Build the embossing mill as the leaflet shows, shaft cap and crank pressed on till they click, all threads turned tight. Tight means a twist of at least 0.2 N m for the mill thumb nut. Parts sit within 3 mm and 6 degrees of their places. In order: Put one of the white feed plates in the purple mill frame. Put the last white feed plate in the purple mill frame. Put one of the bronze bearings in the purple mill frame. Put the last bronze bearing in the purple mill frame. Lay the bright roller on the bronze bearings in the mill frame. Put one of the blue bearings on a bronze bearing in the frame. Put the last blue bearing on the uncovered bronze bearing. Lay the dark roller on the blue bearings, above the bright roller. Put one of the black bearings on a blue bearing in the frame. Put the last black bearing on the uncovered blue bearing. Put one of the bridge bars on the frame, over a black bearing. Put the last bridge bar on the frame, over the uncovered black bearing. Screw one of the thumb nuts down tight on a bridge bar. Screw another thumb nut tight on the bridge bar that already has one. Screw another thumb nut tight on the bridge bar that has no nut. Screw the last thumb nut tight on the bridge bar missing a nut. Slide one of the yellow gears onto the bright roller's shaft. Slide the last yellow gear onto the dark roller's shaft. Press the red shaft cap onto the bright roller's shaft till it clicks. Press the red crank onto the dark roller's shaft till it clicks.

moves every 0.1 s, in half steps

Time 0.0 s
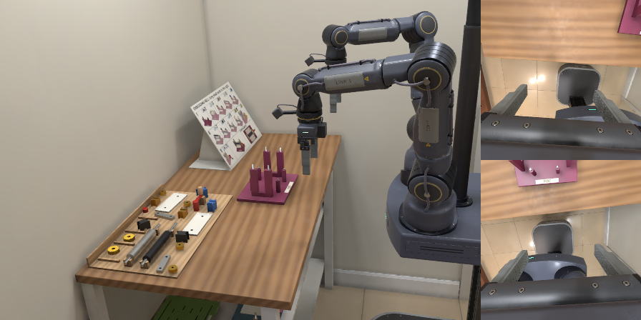C523 R569625643500600500531500595110e644568667 L537642563500600500530500595110e601569520

R503498499 L503498499
R503494499 L503494499
R503480499e500482500 L502480501e500482500
R503464499e500464500 L502464501e499464502
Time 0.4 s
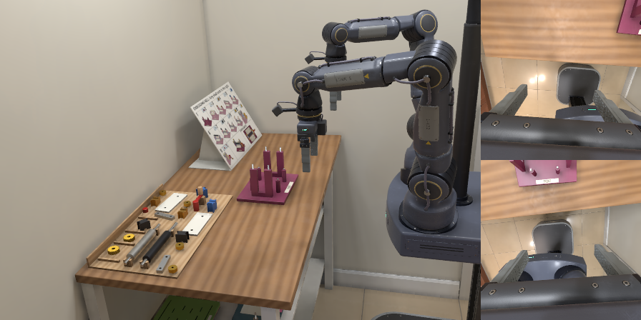C523 R569622643500600500531500595110e644567667 L537639563500600500530500595110e601568520

R503452499e500456500 L502452501e500456500
R502450501e498458499 L503450499e500458500
R500454500e498458499 L501454498e500460500
R503458499e500458500 L503456499e500458500
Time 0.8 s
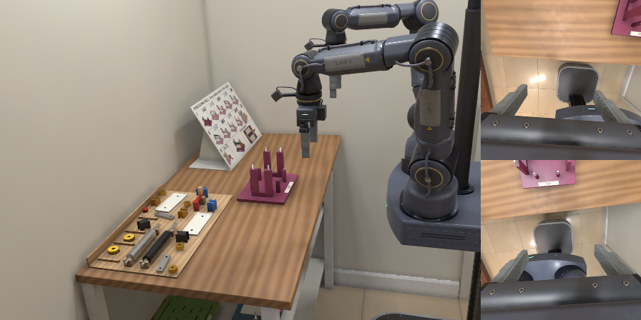C523 R569611643500600500531500595110e644558667 L537628563500600500530500595110e601558520

R503464499e499458502 L503464499e497458501
R503478499e500466500 L503478499e497466501
Re500486500
hold
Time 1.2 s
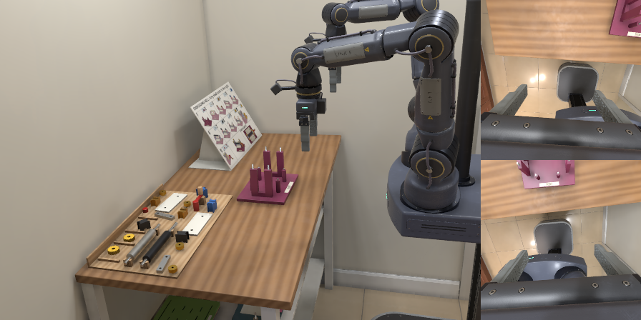C523 R569608643500600500531500595110e644551667 L537625563500600500530500595110e601551520

hold
hold
hold
B501501496
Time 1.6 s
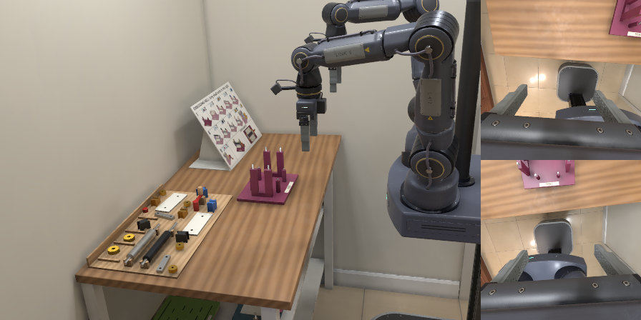C523 R569608643500600500531500595110e644551667 L537625563500600500530500595110e601552520

B505503487
B510507475
B515510462
B519513451
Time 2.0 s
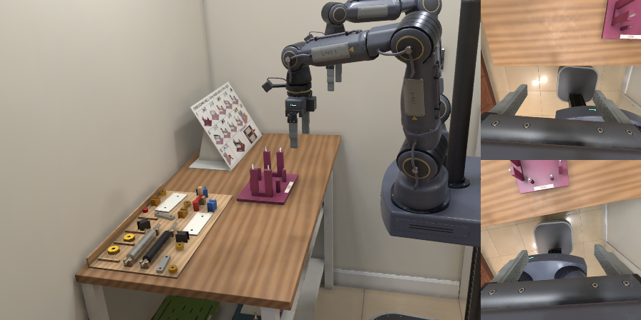C523 R569608648500600500539500592110e645551666 L530625571500600500539500592110e592552522

B522515442
B526517433
B528517428
B529518424
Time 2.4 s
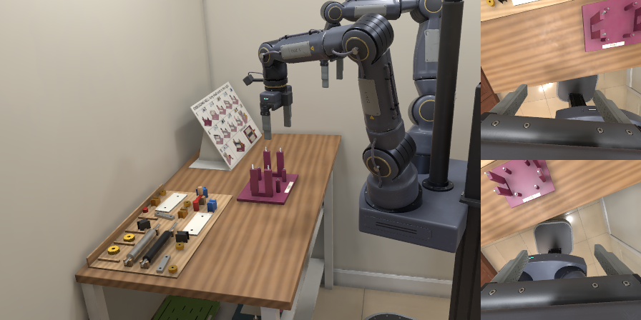C523 R570608660500600500557500582110e648551662 L515625592500600500557500582110e568552531

B529518424
B529518426
B528518429
B525517434
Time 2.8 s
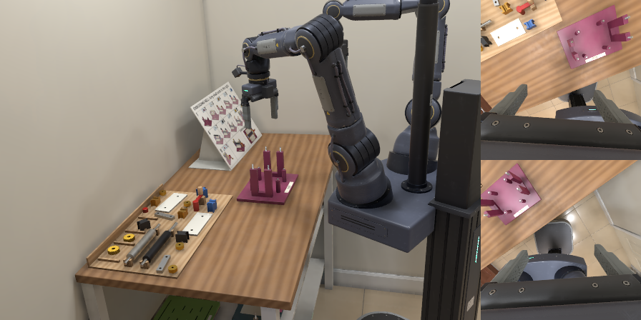C523 R573608672500600500574500568110e650551656 L505625618500600500573500568110e543552547

B523515440
B519512451
B515510462
B509507474
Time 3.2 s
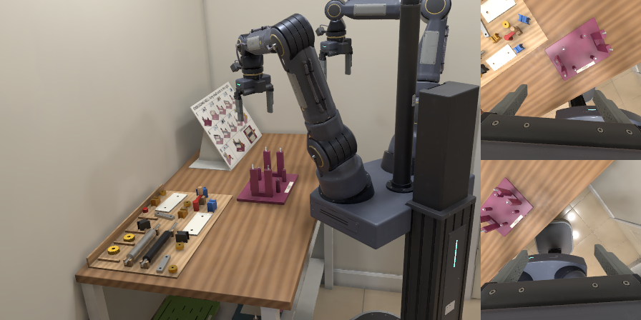C523 R576608679500600500582500557110e650551652 L502625634500600500582500557110e528552560

L504498498 B504503488
hold
hold
hold
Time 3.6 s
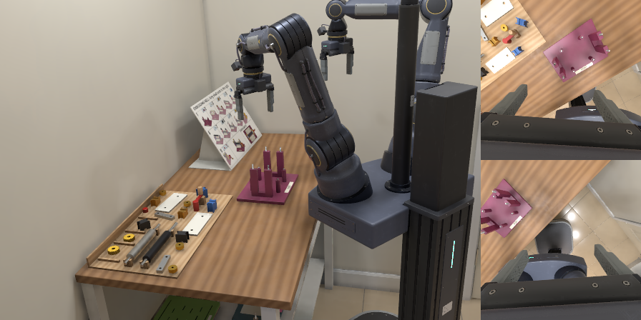C523 R577608679500600500583500556110e651551652 L502625635500600500583500556110e526552562

hold
hold
hold
R513496501500502500500 L492492498500500500460
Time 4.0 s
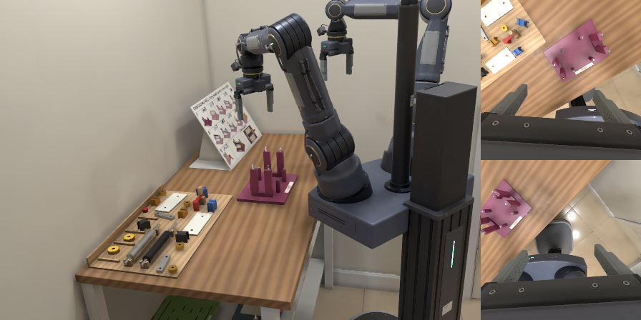C523 R577608679500600500583500556110e650551652 L502625636500600500583500556110e526552562

R529494506500506500500 L479492499500502500460
R553490513500510500500 L453508500500508500460
R573486518500514500500 L429532502500516500460
R587482522500518500500 L417548502500526500500
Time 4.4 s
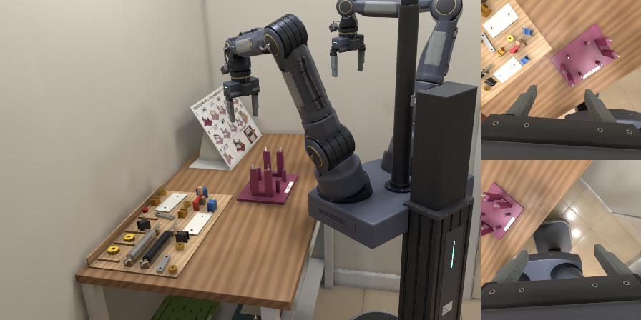C523 R589606682500600500587500549110e657552647 L490629636501600500587499549072e523552566

R596482523500520500500 L413558501502532501500
R598482524500520500500 L413564501502534501500
R598482524501520498500 L413568501501534503500
R593482524501518498500 L413572501501534503500
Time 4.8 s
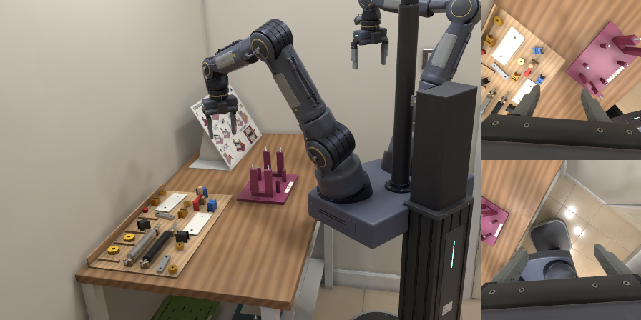C523 R610602688500600500594500535110e667553638 L471643637500600500597500525068e515556577

R585484521500516500500 L415572502502534501500
R570486516500514500500 L417570502502534501500
R557488514501512498500 L416574500501534503500
R537492508501508498500 L420574501501534503500
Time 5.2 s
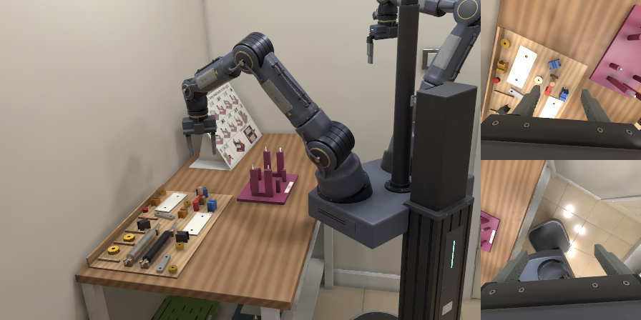C523 R624599692500600500597500526110e672555631 L452659638500600500600500500068e503565586

R523494505 L422576502500534500500
R513496501 L421578504500536500500
L425576504501534503500
L429578502501532503500
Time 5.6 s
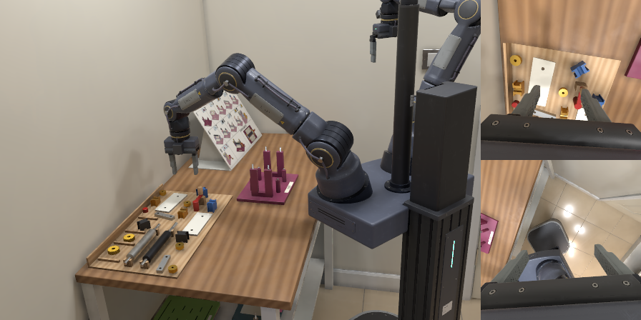C523 R626599692500600500597500525110e672555630 L435676639501600500597499474068e489579593

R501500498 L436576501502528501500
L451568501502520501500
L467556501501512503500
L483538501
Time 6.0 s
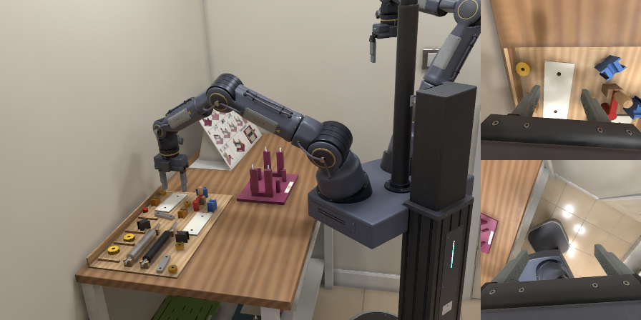C523 R626599692500600500597500525110e672555630 L426690639500600500592500462068e481594596

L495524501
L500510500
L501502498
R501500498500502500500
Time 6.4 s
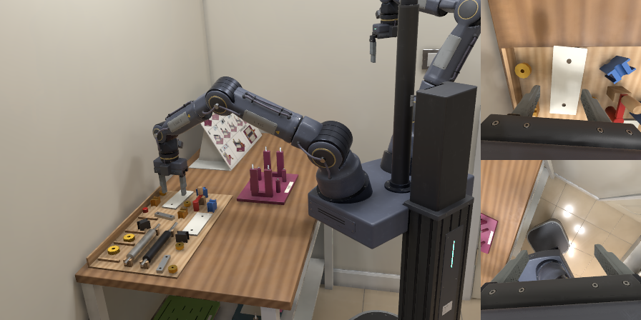C523 R626599692500600500597500525110e672555630 L425693639500600500593500462068e480596597

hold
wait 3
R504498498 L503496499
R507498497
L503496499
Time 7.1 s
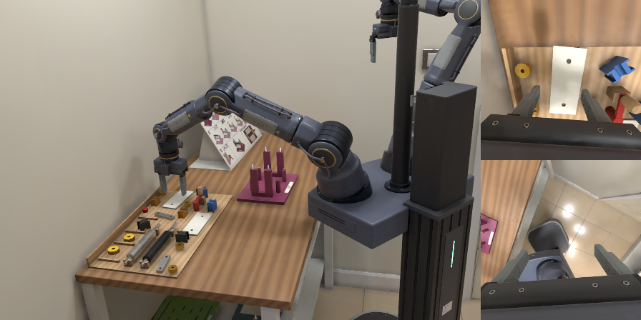C523 R626599692500600500597500524110e672555630 L425692639500600500593500462068e480596597

hold
hold
hold
L505506499
L510516499
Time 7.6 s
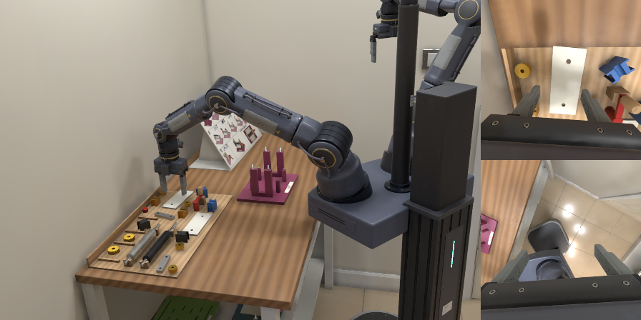C523 R626599692500600500597500524110e672555630 L425693639500600500593500462068e480596597

L514524499501500498500
L513526498
L510522499
L505514499
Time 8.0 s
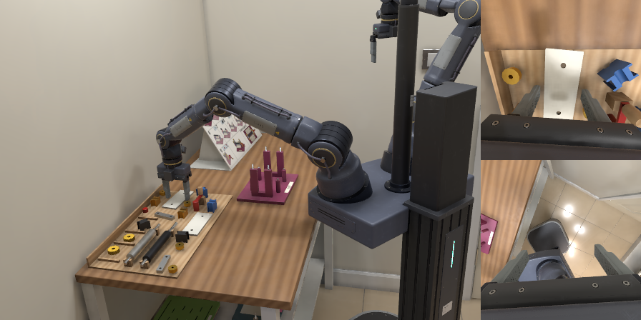C523 R626599692500600500597500524110e672555630 L428698639501600500593500462068e479598597

L501506498
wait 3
L503498499500500500479
hold
hold
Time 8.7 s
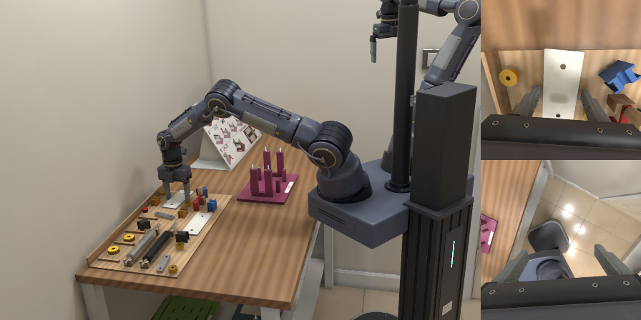C523 R626599692500600500597500524110e672555630 L428699639501600500593499462068e479598598

hold
hold
hold
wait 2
L500490500
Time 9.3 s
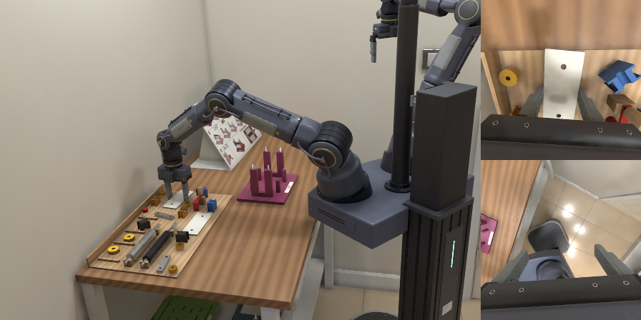C523 R626599692500600500597500524110e672555630 L428699639501600500593499462055e479598598

L502478501
L513458506
L530436516
L547422526
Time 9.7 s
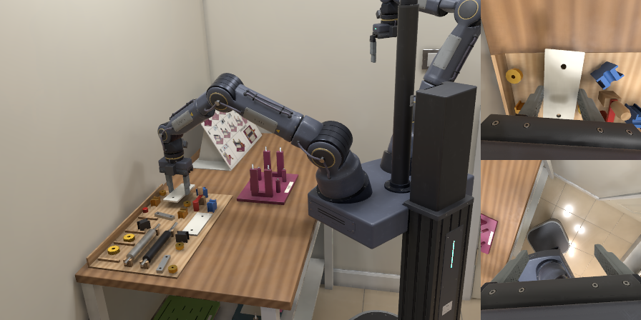C523 R626599692500600500597500524110e672555630 L431691641500600501593500462055e482592597

L558422532500498500500
L565426535
L572426536498498499500
L575428534498498499500
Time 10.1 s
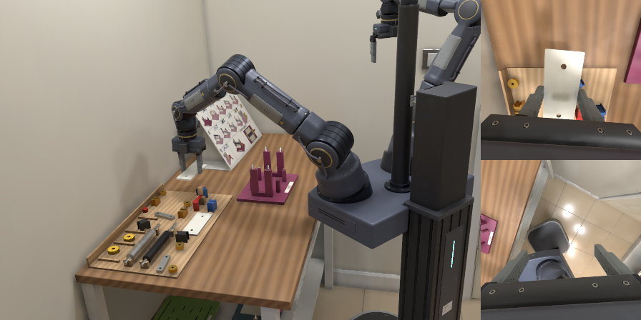C523 R626599692500600500597500524110e672555630 L444675648500600500593500463055e491579597

L578432533500498500500
L583438529500498500500
L586444524501498498500
L591450520501498498500
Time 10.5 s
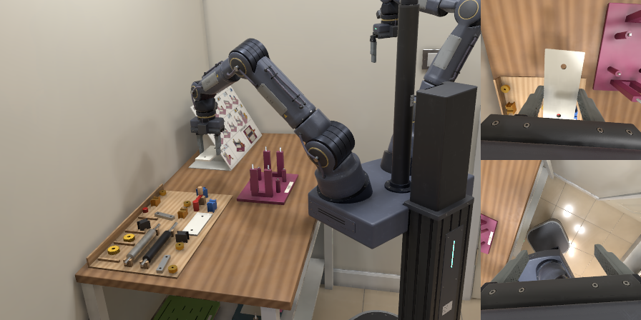C523 R626599692500600500597500524110e672555630 L462662655500600500594500465055e500569595

L597458514
L601472507500498500500
L604490502500496500500
L599518499
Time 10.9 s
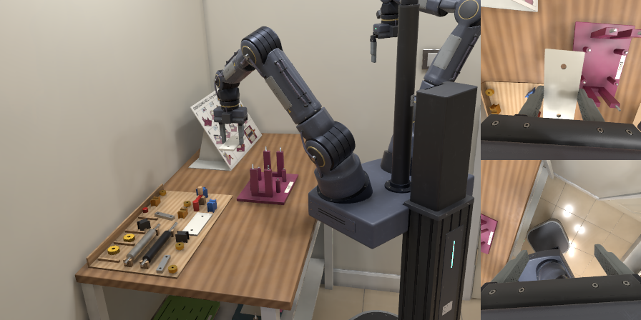C523 R626599692500600500597500524110e672555630 L483656657500600500594500467055e509561592

L585548498
L563570496498498499500
L540584496
L522580495
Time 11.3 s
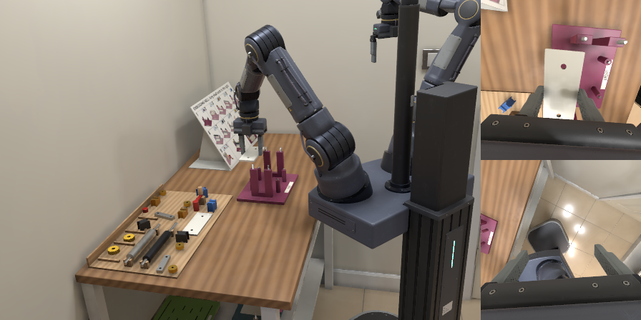C523 R626599692500600500597500524110e672555630 L497670656500600499595500468055e511562597

L510570495
L504548498
L501532498
L501516498
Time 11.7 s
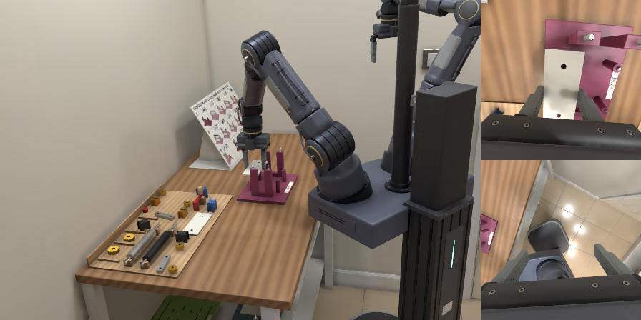C523 R626599692500600500597500524110e672555630 L499682656500600499595500468055e508566603

hold
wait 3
L499498497
hold
L499500497
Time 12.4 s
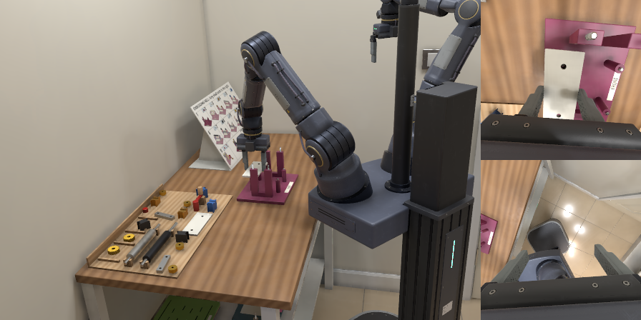C523 R626599692500600500597500524110e672555630 L498683656500600500595500468055e508567603

hold
hold
hold
L501502498503498499500
L501506498
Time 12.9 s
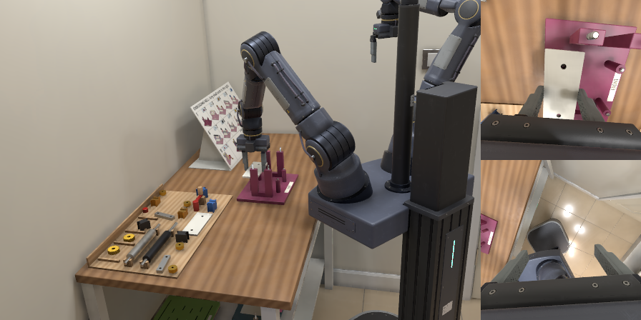C523 R626599692500600500597500524110e672555630 L498683656500600501595500469055e508567603

L501506498
L501508498
L499508497
L499506497
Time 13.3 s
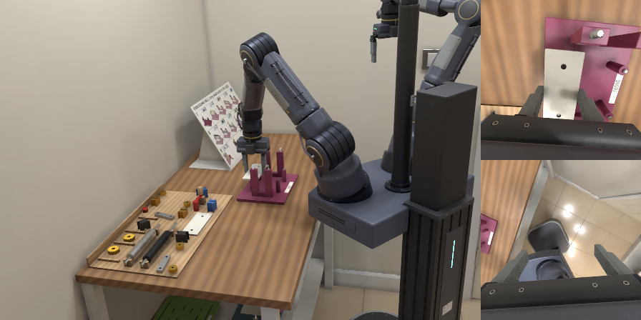C523 R626599692500600500597500524110e672555630 L498685656500600501595500469055e507568604

L501502498
hold
hold
L501500498500500500510
L501500498500500500509
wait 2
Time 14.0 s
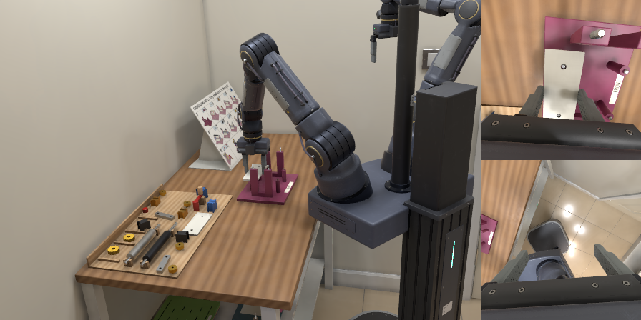C523 R626599692500600500597500524110e672555630 L498686656500600500595500469057e507568605

hold
hold
L501496498
L501484498
L496470495
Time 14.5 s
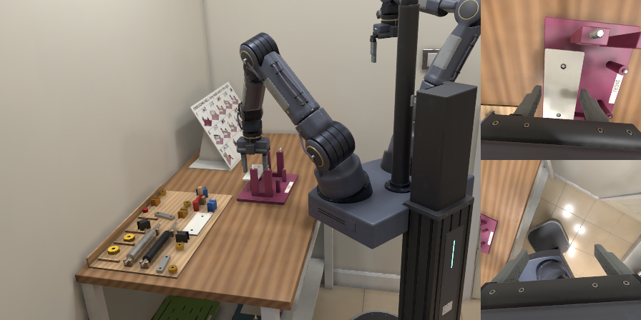C523 R626599692500600500597500524110e672555630 L498685656500600500595500469064e507567604

L475460480
L450458463
R499498497 L431466444
L421476434
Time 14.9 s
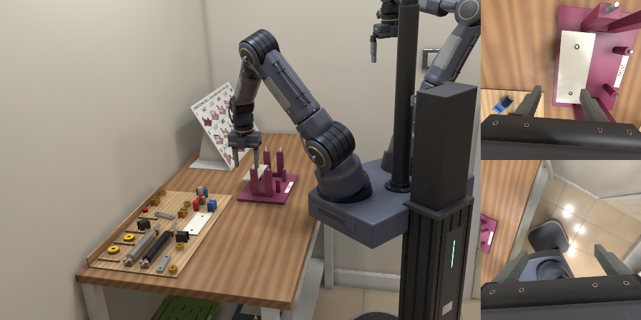C523 R626599692500600500597500524110e672555630 L489677649500600501595500469064e506564594

L416486426
L417492422
L424498417
L431502414500498500500
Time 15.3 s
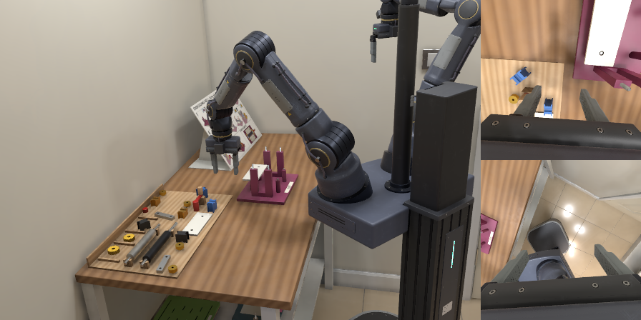C523 R626599692500600500597500524110e672555630 L471675633501600501595499469064e503564584

L435508410
L439512404
L448518403
L454524402499500502500
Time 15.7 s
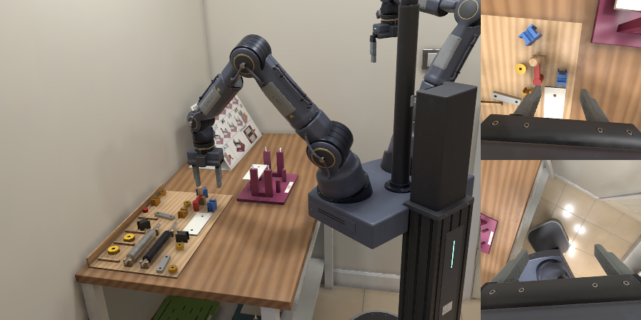C523 R626599692500600500597500524110e672555630 L458678613501600501595499469064e500565575

L459534405
L466540414
L475546436
L486548457
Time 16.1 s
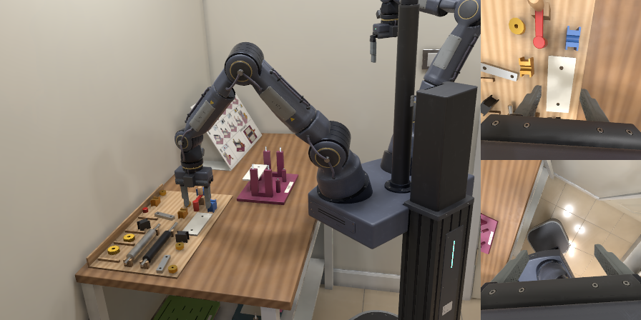C523 R626599692500600500597500524110e672555630 L450686595501600501595500469064e495569570

L495536478
L500522493
L503510499
hold
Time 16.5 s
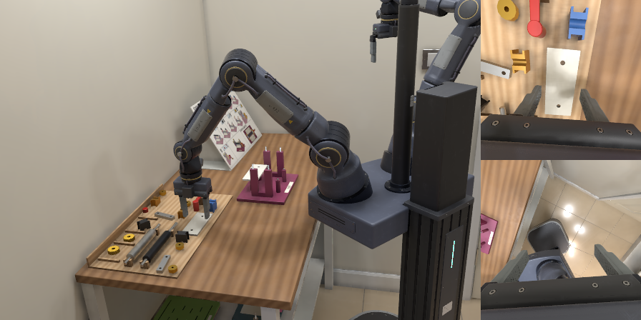C523 R626599692500600500597500524110e672555630 L449693592500600500595500469064e492572571

hold
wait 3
L502498501
hold
hold
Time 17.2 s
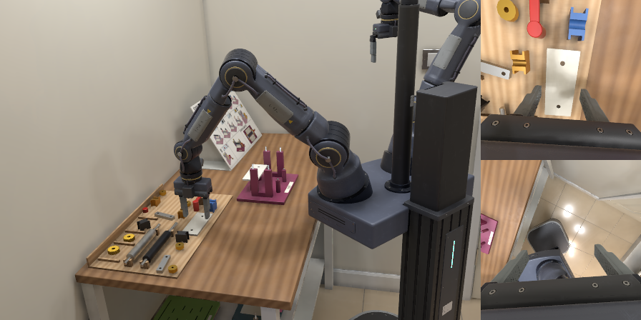C523 R626599692500600500597500524110e672555630 L449692593500600500595500470064e492572571

hold
L501506498500500500504
L501516498
L501524498
L501526498
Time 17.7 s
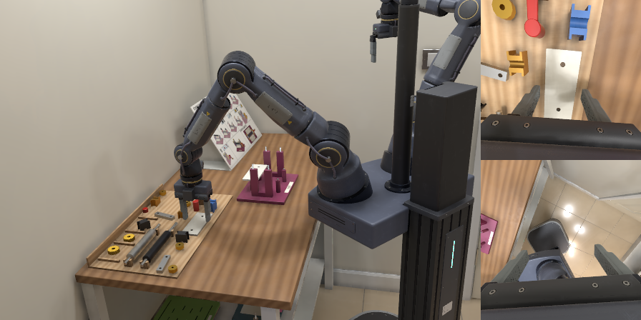C523 R626599692500600500597500524110e672555630 L449696592501600500595500469068e490574571

L501522498
L501512498
L501504498
hold
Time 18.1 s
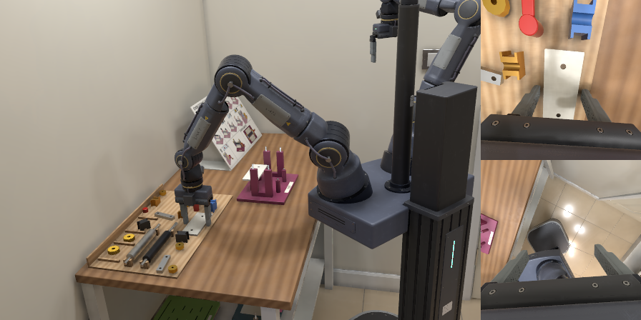C523 R626599692500600500597500524110e672555630 L449699592500600500595500470068e489576572

hold
L502498501499500502478
hold
hold
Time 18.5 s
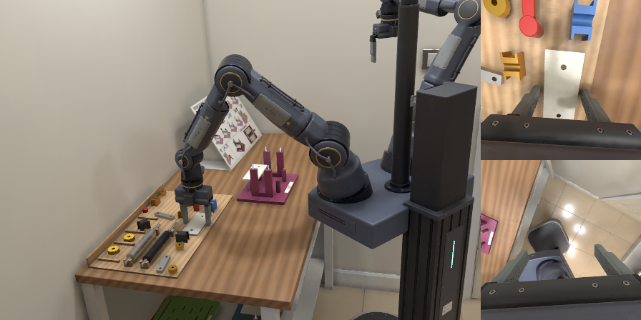C523 R626599692500600500597500524110e672555630 L449699593500600500595500470063e489576573

hold
hold
hold
L501496498
L501484498
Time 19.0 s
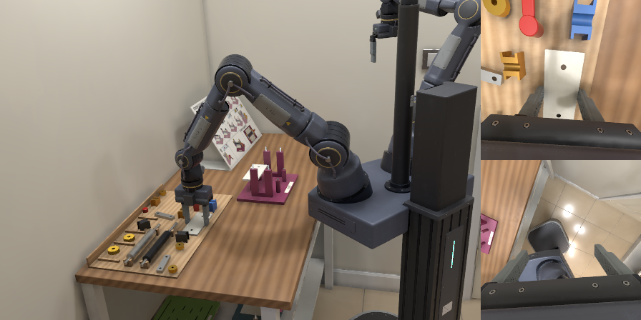C523 R626599692500600500597500524110e672555630 L449699592500600500595500470055e489576573

L502466501
L503438507
L505416515
L506404529
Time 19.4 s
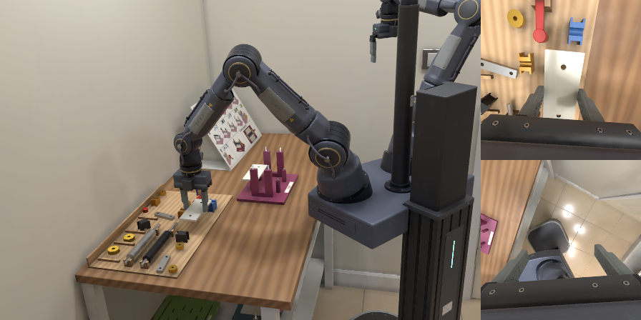C523 R626599692500600500597500524110e672555630 L449684595500600500595500470055e495569571

L507402542
L507408554
L510414565
L511422574
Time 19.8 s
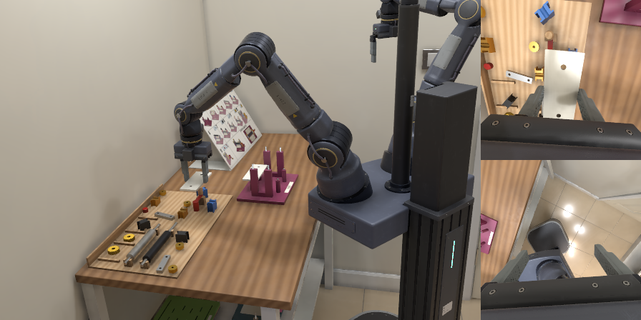C523 R626599692500600500597500524110e672555630 L451665608500600500595500470055e504563571

L514428581
L519436584
L524442587
L531446591
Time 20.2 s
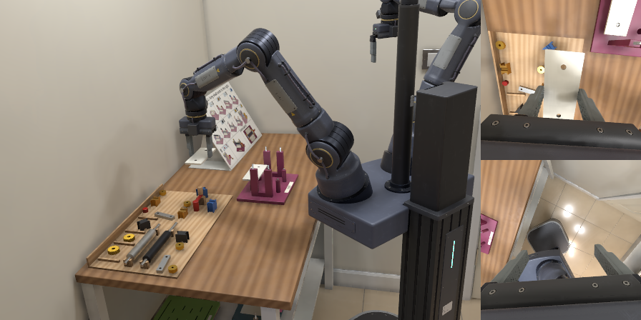C523 R626599692500600500597500524110e672555630 L455652627500600500595500469055e506561575

L541454588
L553460583
L566468577
L580478565
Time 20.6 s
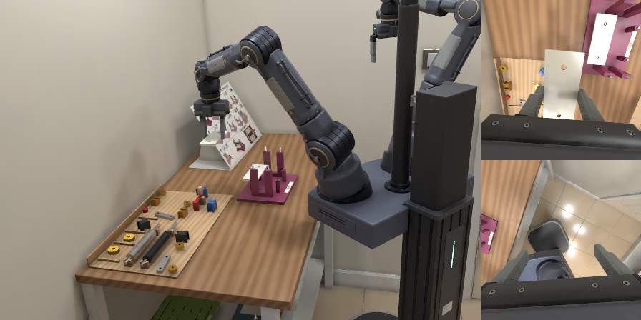C523 R626599692500600500597500524110e672555630 L467644644500600499595500470055e508560582

L592488549
L603498534
L607510520
L607522509
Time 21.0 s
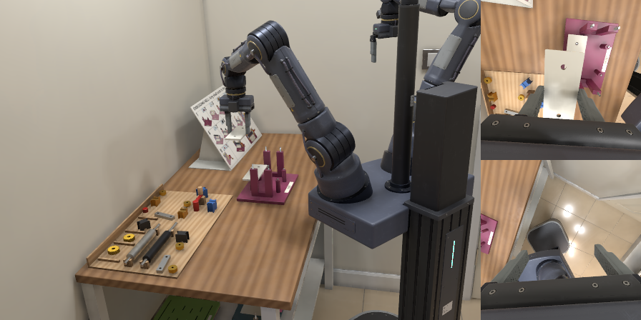C523 R626599692500600500597500524110e672555630 L489645651499600500595501470055e513557583

L602532501
L598544496501502498500
L594554491
L582566489
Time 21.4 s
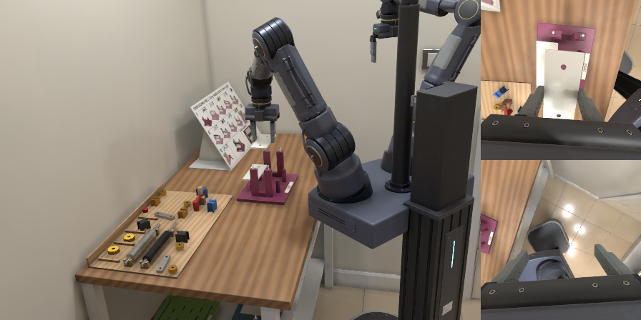C523 R626599692500600500597500524110e672555630 L510656650500600500595500469055e516556583

L572578490
L555584491
L537586492
L522576495
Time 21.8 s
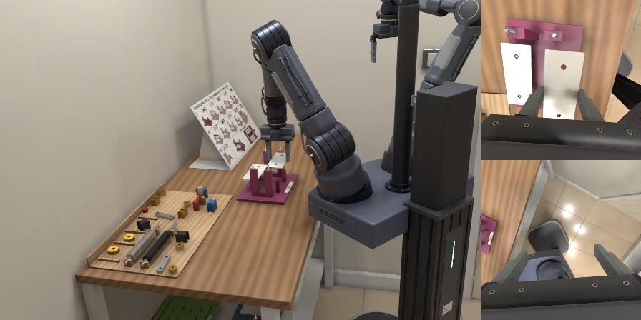C523 R626599692500600500597500524110e672555630 L521674649500600500595500469055e515558593

L511560497
L504542498
L499524497
L499510497
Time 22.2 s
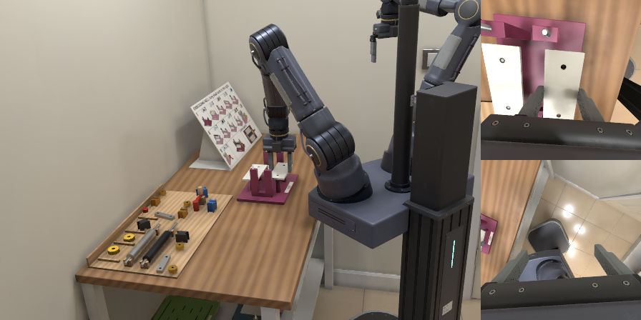C523 R626599692500600500597500524110e672555630 L521683649500600500595500469055e514562601

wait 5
L499500497
hold
hold
hold
L501500498
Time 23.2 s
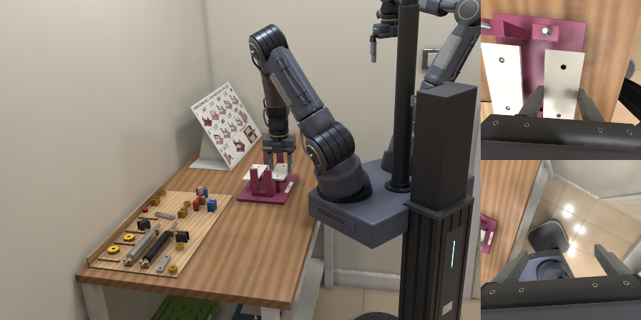C523 R626599692500600500597500524110e672555630 L521683648500600500595500469055e514562601

L503502499
L503506499
L501508498
L499508497
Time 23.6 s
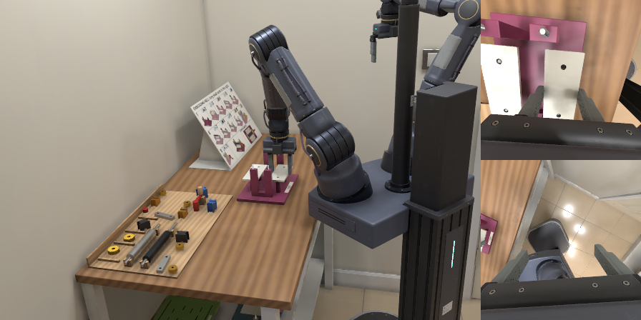C523 R626599692500600500597500524110e672555630 L521685649500600500595500469055e514563603

L499506497
L501504498
hold
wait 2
L499498497500500500510
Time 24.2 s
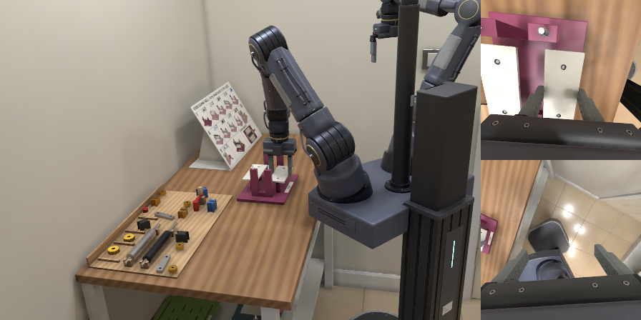C523 R626599692500600500597500524110e672555630 L521685649500600500595500469055e514563604

L499498497500500500509
hold
hold
hold
L501500498
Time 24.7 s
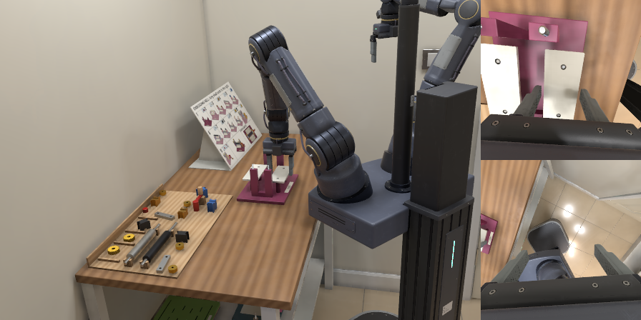C523 R626599692500600500597500524110e672555630 L521685649500600500595500469064e514563603

L501492498
L501480498
L487468499
L462464501
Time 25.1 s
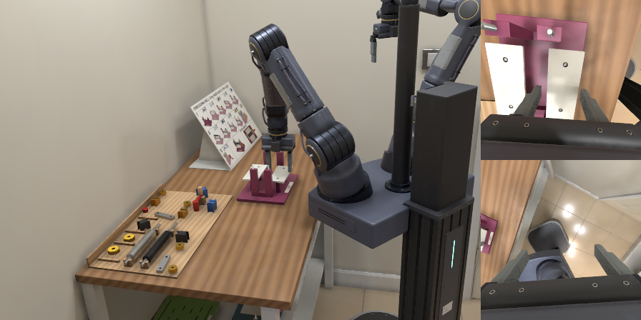C523 R626599692500600500597500524110e672555630 L519681649500600500595500469064e514562600

L433466502
L412474503
L398482502500498500500
L394488497
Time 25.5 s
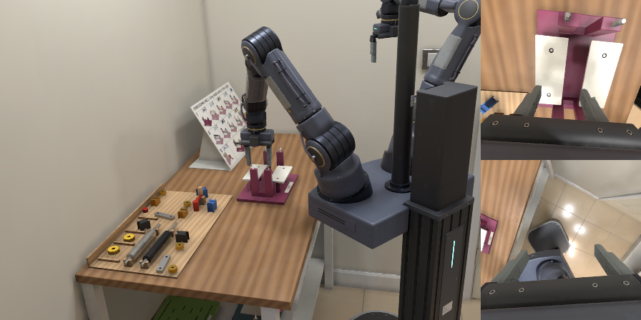C523 R626599692500600500597500524110e672555630 L500676650500600500595499470064e509562594

L396494491
L394496483501498503500
L396498475
L399500467
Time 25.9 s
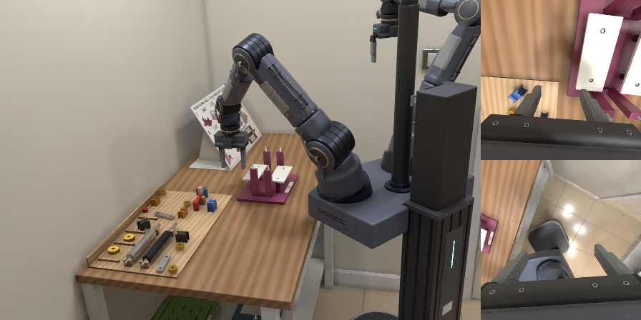C523 R626599692500600500597500524110e672555630 L477675646500600500595500470064e502566591

L404504458500498500500
L408506447
L414506437
L422508432
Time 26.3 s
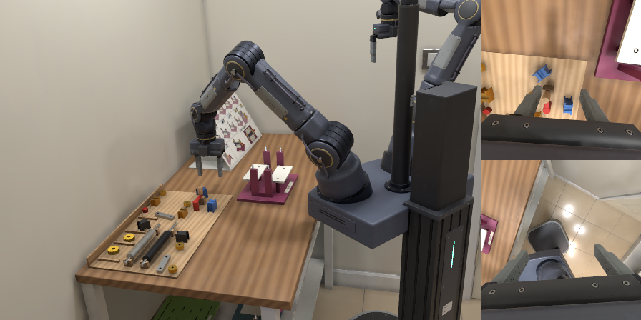C523 R626599692500600500597500524110e672555630 L457677634500600500596500471064e496570586

L428512426502498501500
L433516422
L437518418499498502500
L444522422499498502500
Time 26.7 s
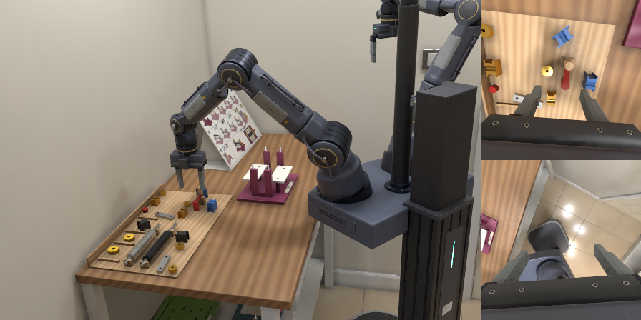C523 R626599692500600500597500524110e672555630 L442681618500600500596500472064e491573579

L454526430
L467528447
L478526466
L490522485
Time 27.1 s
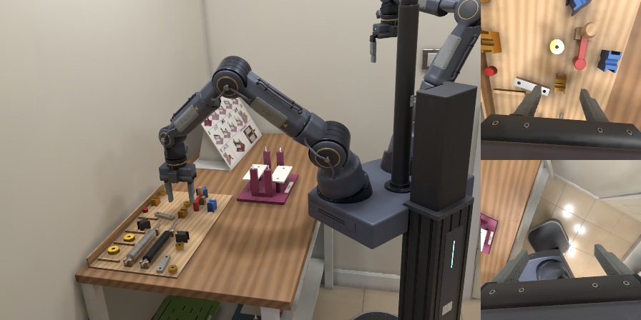C523 R626599692500600500597500524110e672555630 L435687608500600500596500473064e487578576

L499514495
hold
hold
hold
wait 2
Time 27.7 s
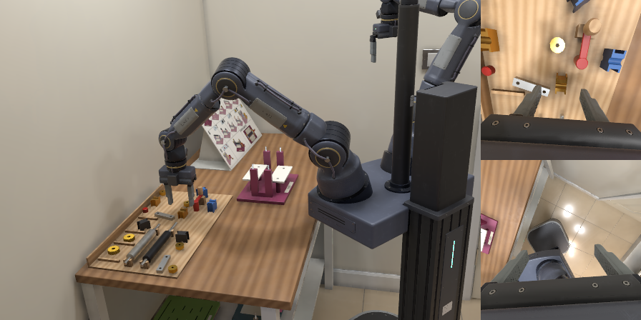C523 R626599692500600500597500524110e672555630 L435688608499600500596500473064e486579576

L503498502
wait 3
L501498498500500500469
hold
hold
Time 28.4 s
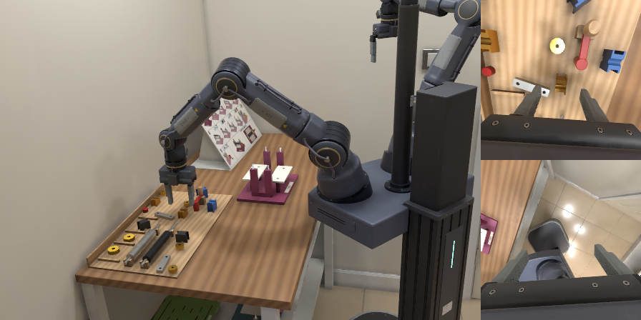C523 R626599692500600500597500524110e672555630 L435688608500600500596500473064e486579576

hold
hold
hold
hold
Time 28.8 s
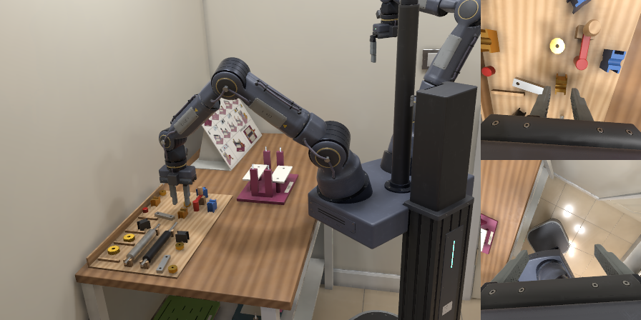C523 R626599692500600500597500524110e672555630 L435688608500600500596500473033e486579576

hold
L503502499
L503510499
L501520498501500498500
L501526498
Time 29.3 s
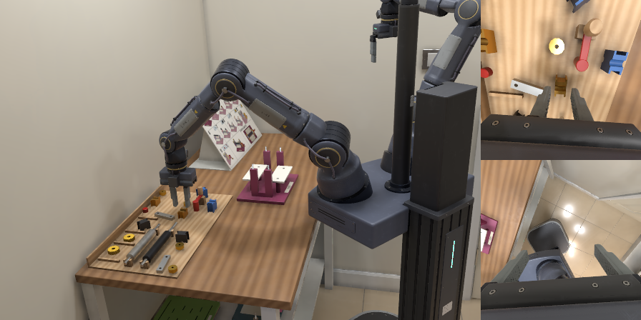C523 R626599692500600500597500524110e672555630 L436691608500600500596500473033e485580576

L501524498500498500500
L501518498
L501508498500500500500
hold
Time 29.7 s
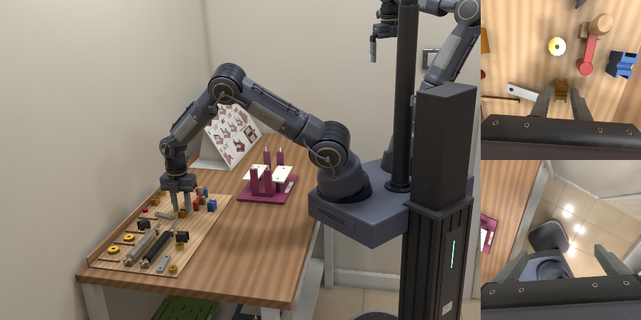C523 R626599692500600500597500524110e672555630 L435695608500600500596500473033e484583577

L503500499
hold
hold
L503498499500500500479
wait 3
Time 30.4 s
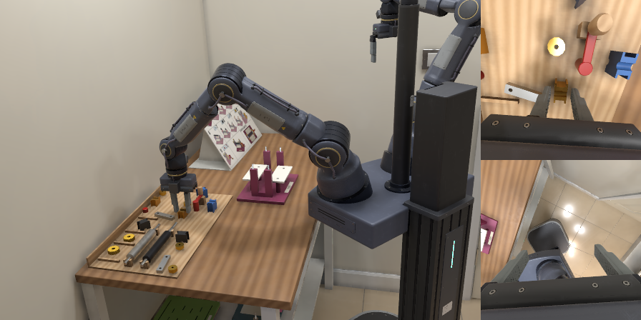C523 R626599692500600500597500524110e672555630 L436695608501600500596499473026e484583577

hold
L501498498
hold
hold
L500490500
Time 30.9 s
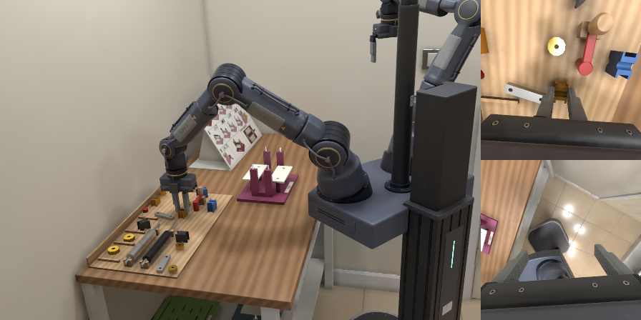C523 R626599692500600500597500524110e672555630 L436695608501600500596499473021e484583577

L502476501
L508458510500494500500
L519438523500486500500
L526432534500478500500
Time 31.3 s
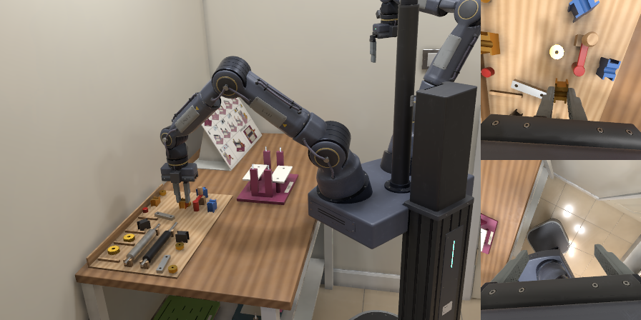C523 R626599692500600500597500524110e672555630 L438685611501600500598500480021e487578577

L531438542500468500500
L535448547500464500500
L537450551500462500500
L540452550500462500500
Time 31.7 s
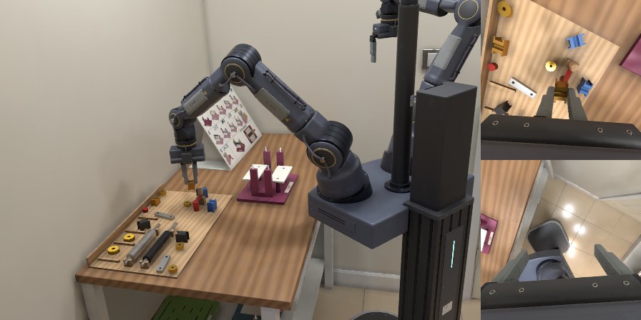C523 R626599692500600500597500524110e672555630 L445674622500600500600500507021e494571581

L542456546500464500500
L545458546500464500500e525480508
L549458546500462500500
L553462539500462500500
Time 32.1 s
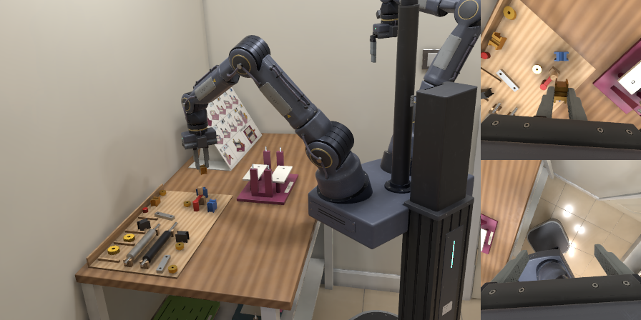C523 R626599692500600500597500524110e672555630 L455665632500600500594500534021e500566583

L557462534500462500500
L562464528500464500500
L565466523500464500500
L568470515501462498500
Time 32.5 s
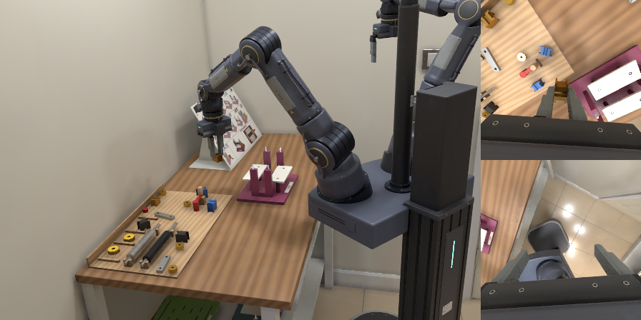C523 R626599692500600500597500524110e672555630 L468658638500600500581500559021e508561583

L573474507501462498500
L574478498500462500500
L574482493500462500500
L574490489500464500500
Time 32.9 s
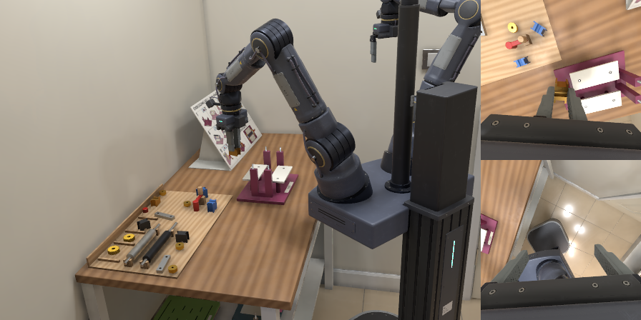C523 R626599692500600500597500524110e672555630 L484654637500600500561500579021e515556579

L578496484500464500500
L572506481501464498500
L572520478501462498500
L558534481500470500500
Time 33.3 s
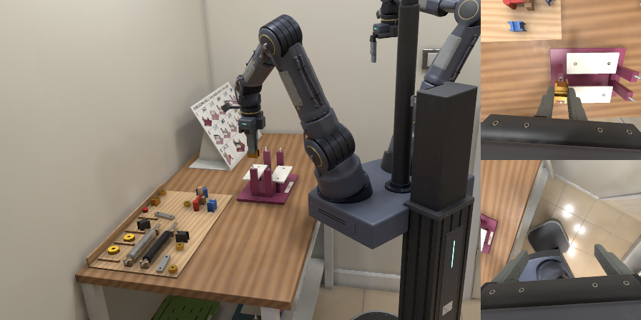C523 R626599692500600500597500524110e672555630 L499657633500600500538500593021e521553573

L539544486500480500500
L521544492501490498500
L509532496501496498500
L504516498
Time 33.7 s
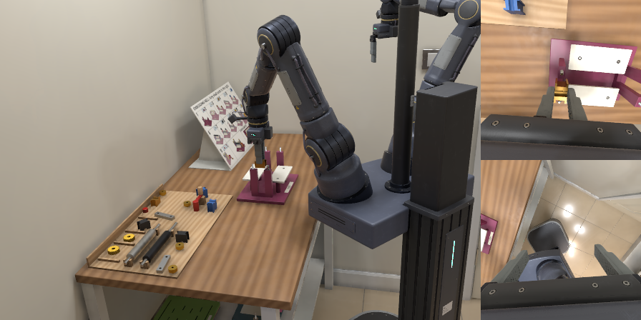C523 R626599692500600500597500524110e672555630 L503665632500600500531500595021e520554576

L501504498
hold
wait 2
L499502497
L499506497
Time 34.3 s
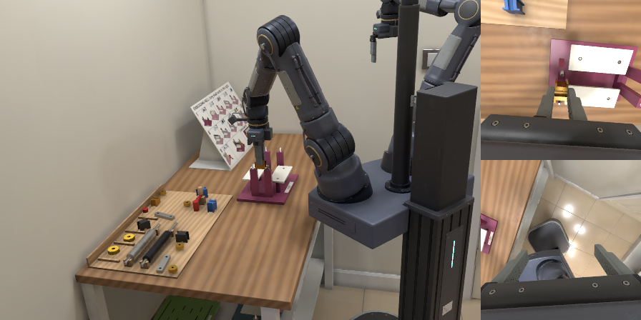C523 R626599692500600500597500524110e672555630 L503666632500600500531499595021e520554577

L499508497
L501508498
L501506498
hold
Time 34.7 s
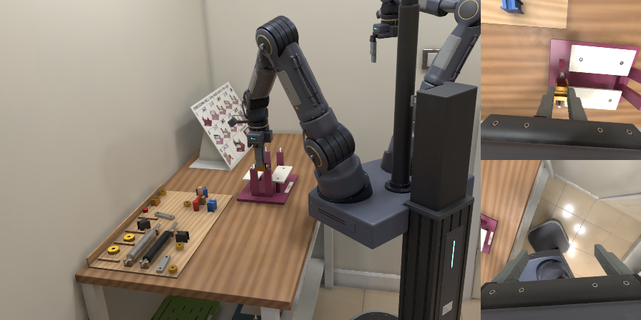C523 R626599692500600500597500524110e672555630 L503668632500600500531499595021e519554578

L501500498
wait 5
L499500497
hold
hold
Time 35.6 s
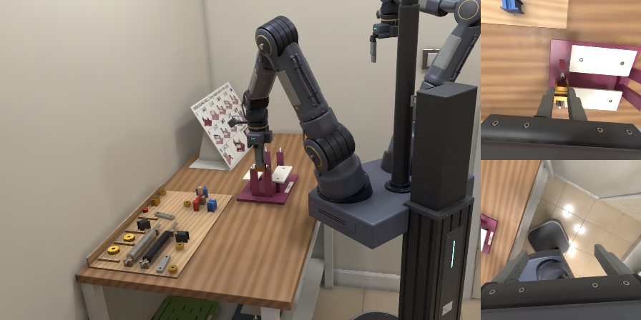C523 R626599692500600500597500524110e672555630 L503669632500600500531499595021e519554579

hold
L502508497
L502520497
L501536498
L499546497
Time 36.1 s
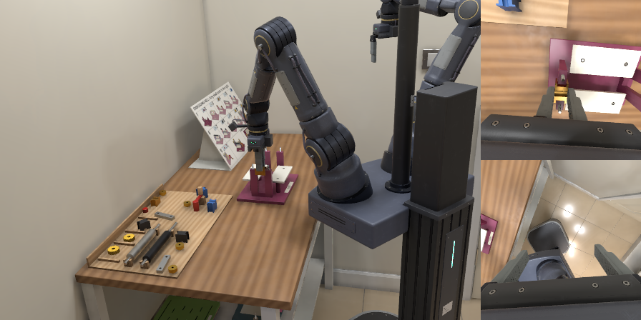C523 R626599692500600500597500524110e672555630 L503673632500600501531499595021e517555582

L499554497
L501554498499500502500
L501548498
L502540497
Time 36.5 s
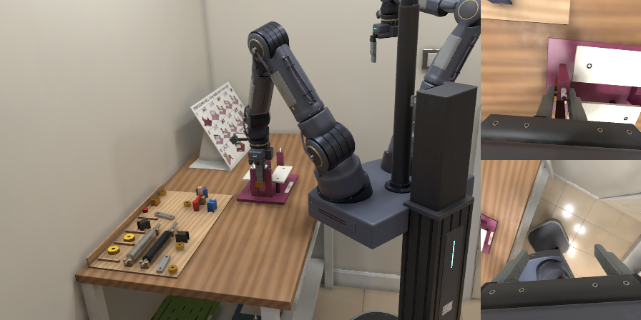C523 R626599692500600500597500524110e672555630 L503685632500600500531500595021e513559592

L502528497
L501516498
L499506497
hold
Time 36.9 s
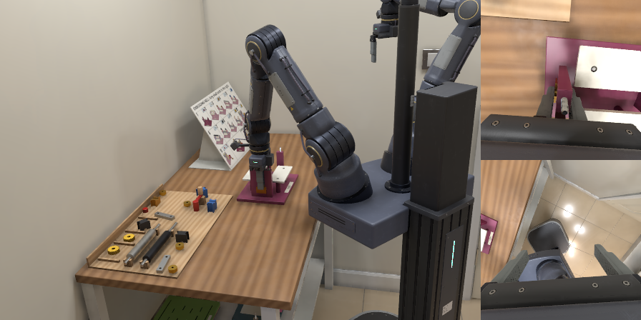C523 R626599692500600500597500524110e672555630 L503689632500600500531500595021e512561596

hold
L499502497500500500510
L499502497500500500508
hold
hold
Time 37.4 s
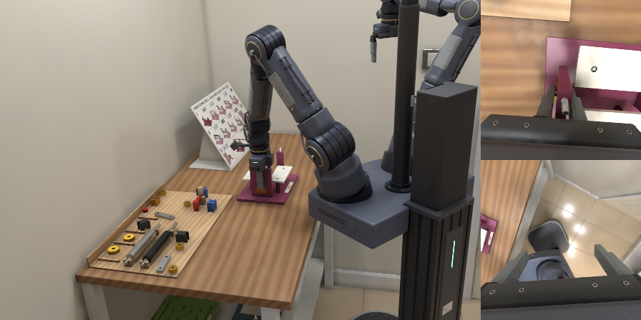C523 R626599692500600500597500524110e672555630 L503689632500600501531499595021e511561595

hold
hold
L501494498
L501484498
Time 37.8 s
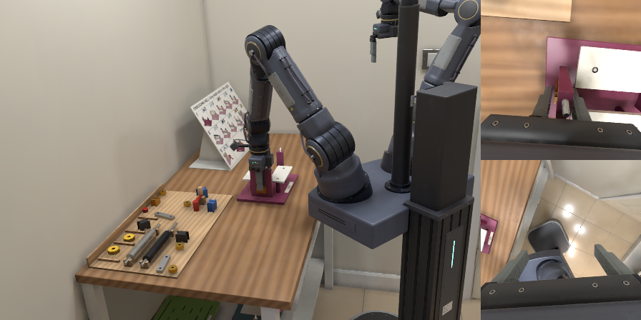C523 R626599692500600500597500524110e672555630 L503689632500600500531500595029e511561596

L503468499
L501444498
L501424498
L500422500
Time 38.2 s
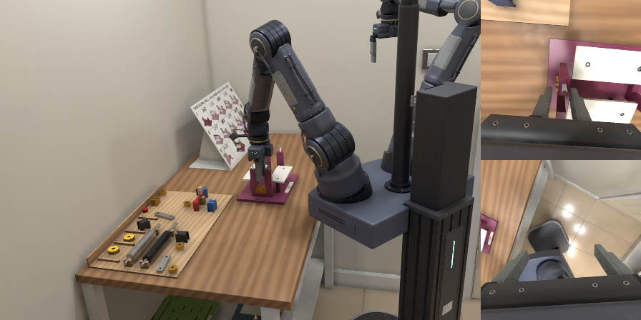C523 R626599692500600500597500524110e672555630 L503678632500600501531500595029e516557586

L494432499
L464448497
L433462499
L409478499498498499500
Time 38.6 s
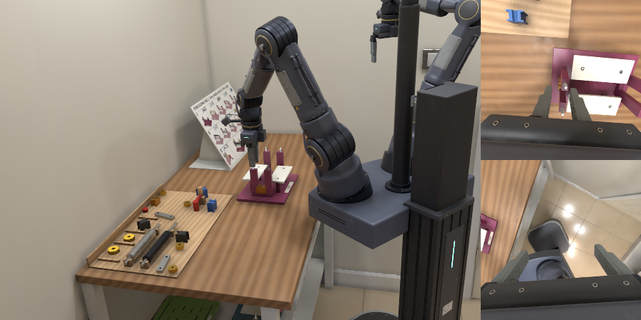C523 R626599692500600500597500524110e672555630 L495666632500600501531499595029e518555578

L399490497
L394498497499498502500
L392502498
L392506498502498501500
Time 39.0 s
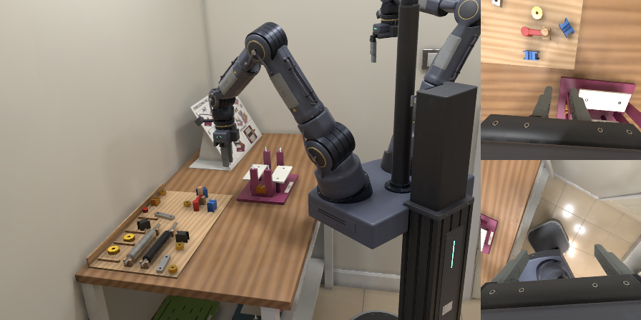C523 R626599692500600500597500524110e672555630 L472665632500600500530500595029e511559583

L393510499500496500500
L393512499
L393516499
L396520498501498503500
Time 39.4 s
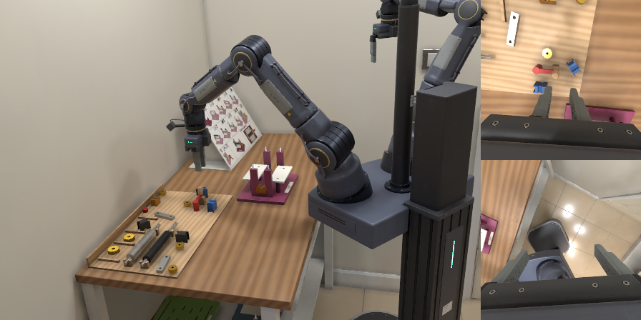C523 R626599692500600500597500524110e672555630 L449668632501600499528500596029e500568590

L394524497
L396528498501498503500
L402532499
L405540499500496500500
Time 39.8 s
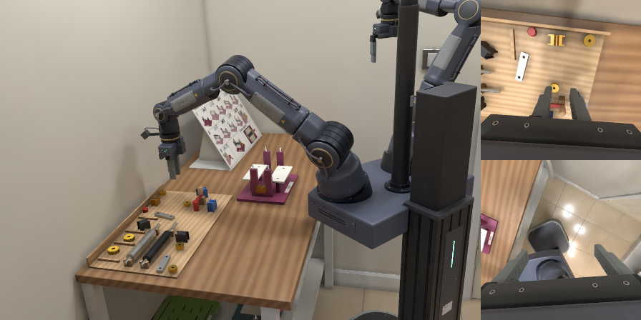C523 R626599692500600500597500524110e672555630 L427674632500600500527500596029e488583595

L414548499
L439550501
L461546500501500503500
L481534500
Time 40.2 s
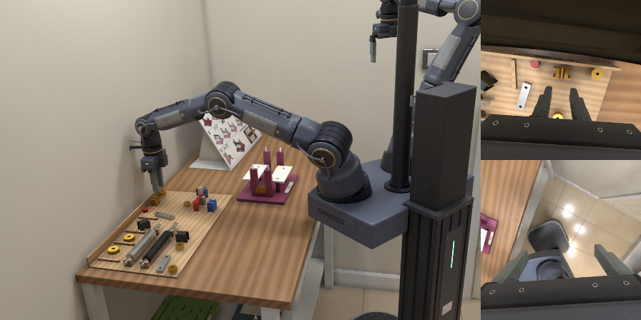C523 R626599692500600500597500524110e672555630 L412685632501600499526500597029e479601600

L496522500
L502508501
hold
hold
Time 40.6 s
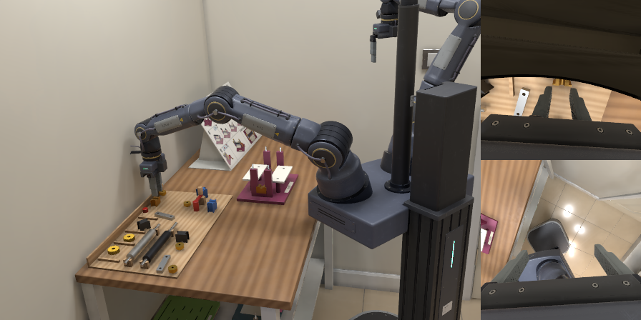C523 R626599692500600500597500524110e672555630 L411688632500600500526500597029e478603600

L501498498
L501498498500500500519
hold
hold
hold
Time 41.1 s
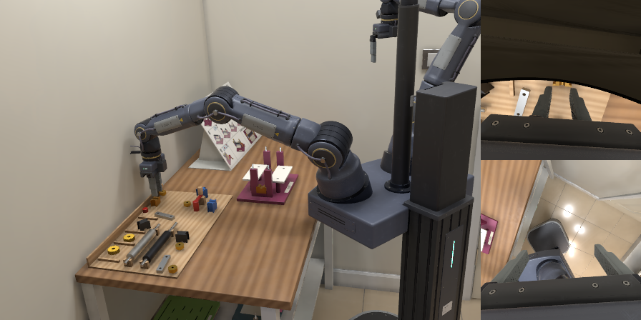C523 R626599692500600500597500524110e672555630 L411688632500600500526500597034e478604600

hold
hold
L503500499
L503508499
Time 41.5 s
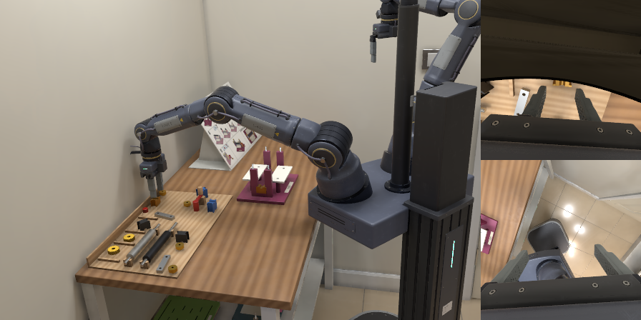C523 R626599692500600500597500524110e672555630 L411689632500600500526500597048e478604600

L503518502502500501500
L503528502
L503532499
L501526498
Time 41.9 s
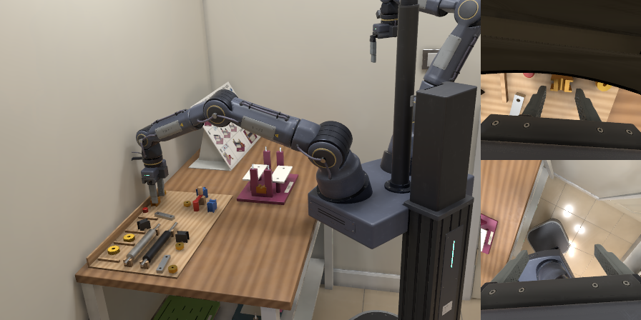C523 R626599692500600500597500524110e672555630 L412695633500600500526500597048e477606600

L501516498
L503506499
hold
hold
hold
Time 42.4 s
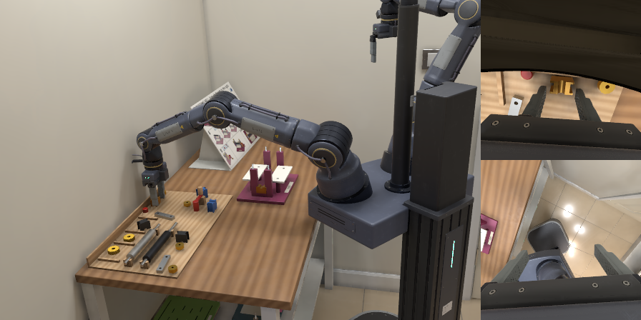C523 R626599692500600500597500524110e672555630 L412697633500600500525500597048e477607601

hold
L501498498500500500478
hold
hold
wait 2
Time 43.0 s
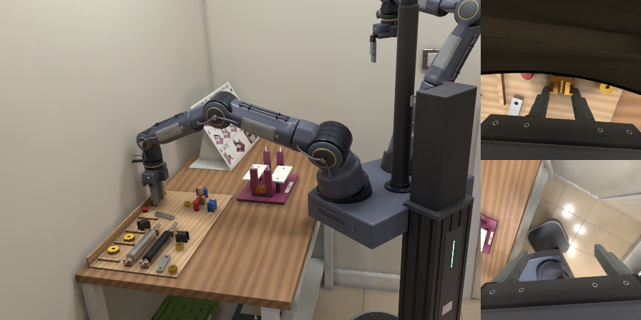C523 R626599692500600500597500524110e672555630 L411697633500600500525500597035e477607601

hold
L504494500
L511488502
L519488504
L529494506
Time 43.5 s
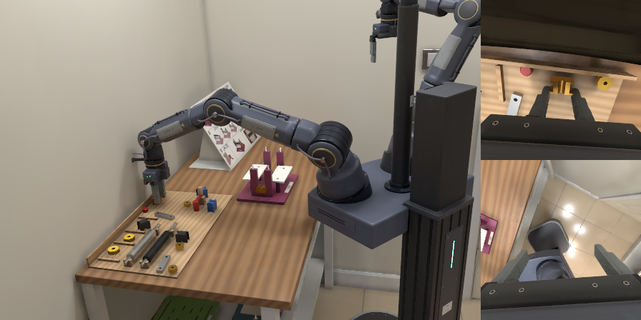C523 R626599692500600500597500524110e672555630 L413695633500600500526500597035e478605601

L526500507
L516504505
L504504500
hold
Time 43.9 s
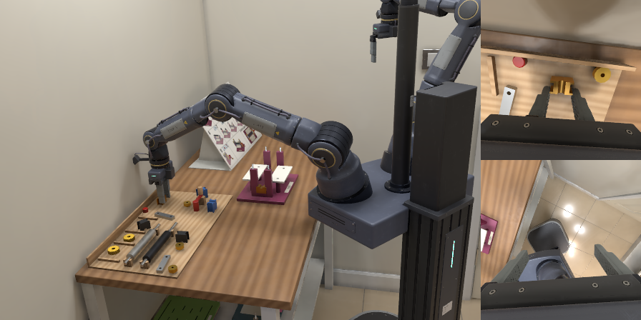C523 R626599692500600500597500524110e672555630 L417696634500600500526500597035e479602601

hold
L501498498
hold
L501498498500500500513
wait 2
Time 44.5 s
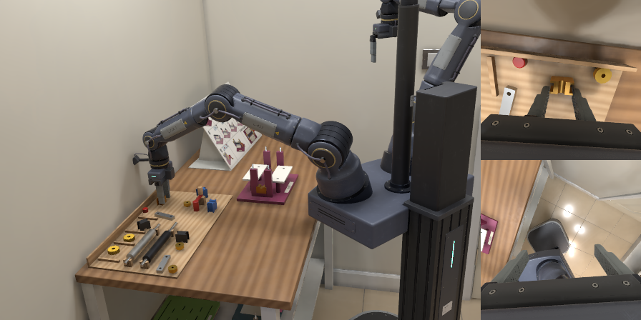C523 R626599692500600500597500524110e672555630 L417697634500600500525500597045e479602601

hold
L503492499500498500500
L503484499500494500500
L501480498500484500500
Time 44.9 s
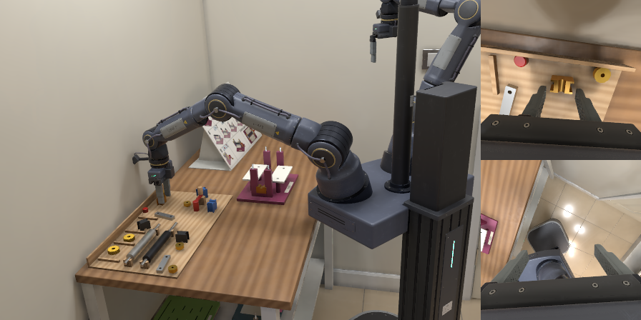C523 R626599692500600500597500524110e672555630 L417695634500600500524500597048e479602601

L500484500500472500500
L500488500500466500500
L500492500500464500500
L500492500500462500500
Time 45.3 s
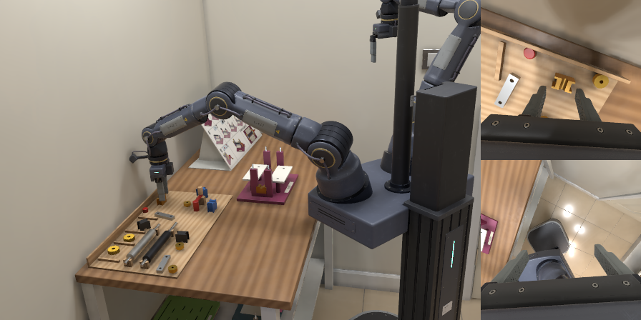C523 R626599692500600500597500524110e672555630 L416693634500600500500500600048e480601602

L500492500500462500500
L500492500500462500500
L498492499500462500500
L498492499500462500500
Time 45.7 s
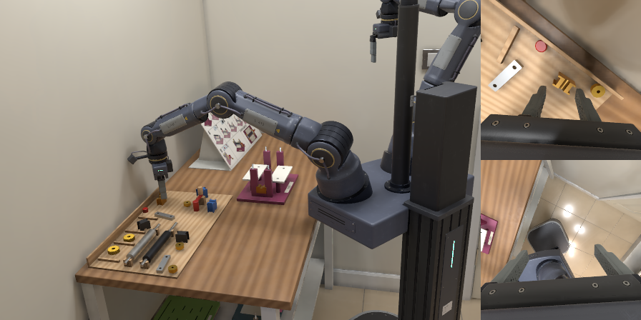C523 R626599692500600500597500524110e672555630 L416691634500600500472500596048e480601603

L500492500500464500500
L500490500502464501500
L500490500502462501500
L500492500500462500500
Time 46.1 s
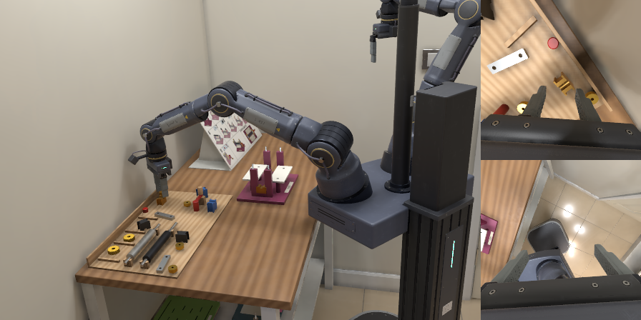C523 R626599692500600500597500524110e672555630 L415690635500600500446500584048e481600604

L500492500500462500500
L498492499500464500500
L498490499500462500500
L500492500500462500500
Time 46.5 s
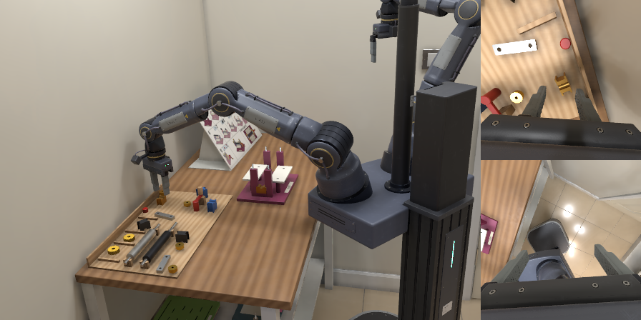C523 R626599692500600500597500524110e672555630 L415688635500600500425500566048e481600605

L500492500500464500500
L498492499500464500500
L498492499499462502500
L498492499499464502500
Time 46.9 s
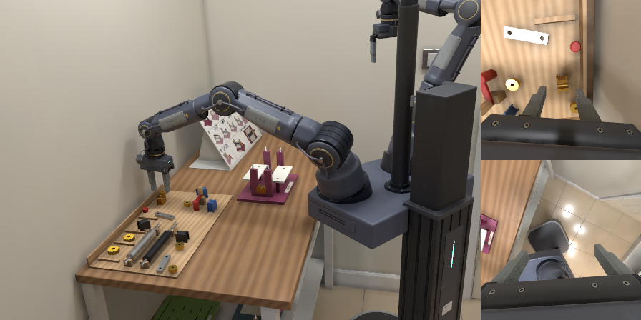C523 R626599692500600500597500524110e672555630 L414687635500600500409500542048e482600607

L499494502500470500500
L498500499500480500500
L499508497500488500500
L501508498
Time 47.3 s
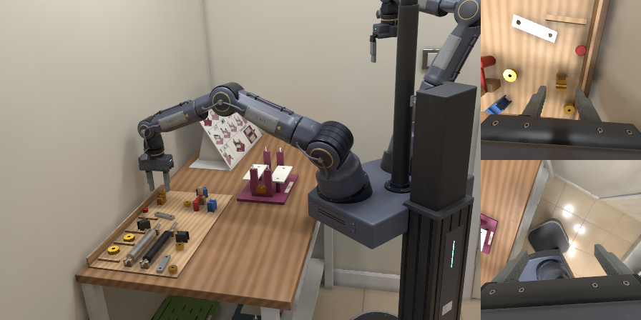C523 R626599692500600500597500524110e672555630 L414688635500600500404500526048e482602607

L503502499502498501500
hold
L500498500500500500500
hold
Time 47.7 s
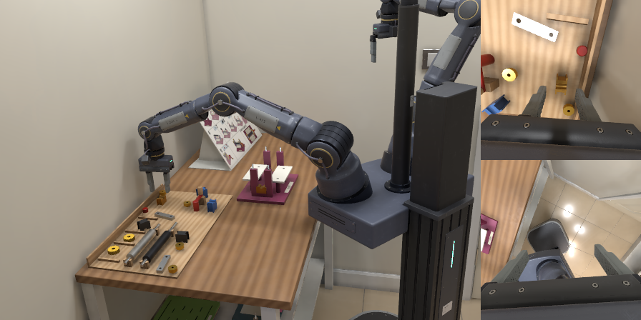C523 R626599692500600500597500524110e672555630 L414688635500600500403500525048e482602607

hold
hold
L504496498500500500485
hold
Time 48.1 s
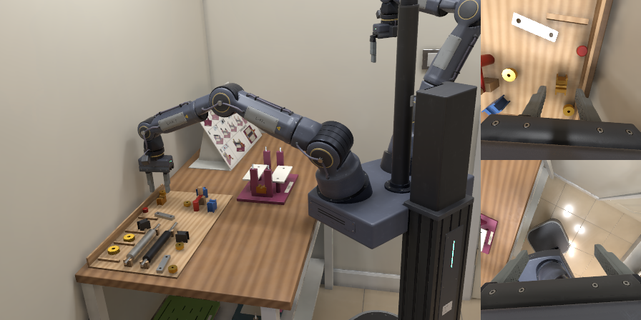C523 R626599692500600500597500524110e672555630 L414688635500600500403500525048e482602607

hold
hold
hold
hold
L500504500
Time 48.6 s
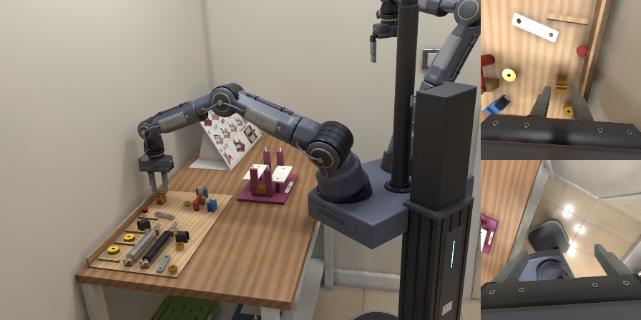C523 R626599692500600500597500524110e672555630 L414688635500600500403500525033e482602607

L501510498
L501518498
L503524499
L503526499
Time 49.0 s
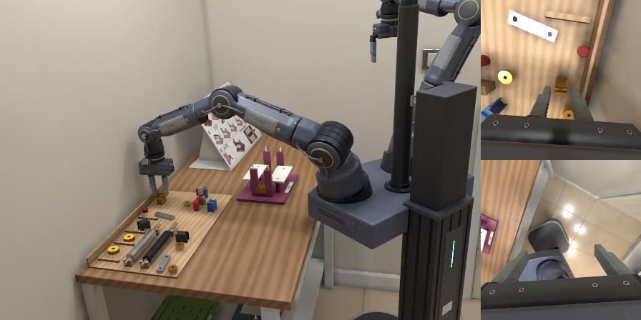C523 R626599692500600500597500524110e672555630 L413692635500600500403500525033e481604608

L503518499
L501508498
hold
hold
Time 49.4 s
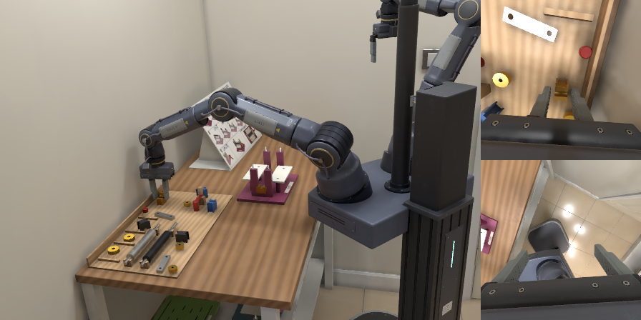C523 R626599692500600500597500524110e672555630 L414695635500600500403500525033e481606608

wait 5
L503498499502500501478
hold
hold
hold
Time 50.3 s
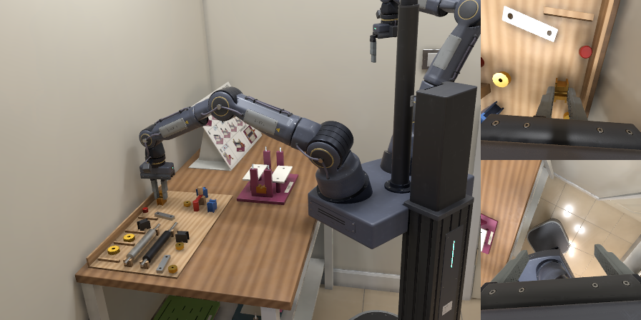C523 R626599692500600500597500524110e672555630 L414695635500600500403500525021e481605608

hold
hold
L503490499
L504476500
L517458506500506500500e510466495
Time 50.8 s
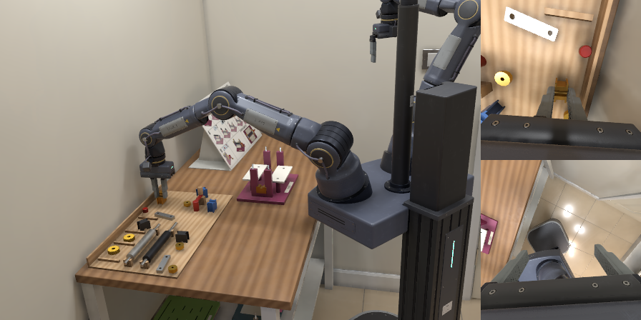C523 R626599692500600500597500524110e672555630 L414693635500600501403500525021e481604608

L543446514500512500500e525438497
L564438522500520500500e538422499
L573444526500530500500e543426498
L575450527498536499500e543434495
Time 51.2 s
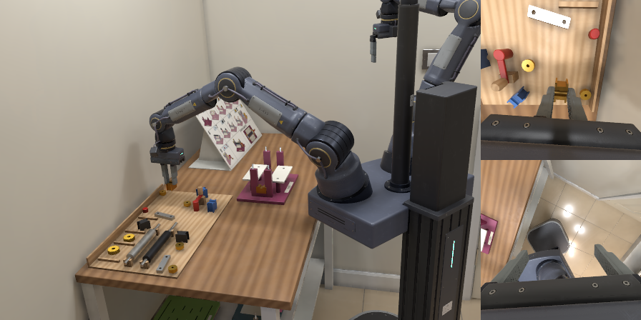C523 R626599692500600500597500524110e672555630 L425681640500600501408499540021e488588607

L573456526498538499500e541442494
L575456527500538500500
L576460525500536500500
L578462526500538500500
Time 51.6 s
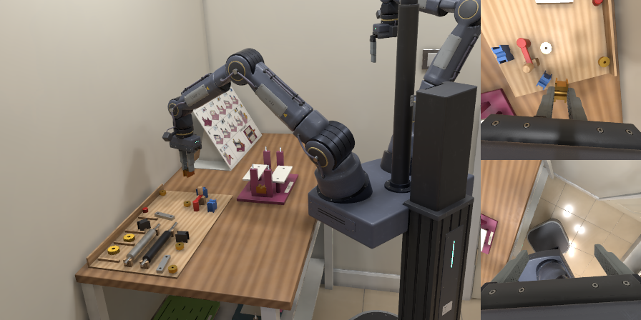C523 R626599692500600500597500524110e672555630 L441673645499600500423499563021e498576605

L577464528499538497500
L577464528499538497500
L578466526500536500500
L578468526500536500500
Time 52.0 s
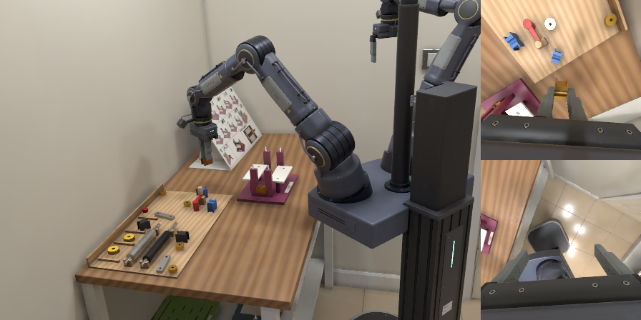C523 R626599692500600500597500524110e672555630 L458665651500600500444500583021e506568602

L578470529500538500500
L578472529500538500500
L580472527500536500500
L581474528501536498500
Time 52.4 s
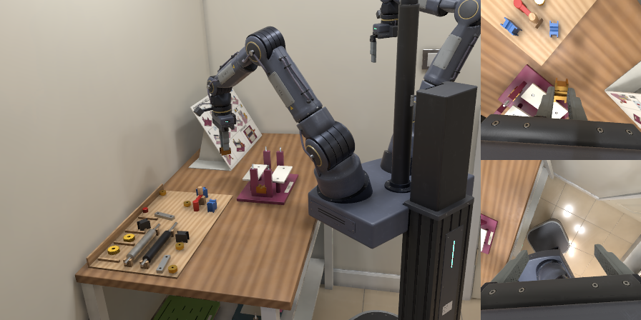C523 R626599692500600500597500524110e672555630 L475659658500600500469500595021e512562600

L580478527500538500500
L580480527500538500500
L580482527498536499500
L581488528500536500500
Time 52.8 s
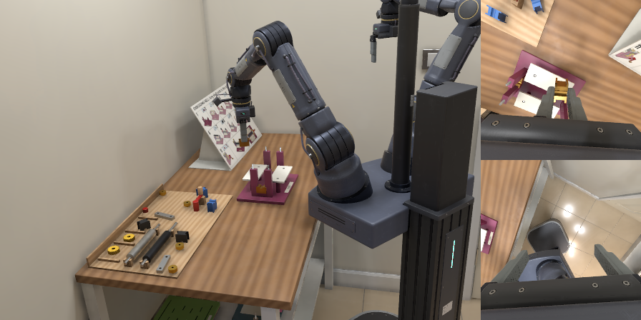C523 R626599692500600500597500524110e672555630 L492655664500600500497500600021e518559599

L583494529501538498500
L583502529501536498500
L580516527500532500500
L568530522500526500500
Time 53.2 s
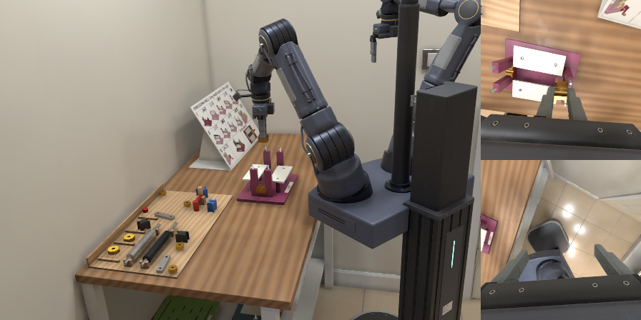C523 R626599692500600500597500524110e672555630 L510656670500600500523500597021e521559603

L547540515500518500500
L525540506
L509530501501502498500
L501516498
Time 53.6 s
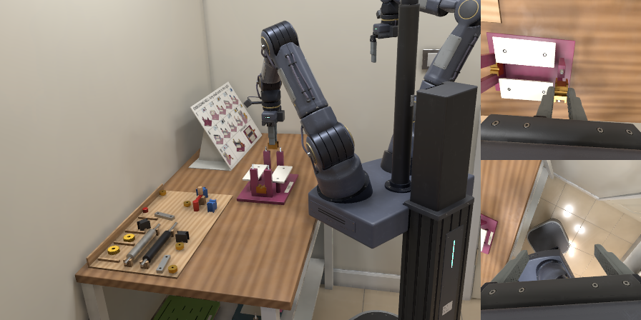C523 R626599692500600500597500524110e672555630 L517665672500600500531500595021e522561608

hold
L501500498
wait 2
L499498497
hold
L498498496
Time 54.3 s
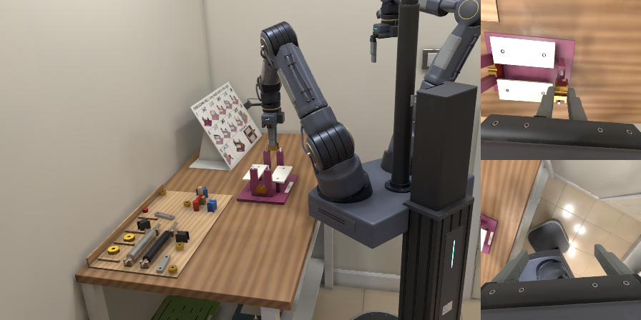C523 R626599692500600500597500524110e672555630 L517666673501600500531500595021e522561609

hold
hold
hold
L500502496
L500506496499500502500
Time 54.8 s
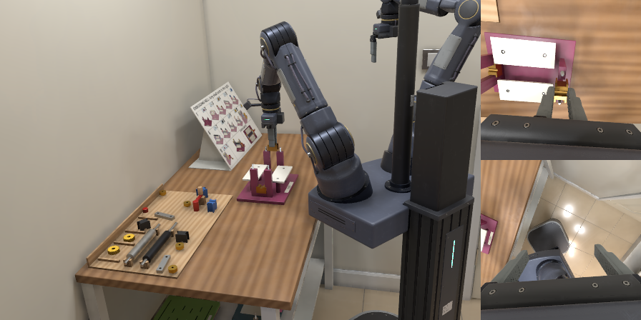C523 R626599692500600500597500524110e672555630 L516666672500600500531500595021e522561609

L499508497
L501506498
L501504498
L501506498
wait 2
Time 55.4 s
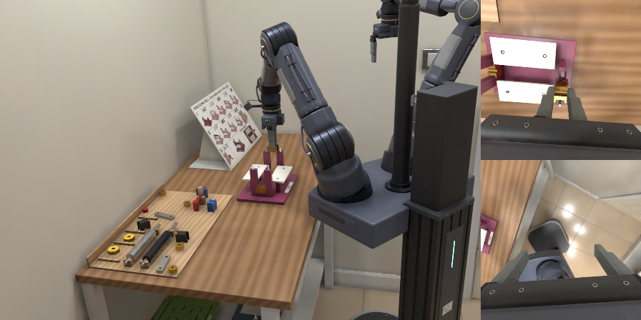C523 R626599692500600500597500524110e672555630 L516667672500600500531500595021e522562610

L501504498
L500502500
hold
hold
L500500496
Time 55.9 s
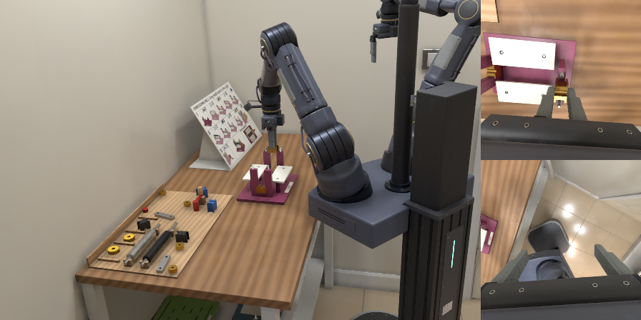C523 R626599692500600500597500524110e672555630 L516668672500600500531500595021e522562610

L500500496
hold
L501500498
hold
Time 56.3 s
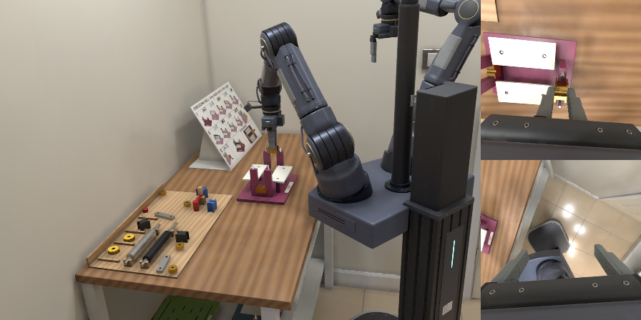C523 R626599692500600500597500524110e672555630 L517668672500600500531500595021e522562610

hold
L499508497
L499520497
L499536497
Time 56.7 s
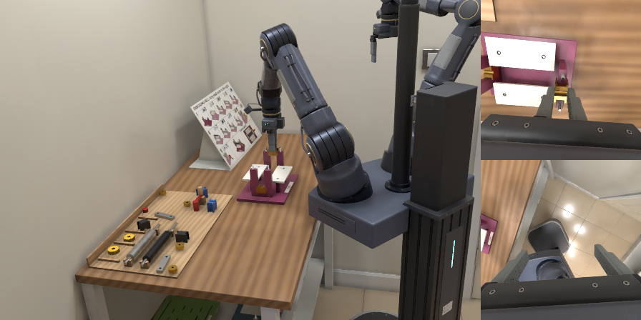C523 R626599692500600500597500524110e672555630 L516671672500600500531500595021e522563611

L501546498
L499552497
L499554497
L501550498e487524525
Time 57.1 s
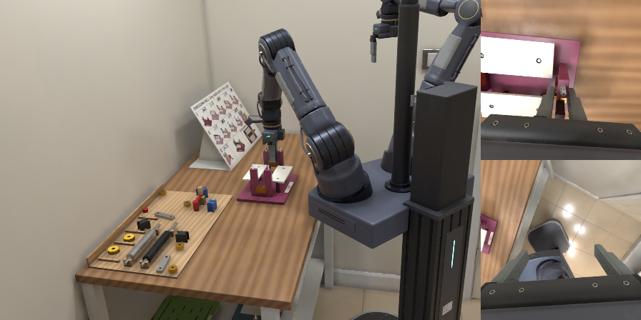C523 R626599692500600500597500524110e672555630 L516683672500600500531500595021e521567617

L501540498
L499528497
L499516497
L501506498
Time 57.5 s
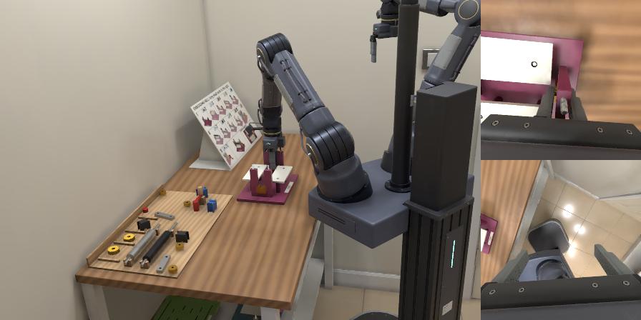C523 R626599692500600500597500524110e672555630 L516689672500600500531500595021e519571621

hold
hold
L499502497500500500510
L499502497500500500508
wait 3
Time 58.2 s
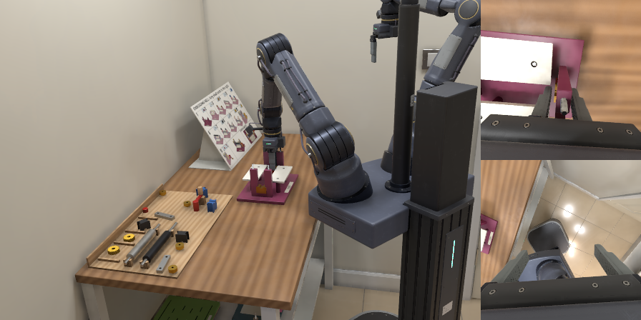C523 R626599692500600500597500524110e672555630 L516689672500600500531500595029e519571621

L501498498
L501490498
L501476498
L501456498
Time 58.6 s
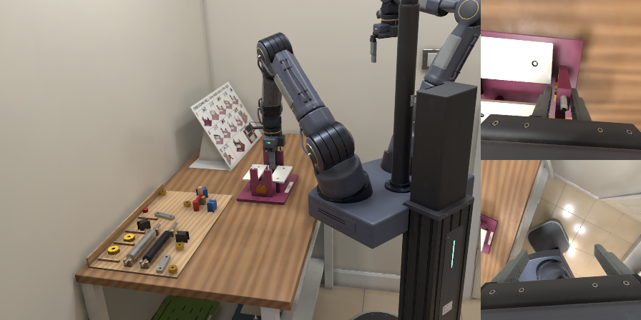C523 R626599692500600500597500524110e672555630 L516687672500600500531501595029e519570620

L501432498
L500422496
L497422493
L484430481500498500500
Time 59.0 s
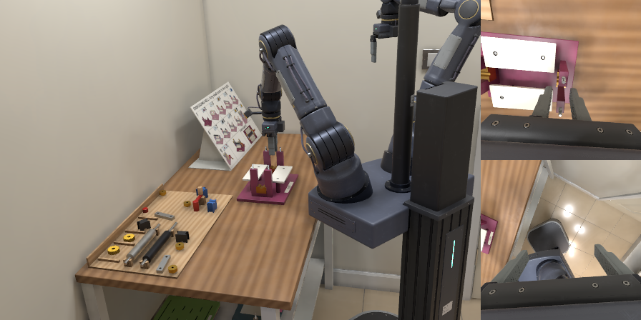C523 R626599692500600500597500524110e672555630 L516671672500600500531500595029e521563611

L462448458500492500500
L442464437500484500500
L432478424500476500500
L427488419500470500500
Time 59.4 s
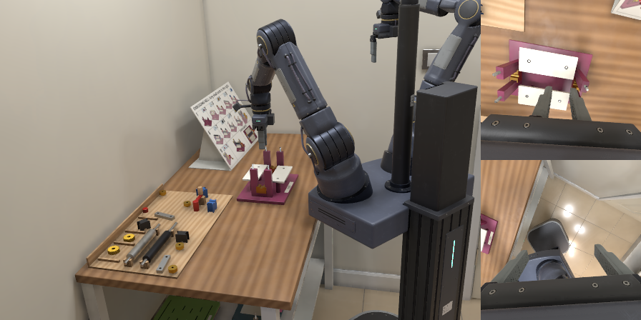C523 R626599692500600500597500524110e672555630 L505663660500600500520500598029e519558598

L426494418500466500500
L426498418500464500500
L426502421500464500500
L426504418498464499500
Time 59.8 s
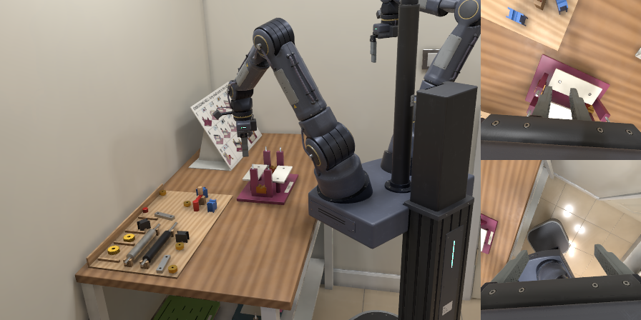C523 R626599692500600500597500524110e672555630 L489663643500600501494499600029e517556587

L427504419498466499500
L427506419499466502500
L426508418499464502500
L427510419500464500500
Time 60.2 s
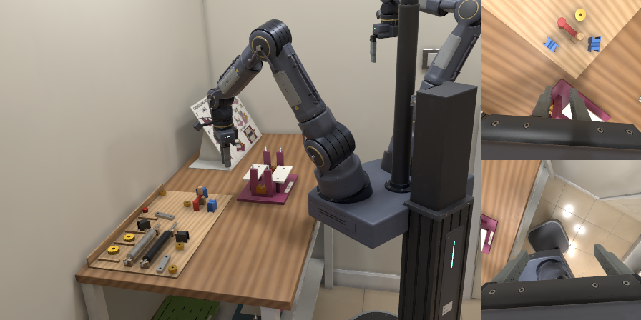C523 R626599692500600500597500524110e672555630 L472664626500600500468500595029e514557582

L428510422500466500500
L426512421499466502500
L427514419499464502500
L431514421499466502500
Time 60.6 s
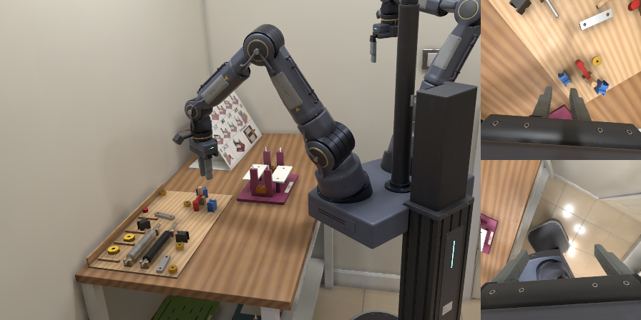C523 R626599692500600500597500524110e672555630 L456667609500600500444500583029e509559580

L429516420500466500500
L428516422502464501500
L430518423501464503500
L429518420499466502500
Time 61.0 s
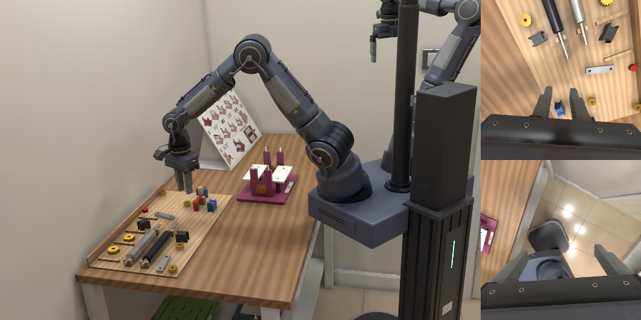C523 R626599692500600500597500524110e672555630 L440671592500600500424500565029e501565580

L431520421500466500500
L430522423499466502500
L430524423499466502500
L432526424500468500500
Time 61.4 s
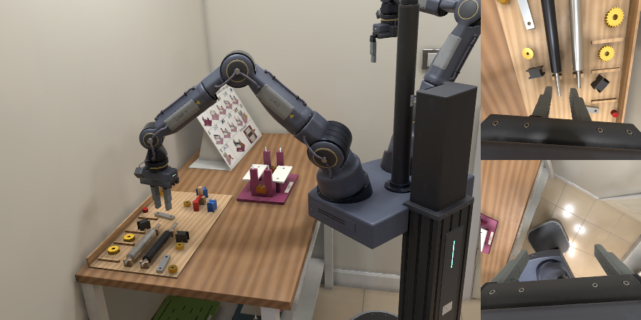C523 R626599692500600500597500524110e672555630 L425676576500600499410501544029e490575579

L434530427500472500500
L444532438501480503500
L459532452501490503500
L473526467499496502500
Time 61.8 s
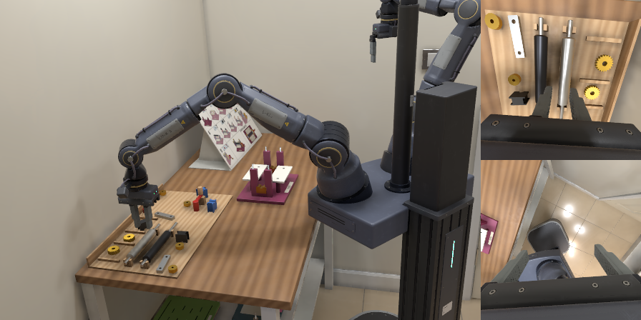C523 R626599692500600500597500524110e672555630 L412683562501600500405501530029e480588575

L488522486499498502500
L498512496
L503504499
hold
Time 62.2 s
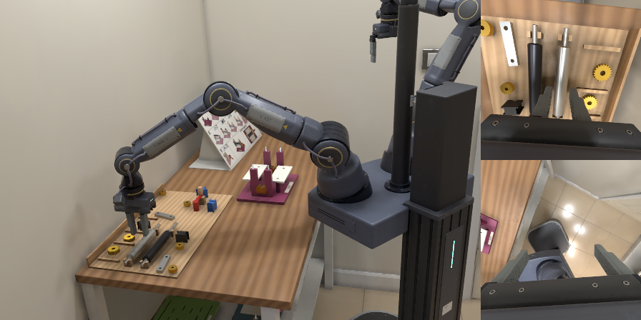C523 R626599692500600500597500524110e672555630 L410687560500600500404500529029e478591574

L503498499
hold
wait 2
L503496502
hold
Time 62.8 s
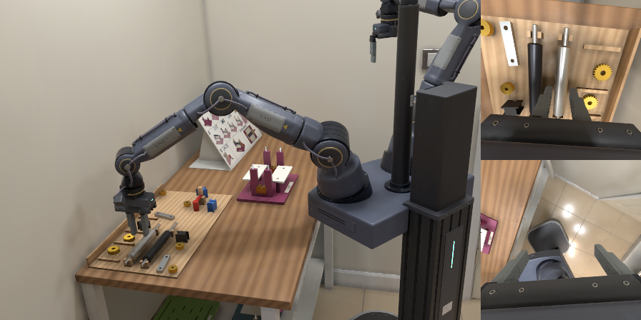C523 R626599692500600500597500524110e672555630 L410687561500600499404500529029e478591574

hold
hold
L503498499500500500509
hold
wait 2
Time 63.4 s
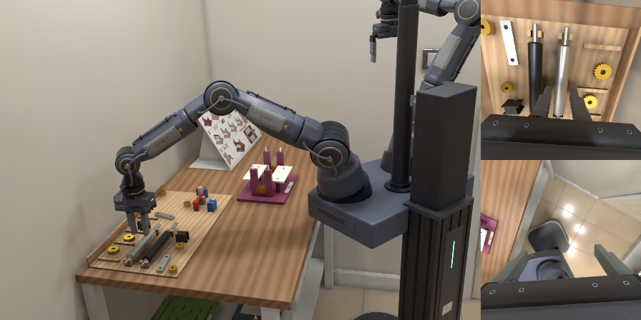C523 R626599692500600500597500524110e672555630 L410687561500600499404500529037e478591574

hold
hold
L503506499
L503518499
L503530499
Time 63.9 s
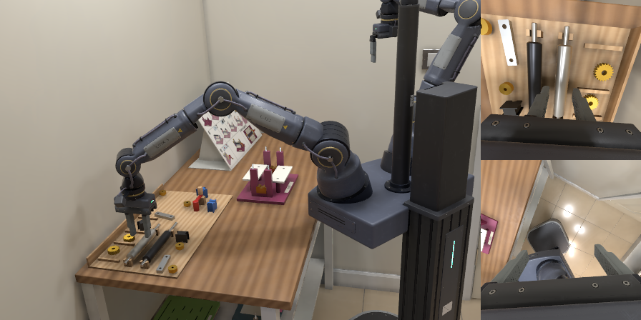C523 R626599692500600500597500524110e672555630 L410689561500600499404500529038e478592574

L501534498502500501500
L501532498
L503526499
L503516499500500500500
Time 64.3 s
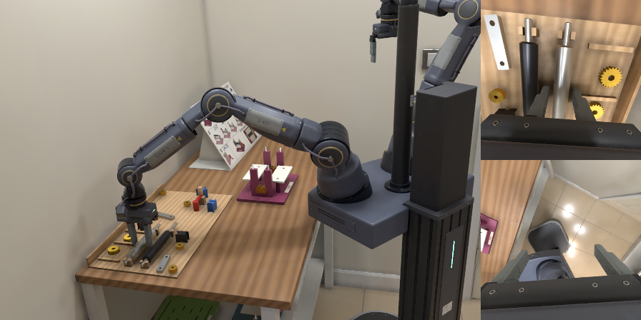C523 R626599692500600500597500524110e672555630 L410696561500600500404500529038e476596574

hold
hold
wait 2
L503498499500500500478
hold
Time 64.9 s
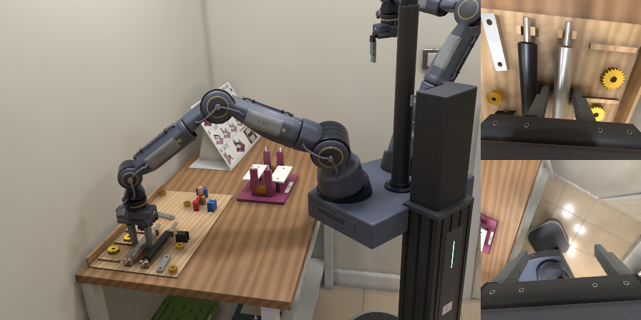C523 R626599692500600500597500524110e672555630 L410697561500600500404500529038e476597574

hold
hold
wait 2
L503496499
L503484499
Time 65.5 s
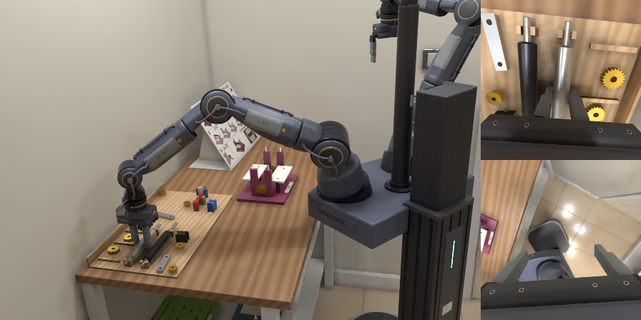C523 R626599692500600500597500524110e672555630 L410697561500600500404500529025e476597574

L503466502
L509436512
L517418529502502501500
L527414552505502499500
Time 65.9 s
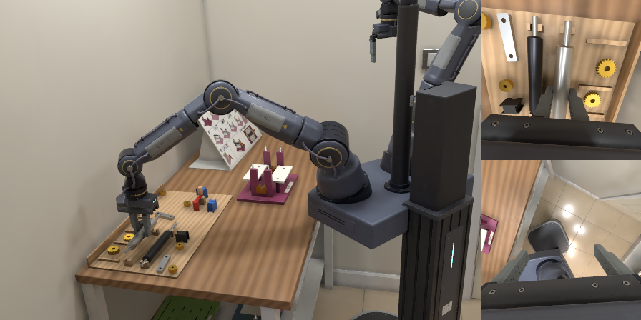C523 R626599692500600500597500524110e672555630 L412686564500600500404500529025e480589575

L536422568507502497500
L542430581507502497500
L546440586507502497500
L551448587509502496500e541454509
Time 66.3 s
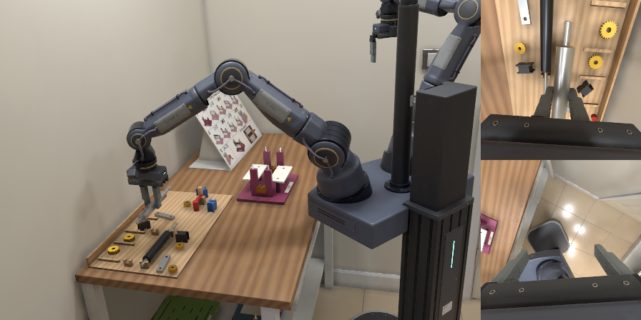C523 R626599692500600500597500524110e672555630 L420672580502600505405500531025e488577580

L552452588509504496500e541458506
L557456588508504498500e540460508
L559460587508502498500
L563462585509502496500
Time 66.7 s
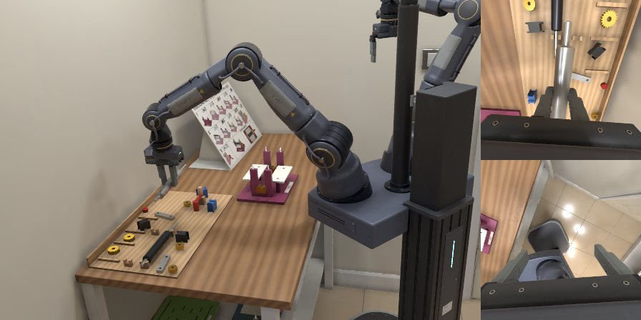C523 R626599692500600500597500524110e672555630 L432664599504599511405500533025e498568581

L568462585509504496500
L571466580508504498500
L574470575508502498500
L580472572509502496500
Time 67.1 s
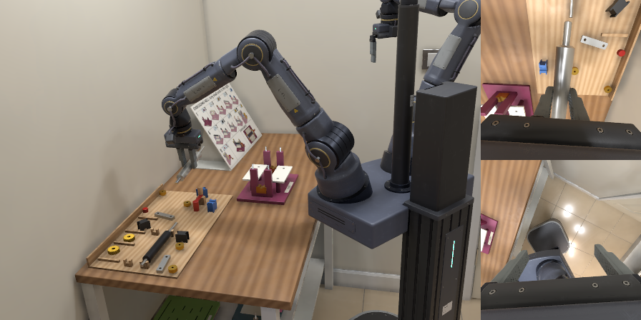C523 R626599692500600500597500524110e672555630 L447658617506598517406500535025e506561581

L584474570509504496500
L589478565509504496500
L592480560508502495500
L592482556507502497500
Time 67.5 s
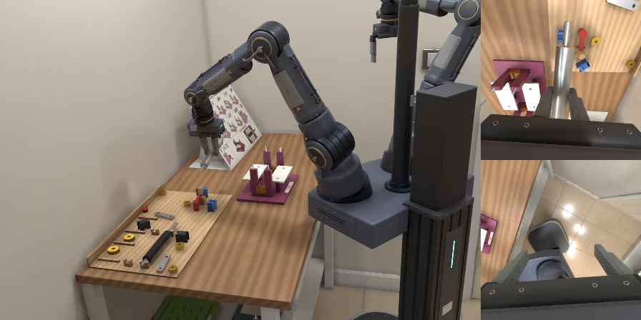C523 R626599692500600500597500524110e672555630 L466654631510597523407501537025e514556578

L600486555508504498500
L601492549509504496500
L601496545509504496500
L601502542509502496500
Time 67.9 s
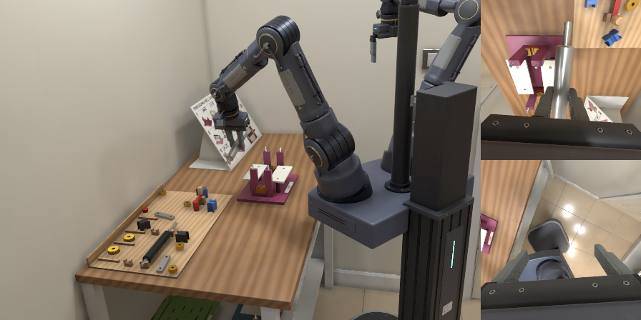C523 R626599692500600500597500524110e672555630 L487653643512595528408500539025e520553575

L598508538509502496500
L598522536507504497500
L591536531507502497500
L565550520
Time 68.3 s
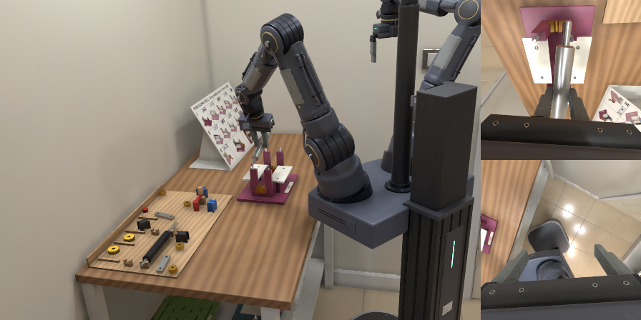C523 R626599692500600500597500524110e672555630 L508659651515593533409500540025e522553577

L534558509
L515562502
L502556497500502500500
L498538496
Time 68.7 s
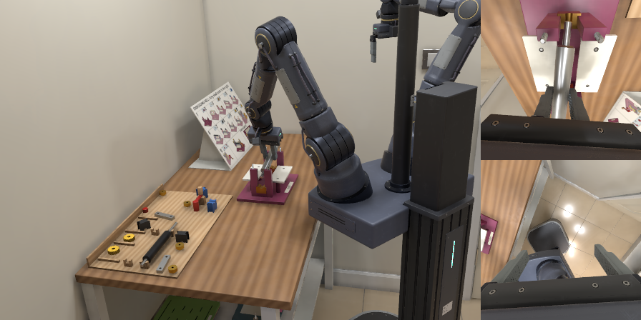C523 R626599692500600500597500524110e672555630 L513672652515593533409500541025e518556586

L498520496
L502508497
L502500497
hold
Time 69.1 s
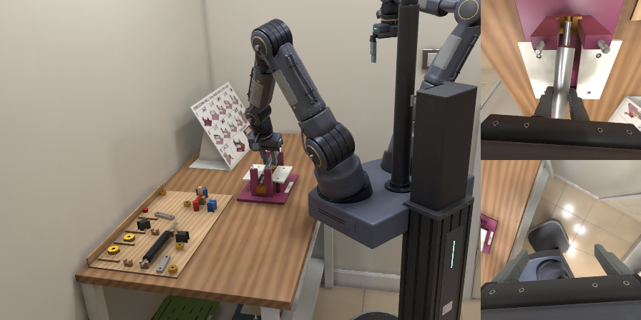C523 R626599692500600500597500524110e672555630 L513676652515593533409500541025e516557589

hold
hold
hold
L499496497
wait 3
L498502499
L498508499503500499500
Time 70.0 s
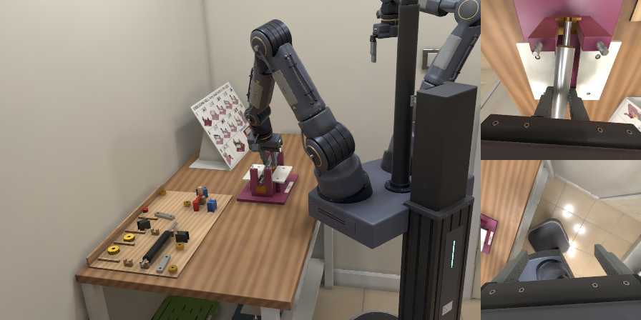C523 R626599692500600500597500524110e672555630 L512677652515593533409500541025e515557589

L498510499
L499510497
L501508498
L502504497
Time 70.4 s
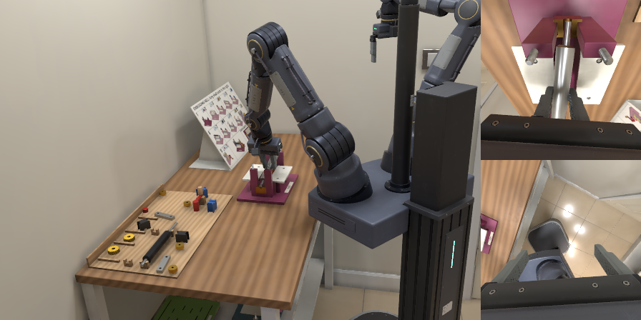C523 R626599692500600500597500524110e672555630 L512680652515593534409500541025e513559591

hold
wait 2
L501500498500498500510
L501500498500498500509
hold
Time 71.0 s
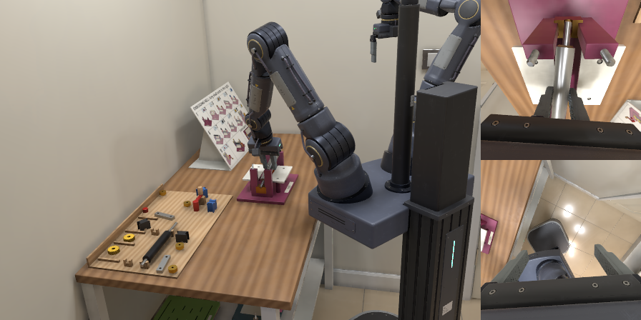C523 R626599692500600500597500524110e672555630 L512680652515593534409500541025e513559591

hold
hold
hold
L501492498
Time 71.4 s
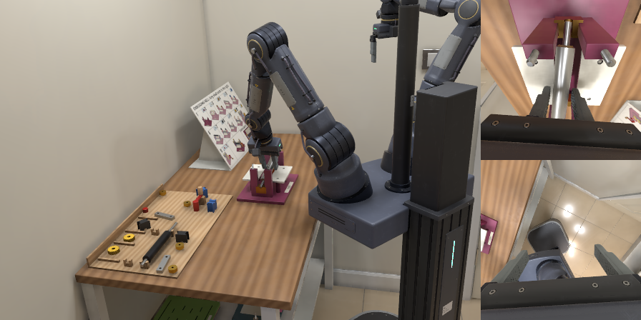C523 R626599692500600500597500524110e672555630 L512680652515593534409500540034e513559591

L501478498
L502462501
L504450505
L511444521491502504500
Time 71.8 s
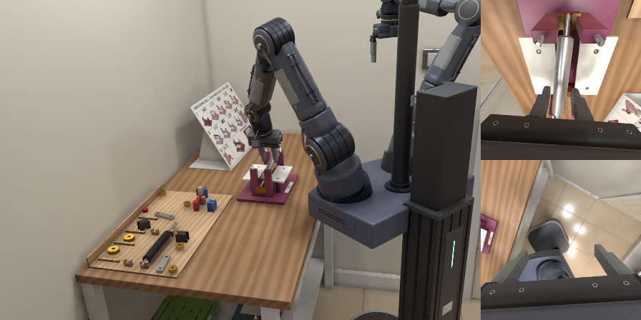C523 R626599692500600500597500524110e672555630 L513671653515593533409500540034e517556587

L521446546480500509500
L531456565474500512500e552494557
L534464575471500513500
L531478568474500512500
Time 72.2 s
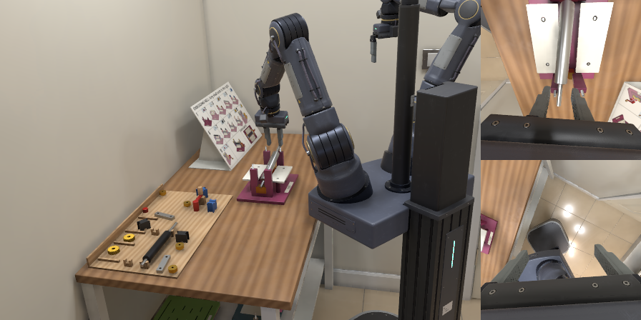C523 R626599692500600500597500524110e672555630 L519662667507599514409500541034e528554598

L527490560479500511500
L518504539487500506500
L510512518
L504512505
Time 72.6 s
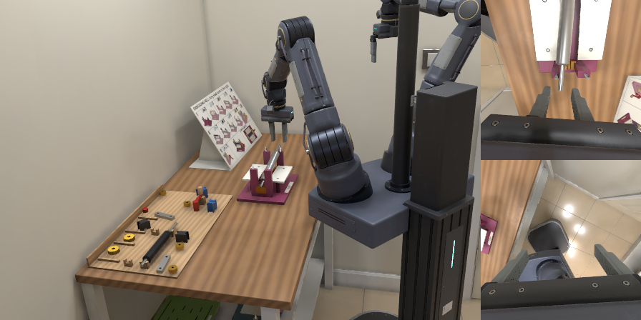C523 R626599692500600500597500524110e672555630 L523664675502600506409500541034e535558610

hold
hold
hold
L499512497500500500488
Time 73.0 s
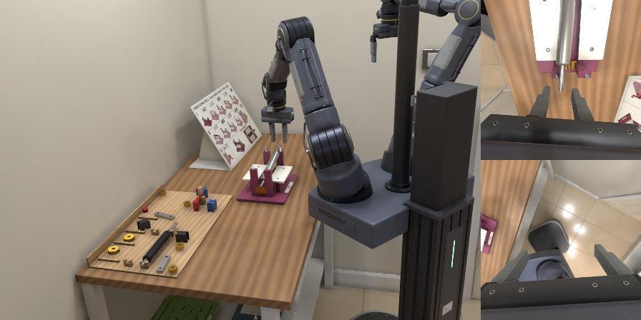C523 R626599692500600500597500524110e672555630 L523664675503600506409500541034e535558610

L499524497
L500526496
L500522496
hold
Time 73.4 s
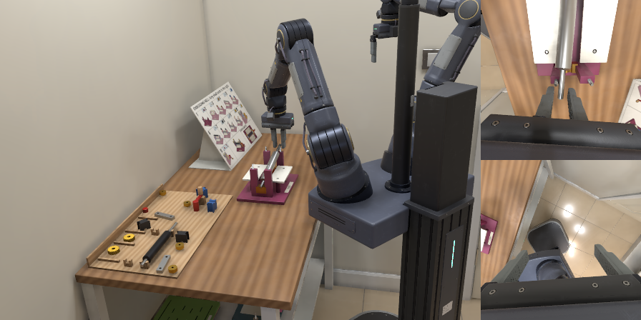C523 R626599692500600500597500524110e672555630 L523670675503600506409500541022e534560613

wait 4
L501500498500500500478
hold
hold
hold
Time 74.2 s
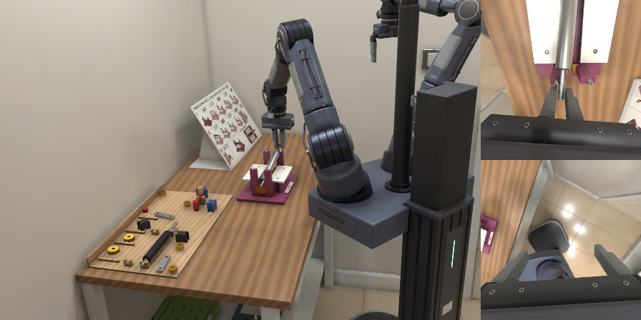C523 R626599692500600500597500524110e672555630 L523670675503600506409500541010e534560613

L499498497
hold
L494496499502498501500
L483494501503492499500
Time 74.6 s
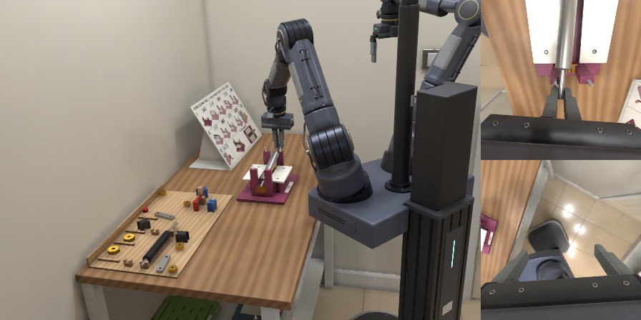C523 R626599692500600500597500524110e672555630 L522670675502600506408500539010e534560613

L477496507501486498500
L478504510496486502500
L487518511490490505500
L496532511481496507500
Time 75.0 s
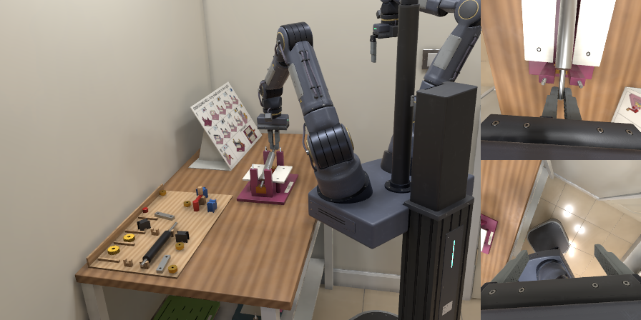C523 R626599692500600500597500524110e672555630 L518673678500600501405500531010e534562618

L502542508476500509500
L501546503476500509500
L501546498477502507500
L500540496480502506500
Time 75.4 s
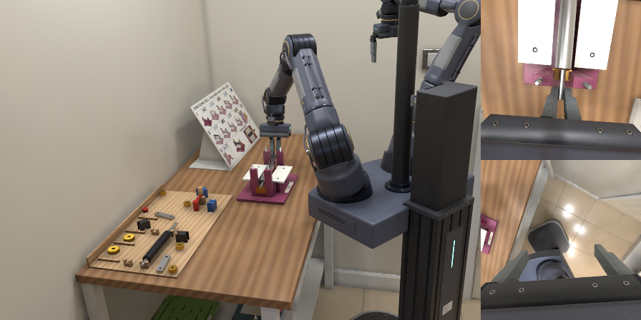C523 R626599692500600500597500524110e672555630 L518683679494598481405500531010e539572631

L499532497484500507500
L499524497488500504500
L499518497491500504500
L499514497493500503500
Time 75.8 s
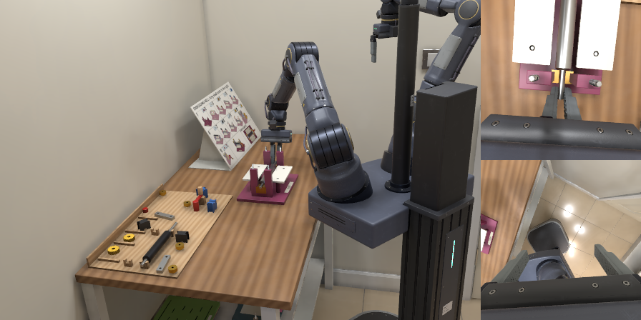C523 R626599692500600500597500524110e672555630 L518688678490595472405500531010e542580638

L499510497496500502500
hold
hold
L499500497501500498500
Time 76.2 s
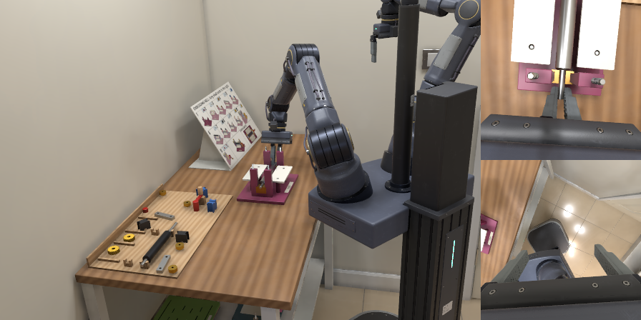C523 R627599692500600500597500524110e672555630 L518689678490595470405499531010e543581640

hold
L499498497501500498511
hold
L499498497502500501500
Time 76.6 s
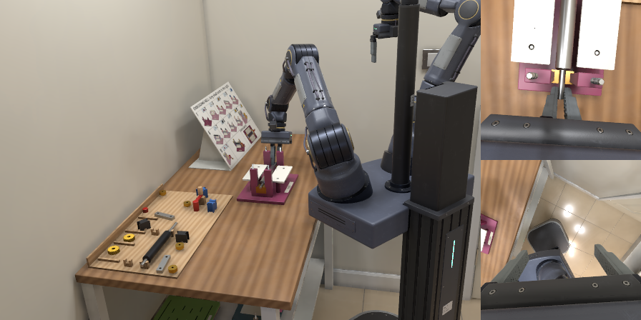C523 R626599692500600500597500524110e672555630 L518689678490595470405500531010e542582640

hold
hold
hold
L500492500
L502478501
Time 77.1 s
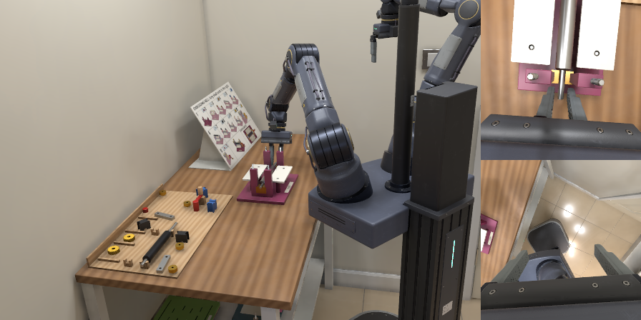C523 R626599692500600500597500524110e672555630 L518689678490595470405500531021e542581640

L492466505
L478458510501502498500
L453458520502508497500
L424466529505516496500
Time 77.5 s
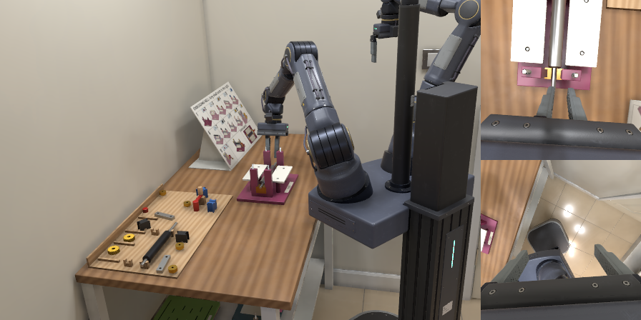C523 R627599692500600500597500524110e672555630 L513681681490595472406500534021e540579638

L403474533506522494500
L398482530507526492500
L395486523509528494500
L393490515509528494500
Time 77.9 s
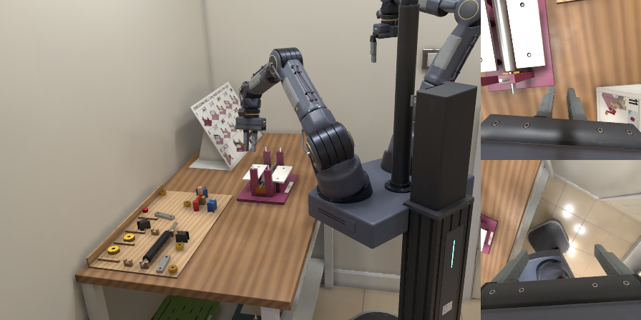C523 R626599692500600500597500524110e672555630 L492676689491597478414503551021e527584638

L391492502509526494500
L394494485509526494500
L401496463510528495500
L414500441509528494500
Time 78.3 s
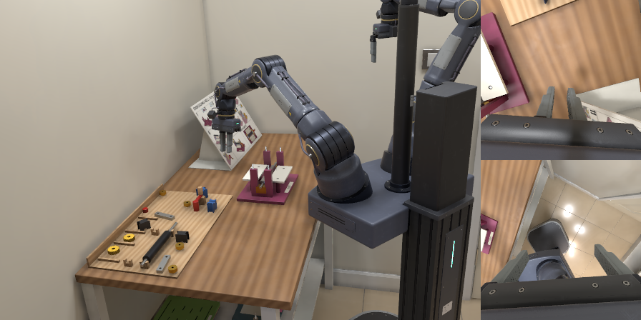C523 R626599692500600500597500524110e672555630 L469675686492599486426503567021e513588633

L425502422509528494500
L443504412509528494500
L457506401509528494500e456464422
L467510396510528492500
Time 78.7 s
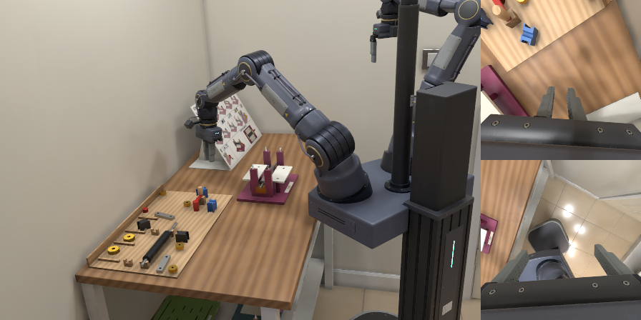C523 R626599692500600500597500524110e672555630 L455677668495600494442502582021e503581619

L475514398509526494500
L479518403506524494500
L483520412506520494500
L490524431503512495500
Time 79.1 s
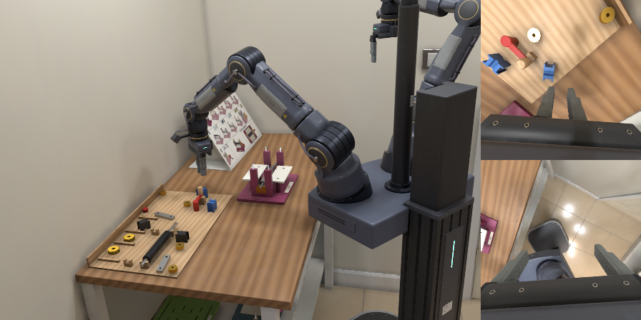C523 R626599692500600500597500524110e672555630 L450681647499600500458500591021e497576603

L493524454
L497522477500502500500
L501516491
hold
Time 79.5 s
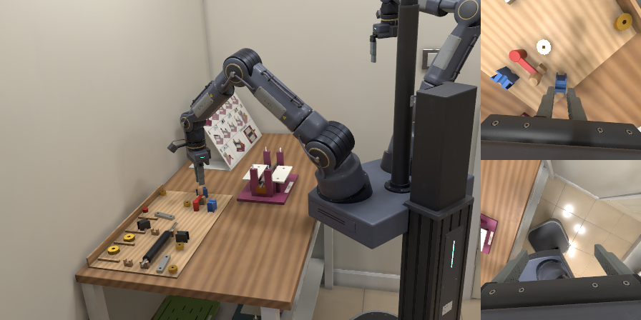C523 R626599692500600500597500524110e672555630 L449686641500600500460500592021e495577601

hold
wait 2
L500498500500500500513
hold
hold
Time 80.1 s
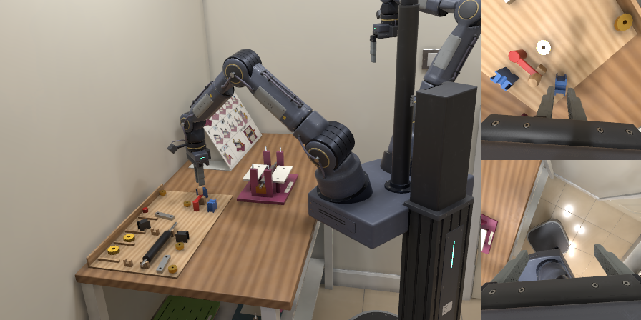C523 R626599692500600500597500524110e672555630 L449686641500600500460500592021e494577601

hold
hold
hold
L503500499
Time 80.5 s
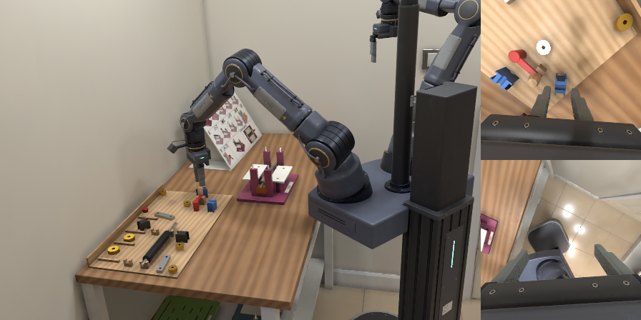C523 R626599692500600500597500524110e672555630 L449686641500600500460500592034e494577601

L503508499
L503518499
L503528499
L503532499499498502500
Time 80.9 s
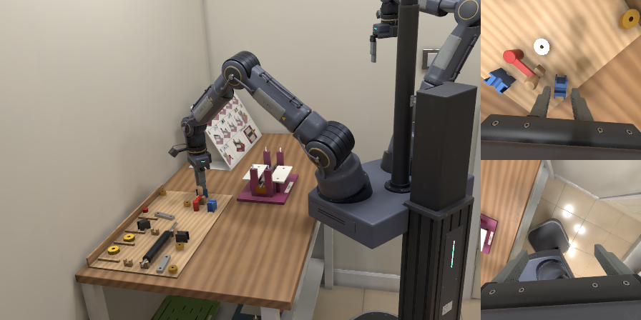C523 R626599692500600500597500524110e672555630 L449690642500600500460500592034e493579602

L501528498
L501516498
L501506498
hold
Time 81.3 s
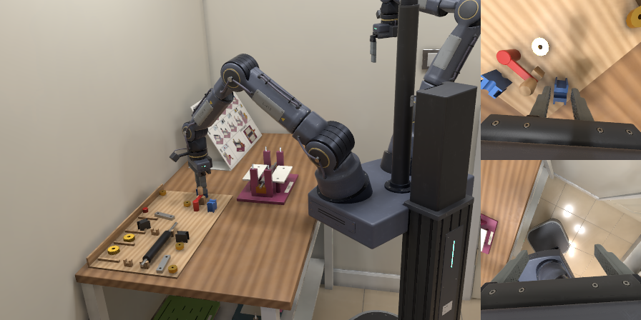C523 R626599692500600500597500524110e672555630 L449694641500600500460500591034e492581604

hold
hold
L501498498500500500478
hold
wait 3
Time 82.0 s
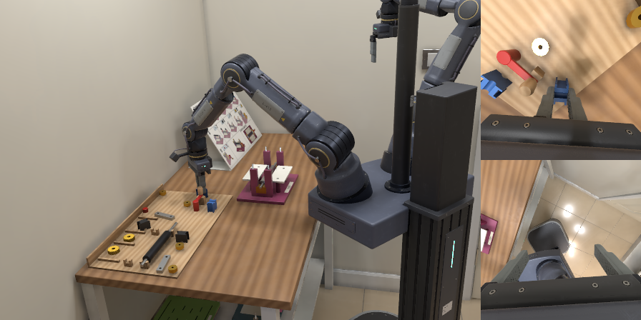C523 R626599692500600500597500524110e672555630 L449694641500600500460500591021e492581604

hold
L501492498
L501478498
L509452501500506500500
L521426503500514500500
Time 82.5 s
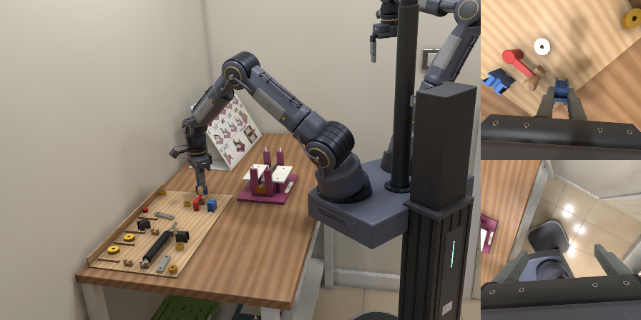C523 R626599692500600500597500524110e672555630 L450689641500600500461500592021e494578602

L537412508500522500500
L554408511500528500500
L570416512501532498500
L580428511501532498500
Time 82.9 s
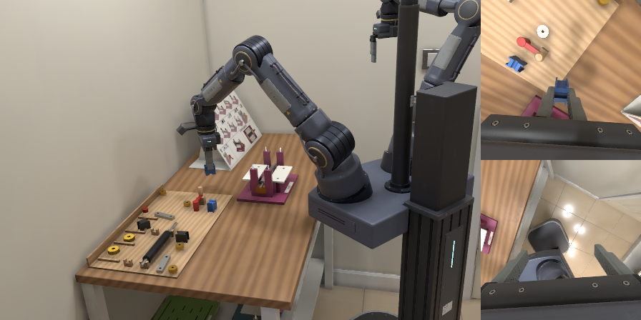C523 R626599692500600500597500524110e672555630 L461670644500600500480500598021e504567595

L588436504498532499500
L594444496498532499500
L600454486500534500500
L601468472500534500500
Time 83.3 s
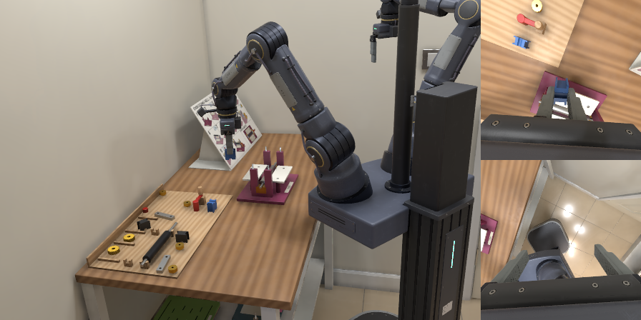C523 R626599692500600500597500524110e672555630 L480658643499600500505500600021e514558586

L601482460498534499500
L593500454499532497500
L571520459501524498500
L549536469500516500500
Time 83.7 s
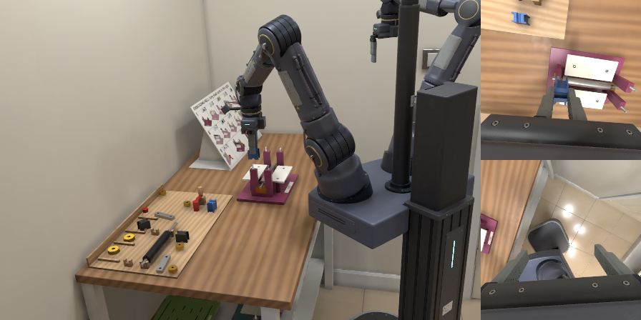C523 R626599692500600500597500524110e672555630 L500658634499600500527500596021e521553574

L527538482498508499500
L512530491
L503520495
hold
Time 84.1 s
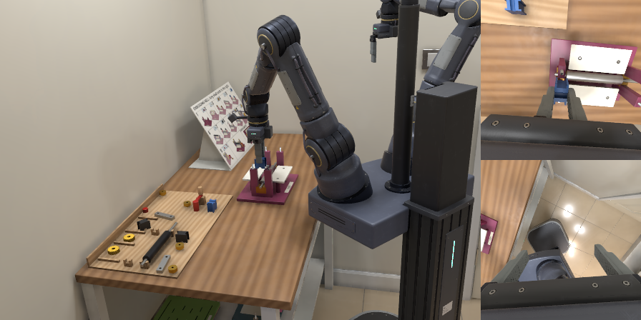C523 R626599692500600500597500524110e672555630 L503665632500600500531500595021e520554576

hold
hold
L500500500502502501500
L500504500
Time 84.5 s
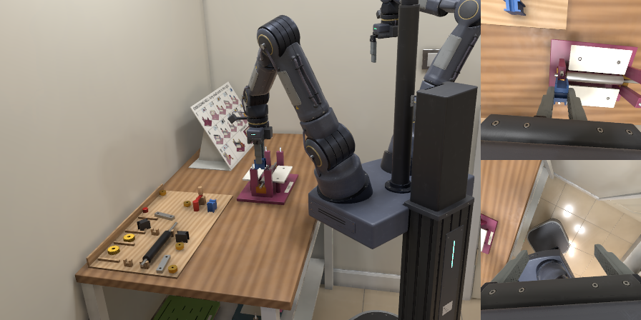C523 R626599692500600500597500524110e672555630 L503665632500600500532500595021e520554577

L501506498
L501508498
L501506498
L501506498
hold
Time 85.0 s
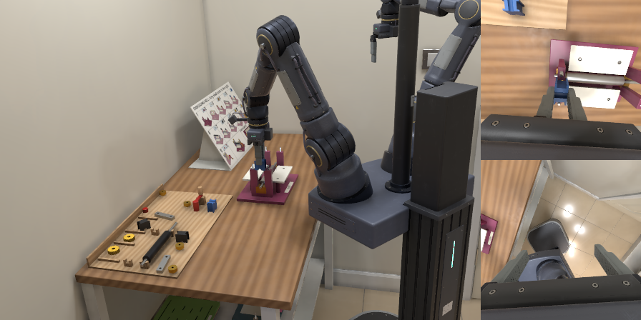C523 R626599692500600500597500524110e672555630 L503666632499600500532500595021e519554577

hold
L500502496
L500500496
hold
hold
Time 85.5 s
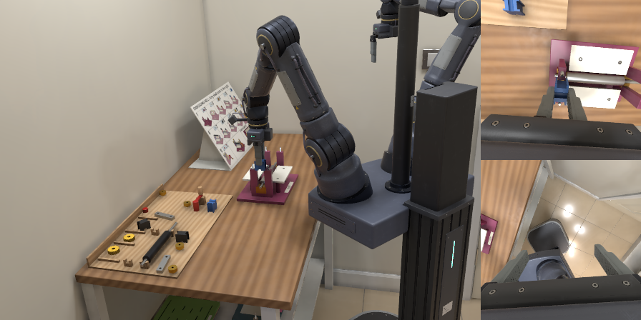C523 R626599692500600500597500524110e672555630 L503666632500600500532500595021e519554577

L501502498
L501504498
hold
hold
hold
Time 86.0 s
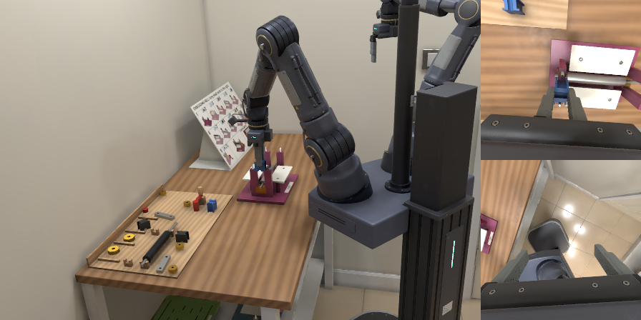C523 R626599692500600500597500524110e672555630 L503667632500600500532500595021e519554578

L501508498
L501522498
L501536498
L500546500
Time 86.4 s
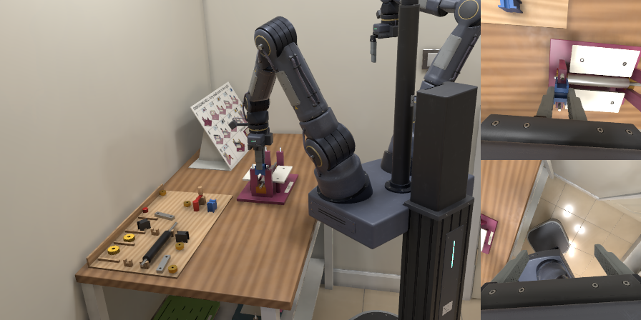C523 R626599692500600500597500524110e672555630 L503672632500600500532500595021e517555581

L500548500
L501544498
L501528498
L501518498
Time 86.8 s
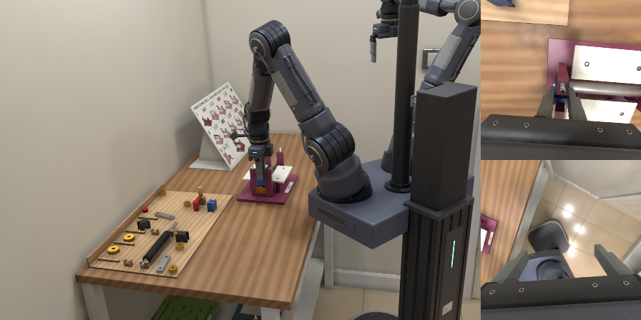C523 R626599692500600500597500524110e672555630 L503681632500600500532500595021e514558588

L501508498
hold
hold
L501500498500500500510
L501500498500500500509
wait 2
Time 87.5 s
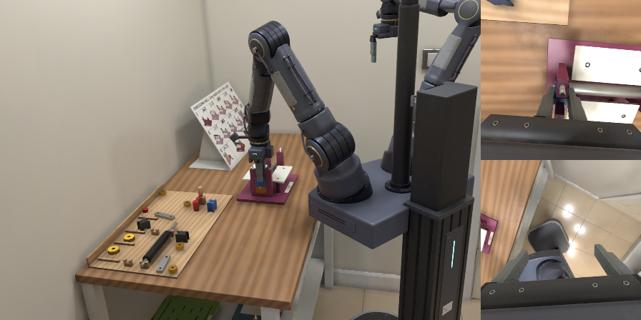C523 R626599692500600500597500524110e672555630 L503682632499600500531500595021e514558589

hold
hold
L501490498
L501476498
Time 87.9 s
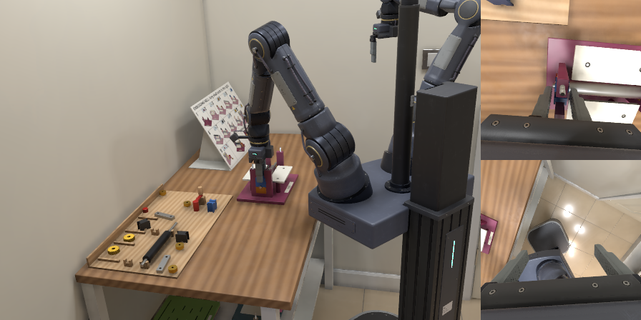C523 R626599692500600500597500524110e672555630 L503681632500600500531500595030e514558589

L501458498
L501440498
L491434504502494501500
L474442512500484500500
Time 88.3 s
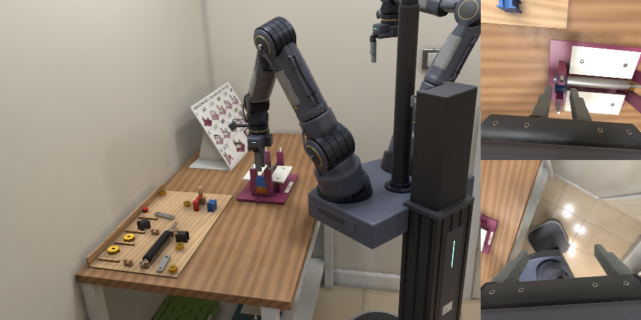C523 R626599692500600500597500524110e672555630 L502670633499600501530500595030e518555580

L461460518500476500500
L456474523500468500500
L454482521500464500500
L453486520500462500500
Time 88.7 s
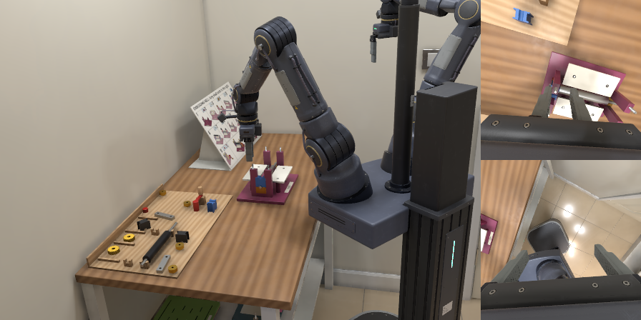C523 R626599692500600500597500524110e672555630 L493663637499600500508500600030e518555581

L450490517500462500500
L450492514500462500500
L448494508500462500500e482510515
L450496502502462501500
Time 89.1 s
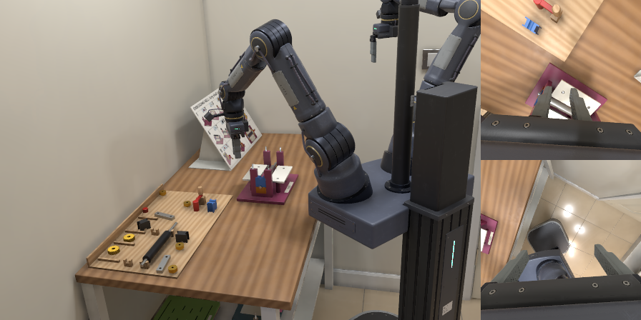C523 R626599692500600500597500524110e672555630 L482662641500600500479500598030e514557586

L450500491502464501500
L450504482502462501500
L457506474500462500500
L462510466500464500500
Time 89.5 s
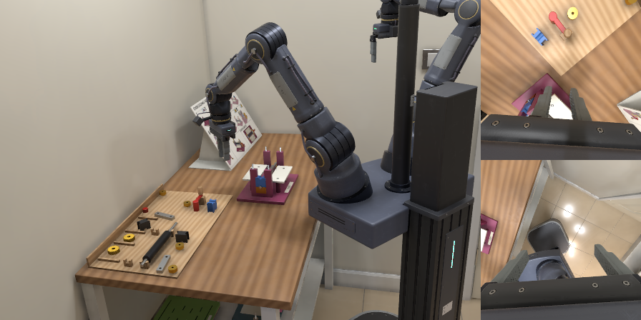C523 R626599692500600500597500524110e672555630 L471662638500600500452500588030e512559587

L468514460500464500500
L473516456500462500500
L477520453500462500500
L480522455501464503500
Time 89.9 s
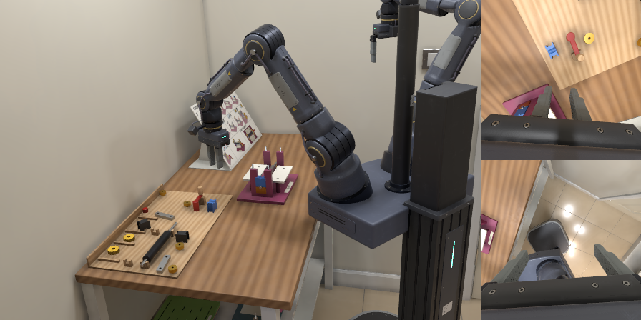C523 R626599692500600500597500524110e672555630 L465666629500600500430500571030e510560586

L483526455499462502500
L485528458500462500500
L488534462500464500500
L488540465500462500500
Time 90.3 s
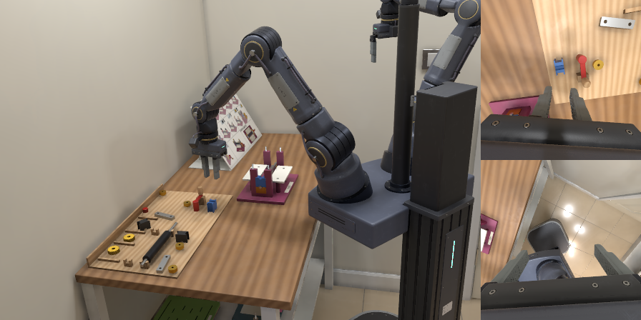C523 R626599692500600500597500524110e672555630 L461673620500600500413500549030e508561587

L491544472502466501500
L495548478502474501500
L498542487500484500500
L500532493
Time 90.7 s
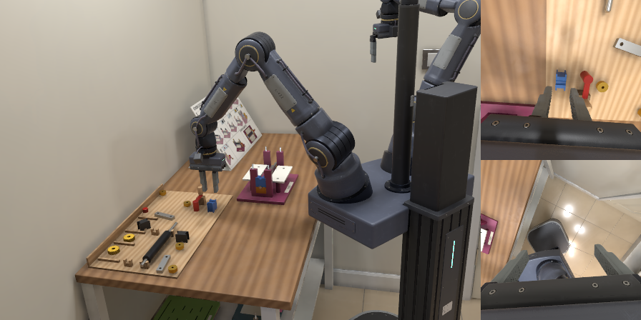C523 R626599692500600500597500524110e672555630 L460683616500600500405500530030e504565590

L501518498
hold
L501500498
hold
hold
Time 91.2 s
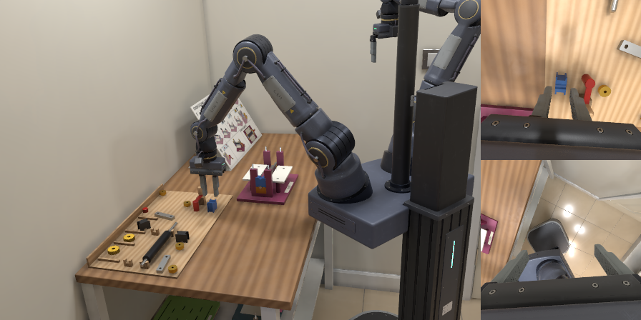C523 R626599692500600500597500524110e672555630 L460685616500600500405500530030e503566591

L501510498500498500504
L501522498
L501530498
L501532498
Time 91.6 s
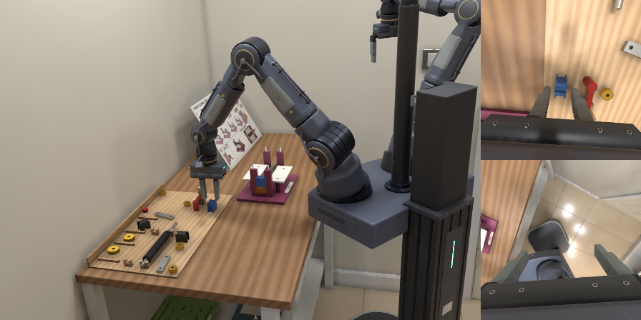C523 R626599692500600500597500524110e672555630 L460690616500600500404500529034e501568593

L503526499
L503516499
L501508498
hold
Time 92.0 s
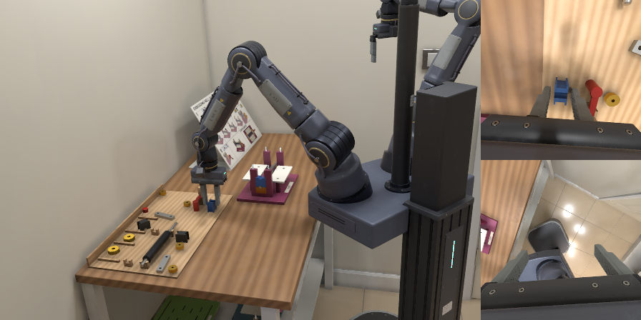C523 R626599692500600500597500524110e672555630 L460694616500600500404500529034e498570595

hold
hold
L503498499500500500478
hold
L501498498
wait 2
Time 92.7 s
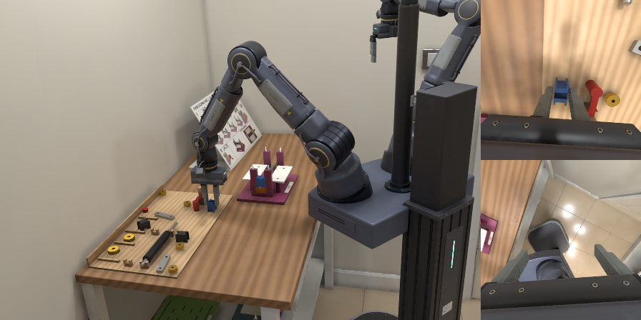C523 R626599692500600500597500524110e672555630 L460694616500600500404500529021e498570595

hold
hold
hold
L503490499
L504476500
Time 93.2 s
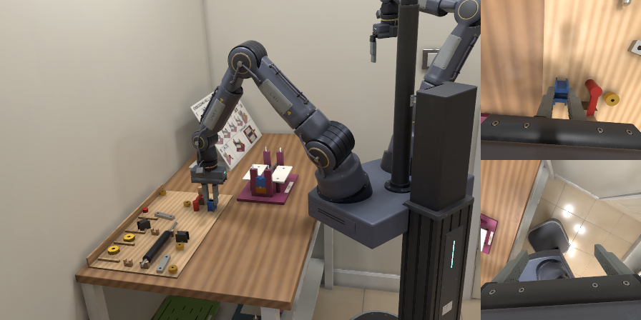C523 R626599692500600500597500524110e672555630 L460693616500600500404500529021e499570595

L511460509500506500500
L525446524500516500500
L537440536500526500500
L542446539500532500500
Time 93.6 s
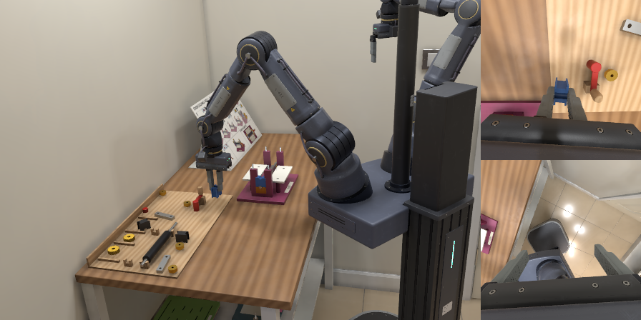C523 R626599692500600500597500524110e672555630 L465682621499600500409500542021e506564592

L542452539500536500500
L542456539500538500500
L544458543501538498500
L544460543501538498500
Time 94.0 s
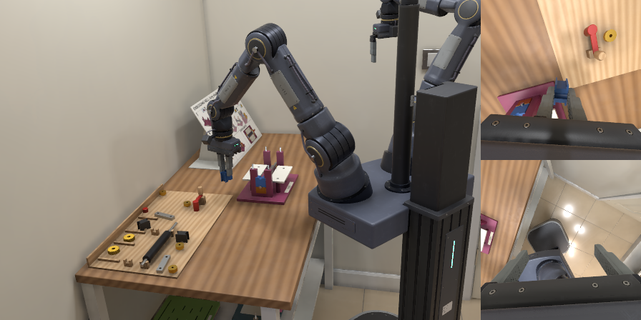C523 R626599692500600500597500524110e672555630 L475672631500600500425500566021e512559589

L544462543500538500500
L546462544500540500500e512492491
L547466542500538500500
L544468543500538500500
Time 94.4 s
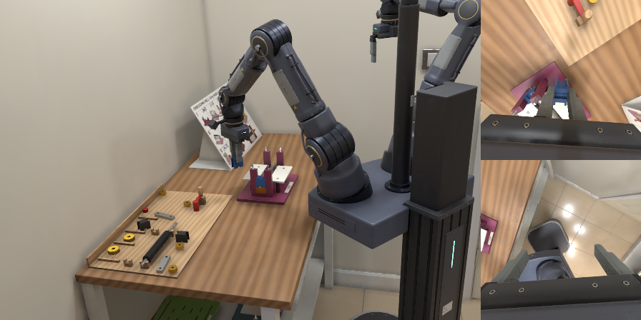C523 R626599692500600500597500524110e672555630 L484665640499600500447500585021e515557588

L546468544500538500500
L548470545501538498500
L548472545501538498500
L549474546500538500500
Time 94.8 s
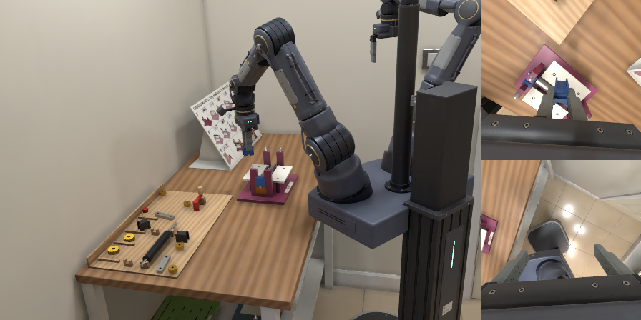C523 R626599692500600500597500524110e672555630 L494659650500600500474500596021e518556589

L548476548500538500500
L550478549500538500500
L552484550500538500500
L550488549500538500500
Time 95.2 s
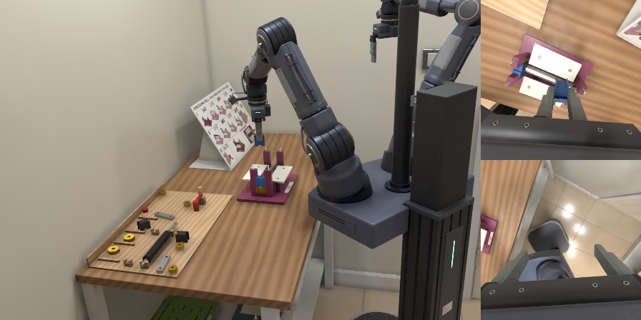C523 R626599692500600500597500524110e672555630 L505655662500600500502500600021e519557594

L549500546501538498500
L551512547501538498500
L542528542502530501500
L531544530502522501500
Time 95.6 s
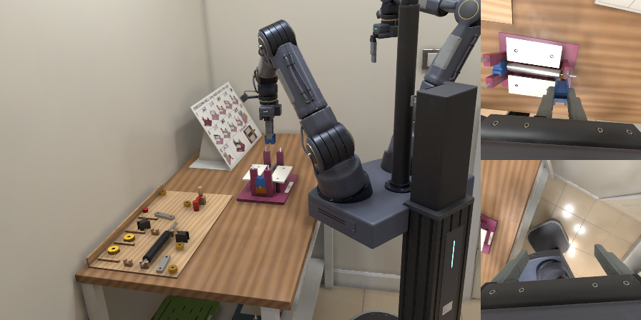C523 R626599692500600500597500524110e672555630 L515659671500600500527500596021e520559603

L517544515501512498500
L507532504501506498500
L501518498
hold
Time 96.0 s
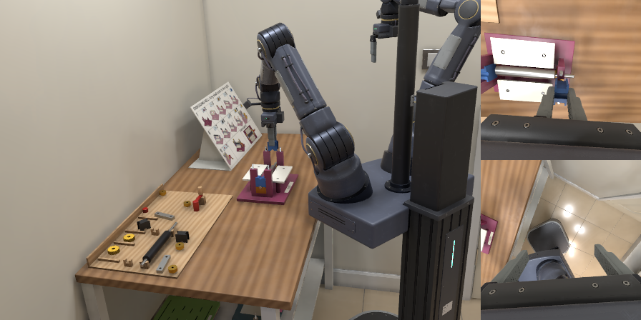C523 R626599692500600500597500524110e672555630 L516665673501600500531499595021e520562608

hold
hold
L502502497499498502500
L500504496
L500506496499500502500
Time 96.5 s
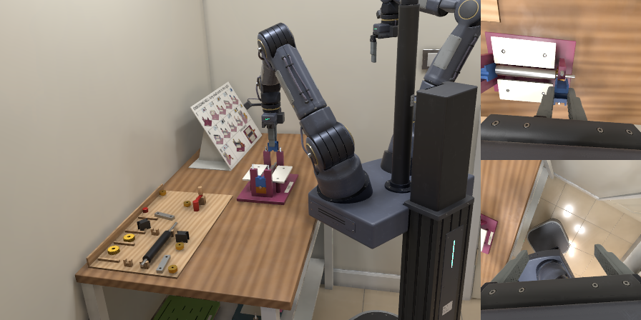C523 R626599692500600500597500524110e672555630 L517666672500600500530500595021e520562608

L499506497
L501506498
L501504498
hold
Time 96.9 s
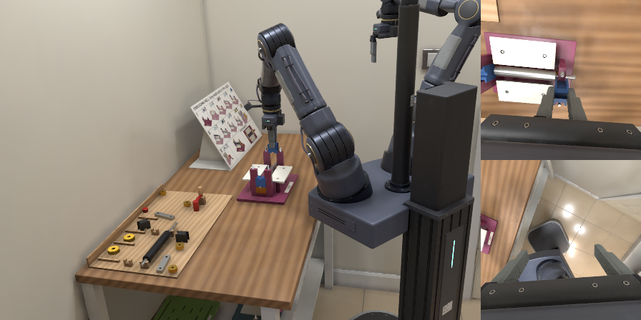C523 R626599692500600500597500524110e672555630 L517667672499600500531501595021e520563609

hold
L499508497
L499522497
L499538497
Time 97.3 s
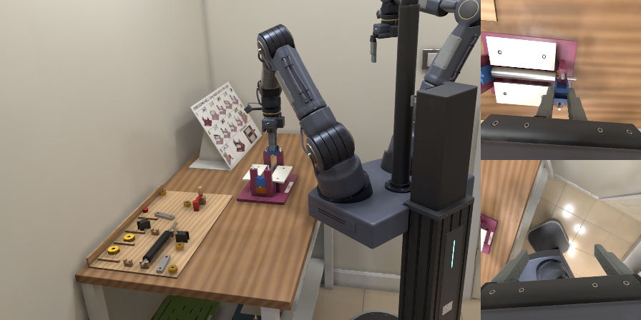C523 R626599692500600500597500524110e672555630 L516671672500600500531501595021e520563610

L501546498
L501546498
L499542497
L499530497
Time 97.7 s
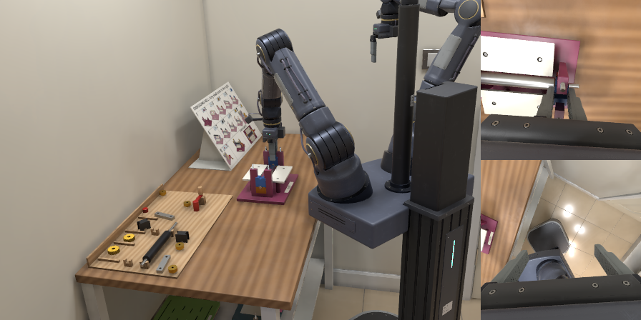C523 R626599692500600500597500524110e672555630 L516681672500600499531501595021e519567616

L501518498
L501506498
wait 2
L501500498500500500510
L501500498500500500509
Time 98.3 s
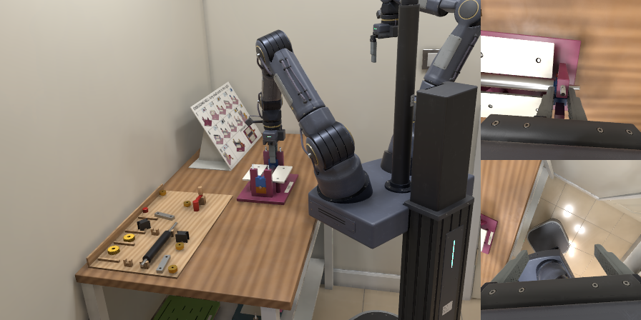C523 R626599692500600500597500524110e672555630 L517682672499600500531500595021e519568617

hold
hold
L499500497
hold
L499490497
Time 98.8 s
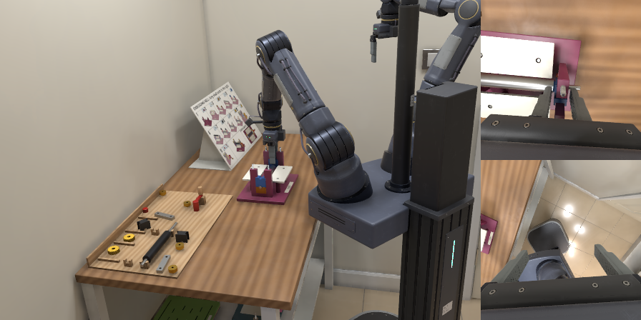C523 R626599692500600500597500524110e672555630 L516682672499600500531501595030e519568617

L501478498
L501456498
L499432497
L489422487500504500500
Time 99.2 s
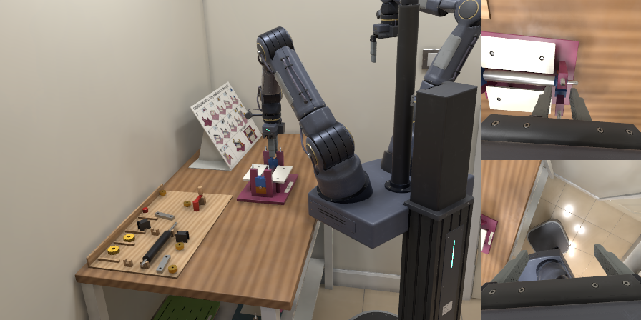C523 R626599692500600500597500524110e672555630 L516673672499600500531500595030e520564612

L469426470500508500500
L448440450500514500500
L432458435500522500500
L425476427500530500500
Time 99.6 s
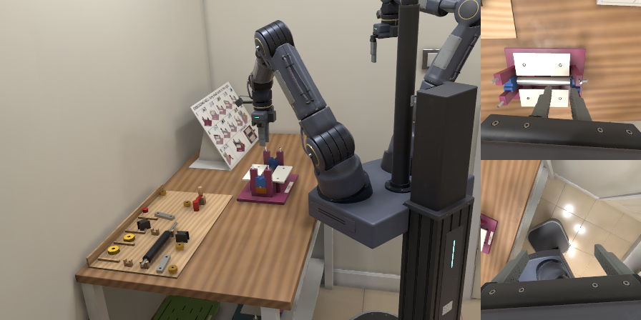C523 R626599692500600500597500524110e672555630 L506660663499600500541500591030e517559598

L423486426500532500500
L423494426499534502500
L423498423499534502500
L427502423500534500500
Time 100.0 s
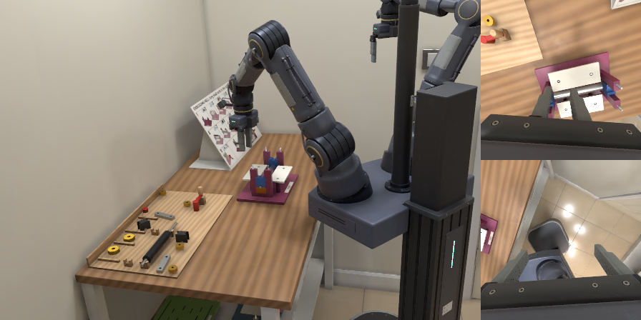C523 R626599692500600500597500524110e672555630 L489659647499600501562500578030e513558585

L425504420500534500500
L426508418500534500500
L430510418497534501500
L430510415499536502500
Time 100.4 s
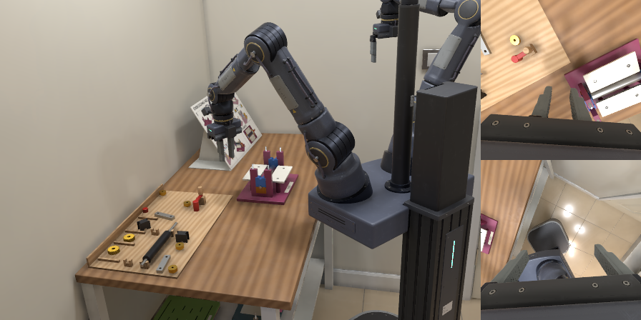C523 R626599692500600500597500524110e672555630 L473661630500600500580500560030e511558577

L431512416500536500500
L434514416500534500500
L436518412499534502500
L436518412499534502500
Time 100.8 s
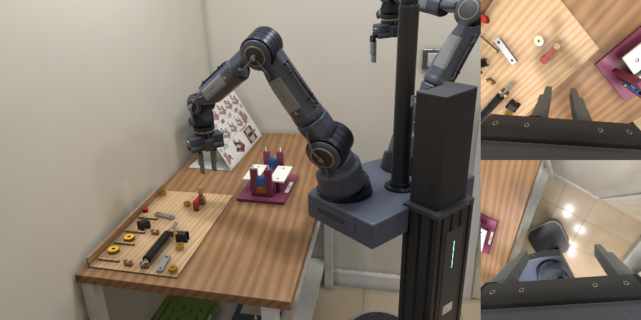C523 R626599692500600500597500524110e672555630 L458664612500600501593500538030e508560571

L441520413500534500500
L442522411500536500500
L444522410499536502500e473522472
L444522410499534502500
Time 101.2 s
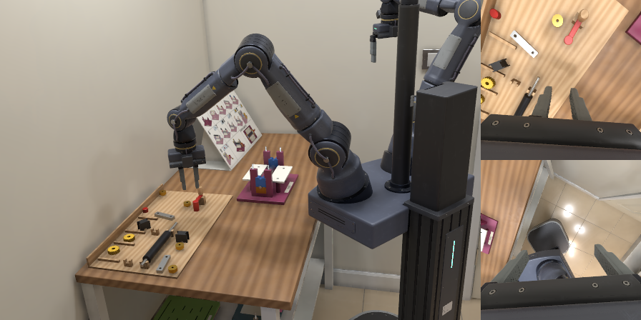C523 R626599692500600500597500524110e672555630 L445669593500600501599500512030e502564567

L447524410500534500500
L449528411500534500500
L449530411499534502500
L451532414499532502500
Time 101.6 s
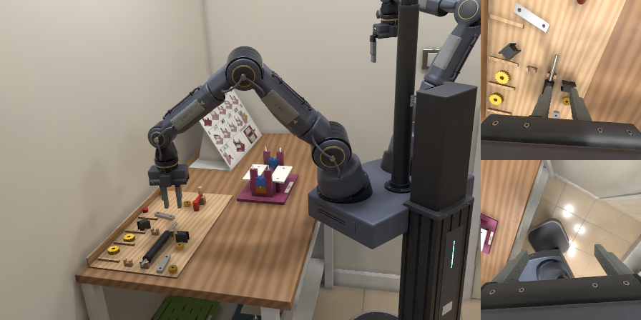C523 R626599692500600500597500524110e672555630 L433675574500600501599500487030e495571561

L454534418499526502500
L460536427499520502500
L472534446
L484530465502504501500
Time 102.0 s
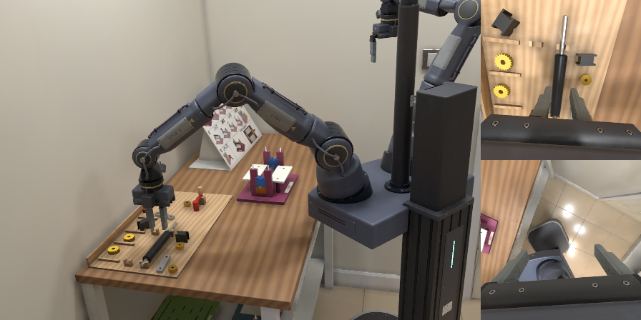C523 R626599692500600500597500524110e672555630 L424683559500600500596500473030e488579556

L491522483
L499512495
hold
L503500499
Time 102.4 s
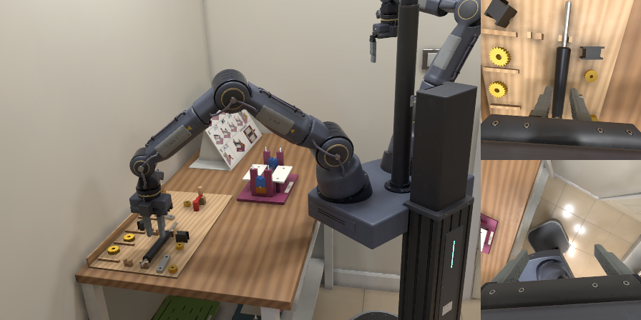C523 R626599692500600500597500524110e672555630 L423687557500600501596500472030e486582554

hold
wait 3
L503496502
hold
hold
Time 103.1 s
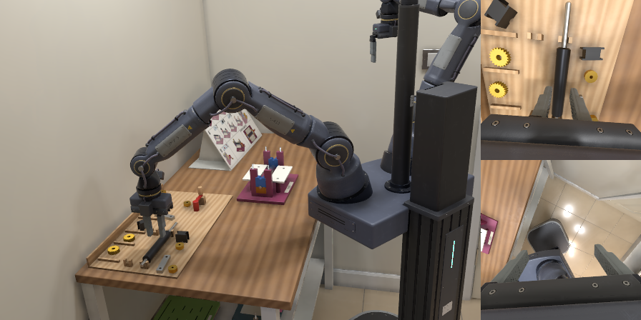C523 R626599692500600500597500524110e672555630 L423686557500600501596500472030e486582555

hold
L503498499500500500508
hold
hold
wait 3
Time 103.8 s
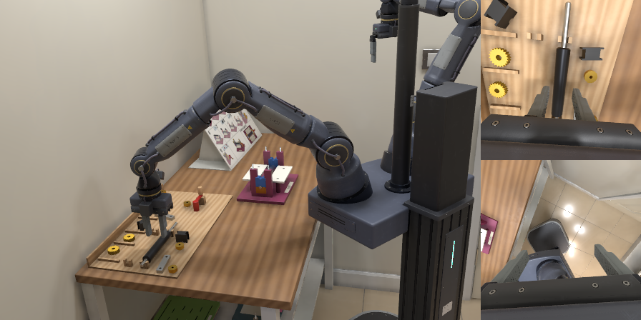C523 R626599692500600500597500524110e672555630 L423686557500600501596500472038e487582555

L500506500499502502500
L500518500497502501500
L500530500
L500536500
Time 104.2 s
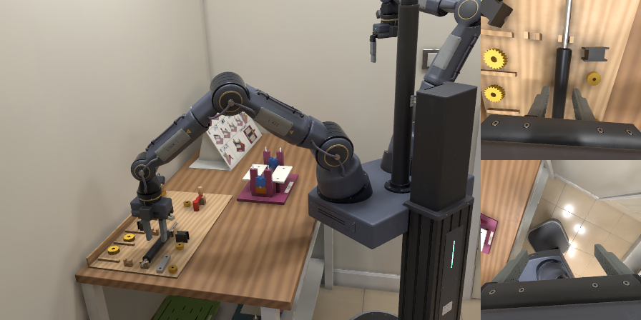C523 R626599692500600500597500524110e672555630 L423691557500600500596500471038e485584555

L501536498
L501526498
L503516499
hold
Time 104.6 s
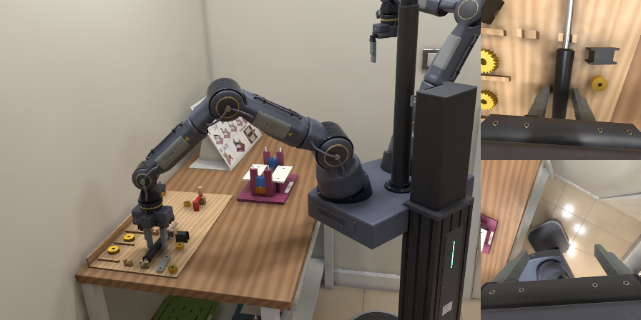C523 R626599692500600500597500524110e672555630 L423697557500600500596500471038e483587555

L503498499500502500500
hold
L502498501
L502498501500500500479
hold
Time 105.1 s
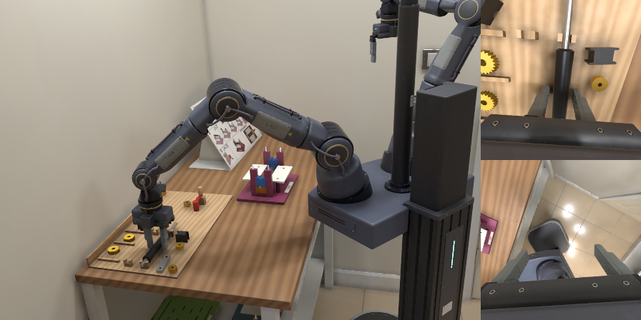C523 R626599692500600500597500524110e672555630 L423697557500600500596500470038e482588555

hold
hold
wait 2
L503492499
L503478499
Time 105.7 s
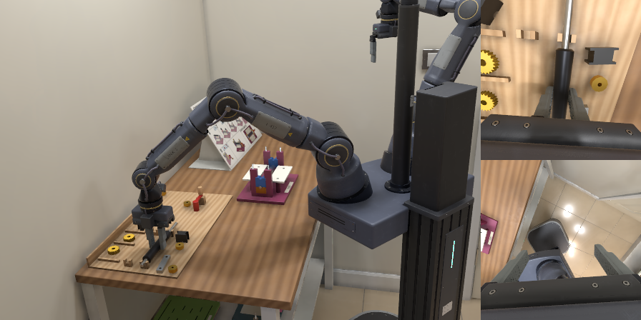C523 R626599692500600500597500524110e672555630 L423697557500600500596499470025e483587555

L503452507
L508426521
L516412543
L525418564
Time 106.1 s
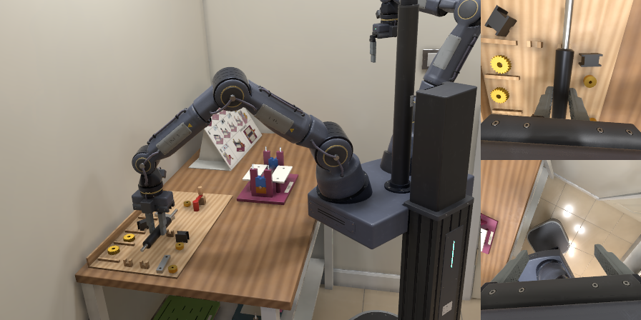C523 R626599692500600500597500524110e672555630 L424684562500600500596500470025e488579557

L530428579
L534440586
L537448590
L540454589
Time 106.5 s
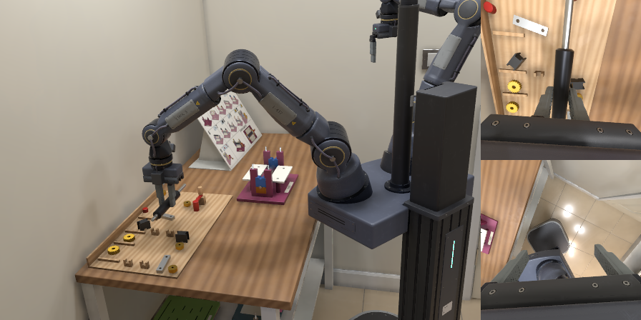C523 R626599692500600500597500524110e672555630 L431672580500600499596500470025e495571563

L545456592
L549460593
L552464592
L557468588500502500500
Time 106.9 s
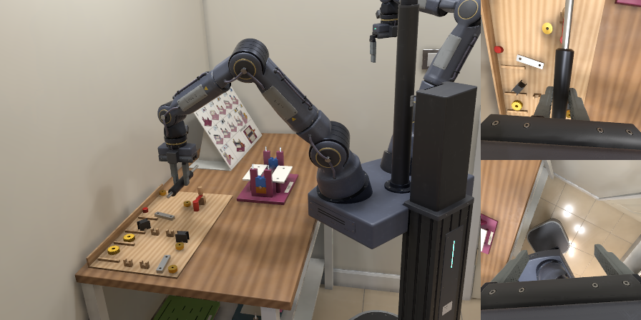C523 R626599692500600500597500524110e672555630 L441664600500600499596500471025e500565568

L560470586
L564472583
L571474580
L577478577
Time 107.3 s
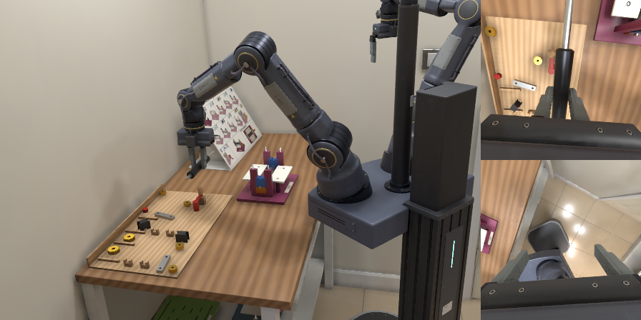C523 R626599692500600500597500524110e672555630 L455659618500600499595500470025e505562572

L580482572
L582486568
L587488564503502499500
L589492558
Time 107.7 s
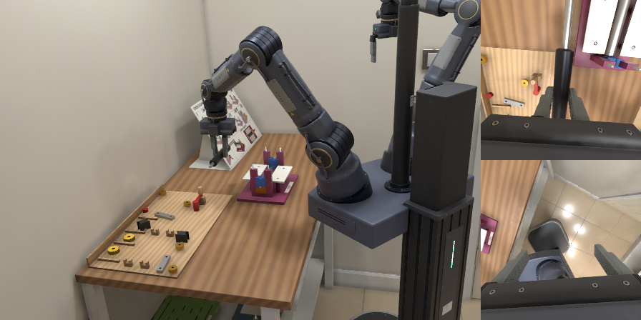C523 R626599692500600500597500524110e672555630 L472657633500600499595500469025e508559575

L592496556
L596502553
L597508549
L594516545
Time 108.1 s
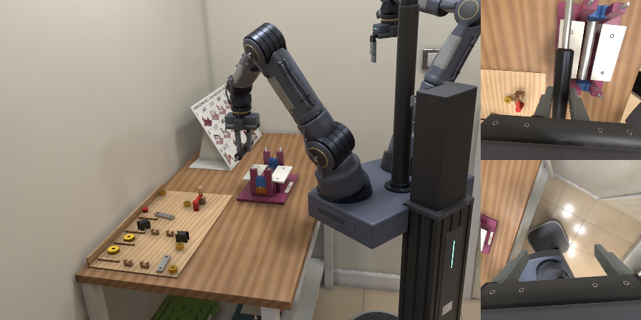C523 R626599692500600500597500524110e672555630 L493659645500600500595500469025e511558581

L587530541500502500500
L579544536
L556552524
L529554510
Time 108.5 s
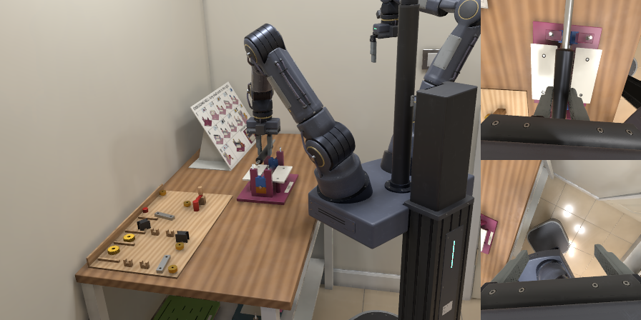C523 R626599692500600500597500524110e672555630 L509668652499600499595500468025e510561591

L509546501
L502530497
L501512498
hold
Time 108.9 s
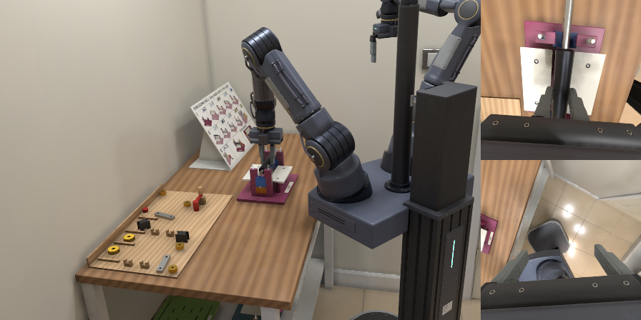C523 R626599692500600500597500524110e672555630 L510676653500600500595500469025e509563596

hold
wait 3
L498496496
hold
hold
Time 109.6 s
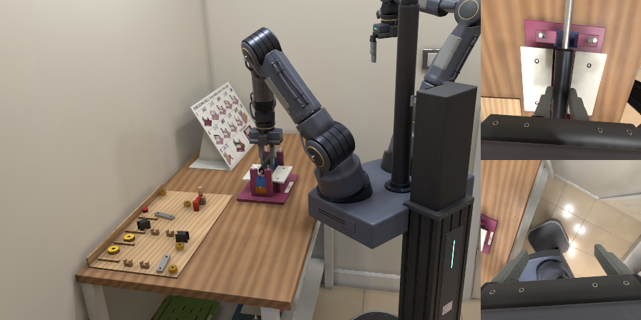C523 R626599692500600500597500524110e672555630 L510677653500600500595500468025e508563596

hold
L504502498
L504508498
L503512499
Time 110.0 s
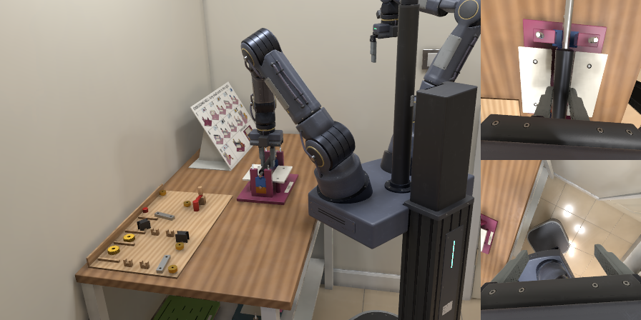C523 R626599692500600500597500524110e672555630 L510678653500600500595500469025e508564597

L501510498
L501508498
L501504498
hold
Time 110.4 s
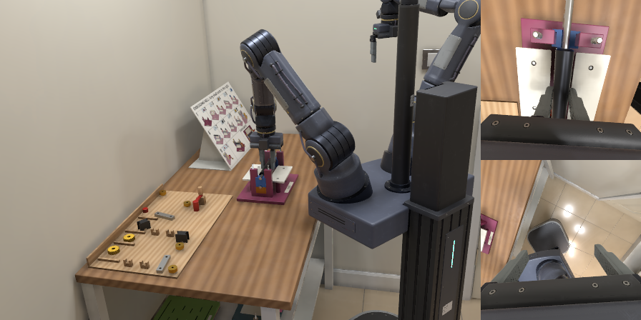C523 R626599692500600500597500524110e672555630 L510681653500600500595500468025e508565599

hold
L501502498501500498510
L501502498501500498508
hold
hold
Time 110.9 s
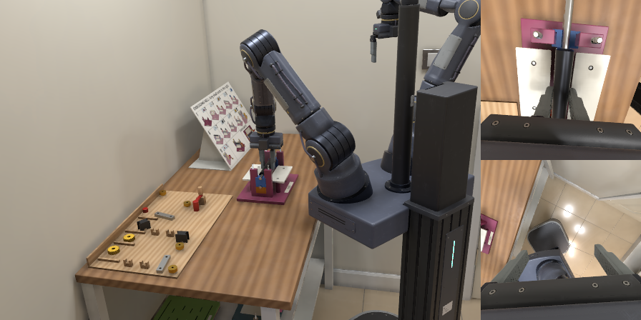C523 R626599692500600500597500524110e672555630 L510681653500600500595500468025e507565599

hold
hold
L502490497
L502476497
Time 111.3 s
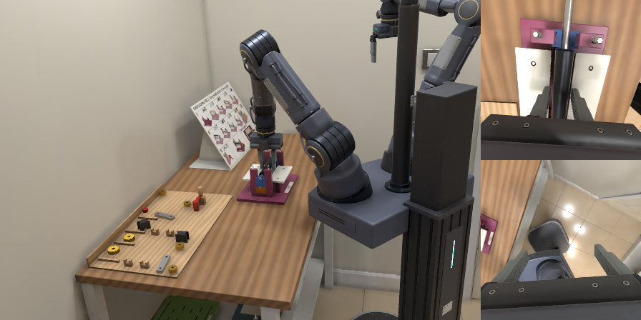C523 R626599692500600500597500524110e672555630 L510680653500600500595500468033e507565599

L496464495
L486456492500498500500
L465458484500492500500
L439468473500482500500
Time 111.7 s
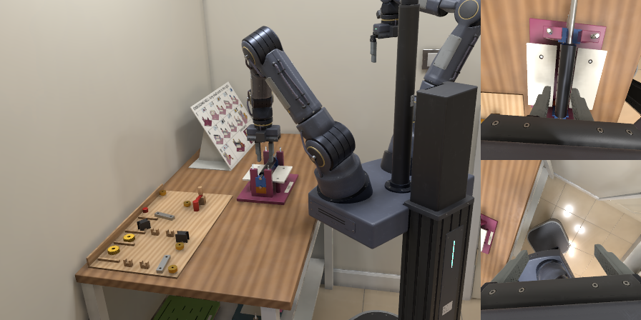C523 R626599692500600500597500524110e672555630 L507672651500600500596500471033e509562592

L424482463500474500500
L425490462500466500500
L428494461500464500500
L429496459499464502500
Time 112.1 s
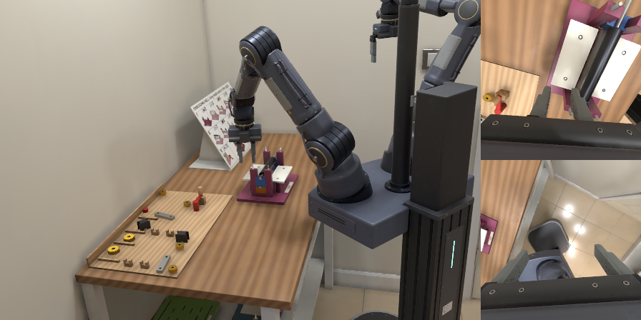C523 R626599692500600500597500524110e672555630 L490669644501600500600499494033e507561585

L430498458499462502500
L432500454502462501500
L434502451502462501500
L437502450500462500500
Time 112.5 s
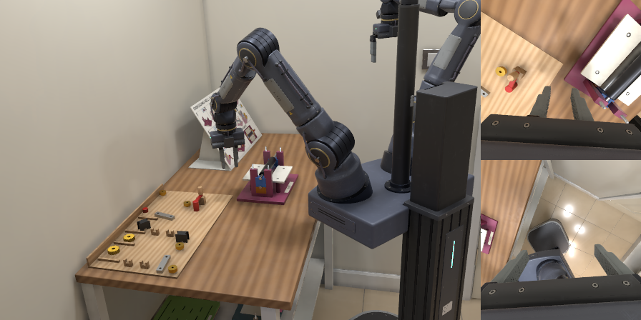C523 R626599692500600500597500524110e672555630 L475670634500600501597500522033e506562581

L437504446500462500500
L440506441499462502500
L447506437499462502500
L450506435500462500500
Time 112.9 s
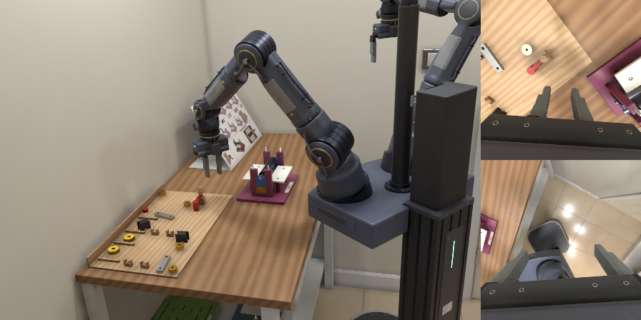C523 R626599692500600500597500524110e672555630 L462671622500600500587500549033e504563578

L454508433500462500500e488506477
L458510430500462500500
L461510425500462500500
L466510425500464500500
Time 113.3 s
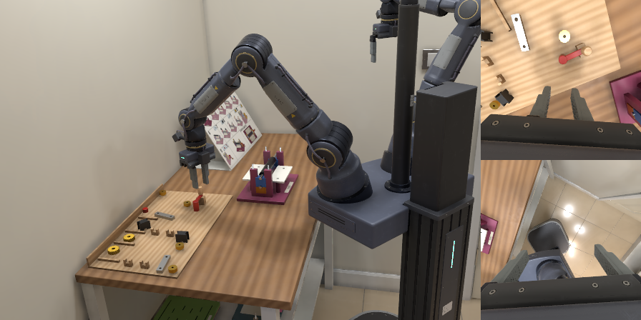C523 R626599692500600500597500524110e672555630 L452673607501600500570499572033e501564574

L469512423499462502500
L472514422499462502500
L475514422500462500500
L478516421500462500500
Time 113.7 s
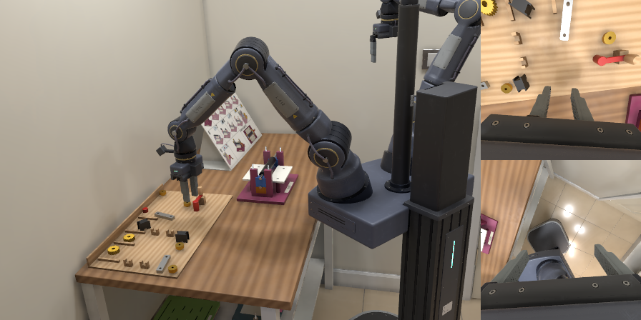C523 R626599692500600500597500524110e672555630 L445676591500600500547500588033e500565571

L480518420499464502500
L482522421499466502500
L485526428500472500500
L489530437500482500500
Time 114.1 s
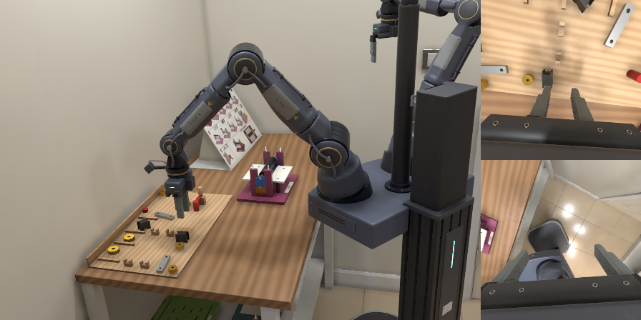C523 R626599692500600500597500524110e672555630 L441682574500600500523500597033e496568567

L493528458500492500500
L496524479500496500500
L500514493
L503506499
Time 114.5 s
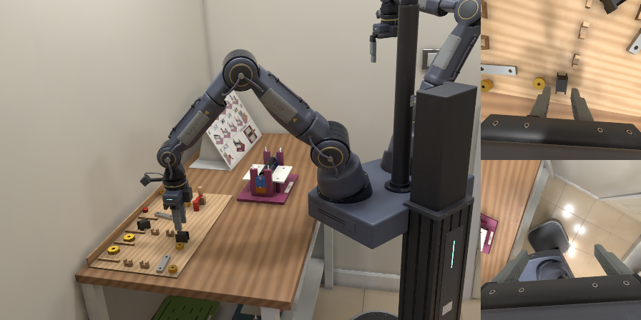C523 R626599692500600500597500524110e672555630 L439687569500600500519500598033e493571566

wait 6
L502498501
hold
L503498499
hold
hold
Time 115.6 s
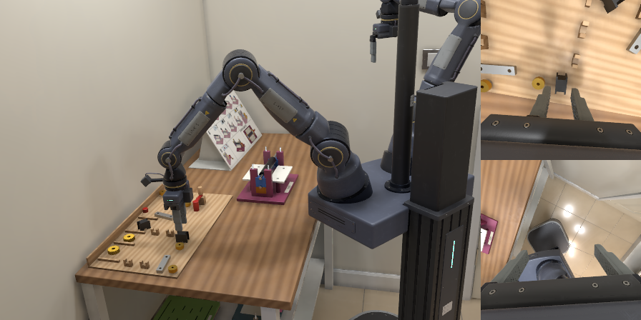C523 R626599692500600500597500524110e672555630 L440687569500600500519500598033e493571566

L500508500
L500520500502502501500
L500530500
L501532498
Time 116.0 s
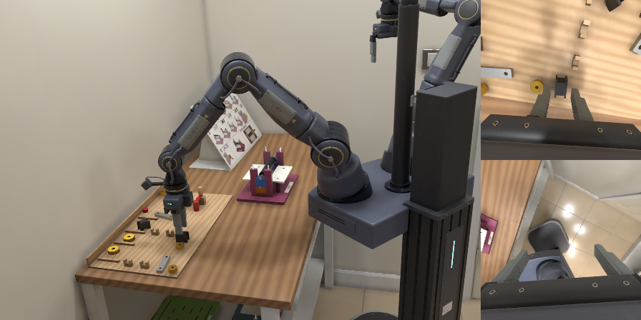C523 R626599692500600500597500524110e672555630 L439691569500600501520499598033e491574566

L503526499
L503516499
L503506499
hold
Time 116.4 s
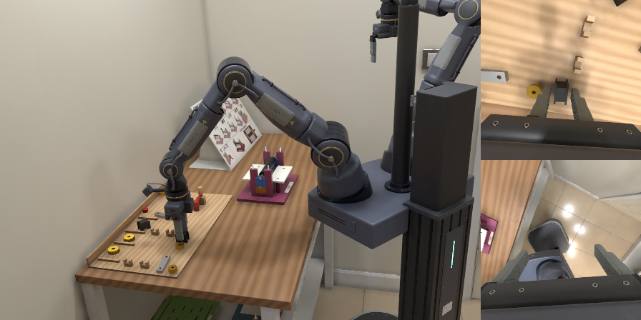C523 R626599692500600500597500524110e672555630 L440695569500600501520499598033e489576566

hold
L501498498499500502478
hold
hold
hold
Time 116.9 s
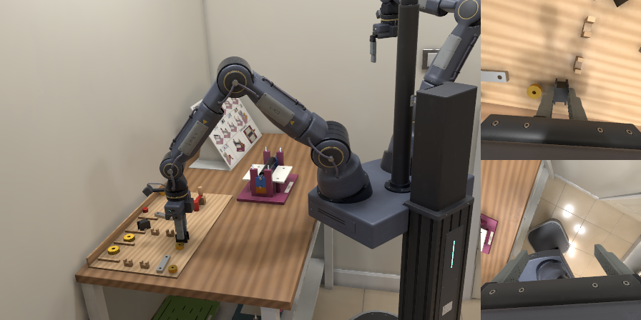C523 R626599692500600500597500524110e672555630 L440695569499600500520500598021e489576567

hold
hold
L502490501
L502478504
L507460519
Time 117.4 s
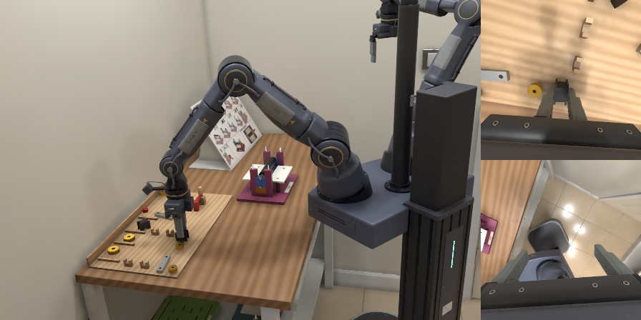C523 R626599692500600500597500524110e672555630 L439693569499600500520500598021e490575567

L514446543
L518436567500502500500
L524438580
L529442588501504498500
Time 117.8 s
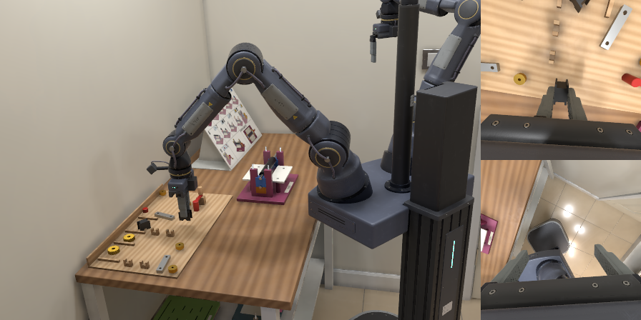C523 R626599692500600500597500524110e672555630 L443681582499600500521500598021e498567570

L532444590501504498500
L538448588500504500500
L542450586500504500500
L550452584500504500500
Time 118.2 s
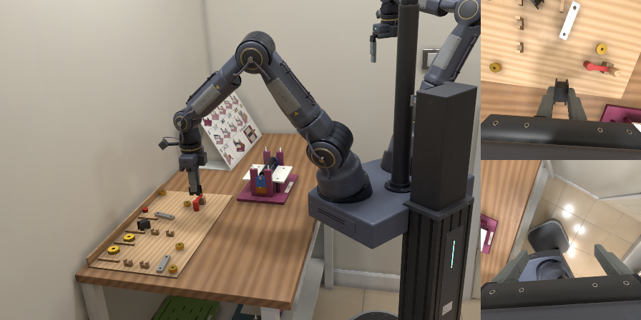C523 R626599692500600500597500524110e672555630 L451670601499600500524500597021e505561574

L559454580500504500500
L570458573500504500500
L577460565501504498500
L584464558501504498500
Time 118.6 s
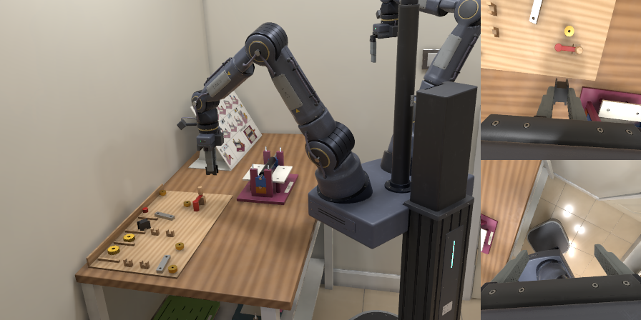C523 R626599692500600500597500524110e672555630 L465661618499600500527500596021e513557574

L591470550500504500500
L598476543500504500500
L600484535501504498500
L602498531501504498500
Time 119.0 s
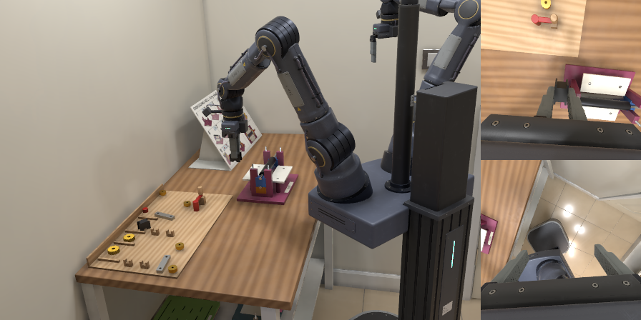C523 R626599692500600500597500524110e672555630 L486656627499600500529500596021e519554571

L597514526
L580530518500502500500
L549542511
L526542507501502498500
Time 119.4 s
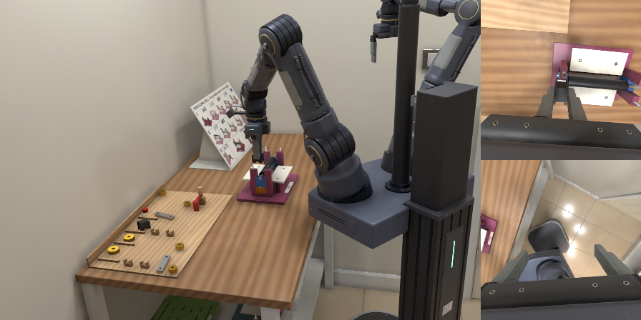C523 R626599692500600500597500524110e672555630 L502662632499600500531501595021e520553574

L509530501
L504518498
hold
hold
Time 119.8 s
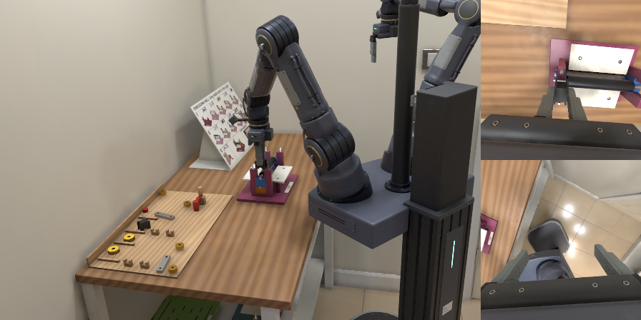C523 R626599692500600500597500524110e672555630 L504666632500600500531500595021e519554577

hold
L499500497
hold
L499502497
L497506498
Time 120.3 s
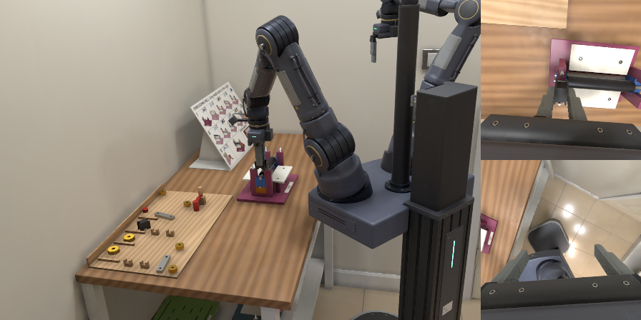C523 R626599692500600500597500524110e672555630 L503667632500600500531500595021e519554577

L497508498
L498508499
L501506498
L501504498
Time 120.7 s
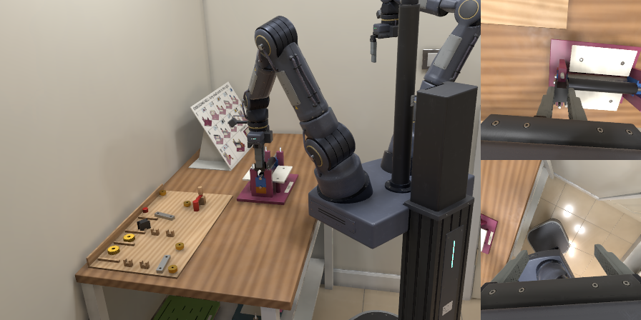C523 R626599692500600500597500524110e672555630 L503669632500600500531500595021e518554579

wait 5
L499500497
hold
hold
hold
L499506497
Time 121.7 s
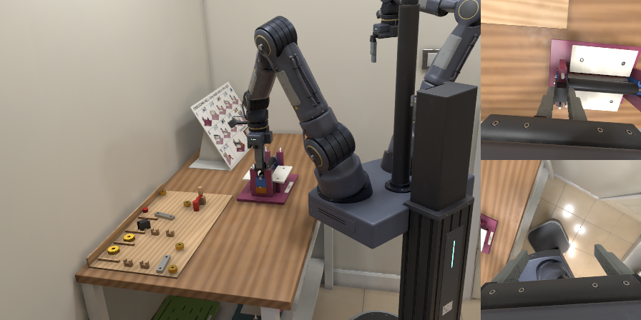C523 R626599692500600500597500524110e672555630 L503669632500600500531500595021e518554579

L499514497
L499524497
L499526497
L499522497
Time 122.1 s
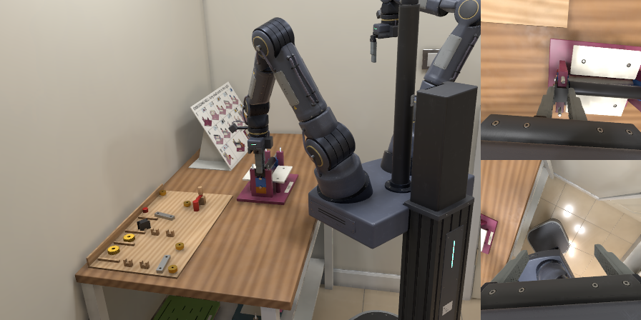C523 R626599692500600500597500524110e672555630 L503674632500600500531500595021e516556582

L499514497
hold
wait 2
L499502497500500500510
L499502497500500500509
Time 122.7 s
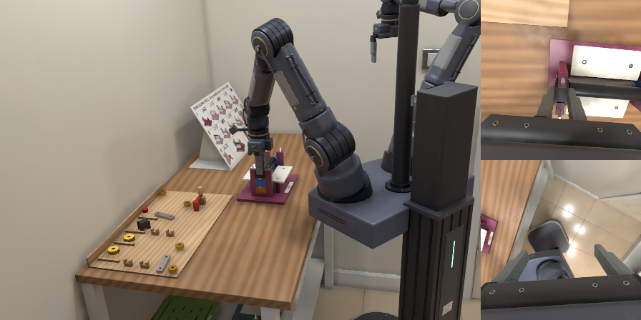C523 R626599692500600500597500524110e672555630 L503675632500600500531500595021e516556583

hold
hold
L501492498
L503478499
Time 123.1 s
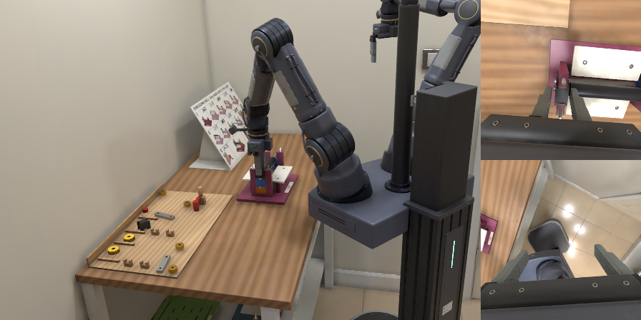C523 R626599692500600500597500524110e672555630 L503674632500600500531500595030e516556583

L493468503
L477462507502498501500
L452468513500494500500
L424478522500488500500
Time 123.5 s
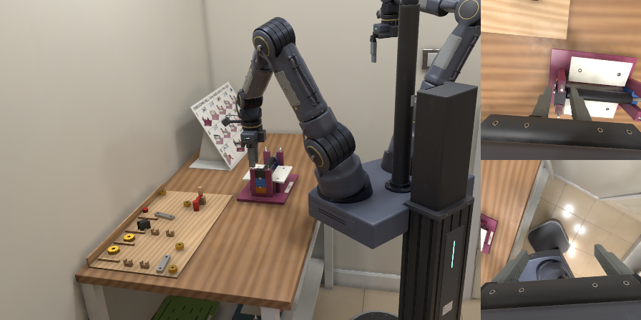C523 R626599692500600500597500524110e672555630 L495667634500600500528500596030e517555580

L405488529500482500500e466520526
L399494528500478500500
L397500524500476500500
L394502520499476502500
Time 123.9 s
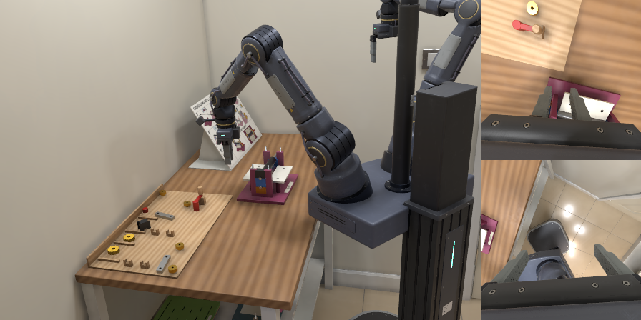C523 R626599692500600500597500524110e672555630 L473667641500600500512500599030e509560587

L394504513499474502500
L394506506502474501500
L396508491502476501500
L396510479502476501500
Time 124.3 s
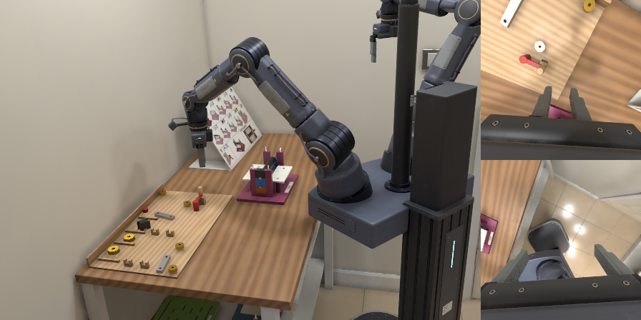C523 R626599692500600500597500524110e672555630 L450668641500600500493500600030e500569594

L401512466502476501500
L407516453499476502500
L417516440499476502500
L421518429502474501500
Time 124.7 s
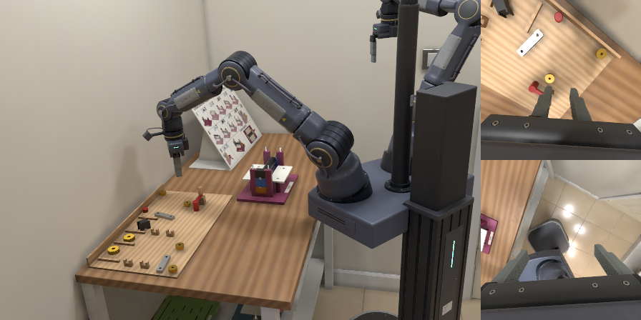C523 R626599692500600500597500524110e672555630 L430672630500600500475500597030e491577594

L429518420502474501500
L437520415500476500500
L443520412499476502500
L447522410499476502500
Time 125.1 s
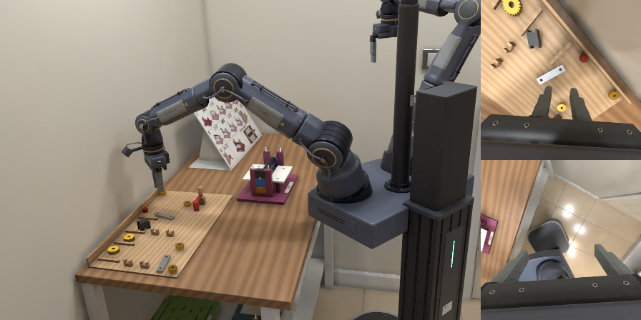C523 R626599692500600500597500524110e672555630 L416677612500600500457500590030e484585589

L453524411500476500500
L456528410500478500500
L465530423502484501500
L473530440501492503500
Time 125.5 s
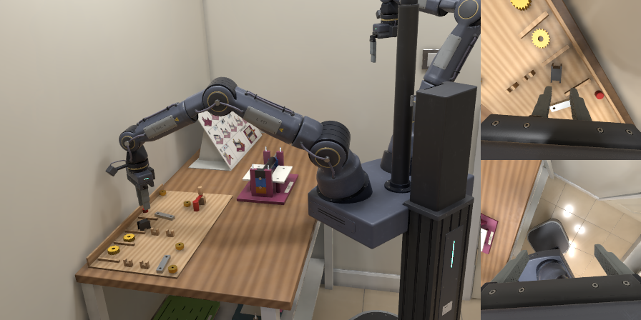C523 R626599692500600500597500524110e672555630 L407683595500600500445500584030e478592583

L485526463499496502500
L494520482
L500514496
hold
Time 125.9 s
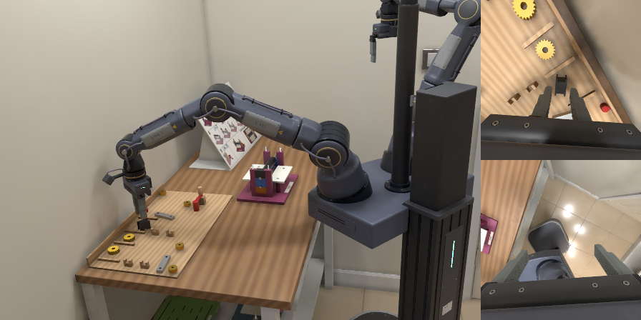C523 R626599692500600500597500524110e672555630 L405688591500600500444500583030e476596581

hold
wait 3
L503496499
hold
hold
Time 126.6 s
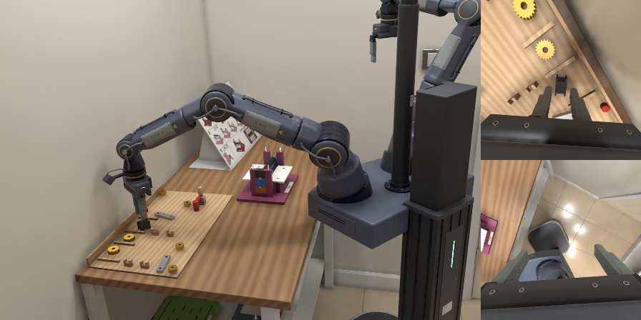C523 R626599692500600500597500524110e672555630 L405687591500600500444500583030e476596581

hold
L504508500500500500504
L504520500
L504528500
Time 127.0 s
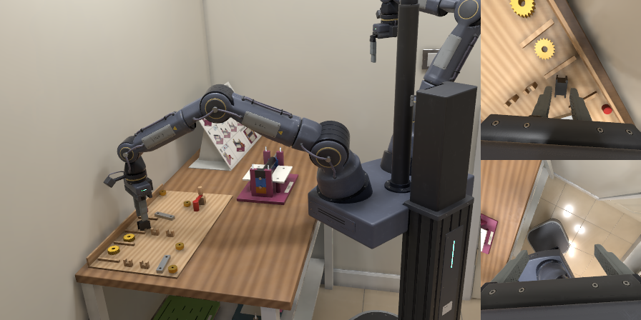C523 R626599692500600500597500524110e672555630 L406690592500600500444500583031e476597581

L504530500
L502524501502500501500
L503516499
L503508499
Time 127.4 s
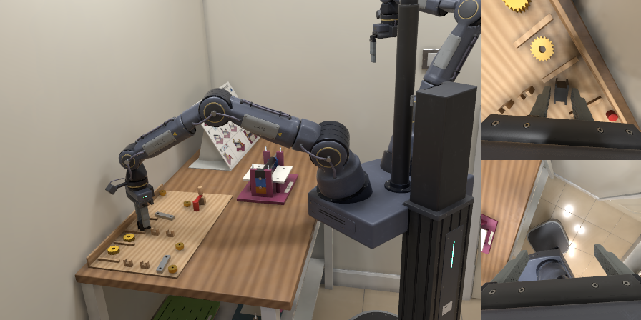C523 R626599692500600500597500524110e672555630 L406696592500600500444500583034e475600581

hold
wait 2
L501496498500500500478
hold
hold
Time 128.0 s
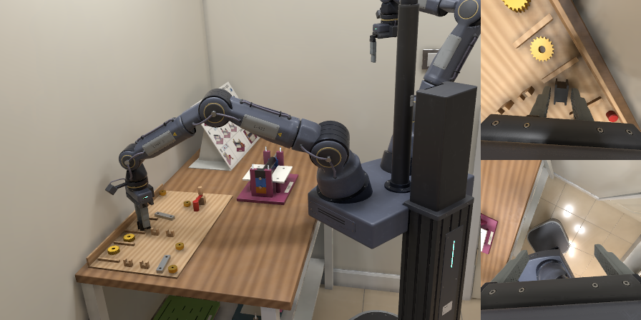C523 R626599692500600500597500524110e672555630 L406696592500600500444500583034e475600581

hold
hold
hold
hold
hold
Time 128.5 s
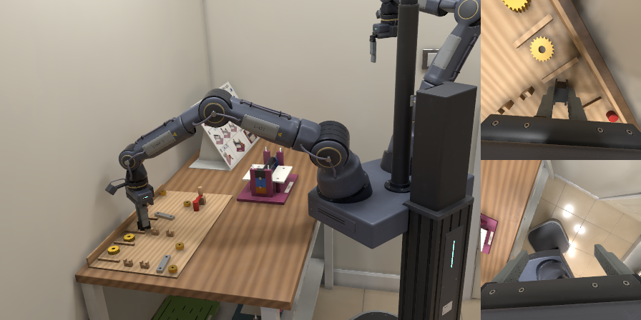C523 R626599692500600500597500524110e672555630 L406696592500600500444500583021e475600581

L502490501
L503476502
L517456510500502500500
L539440524500506500500
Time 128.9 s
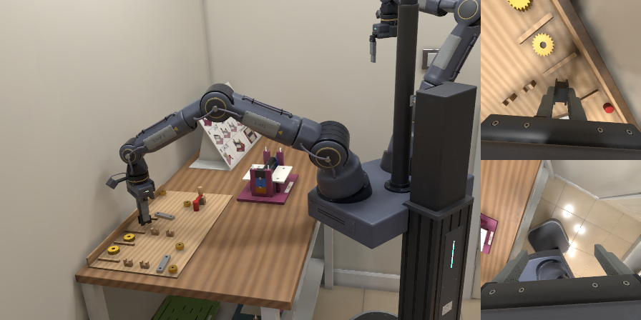C523 R626599692500600500597500524110e672555630 L408690593500600500445500584021e476596582

L558432540500510500500
L572434551500516500500e547424503
L579442555498520499500
L581450559499520497500
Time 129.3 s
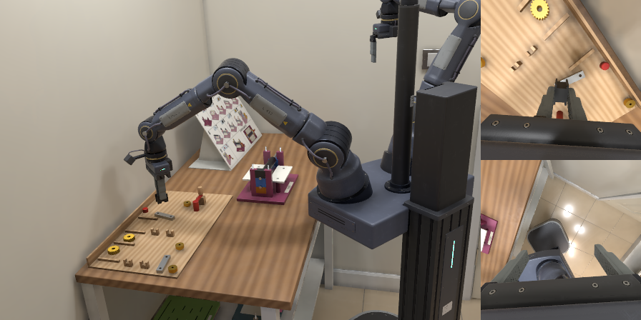C523 R626599692500600500597500524110e672555630 L423676604499600500456500590021e486580582

L584454562501520498500
L587458562501522498500
L587460562500522500500
L587464562500522500500
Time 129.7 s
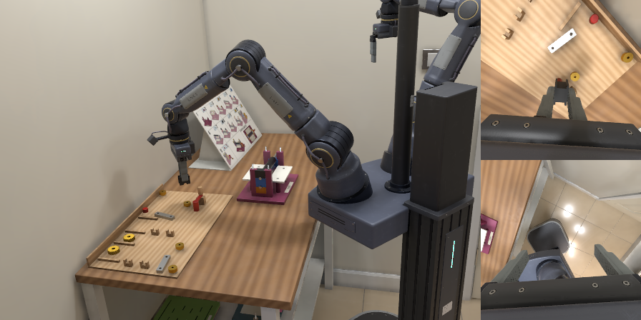C523 R626599692500600500597500524110e672555630 L442668618499600500471499596021e497569583

L588466563500522500500
L585468561499520497500
L588468563499522497500
L590472564500522500500
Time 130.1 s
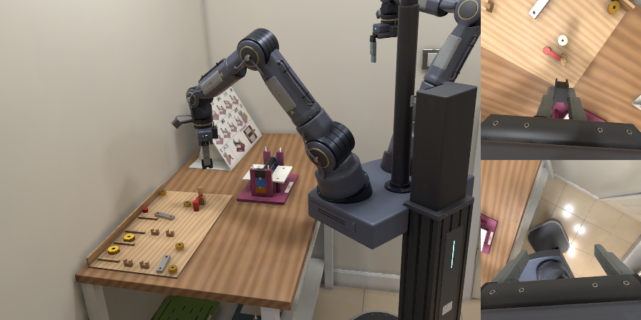C523 R626599692500600500597500524110e672555630 L460661631500600500487500599021e506562584

L587474562500522500500
L589476565501522498500
L587480564501522498500
L587482562500520500500
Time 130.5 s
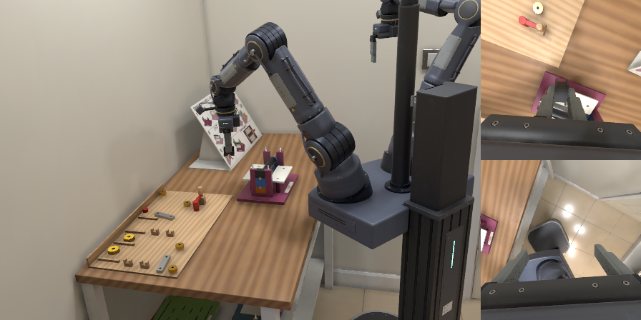C523 R626599692500600500597500524110e672555630 L479657645500600500503500600021e512559586

L590484564500520500500
L590488564500522500500
L588494563500522500500
L588500563501522498500e507506539
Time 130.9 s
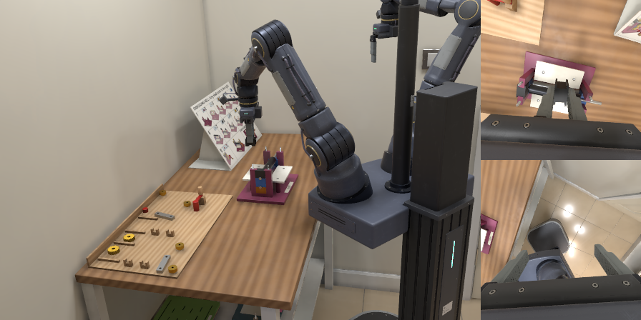C523 R626599692500600500597500524110e672555630 L499655659500600500520500598021e516558592

L588510563501520498500e504510547
L580522557500516500500
L567534548500512500500
L547542531503508499500
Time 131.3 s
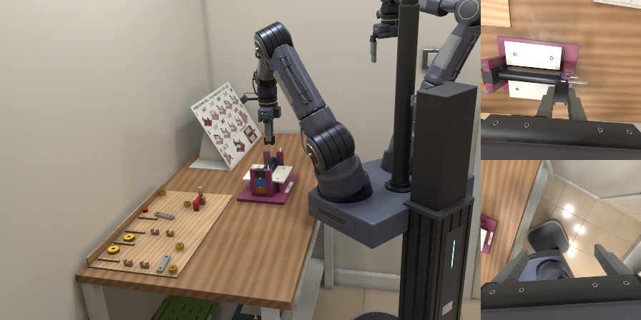C523 R626599692500600500597500524110e672555630 L515661671500600499530501595021e518561603

L524540514503504499500
L510532503
L503518499
hold
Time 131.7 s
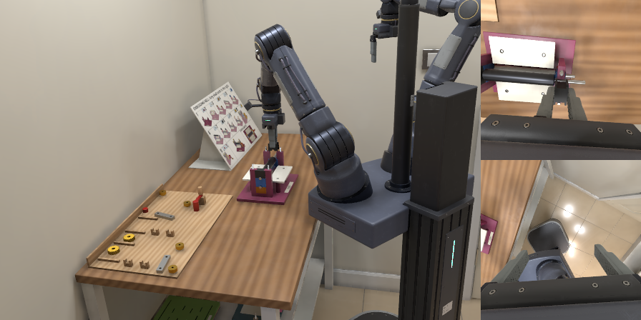C523 R626599692500600500597500524110e672555630 L517667672500600500531500595021e518563608

L499500497
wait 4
L499500497
hold
hold
L499498497
hold
hold
L499500497
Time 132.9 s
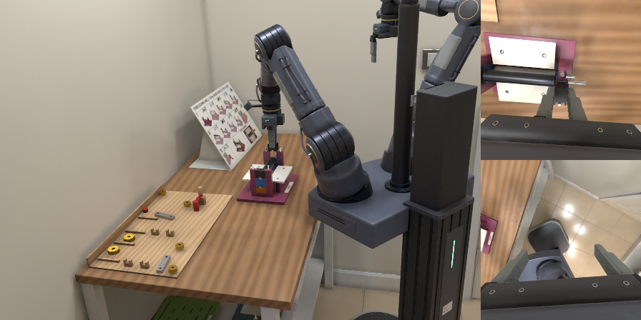C523 R626599692500600500597500524110e672555630 L517667672500600500531500595021e518563608

L498502499
L498504499
L499506497
L500506496
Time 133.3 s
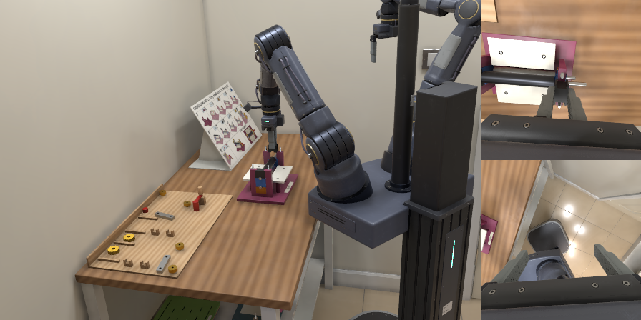C523 R626599692500600500597500524110e672555630 L516668672500600500531500595021e517563609

L499504497
hold
L501500498
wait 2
L499506497
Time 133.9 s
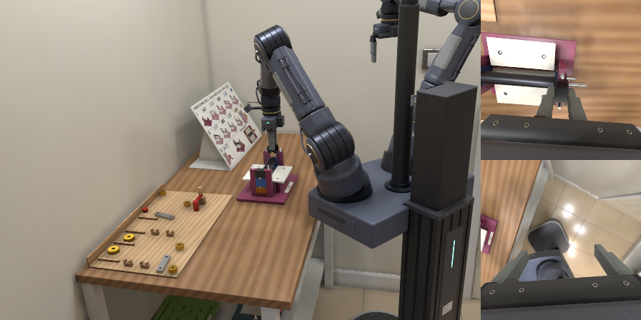C523 R626599692500600500597500524110e672555630 L516669672500600500531500595021e517564609

L499514497
L501522498
L501526498
L499520497
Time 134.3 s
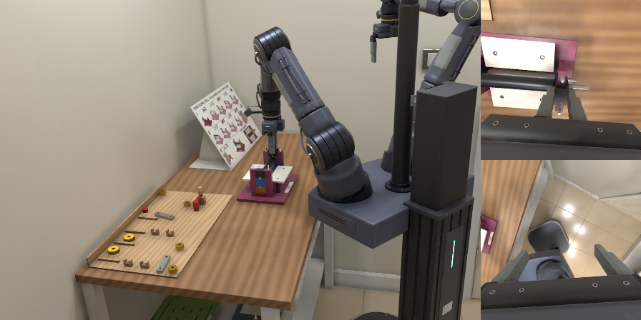C523 R626599692500600500597500524110e672555630 L516673672500600500531500595021e517565611

L499512497
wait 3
L499500497500500500510
hold
hold
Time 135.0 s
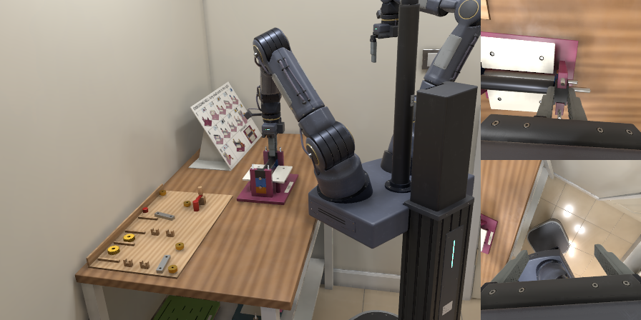C523 R626599692500600500597500524110e672555630 L516675672500600500531500595021e517566612

hold
hold
hold
L501490498
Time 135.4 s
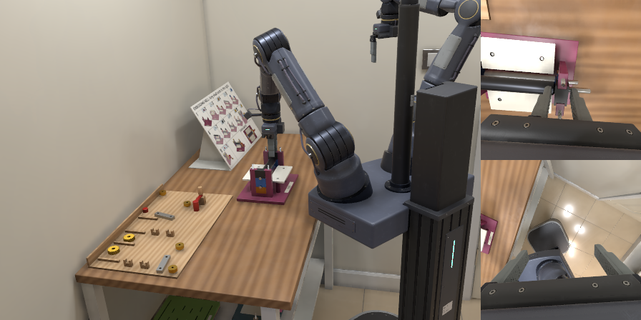C523 R626599692500600500597500524110e672555630 L516675672500600500531500595031e517566612

L501476498
L492456493
L478434482
L455434466500502500500
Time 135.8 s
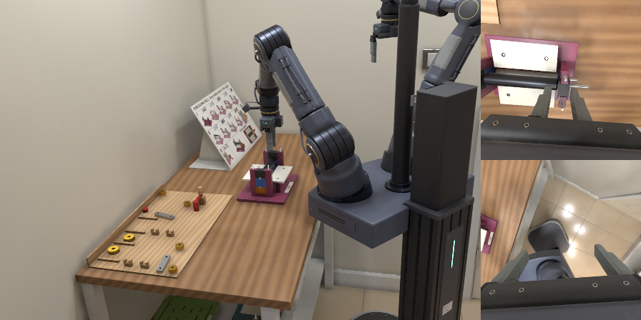C523 R626599692500600500597500524110e672555630 L514666671500600500531500595031e517562606

L432452450500504500500
L415474439500506500500
L410490436500508500500
L407502434500508500500
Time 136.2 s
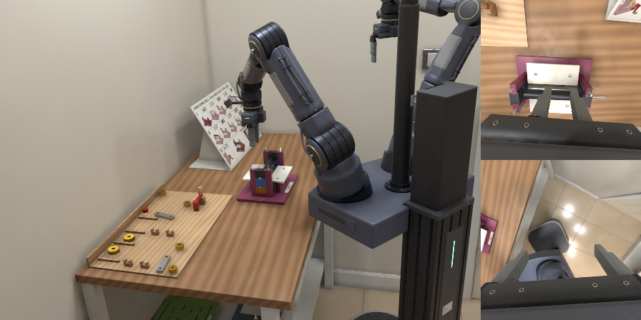C523 R626599692500600500597500524110e672555630 L497660659500600500536499593031e513560594

L409508434500506500500
L409514434499506502500
L411518435499506502500
L408522435499506502500
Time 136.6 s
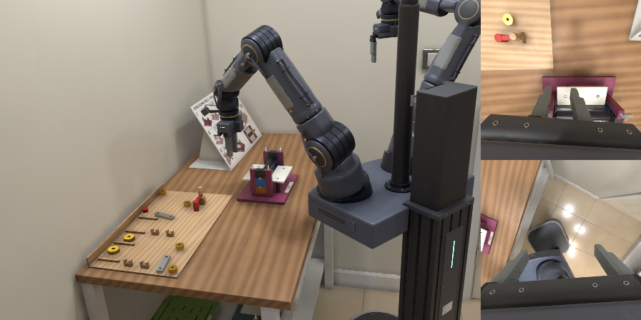C523 R626599692500600500597500524110e672555630 L477663645500600500540500592031e508561587

L410524436500506500500
L412528437500506500500
L412530437500506500500
L413532436499508502500e458532484
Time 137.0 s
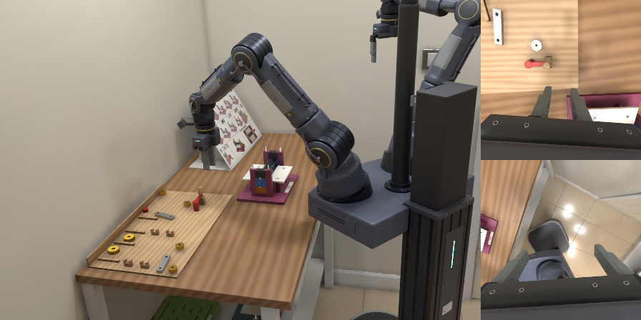C523 R626599692500600500597500524110e672555630 L457669632501600500544499590031e501566585

L414534437499508502500
L415536439500506500500
L417538440502506501500
L419542441501506503500
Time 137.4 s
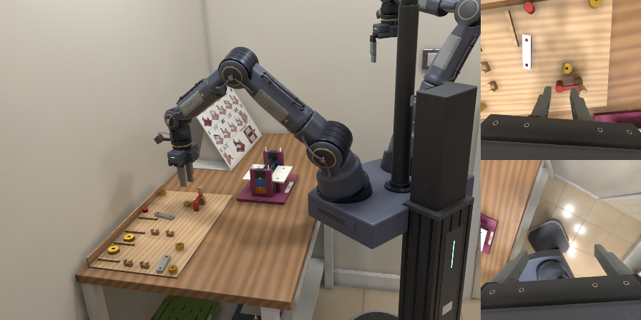C523 R626599692500600500597500524110e672555630 L438677619501600500549499587031e491574582

L420546443499506502500
L435546454
L448546462499502502500
L470536477501502503500
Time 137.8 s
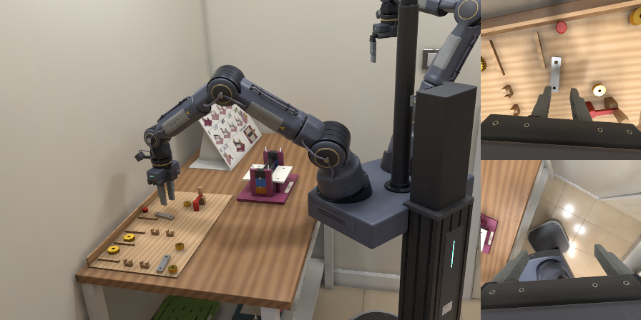C523 R626599692500600500597500524110e672555630 L423687609501600500552500585031e482586580

L487528487
L498516496
hold
hold
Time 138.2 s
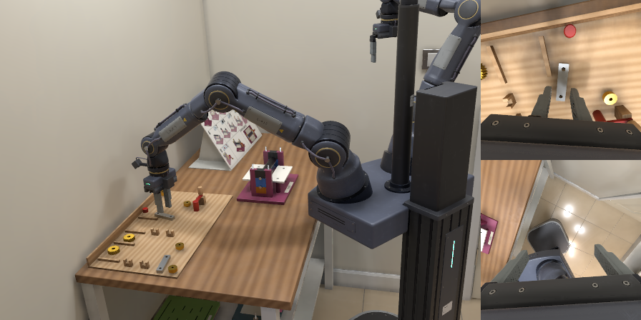C523 R626599692500600500597500524110e672555630 L421692607500600500552500585031e480589580

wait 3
L502498501
hold
hold
L503498499
hold
hold
L503506499
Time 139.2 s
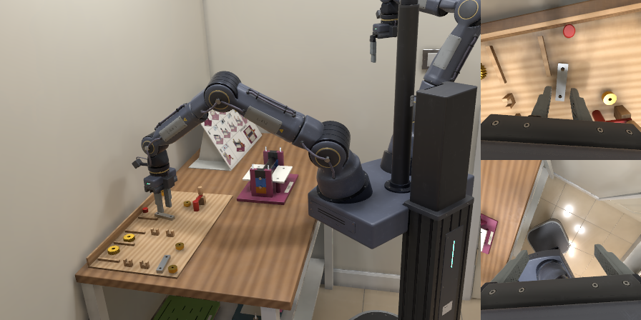C523 R626599692500600500597500524110e672555630 L421692608500600500552500585031e480589580

L503516499501500498500
L504526498
L503530499
L503524499
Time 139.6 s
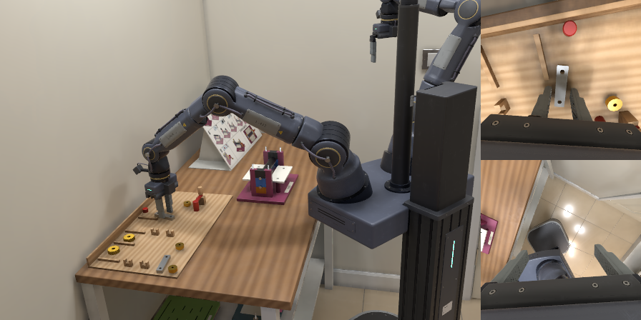C523 R626599692500600500597500524110e672555630 L421698608501600500552499585031e479592581

L503514499
L501506498
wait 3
L503498499500500500479
hold
hold
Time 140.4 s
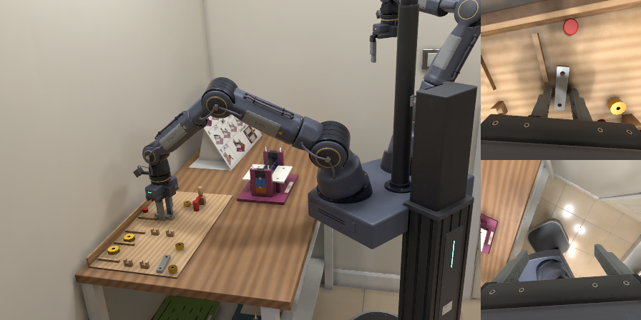C523 R626599692500600500597500524110e672555630 L422699607501600500552499585031e478593581

hold
hold
hold
hold
hold
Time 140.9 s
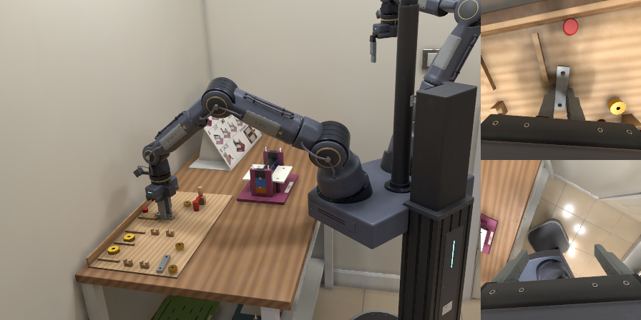C523 R626599692500600500597500524110e672555630 L422699607501600500552499585017e478593581

L503490499
L503476502
L516458517500498500500
L537446536498496499500
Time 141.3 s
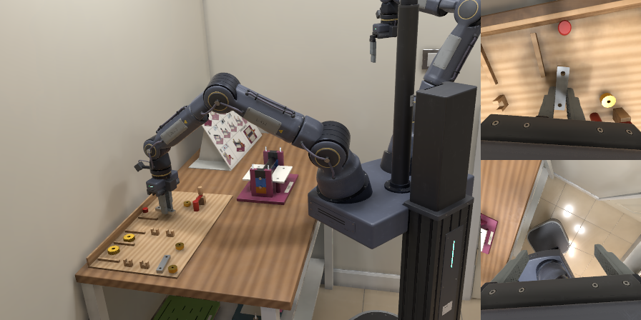C523 R626599692500600500597500524110e672555630 L424693610501600500551499586017e480590581

L553440555498496499500
L565444567500494500500
L573448569500492500500
L578450568500492500500
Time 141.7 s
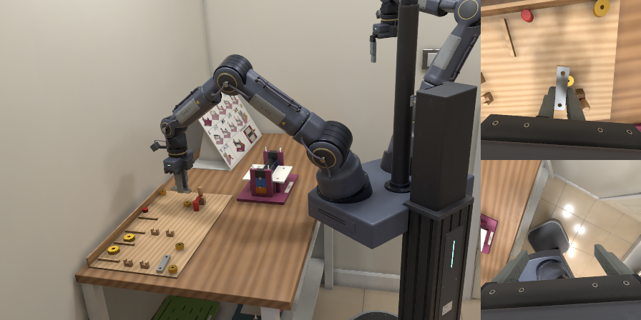C523 R626599692500600500597500524110e672555630 L438682624500600500547500588017e488579586

L582452561500492500500
L585454556500492500500
L593456547501492498500
L598460536501492498500
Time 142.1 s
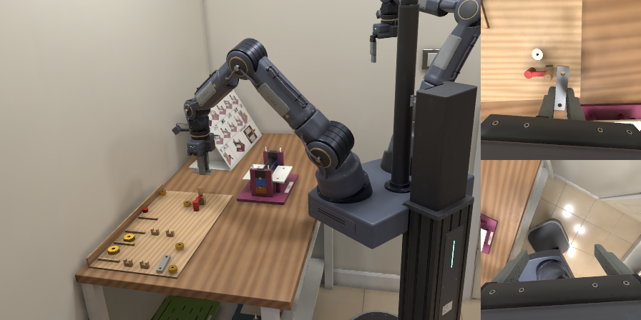C523 R626599692500600500597500524110e672555630 L457672636500600500542500591017e498569588

L600462523500492500500e545460483
L605464512500492500500
L609466501501492498500
L611470490501492498500
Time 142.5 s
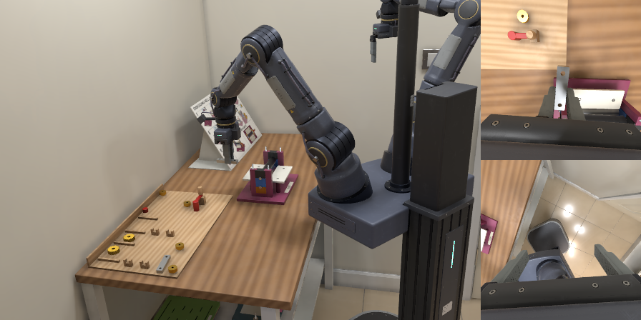C523 R626599692500600500597500524110e672555630 L480665637500600500536500593017e509560584

L606478482500492500500
L602484478498492499500
L592492476
L573504479501498498500
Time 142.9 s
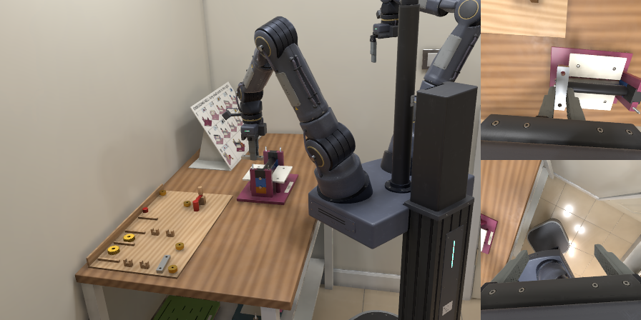C523 R626599692500600500597500524110e672555630 L500662633500600500532500595017e518554576

L549514485501498498500
L526518492
L508514498
hold
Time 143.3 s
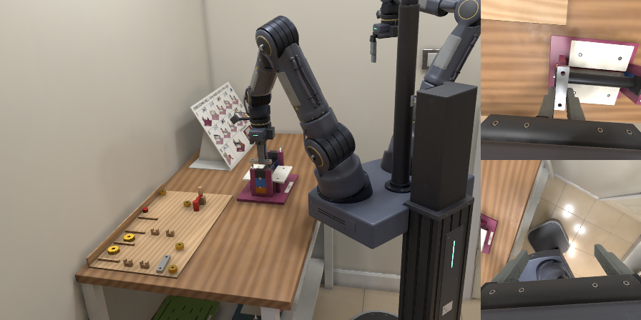C523 R626599692500600500597500524110e672555630 L505666632501600500531500595017e519554576

hold
hold
hold
L499500497
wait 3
L499502497499500502500
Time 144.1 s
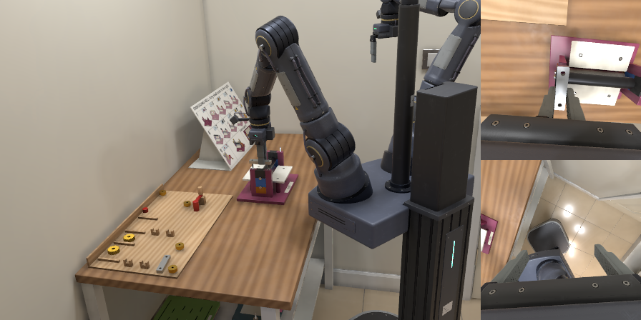C523 R626599692500600500597500524110e672555630 L505666631500600500531500595017e519554576

L499506497
L500508496
L500508496
L501512498
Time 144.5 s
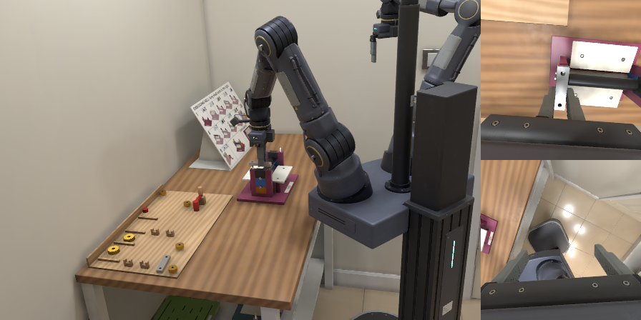C523 R626599692500600500597500524110e672555630 L505668631500600500531500595017e518554577

L501518498
L501518498
L501514498502500501500
L501508498
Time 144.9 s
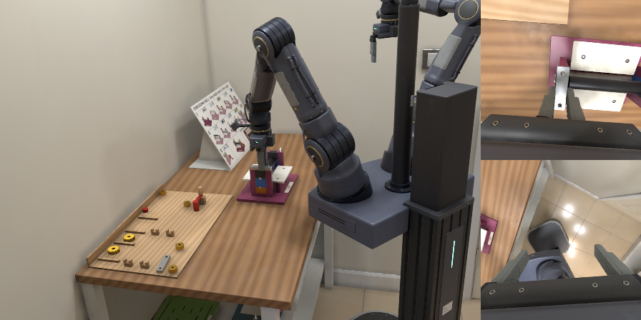C523 R626599692500600500597500524110e672555630 L505671631500600500531500595017e517555579

hold
hold
L501502498500500500510
L501502498500500500509
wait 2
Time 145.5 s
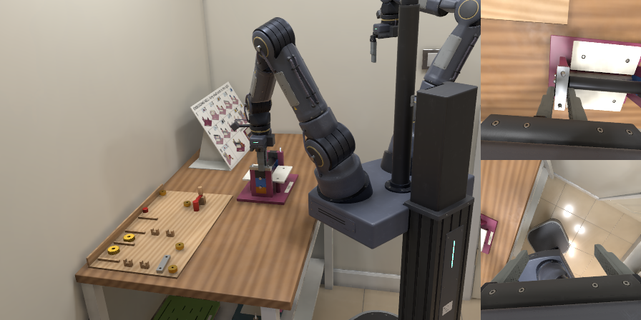C523 R626599692500600500597500524110e672555630 L505672631500600500531500595027e517555580

hold
hold
L501490498
L501478498
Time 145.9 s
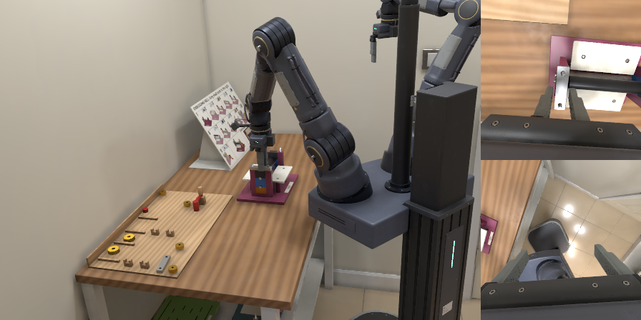C523 R626599692500600500597500524110e672555630 L505671631500600500531500595026e517555579

L488468493500498500500
L469466481500496500500
L446472470500488500500
L427482458500478500500
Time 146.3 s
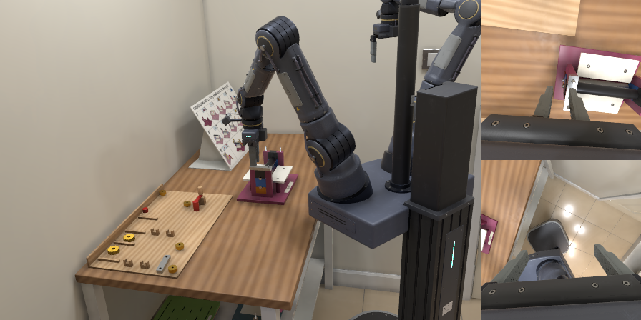C523 R626599692500600500597500524110e672555630 L496664627500600500525500597026e519554573

L417490452500470500500
L418496453500464500500
L421500452499462502500
L425502450499462502500
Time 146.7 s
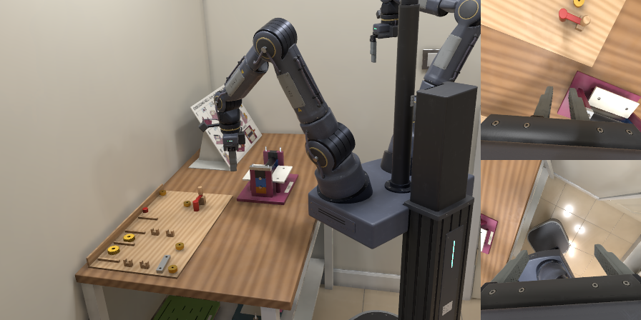C523 R626599692500600500597500524110e672555630 L479664617500600500499500600026e517555571

L427504447500462500500
L428506445500462500500
L432508443499462502500
L434508439499462502500
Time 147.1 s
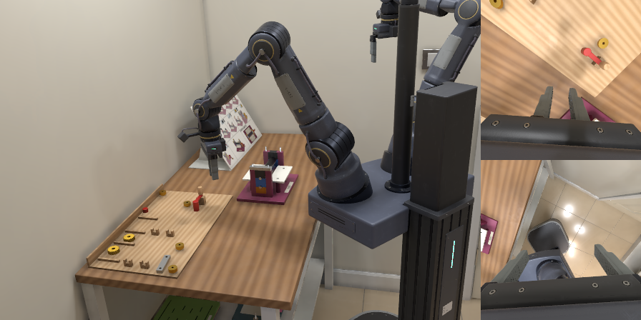C523 R626599692500600500597500524110e672555630 L463666605500600500470500595026e513556571

L437510434500462500500
L441512432500462500500
L445512429499464502500
L451514426499464502500
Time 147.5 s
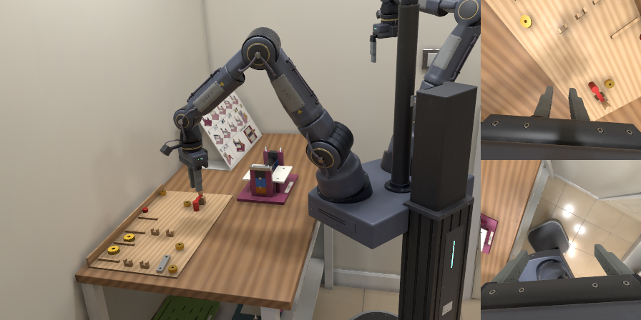C523 R626599692500600500597500524110e672555630 L450668590500600499445501583026e508559572

L455514424501462503500
L459516424502462501500
L461516421500464500500
L465518416500462500500
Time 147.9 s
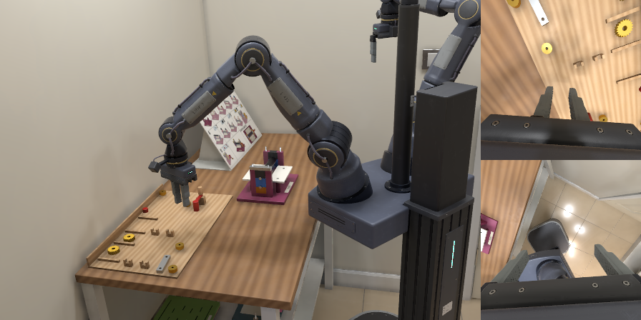C523 R626599692500600500597500524110e672555630 L441672574500600500423500564026e502564571

L470520419499464502500
L473522416499464502500
L475524417500462500500
L476528416500460500500
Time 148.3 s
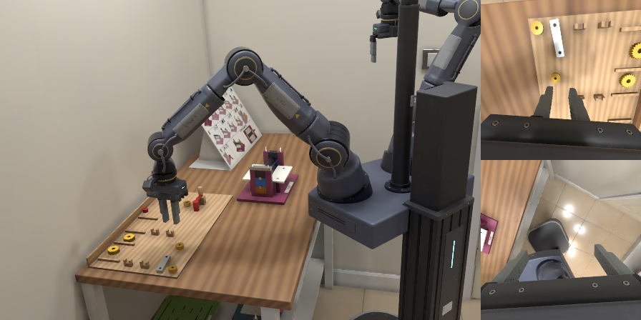C523 R626599692500600500597500524110e672555630 L434678556501600500408501540026e495569569

L479532419499464502500
L481536419499468502500
L484540430500476500500
L490544447500484500500
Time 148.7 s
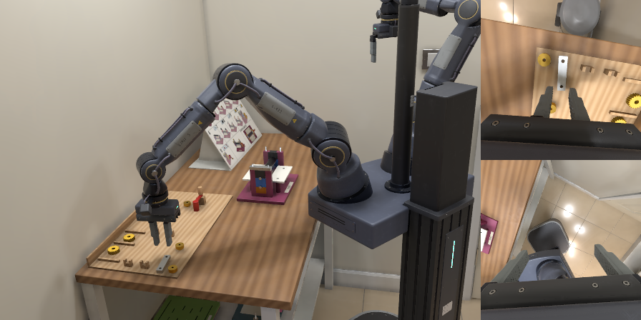C523 R626599692500600500597500524110e672555630 L430686540501600500402501520026e487578564

L494540468499492502500
L498526487
L502516497
hold
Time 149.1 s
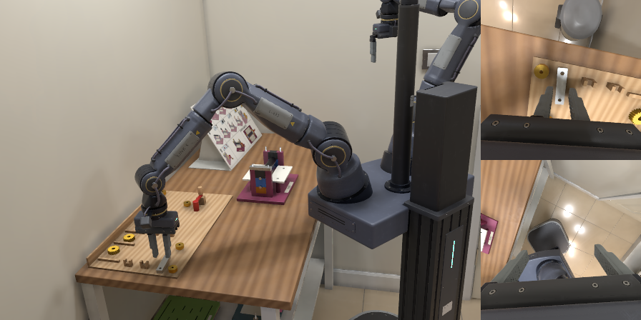C523 R626599692500600500597500524110e672555630 L429692537500600499402500518026e484583563

hold
hold
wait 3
L502496501
hold
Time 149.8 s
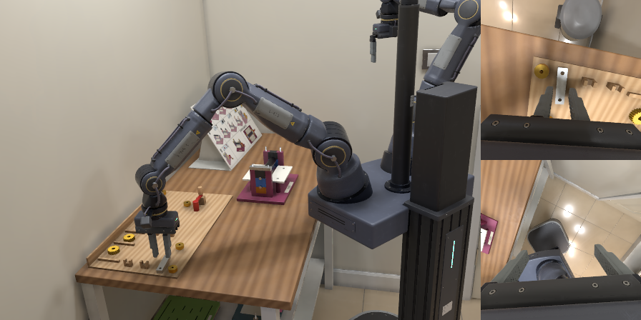C523 R626599692500600500597500524110e672555630 L429692537500600499402500518026e484583563

L503498499
hold
L503500499500500500504
L502508501502500501500
L502516501
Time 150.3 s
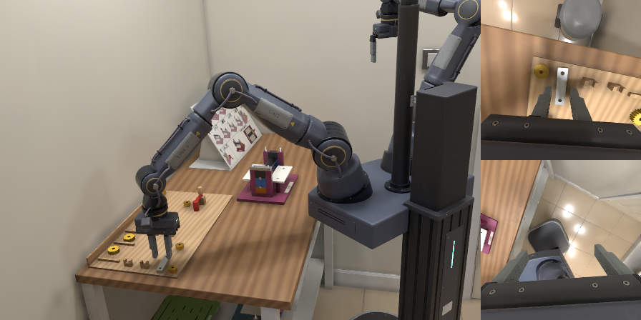C523 R626599692500600500597500524110e672555630 L430693537500600500402500518030e484583563

L503524499e493514489
L502528501502500501500
L502524501
L500514500
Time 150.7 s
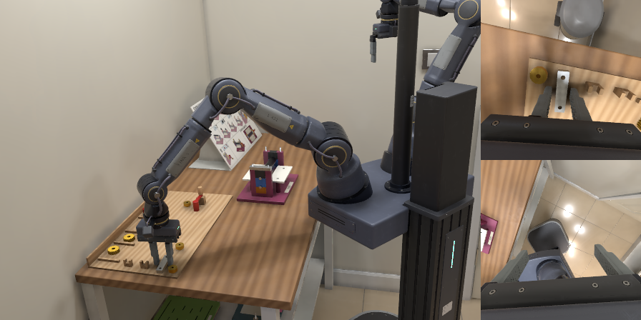C523 R626599692500600500597500524110e672555630 L429699538500600501402500517030e482586561

L500506500
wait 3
L503498499500500500479
hold
hold
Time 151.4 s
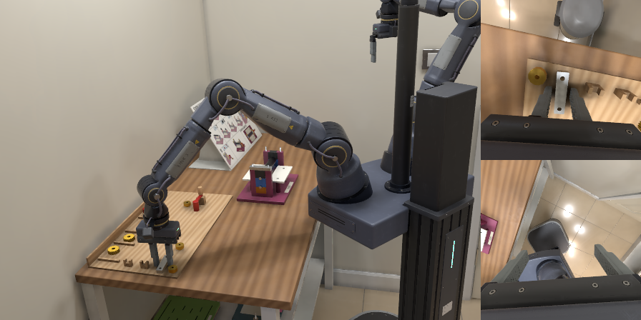C523 R626599692500600500597500524110e672555630 L429699537500600501402500518030e482587561

hold
hold
hold
L502490501
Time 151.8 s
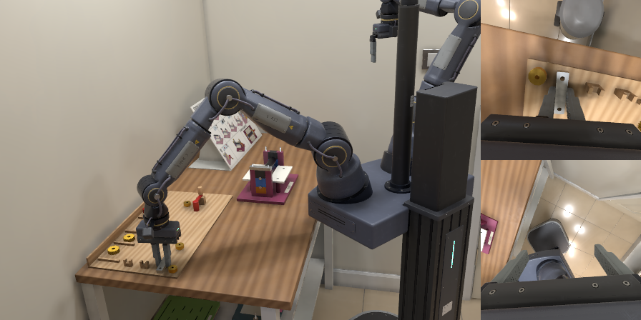C523 R626599692500600500597500524110e672555630 L429699537500600501402500518017e482587561

L503476502
L511460516500502500500
L520446540500506500500
L530442563500514500500
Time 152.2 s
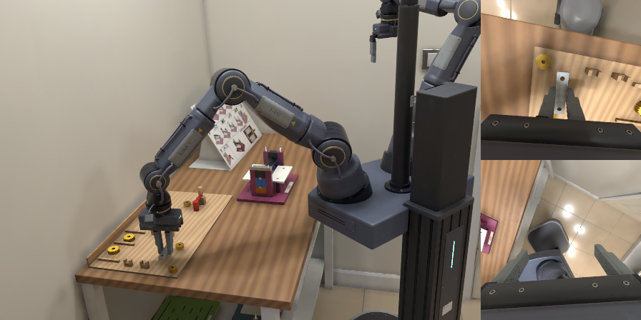C523 R626599692500600500597500524110e672555630 L432690544500600501402499521017e486581563

L539448579500524500500
L542456589501528498500
L543460591501532498500
L546464591500534500500
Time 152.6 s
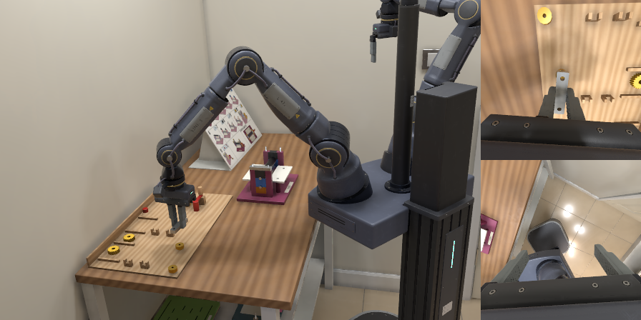C523 R626599692500600500597500524110e672555630 L441681562500600501409500542017e496569569

L547468592500536500500
L546470593500536500500
L548472594501536498500
L549474593501536498500
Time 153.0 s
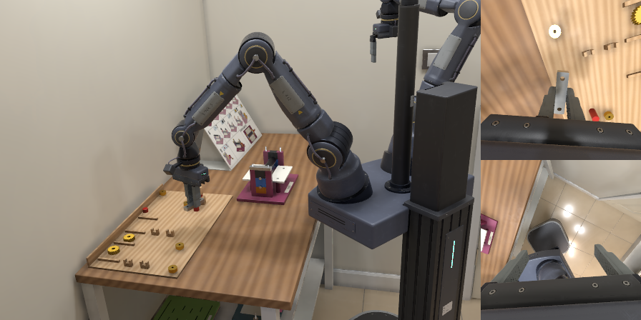C523 R626599692500600500597500524110e672555630 L451675583500600501424500565017e505562572

L552474592500536500500
L553476590500534500500
L554478589500534500500
L554478589500534500500
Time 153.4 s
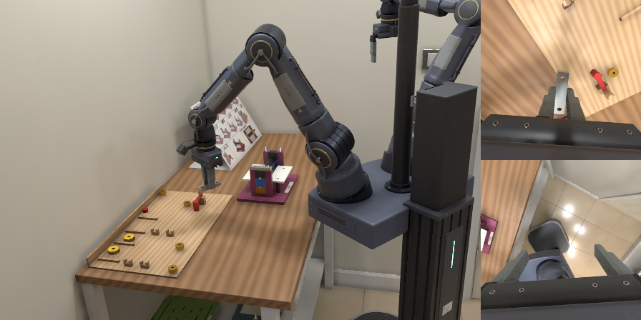C523 R626599692500600500597500524110e672555630 L463670602500600500444500583017e511558573

L557480588501536498500
L558480586501536498500
L561482588500536500500
L562482587500534500500
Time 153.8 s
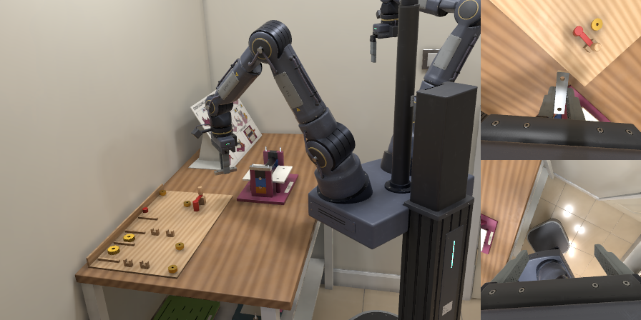C523 R626599692500600500597500524110e672555630 L475666622500600500468500595017e514556577

L563484585500534500500
L562484584500536500500
L566486584501536498500
L567488582501534498500
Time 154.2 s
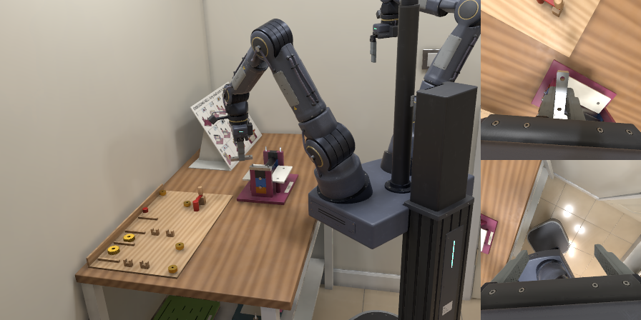C523 R626599692500600500597500524110e672555630 L489663640501600500494500600017e516556583

L569488584500536500500
L566490580500534500500
L568492581503534499500
L569496579503532499500e501514552
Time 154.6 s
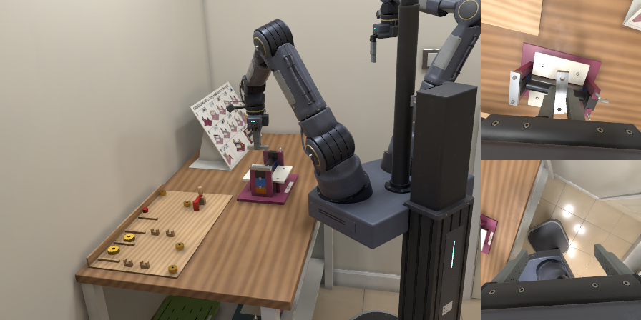C523 R626599692500600500597500524110e672555630 L504662658500600500520500598017e517558594

L567498575500526500500e502516555
L557504565500518500500
L546512551502510501500
L531516533503504499500
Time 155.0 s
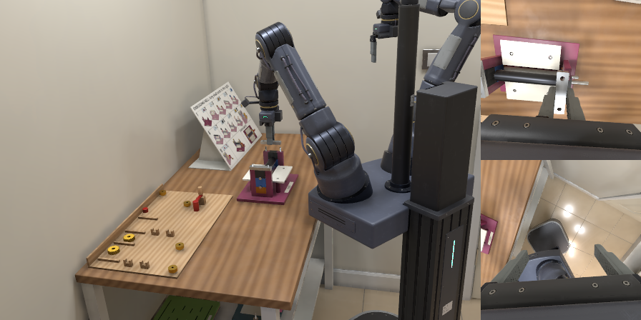C523 R626599692500600500597500524110e672555630 L516664671500600500531500595017e518561605

L516516517
L503512502
L499506497
hold
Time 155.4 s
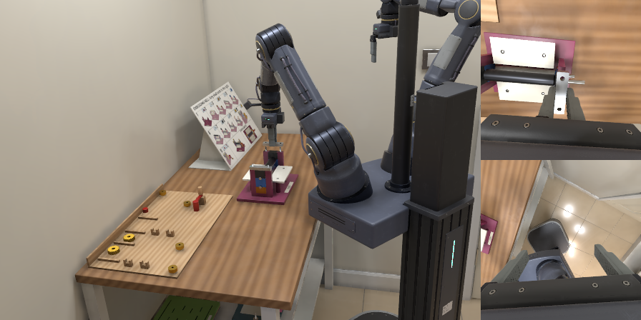C523 R626599692500600500597500524110e672555630 L517666673500600500531500595017e519562608

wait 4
L500500496
hold
hold
L499498497
hold
hold
L499500497
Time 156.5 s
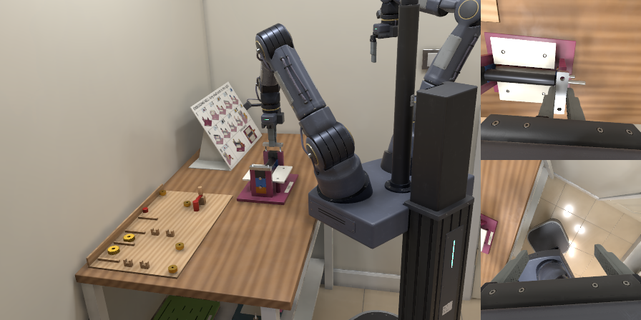C523 R626599692500600500597500524110e672555630 L516666672500600500531500595017e519562608

L498504499499500502500
L498506499
L501508498
L501512498
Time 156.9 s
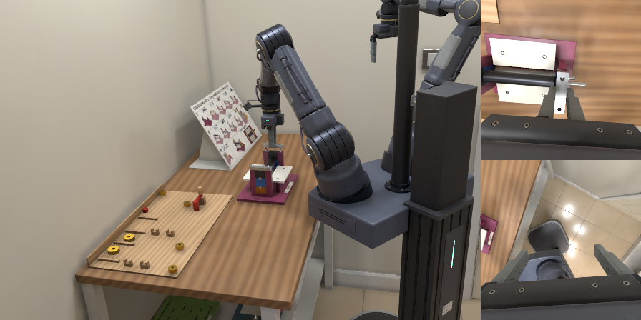C523 R626599692500600500597500524110e672555630 L516667672500600500531500595017e519563609

L501516498
L499518497
L499516497
hold
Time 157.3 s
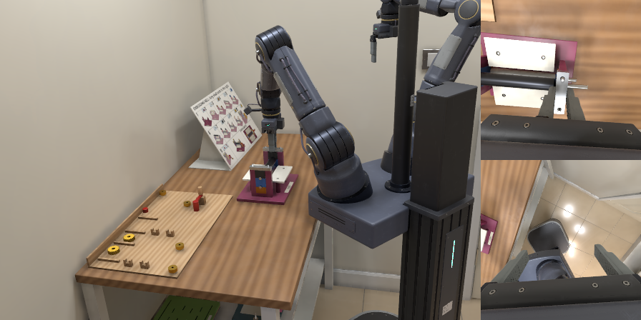C523 R626599692500600500597500524110e672555630 L516671672500600500531500595017e518564611

hold
L501500498
hold
L501500498500500500510
L501500498500500500509
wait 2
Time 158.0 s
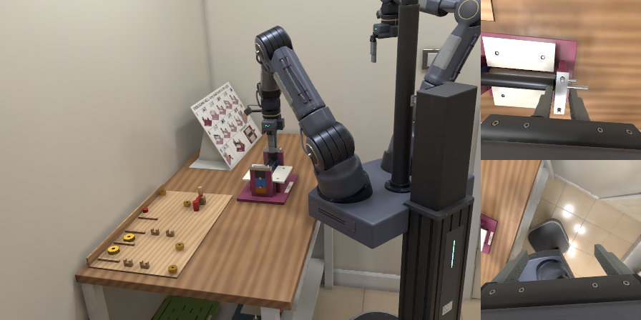C523 R626599692500600500597500524110e672555630 L516672672500600500531500595026e518564611

L499496497
L499484497
L496470495
L479460485500494500500
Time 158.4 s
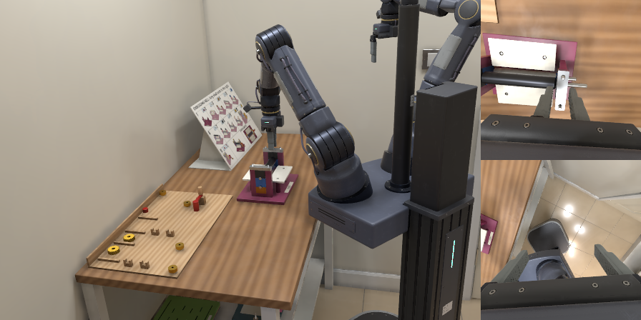C523 R626599692500600500597500524110e672555630 L515668672500600500531500595026e518563609

L457458471500486500500
L439470461500476500500
L433482457500468500500
L430490458500462500500
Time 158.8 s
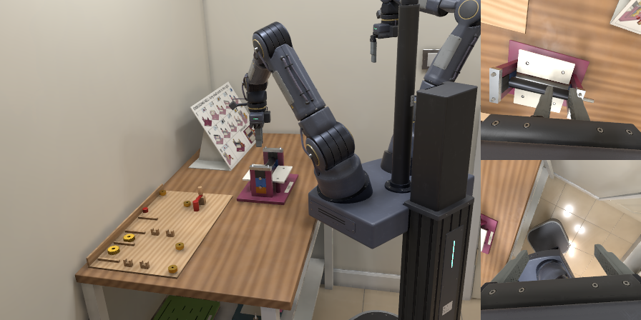C523 R626599692500600500597500524110e672555630 L502662664500600500511500599026e517560601

L433494457500462500500
L431498456500462500500
L433500457500462500500
L433502457500462500500
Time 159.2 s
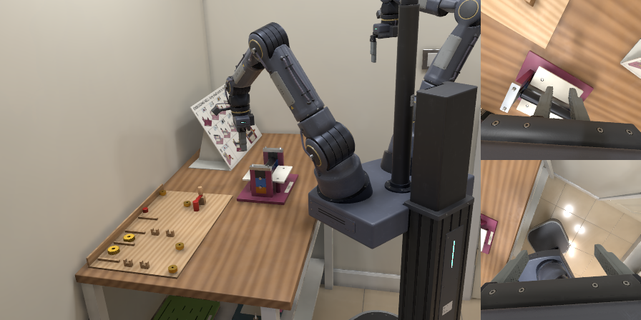C523 R626599692500600500597500524110e672555630 L487662655500600500482500598026e514560596

L431504456500460500500
L432506459500460500500
L432510459499462502500
L433512457499462502500
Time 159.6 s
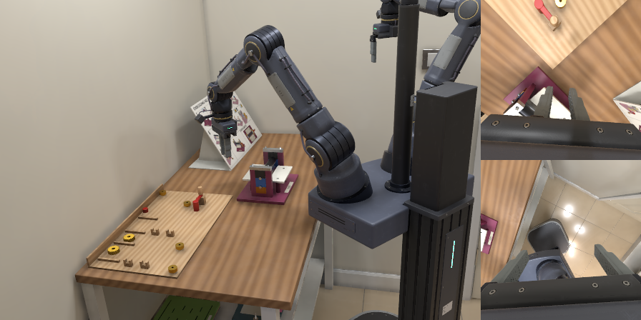C523 R626599692500600500597500524110e672555630 L472664647500600499454501589026e511561594

L434514458500462500500
L434516458500462500500
L434520458501462503500
L438522460501462503500
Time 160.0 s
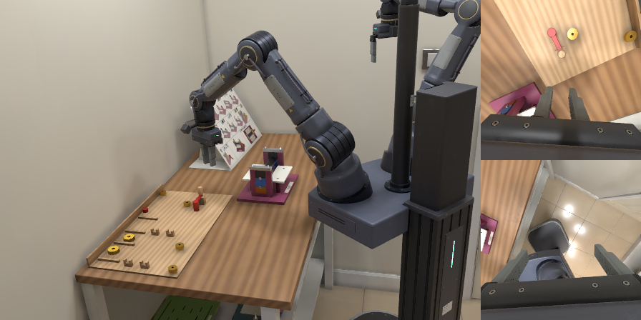C523 R626599692500600500597500524110e672555630 L457668638500600500431500572026e506564594

L436528459500462500500
L439532461500462500500
L441538462500462500500
L448546466500462500500e462536505
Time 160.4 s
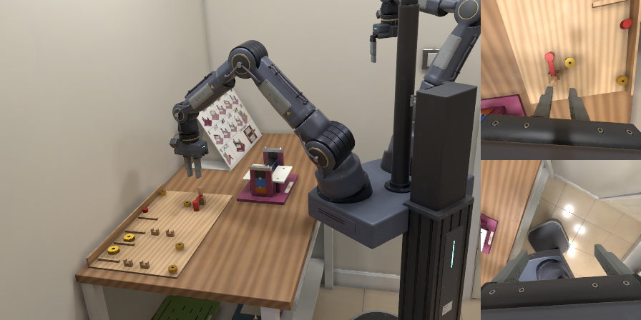C523 R626599692500600500597500524110e672555630 L444676630501600499413501549026e499570597

L451554468501464503500
L465556477501474503500
L479554485500484500500
L491542492
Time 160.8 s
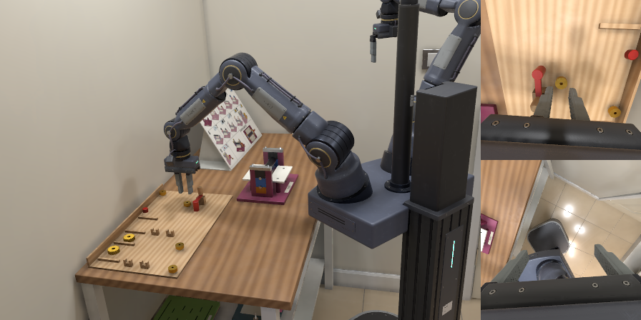C523 R626599692500600500597500524110e672555630 L437688626501600499406501533026e492579599

L499526497
L501510498501500503500
hold
hold
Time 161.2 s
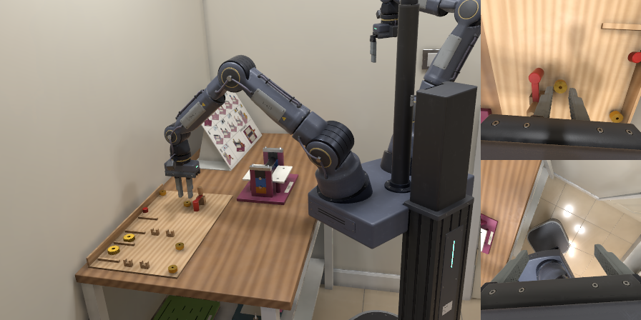C523 R626599692500600500597500524110e672555630 L437690626500600500406500533026e490581599

L502498501500500500500
L502498501500500500508
hold
L501498498
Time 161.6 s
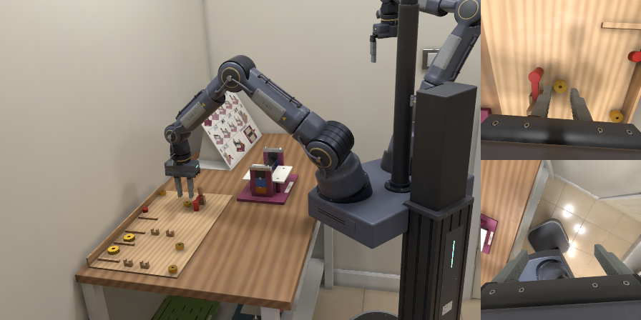C523 R626599692500600500597500524110e672555630 L437690626500600500406500533034e491581599

hold
L501500498
L503508499
L503520499
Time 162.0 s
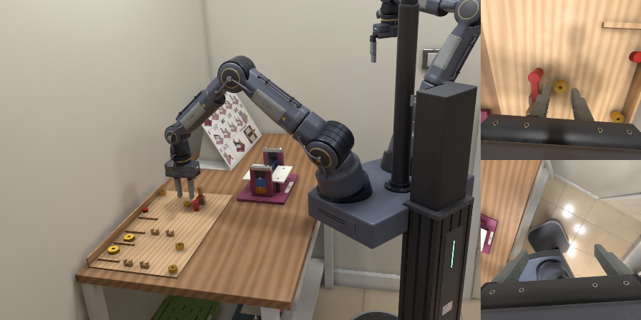C523 R626599692500600500597500524110e672555630 L437692626500600500406500533034e490581600

L502528501501502498500
L502532501
L503526499
L503516499
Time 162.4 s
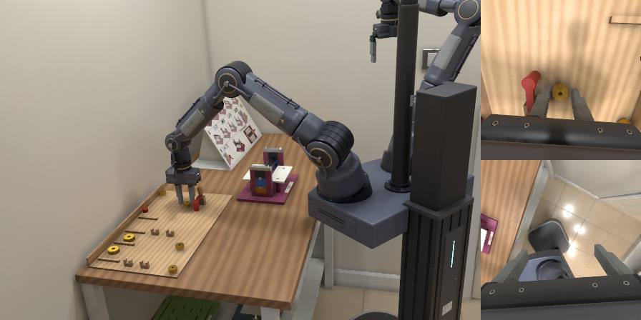C523 R626599692500600500597500524110e672555630 L437698626501600500406501534034e488585601

L503506499
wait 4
L503498499
hold
hold
hold
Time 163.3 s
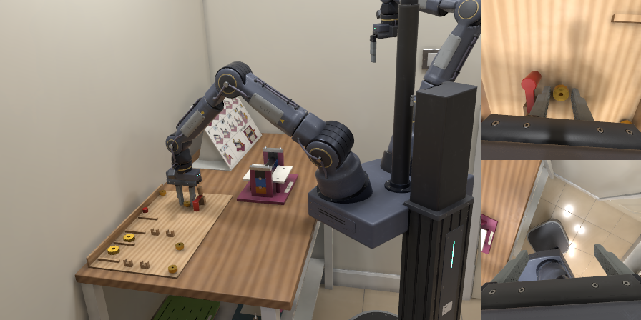C523 R626599692500600500597500524110e672555630 L437698626501600500406501534034e488585601

L503498499502500501481
hold
hold
hold
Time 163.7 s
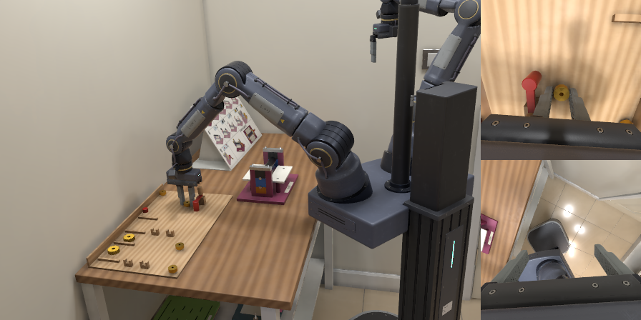C523 R626599692500600500597500524110e672555630 L438698626501600501406500534023e488585601

hold
hold
L500490500
L500476500
L505452503499502502500
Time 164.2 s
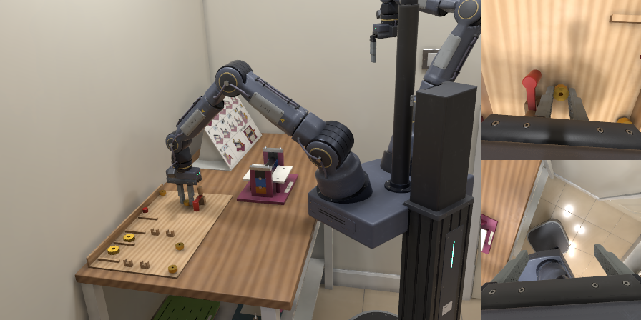C523 R626599692500600500597500524110e672555630 L437696627501600501406500534023e489584601

L511424509500506500500
L522406522500512500500
L534404537498516499500
L545414548498516499500
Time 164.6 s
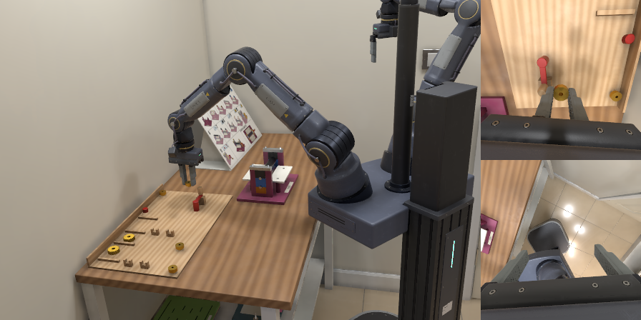C523 R626599692500600500597500524110e672555630 L442678631500600500409500541023e496574598

L555422556500516500500
L567432559500518500500
L578444556500518500500
L587454545500518500500
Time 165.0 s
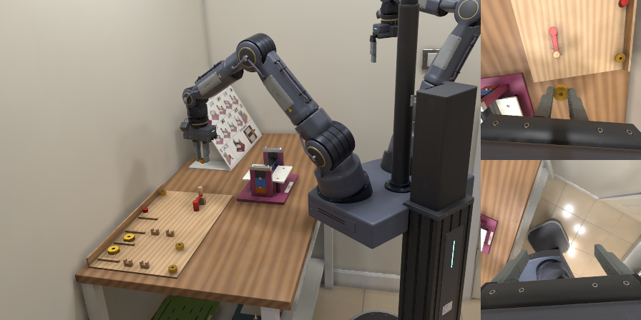C523 R626599692500600500597500524110e672555630 L455664644500600500415500553023e506566598

L600462528500518500500
L604472502500516500500
L607482481500518500500
L600496462499516497500
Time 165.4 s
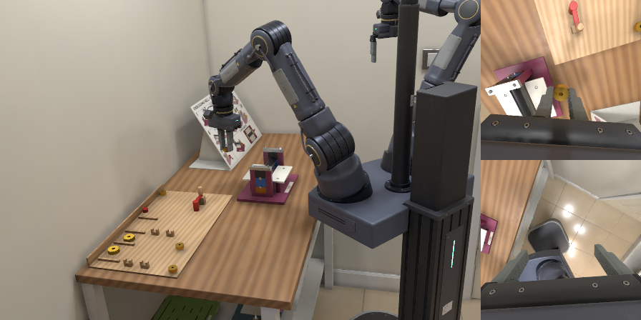C523 R626599692500600500597500524110e672555630 L478658646499600500423499564023e517557591

L594508452499516497500
L577516453500514500500
L561524460500508500500
L540528473500504500500
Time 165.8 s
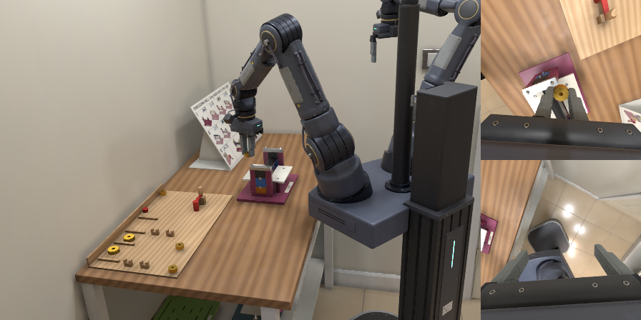C523 R626599692500600500597500524110e672555630 L495661636500600500429500571023e522553582

L517524487
L506516494
hold
hold
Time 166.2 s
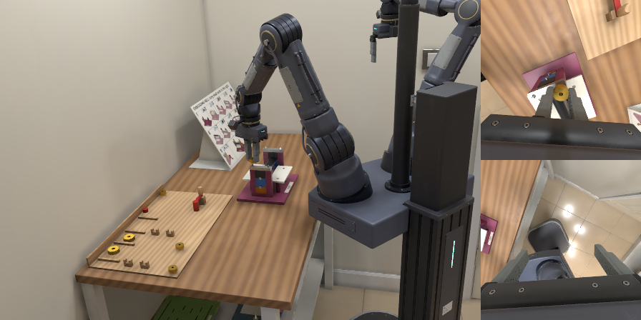C523 R626599692500600500597500524110e672555630 L497665635500600500430500571023e522553582

L501500498
hold
L499500497501500498500
L499504497
L499506497
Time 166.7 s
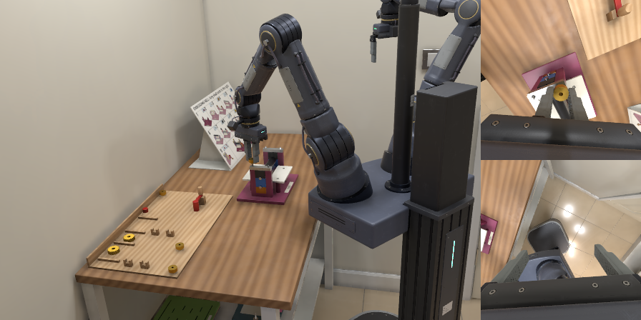C523 R626599692500600500597500524110e672555630 L497665635500600501430500571023e521553583

L500508496
L500508496
L501506498
hold
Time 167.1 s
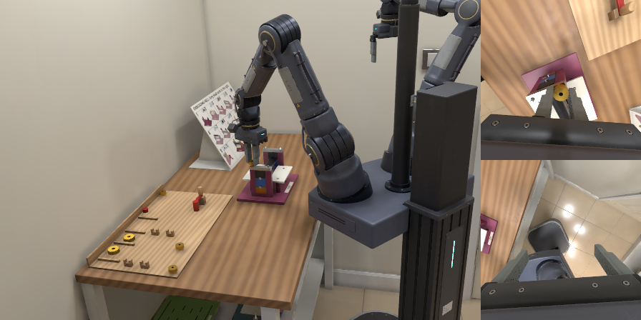C523 R626599692500600500597500524110e672555630 L497667635500600500430500571023e521554584

L501502498
hold
hold
L499502497500542500500
L499502497500584500500
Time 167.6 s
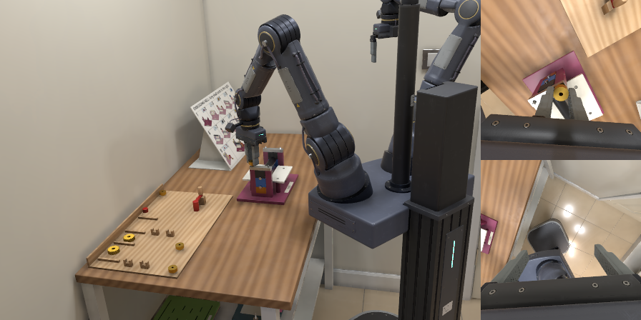C523 R626599692500600500597500524110e672555630 L497667634501600500446500584023e520554583

L499502497500602500500
L499502497500604500500
L498502499500604500500
L500502500500604500500
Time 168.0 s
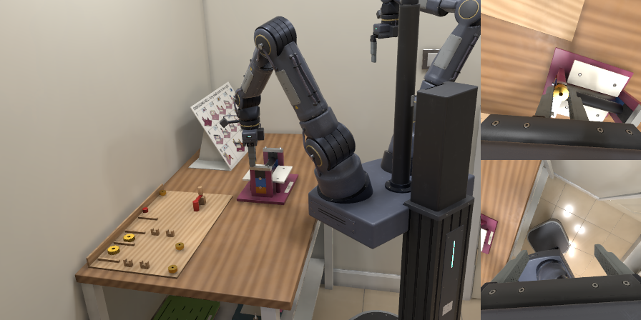C523 R626599692500600500597500524110e672555630 L497667634501600500519500598023e518555581

L500502500500604500500
L499502502502606501500
L499502502502604501500
L499502502502606501500
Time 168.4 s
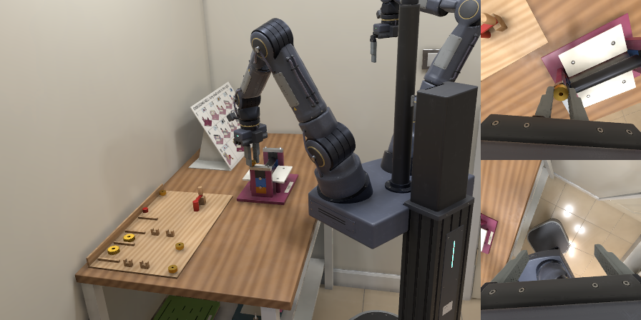C523 R626599692500600500597500524110e672555630 L497667634501600499582500557023e515556580

L501502503502604501500
L501502503502602501500
L501502503502604501500e483510490
L502502504502604501500
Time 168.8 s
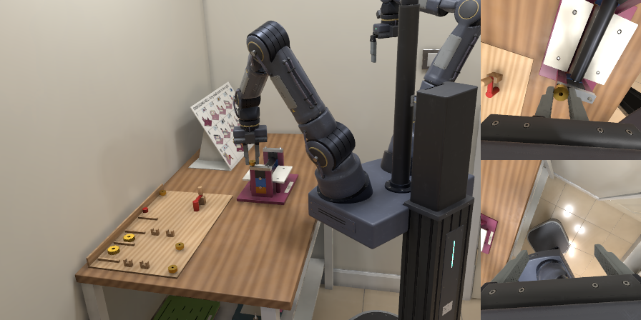C523 R626599692500600500597500524110e672555630 L496667634500600499599500485023e513557578

L502502504503606499500
L502502504503606499500
L502502504502604501500
L505502503502604501500
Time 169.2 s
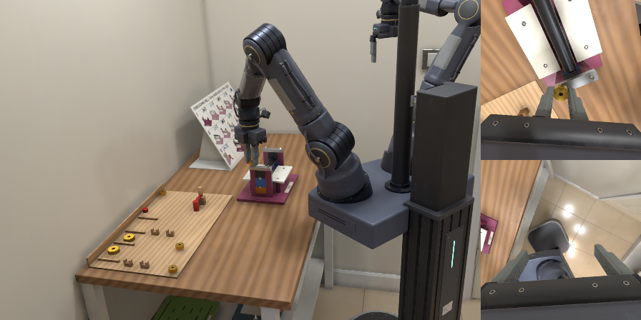C523 R626599692500600500597500524110e672555630 L496667634500600500560500420023e510558576

L505502503503606499500
L505502503503604499500
L506502501503602499500
L506502501501604498500
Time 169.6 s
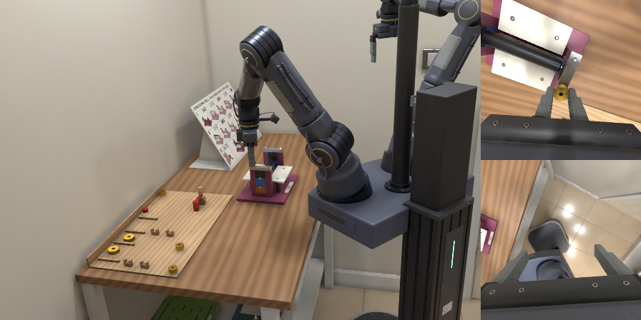C523 R626599692500600500597500524110e672555630 L496667634500600500489500401023e508560574

L506502501501606498500
L504502500503600499500
L505502499501562498500
hold
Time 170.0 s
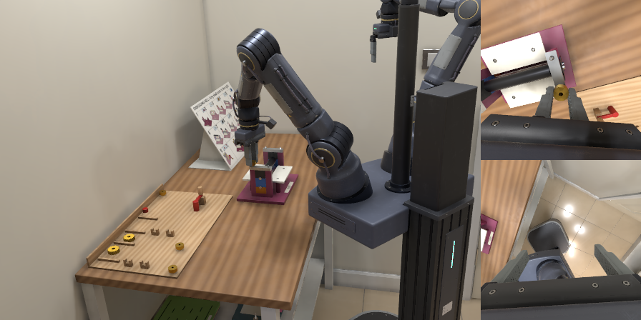C523 R626599692500600500597500524110e672555630 L496667634500600501437500422023e506561573

hold
hold
L505502499500502500510
L505502499500502500508
L505502499501500498500
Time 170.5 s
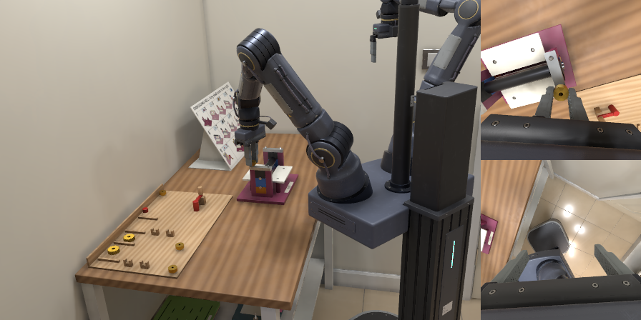C523 R626599692500600500597500524110e672555630 L496667634500600501436500423023e506561573

hold
hold
hold
L501500498500478500500
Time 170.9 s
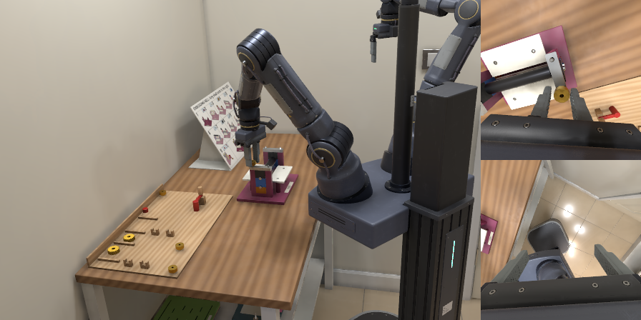C523 R626599692500600500597500524110e672555630 L497668634500600501437501423031e506561573

L501500498500436500500
L501498498500406500500
L501498498500398500500
L501498498500396500500
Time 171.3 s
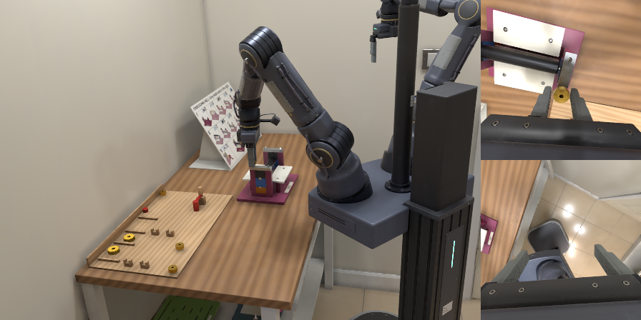C523 R626599692500600500597500524110e672555630 L497668634500600501492501400031e508560574

L501498498500398500500
L501498498500398500500
L501500498500398500500
L501500498500396500500
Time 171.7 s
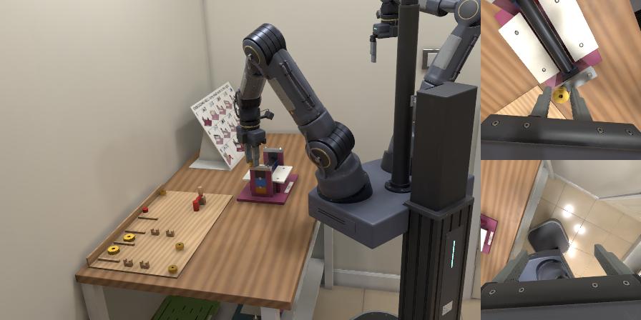C523 R626599692500600500597500524110e672555630 L497668634500600500563500423031e510558576

L501498498500394500500
L501498498500394500500
L501498498500396500500
L501500498501396498500
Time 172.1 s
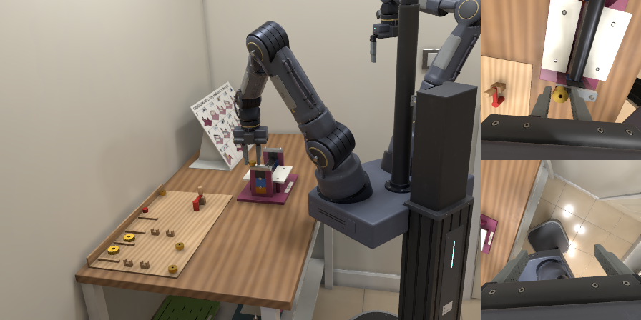C523 R626599692500600500597500524110e672555630 L497668634500600500599500489031e513557578

L501500498501396498500
L501498498498396499500
L501498498498398499500
L501500498500396500500
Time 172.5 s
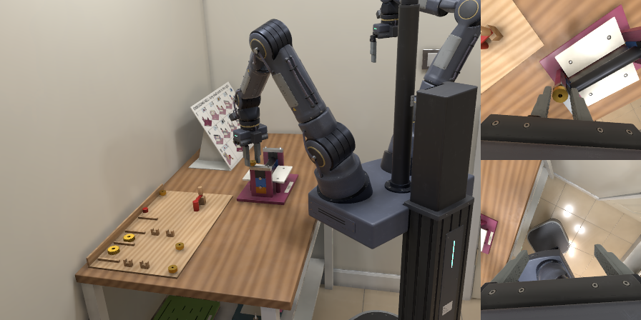C523 R626599692500600500597500524110e672555630 L497668634501600500578500563031e515556580

L501500498500398500500
L501498498500398500500
L501498498500398500500
L501500498500396500500
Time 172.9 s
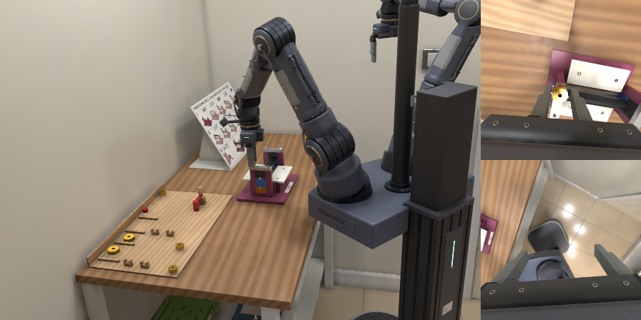C523 R626599692500600500597500524110e672555630 L497668635501600500512500599031e517555582

L501500498500396500500
L501498498500394500500e507498504
L501498498500396500500
L501498498500420500500
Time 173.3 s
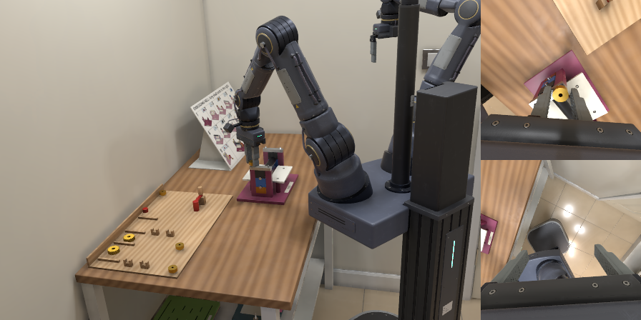C523 R626599692500600500597500524110e672555630 L497668634501600500439501579031e519554583

L501498498500462500500
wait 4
L501500498
hold
L500500496
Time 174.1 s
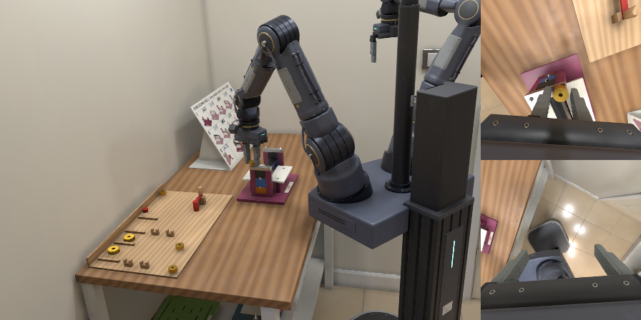C523 R626599692500600500597500524110e672555630 L497668635501600500427501568031e520554584

hold
hold
hold
L501500498500500500484
hold
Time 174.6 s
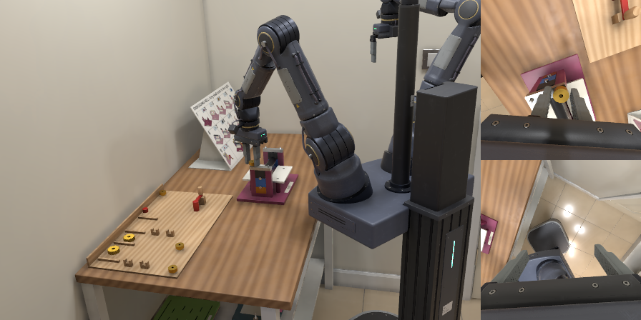C523 R626599692500600500597500524110e672555630 L497668634501600500427501568031e520554584

hold
L501498498
hold
hold
L501498498502522501500
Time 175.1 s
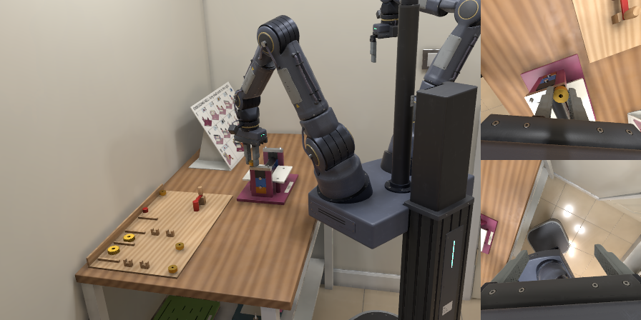C523 R626599692500600500597500524110e672555630 L496668634501600500428501569023e520554584

L501498498502564501500
L501498498500594500500
L501498498500602500500
L501498498502604501500
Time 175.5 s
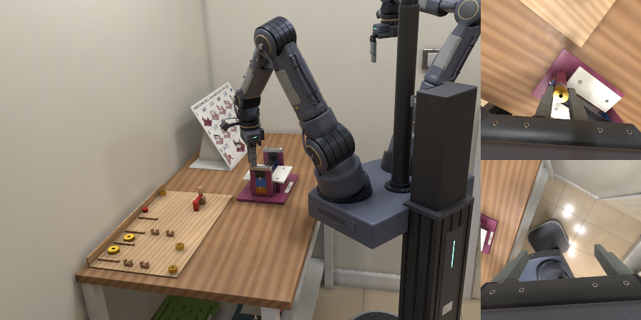C523 R626599692500600500597500524110e672555630 L496668634501600500487500599023e518555582

L501498498500604500500
L501498498500606500500
L501498498502604501500
L501498498500602500500
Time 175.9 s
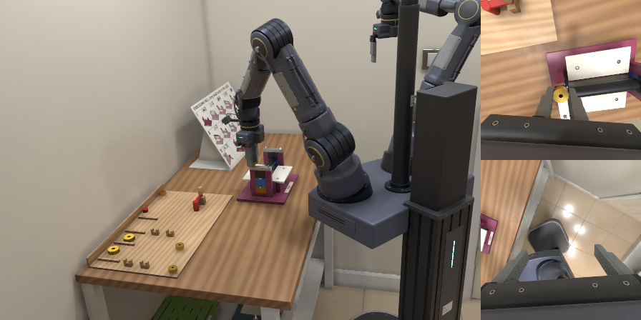C523 R626599692500600500597500524110e672555630 L496668634500600500561500579023e515556580

L501498498500604500500
L501498498502604501500
L501498498500606500500
L501498498500606500500
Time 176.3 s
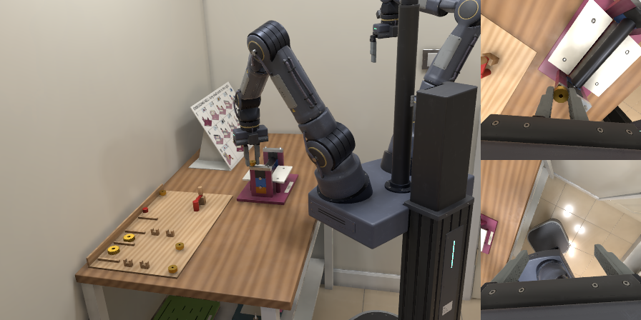C523 R626599692500600500597500524110e672555630 L496668634500600500599500514023e513557579

L501498498502604501500
L501498498500604500500
L501498498500604500500
L501498498502604501500
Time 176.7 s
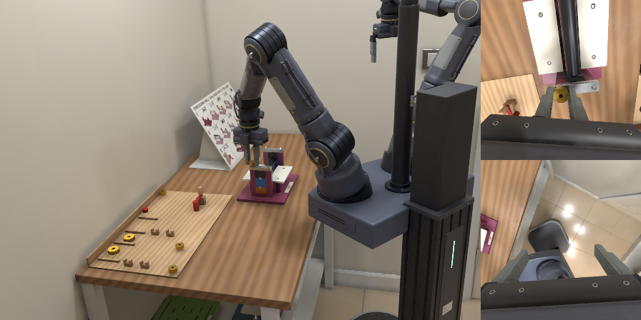C523 R626599692500600500597500524110e672555630 L496668634500600500580500440023e511558577

L503498499500606500500
L503498499500602500500
L503498499503602499500
L503500499503604499500
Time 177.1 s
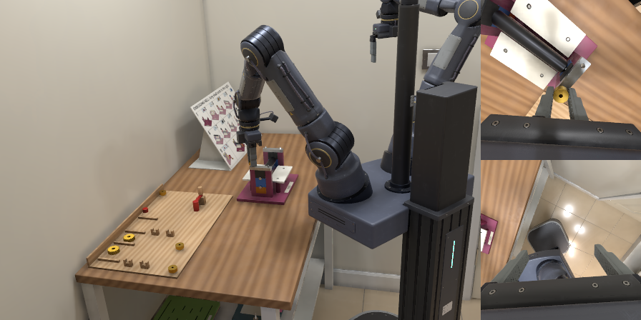C523 R626599692500600500597500524110e672555630 L496668634500600500515500401023e509559575

L503500499500604500500
L503500499500604500500
L503500499502604501500
L503500499502582501500
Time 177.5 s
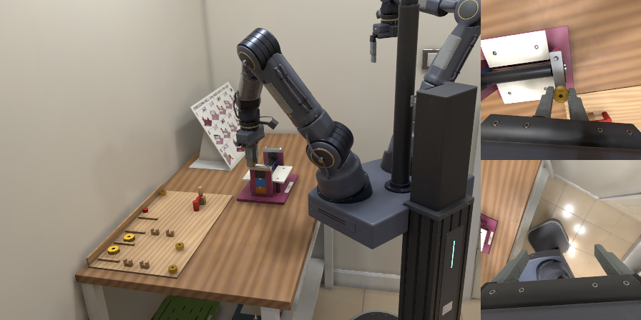C523 R626599692500600500597500524110e672555630 L496668634500600500442500418023e506561573

L501500498501538498500
hold
hold
hold
L503500499500500500510
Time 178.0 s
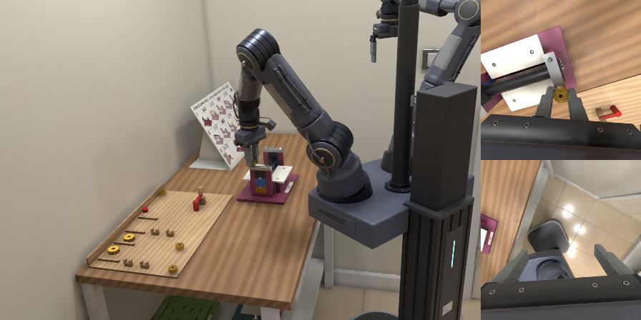C523 R626599692500600500597500524110e672555630 L496668634500600500435501424023e506561573

L503500499500500500508
hold
hold
L501498498502476501500
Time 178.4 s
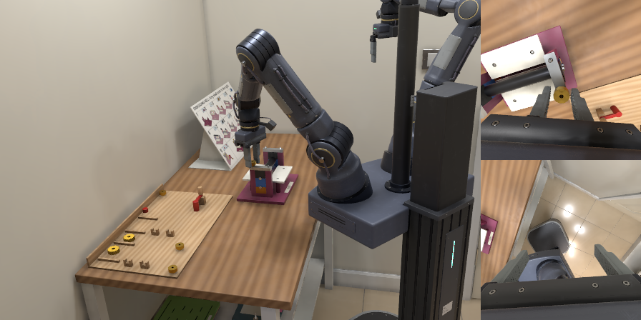C523 R626599692500600500597500524110e672555630 L497668634500600500436501423031e505561573

L501498498500436500500
L501498498500406500500
L498498499500396500500
L499498497500398500500
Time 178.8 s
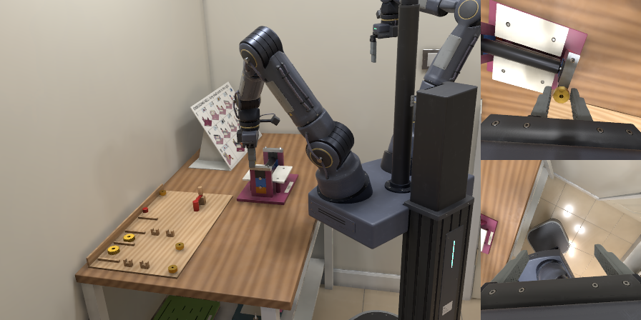C523 R626599692500600500597500524110e672555630 L496668634500600501499501400031e508560575

L501498498500398500500
L501498498500396500500
L501498498500396500500
L501500498500394500500
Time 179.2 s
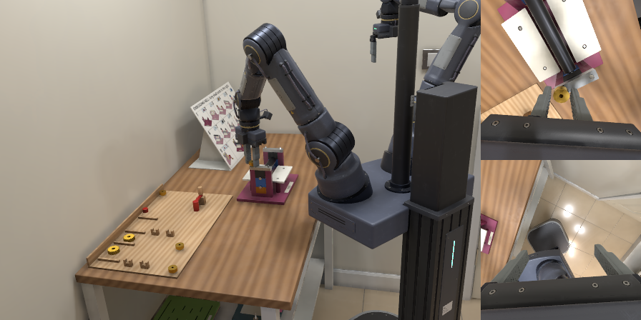C523 R626599692500600500597500524110e672555630 L496668634500600500570500428031e510558576

L501500498500396500500
L502498497500398500500
L501498498500398500500
L501500498501398498500
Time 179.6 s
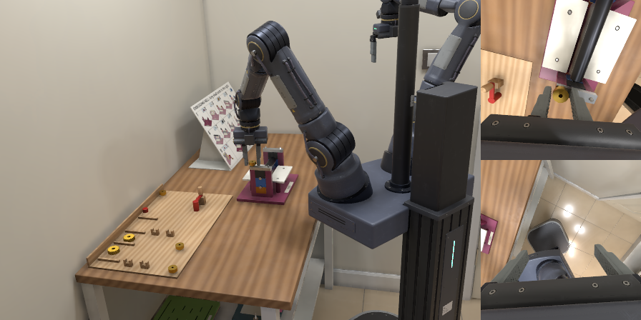C523 R626599692500600500597500524110e672555630 L496668634500600500600500496031e513557578

L501500498501396498500
L501498498498396499500e504498505
L501498498498396499500
L501498498500396500500
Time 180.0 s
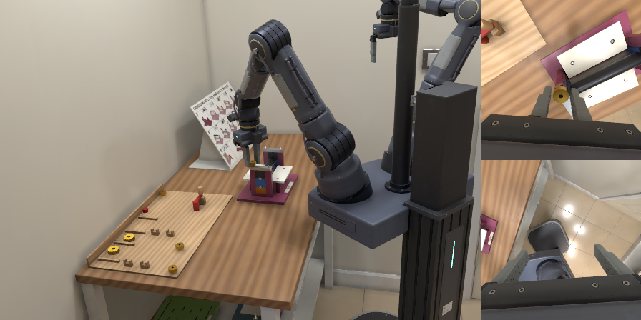C523 R626599692500600500597500524110e672555630 L496668634501600500573500568031e514557580

L503498499500398500500
L501500498500398500500
L501500498500396500500
L502500497500396500500
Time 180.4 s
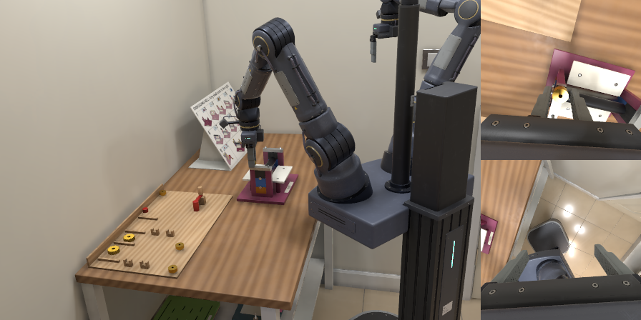C523 R626599692500600500597500524110e672555630 L496668634501600500506500600031e517555582

L502498497500396500500
L501498498500394500500
L500498500500398500500
L501498498500422500500
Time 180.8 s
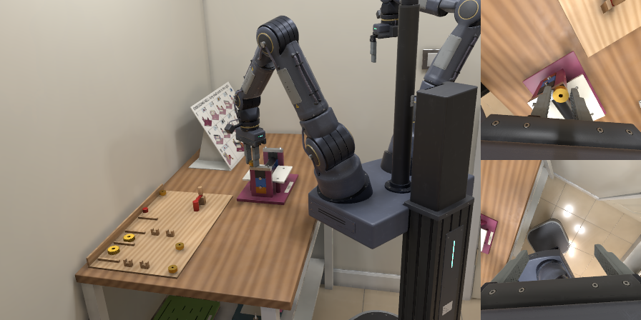C523 R626599692500600500597500524110e672555630 L496668634501600500435501576031e520554584

L501498498500460500500
hold
hold
L501500498500500500484
hold
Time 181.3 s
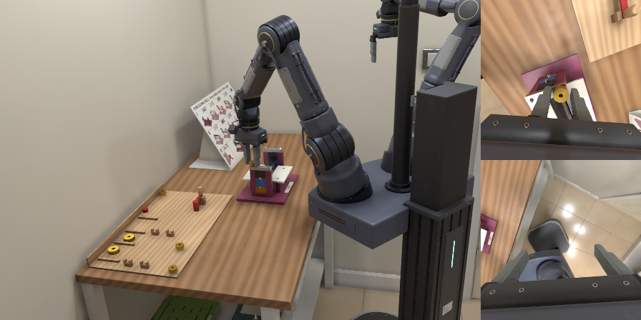C523 R626599692500600500597500524110e672555630 L497668634501600500428501569031e520554584

hold
hold
hold
hold
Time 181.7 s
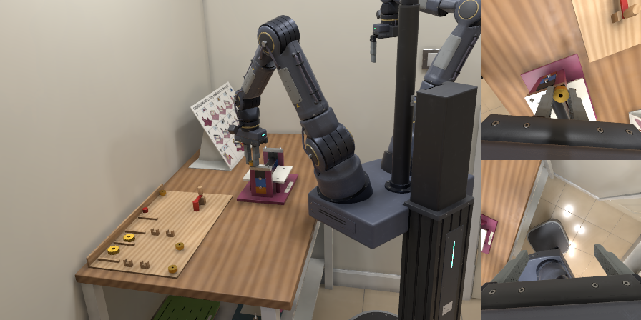C523 R626599692500600500597500524110e672555630 L497668634501600500428501569023e520554584

L501498498502508501500
L501498498502544501500
L501498498500582500500
L501498498500602500500
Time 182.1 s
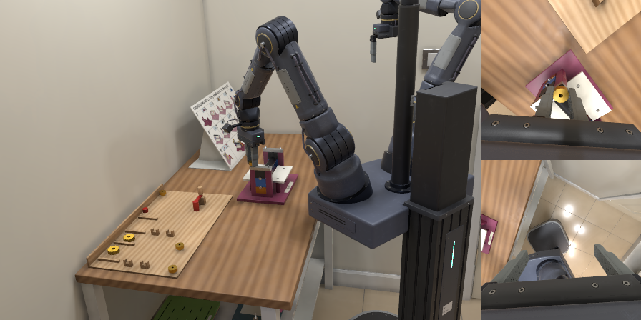C523 R626599692500600500597500524110e672555630 L497668634501600500462501592023e519555584

L501498498503604499500
L501500498502602501500
L501500498502602501500
L500500500500602500500
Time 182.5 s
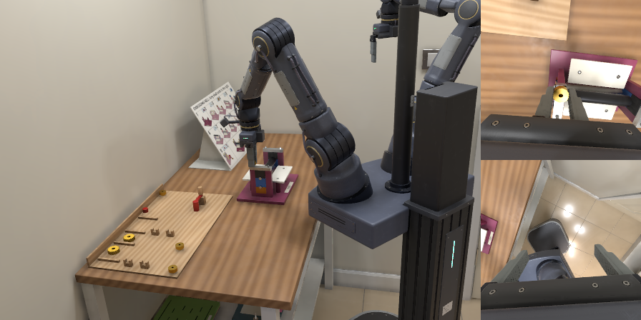C523 R626599692500600500597500524110e672555630 L497668634501600500537500593023e516556581

L500500500500602500500
L500500500502604501500
L500500500502606501500
L500500500500604500500
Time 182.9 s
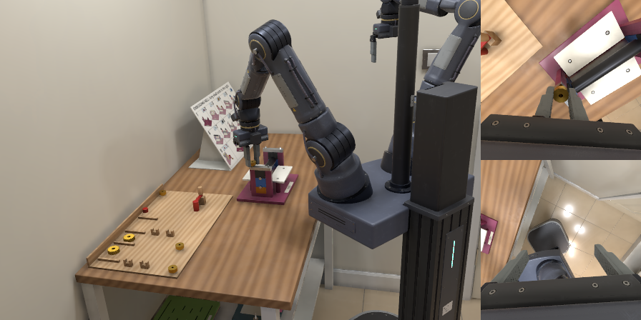C523 R626599692500600500597500524110e672555630 L496668634500600500592500540023e514557579

L500500500500602500500
L500500500502604501500
L502500501503602499500
L502500501500602500500
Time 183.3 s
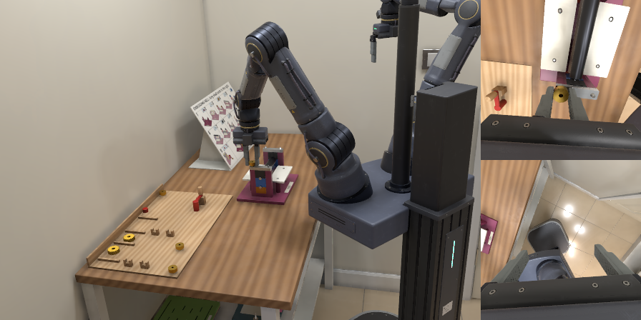C523 R626599692500600500597500524110e672555630 L496668634500600500594500465023e512558578

L502500501500604500500
L502500501502604501500
L502500501503604499500
L503500499501606498500
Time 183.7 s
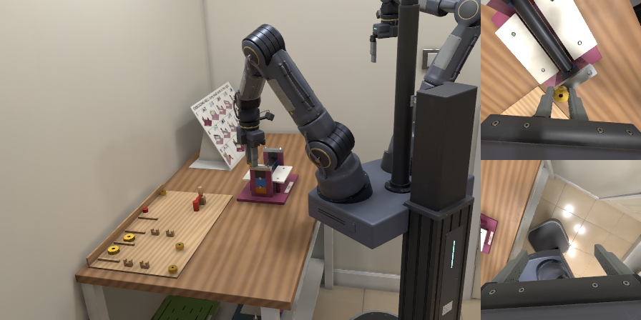C523 R626599692500600500597500524110e672555630 L496668634500600500542500409023e509559576

L503500499502606501500
L503500499502604501500
L503500499500604500500
L503500499500604500500
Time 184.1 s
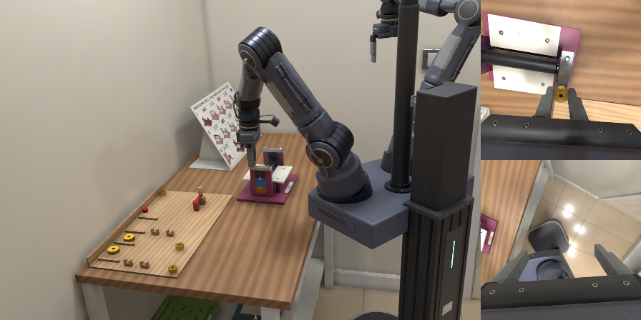C523 R626599692500600500597500524110e672555630 L496668634500600500466500406023e507560574

L503500499500598500500e482510487
L503500499501560498500
hold
hold
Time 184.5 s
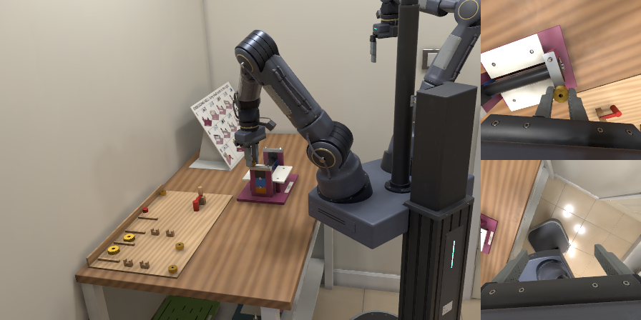C523 R626599692500600500597500524110e672555630 L496668634500600500435500424023e505562573

L503500499500500500500
hold
hold
L503500499500500500510
L503500499500500500508
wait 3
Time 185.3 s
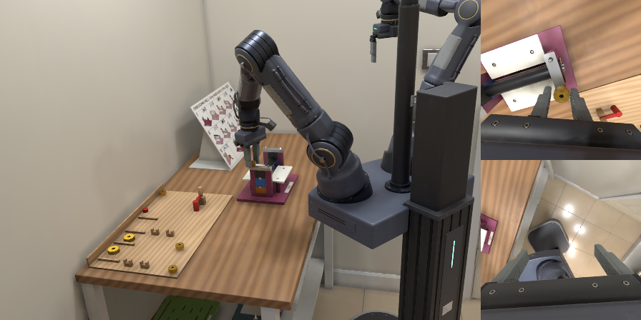C523 R626599692500600500597500524110e672555630 L497669634500600500434500424031e505562573

hold
L500498496500492500500
L500498496500456500500
L501498498500418500500
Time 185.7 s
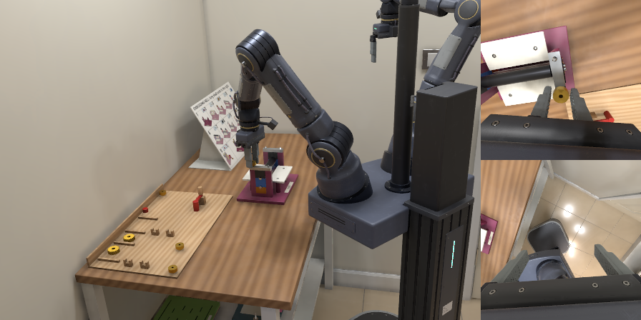C523 R626599692500600500597500524110e672555630 L496669634500600500453500412031e505561573

L501500498500400500500
L501498498500398500500
L501498498500396500500
L501498498500396500500
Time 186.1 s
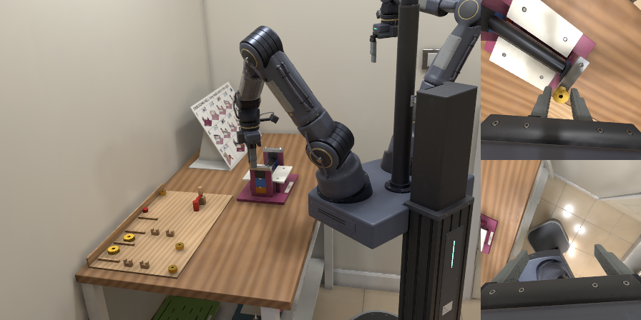C523 R626599692500600500597500524110e672555630 L497669634500600500527500404031e508560575

L501498498500396500500
L501498498500394500500
L501500498500396500500
L501500498500396500500
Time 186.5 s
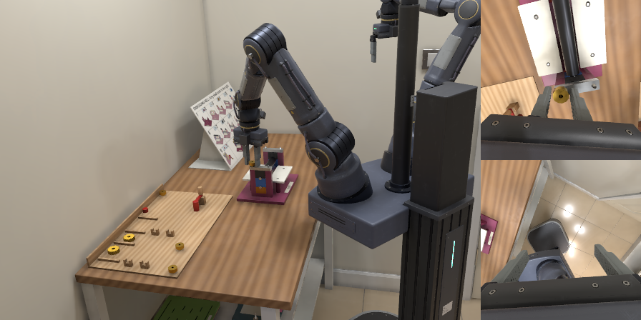C523 R626599692500600500597500524110e672555630 L496669634500600500587500451031e510558577

L501498498500398500500
L501498498500398500500
L501500498498394499500
L501500498498394499500
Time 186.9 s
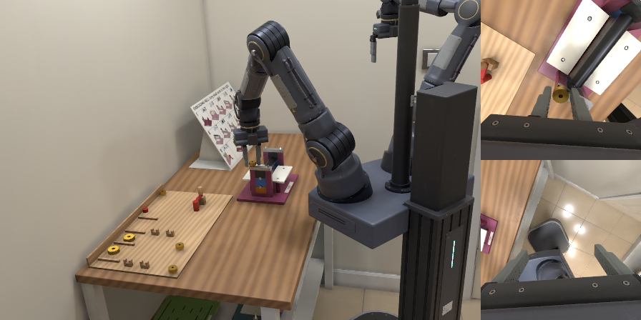C523 R626599692500600500597500524110e672555630 L496669634500600500597500526031e513557579

L501498498500398500500
L501498498500396500500
L501500498500398500500
L501500498500398500500
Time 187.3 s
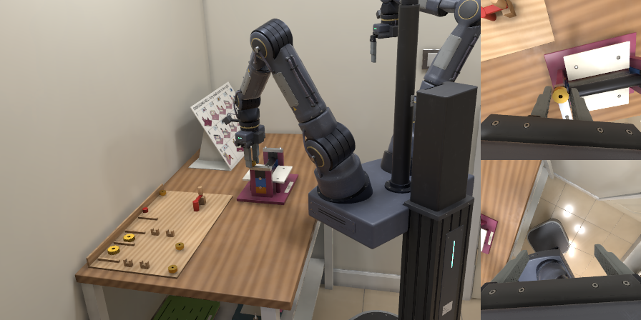C523 R626599692500600500597500524110e672555630 L496669634500600500551500586031e515556581

L502498497500396500500
L501498498500396500500
L501498498500396500500
L501500498500396500500
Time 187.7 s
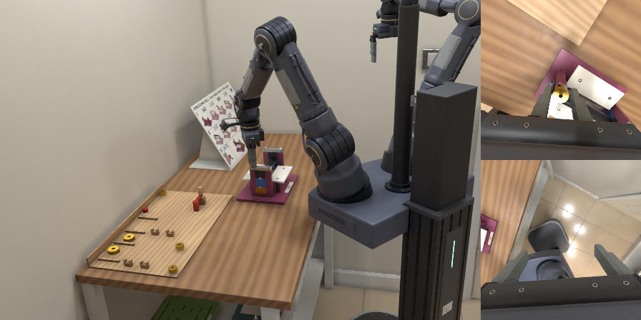C523 R626599692500600500597500524110e672555630 L496668634501600500476500597031e518555583

L501500498500396500500
L501498498500404500500
L501498498500440500500
hold
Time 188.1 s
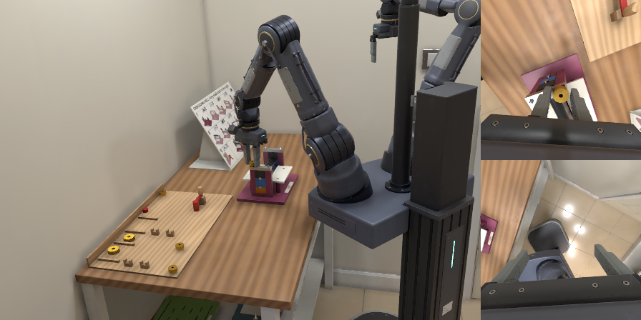C523 R626599692500600500597500524110e672555630 L497669634501600500428501569031e520554585

hold
hold
L501498498500500500484
hold
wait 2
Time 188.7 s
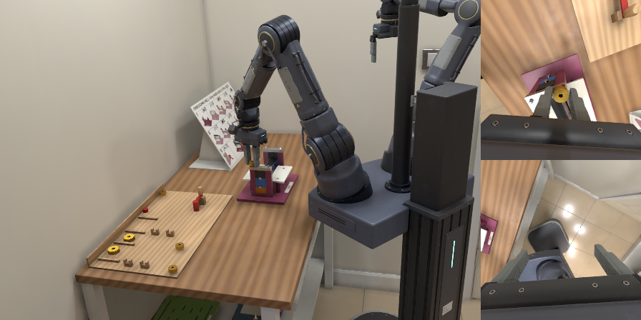C523 R626599692500600500597500524110e672555630 L497668634501600500428501569024e521554585

hold
hold
L501500498502524501500
L501500498502564501500
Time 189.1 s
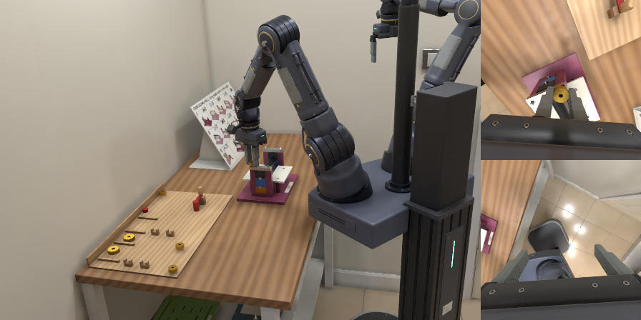C523 R626599692500600500597500524110e672555630 L497668634501600500438500579023e520554585

L501500498500592500500
L501500498500602500500
L501500498500602500500
L501500498500604500500
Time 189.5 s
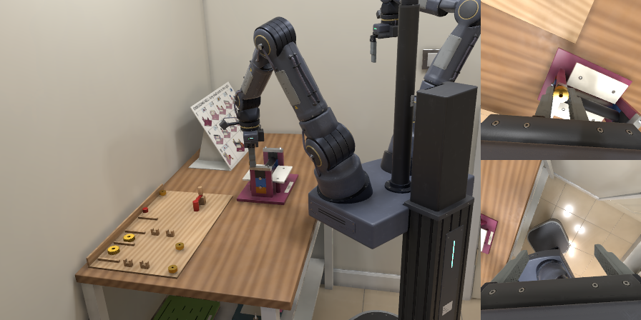C523 R626599692500600500597500524110e672555630 L497669634501600500509500600023e518555583

L501500498500602500500
L501500498502602501500
L500500500502604501500
L500500500500606500500
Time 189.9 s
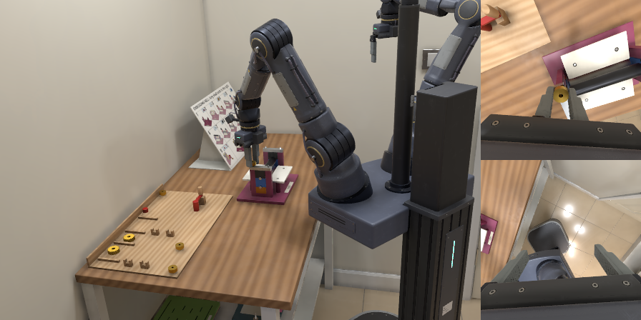C523 R626599692500600500597500524110e672555630 L497669634500600500576500565023e515556580

L500500500500602500500
L500500500500602500500
L500500500500604500500
L500500500500604500500
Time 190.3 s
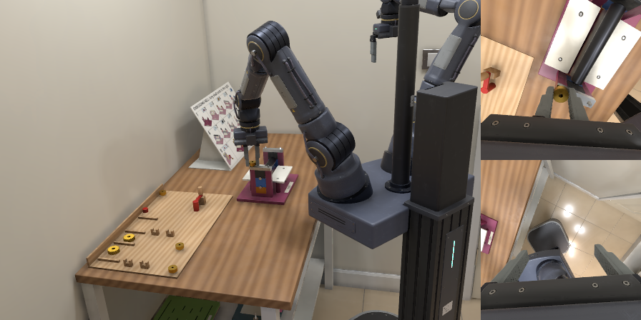C523 R626599692500600500597500524110e672555630 L496669634500600500600500493023e513557579

L502500501500602500500
L502500501500604500500
L502500501502604501500e482508487
L503500499503604499500
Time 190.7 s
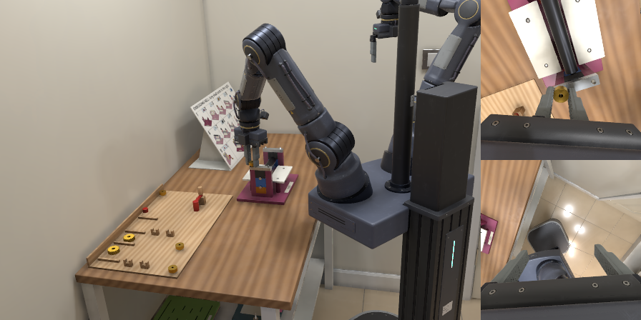C523 R626599692500600500597500524110e672555630 L496669634500600500567500426023e510559577

L503500499501604498500
L503500499500606500500
L503500499502602501500
L503500499502604501500
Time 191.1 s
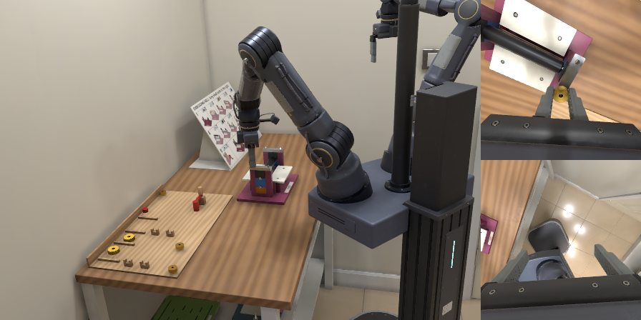C523 R626599692500600500597500524110e672555630 L496669634500600500496500400023e507560575

L503500499500602500500
L503500499500606500500
L503500499502580501500
L503500499500538500500
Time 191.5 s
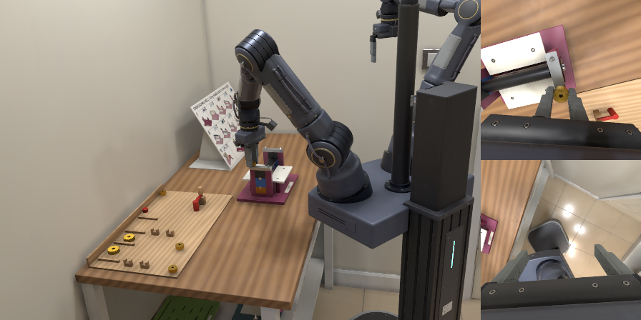C523 R626599692500600500597500524110e672555630 L496669634500600501437500422023e505561573

hold
hold
L503500499501500498510
L503500499501500498508
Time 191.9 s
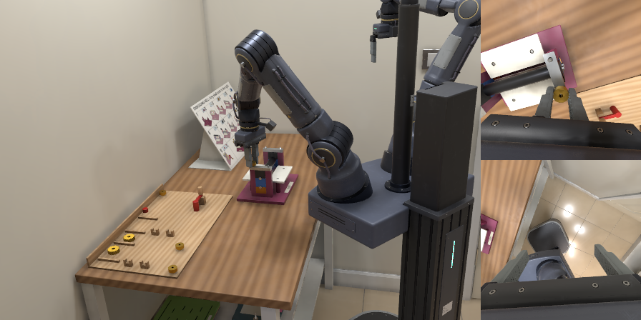C523 R626599692500600500597500524110e672555630 L496669634500600501435501424023e505562573

hold
hold
hold
L501500498
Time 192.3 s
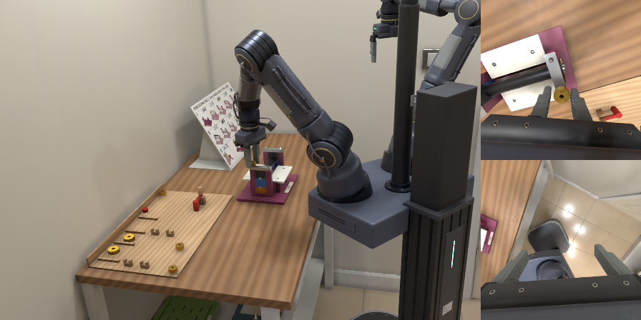C523 R626599692500600500597500524110e672555630 L497669634501600501435501424031e504562573

L499500497500492500500
L499498497500456500500
L501498498500418500500
L501498498500400500500
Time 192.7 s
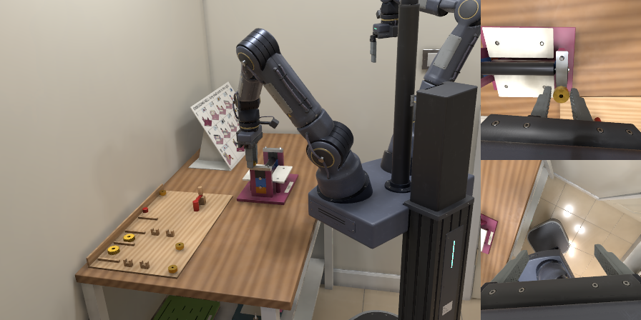C523 R626599692500600500597500524110e672555630 L496669634501600501471501404031e506561574

L501498498500396500500
L501498498500398500500
L501500498500396500500
L501500498500396500500
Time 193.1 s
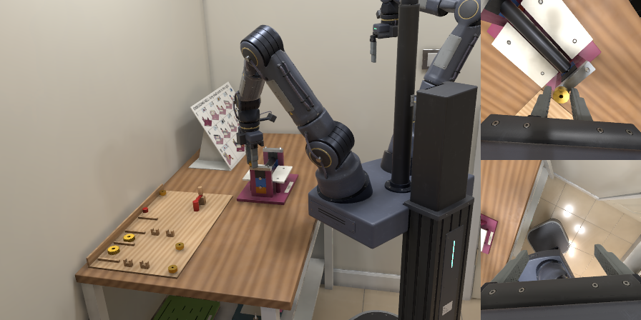C523 R626599692500600500597500524110e672555630 L496669634500600501547501412031e508559576

L501498498498398499500
L501498498498398499500
L501498498500396500500
L502498497500398500500
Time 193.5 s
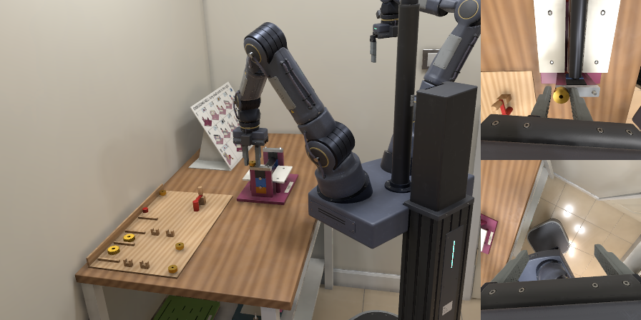C523 R626599692500600500597500524110e672555630 L496669634500600500595500470031e511558578

L502498497500396500500
L501500498500396500500
L501500498498398499500
L501500498498398499500
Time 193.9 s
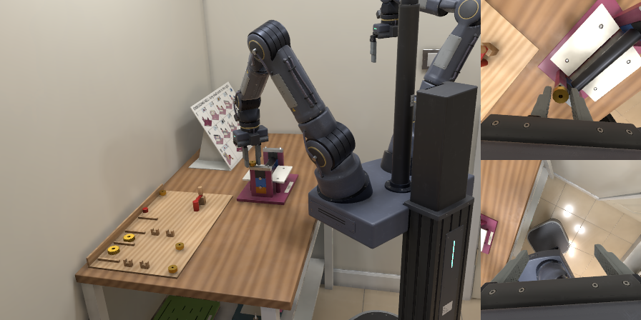C523 R626599692500600500597500524110e672555630 L496669634501600500590500545031e513557580

L501498498500396500500
L501498498500396500500
L501498498500398500500
L501500498500396500500
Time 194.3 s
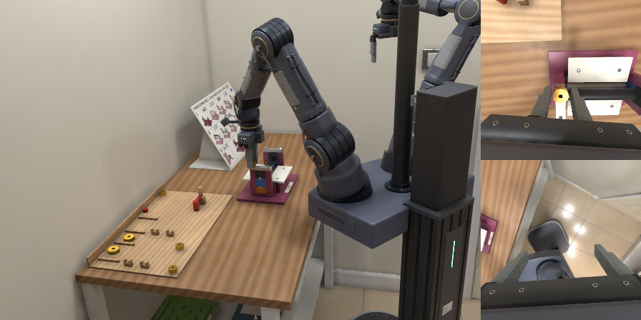C523 R626599692500600500597500524110e672555630 L496669634501600500532500595031e516556582

L501500498500398500500
L501498498500394500500
L501498498500398500500
L501498498500398500500e509498505
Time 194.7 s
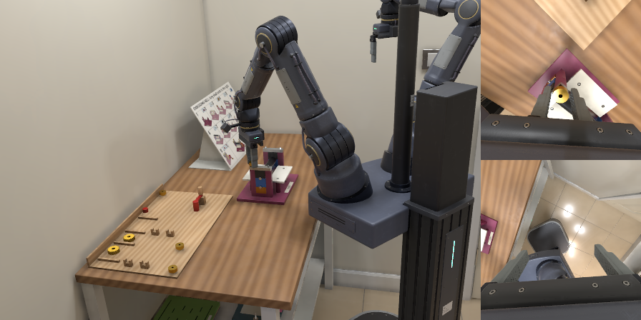C523 R626599692500600500597500524110e672555630 L496669634501600500457500590031e519555584

L501500498500404500500
L501500498500440500500
L501498498500478500500
hold
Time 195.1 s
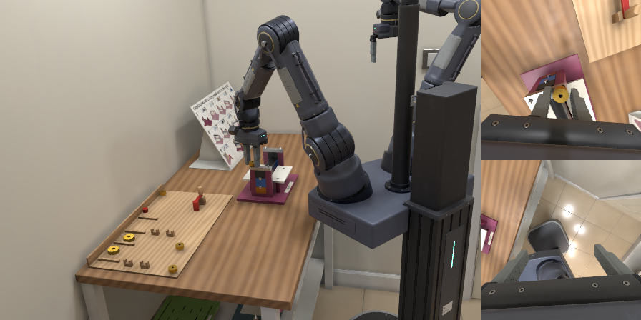C523 R626599692500600500597500524110e672555630 L496669634501600500427501568031e520554585

hold
L502500497500500500484
hold
hold
hold
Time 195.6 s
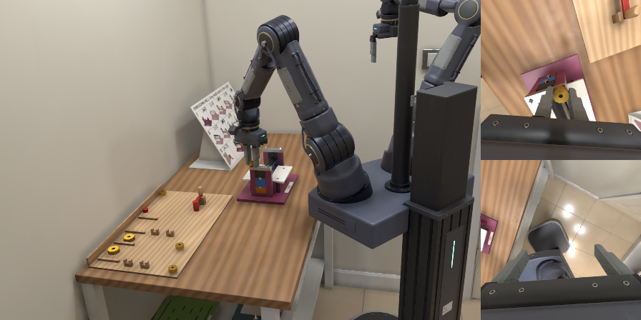C523 R626599692500600500597500524110e672555630 L497669634501600500427501568023e520554585

L501498498500508500500
L501498498500544500500
L501498498502582501500
L501498498502600501500
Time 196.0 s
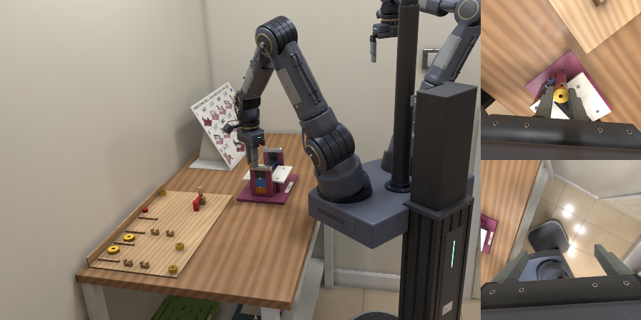C523 R626599692500600500597500524110e672555630 L497669634501600500460500592023e519555584

L501498498500604500500
L501500498500606500500
L501500498502604501500
L501500498500602500500
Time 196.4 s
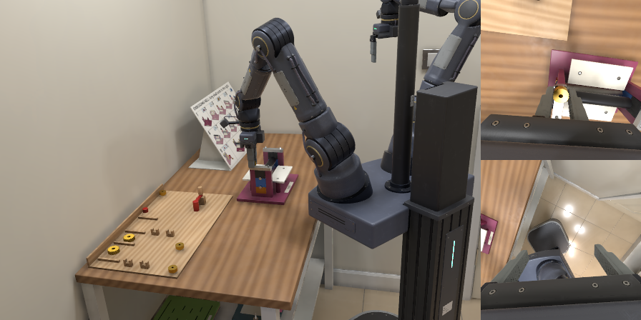C523 R626599692500600500597500524110e672555630 L497669634500600500536500593023e516556582

L501500498500606500500
L501500498500604500500
L500500500500602500500
L500500500500602500500
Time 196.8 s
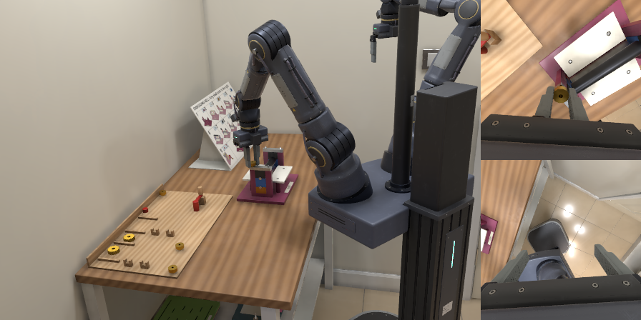C523 R626599692500600500597500524110e672555630 L496669634500600500591500541023e514557580

L500500500500604500500
L500500500500604500500
L500500500500606500500
L502500501501606498500
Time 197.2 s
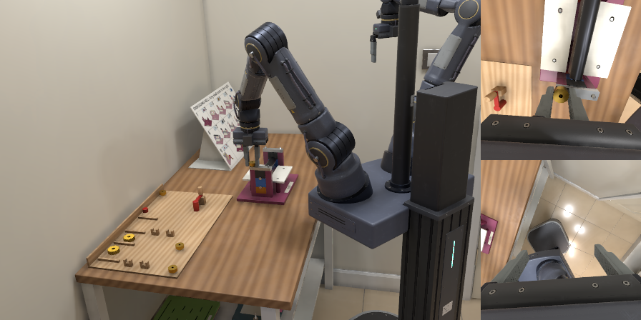C523 R626599692500600500597500524110e672555630 L496669634500600500594500465023e511558578

L502500501501604498500
L503500499502606501500
L503500499502604501500
L503500499500604500500
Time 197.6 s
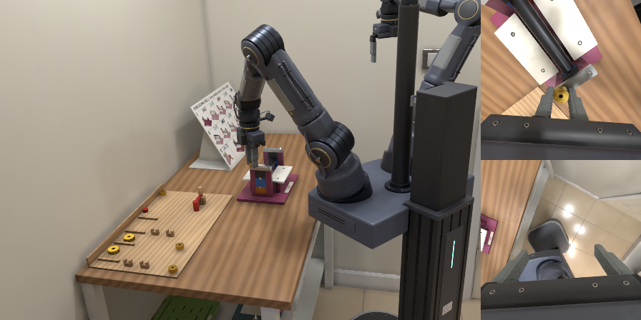C523 R626599692500600500597500524110e672555630 L496669634500600500542500409023e509559576

L503500499500604500500
L503500499500602500500
L503500499500604500500
L503500499501606498500
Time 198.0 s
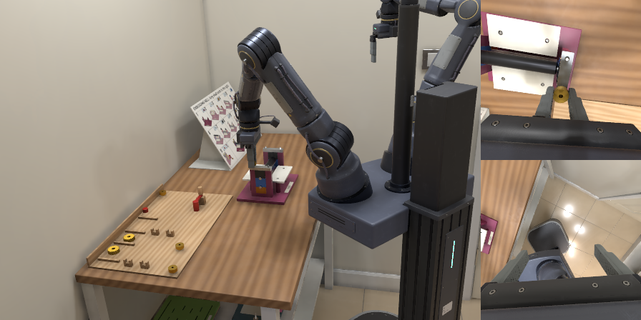C523 R626599692500600500597500524110e672555630 L496669634500600500466500406023e506561574

L503500499501596498500
L503500499500560500500
hold
hold
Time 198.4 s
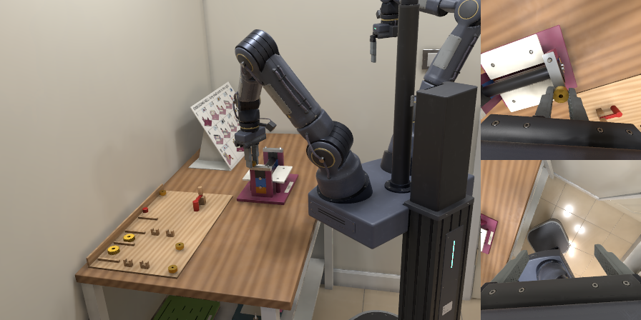C523 R626599692500600500597500524110e672555630 L496669634500600500434500425023e505562573

hold
L503500499500500500510
L503500499501500498508
hold
hold
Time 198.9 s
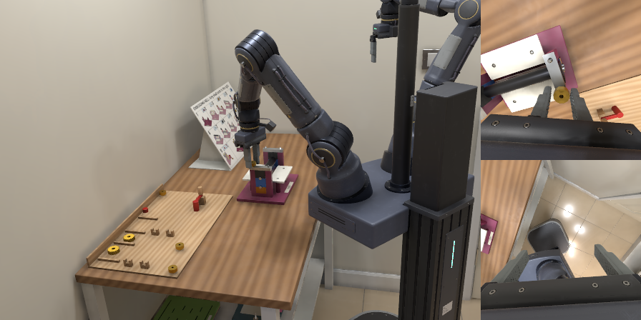C523 R626599692500600500597500524110e672555630 L497669634501600501434501425031e505562573

L501498498500476500500
L499498497500434500500
L501498498500406500500
L501500498500398500500
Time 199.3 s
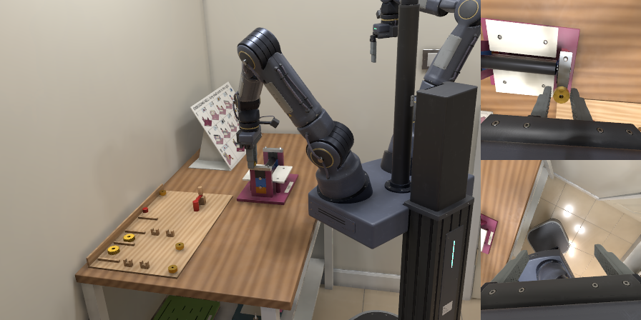C523 R626599692500600500597500524110e672555630 L497669634501600501479501402031e506561574

L501500498499398502500
L501498498500396500500
L501498498500398500500
L501498498500396500500e506496506
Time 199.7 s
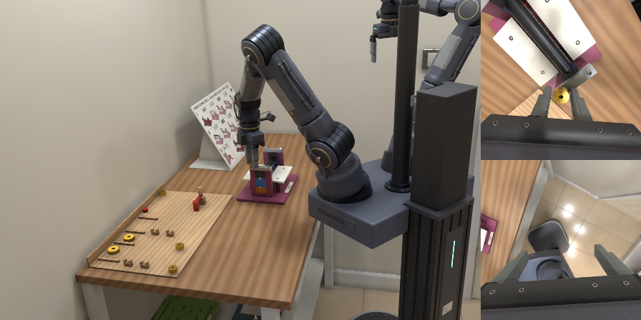C523 R626599692500600500597500524110e672555630 L496669634500600501554500416031e509559576

L501498498500396500500
L500498496498398499500
L501498498498398499500
L501500498500396500500
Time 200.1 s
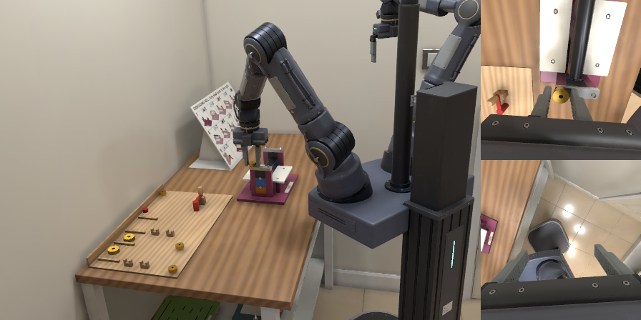C523 R626599692500600500597500524110e672555630 L496669634500600500597500477031e511558578

L501500498500396500500
L501498498500396500500
L501498498500398500500
L501498498500398500500
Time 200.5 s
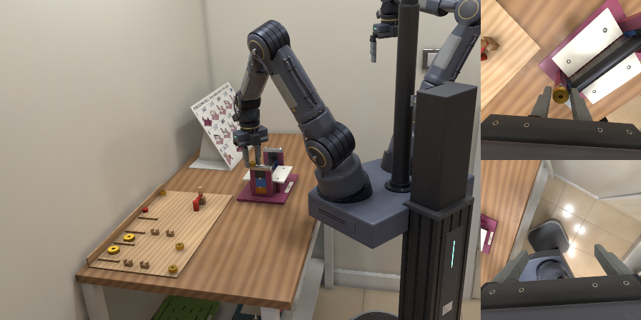C523 R626599692500600500597500524110e672555630 L496669634500600500585500552031e513557580

L501500498500394500500
L501500498500396500500
L502500497500396500500
L501498498500396500500
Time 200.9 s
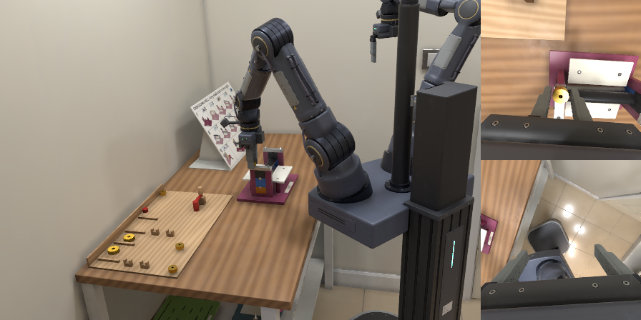C523 R626599692500600500597500524110e672555630 L497669634500600500524500597031e516556582

L501498498500396500500
L501498498500398500500
L501500498500396500500
L501500498500398500500
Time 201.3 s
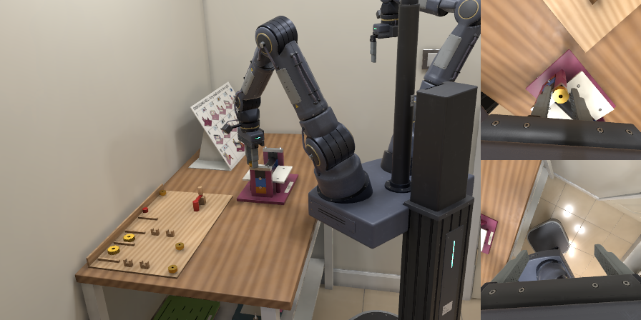C523 R626599692500600500597500524110e672555630 L496669634501600500449500586031e519555584

L501498498500420500500
L501498498500462500500
hold
hold
L501500498502500501484
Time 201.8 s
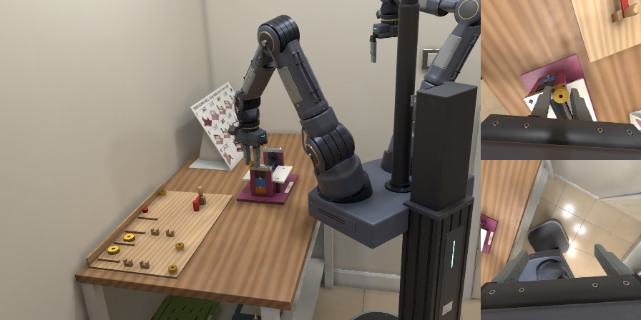C523 R626599692500600500597500524110e672555630 L496669634501600500428501569031e520554586

hold
hold
L501498498
hold
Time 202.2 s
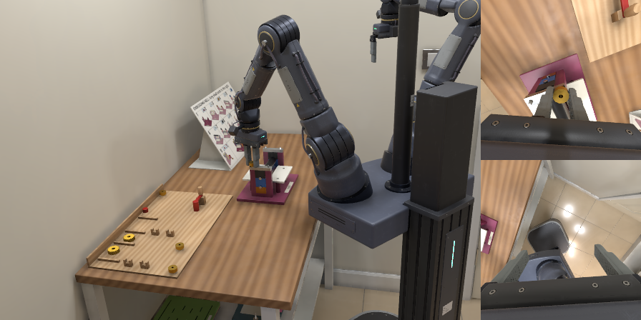C523 R626599692500600500597500524110e672555630 L497669634500600501428500569024e520554585

hold
L501498498500508500500
L501498498500546500500
L501498498500586500500
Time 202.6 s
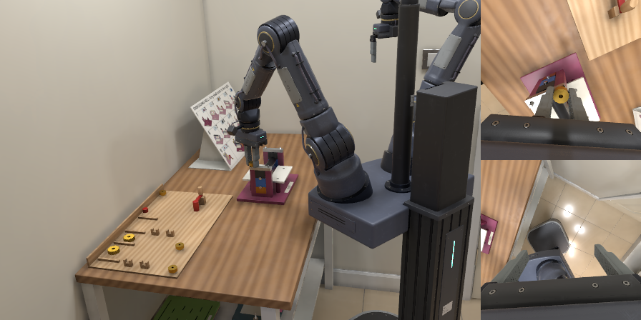C523 R626599692500600500597500524110e672555630 L497669634501600500438500579023e520554585

L501498498500606500500
L501498498500612500500
L501498498500610500500
L501498498500608500500
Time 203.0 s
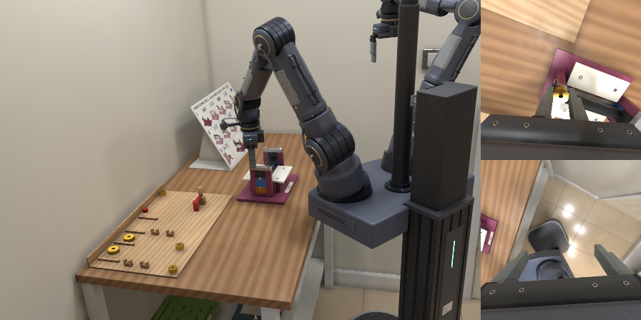C523 R626599692500600500597500524110e672555630 L497669634501600500514500599023e517555583

L501498498500610500500
L500498500500610500500
L500498500502608501500
L500498500502610501500
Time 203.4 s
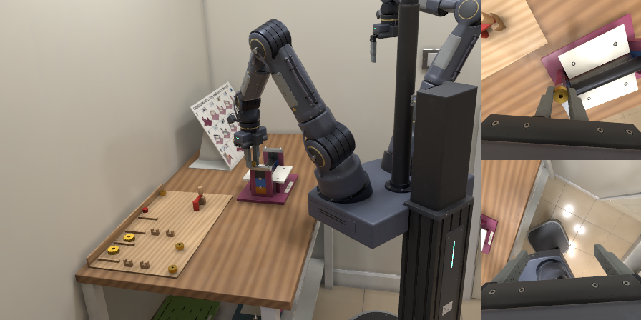C523 R626599692500600500597500524110e672555630 L497669634501600500582500557023e514556581

L500498500502610501500
L500498500500604500500
L501498498500568500500
hold
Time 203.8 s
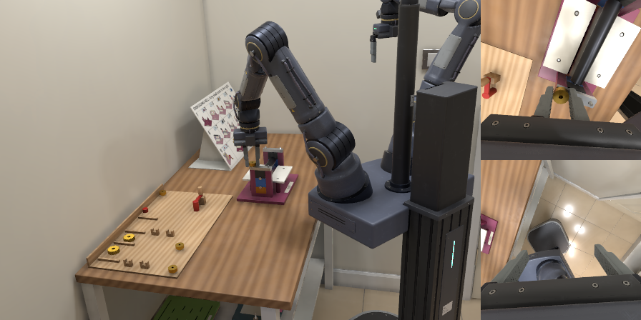C523 R626599692500600500597500524110e672555630 L496669634500600500600500494025e512557579

hold
hold
L501498498500502500512
hold
hold
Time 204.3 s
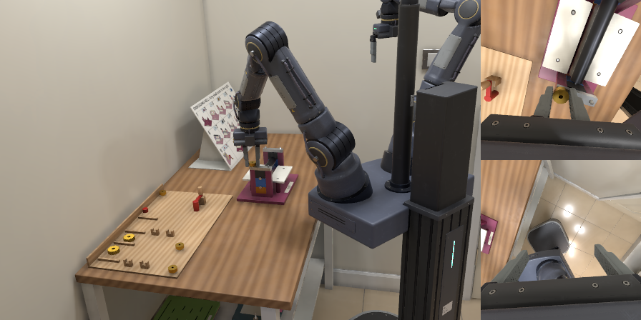C523 R626599692500600500597500524110e672555630 L496669634500600500600500492033e512557579

hold
L501500498500476500500
L501498498500432500500
L501496498500400500500e508498502
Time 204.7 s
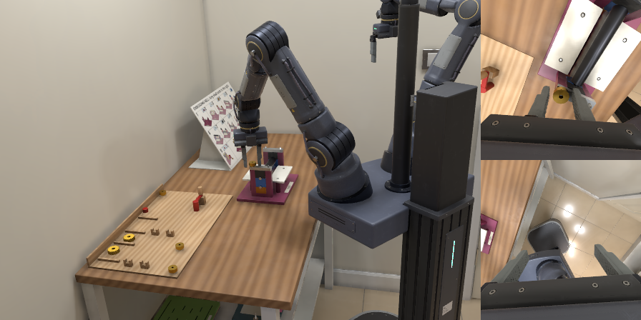C523 R626599692500600500597500524110e672555630 L496669634500600500599500514037e513557579

L501496498500388500500
L502498497500388500500
L501496498500390500500
L501496498500390500500
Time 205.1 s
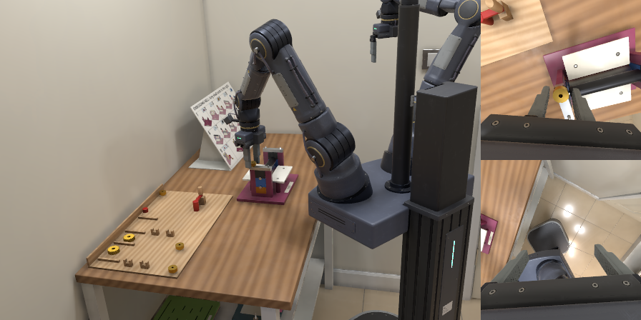C523 R626599692500600500597500524110e672555630 L496669634500600500555500583037e515556580

L501496498500388500500
L504498498500388500500
L501498498500386500500
L501490498501412498500
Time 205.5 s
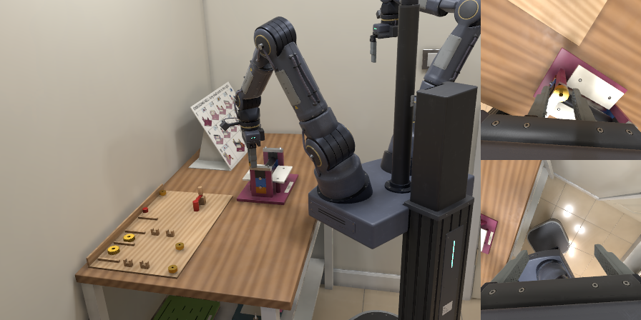C523 R626599692500600500597500524110e672555630 L497668634500600500475500597037e518555583

L501476498501460498500
L485470491500488500500
L459472480500492500500
L435480468500484500500
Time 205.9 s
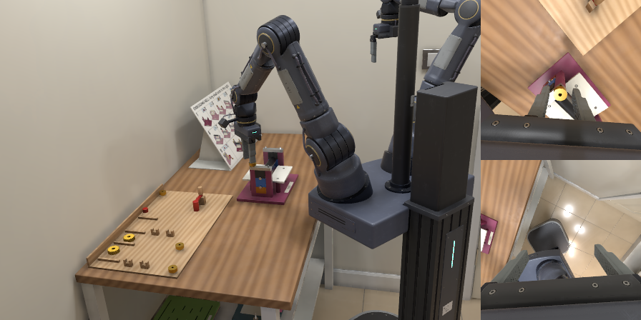C523 R626599692500600500597500524110e672555630 L492663633501600500455500589037e520554579

L421492461500474500500
L416502457500466500500
L417508452500462500500
L419512449499460502500
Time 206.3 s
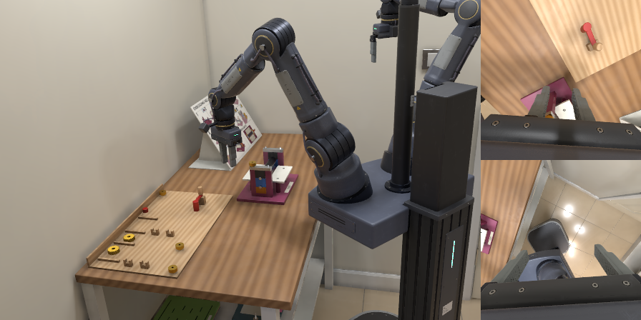C523 R626599692500600500597500524110e672555630 L475663624501600501435500576037e516555579

L423514446499462502500
L426516441499462502500
L432520435500460500500
L441520432500462500500
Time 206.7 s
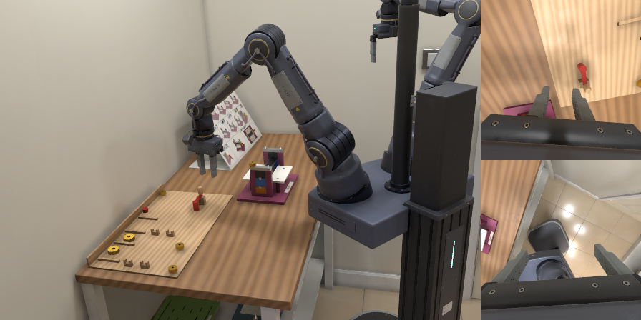C523 R626599692500600500597500524110e672555630 L458667612501600500416501554037e510559581

L446522427499462502500
L451522422499462502500
L457526416500460500500
L466526414502460501500
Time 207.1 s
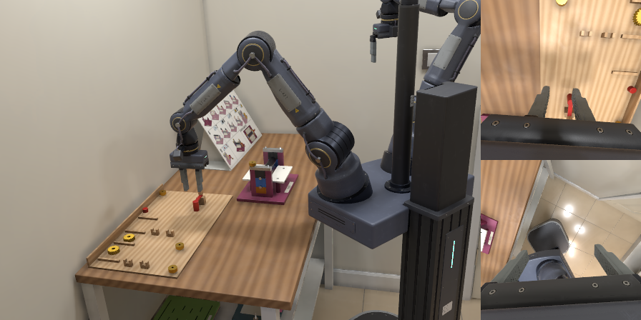C523 R626599692500600500597500524110e672555630 L447672595501600500404501528037e504563580

L473526413499462502500
L477528411499462502500
L483530412500462500500
L487534410500462500500
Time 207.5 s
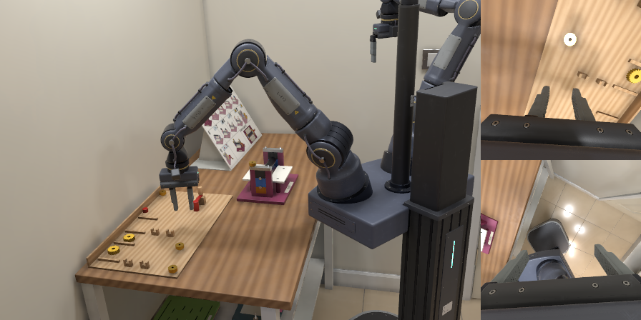C523 R626599692500600500597500524110e672555630 L441679576501600500400501498037e498567577

L488536416499464502500
L491538422499470502500
L493538435499480502500
L495534457
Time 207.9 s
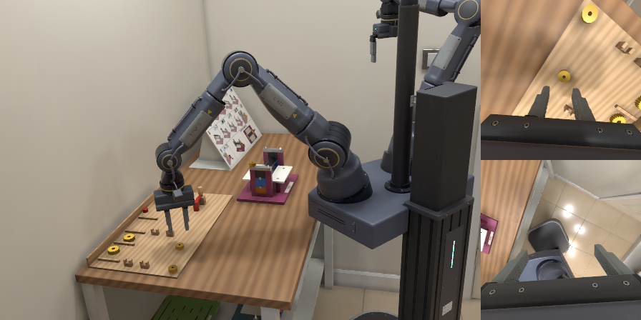C523 R626599692500600500597500524110e672555630 L439687560500600500403500477037e492573574

L501526479500498500500
L501516494
hold
hold
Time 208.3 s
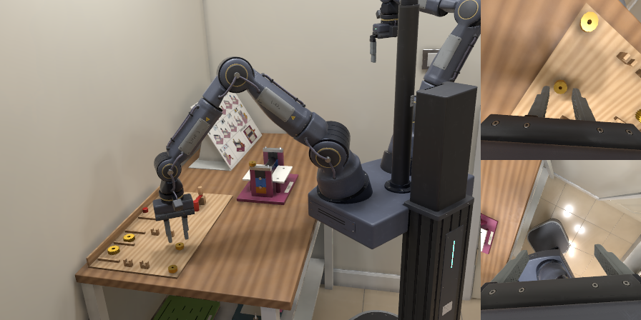C523 R626599692500600500597500524110e672555630 L438691557501600500403501476037e489575573

hold
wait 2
L503498502
hold
hold
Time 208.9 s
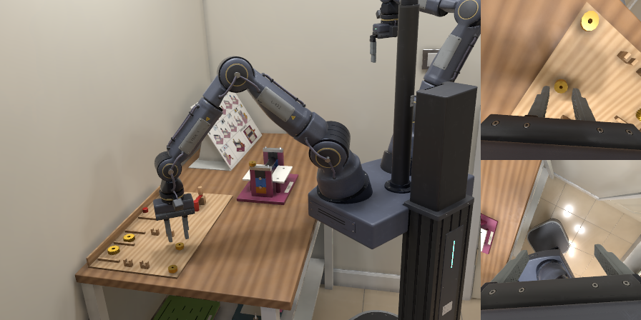C523 R626599692500600500597500524110e672555630 L439691558500600500403501476037e489575573

hold
L501506498
L501516498
L503524499502500501500e489512491
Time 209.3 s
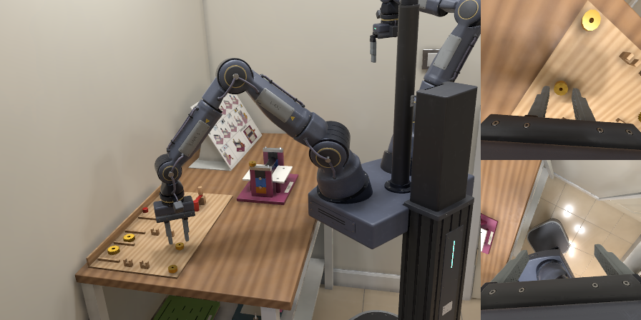C523 R626599692500600500597500524110e672555630 L439694558501600500403501476037e488576573

L503528499e487514490
L501522498
L500514500
L502506501
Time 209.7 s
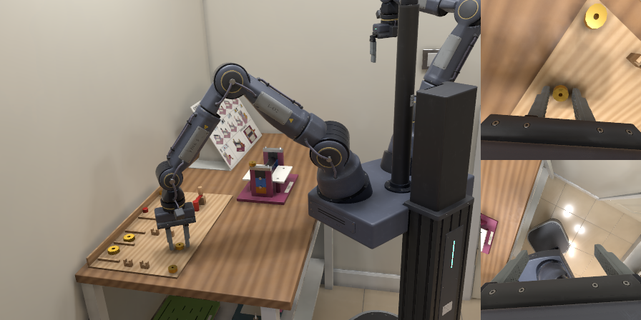C523 R626599692500600500597500524110e672555630 L438698558500600501403500476037e486579572

L503500499
hold
hold
L503498499499500502479
hold
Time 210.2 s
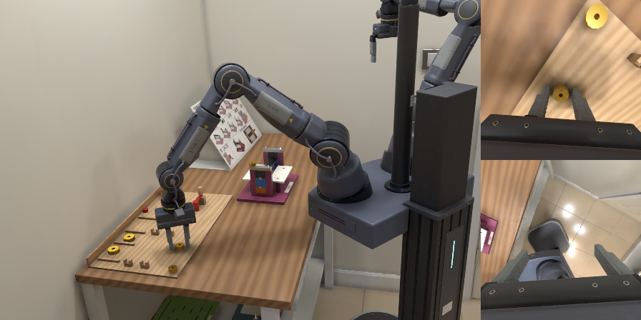C523 R626599692500600500597500524110e672555630 L439698558500600501403500476037e486579572

hold
hold
hold
hold
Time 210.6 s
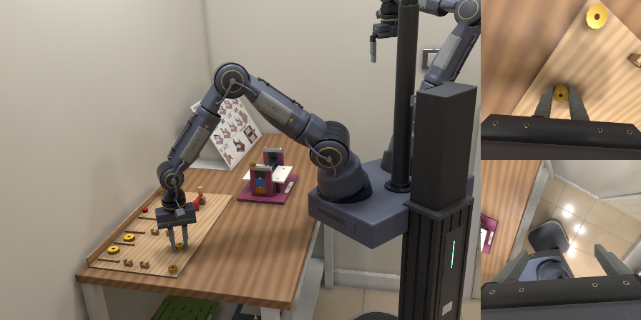C523 R626599692500600500597500524110e672555630 L439698558499600500403500476025e486579572

hold
hold
L502490501
L502478504
L506462520500504500500
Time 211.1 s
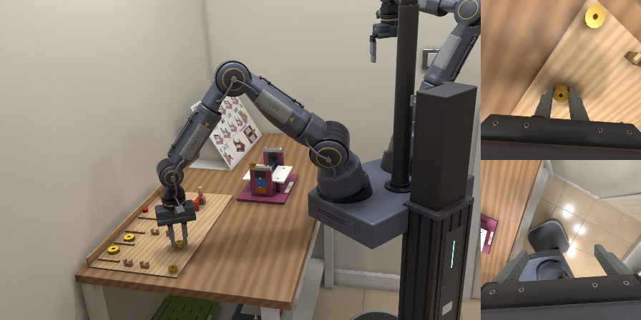C523 R626599692500600500597500524110e672555630 L439695558499600500403500476025e487578572

L516448547501510498500
L524444573500520500500
L531446589500530500500
L535450596500536500500
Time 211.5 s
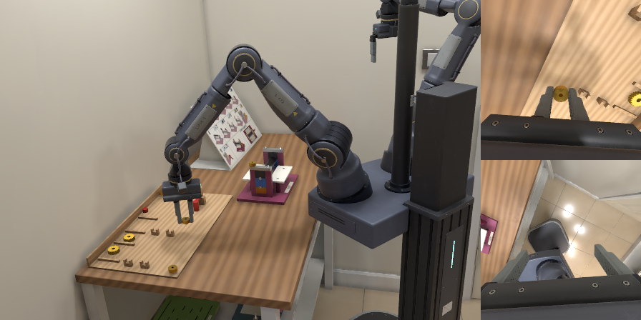C523 R626599692500600500597500524110e672555630 L444684575499600501400500494025e496569577

L538456595500536500500
L543458596500538500500
L548458594500538500500
L555462587501536498500
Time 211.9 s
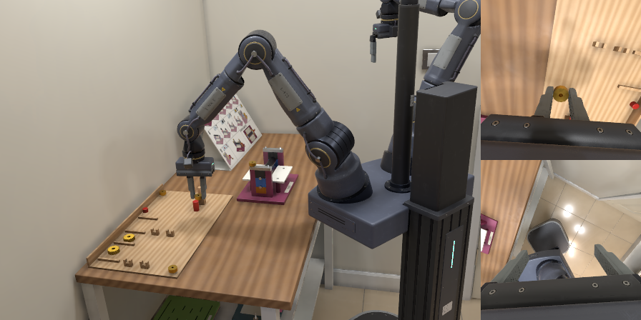C523 R626599692500600500597500524110e672555630 L454675596499600500402499522025e506561580

L563464582501538498500
L570464577500538500500
L578464575500538500500
L585468565500536500500
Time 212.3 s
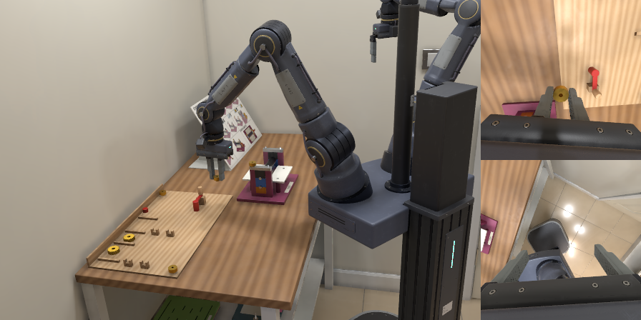C523 R626599692500600500597500524110e672555630 L469668612500600500412499548025e515556579

L592470560500538500500
L599472553501538498500
L600476547499538497500
L600482539500536500500
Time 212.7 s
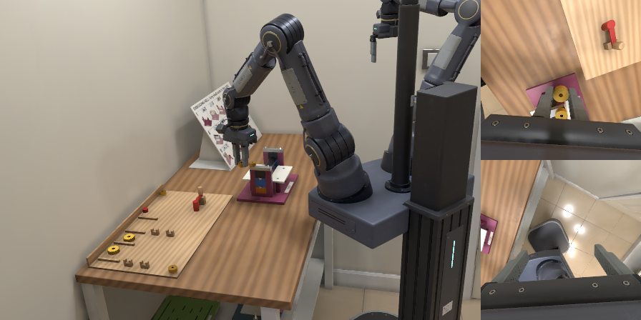C523 R626599692500600500597500524110e672555630 L490662623500600500430500571025e522553574

L602486536500534500500
L588494528501526498500
L571506522499516497500
L549514516
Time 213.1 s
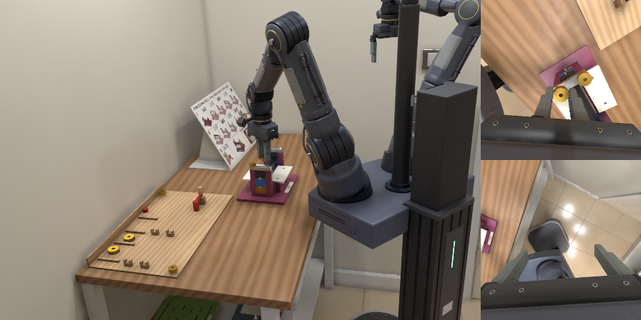C523 R626599692500600500597500524110e672555630 L508662629500600500443500582025e525551573

L526518507500502500500
L509514501
hold
hold
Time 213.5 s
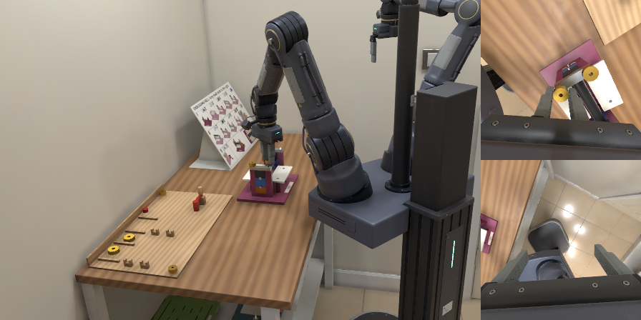C523 R626599692500600500597500524110e672555630 L510665630500600500443500582025e525551576

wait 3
L499500497
hold
L499500497
hold
hold
L500502500501500498500
L498504499
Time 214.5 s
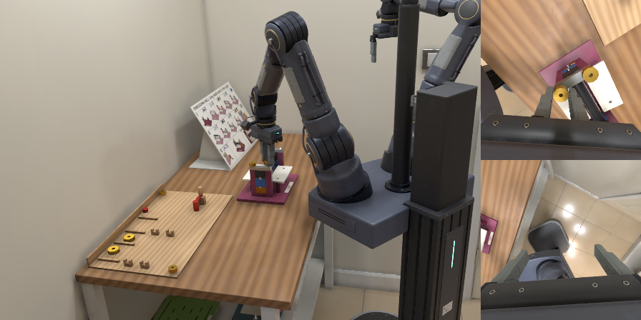C523 R626599692500600500597500524110e672555630 L510665630500600500443500582025e525552576

L499506497
L501506498
L501506498
L501504498
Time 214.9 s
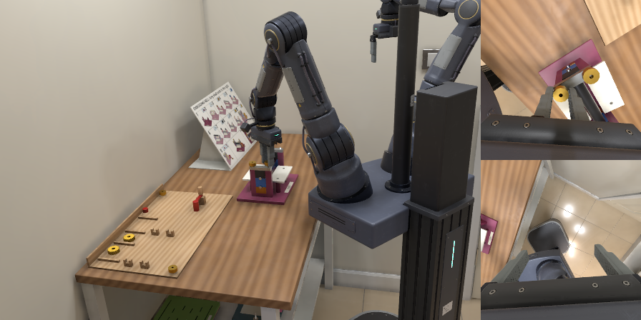C523 R626599692500600500597500524110e672555630 L510667630501600500443500582025e524552578

L501502498
hold
hold
L499500497500542500500
L499500497502586501500
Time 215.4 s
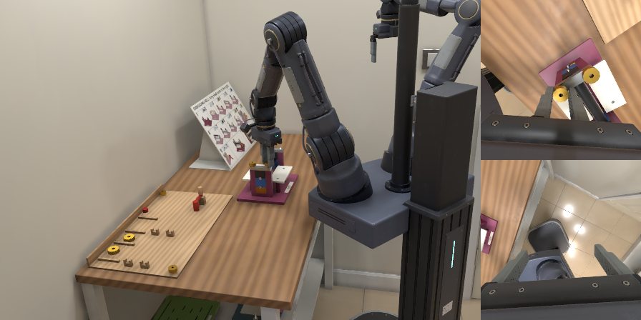C523 R626599692500600500597500524110e672555630 L510667630501600500453500588025e524552577

L499500497502602501500
L499500497500602500500
L499500497500604500500
L499500497500604500500
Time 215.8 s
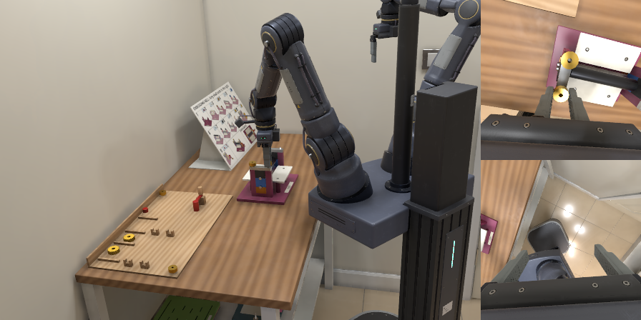C523 R626599692500600500597500524110e672555630 L510667630501600500527499596025e522553576

L499500497500602500500
L499500497502604501500
L499500497502602501500
L499500497502602501500
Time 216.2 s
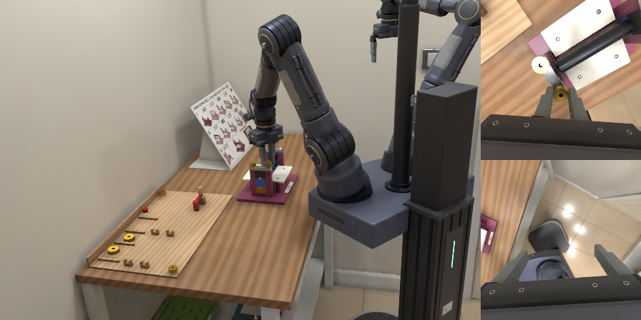C523 R626599692500600500597500524110e672555630 L510667630501600500587499550025e520553575

L499502497500602500500
L499502497500602500500
L499502497500602500500
L499502497502600501500
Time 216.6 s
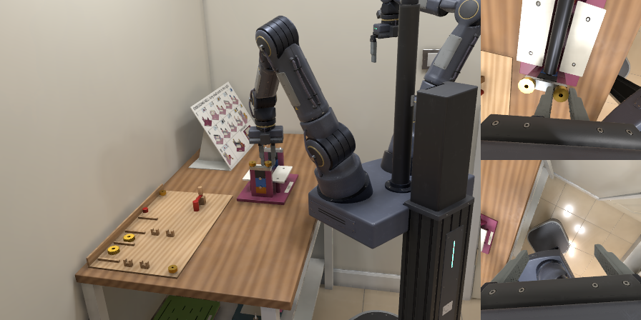C523 R626599692500600500597500524110e672555630 L510667630501600500597499476025e518554574

L499502497502602501500
L499502497502604501500
L499502497499604502500
L499502497499602502500
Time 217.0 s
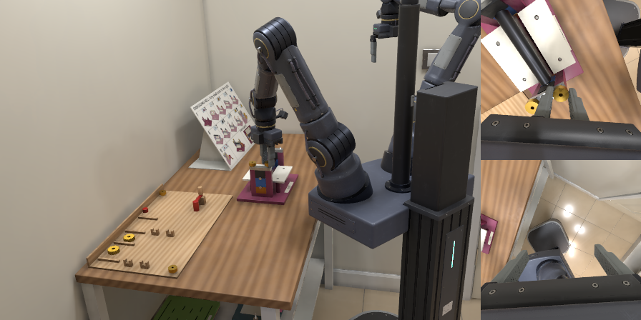C523 R626599692500600500597500524110e672555630 L510667630500600500553500415024e517555573

L499500497500602500500
L499500497500602500500
L499500497502604501500
L499500497502602501500
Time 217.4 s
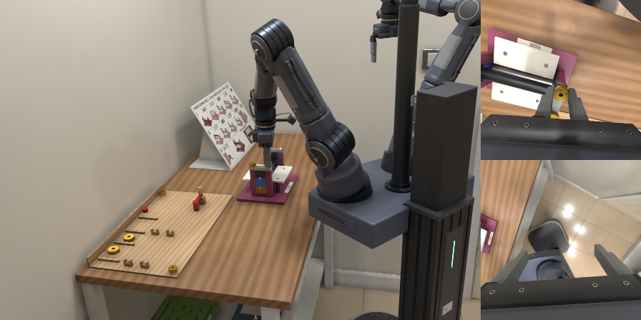C523 R626599692500600500597500524110e672555630 L510667630500600500479500402023e515556572

L499500497500602500500
L499500497500596500500
L499500497502562501500
hold
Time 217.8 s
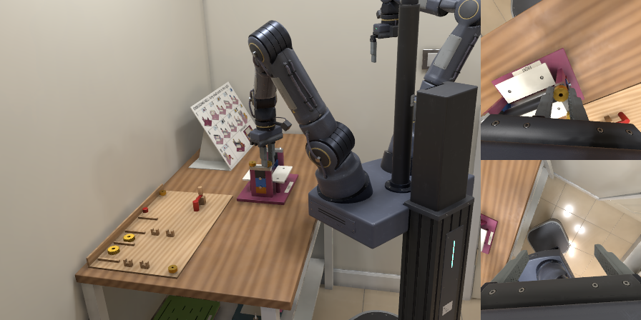C523 R626599692500600500597500524110e672555630 L510667630500600500425500434023e513556572

hold
L499500497500500500500
hold
hold
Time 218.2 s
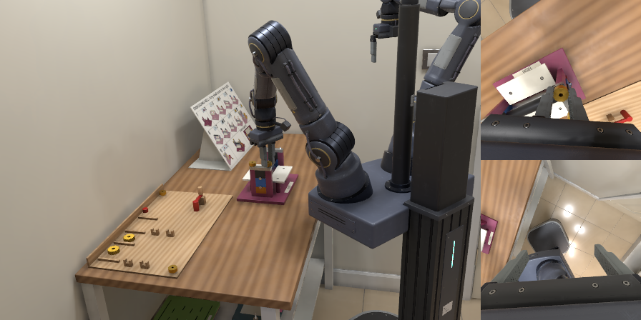C523 R626599692500600500597500524110e672555630 L510667630500600500424500435023e513556572

L499502497500498500510
L499502497500498500508
hold
hold
L501498498500492500500
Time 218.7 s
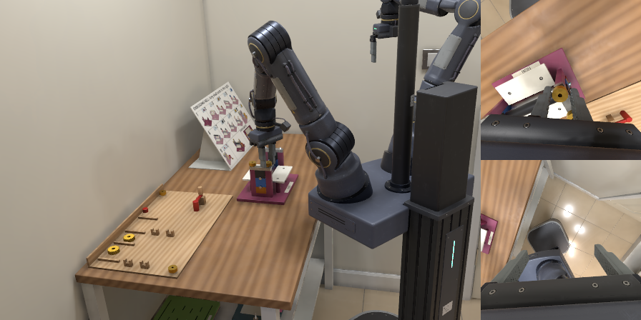C523 R626599692500600500597500524110e672555630 L509668630500600500424500435031e513556572

L501498498500458500500
L500498500500418500500
L502498501500400500500
L501498498500398500500
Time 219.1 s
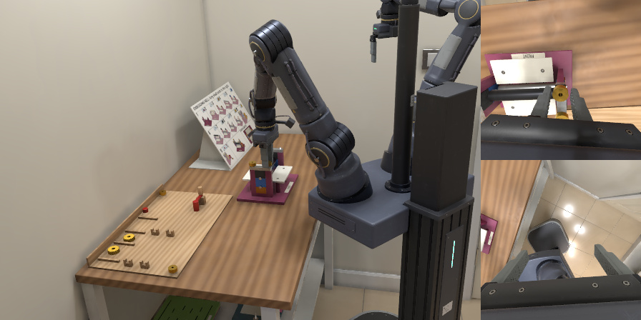C523 R626599692500600500597500524110e672555630 L509668630500600500465500406031e514556572

L501500498500396500500
L501500498500394500500
L501498498500396500500
L501498498500398500500
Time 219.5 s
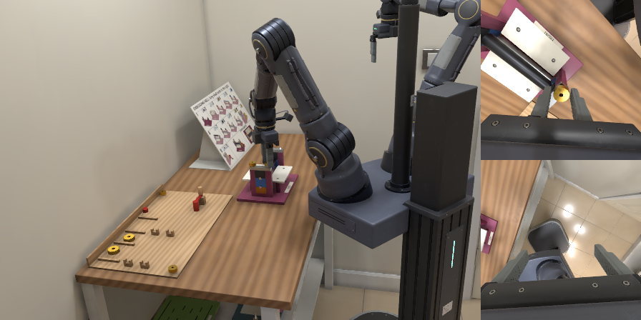C523 R626599692500600500597500524110e672555630 L509668630500600500540500409031e516555573

L501500498498396499500
L501500498498394499500
L501498498500394500500
L501498498500396500500
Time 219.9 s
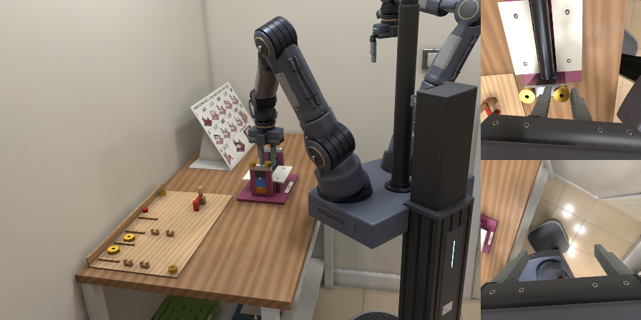C523 R626599692500600500597500524110e672555630 L509668630501600500593499463031e518554575

L501500498500396500500
L501500498500398500500
L501498498500396500500
L501498498500398500500
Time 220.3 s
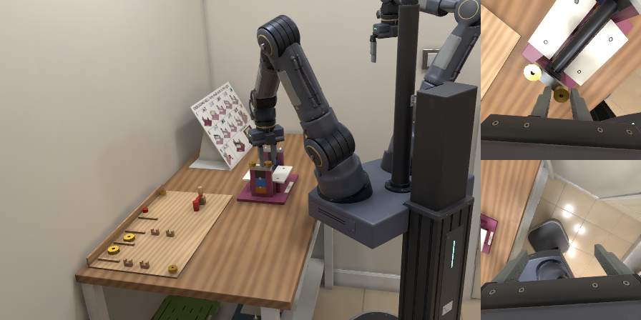C523 R626599692500600500597500524110e672555630 L509668630501600500592499539031e520553576

L501500498500398500500
L501500498501394498500
L501498498501396498500
L501498498500398500500
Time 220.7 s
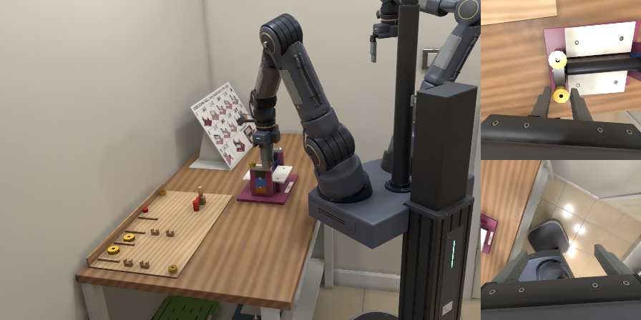C523 R626599692500600500597500524110e672555630 L510668630501600501539499592031e522553576

L501500498498396499500
L501500498498396499500
L499498497500396500500e504500500
L501498498500404500500
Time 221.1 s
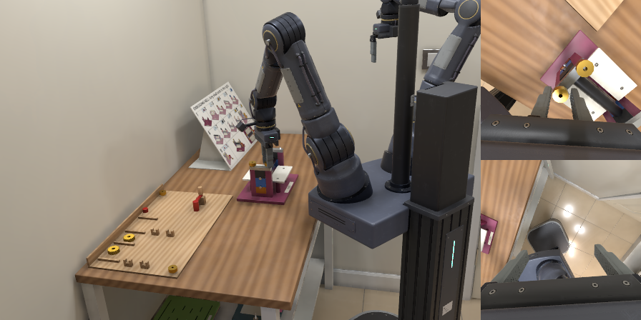C523 R626599692500600500597500524110e672555630 L509668630501600500463500593031e523552577

L501500498500440500500
L501500498500480500500
hold
hold
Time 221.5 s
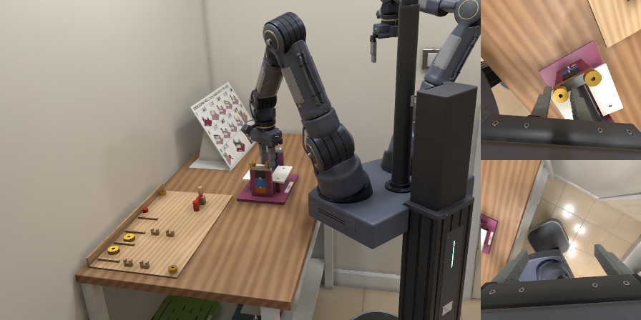C523 R626599692500600500597500524110e672555630 L510668630501600500439500579031e524552578

L501498498500500500484
hold
hold
hold
L498500499502508501500
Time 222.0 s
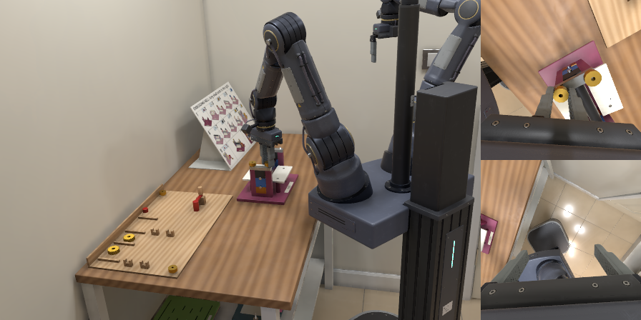C523 R626599692500600500597500524110e672555630 L510668630501600500439500579023e524552578

L499500497502544501500
L501500498502582501500
L501500498500600500500
L501500498500604500500
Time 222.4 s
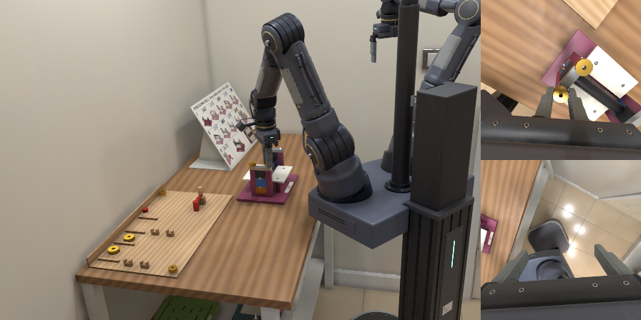C523 R626599692500600500597500524110e672555630 L510668630501600500486500599023e522553577

L501500498502604501500
L499500497502604501500
L499500497502606501500
L499500497502602501500
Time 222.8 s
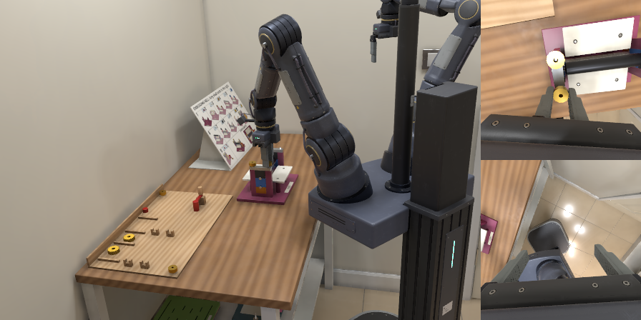C523 R626599692500600500597500524110e672555630 L510668630501600500559499581023e520553576

L499500497502604501500
L499500497500604500500
L499500497500604500500
L499500497502606501500
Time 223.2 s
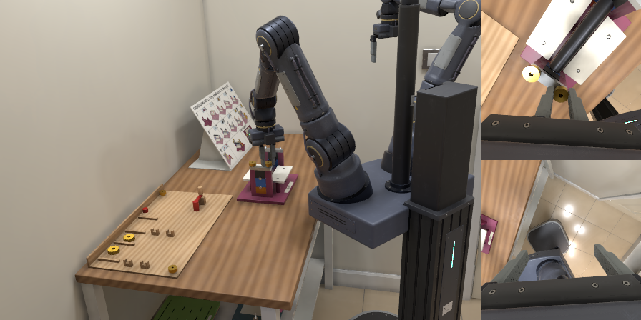C523 R626599692500600500597500524110e672555630 L510668630501600500599499516023e519554575

L499500497502606501500
L499500497502604501500
L499500497500604500500
L499500497500602500500
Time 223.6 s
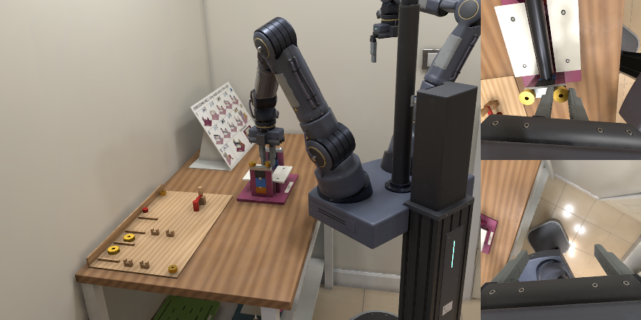C523 R626599692500600500597500524110e672555630 L510668630501600500582499442023e517555574

L499500497502606501500
L498500496502604501500
L498500496502606501500
L498500496502606501500
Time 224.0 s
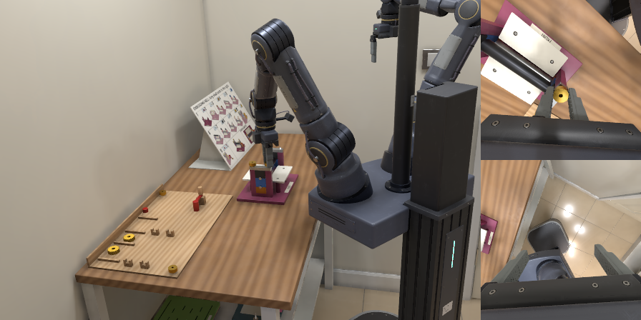C523 R626599692500600500597500524110e672555630 L510668630501600500516500401023e515556573

L498500499502602501500
L498500499502604501500
L498500499502606501500
L498500499502596501500
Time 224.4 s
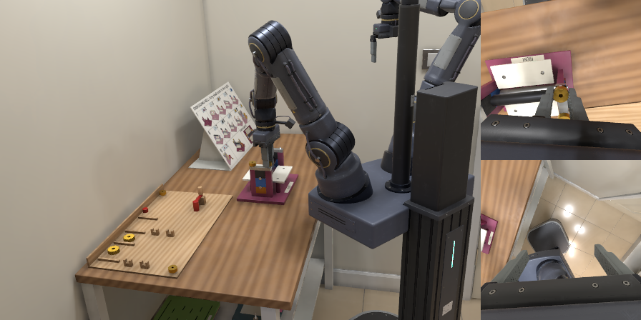C523 R626599692500600500597500524110e672555630 L510668630500600500442500418023e513557572

L498500499502558501500
L498500499502524501500
hold
hold
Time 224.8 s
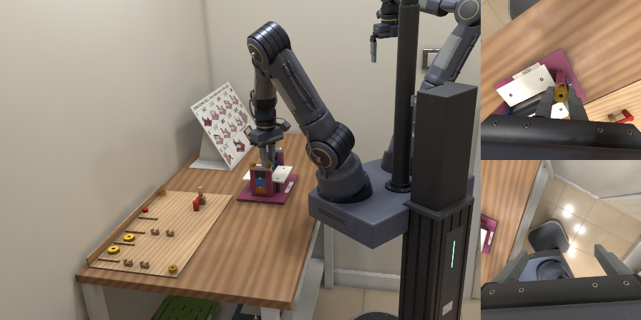C523 R626599692500600500597500524110e672555630 L510668630500600500422500437023e513557572

L498500499502498501510
L498500499502498501508
hold
hold
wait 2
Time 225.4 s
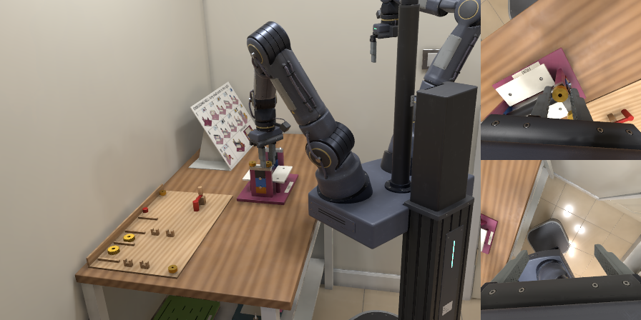C523 R626599692500600500597500524110e672555630 L509668630500600500423500437031e513557571

L501500498500492500500
L501500498500456500500
L501498498500418500500
L501498498500400500500
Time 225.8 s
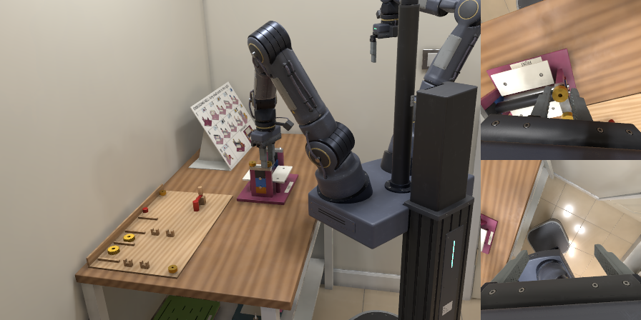C523 R626599692500600500597500524110e672555630 L509668630500600500446500416031e514556572

L501498498500396500500
L501498498500396500500
L501498498500398500500
L501500498500398500500
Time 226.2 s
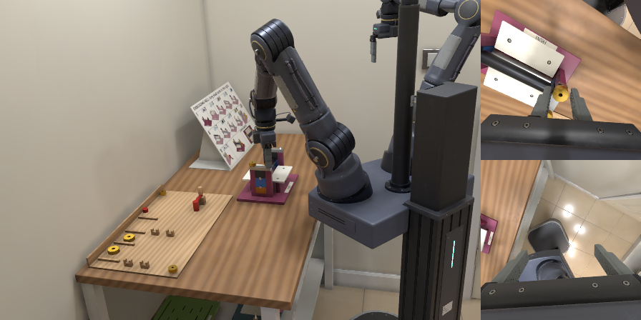C523 R626599692500600500597500524110e672555630 L509668630500600500520500402031e515555573

L501500498500396500500
L501500498500396500500
L501498498500396500500
L501498498501398498500
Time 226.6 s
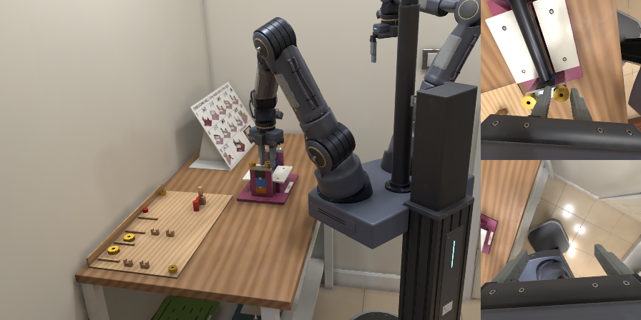C523 R626599692500600500597500524110e672555630 L509668630500600500583500444031e517555574

L500498500501394498500
L501500498498396499500
L501500498498398499500
L501500498500398500500
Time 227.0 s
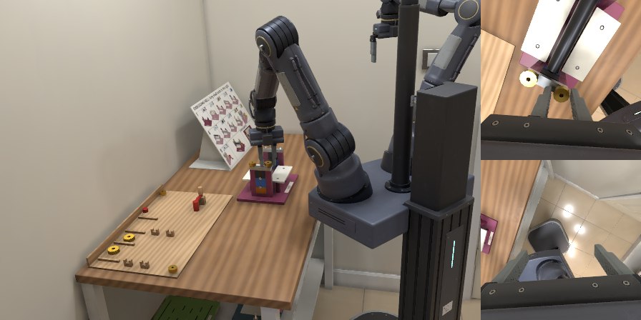C523 R626599692500600500597500524110e672555630 L509668630501600500598499518031e519554575

L501498498500396500500
L501498498500396500500
L501498498500396500500
L501500498500398500500
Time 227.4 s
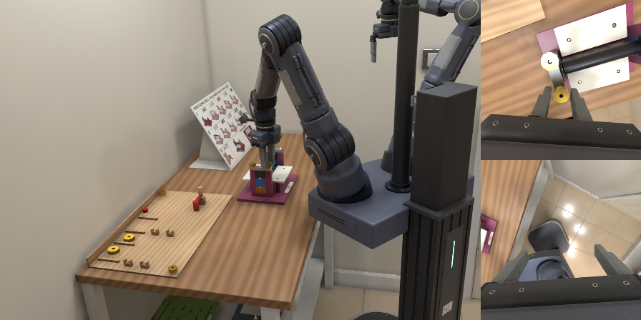C523 R626599692500600500597500524110e672555630 L509668630501600500557499582031e521553576

L501500498500398500500
L501500498501398498500
L501498498501396498500
L501498498500396500500
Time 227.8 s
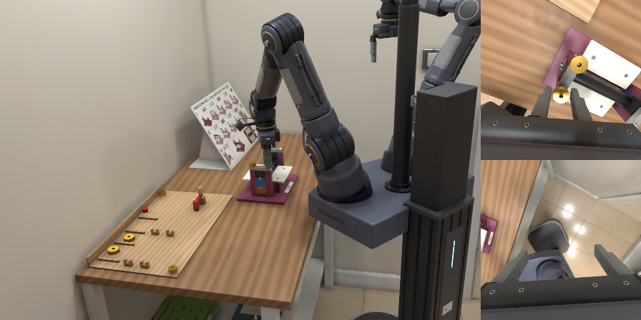C523 R626599692500600500597500524110e672555630 L509668630501600501483499599031e523552577

L501498498500402500500
L501500498500440500500
hold
L500500500500498500500
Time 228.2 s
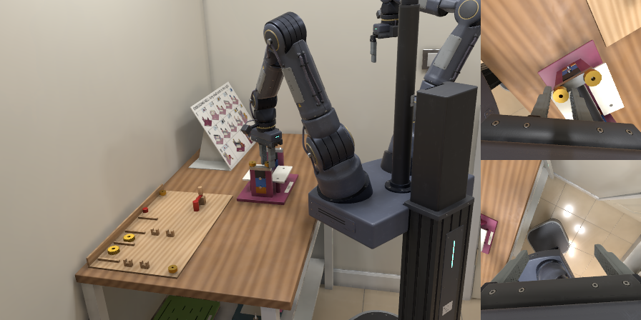C523 R626599692500600500597500524110e672555630 L510668630500600501441500580031e524552578

hold
L501498498500500500484
hold
hold
hold
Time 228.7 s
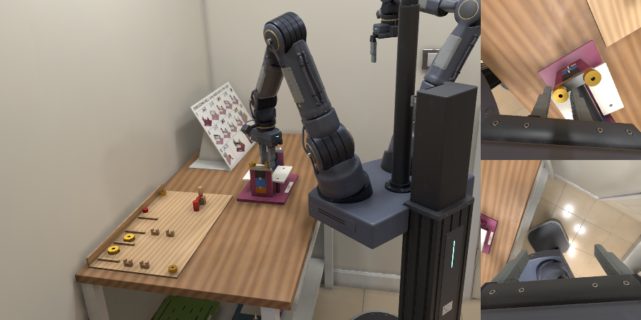C523 R626599692500600500597500524110e672555630 L510668630501600501440500580029e524552578

hold
hold
L501500498500508500500
L501500498500544500500
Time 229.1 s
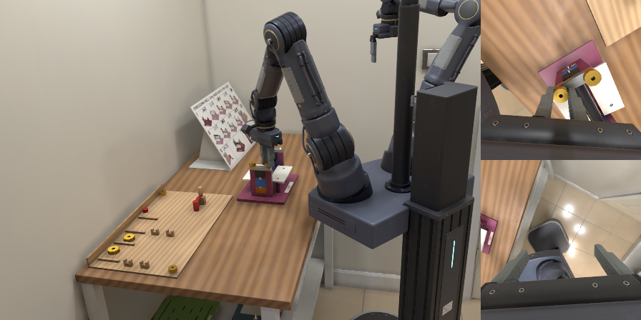C523 R626599692500600500597500524110e672555630 L510668630501600501442500582023e524552578

L501500498500582500500
L501500498500600500500
L501500498500604500500
L501500498502604501500
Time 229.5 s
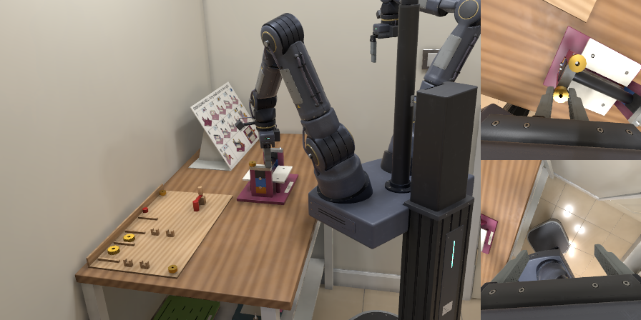C523 R626599692500600500597500524110e672555630 L510668630501600500507500600023e522553577

L501500498502602501500
L499500497500604500500
L499500497500606500500
L499500497502604501500
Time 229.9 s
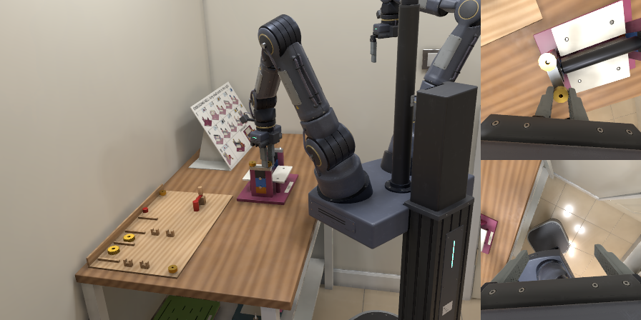C523 R626599692500600500597500524110e672555630 L510668630501600500575499566023e520553576

L499500497502602501500
L499500497500602500500
L499500497500604500500
L499500497502606501500
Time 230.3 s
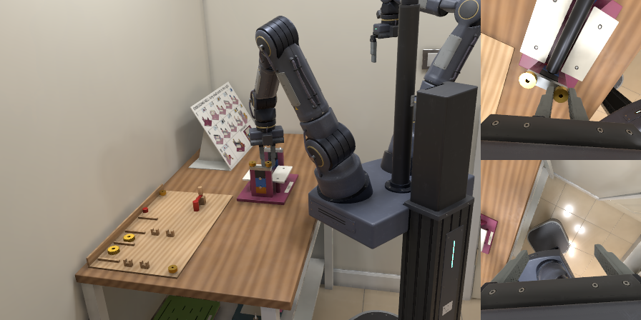C523 R626599692500600500597500524110e672555630 L510668630501600500600499496023e518554575

L499500497502606501500
L499500497500604500500
L498500496500604500500
L498500496502606501500
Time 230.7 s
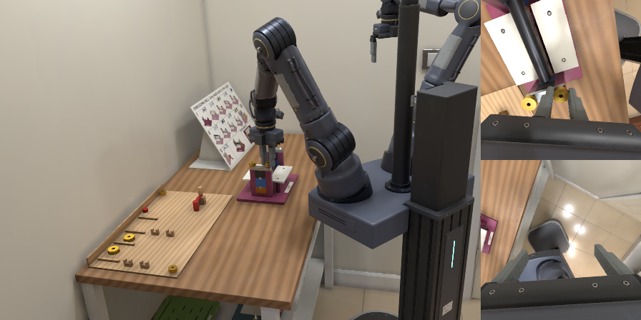C523 R626599692500600500597500524110e672555630 L510668630501600500568499427023e516555574

L498500496502606501500
L498500496502602501500
L497500498502602501500
L497500498502602501500
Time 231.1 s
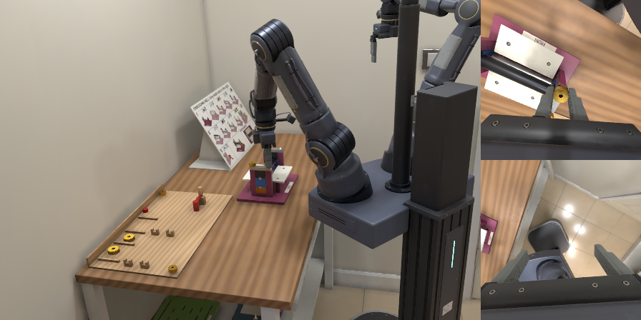C523 R626599692500600500597500524110e672555630 L510668630501600500498500400023e515556573

L497500498502604501500
L498500499502602501500
L498500499502598501500
L498500499502562501500
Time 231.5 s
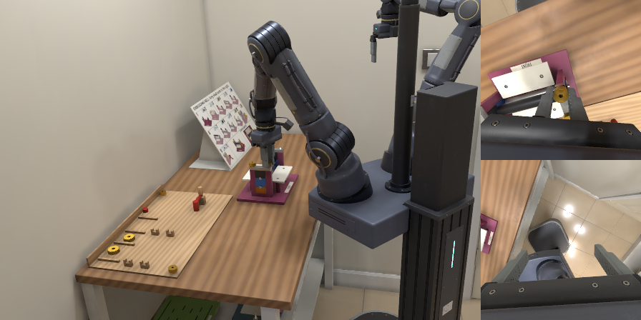C523 R626599692500600500597500524110e672555630 L510668630501600499430500429023e513557572

L498500499502522501500
hold
hold
L498500499502500501510
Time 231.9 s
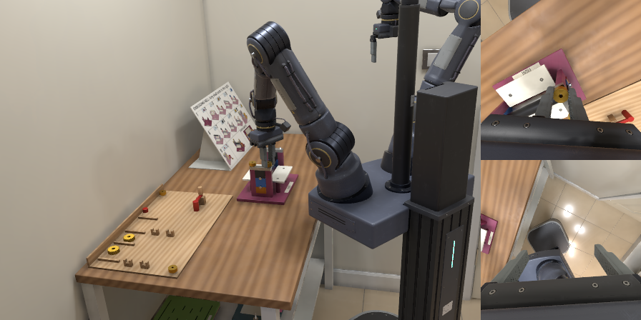C523 R626599692500600500597500524110e672555630 L510668630500600500423500437023e513557572

L498500499502500501508
hold
hold
hold
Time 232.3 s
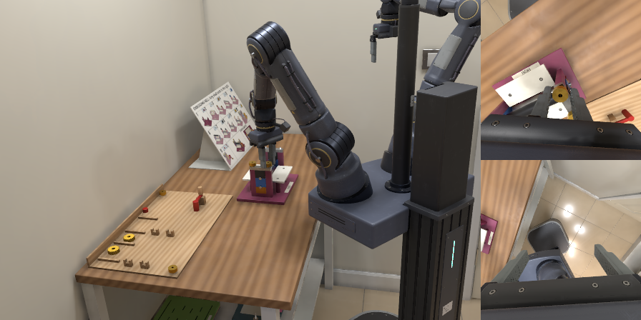C523 R626599692500600500597500524110e672555630 L509668630500600500422500437031e513557572

hold
L501498498500476500500
L501500498500434500500
L501500498500406500500
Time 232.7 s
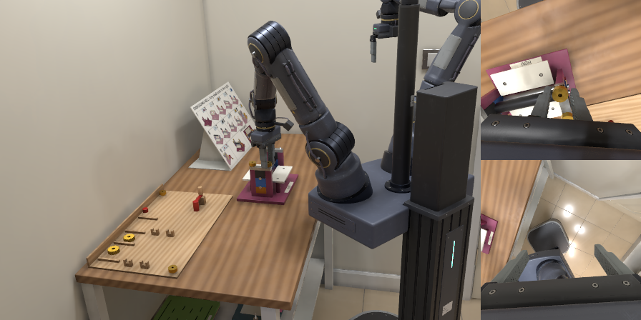C523 R626599692500600500597500524110e672555630 L509668630500600500447500416031e513557572

L501498498500400500500
L501498498500396500500
L501500498500394500500
L501500498500396500500
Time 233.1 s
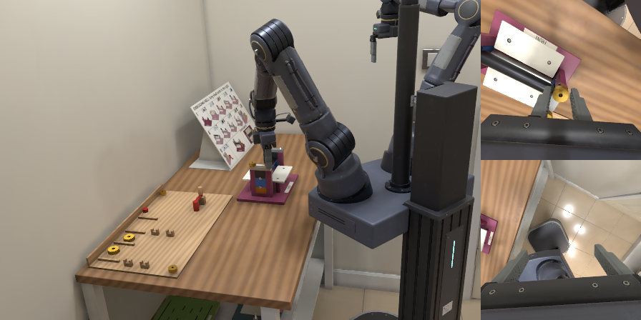C523 R626599692500600500597500524110e672555630 L509668630500600500520500402031e515556573

L501498498500396500500
L501498498500396500500
L501498498500396500500
L501500498500396500500
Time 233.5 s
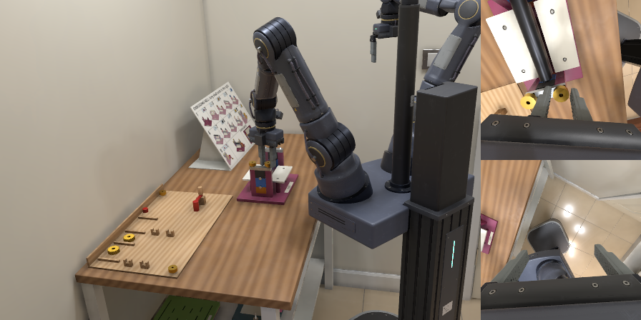C523 R626599692500600500597500524110e672555630 L510668630500600500583500445031e517555574

L501500498500398500500
L501498498499398497500
L500498500501396498500
L500500500500396500500
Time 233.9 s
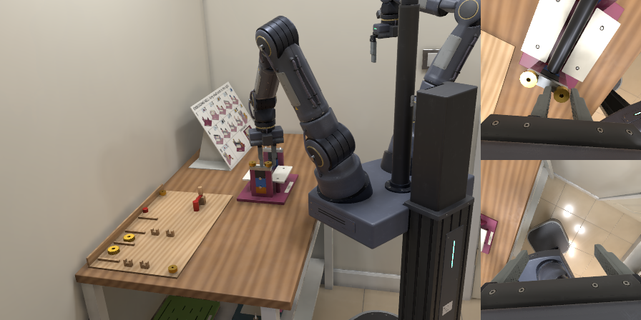C523 R626599692500600500597500524110e672555630 L509668630501600501598499518031e519554575

L501500498498396499500
L501498498498396499500
L501498498500398500500
L501500498500396500500
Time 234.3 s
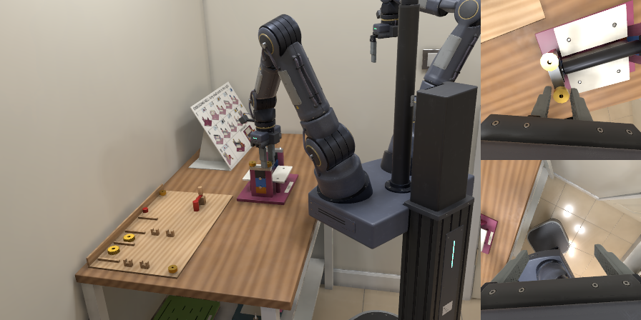C523 R626599692500600500597500524110e672555630 L509668630501600500557499582031e521553576

L501500498500396500500
L501498498500396500500
L501498498500396500500
L501500498500396500500
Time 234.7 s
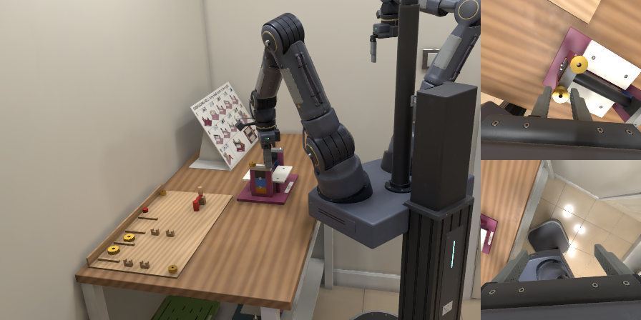C523 R626599692500600500597500524110e672555630 L509668630501600501483500599031e523552577

L501500498500398500500
L501500498500420500500
L501498498500460500500
hold
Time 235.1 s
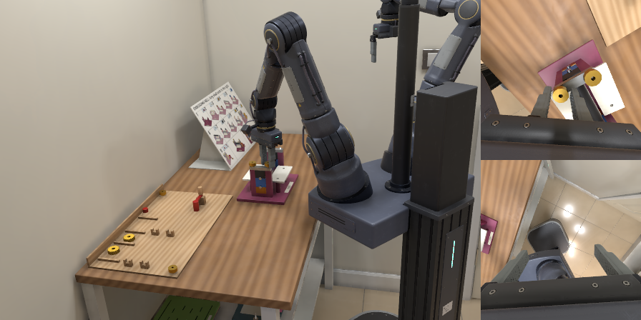C523 R626599692500600500597500524110e672555630 L510668630500600500441500581031e524552579

hold
hold
L499500497500500500484
hold
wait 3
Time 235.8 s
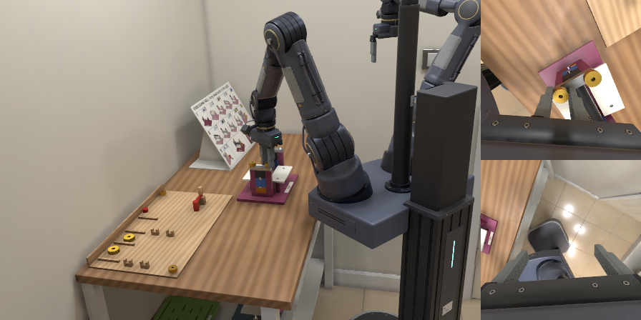C523 R626599692500600500597500524110e672555630 L509668630501600500441500581024e524552579

hold
L500498500500522500500
L500498500500564500500
L501498498503594499500
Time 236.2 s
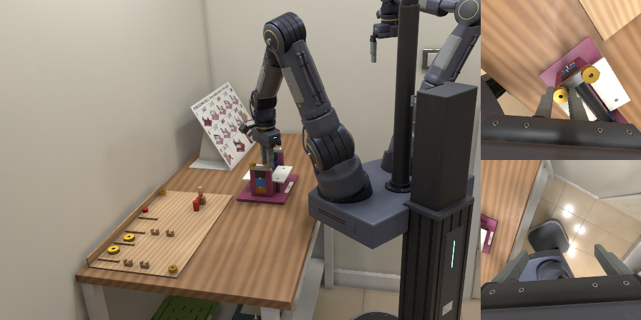C523 R626599692500600500597500524110e672555630 L509668630501600500460500592023e524552578

L501500498503602499500
L501500498502606501500
L501500498502606501500
L501500498500602500500
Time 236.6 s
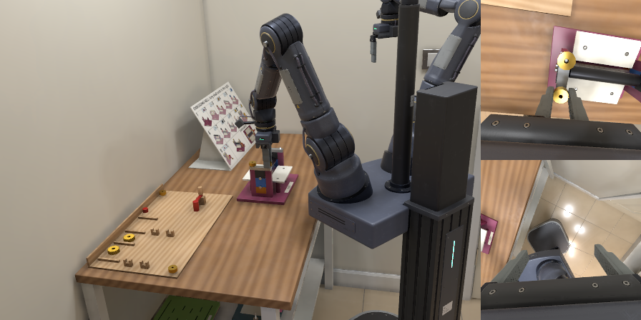C523 R626599692500600500597500524110e672555630 L509668630501600500535499594023e521553577

L502500497500602500500
L502500497502602501500
L500500496502606501500
L500500496500604500500
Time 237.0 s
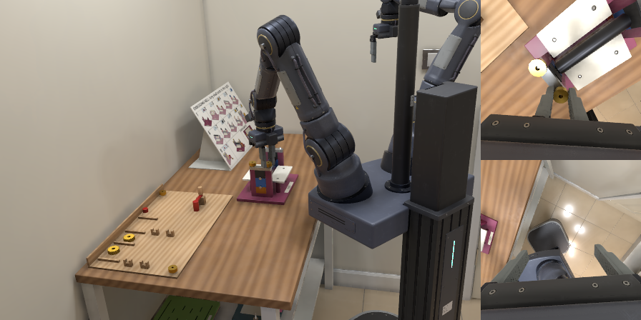C523 R626599692500600500597500524110e672555630 L510668630501600500591499542023e519554576

L500500496500602500500
L500500496500606500500
L499500495500602500500
L499500495502602501500
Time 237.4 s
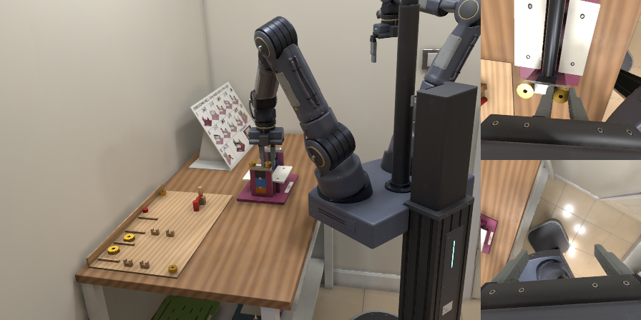C523 R626599692500600500597500524110e672555630 L510668630501600500594499467023e517555575

L498500496502602501500
L498500496502606501500
L498500496501606503500
L498500496501604503500
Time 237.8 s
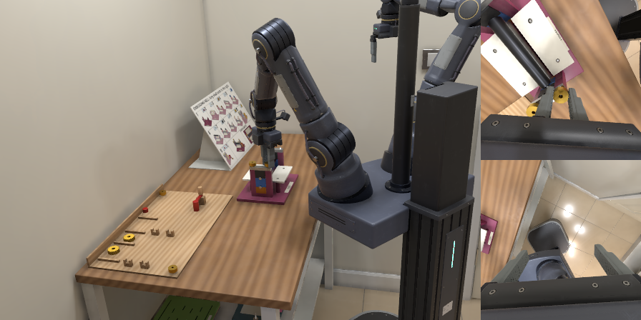C523 R626599692500600500597500524110e672555630 L510668630501600500545500411023e516555574

L498500496502604501500
L497500498502606501500
L497500498502604501500
L497500498502602501500
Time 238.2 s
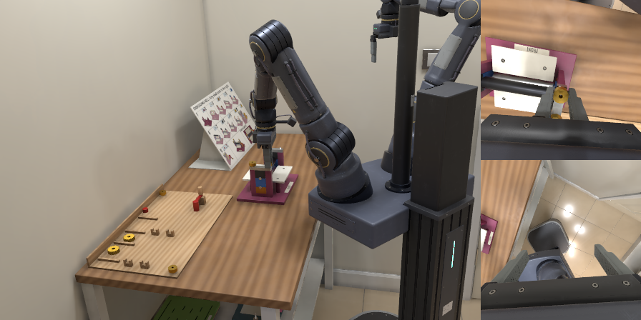C523 R626599692500600500597500524110e672555630 L510668630501600500469500405023e514556573

L497500498502604501500
L497500498502580501500
L497500501502540501500
L497500501502510501500
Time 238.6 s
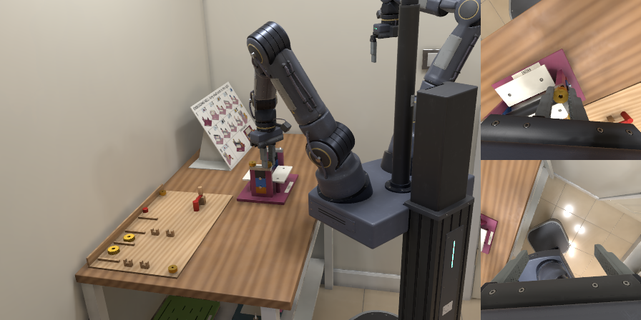C523 R626599692500600500597500524110e672555630 L510668630500600500423500436023e512557572

hold
hold
L497500501502498501510
L497500501502498501508
hold
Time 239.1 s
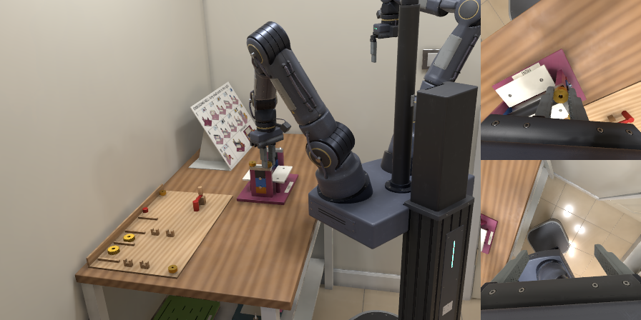C523 R626599692500600500597500524110e672555630 L510668630500600500423500436024e512557572

hold
hold
hold
L501498498500478500500
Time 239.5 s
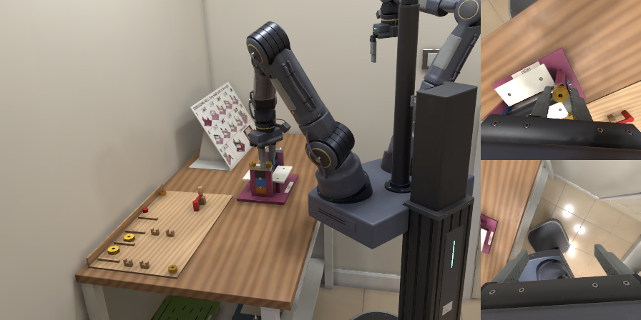C523 R626599692500600500597500524110e672555630 L509669630500600500425500434031e512557572

L501498498500436500500
L501498498500406500500
L501500498500398500500
L501500498500398500500
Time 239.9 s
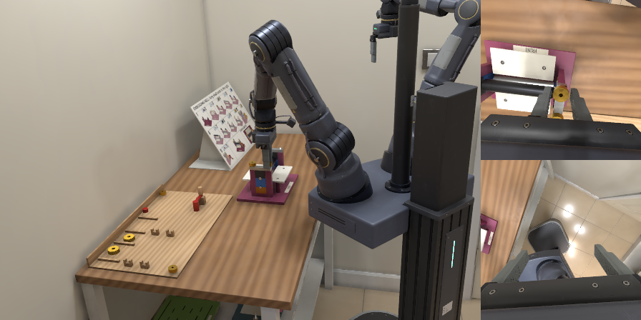C523 R626599692500600500597500524110e672555630 L509669630500600500482500402031e514556573

L501500498500398500500
L501498498500394500500
L501498498500398500500
L501498498500394500500
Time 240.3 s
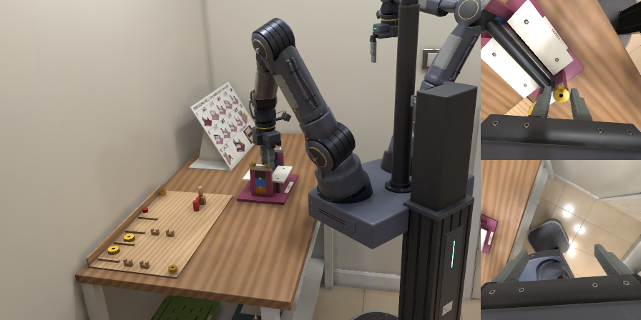C523 R626599692500600500597500524110e672555630 L509669630500600500557500418031e516555574

L501500498500394500500
L501500498498398499500
L501500498499396497500
L499498497500396500500
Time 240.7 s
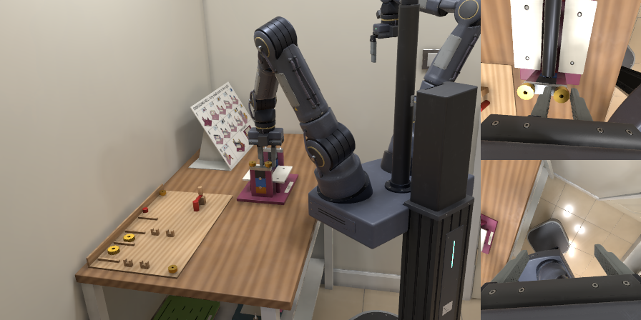C523 R626599692500600500597500524110e672555630 L509669630501600500598499480031e518554575

L499498497500396500500
L501498498500396500500
L501500498500394500500
L501500498500396500500
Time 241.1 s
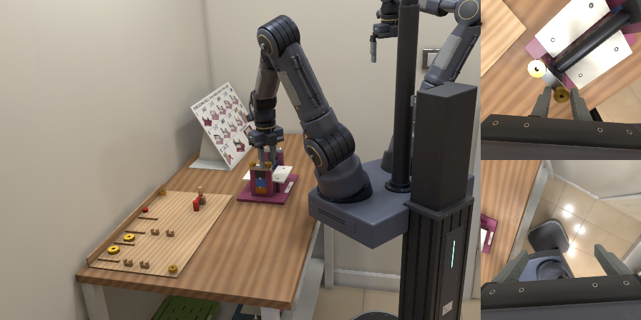C523 R626599692500600500597500524110e672555630 L509669630501600500583499555031e520554576

L501500498500396500500
L501498498500396500500
L501498498501396498500
L501498498501396498500
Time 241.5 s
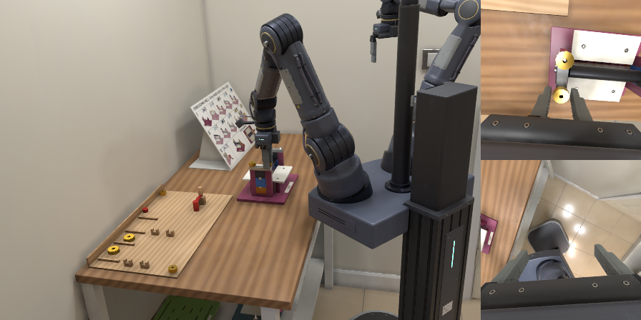C523 R626599692500600500597500524110e672555630 L509668630501600501521499598031e522553577

L501500498498396499500
L501500498498396499500
L501500498500396500500
L501498498500420500500e503498499
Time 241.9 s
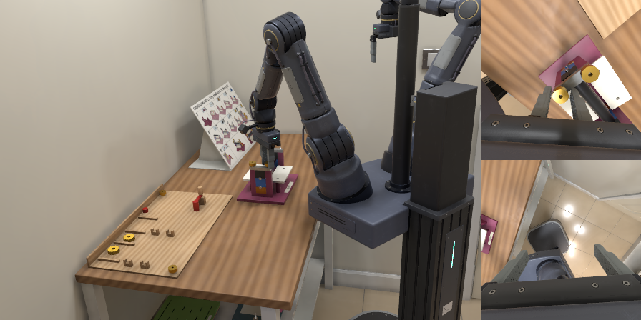C523 R626599692500600500597500524110e672555630 L510669630501600501448500585031e524552579

L501498498500462500500
hold
hold
L501500498500500500484
hold
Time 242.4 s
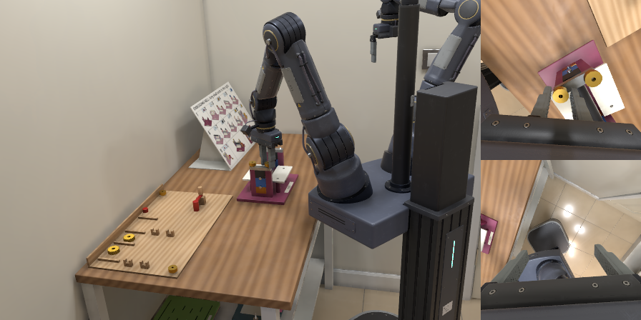C523 R626599692500600500597500524110e672555630 L510669630501600500440500580031e524552579

hold
hold
hold
hold
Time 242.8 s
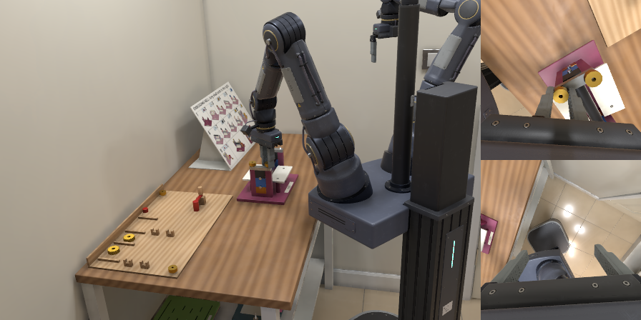C523 R626599692500600500597500524110e672555630 L510669630501600500440500580023e524552579

L500498500502506501500
L500498500502542501500
L501498498502582501500
L501498498502600501500
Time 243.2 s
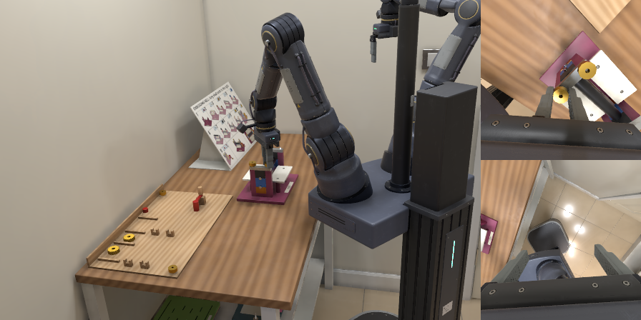C523 R626599692500600500597500524110e672555630 L510669630501600500477500597023e523552578

L501498498502606501500
L501498498502604501500
L501498498502602501500
L501498498503602499500
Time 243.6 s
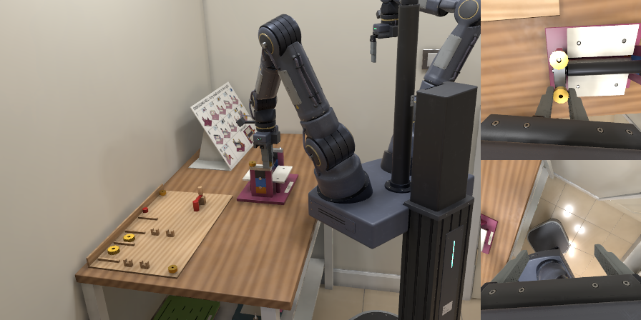C523 R626599692500600500597500524110e672555630 L510669630501600500551500586023e521553577

L499498497503602499500
L499500497502606501500
L499500497500604500500
L499500497500604500500
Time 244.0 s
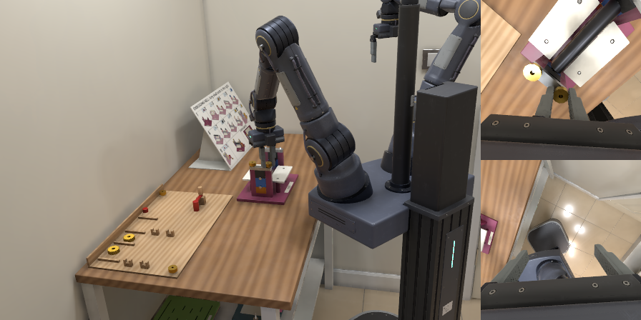C523 R626599692500600500597500524110e672555630 L510669630501600500597499524023e519554576

L499500497502604501500
L499500497502602501500
L499500497500602500500
L499500497500604500500
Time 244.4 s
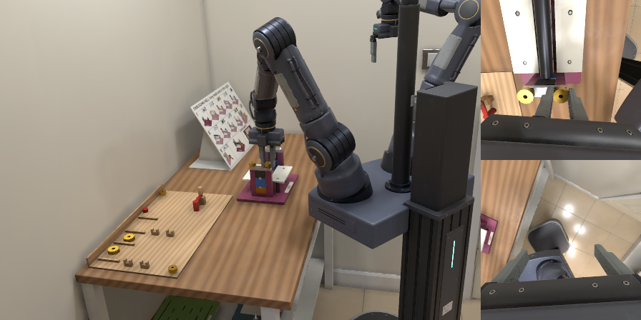C523 R626599692500600500597500524110e672555630 L510669630501600500587499450023e517555575

L498500496502606501500
L498500496502604501500
L498500496502602501500
L498500496502602501500
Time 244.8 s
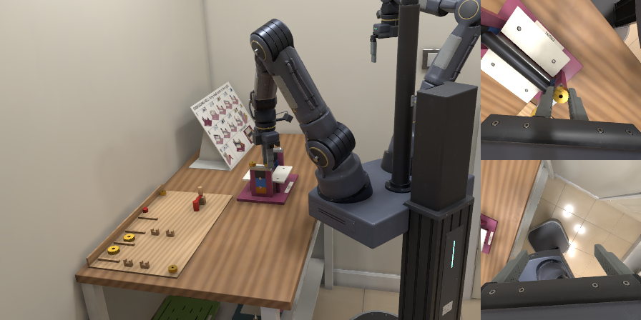C523 R626599692500600500597500524110e672555630 L510669630501600500526500403023e515556574

L497500498502604501500
L497500498502602501500
L497500498502602501500
L498500499502606501500
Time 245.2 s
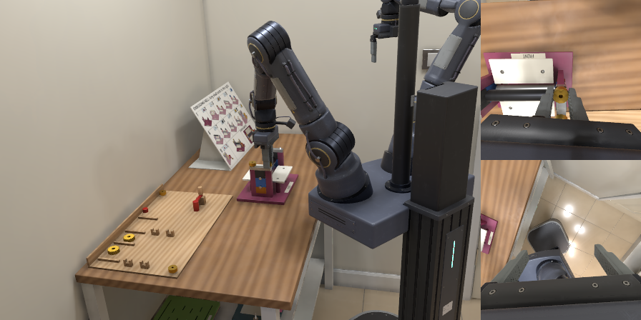C523 R626599692500600500597500524110e672555630 L510669630501600499452500412023e513557573

L498500499503596502500
L498500499503562502500
hold
hold
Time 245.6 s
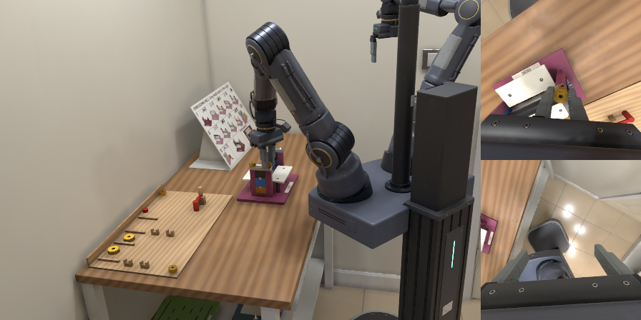C523 R626599692500600500597500524110e672555630 L510669630500600500423500436023e512557572

L498500499500500500500
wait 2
L498500499500498500510
L498500499500498500508
hold
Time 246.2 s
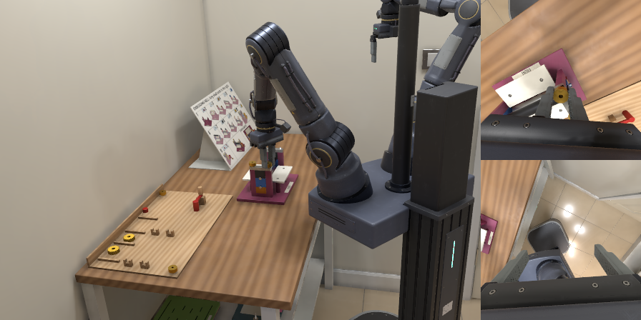C523 R626599692500600500597500524110e672555630 L510669630500600500423500437024e512557572

hold
hold
hold
L501498498500492500500
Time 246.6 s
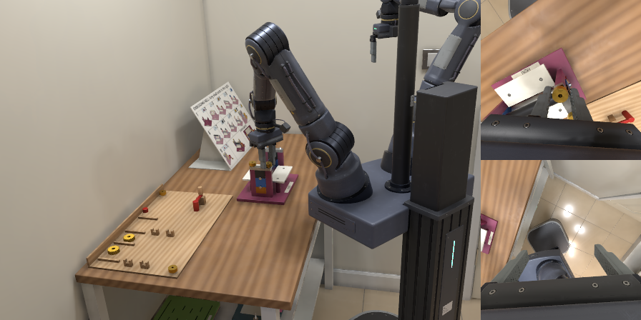C523 R626599692500600500597500524110e672555630 L509669630500600500423500436031e512557572

L501498498500456500500
L501498498500418500500
L501500498500400500500
L501500498500398500500
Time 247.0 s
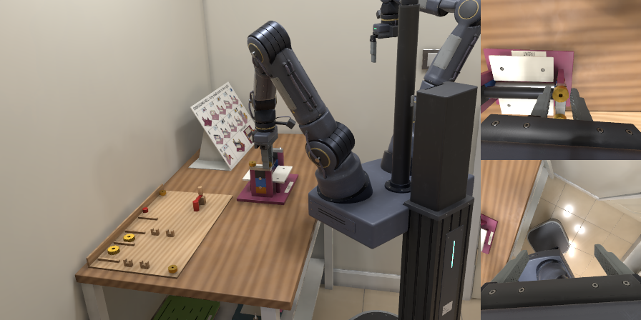C523 R626599692500600500597500524110e672555630 L509669630500600500472500404031e513557573

L501500498500396500500
L501498498500396500500
L501498498500398500500
L501498498500396500500
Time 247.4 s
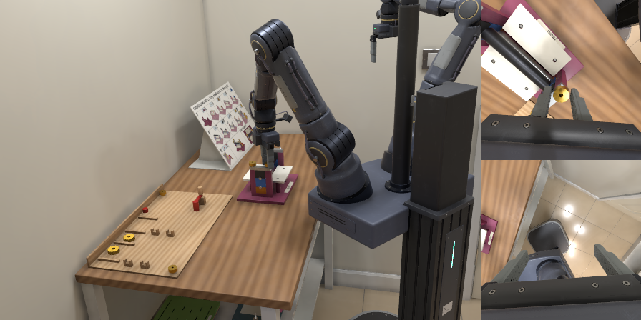C523 R626599692500600500597500524110e672555630 L509669630500600500548500412031e515556574

L501500498498394499500
L501500498498398499500
L501500498500398500500
L501498498500396500500
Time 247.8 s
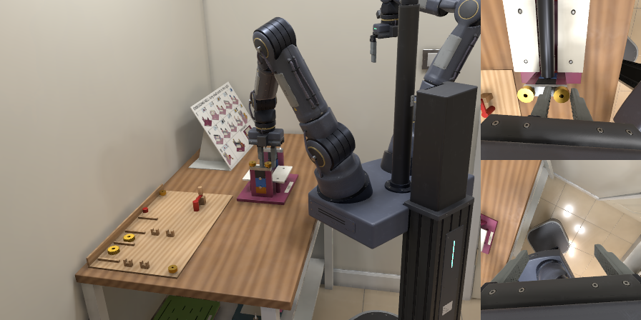C523 R626599692500600500597500524110e672555630 L510669630501600500596499471031e517555575

L501498498500396500500
L501498498500398500500
L501500498500396500500
L501500498500396500500
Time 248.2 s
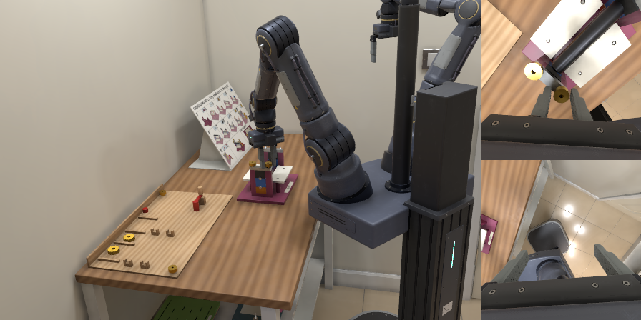C523 R626599692500600500597500524110e672555630 L509669630501600500589500547031e519554576

L501500498501394498500
L501498498501398498500
L501498498500398500500
L501498498498396499500
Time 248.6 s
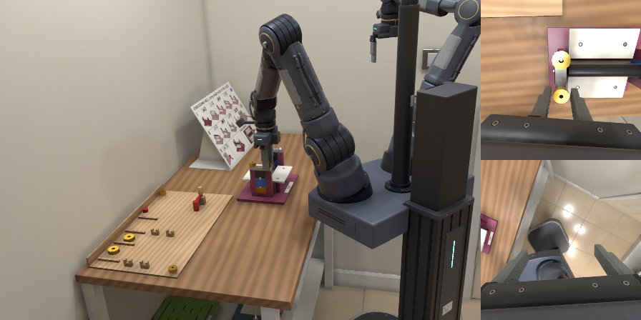C523 R626599692500600500597500524110e672555630 L510669630501600501531499595031e521553577

L501500498498396499500
L500500500500396500500
L501500498500396500500
L501498498500402500500
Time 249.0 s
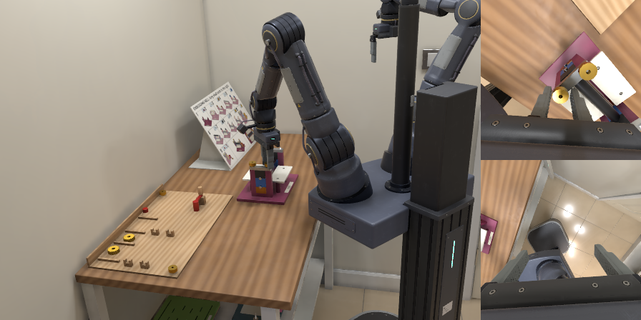C523 R626599692500600500597500524110e672555630 L510669630501600500456500590031e523552579

L501498498500440500500
L501498498500478500500
hold
L499500497
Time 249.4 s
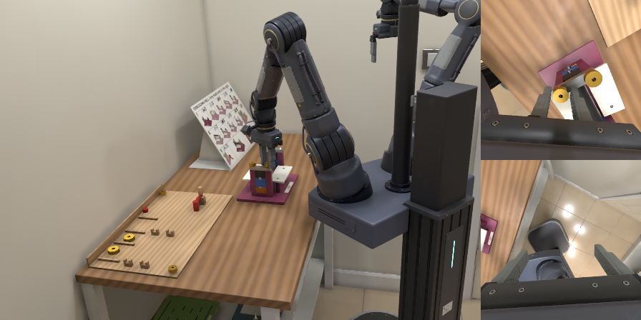C523 R626599692500600500597500524110e672555630 L510669630501600500440500580031e524552579

L499500497502502501484
hold
L501498498500500500500
hold
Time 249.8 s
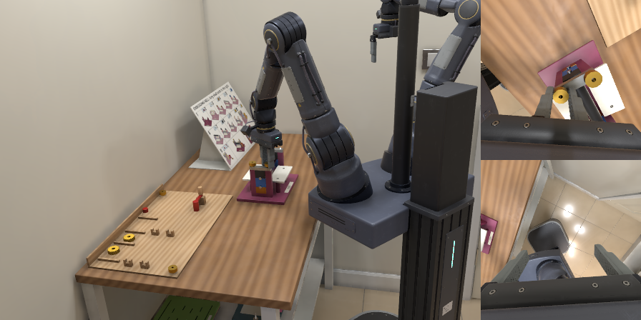C523 R626599692500600500597500524110e672555630 L509669630501600501440500580024e524552579

hold
hold
L500500500500508500500
L500500500500546500500
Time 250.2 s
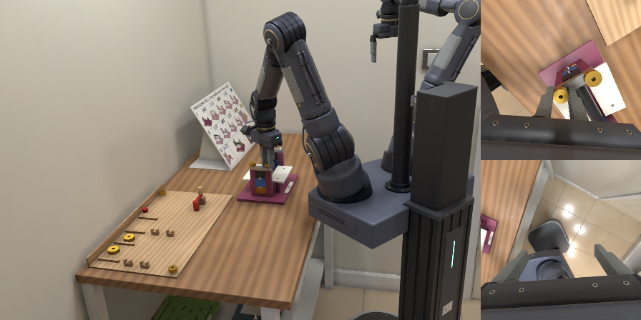C523 R626599692500600500597500524110e672555630 L509669630501600501446500584023e524552579

L501500498500586500500
L501500498502606501500
L501500498502610501500
L501500498500610500500
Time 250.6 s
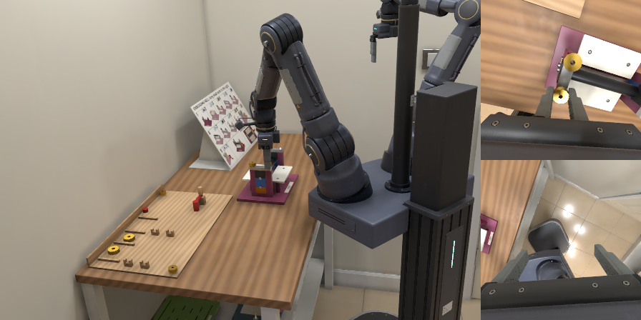C523 R626599692500600500597500524110e672555630 L509669630501600500521500598023e522553578

L501500498500608500500
L501500498502610501500
L502500497502608501500
L500500496500608500500
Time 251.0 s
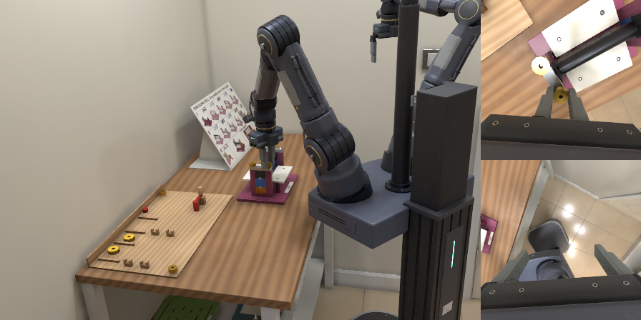C523 R626599692500600500597500524110e672555630 L510669630501600500586499552023e520554577

L500500496500610500500
L500500496500610500500
L500500496500604500500
L500500496500566500500
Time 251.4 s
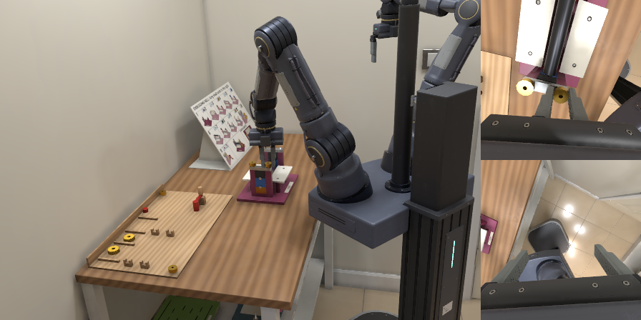C523 R626599692500600500597500524110e672555630 L510669630501600500598499480024e518554576

L499500497500526500500
L499500497
L499500497500504500500
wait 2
L499500497500544500500
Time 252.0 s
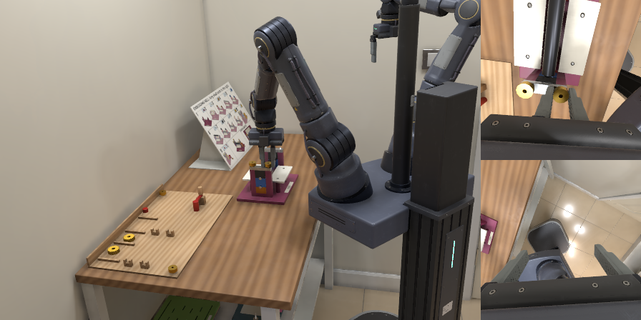C523 R626599692500600500597500524110e672555630 L510669630501600500597499475024e517555575

L499500497500576500500
L498500499502558501500
L500500500502522501500
hold
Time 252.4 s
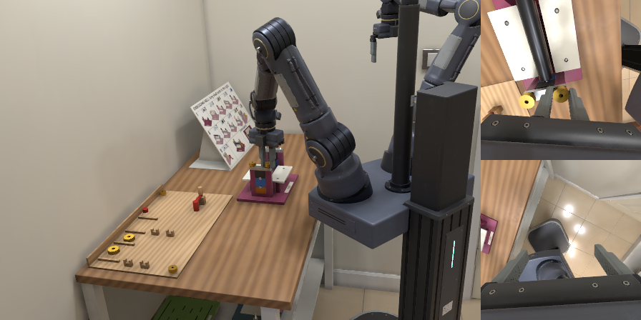C523 R626599692500600500597500524110e672555630 L510669630501600500582500442025e516555575

hold
L500500500500500500512
hold
hold
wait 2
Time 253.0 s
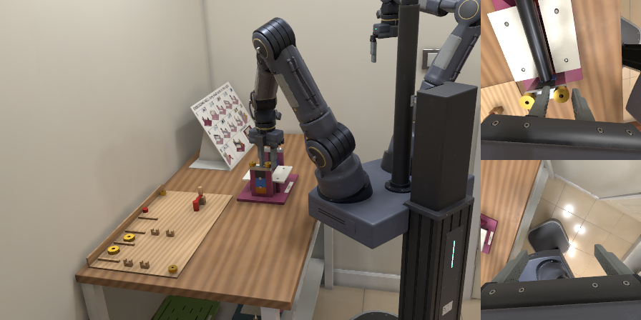C523 R626599692500600500597500524110e672555630 L509669630500600500581500442037e516555575

hold
L500498496500476500500
L502496497500432500500
L501496498500400500500
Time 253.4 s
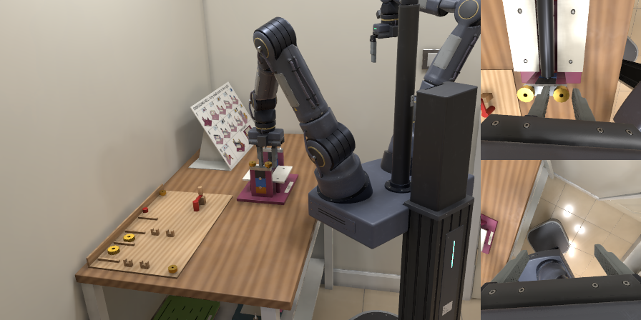C523 R626599692500600500597500524110e672555630 L510669630501600500596500471037e517555575

L501496498500388500500
L501496498500386500500
L501498498498388499500
L500498500501388498500
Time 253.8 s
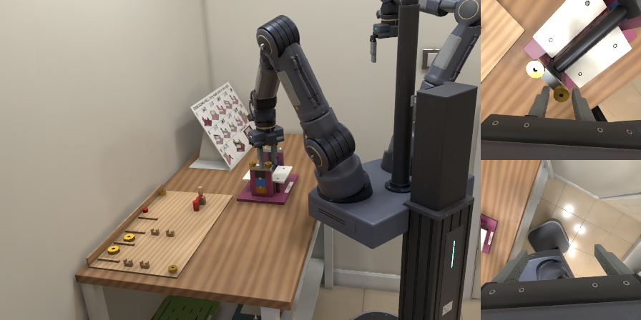C523 R626599692500600500597500524110e672555630 L509668630501600500586499552037e519554576

L500496500500386500500
L501496498500386500500
L501498498500390500500
L501498498500388500500
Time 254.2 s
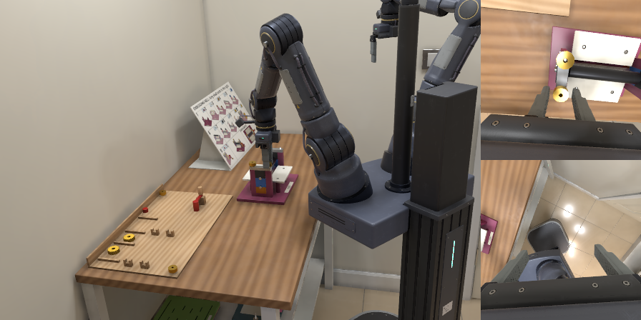C523 R626599692500600500597500524110e672555630 L509668630501600500519500598037e522553577

L501496498500388500500
L499490497501412498500
L499478497501458498500
L486470489500486500500
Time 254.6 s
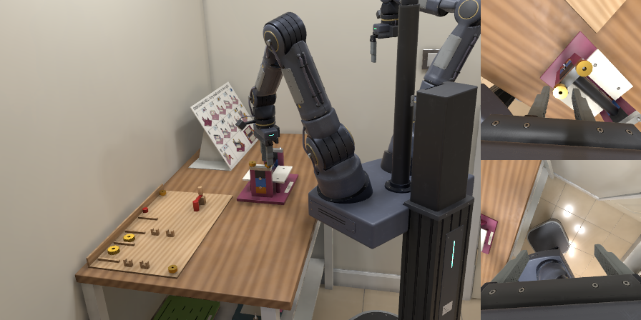C523 R626599692500600500597500524110e672555630 L509665630501600501468499595037e524552575

L463474473500492500500
L439482461500486500500
L426490453500474500500
L425498450500466500500
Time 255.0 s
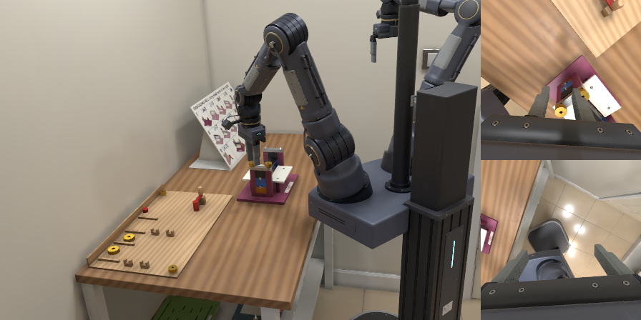C523 R626599692500600500597500524110e672555630 L496661621501600501454499589037e524552569

L430504453499464502500
L433506452499462502500
L434506451500462500500
L435508449500462500500
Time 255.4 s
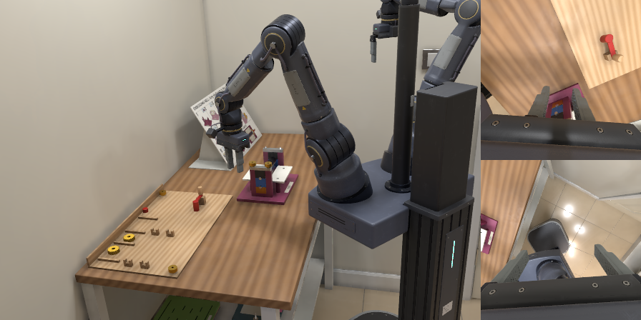C523 R626599692500600500597500524110e672555630 L480663611501600501431500572037e522553569

L437510446499462502500
L441512443499462502500
L442512442500460500500
L443512440500460500500
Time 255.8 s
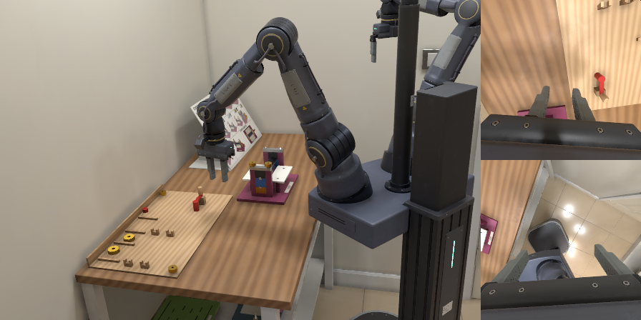C523 R626599692500600500597500524110e672555630 L467666599501600501413500549037e519554571

L445514436499460502500
L450514435499462502500
L454514433500462500500
L457516432500462500500
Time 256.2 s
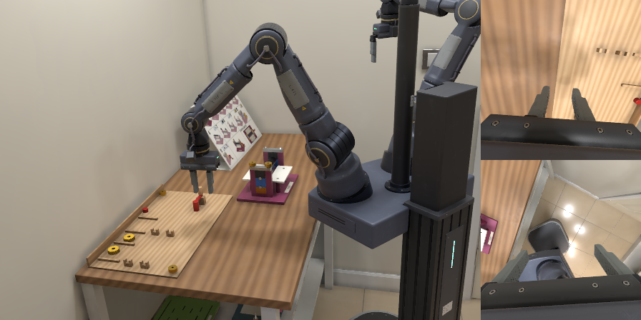C523 R626599692500600500597500524110e672555630 L456669585501600501402500522037e513557573

L461516430499462502500
L465516427499462502500
L467518424500462500500
L470518426500462500500
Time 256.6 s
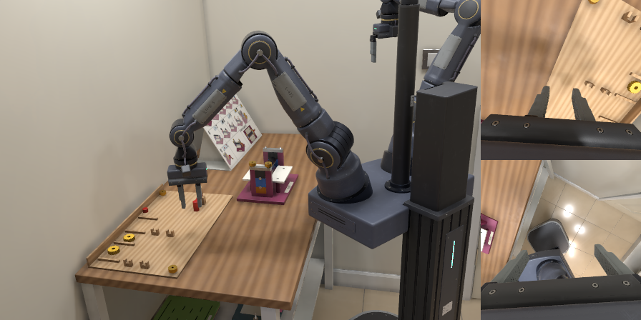C523 R626599692500600500597500524110e672555630 L448673570500600501400501494037e506561574

L472520422499460502500
L477520423499460502500
L478520424499462502500
L481520423500462500500
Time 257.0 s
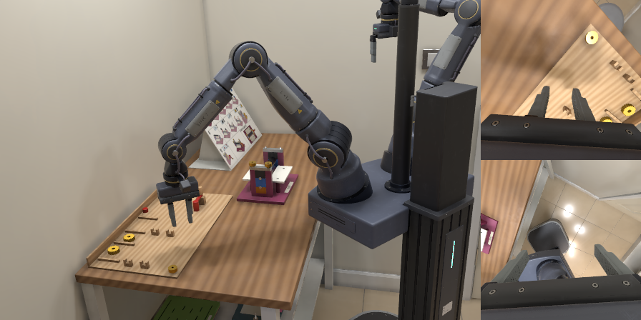C523 R626599692500600500597500524110e672555630 L443678553500600500407500465037e499566573

L482524421500462500500e466532479
L484526422499464502500
L483530420499464502500
L487532425500472500500
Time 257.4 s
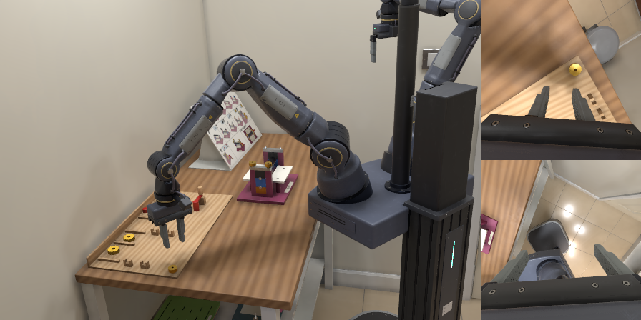C523 R626599692500600500597500524110e672555630 L438684536500600500420500440037e491574569

L491534438500482500500
L493530458
L496524479499498502500
L501514494
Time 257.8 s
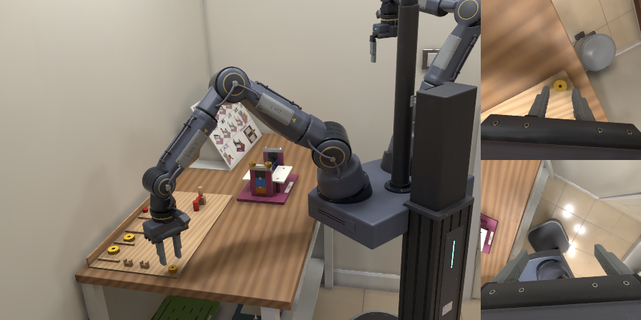C523 R626599692500600500597500524110e672555630 L437691529500600500423500436037e485581565

L503506499
hold
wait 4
L503496502
hold
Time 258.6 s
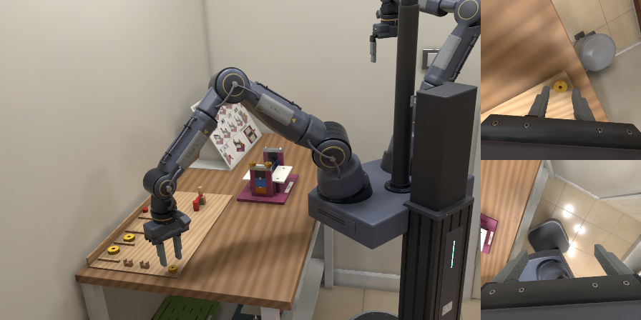C523 R626599692500600500597500524110e672555630 L437691529500600500423500436037e485581565

hold
hold
L503508499
L503518499
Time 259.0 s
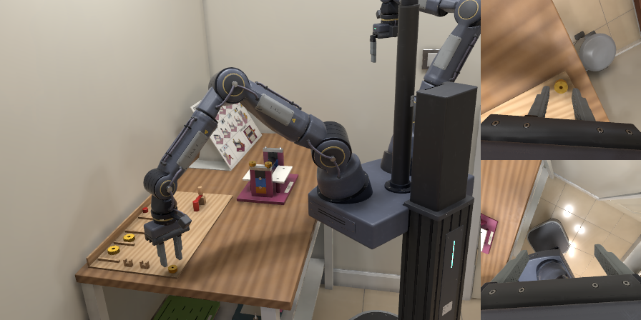C523 R626599692500600500597500524110e672555630 L437692529500600500423500436037e485582565

L503526499
L501528498502498501500
L501524498
L503516499500500500500
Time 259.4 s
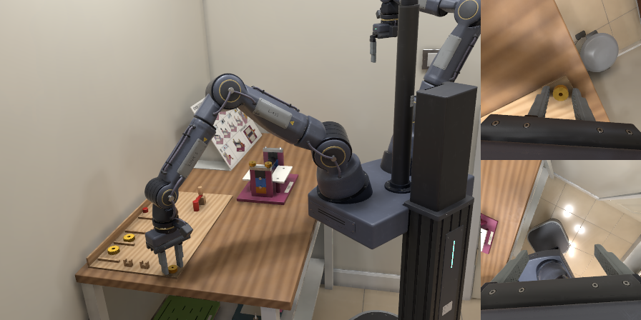C523 R626599692500600500597500524110e672555630 L437698529500600501423500436037e482585564

L502506501
hold
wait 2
L503498499500500500479
hold
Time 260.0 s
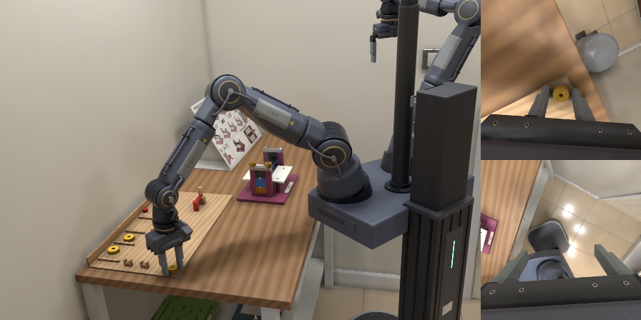C523 R626599692500600500597500524110e672555630 L437699529500600500423500436037e482586564

hold
hold
hold
hold
L502490501500500500492
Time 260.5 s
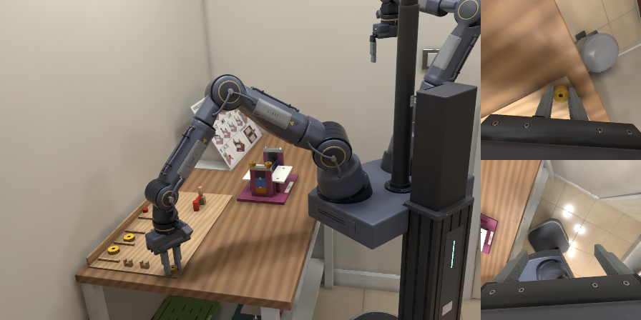C523 R626599692500600500597500524110e672555630 L437698529500600500423500436023e482586564

L502478504
L509466520500502500500
L517458545500506500500
L523456570500512500500
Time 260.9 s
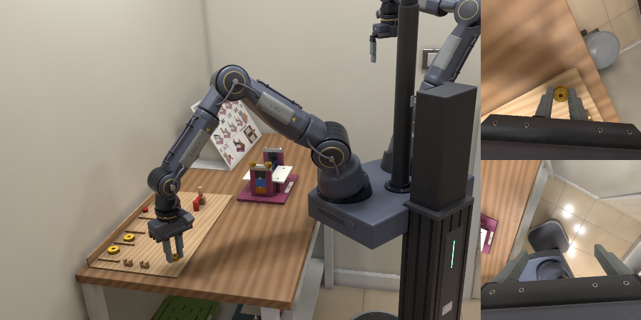C523 R626599692500600500597500524110e672555630 L439691536500600500421500438023e486580567

L531458589500520500500
L534462595500526500500
L534464595500532500500
L535468596501534498500
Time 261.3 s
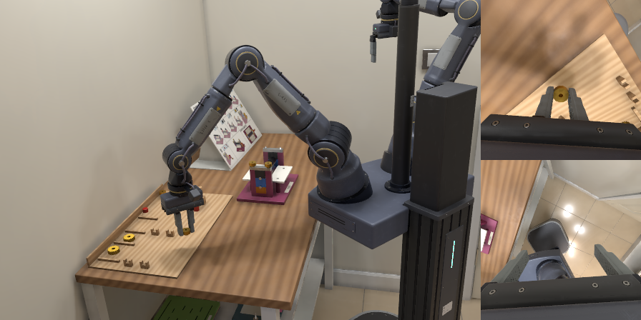C523 R626599692500600500597500524110e672555630 L446683556499600500410500456023e496569574

L537470597501534498500
L535472596500534500500
L539472598500534500500
L541472599500534500500
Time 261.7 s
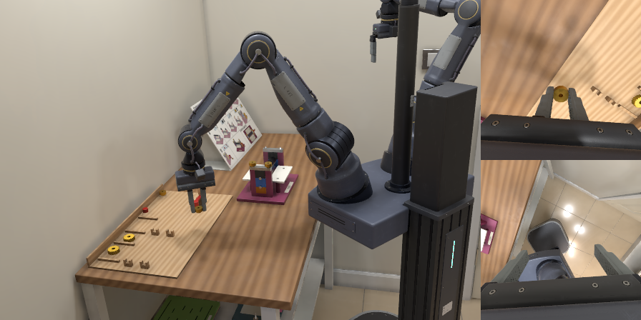C523 R626599692500600500597500524110e672555630 L455677578500600500402500481023e506561578

L541474595501532498500
L541476595501534498500
L544476597500534500500
L544476597500534500500
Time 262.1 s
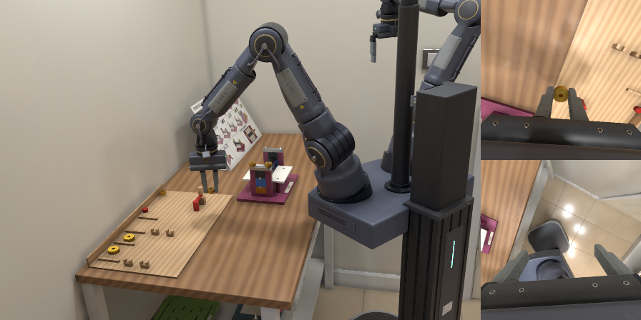C523 R626599692500600500597500524110e672555630 L464672599500600500400500506023e514557580

L546478593501534498500
L549478593501534498500
L549480593500534500500
L553480595500534500500
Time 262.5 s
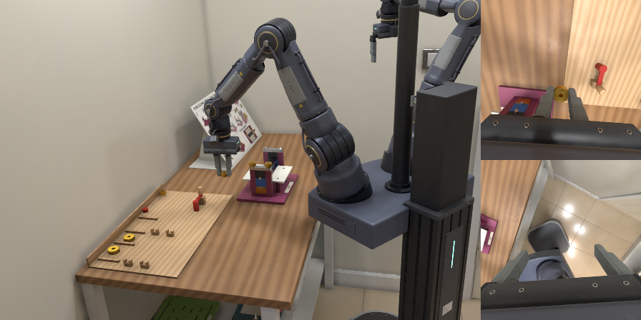C523 R626599692500600500597500524110e672555630 L474668619500600500405500531023e518555584

L554480593502534501500e509498520
L553482590502534501500
L554482589501534498500
L557482591501534498500
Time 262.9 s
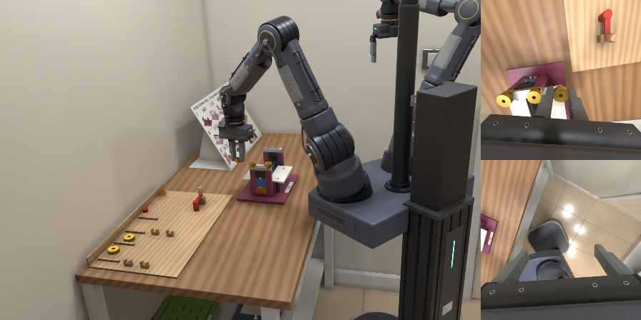C523 R626599692500600500597500524110e672555630 L486664639500600500416500555023e521555590

L558484589500534500500
L559488587500532500500
L560488590500534500500
L557492583500530500500
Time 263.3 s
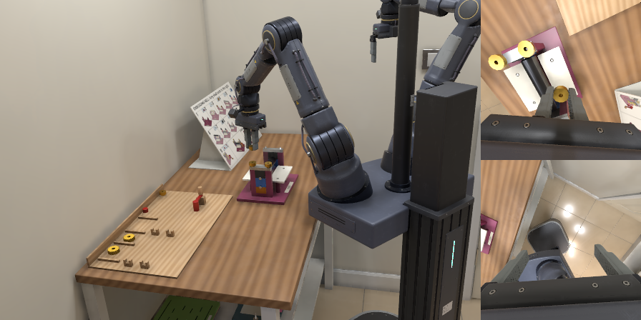C523 R626599692500600500597500524110e672555630 L499662659500600499432500574023e524557600

L558496582503524499500
L550500572503518499500
L541508560
L528514538500504500500
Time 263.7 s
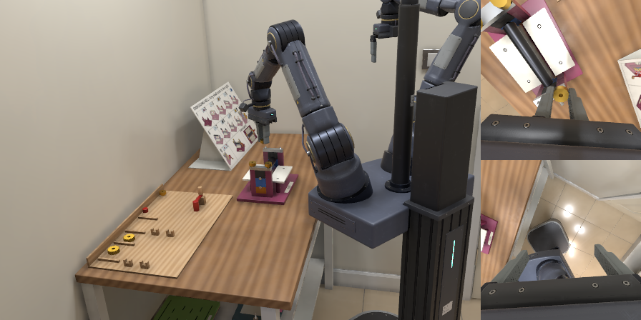C523 R626599692500600500597500524110e672555630 L509663673500600500441500580023e527560610

L513516517
L505512503
hold
L499500497
hold
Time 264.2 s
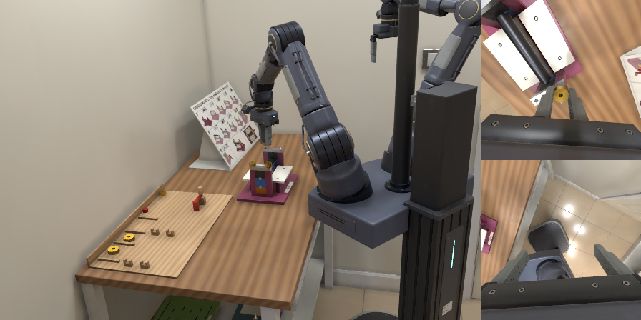C523 R626599692500600500597500524110e672555630 L510665675500600500441500581023e528561613

hold
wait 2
L499498495
hold
hold
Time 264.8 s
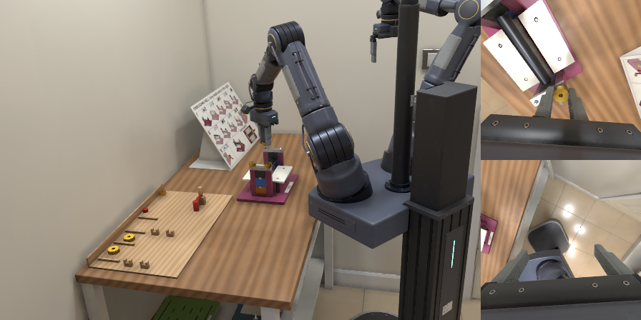C523 R626599692500600500597500524110e672555630 L510665674500600500441500581023e528561613

hold
L501502498
L500504500503500499500
L501506498
L501506498
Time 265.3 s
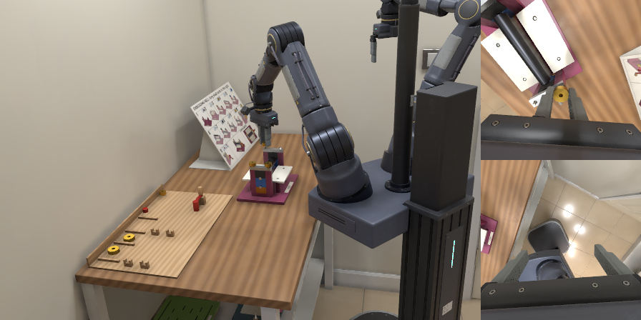C523 R626599692500600500597500524110e672555630 L510666675500600501441500581023e527562613

L501506498
L499506497
hold
hold
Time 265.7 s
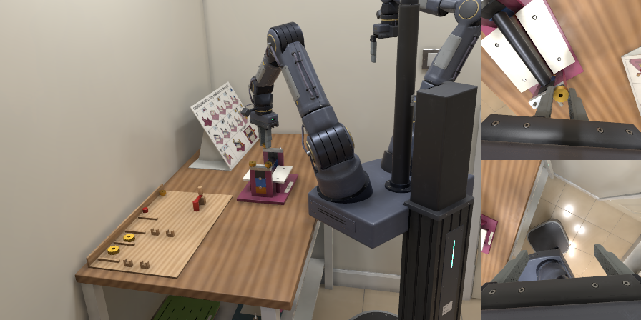C523 R626599692500600500597500524110e672555630 L510667675501600501441500581023e527562614

L499500497500544500500
L499500497500586500500
L499500497500604500500
L499500497500604500500
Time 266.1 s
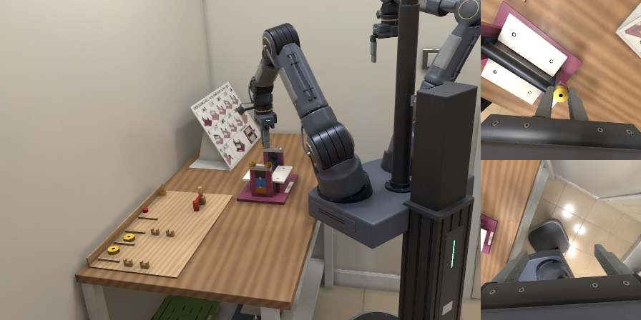C523 R626599692500600500597500524110e672555630 L510667675501600500487500599023e523563612

L499500497502604501500
L499500497502604501500
L499500497500604500500
L499500497500604500500
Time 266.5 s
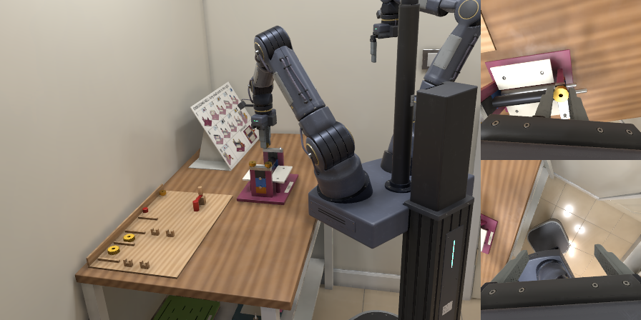C523 R626599692500600500597500524110e672555630 L510667675501600500560499580023e517565610

L499500497502604501500
L499500497500602500500
L499500497500602500500e467516492
L499500497502602501500
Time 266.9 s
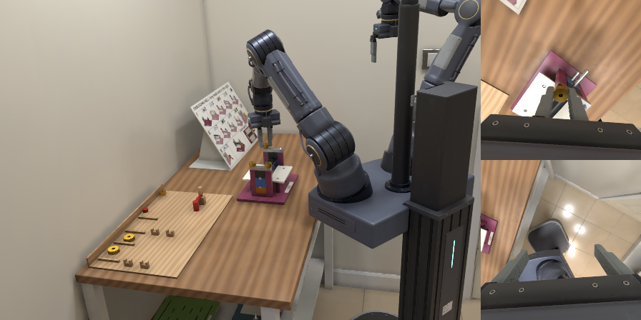C523 R626599692500600500597500524110e672555630 L510667675501600500599499515023e511567608

L499500497500602500500
L499500497500604500500
L499502497502602501500
L499502497500604500500
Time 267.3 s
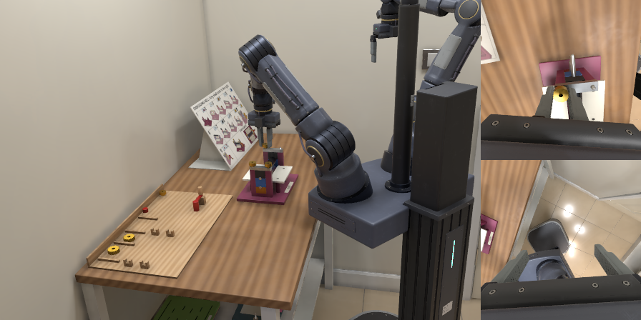C523 R626599692500600500597500524110e672555630 L510667675500600500581500442023e505570606

L499502497500604500500
L499502497502602501500
L499502497500602500500
L499502497500604500500
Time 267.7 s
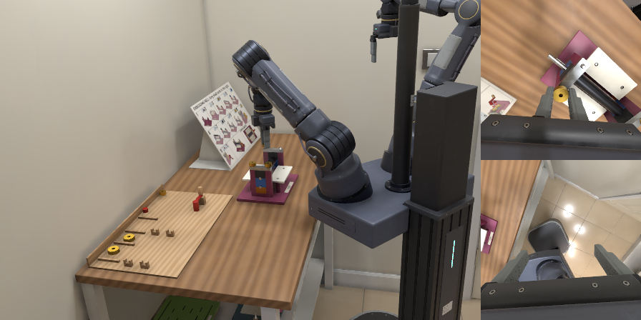C523 R626599692500600500597500524110e672555630 L510667675500600500518500402023e501573605

L499502497502604501500
L499502497502602501500
L499502497500602500500e474524493
L499502497500596500500
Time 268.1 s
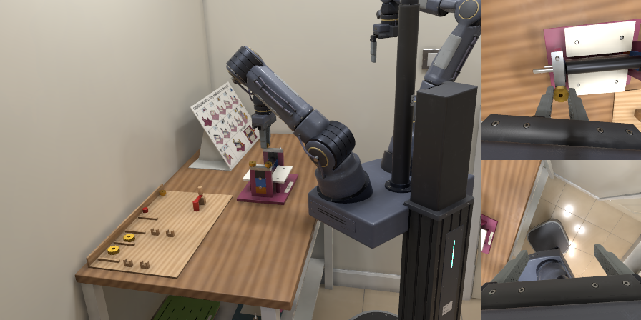C523 R626599692500600500597500524110e672555630 L510668674500600500444500417023e496577604

L499502497500558500500
L499502497500522500500
hold
hold
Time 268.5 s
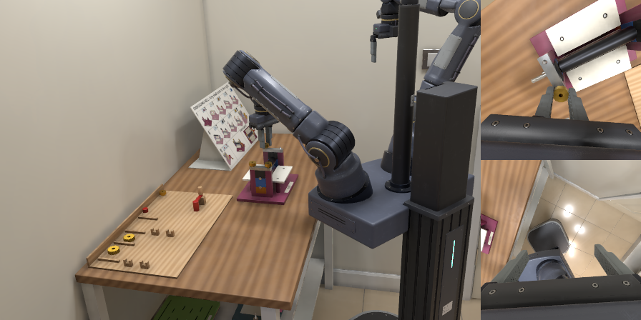C523 R626599692500600500597500524110e672555630 L510668674500600500424500435023e494579604

L499502497500500500510
L499502497500500500508
hold
hold
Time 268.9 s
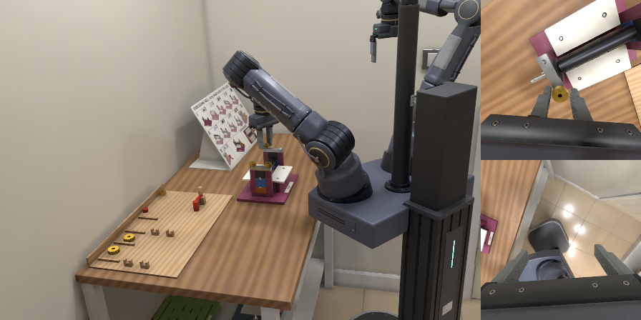C523 R626599692500600500597500524110e672555630 L509668674500600500424500435031e494579604

L501498498500492500500
L503498499500456500500
L503498499502418501500
L501498498500400500500
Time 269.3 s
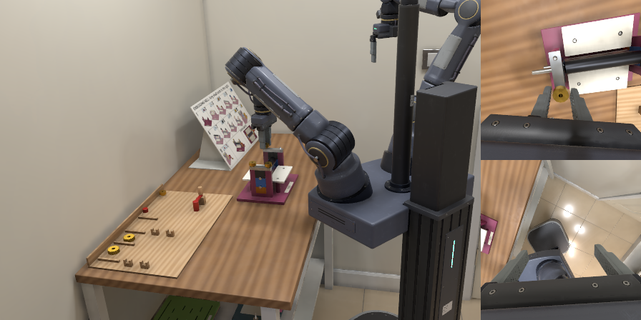C523 R626599692500600500597500524110e672555630 L510668674500600500456500410031e496577604

L501498498500396500500
L501498498500396500500
L502498497500396500500
L501498498500394500500
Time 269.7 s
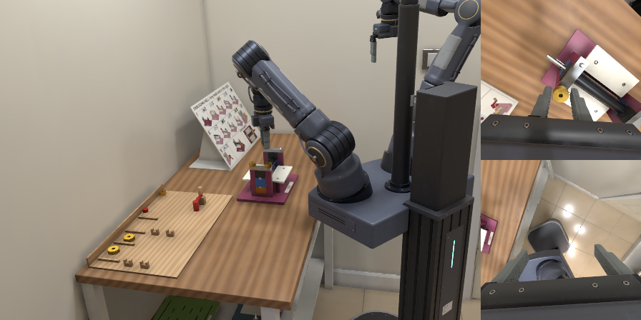C523 R626599692500600500597500524110e672555630 L510668674500600500531500405031e501573605

L501498498500396500500e517488506
L499498497500396500500
L499500497500398500500
L501500498500398500500
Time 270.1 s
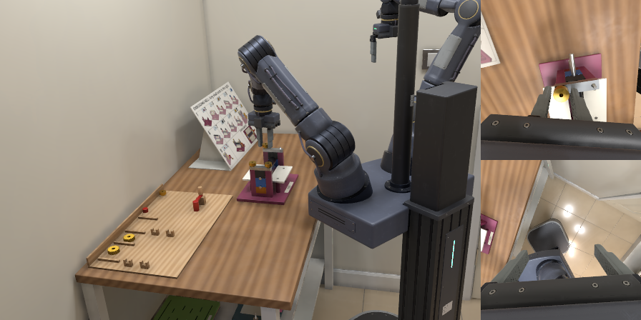C523 R626599692500600500597500524110e672555630 L510668674500600500589500454031e506570607

L501498498500396500500
L501498498501396498500
L501498498501396498500
L501498498500398500500
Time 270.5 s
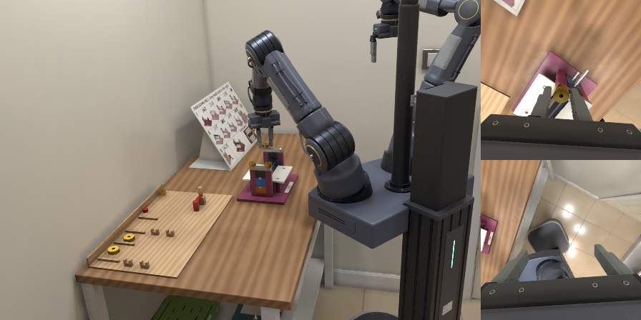C523 R626599692500600500597500524110e672555630 L510668675501600500595499530031e511567608

L501498498500398500500
L501500498500396500500
L499500497500396500500
L499498497500396500500
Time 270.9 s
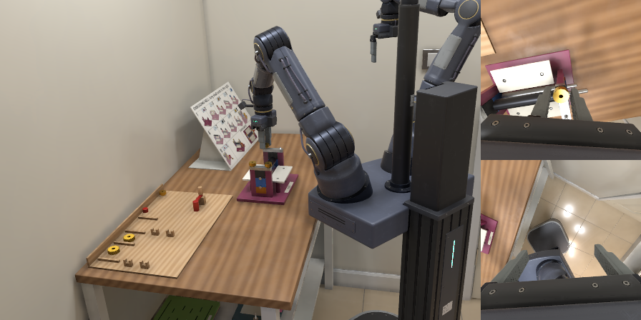C523 R626599692500600500597500524110e672555630 L510668675500600500547500589031e517565610

L501498498501396498500
L501498498501398498500
L502500497498398499500e523496509
L501500498500398500500
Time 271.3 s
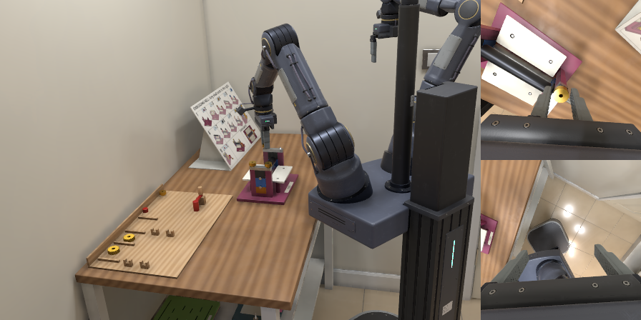C523 R626599692500600500597500524110e672555630 L510668675501600500471500596031e523563612

L499498497500406500500
L499498497500440500500
hold
hold
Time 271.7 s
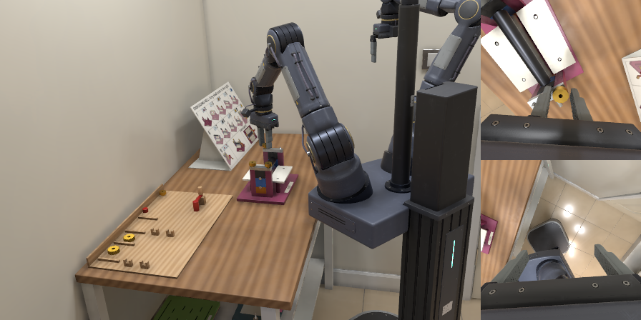C523 R626599692500600500597500524110e672555630 L510668675501600501439500579031e527562614

L501498498500500500500
hold
hold
L499500497500500500484
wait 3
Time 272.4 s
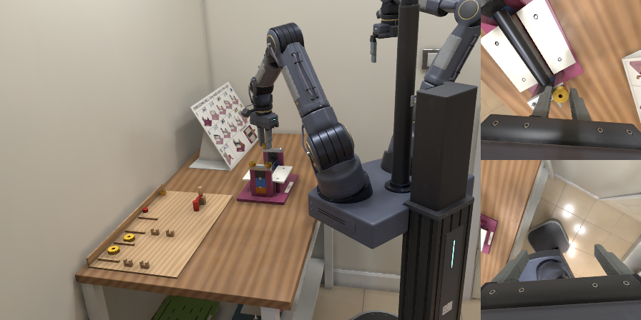C523 R626599692500600500597500524110e672555630 L510668674501600500439500579024e527562614

hold
hold
L501498498502508501500
L501498498502544501500
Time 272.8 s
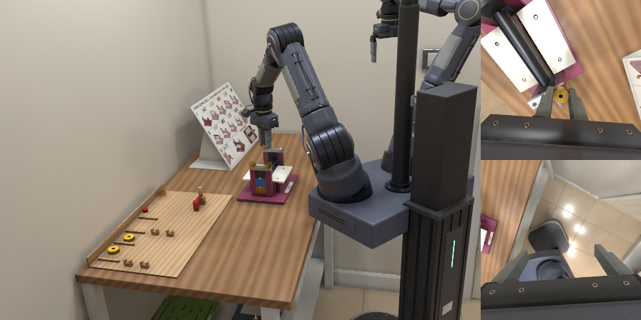C523 R626599692500600500597500524110e672555630 L510668674500600500441500580023e527562614

L501498498500582500500
L501498498500600500500
L501498498502604501500
L501498498500602500500
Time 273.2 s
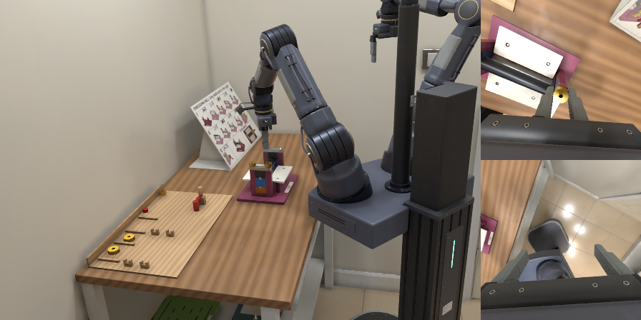C523 R626599692500600500597500524110e672555630 L510668675500600500505500600023e521563612

L501498498500604500500
L501498498501604498500
L501498498500604500500
L499498497500604500500
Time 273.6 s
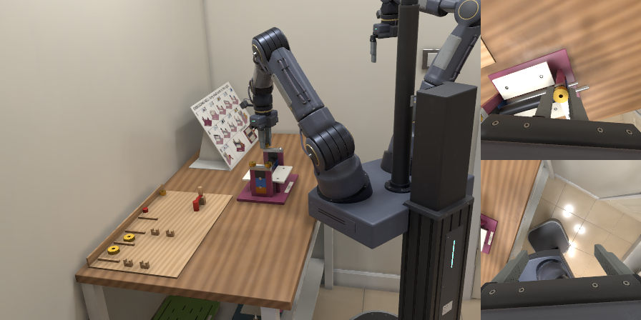C523 R626599692500600500597500524110e672555630 L510668675500600500574500568023e515565610

L499498497501604498500
L499498497500604500500
L499498497500604500500
L499500497501602498500e468516490
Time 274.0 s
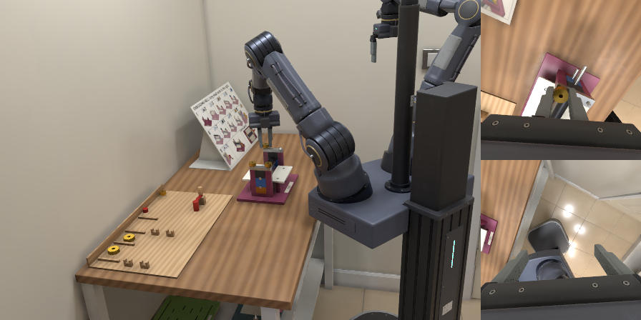C523 R626599692500600500597500524110e672555630 L510668675500600500600499496023e510568608

L499500497500602500500
L499500497500604500500
L499500497500606500500
L499500497502602501500
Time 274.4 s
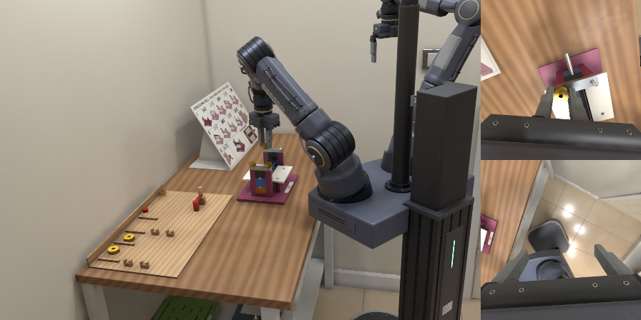C523 R626599692500600500597500524110e672555630 L510668675500600500568499427023e504571607

L499500497502604501500
L499500497500602500500
L499500497500606500500
L499500497502606501500e472522492
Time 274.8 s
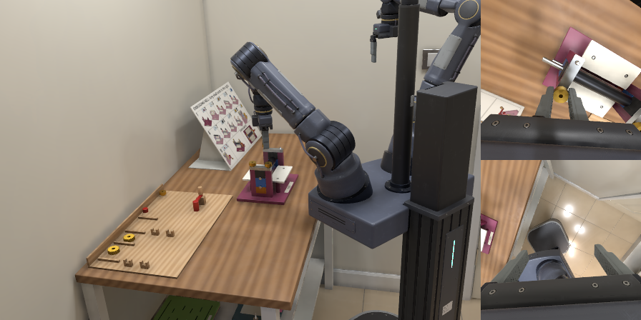C523 R626599692500600500597500524110e672555630 L510668675500600500497500400023e499575605

L499500497502604501500
L499500497500602500500
L499500497500598500500
L498500499500562500500
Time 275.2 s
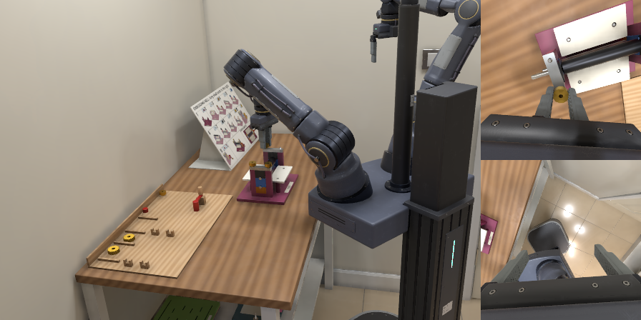C523 R626599692500600500597500524110e672555630 L510668674500600500429500430023e494579604

hold
hold
hold
L498500499502500501510
L498500499502500501508
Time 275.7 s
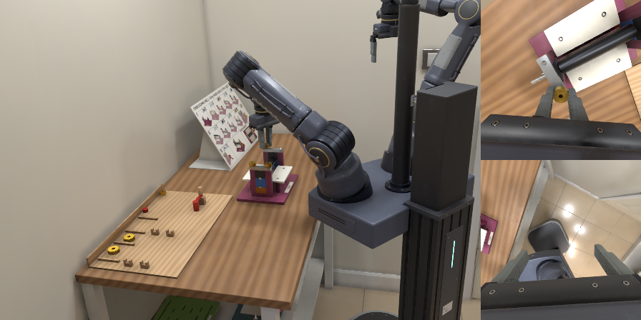C523 R626599692500600500597500524110e672555630 L510668674500600500422500437023e494580604

L498500499500498500500
hold
hold
hold
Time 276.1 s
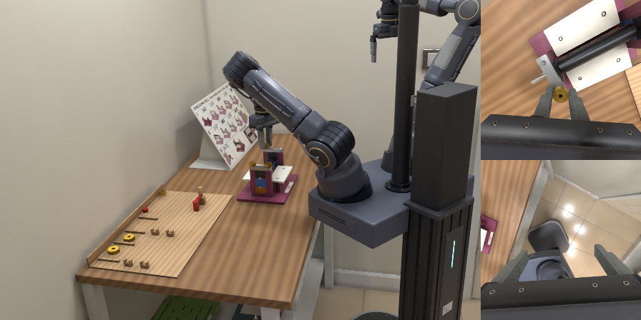C523 R626599692500600500597500524110e672555630 L509668674500600500422500437031e494580604

hold
L504498498
L504498498500476500500
L502498497500436500500
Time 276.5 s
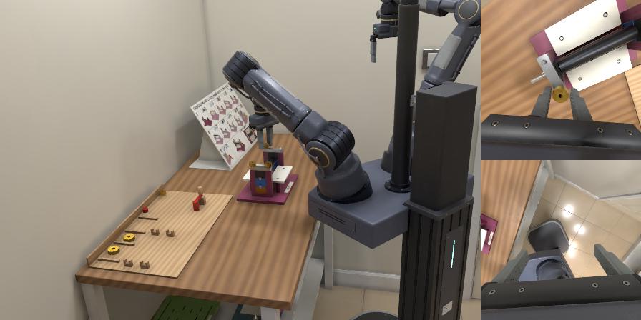C523 R626599692500600500597500524110e672555630 L510668674500600500427500432031e494579604

L499498497500406500500
L501498498500398500500
L501498498500396500500
L501498498500396500500
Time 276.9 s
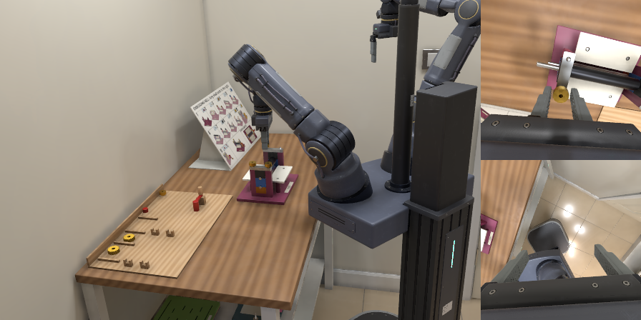C523 R626599692500600500597500524110e672555630 L510668674500600500491500400031e499575605

L501498498500396500500e519486504
L501498498500394500500
L499498497500394500500
L501498498500398500500
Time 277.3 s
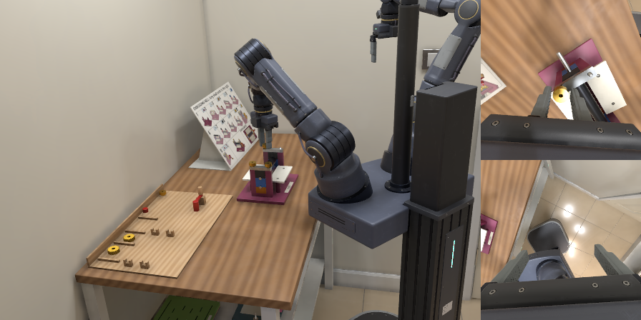C523 R626599692500600500597500524110e672555630 L510668674500600500563500423031e503571606

L501500498500396500500
L501500498500398500500
L499498497500398500500
L499498497500396500500
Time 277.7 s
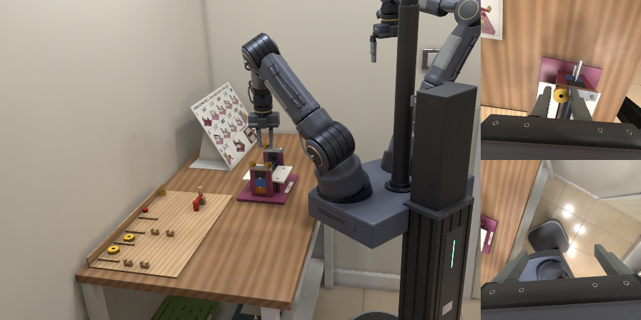C523 R626599692500600500597500524110e672555630 L510668674501600500600499490031e509568608

L501498498500398500500
L501498498500398500500
L501498498500398500500
L499498497500398500500e519492507
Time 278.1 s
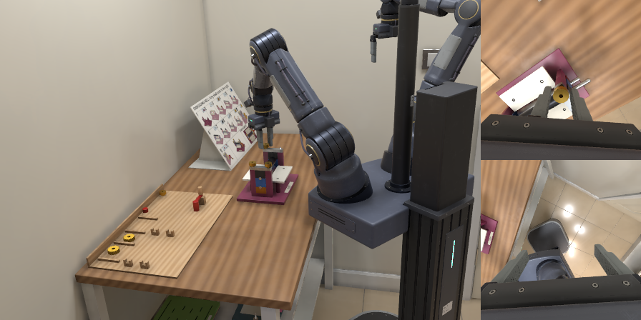C523 R626599692500600500597500524110e672555630 L510668675501600500578500562031e515566610

L499498497500396500500
L499500497501398498500
L501500498501396498500
L501498498500398500500
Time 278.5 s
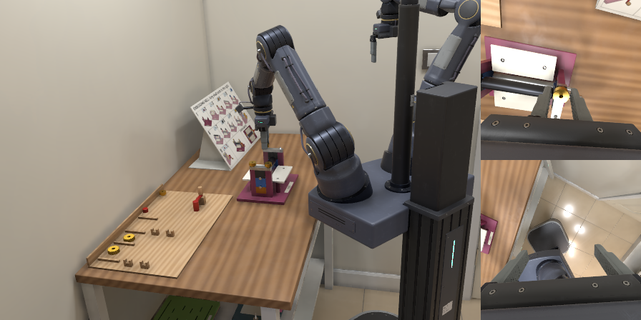C523 R626599692500600500597500524110e672555630 L510668675501600501512499599031e520564611

L501498498500398500500
L501498498500398500500
L499500497500420500500
L501500498500460500500
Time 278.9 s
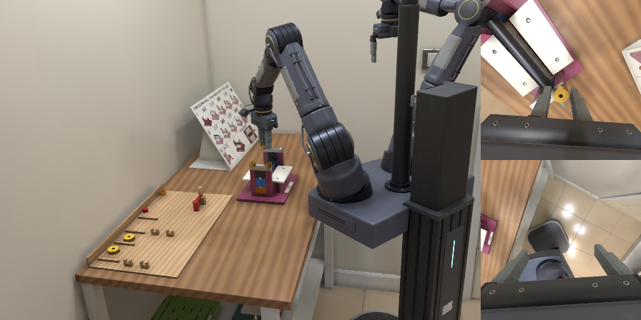C523 R626599692500600500597500524110e672555630 L510668675501600501445500583031e526562614

hold
L499498497
L499498497
L501498498500502500484
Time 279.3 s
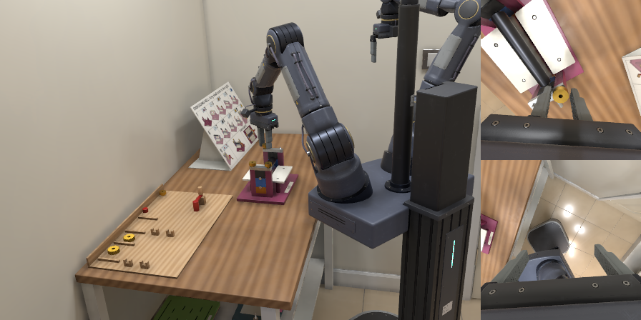C523 R626599692500600500597500524110e672555630 L510668675501600501441500581031e527562614

hold
L499500497500500500500
L499500497
hold
hold
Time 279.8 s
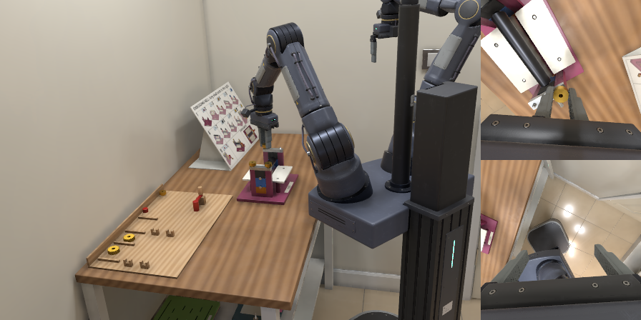C523 R626599692500600500597500524110e672555630 L510668675501600500441500581023e527562614

L499500497500522500500
L499500497500564500500
L499500497502594501500
L499500497502604501500
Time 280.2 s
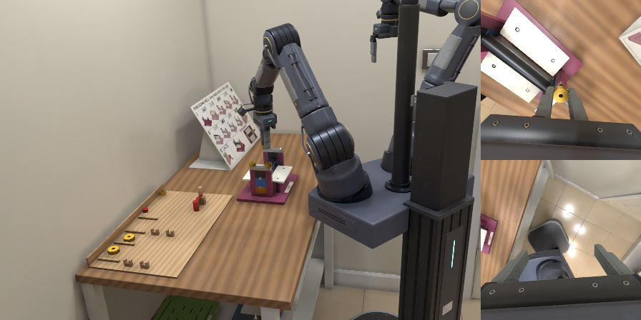C523 R626599692500600500597500524110e672555630 L510668675501600500478500598023e523563613

L499500497500604500500
L499500497500606500500
L499500497502604501500
L499500497500604500500
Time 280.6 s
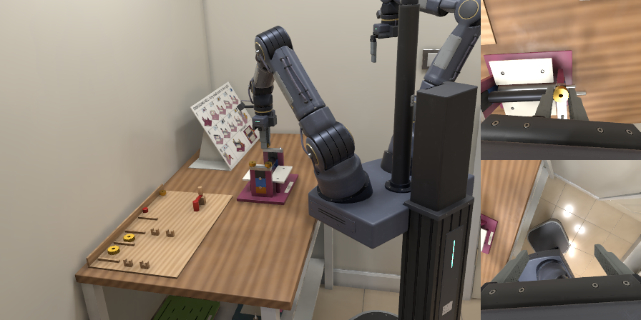C523 R626599692500600500597500524110e672555630 L510668675501600500552499585023e517565610

L499500497500604500500
L499500497502604501500e467514489
L499500497500606500500
L499500497500602500500
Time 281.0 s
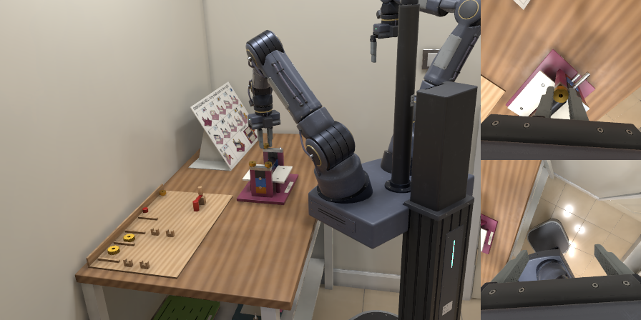C523 R626599692500600500597500524110e672555630 L510668674501600500597499524023e511567608

L499500497502604501500
L499500497500604500500
L499500497500604500500
L499500497500604500500
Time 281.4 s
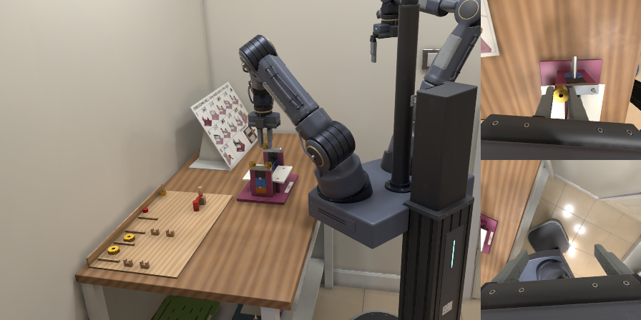C523 R626599692500600500597500524110e672555630 L510668674500600500586500450023e506570607

L499500497500606500500
L499500497500602500500
L499500497500604500500
L499500497500604500500
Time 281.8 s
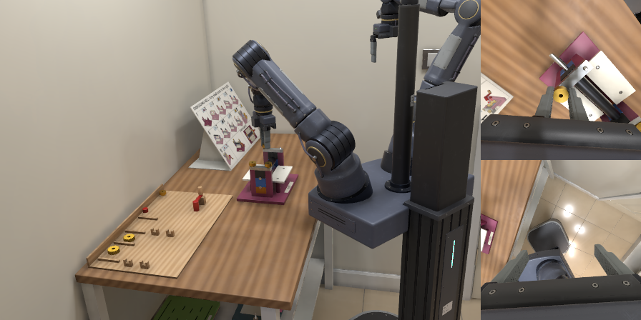C523 R626599692500600500597500524110e672555630 L510668674500600500525500403023e501573606

L499500497500604500500
L499500497500604500500e472524492
L499500497500606500500
L499500497500602500500
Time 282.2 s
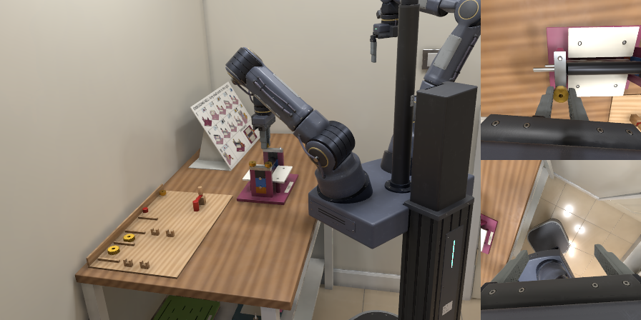C523 R626599692500600500597500524110e672555630 L510668675500600500450500413023e495578604

L499500497500580500500
L499500497501540498500
hold
hold
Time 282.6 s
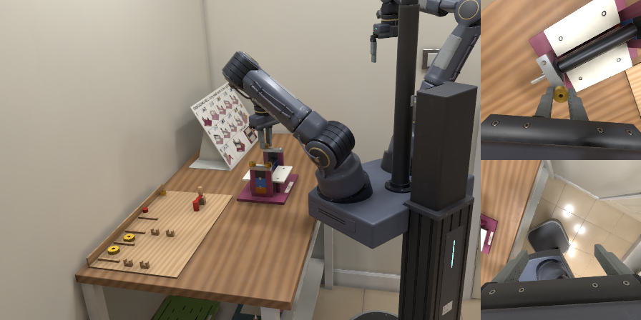C523 R626599692500600500597500524110e672555630 L510668675500600500422500438023e493580604

L499500497500498500510
L499500497500498500508
hold
hold
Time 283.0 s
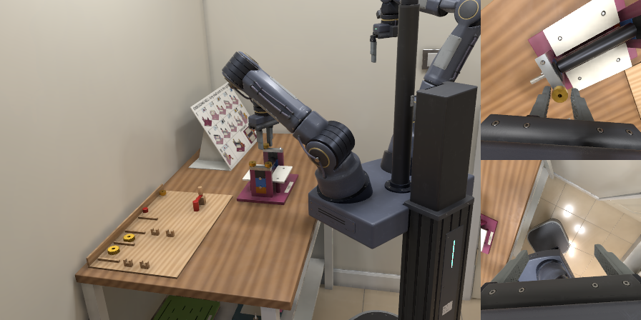C523 R626599692500600500597500524110e672555630 L509668674500600500422500437033e493580604

L503498499502492501500
L503498499500456500500
L501498498500418500500
L501498498500400500500
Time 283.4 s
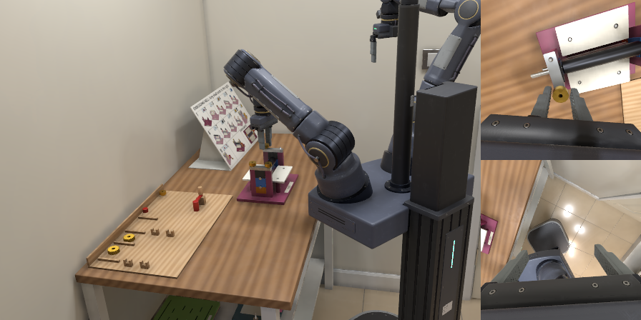C523 R626599692500600500597500524110e672555630 L509668675500600500445500416031e495578604

L502498497500396500500
L501500498500396500500
L501500498500396500500
L501498498500396500500
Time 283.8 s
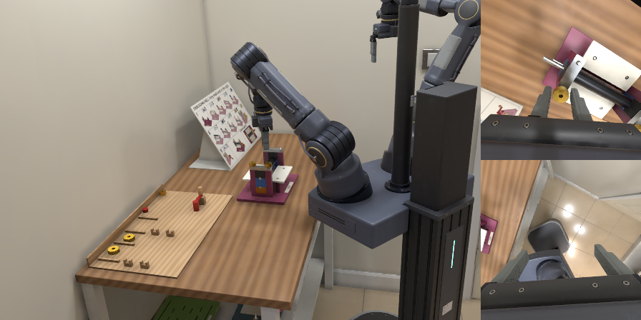C523 R626599692500600500597500524110e672555630 L510669674500600500520500402031e501574606

L501498498500396500500e517488506
L501498498500398500500
L499498497500396500500
L499498497500396500500
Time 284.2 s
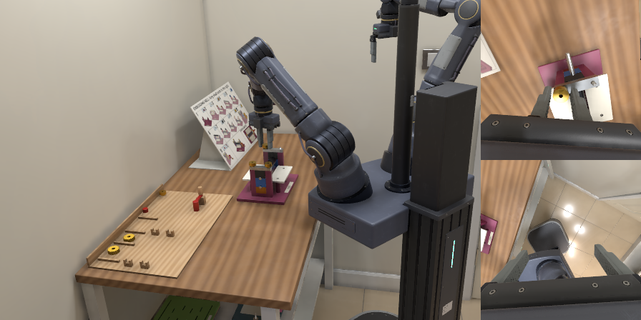C523 R626599692500600500597500524110e672555630 L510668674500600500583500444031e505570607

L501498498500398500500
L501498498500396500500
L501498498501396498500
L501500498501396498500
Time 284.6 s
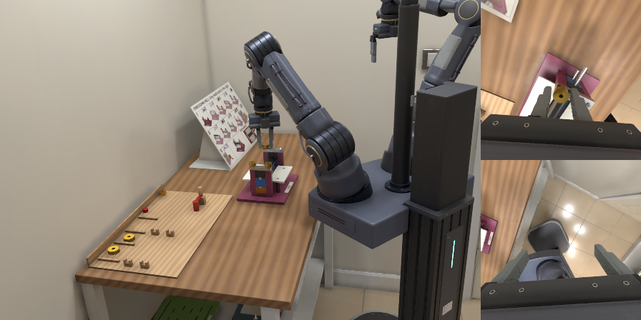C523 R626599692500600500597500524110e672555630 L510668675501600500598499519031e511567608

L499500497500398500500
L499498497500396500500
L501498498500396500500
L501498498500396500500
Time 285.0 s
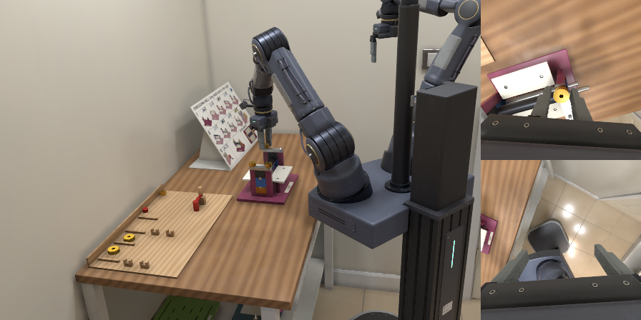C523 R626599692500600500597500524110e672555630 L510668674501600501557499582031e517565610

L501498498500398500500
L499498497500396500500e523494509
L499500497500396500500
L499500497501398498500
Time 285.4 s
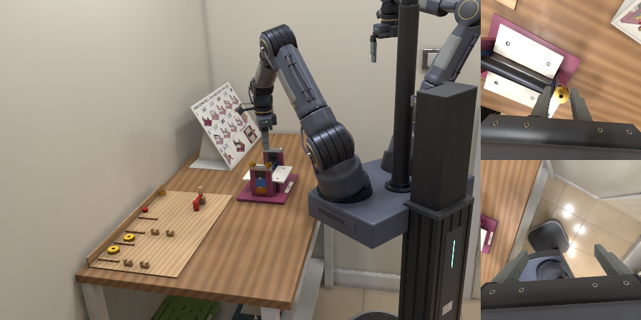C523 R626599692500600500597500524110e672555630 L510669674500600500484500599031e522563612

L501498498501404498500
L501498498500440500500
L501498498500478500500
hold
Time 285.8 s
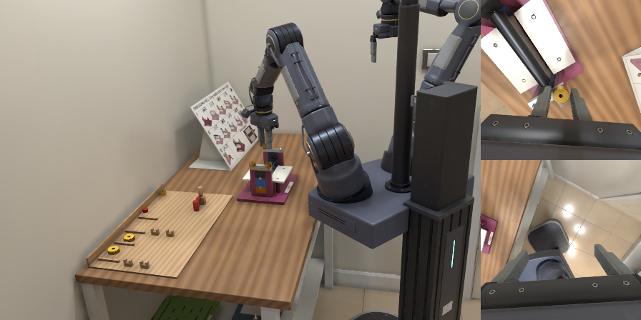C523 R626599692500600500597500524110e672555630 L510668675501600501441500581031e526562614

hold
L499500497500502500484
hold
hold
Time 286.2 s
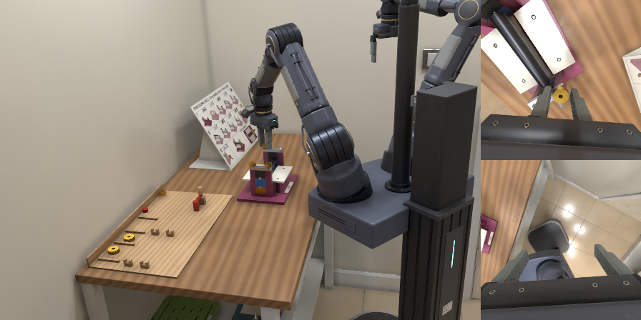C523 R626599692500600500597500524110e672555630 L510669675501600501441500581029e526563614

hold
hold
hold
L501498498500506500500
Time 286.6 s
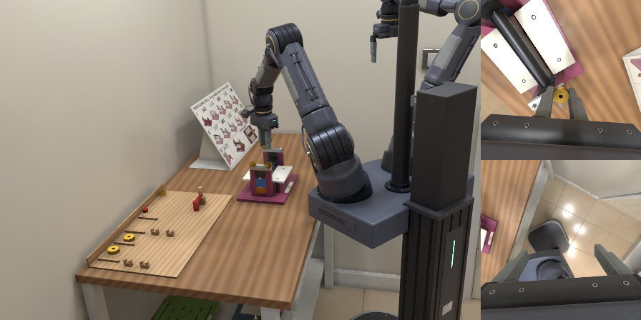C523 R626599692500600500597500524110e672555630 L510669674501600501442500581023e526563614

L501498498500542500500
L501498498500582500500
L501498498502600501500
L501498498502604501500
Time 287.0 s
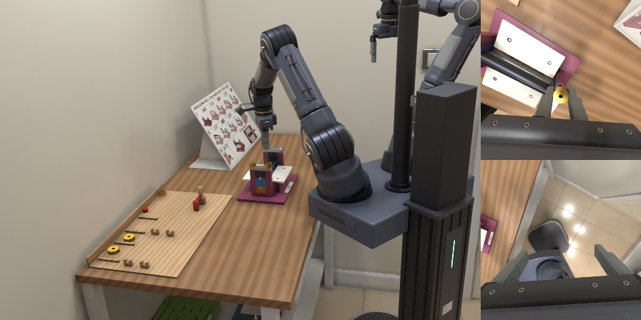C523 R626599692500600500597500524110e672555630 L510669675501600500497500600023e522563612

L501498498500606500500
L501498498500604500500
L501498498500604500500
L501498498500604500500
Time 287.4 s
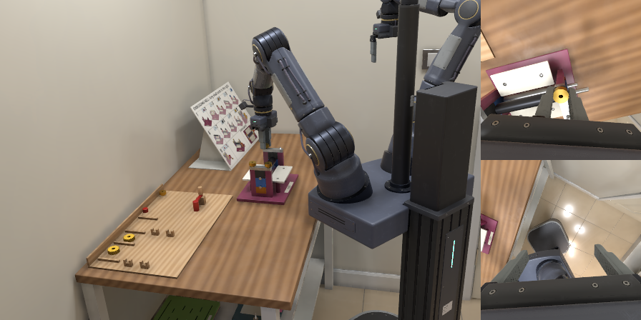C523 R626599692500600500597500524110e672555630 L510669675501600500568500573023e516565610

L499498497500604500500
L499500497500604500500
L499500497500604500500
L499500497500604500500e467516489
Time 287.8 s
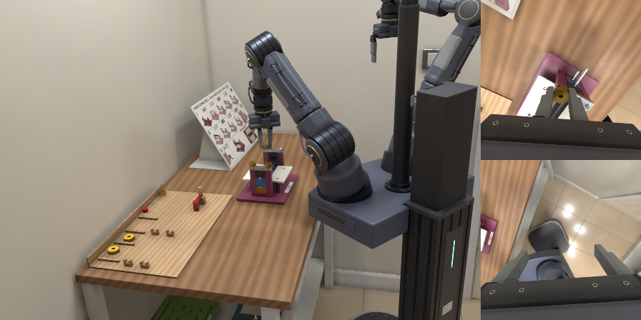C523 R626599692500600500597500524110e672555630 L510669675500600500600500504023e511568609

L499500497500604500500
L499500497501602498500
L499500497501604498500
L499500497502604501500
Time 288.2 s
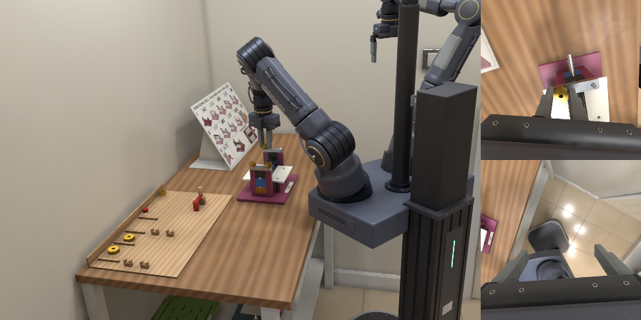C523 R626599692500600500597500524110e672555630 L510669675501600500575499434023e504571607

L499500497502606501500
L499500497502606501500
L499500497502602501500
L499500497502604501500
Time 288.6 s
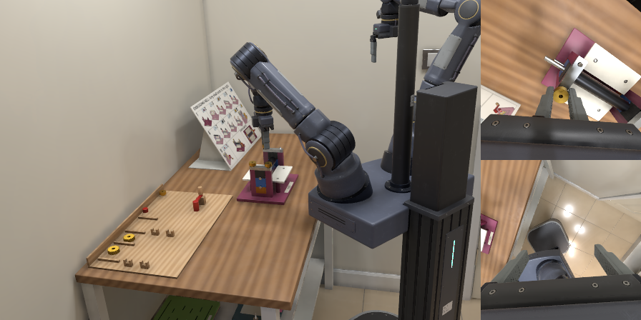C523 R626599692500600500597500524110e672555630 L510669675500600500506500400023e500574605

L499500497502604501500
L499500497502604501500
L499500497500602500500
L498500499500596500500e475524494
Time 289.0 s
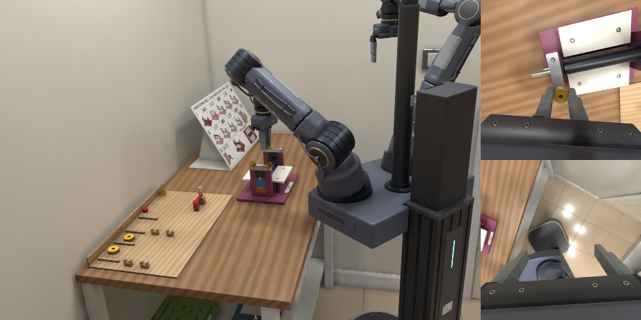C523 R626599692500600500597500524110e672555630 L510669674500600500435500424023e495578604

L498500499500560500500
L498500499500522500500
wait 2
L498500499500498500510
L498500499500498500508
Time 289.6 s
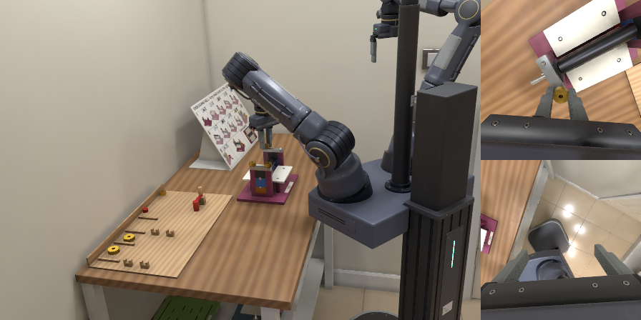C523 R626599692500600500597500524110e672555630 L510669674500600500422500438023e493580604

hold
hold
hold
hold
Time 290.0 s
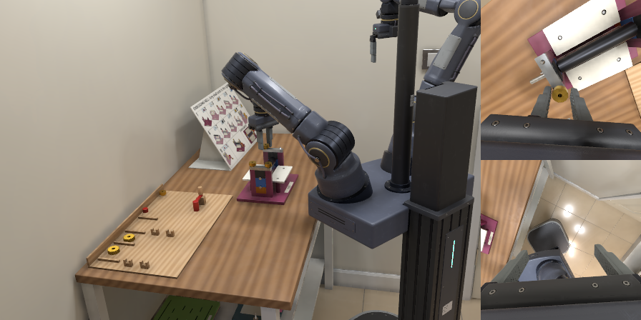C523 R626599692500600500597500524110e672555630 L509669675500600500422500437031e493580604

L504498498500492500500
L504498498502456501500
L502498497500418500500
L501498498501402498500
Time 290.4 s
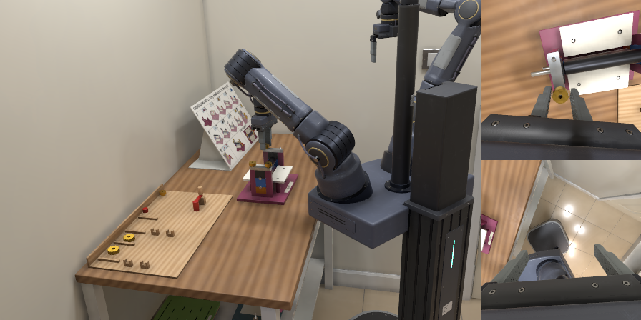C523 R626599692500600500597500524110e672555630 L510669674500600500453500412031e495578604

L500498500500396500500
L501498498500396500500
L501498498500394500500
L499498497500396500500
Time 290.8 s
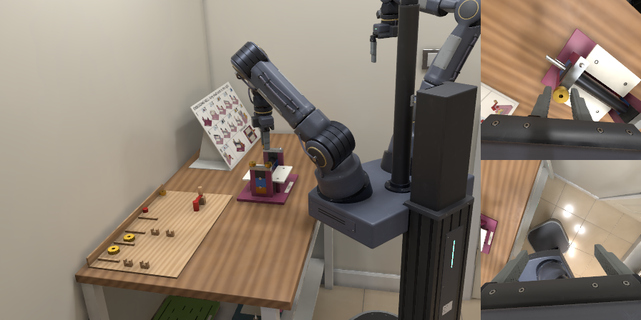C523 R626599692500600500597500524110e672555630 L510669675500600500529500404031e500574606

L499498497500398500500
L501498498500396500500e517488506
L502498497500396500500
L501500498500394500500
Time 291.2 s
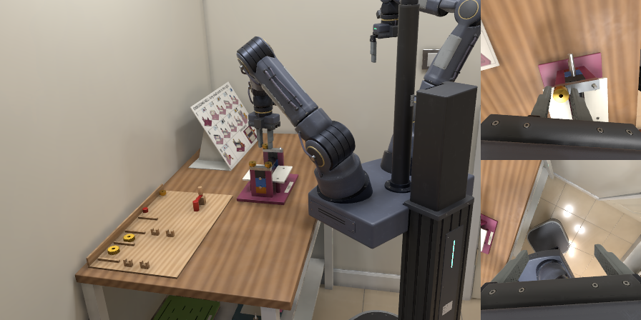C523 R626599692500600500597500524110e672555630 L510669674500600500588500452031e505571607

L501500498500396500500
L501498498500398500500
L499498497501396498500
L499498497501398498500
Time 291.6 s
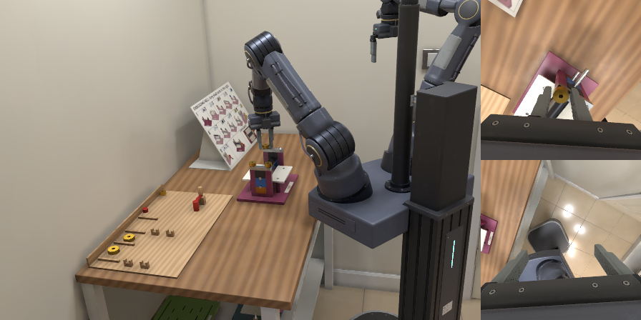C523 R626599692500600500597500524110e672555630 L510669674501600500596499528031e510568608

L499498497500398500500
L501498498500398500500
L501498498498398499500
L501498498498394499500
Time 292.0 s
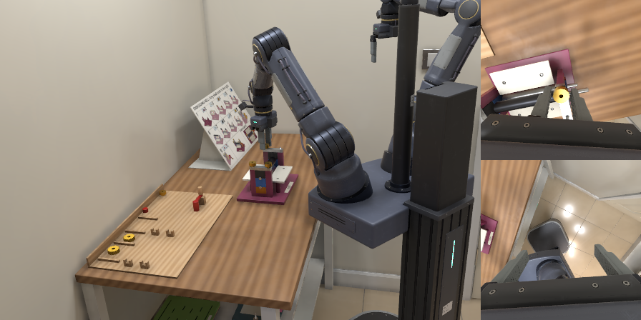C523 R626599692500600500597500524110e672555630 L510669674501600500550500586031e516565610

L501500498500394500500
L499500497502396501500
L499498497500396500500e524494507
L501498498500398500500
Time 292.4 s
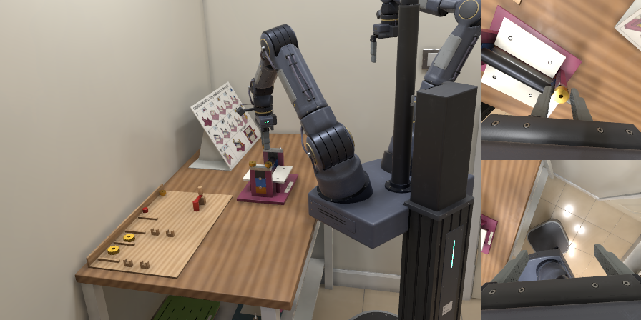C523 R626599692500600500597500524110e672555630 L510669674501600500474500597031e522563612

L501500498500404500500
L501498498500442500500
L499498497500476500500
hold
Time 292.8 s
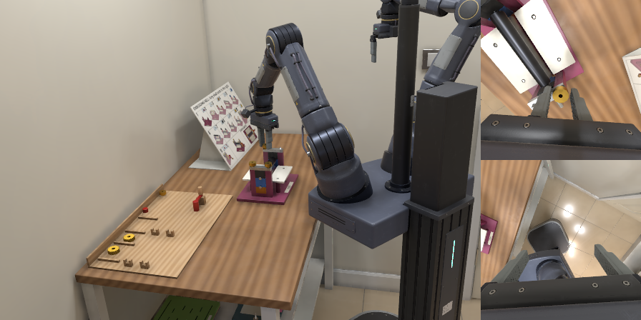C523 R626599692500600500597500524110e672555630 L510669675500600500441500581031e526563614

hold
L501500498500502500484
hold
hold
L499498497
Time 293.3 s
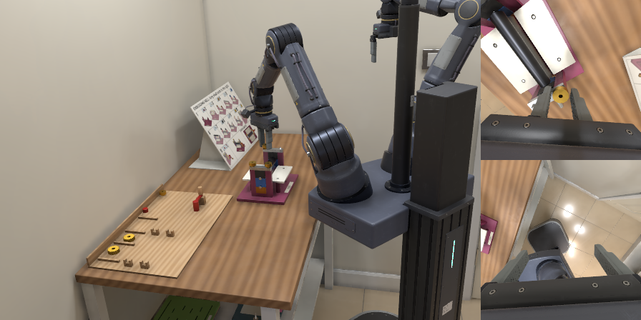C523 R626599692500600500597500524110e672555630 L510669675500600500441500581031e526563614

hold
hold
L499498497500508500500
L499498497500544500500
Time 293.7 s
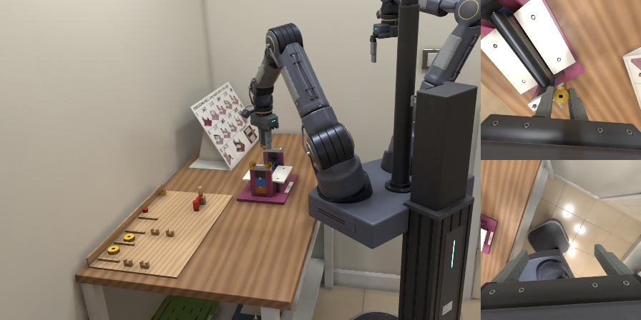C523 R626599692500600500597500524110e672555630 L510669675501600500443500582023e526563614

L499498497502582501500
L499498497502600501500
L499498497500602500500
L499498497500604500500
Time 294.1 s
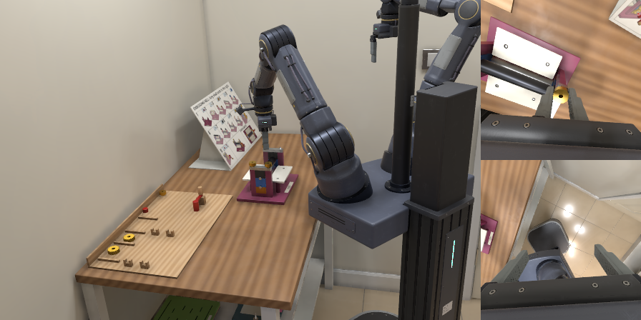C523 R626599692500600500597500524110e672555630 L510669675500600500508500600023e520564612

L499498497500602500500
L499498497500606500500
L499498497500602500500
L499500497501602498500
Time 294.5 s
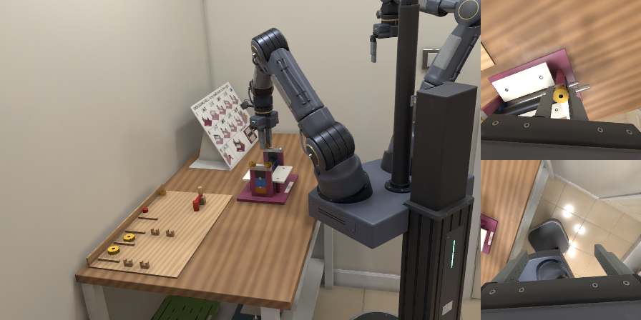C523 R626599692500600500597500524110e672555630 L510669675500600500575500566023e515566610

L499500497500604500500
L499500497500604500500
L499500497500602500500e468516490
L499500497502604501500
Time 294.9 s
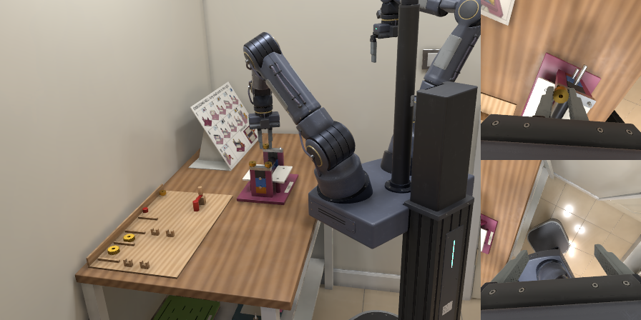C523 R626599692500600500597500524110e672555630 L510669674501600500600499494023e508569608

L499500497502604501500
L499500497500604500500
L499500497500604500500
L499500497500602500500
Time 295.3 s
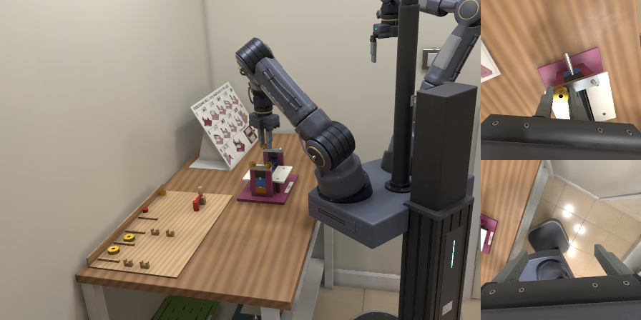C523 R626599692500600500597500524110e672555630 L510669675500600500567500425023e503572606

L499500497500604500500
L499500497500602500500
L499500497500604500500
L499500497502606501500
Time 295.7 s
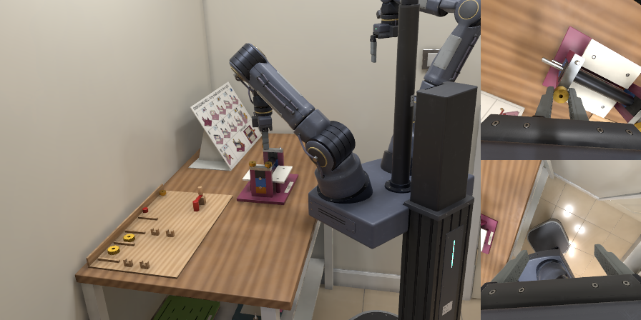C523 R626599692500600500597500524110e672555630 L510669675500600500496500400023e498575605

L499500497502604501500e474524493
L499500497500604500500
L499500497500598500500
L499500497500562500500
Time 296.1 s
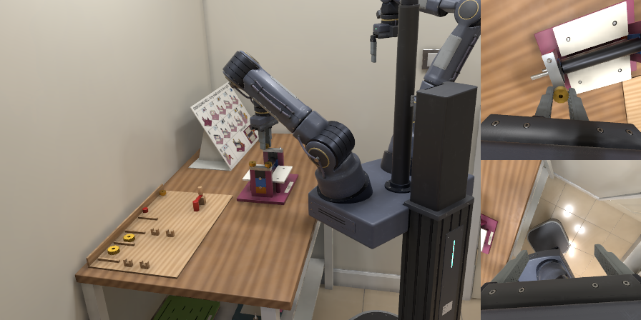C523 R626599692500600500597500524110e672555630 L510669675500600500428500430023e493580604

L499500497500524500500
hold
hold
L499500497500498500510
L499500497500498500508
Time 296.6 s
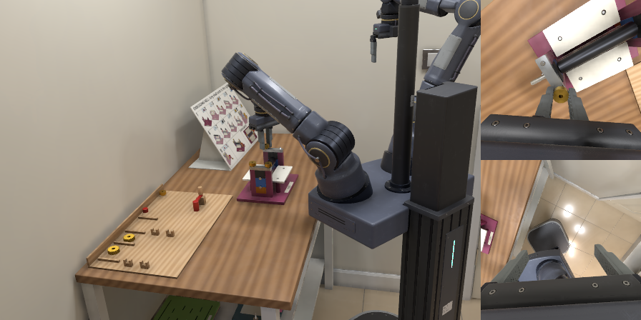C523 R626599692500600500597500524110e672555630 L510669675500600500421500439023e493581604

hold
hold
hold
hold
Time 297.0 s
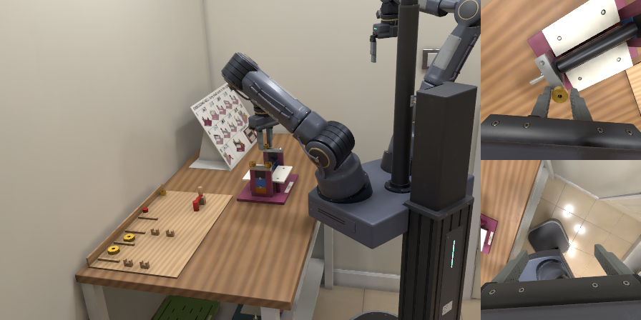C523 R626599692500600500597500524110e672555630 L509669674500600500421500438031e493581604

L503498499500492500500
L503498499500456500500
L501498498500418500500
L501498498500400500500
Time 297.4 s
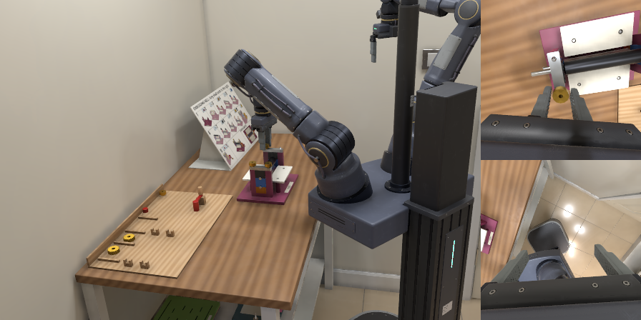C523 R626599692500600500597500524110e672555630 L509669674500600500453500412031e495579604

L501498498500398500500
L501498498500396500500
L501498498500396500500
L501498498500396500500
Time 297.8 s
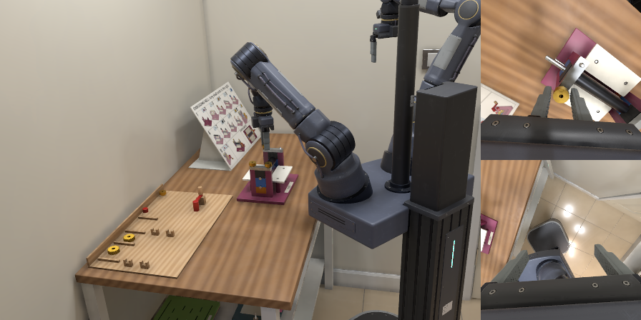C523 R626599692500600500597500524110e672555630 L510669675500600500528500404031e500574606

L499500497500396500500e516486505
L499500497500398500500
L500498496500396500500
L501498498500396500500
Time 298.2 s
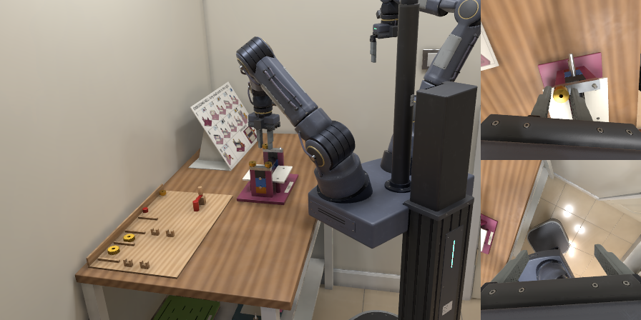C523 R626599692500600500597500524110e672555630 L510669674501600500587500451031e504571607

L501498498500398500500
L501498498500396500500
L501498498500398500500
L501498498500398500500
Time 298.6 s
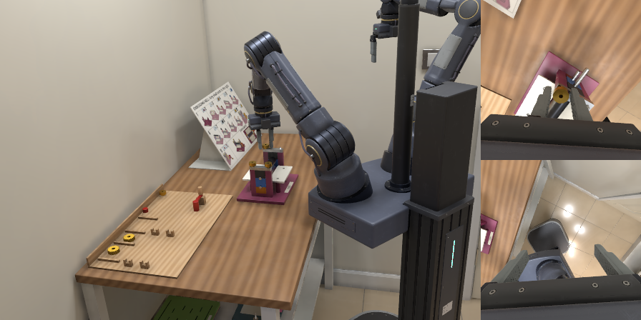C523 R626599692500600500597500524110e672555630 L510669674500600500597500526031e510568609

L501498498500394500500
L501498498500396500500
L499500497501396498500
L499500497501396498500
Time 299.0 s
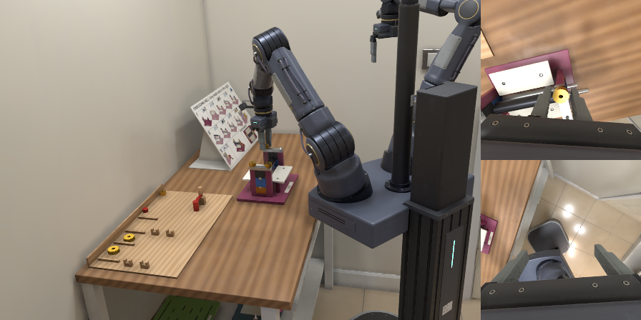C523 R626599692500600500597500524110e672555630 L510669674501600501551499586031e516565611

L499498497500396500500e523494509
L501498498500398500500
L501498498500396500500
L501498498500394500500
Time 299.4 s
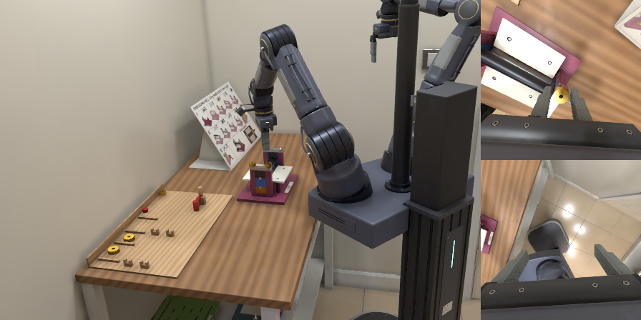C523 R626599692500600500597500524110e672555630 L510669675500600501475500597031e522563612

L501498498500402500500
L499500497500442500500
L499500497500478500500
hold
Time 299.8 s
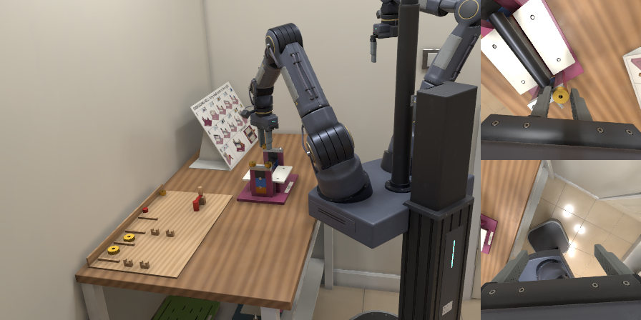C523 R626599692500600500597500524110e672555630 L510669675500600500442500582031e526563614

hold
L501498498500500500484
hold
hold
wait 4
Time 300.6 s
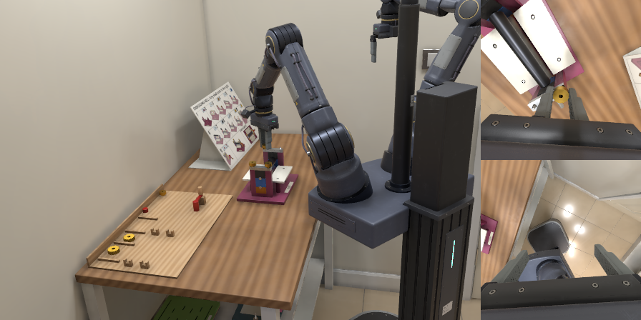C523 R626599692500600500597500524110e672555630 L510669675500600500442500582024e526563614

hold
L499500497500508500500
L499500497500546500500
L499500497500586500500
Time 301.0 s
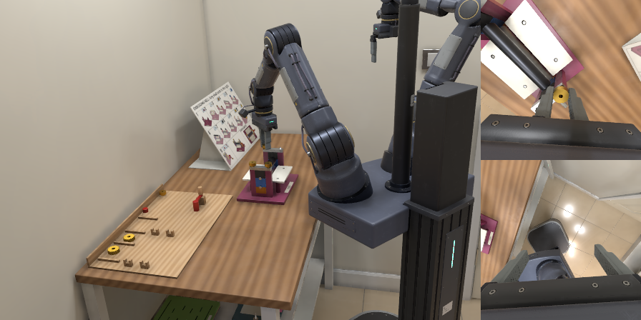C523 R626599692500600500597500524110e672555630 L510669675500600500463500593023e525563614

L499500497500602500500
L499500497500606500500
L499500497500606500500
L499500497500608500500
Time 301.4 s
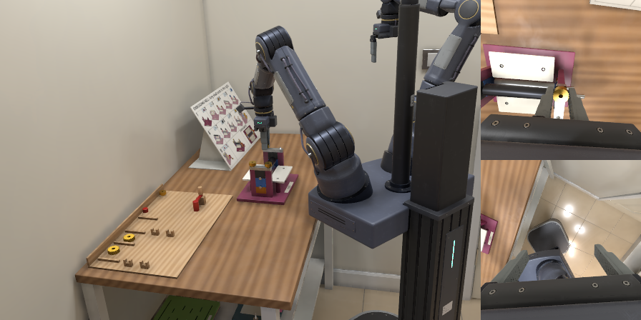C523 R626599692500600500597500524110e672555630 L510669674501600500541500591023e518564611

L499500497501606498500
L499500497501606498500
L499500497502606501500e465516488
L499500497502608501500
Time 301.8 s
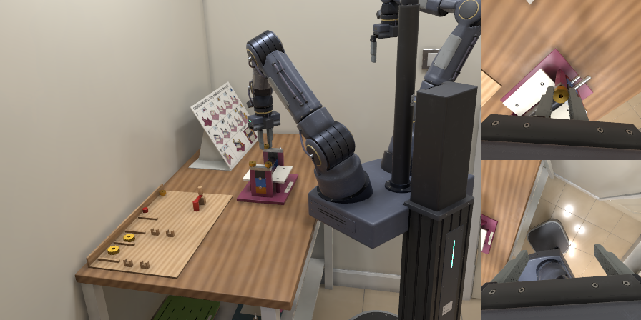C523 R626599692500600500597500524110e672555630 L510669674500600500594500534023e512567609

L499500497500608500500
L499500497500602500500
L499500497500568500500
hold
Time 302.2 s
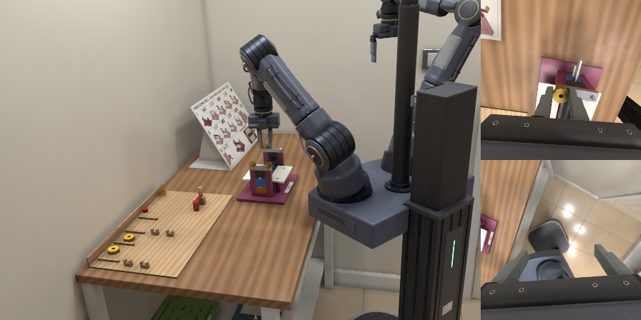C523 R626599692500600500597500524110e672555630 L510669674501600500597499478025e507570608

hold
hold
L501500498500502500512
hold
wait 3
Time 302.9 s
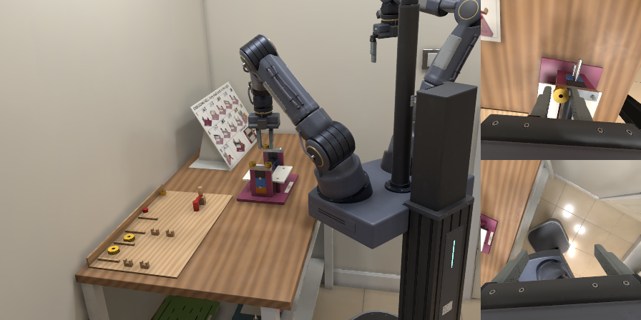C523 R626599692500600500597500524110e672555630 L510669674501600500597499477037e507570608

hold
L499498497500476500500
L499496497500430500500
L501496498500398500500
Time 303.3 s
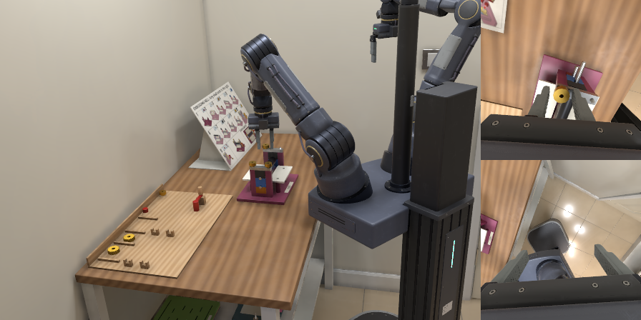C523 R626599692500600500597500524110e672555630 L509669674501600500600499499037e508569608

L503496499500388500500
L501496498500390500500
L498496499500390500500
L499496497500386500500
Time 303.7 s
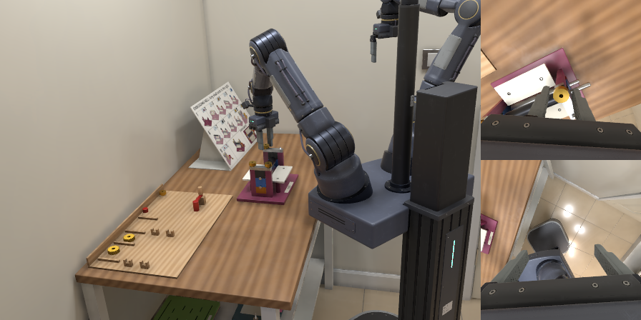C523 R626599692500600500597500524110e672555630 L510669674501600500568499574037e515566610

L501496498500388500500
L501496498500388500500
L501496498500390500500
L499490497500412500500
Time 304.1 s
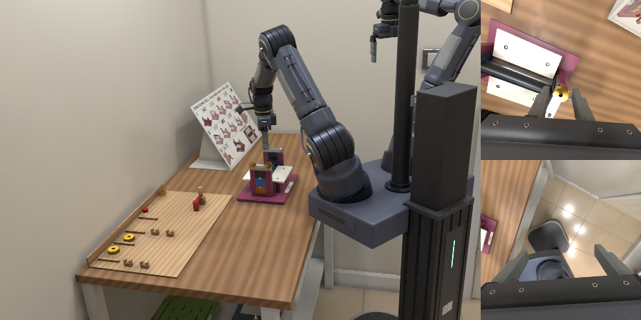C523 R626599692500600500597500524110e672555630 L510668675501600500490500599037e522563612

L499478497500458500500
L487472494502490501500
L465472488502502501500
L439478482501506503500
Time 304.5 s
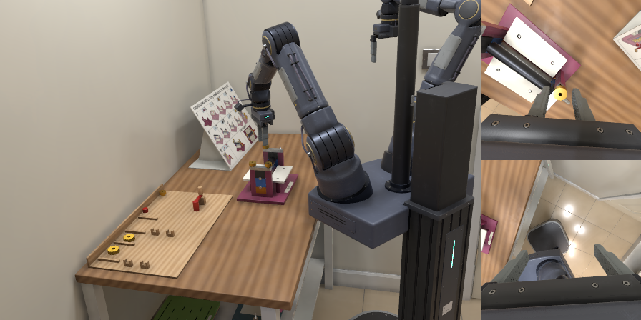C523 R626599692500600500597500524110e672555630 L506663674500600501472499596037e523562610

L414490476499510506500e465508484
L400504472498514508500e460514490
L398512471500514507500
L398516471499514509500
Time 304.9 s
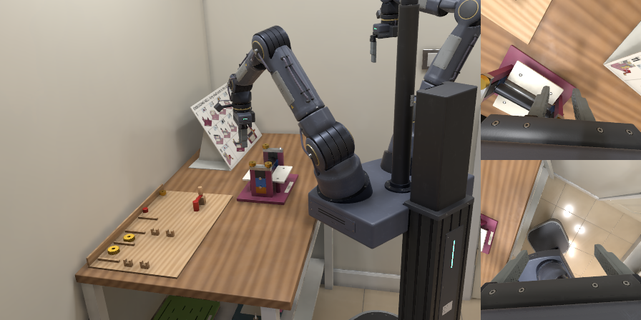C523 R626599692500600500597500524110e672555630 L486663669496600501480499598037e515564607

L398518471499514509500
L400520472499514509500
L398522471499514509500
L402524473499516509500
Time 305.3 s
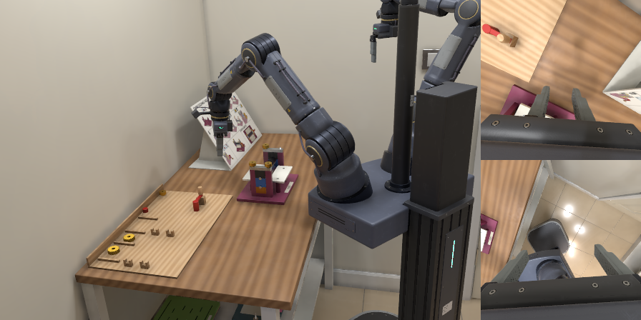C523 R626599692500600500597500524110e672555630 L464668663490599500491499600037e507569607

L400528472499516509500
L403530474501514510500
L402530473501514510500
L403530474499514509500
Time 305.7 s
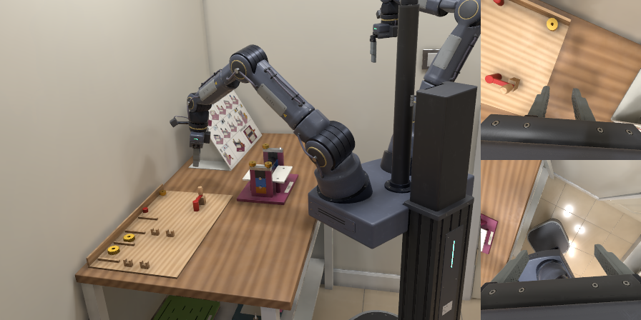C523 R626599692500600500597500524110e672555630 L442674658484599502503499600037e498577607

L405534475499514509500
L410538476499514509500
L417540478499512509500
L429540483500508507500
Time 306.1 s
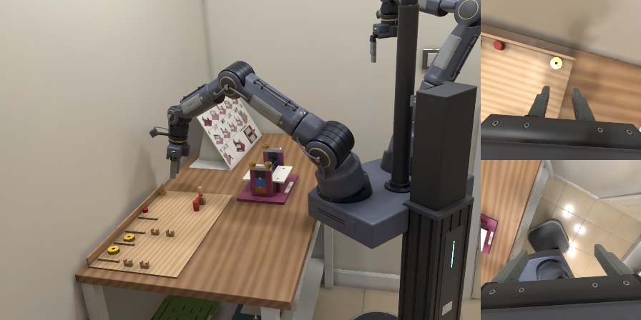C523 R626599692500600500597500524110e672555630 L422683653478598503513500599037e488589607

L445538486501506505500
L466532491
L486524496
L498514499
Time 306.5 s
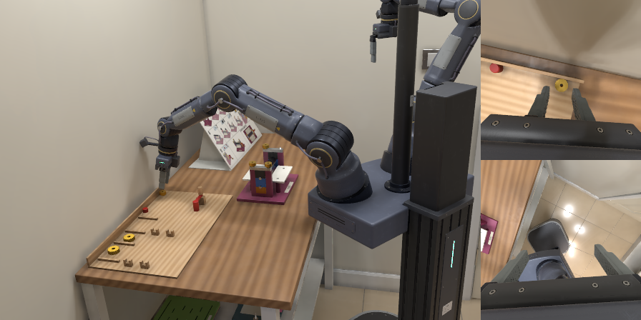C523 R626599692500600500597500524110e672555630 L414690651477597504516500599037e484597608

hold
hold
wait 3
L502496501
hold
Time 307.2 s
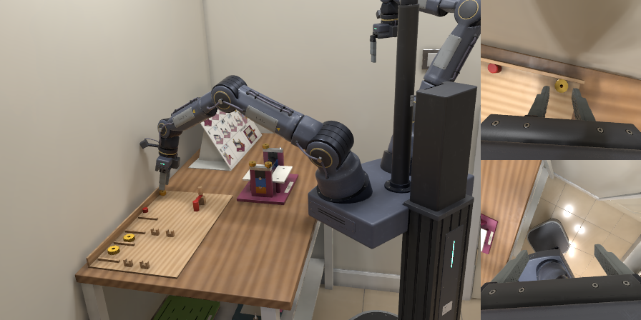C523 R626599692500600500597500524110e672555630 L414691651476597504515500599037e484597608

hold
L503500499
hold
hold
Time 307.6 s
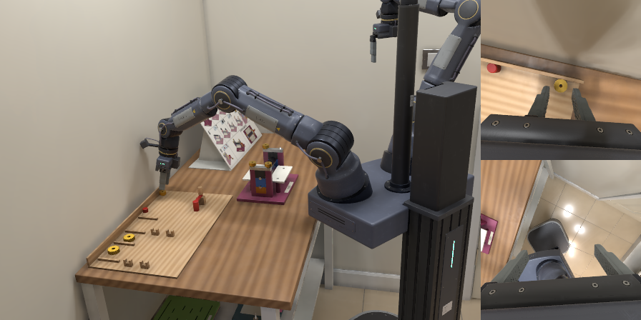C523 R626599692500600500597500524110e672555630 L414691652476597504515500599037e484598608

L501506498
L501516498
L500524500
L498528499
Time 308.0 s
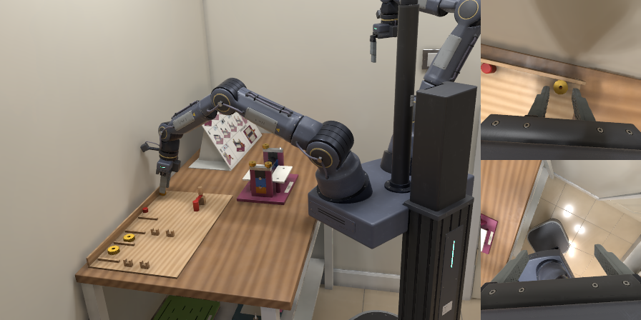C523 R626599692500600500597500524110e672555630 L414695652476597504515500599037e483600608

L498522499
L501514498
L501506498
L501500498
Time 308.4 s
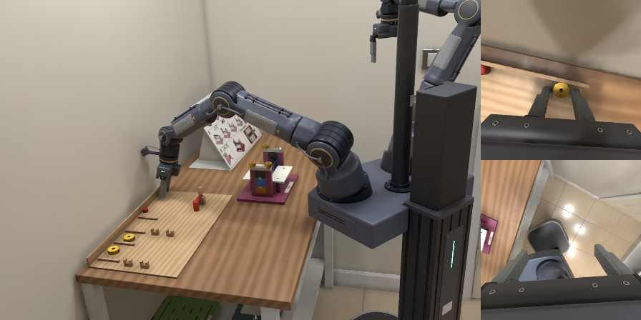C523 R626599692500600500597500524110e672555630 L413698651476597504515500599037e482602609

hold
hold
L503498499500500500479
hold
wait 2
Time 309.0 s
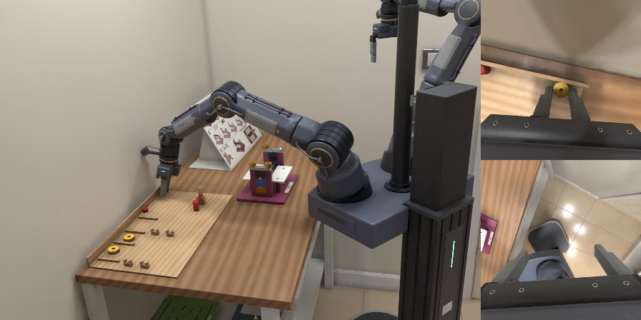C523 R626599692500600500597500524110e672555630 L413698652476597504515500599025e482602609

hold
hold
L501494498
L504488498
L509490496
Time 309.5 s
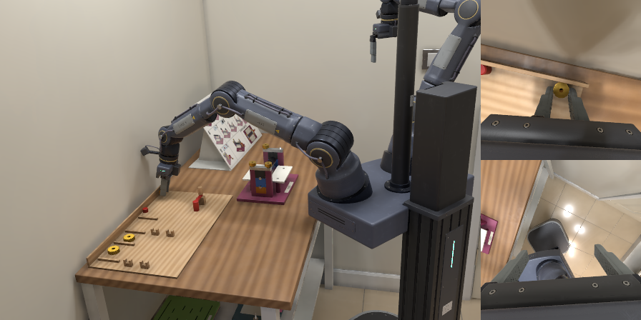C523 R626599692500600500597500524110e672555630 L414697651476597504515500599024e482601609

L518498494
L516504493
L509506496
hold
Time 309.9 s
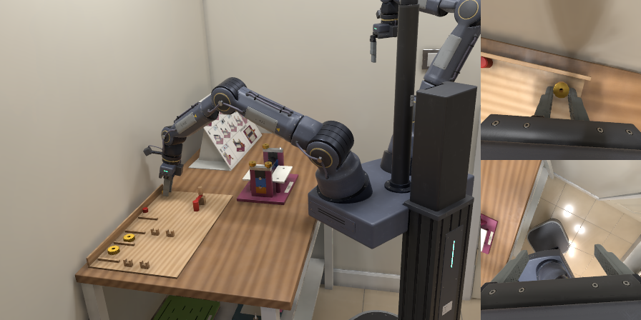C523 R626599692500600500597500524110e672555630 L416698651476597504515500599024e483599609

L501502498
hold
hold
L501500498500498500513
hold
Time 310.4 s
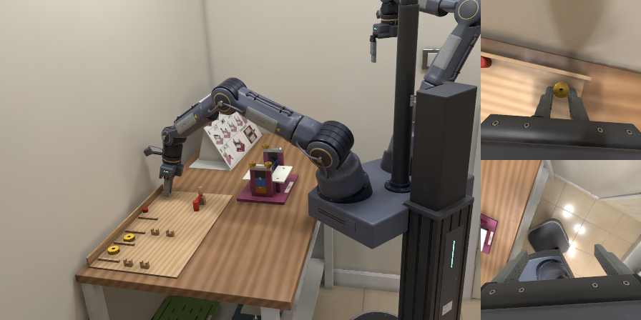C523 R626599692500600500597500524110e672555630 L416698651476597504515500599024e483599609

hold
hold
hold
hold
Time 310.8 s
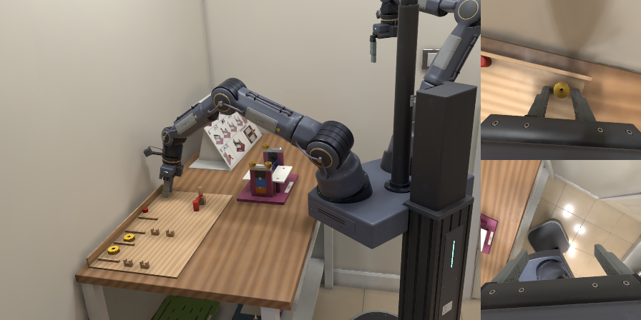C523 R626599692500600500597500524110e672555630 L416699651476597504515500599037e483600609

L501490498499500497500
L503478499500496496500
L503470499500490488500
L500468500498482480500
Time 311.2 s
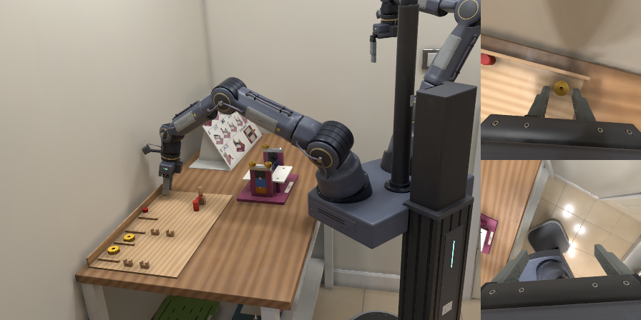C523 R626599692500600500597500524110e672555630 L416695651480598503511499599037e483599608

L498472499499476474500
L497476501500474472500
L498484499499482478500
L500494500500490488500
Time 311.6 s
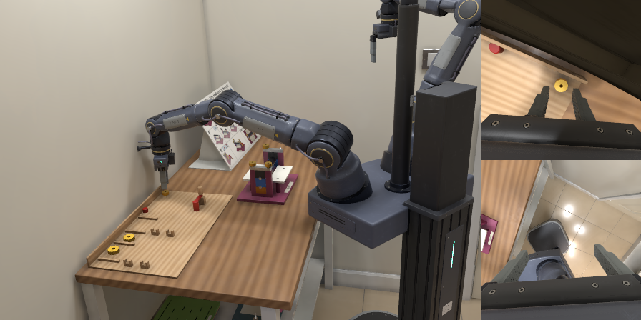C523 R626599692500600500597500524110e672555630 L415690651499600500494500600037e480610610

L500500500500496496500
hold
hold
hold
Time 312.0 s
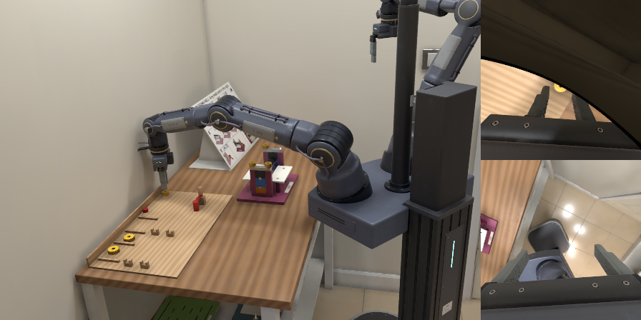C523 R626599692500600500597500524110e672555630 L415690651501600500493500600037e479613610

L501508498499500502497
L501518498
L501528498
L499532497
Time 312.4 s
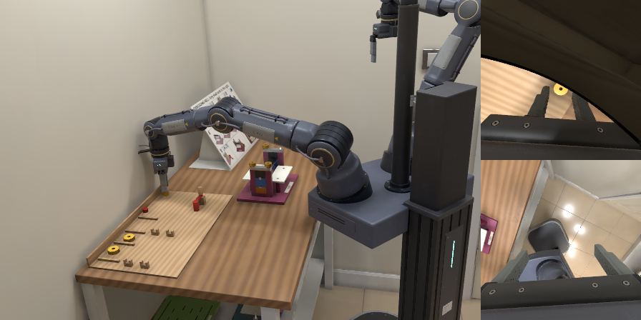C523 R626599692500600500597500524110e672555630 L415694651500600500493500600034e479615611

L501524498
L503514499
L503506499
hold
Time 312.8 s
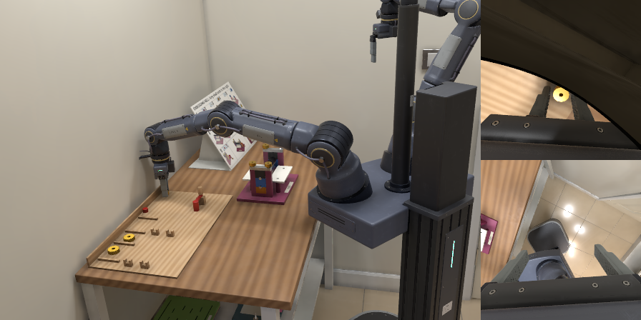C523 R626599692500600500597500524110e672555630 L415698651500600500493500600034e479618611

hold
hold
L501498498502500501481
hold
hold
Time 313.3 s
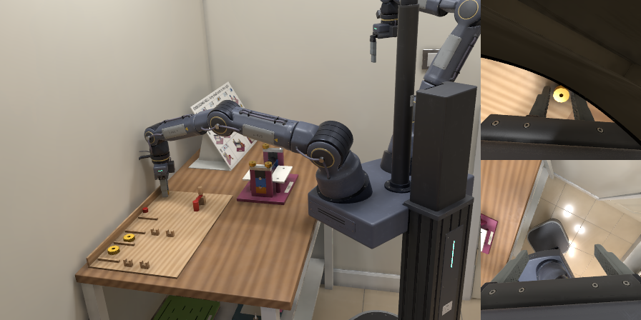C523 R626599692500600500597500524110e672555630 L415698651500600500493500600034e479617610

hold
hold
hold
L503490499
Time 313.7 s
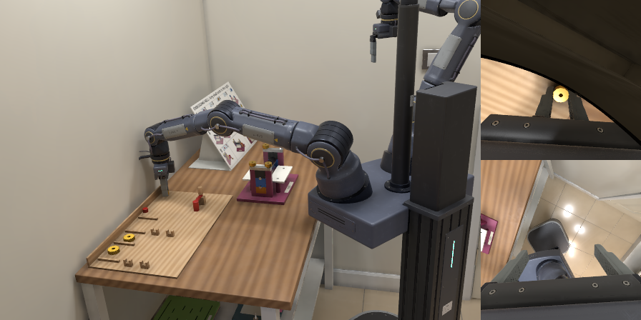C523 R626599692500600500597500524110e672555630 L415698651500600500493500600023e479617610

L504476500500500500492
L523458505500498500500
L555446510500496500500
L582440512500494500500
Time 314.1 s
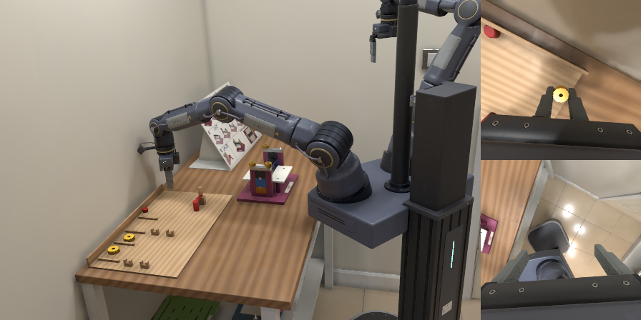C523 R626599692500600500597500524110e672555630 L422690652500600500491500600023e481606610

L597444514500490500500
L602448517498488499500
L604454518498490499500e547422491
L605460519500490500500
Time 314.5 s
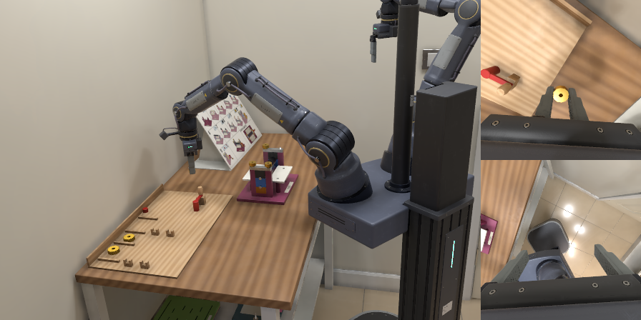C523 R626599692500600500597500524110e672555630 L444679656499600500483500599023e492585608

L608460518501488498500
L609462517499488497500
L609462517498488499500
L606466517500488500500
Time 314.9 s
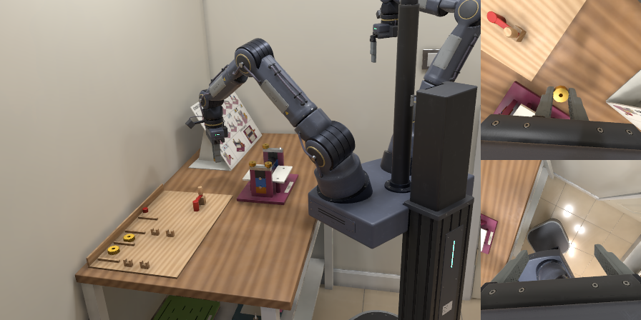C523 R626599692500600500597500524110e672555630 L467671660499600500474500597023e503571606

L607468520500490500500
L610468519500490500500
L608470518501488498500
L608474518501488498500
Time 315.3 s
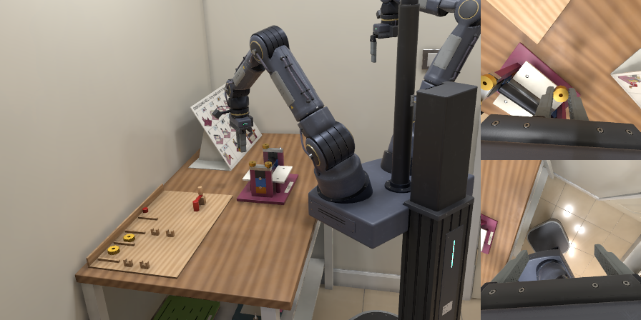C523 R626599692500600500597500524110e672555630 L490665664499600500466499594023e515563605

L611476518498488499500
L611480518498490499500
L606484517500490500500
L596492516501492498500
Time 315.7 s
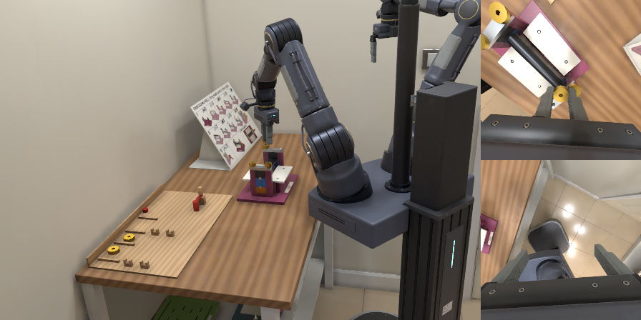C523 R626599692500600500597500524110e672555630 L514661669499600500458500591023e525558605

L576504513501496498500
L551514508
L526518504500498500500
L508514498
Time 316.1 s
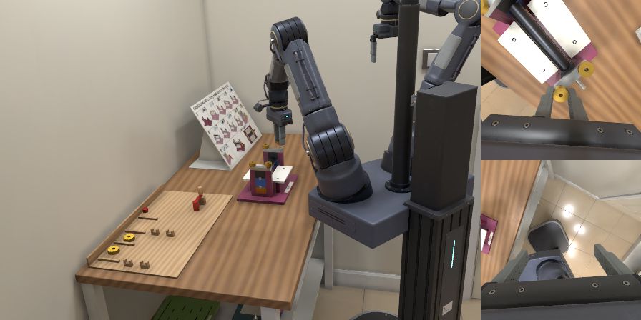C523 R626599692500600500597500524110e672555630 L523665670499600499457500590023e529558608

L502506497
hold
hold
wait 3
L498500496e492502498
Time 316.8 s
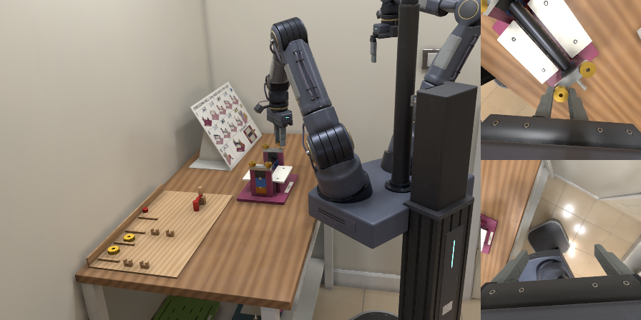C523 R626599692500600500597500524110e672555630 L523665670500600500457500590023e529558609

hold
hold
hold
L501500498
L500502500
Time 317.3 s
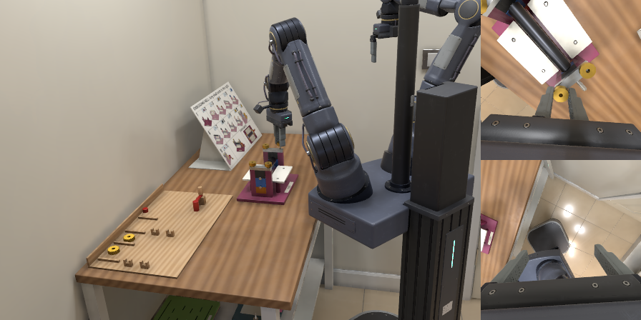C523 R626599692500600500597500524110e672555630 L523665670500600500457500590023e529559608

L501504498503500499500
L501506498
L499506497
L499506497
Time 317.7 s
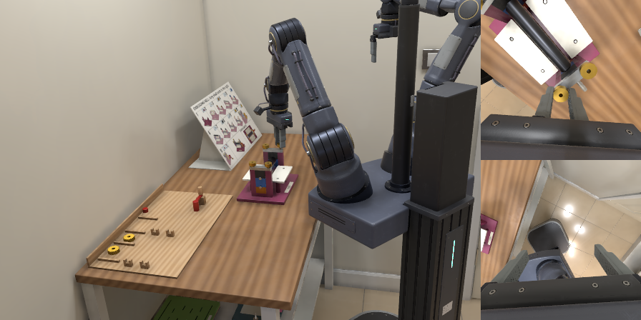C523 R626599692500600500597500524110e672555630 L523667670500600501457499590023e528559609

hold
hold
L501498498
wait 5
L503498499
hold
hold
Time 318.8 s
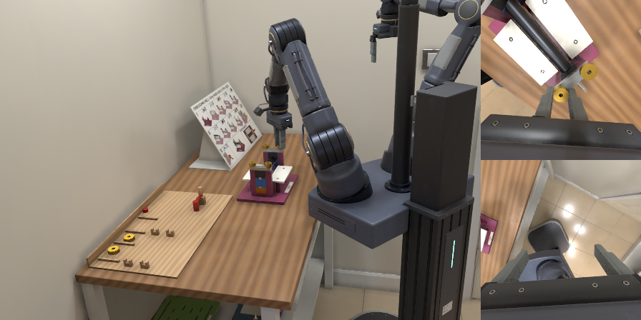C523 R626599692500600500597500524110e672555630 L523667670500600501457499590023e528559609

L503498499500544500500
L503498499500586500500
L503498499500604500500
L503498499500604500500
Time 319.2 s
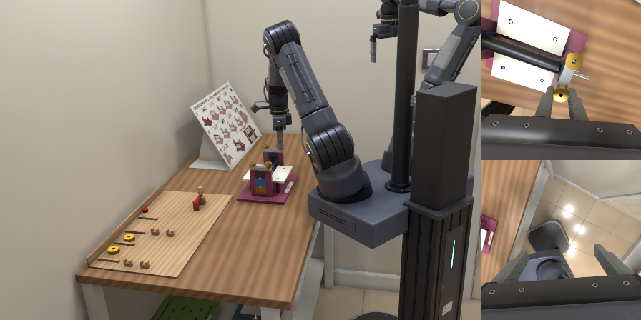C523 R626599692500600500597500524110e672555630 L523667670500600500515500599023e524560608

L503498499500606500500
L503498499500606500500
L503498499500604500500
L503498499500604500500
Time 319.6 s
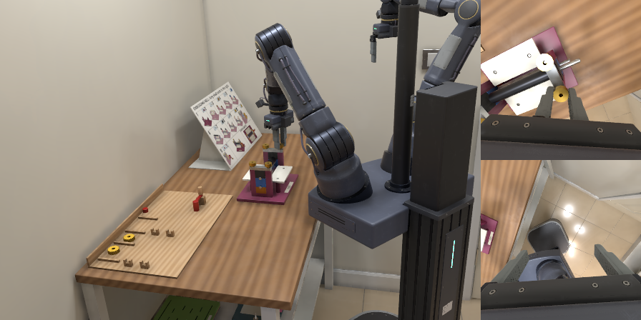C523 R626599692500600500597500524110e672555630 L523667670500600501580500560023e518562607

L503498499500606500500
L503498499500606500500
L503498499500604500500e467518496
L503498499500604500500
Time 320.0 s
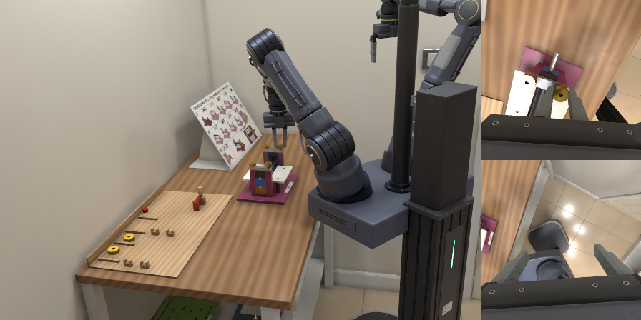C523 R626599692500600500597500524110e672555630 L523667670500600500599500487023e512565606

L503498499500604500500
L503498499500608500500
L503498499500604500500
L503500499500606500500
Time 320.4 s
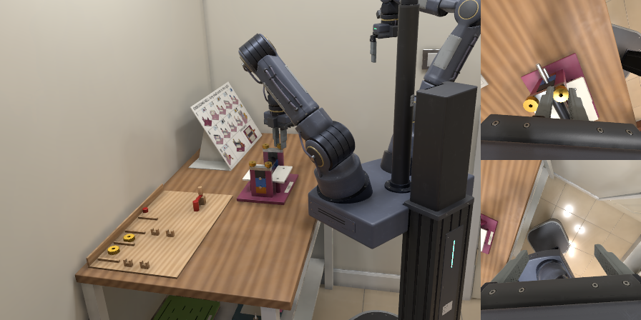C523 R626599692500600500597500524110e672555630 L523667670500600500561500421023e506569605

L503500499500604500500
L503500499500606500500
L503500499500604500500
L503500499500606500500e471524499
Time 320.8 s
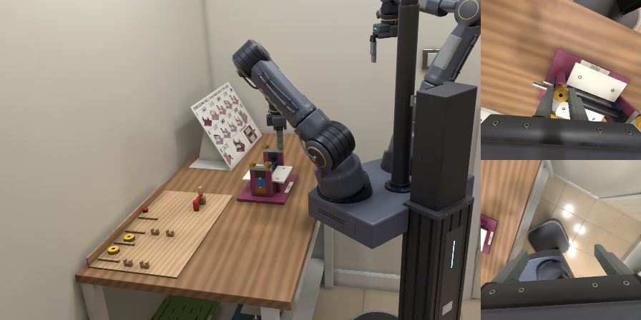C523 R626599692500600500597500524110e672555630 L523667670500600500488500401023e501572604

L503500499500606500500
L503500499500604500500
L503500499500606500500
L503500499500600500500
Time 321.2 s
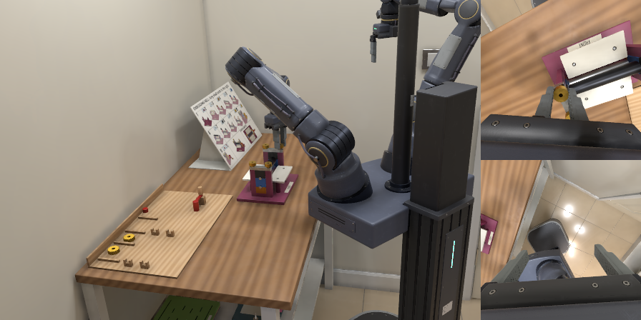C523 R626599692500600500597500524110e672555630 L523667670500600500423500436023e496577604

L503500499500564500500
hold
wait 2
L503500499500500500510
L503500499500500500508
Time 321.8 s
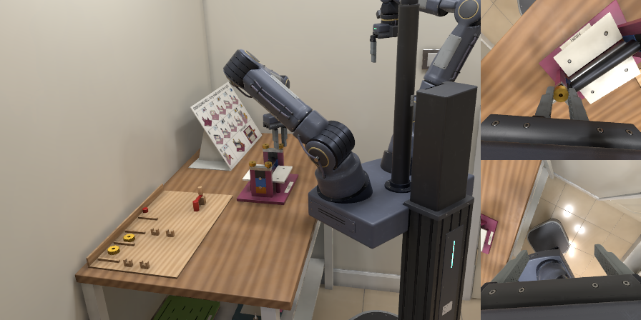C523 R626599692500600500597500524110e672555630 L523667670500600500412500452023e494579604

hold
hold
hold
L499498497
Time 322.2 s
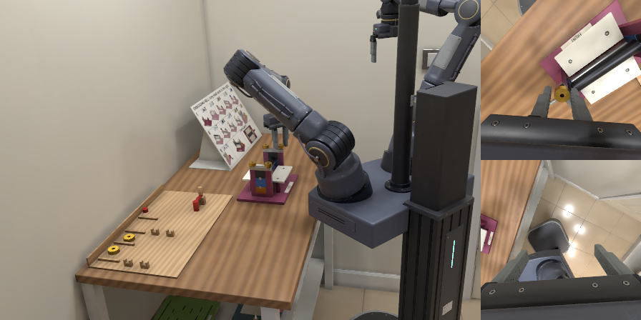C523 R626599692500600500597500524110e672555630 L523668670500600500412500452031e495579604

L499498497500478500500
L499498497500436500500
L501498498502406501500e518484501
L501498498502396501500
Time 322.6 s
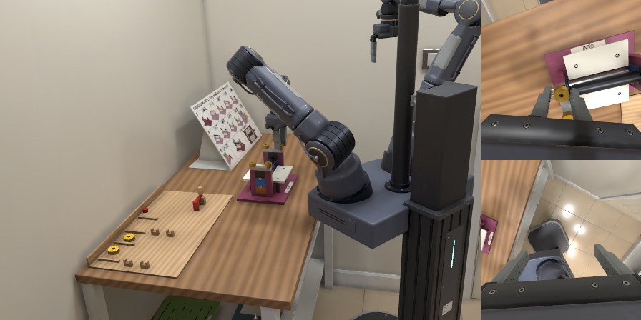C523 R626599692500600500597500524110e672555630 L523668670500600500447500415031e497576604

L501498498500396500500
L499498497500398500500
L501500498500398500500
L501500498500396500500
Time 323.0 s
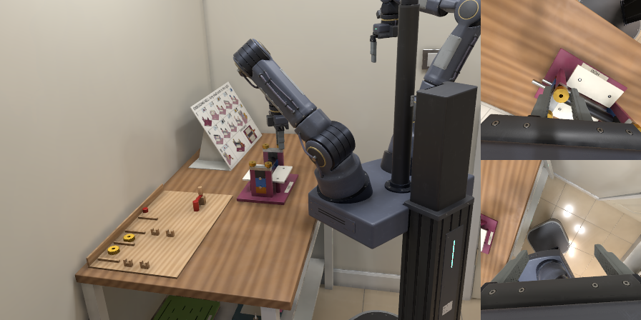C523 R626599692500600500597500524110e672555630 L523668670500600499520499402031e502572605

L501498498500398500500
L501498498500396500500
L499498497500396500500
L499498497502396501500
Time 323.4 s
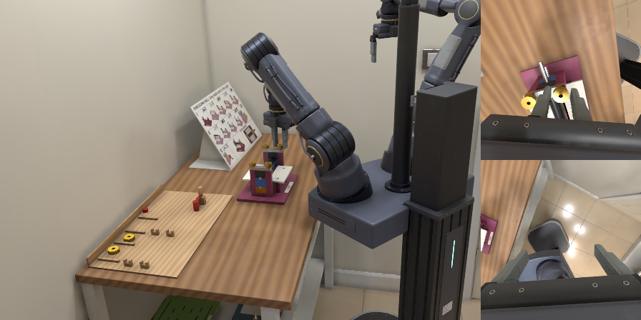C523 R626599692500600500597500524110e672555630 L523668670500600499583500444031e508568606

L502498497502396501500e520486502
L501498498500394500500
L499500497500396500500
L501500498500396500500
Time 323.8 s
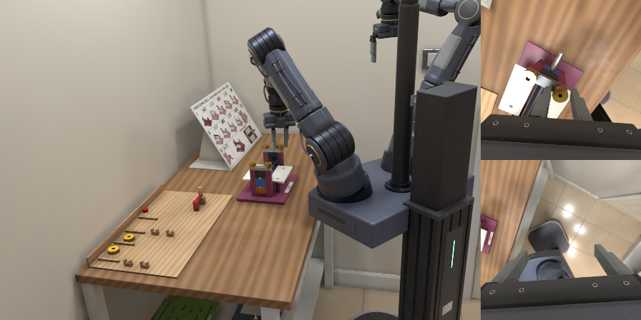C523 R626599692500600500597500524110e672555630 L523668670500600500598500520031e513565606

L501498498500398500500
L498498499502398501500
L499498497502398501500
L502498497501396498500
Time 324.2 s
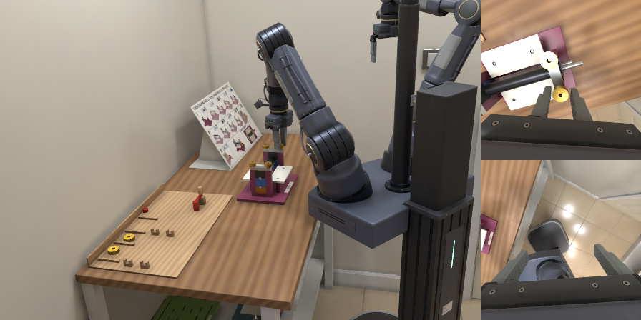C523 R626599692500600500597500524110e672555630 L523667670500600500557500582031e519562607

L501498498501396498500
L499500497500394500500
L499500497500398500500
L501498498500398500500
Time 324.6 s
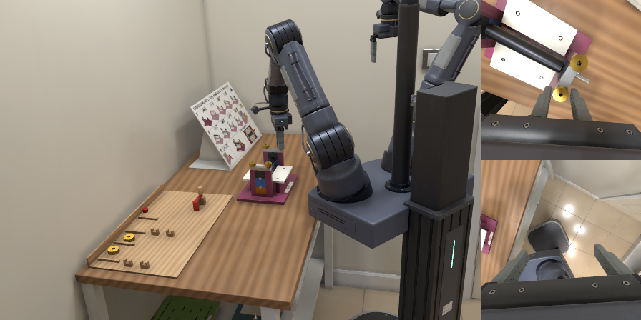C523 R626599692500600500597500524110e672555630 L523668670500600500483500598031e525560609

L501498498500422500500
L501498498502462501500e506500501
L499500497502490501500
hold
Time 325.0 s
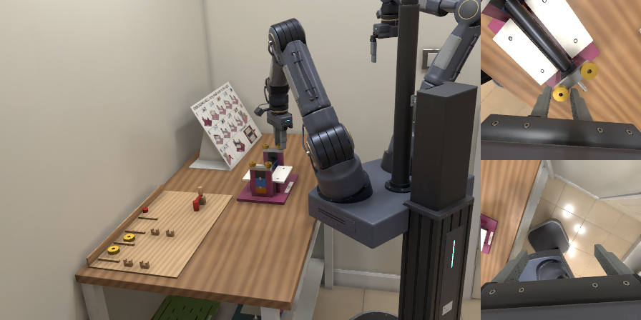C523 R626599692500600500597500524110e672555630 L523668670500600501457499590031e528559609

hold
hold
L499498497500500500484
hold
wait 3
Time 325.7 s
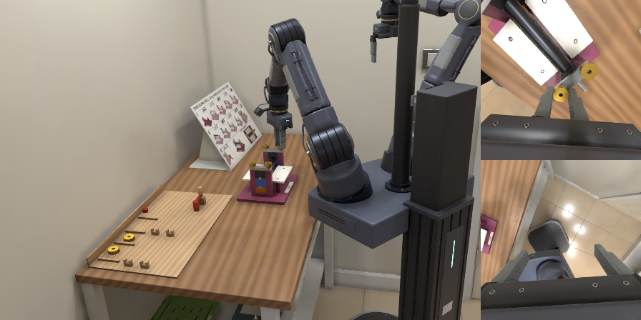C523 R626599692500600500597500524110e672555630 L523667670500600501457499590024e528559609

hold
L501500498500508500500
L501500498500544500500
L501500498500582500500
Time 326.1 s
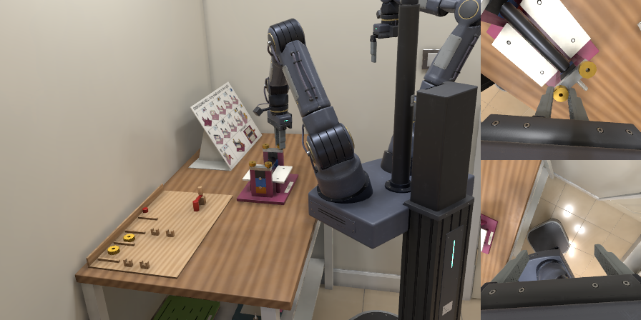C523 R626599692500600500597500524110e672555630 L523667670500600501470499595023e527560609

L501500498500600500500
L501500498500602500500
L501500498500606500500
L501500498500606500500
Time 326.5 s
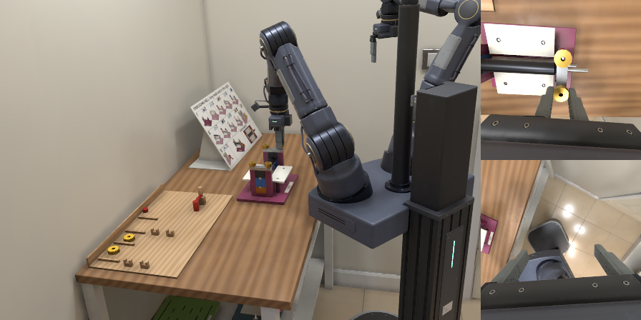C523 R626599692500600500597500524110e672555630 L523668670500600501543499590023e521561607

L501500498500606500500
L501500498500606500500
L503500499500602500500
L503500499500604500500
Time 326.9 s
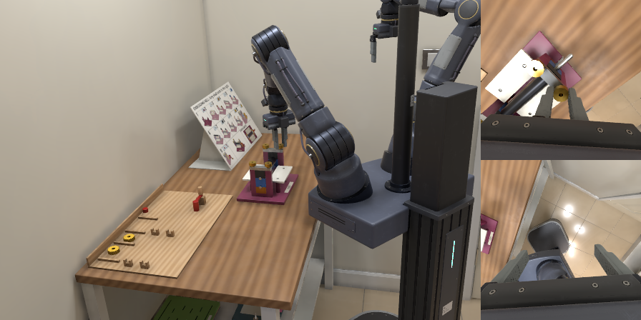C523 R626599692500600500597500524110e672555630 L523668670501600500594499533023e515564606

L503500499500604500500
L503500499500606500500e469520498
L503500499500606500500
L503500499500604500500
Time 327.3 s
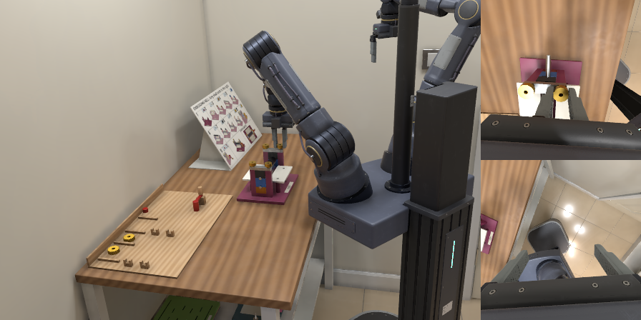C523 R626599692500600500597500524110e672555630 L523668670500600500591499457023e509567605

L503500499500606500500
L503500499500604500500
L503500499500604500500
L503500499500604500500
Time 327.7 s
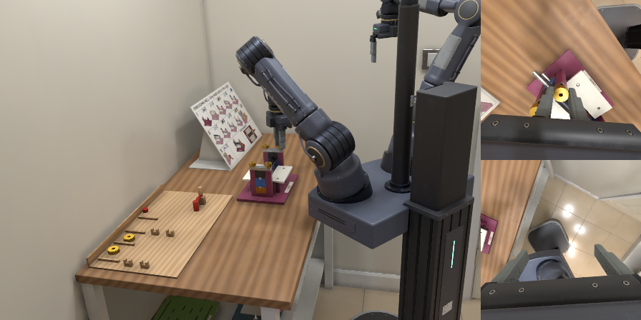C523 R626599692500600500597500524110e672555630 L523668670500600499534499406023e504571605

L503500499500604500500
L503500499500604500500e472524500
L503500499500606500500
L504500498500604500500
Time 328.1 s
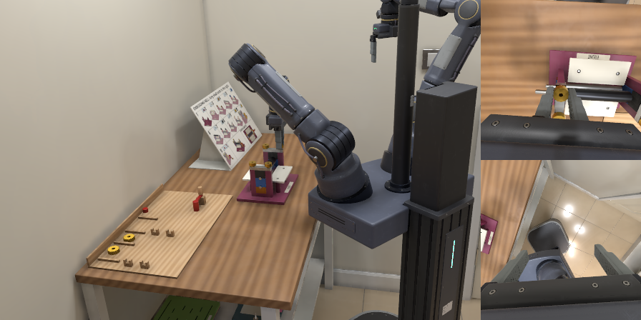C523 R626599692500600500597500524110e672555630 L523668670500600500458499409023e498575604

L504500498500604500500
L504500498500598500500
L504500498500562500500
hold
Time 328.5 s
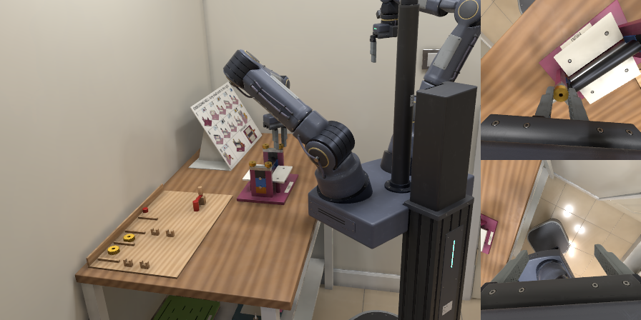C523 R626599692500600500597500524110e672555630 L523668670499600500412499453023e494579604

hold
hold
L504500498500500500510
L504500498500500500508
hold
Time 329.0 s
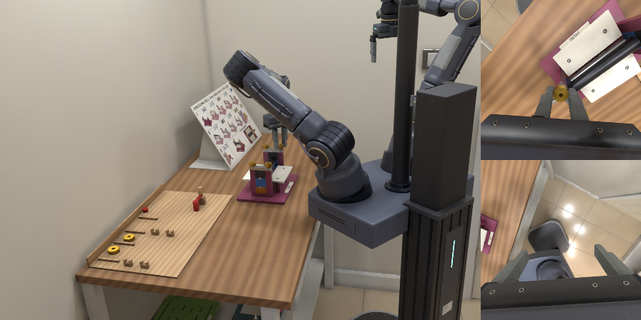C523 R626599692500600500597500524110e672555630 L523668670500600500411500455031e494579604

L501500498
L499500497500476500500
L499498497500434500500
L501498498500406500500e515484502
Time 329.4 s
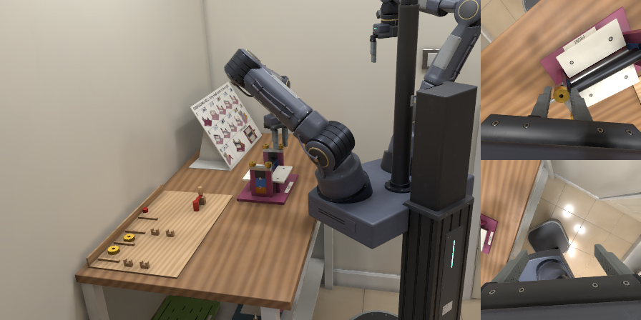C523 R626599692500600500597500524110e672555630 L523668670500600500423499436031e496577604

L501498498500398500500
L498500499500396500500
L501498498500396500500
L502498497500396500500
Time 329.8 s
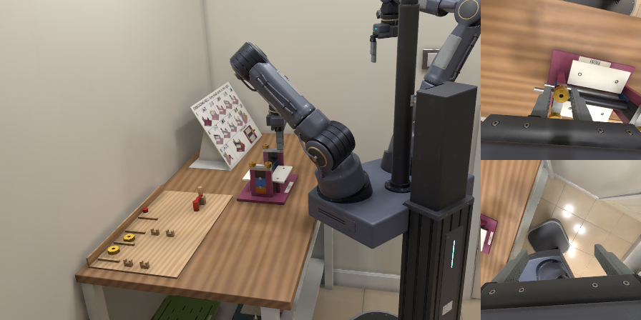C523 R626599692500600500597500524110e672555630 L523668670500600499490499400031e500573605

L501498498502398501500
L501498498502398501500
L499498497500396500500
L499498497500398500500
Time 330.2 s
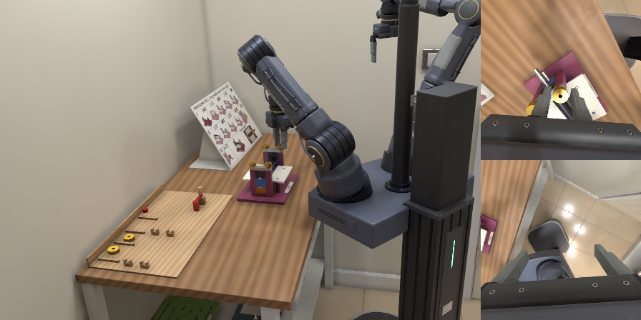C523 R626599692500600500597500524110e672555630 L523668670500600500562500422031e506569605

L501500498500396500500e519488504
L501500498500396500500
L499498497500396500500
L499498497500396500500
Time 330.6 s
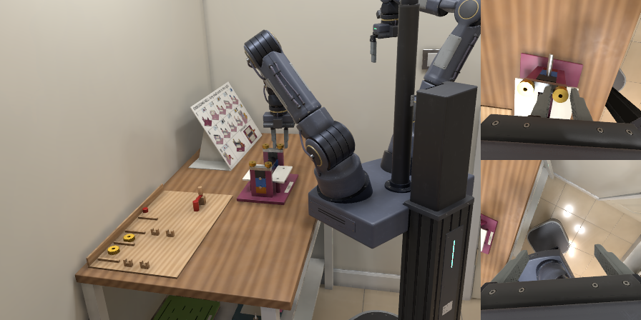C523 R626599692500600500597500524110e672555630 L523668670500600500599500488031e511566606

L501498498500396500500
L501498498502396501500
L501498498502398501500
L501500498500398500500
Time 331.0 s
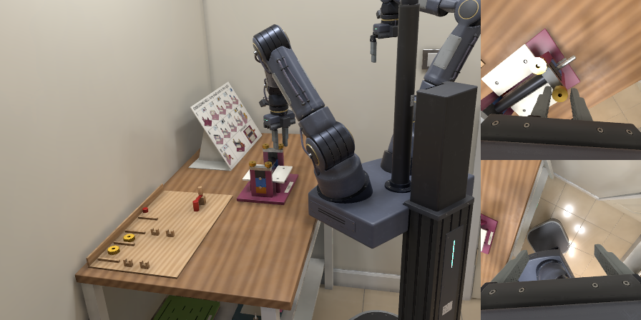C523 R626599692500600500597500524110e672555630 L523668670500600500579500561031e517563607

L499500497500398500500
L499498497500396500500
L501498498503398499500
L501498498502396501500e523494505
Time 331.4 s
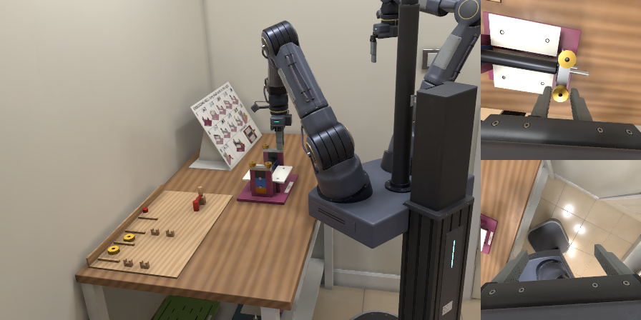C523 R626599692500600500597500524110e672555630 L523668670500600500514500599031e524560609

L499500497500398500500
L499500497500418500500
L501498498500462500500
hold
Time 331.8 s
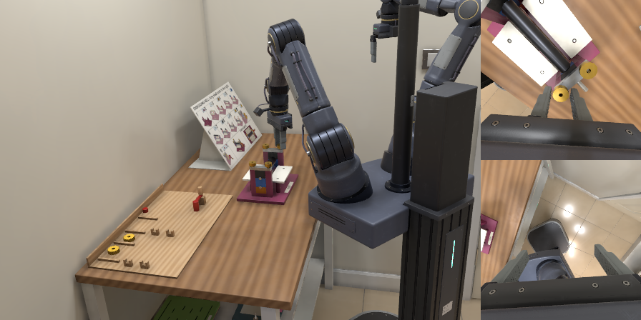C523 R626599692500600500597500524110e672555630 L523668670500600500459500591031e528560609

hold
hold
hold
L499500497502500501484
hold
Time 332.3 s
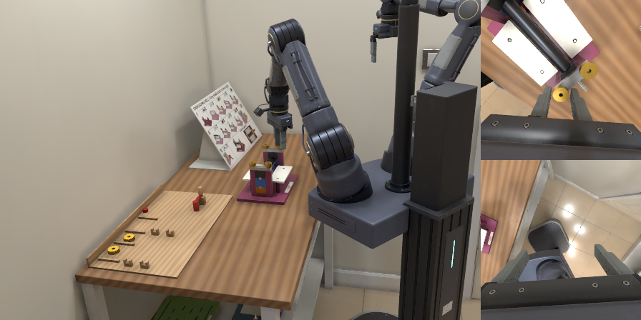C523 R626599692500600500597500524110e672555630 L523668670499600500459499591031e528560609

L501498498500500500500
hold
hold
hold
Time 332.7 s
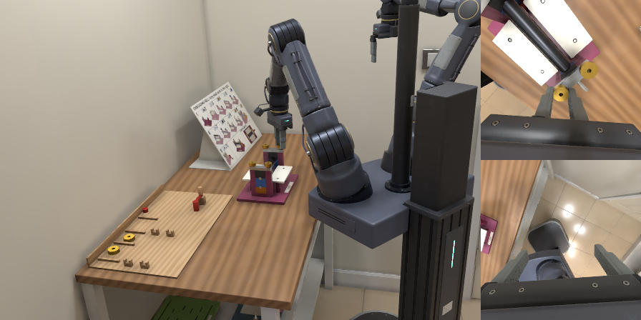C523 R626599692500600500597500524110e672555630 L523668670500600500459500591023e528560609

L499498497500508500500
L499500497500544500500
L499500497500582500500
L499500497500602500500
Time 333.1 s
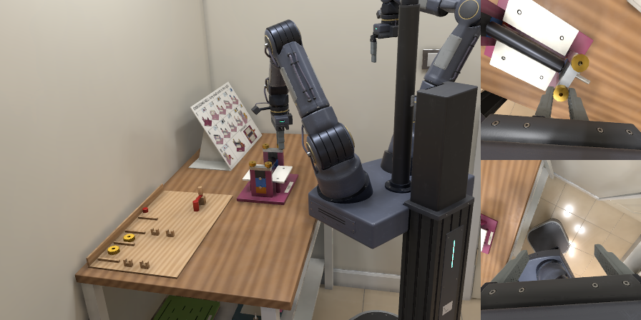C523 R626599692500600500597500524110e672555630 L523668670500600500499500600023e525560609

L498500499500604500500
L498500499500604500500
L500500500500604500500
L500500500500602500500
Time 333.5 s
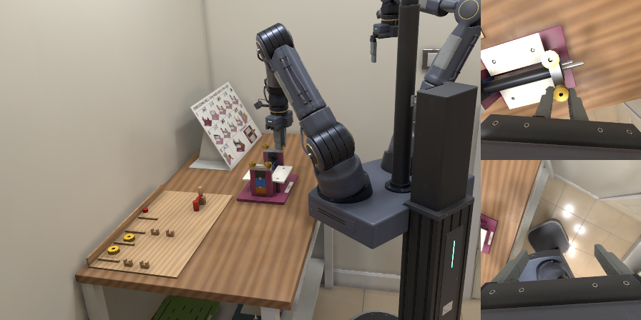C523 R626599692500600500597500524110e672555630 L523668670500600500569500572023e519562607

L500500500500602500500
L500500500500604500500
L502500501500606500500
L502500501500604500500
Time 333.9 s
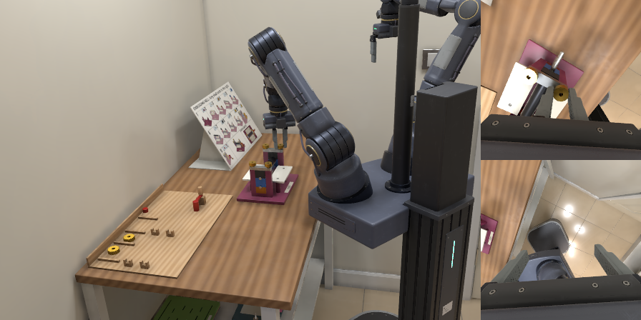C523 R626599692500600500597500524110e672555630 L523668670500600500600500503023e513565606

L502500501500604500500
L502500501500606500500e468520499
L503500502500604500500
L503500502500604500500
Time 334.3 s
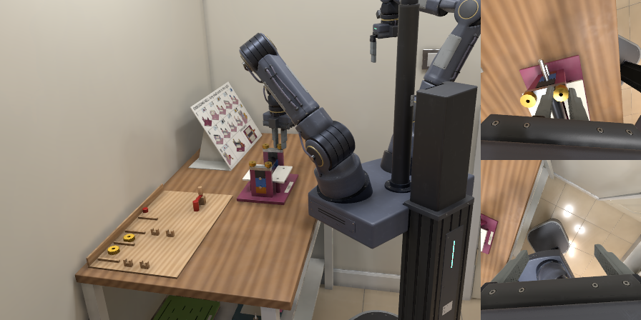C523 R626599692500600500597500524110e672555630 L523668670500600500574500432023e507568605

L504500500500604500500
L504500500500606500500
L504500500498604499500
L504500500498604499500
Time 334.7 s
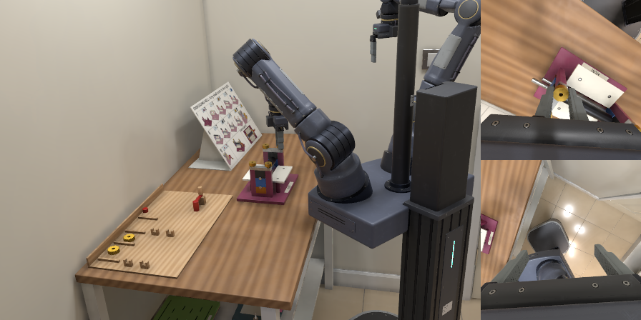C523 R626599692500600500597500524110e672555630 L523668670499600499505499400023e502572605

L505500499499604497500
L505500499499606497500e471528499
L505500499500604500500
L505500499500606500500
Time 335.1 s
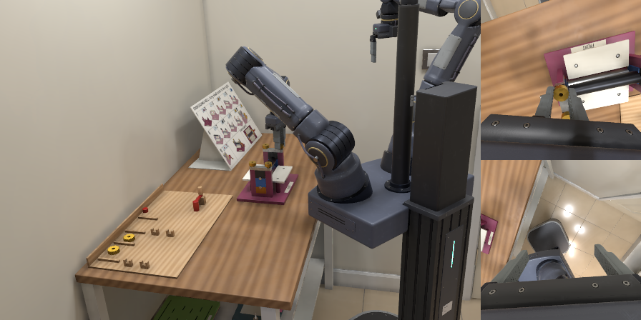C523 R626599692500600500597500524110e672555630 L523668670499600500433499426023e497577604

L504500498498596499500
L504500498498560499500
L505500496500522500500
hold
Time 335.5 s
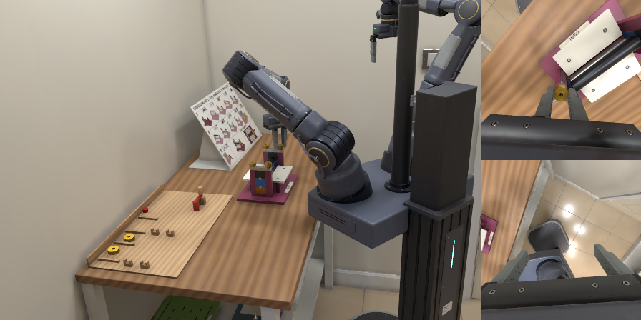C523 R626599692500600500597500524110e672555630 L523668670499600500411499455023e494579604

hold
L505500496498500499510
L505500496498500499508
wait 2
L501500498500492500500
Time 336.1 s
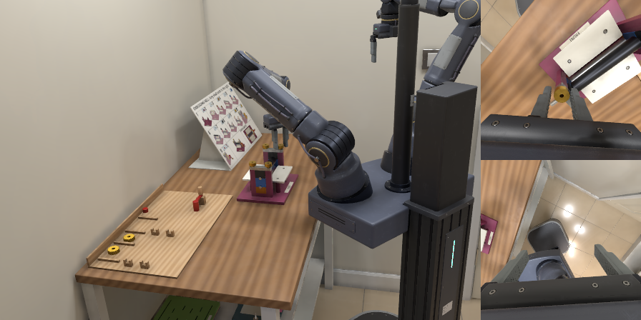C523 R626599692500600500597500524110e672555630 L523668670500600500410499456031e494579604

L498500499500456500500
L499498497500418500500
L501498498502400501500e518482501
L501498498502398501500
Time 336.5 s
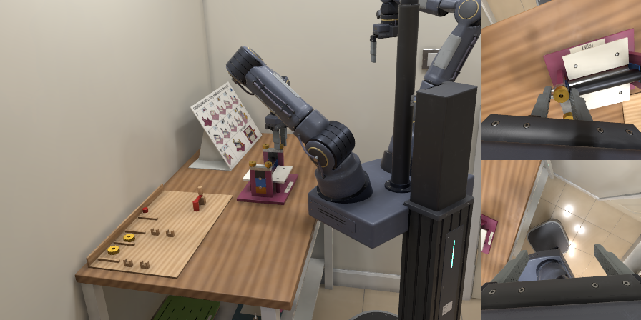C523 R626599692500600500597500524110e672555630 L523668670500600500444499417031e497576604

L501498498500398500500
L499498497500396500500
L501500498500396500500
L501498498500396500500
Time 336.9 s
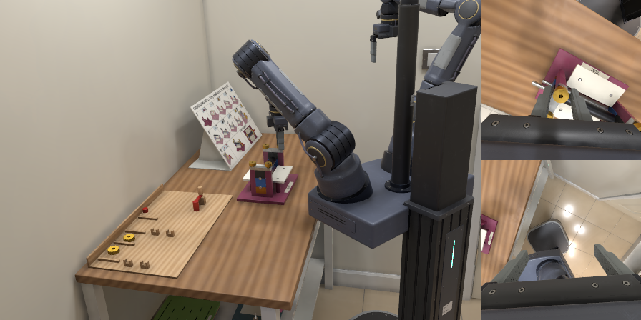C523 R626599692500600500597500524110e672555630 L523668670500600499518499402031e502572605

L501498498500396500500
L499498497500396500500
L501498498502396501500
L501498498502398501500
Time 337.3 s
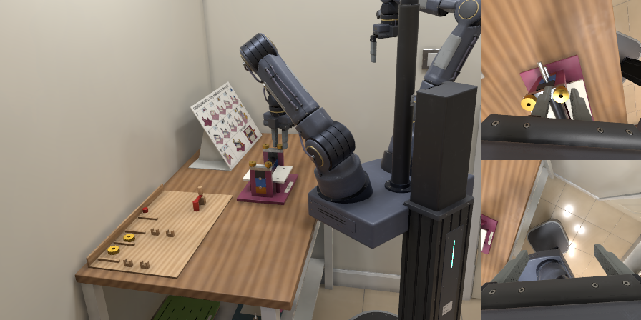C523 R626599692500600500597500524110e672555630 L523668670500600500582500442031e508568606

L501500498500398500500e520490502
L499500497500396500500
L499498497500396500500
L501498498500396500500
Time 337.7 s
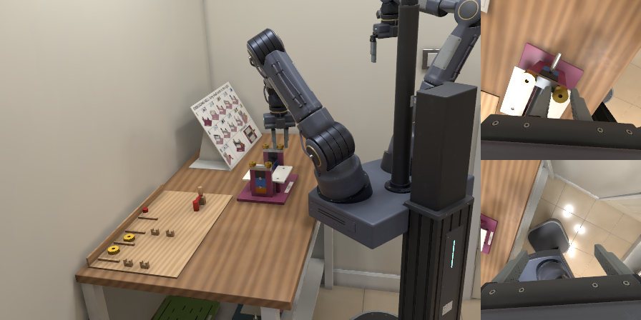C523 R626599692500600500597500524110e672555630 L523668670500600500599500515031e513565606

L501498498500396500500
L499498497502396501500
L499498497502396501500
L501500498500398500500
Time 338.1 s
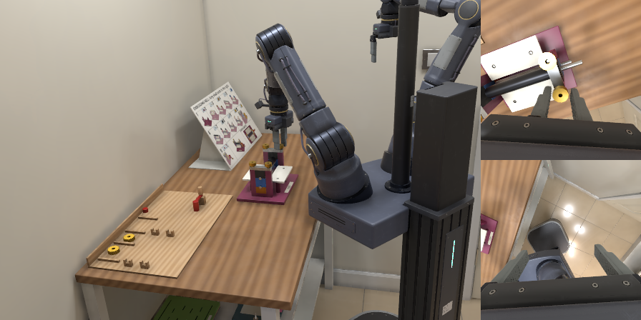C523 R626599692500600500597500524110e672555630 L523668670500600500560500580031e519562608

L501500498501396498500
L499498497502396501500
L499498497500396500500
L501498498500404500500e521494508
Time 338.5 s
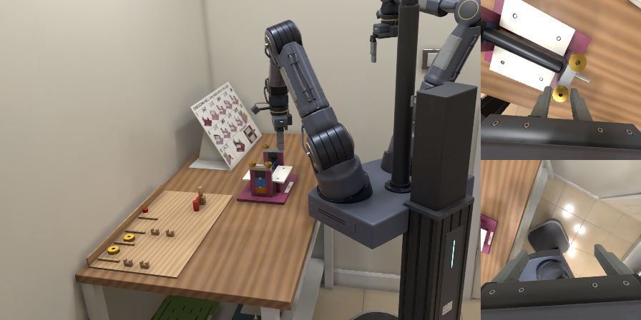C523 R626599692500600500597500524110e672555630 L523668670500600500487500599031e526560609

L501500498500438500500
L499500497
hold
L499498497502500501500
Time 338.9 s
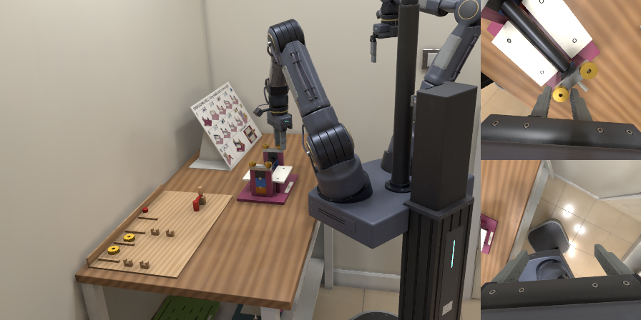C523 R626599692500600500597500524110e672555630 L523668670500600500460500592031e527560610

hold
hold
L501498498500500500484
hold
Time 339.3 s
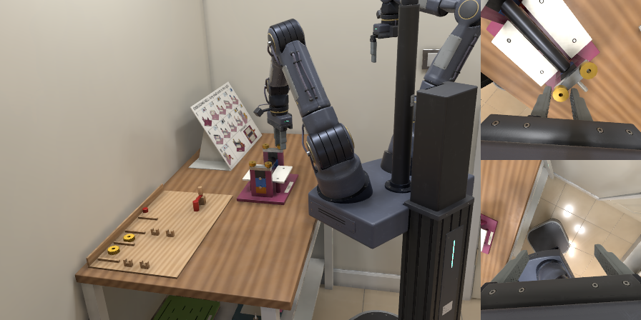C523 R626599692500600500597500524110e672555630 L523668670500600500460499592031e527560609

hold
L499500497
L499500497500508500500
L499500497500544500500
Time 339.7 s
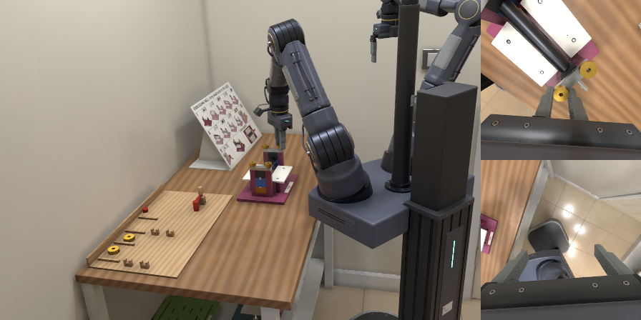C523 R626599692500600500597500524110e672555630 L523668670500600500465500594023e527560609

L499500497500582500500
L499500497500600500500
L498500499500604500500
L498500499500606500500
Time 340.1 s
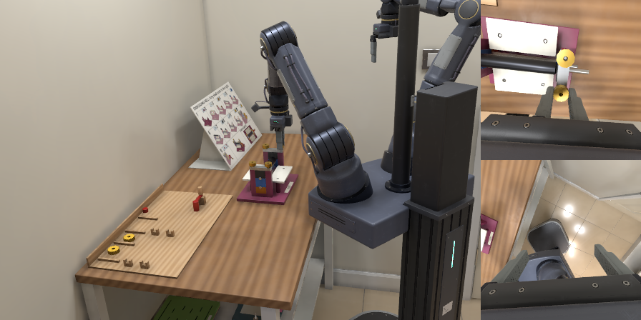C523 R626599692500600500597500524110e672555630 L523668670500600500538500593023e522561608

L500500500500604500500
L500500500500604500500
L500500500500604500500
L500500500500606500500
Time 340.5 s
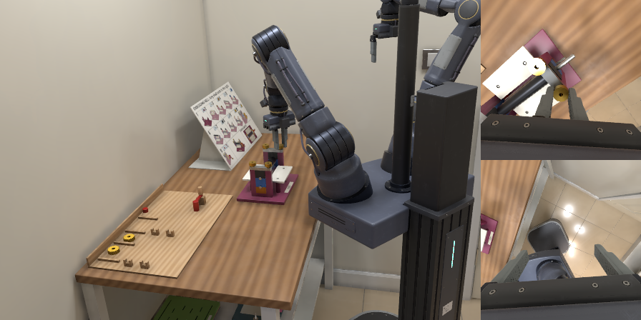C523 R626599692500600500597500524110e672555630 L523668670500600500592500540023e516563607

L502500501500604500500
L502500501500602500500
L502500501500602500500e468520499
L502500501500604500500
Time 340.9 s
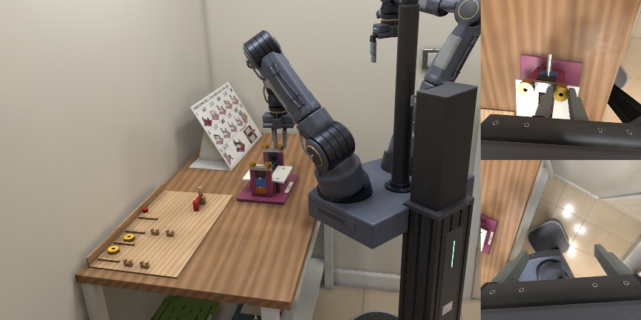C523 R626599692500600500597500524110e672555630 L523668670500600500593500464023e510567606

L503500502500604500500
L503500502500604500500
L504500500500606500500
L504500500500606500500
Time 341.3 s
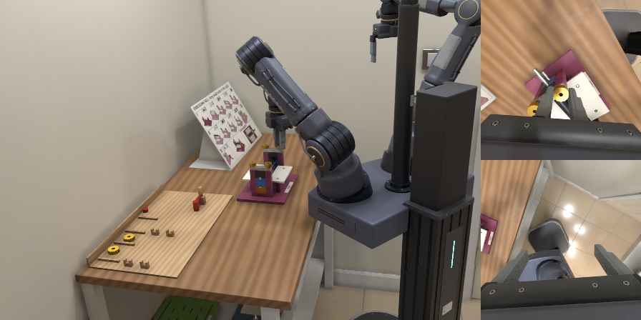C523 R626599692500600500597500524110e672555630 L523668670500600499541500409023e504570605

L504500500500604500500
L504500500500604500500
L505500499498604499500e472526500
L505500499498604499500
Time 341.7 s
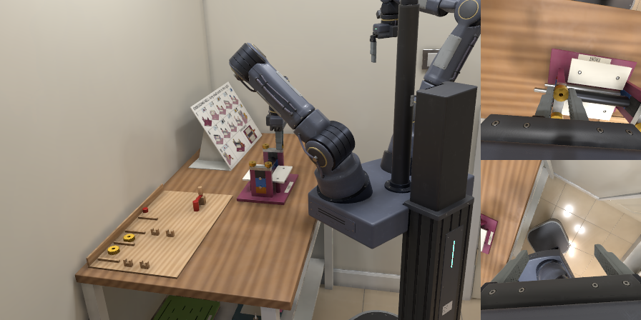C523 R626599692500600500597500524110e672555630 L523668670499600500465499406023e499574605

L505502499498606499500
L505502499498604499500
L504502498498598499500
L505502496498560499500
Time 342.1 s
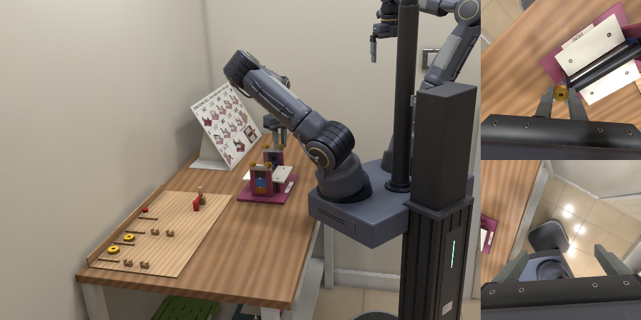C523 R626599692500600500597500524110e672555630 L523668670499600500412499452023e494579604

L505500496498522499500
hold
hold
L505500496498500499510
L505500496498500499508
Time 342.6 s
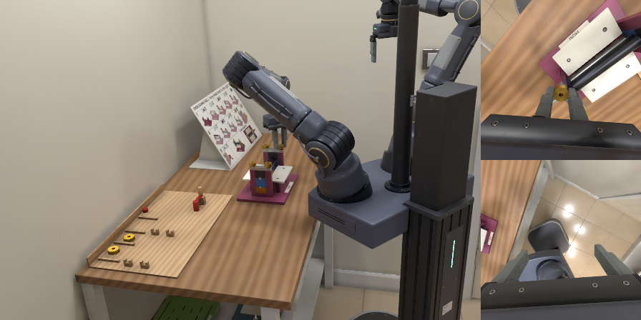C523 R626599692500600500597500524110e672555630 L523668670499600500410499456023e494580604

hold
L502500497
L501500498500492500500
L501500498500456500500
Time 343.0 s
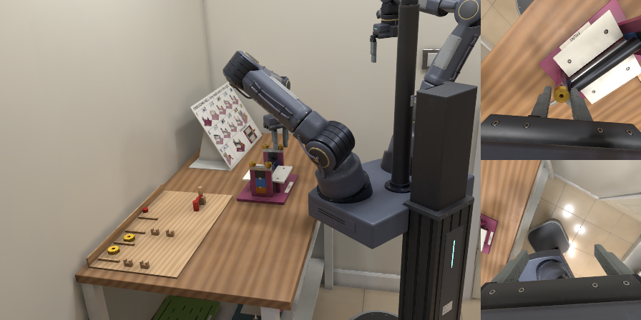C523 R626599692500600500597500524110e672555630 L523668670499600500413499451031e494580604

L501498498500418500500
L501498498500398500500e516482500
L499498497500394500500
L499500497502396501500
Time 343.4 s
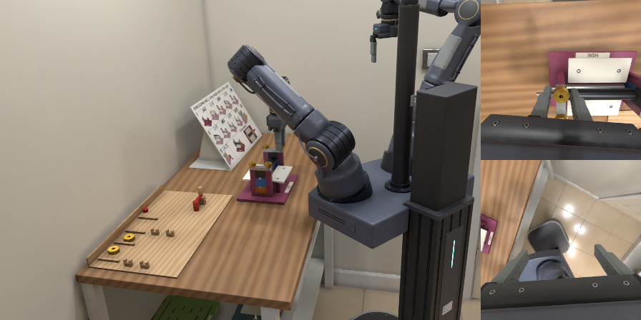C523 R626599692500600500597500524110e672555630 L523668670500600499469499405031e498576605

L501498498502396501500
L503498499500396500500
L501498498500398500500
L499498497500396500500
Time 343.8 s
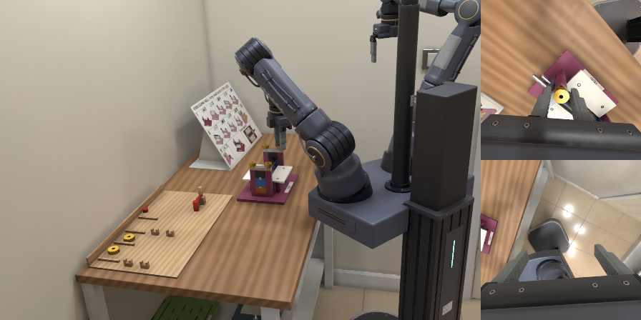C523 R626599692500600500597500524110e672555630 L523668670500600499544499410031e503571605

L499498497500394500500
L501498498502396501500e520486502
L501498498502396501500
L501500498500396500500
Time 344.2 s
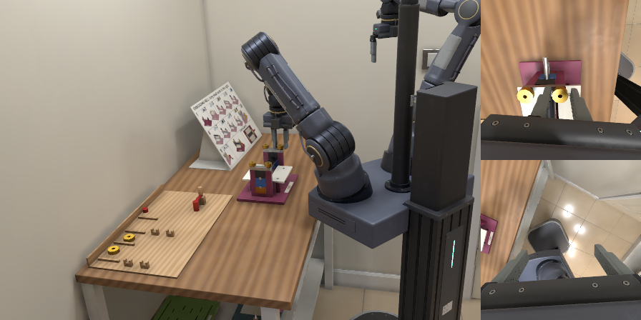C523 R626599692500600500597500524110e672555630 L523668670500600500595500468031e508568606

L499500497500396500500
L499498497500398500500
L501498498500396500500
L501498498500396500500
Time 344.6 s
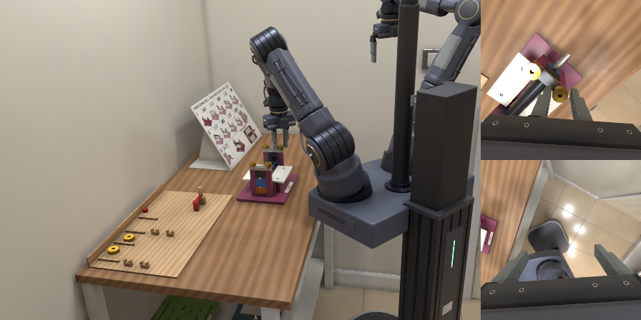C523 R626599692500600500597500524110e672555630 L523668670500600499590500544031e514564607

L501498498502398501500
L499498497502398501500
L499500497500398500500
L501500498501398498500
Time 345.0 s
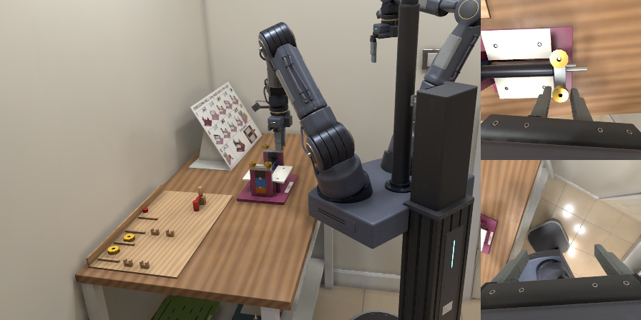C523 R626599692500600500597500524110e672555630 L523668670500600500534500594031e521562608

L501498498502398501500
L499498497500396500500e525492506
L499500497500402500500
L499500497500440500500
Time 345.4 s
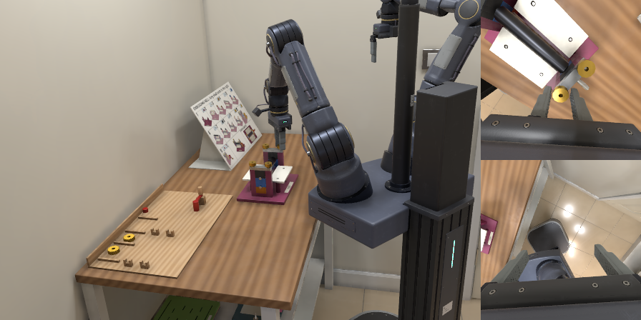C523 R626599692500600500597500524110e672555630 L523669670500600500464500593031e526560610

L501498498
hold
hold
L499498497502500501484
hold
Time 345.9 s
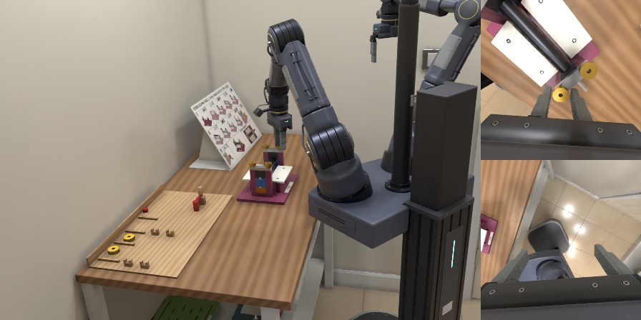C523 R626599692500600500597500524110e672555630 L523668670500600500460500592031e527560610

L501500498500500500500
L501500498
L501500498500508500500
L501500498500544500500
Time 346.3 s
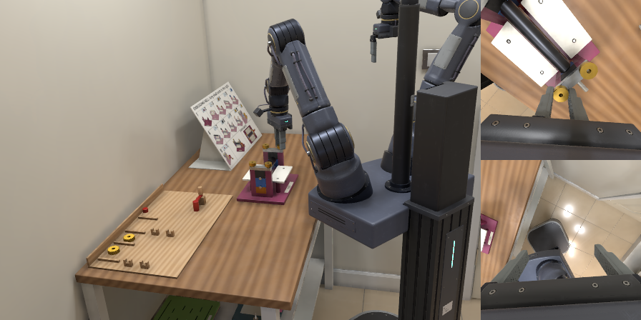C523 R626599692500600500597500524110e672555630 L523668670500600500462499593023e527560610

L501500498500582500500
L501500498500600500500
L501500498500604500500
L501500498500604500500
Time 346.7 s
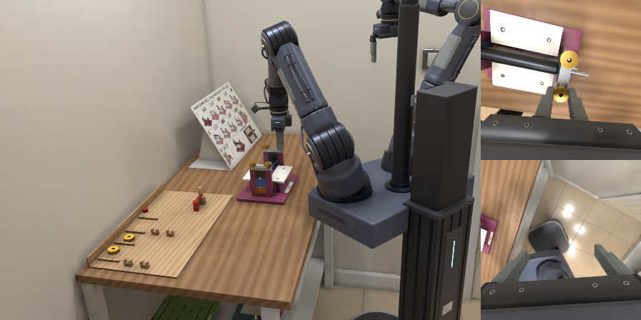C523 R626599692500600500597500524110e672555630 L523668670500600501529499596023e522561608

L501500498500604500500
L501500498498602499500
L500500500500602500500
L502500501500606500500e467518496
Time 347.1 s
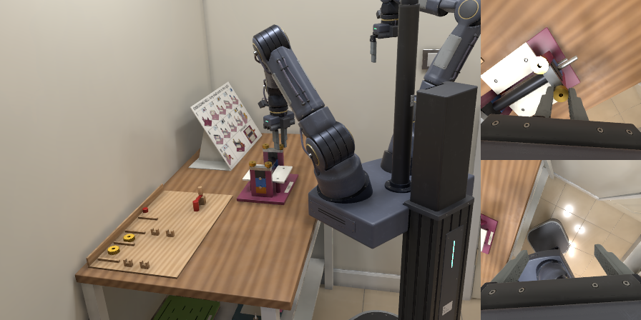C523 R626599692500600500597500524110e672555630 L523668670500600500588500548023e516564607

L502500501500602500500
L502500501500604500500
L503500499500604500500
L503500499500606500500
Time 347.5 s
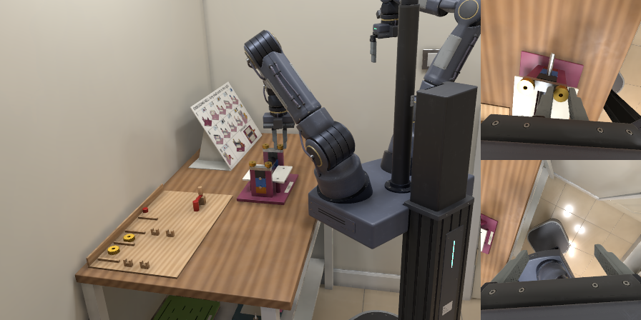C523 R626599692500600500597500524110e672555630 L523668670500600500596500473023e509567606

L503500499500602500500
L503500499500604500500
L503500499500604500500
L503500499500604500500e469524498
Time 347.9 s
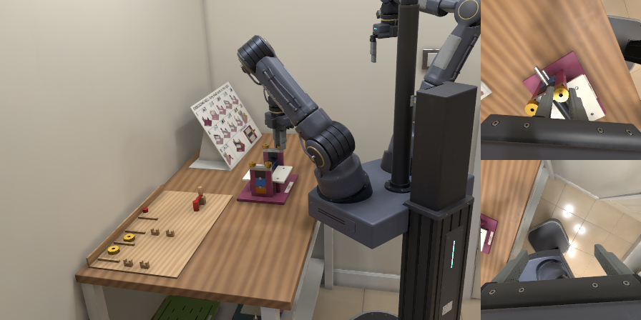C523 R626599692500600500597500524110e672555630 L523668670500600500551500414023e505570605

L503502499500606500500
L503502499498604499500
L503502499498602499500
L504502498498602499500
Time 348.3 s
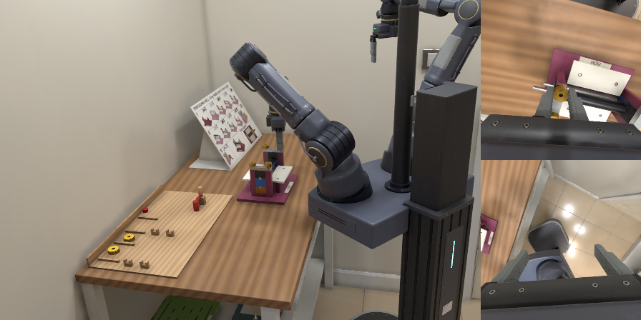C523 R626599692500600500597500524110e672555630 L523668670499600500476499403023e499575605

L504502498498606499500
L504502498498604499500
L504502498500598500500
L504502498500560500500
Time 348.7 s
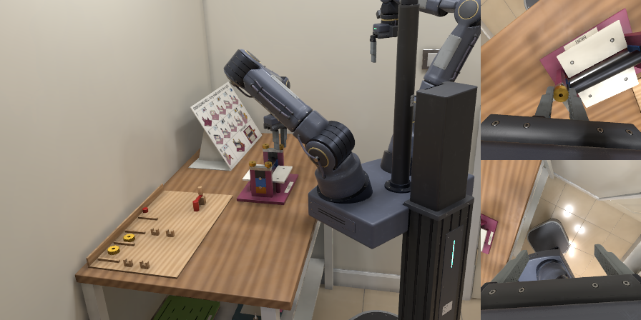C523 R626599692500600500597500524110e672555630 L523668670499600500415499447023e494579604

L504502498498520499500
hold
L504502498500500500500
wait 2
L504502498500500500510
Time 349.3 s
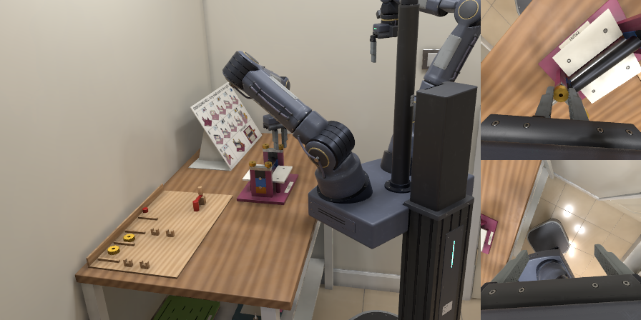C523 R626599692500600500597500524110e672555630 L523668670499600500411499455023e494580604

L504502498500500500508
hold
hold
L501498498500492500500
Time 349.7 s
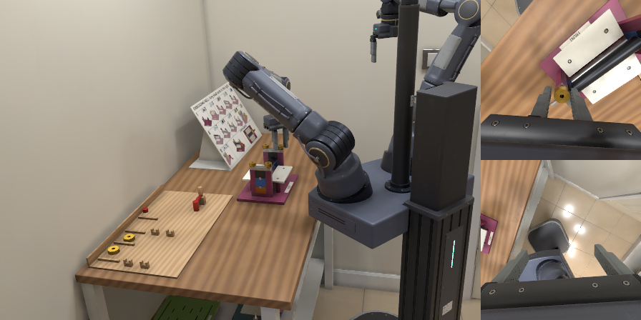C523 R626599692500600500597500524110e672555630 L523669670499600500411499455031e494580605

L499498497500456500500e503496499
L499498497500416500500
L501498498500400500500
L501498498500396500500
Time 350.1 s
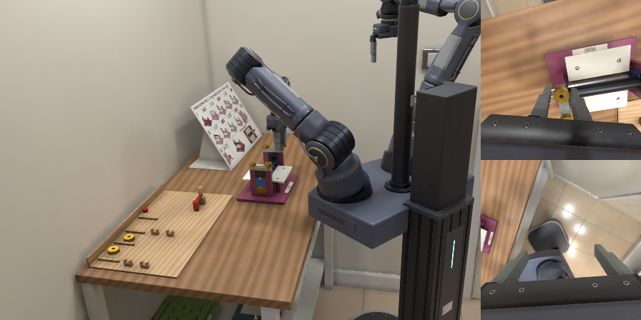C523 R626599692500600500597500524110e672555630 L523669670500600499452499413031e496577605

L501500498502398501500
L499498497502394501500
L501498498500396500500
L501498498500398500500
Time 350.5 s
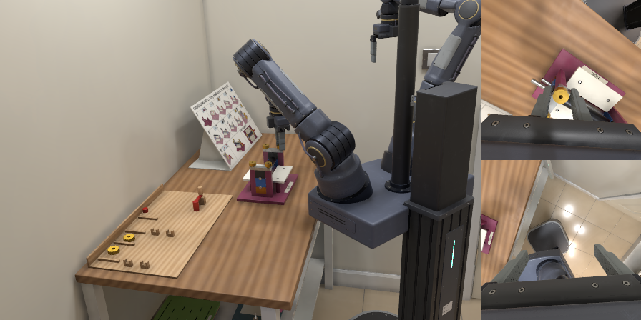C523 R626599692500600500597500524110e672555630 L523669670500600499528499404031e502572605

L501498498500398500500e518486501
L499500497500398500500
L499500497500398500500
L501498498500396500500
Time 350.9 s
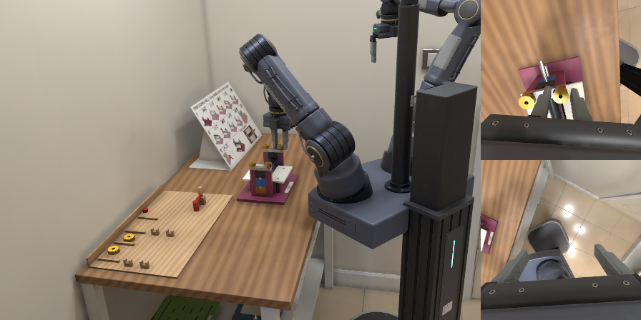C523 R626599692500600500597500524110e672555630 L523669670500600499587499450031e507569606

L501498498502396501500
L501498498502396501500
L501498498500398500500
L499498497500398500500
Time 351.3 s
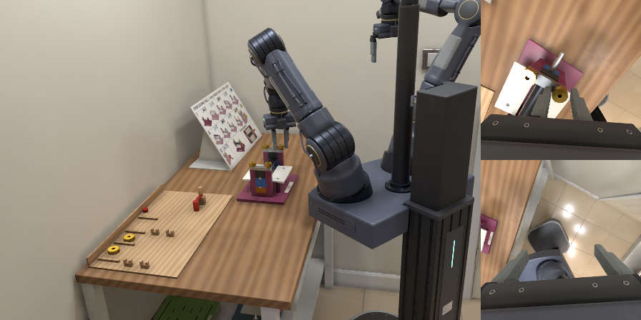C523 R626599692500600500597500524110e672555630 L523669670500600500597500525031e513565607

L499498497500396500500
L501498498500396500500
L501500498502394501500
L501500498502396501500e523490505
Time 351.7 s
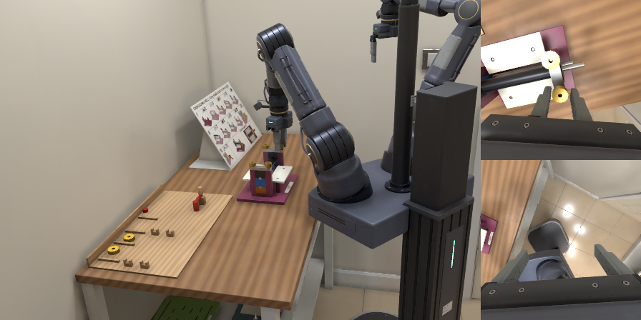C523 R626599692500600500597500524110e672555630 L523669670500600500551500586031e519562608

L499498497501396498500
L499498497501396498500
L501498498500396500500
L501500498500404500500
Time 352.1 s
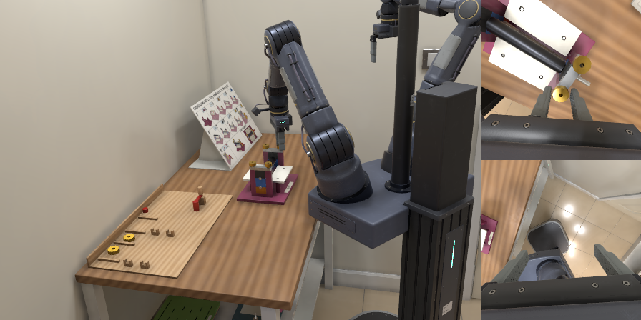C523 R626599692500600500597500524110e672555630 L523669670500600500477500597031e525560609

L501500498502442501500
L499498497
L499498497500498500500
hold
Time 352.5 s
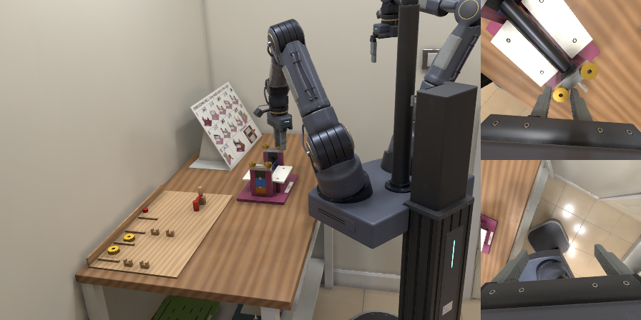C523 R626599692500600500597500524110e672555630 L523669670500600500460500592031e527560610

L501500498500500500484
hold
hold
L499498497
hold
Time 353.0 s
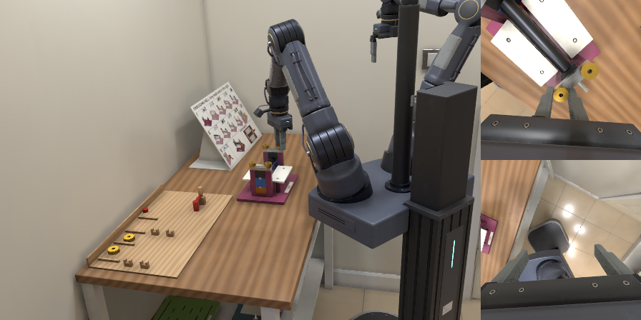C523 R626599692500600500597500524110e672555630 L523669670500600500460500592024e527560610

hold
L499498497500508500500
L499498497500544500500
L499498497500584500500
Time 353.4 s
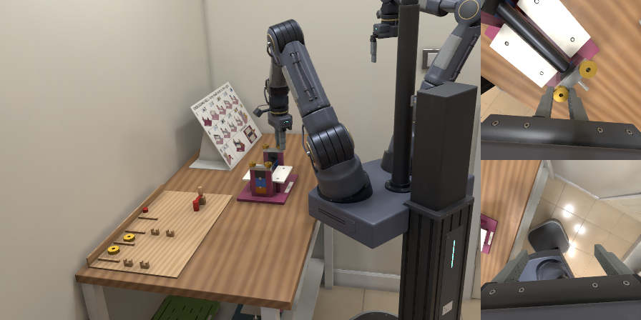C523 R626599692500600500597500524110e672555630 L523669670500600500472500596023e526560610

L499498497500604500500
L498498499500608500500
L498498499500606500500
L500498500500608500500
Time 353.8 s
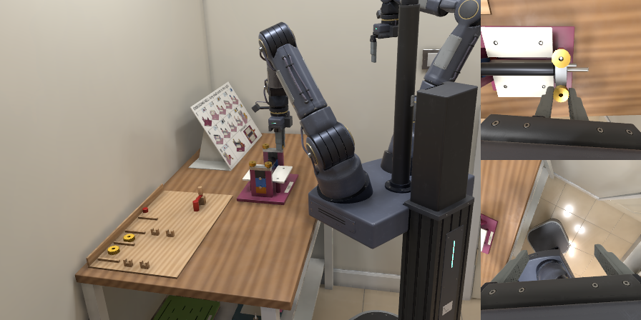C523 R626599692500600500597500524110e672555630 L523669670500600500548500588023e520562608

L500498500500608500500e464516494
L500498500500608500500
L500498500500606500500
L502498501500608500500
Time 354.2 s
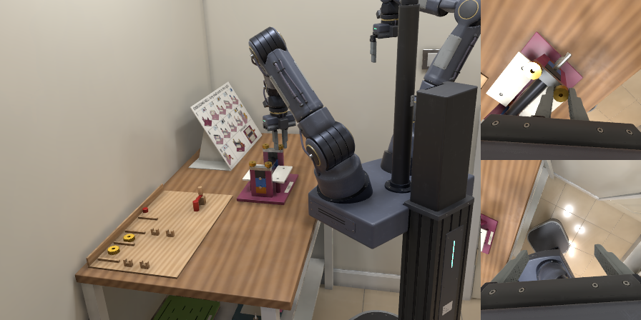C523 R626599692500600500597500524110e672555630 L523669670500600500597500526023e513565607

L502500501500608500500
L502500501500600500500
L502500501500566500500
hold
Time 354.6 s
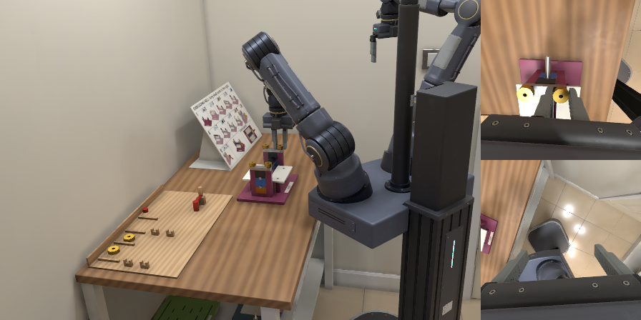C523 R626599692500600500597500524110e672555630 L523669670500600499592500462025e508568606

hold
hold
hold
L502500497500502500514
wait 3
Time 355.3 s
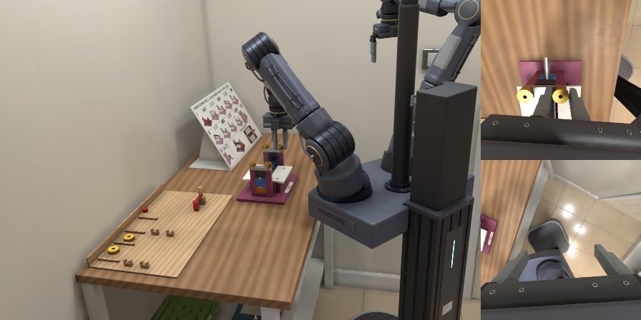C523 R626599692500600500597500524110e672555630 L523669670500600499592500460034e508568606

hold
hold
L498498499500492500500
L498496499500454500500
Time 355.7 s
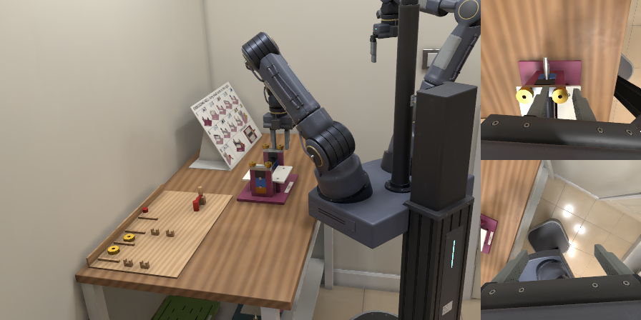C523 R626599692500600500597500524110e672555630 L523669670500600499592500461039e508568606

L501496498502412501500
L501496498502392501500
L501494498502396501500
L501482498500436500500
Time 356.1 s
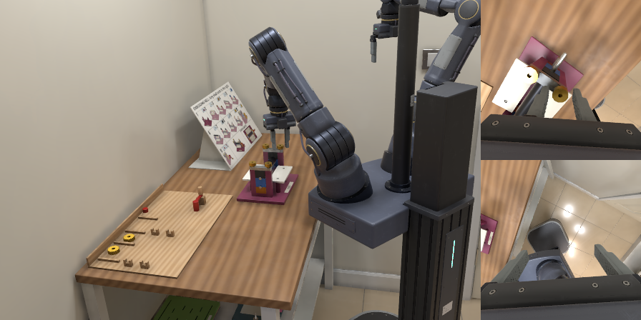C523 R626599692500600500597500524110e672555630 L523668670500600500595500531039e514564607

L499472495501476498500
L482472480501492498500
L464476462498494499500
L451484449497484498500e485492456
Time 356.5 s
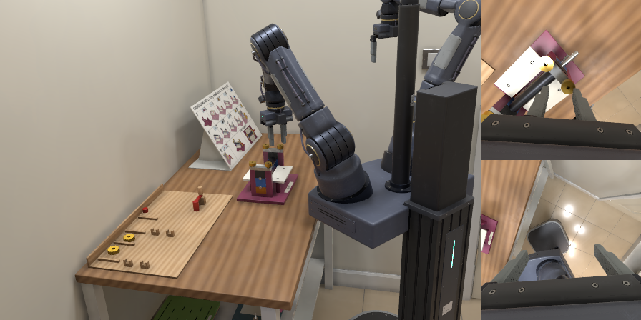C523 R626599692500600500597500524110e672555630 L519663667501600500590500543039e515561601

L445492441495474497500e483494455
L447498445493468496500
L455500452493466496500
L460502455493464496500
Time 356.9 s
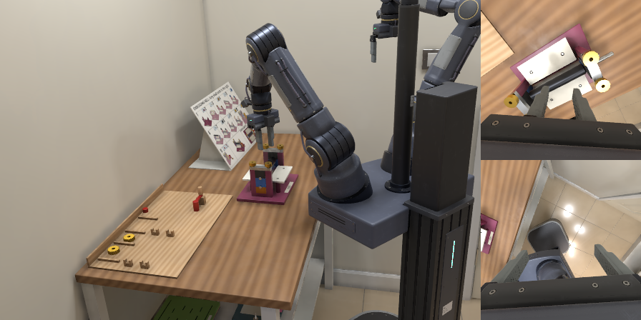C523 R626599692500600500597500524110e672555630 L508662655504600496578499563039e512560593

L461502456494464494500
L460504457492464493500
L460504457492462493500
L460504457495462492500
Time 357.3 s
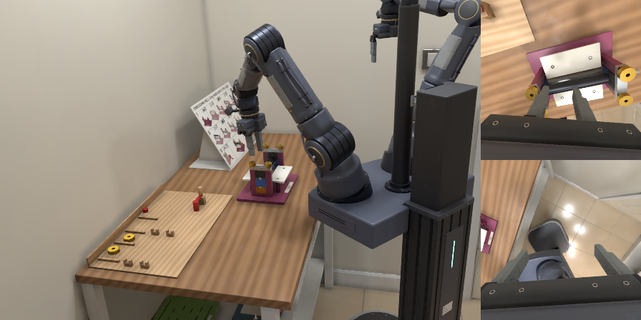C523 R626599692500600500597500524110e672555630 L499663647511599493558500582039e510560589

L462504458497464493500
L460504457497464493500
L462504458495464492500
L463504461498464492500
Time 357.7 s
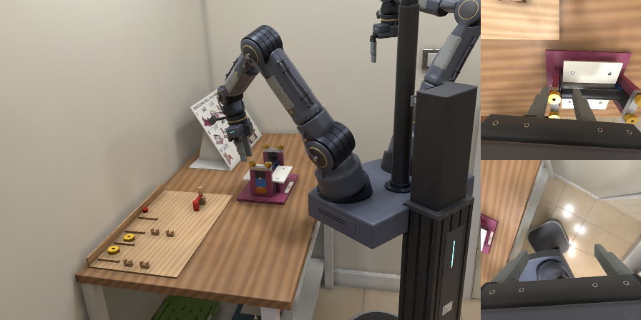C523 R626599692500600500597500524110e672555630 L491664638518598494533500594039e508560585

L463506461498464492500
L461506460498462492500
L461506460498464492500
L463506461501464491500
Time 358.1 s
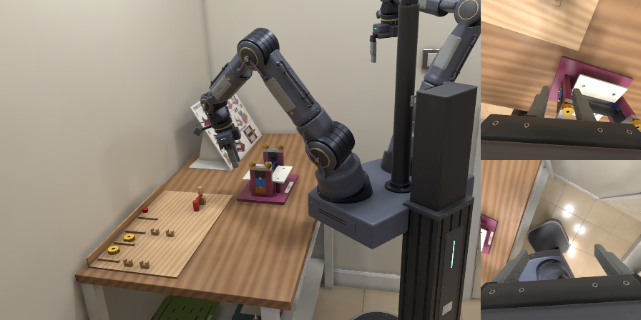C523 R626599692500600500597500524110e672555630 L482666630526597499506500600039e506562581

L463506461501464491500
L460506462501462491500
L462506463502464492500
L462506463501464494500
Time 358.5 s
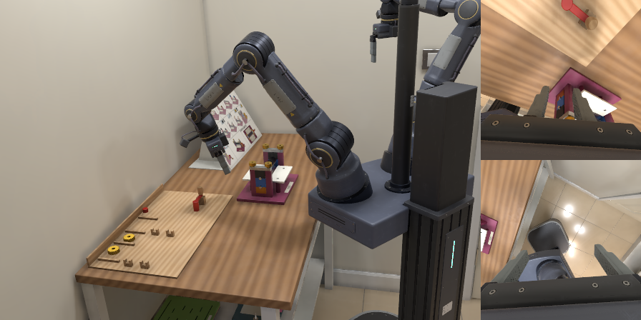C523 R626599692500600500597500524110e672555630 L474667622531595507479499598039e503563578

L461506460502462492500
L460508462502462492500
L460508462504464493500
L459506464504464493500
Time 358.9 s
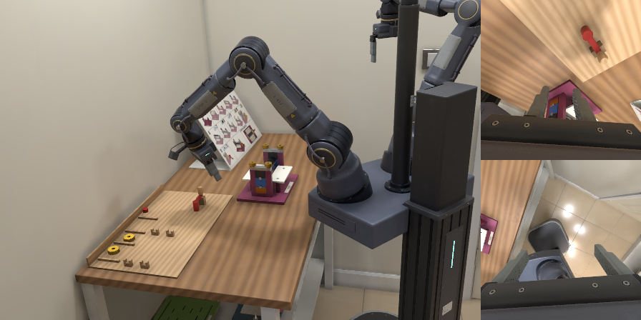C523 R626599692500600500597500524110e672555630 L465669614533593518453500588039e500566576

L459506464504462493500
L461508465506464494500
L461508465506464494500
L459508464506464494500
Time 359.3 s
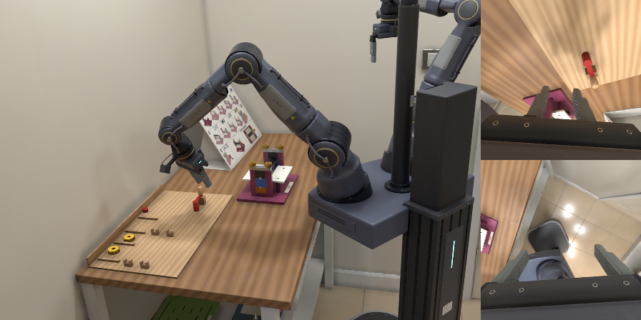C523 R626599692500600500597500524110e672555630 L455671607531590531430500572039e496569573

L456508464508462495500
L458508465508462495500
L458508465507464497500
L456508464508464498500
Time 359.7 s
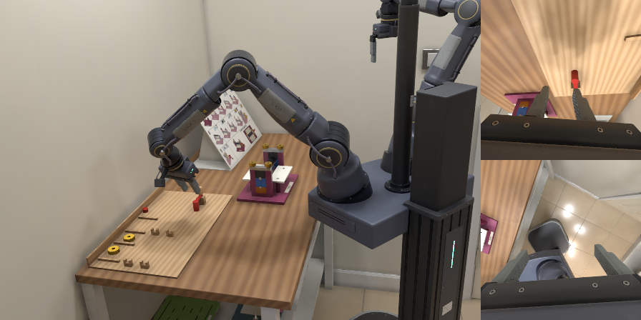C523 R626599692500600500597500524110e672555630 L445673599524587543413500549039e492573569

L458508465508464498500
L456508464508462498500
L457508463508462498500
L456508461508464498500
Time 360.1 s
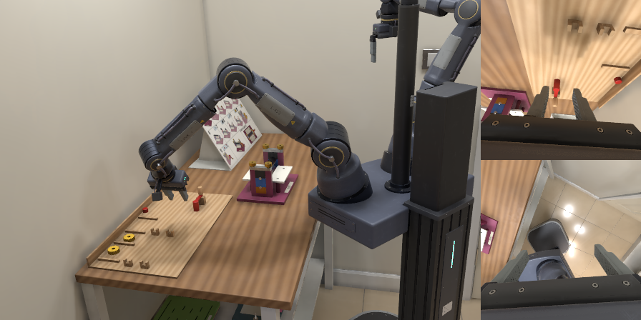C523 R626599692500600500597500524110e672555630 L436675592513584553403500523039e489577565

L454508463510464499500
L453510465509462501500
L456510464509462501500
L454510463508464502500
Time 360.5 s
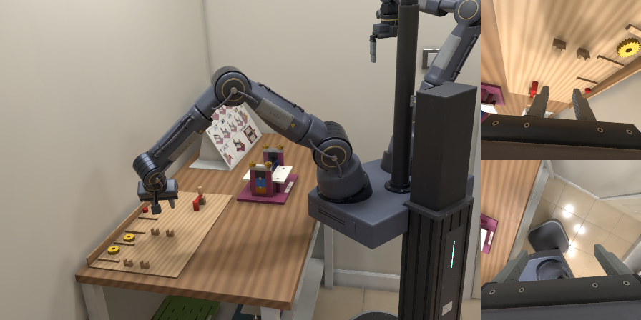C523 R626599692500600500597500524110e672555630 L425677584497580561400500496039e486581560

L454510463508464502500
L454508463508464502500
L454510463510462503500
L456512461509462505500
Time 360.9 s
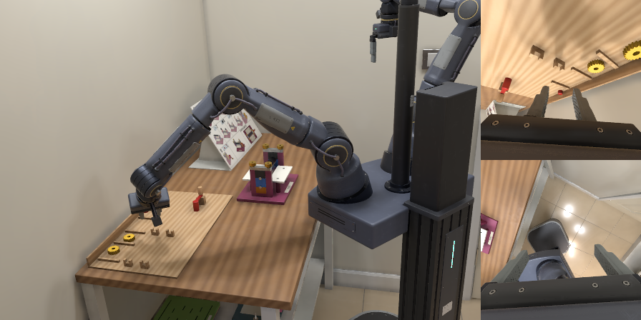C523 R626599692500600500597500524110e672555630 L415680576479575562405500468039e484585556

L454512460507464504500
L453512462507464504500
L449512460507464504500
L445518455506466506500
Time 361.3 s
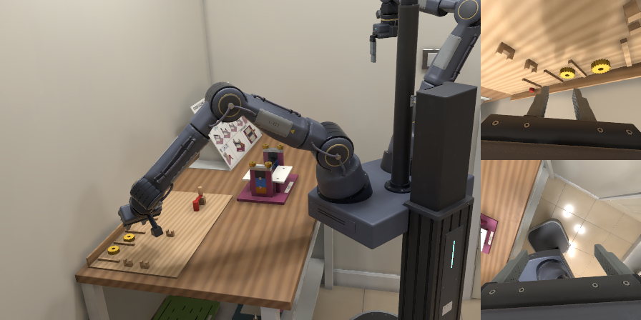C523 R626599692500600500597500524110e672555630 L404683568461571558417500444039e482589553

L441522450506470506500
L447526456504478505500
L456526469501488503500
L470524484501494503500
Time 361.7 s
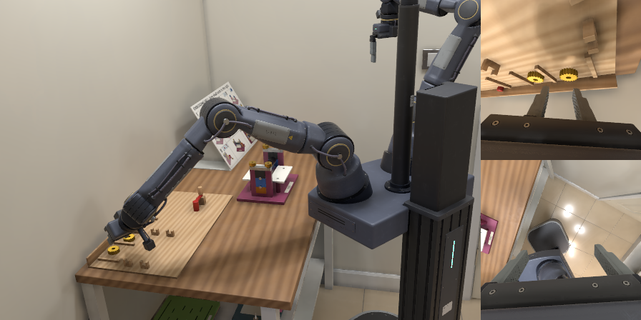C523 R626599692500600500597500524110e672555630 L392689559450569553427500431039e478599550

L487516494
L497508501
hold
hold
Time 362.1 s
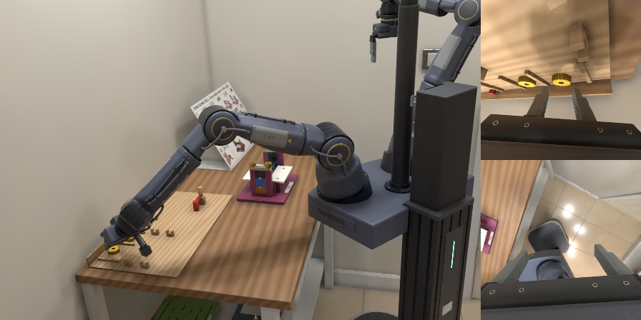C523 R626599692500600500597500524110e672555630 L390692558449568553428500431039e476603550

hold
hold
hold
L503496502
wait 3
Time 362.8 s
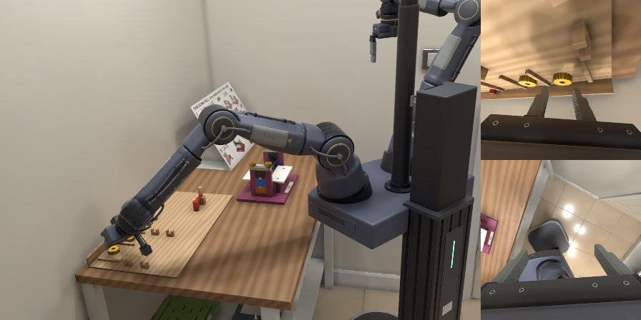C523 R626599692500600500597500524110e672555630 L390692559449568553428500431039e477602550

L499504502500500500505
L495510504
L494518506501498498500
L493522508
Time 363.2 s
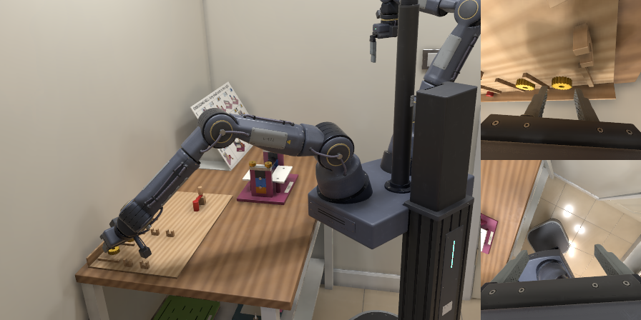C523 R626599692500600500597500524110e672555630 L388695560449568552429501430044e476605550

L494518506
L498510503
hold
L502500501
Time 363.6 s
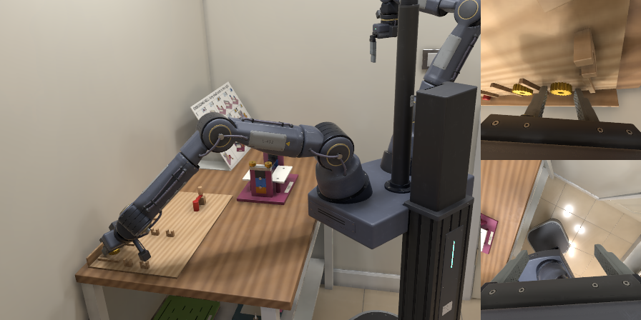C523 R626599692500600500597500524110e672555630 L387697560449568552429501430044e475608550

hold
hold
L503496499500500500479
hold
hold
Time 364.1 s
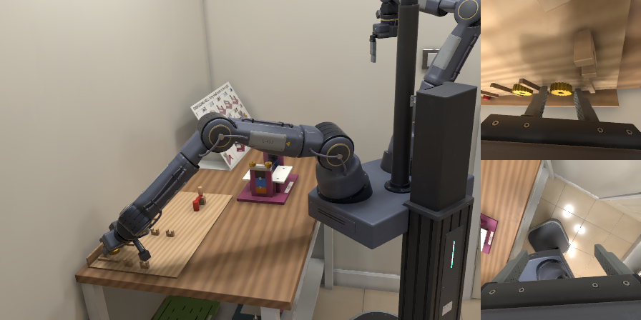C523 R626599692500600500597500524110e672555630 L387697560449568552429501430044e475608550

hold
hold
hold
L503496499
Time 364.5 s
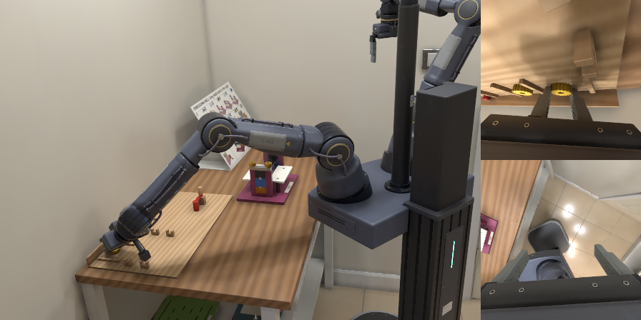C523 R626599692500600500597500524110e672555630 L387697560449568552429501430031e475608550

L503486499
L507476500
L528466503
L551462505
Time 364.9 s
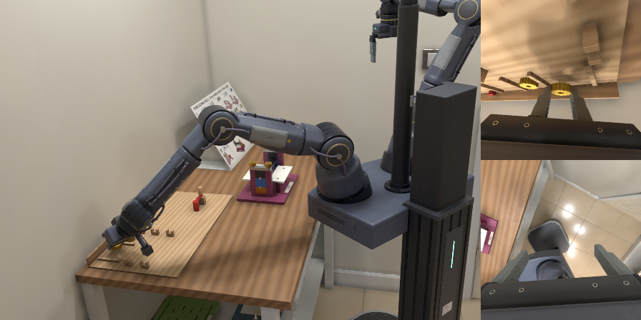C523 R626599692500600500597500524110e672555630 L391692561449568552429500430031e476603550

L572458508
L586462508
L595464508
L596464511
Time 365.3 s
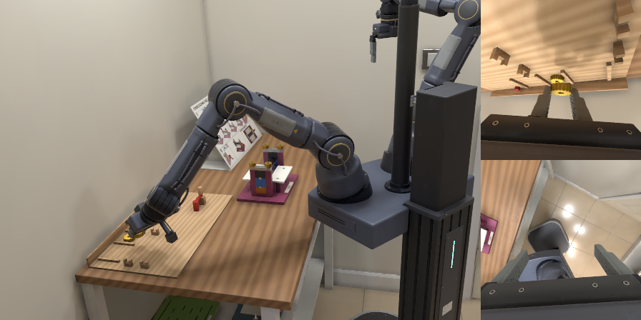C523 R626599692500600500597500524110e672555630 L409684562449568552429500430031e485586549

L587466511
L579468508
L562472505
L546472505
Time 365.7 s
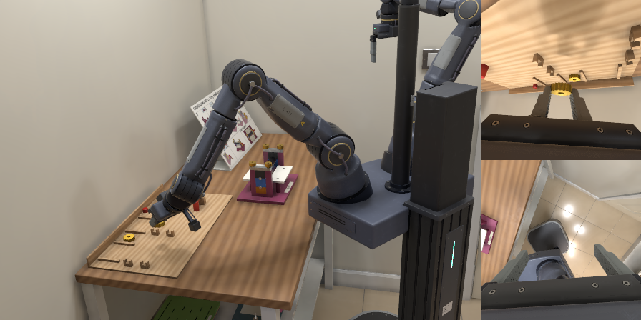C523 R626599692500600500597500524110e672555630 L425678564449568552429500430031e495574549

L528478503
L515484502
L506490501
hold
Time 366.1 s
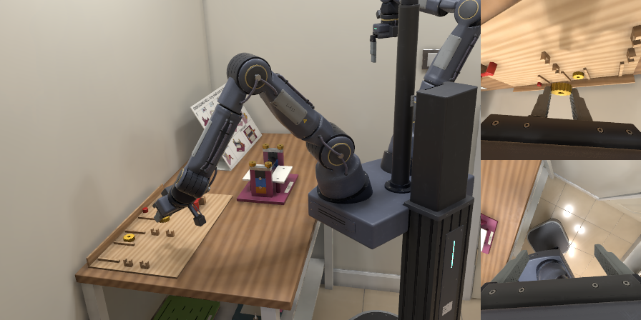C523 R626599692500600500597500524110e672555630 L427675564449568552429500430031e499570549

L501498498
hold
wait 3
L500500500
hold
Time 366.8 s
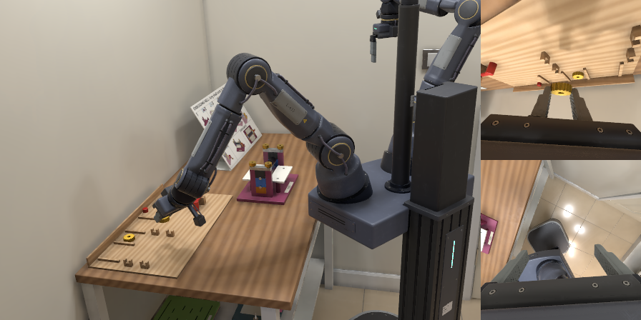C523 R626599692500600500597500524110e672555630 L427675564449568552429501430031e499571549

hold
hold
L503498499 B499501496
B497503484
B495505467
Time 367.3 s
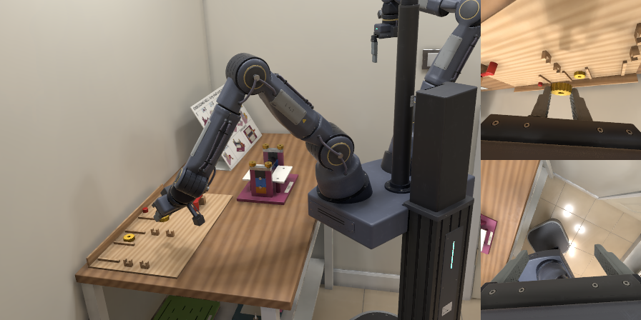C523 R628599691500600500598500522110e673555628 L427675567450568553427501431031e498571551

B492507452
B490510440
B489511435
B489511433
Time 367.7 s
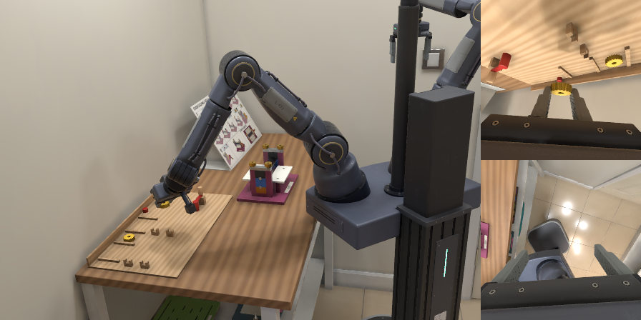C523 R644599679500600500600500506110e677555610 L424675591460568561417501444031e492571563

B489510437
B491508449
B494506462
B497503479
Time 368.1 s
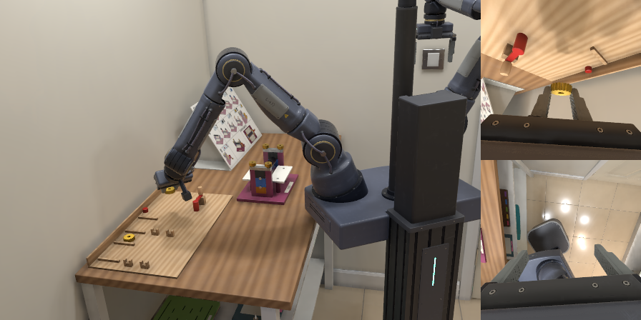C523 R657599666500600500599500490110e679555593 L426675614470568567409501458031e488571576

hold
hold
hold
hold
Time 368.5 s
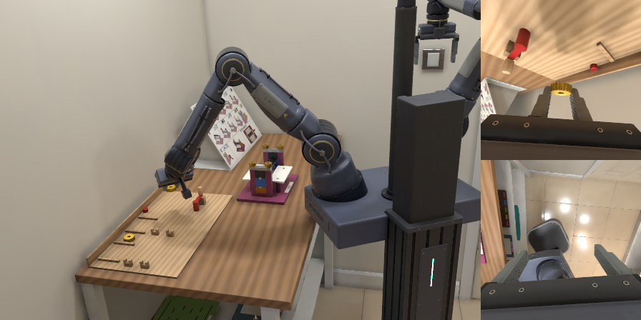C523 R658599666500600500599500489110e679555592 L426675616471568567409501459031e488571577

L505490508
L513482522497502501500
L525482548491504499500
L535488570483508497500
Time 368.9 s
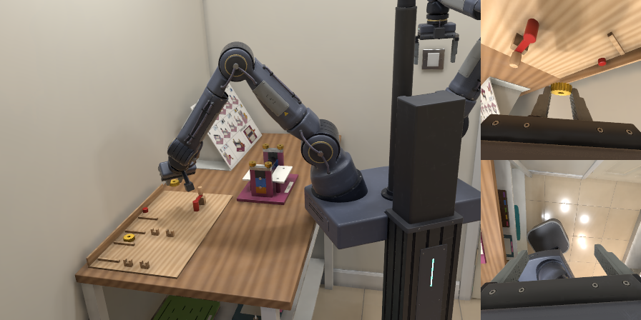C523 R657599666500600500599500489110e679555592 L430673623473571564408499462031e491568579

L542496577475512494500
L543502575470514496500
L544504574468514495500
L544504571465514495500
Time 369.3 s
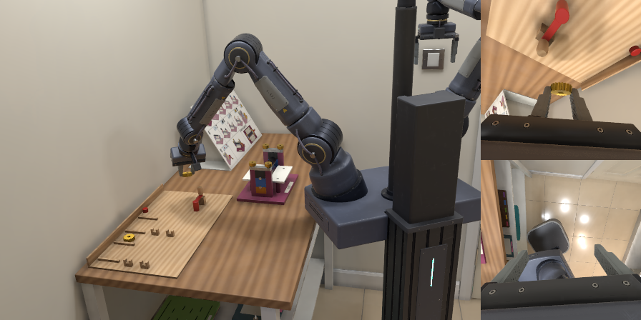C523 R657599666500600500599500489110e679555592 L439673640482585549404495472031e496564588

L546508570465516495500
L548510568466516494500
L552510569466516494500
L553510567465514495500
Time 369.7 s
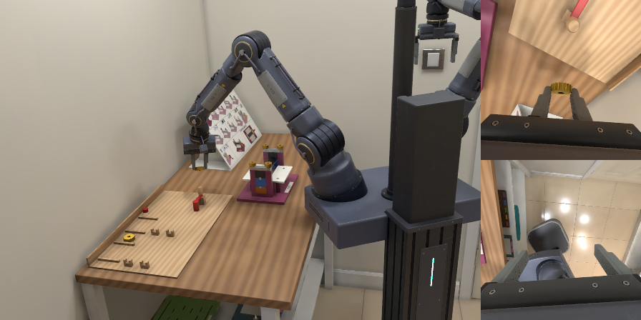C523 R657599666500600500599500489110e679555592 L450676655490596528401494485031e502565605

L555510564465514495500
L557510560466516494500
L561510558466516494500
L562512552468516495500
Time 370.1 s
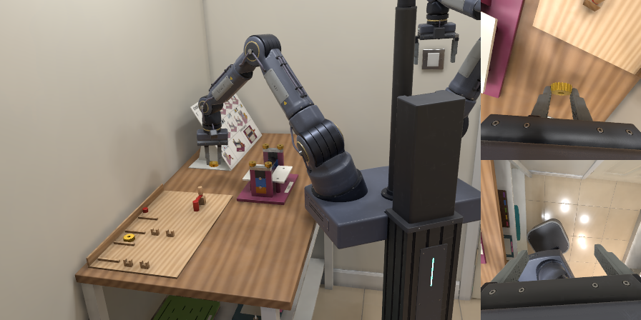C523 R658599666500600500599500489110e679555592 L462678668495600503400495498031e510569624

L568512553465516495500
L571512550465516495500
L570512542468516495500
L572512539466516494500
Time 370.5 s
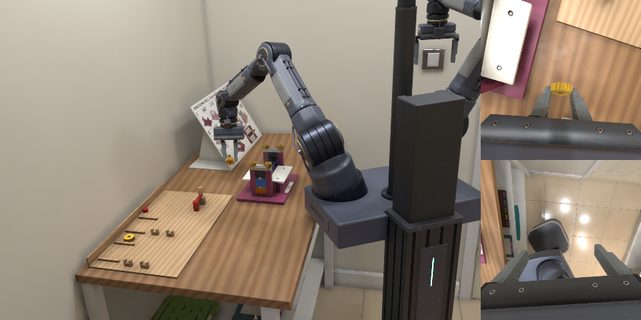C523 R658599666500600500599500489110e679555592 L477681678497598478401500511031e519578640

L574510536466514494500
L578512533466514494500
L578512529466516494500
L581512525466516494500
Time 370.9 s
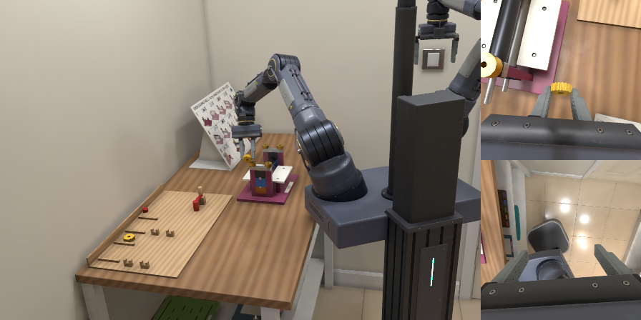C523 R658599666500600500599500489110e679555592 L494684685497589454403508522031e528591651

L581512521466516494500
L583512517468514495500
L586514512471514494500
L581514502475512494500
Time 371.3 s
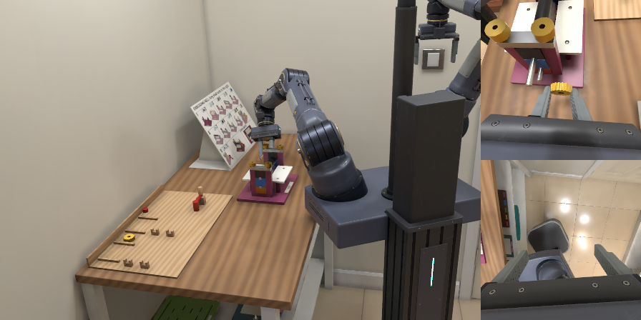C523 R658599666500600500599500489110e679555592 L512687689494576435406518529031e537605659

L567514489483508497500
L548512478489504498500
L524508475
L503504479
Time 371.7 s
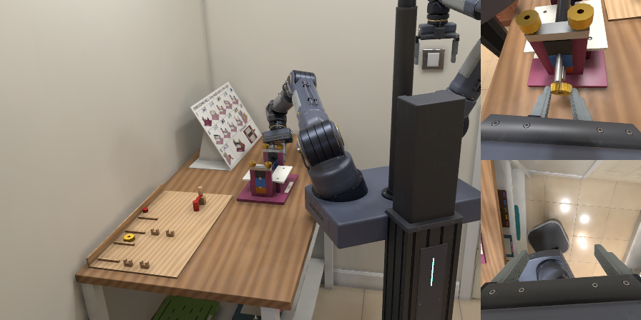C523 R658599666500600500599500489110e679555592 L521689685493571430407521530031e543608661

L497500486
hold
hold
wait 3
L497498498
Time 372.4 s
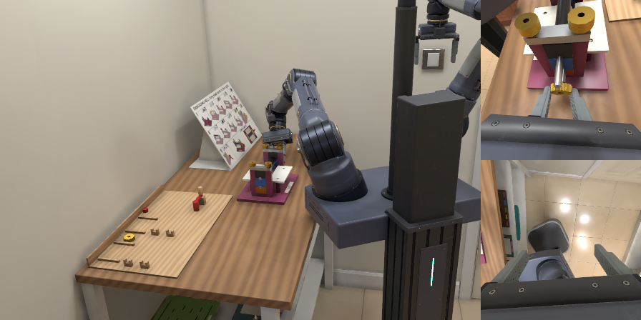C523 R658599666500600500599500489110e679555592 L521689684493571430407521530031e543606660

hold
hold
hold
L500500496
L501500494501500503500
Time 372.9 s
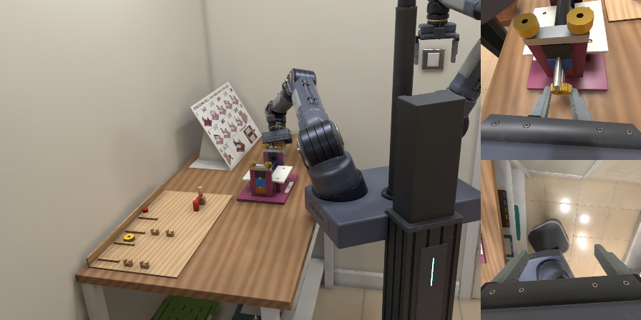C523 R658599666500600500599500489110e679555592 L521689684493571430407521530031e543606660

L498498492
L497498489
L496500488
L497500489
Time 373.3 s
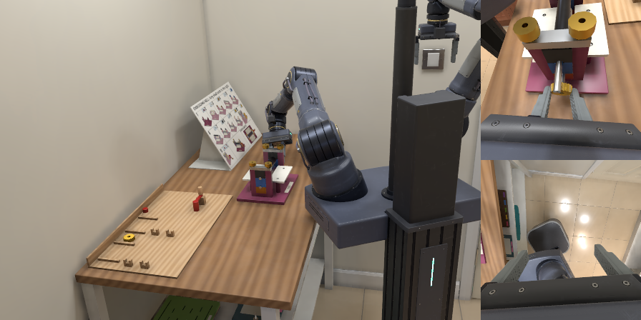C523 R658599666500600500599500489110e679555592 L520689682492572431407520530031e543605660

L498498492
hold
hold
hold
L496500488
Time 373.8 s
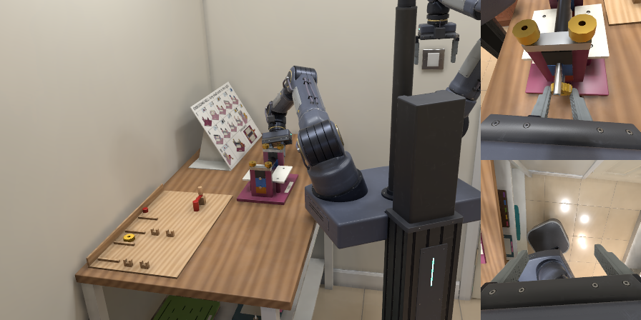C523 R658599666500600500599500489110e679555592 L520689681492571431407520530031e543604659

L493500477
L494498475
L495498481
L497498489
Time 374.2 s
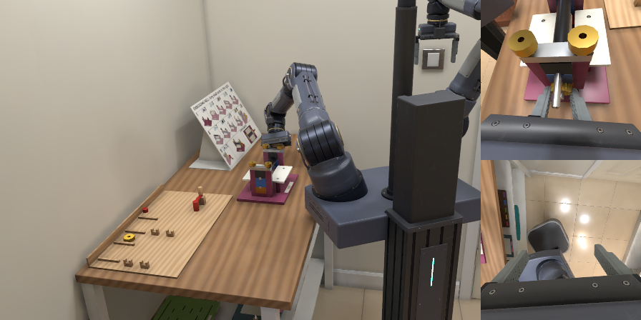C523 R658599666500600500599500489110e679555592 L519689677492572431407520531031e543601658

L499498495
hold
hold
L499500497500500500513
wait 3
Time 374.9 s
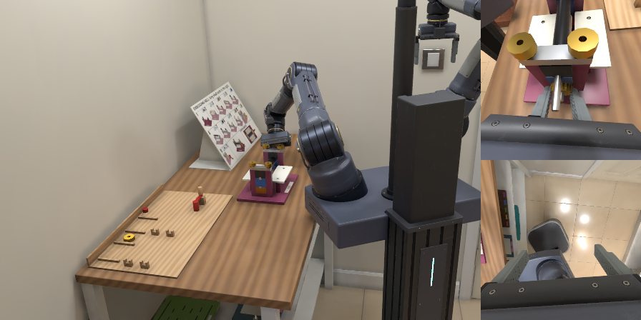C523 R658599666500600500599500489110e679555592 L518689677492571430407520531031e543600658

hold
hold
L500498500
L504498512
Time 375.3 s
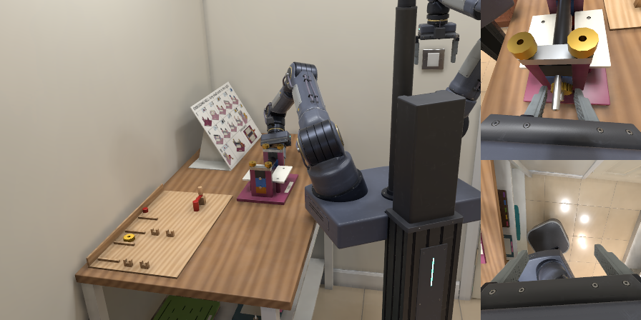C523 R658599666500600500599500489110e679555592 L519689677492571430407520531044e543600658

L509496528
L510488553503500499500
L507478570
L483472562507498500500
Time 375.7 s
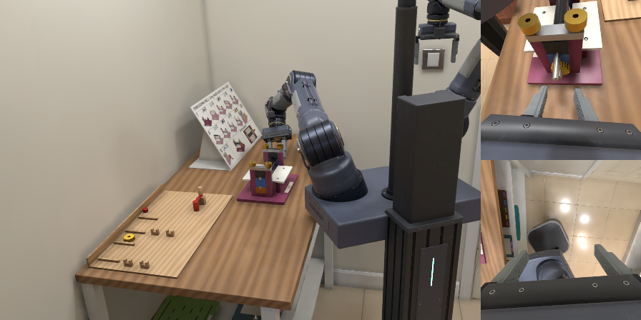C523 R658599666500600500599500489110e679555592 L520686690493573432407519531044e542608661

L454472545512496500500
L422474516519494500500
L403482490523492500500
L398486469528492500500
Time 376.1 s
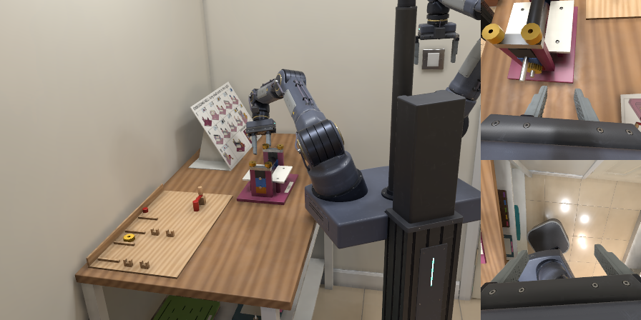C523 R658599666500600500599500489110e679555592 L503682692496582443405515528044e533606659

L403492460528492500500
L405492452529492499500
L410496448529492499500
L409498442529492501500
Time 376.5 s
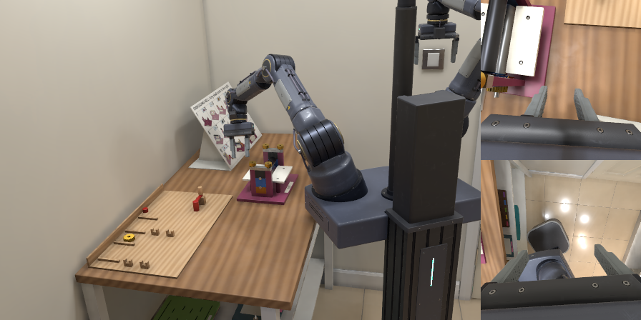C523 R658599666500600500599500489110e679555592 L483681682500592461404510525044e523590650

L415498439529492501500
L419498437528492500500
L418498434528492500500
L420500431528492500500
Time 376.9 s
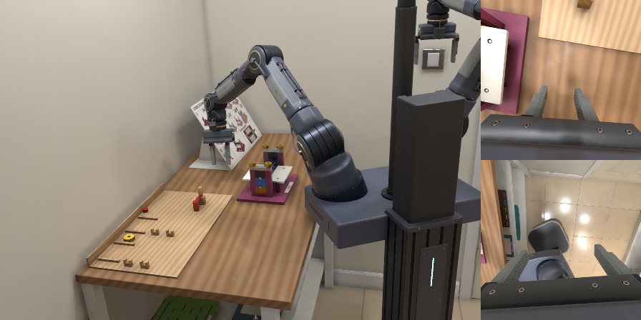C523 R658599666500600500599500489110e679555592 L465681669501598481402505521044e513580637

L422500427528492500500
L426500425529490499500
L428500422529490499500
L431502421529492501500
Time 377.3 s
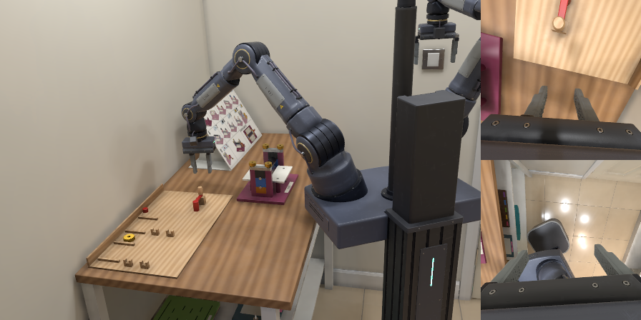C523 R658599666500600500599500489110e679555592 L448681653502600503401502515044e501574622

L432502419529492501500
L436500420528492500500
L438500416528492500500
L440502414528492500500
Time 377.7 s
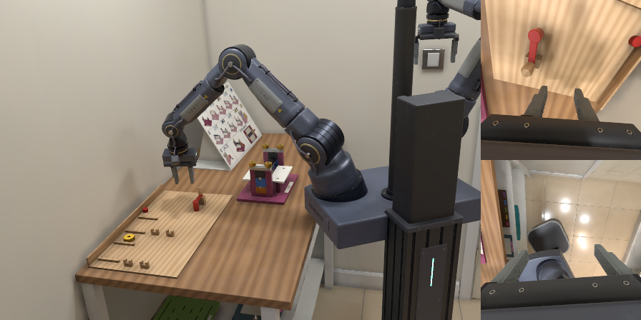C523 R657599666500600500599500489110e679555592 L434682636501597524400499509044e491573606

L444502415528492500500
L443502412531490500500
L446502411531492500500
L445504409528492500500
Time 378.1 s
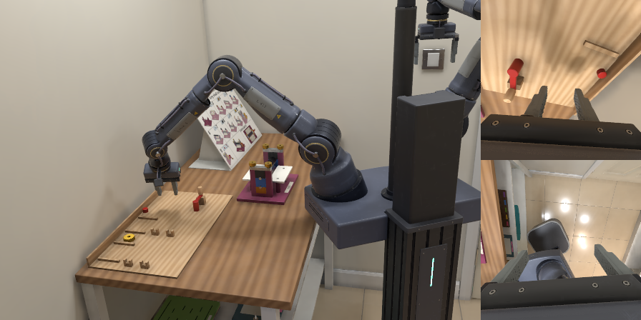C523 R657599666500600500599500489110e679555592 L422683617500590544400498503044e482578591

L448504408528492500500
L452504410528492500500
L450504409528490500500
L449506406528490500500
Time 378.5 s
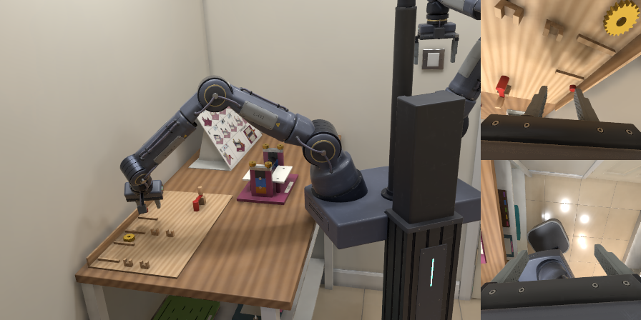C523 R657599666500600500599500489110e679555592 L410684597496579561400499495044e474589577

L453508411526492499500
L455510412523494500500
L456514418516496500500
L466516433509496501500
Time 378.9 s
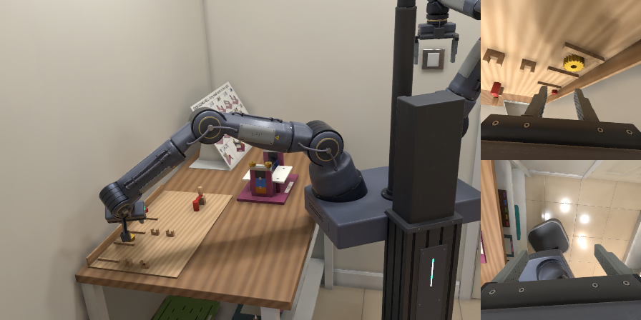C523 R657599665500600500599500489110e679555592 L400687579494569572400500492044e468606563

L474518450504498500500
L483518474
L492518493
L499508502
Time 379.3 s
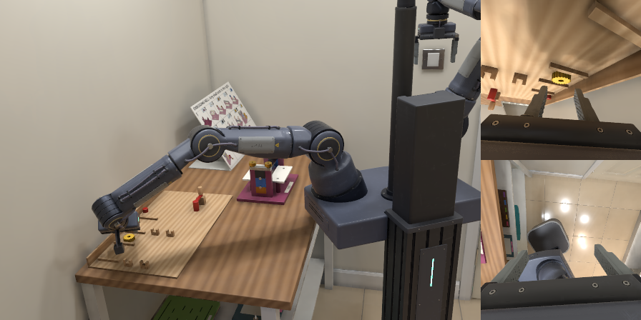C523 R657599666500600500599500489110e679555592 L397691574494568573400500491044e466618558

hold
L502498501
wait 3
L503498502
hold
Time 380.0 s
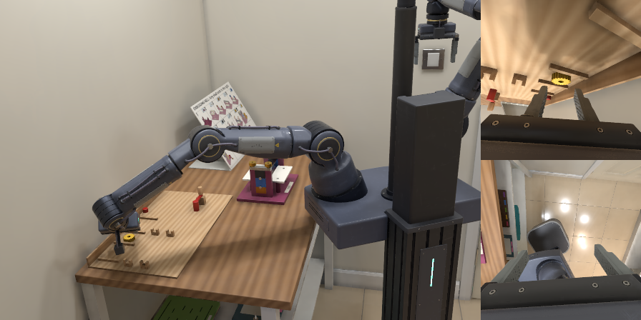C523 R657599665500600500599500489110e679555592 L397691574494568573400500491044e466618558

L503498502
hold
hold
hold
L501504503
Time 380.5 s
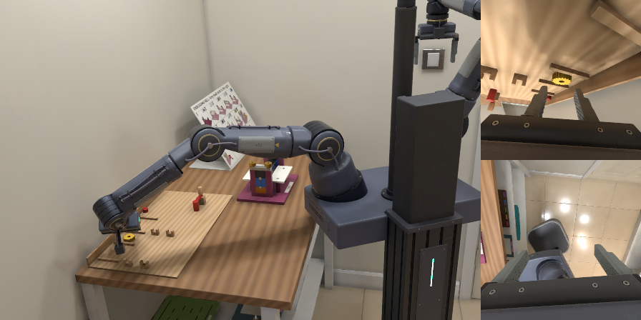C523 R657599665500600500599500489110e679555592 L397691574494568573400500491044e466617558

L501512505
L501520510502500501500
L500524512
L501518510
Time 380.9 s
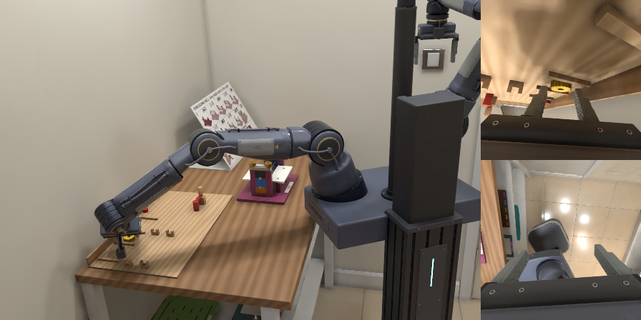C523 R657599665500600500599500489110e679555592 L397696577493568573400500491044e466620558

L503512507
hold
L502500501
hold
hold
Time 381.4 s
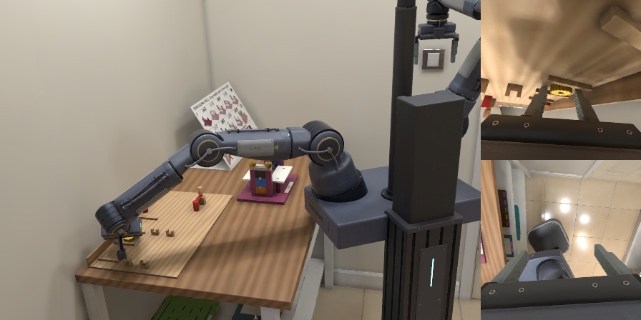C523 R657599666500600500599500489110e679555592 L397697577493568573400500491044e466621559

L503498499499500502479
hold
hold
hold
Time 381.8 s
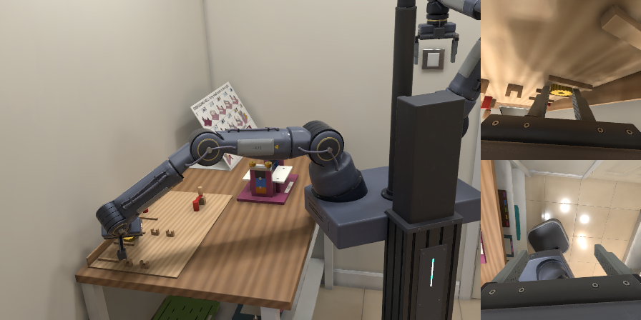C523 R657599666500600500599500489110e679555592 L397697577493568573400499491032e466621559

hold
hold
L502496501
L503486502
L506472509
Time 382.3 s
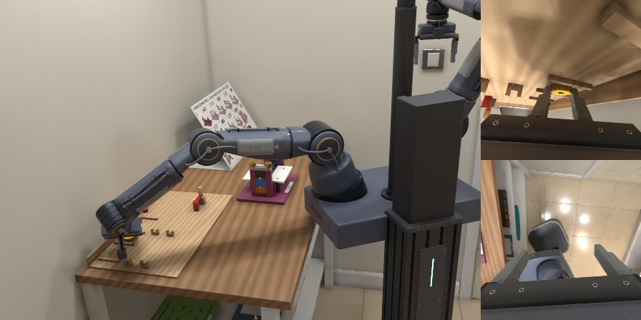C523 R657599665500600500599500489110e679555592 L397696577493568573400499491031e466620559

L517466534498500499500
L530466563494502499500
L543470584486504501500
L550476588478506501500
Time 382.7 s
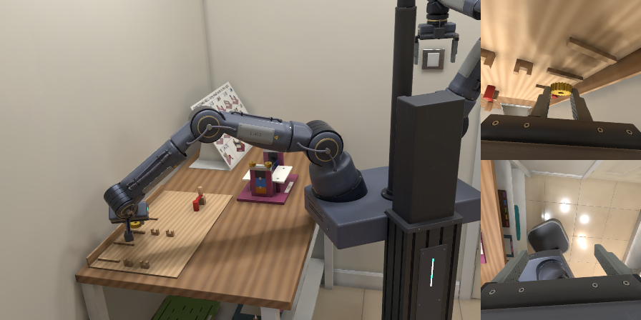C523 R657599666500600500599500489110e679555592 L402690589494571570400499492031e468604567

L552482592472510500500
L554484593471510499500
L556486590469510500500
L557486588468510499500
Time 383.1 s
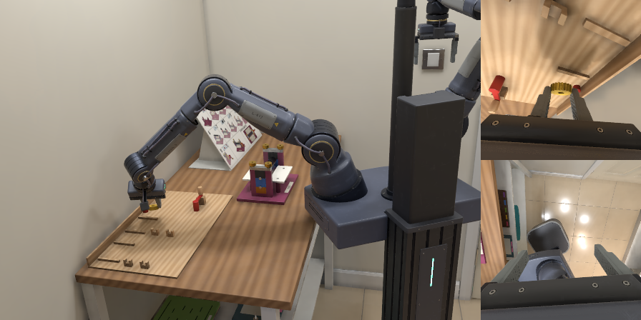C523 R657599666500600500599500489110e679555592 L414687609498585553400498499031e475587583

L557486591468510499500
L558488589469510500500
L562490587469510500500
L563490582468508499500
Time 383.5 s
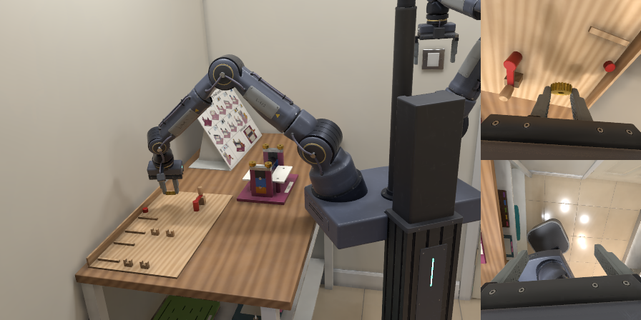C523 R657599666500600500599500489110e679555592 L427685628501595532400498507031e484578599

L565490581469508500500
L570490582469510500500
L572490578469510500500
L573490577469510500500
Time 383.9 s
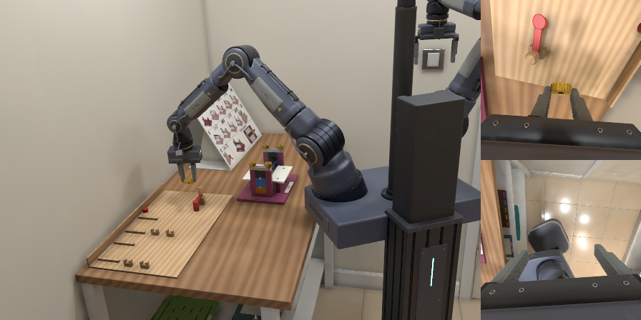C523 R657599666500600500599500489110e679555592 L441683646502600509401501514031e495575615

L577490574468510499500
L579490571468508499500
L581490567469508500500
L586490566469510500500
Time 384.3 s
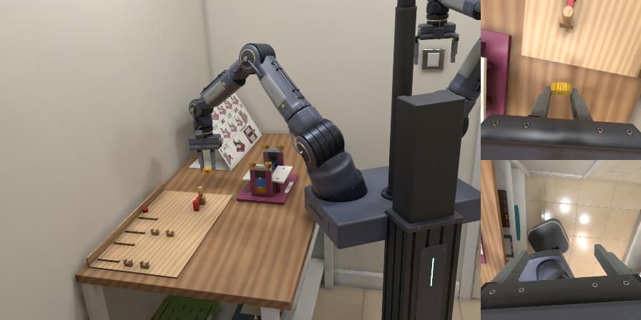C523 R657599666500600500599500489110e679555592 L458681661502599486402504520031e508577631

L588492563469510500500
L589492561468510499500
L590492556468510499500
L592492553471508499500
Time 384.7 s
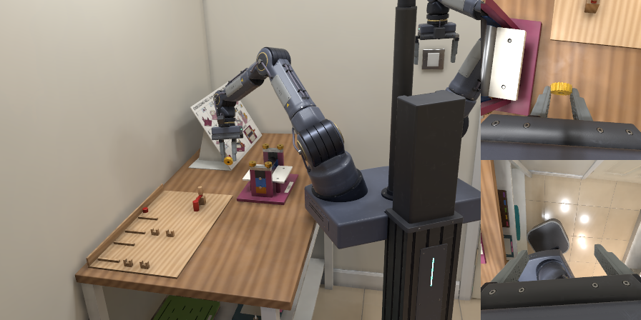C523 R658599666500600500599500489110e679555592 L477680675499593463404510526031e521585645

L597494549471508499500
L596494546469510500500
L600494544469510500500
L597496540471508499500
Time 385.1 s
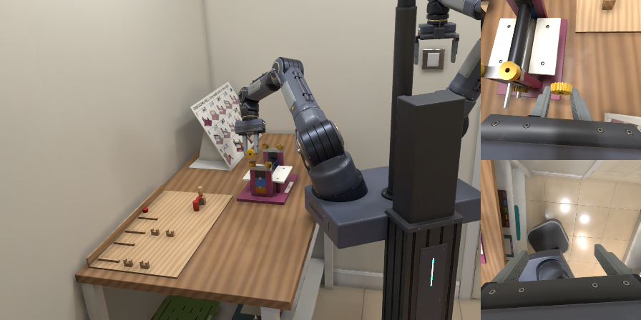C523 R658599666500600500599500489110e679555592 L498678685496582443406516530031e532596655

L597500533475506499500
L594504526481506500500
L579508513488504500500
L560512497494502499500
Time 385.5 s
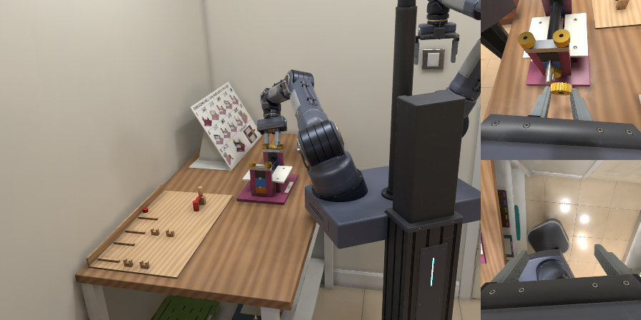C523 R658599666500600500599500489110e679555592 L518679691492572431407520531031e541608661

L534510486
L511506481
hold
L499500495
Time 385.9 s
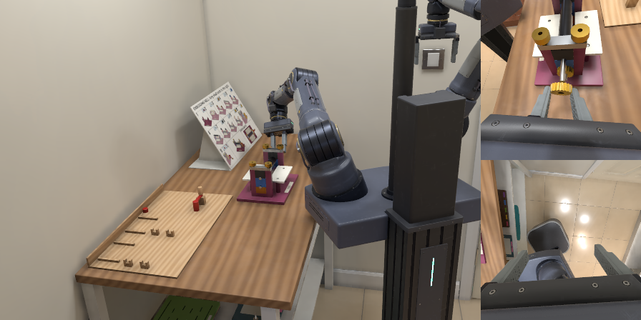C523 R658599666500600500599500489110e679555592 L522681689493572431407521531031e544606660

hold
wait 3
L498498496
L496498495
hold
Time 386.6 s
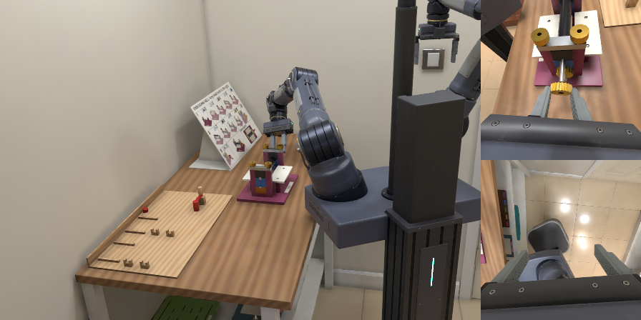C523 R658599666500600500599500489110e679555592 L522681688493572431407521531031e544605660

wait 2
L499500497
L499500495500498500500
L497500489
L496498488
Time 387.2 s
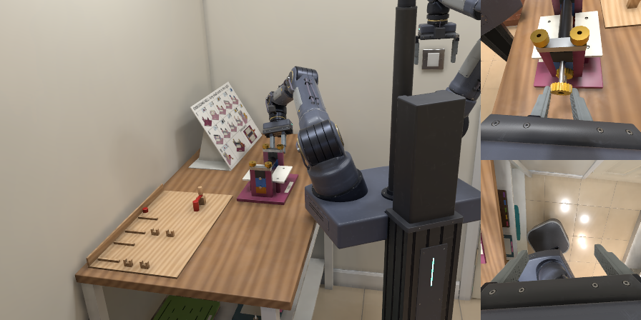C523 R658599666500600500599500489110e679555592 L522681687493572431407521530031e544605660

L497498489
L497498489
hold
hold
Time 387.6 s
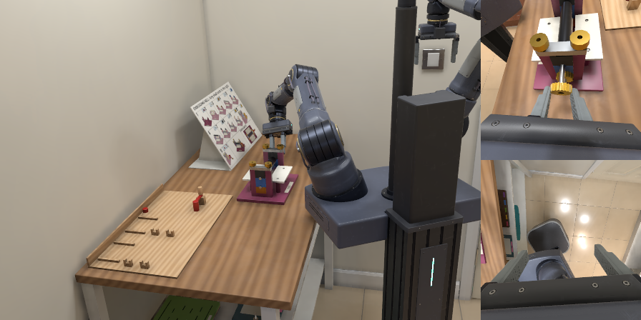C523 R658599666500600500599500489110e679555592 L521681686493572431407521530031e544603659

hold
L496500488
L492500474
L490498466e495472490
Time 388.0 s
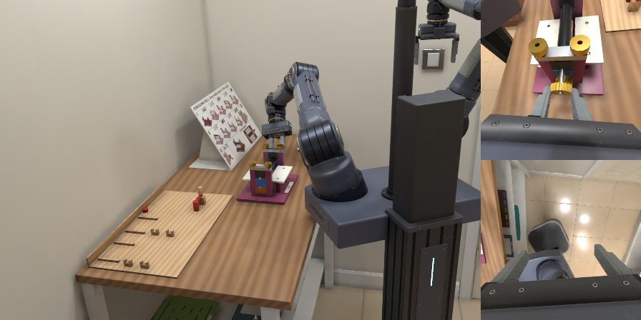C523 R658599666500600500599500489110e679555592 L520681683493572431407521530031e544601658

L488498462
L489498468
L492498479
L497500489
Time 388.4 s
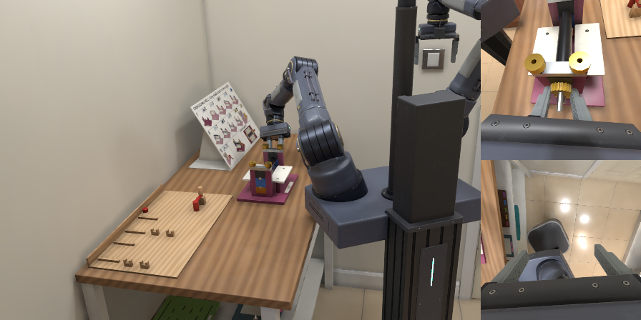C523 R658599666500600500599500489110e679555592 L518681677493572431407521530031e544595656

hold
hold
hold
L499498497500500500510
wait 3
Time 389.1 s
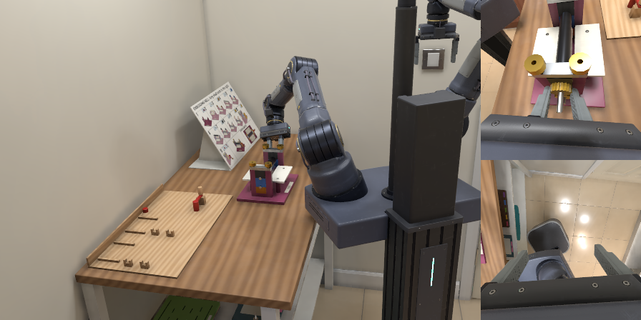C523 R658599666500600500599500489110e679555592 L518681677493572431407521530031e544595656

hold
hold
L500500500
L504500509
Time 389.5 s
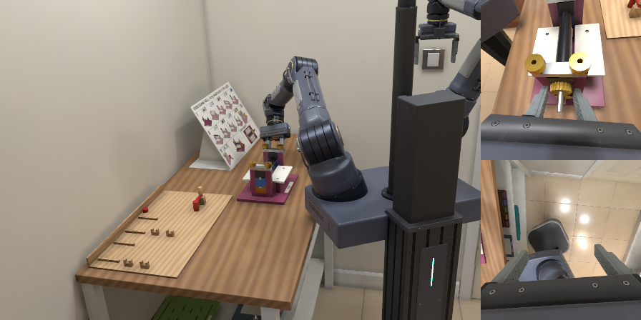C523 R658599666500600500599500489110e679555592 L519681677493572431407521530041e544595656

L507498523
L507492542500502500500
L506484555501504498500
L483478548504508498500
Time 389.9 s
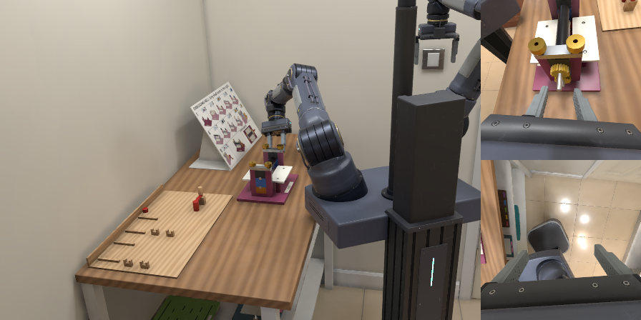C523 R658599666500600500599500489110e679555592 L520679688492572431408521533041e543602659

L454476526504512498500
L425480497505518496500
L404486473509528494500
L399492455511534490500
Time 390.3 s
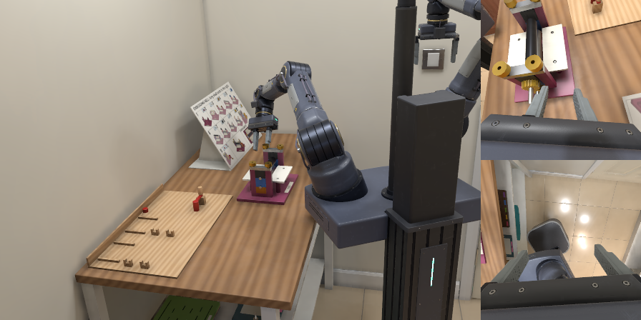C523 R658599666500600500599500489110e679555592 L503675686484576437415523548041e538599657

L403496451511534490500
L404500447511534493500
L405500445511534493500
L409500442511534490500
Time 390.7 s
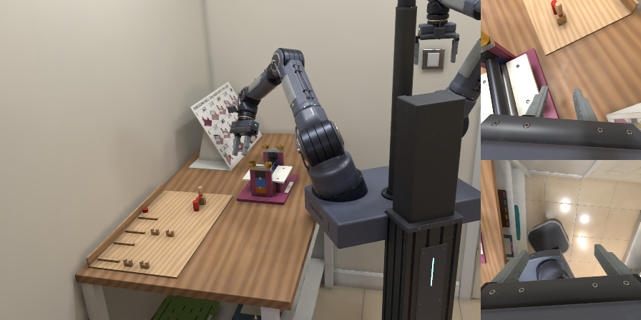C523 R658599666500600500599500489110e679555592 L482675675475582449432523570041e531586649

L411502442511534490500
L410504441511534493500
L410506441511534493500
L414506441511534490500
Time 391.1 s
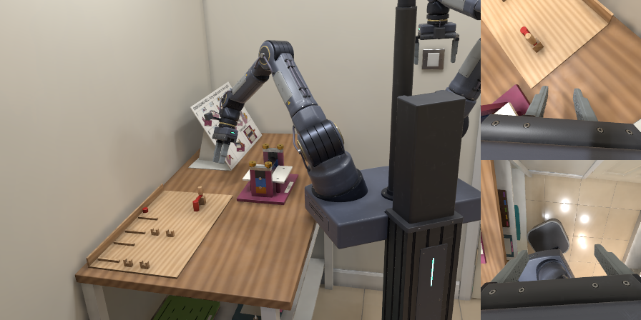C523 R658599666500600500599500489110e679555592 L462677662470588463454521586041e521577639

L415506439511534490500
L415506439511534493500
L415506439511532493500
L416508438512532491500
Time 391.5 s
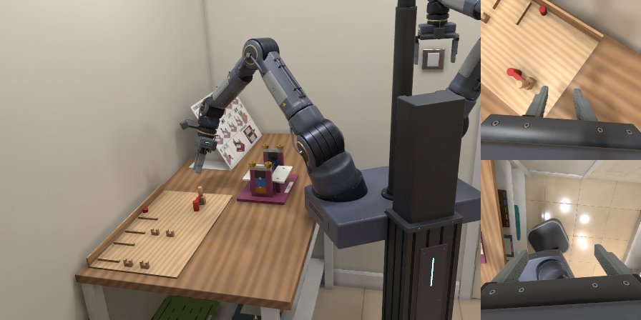C523 R658599666500600500599500489110e679555592 L443679650468592478479516596041e509573627

L418510439511534490500
L417510436510536492500
L416512438511534493500
L418512439511534493500
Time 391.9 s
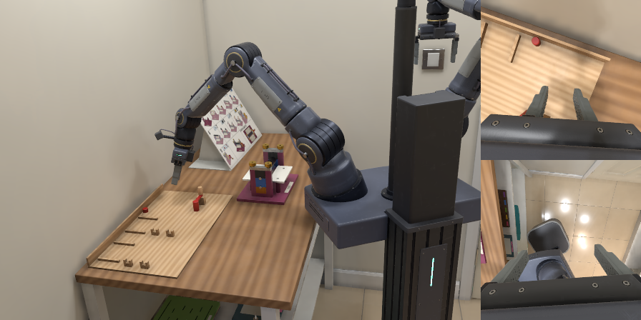C523 R657599666500600500599500489110e679555592 L425682637471595493504509600041e495573613

L421514438511534490500
L423518437510530492500
L428522440509526494500
L441522450507518497500
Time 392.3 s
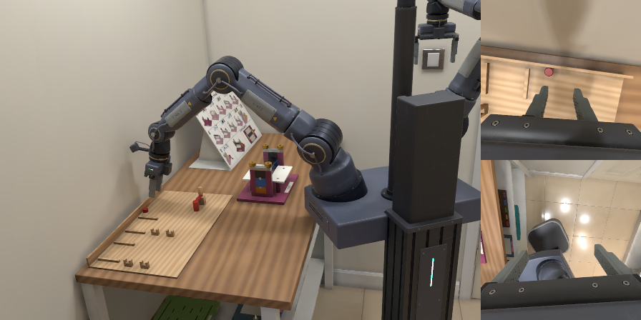C523 R657599666500600500599500489110e679555592 L408686624476597505526501597041e482581599

L452524459503510499500
L473522479
L489518491
L498510496502500501500
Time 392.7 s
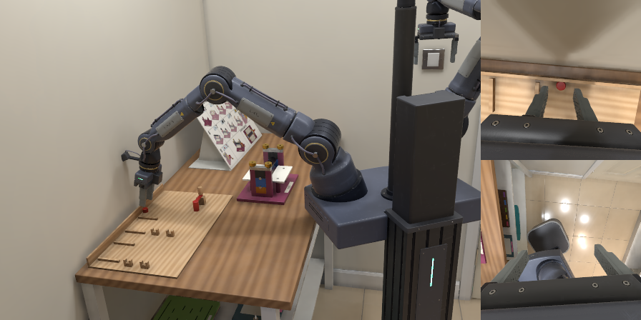C523 R657599666500600500599500489110e679555592 L403691620477597506528500596041e476587595

hold
hold
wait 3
L503496499
L504496500
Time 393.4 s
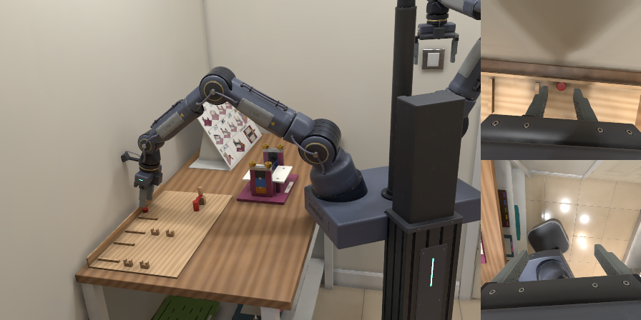C523 R657599666500600500599500489110e679555592 L403691620477597507528500596041e476587595

hold
hold
L501506498500500500490
L501516498
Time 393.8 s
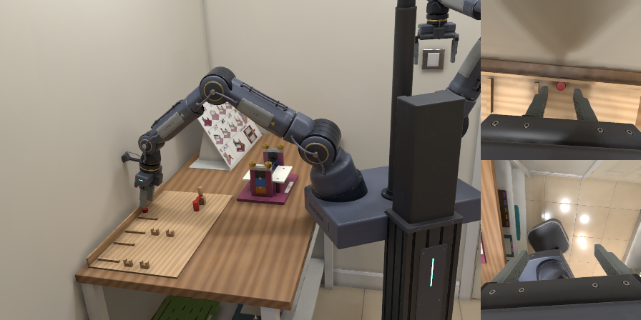C523 R657599666500600500599500489110e679555592 L403692620477597507528500596041e476588595

L500526500
L499528502
L500522500
L499512497
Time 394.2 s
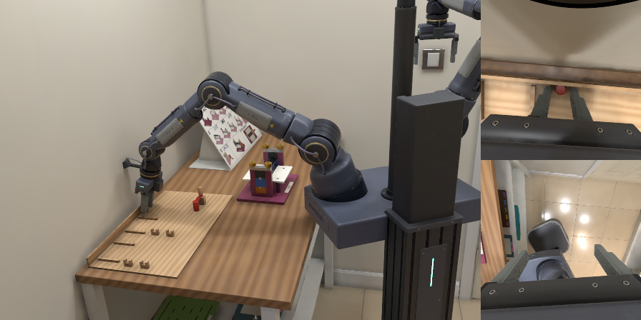C523 R657599666500600500599500489110e679555592 L403697621477597507528500596031e474591596

L501506498500502500500
hold
L503498499500500500500
hold
L503496499500500500478
hold
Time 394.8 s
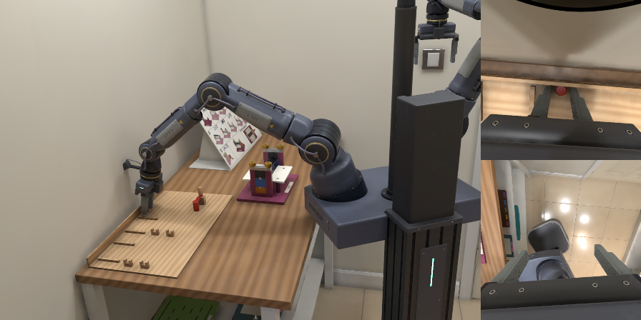C523 R657599666500600500599500489110e679555592 L403698621477597507529500596031e474592596

hold
L501498498
hold
hold
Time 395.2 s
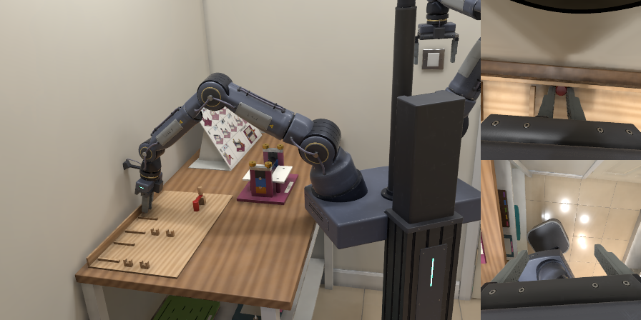C523 R657599666500600500599500489110e679555592 L403698621477597507529500596018e474592596

hold
L507492497
L512488496
L519492493
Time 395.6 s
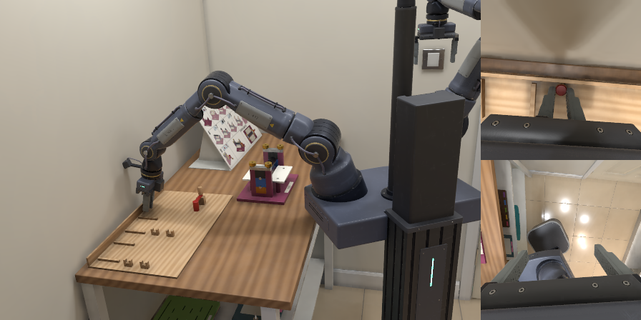C523 R657599666500600500599500489110e679555592 L404697620477597507529500596018e475591596

L524500491
L518504494
L507506497
L501504498
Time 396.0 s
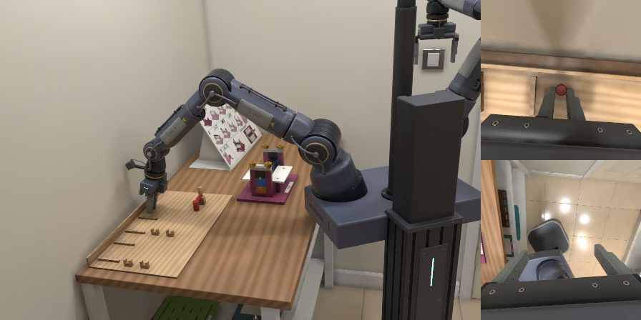C523 R657599666500600500599500489110e679555592 L407698619477597507529500596018e475589596

hold
hold
L503500499500500500513
hold
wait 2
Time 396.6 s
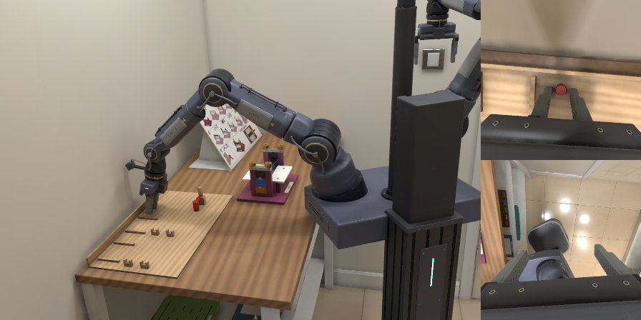C523 R657599666500600500599500489110e679555592 L407698619477597507529500596031e475589596

hold
hold
L502492497
L505484496500498500500
L509482494503490495500
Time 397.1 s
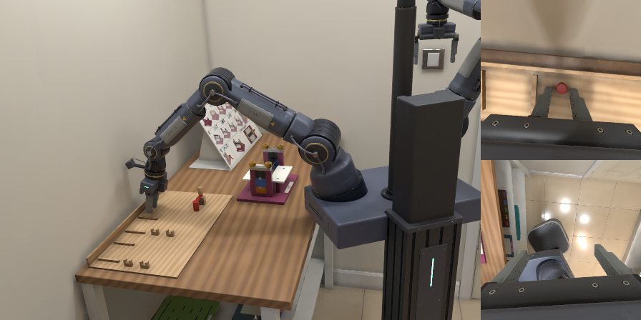C523 R657599666500600500599500489110e679555592 L407697619478597507527500596031e476588596

L511486493508480491500
L512490491511472486500e496500479
L514494492512470484500
L511496493512470484500
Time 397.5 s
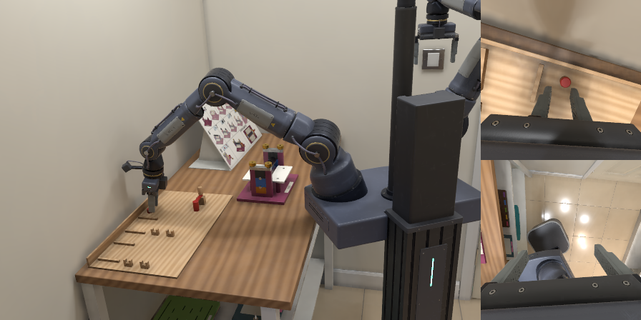C523 R657599666500600500599500489110e679555592 L409695617486598510507490599031e475588592

L512496496512470484500
L510496495512468484500
L510494495512468484500
L511494493512468484500
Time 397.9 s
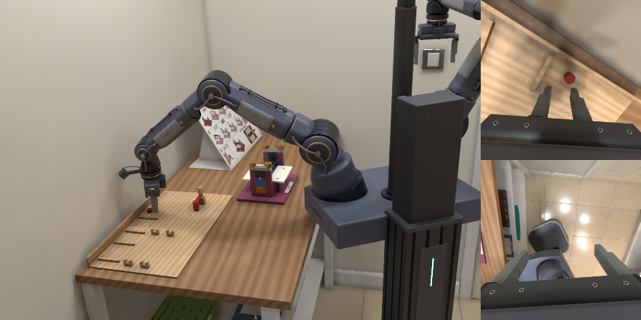C523 R657599666500600500599500489110e679555592 L411694616495598517482483597031e474589590

L511494493512470484500
L510494495512470484500
L509494494512468484500
L509494494512470484500
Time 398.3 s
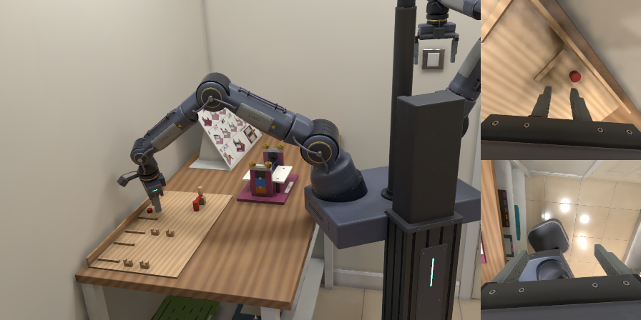C523 R657599666500600500599500489110e679555592 L413694615502597525457478588031e473590587

L509494494511472486500
L505494496510474487500
L502494497509478489500
L502494497508480491500
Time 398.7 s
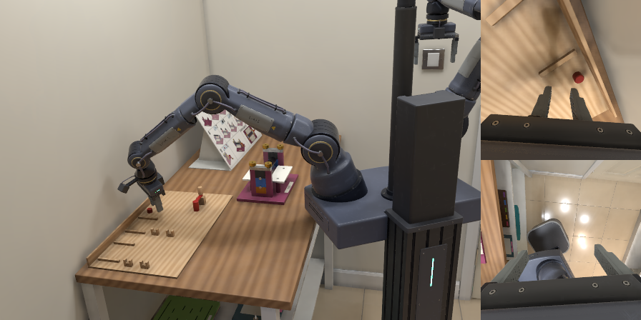C523 R657599666500600500599500489110e679555592 L414693614506594533440477577031e473591584

L501492498508480491500
L496492500509476489500
L493494500511472486500
L493494503512470484500
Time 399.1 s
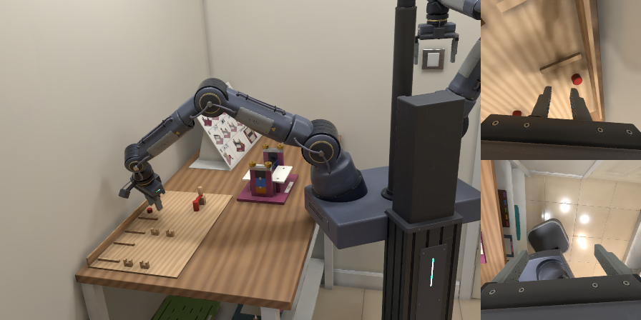C523 R657599666500600500599500489110e679555592 L412692615508591541424479562031e472593582

L492494505512470484500
L492494505512468484500
L491494504514468485500
L491494504514468485500
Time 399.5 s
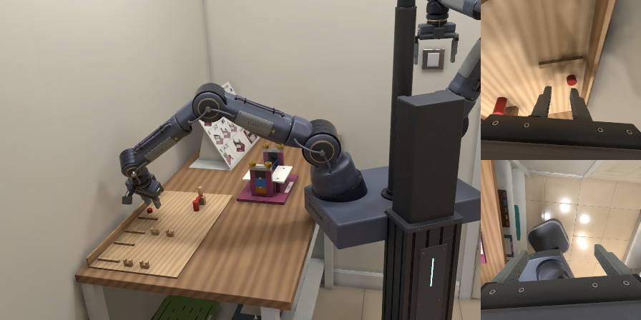C523 R657599666500600500599500489110e679555592 L410691616508586551410484540031e470596580

L492494502512468484500
L492494505512470484500
L491494506512470484500
L490494505512470484500
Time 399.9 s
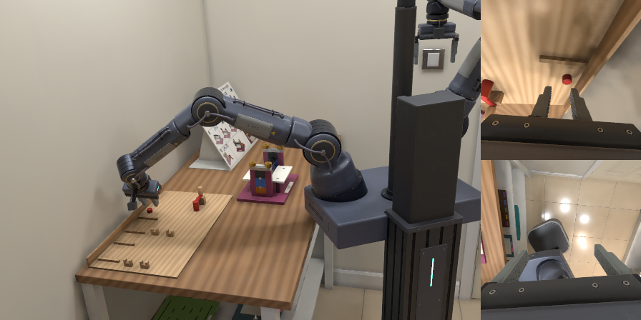C523 R657599666500600500599500489110e679555592 L408690617506580559402494518031e469598578

L490494505511470486500
L490498505509476489500
L492504505505488496500
L496506502503496499500
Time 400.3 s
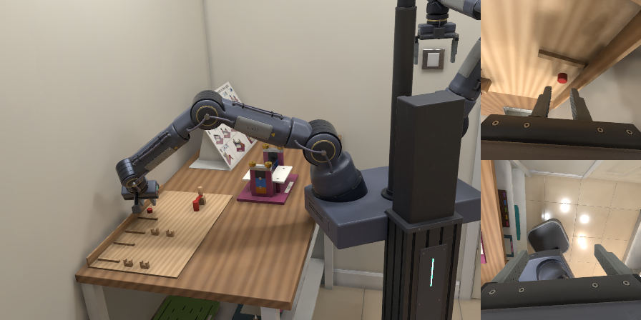C523 R657599666500600500599500489110e679555592 L406691618502577564400500503031e468600577

hold
L503498499500500500500
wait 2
L501506503500500500492
L501514505
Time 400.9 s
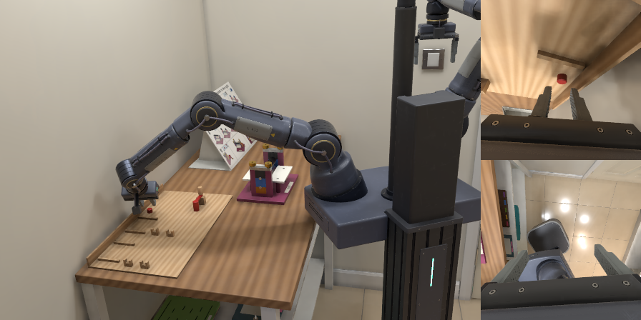C523 R657599666500600500599500489110e679555592 L405691619502576564400500503031e468601577

L501522510
L503526511
L502522508
L501512505
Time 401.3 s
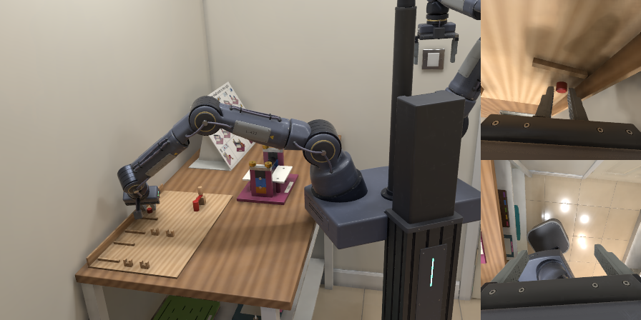C523 R657599666500600500599500489110e679555592 L405697621502576564400500503023e467605578

L502504504
hold
hold
hold
L501498498499500502487
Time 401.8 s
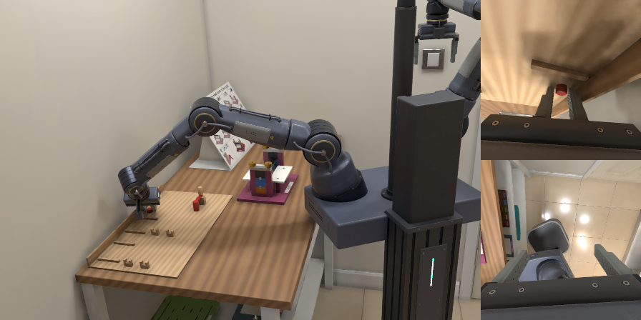C523 R657599666500600500599500489110e679555592 L405698621502577564400500503023e466605578

hold
hold
hold
hold
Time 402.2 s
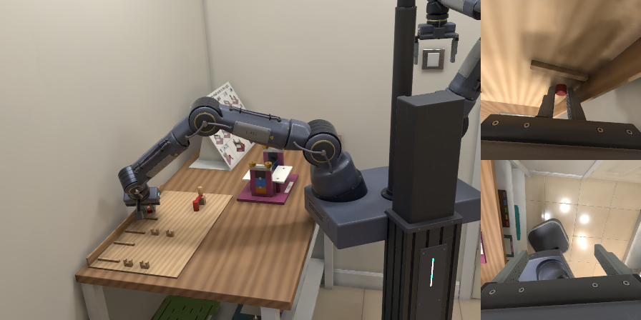C523 R657599666500600500599500489110e679555592 L405698621502577564400500503018e467605579

hold
L503490499
L504478500
L517468515497500501500
L538468537493500500500
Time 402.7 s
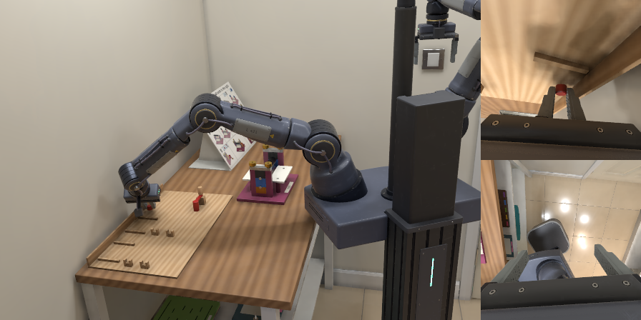C523 R657599666500600500599500489110e679555592 L407694622502577564400499503018e468601579

L556470557485502502500
L569476567475504503500
L574482571467506504500
L575488566464506506500
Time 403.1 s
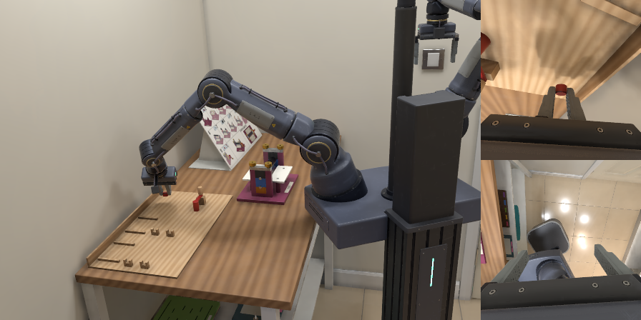C523 R657599666500600500599500489110e679555592 L420689636501587550400498506018e476586591

L576492567463506508500
L577492565464504506500
L579492566462504505500
L578492561462506505500
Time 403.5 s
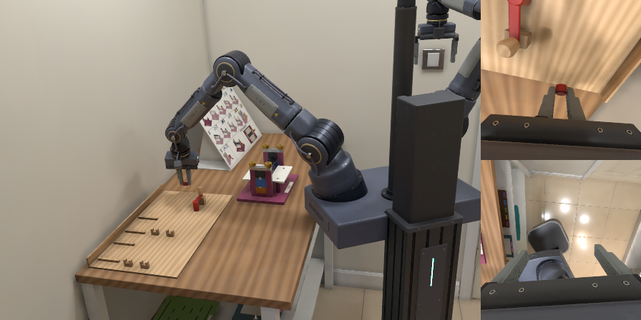C523 R657599666500600500599500489110e679555592 L437688651498597524401495510018e489578609

L580494560463506508500
L581494559463506508500
L586494559462506505500e572508586
L587494557462504505500e573518581
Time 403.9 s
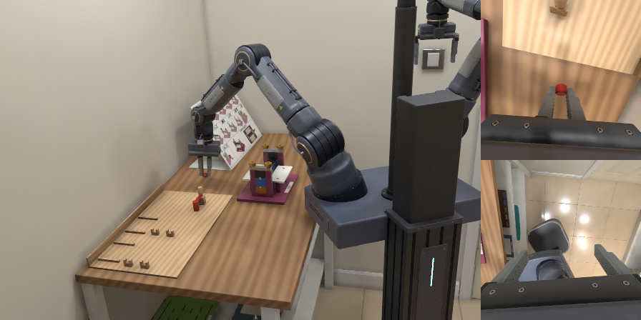C523 R658599666500600500599500489110e679555592 L454687663493600496402494517018e504577628

L587496553464504506500e573526577
L589496549464506506500e572532574
L593496547461506507500e572542571
L594498545461506507500
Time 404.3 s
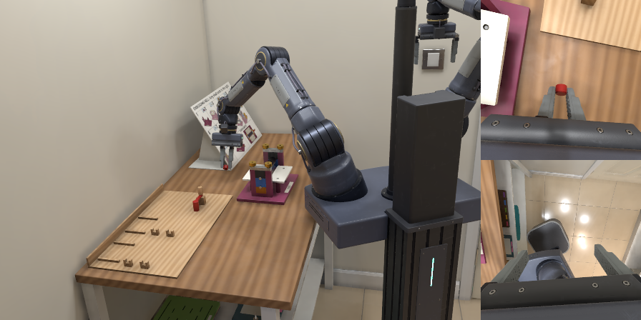C523 R658599666500600500599500489110e679555592 L474686675488594469403494522018e520583644

L594498542464506506500
L594498538464506506500
L596498535462504505500
L598500531462504505500
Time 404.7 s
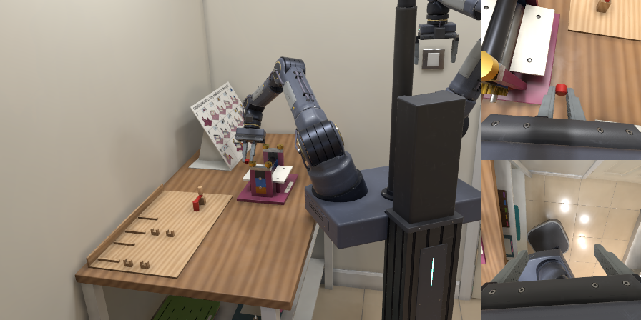C523 R658599666500600500599500489110e679555592 L494686683481581445404496527018e534597656

L598502527465504504500
L596506518470504503500
L586510508477504503500
L570514493487502502500
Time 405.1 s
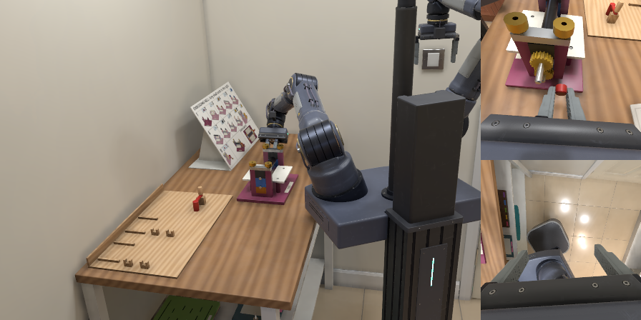C523 R658599666500600500599500489110e679555592 L515687688476566429405500531018e545612662

L544512482495500501500
L519510476
L503504483
hold
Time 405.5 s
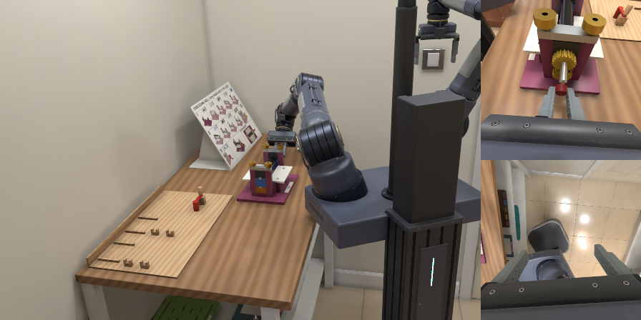C523 R658599666500600500599500489110e679555592 L521689684476564427405500531018e549611662

L499500497
hold
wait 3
L498500496
hold
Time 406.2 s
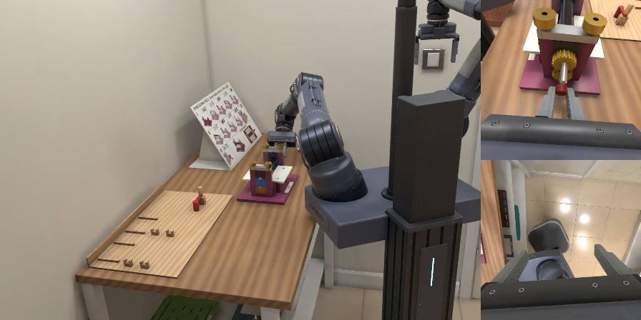C523 R658599666500600500599500489110e679555592 L520690684476564427405500531018e549611662

hold
hold
L496498495
L495498492501500498500
L496498491
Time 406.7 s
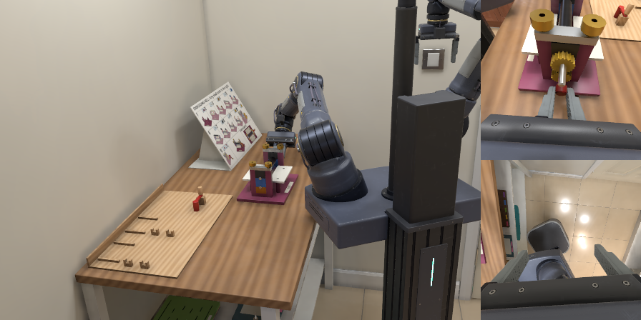C523 R658599666500600500599500489110e679555592 L520689683476564427405500531018e549610661

L497498489
L496498488
L496498491
L498498492
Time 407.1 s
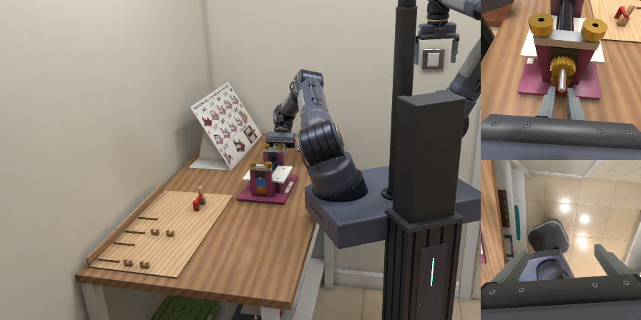C523 R658599666500600500599500489110e679555592 L519689682476565427405500531018e549608661

hold
hold
hold
L496500491
L494500482
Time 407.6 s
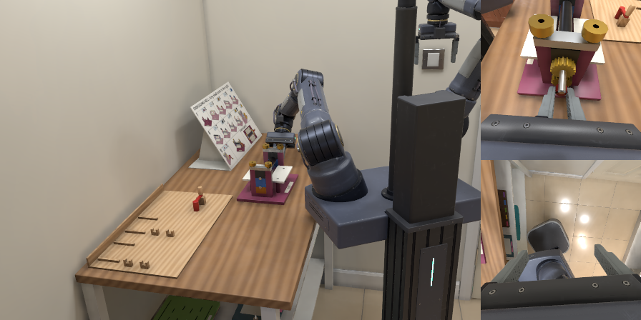C523 R658599666500600500599500489110e679555592 L519689681476564427405500531018e549607661

L494502480499500502500
L493502481
L493504481
hold
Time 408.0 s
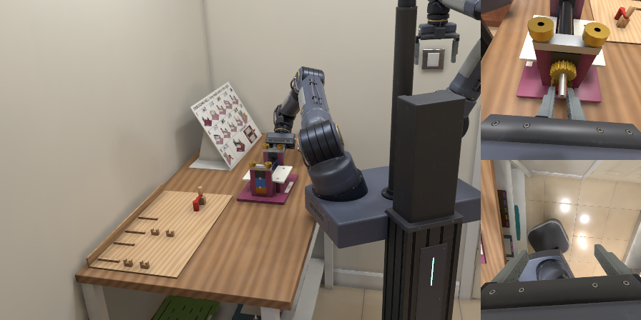C523 R658599666500600500599500489110e679555592 L519689680476565428405500532018e550605660

hold
L495500492
L500498500498498499500
L500496507
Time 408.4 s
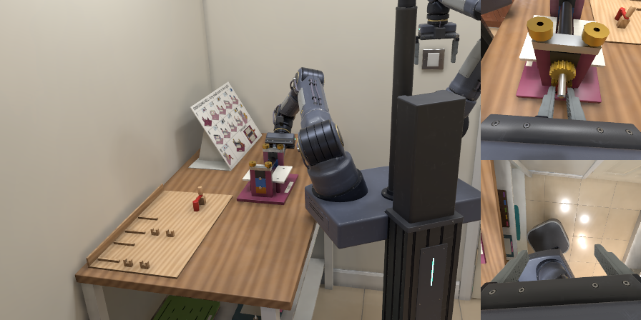C523 R658599666500600500599500489110e679555591 L519689680476565427405500531018e549606660

L503496511500500500500
L504496509
hold
hold
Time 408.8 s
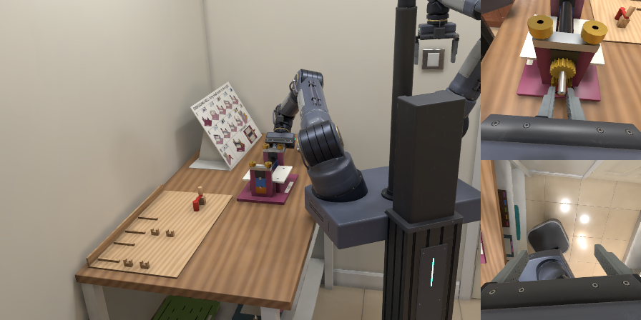C523 R658599666500600500599500489110e679555592 L519689681476564427405500531018e549608661

L499498497
L496498491
L497498489
hold
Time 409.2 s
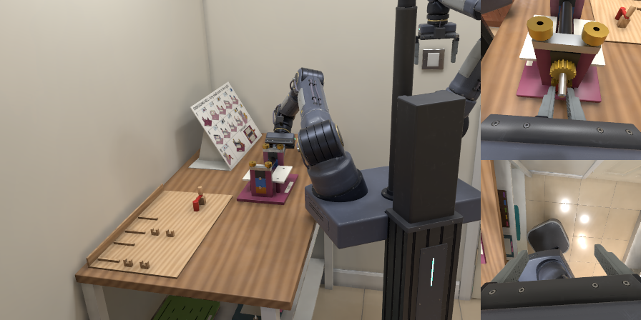C523 R658599666500600500599500489110e679555592 L519689680476565428405500531018e549606660

hold
hold
L499498497500500500510
L499498497500500500509
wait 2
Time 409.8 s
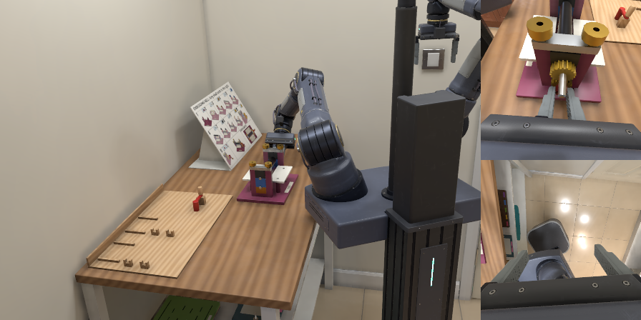C523 R658599666500600500599500489110e679555592 L519689680476565427405500532020e549606660

hold
hold
L500500500
L504500512
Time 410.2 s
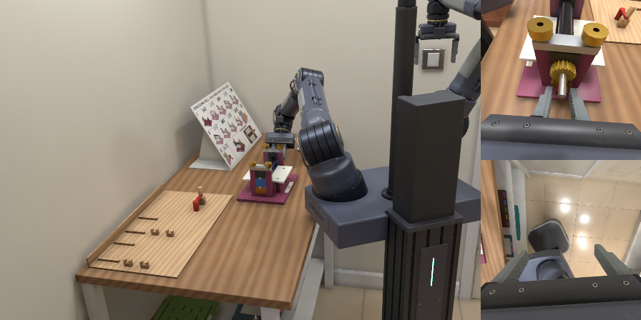C523 R658599666500600500599500489110e679555592 L519689680476564427405500531027e549606660

L507498527
L503490542503500499500
L493484547505500499500
L460478535513502494500
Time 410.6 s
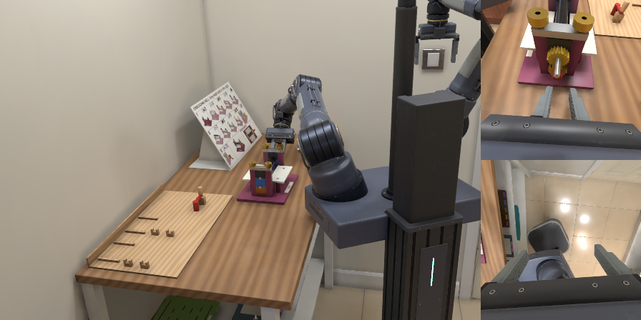C523 R658599666500600500599500489110e679555592 L518687689477567429405500531027e547613662

L429478513520502491500
L411480493529504487500
L415488479533504485500
L419490472535504484500
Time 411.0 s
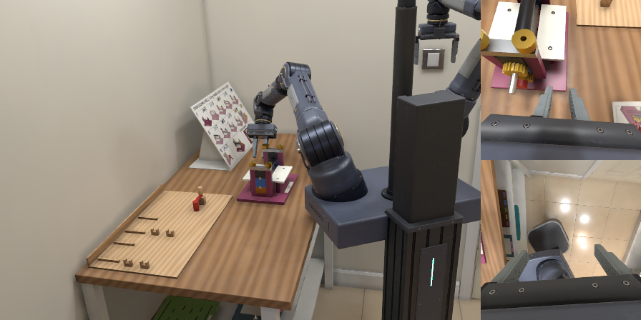C523 R658599666500600500599500489110e679555592 L500684688483582445406503534027e538600657

L417492467535504484500
L421492461535504484500
L425494457535504484500
L427492451535504484500
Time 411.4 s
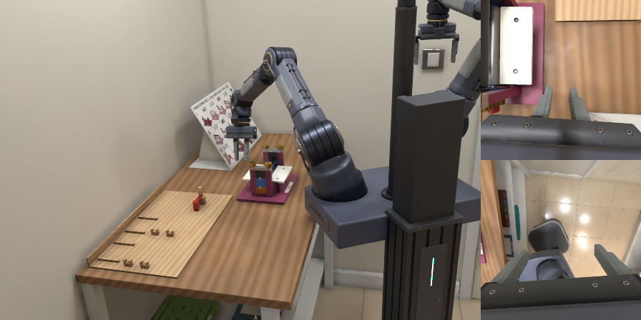C523 R658599666500600500599500489110e679555592 L483683680493595469408505538027e524584646

L432494447534504486500
L437494446534504486500
L440494441535504484500
L444494438535504484500
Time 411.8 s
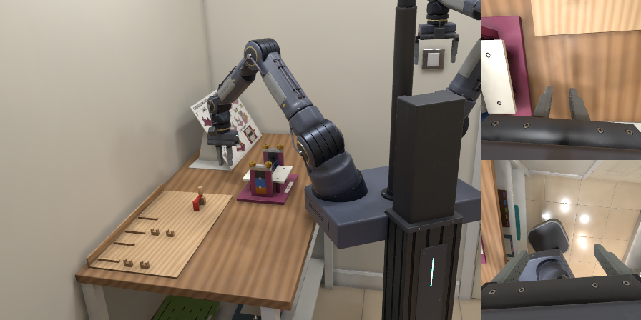C523 R658599666500600500599500489110e679555592 L470682668504600495409506542027e510574629

L447494433535504484500
L451494431535504484500
L456494429535504484500
L458494426535504484500
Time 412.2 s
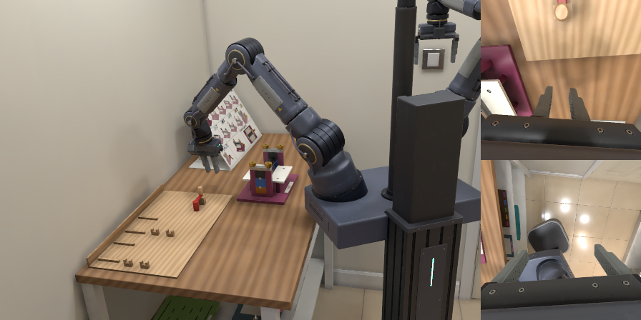C523 R657599666500600500599500489110e679555592 L459681653516597521411505546027e497570609

L463494426533506485500
L465496423535506484500
L467496419535504484500
L470496419535504484500
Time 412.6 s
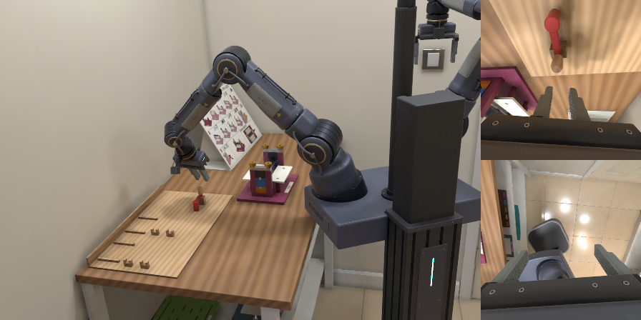C523 R657599666500600500599500489110e679555592 L451680637528586544413503550027e487573594

L471498417535504484500
L474502419532504486500
L476506420526504488500e459548447
L479512427520502491500
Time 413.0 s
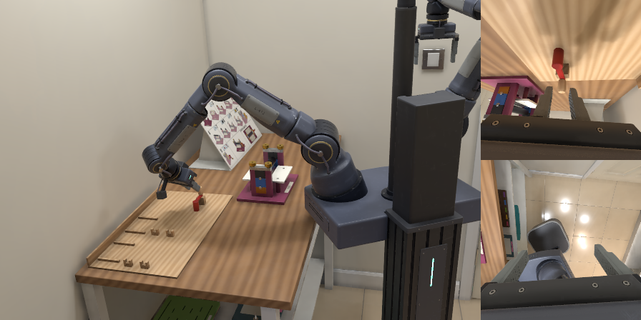C523 R657599666500600500599500489110e679555592 L445681619537571560415500552027e478582582

L484516441510502495500
L495518469504500498500
L502518489
L504512500500500500500
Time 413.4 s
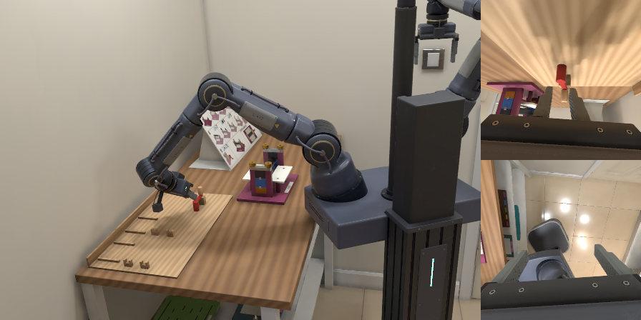C523 R657599666500600500599500489110e679555592 L443685614539568562415500553027e475588578

hold
hold
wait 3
L503498502
hold
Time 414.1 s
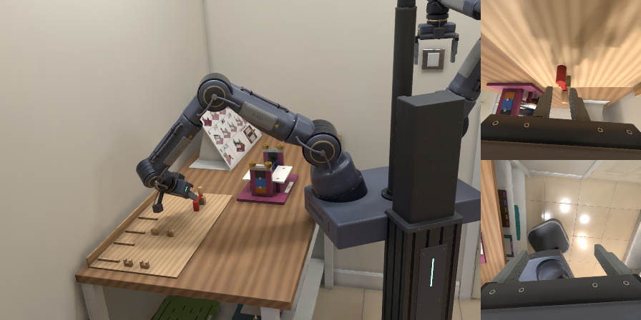C523 R657599666500600500599500489110e679555592 L444685614539568562415500553027e474588578

hold
hold
L505508503500500500505
L508518507
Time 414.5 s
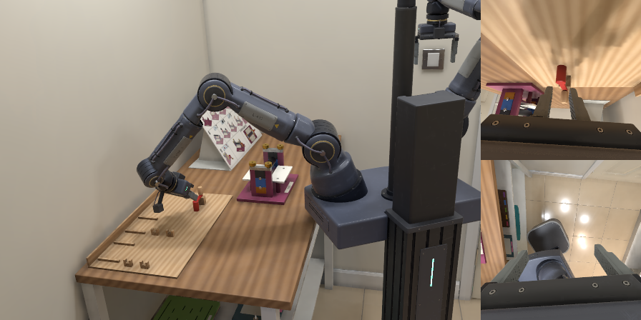C523 R657599666500600500599500489110e679555592 L444686614539568562415500553027e474588579

L510526511
L510530511
L510532511502500501500
L509528512
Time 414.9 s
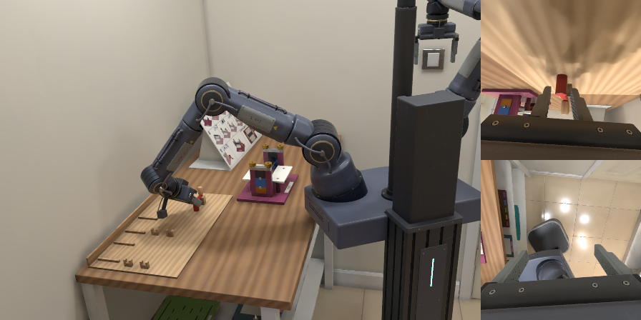C523 R657599666500600500599500489110e679555592 L446692617539568562415500553032e472592579

L506524509
L506516506
L503506502
hold
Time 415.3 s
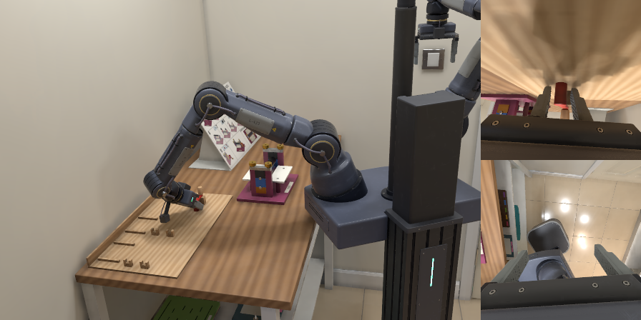C523 R657599666500600500599500489110e679555592 L447696619539568563415500553032e471594580

hold
L501498498500500500478
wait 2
L503500499
hold
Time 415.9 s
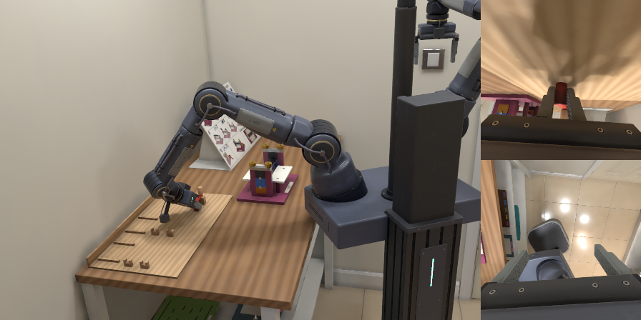C523 R657599666500600500599500489110e679555592 L446696618539568563415500553019e471594580

hold
L503496499
L503484499
L501468498
L501442498
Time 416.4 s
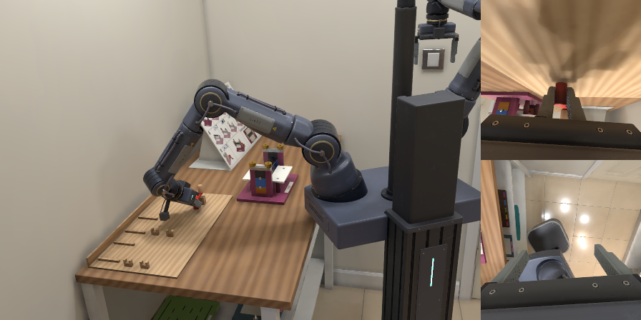C523 R657599666500600500599500489110e679555592 L446693618538568563415500553019e472592580

L503422499
L503422499
L503434499
L502452501
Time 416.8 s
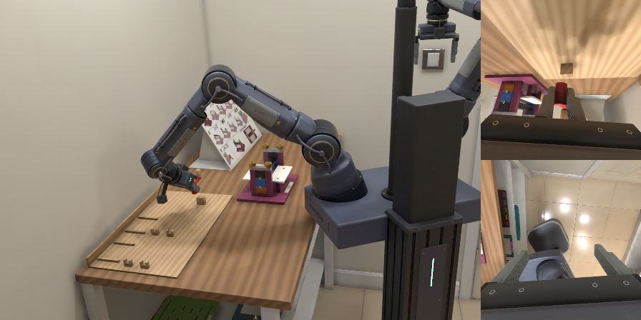C523 R657599666500600500599500489110e679555592 L447678618538568562415500553019e478582580

L502470501
L501488498
L501496498
hold
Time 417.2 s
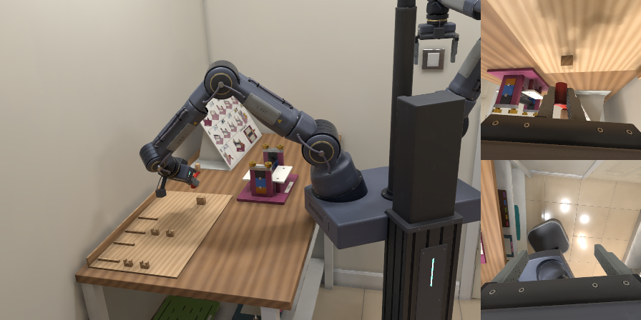C523 R657599666500600500599500489110e679555592 L447675618539568563415500553019e480580580

hold
B504498499
B515492499
B528484499
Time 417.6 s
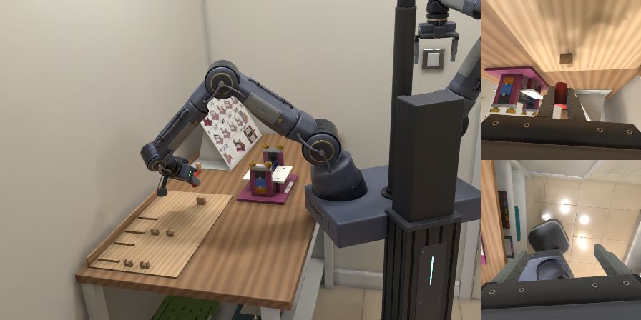C523 R658598669500600501599500489110e680555594 L448675622539567563415500553019e481580582

B536480499
B533481499
B523487499
hold
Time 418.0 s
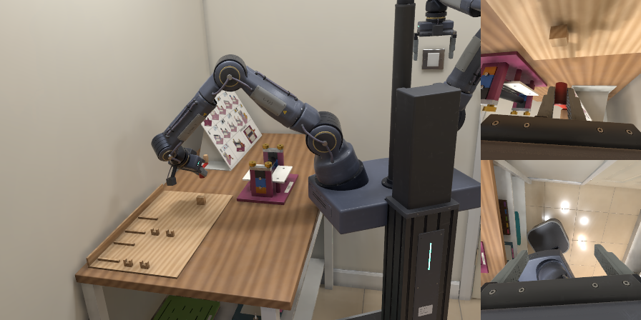C523 R663599685500600499599500488110e684555609 L452674638539568562415500553019e485580598

hold
hold
hold
hold
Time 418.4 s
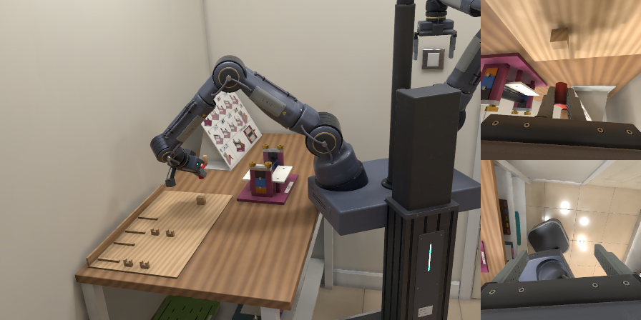C523 R663599683500600500599500488110e684555609 L452675637539568562415500553019e485580598

hold
hold
L507488504
L517478515497500501500
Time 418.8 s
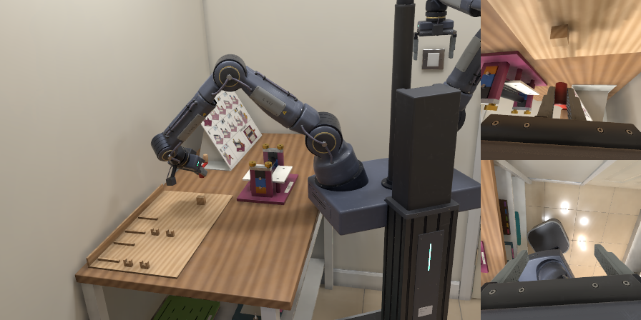C523 R663599683500600500599500488110e684555609 L453673638539568562415500553019e485579598

L531476533488500504500
L547480547477500507500
L553486551470500510500
L553494551465500512500
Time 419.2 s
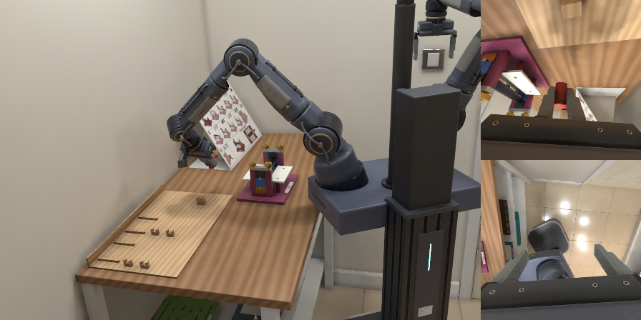C523 R663599683500600500599500488110e684555609 L462670648534580549415504553019e494570602

L552498550463502511500
L551500547463502511500
L551500547465500512500
L549502546465500512500
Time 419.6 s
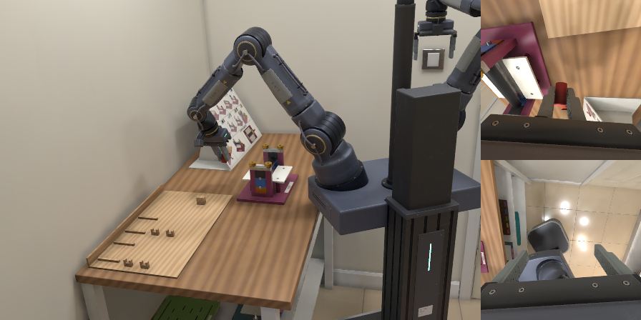C523 R663599683500600500599500488110e684555609 L473671658528593525415511551019e503563609

L552502545462500512500
L554502546462500512500
L552504545465500512500
L550504544465500512500
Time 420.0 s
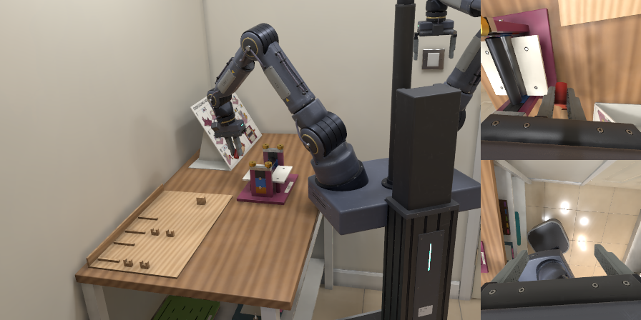C523 R663599683500600500599500488110e684555609 L484672668519598499414517548019e508563620

L553504544465500512500
L553504544463500511500
L554506542463500511500
L554506542465500512500
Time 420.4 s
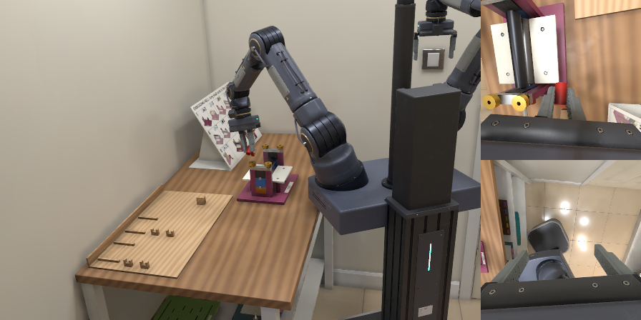C523 R663599683500600500599500488110e684555609 L496673678510595472412522542019e514567637

L555506540465500512500
L556506539463500511500e535548584
L556508539463500511500e536556583
L558510540465500512500e544564582
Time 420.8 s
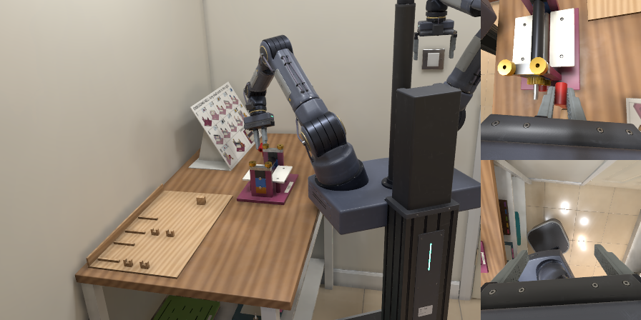C523 R663599683500600500599500488110e684555609 L508675687502585447410525536019e522577655

L561512534465500512500e548570576
L564514529466500510500
L557520514477500507500
L545524495486500503500
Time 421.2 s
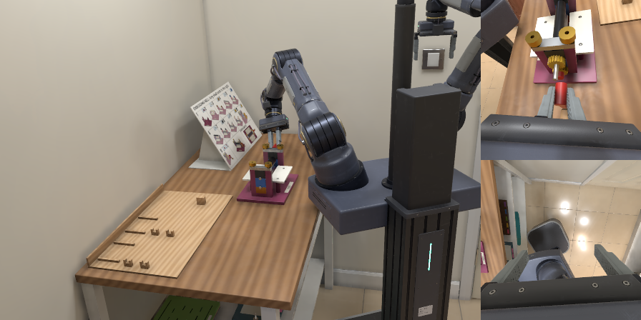C523 R663599683500600500599500488110e684555609 L521678692497572431408526531019e533590669

L524518484495500501500
L507510481
hold
hold
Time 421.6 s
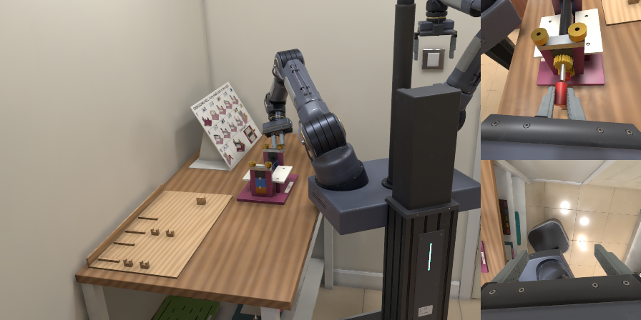C523 R663599683500600500599500488110e684555609 L522680689497571429408526530019e534591669

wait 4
L498500496
hold
hold
L499498497
hold
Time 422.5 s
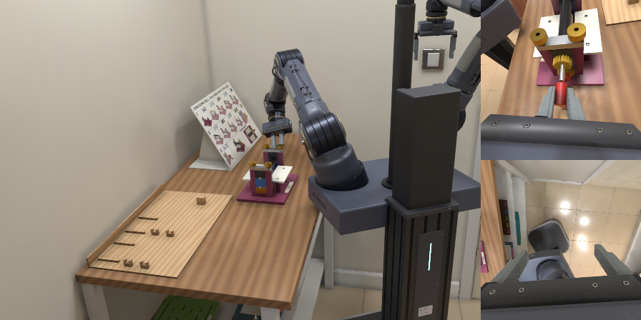C523 R663599683500600500599500488110e684555609 L522681689497571429408526530019e534591669

hold
L500498496
hold
L498498492
L497498489
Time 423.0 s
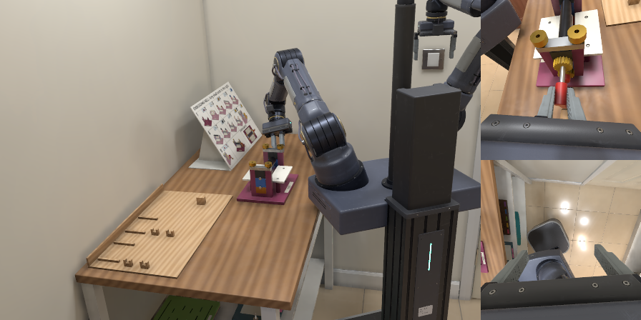C523 R663599683500600500599500488110e684555609 L522680688497571429408526530019e534590669

L498498487
L497500489500498500500
hold
hold
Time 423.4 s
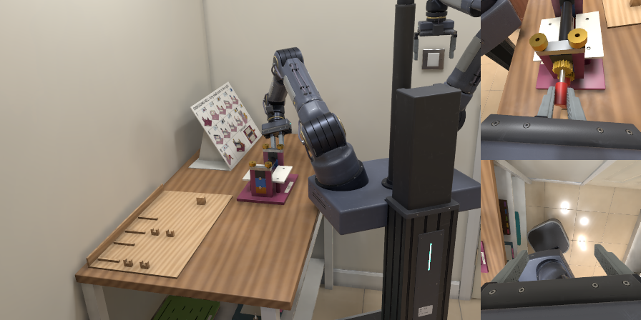C523 R663599683500600500599500488110e684555609 L522681687497571429408526530019e533589668

hold
L497498486
L494498475
L490498470
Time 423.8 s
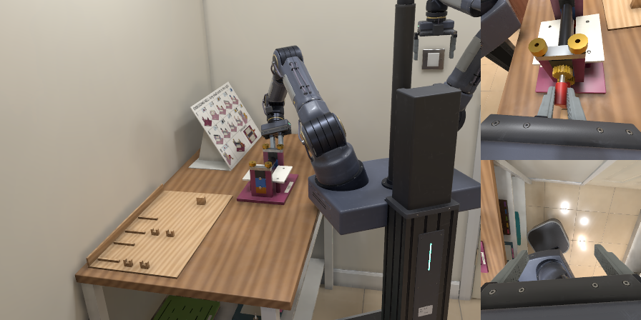C523 R663599683500600500599500488110e684555609 L521680684497571429408526530019e533587667

L491500469
L491502472
L494504475497502501500
L493506470495500501500
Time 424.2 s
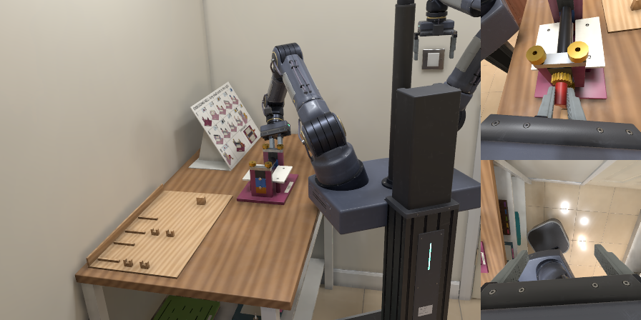C523 R664599684500600500599500488110e684555609 L520681681497571430408526531019e532585665

L490506466495500501500
L490508466
L492508467
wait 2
L494506475
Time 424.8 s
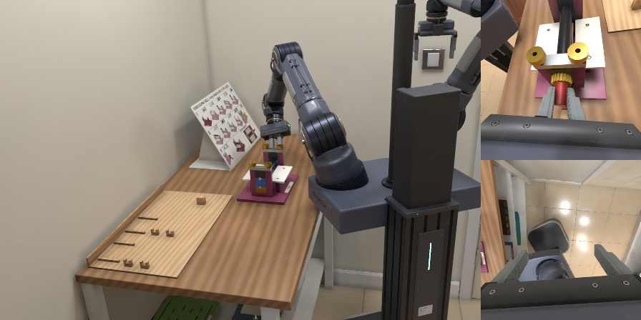C523 R663599684500600500599500488110e684555609 L520681681497572431408525531019e532584665

L495502485496500500500
L499500495
L499498502497500501500
L500496507
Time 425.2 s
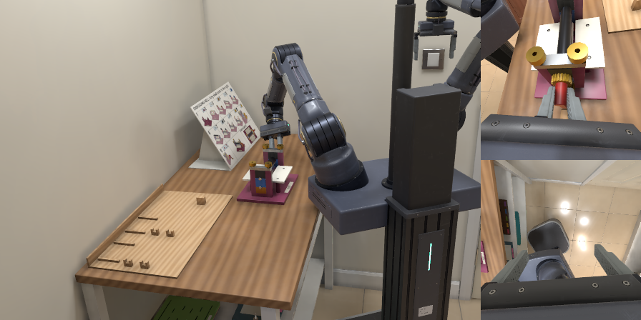C523 R663599683500600500599500488110e684555609 L520680681497572430408526530019e532585665

L503496511500500500500
hold
hold
hold
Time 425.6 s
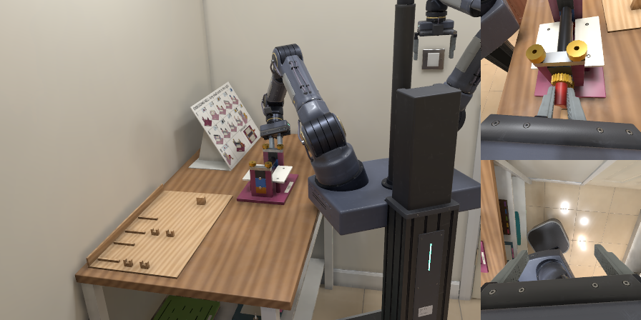C523 R663599683500600500599500488110e684555609 L520680682497571430408526530019e532586666

L500498496
L499498490498500499500
hold
L497498493
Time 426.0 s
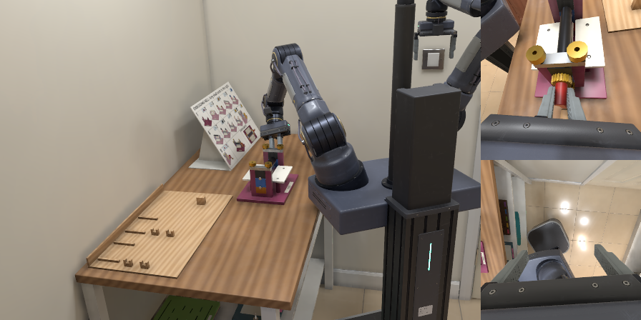C523 R663599683500600500599500488110e684555609 L520680681497571430408526530019e532585666

L499498495
hold
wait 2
L499498497499500502510
hold
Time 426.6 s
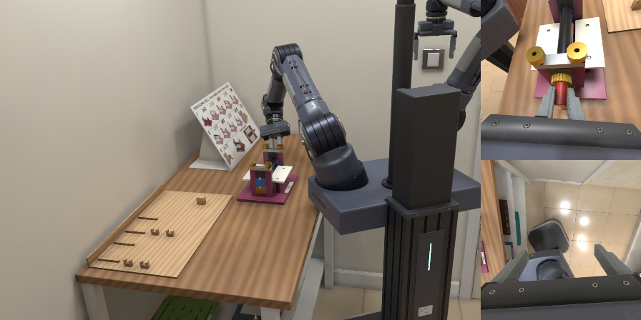C523 R663599683500600500599500488110e684555609 L520680681497571430408526530019e532585666

hold
hold
L503500507
L507500519
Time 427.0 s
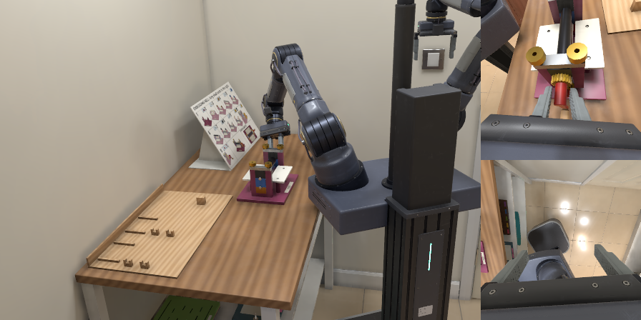C523 R663599683500600500599500488110e684555609 L520680681497571430408526530029e533586666

L513494533
L516484547
L516464554
L518438555
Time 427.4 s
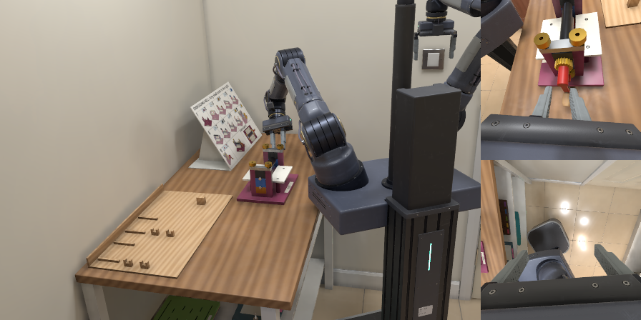C523 R663599683500600500599500488110e684555609 L523677691497571429408526530029e535590669

L515426544
L511432528e502494497
L506446518
L503466511
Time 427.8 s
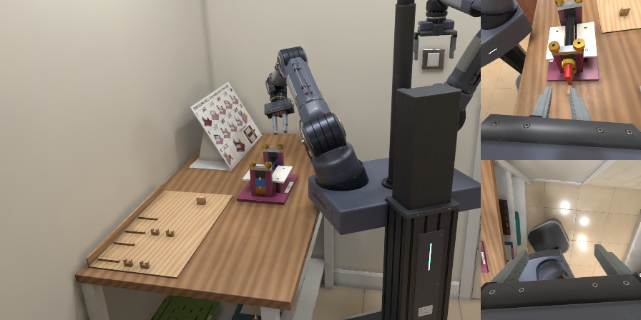C523 R663599683500600500599500488110e684555609 L526662699497571430408526530029e537589669

L502484504
L500492500
hold
L499500497
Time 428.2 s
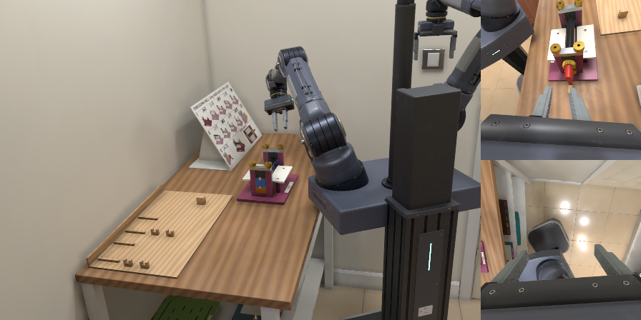C523 R663599683500600500599500488110e684555609 L526660700497571429408526530029e537589669

hold
hold
hold
hold
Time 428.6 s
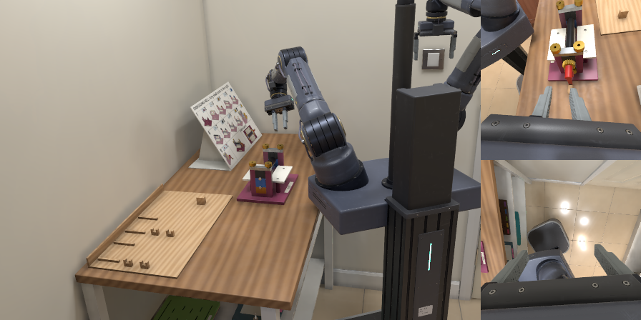C523 R663599683500600500599500488110e684555609 L526660700497571429408526530029e537589669

hold
hold
hold
hold
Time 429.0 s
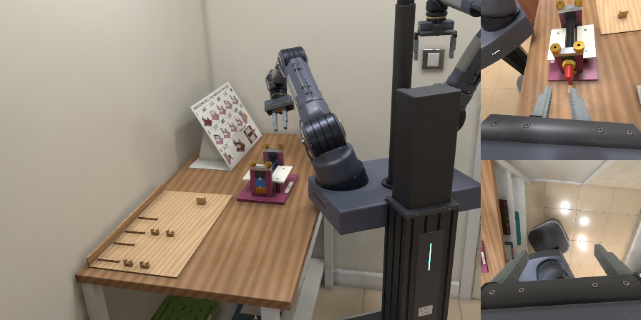C523 R663599683500600500599500488110e684555609 L526660700497571429408526530029e537589669

done
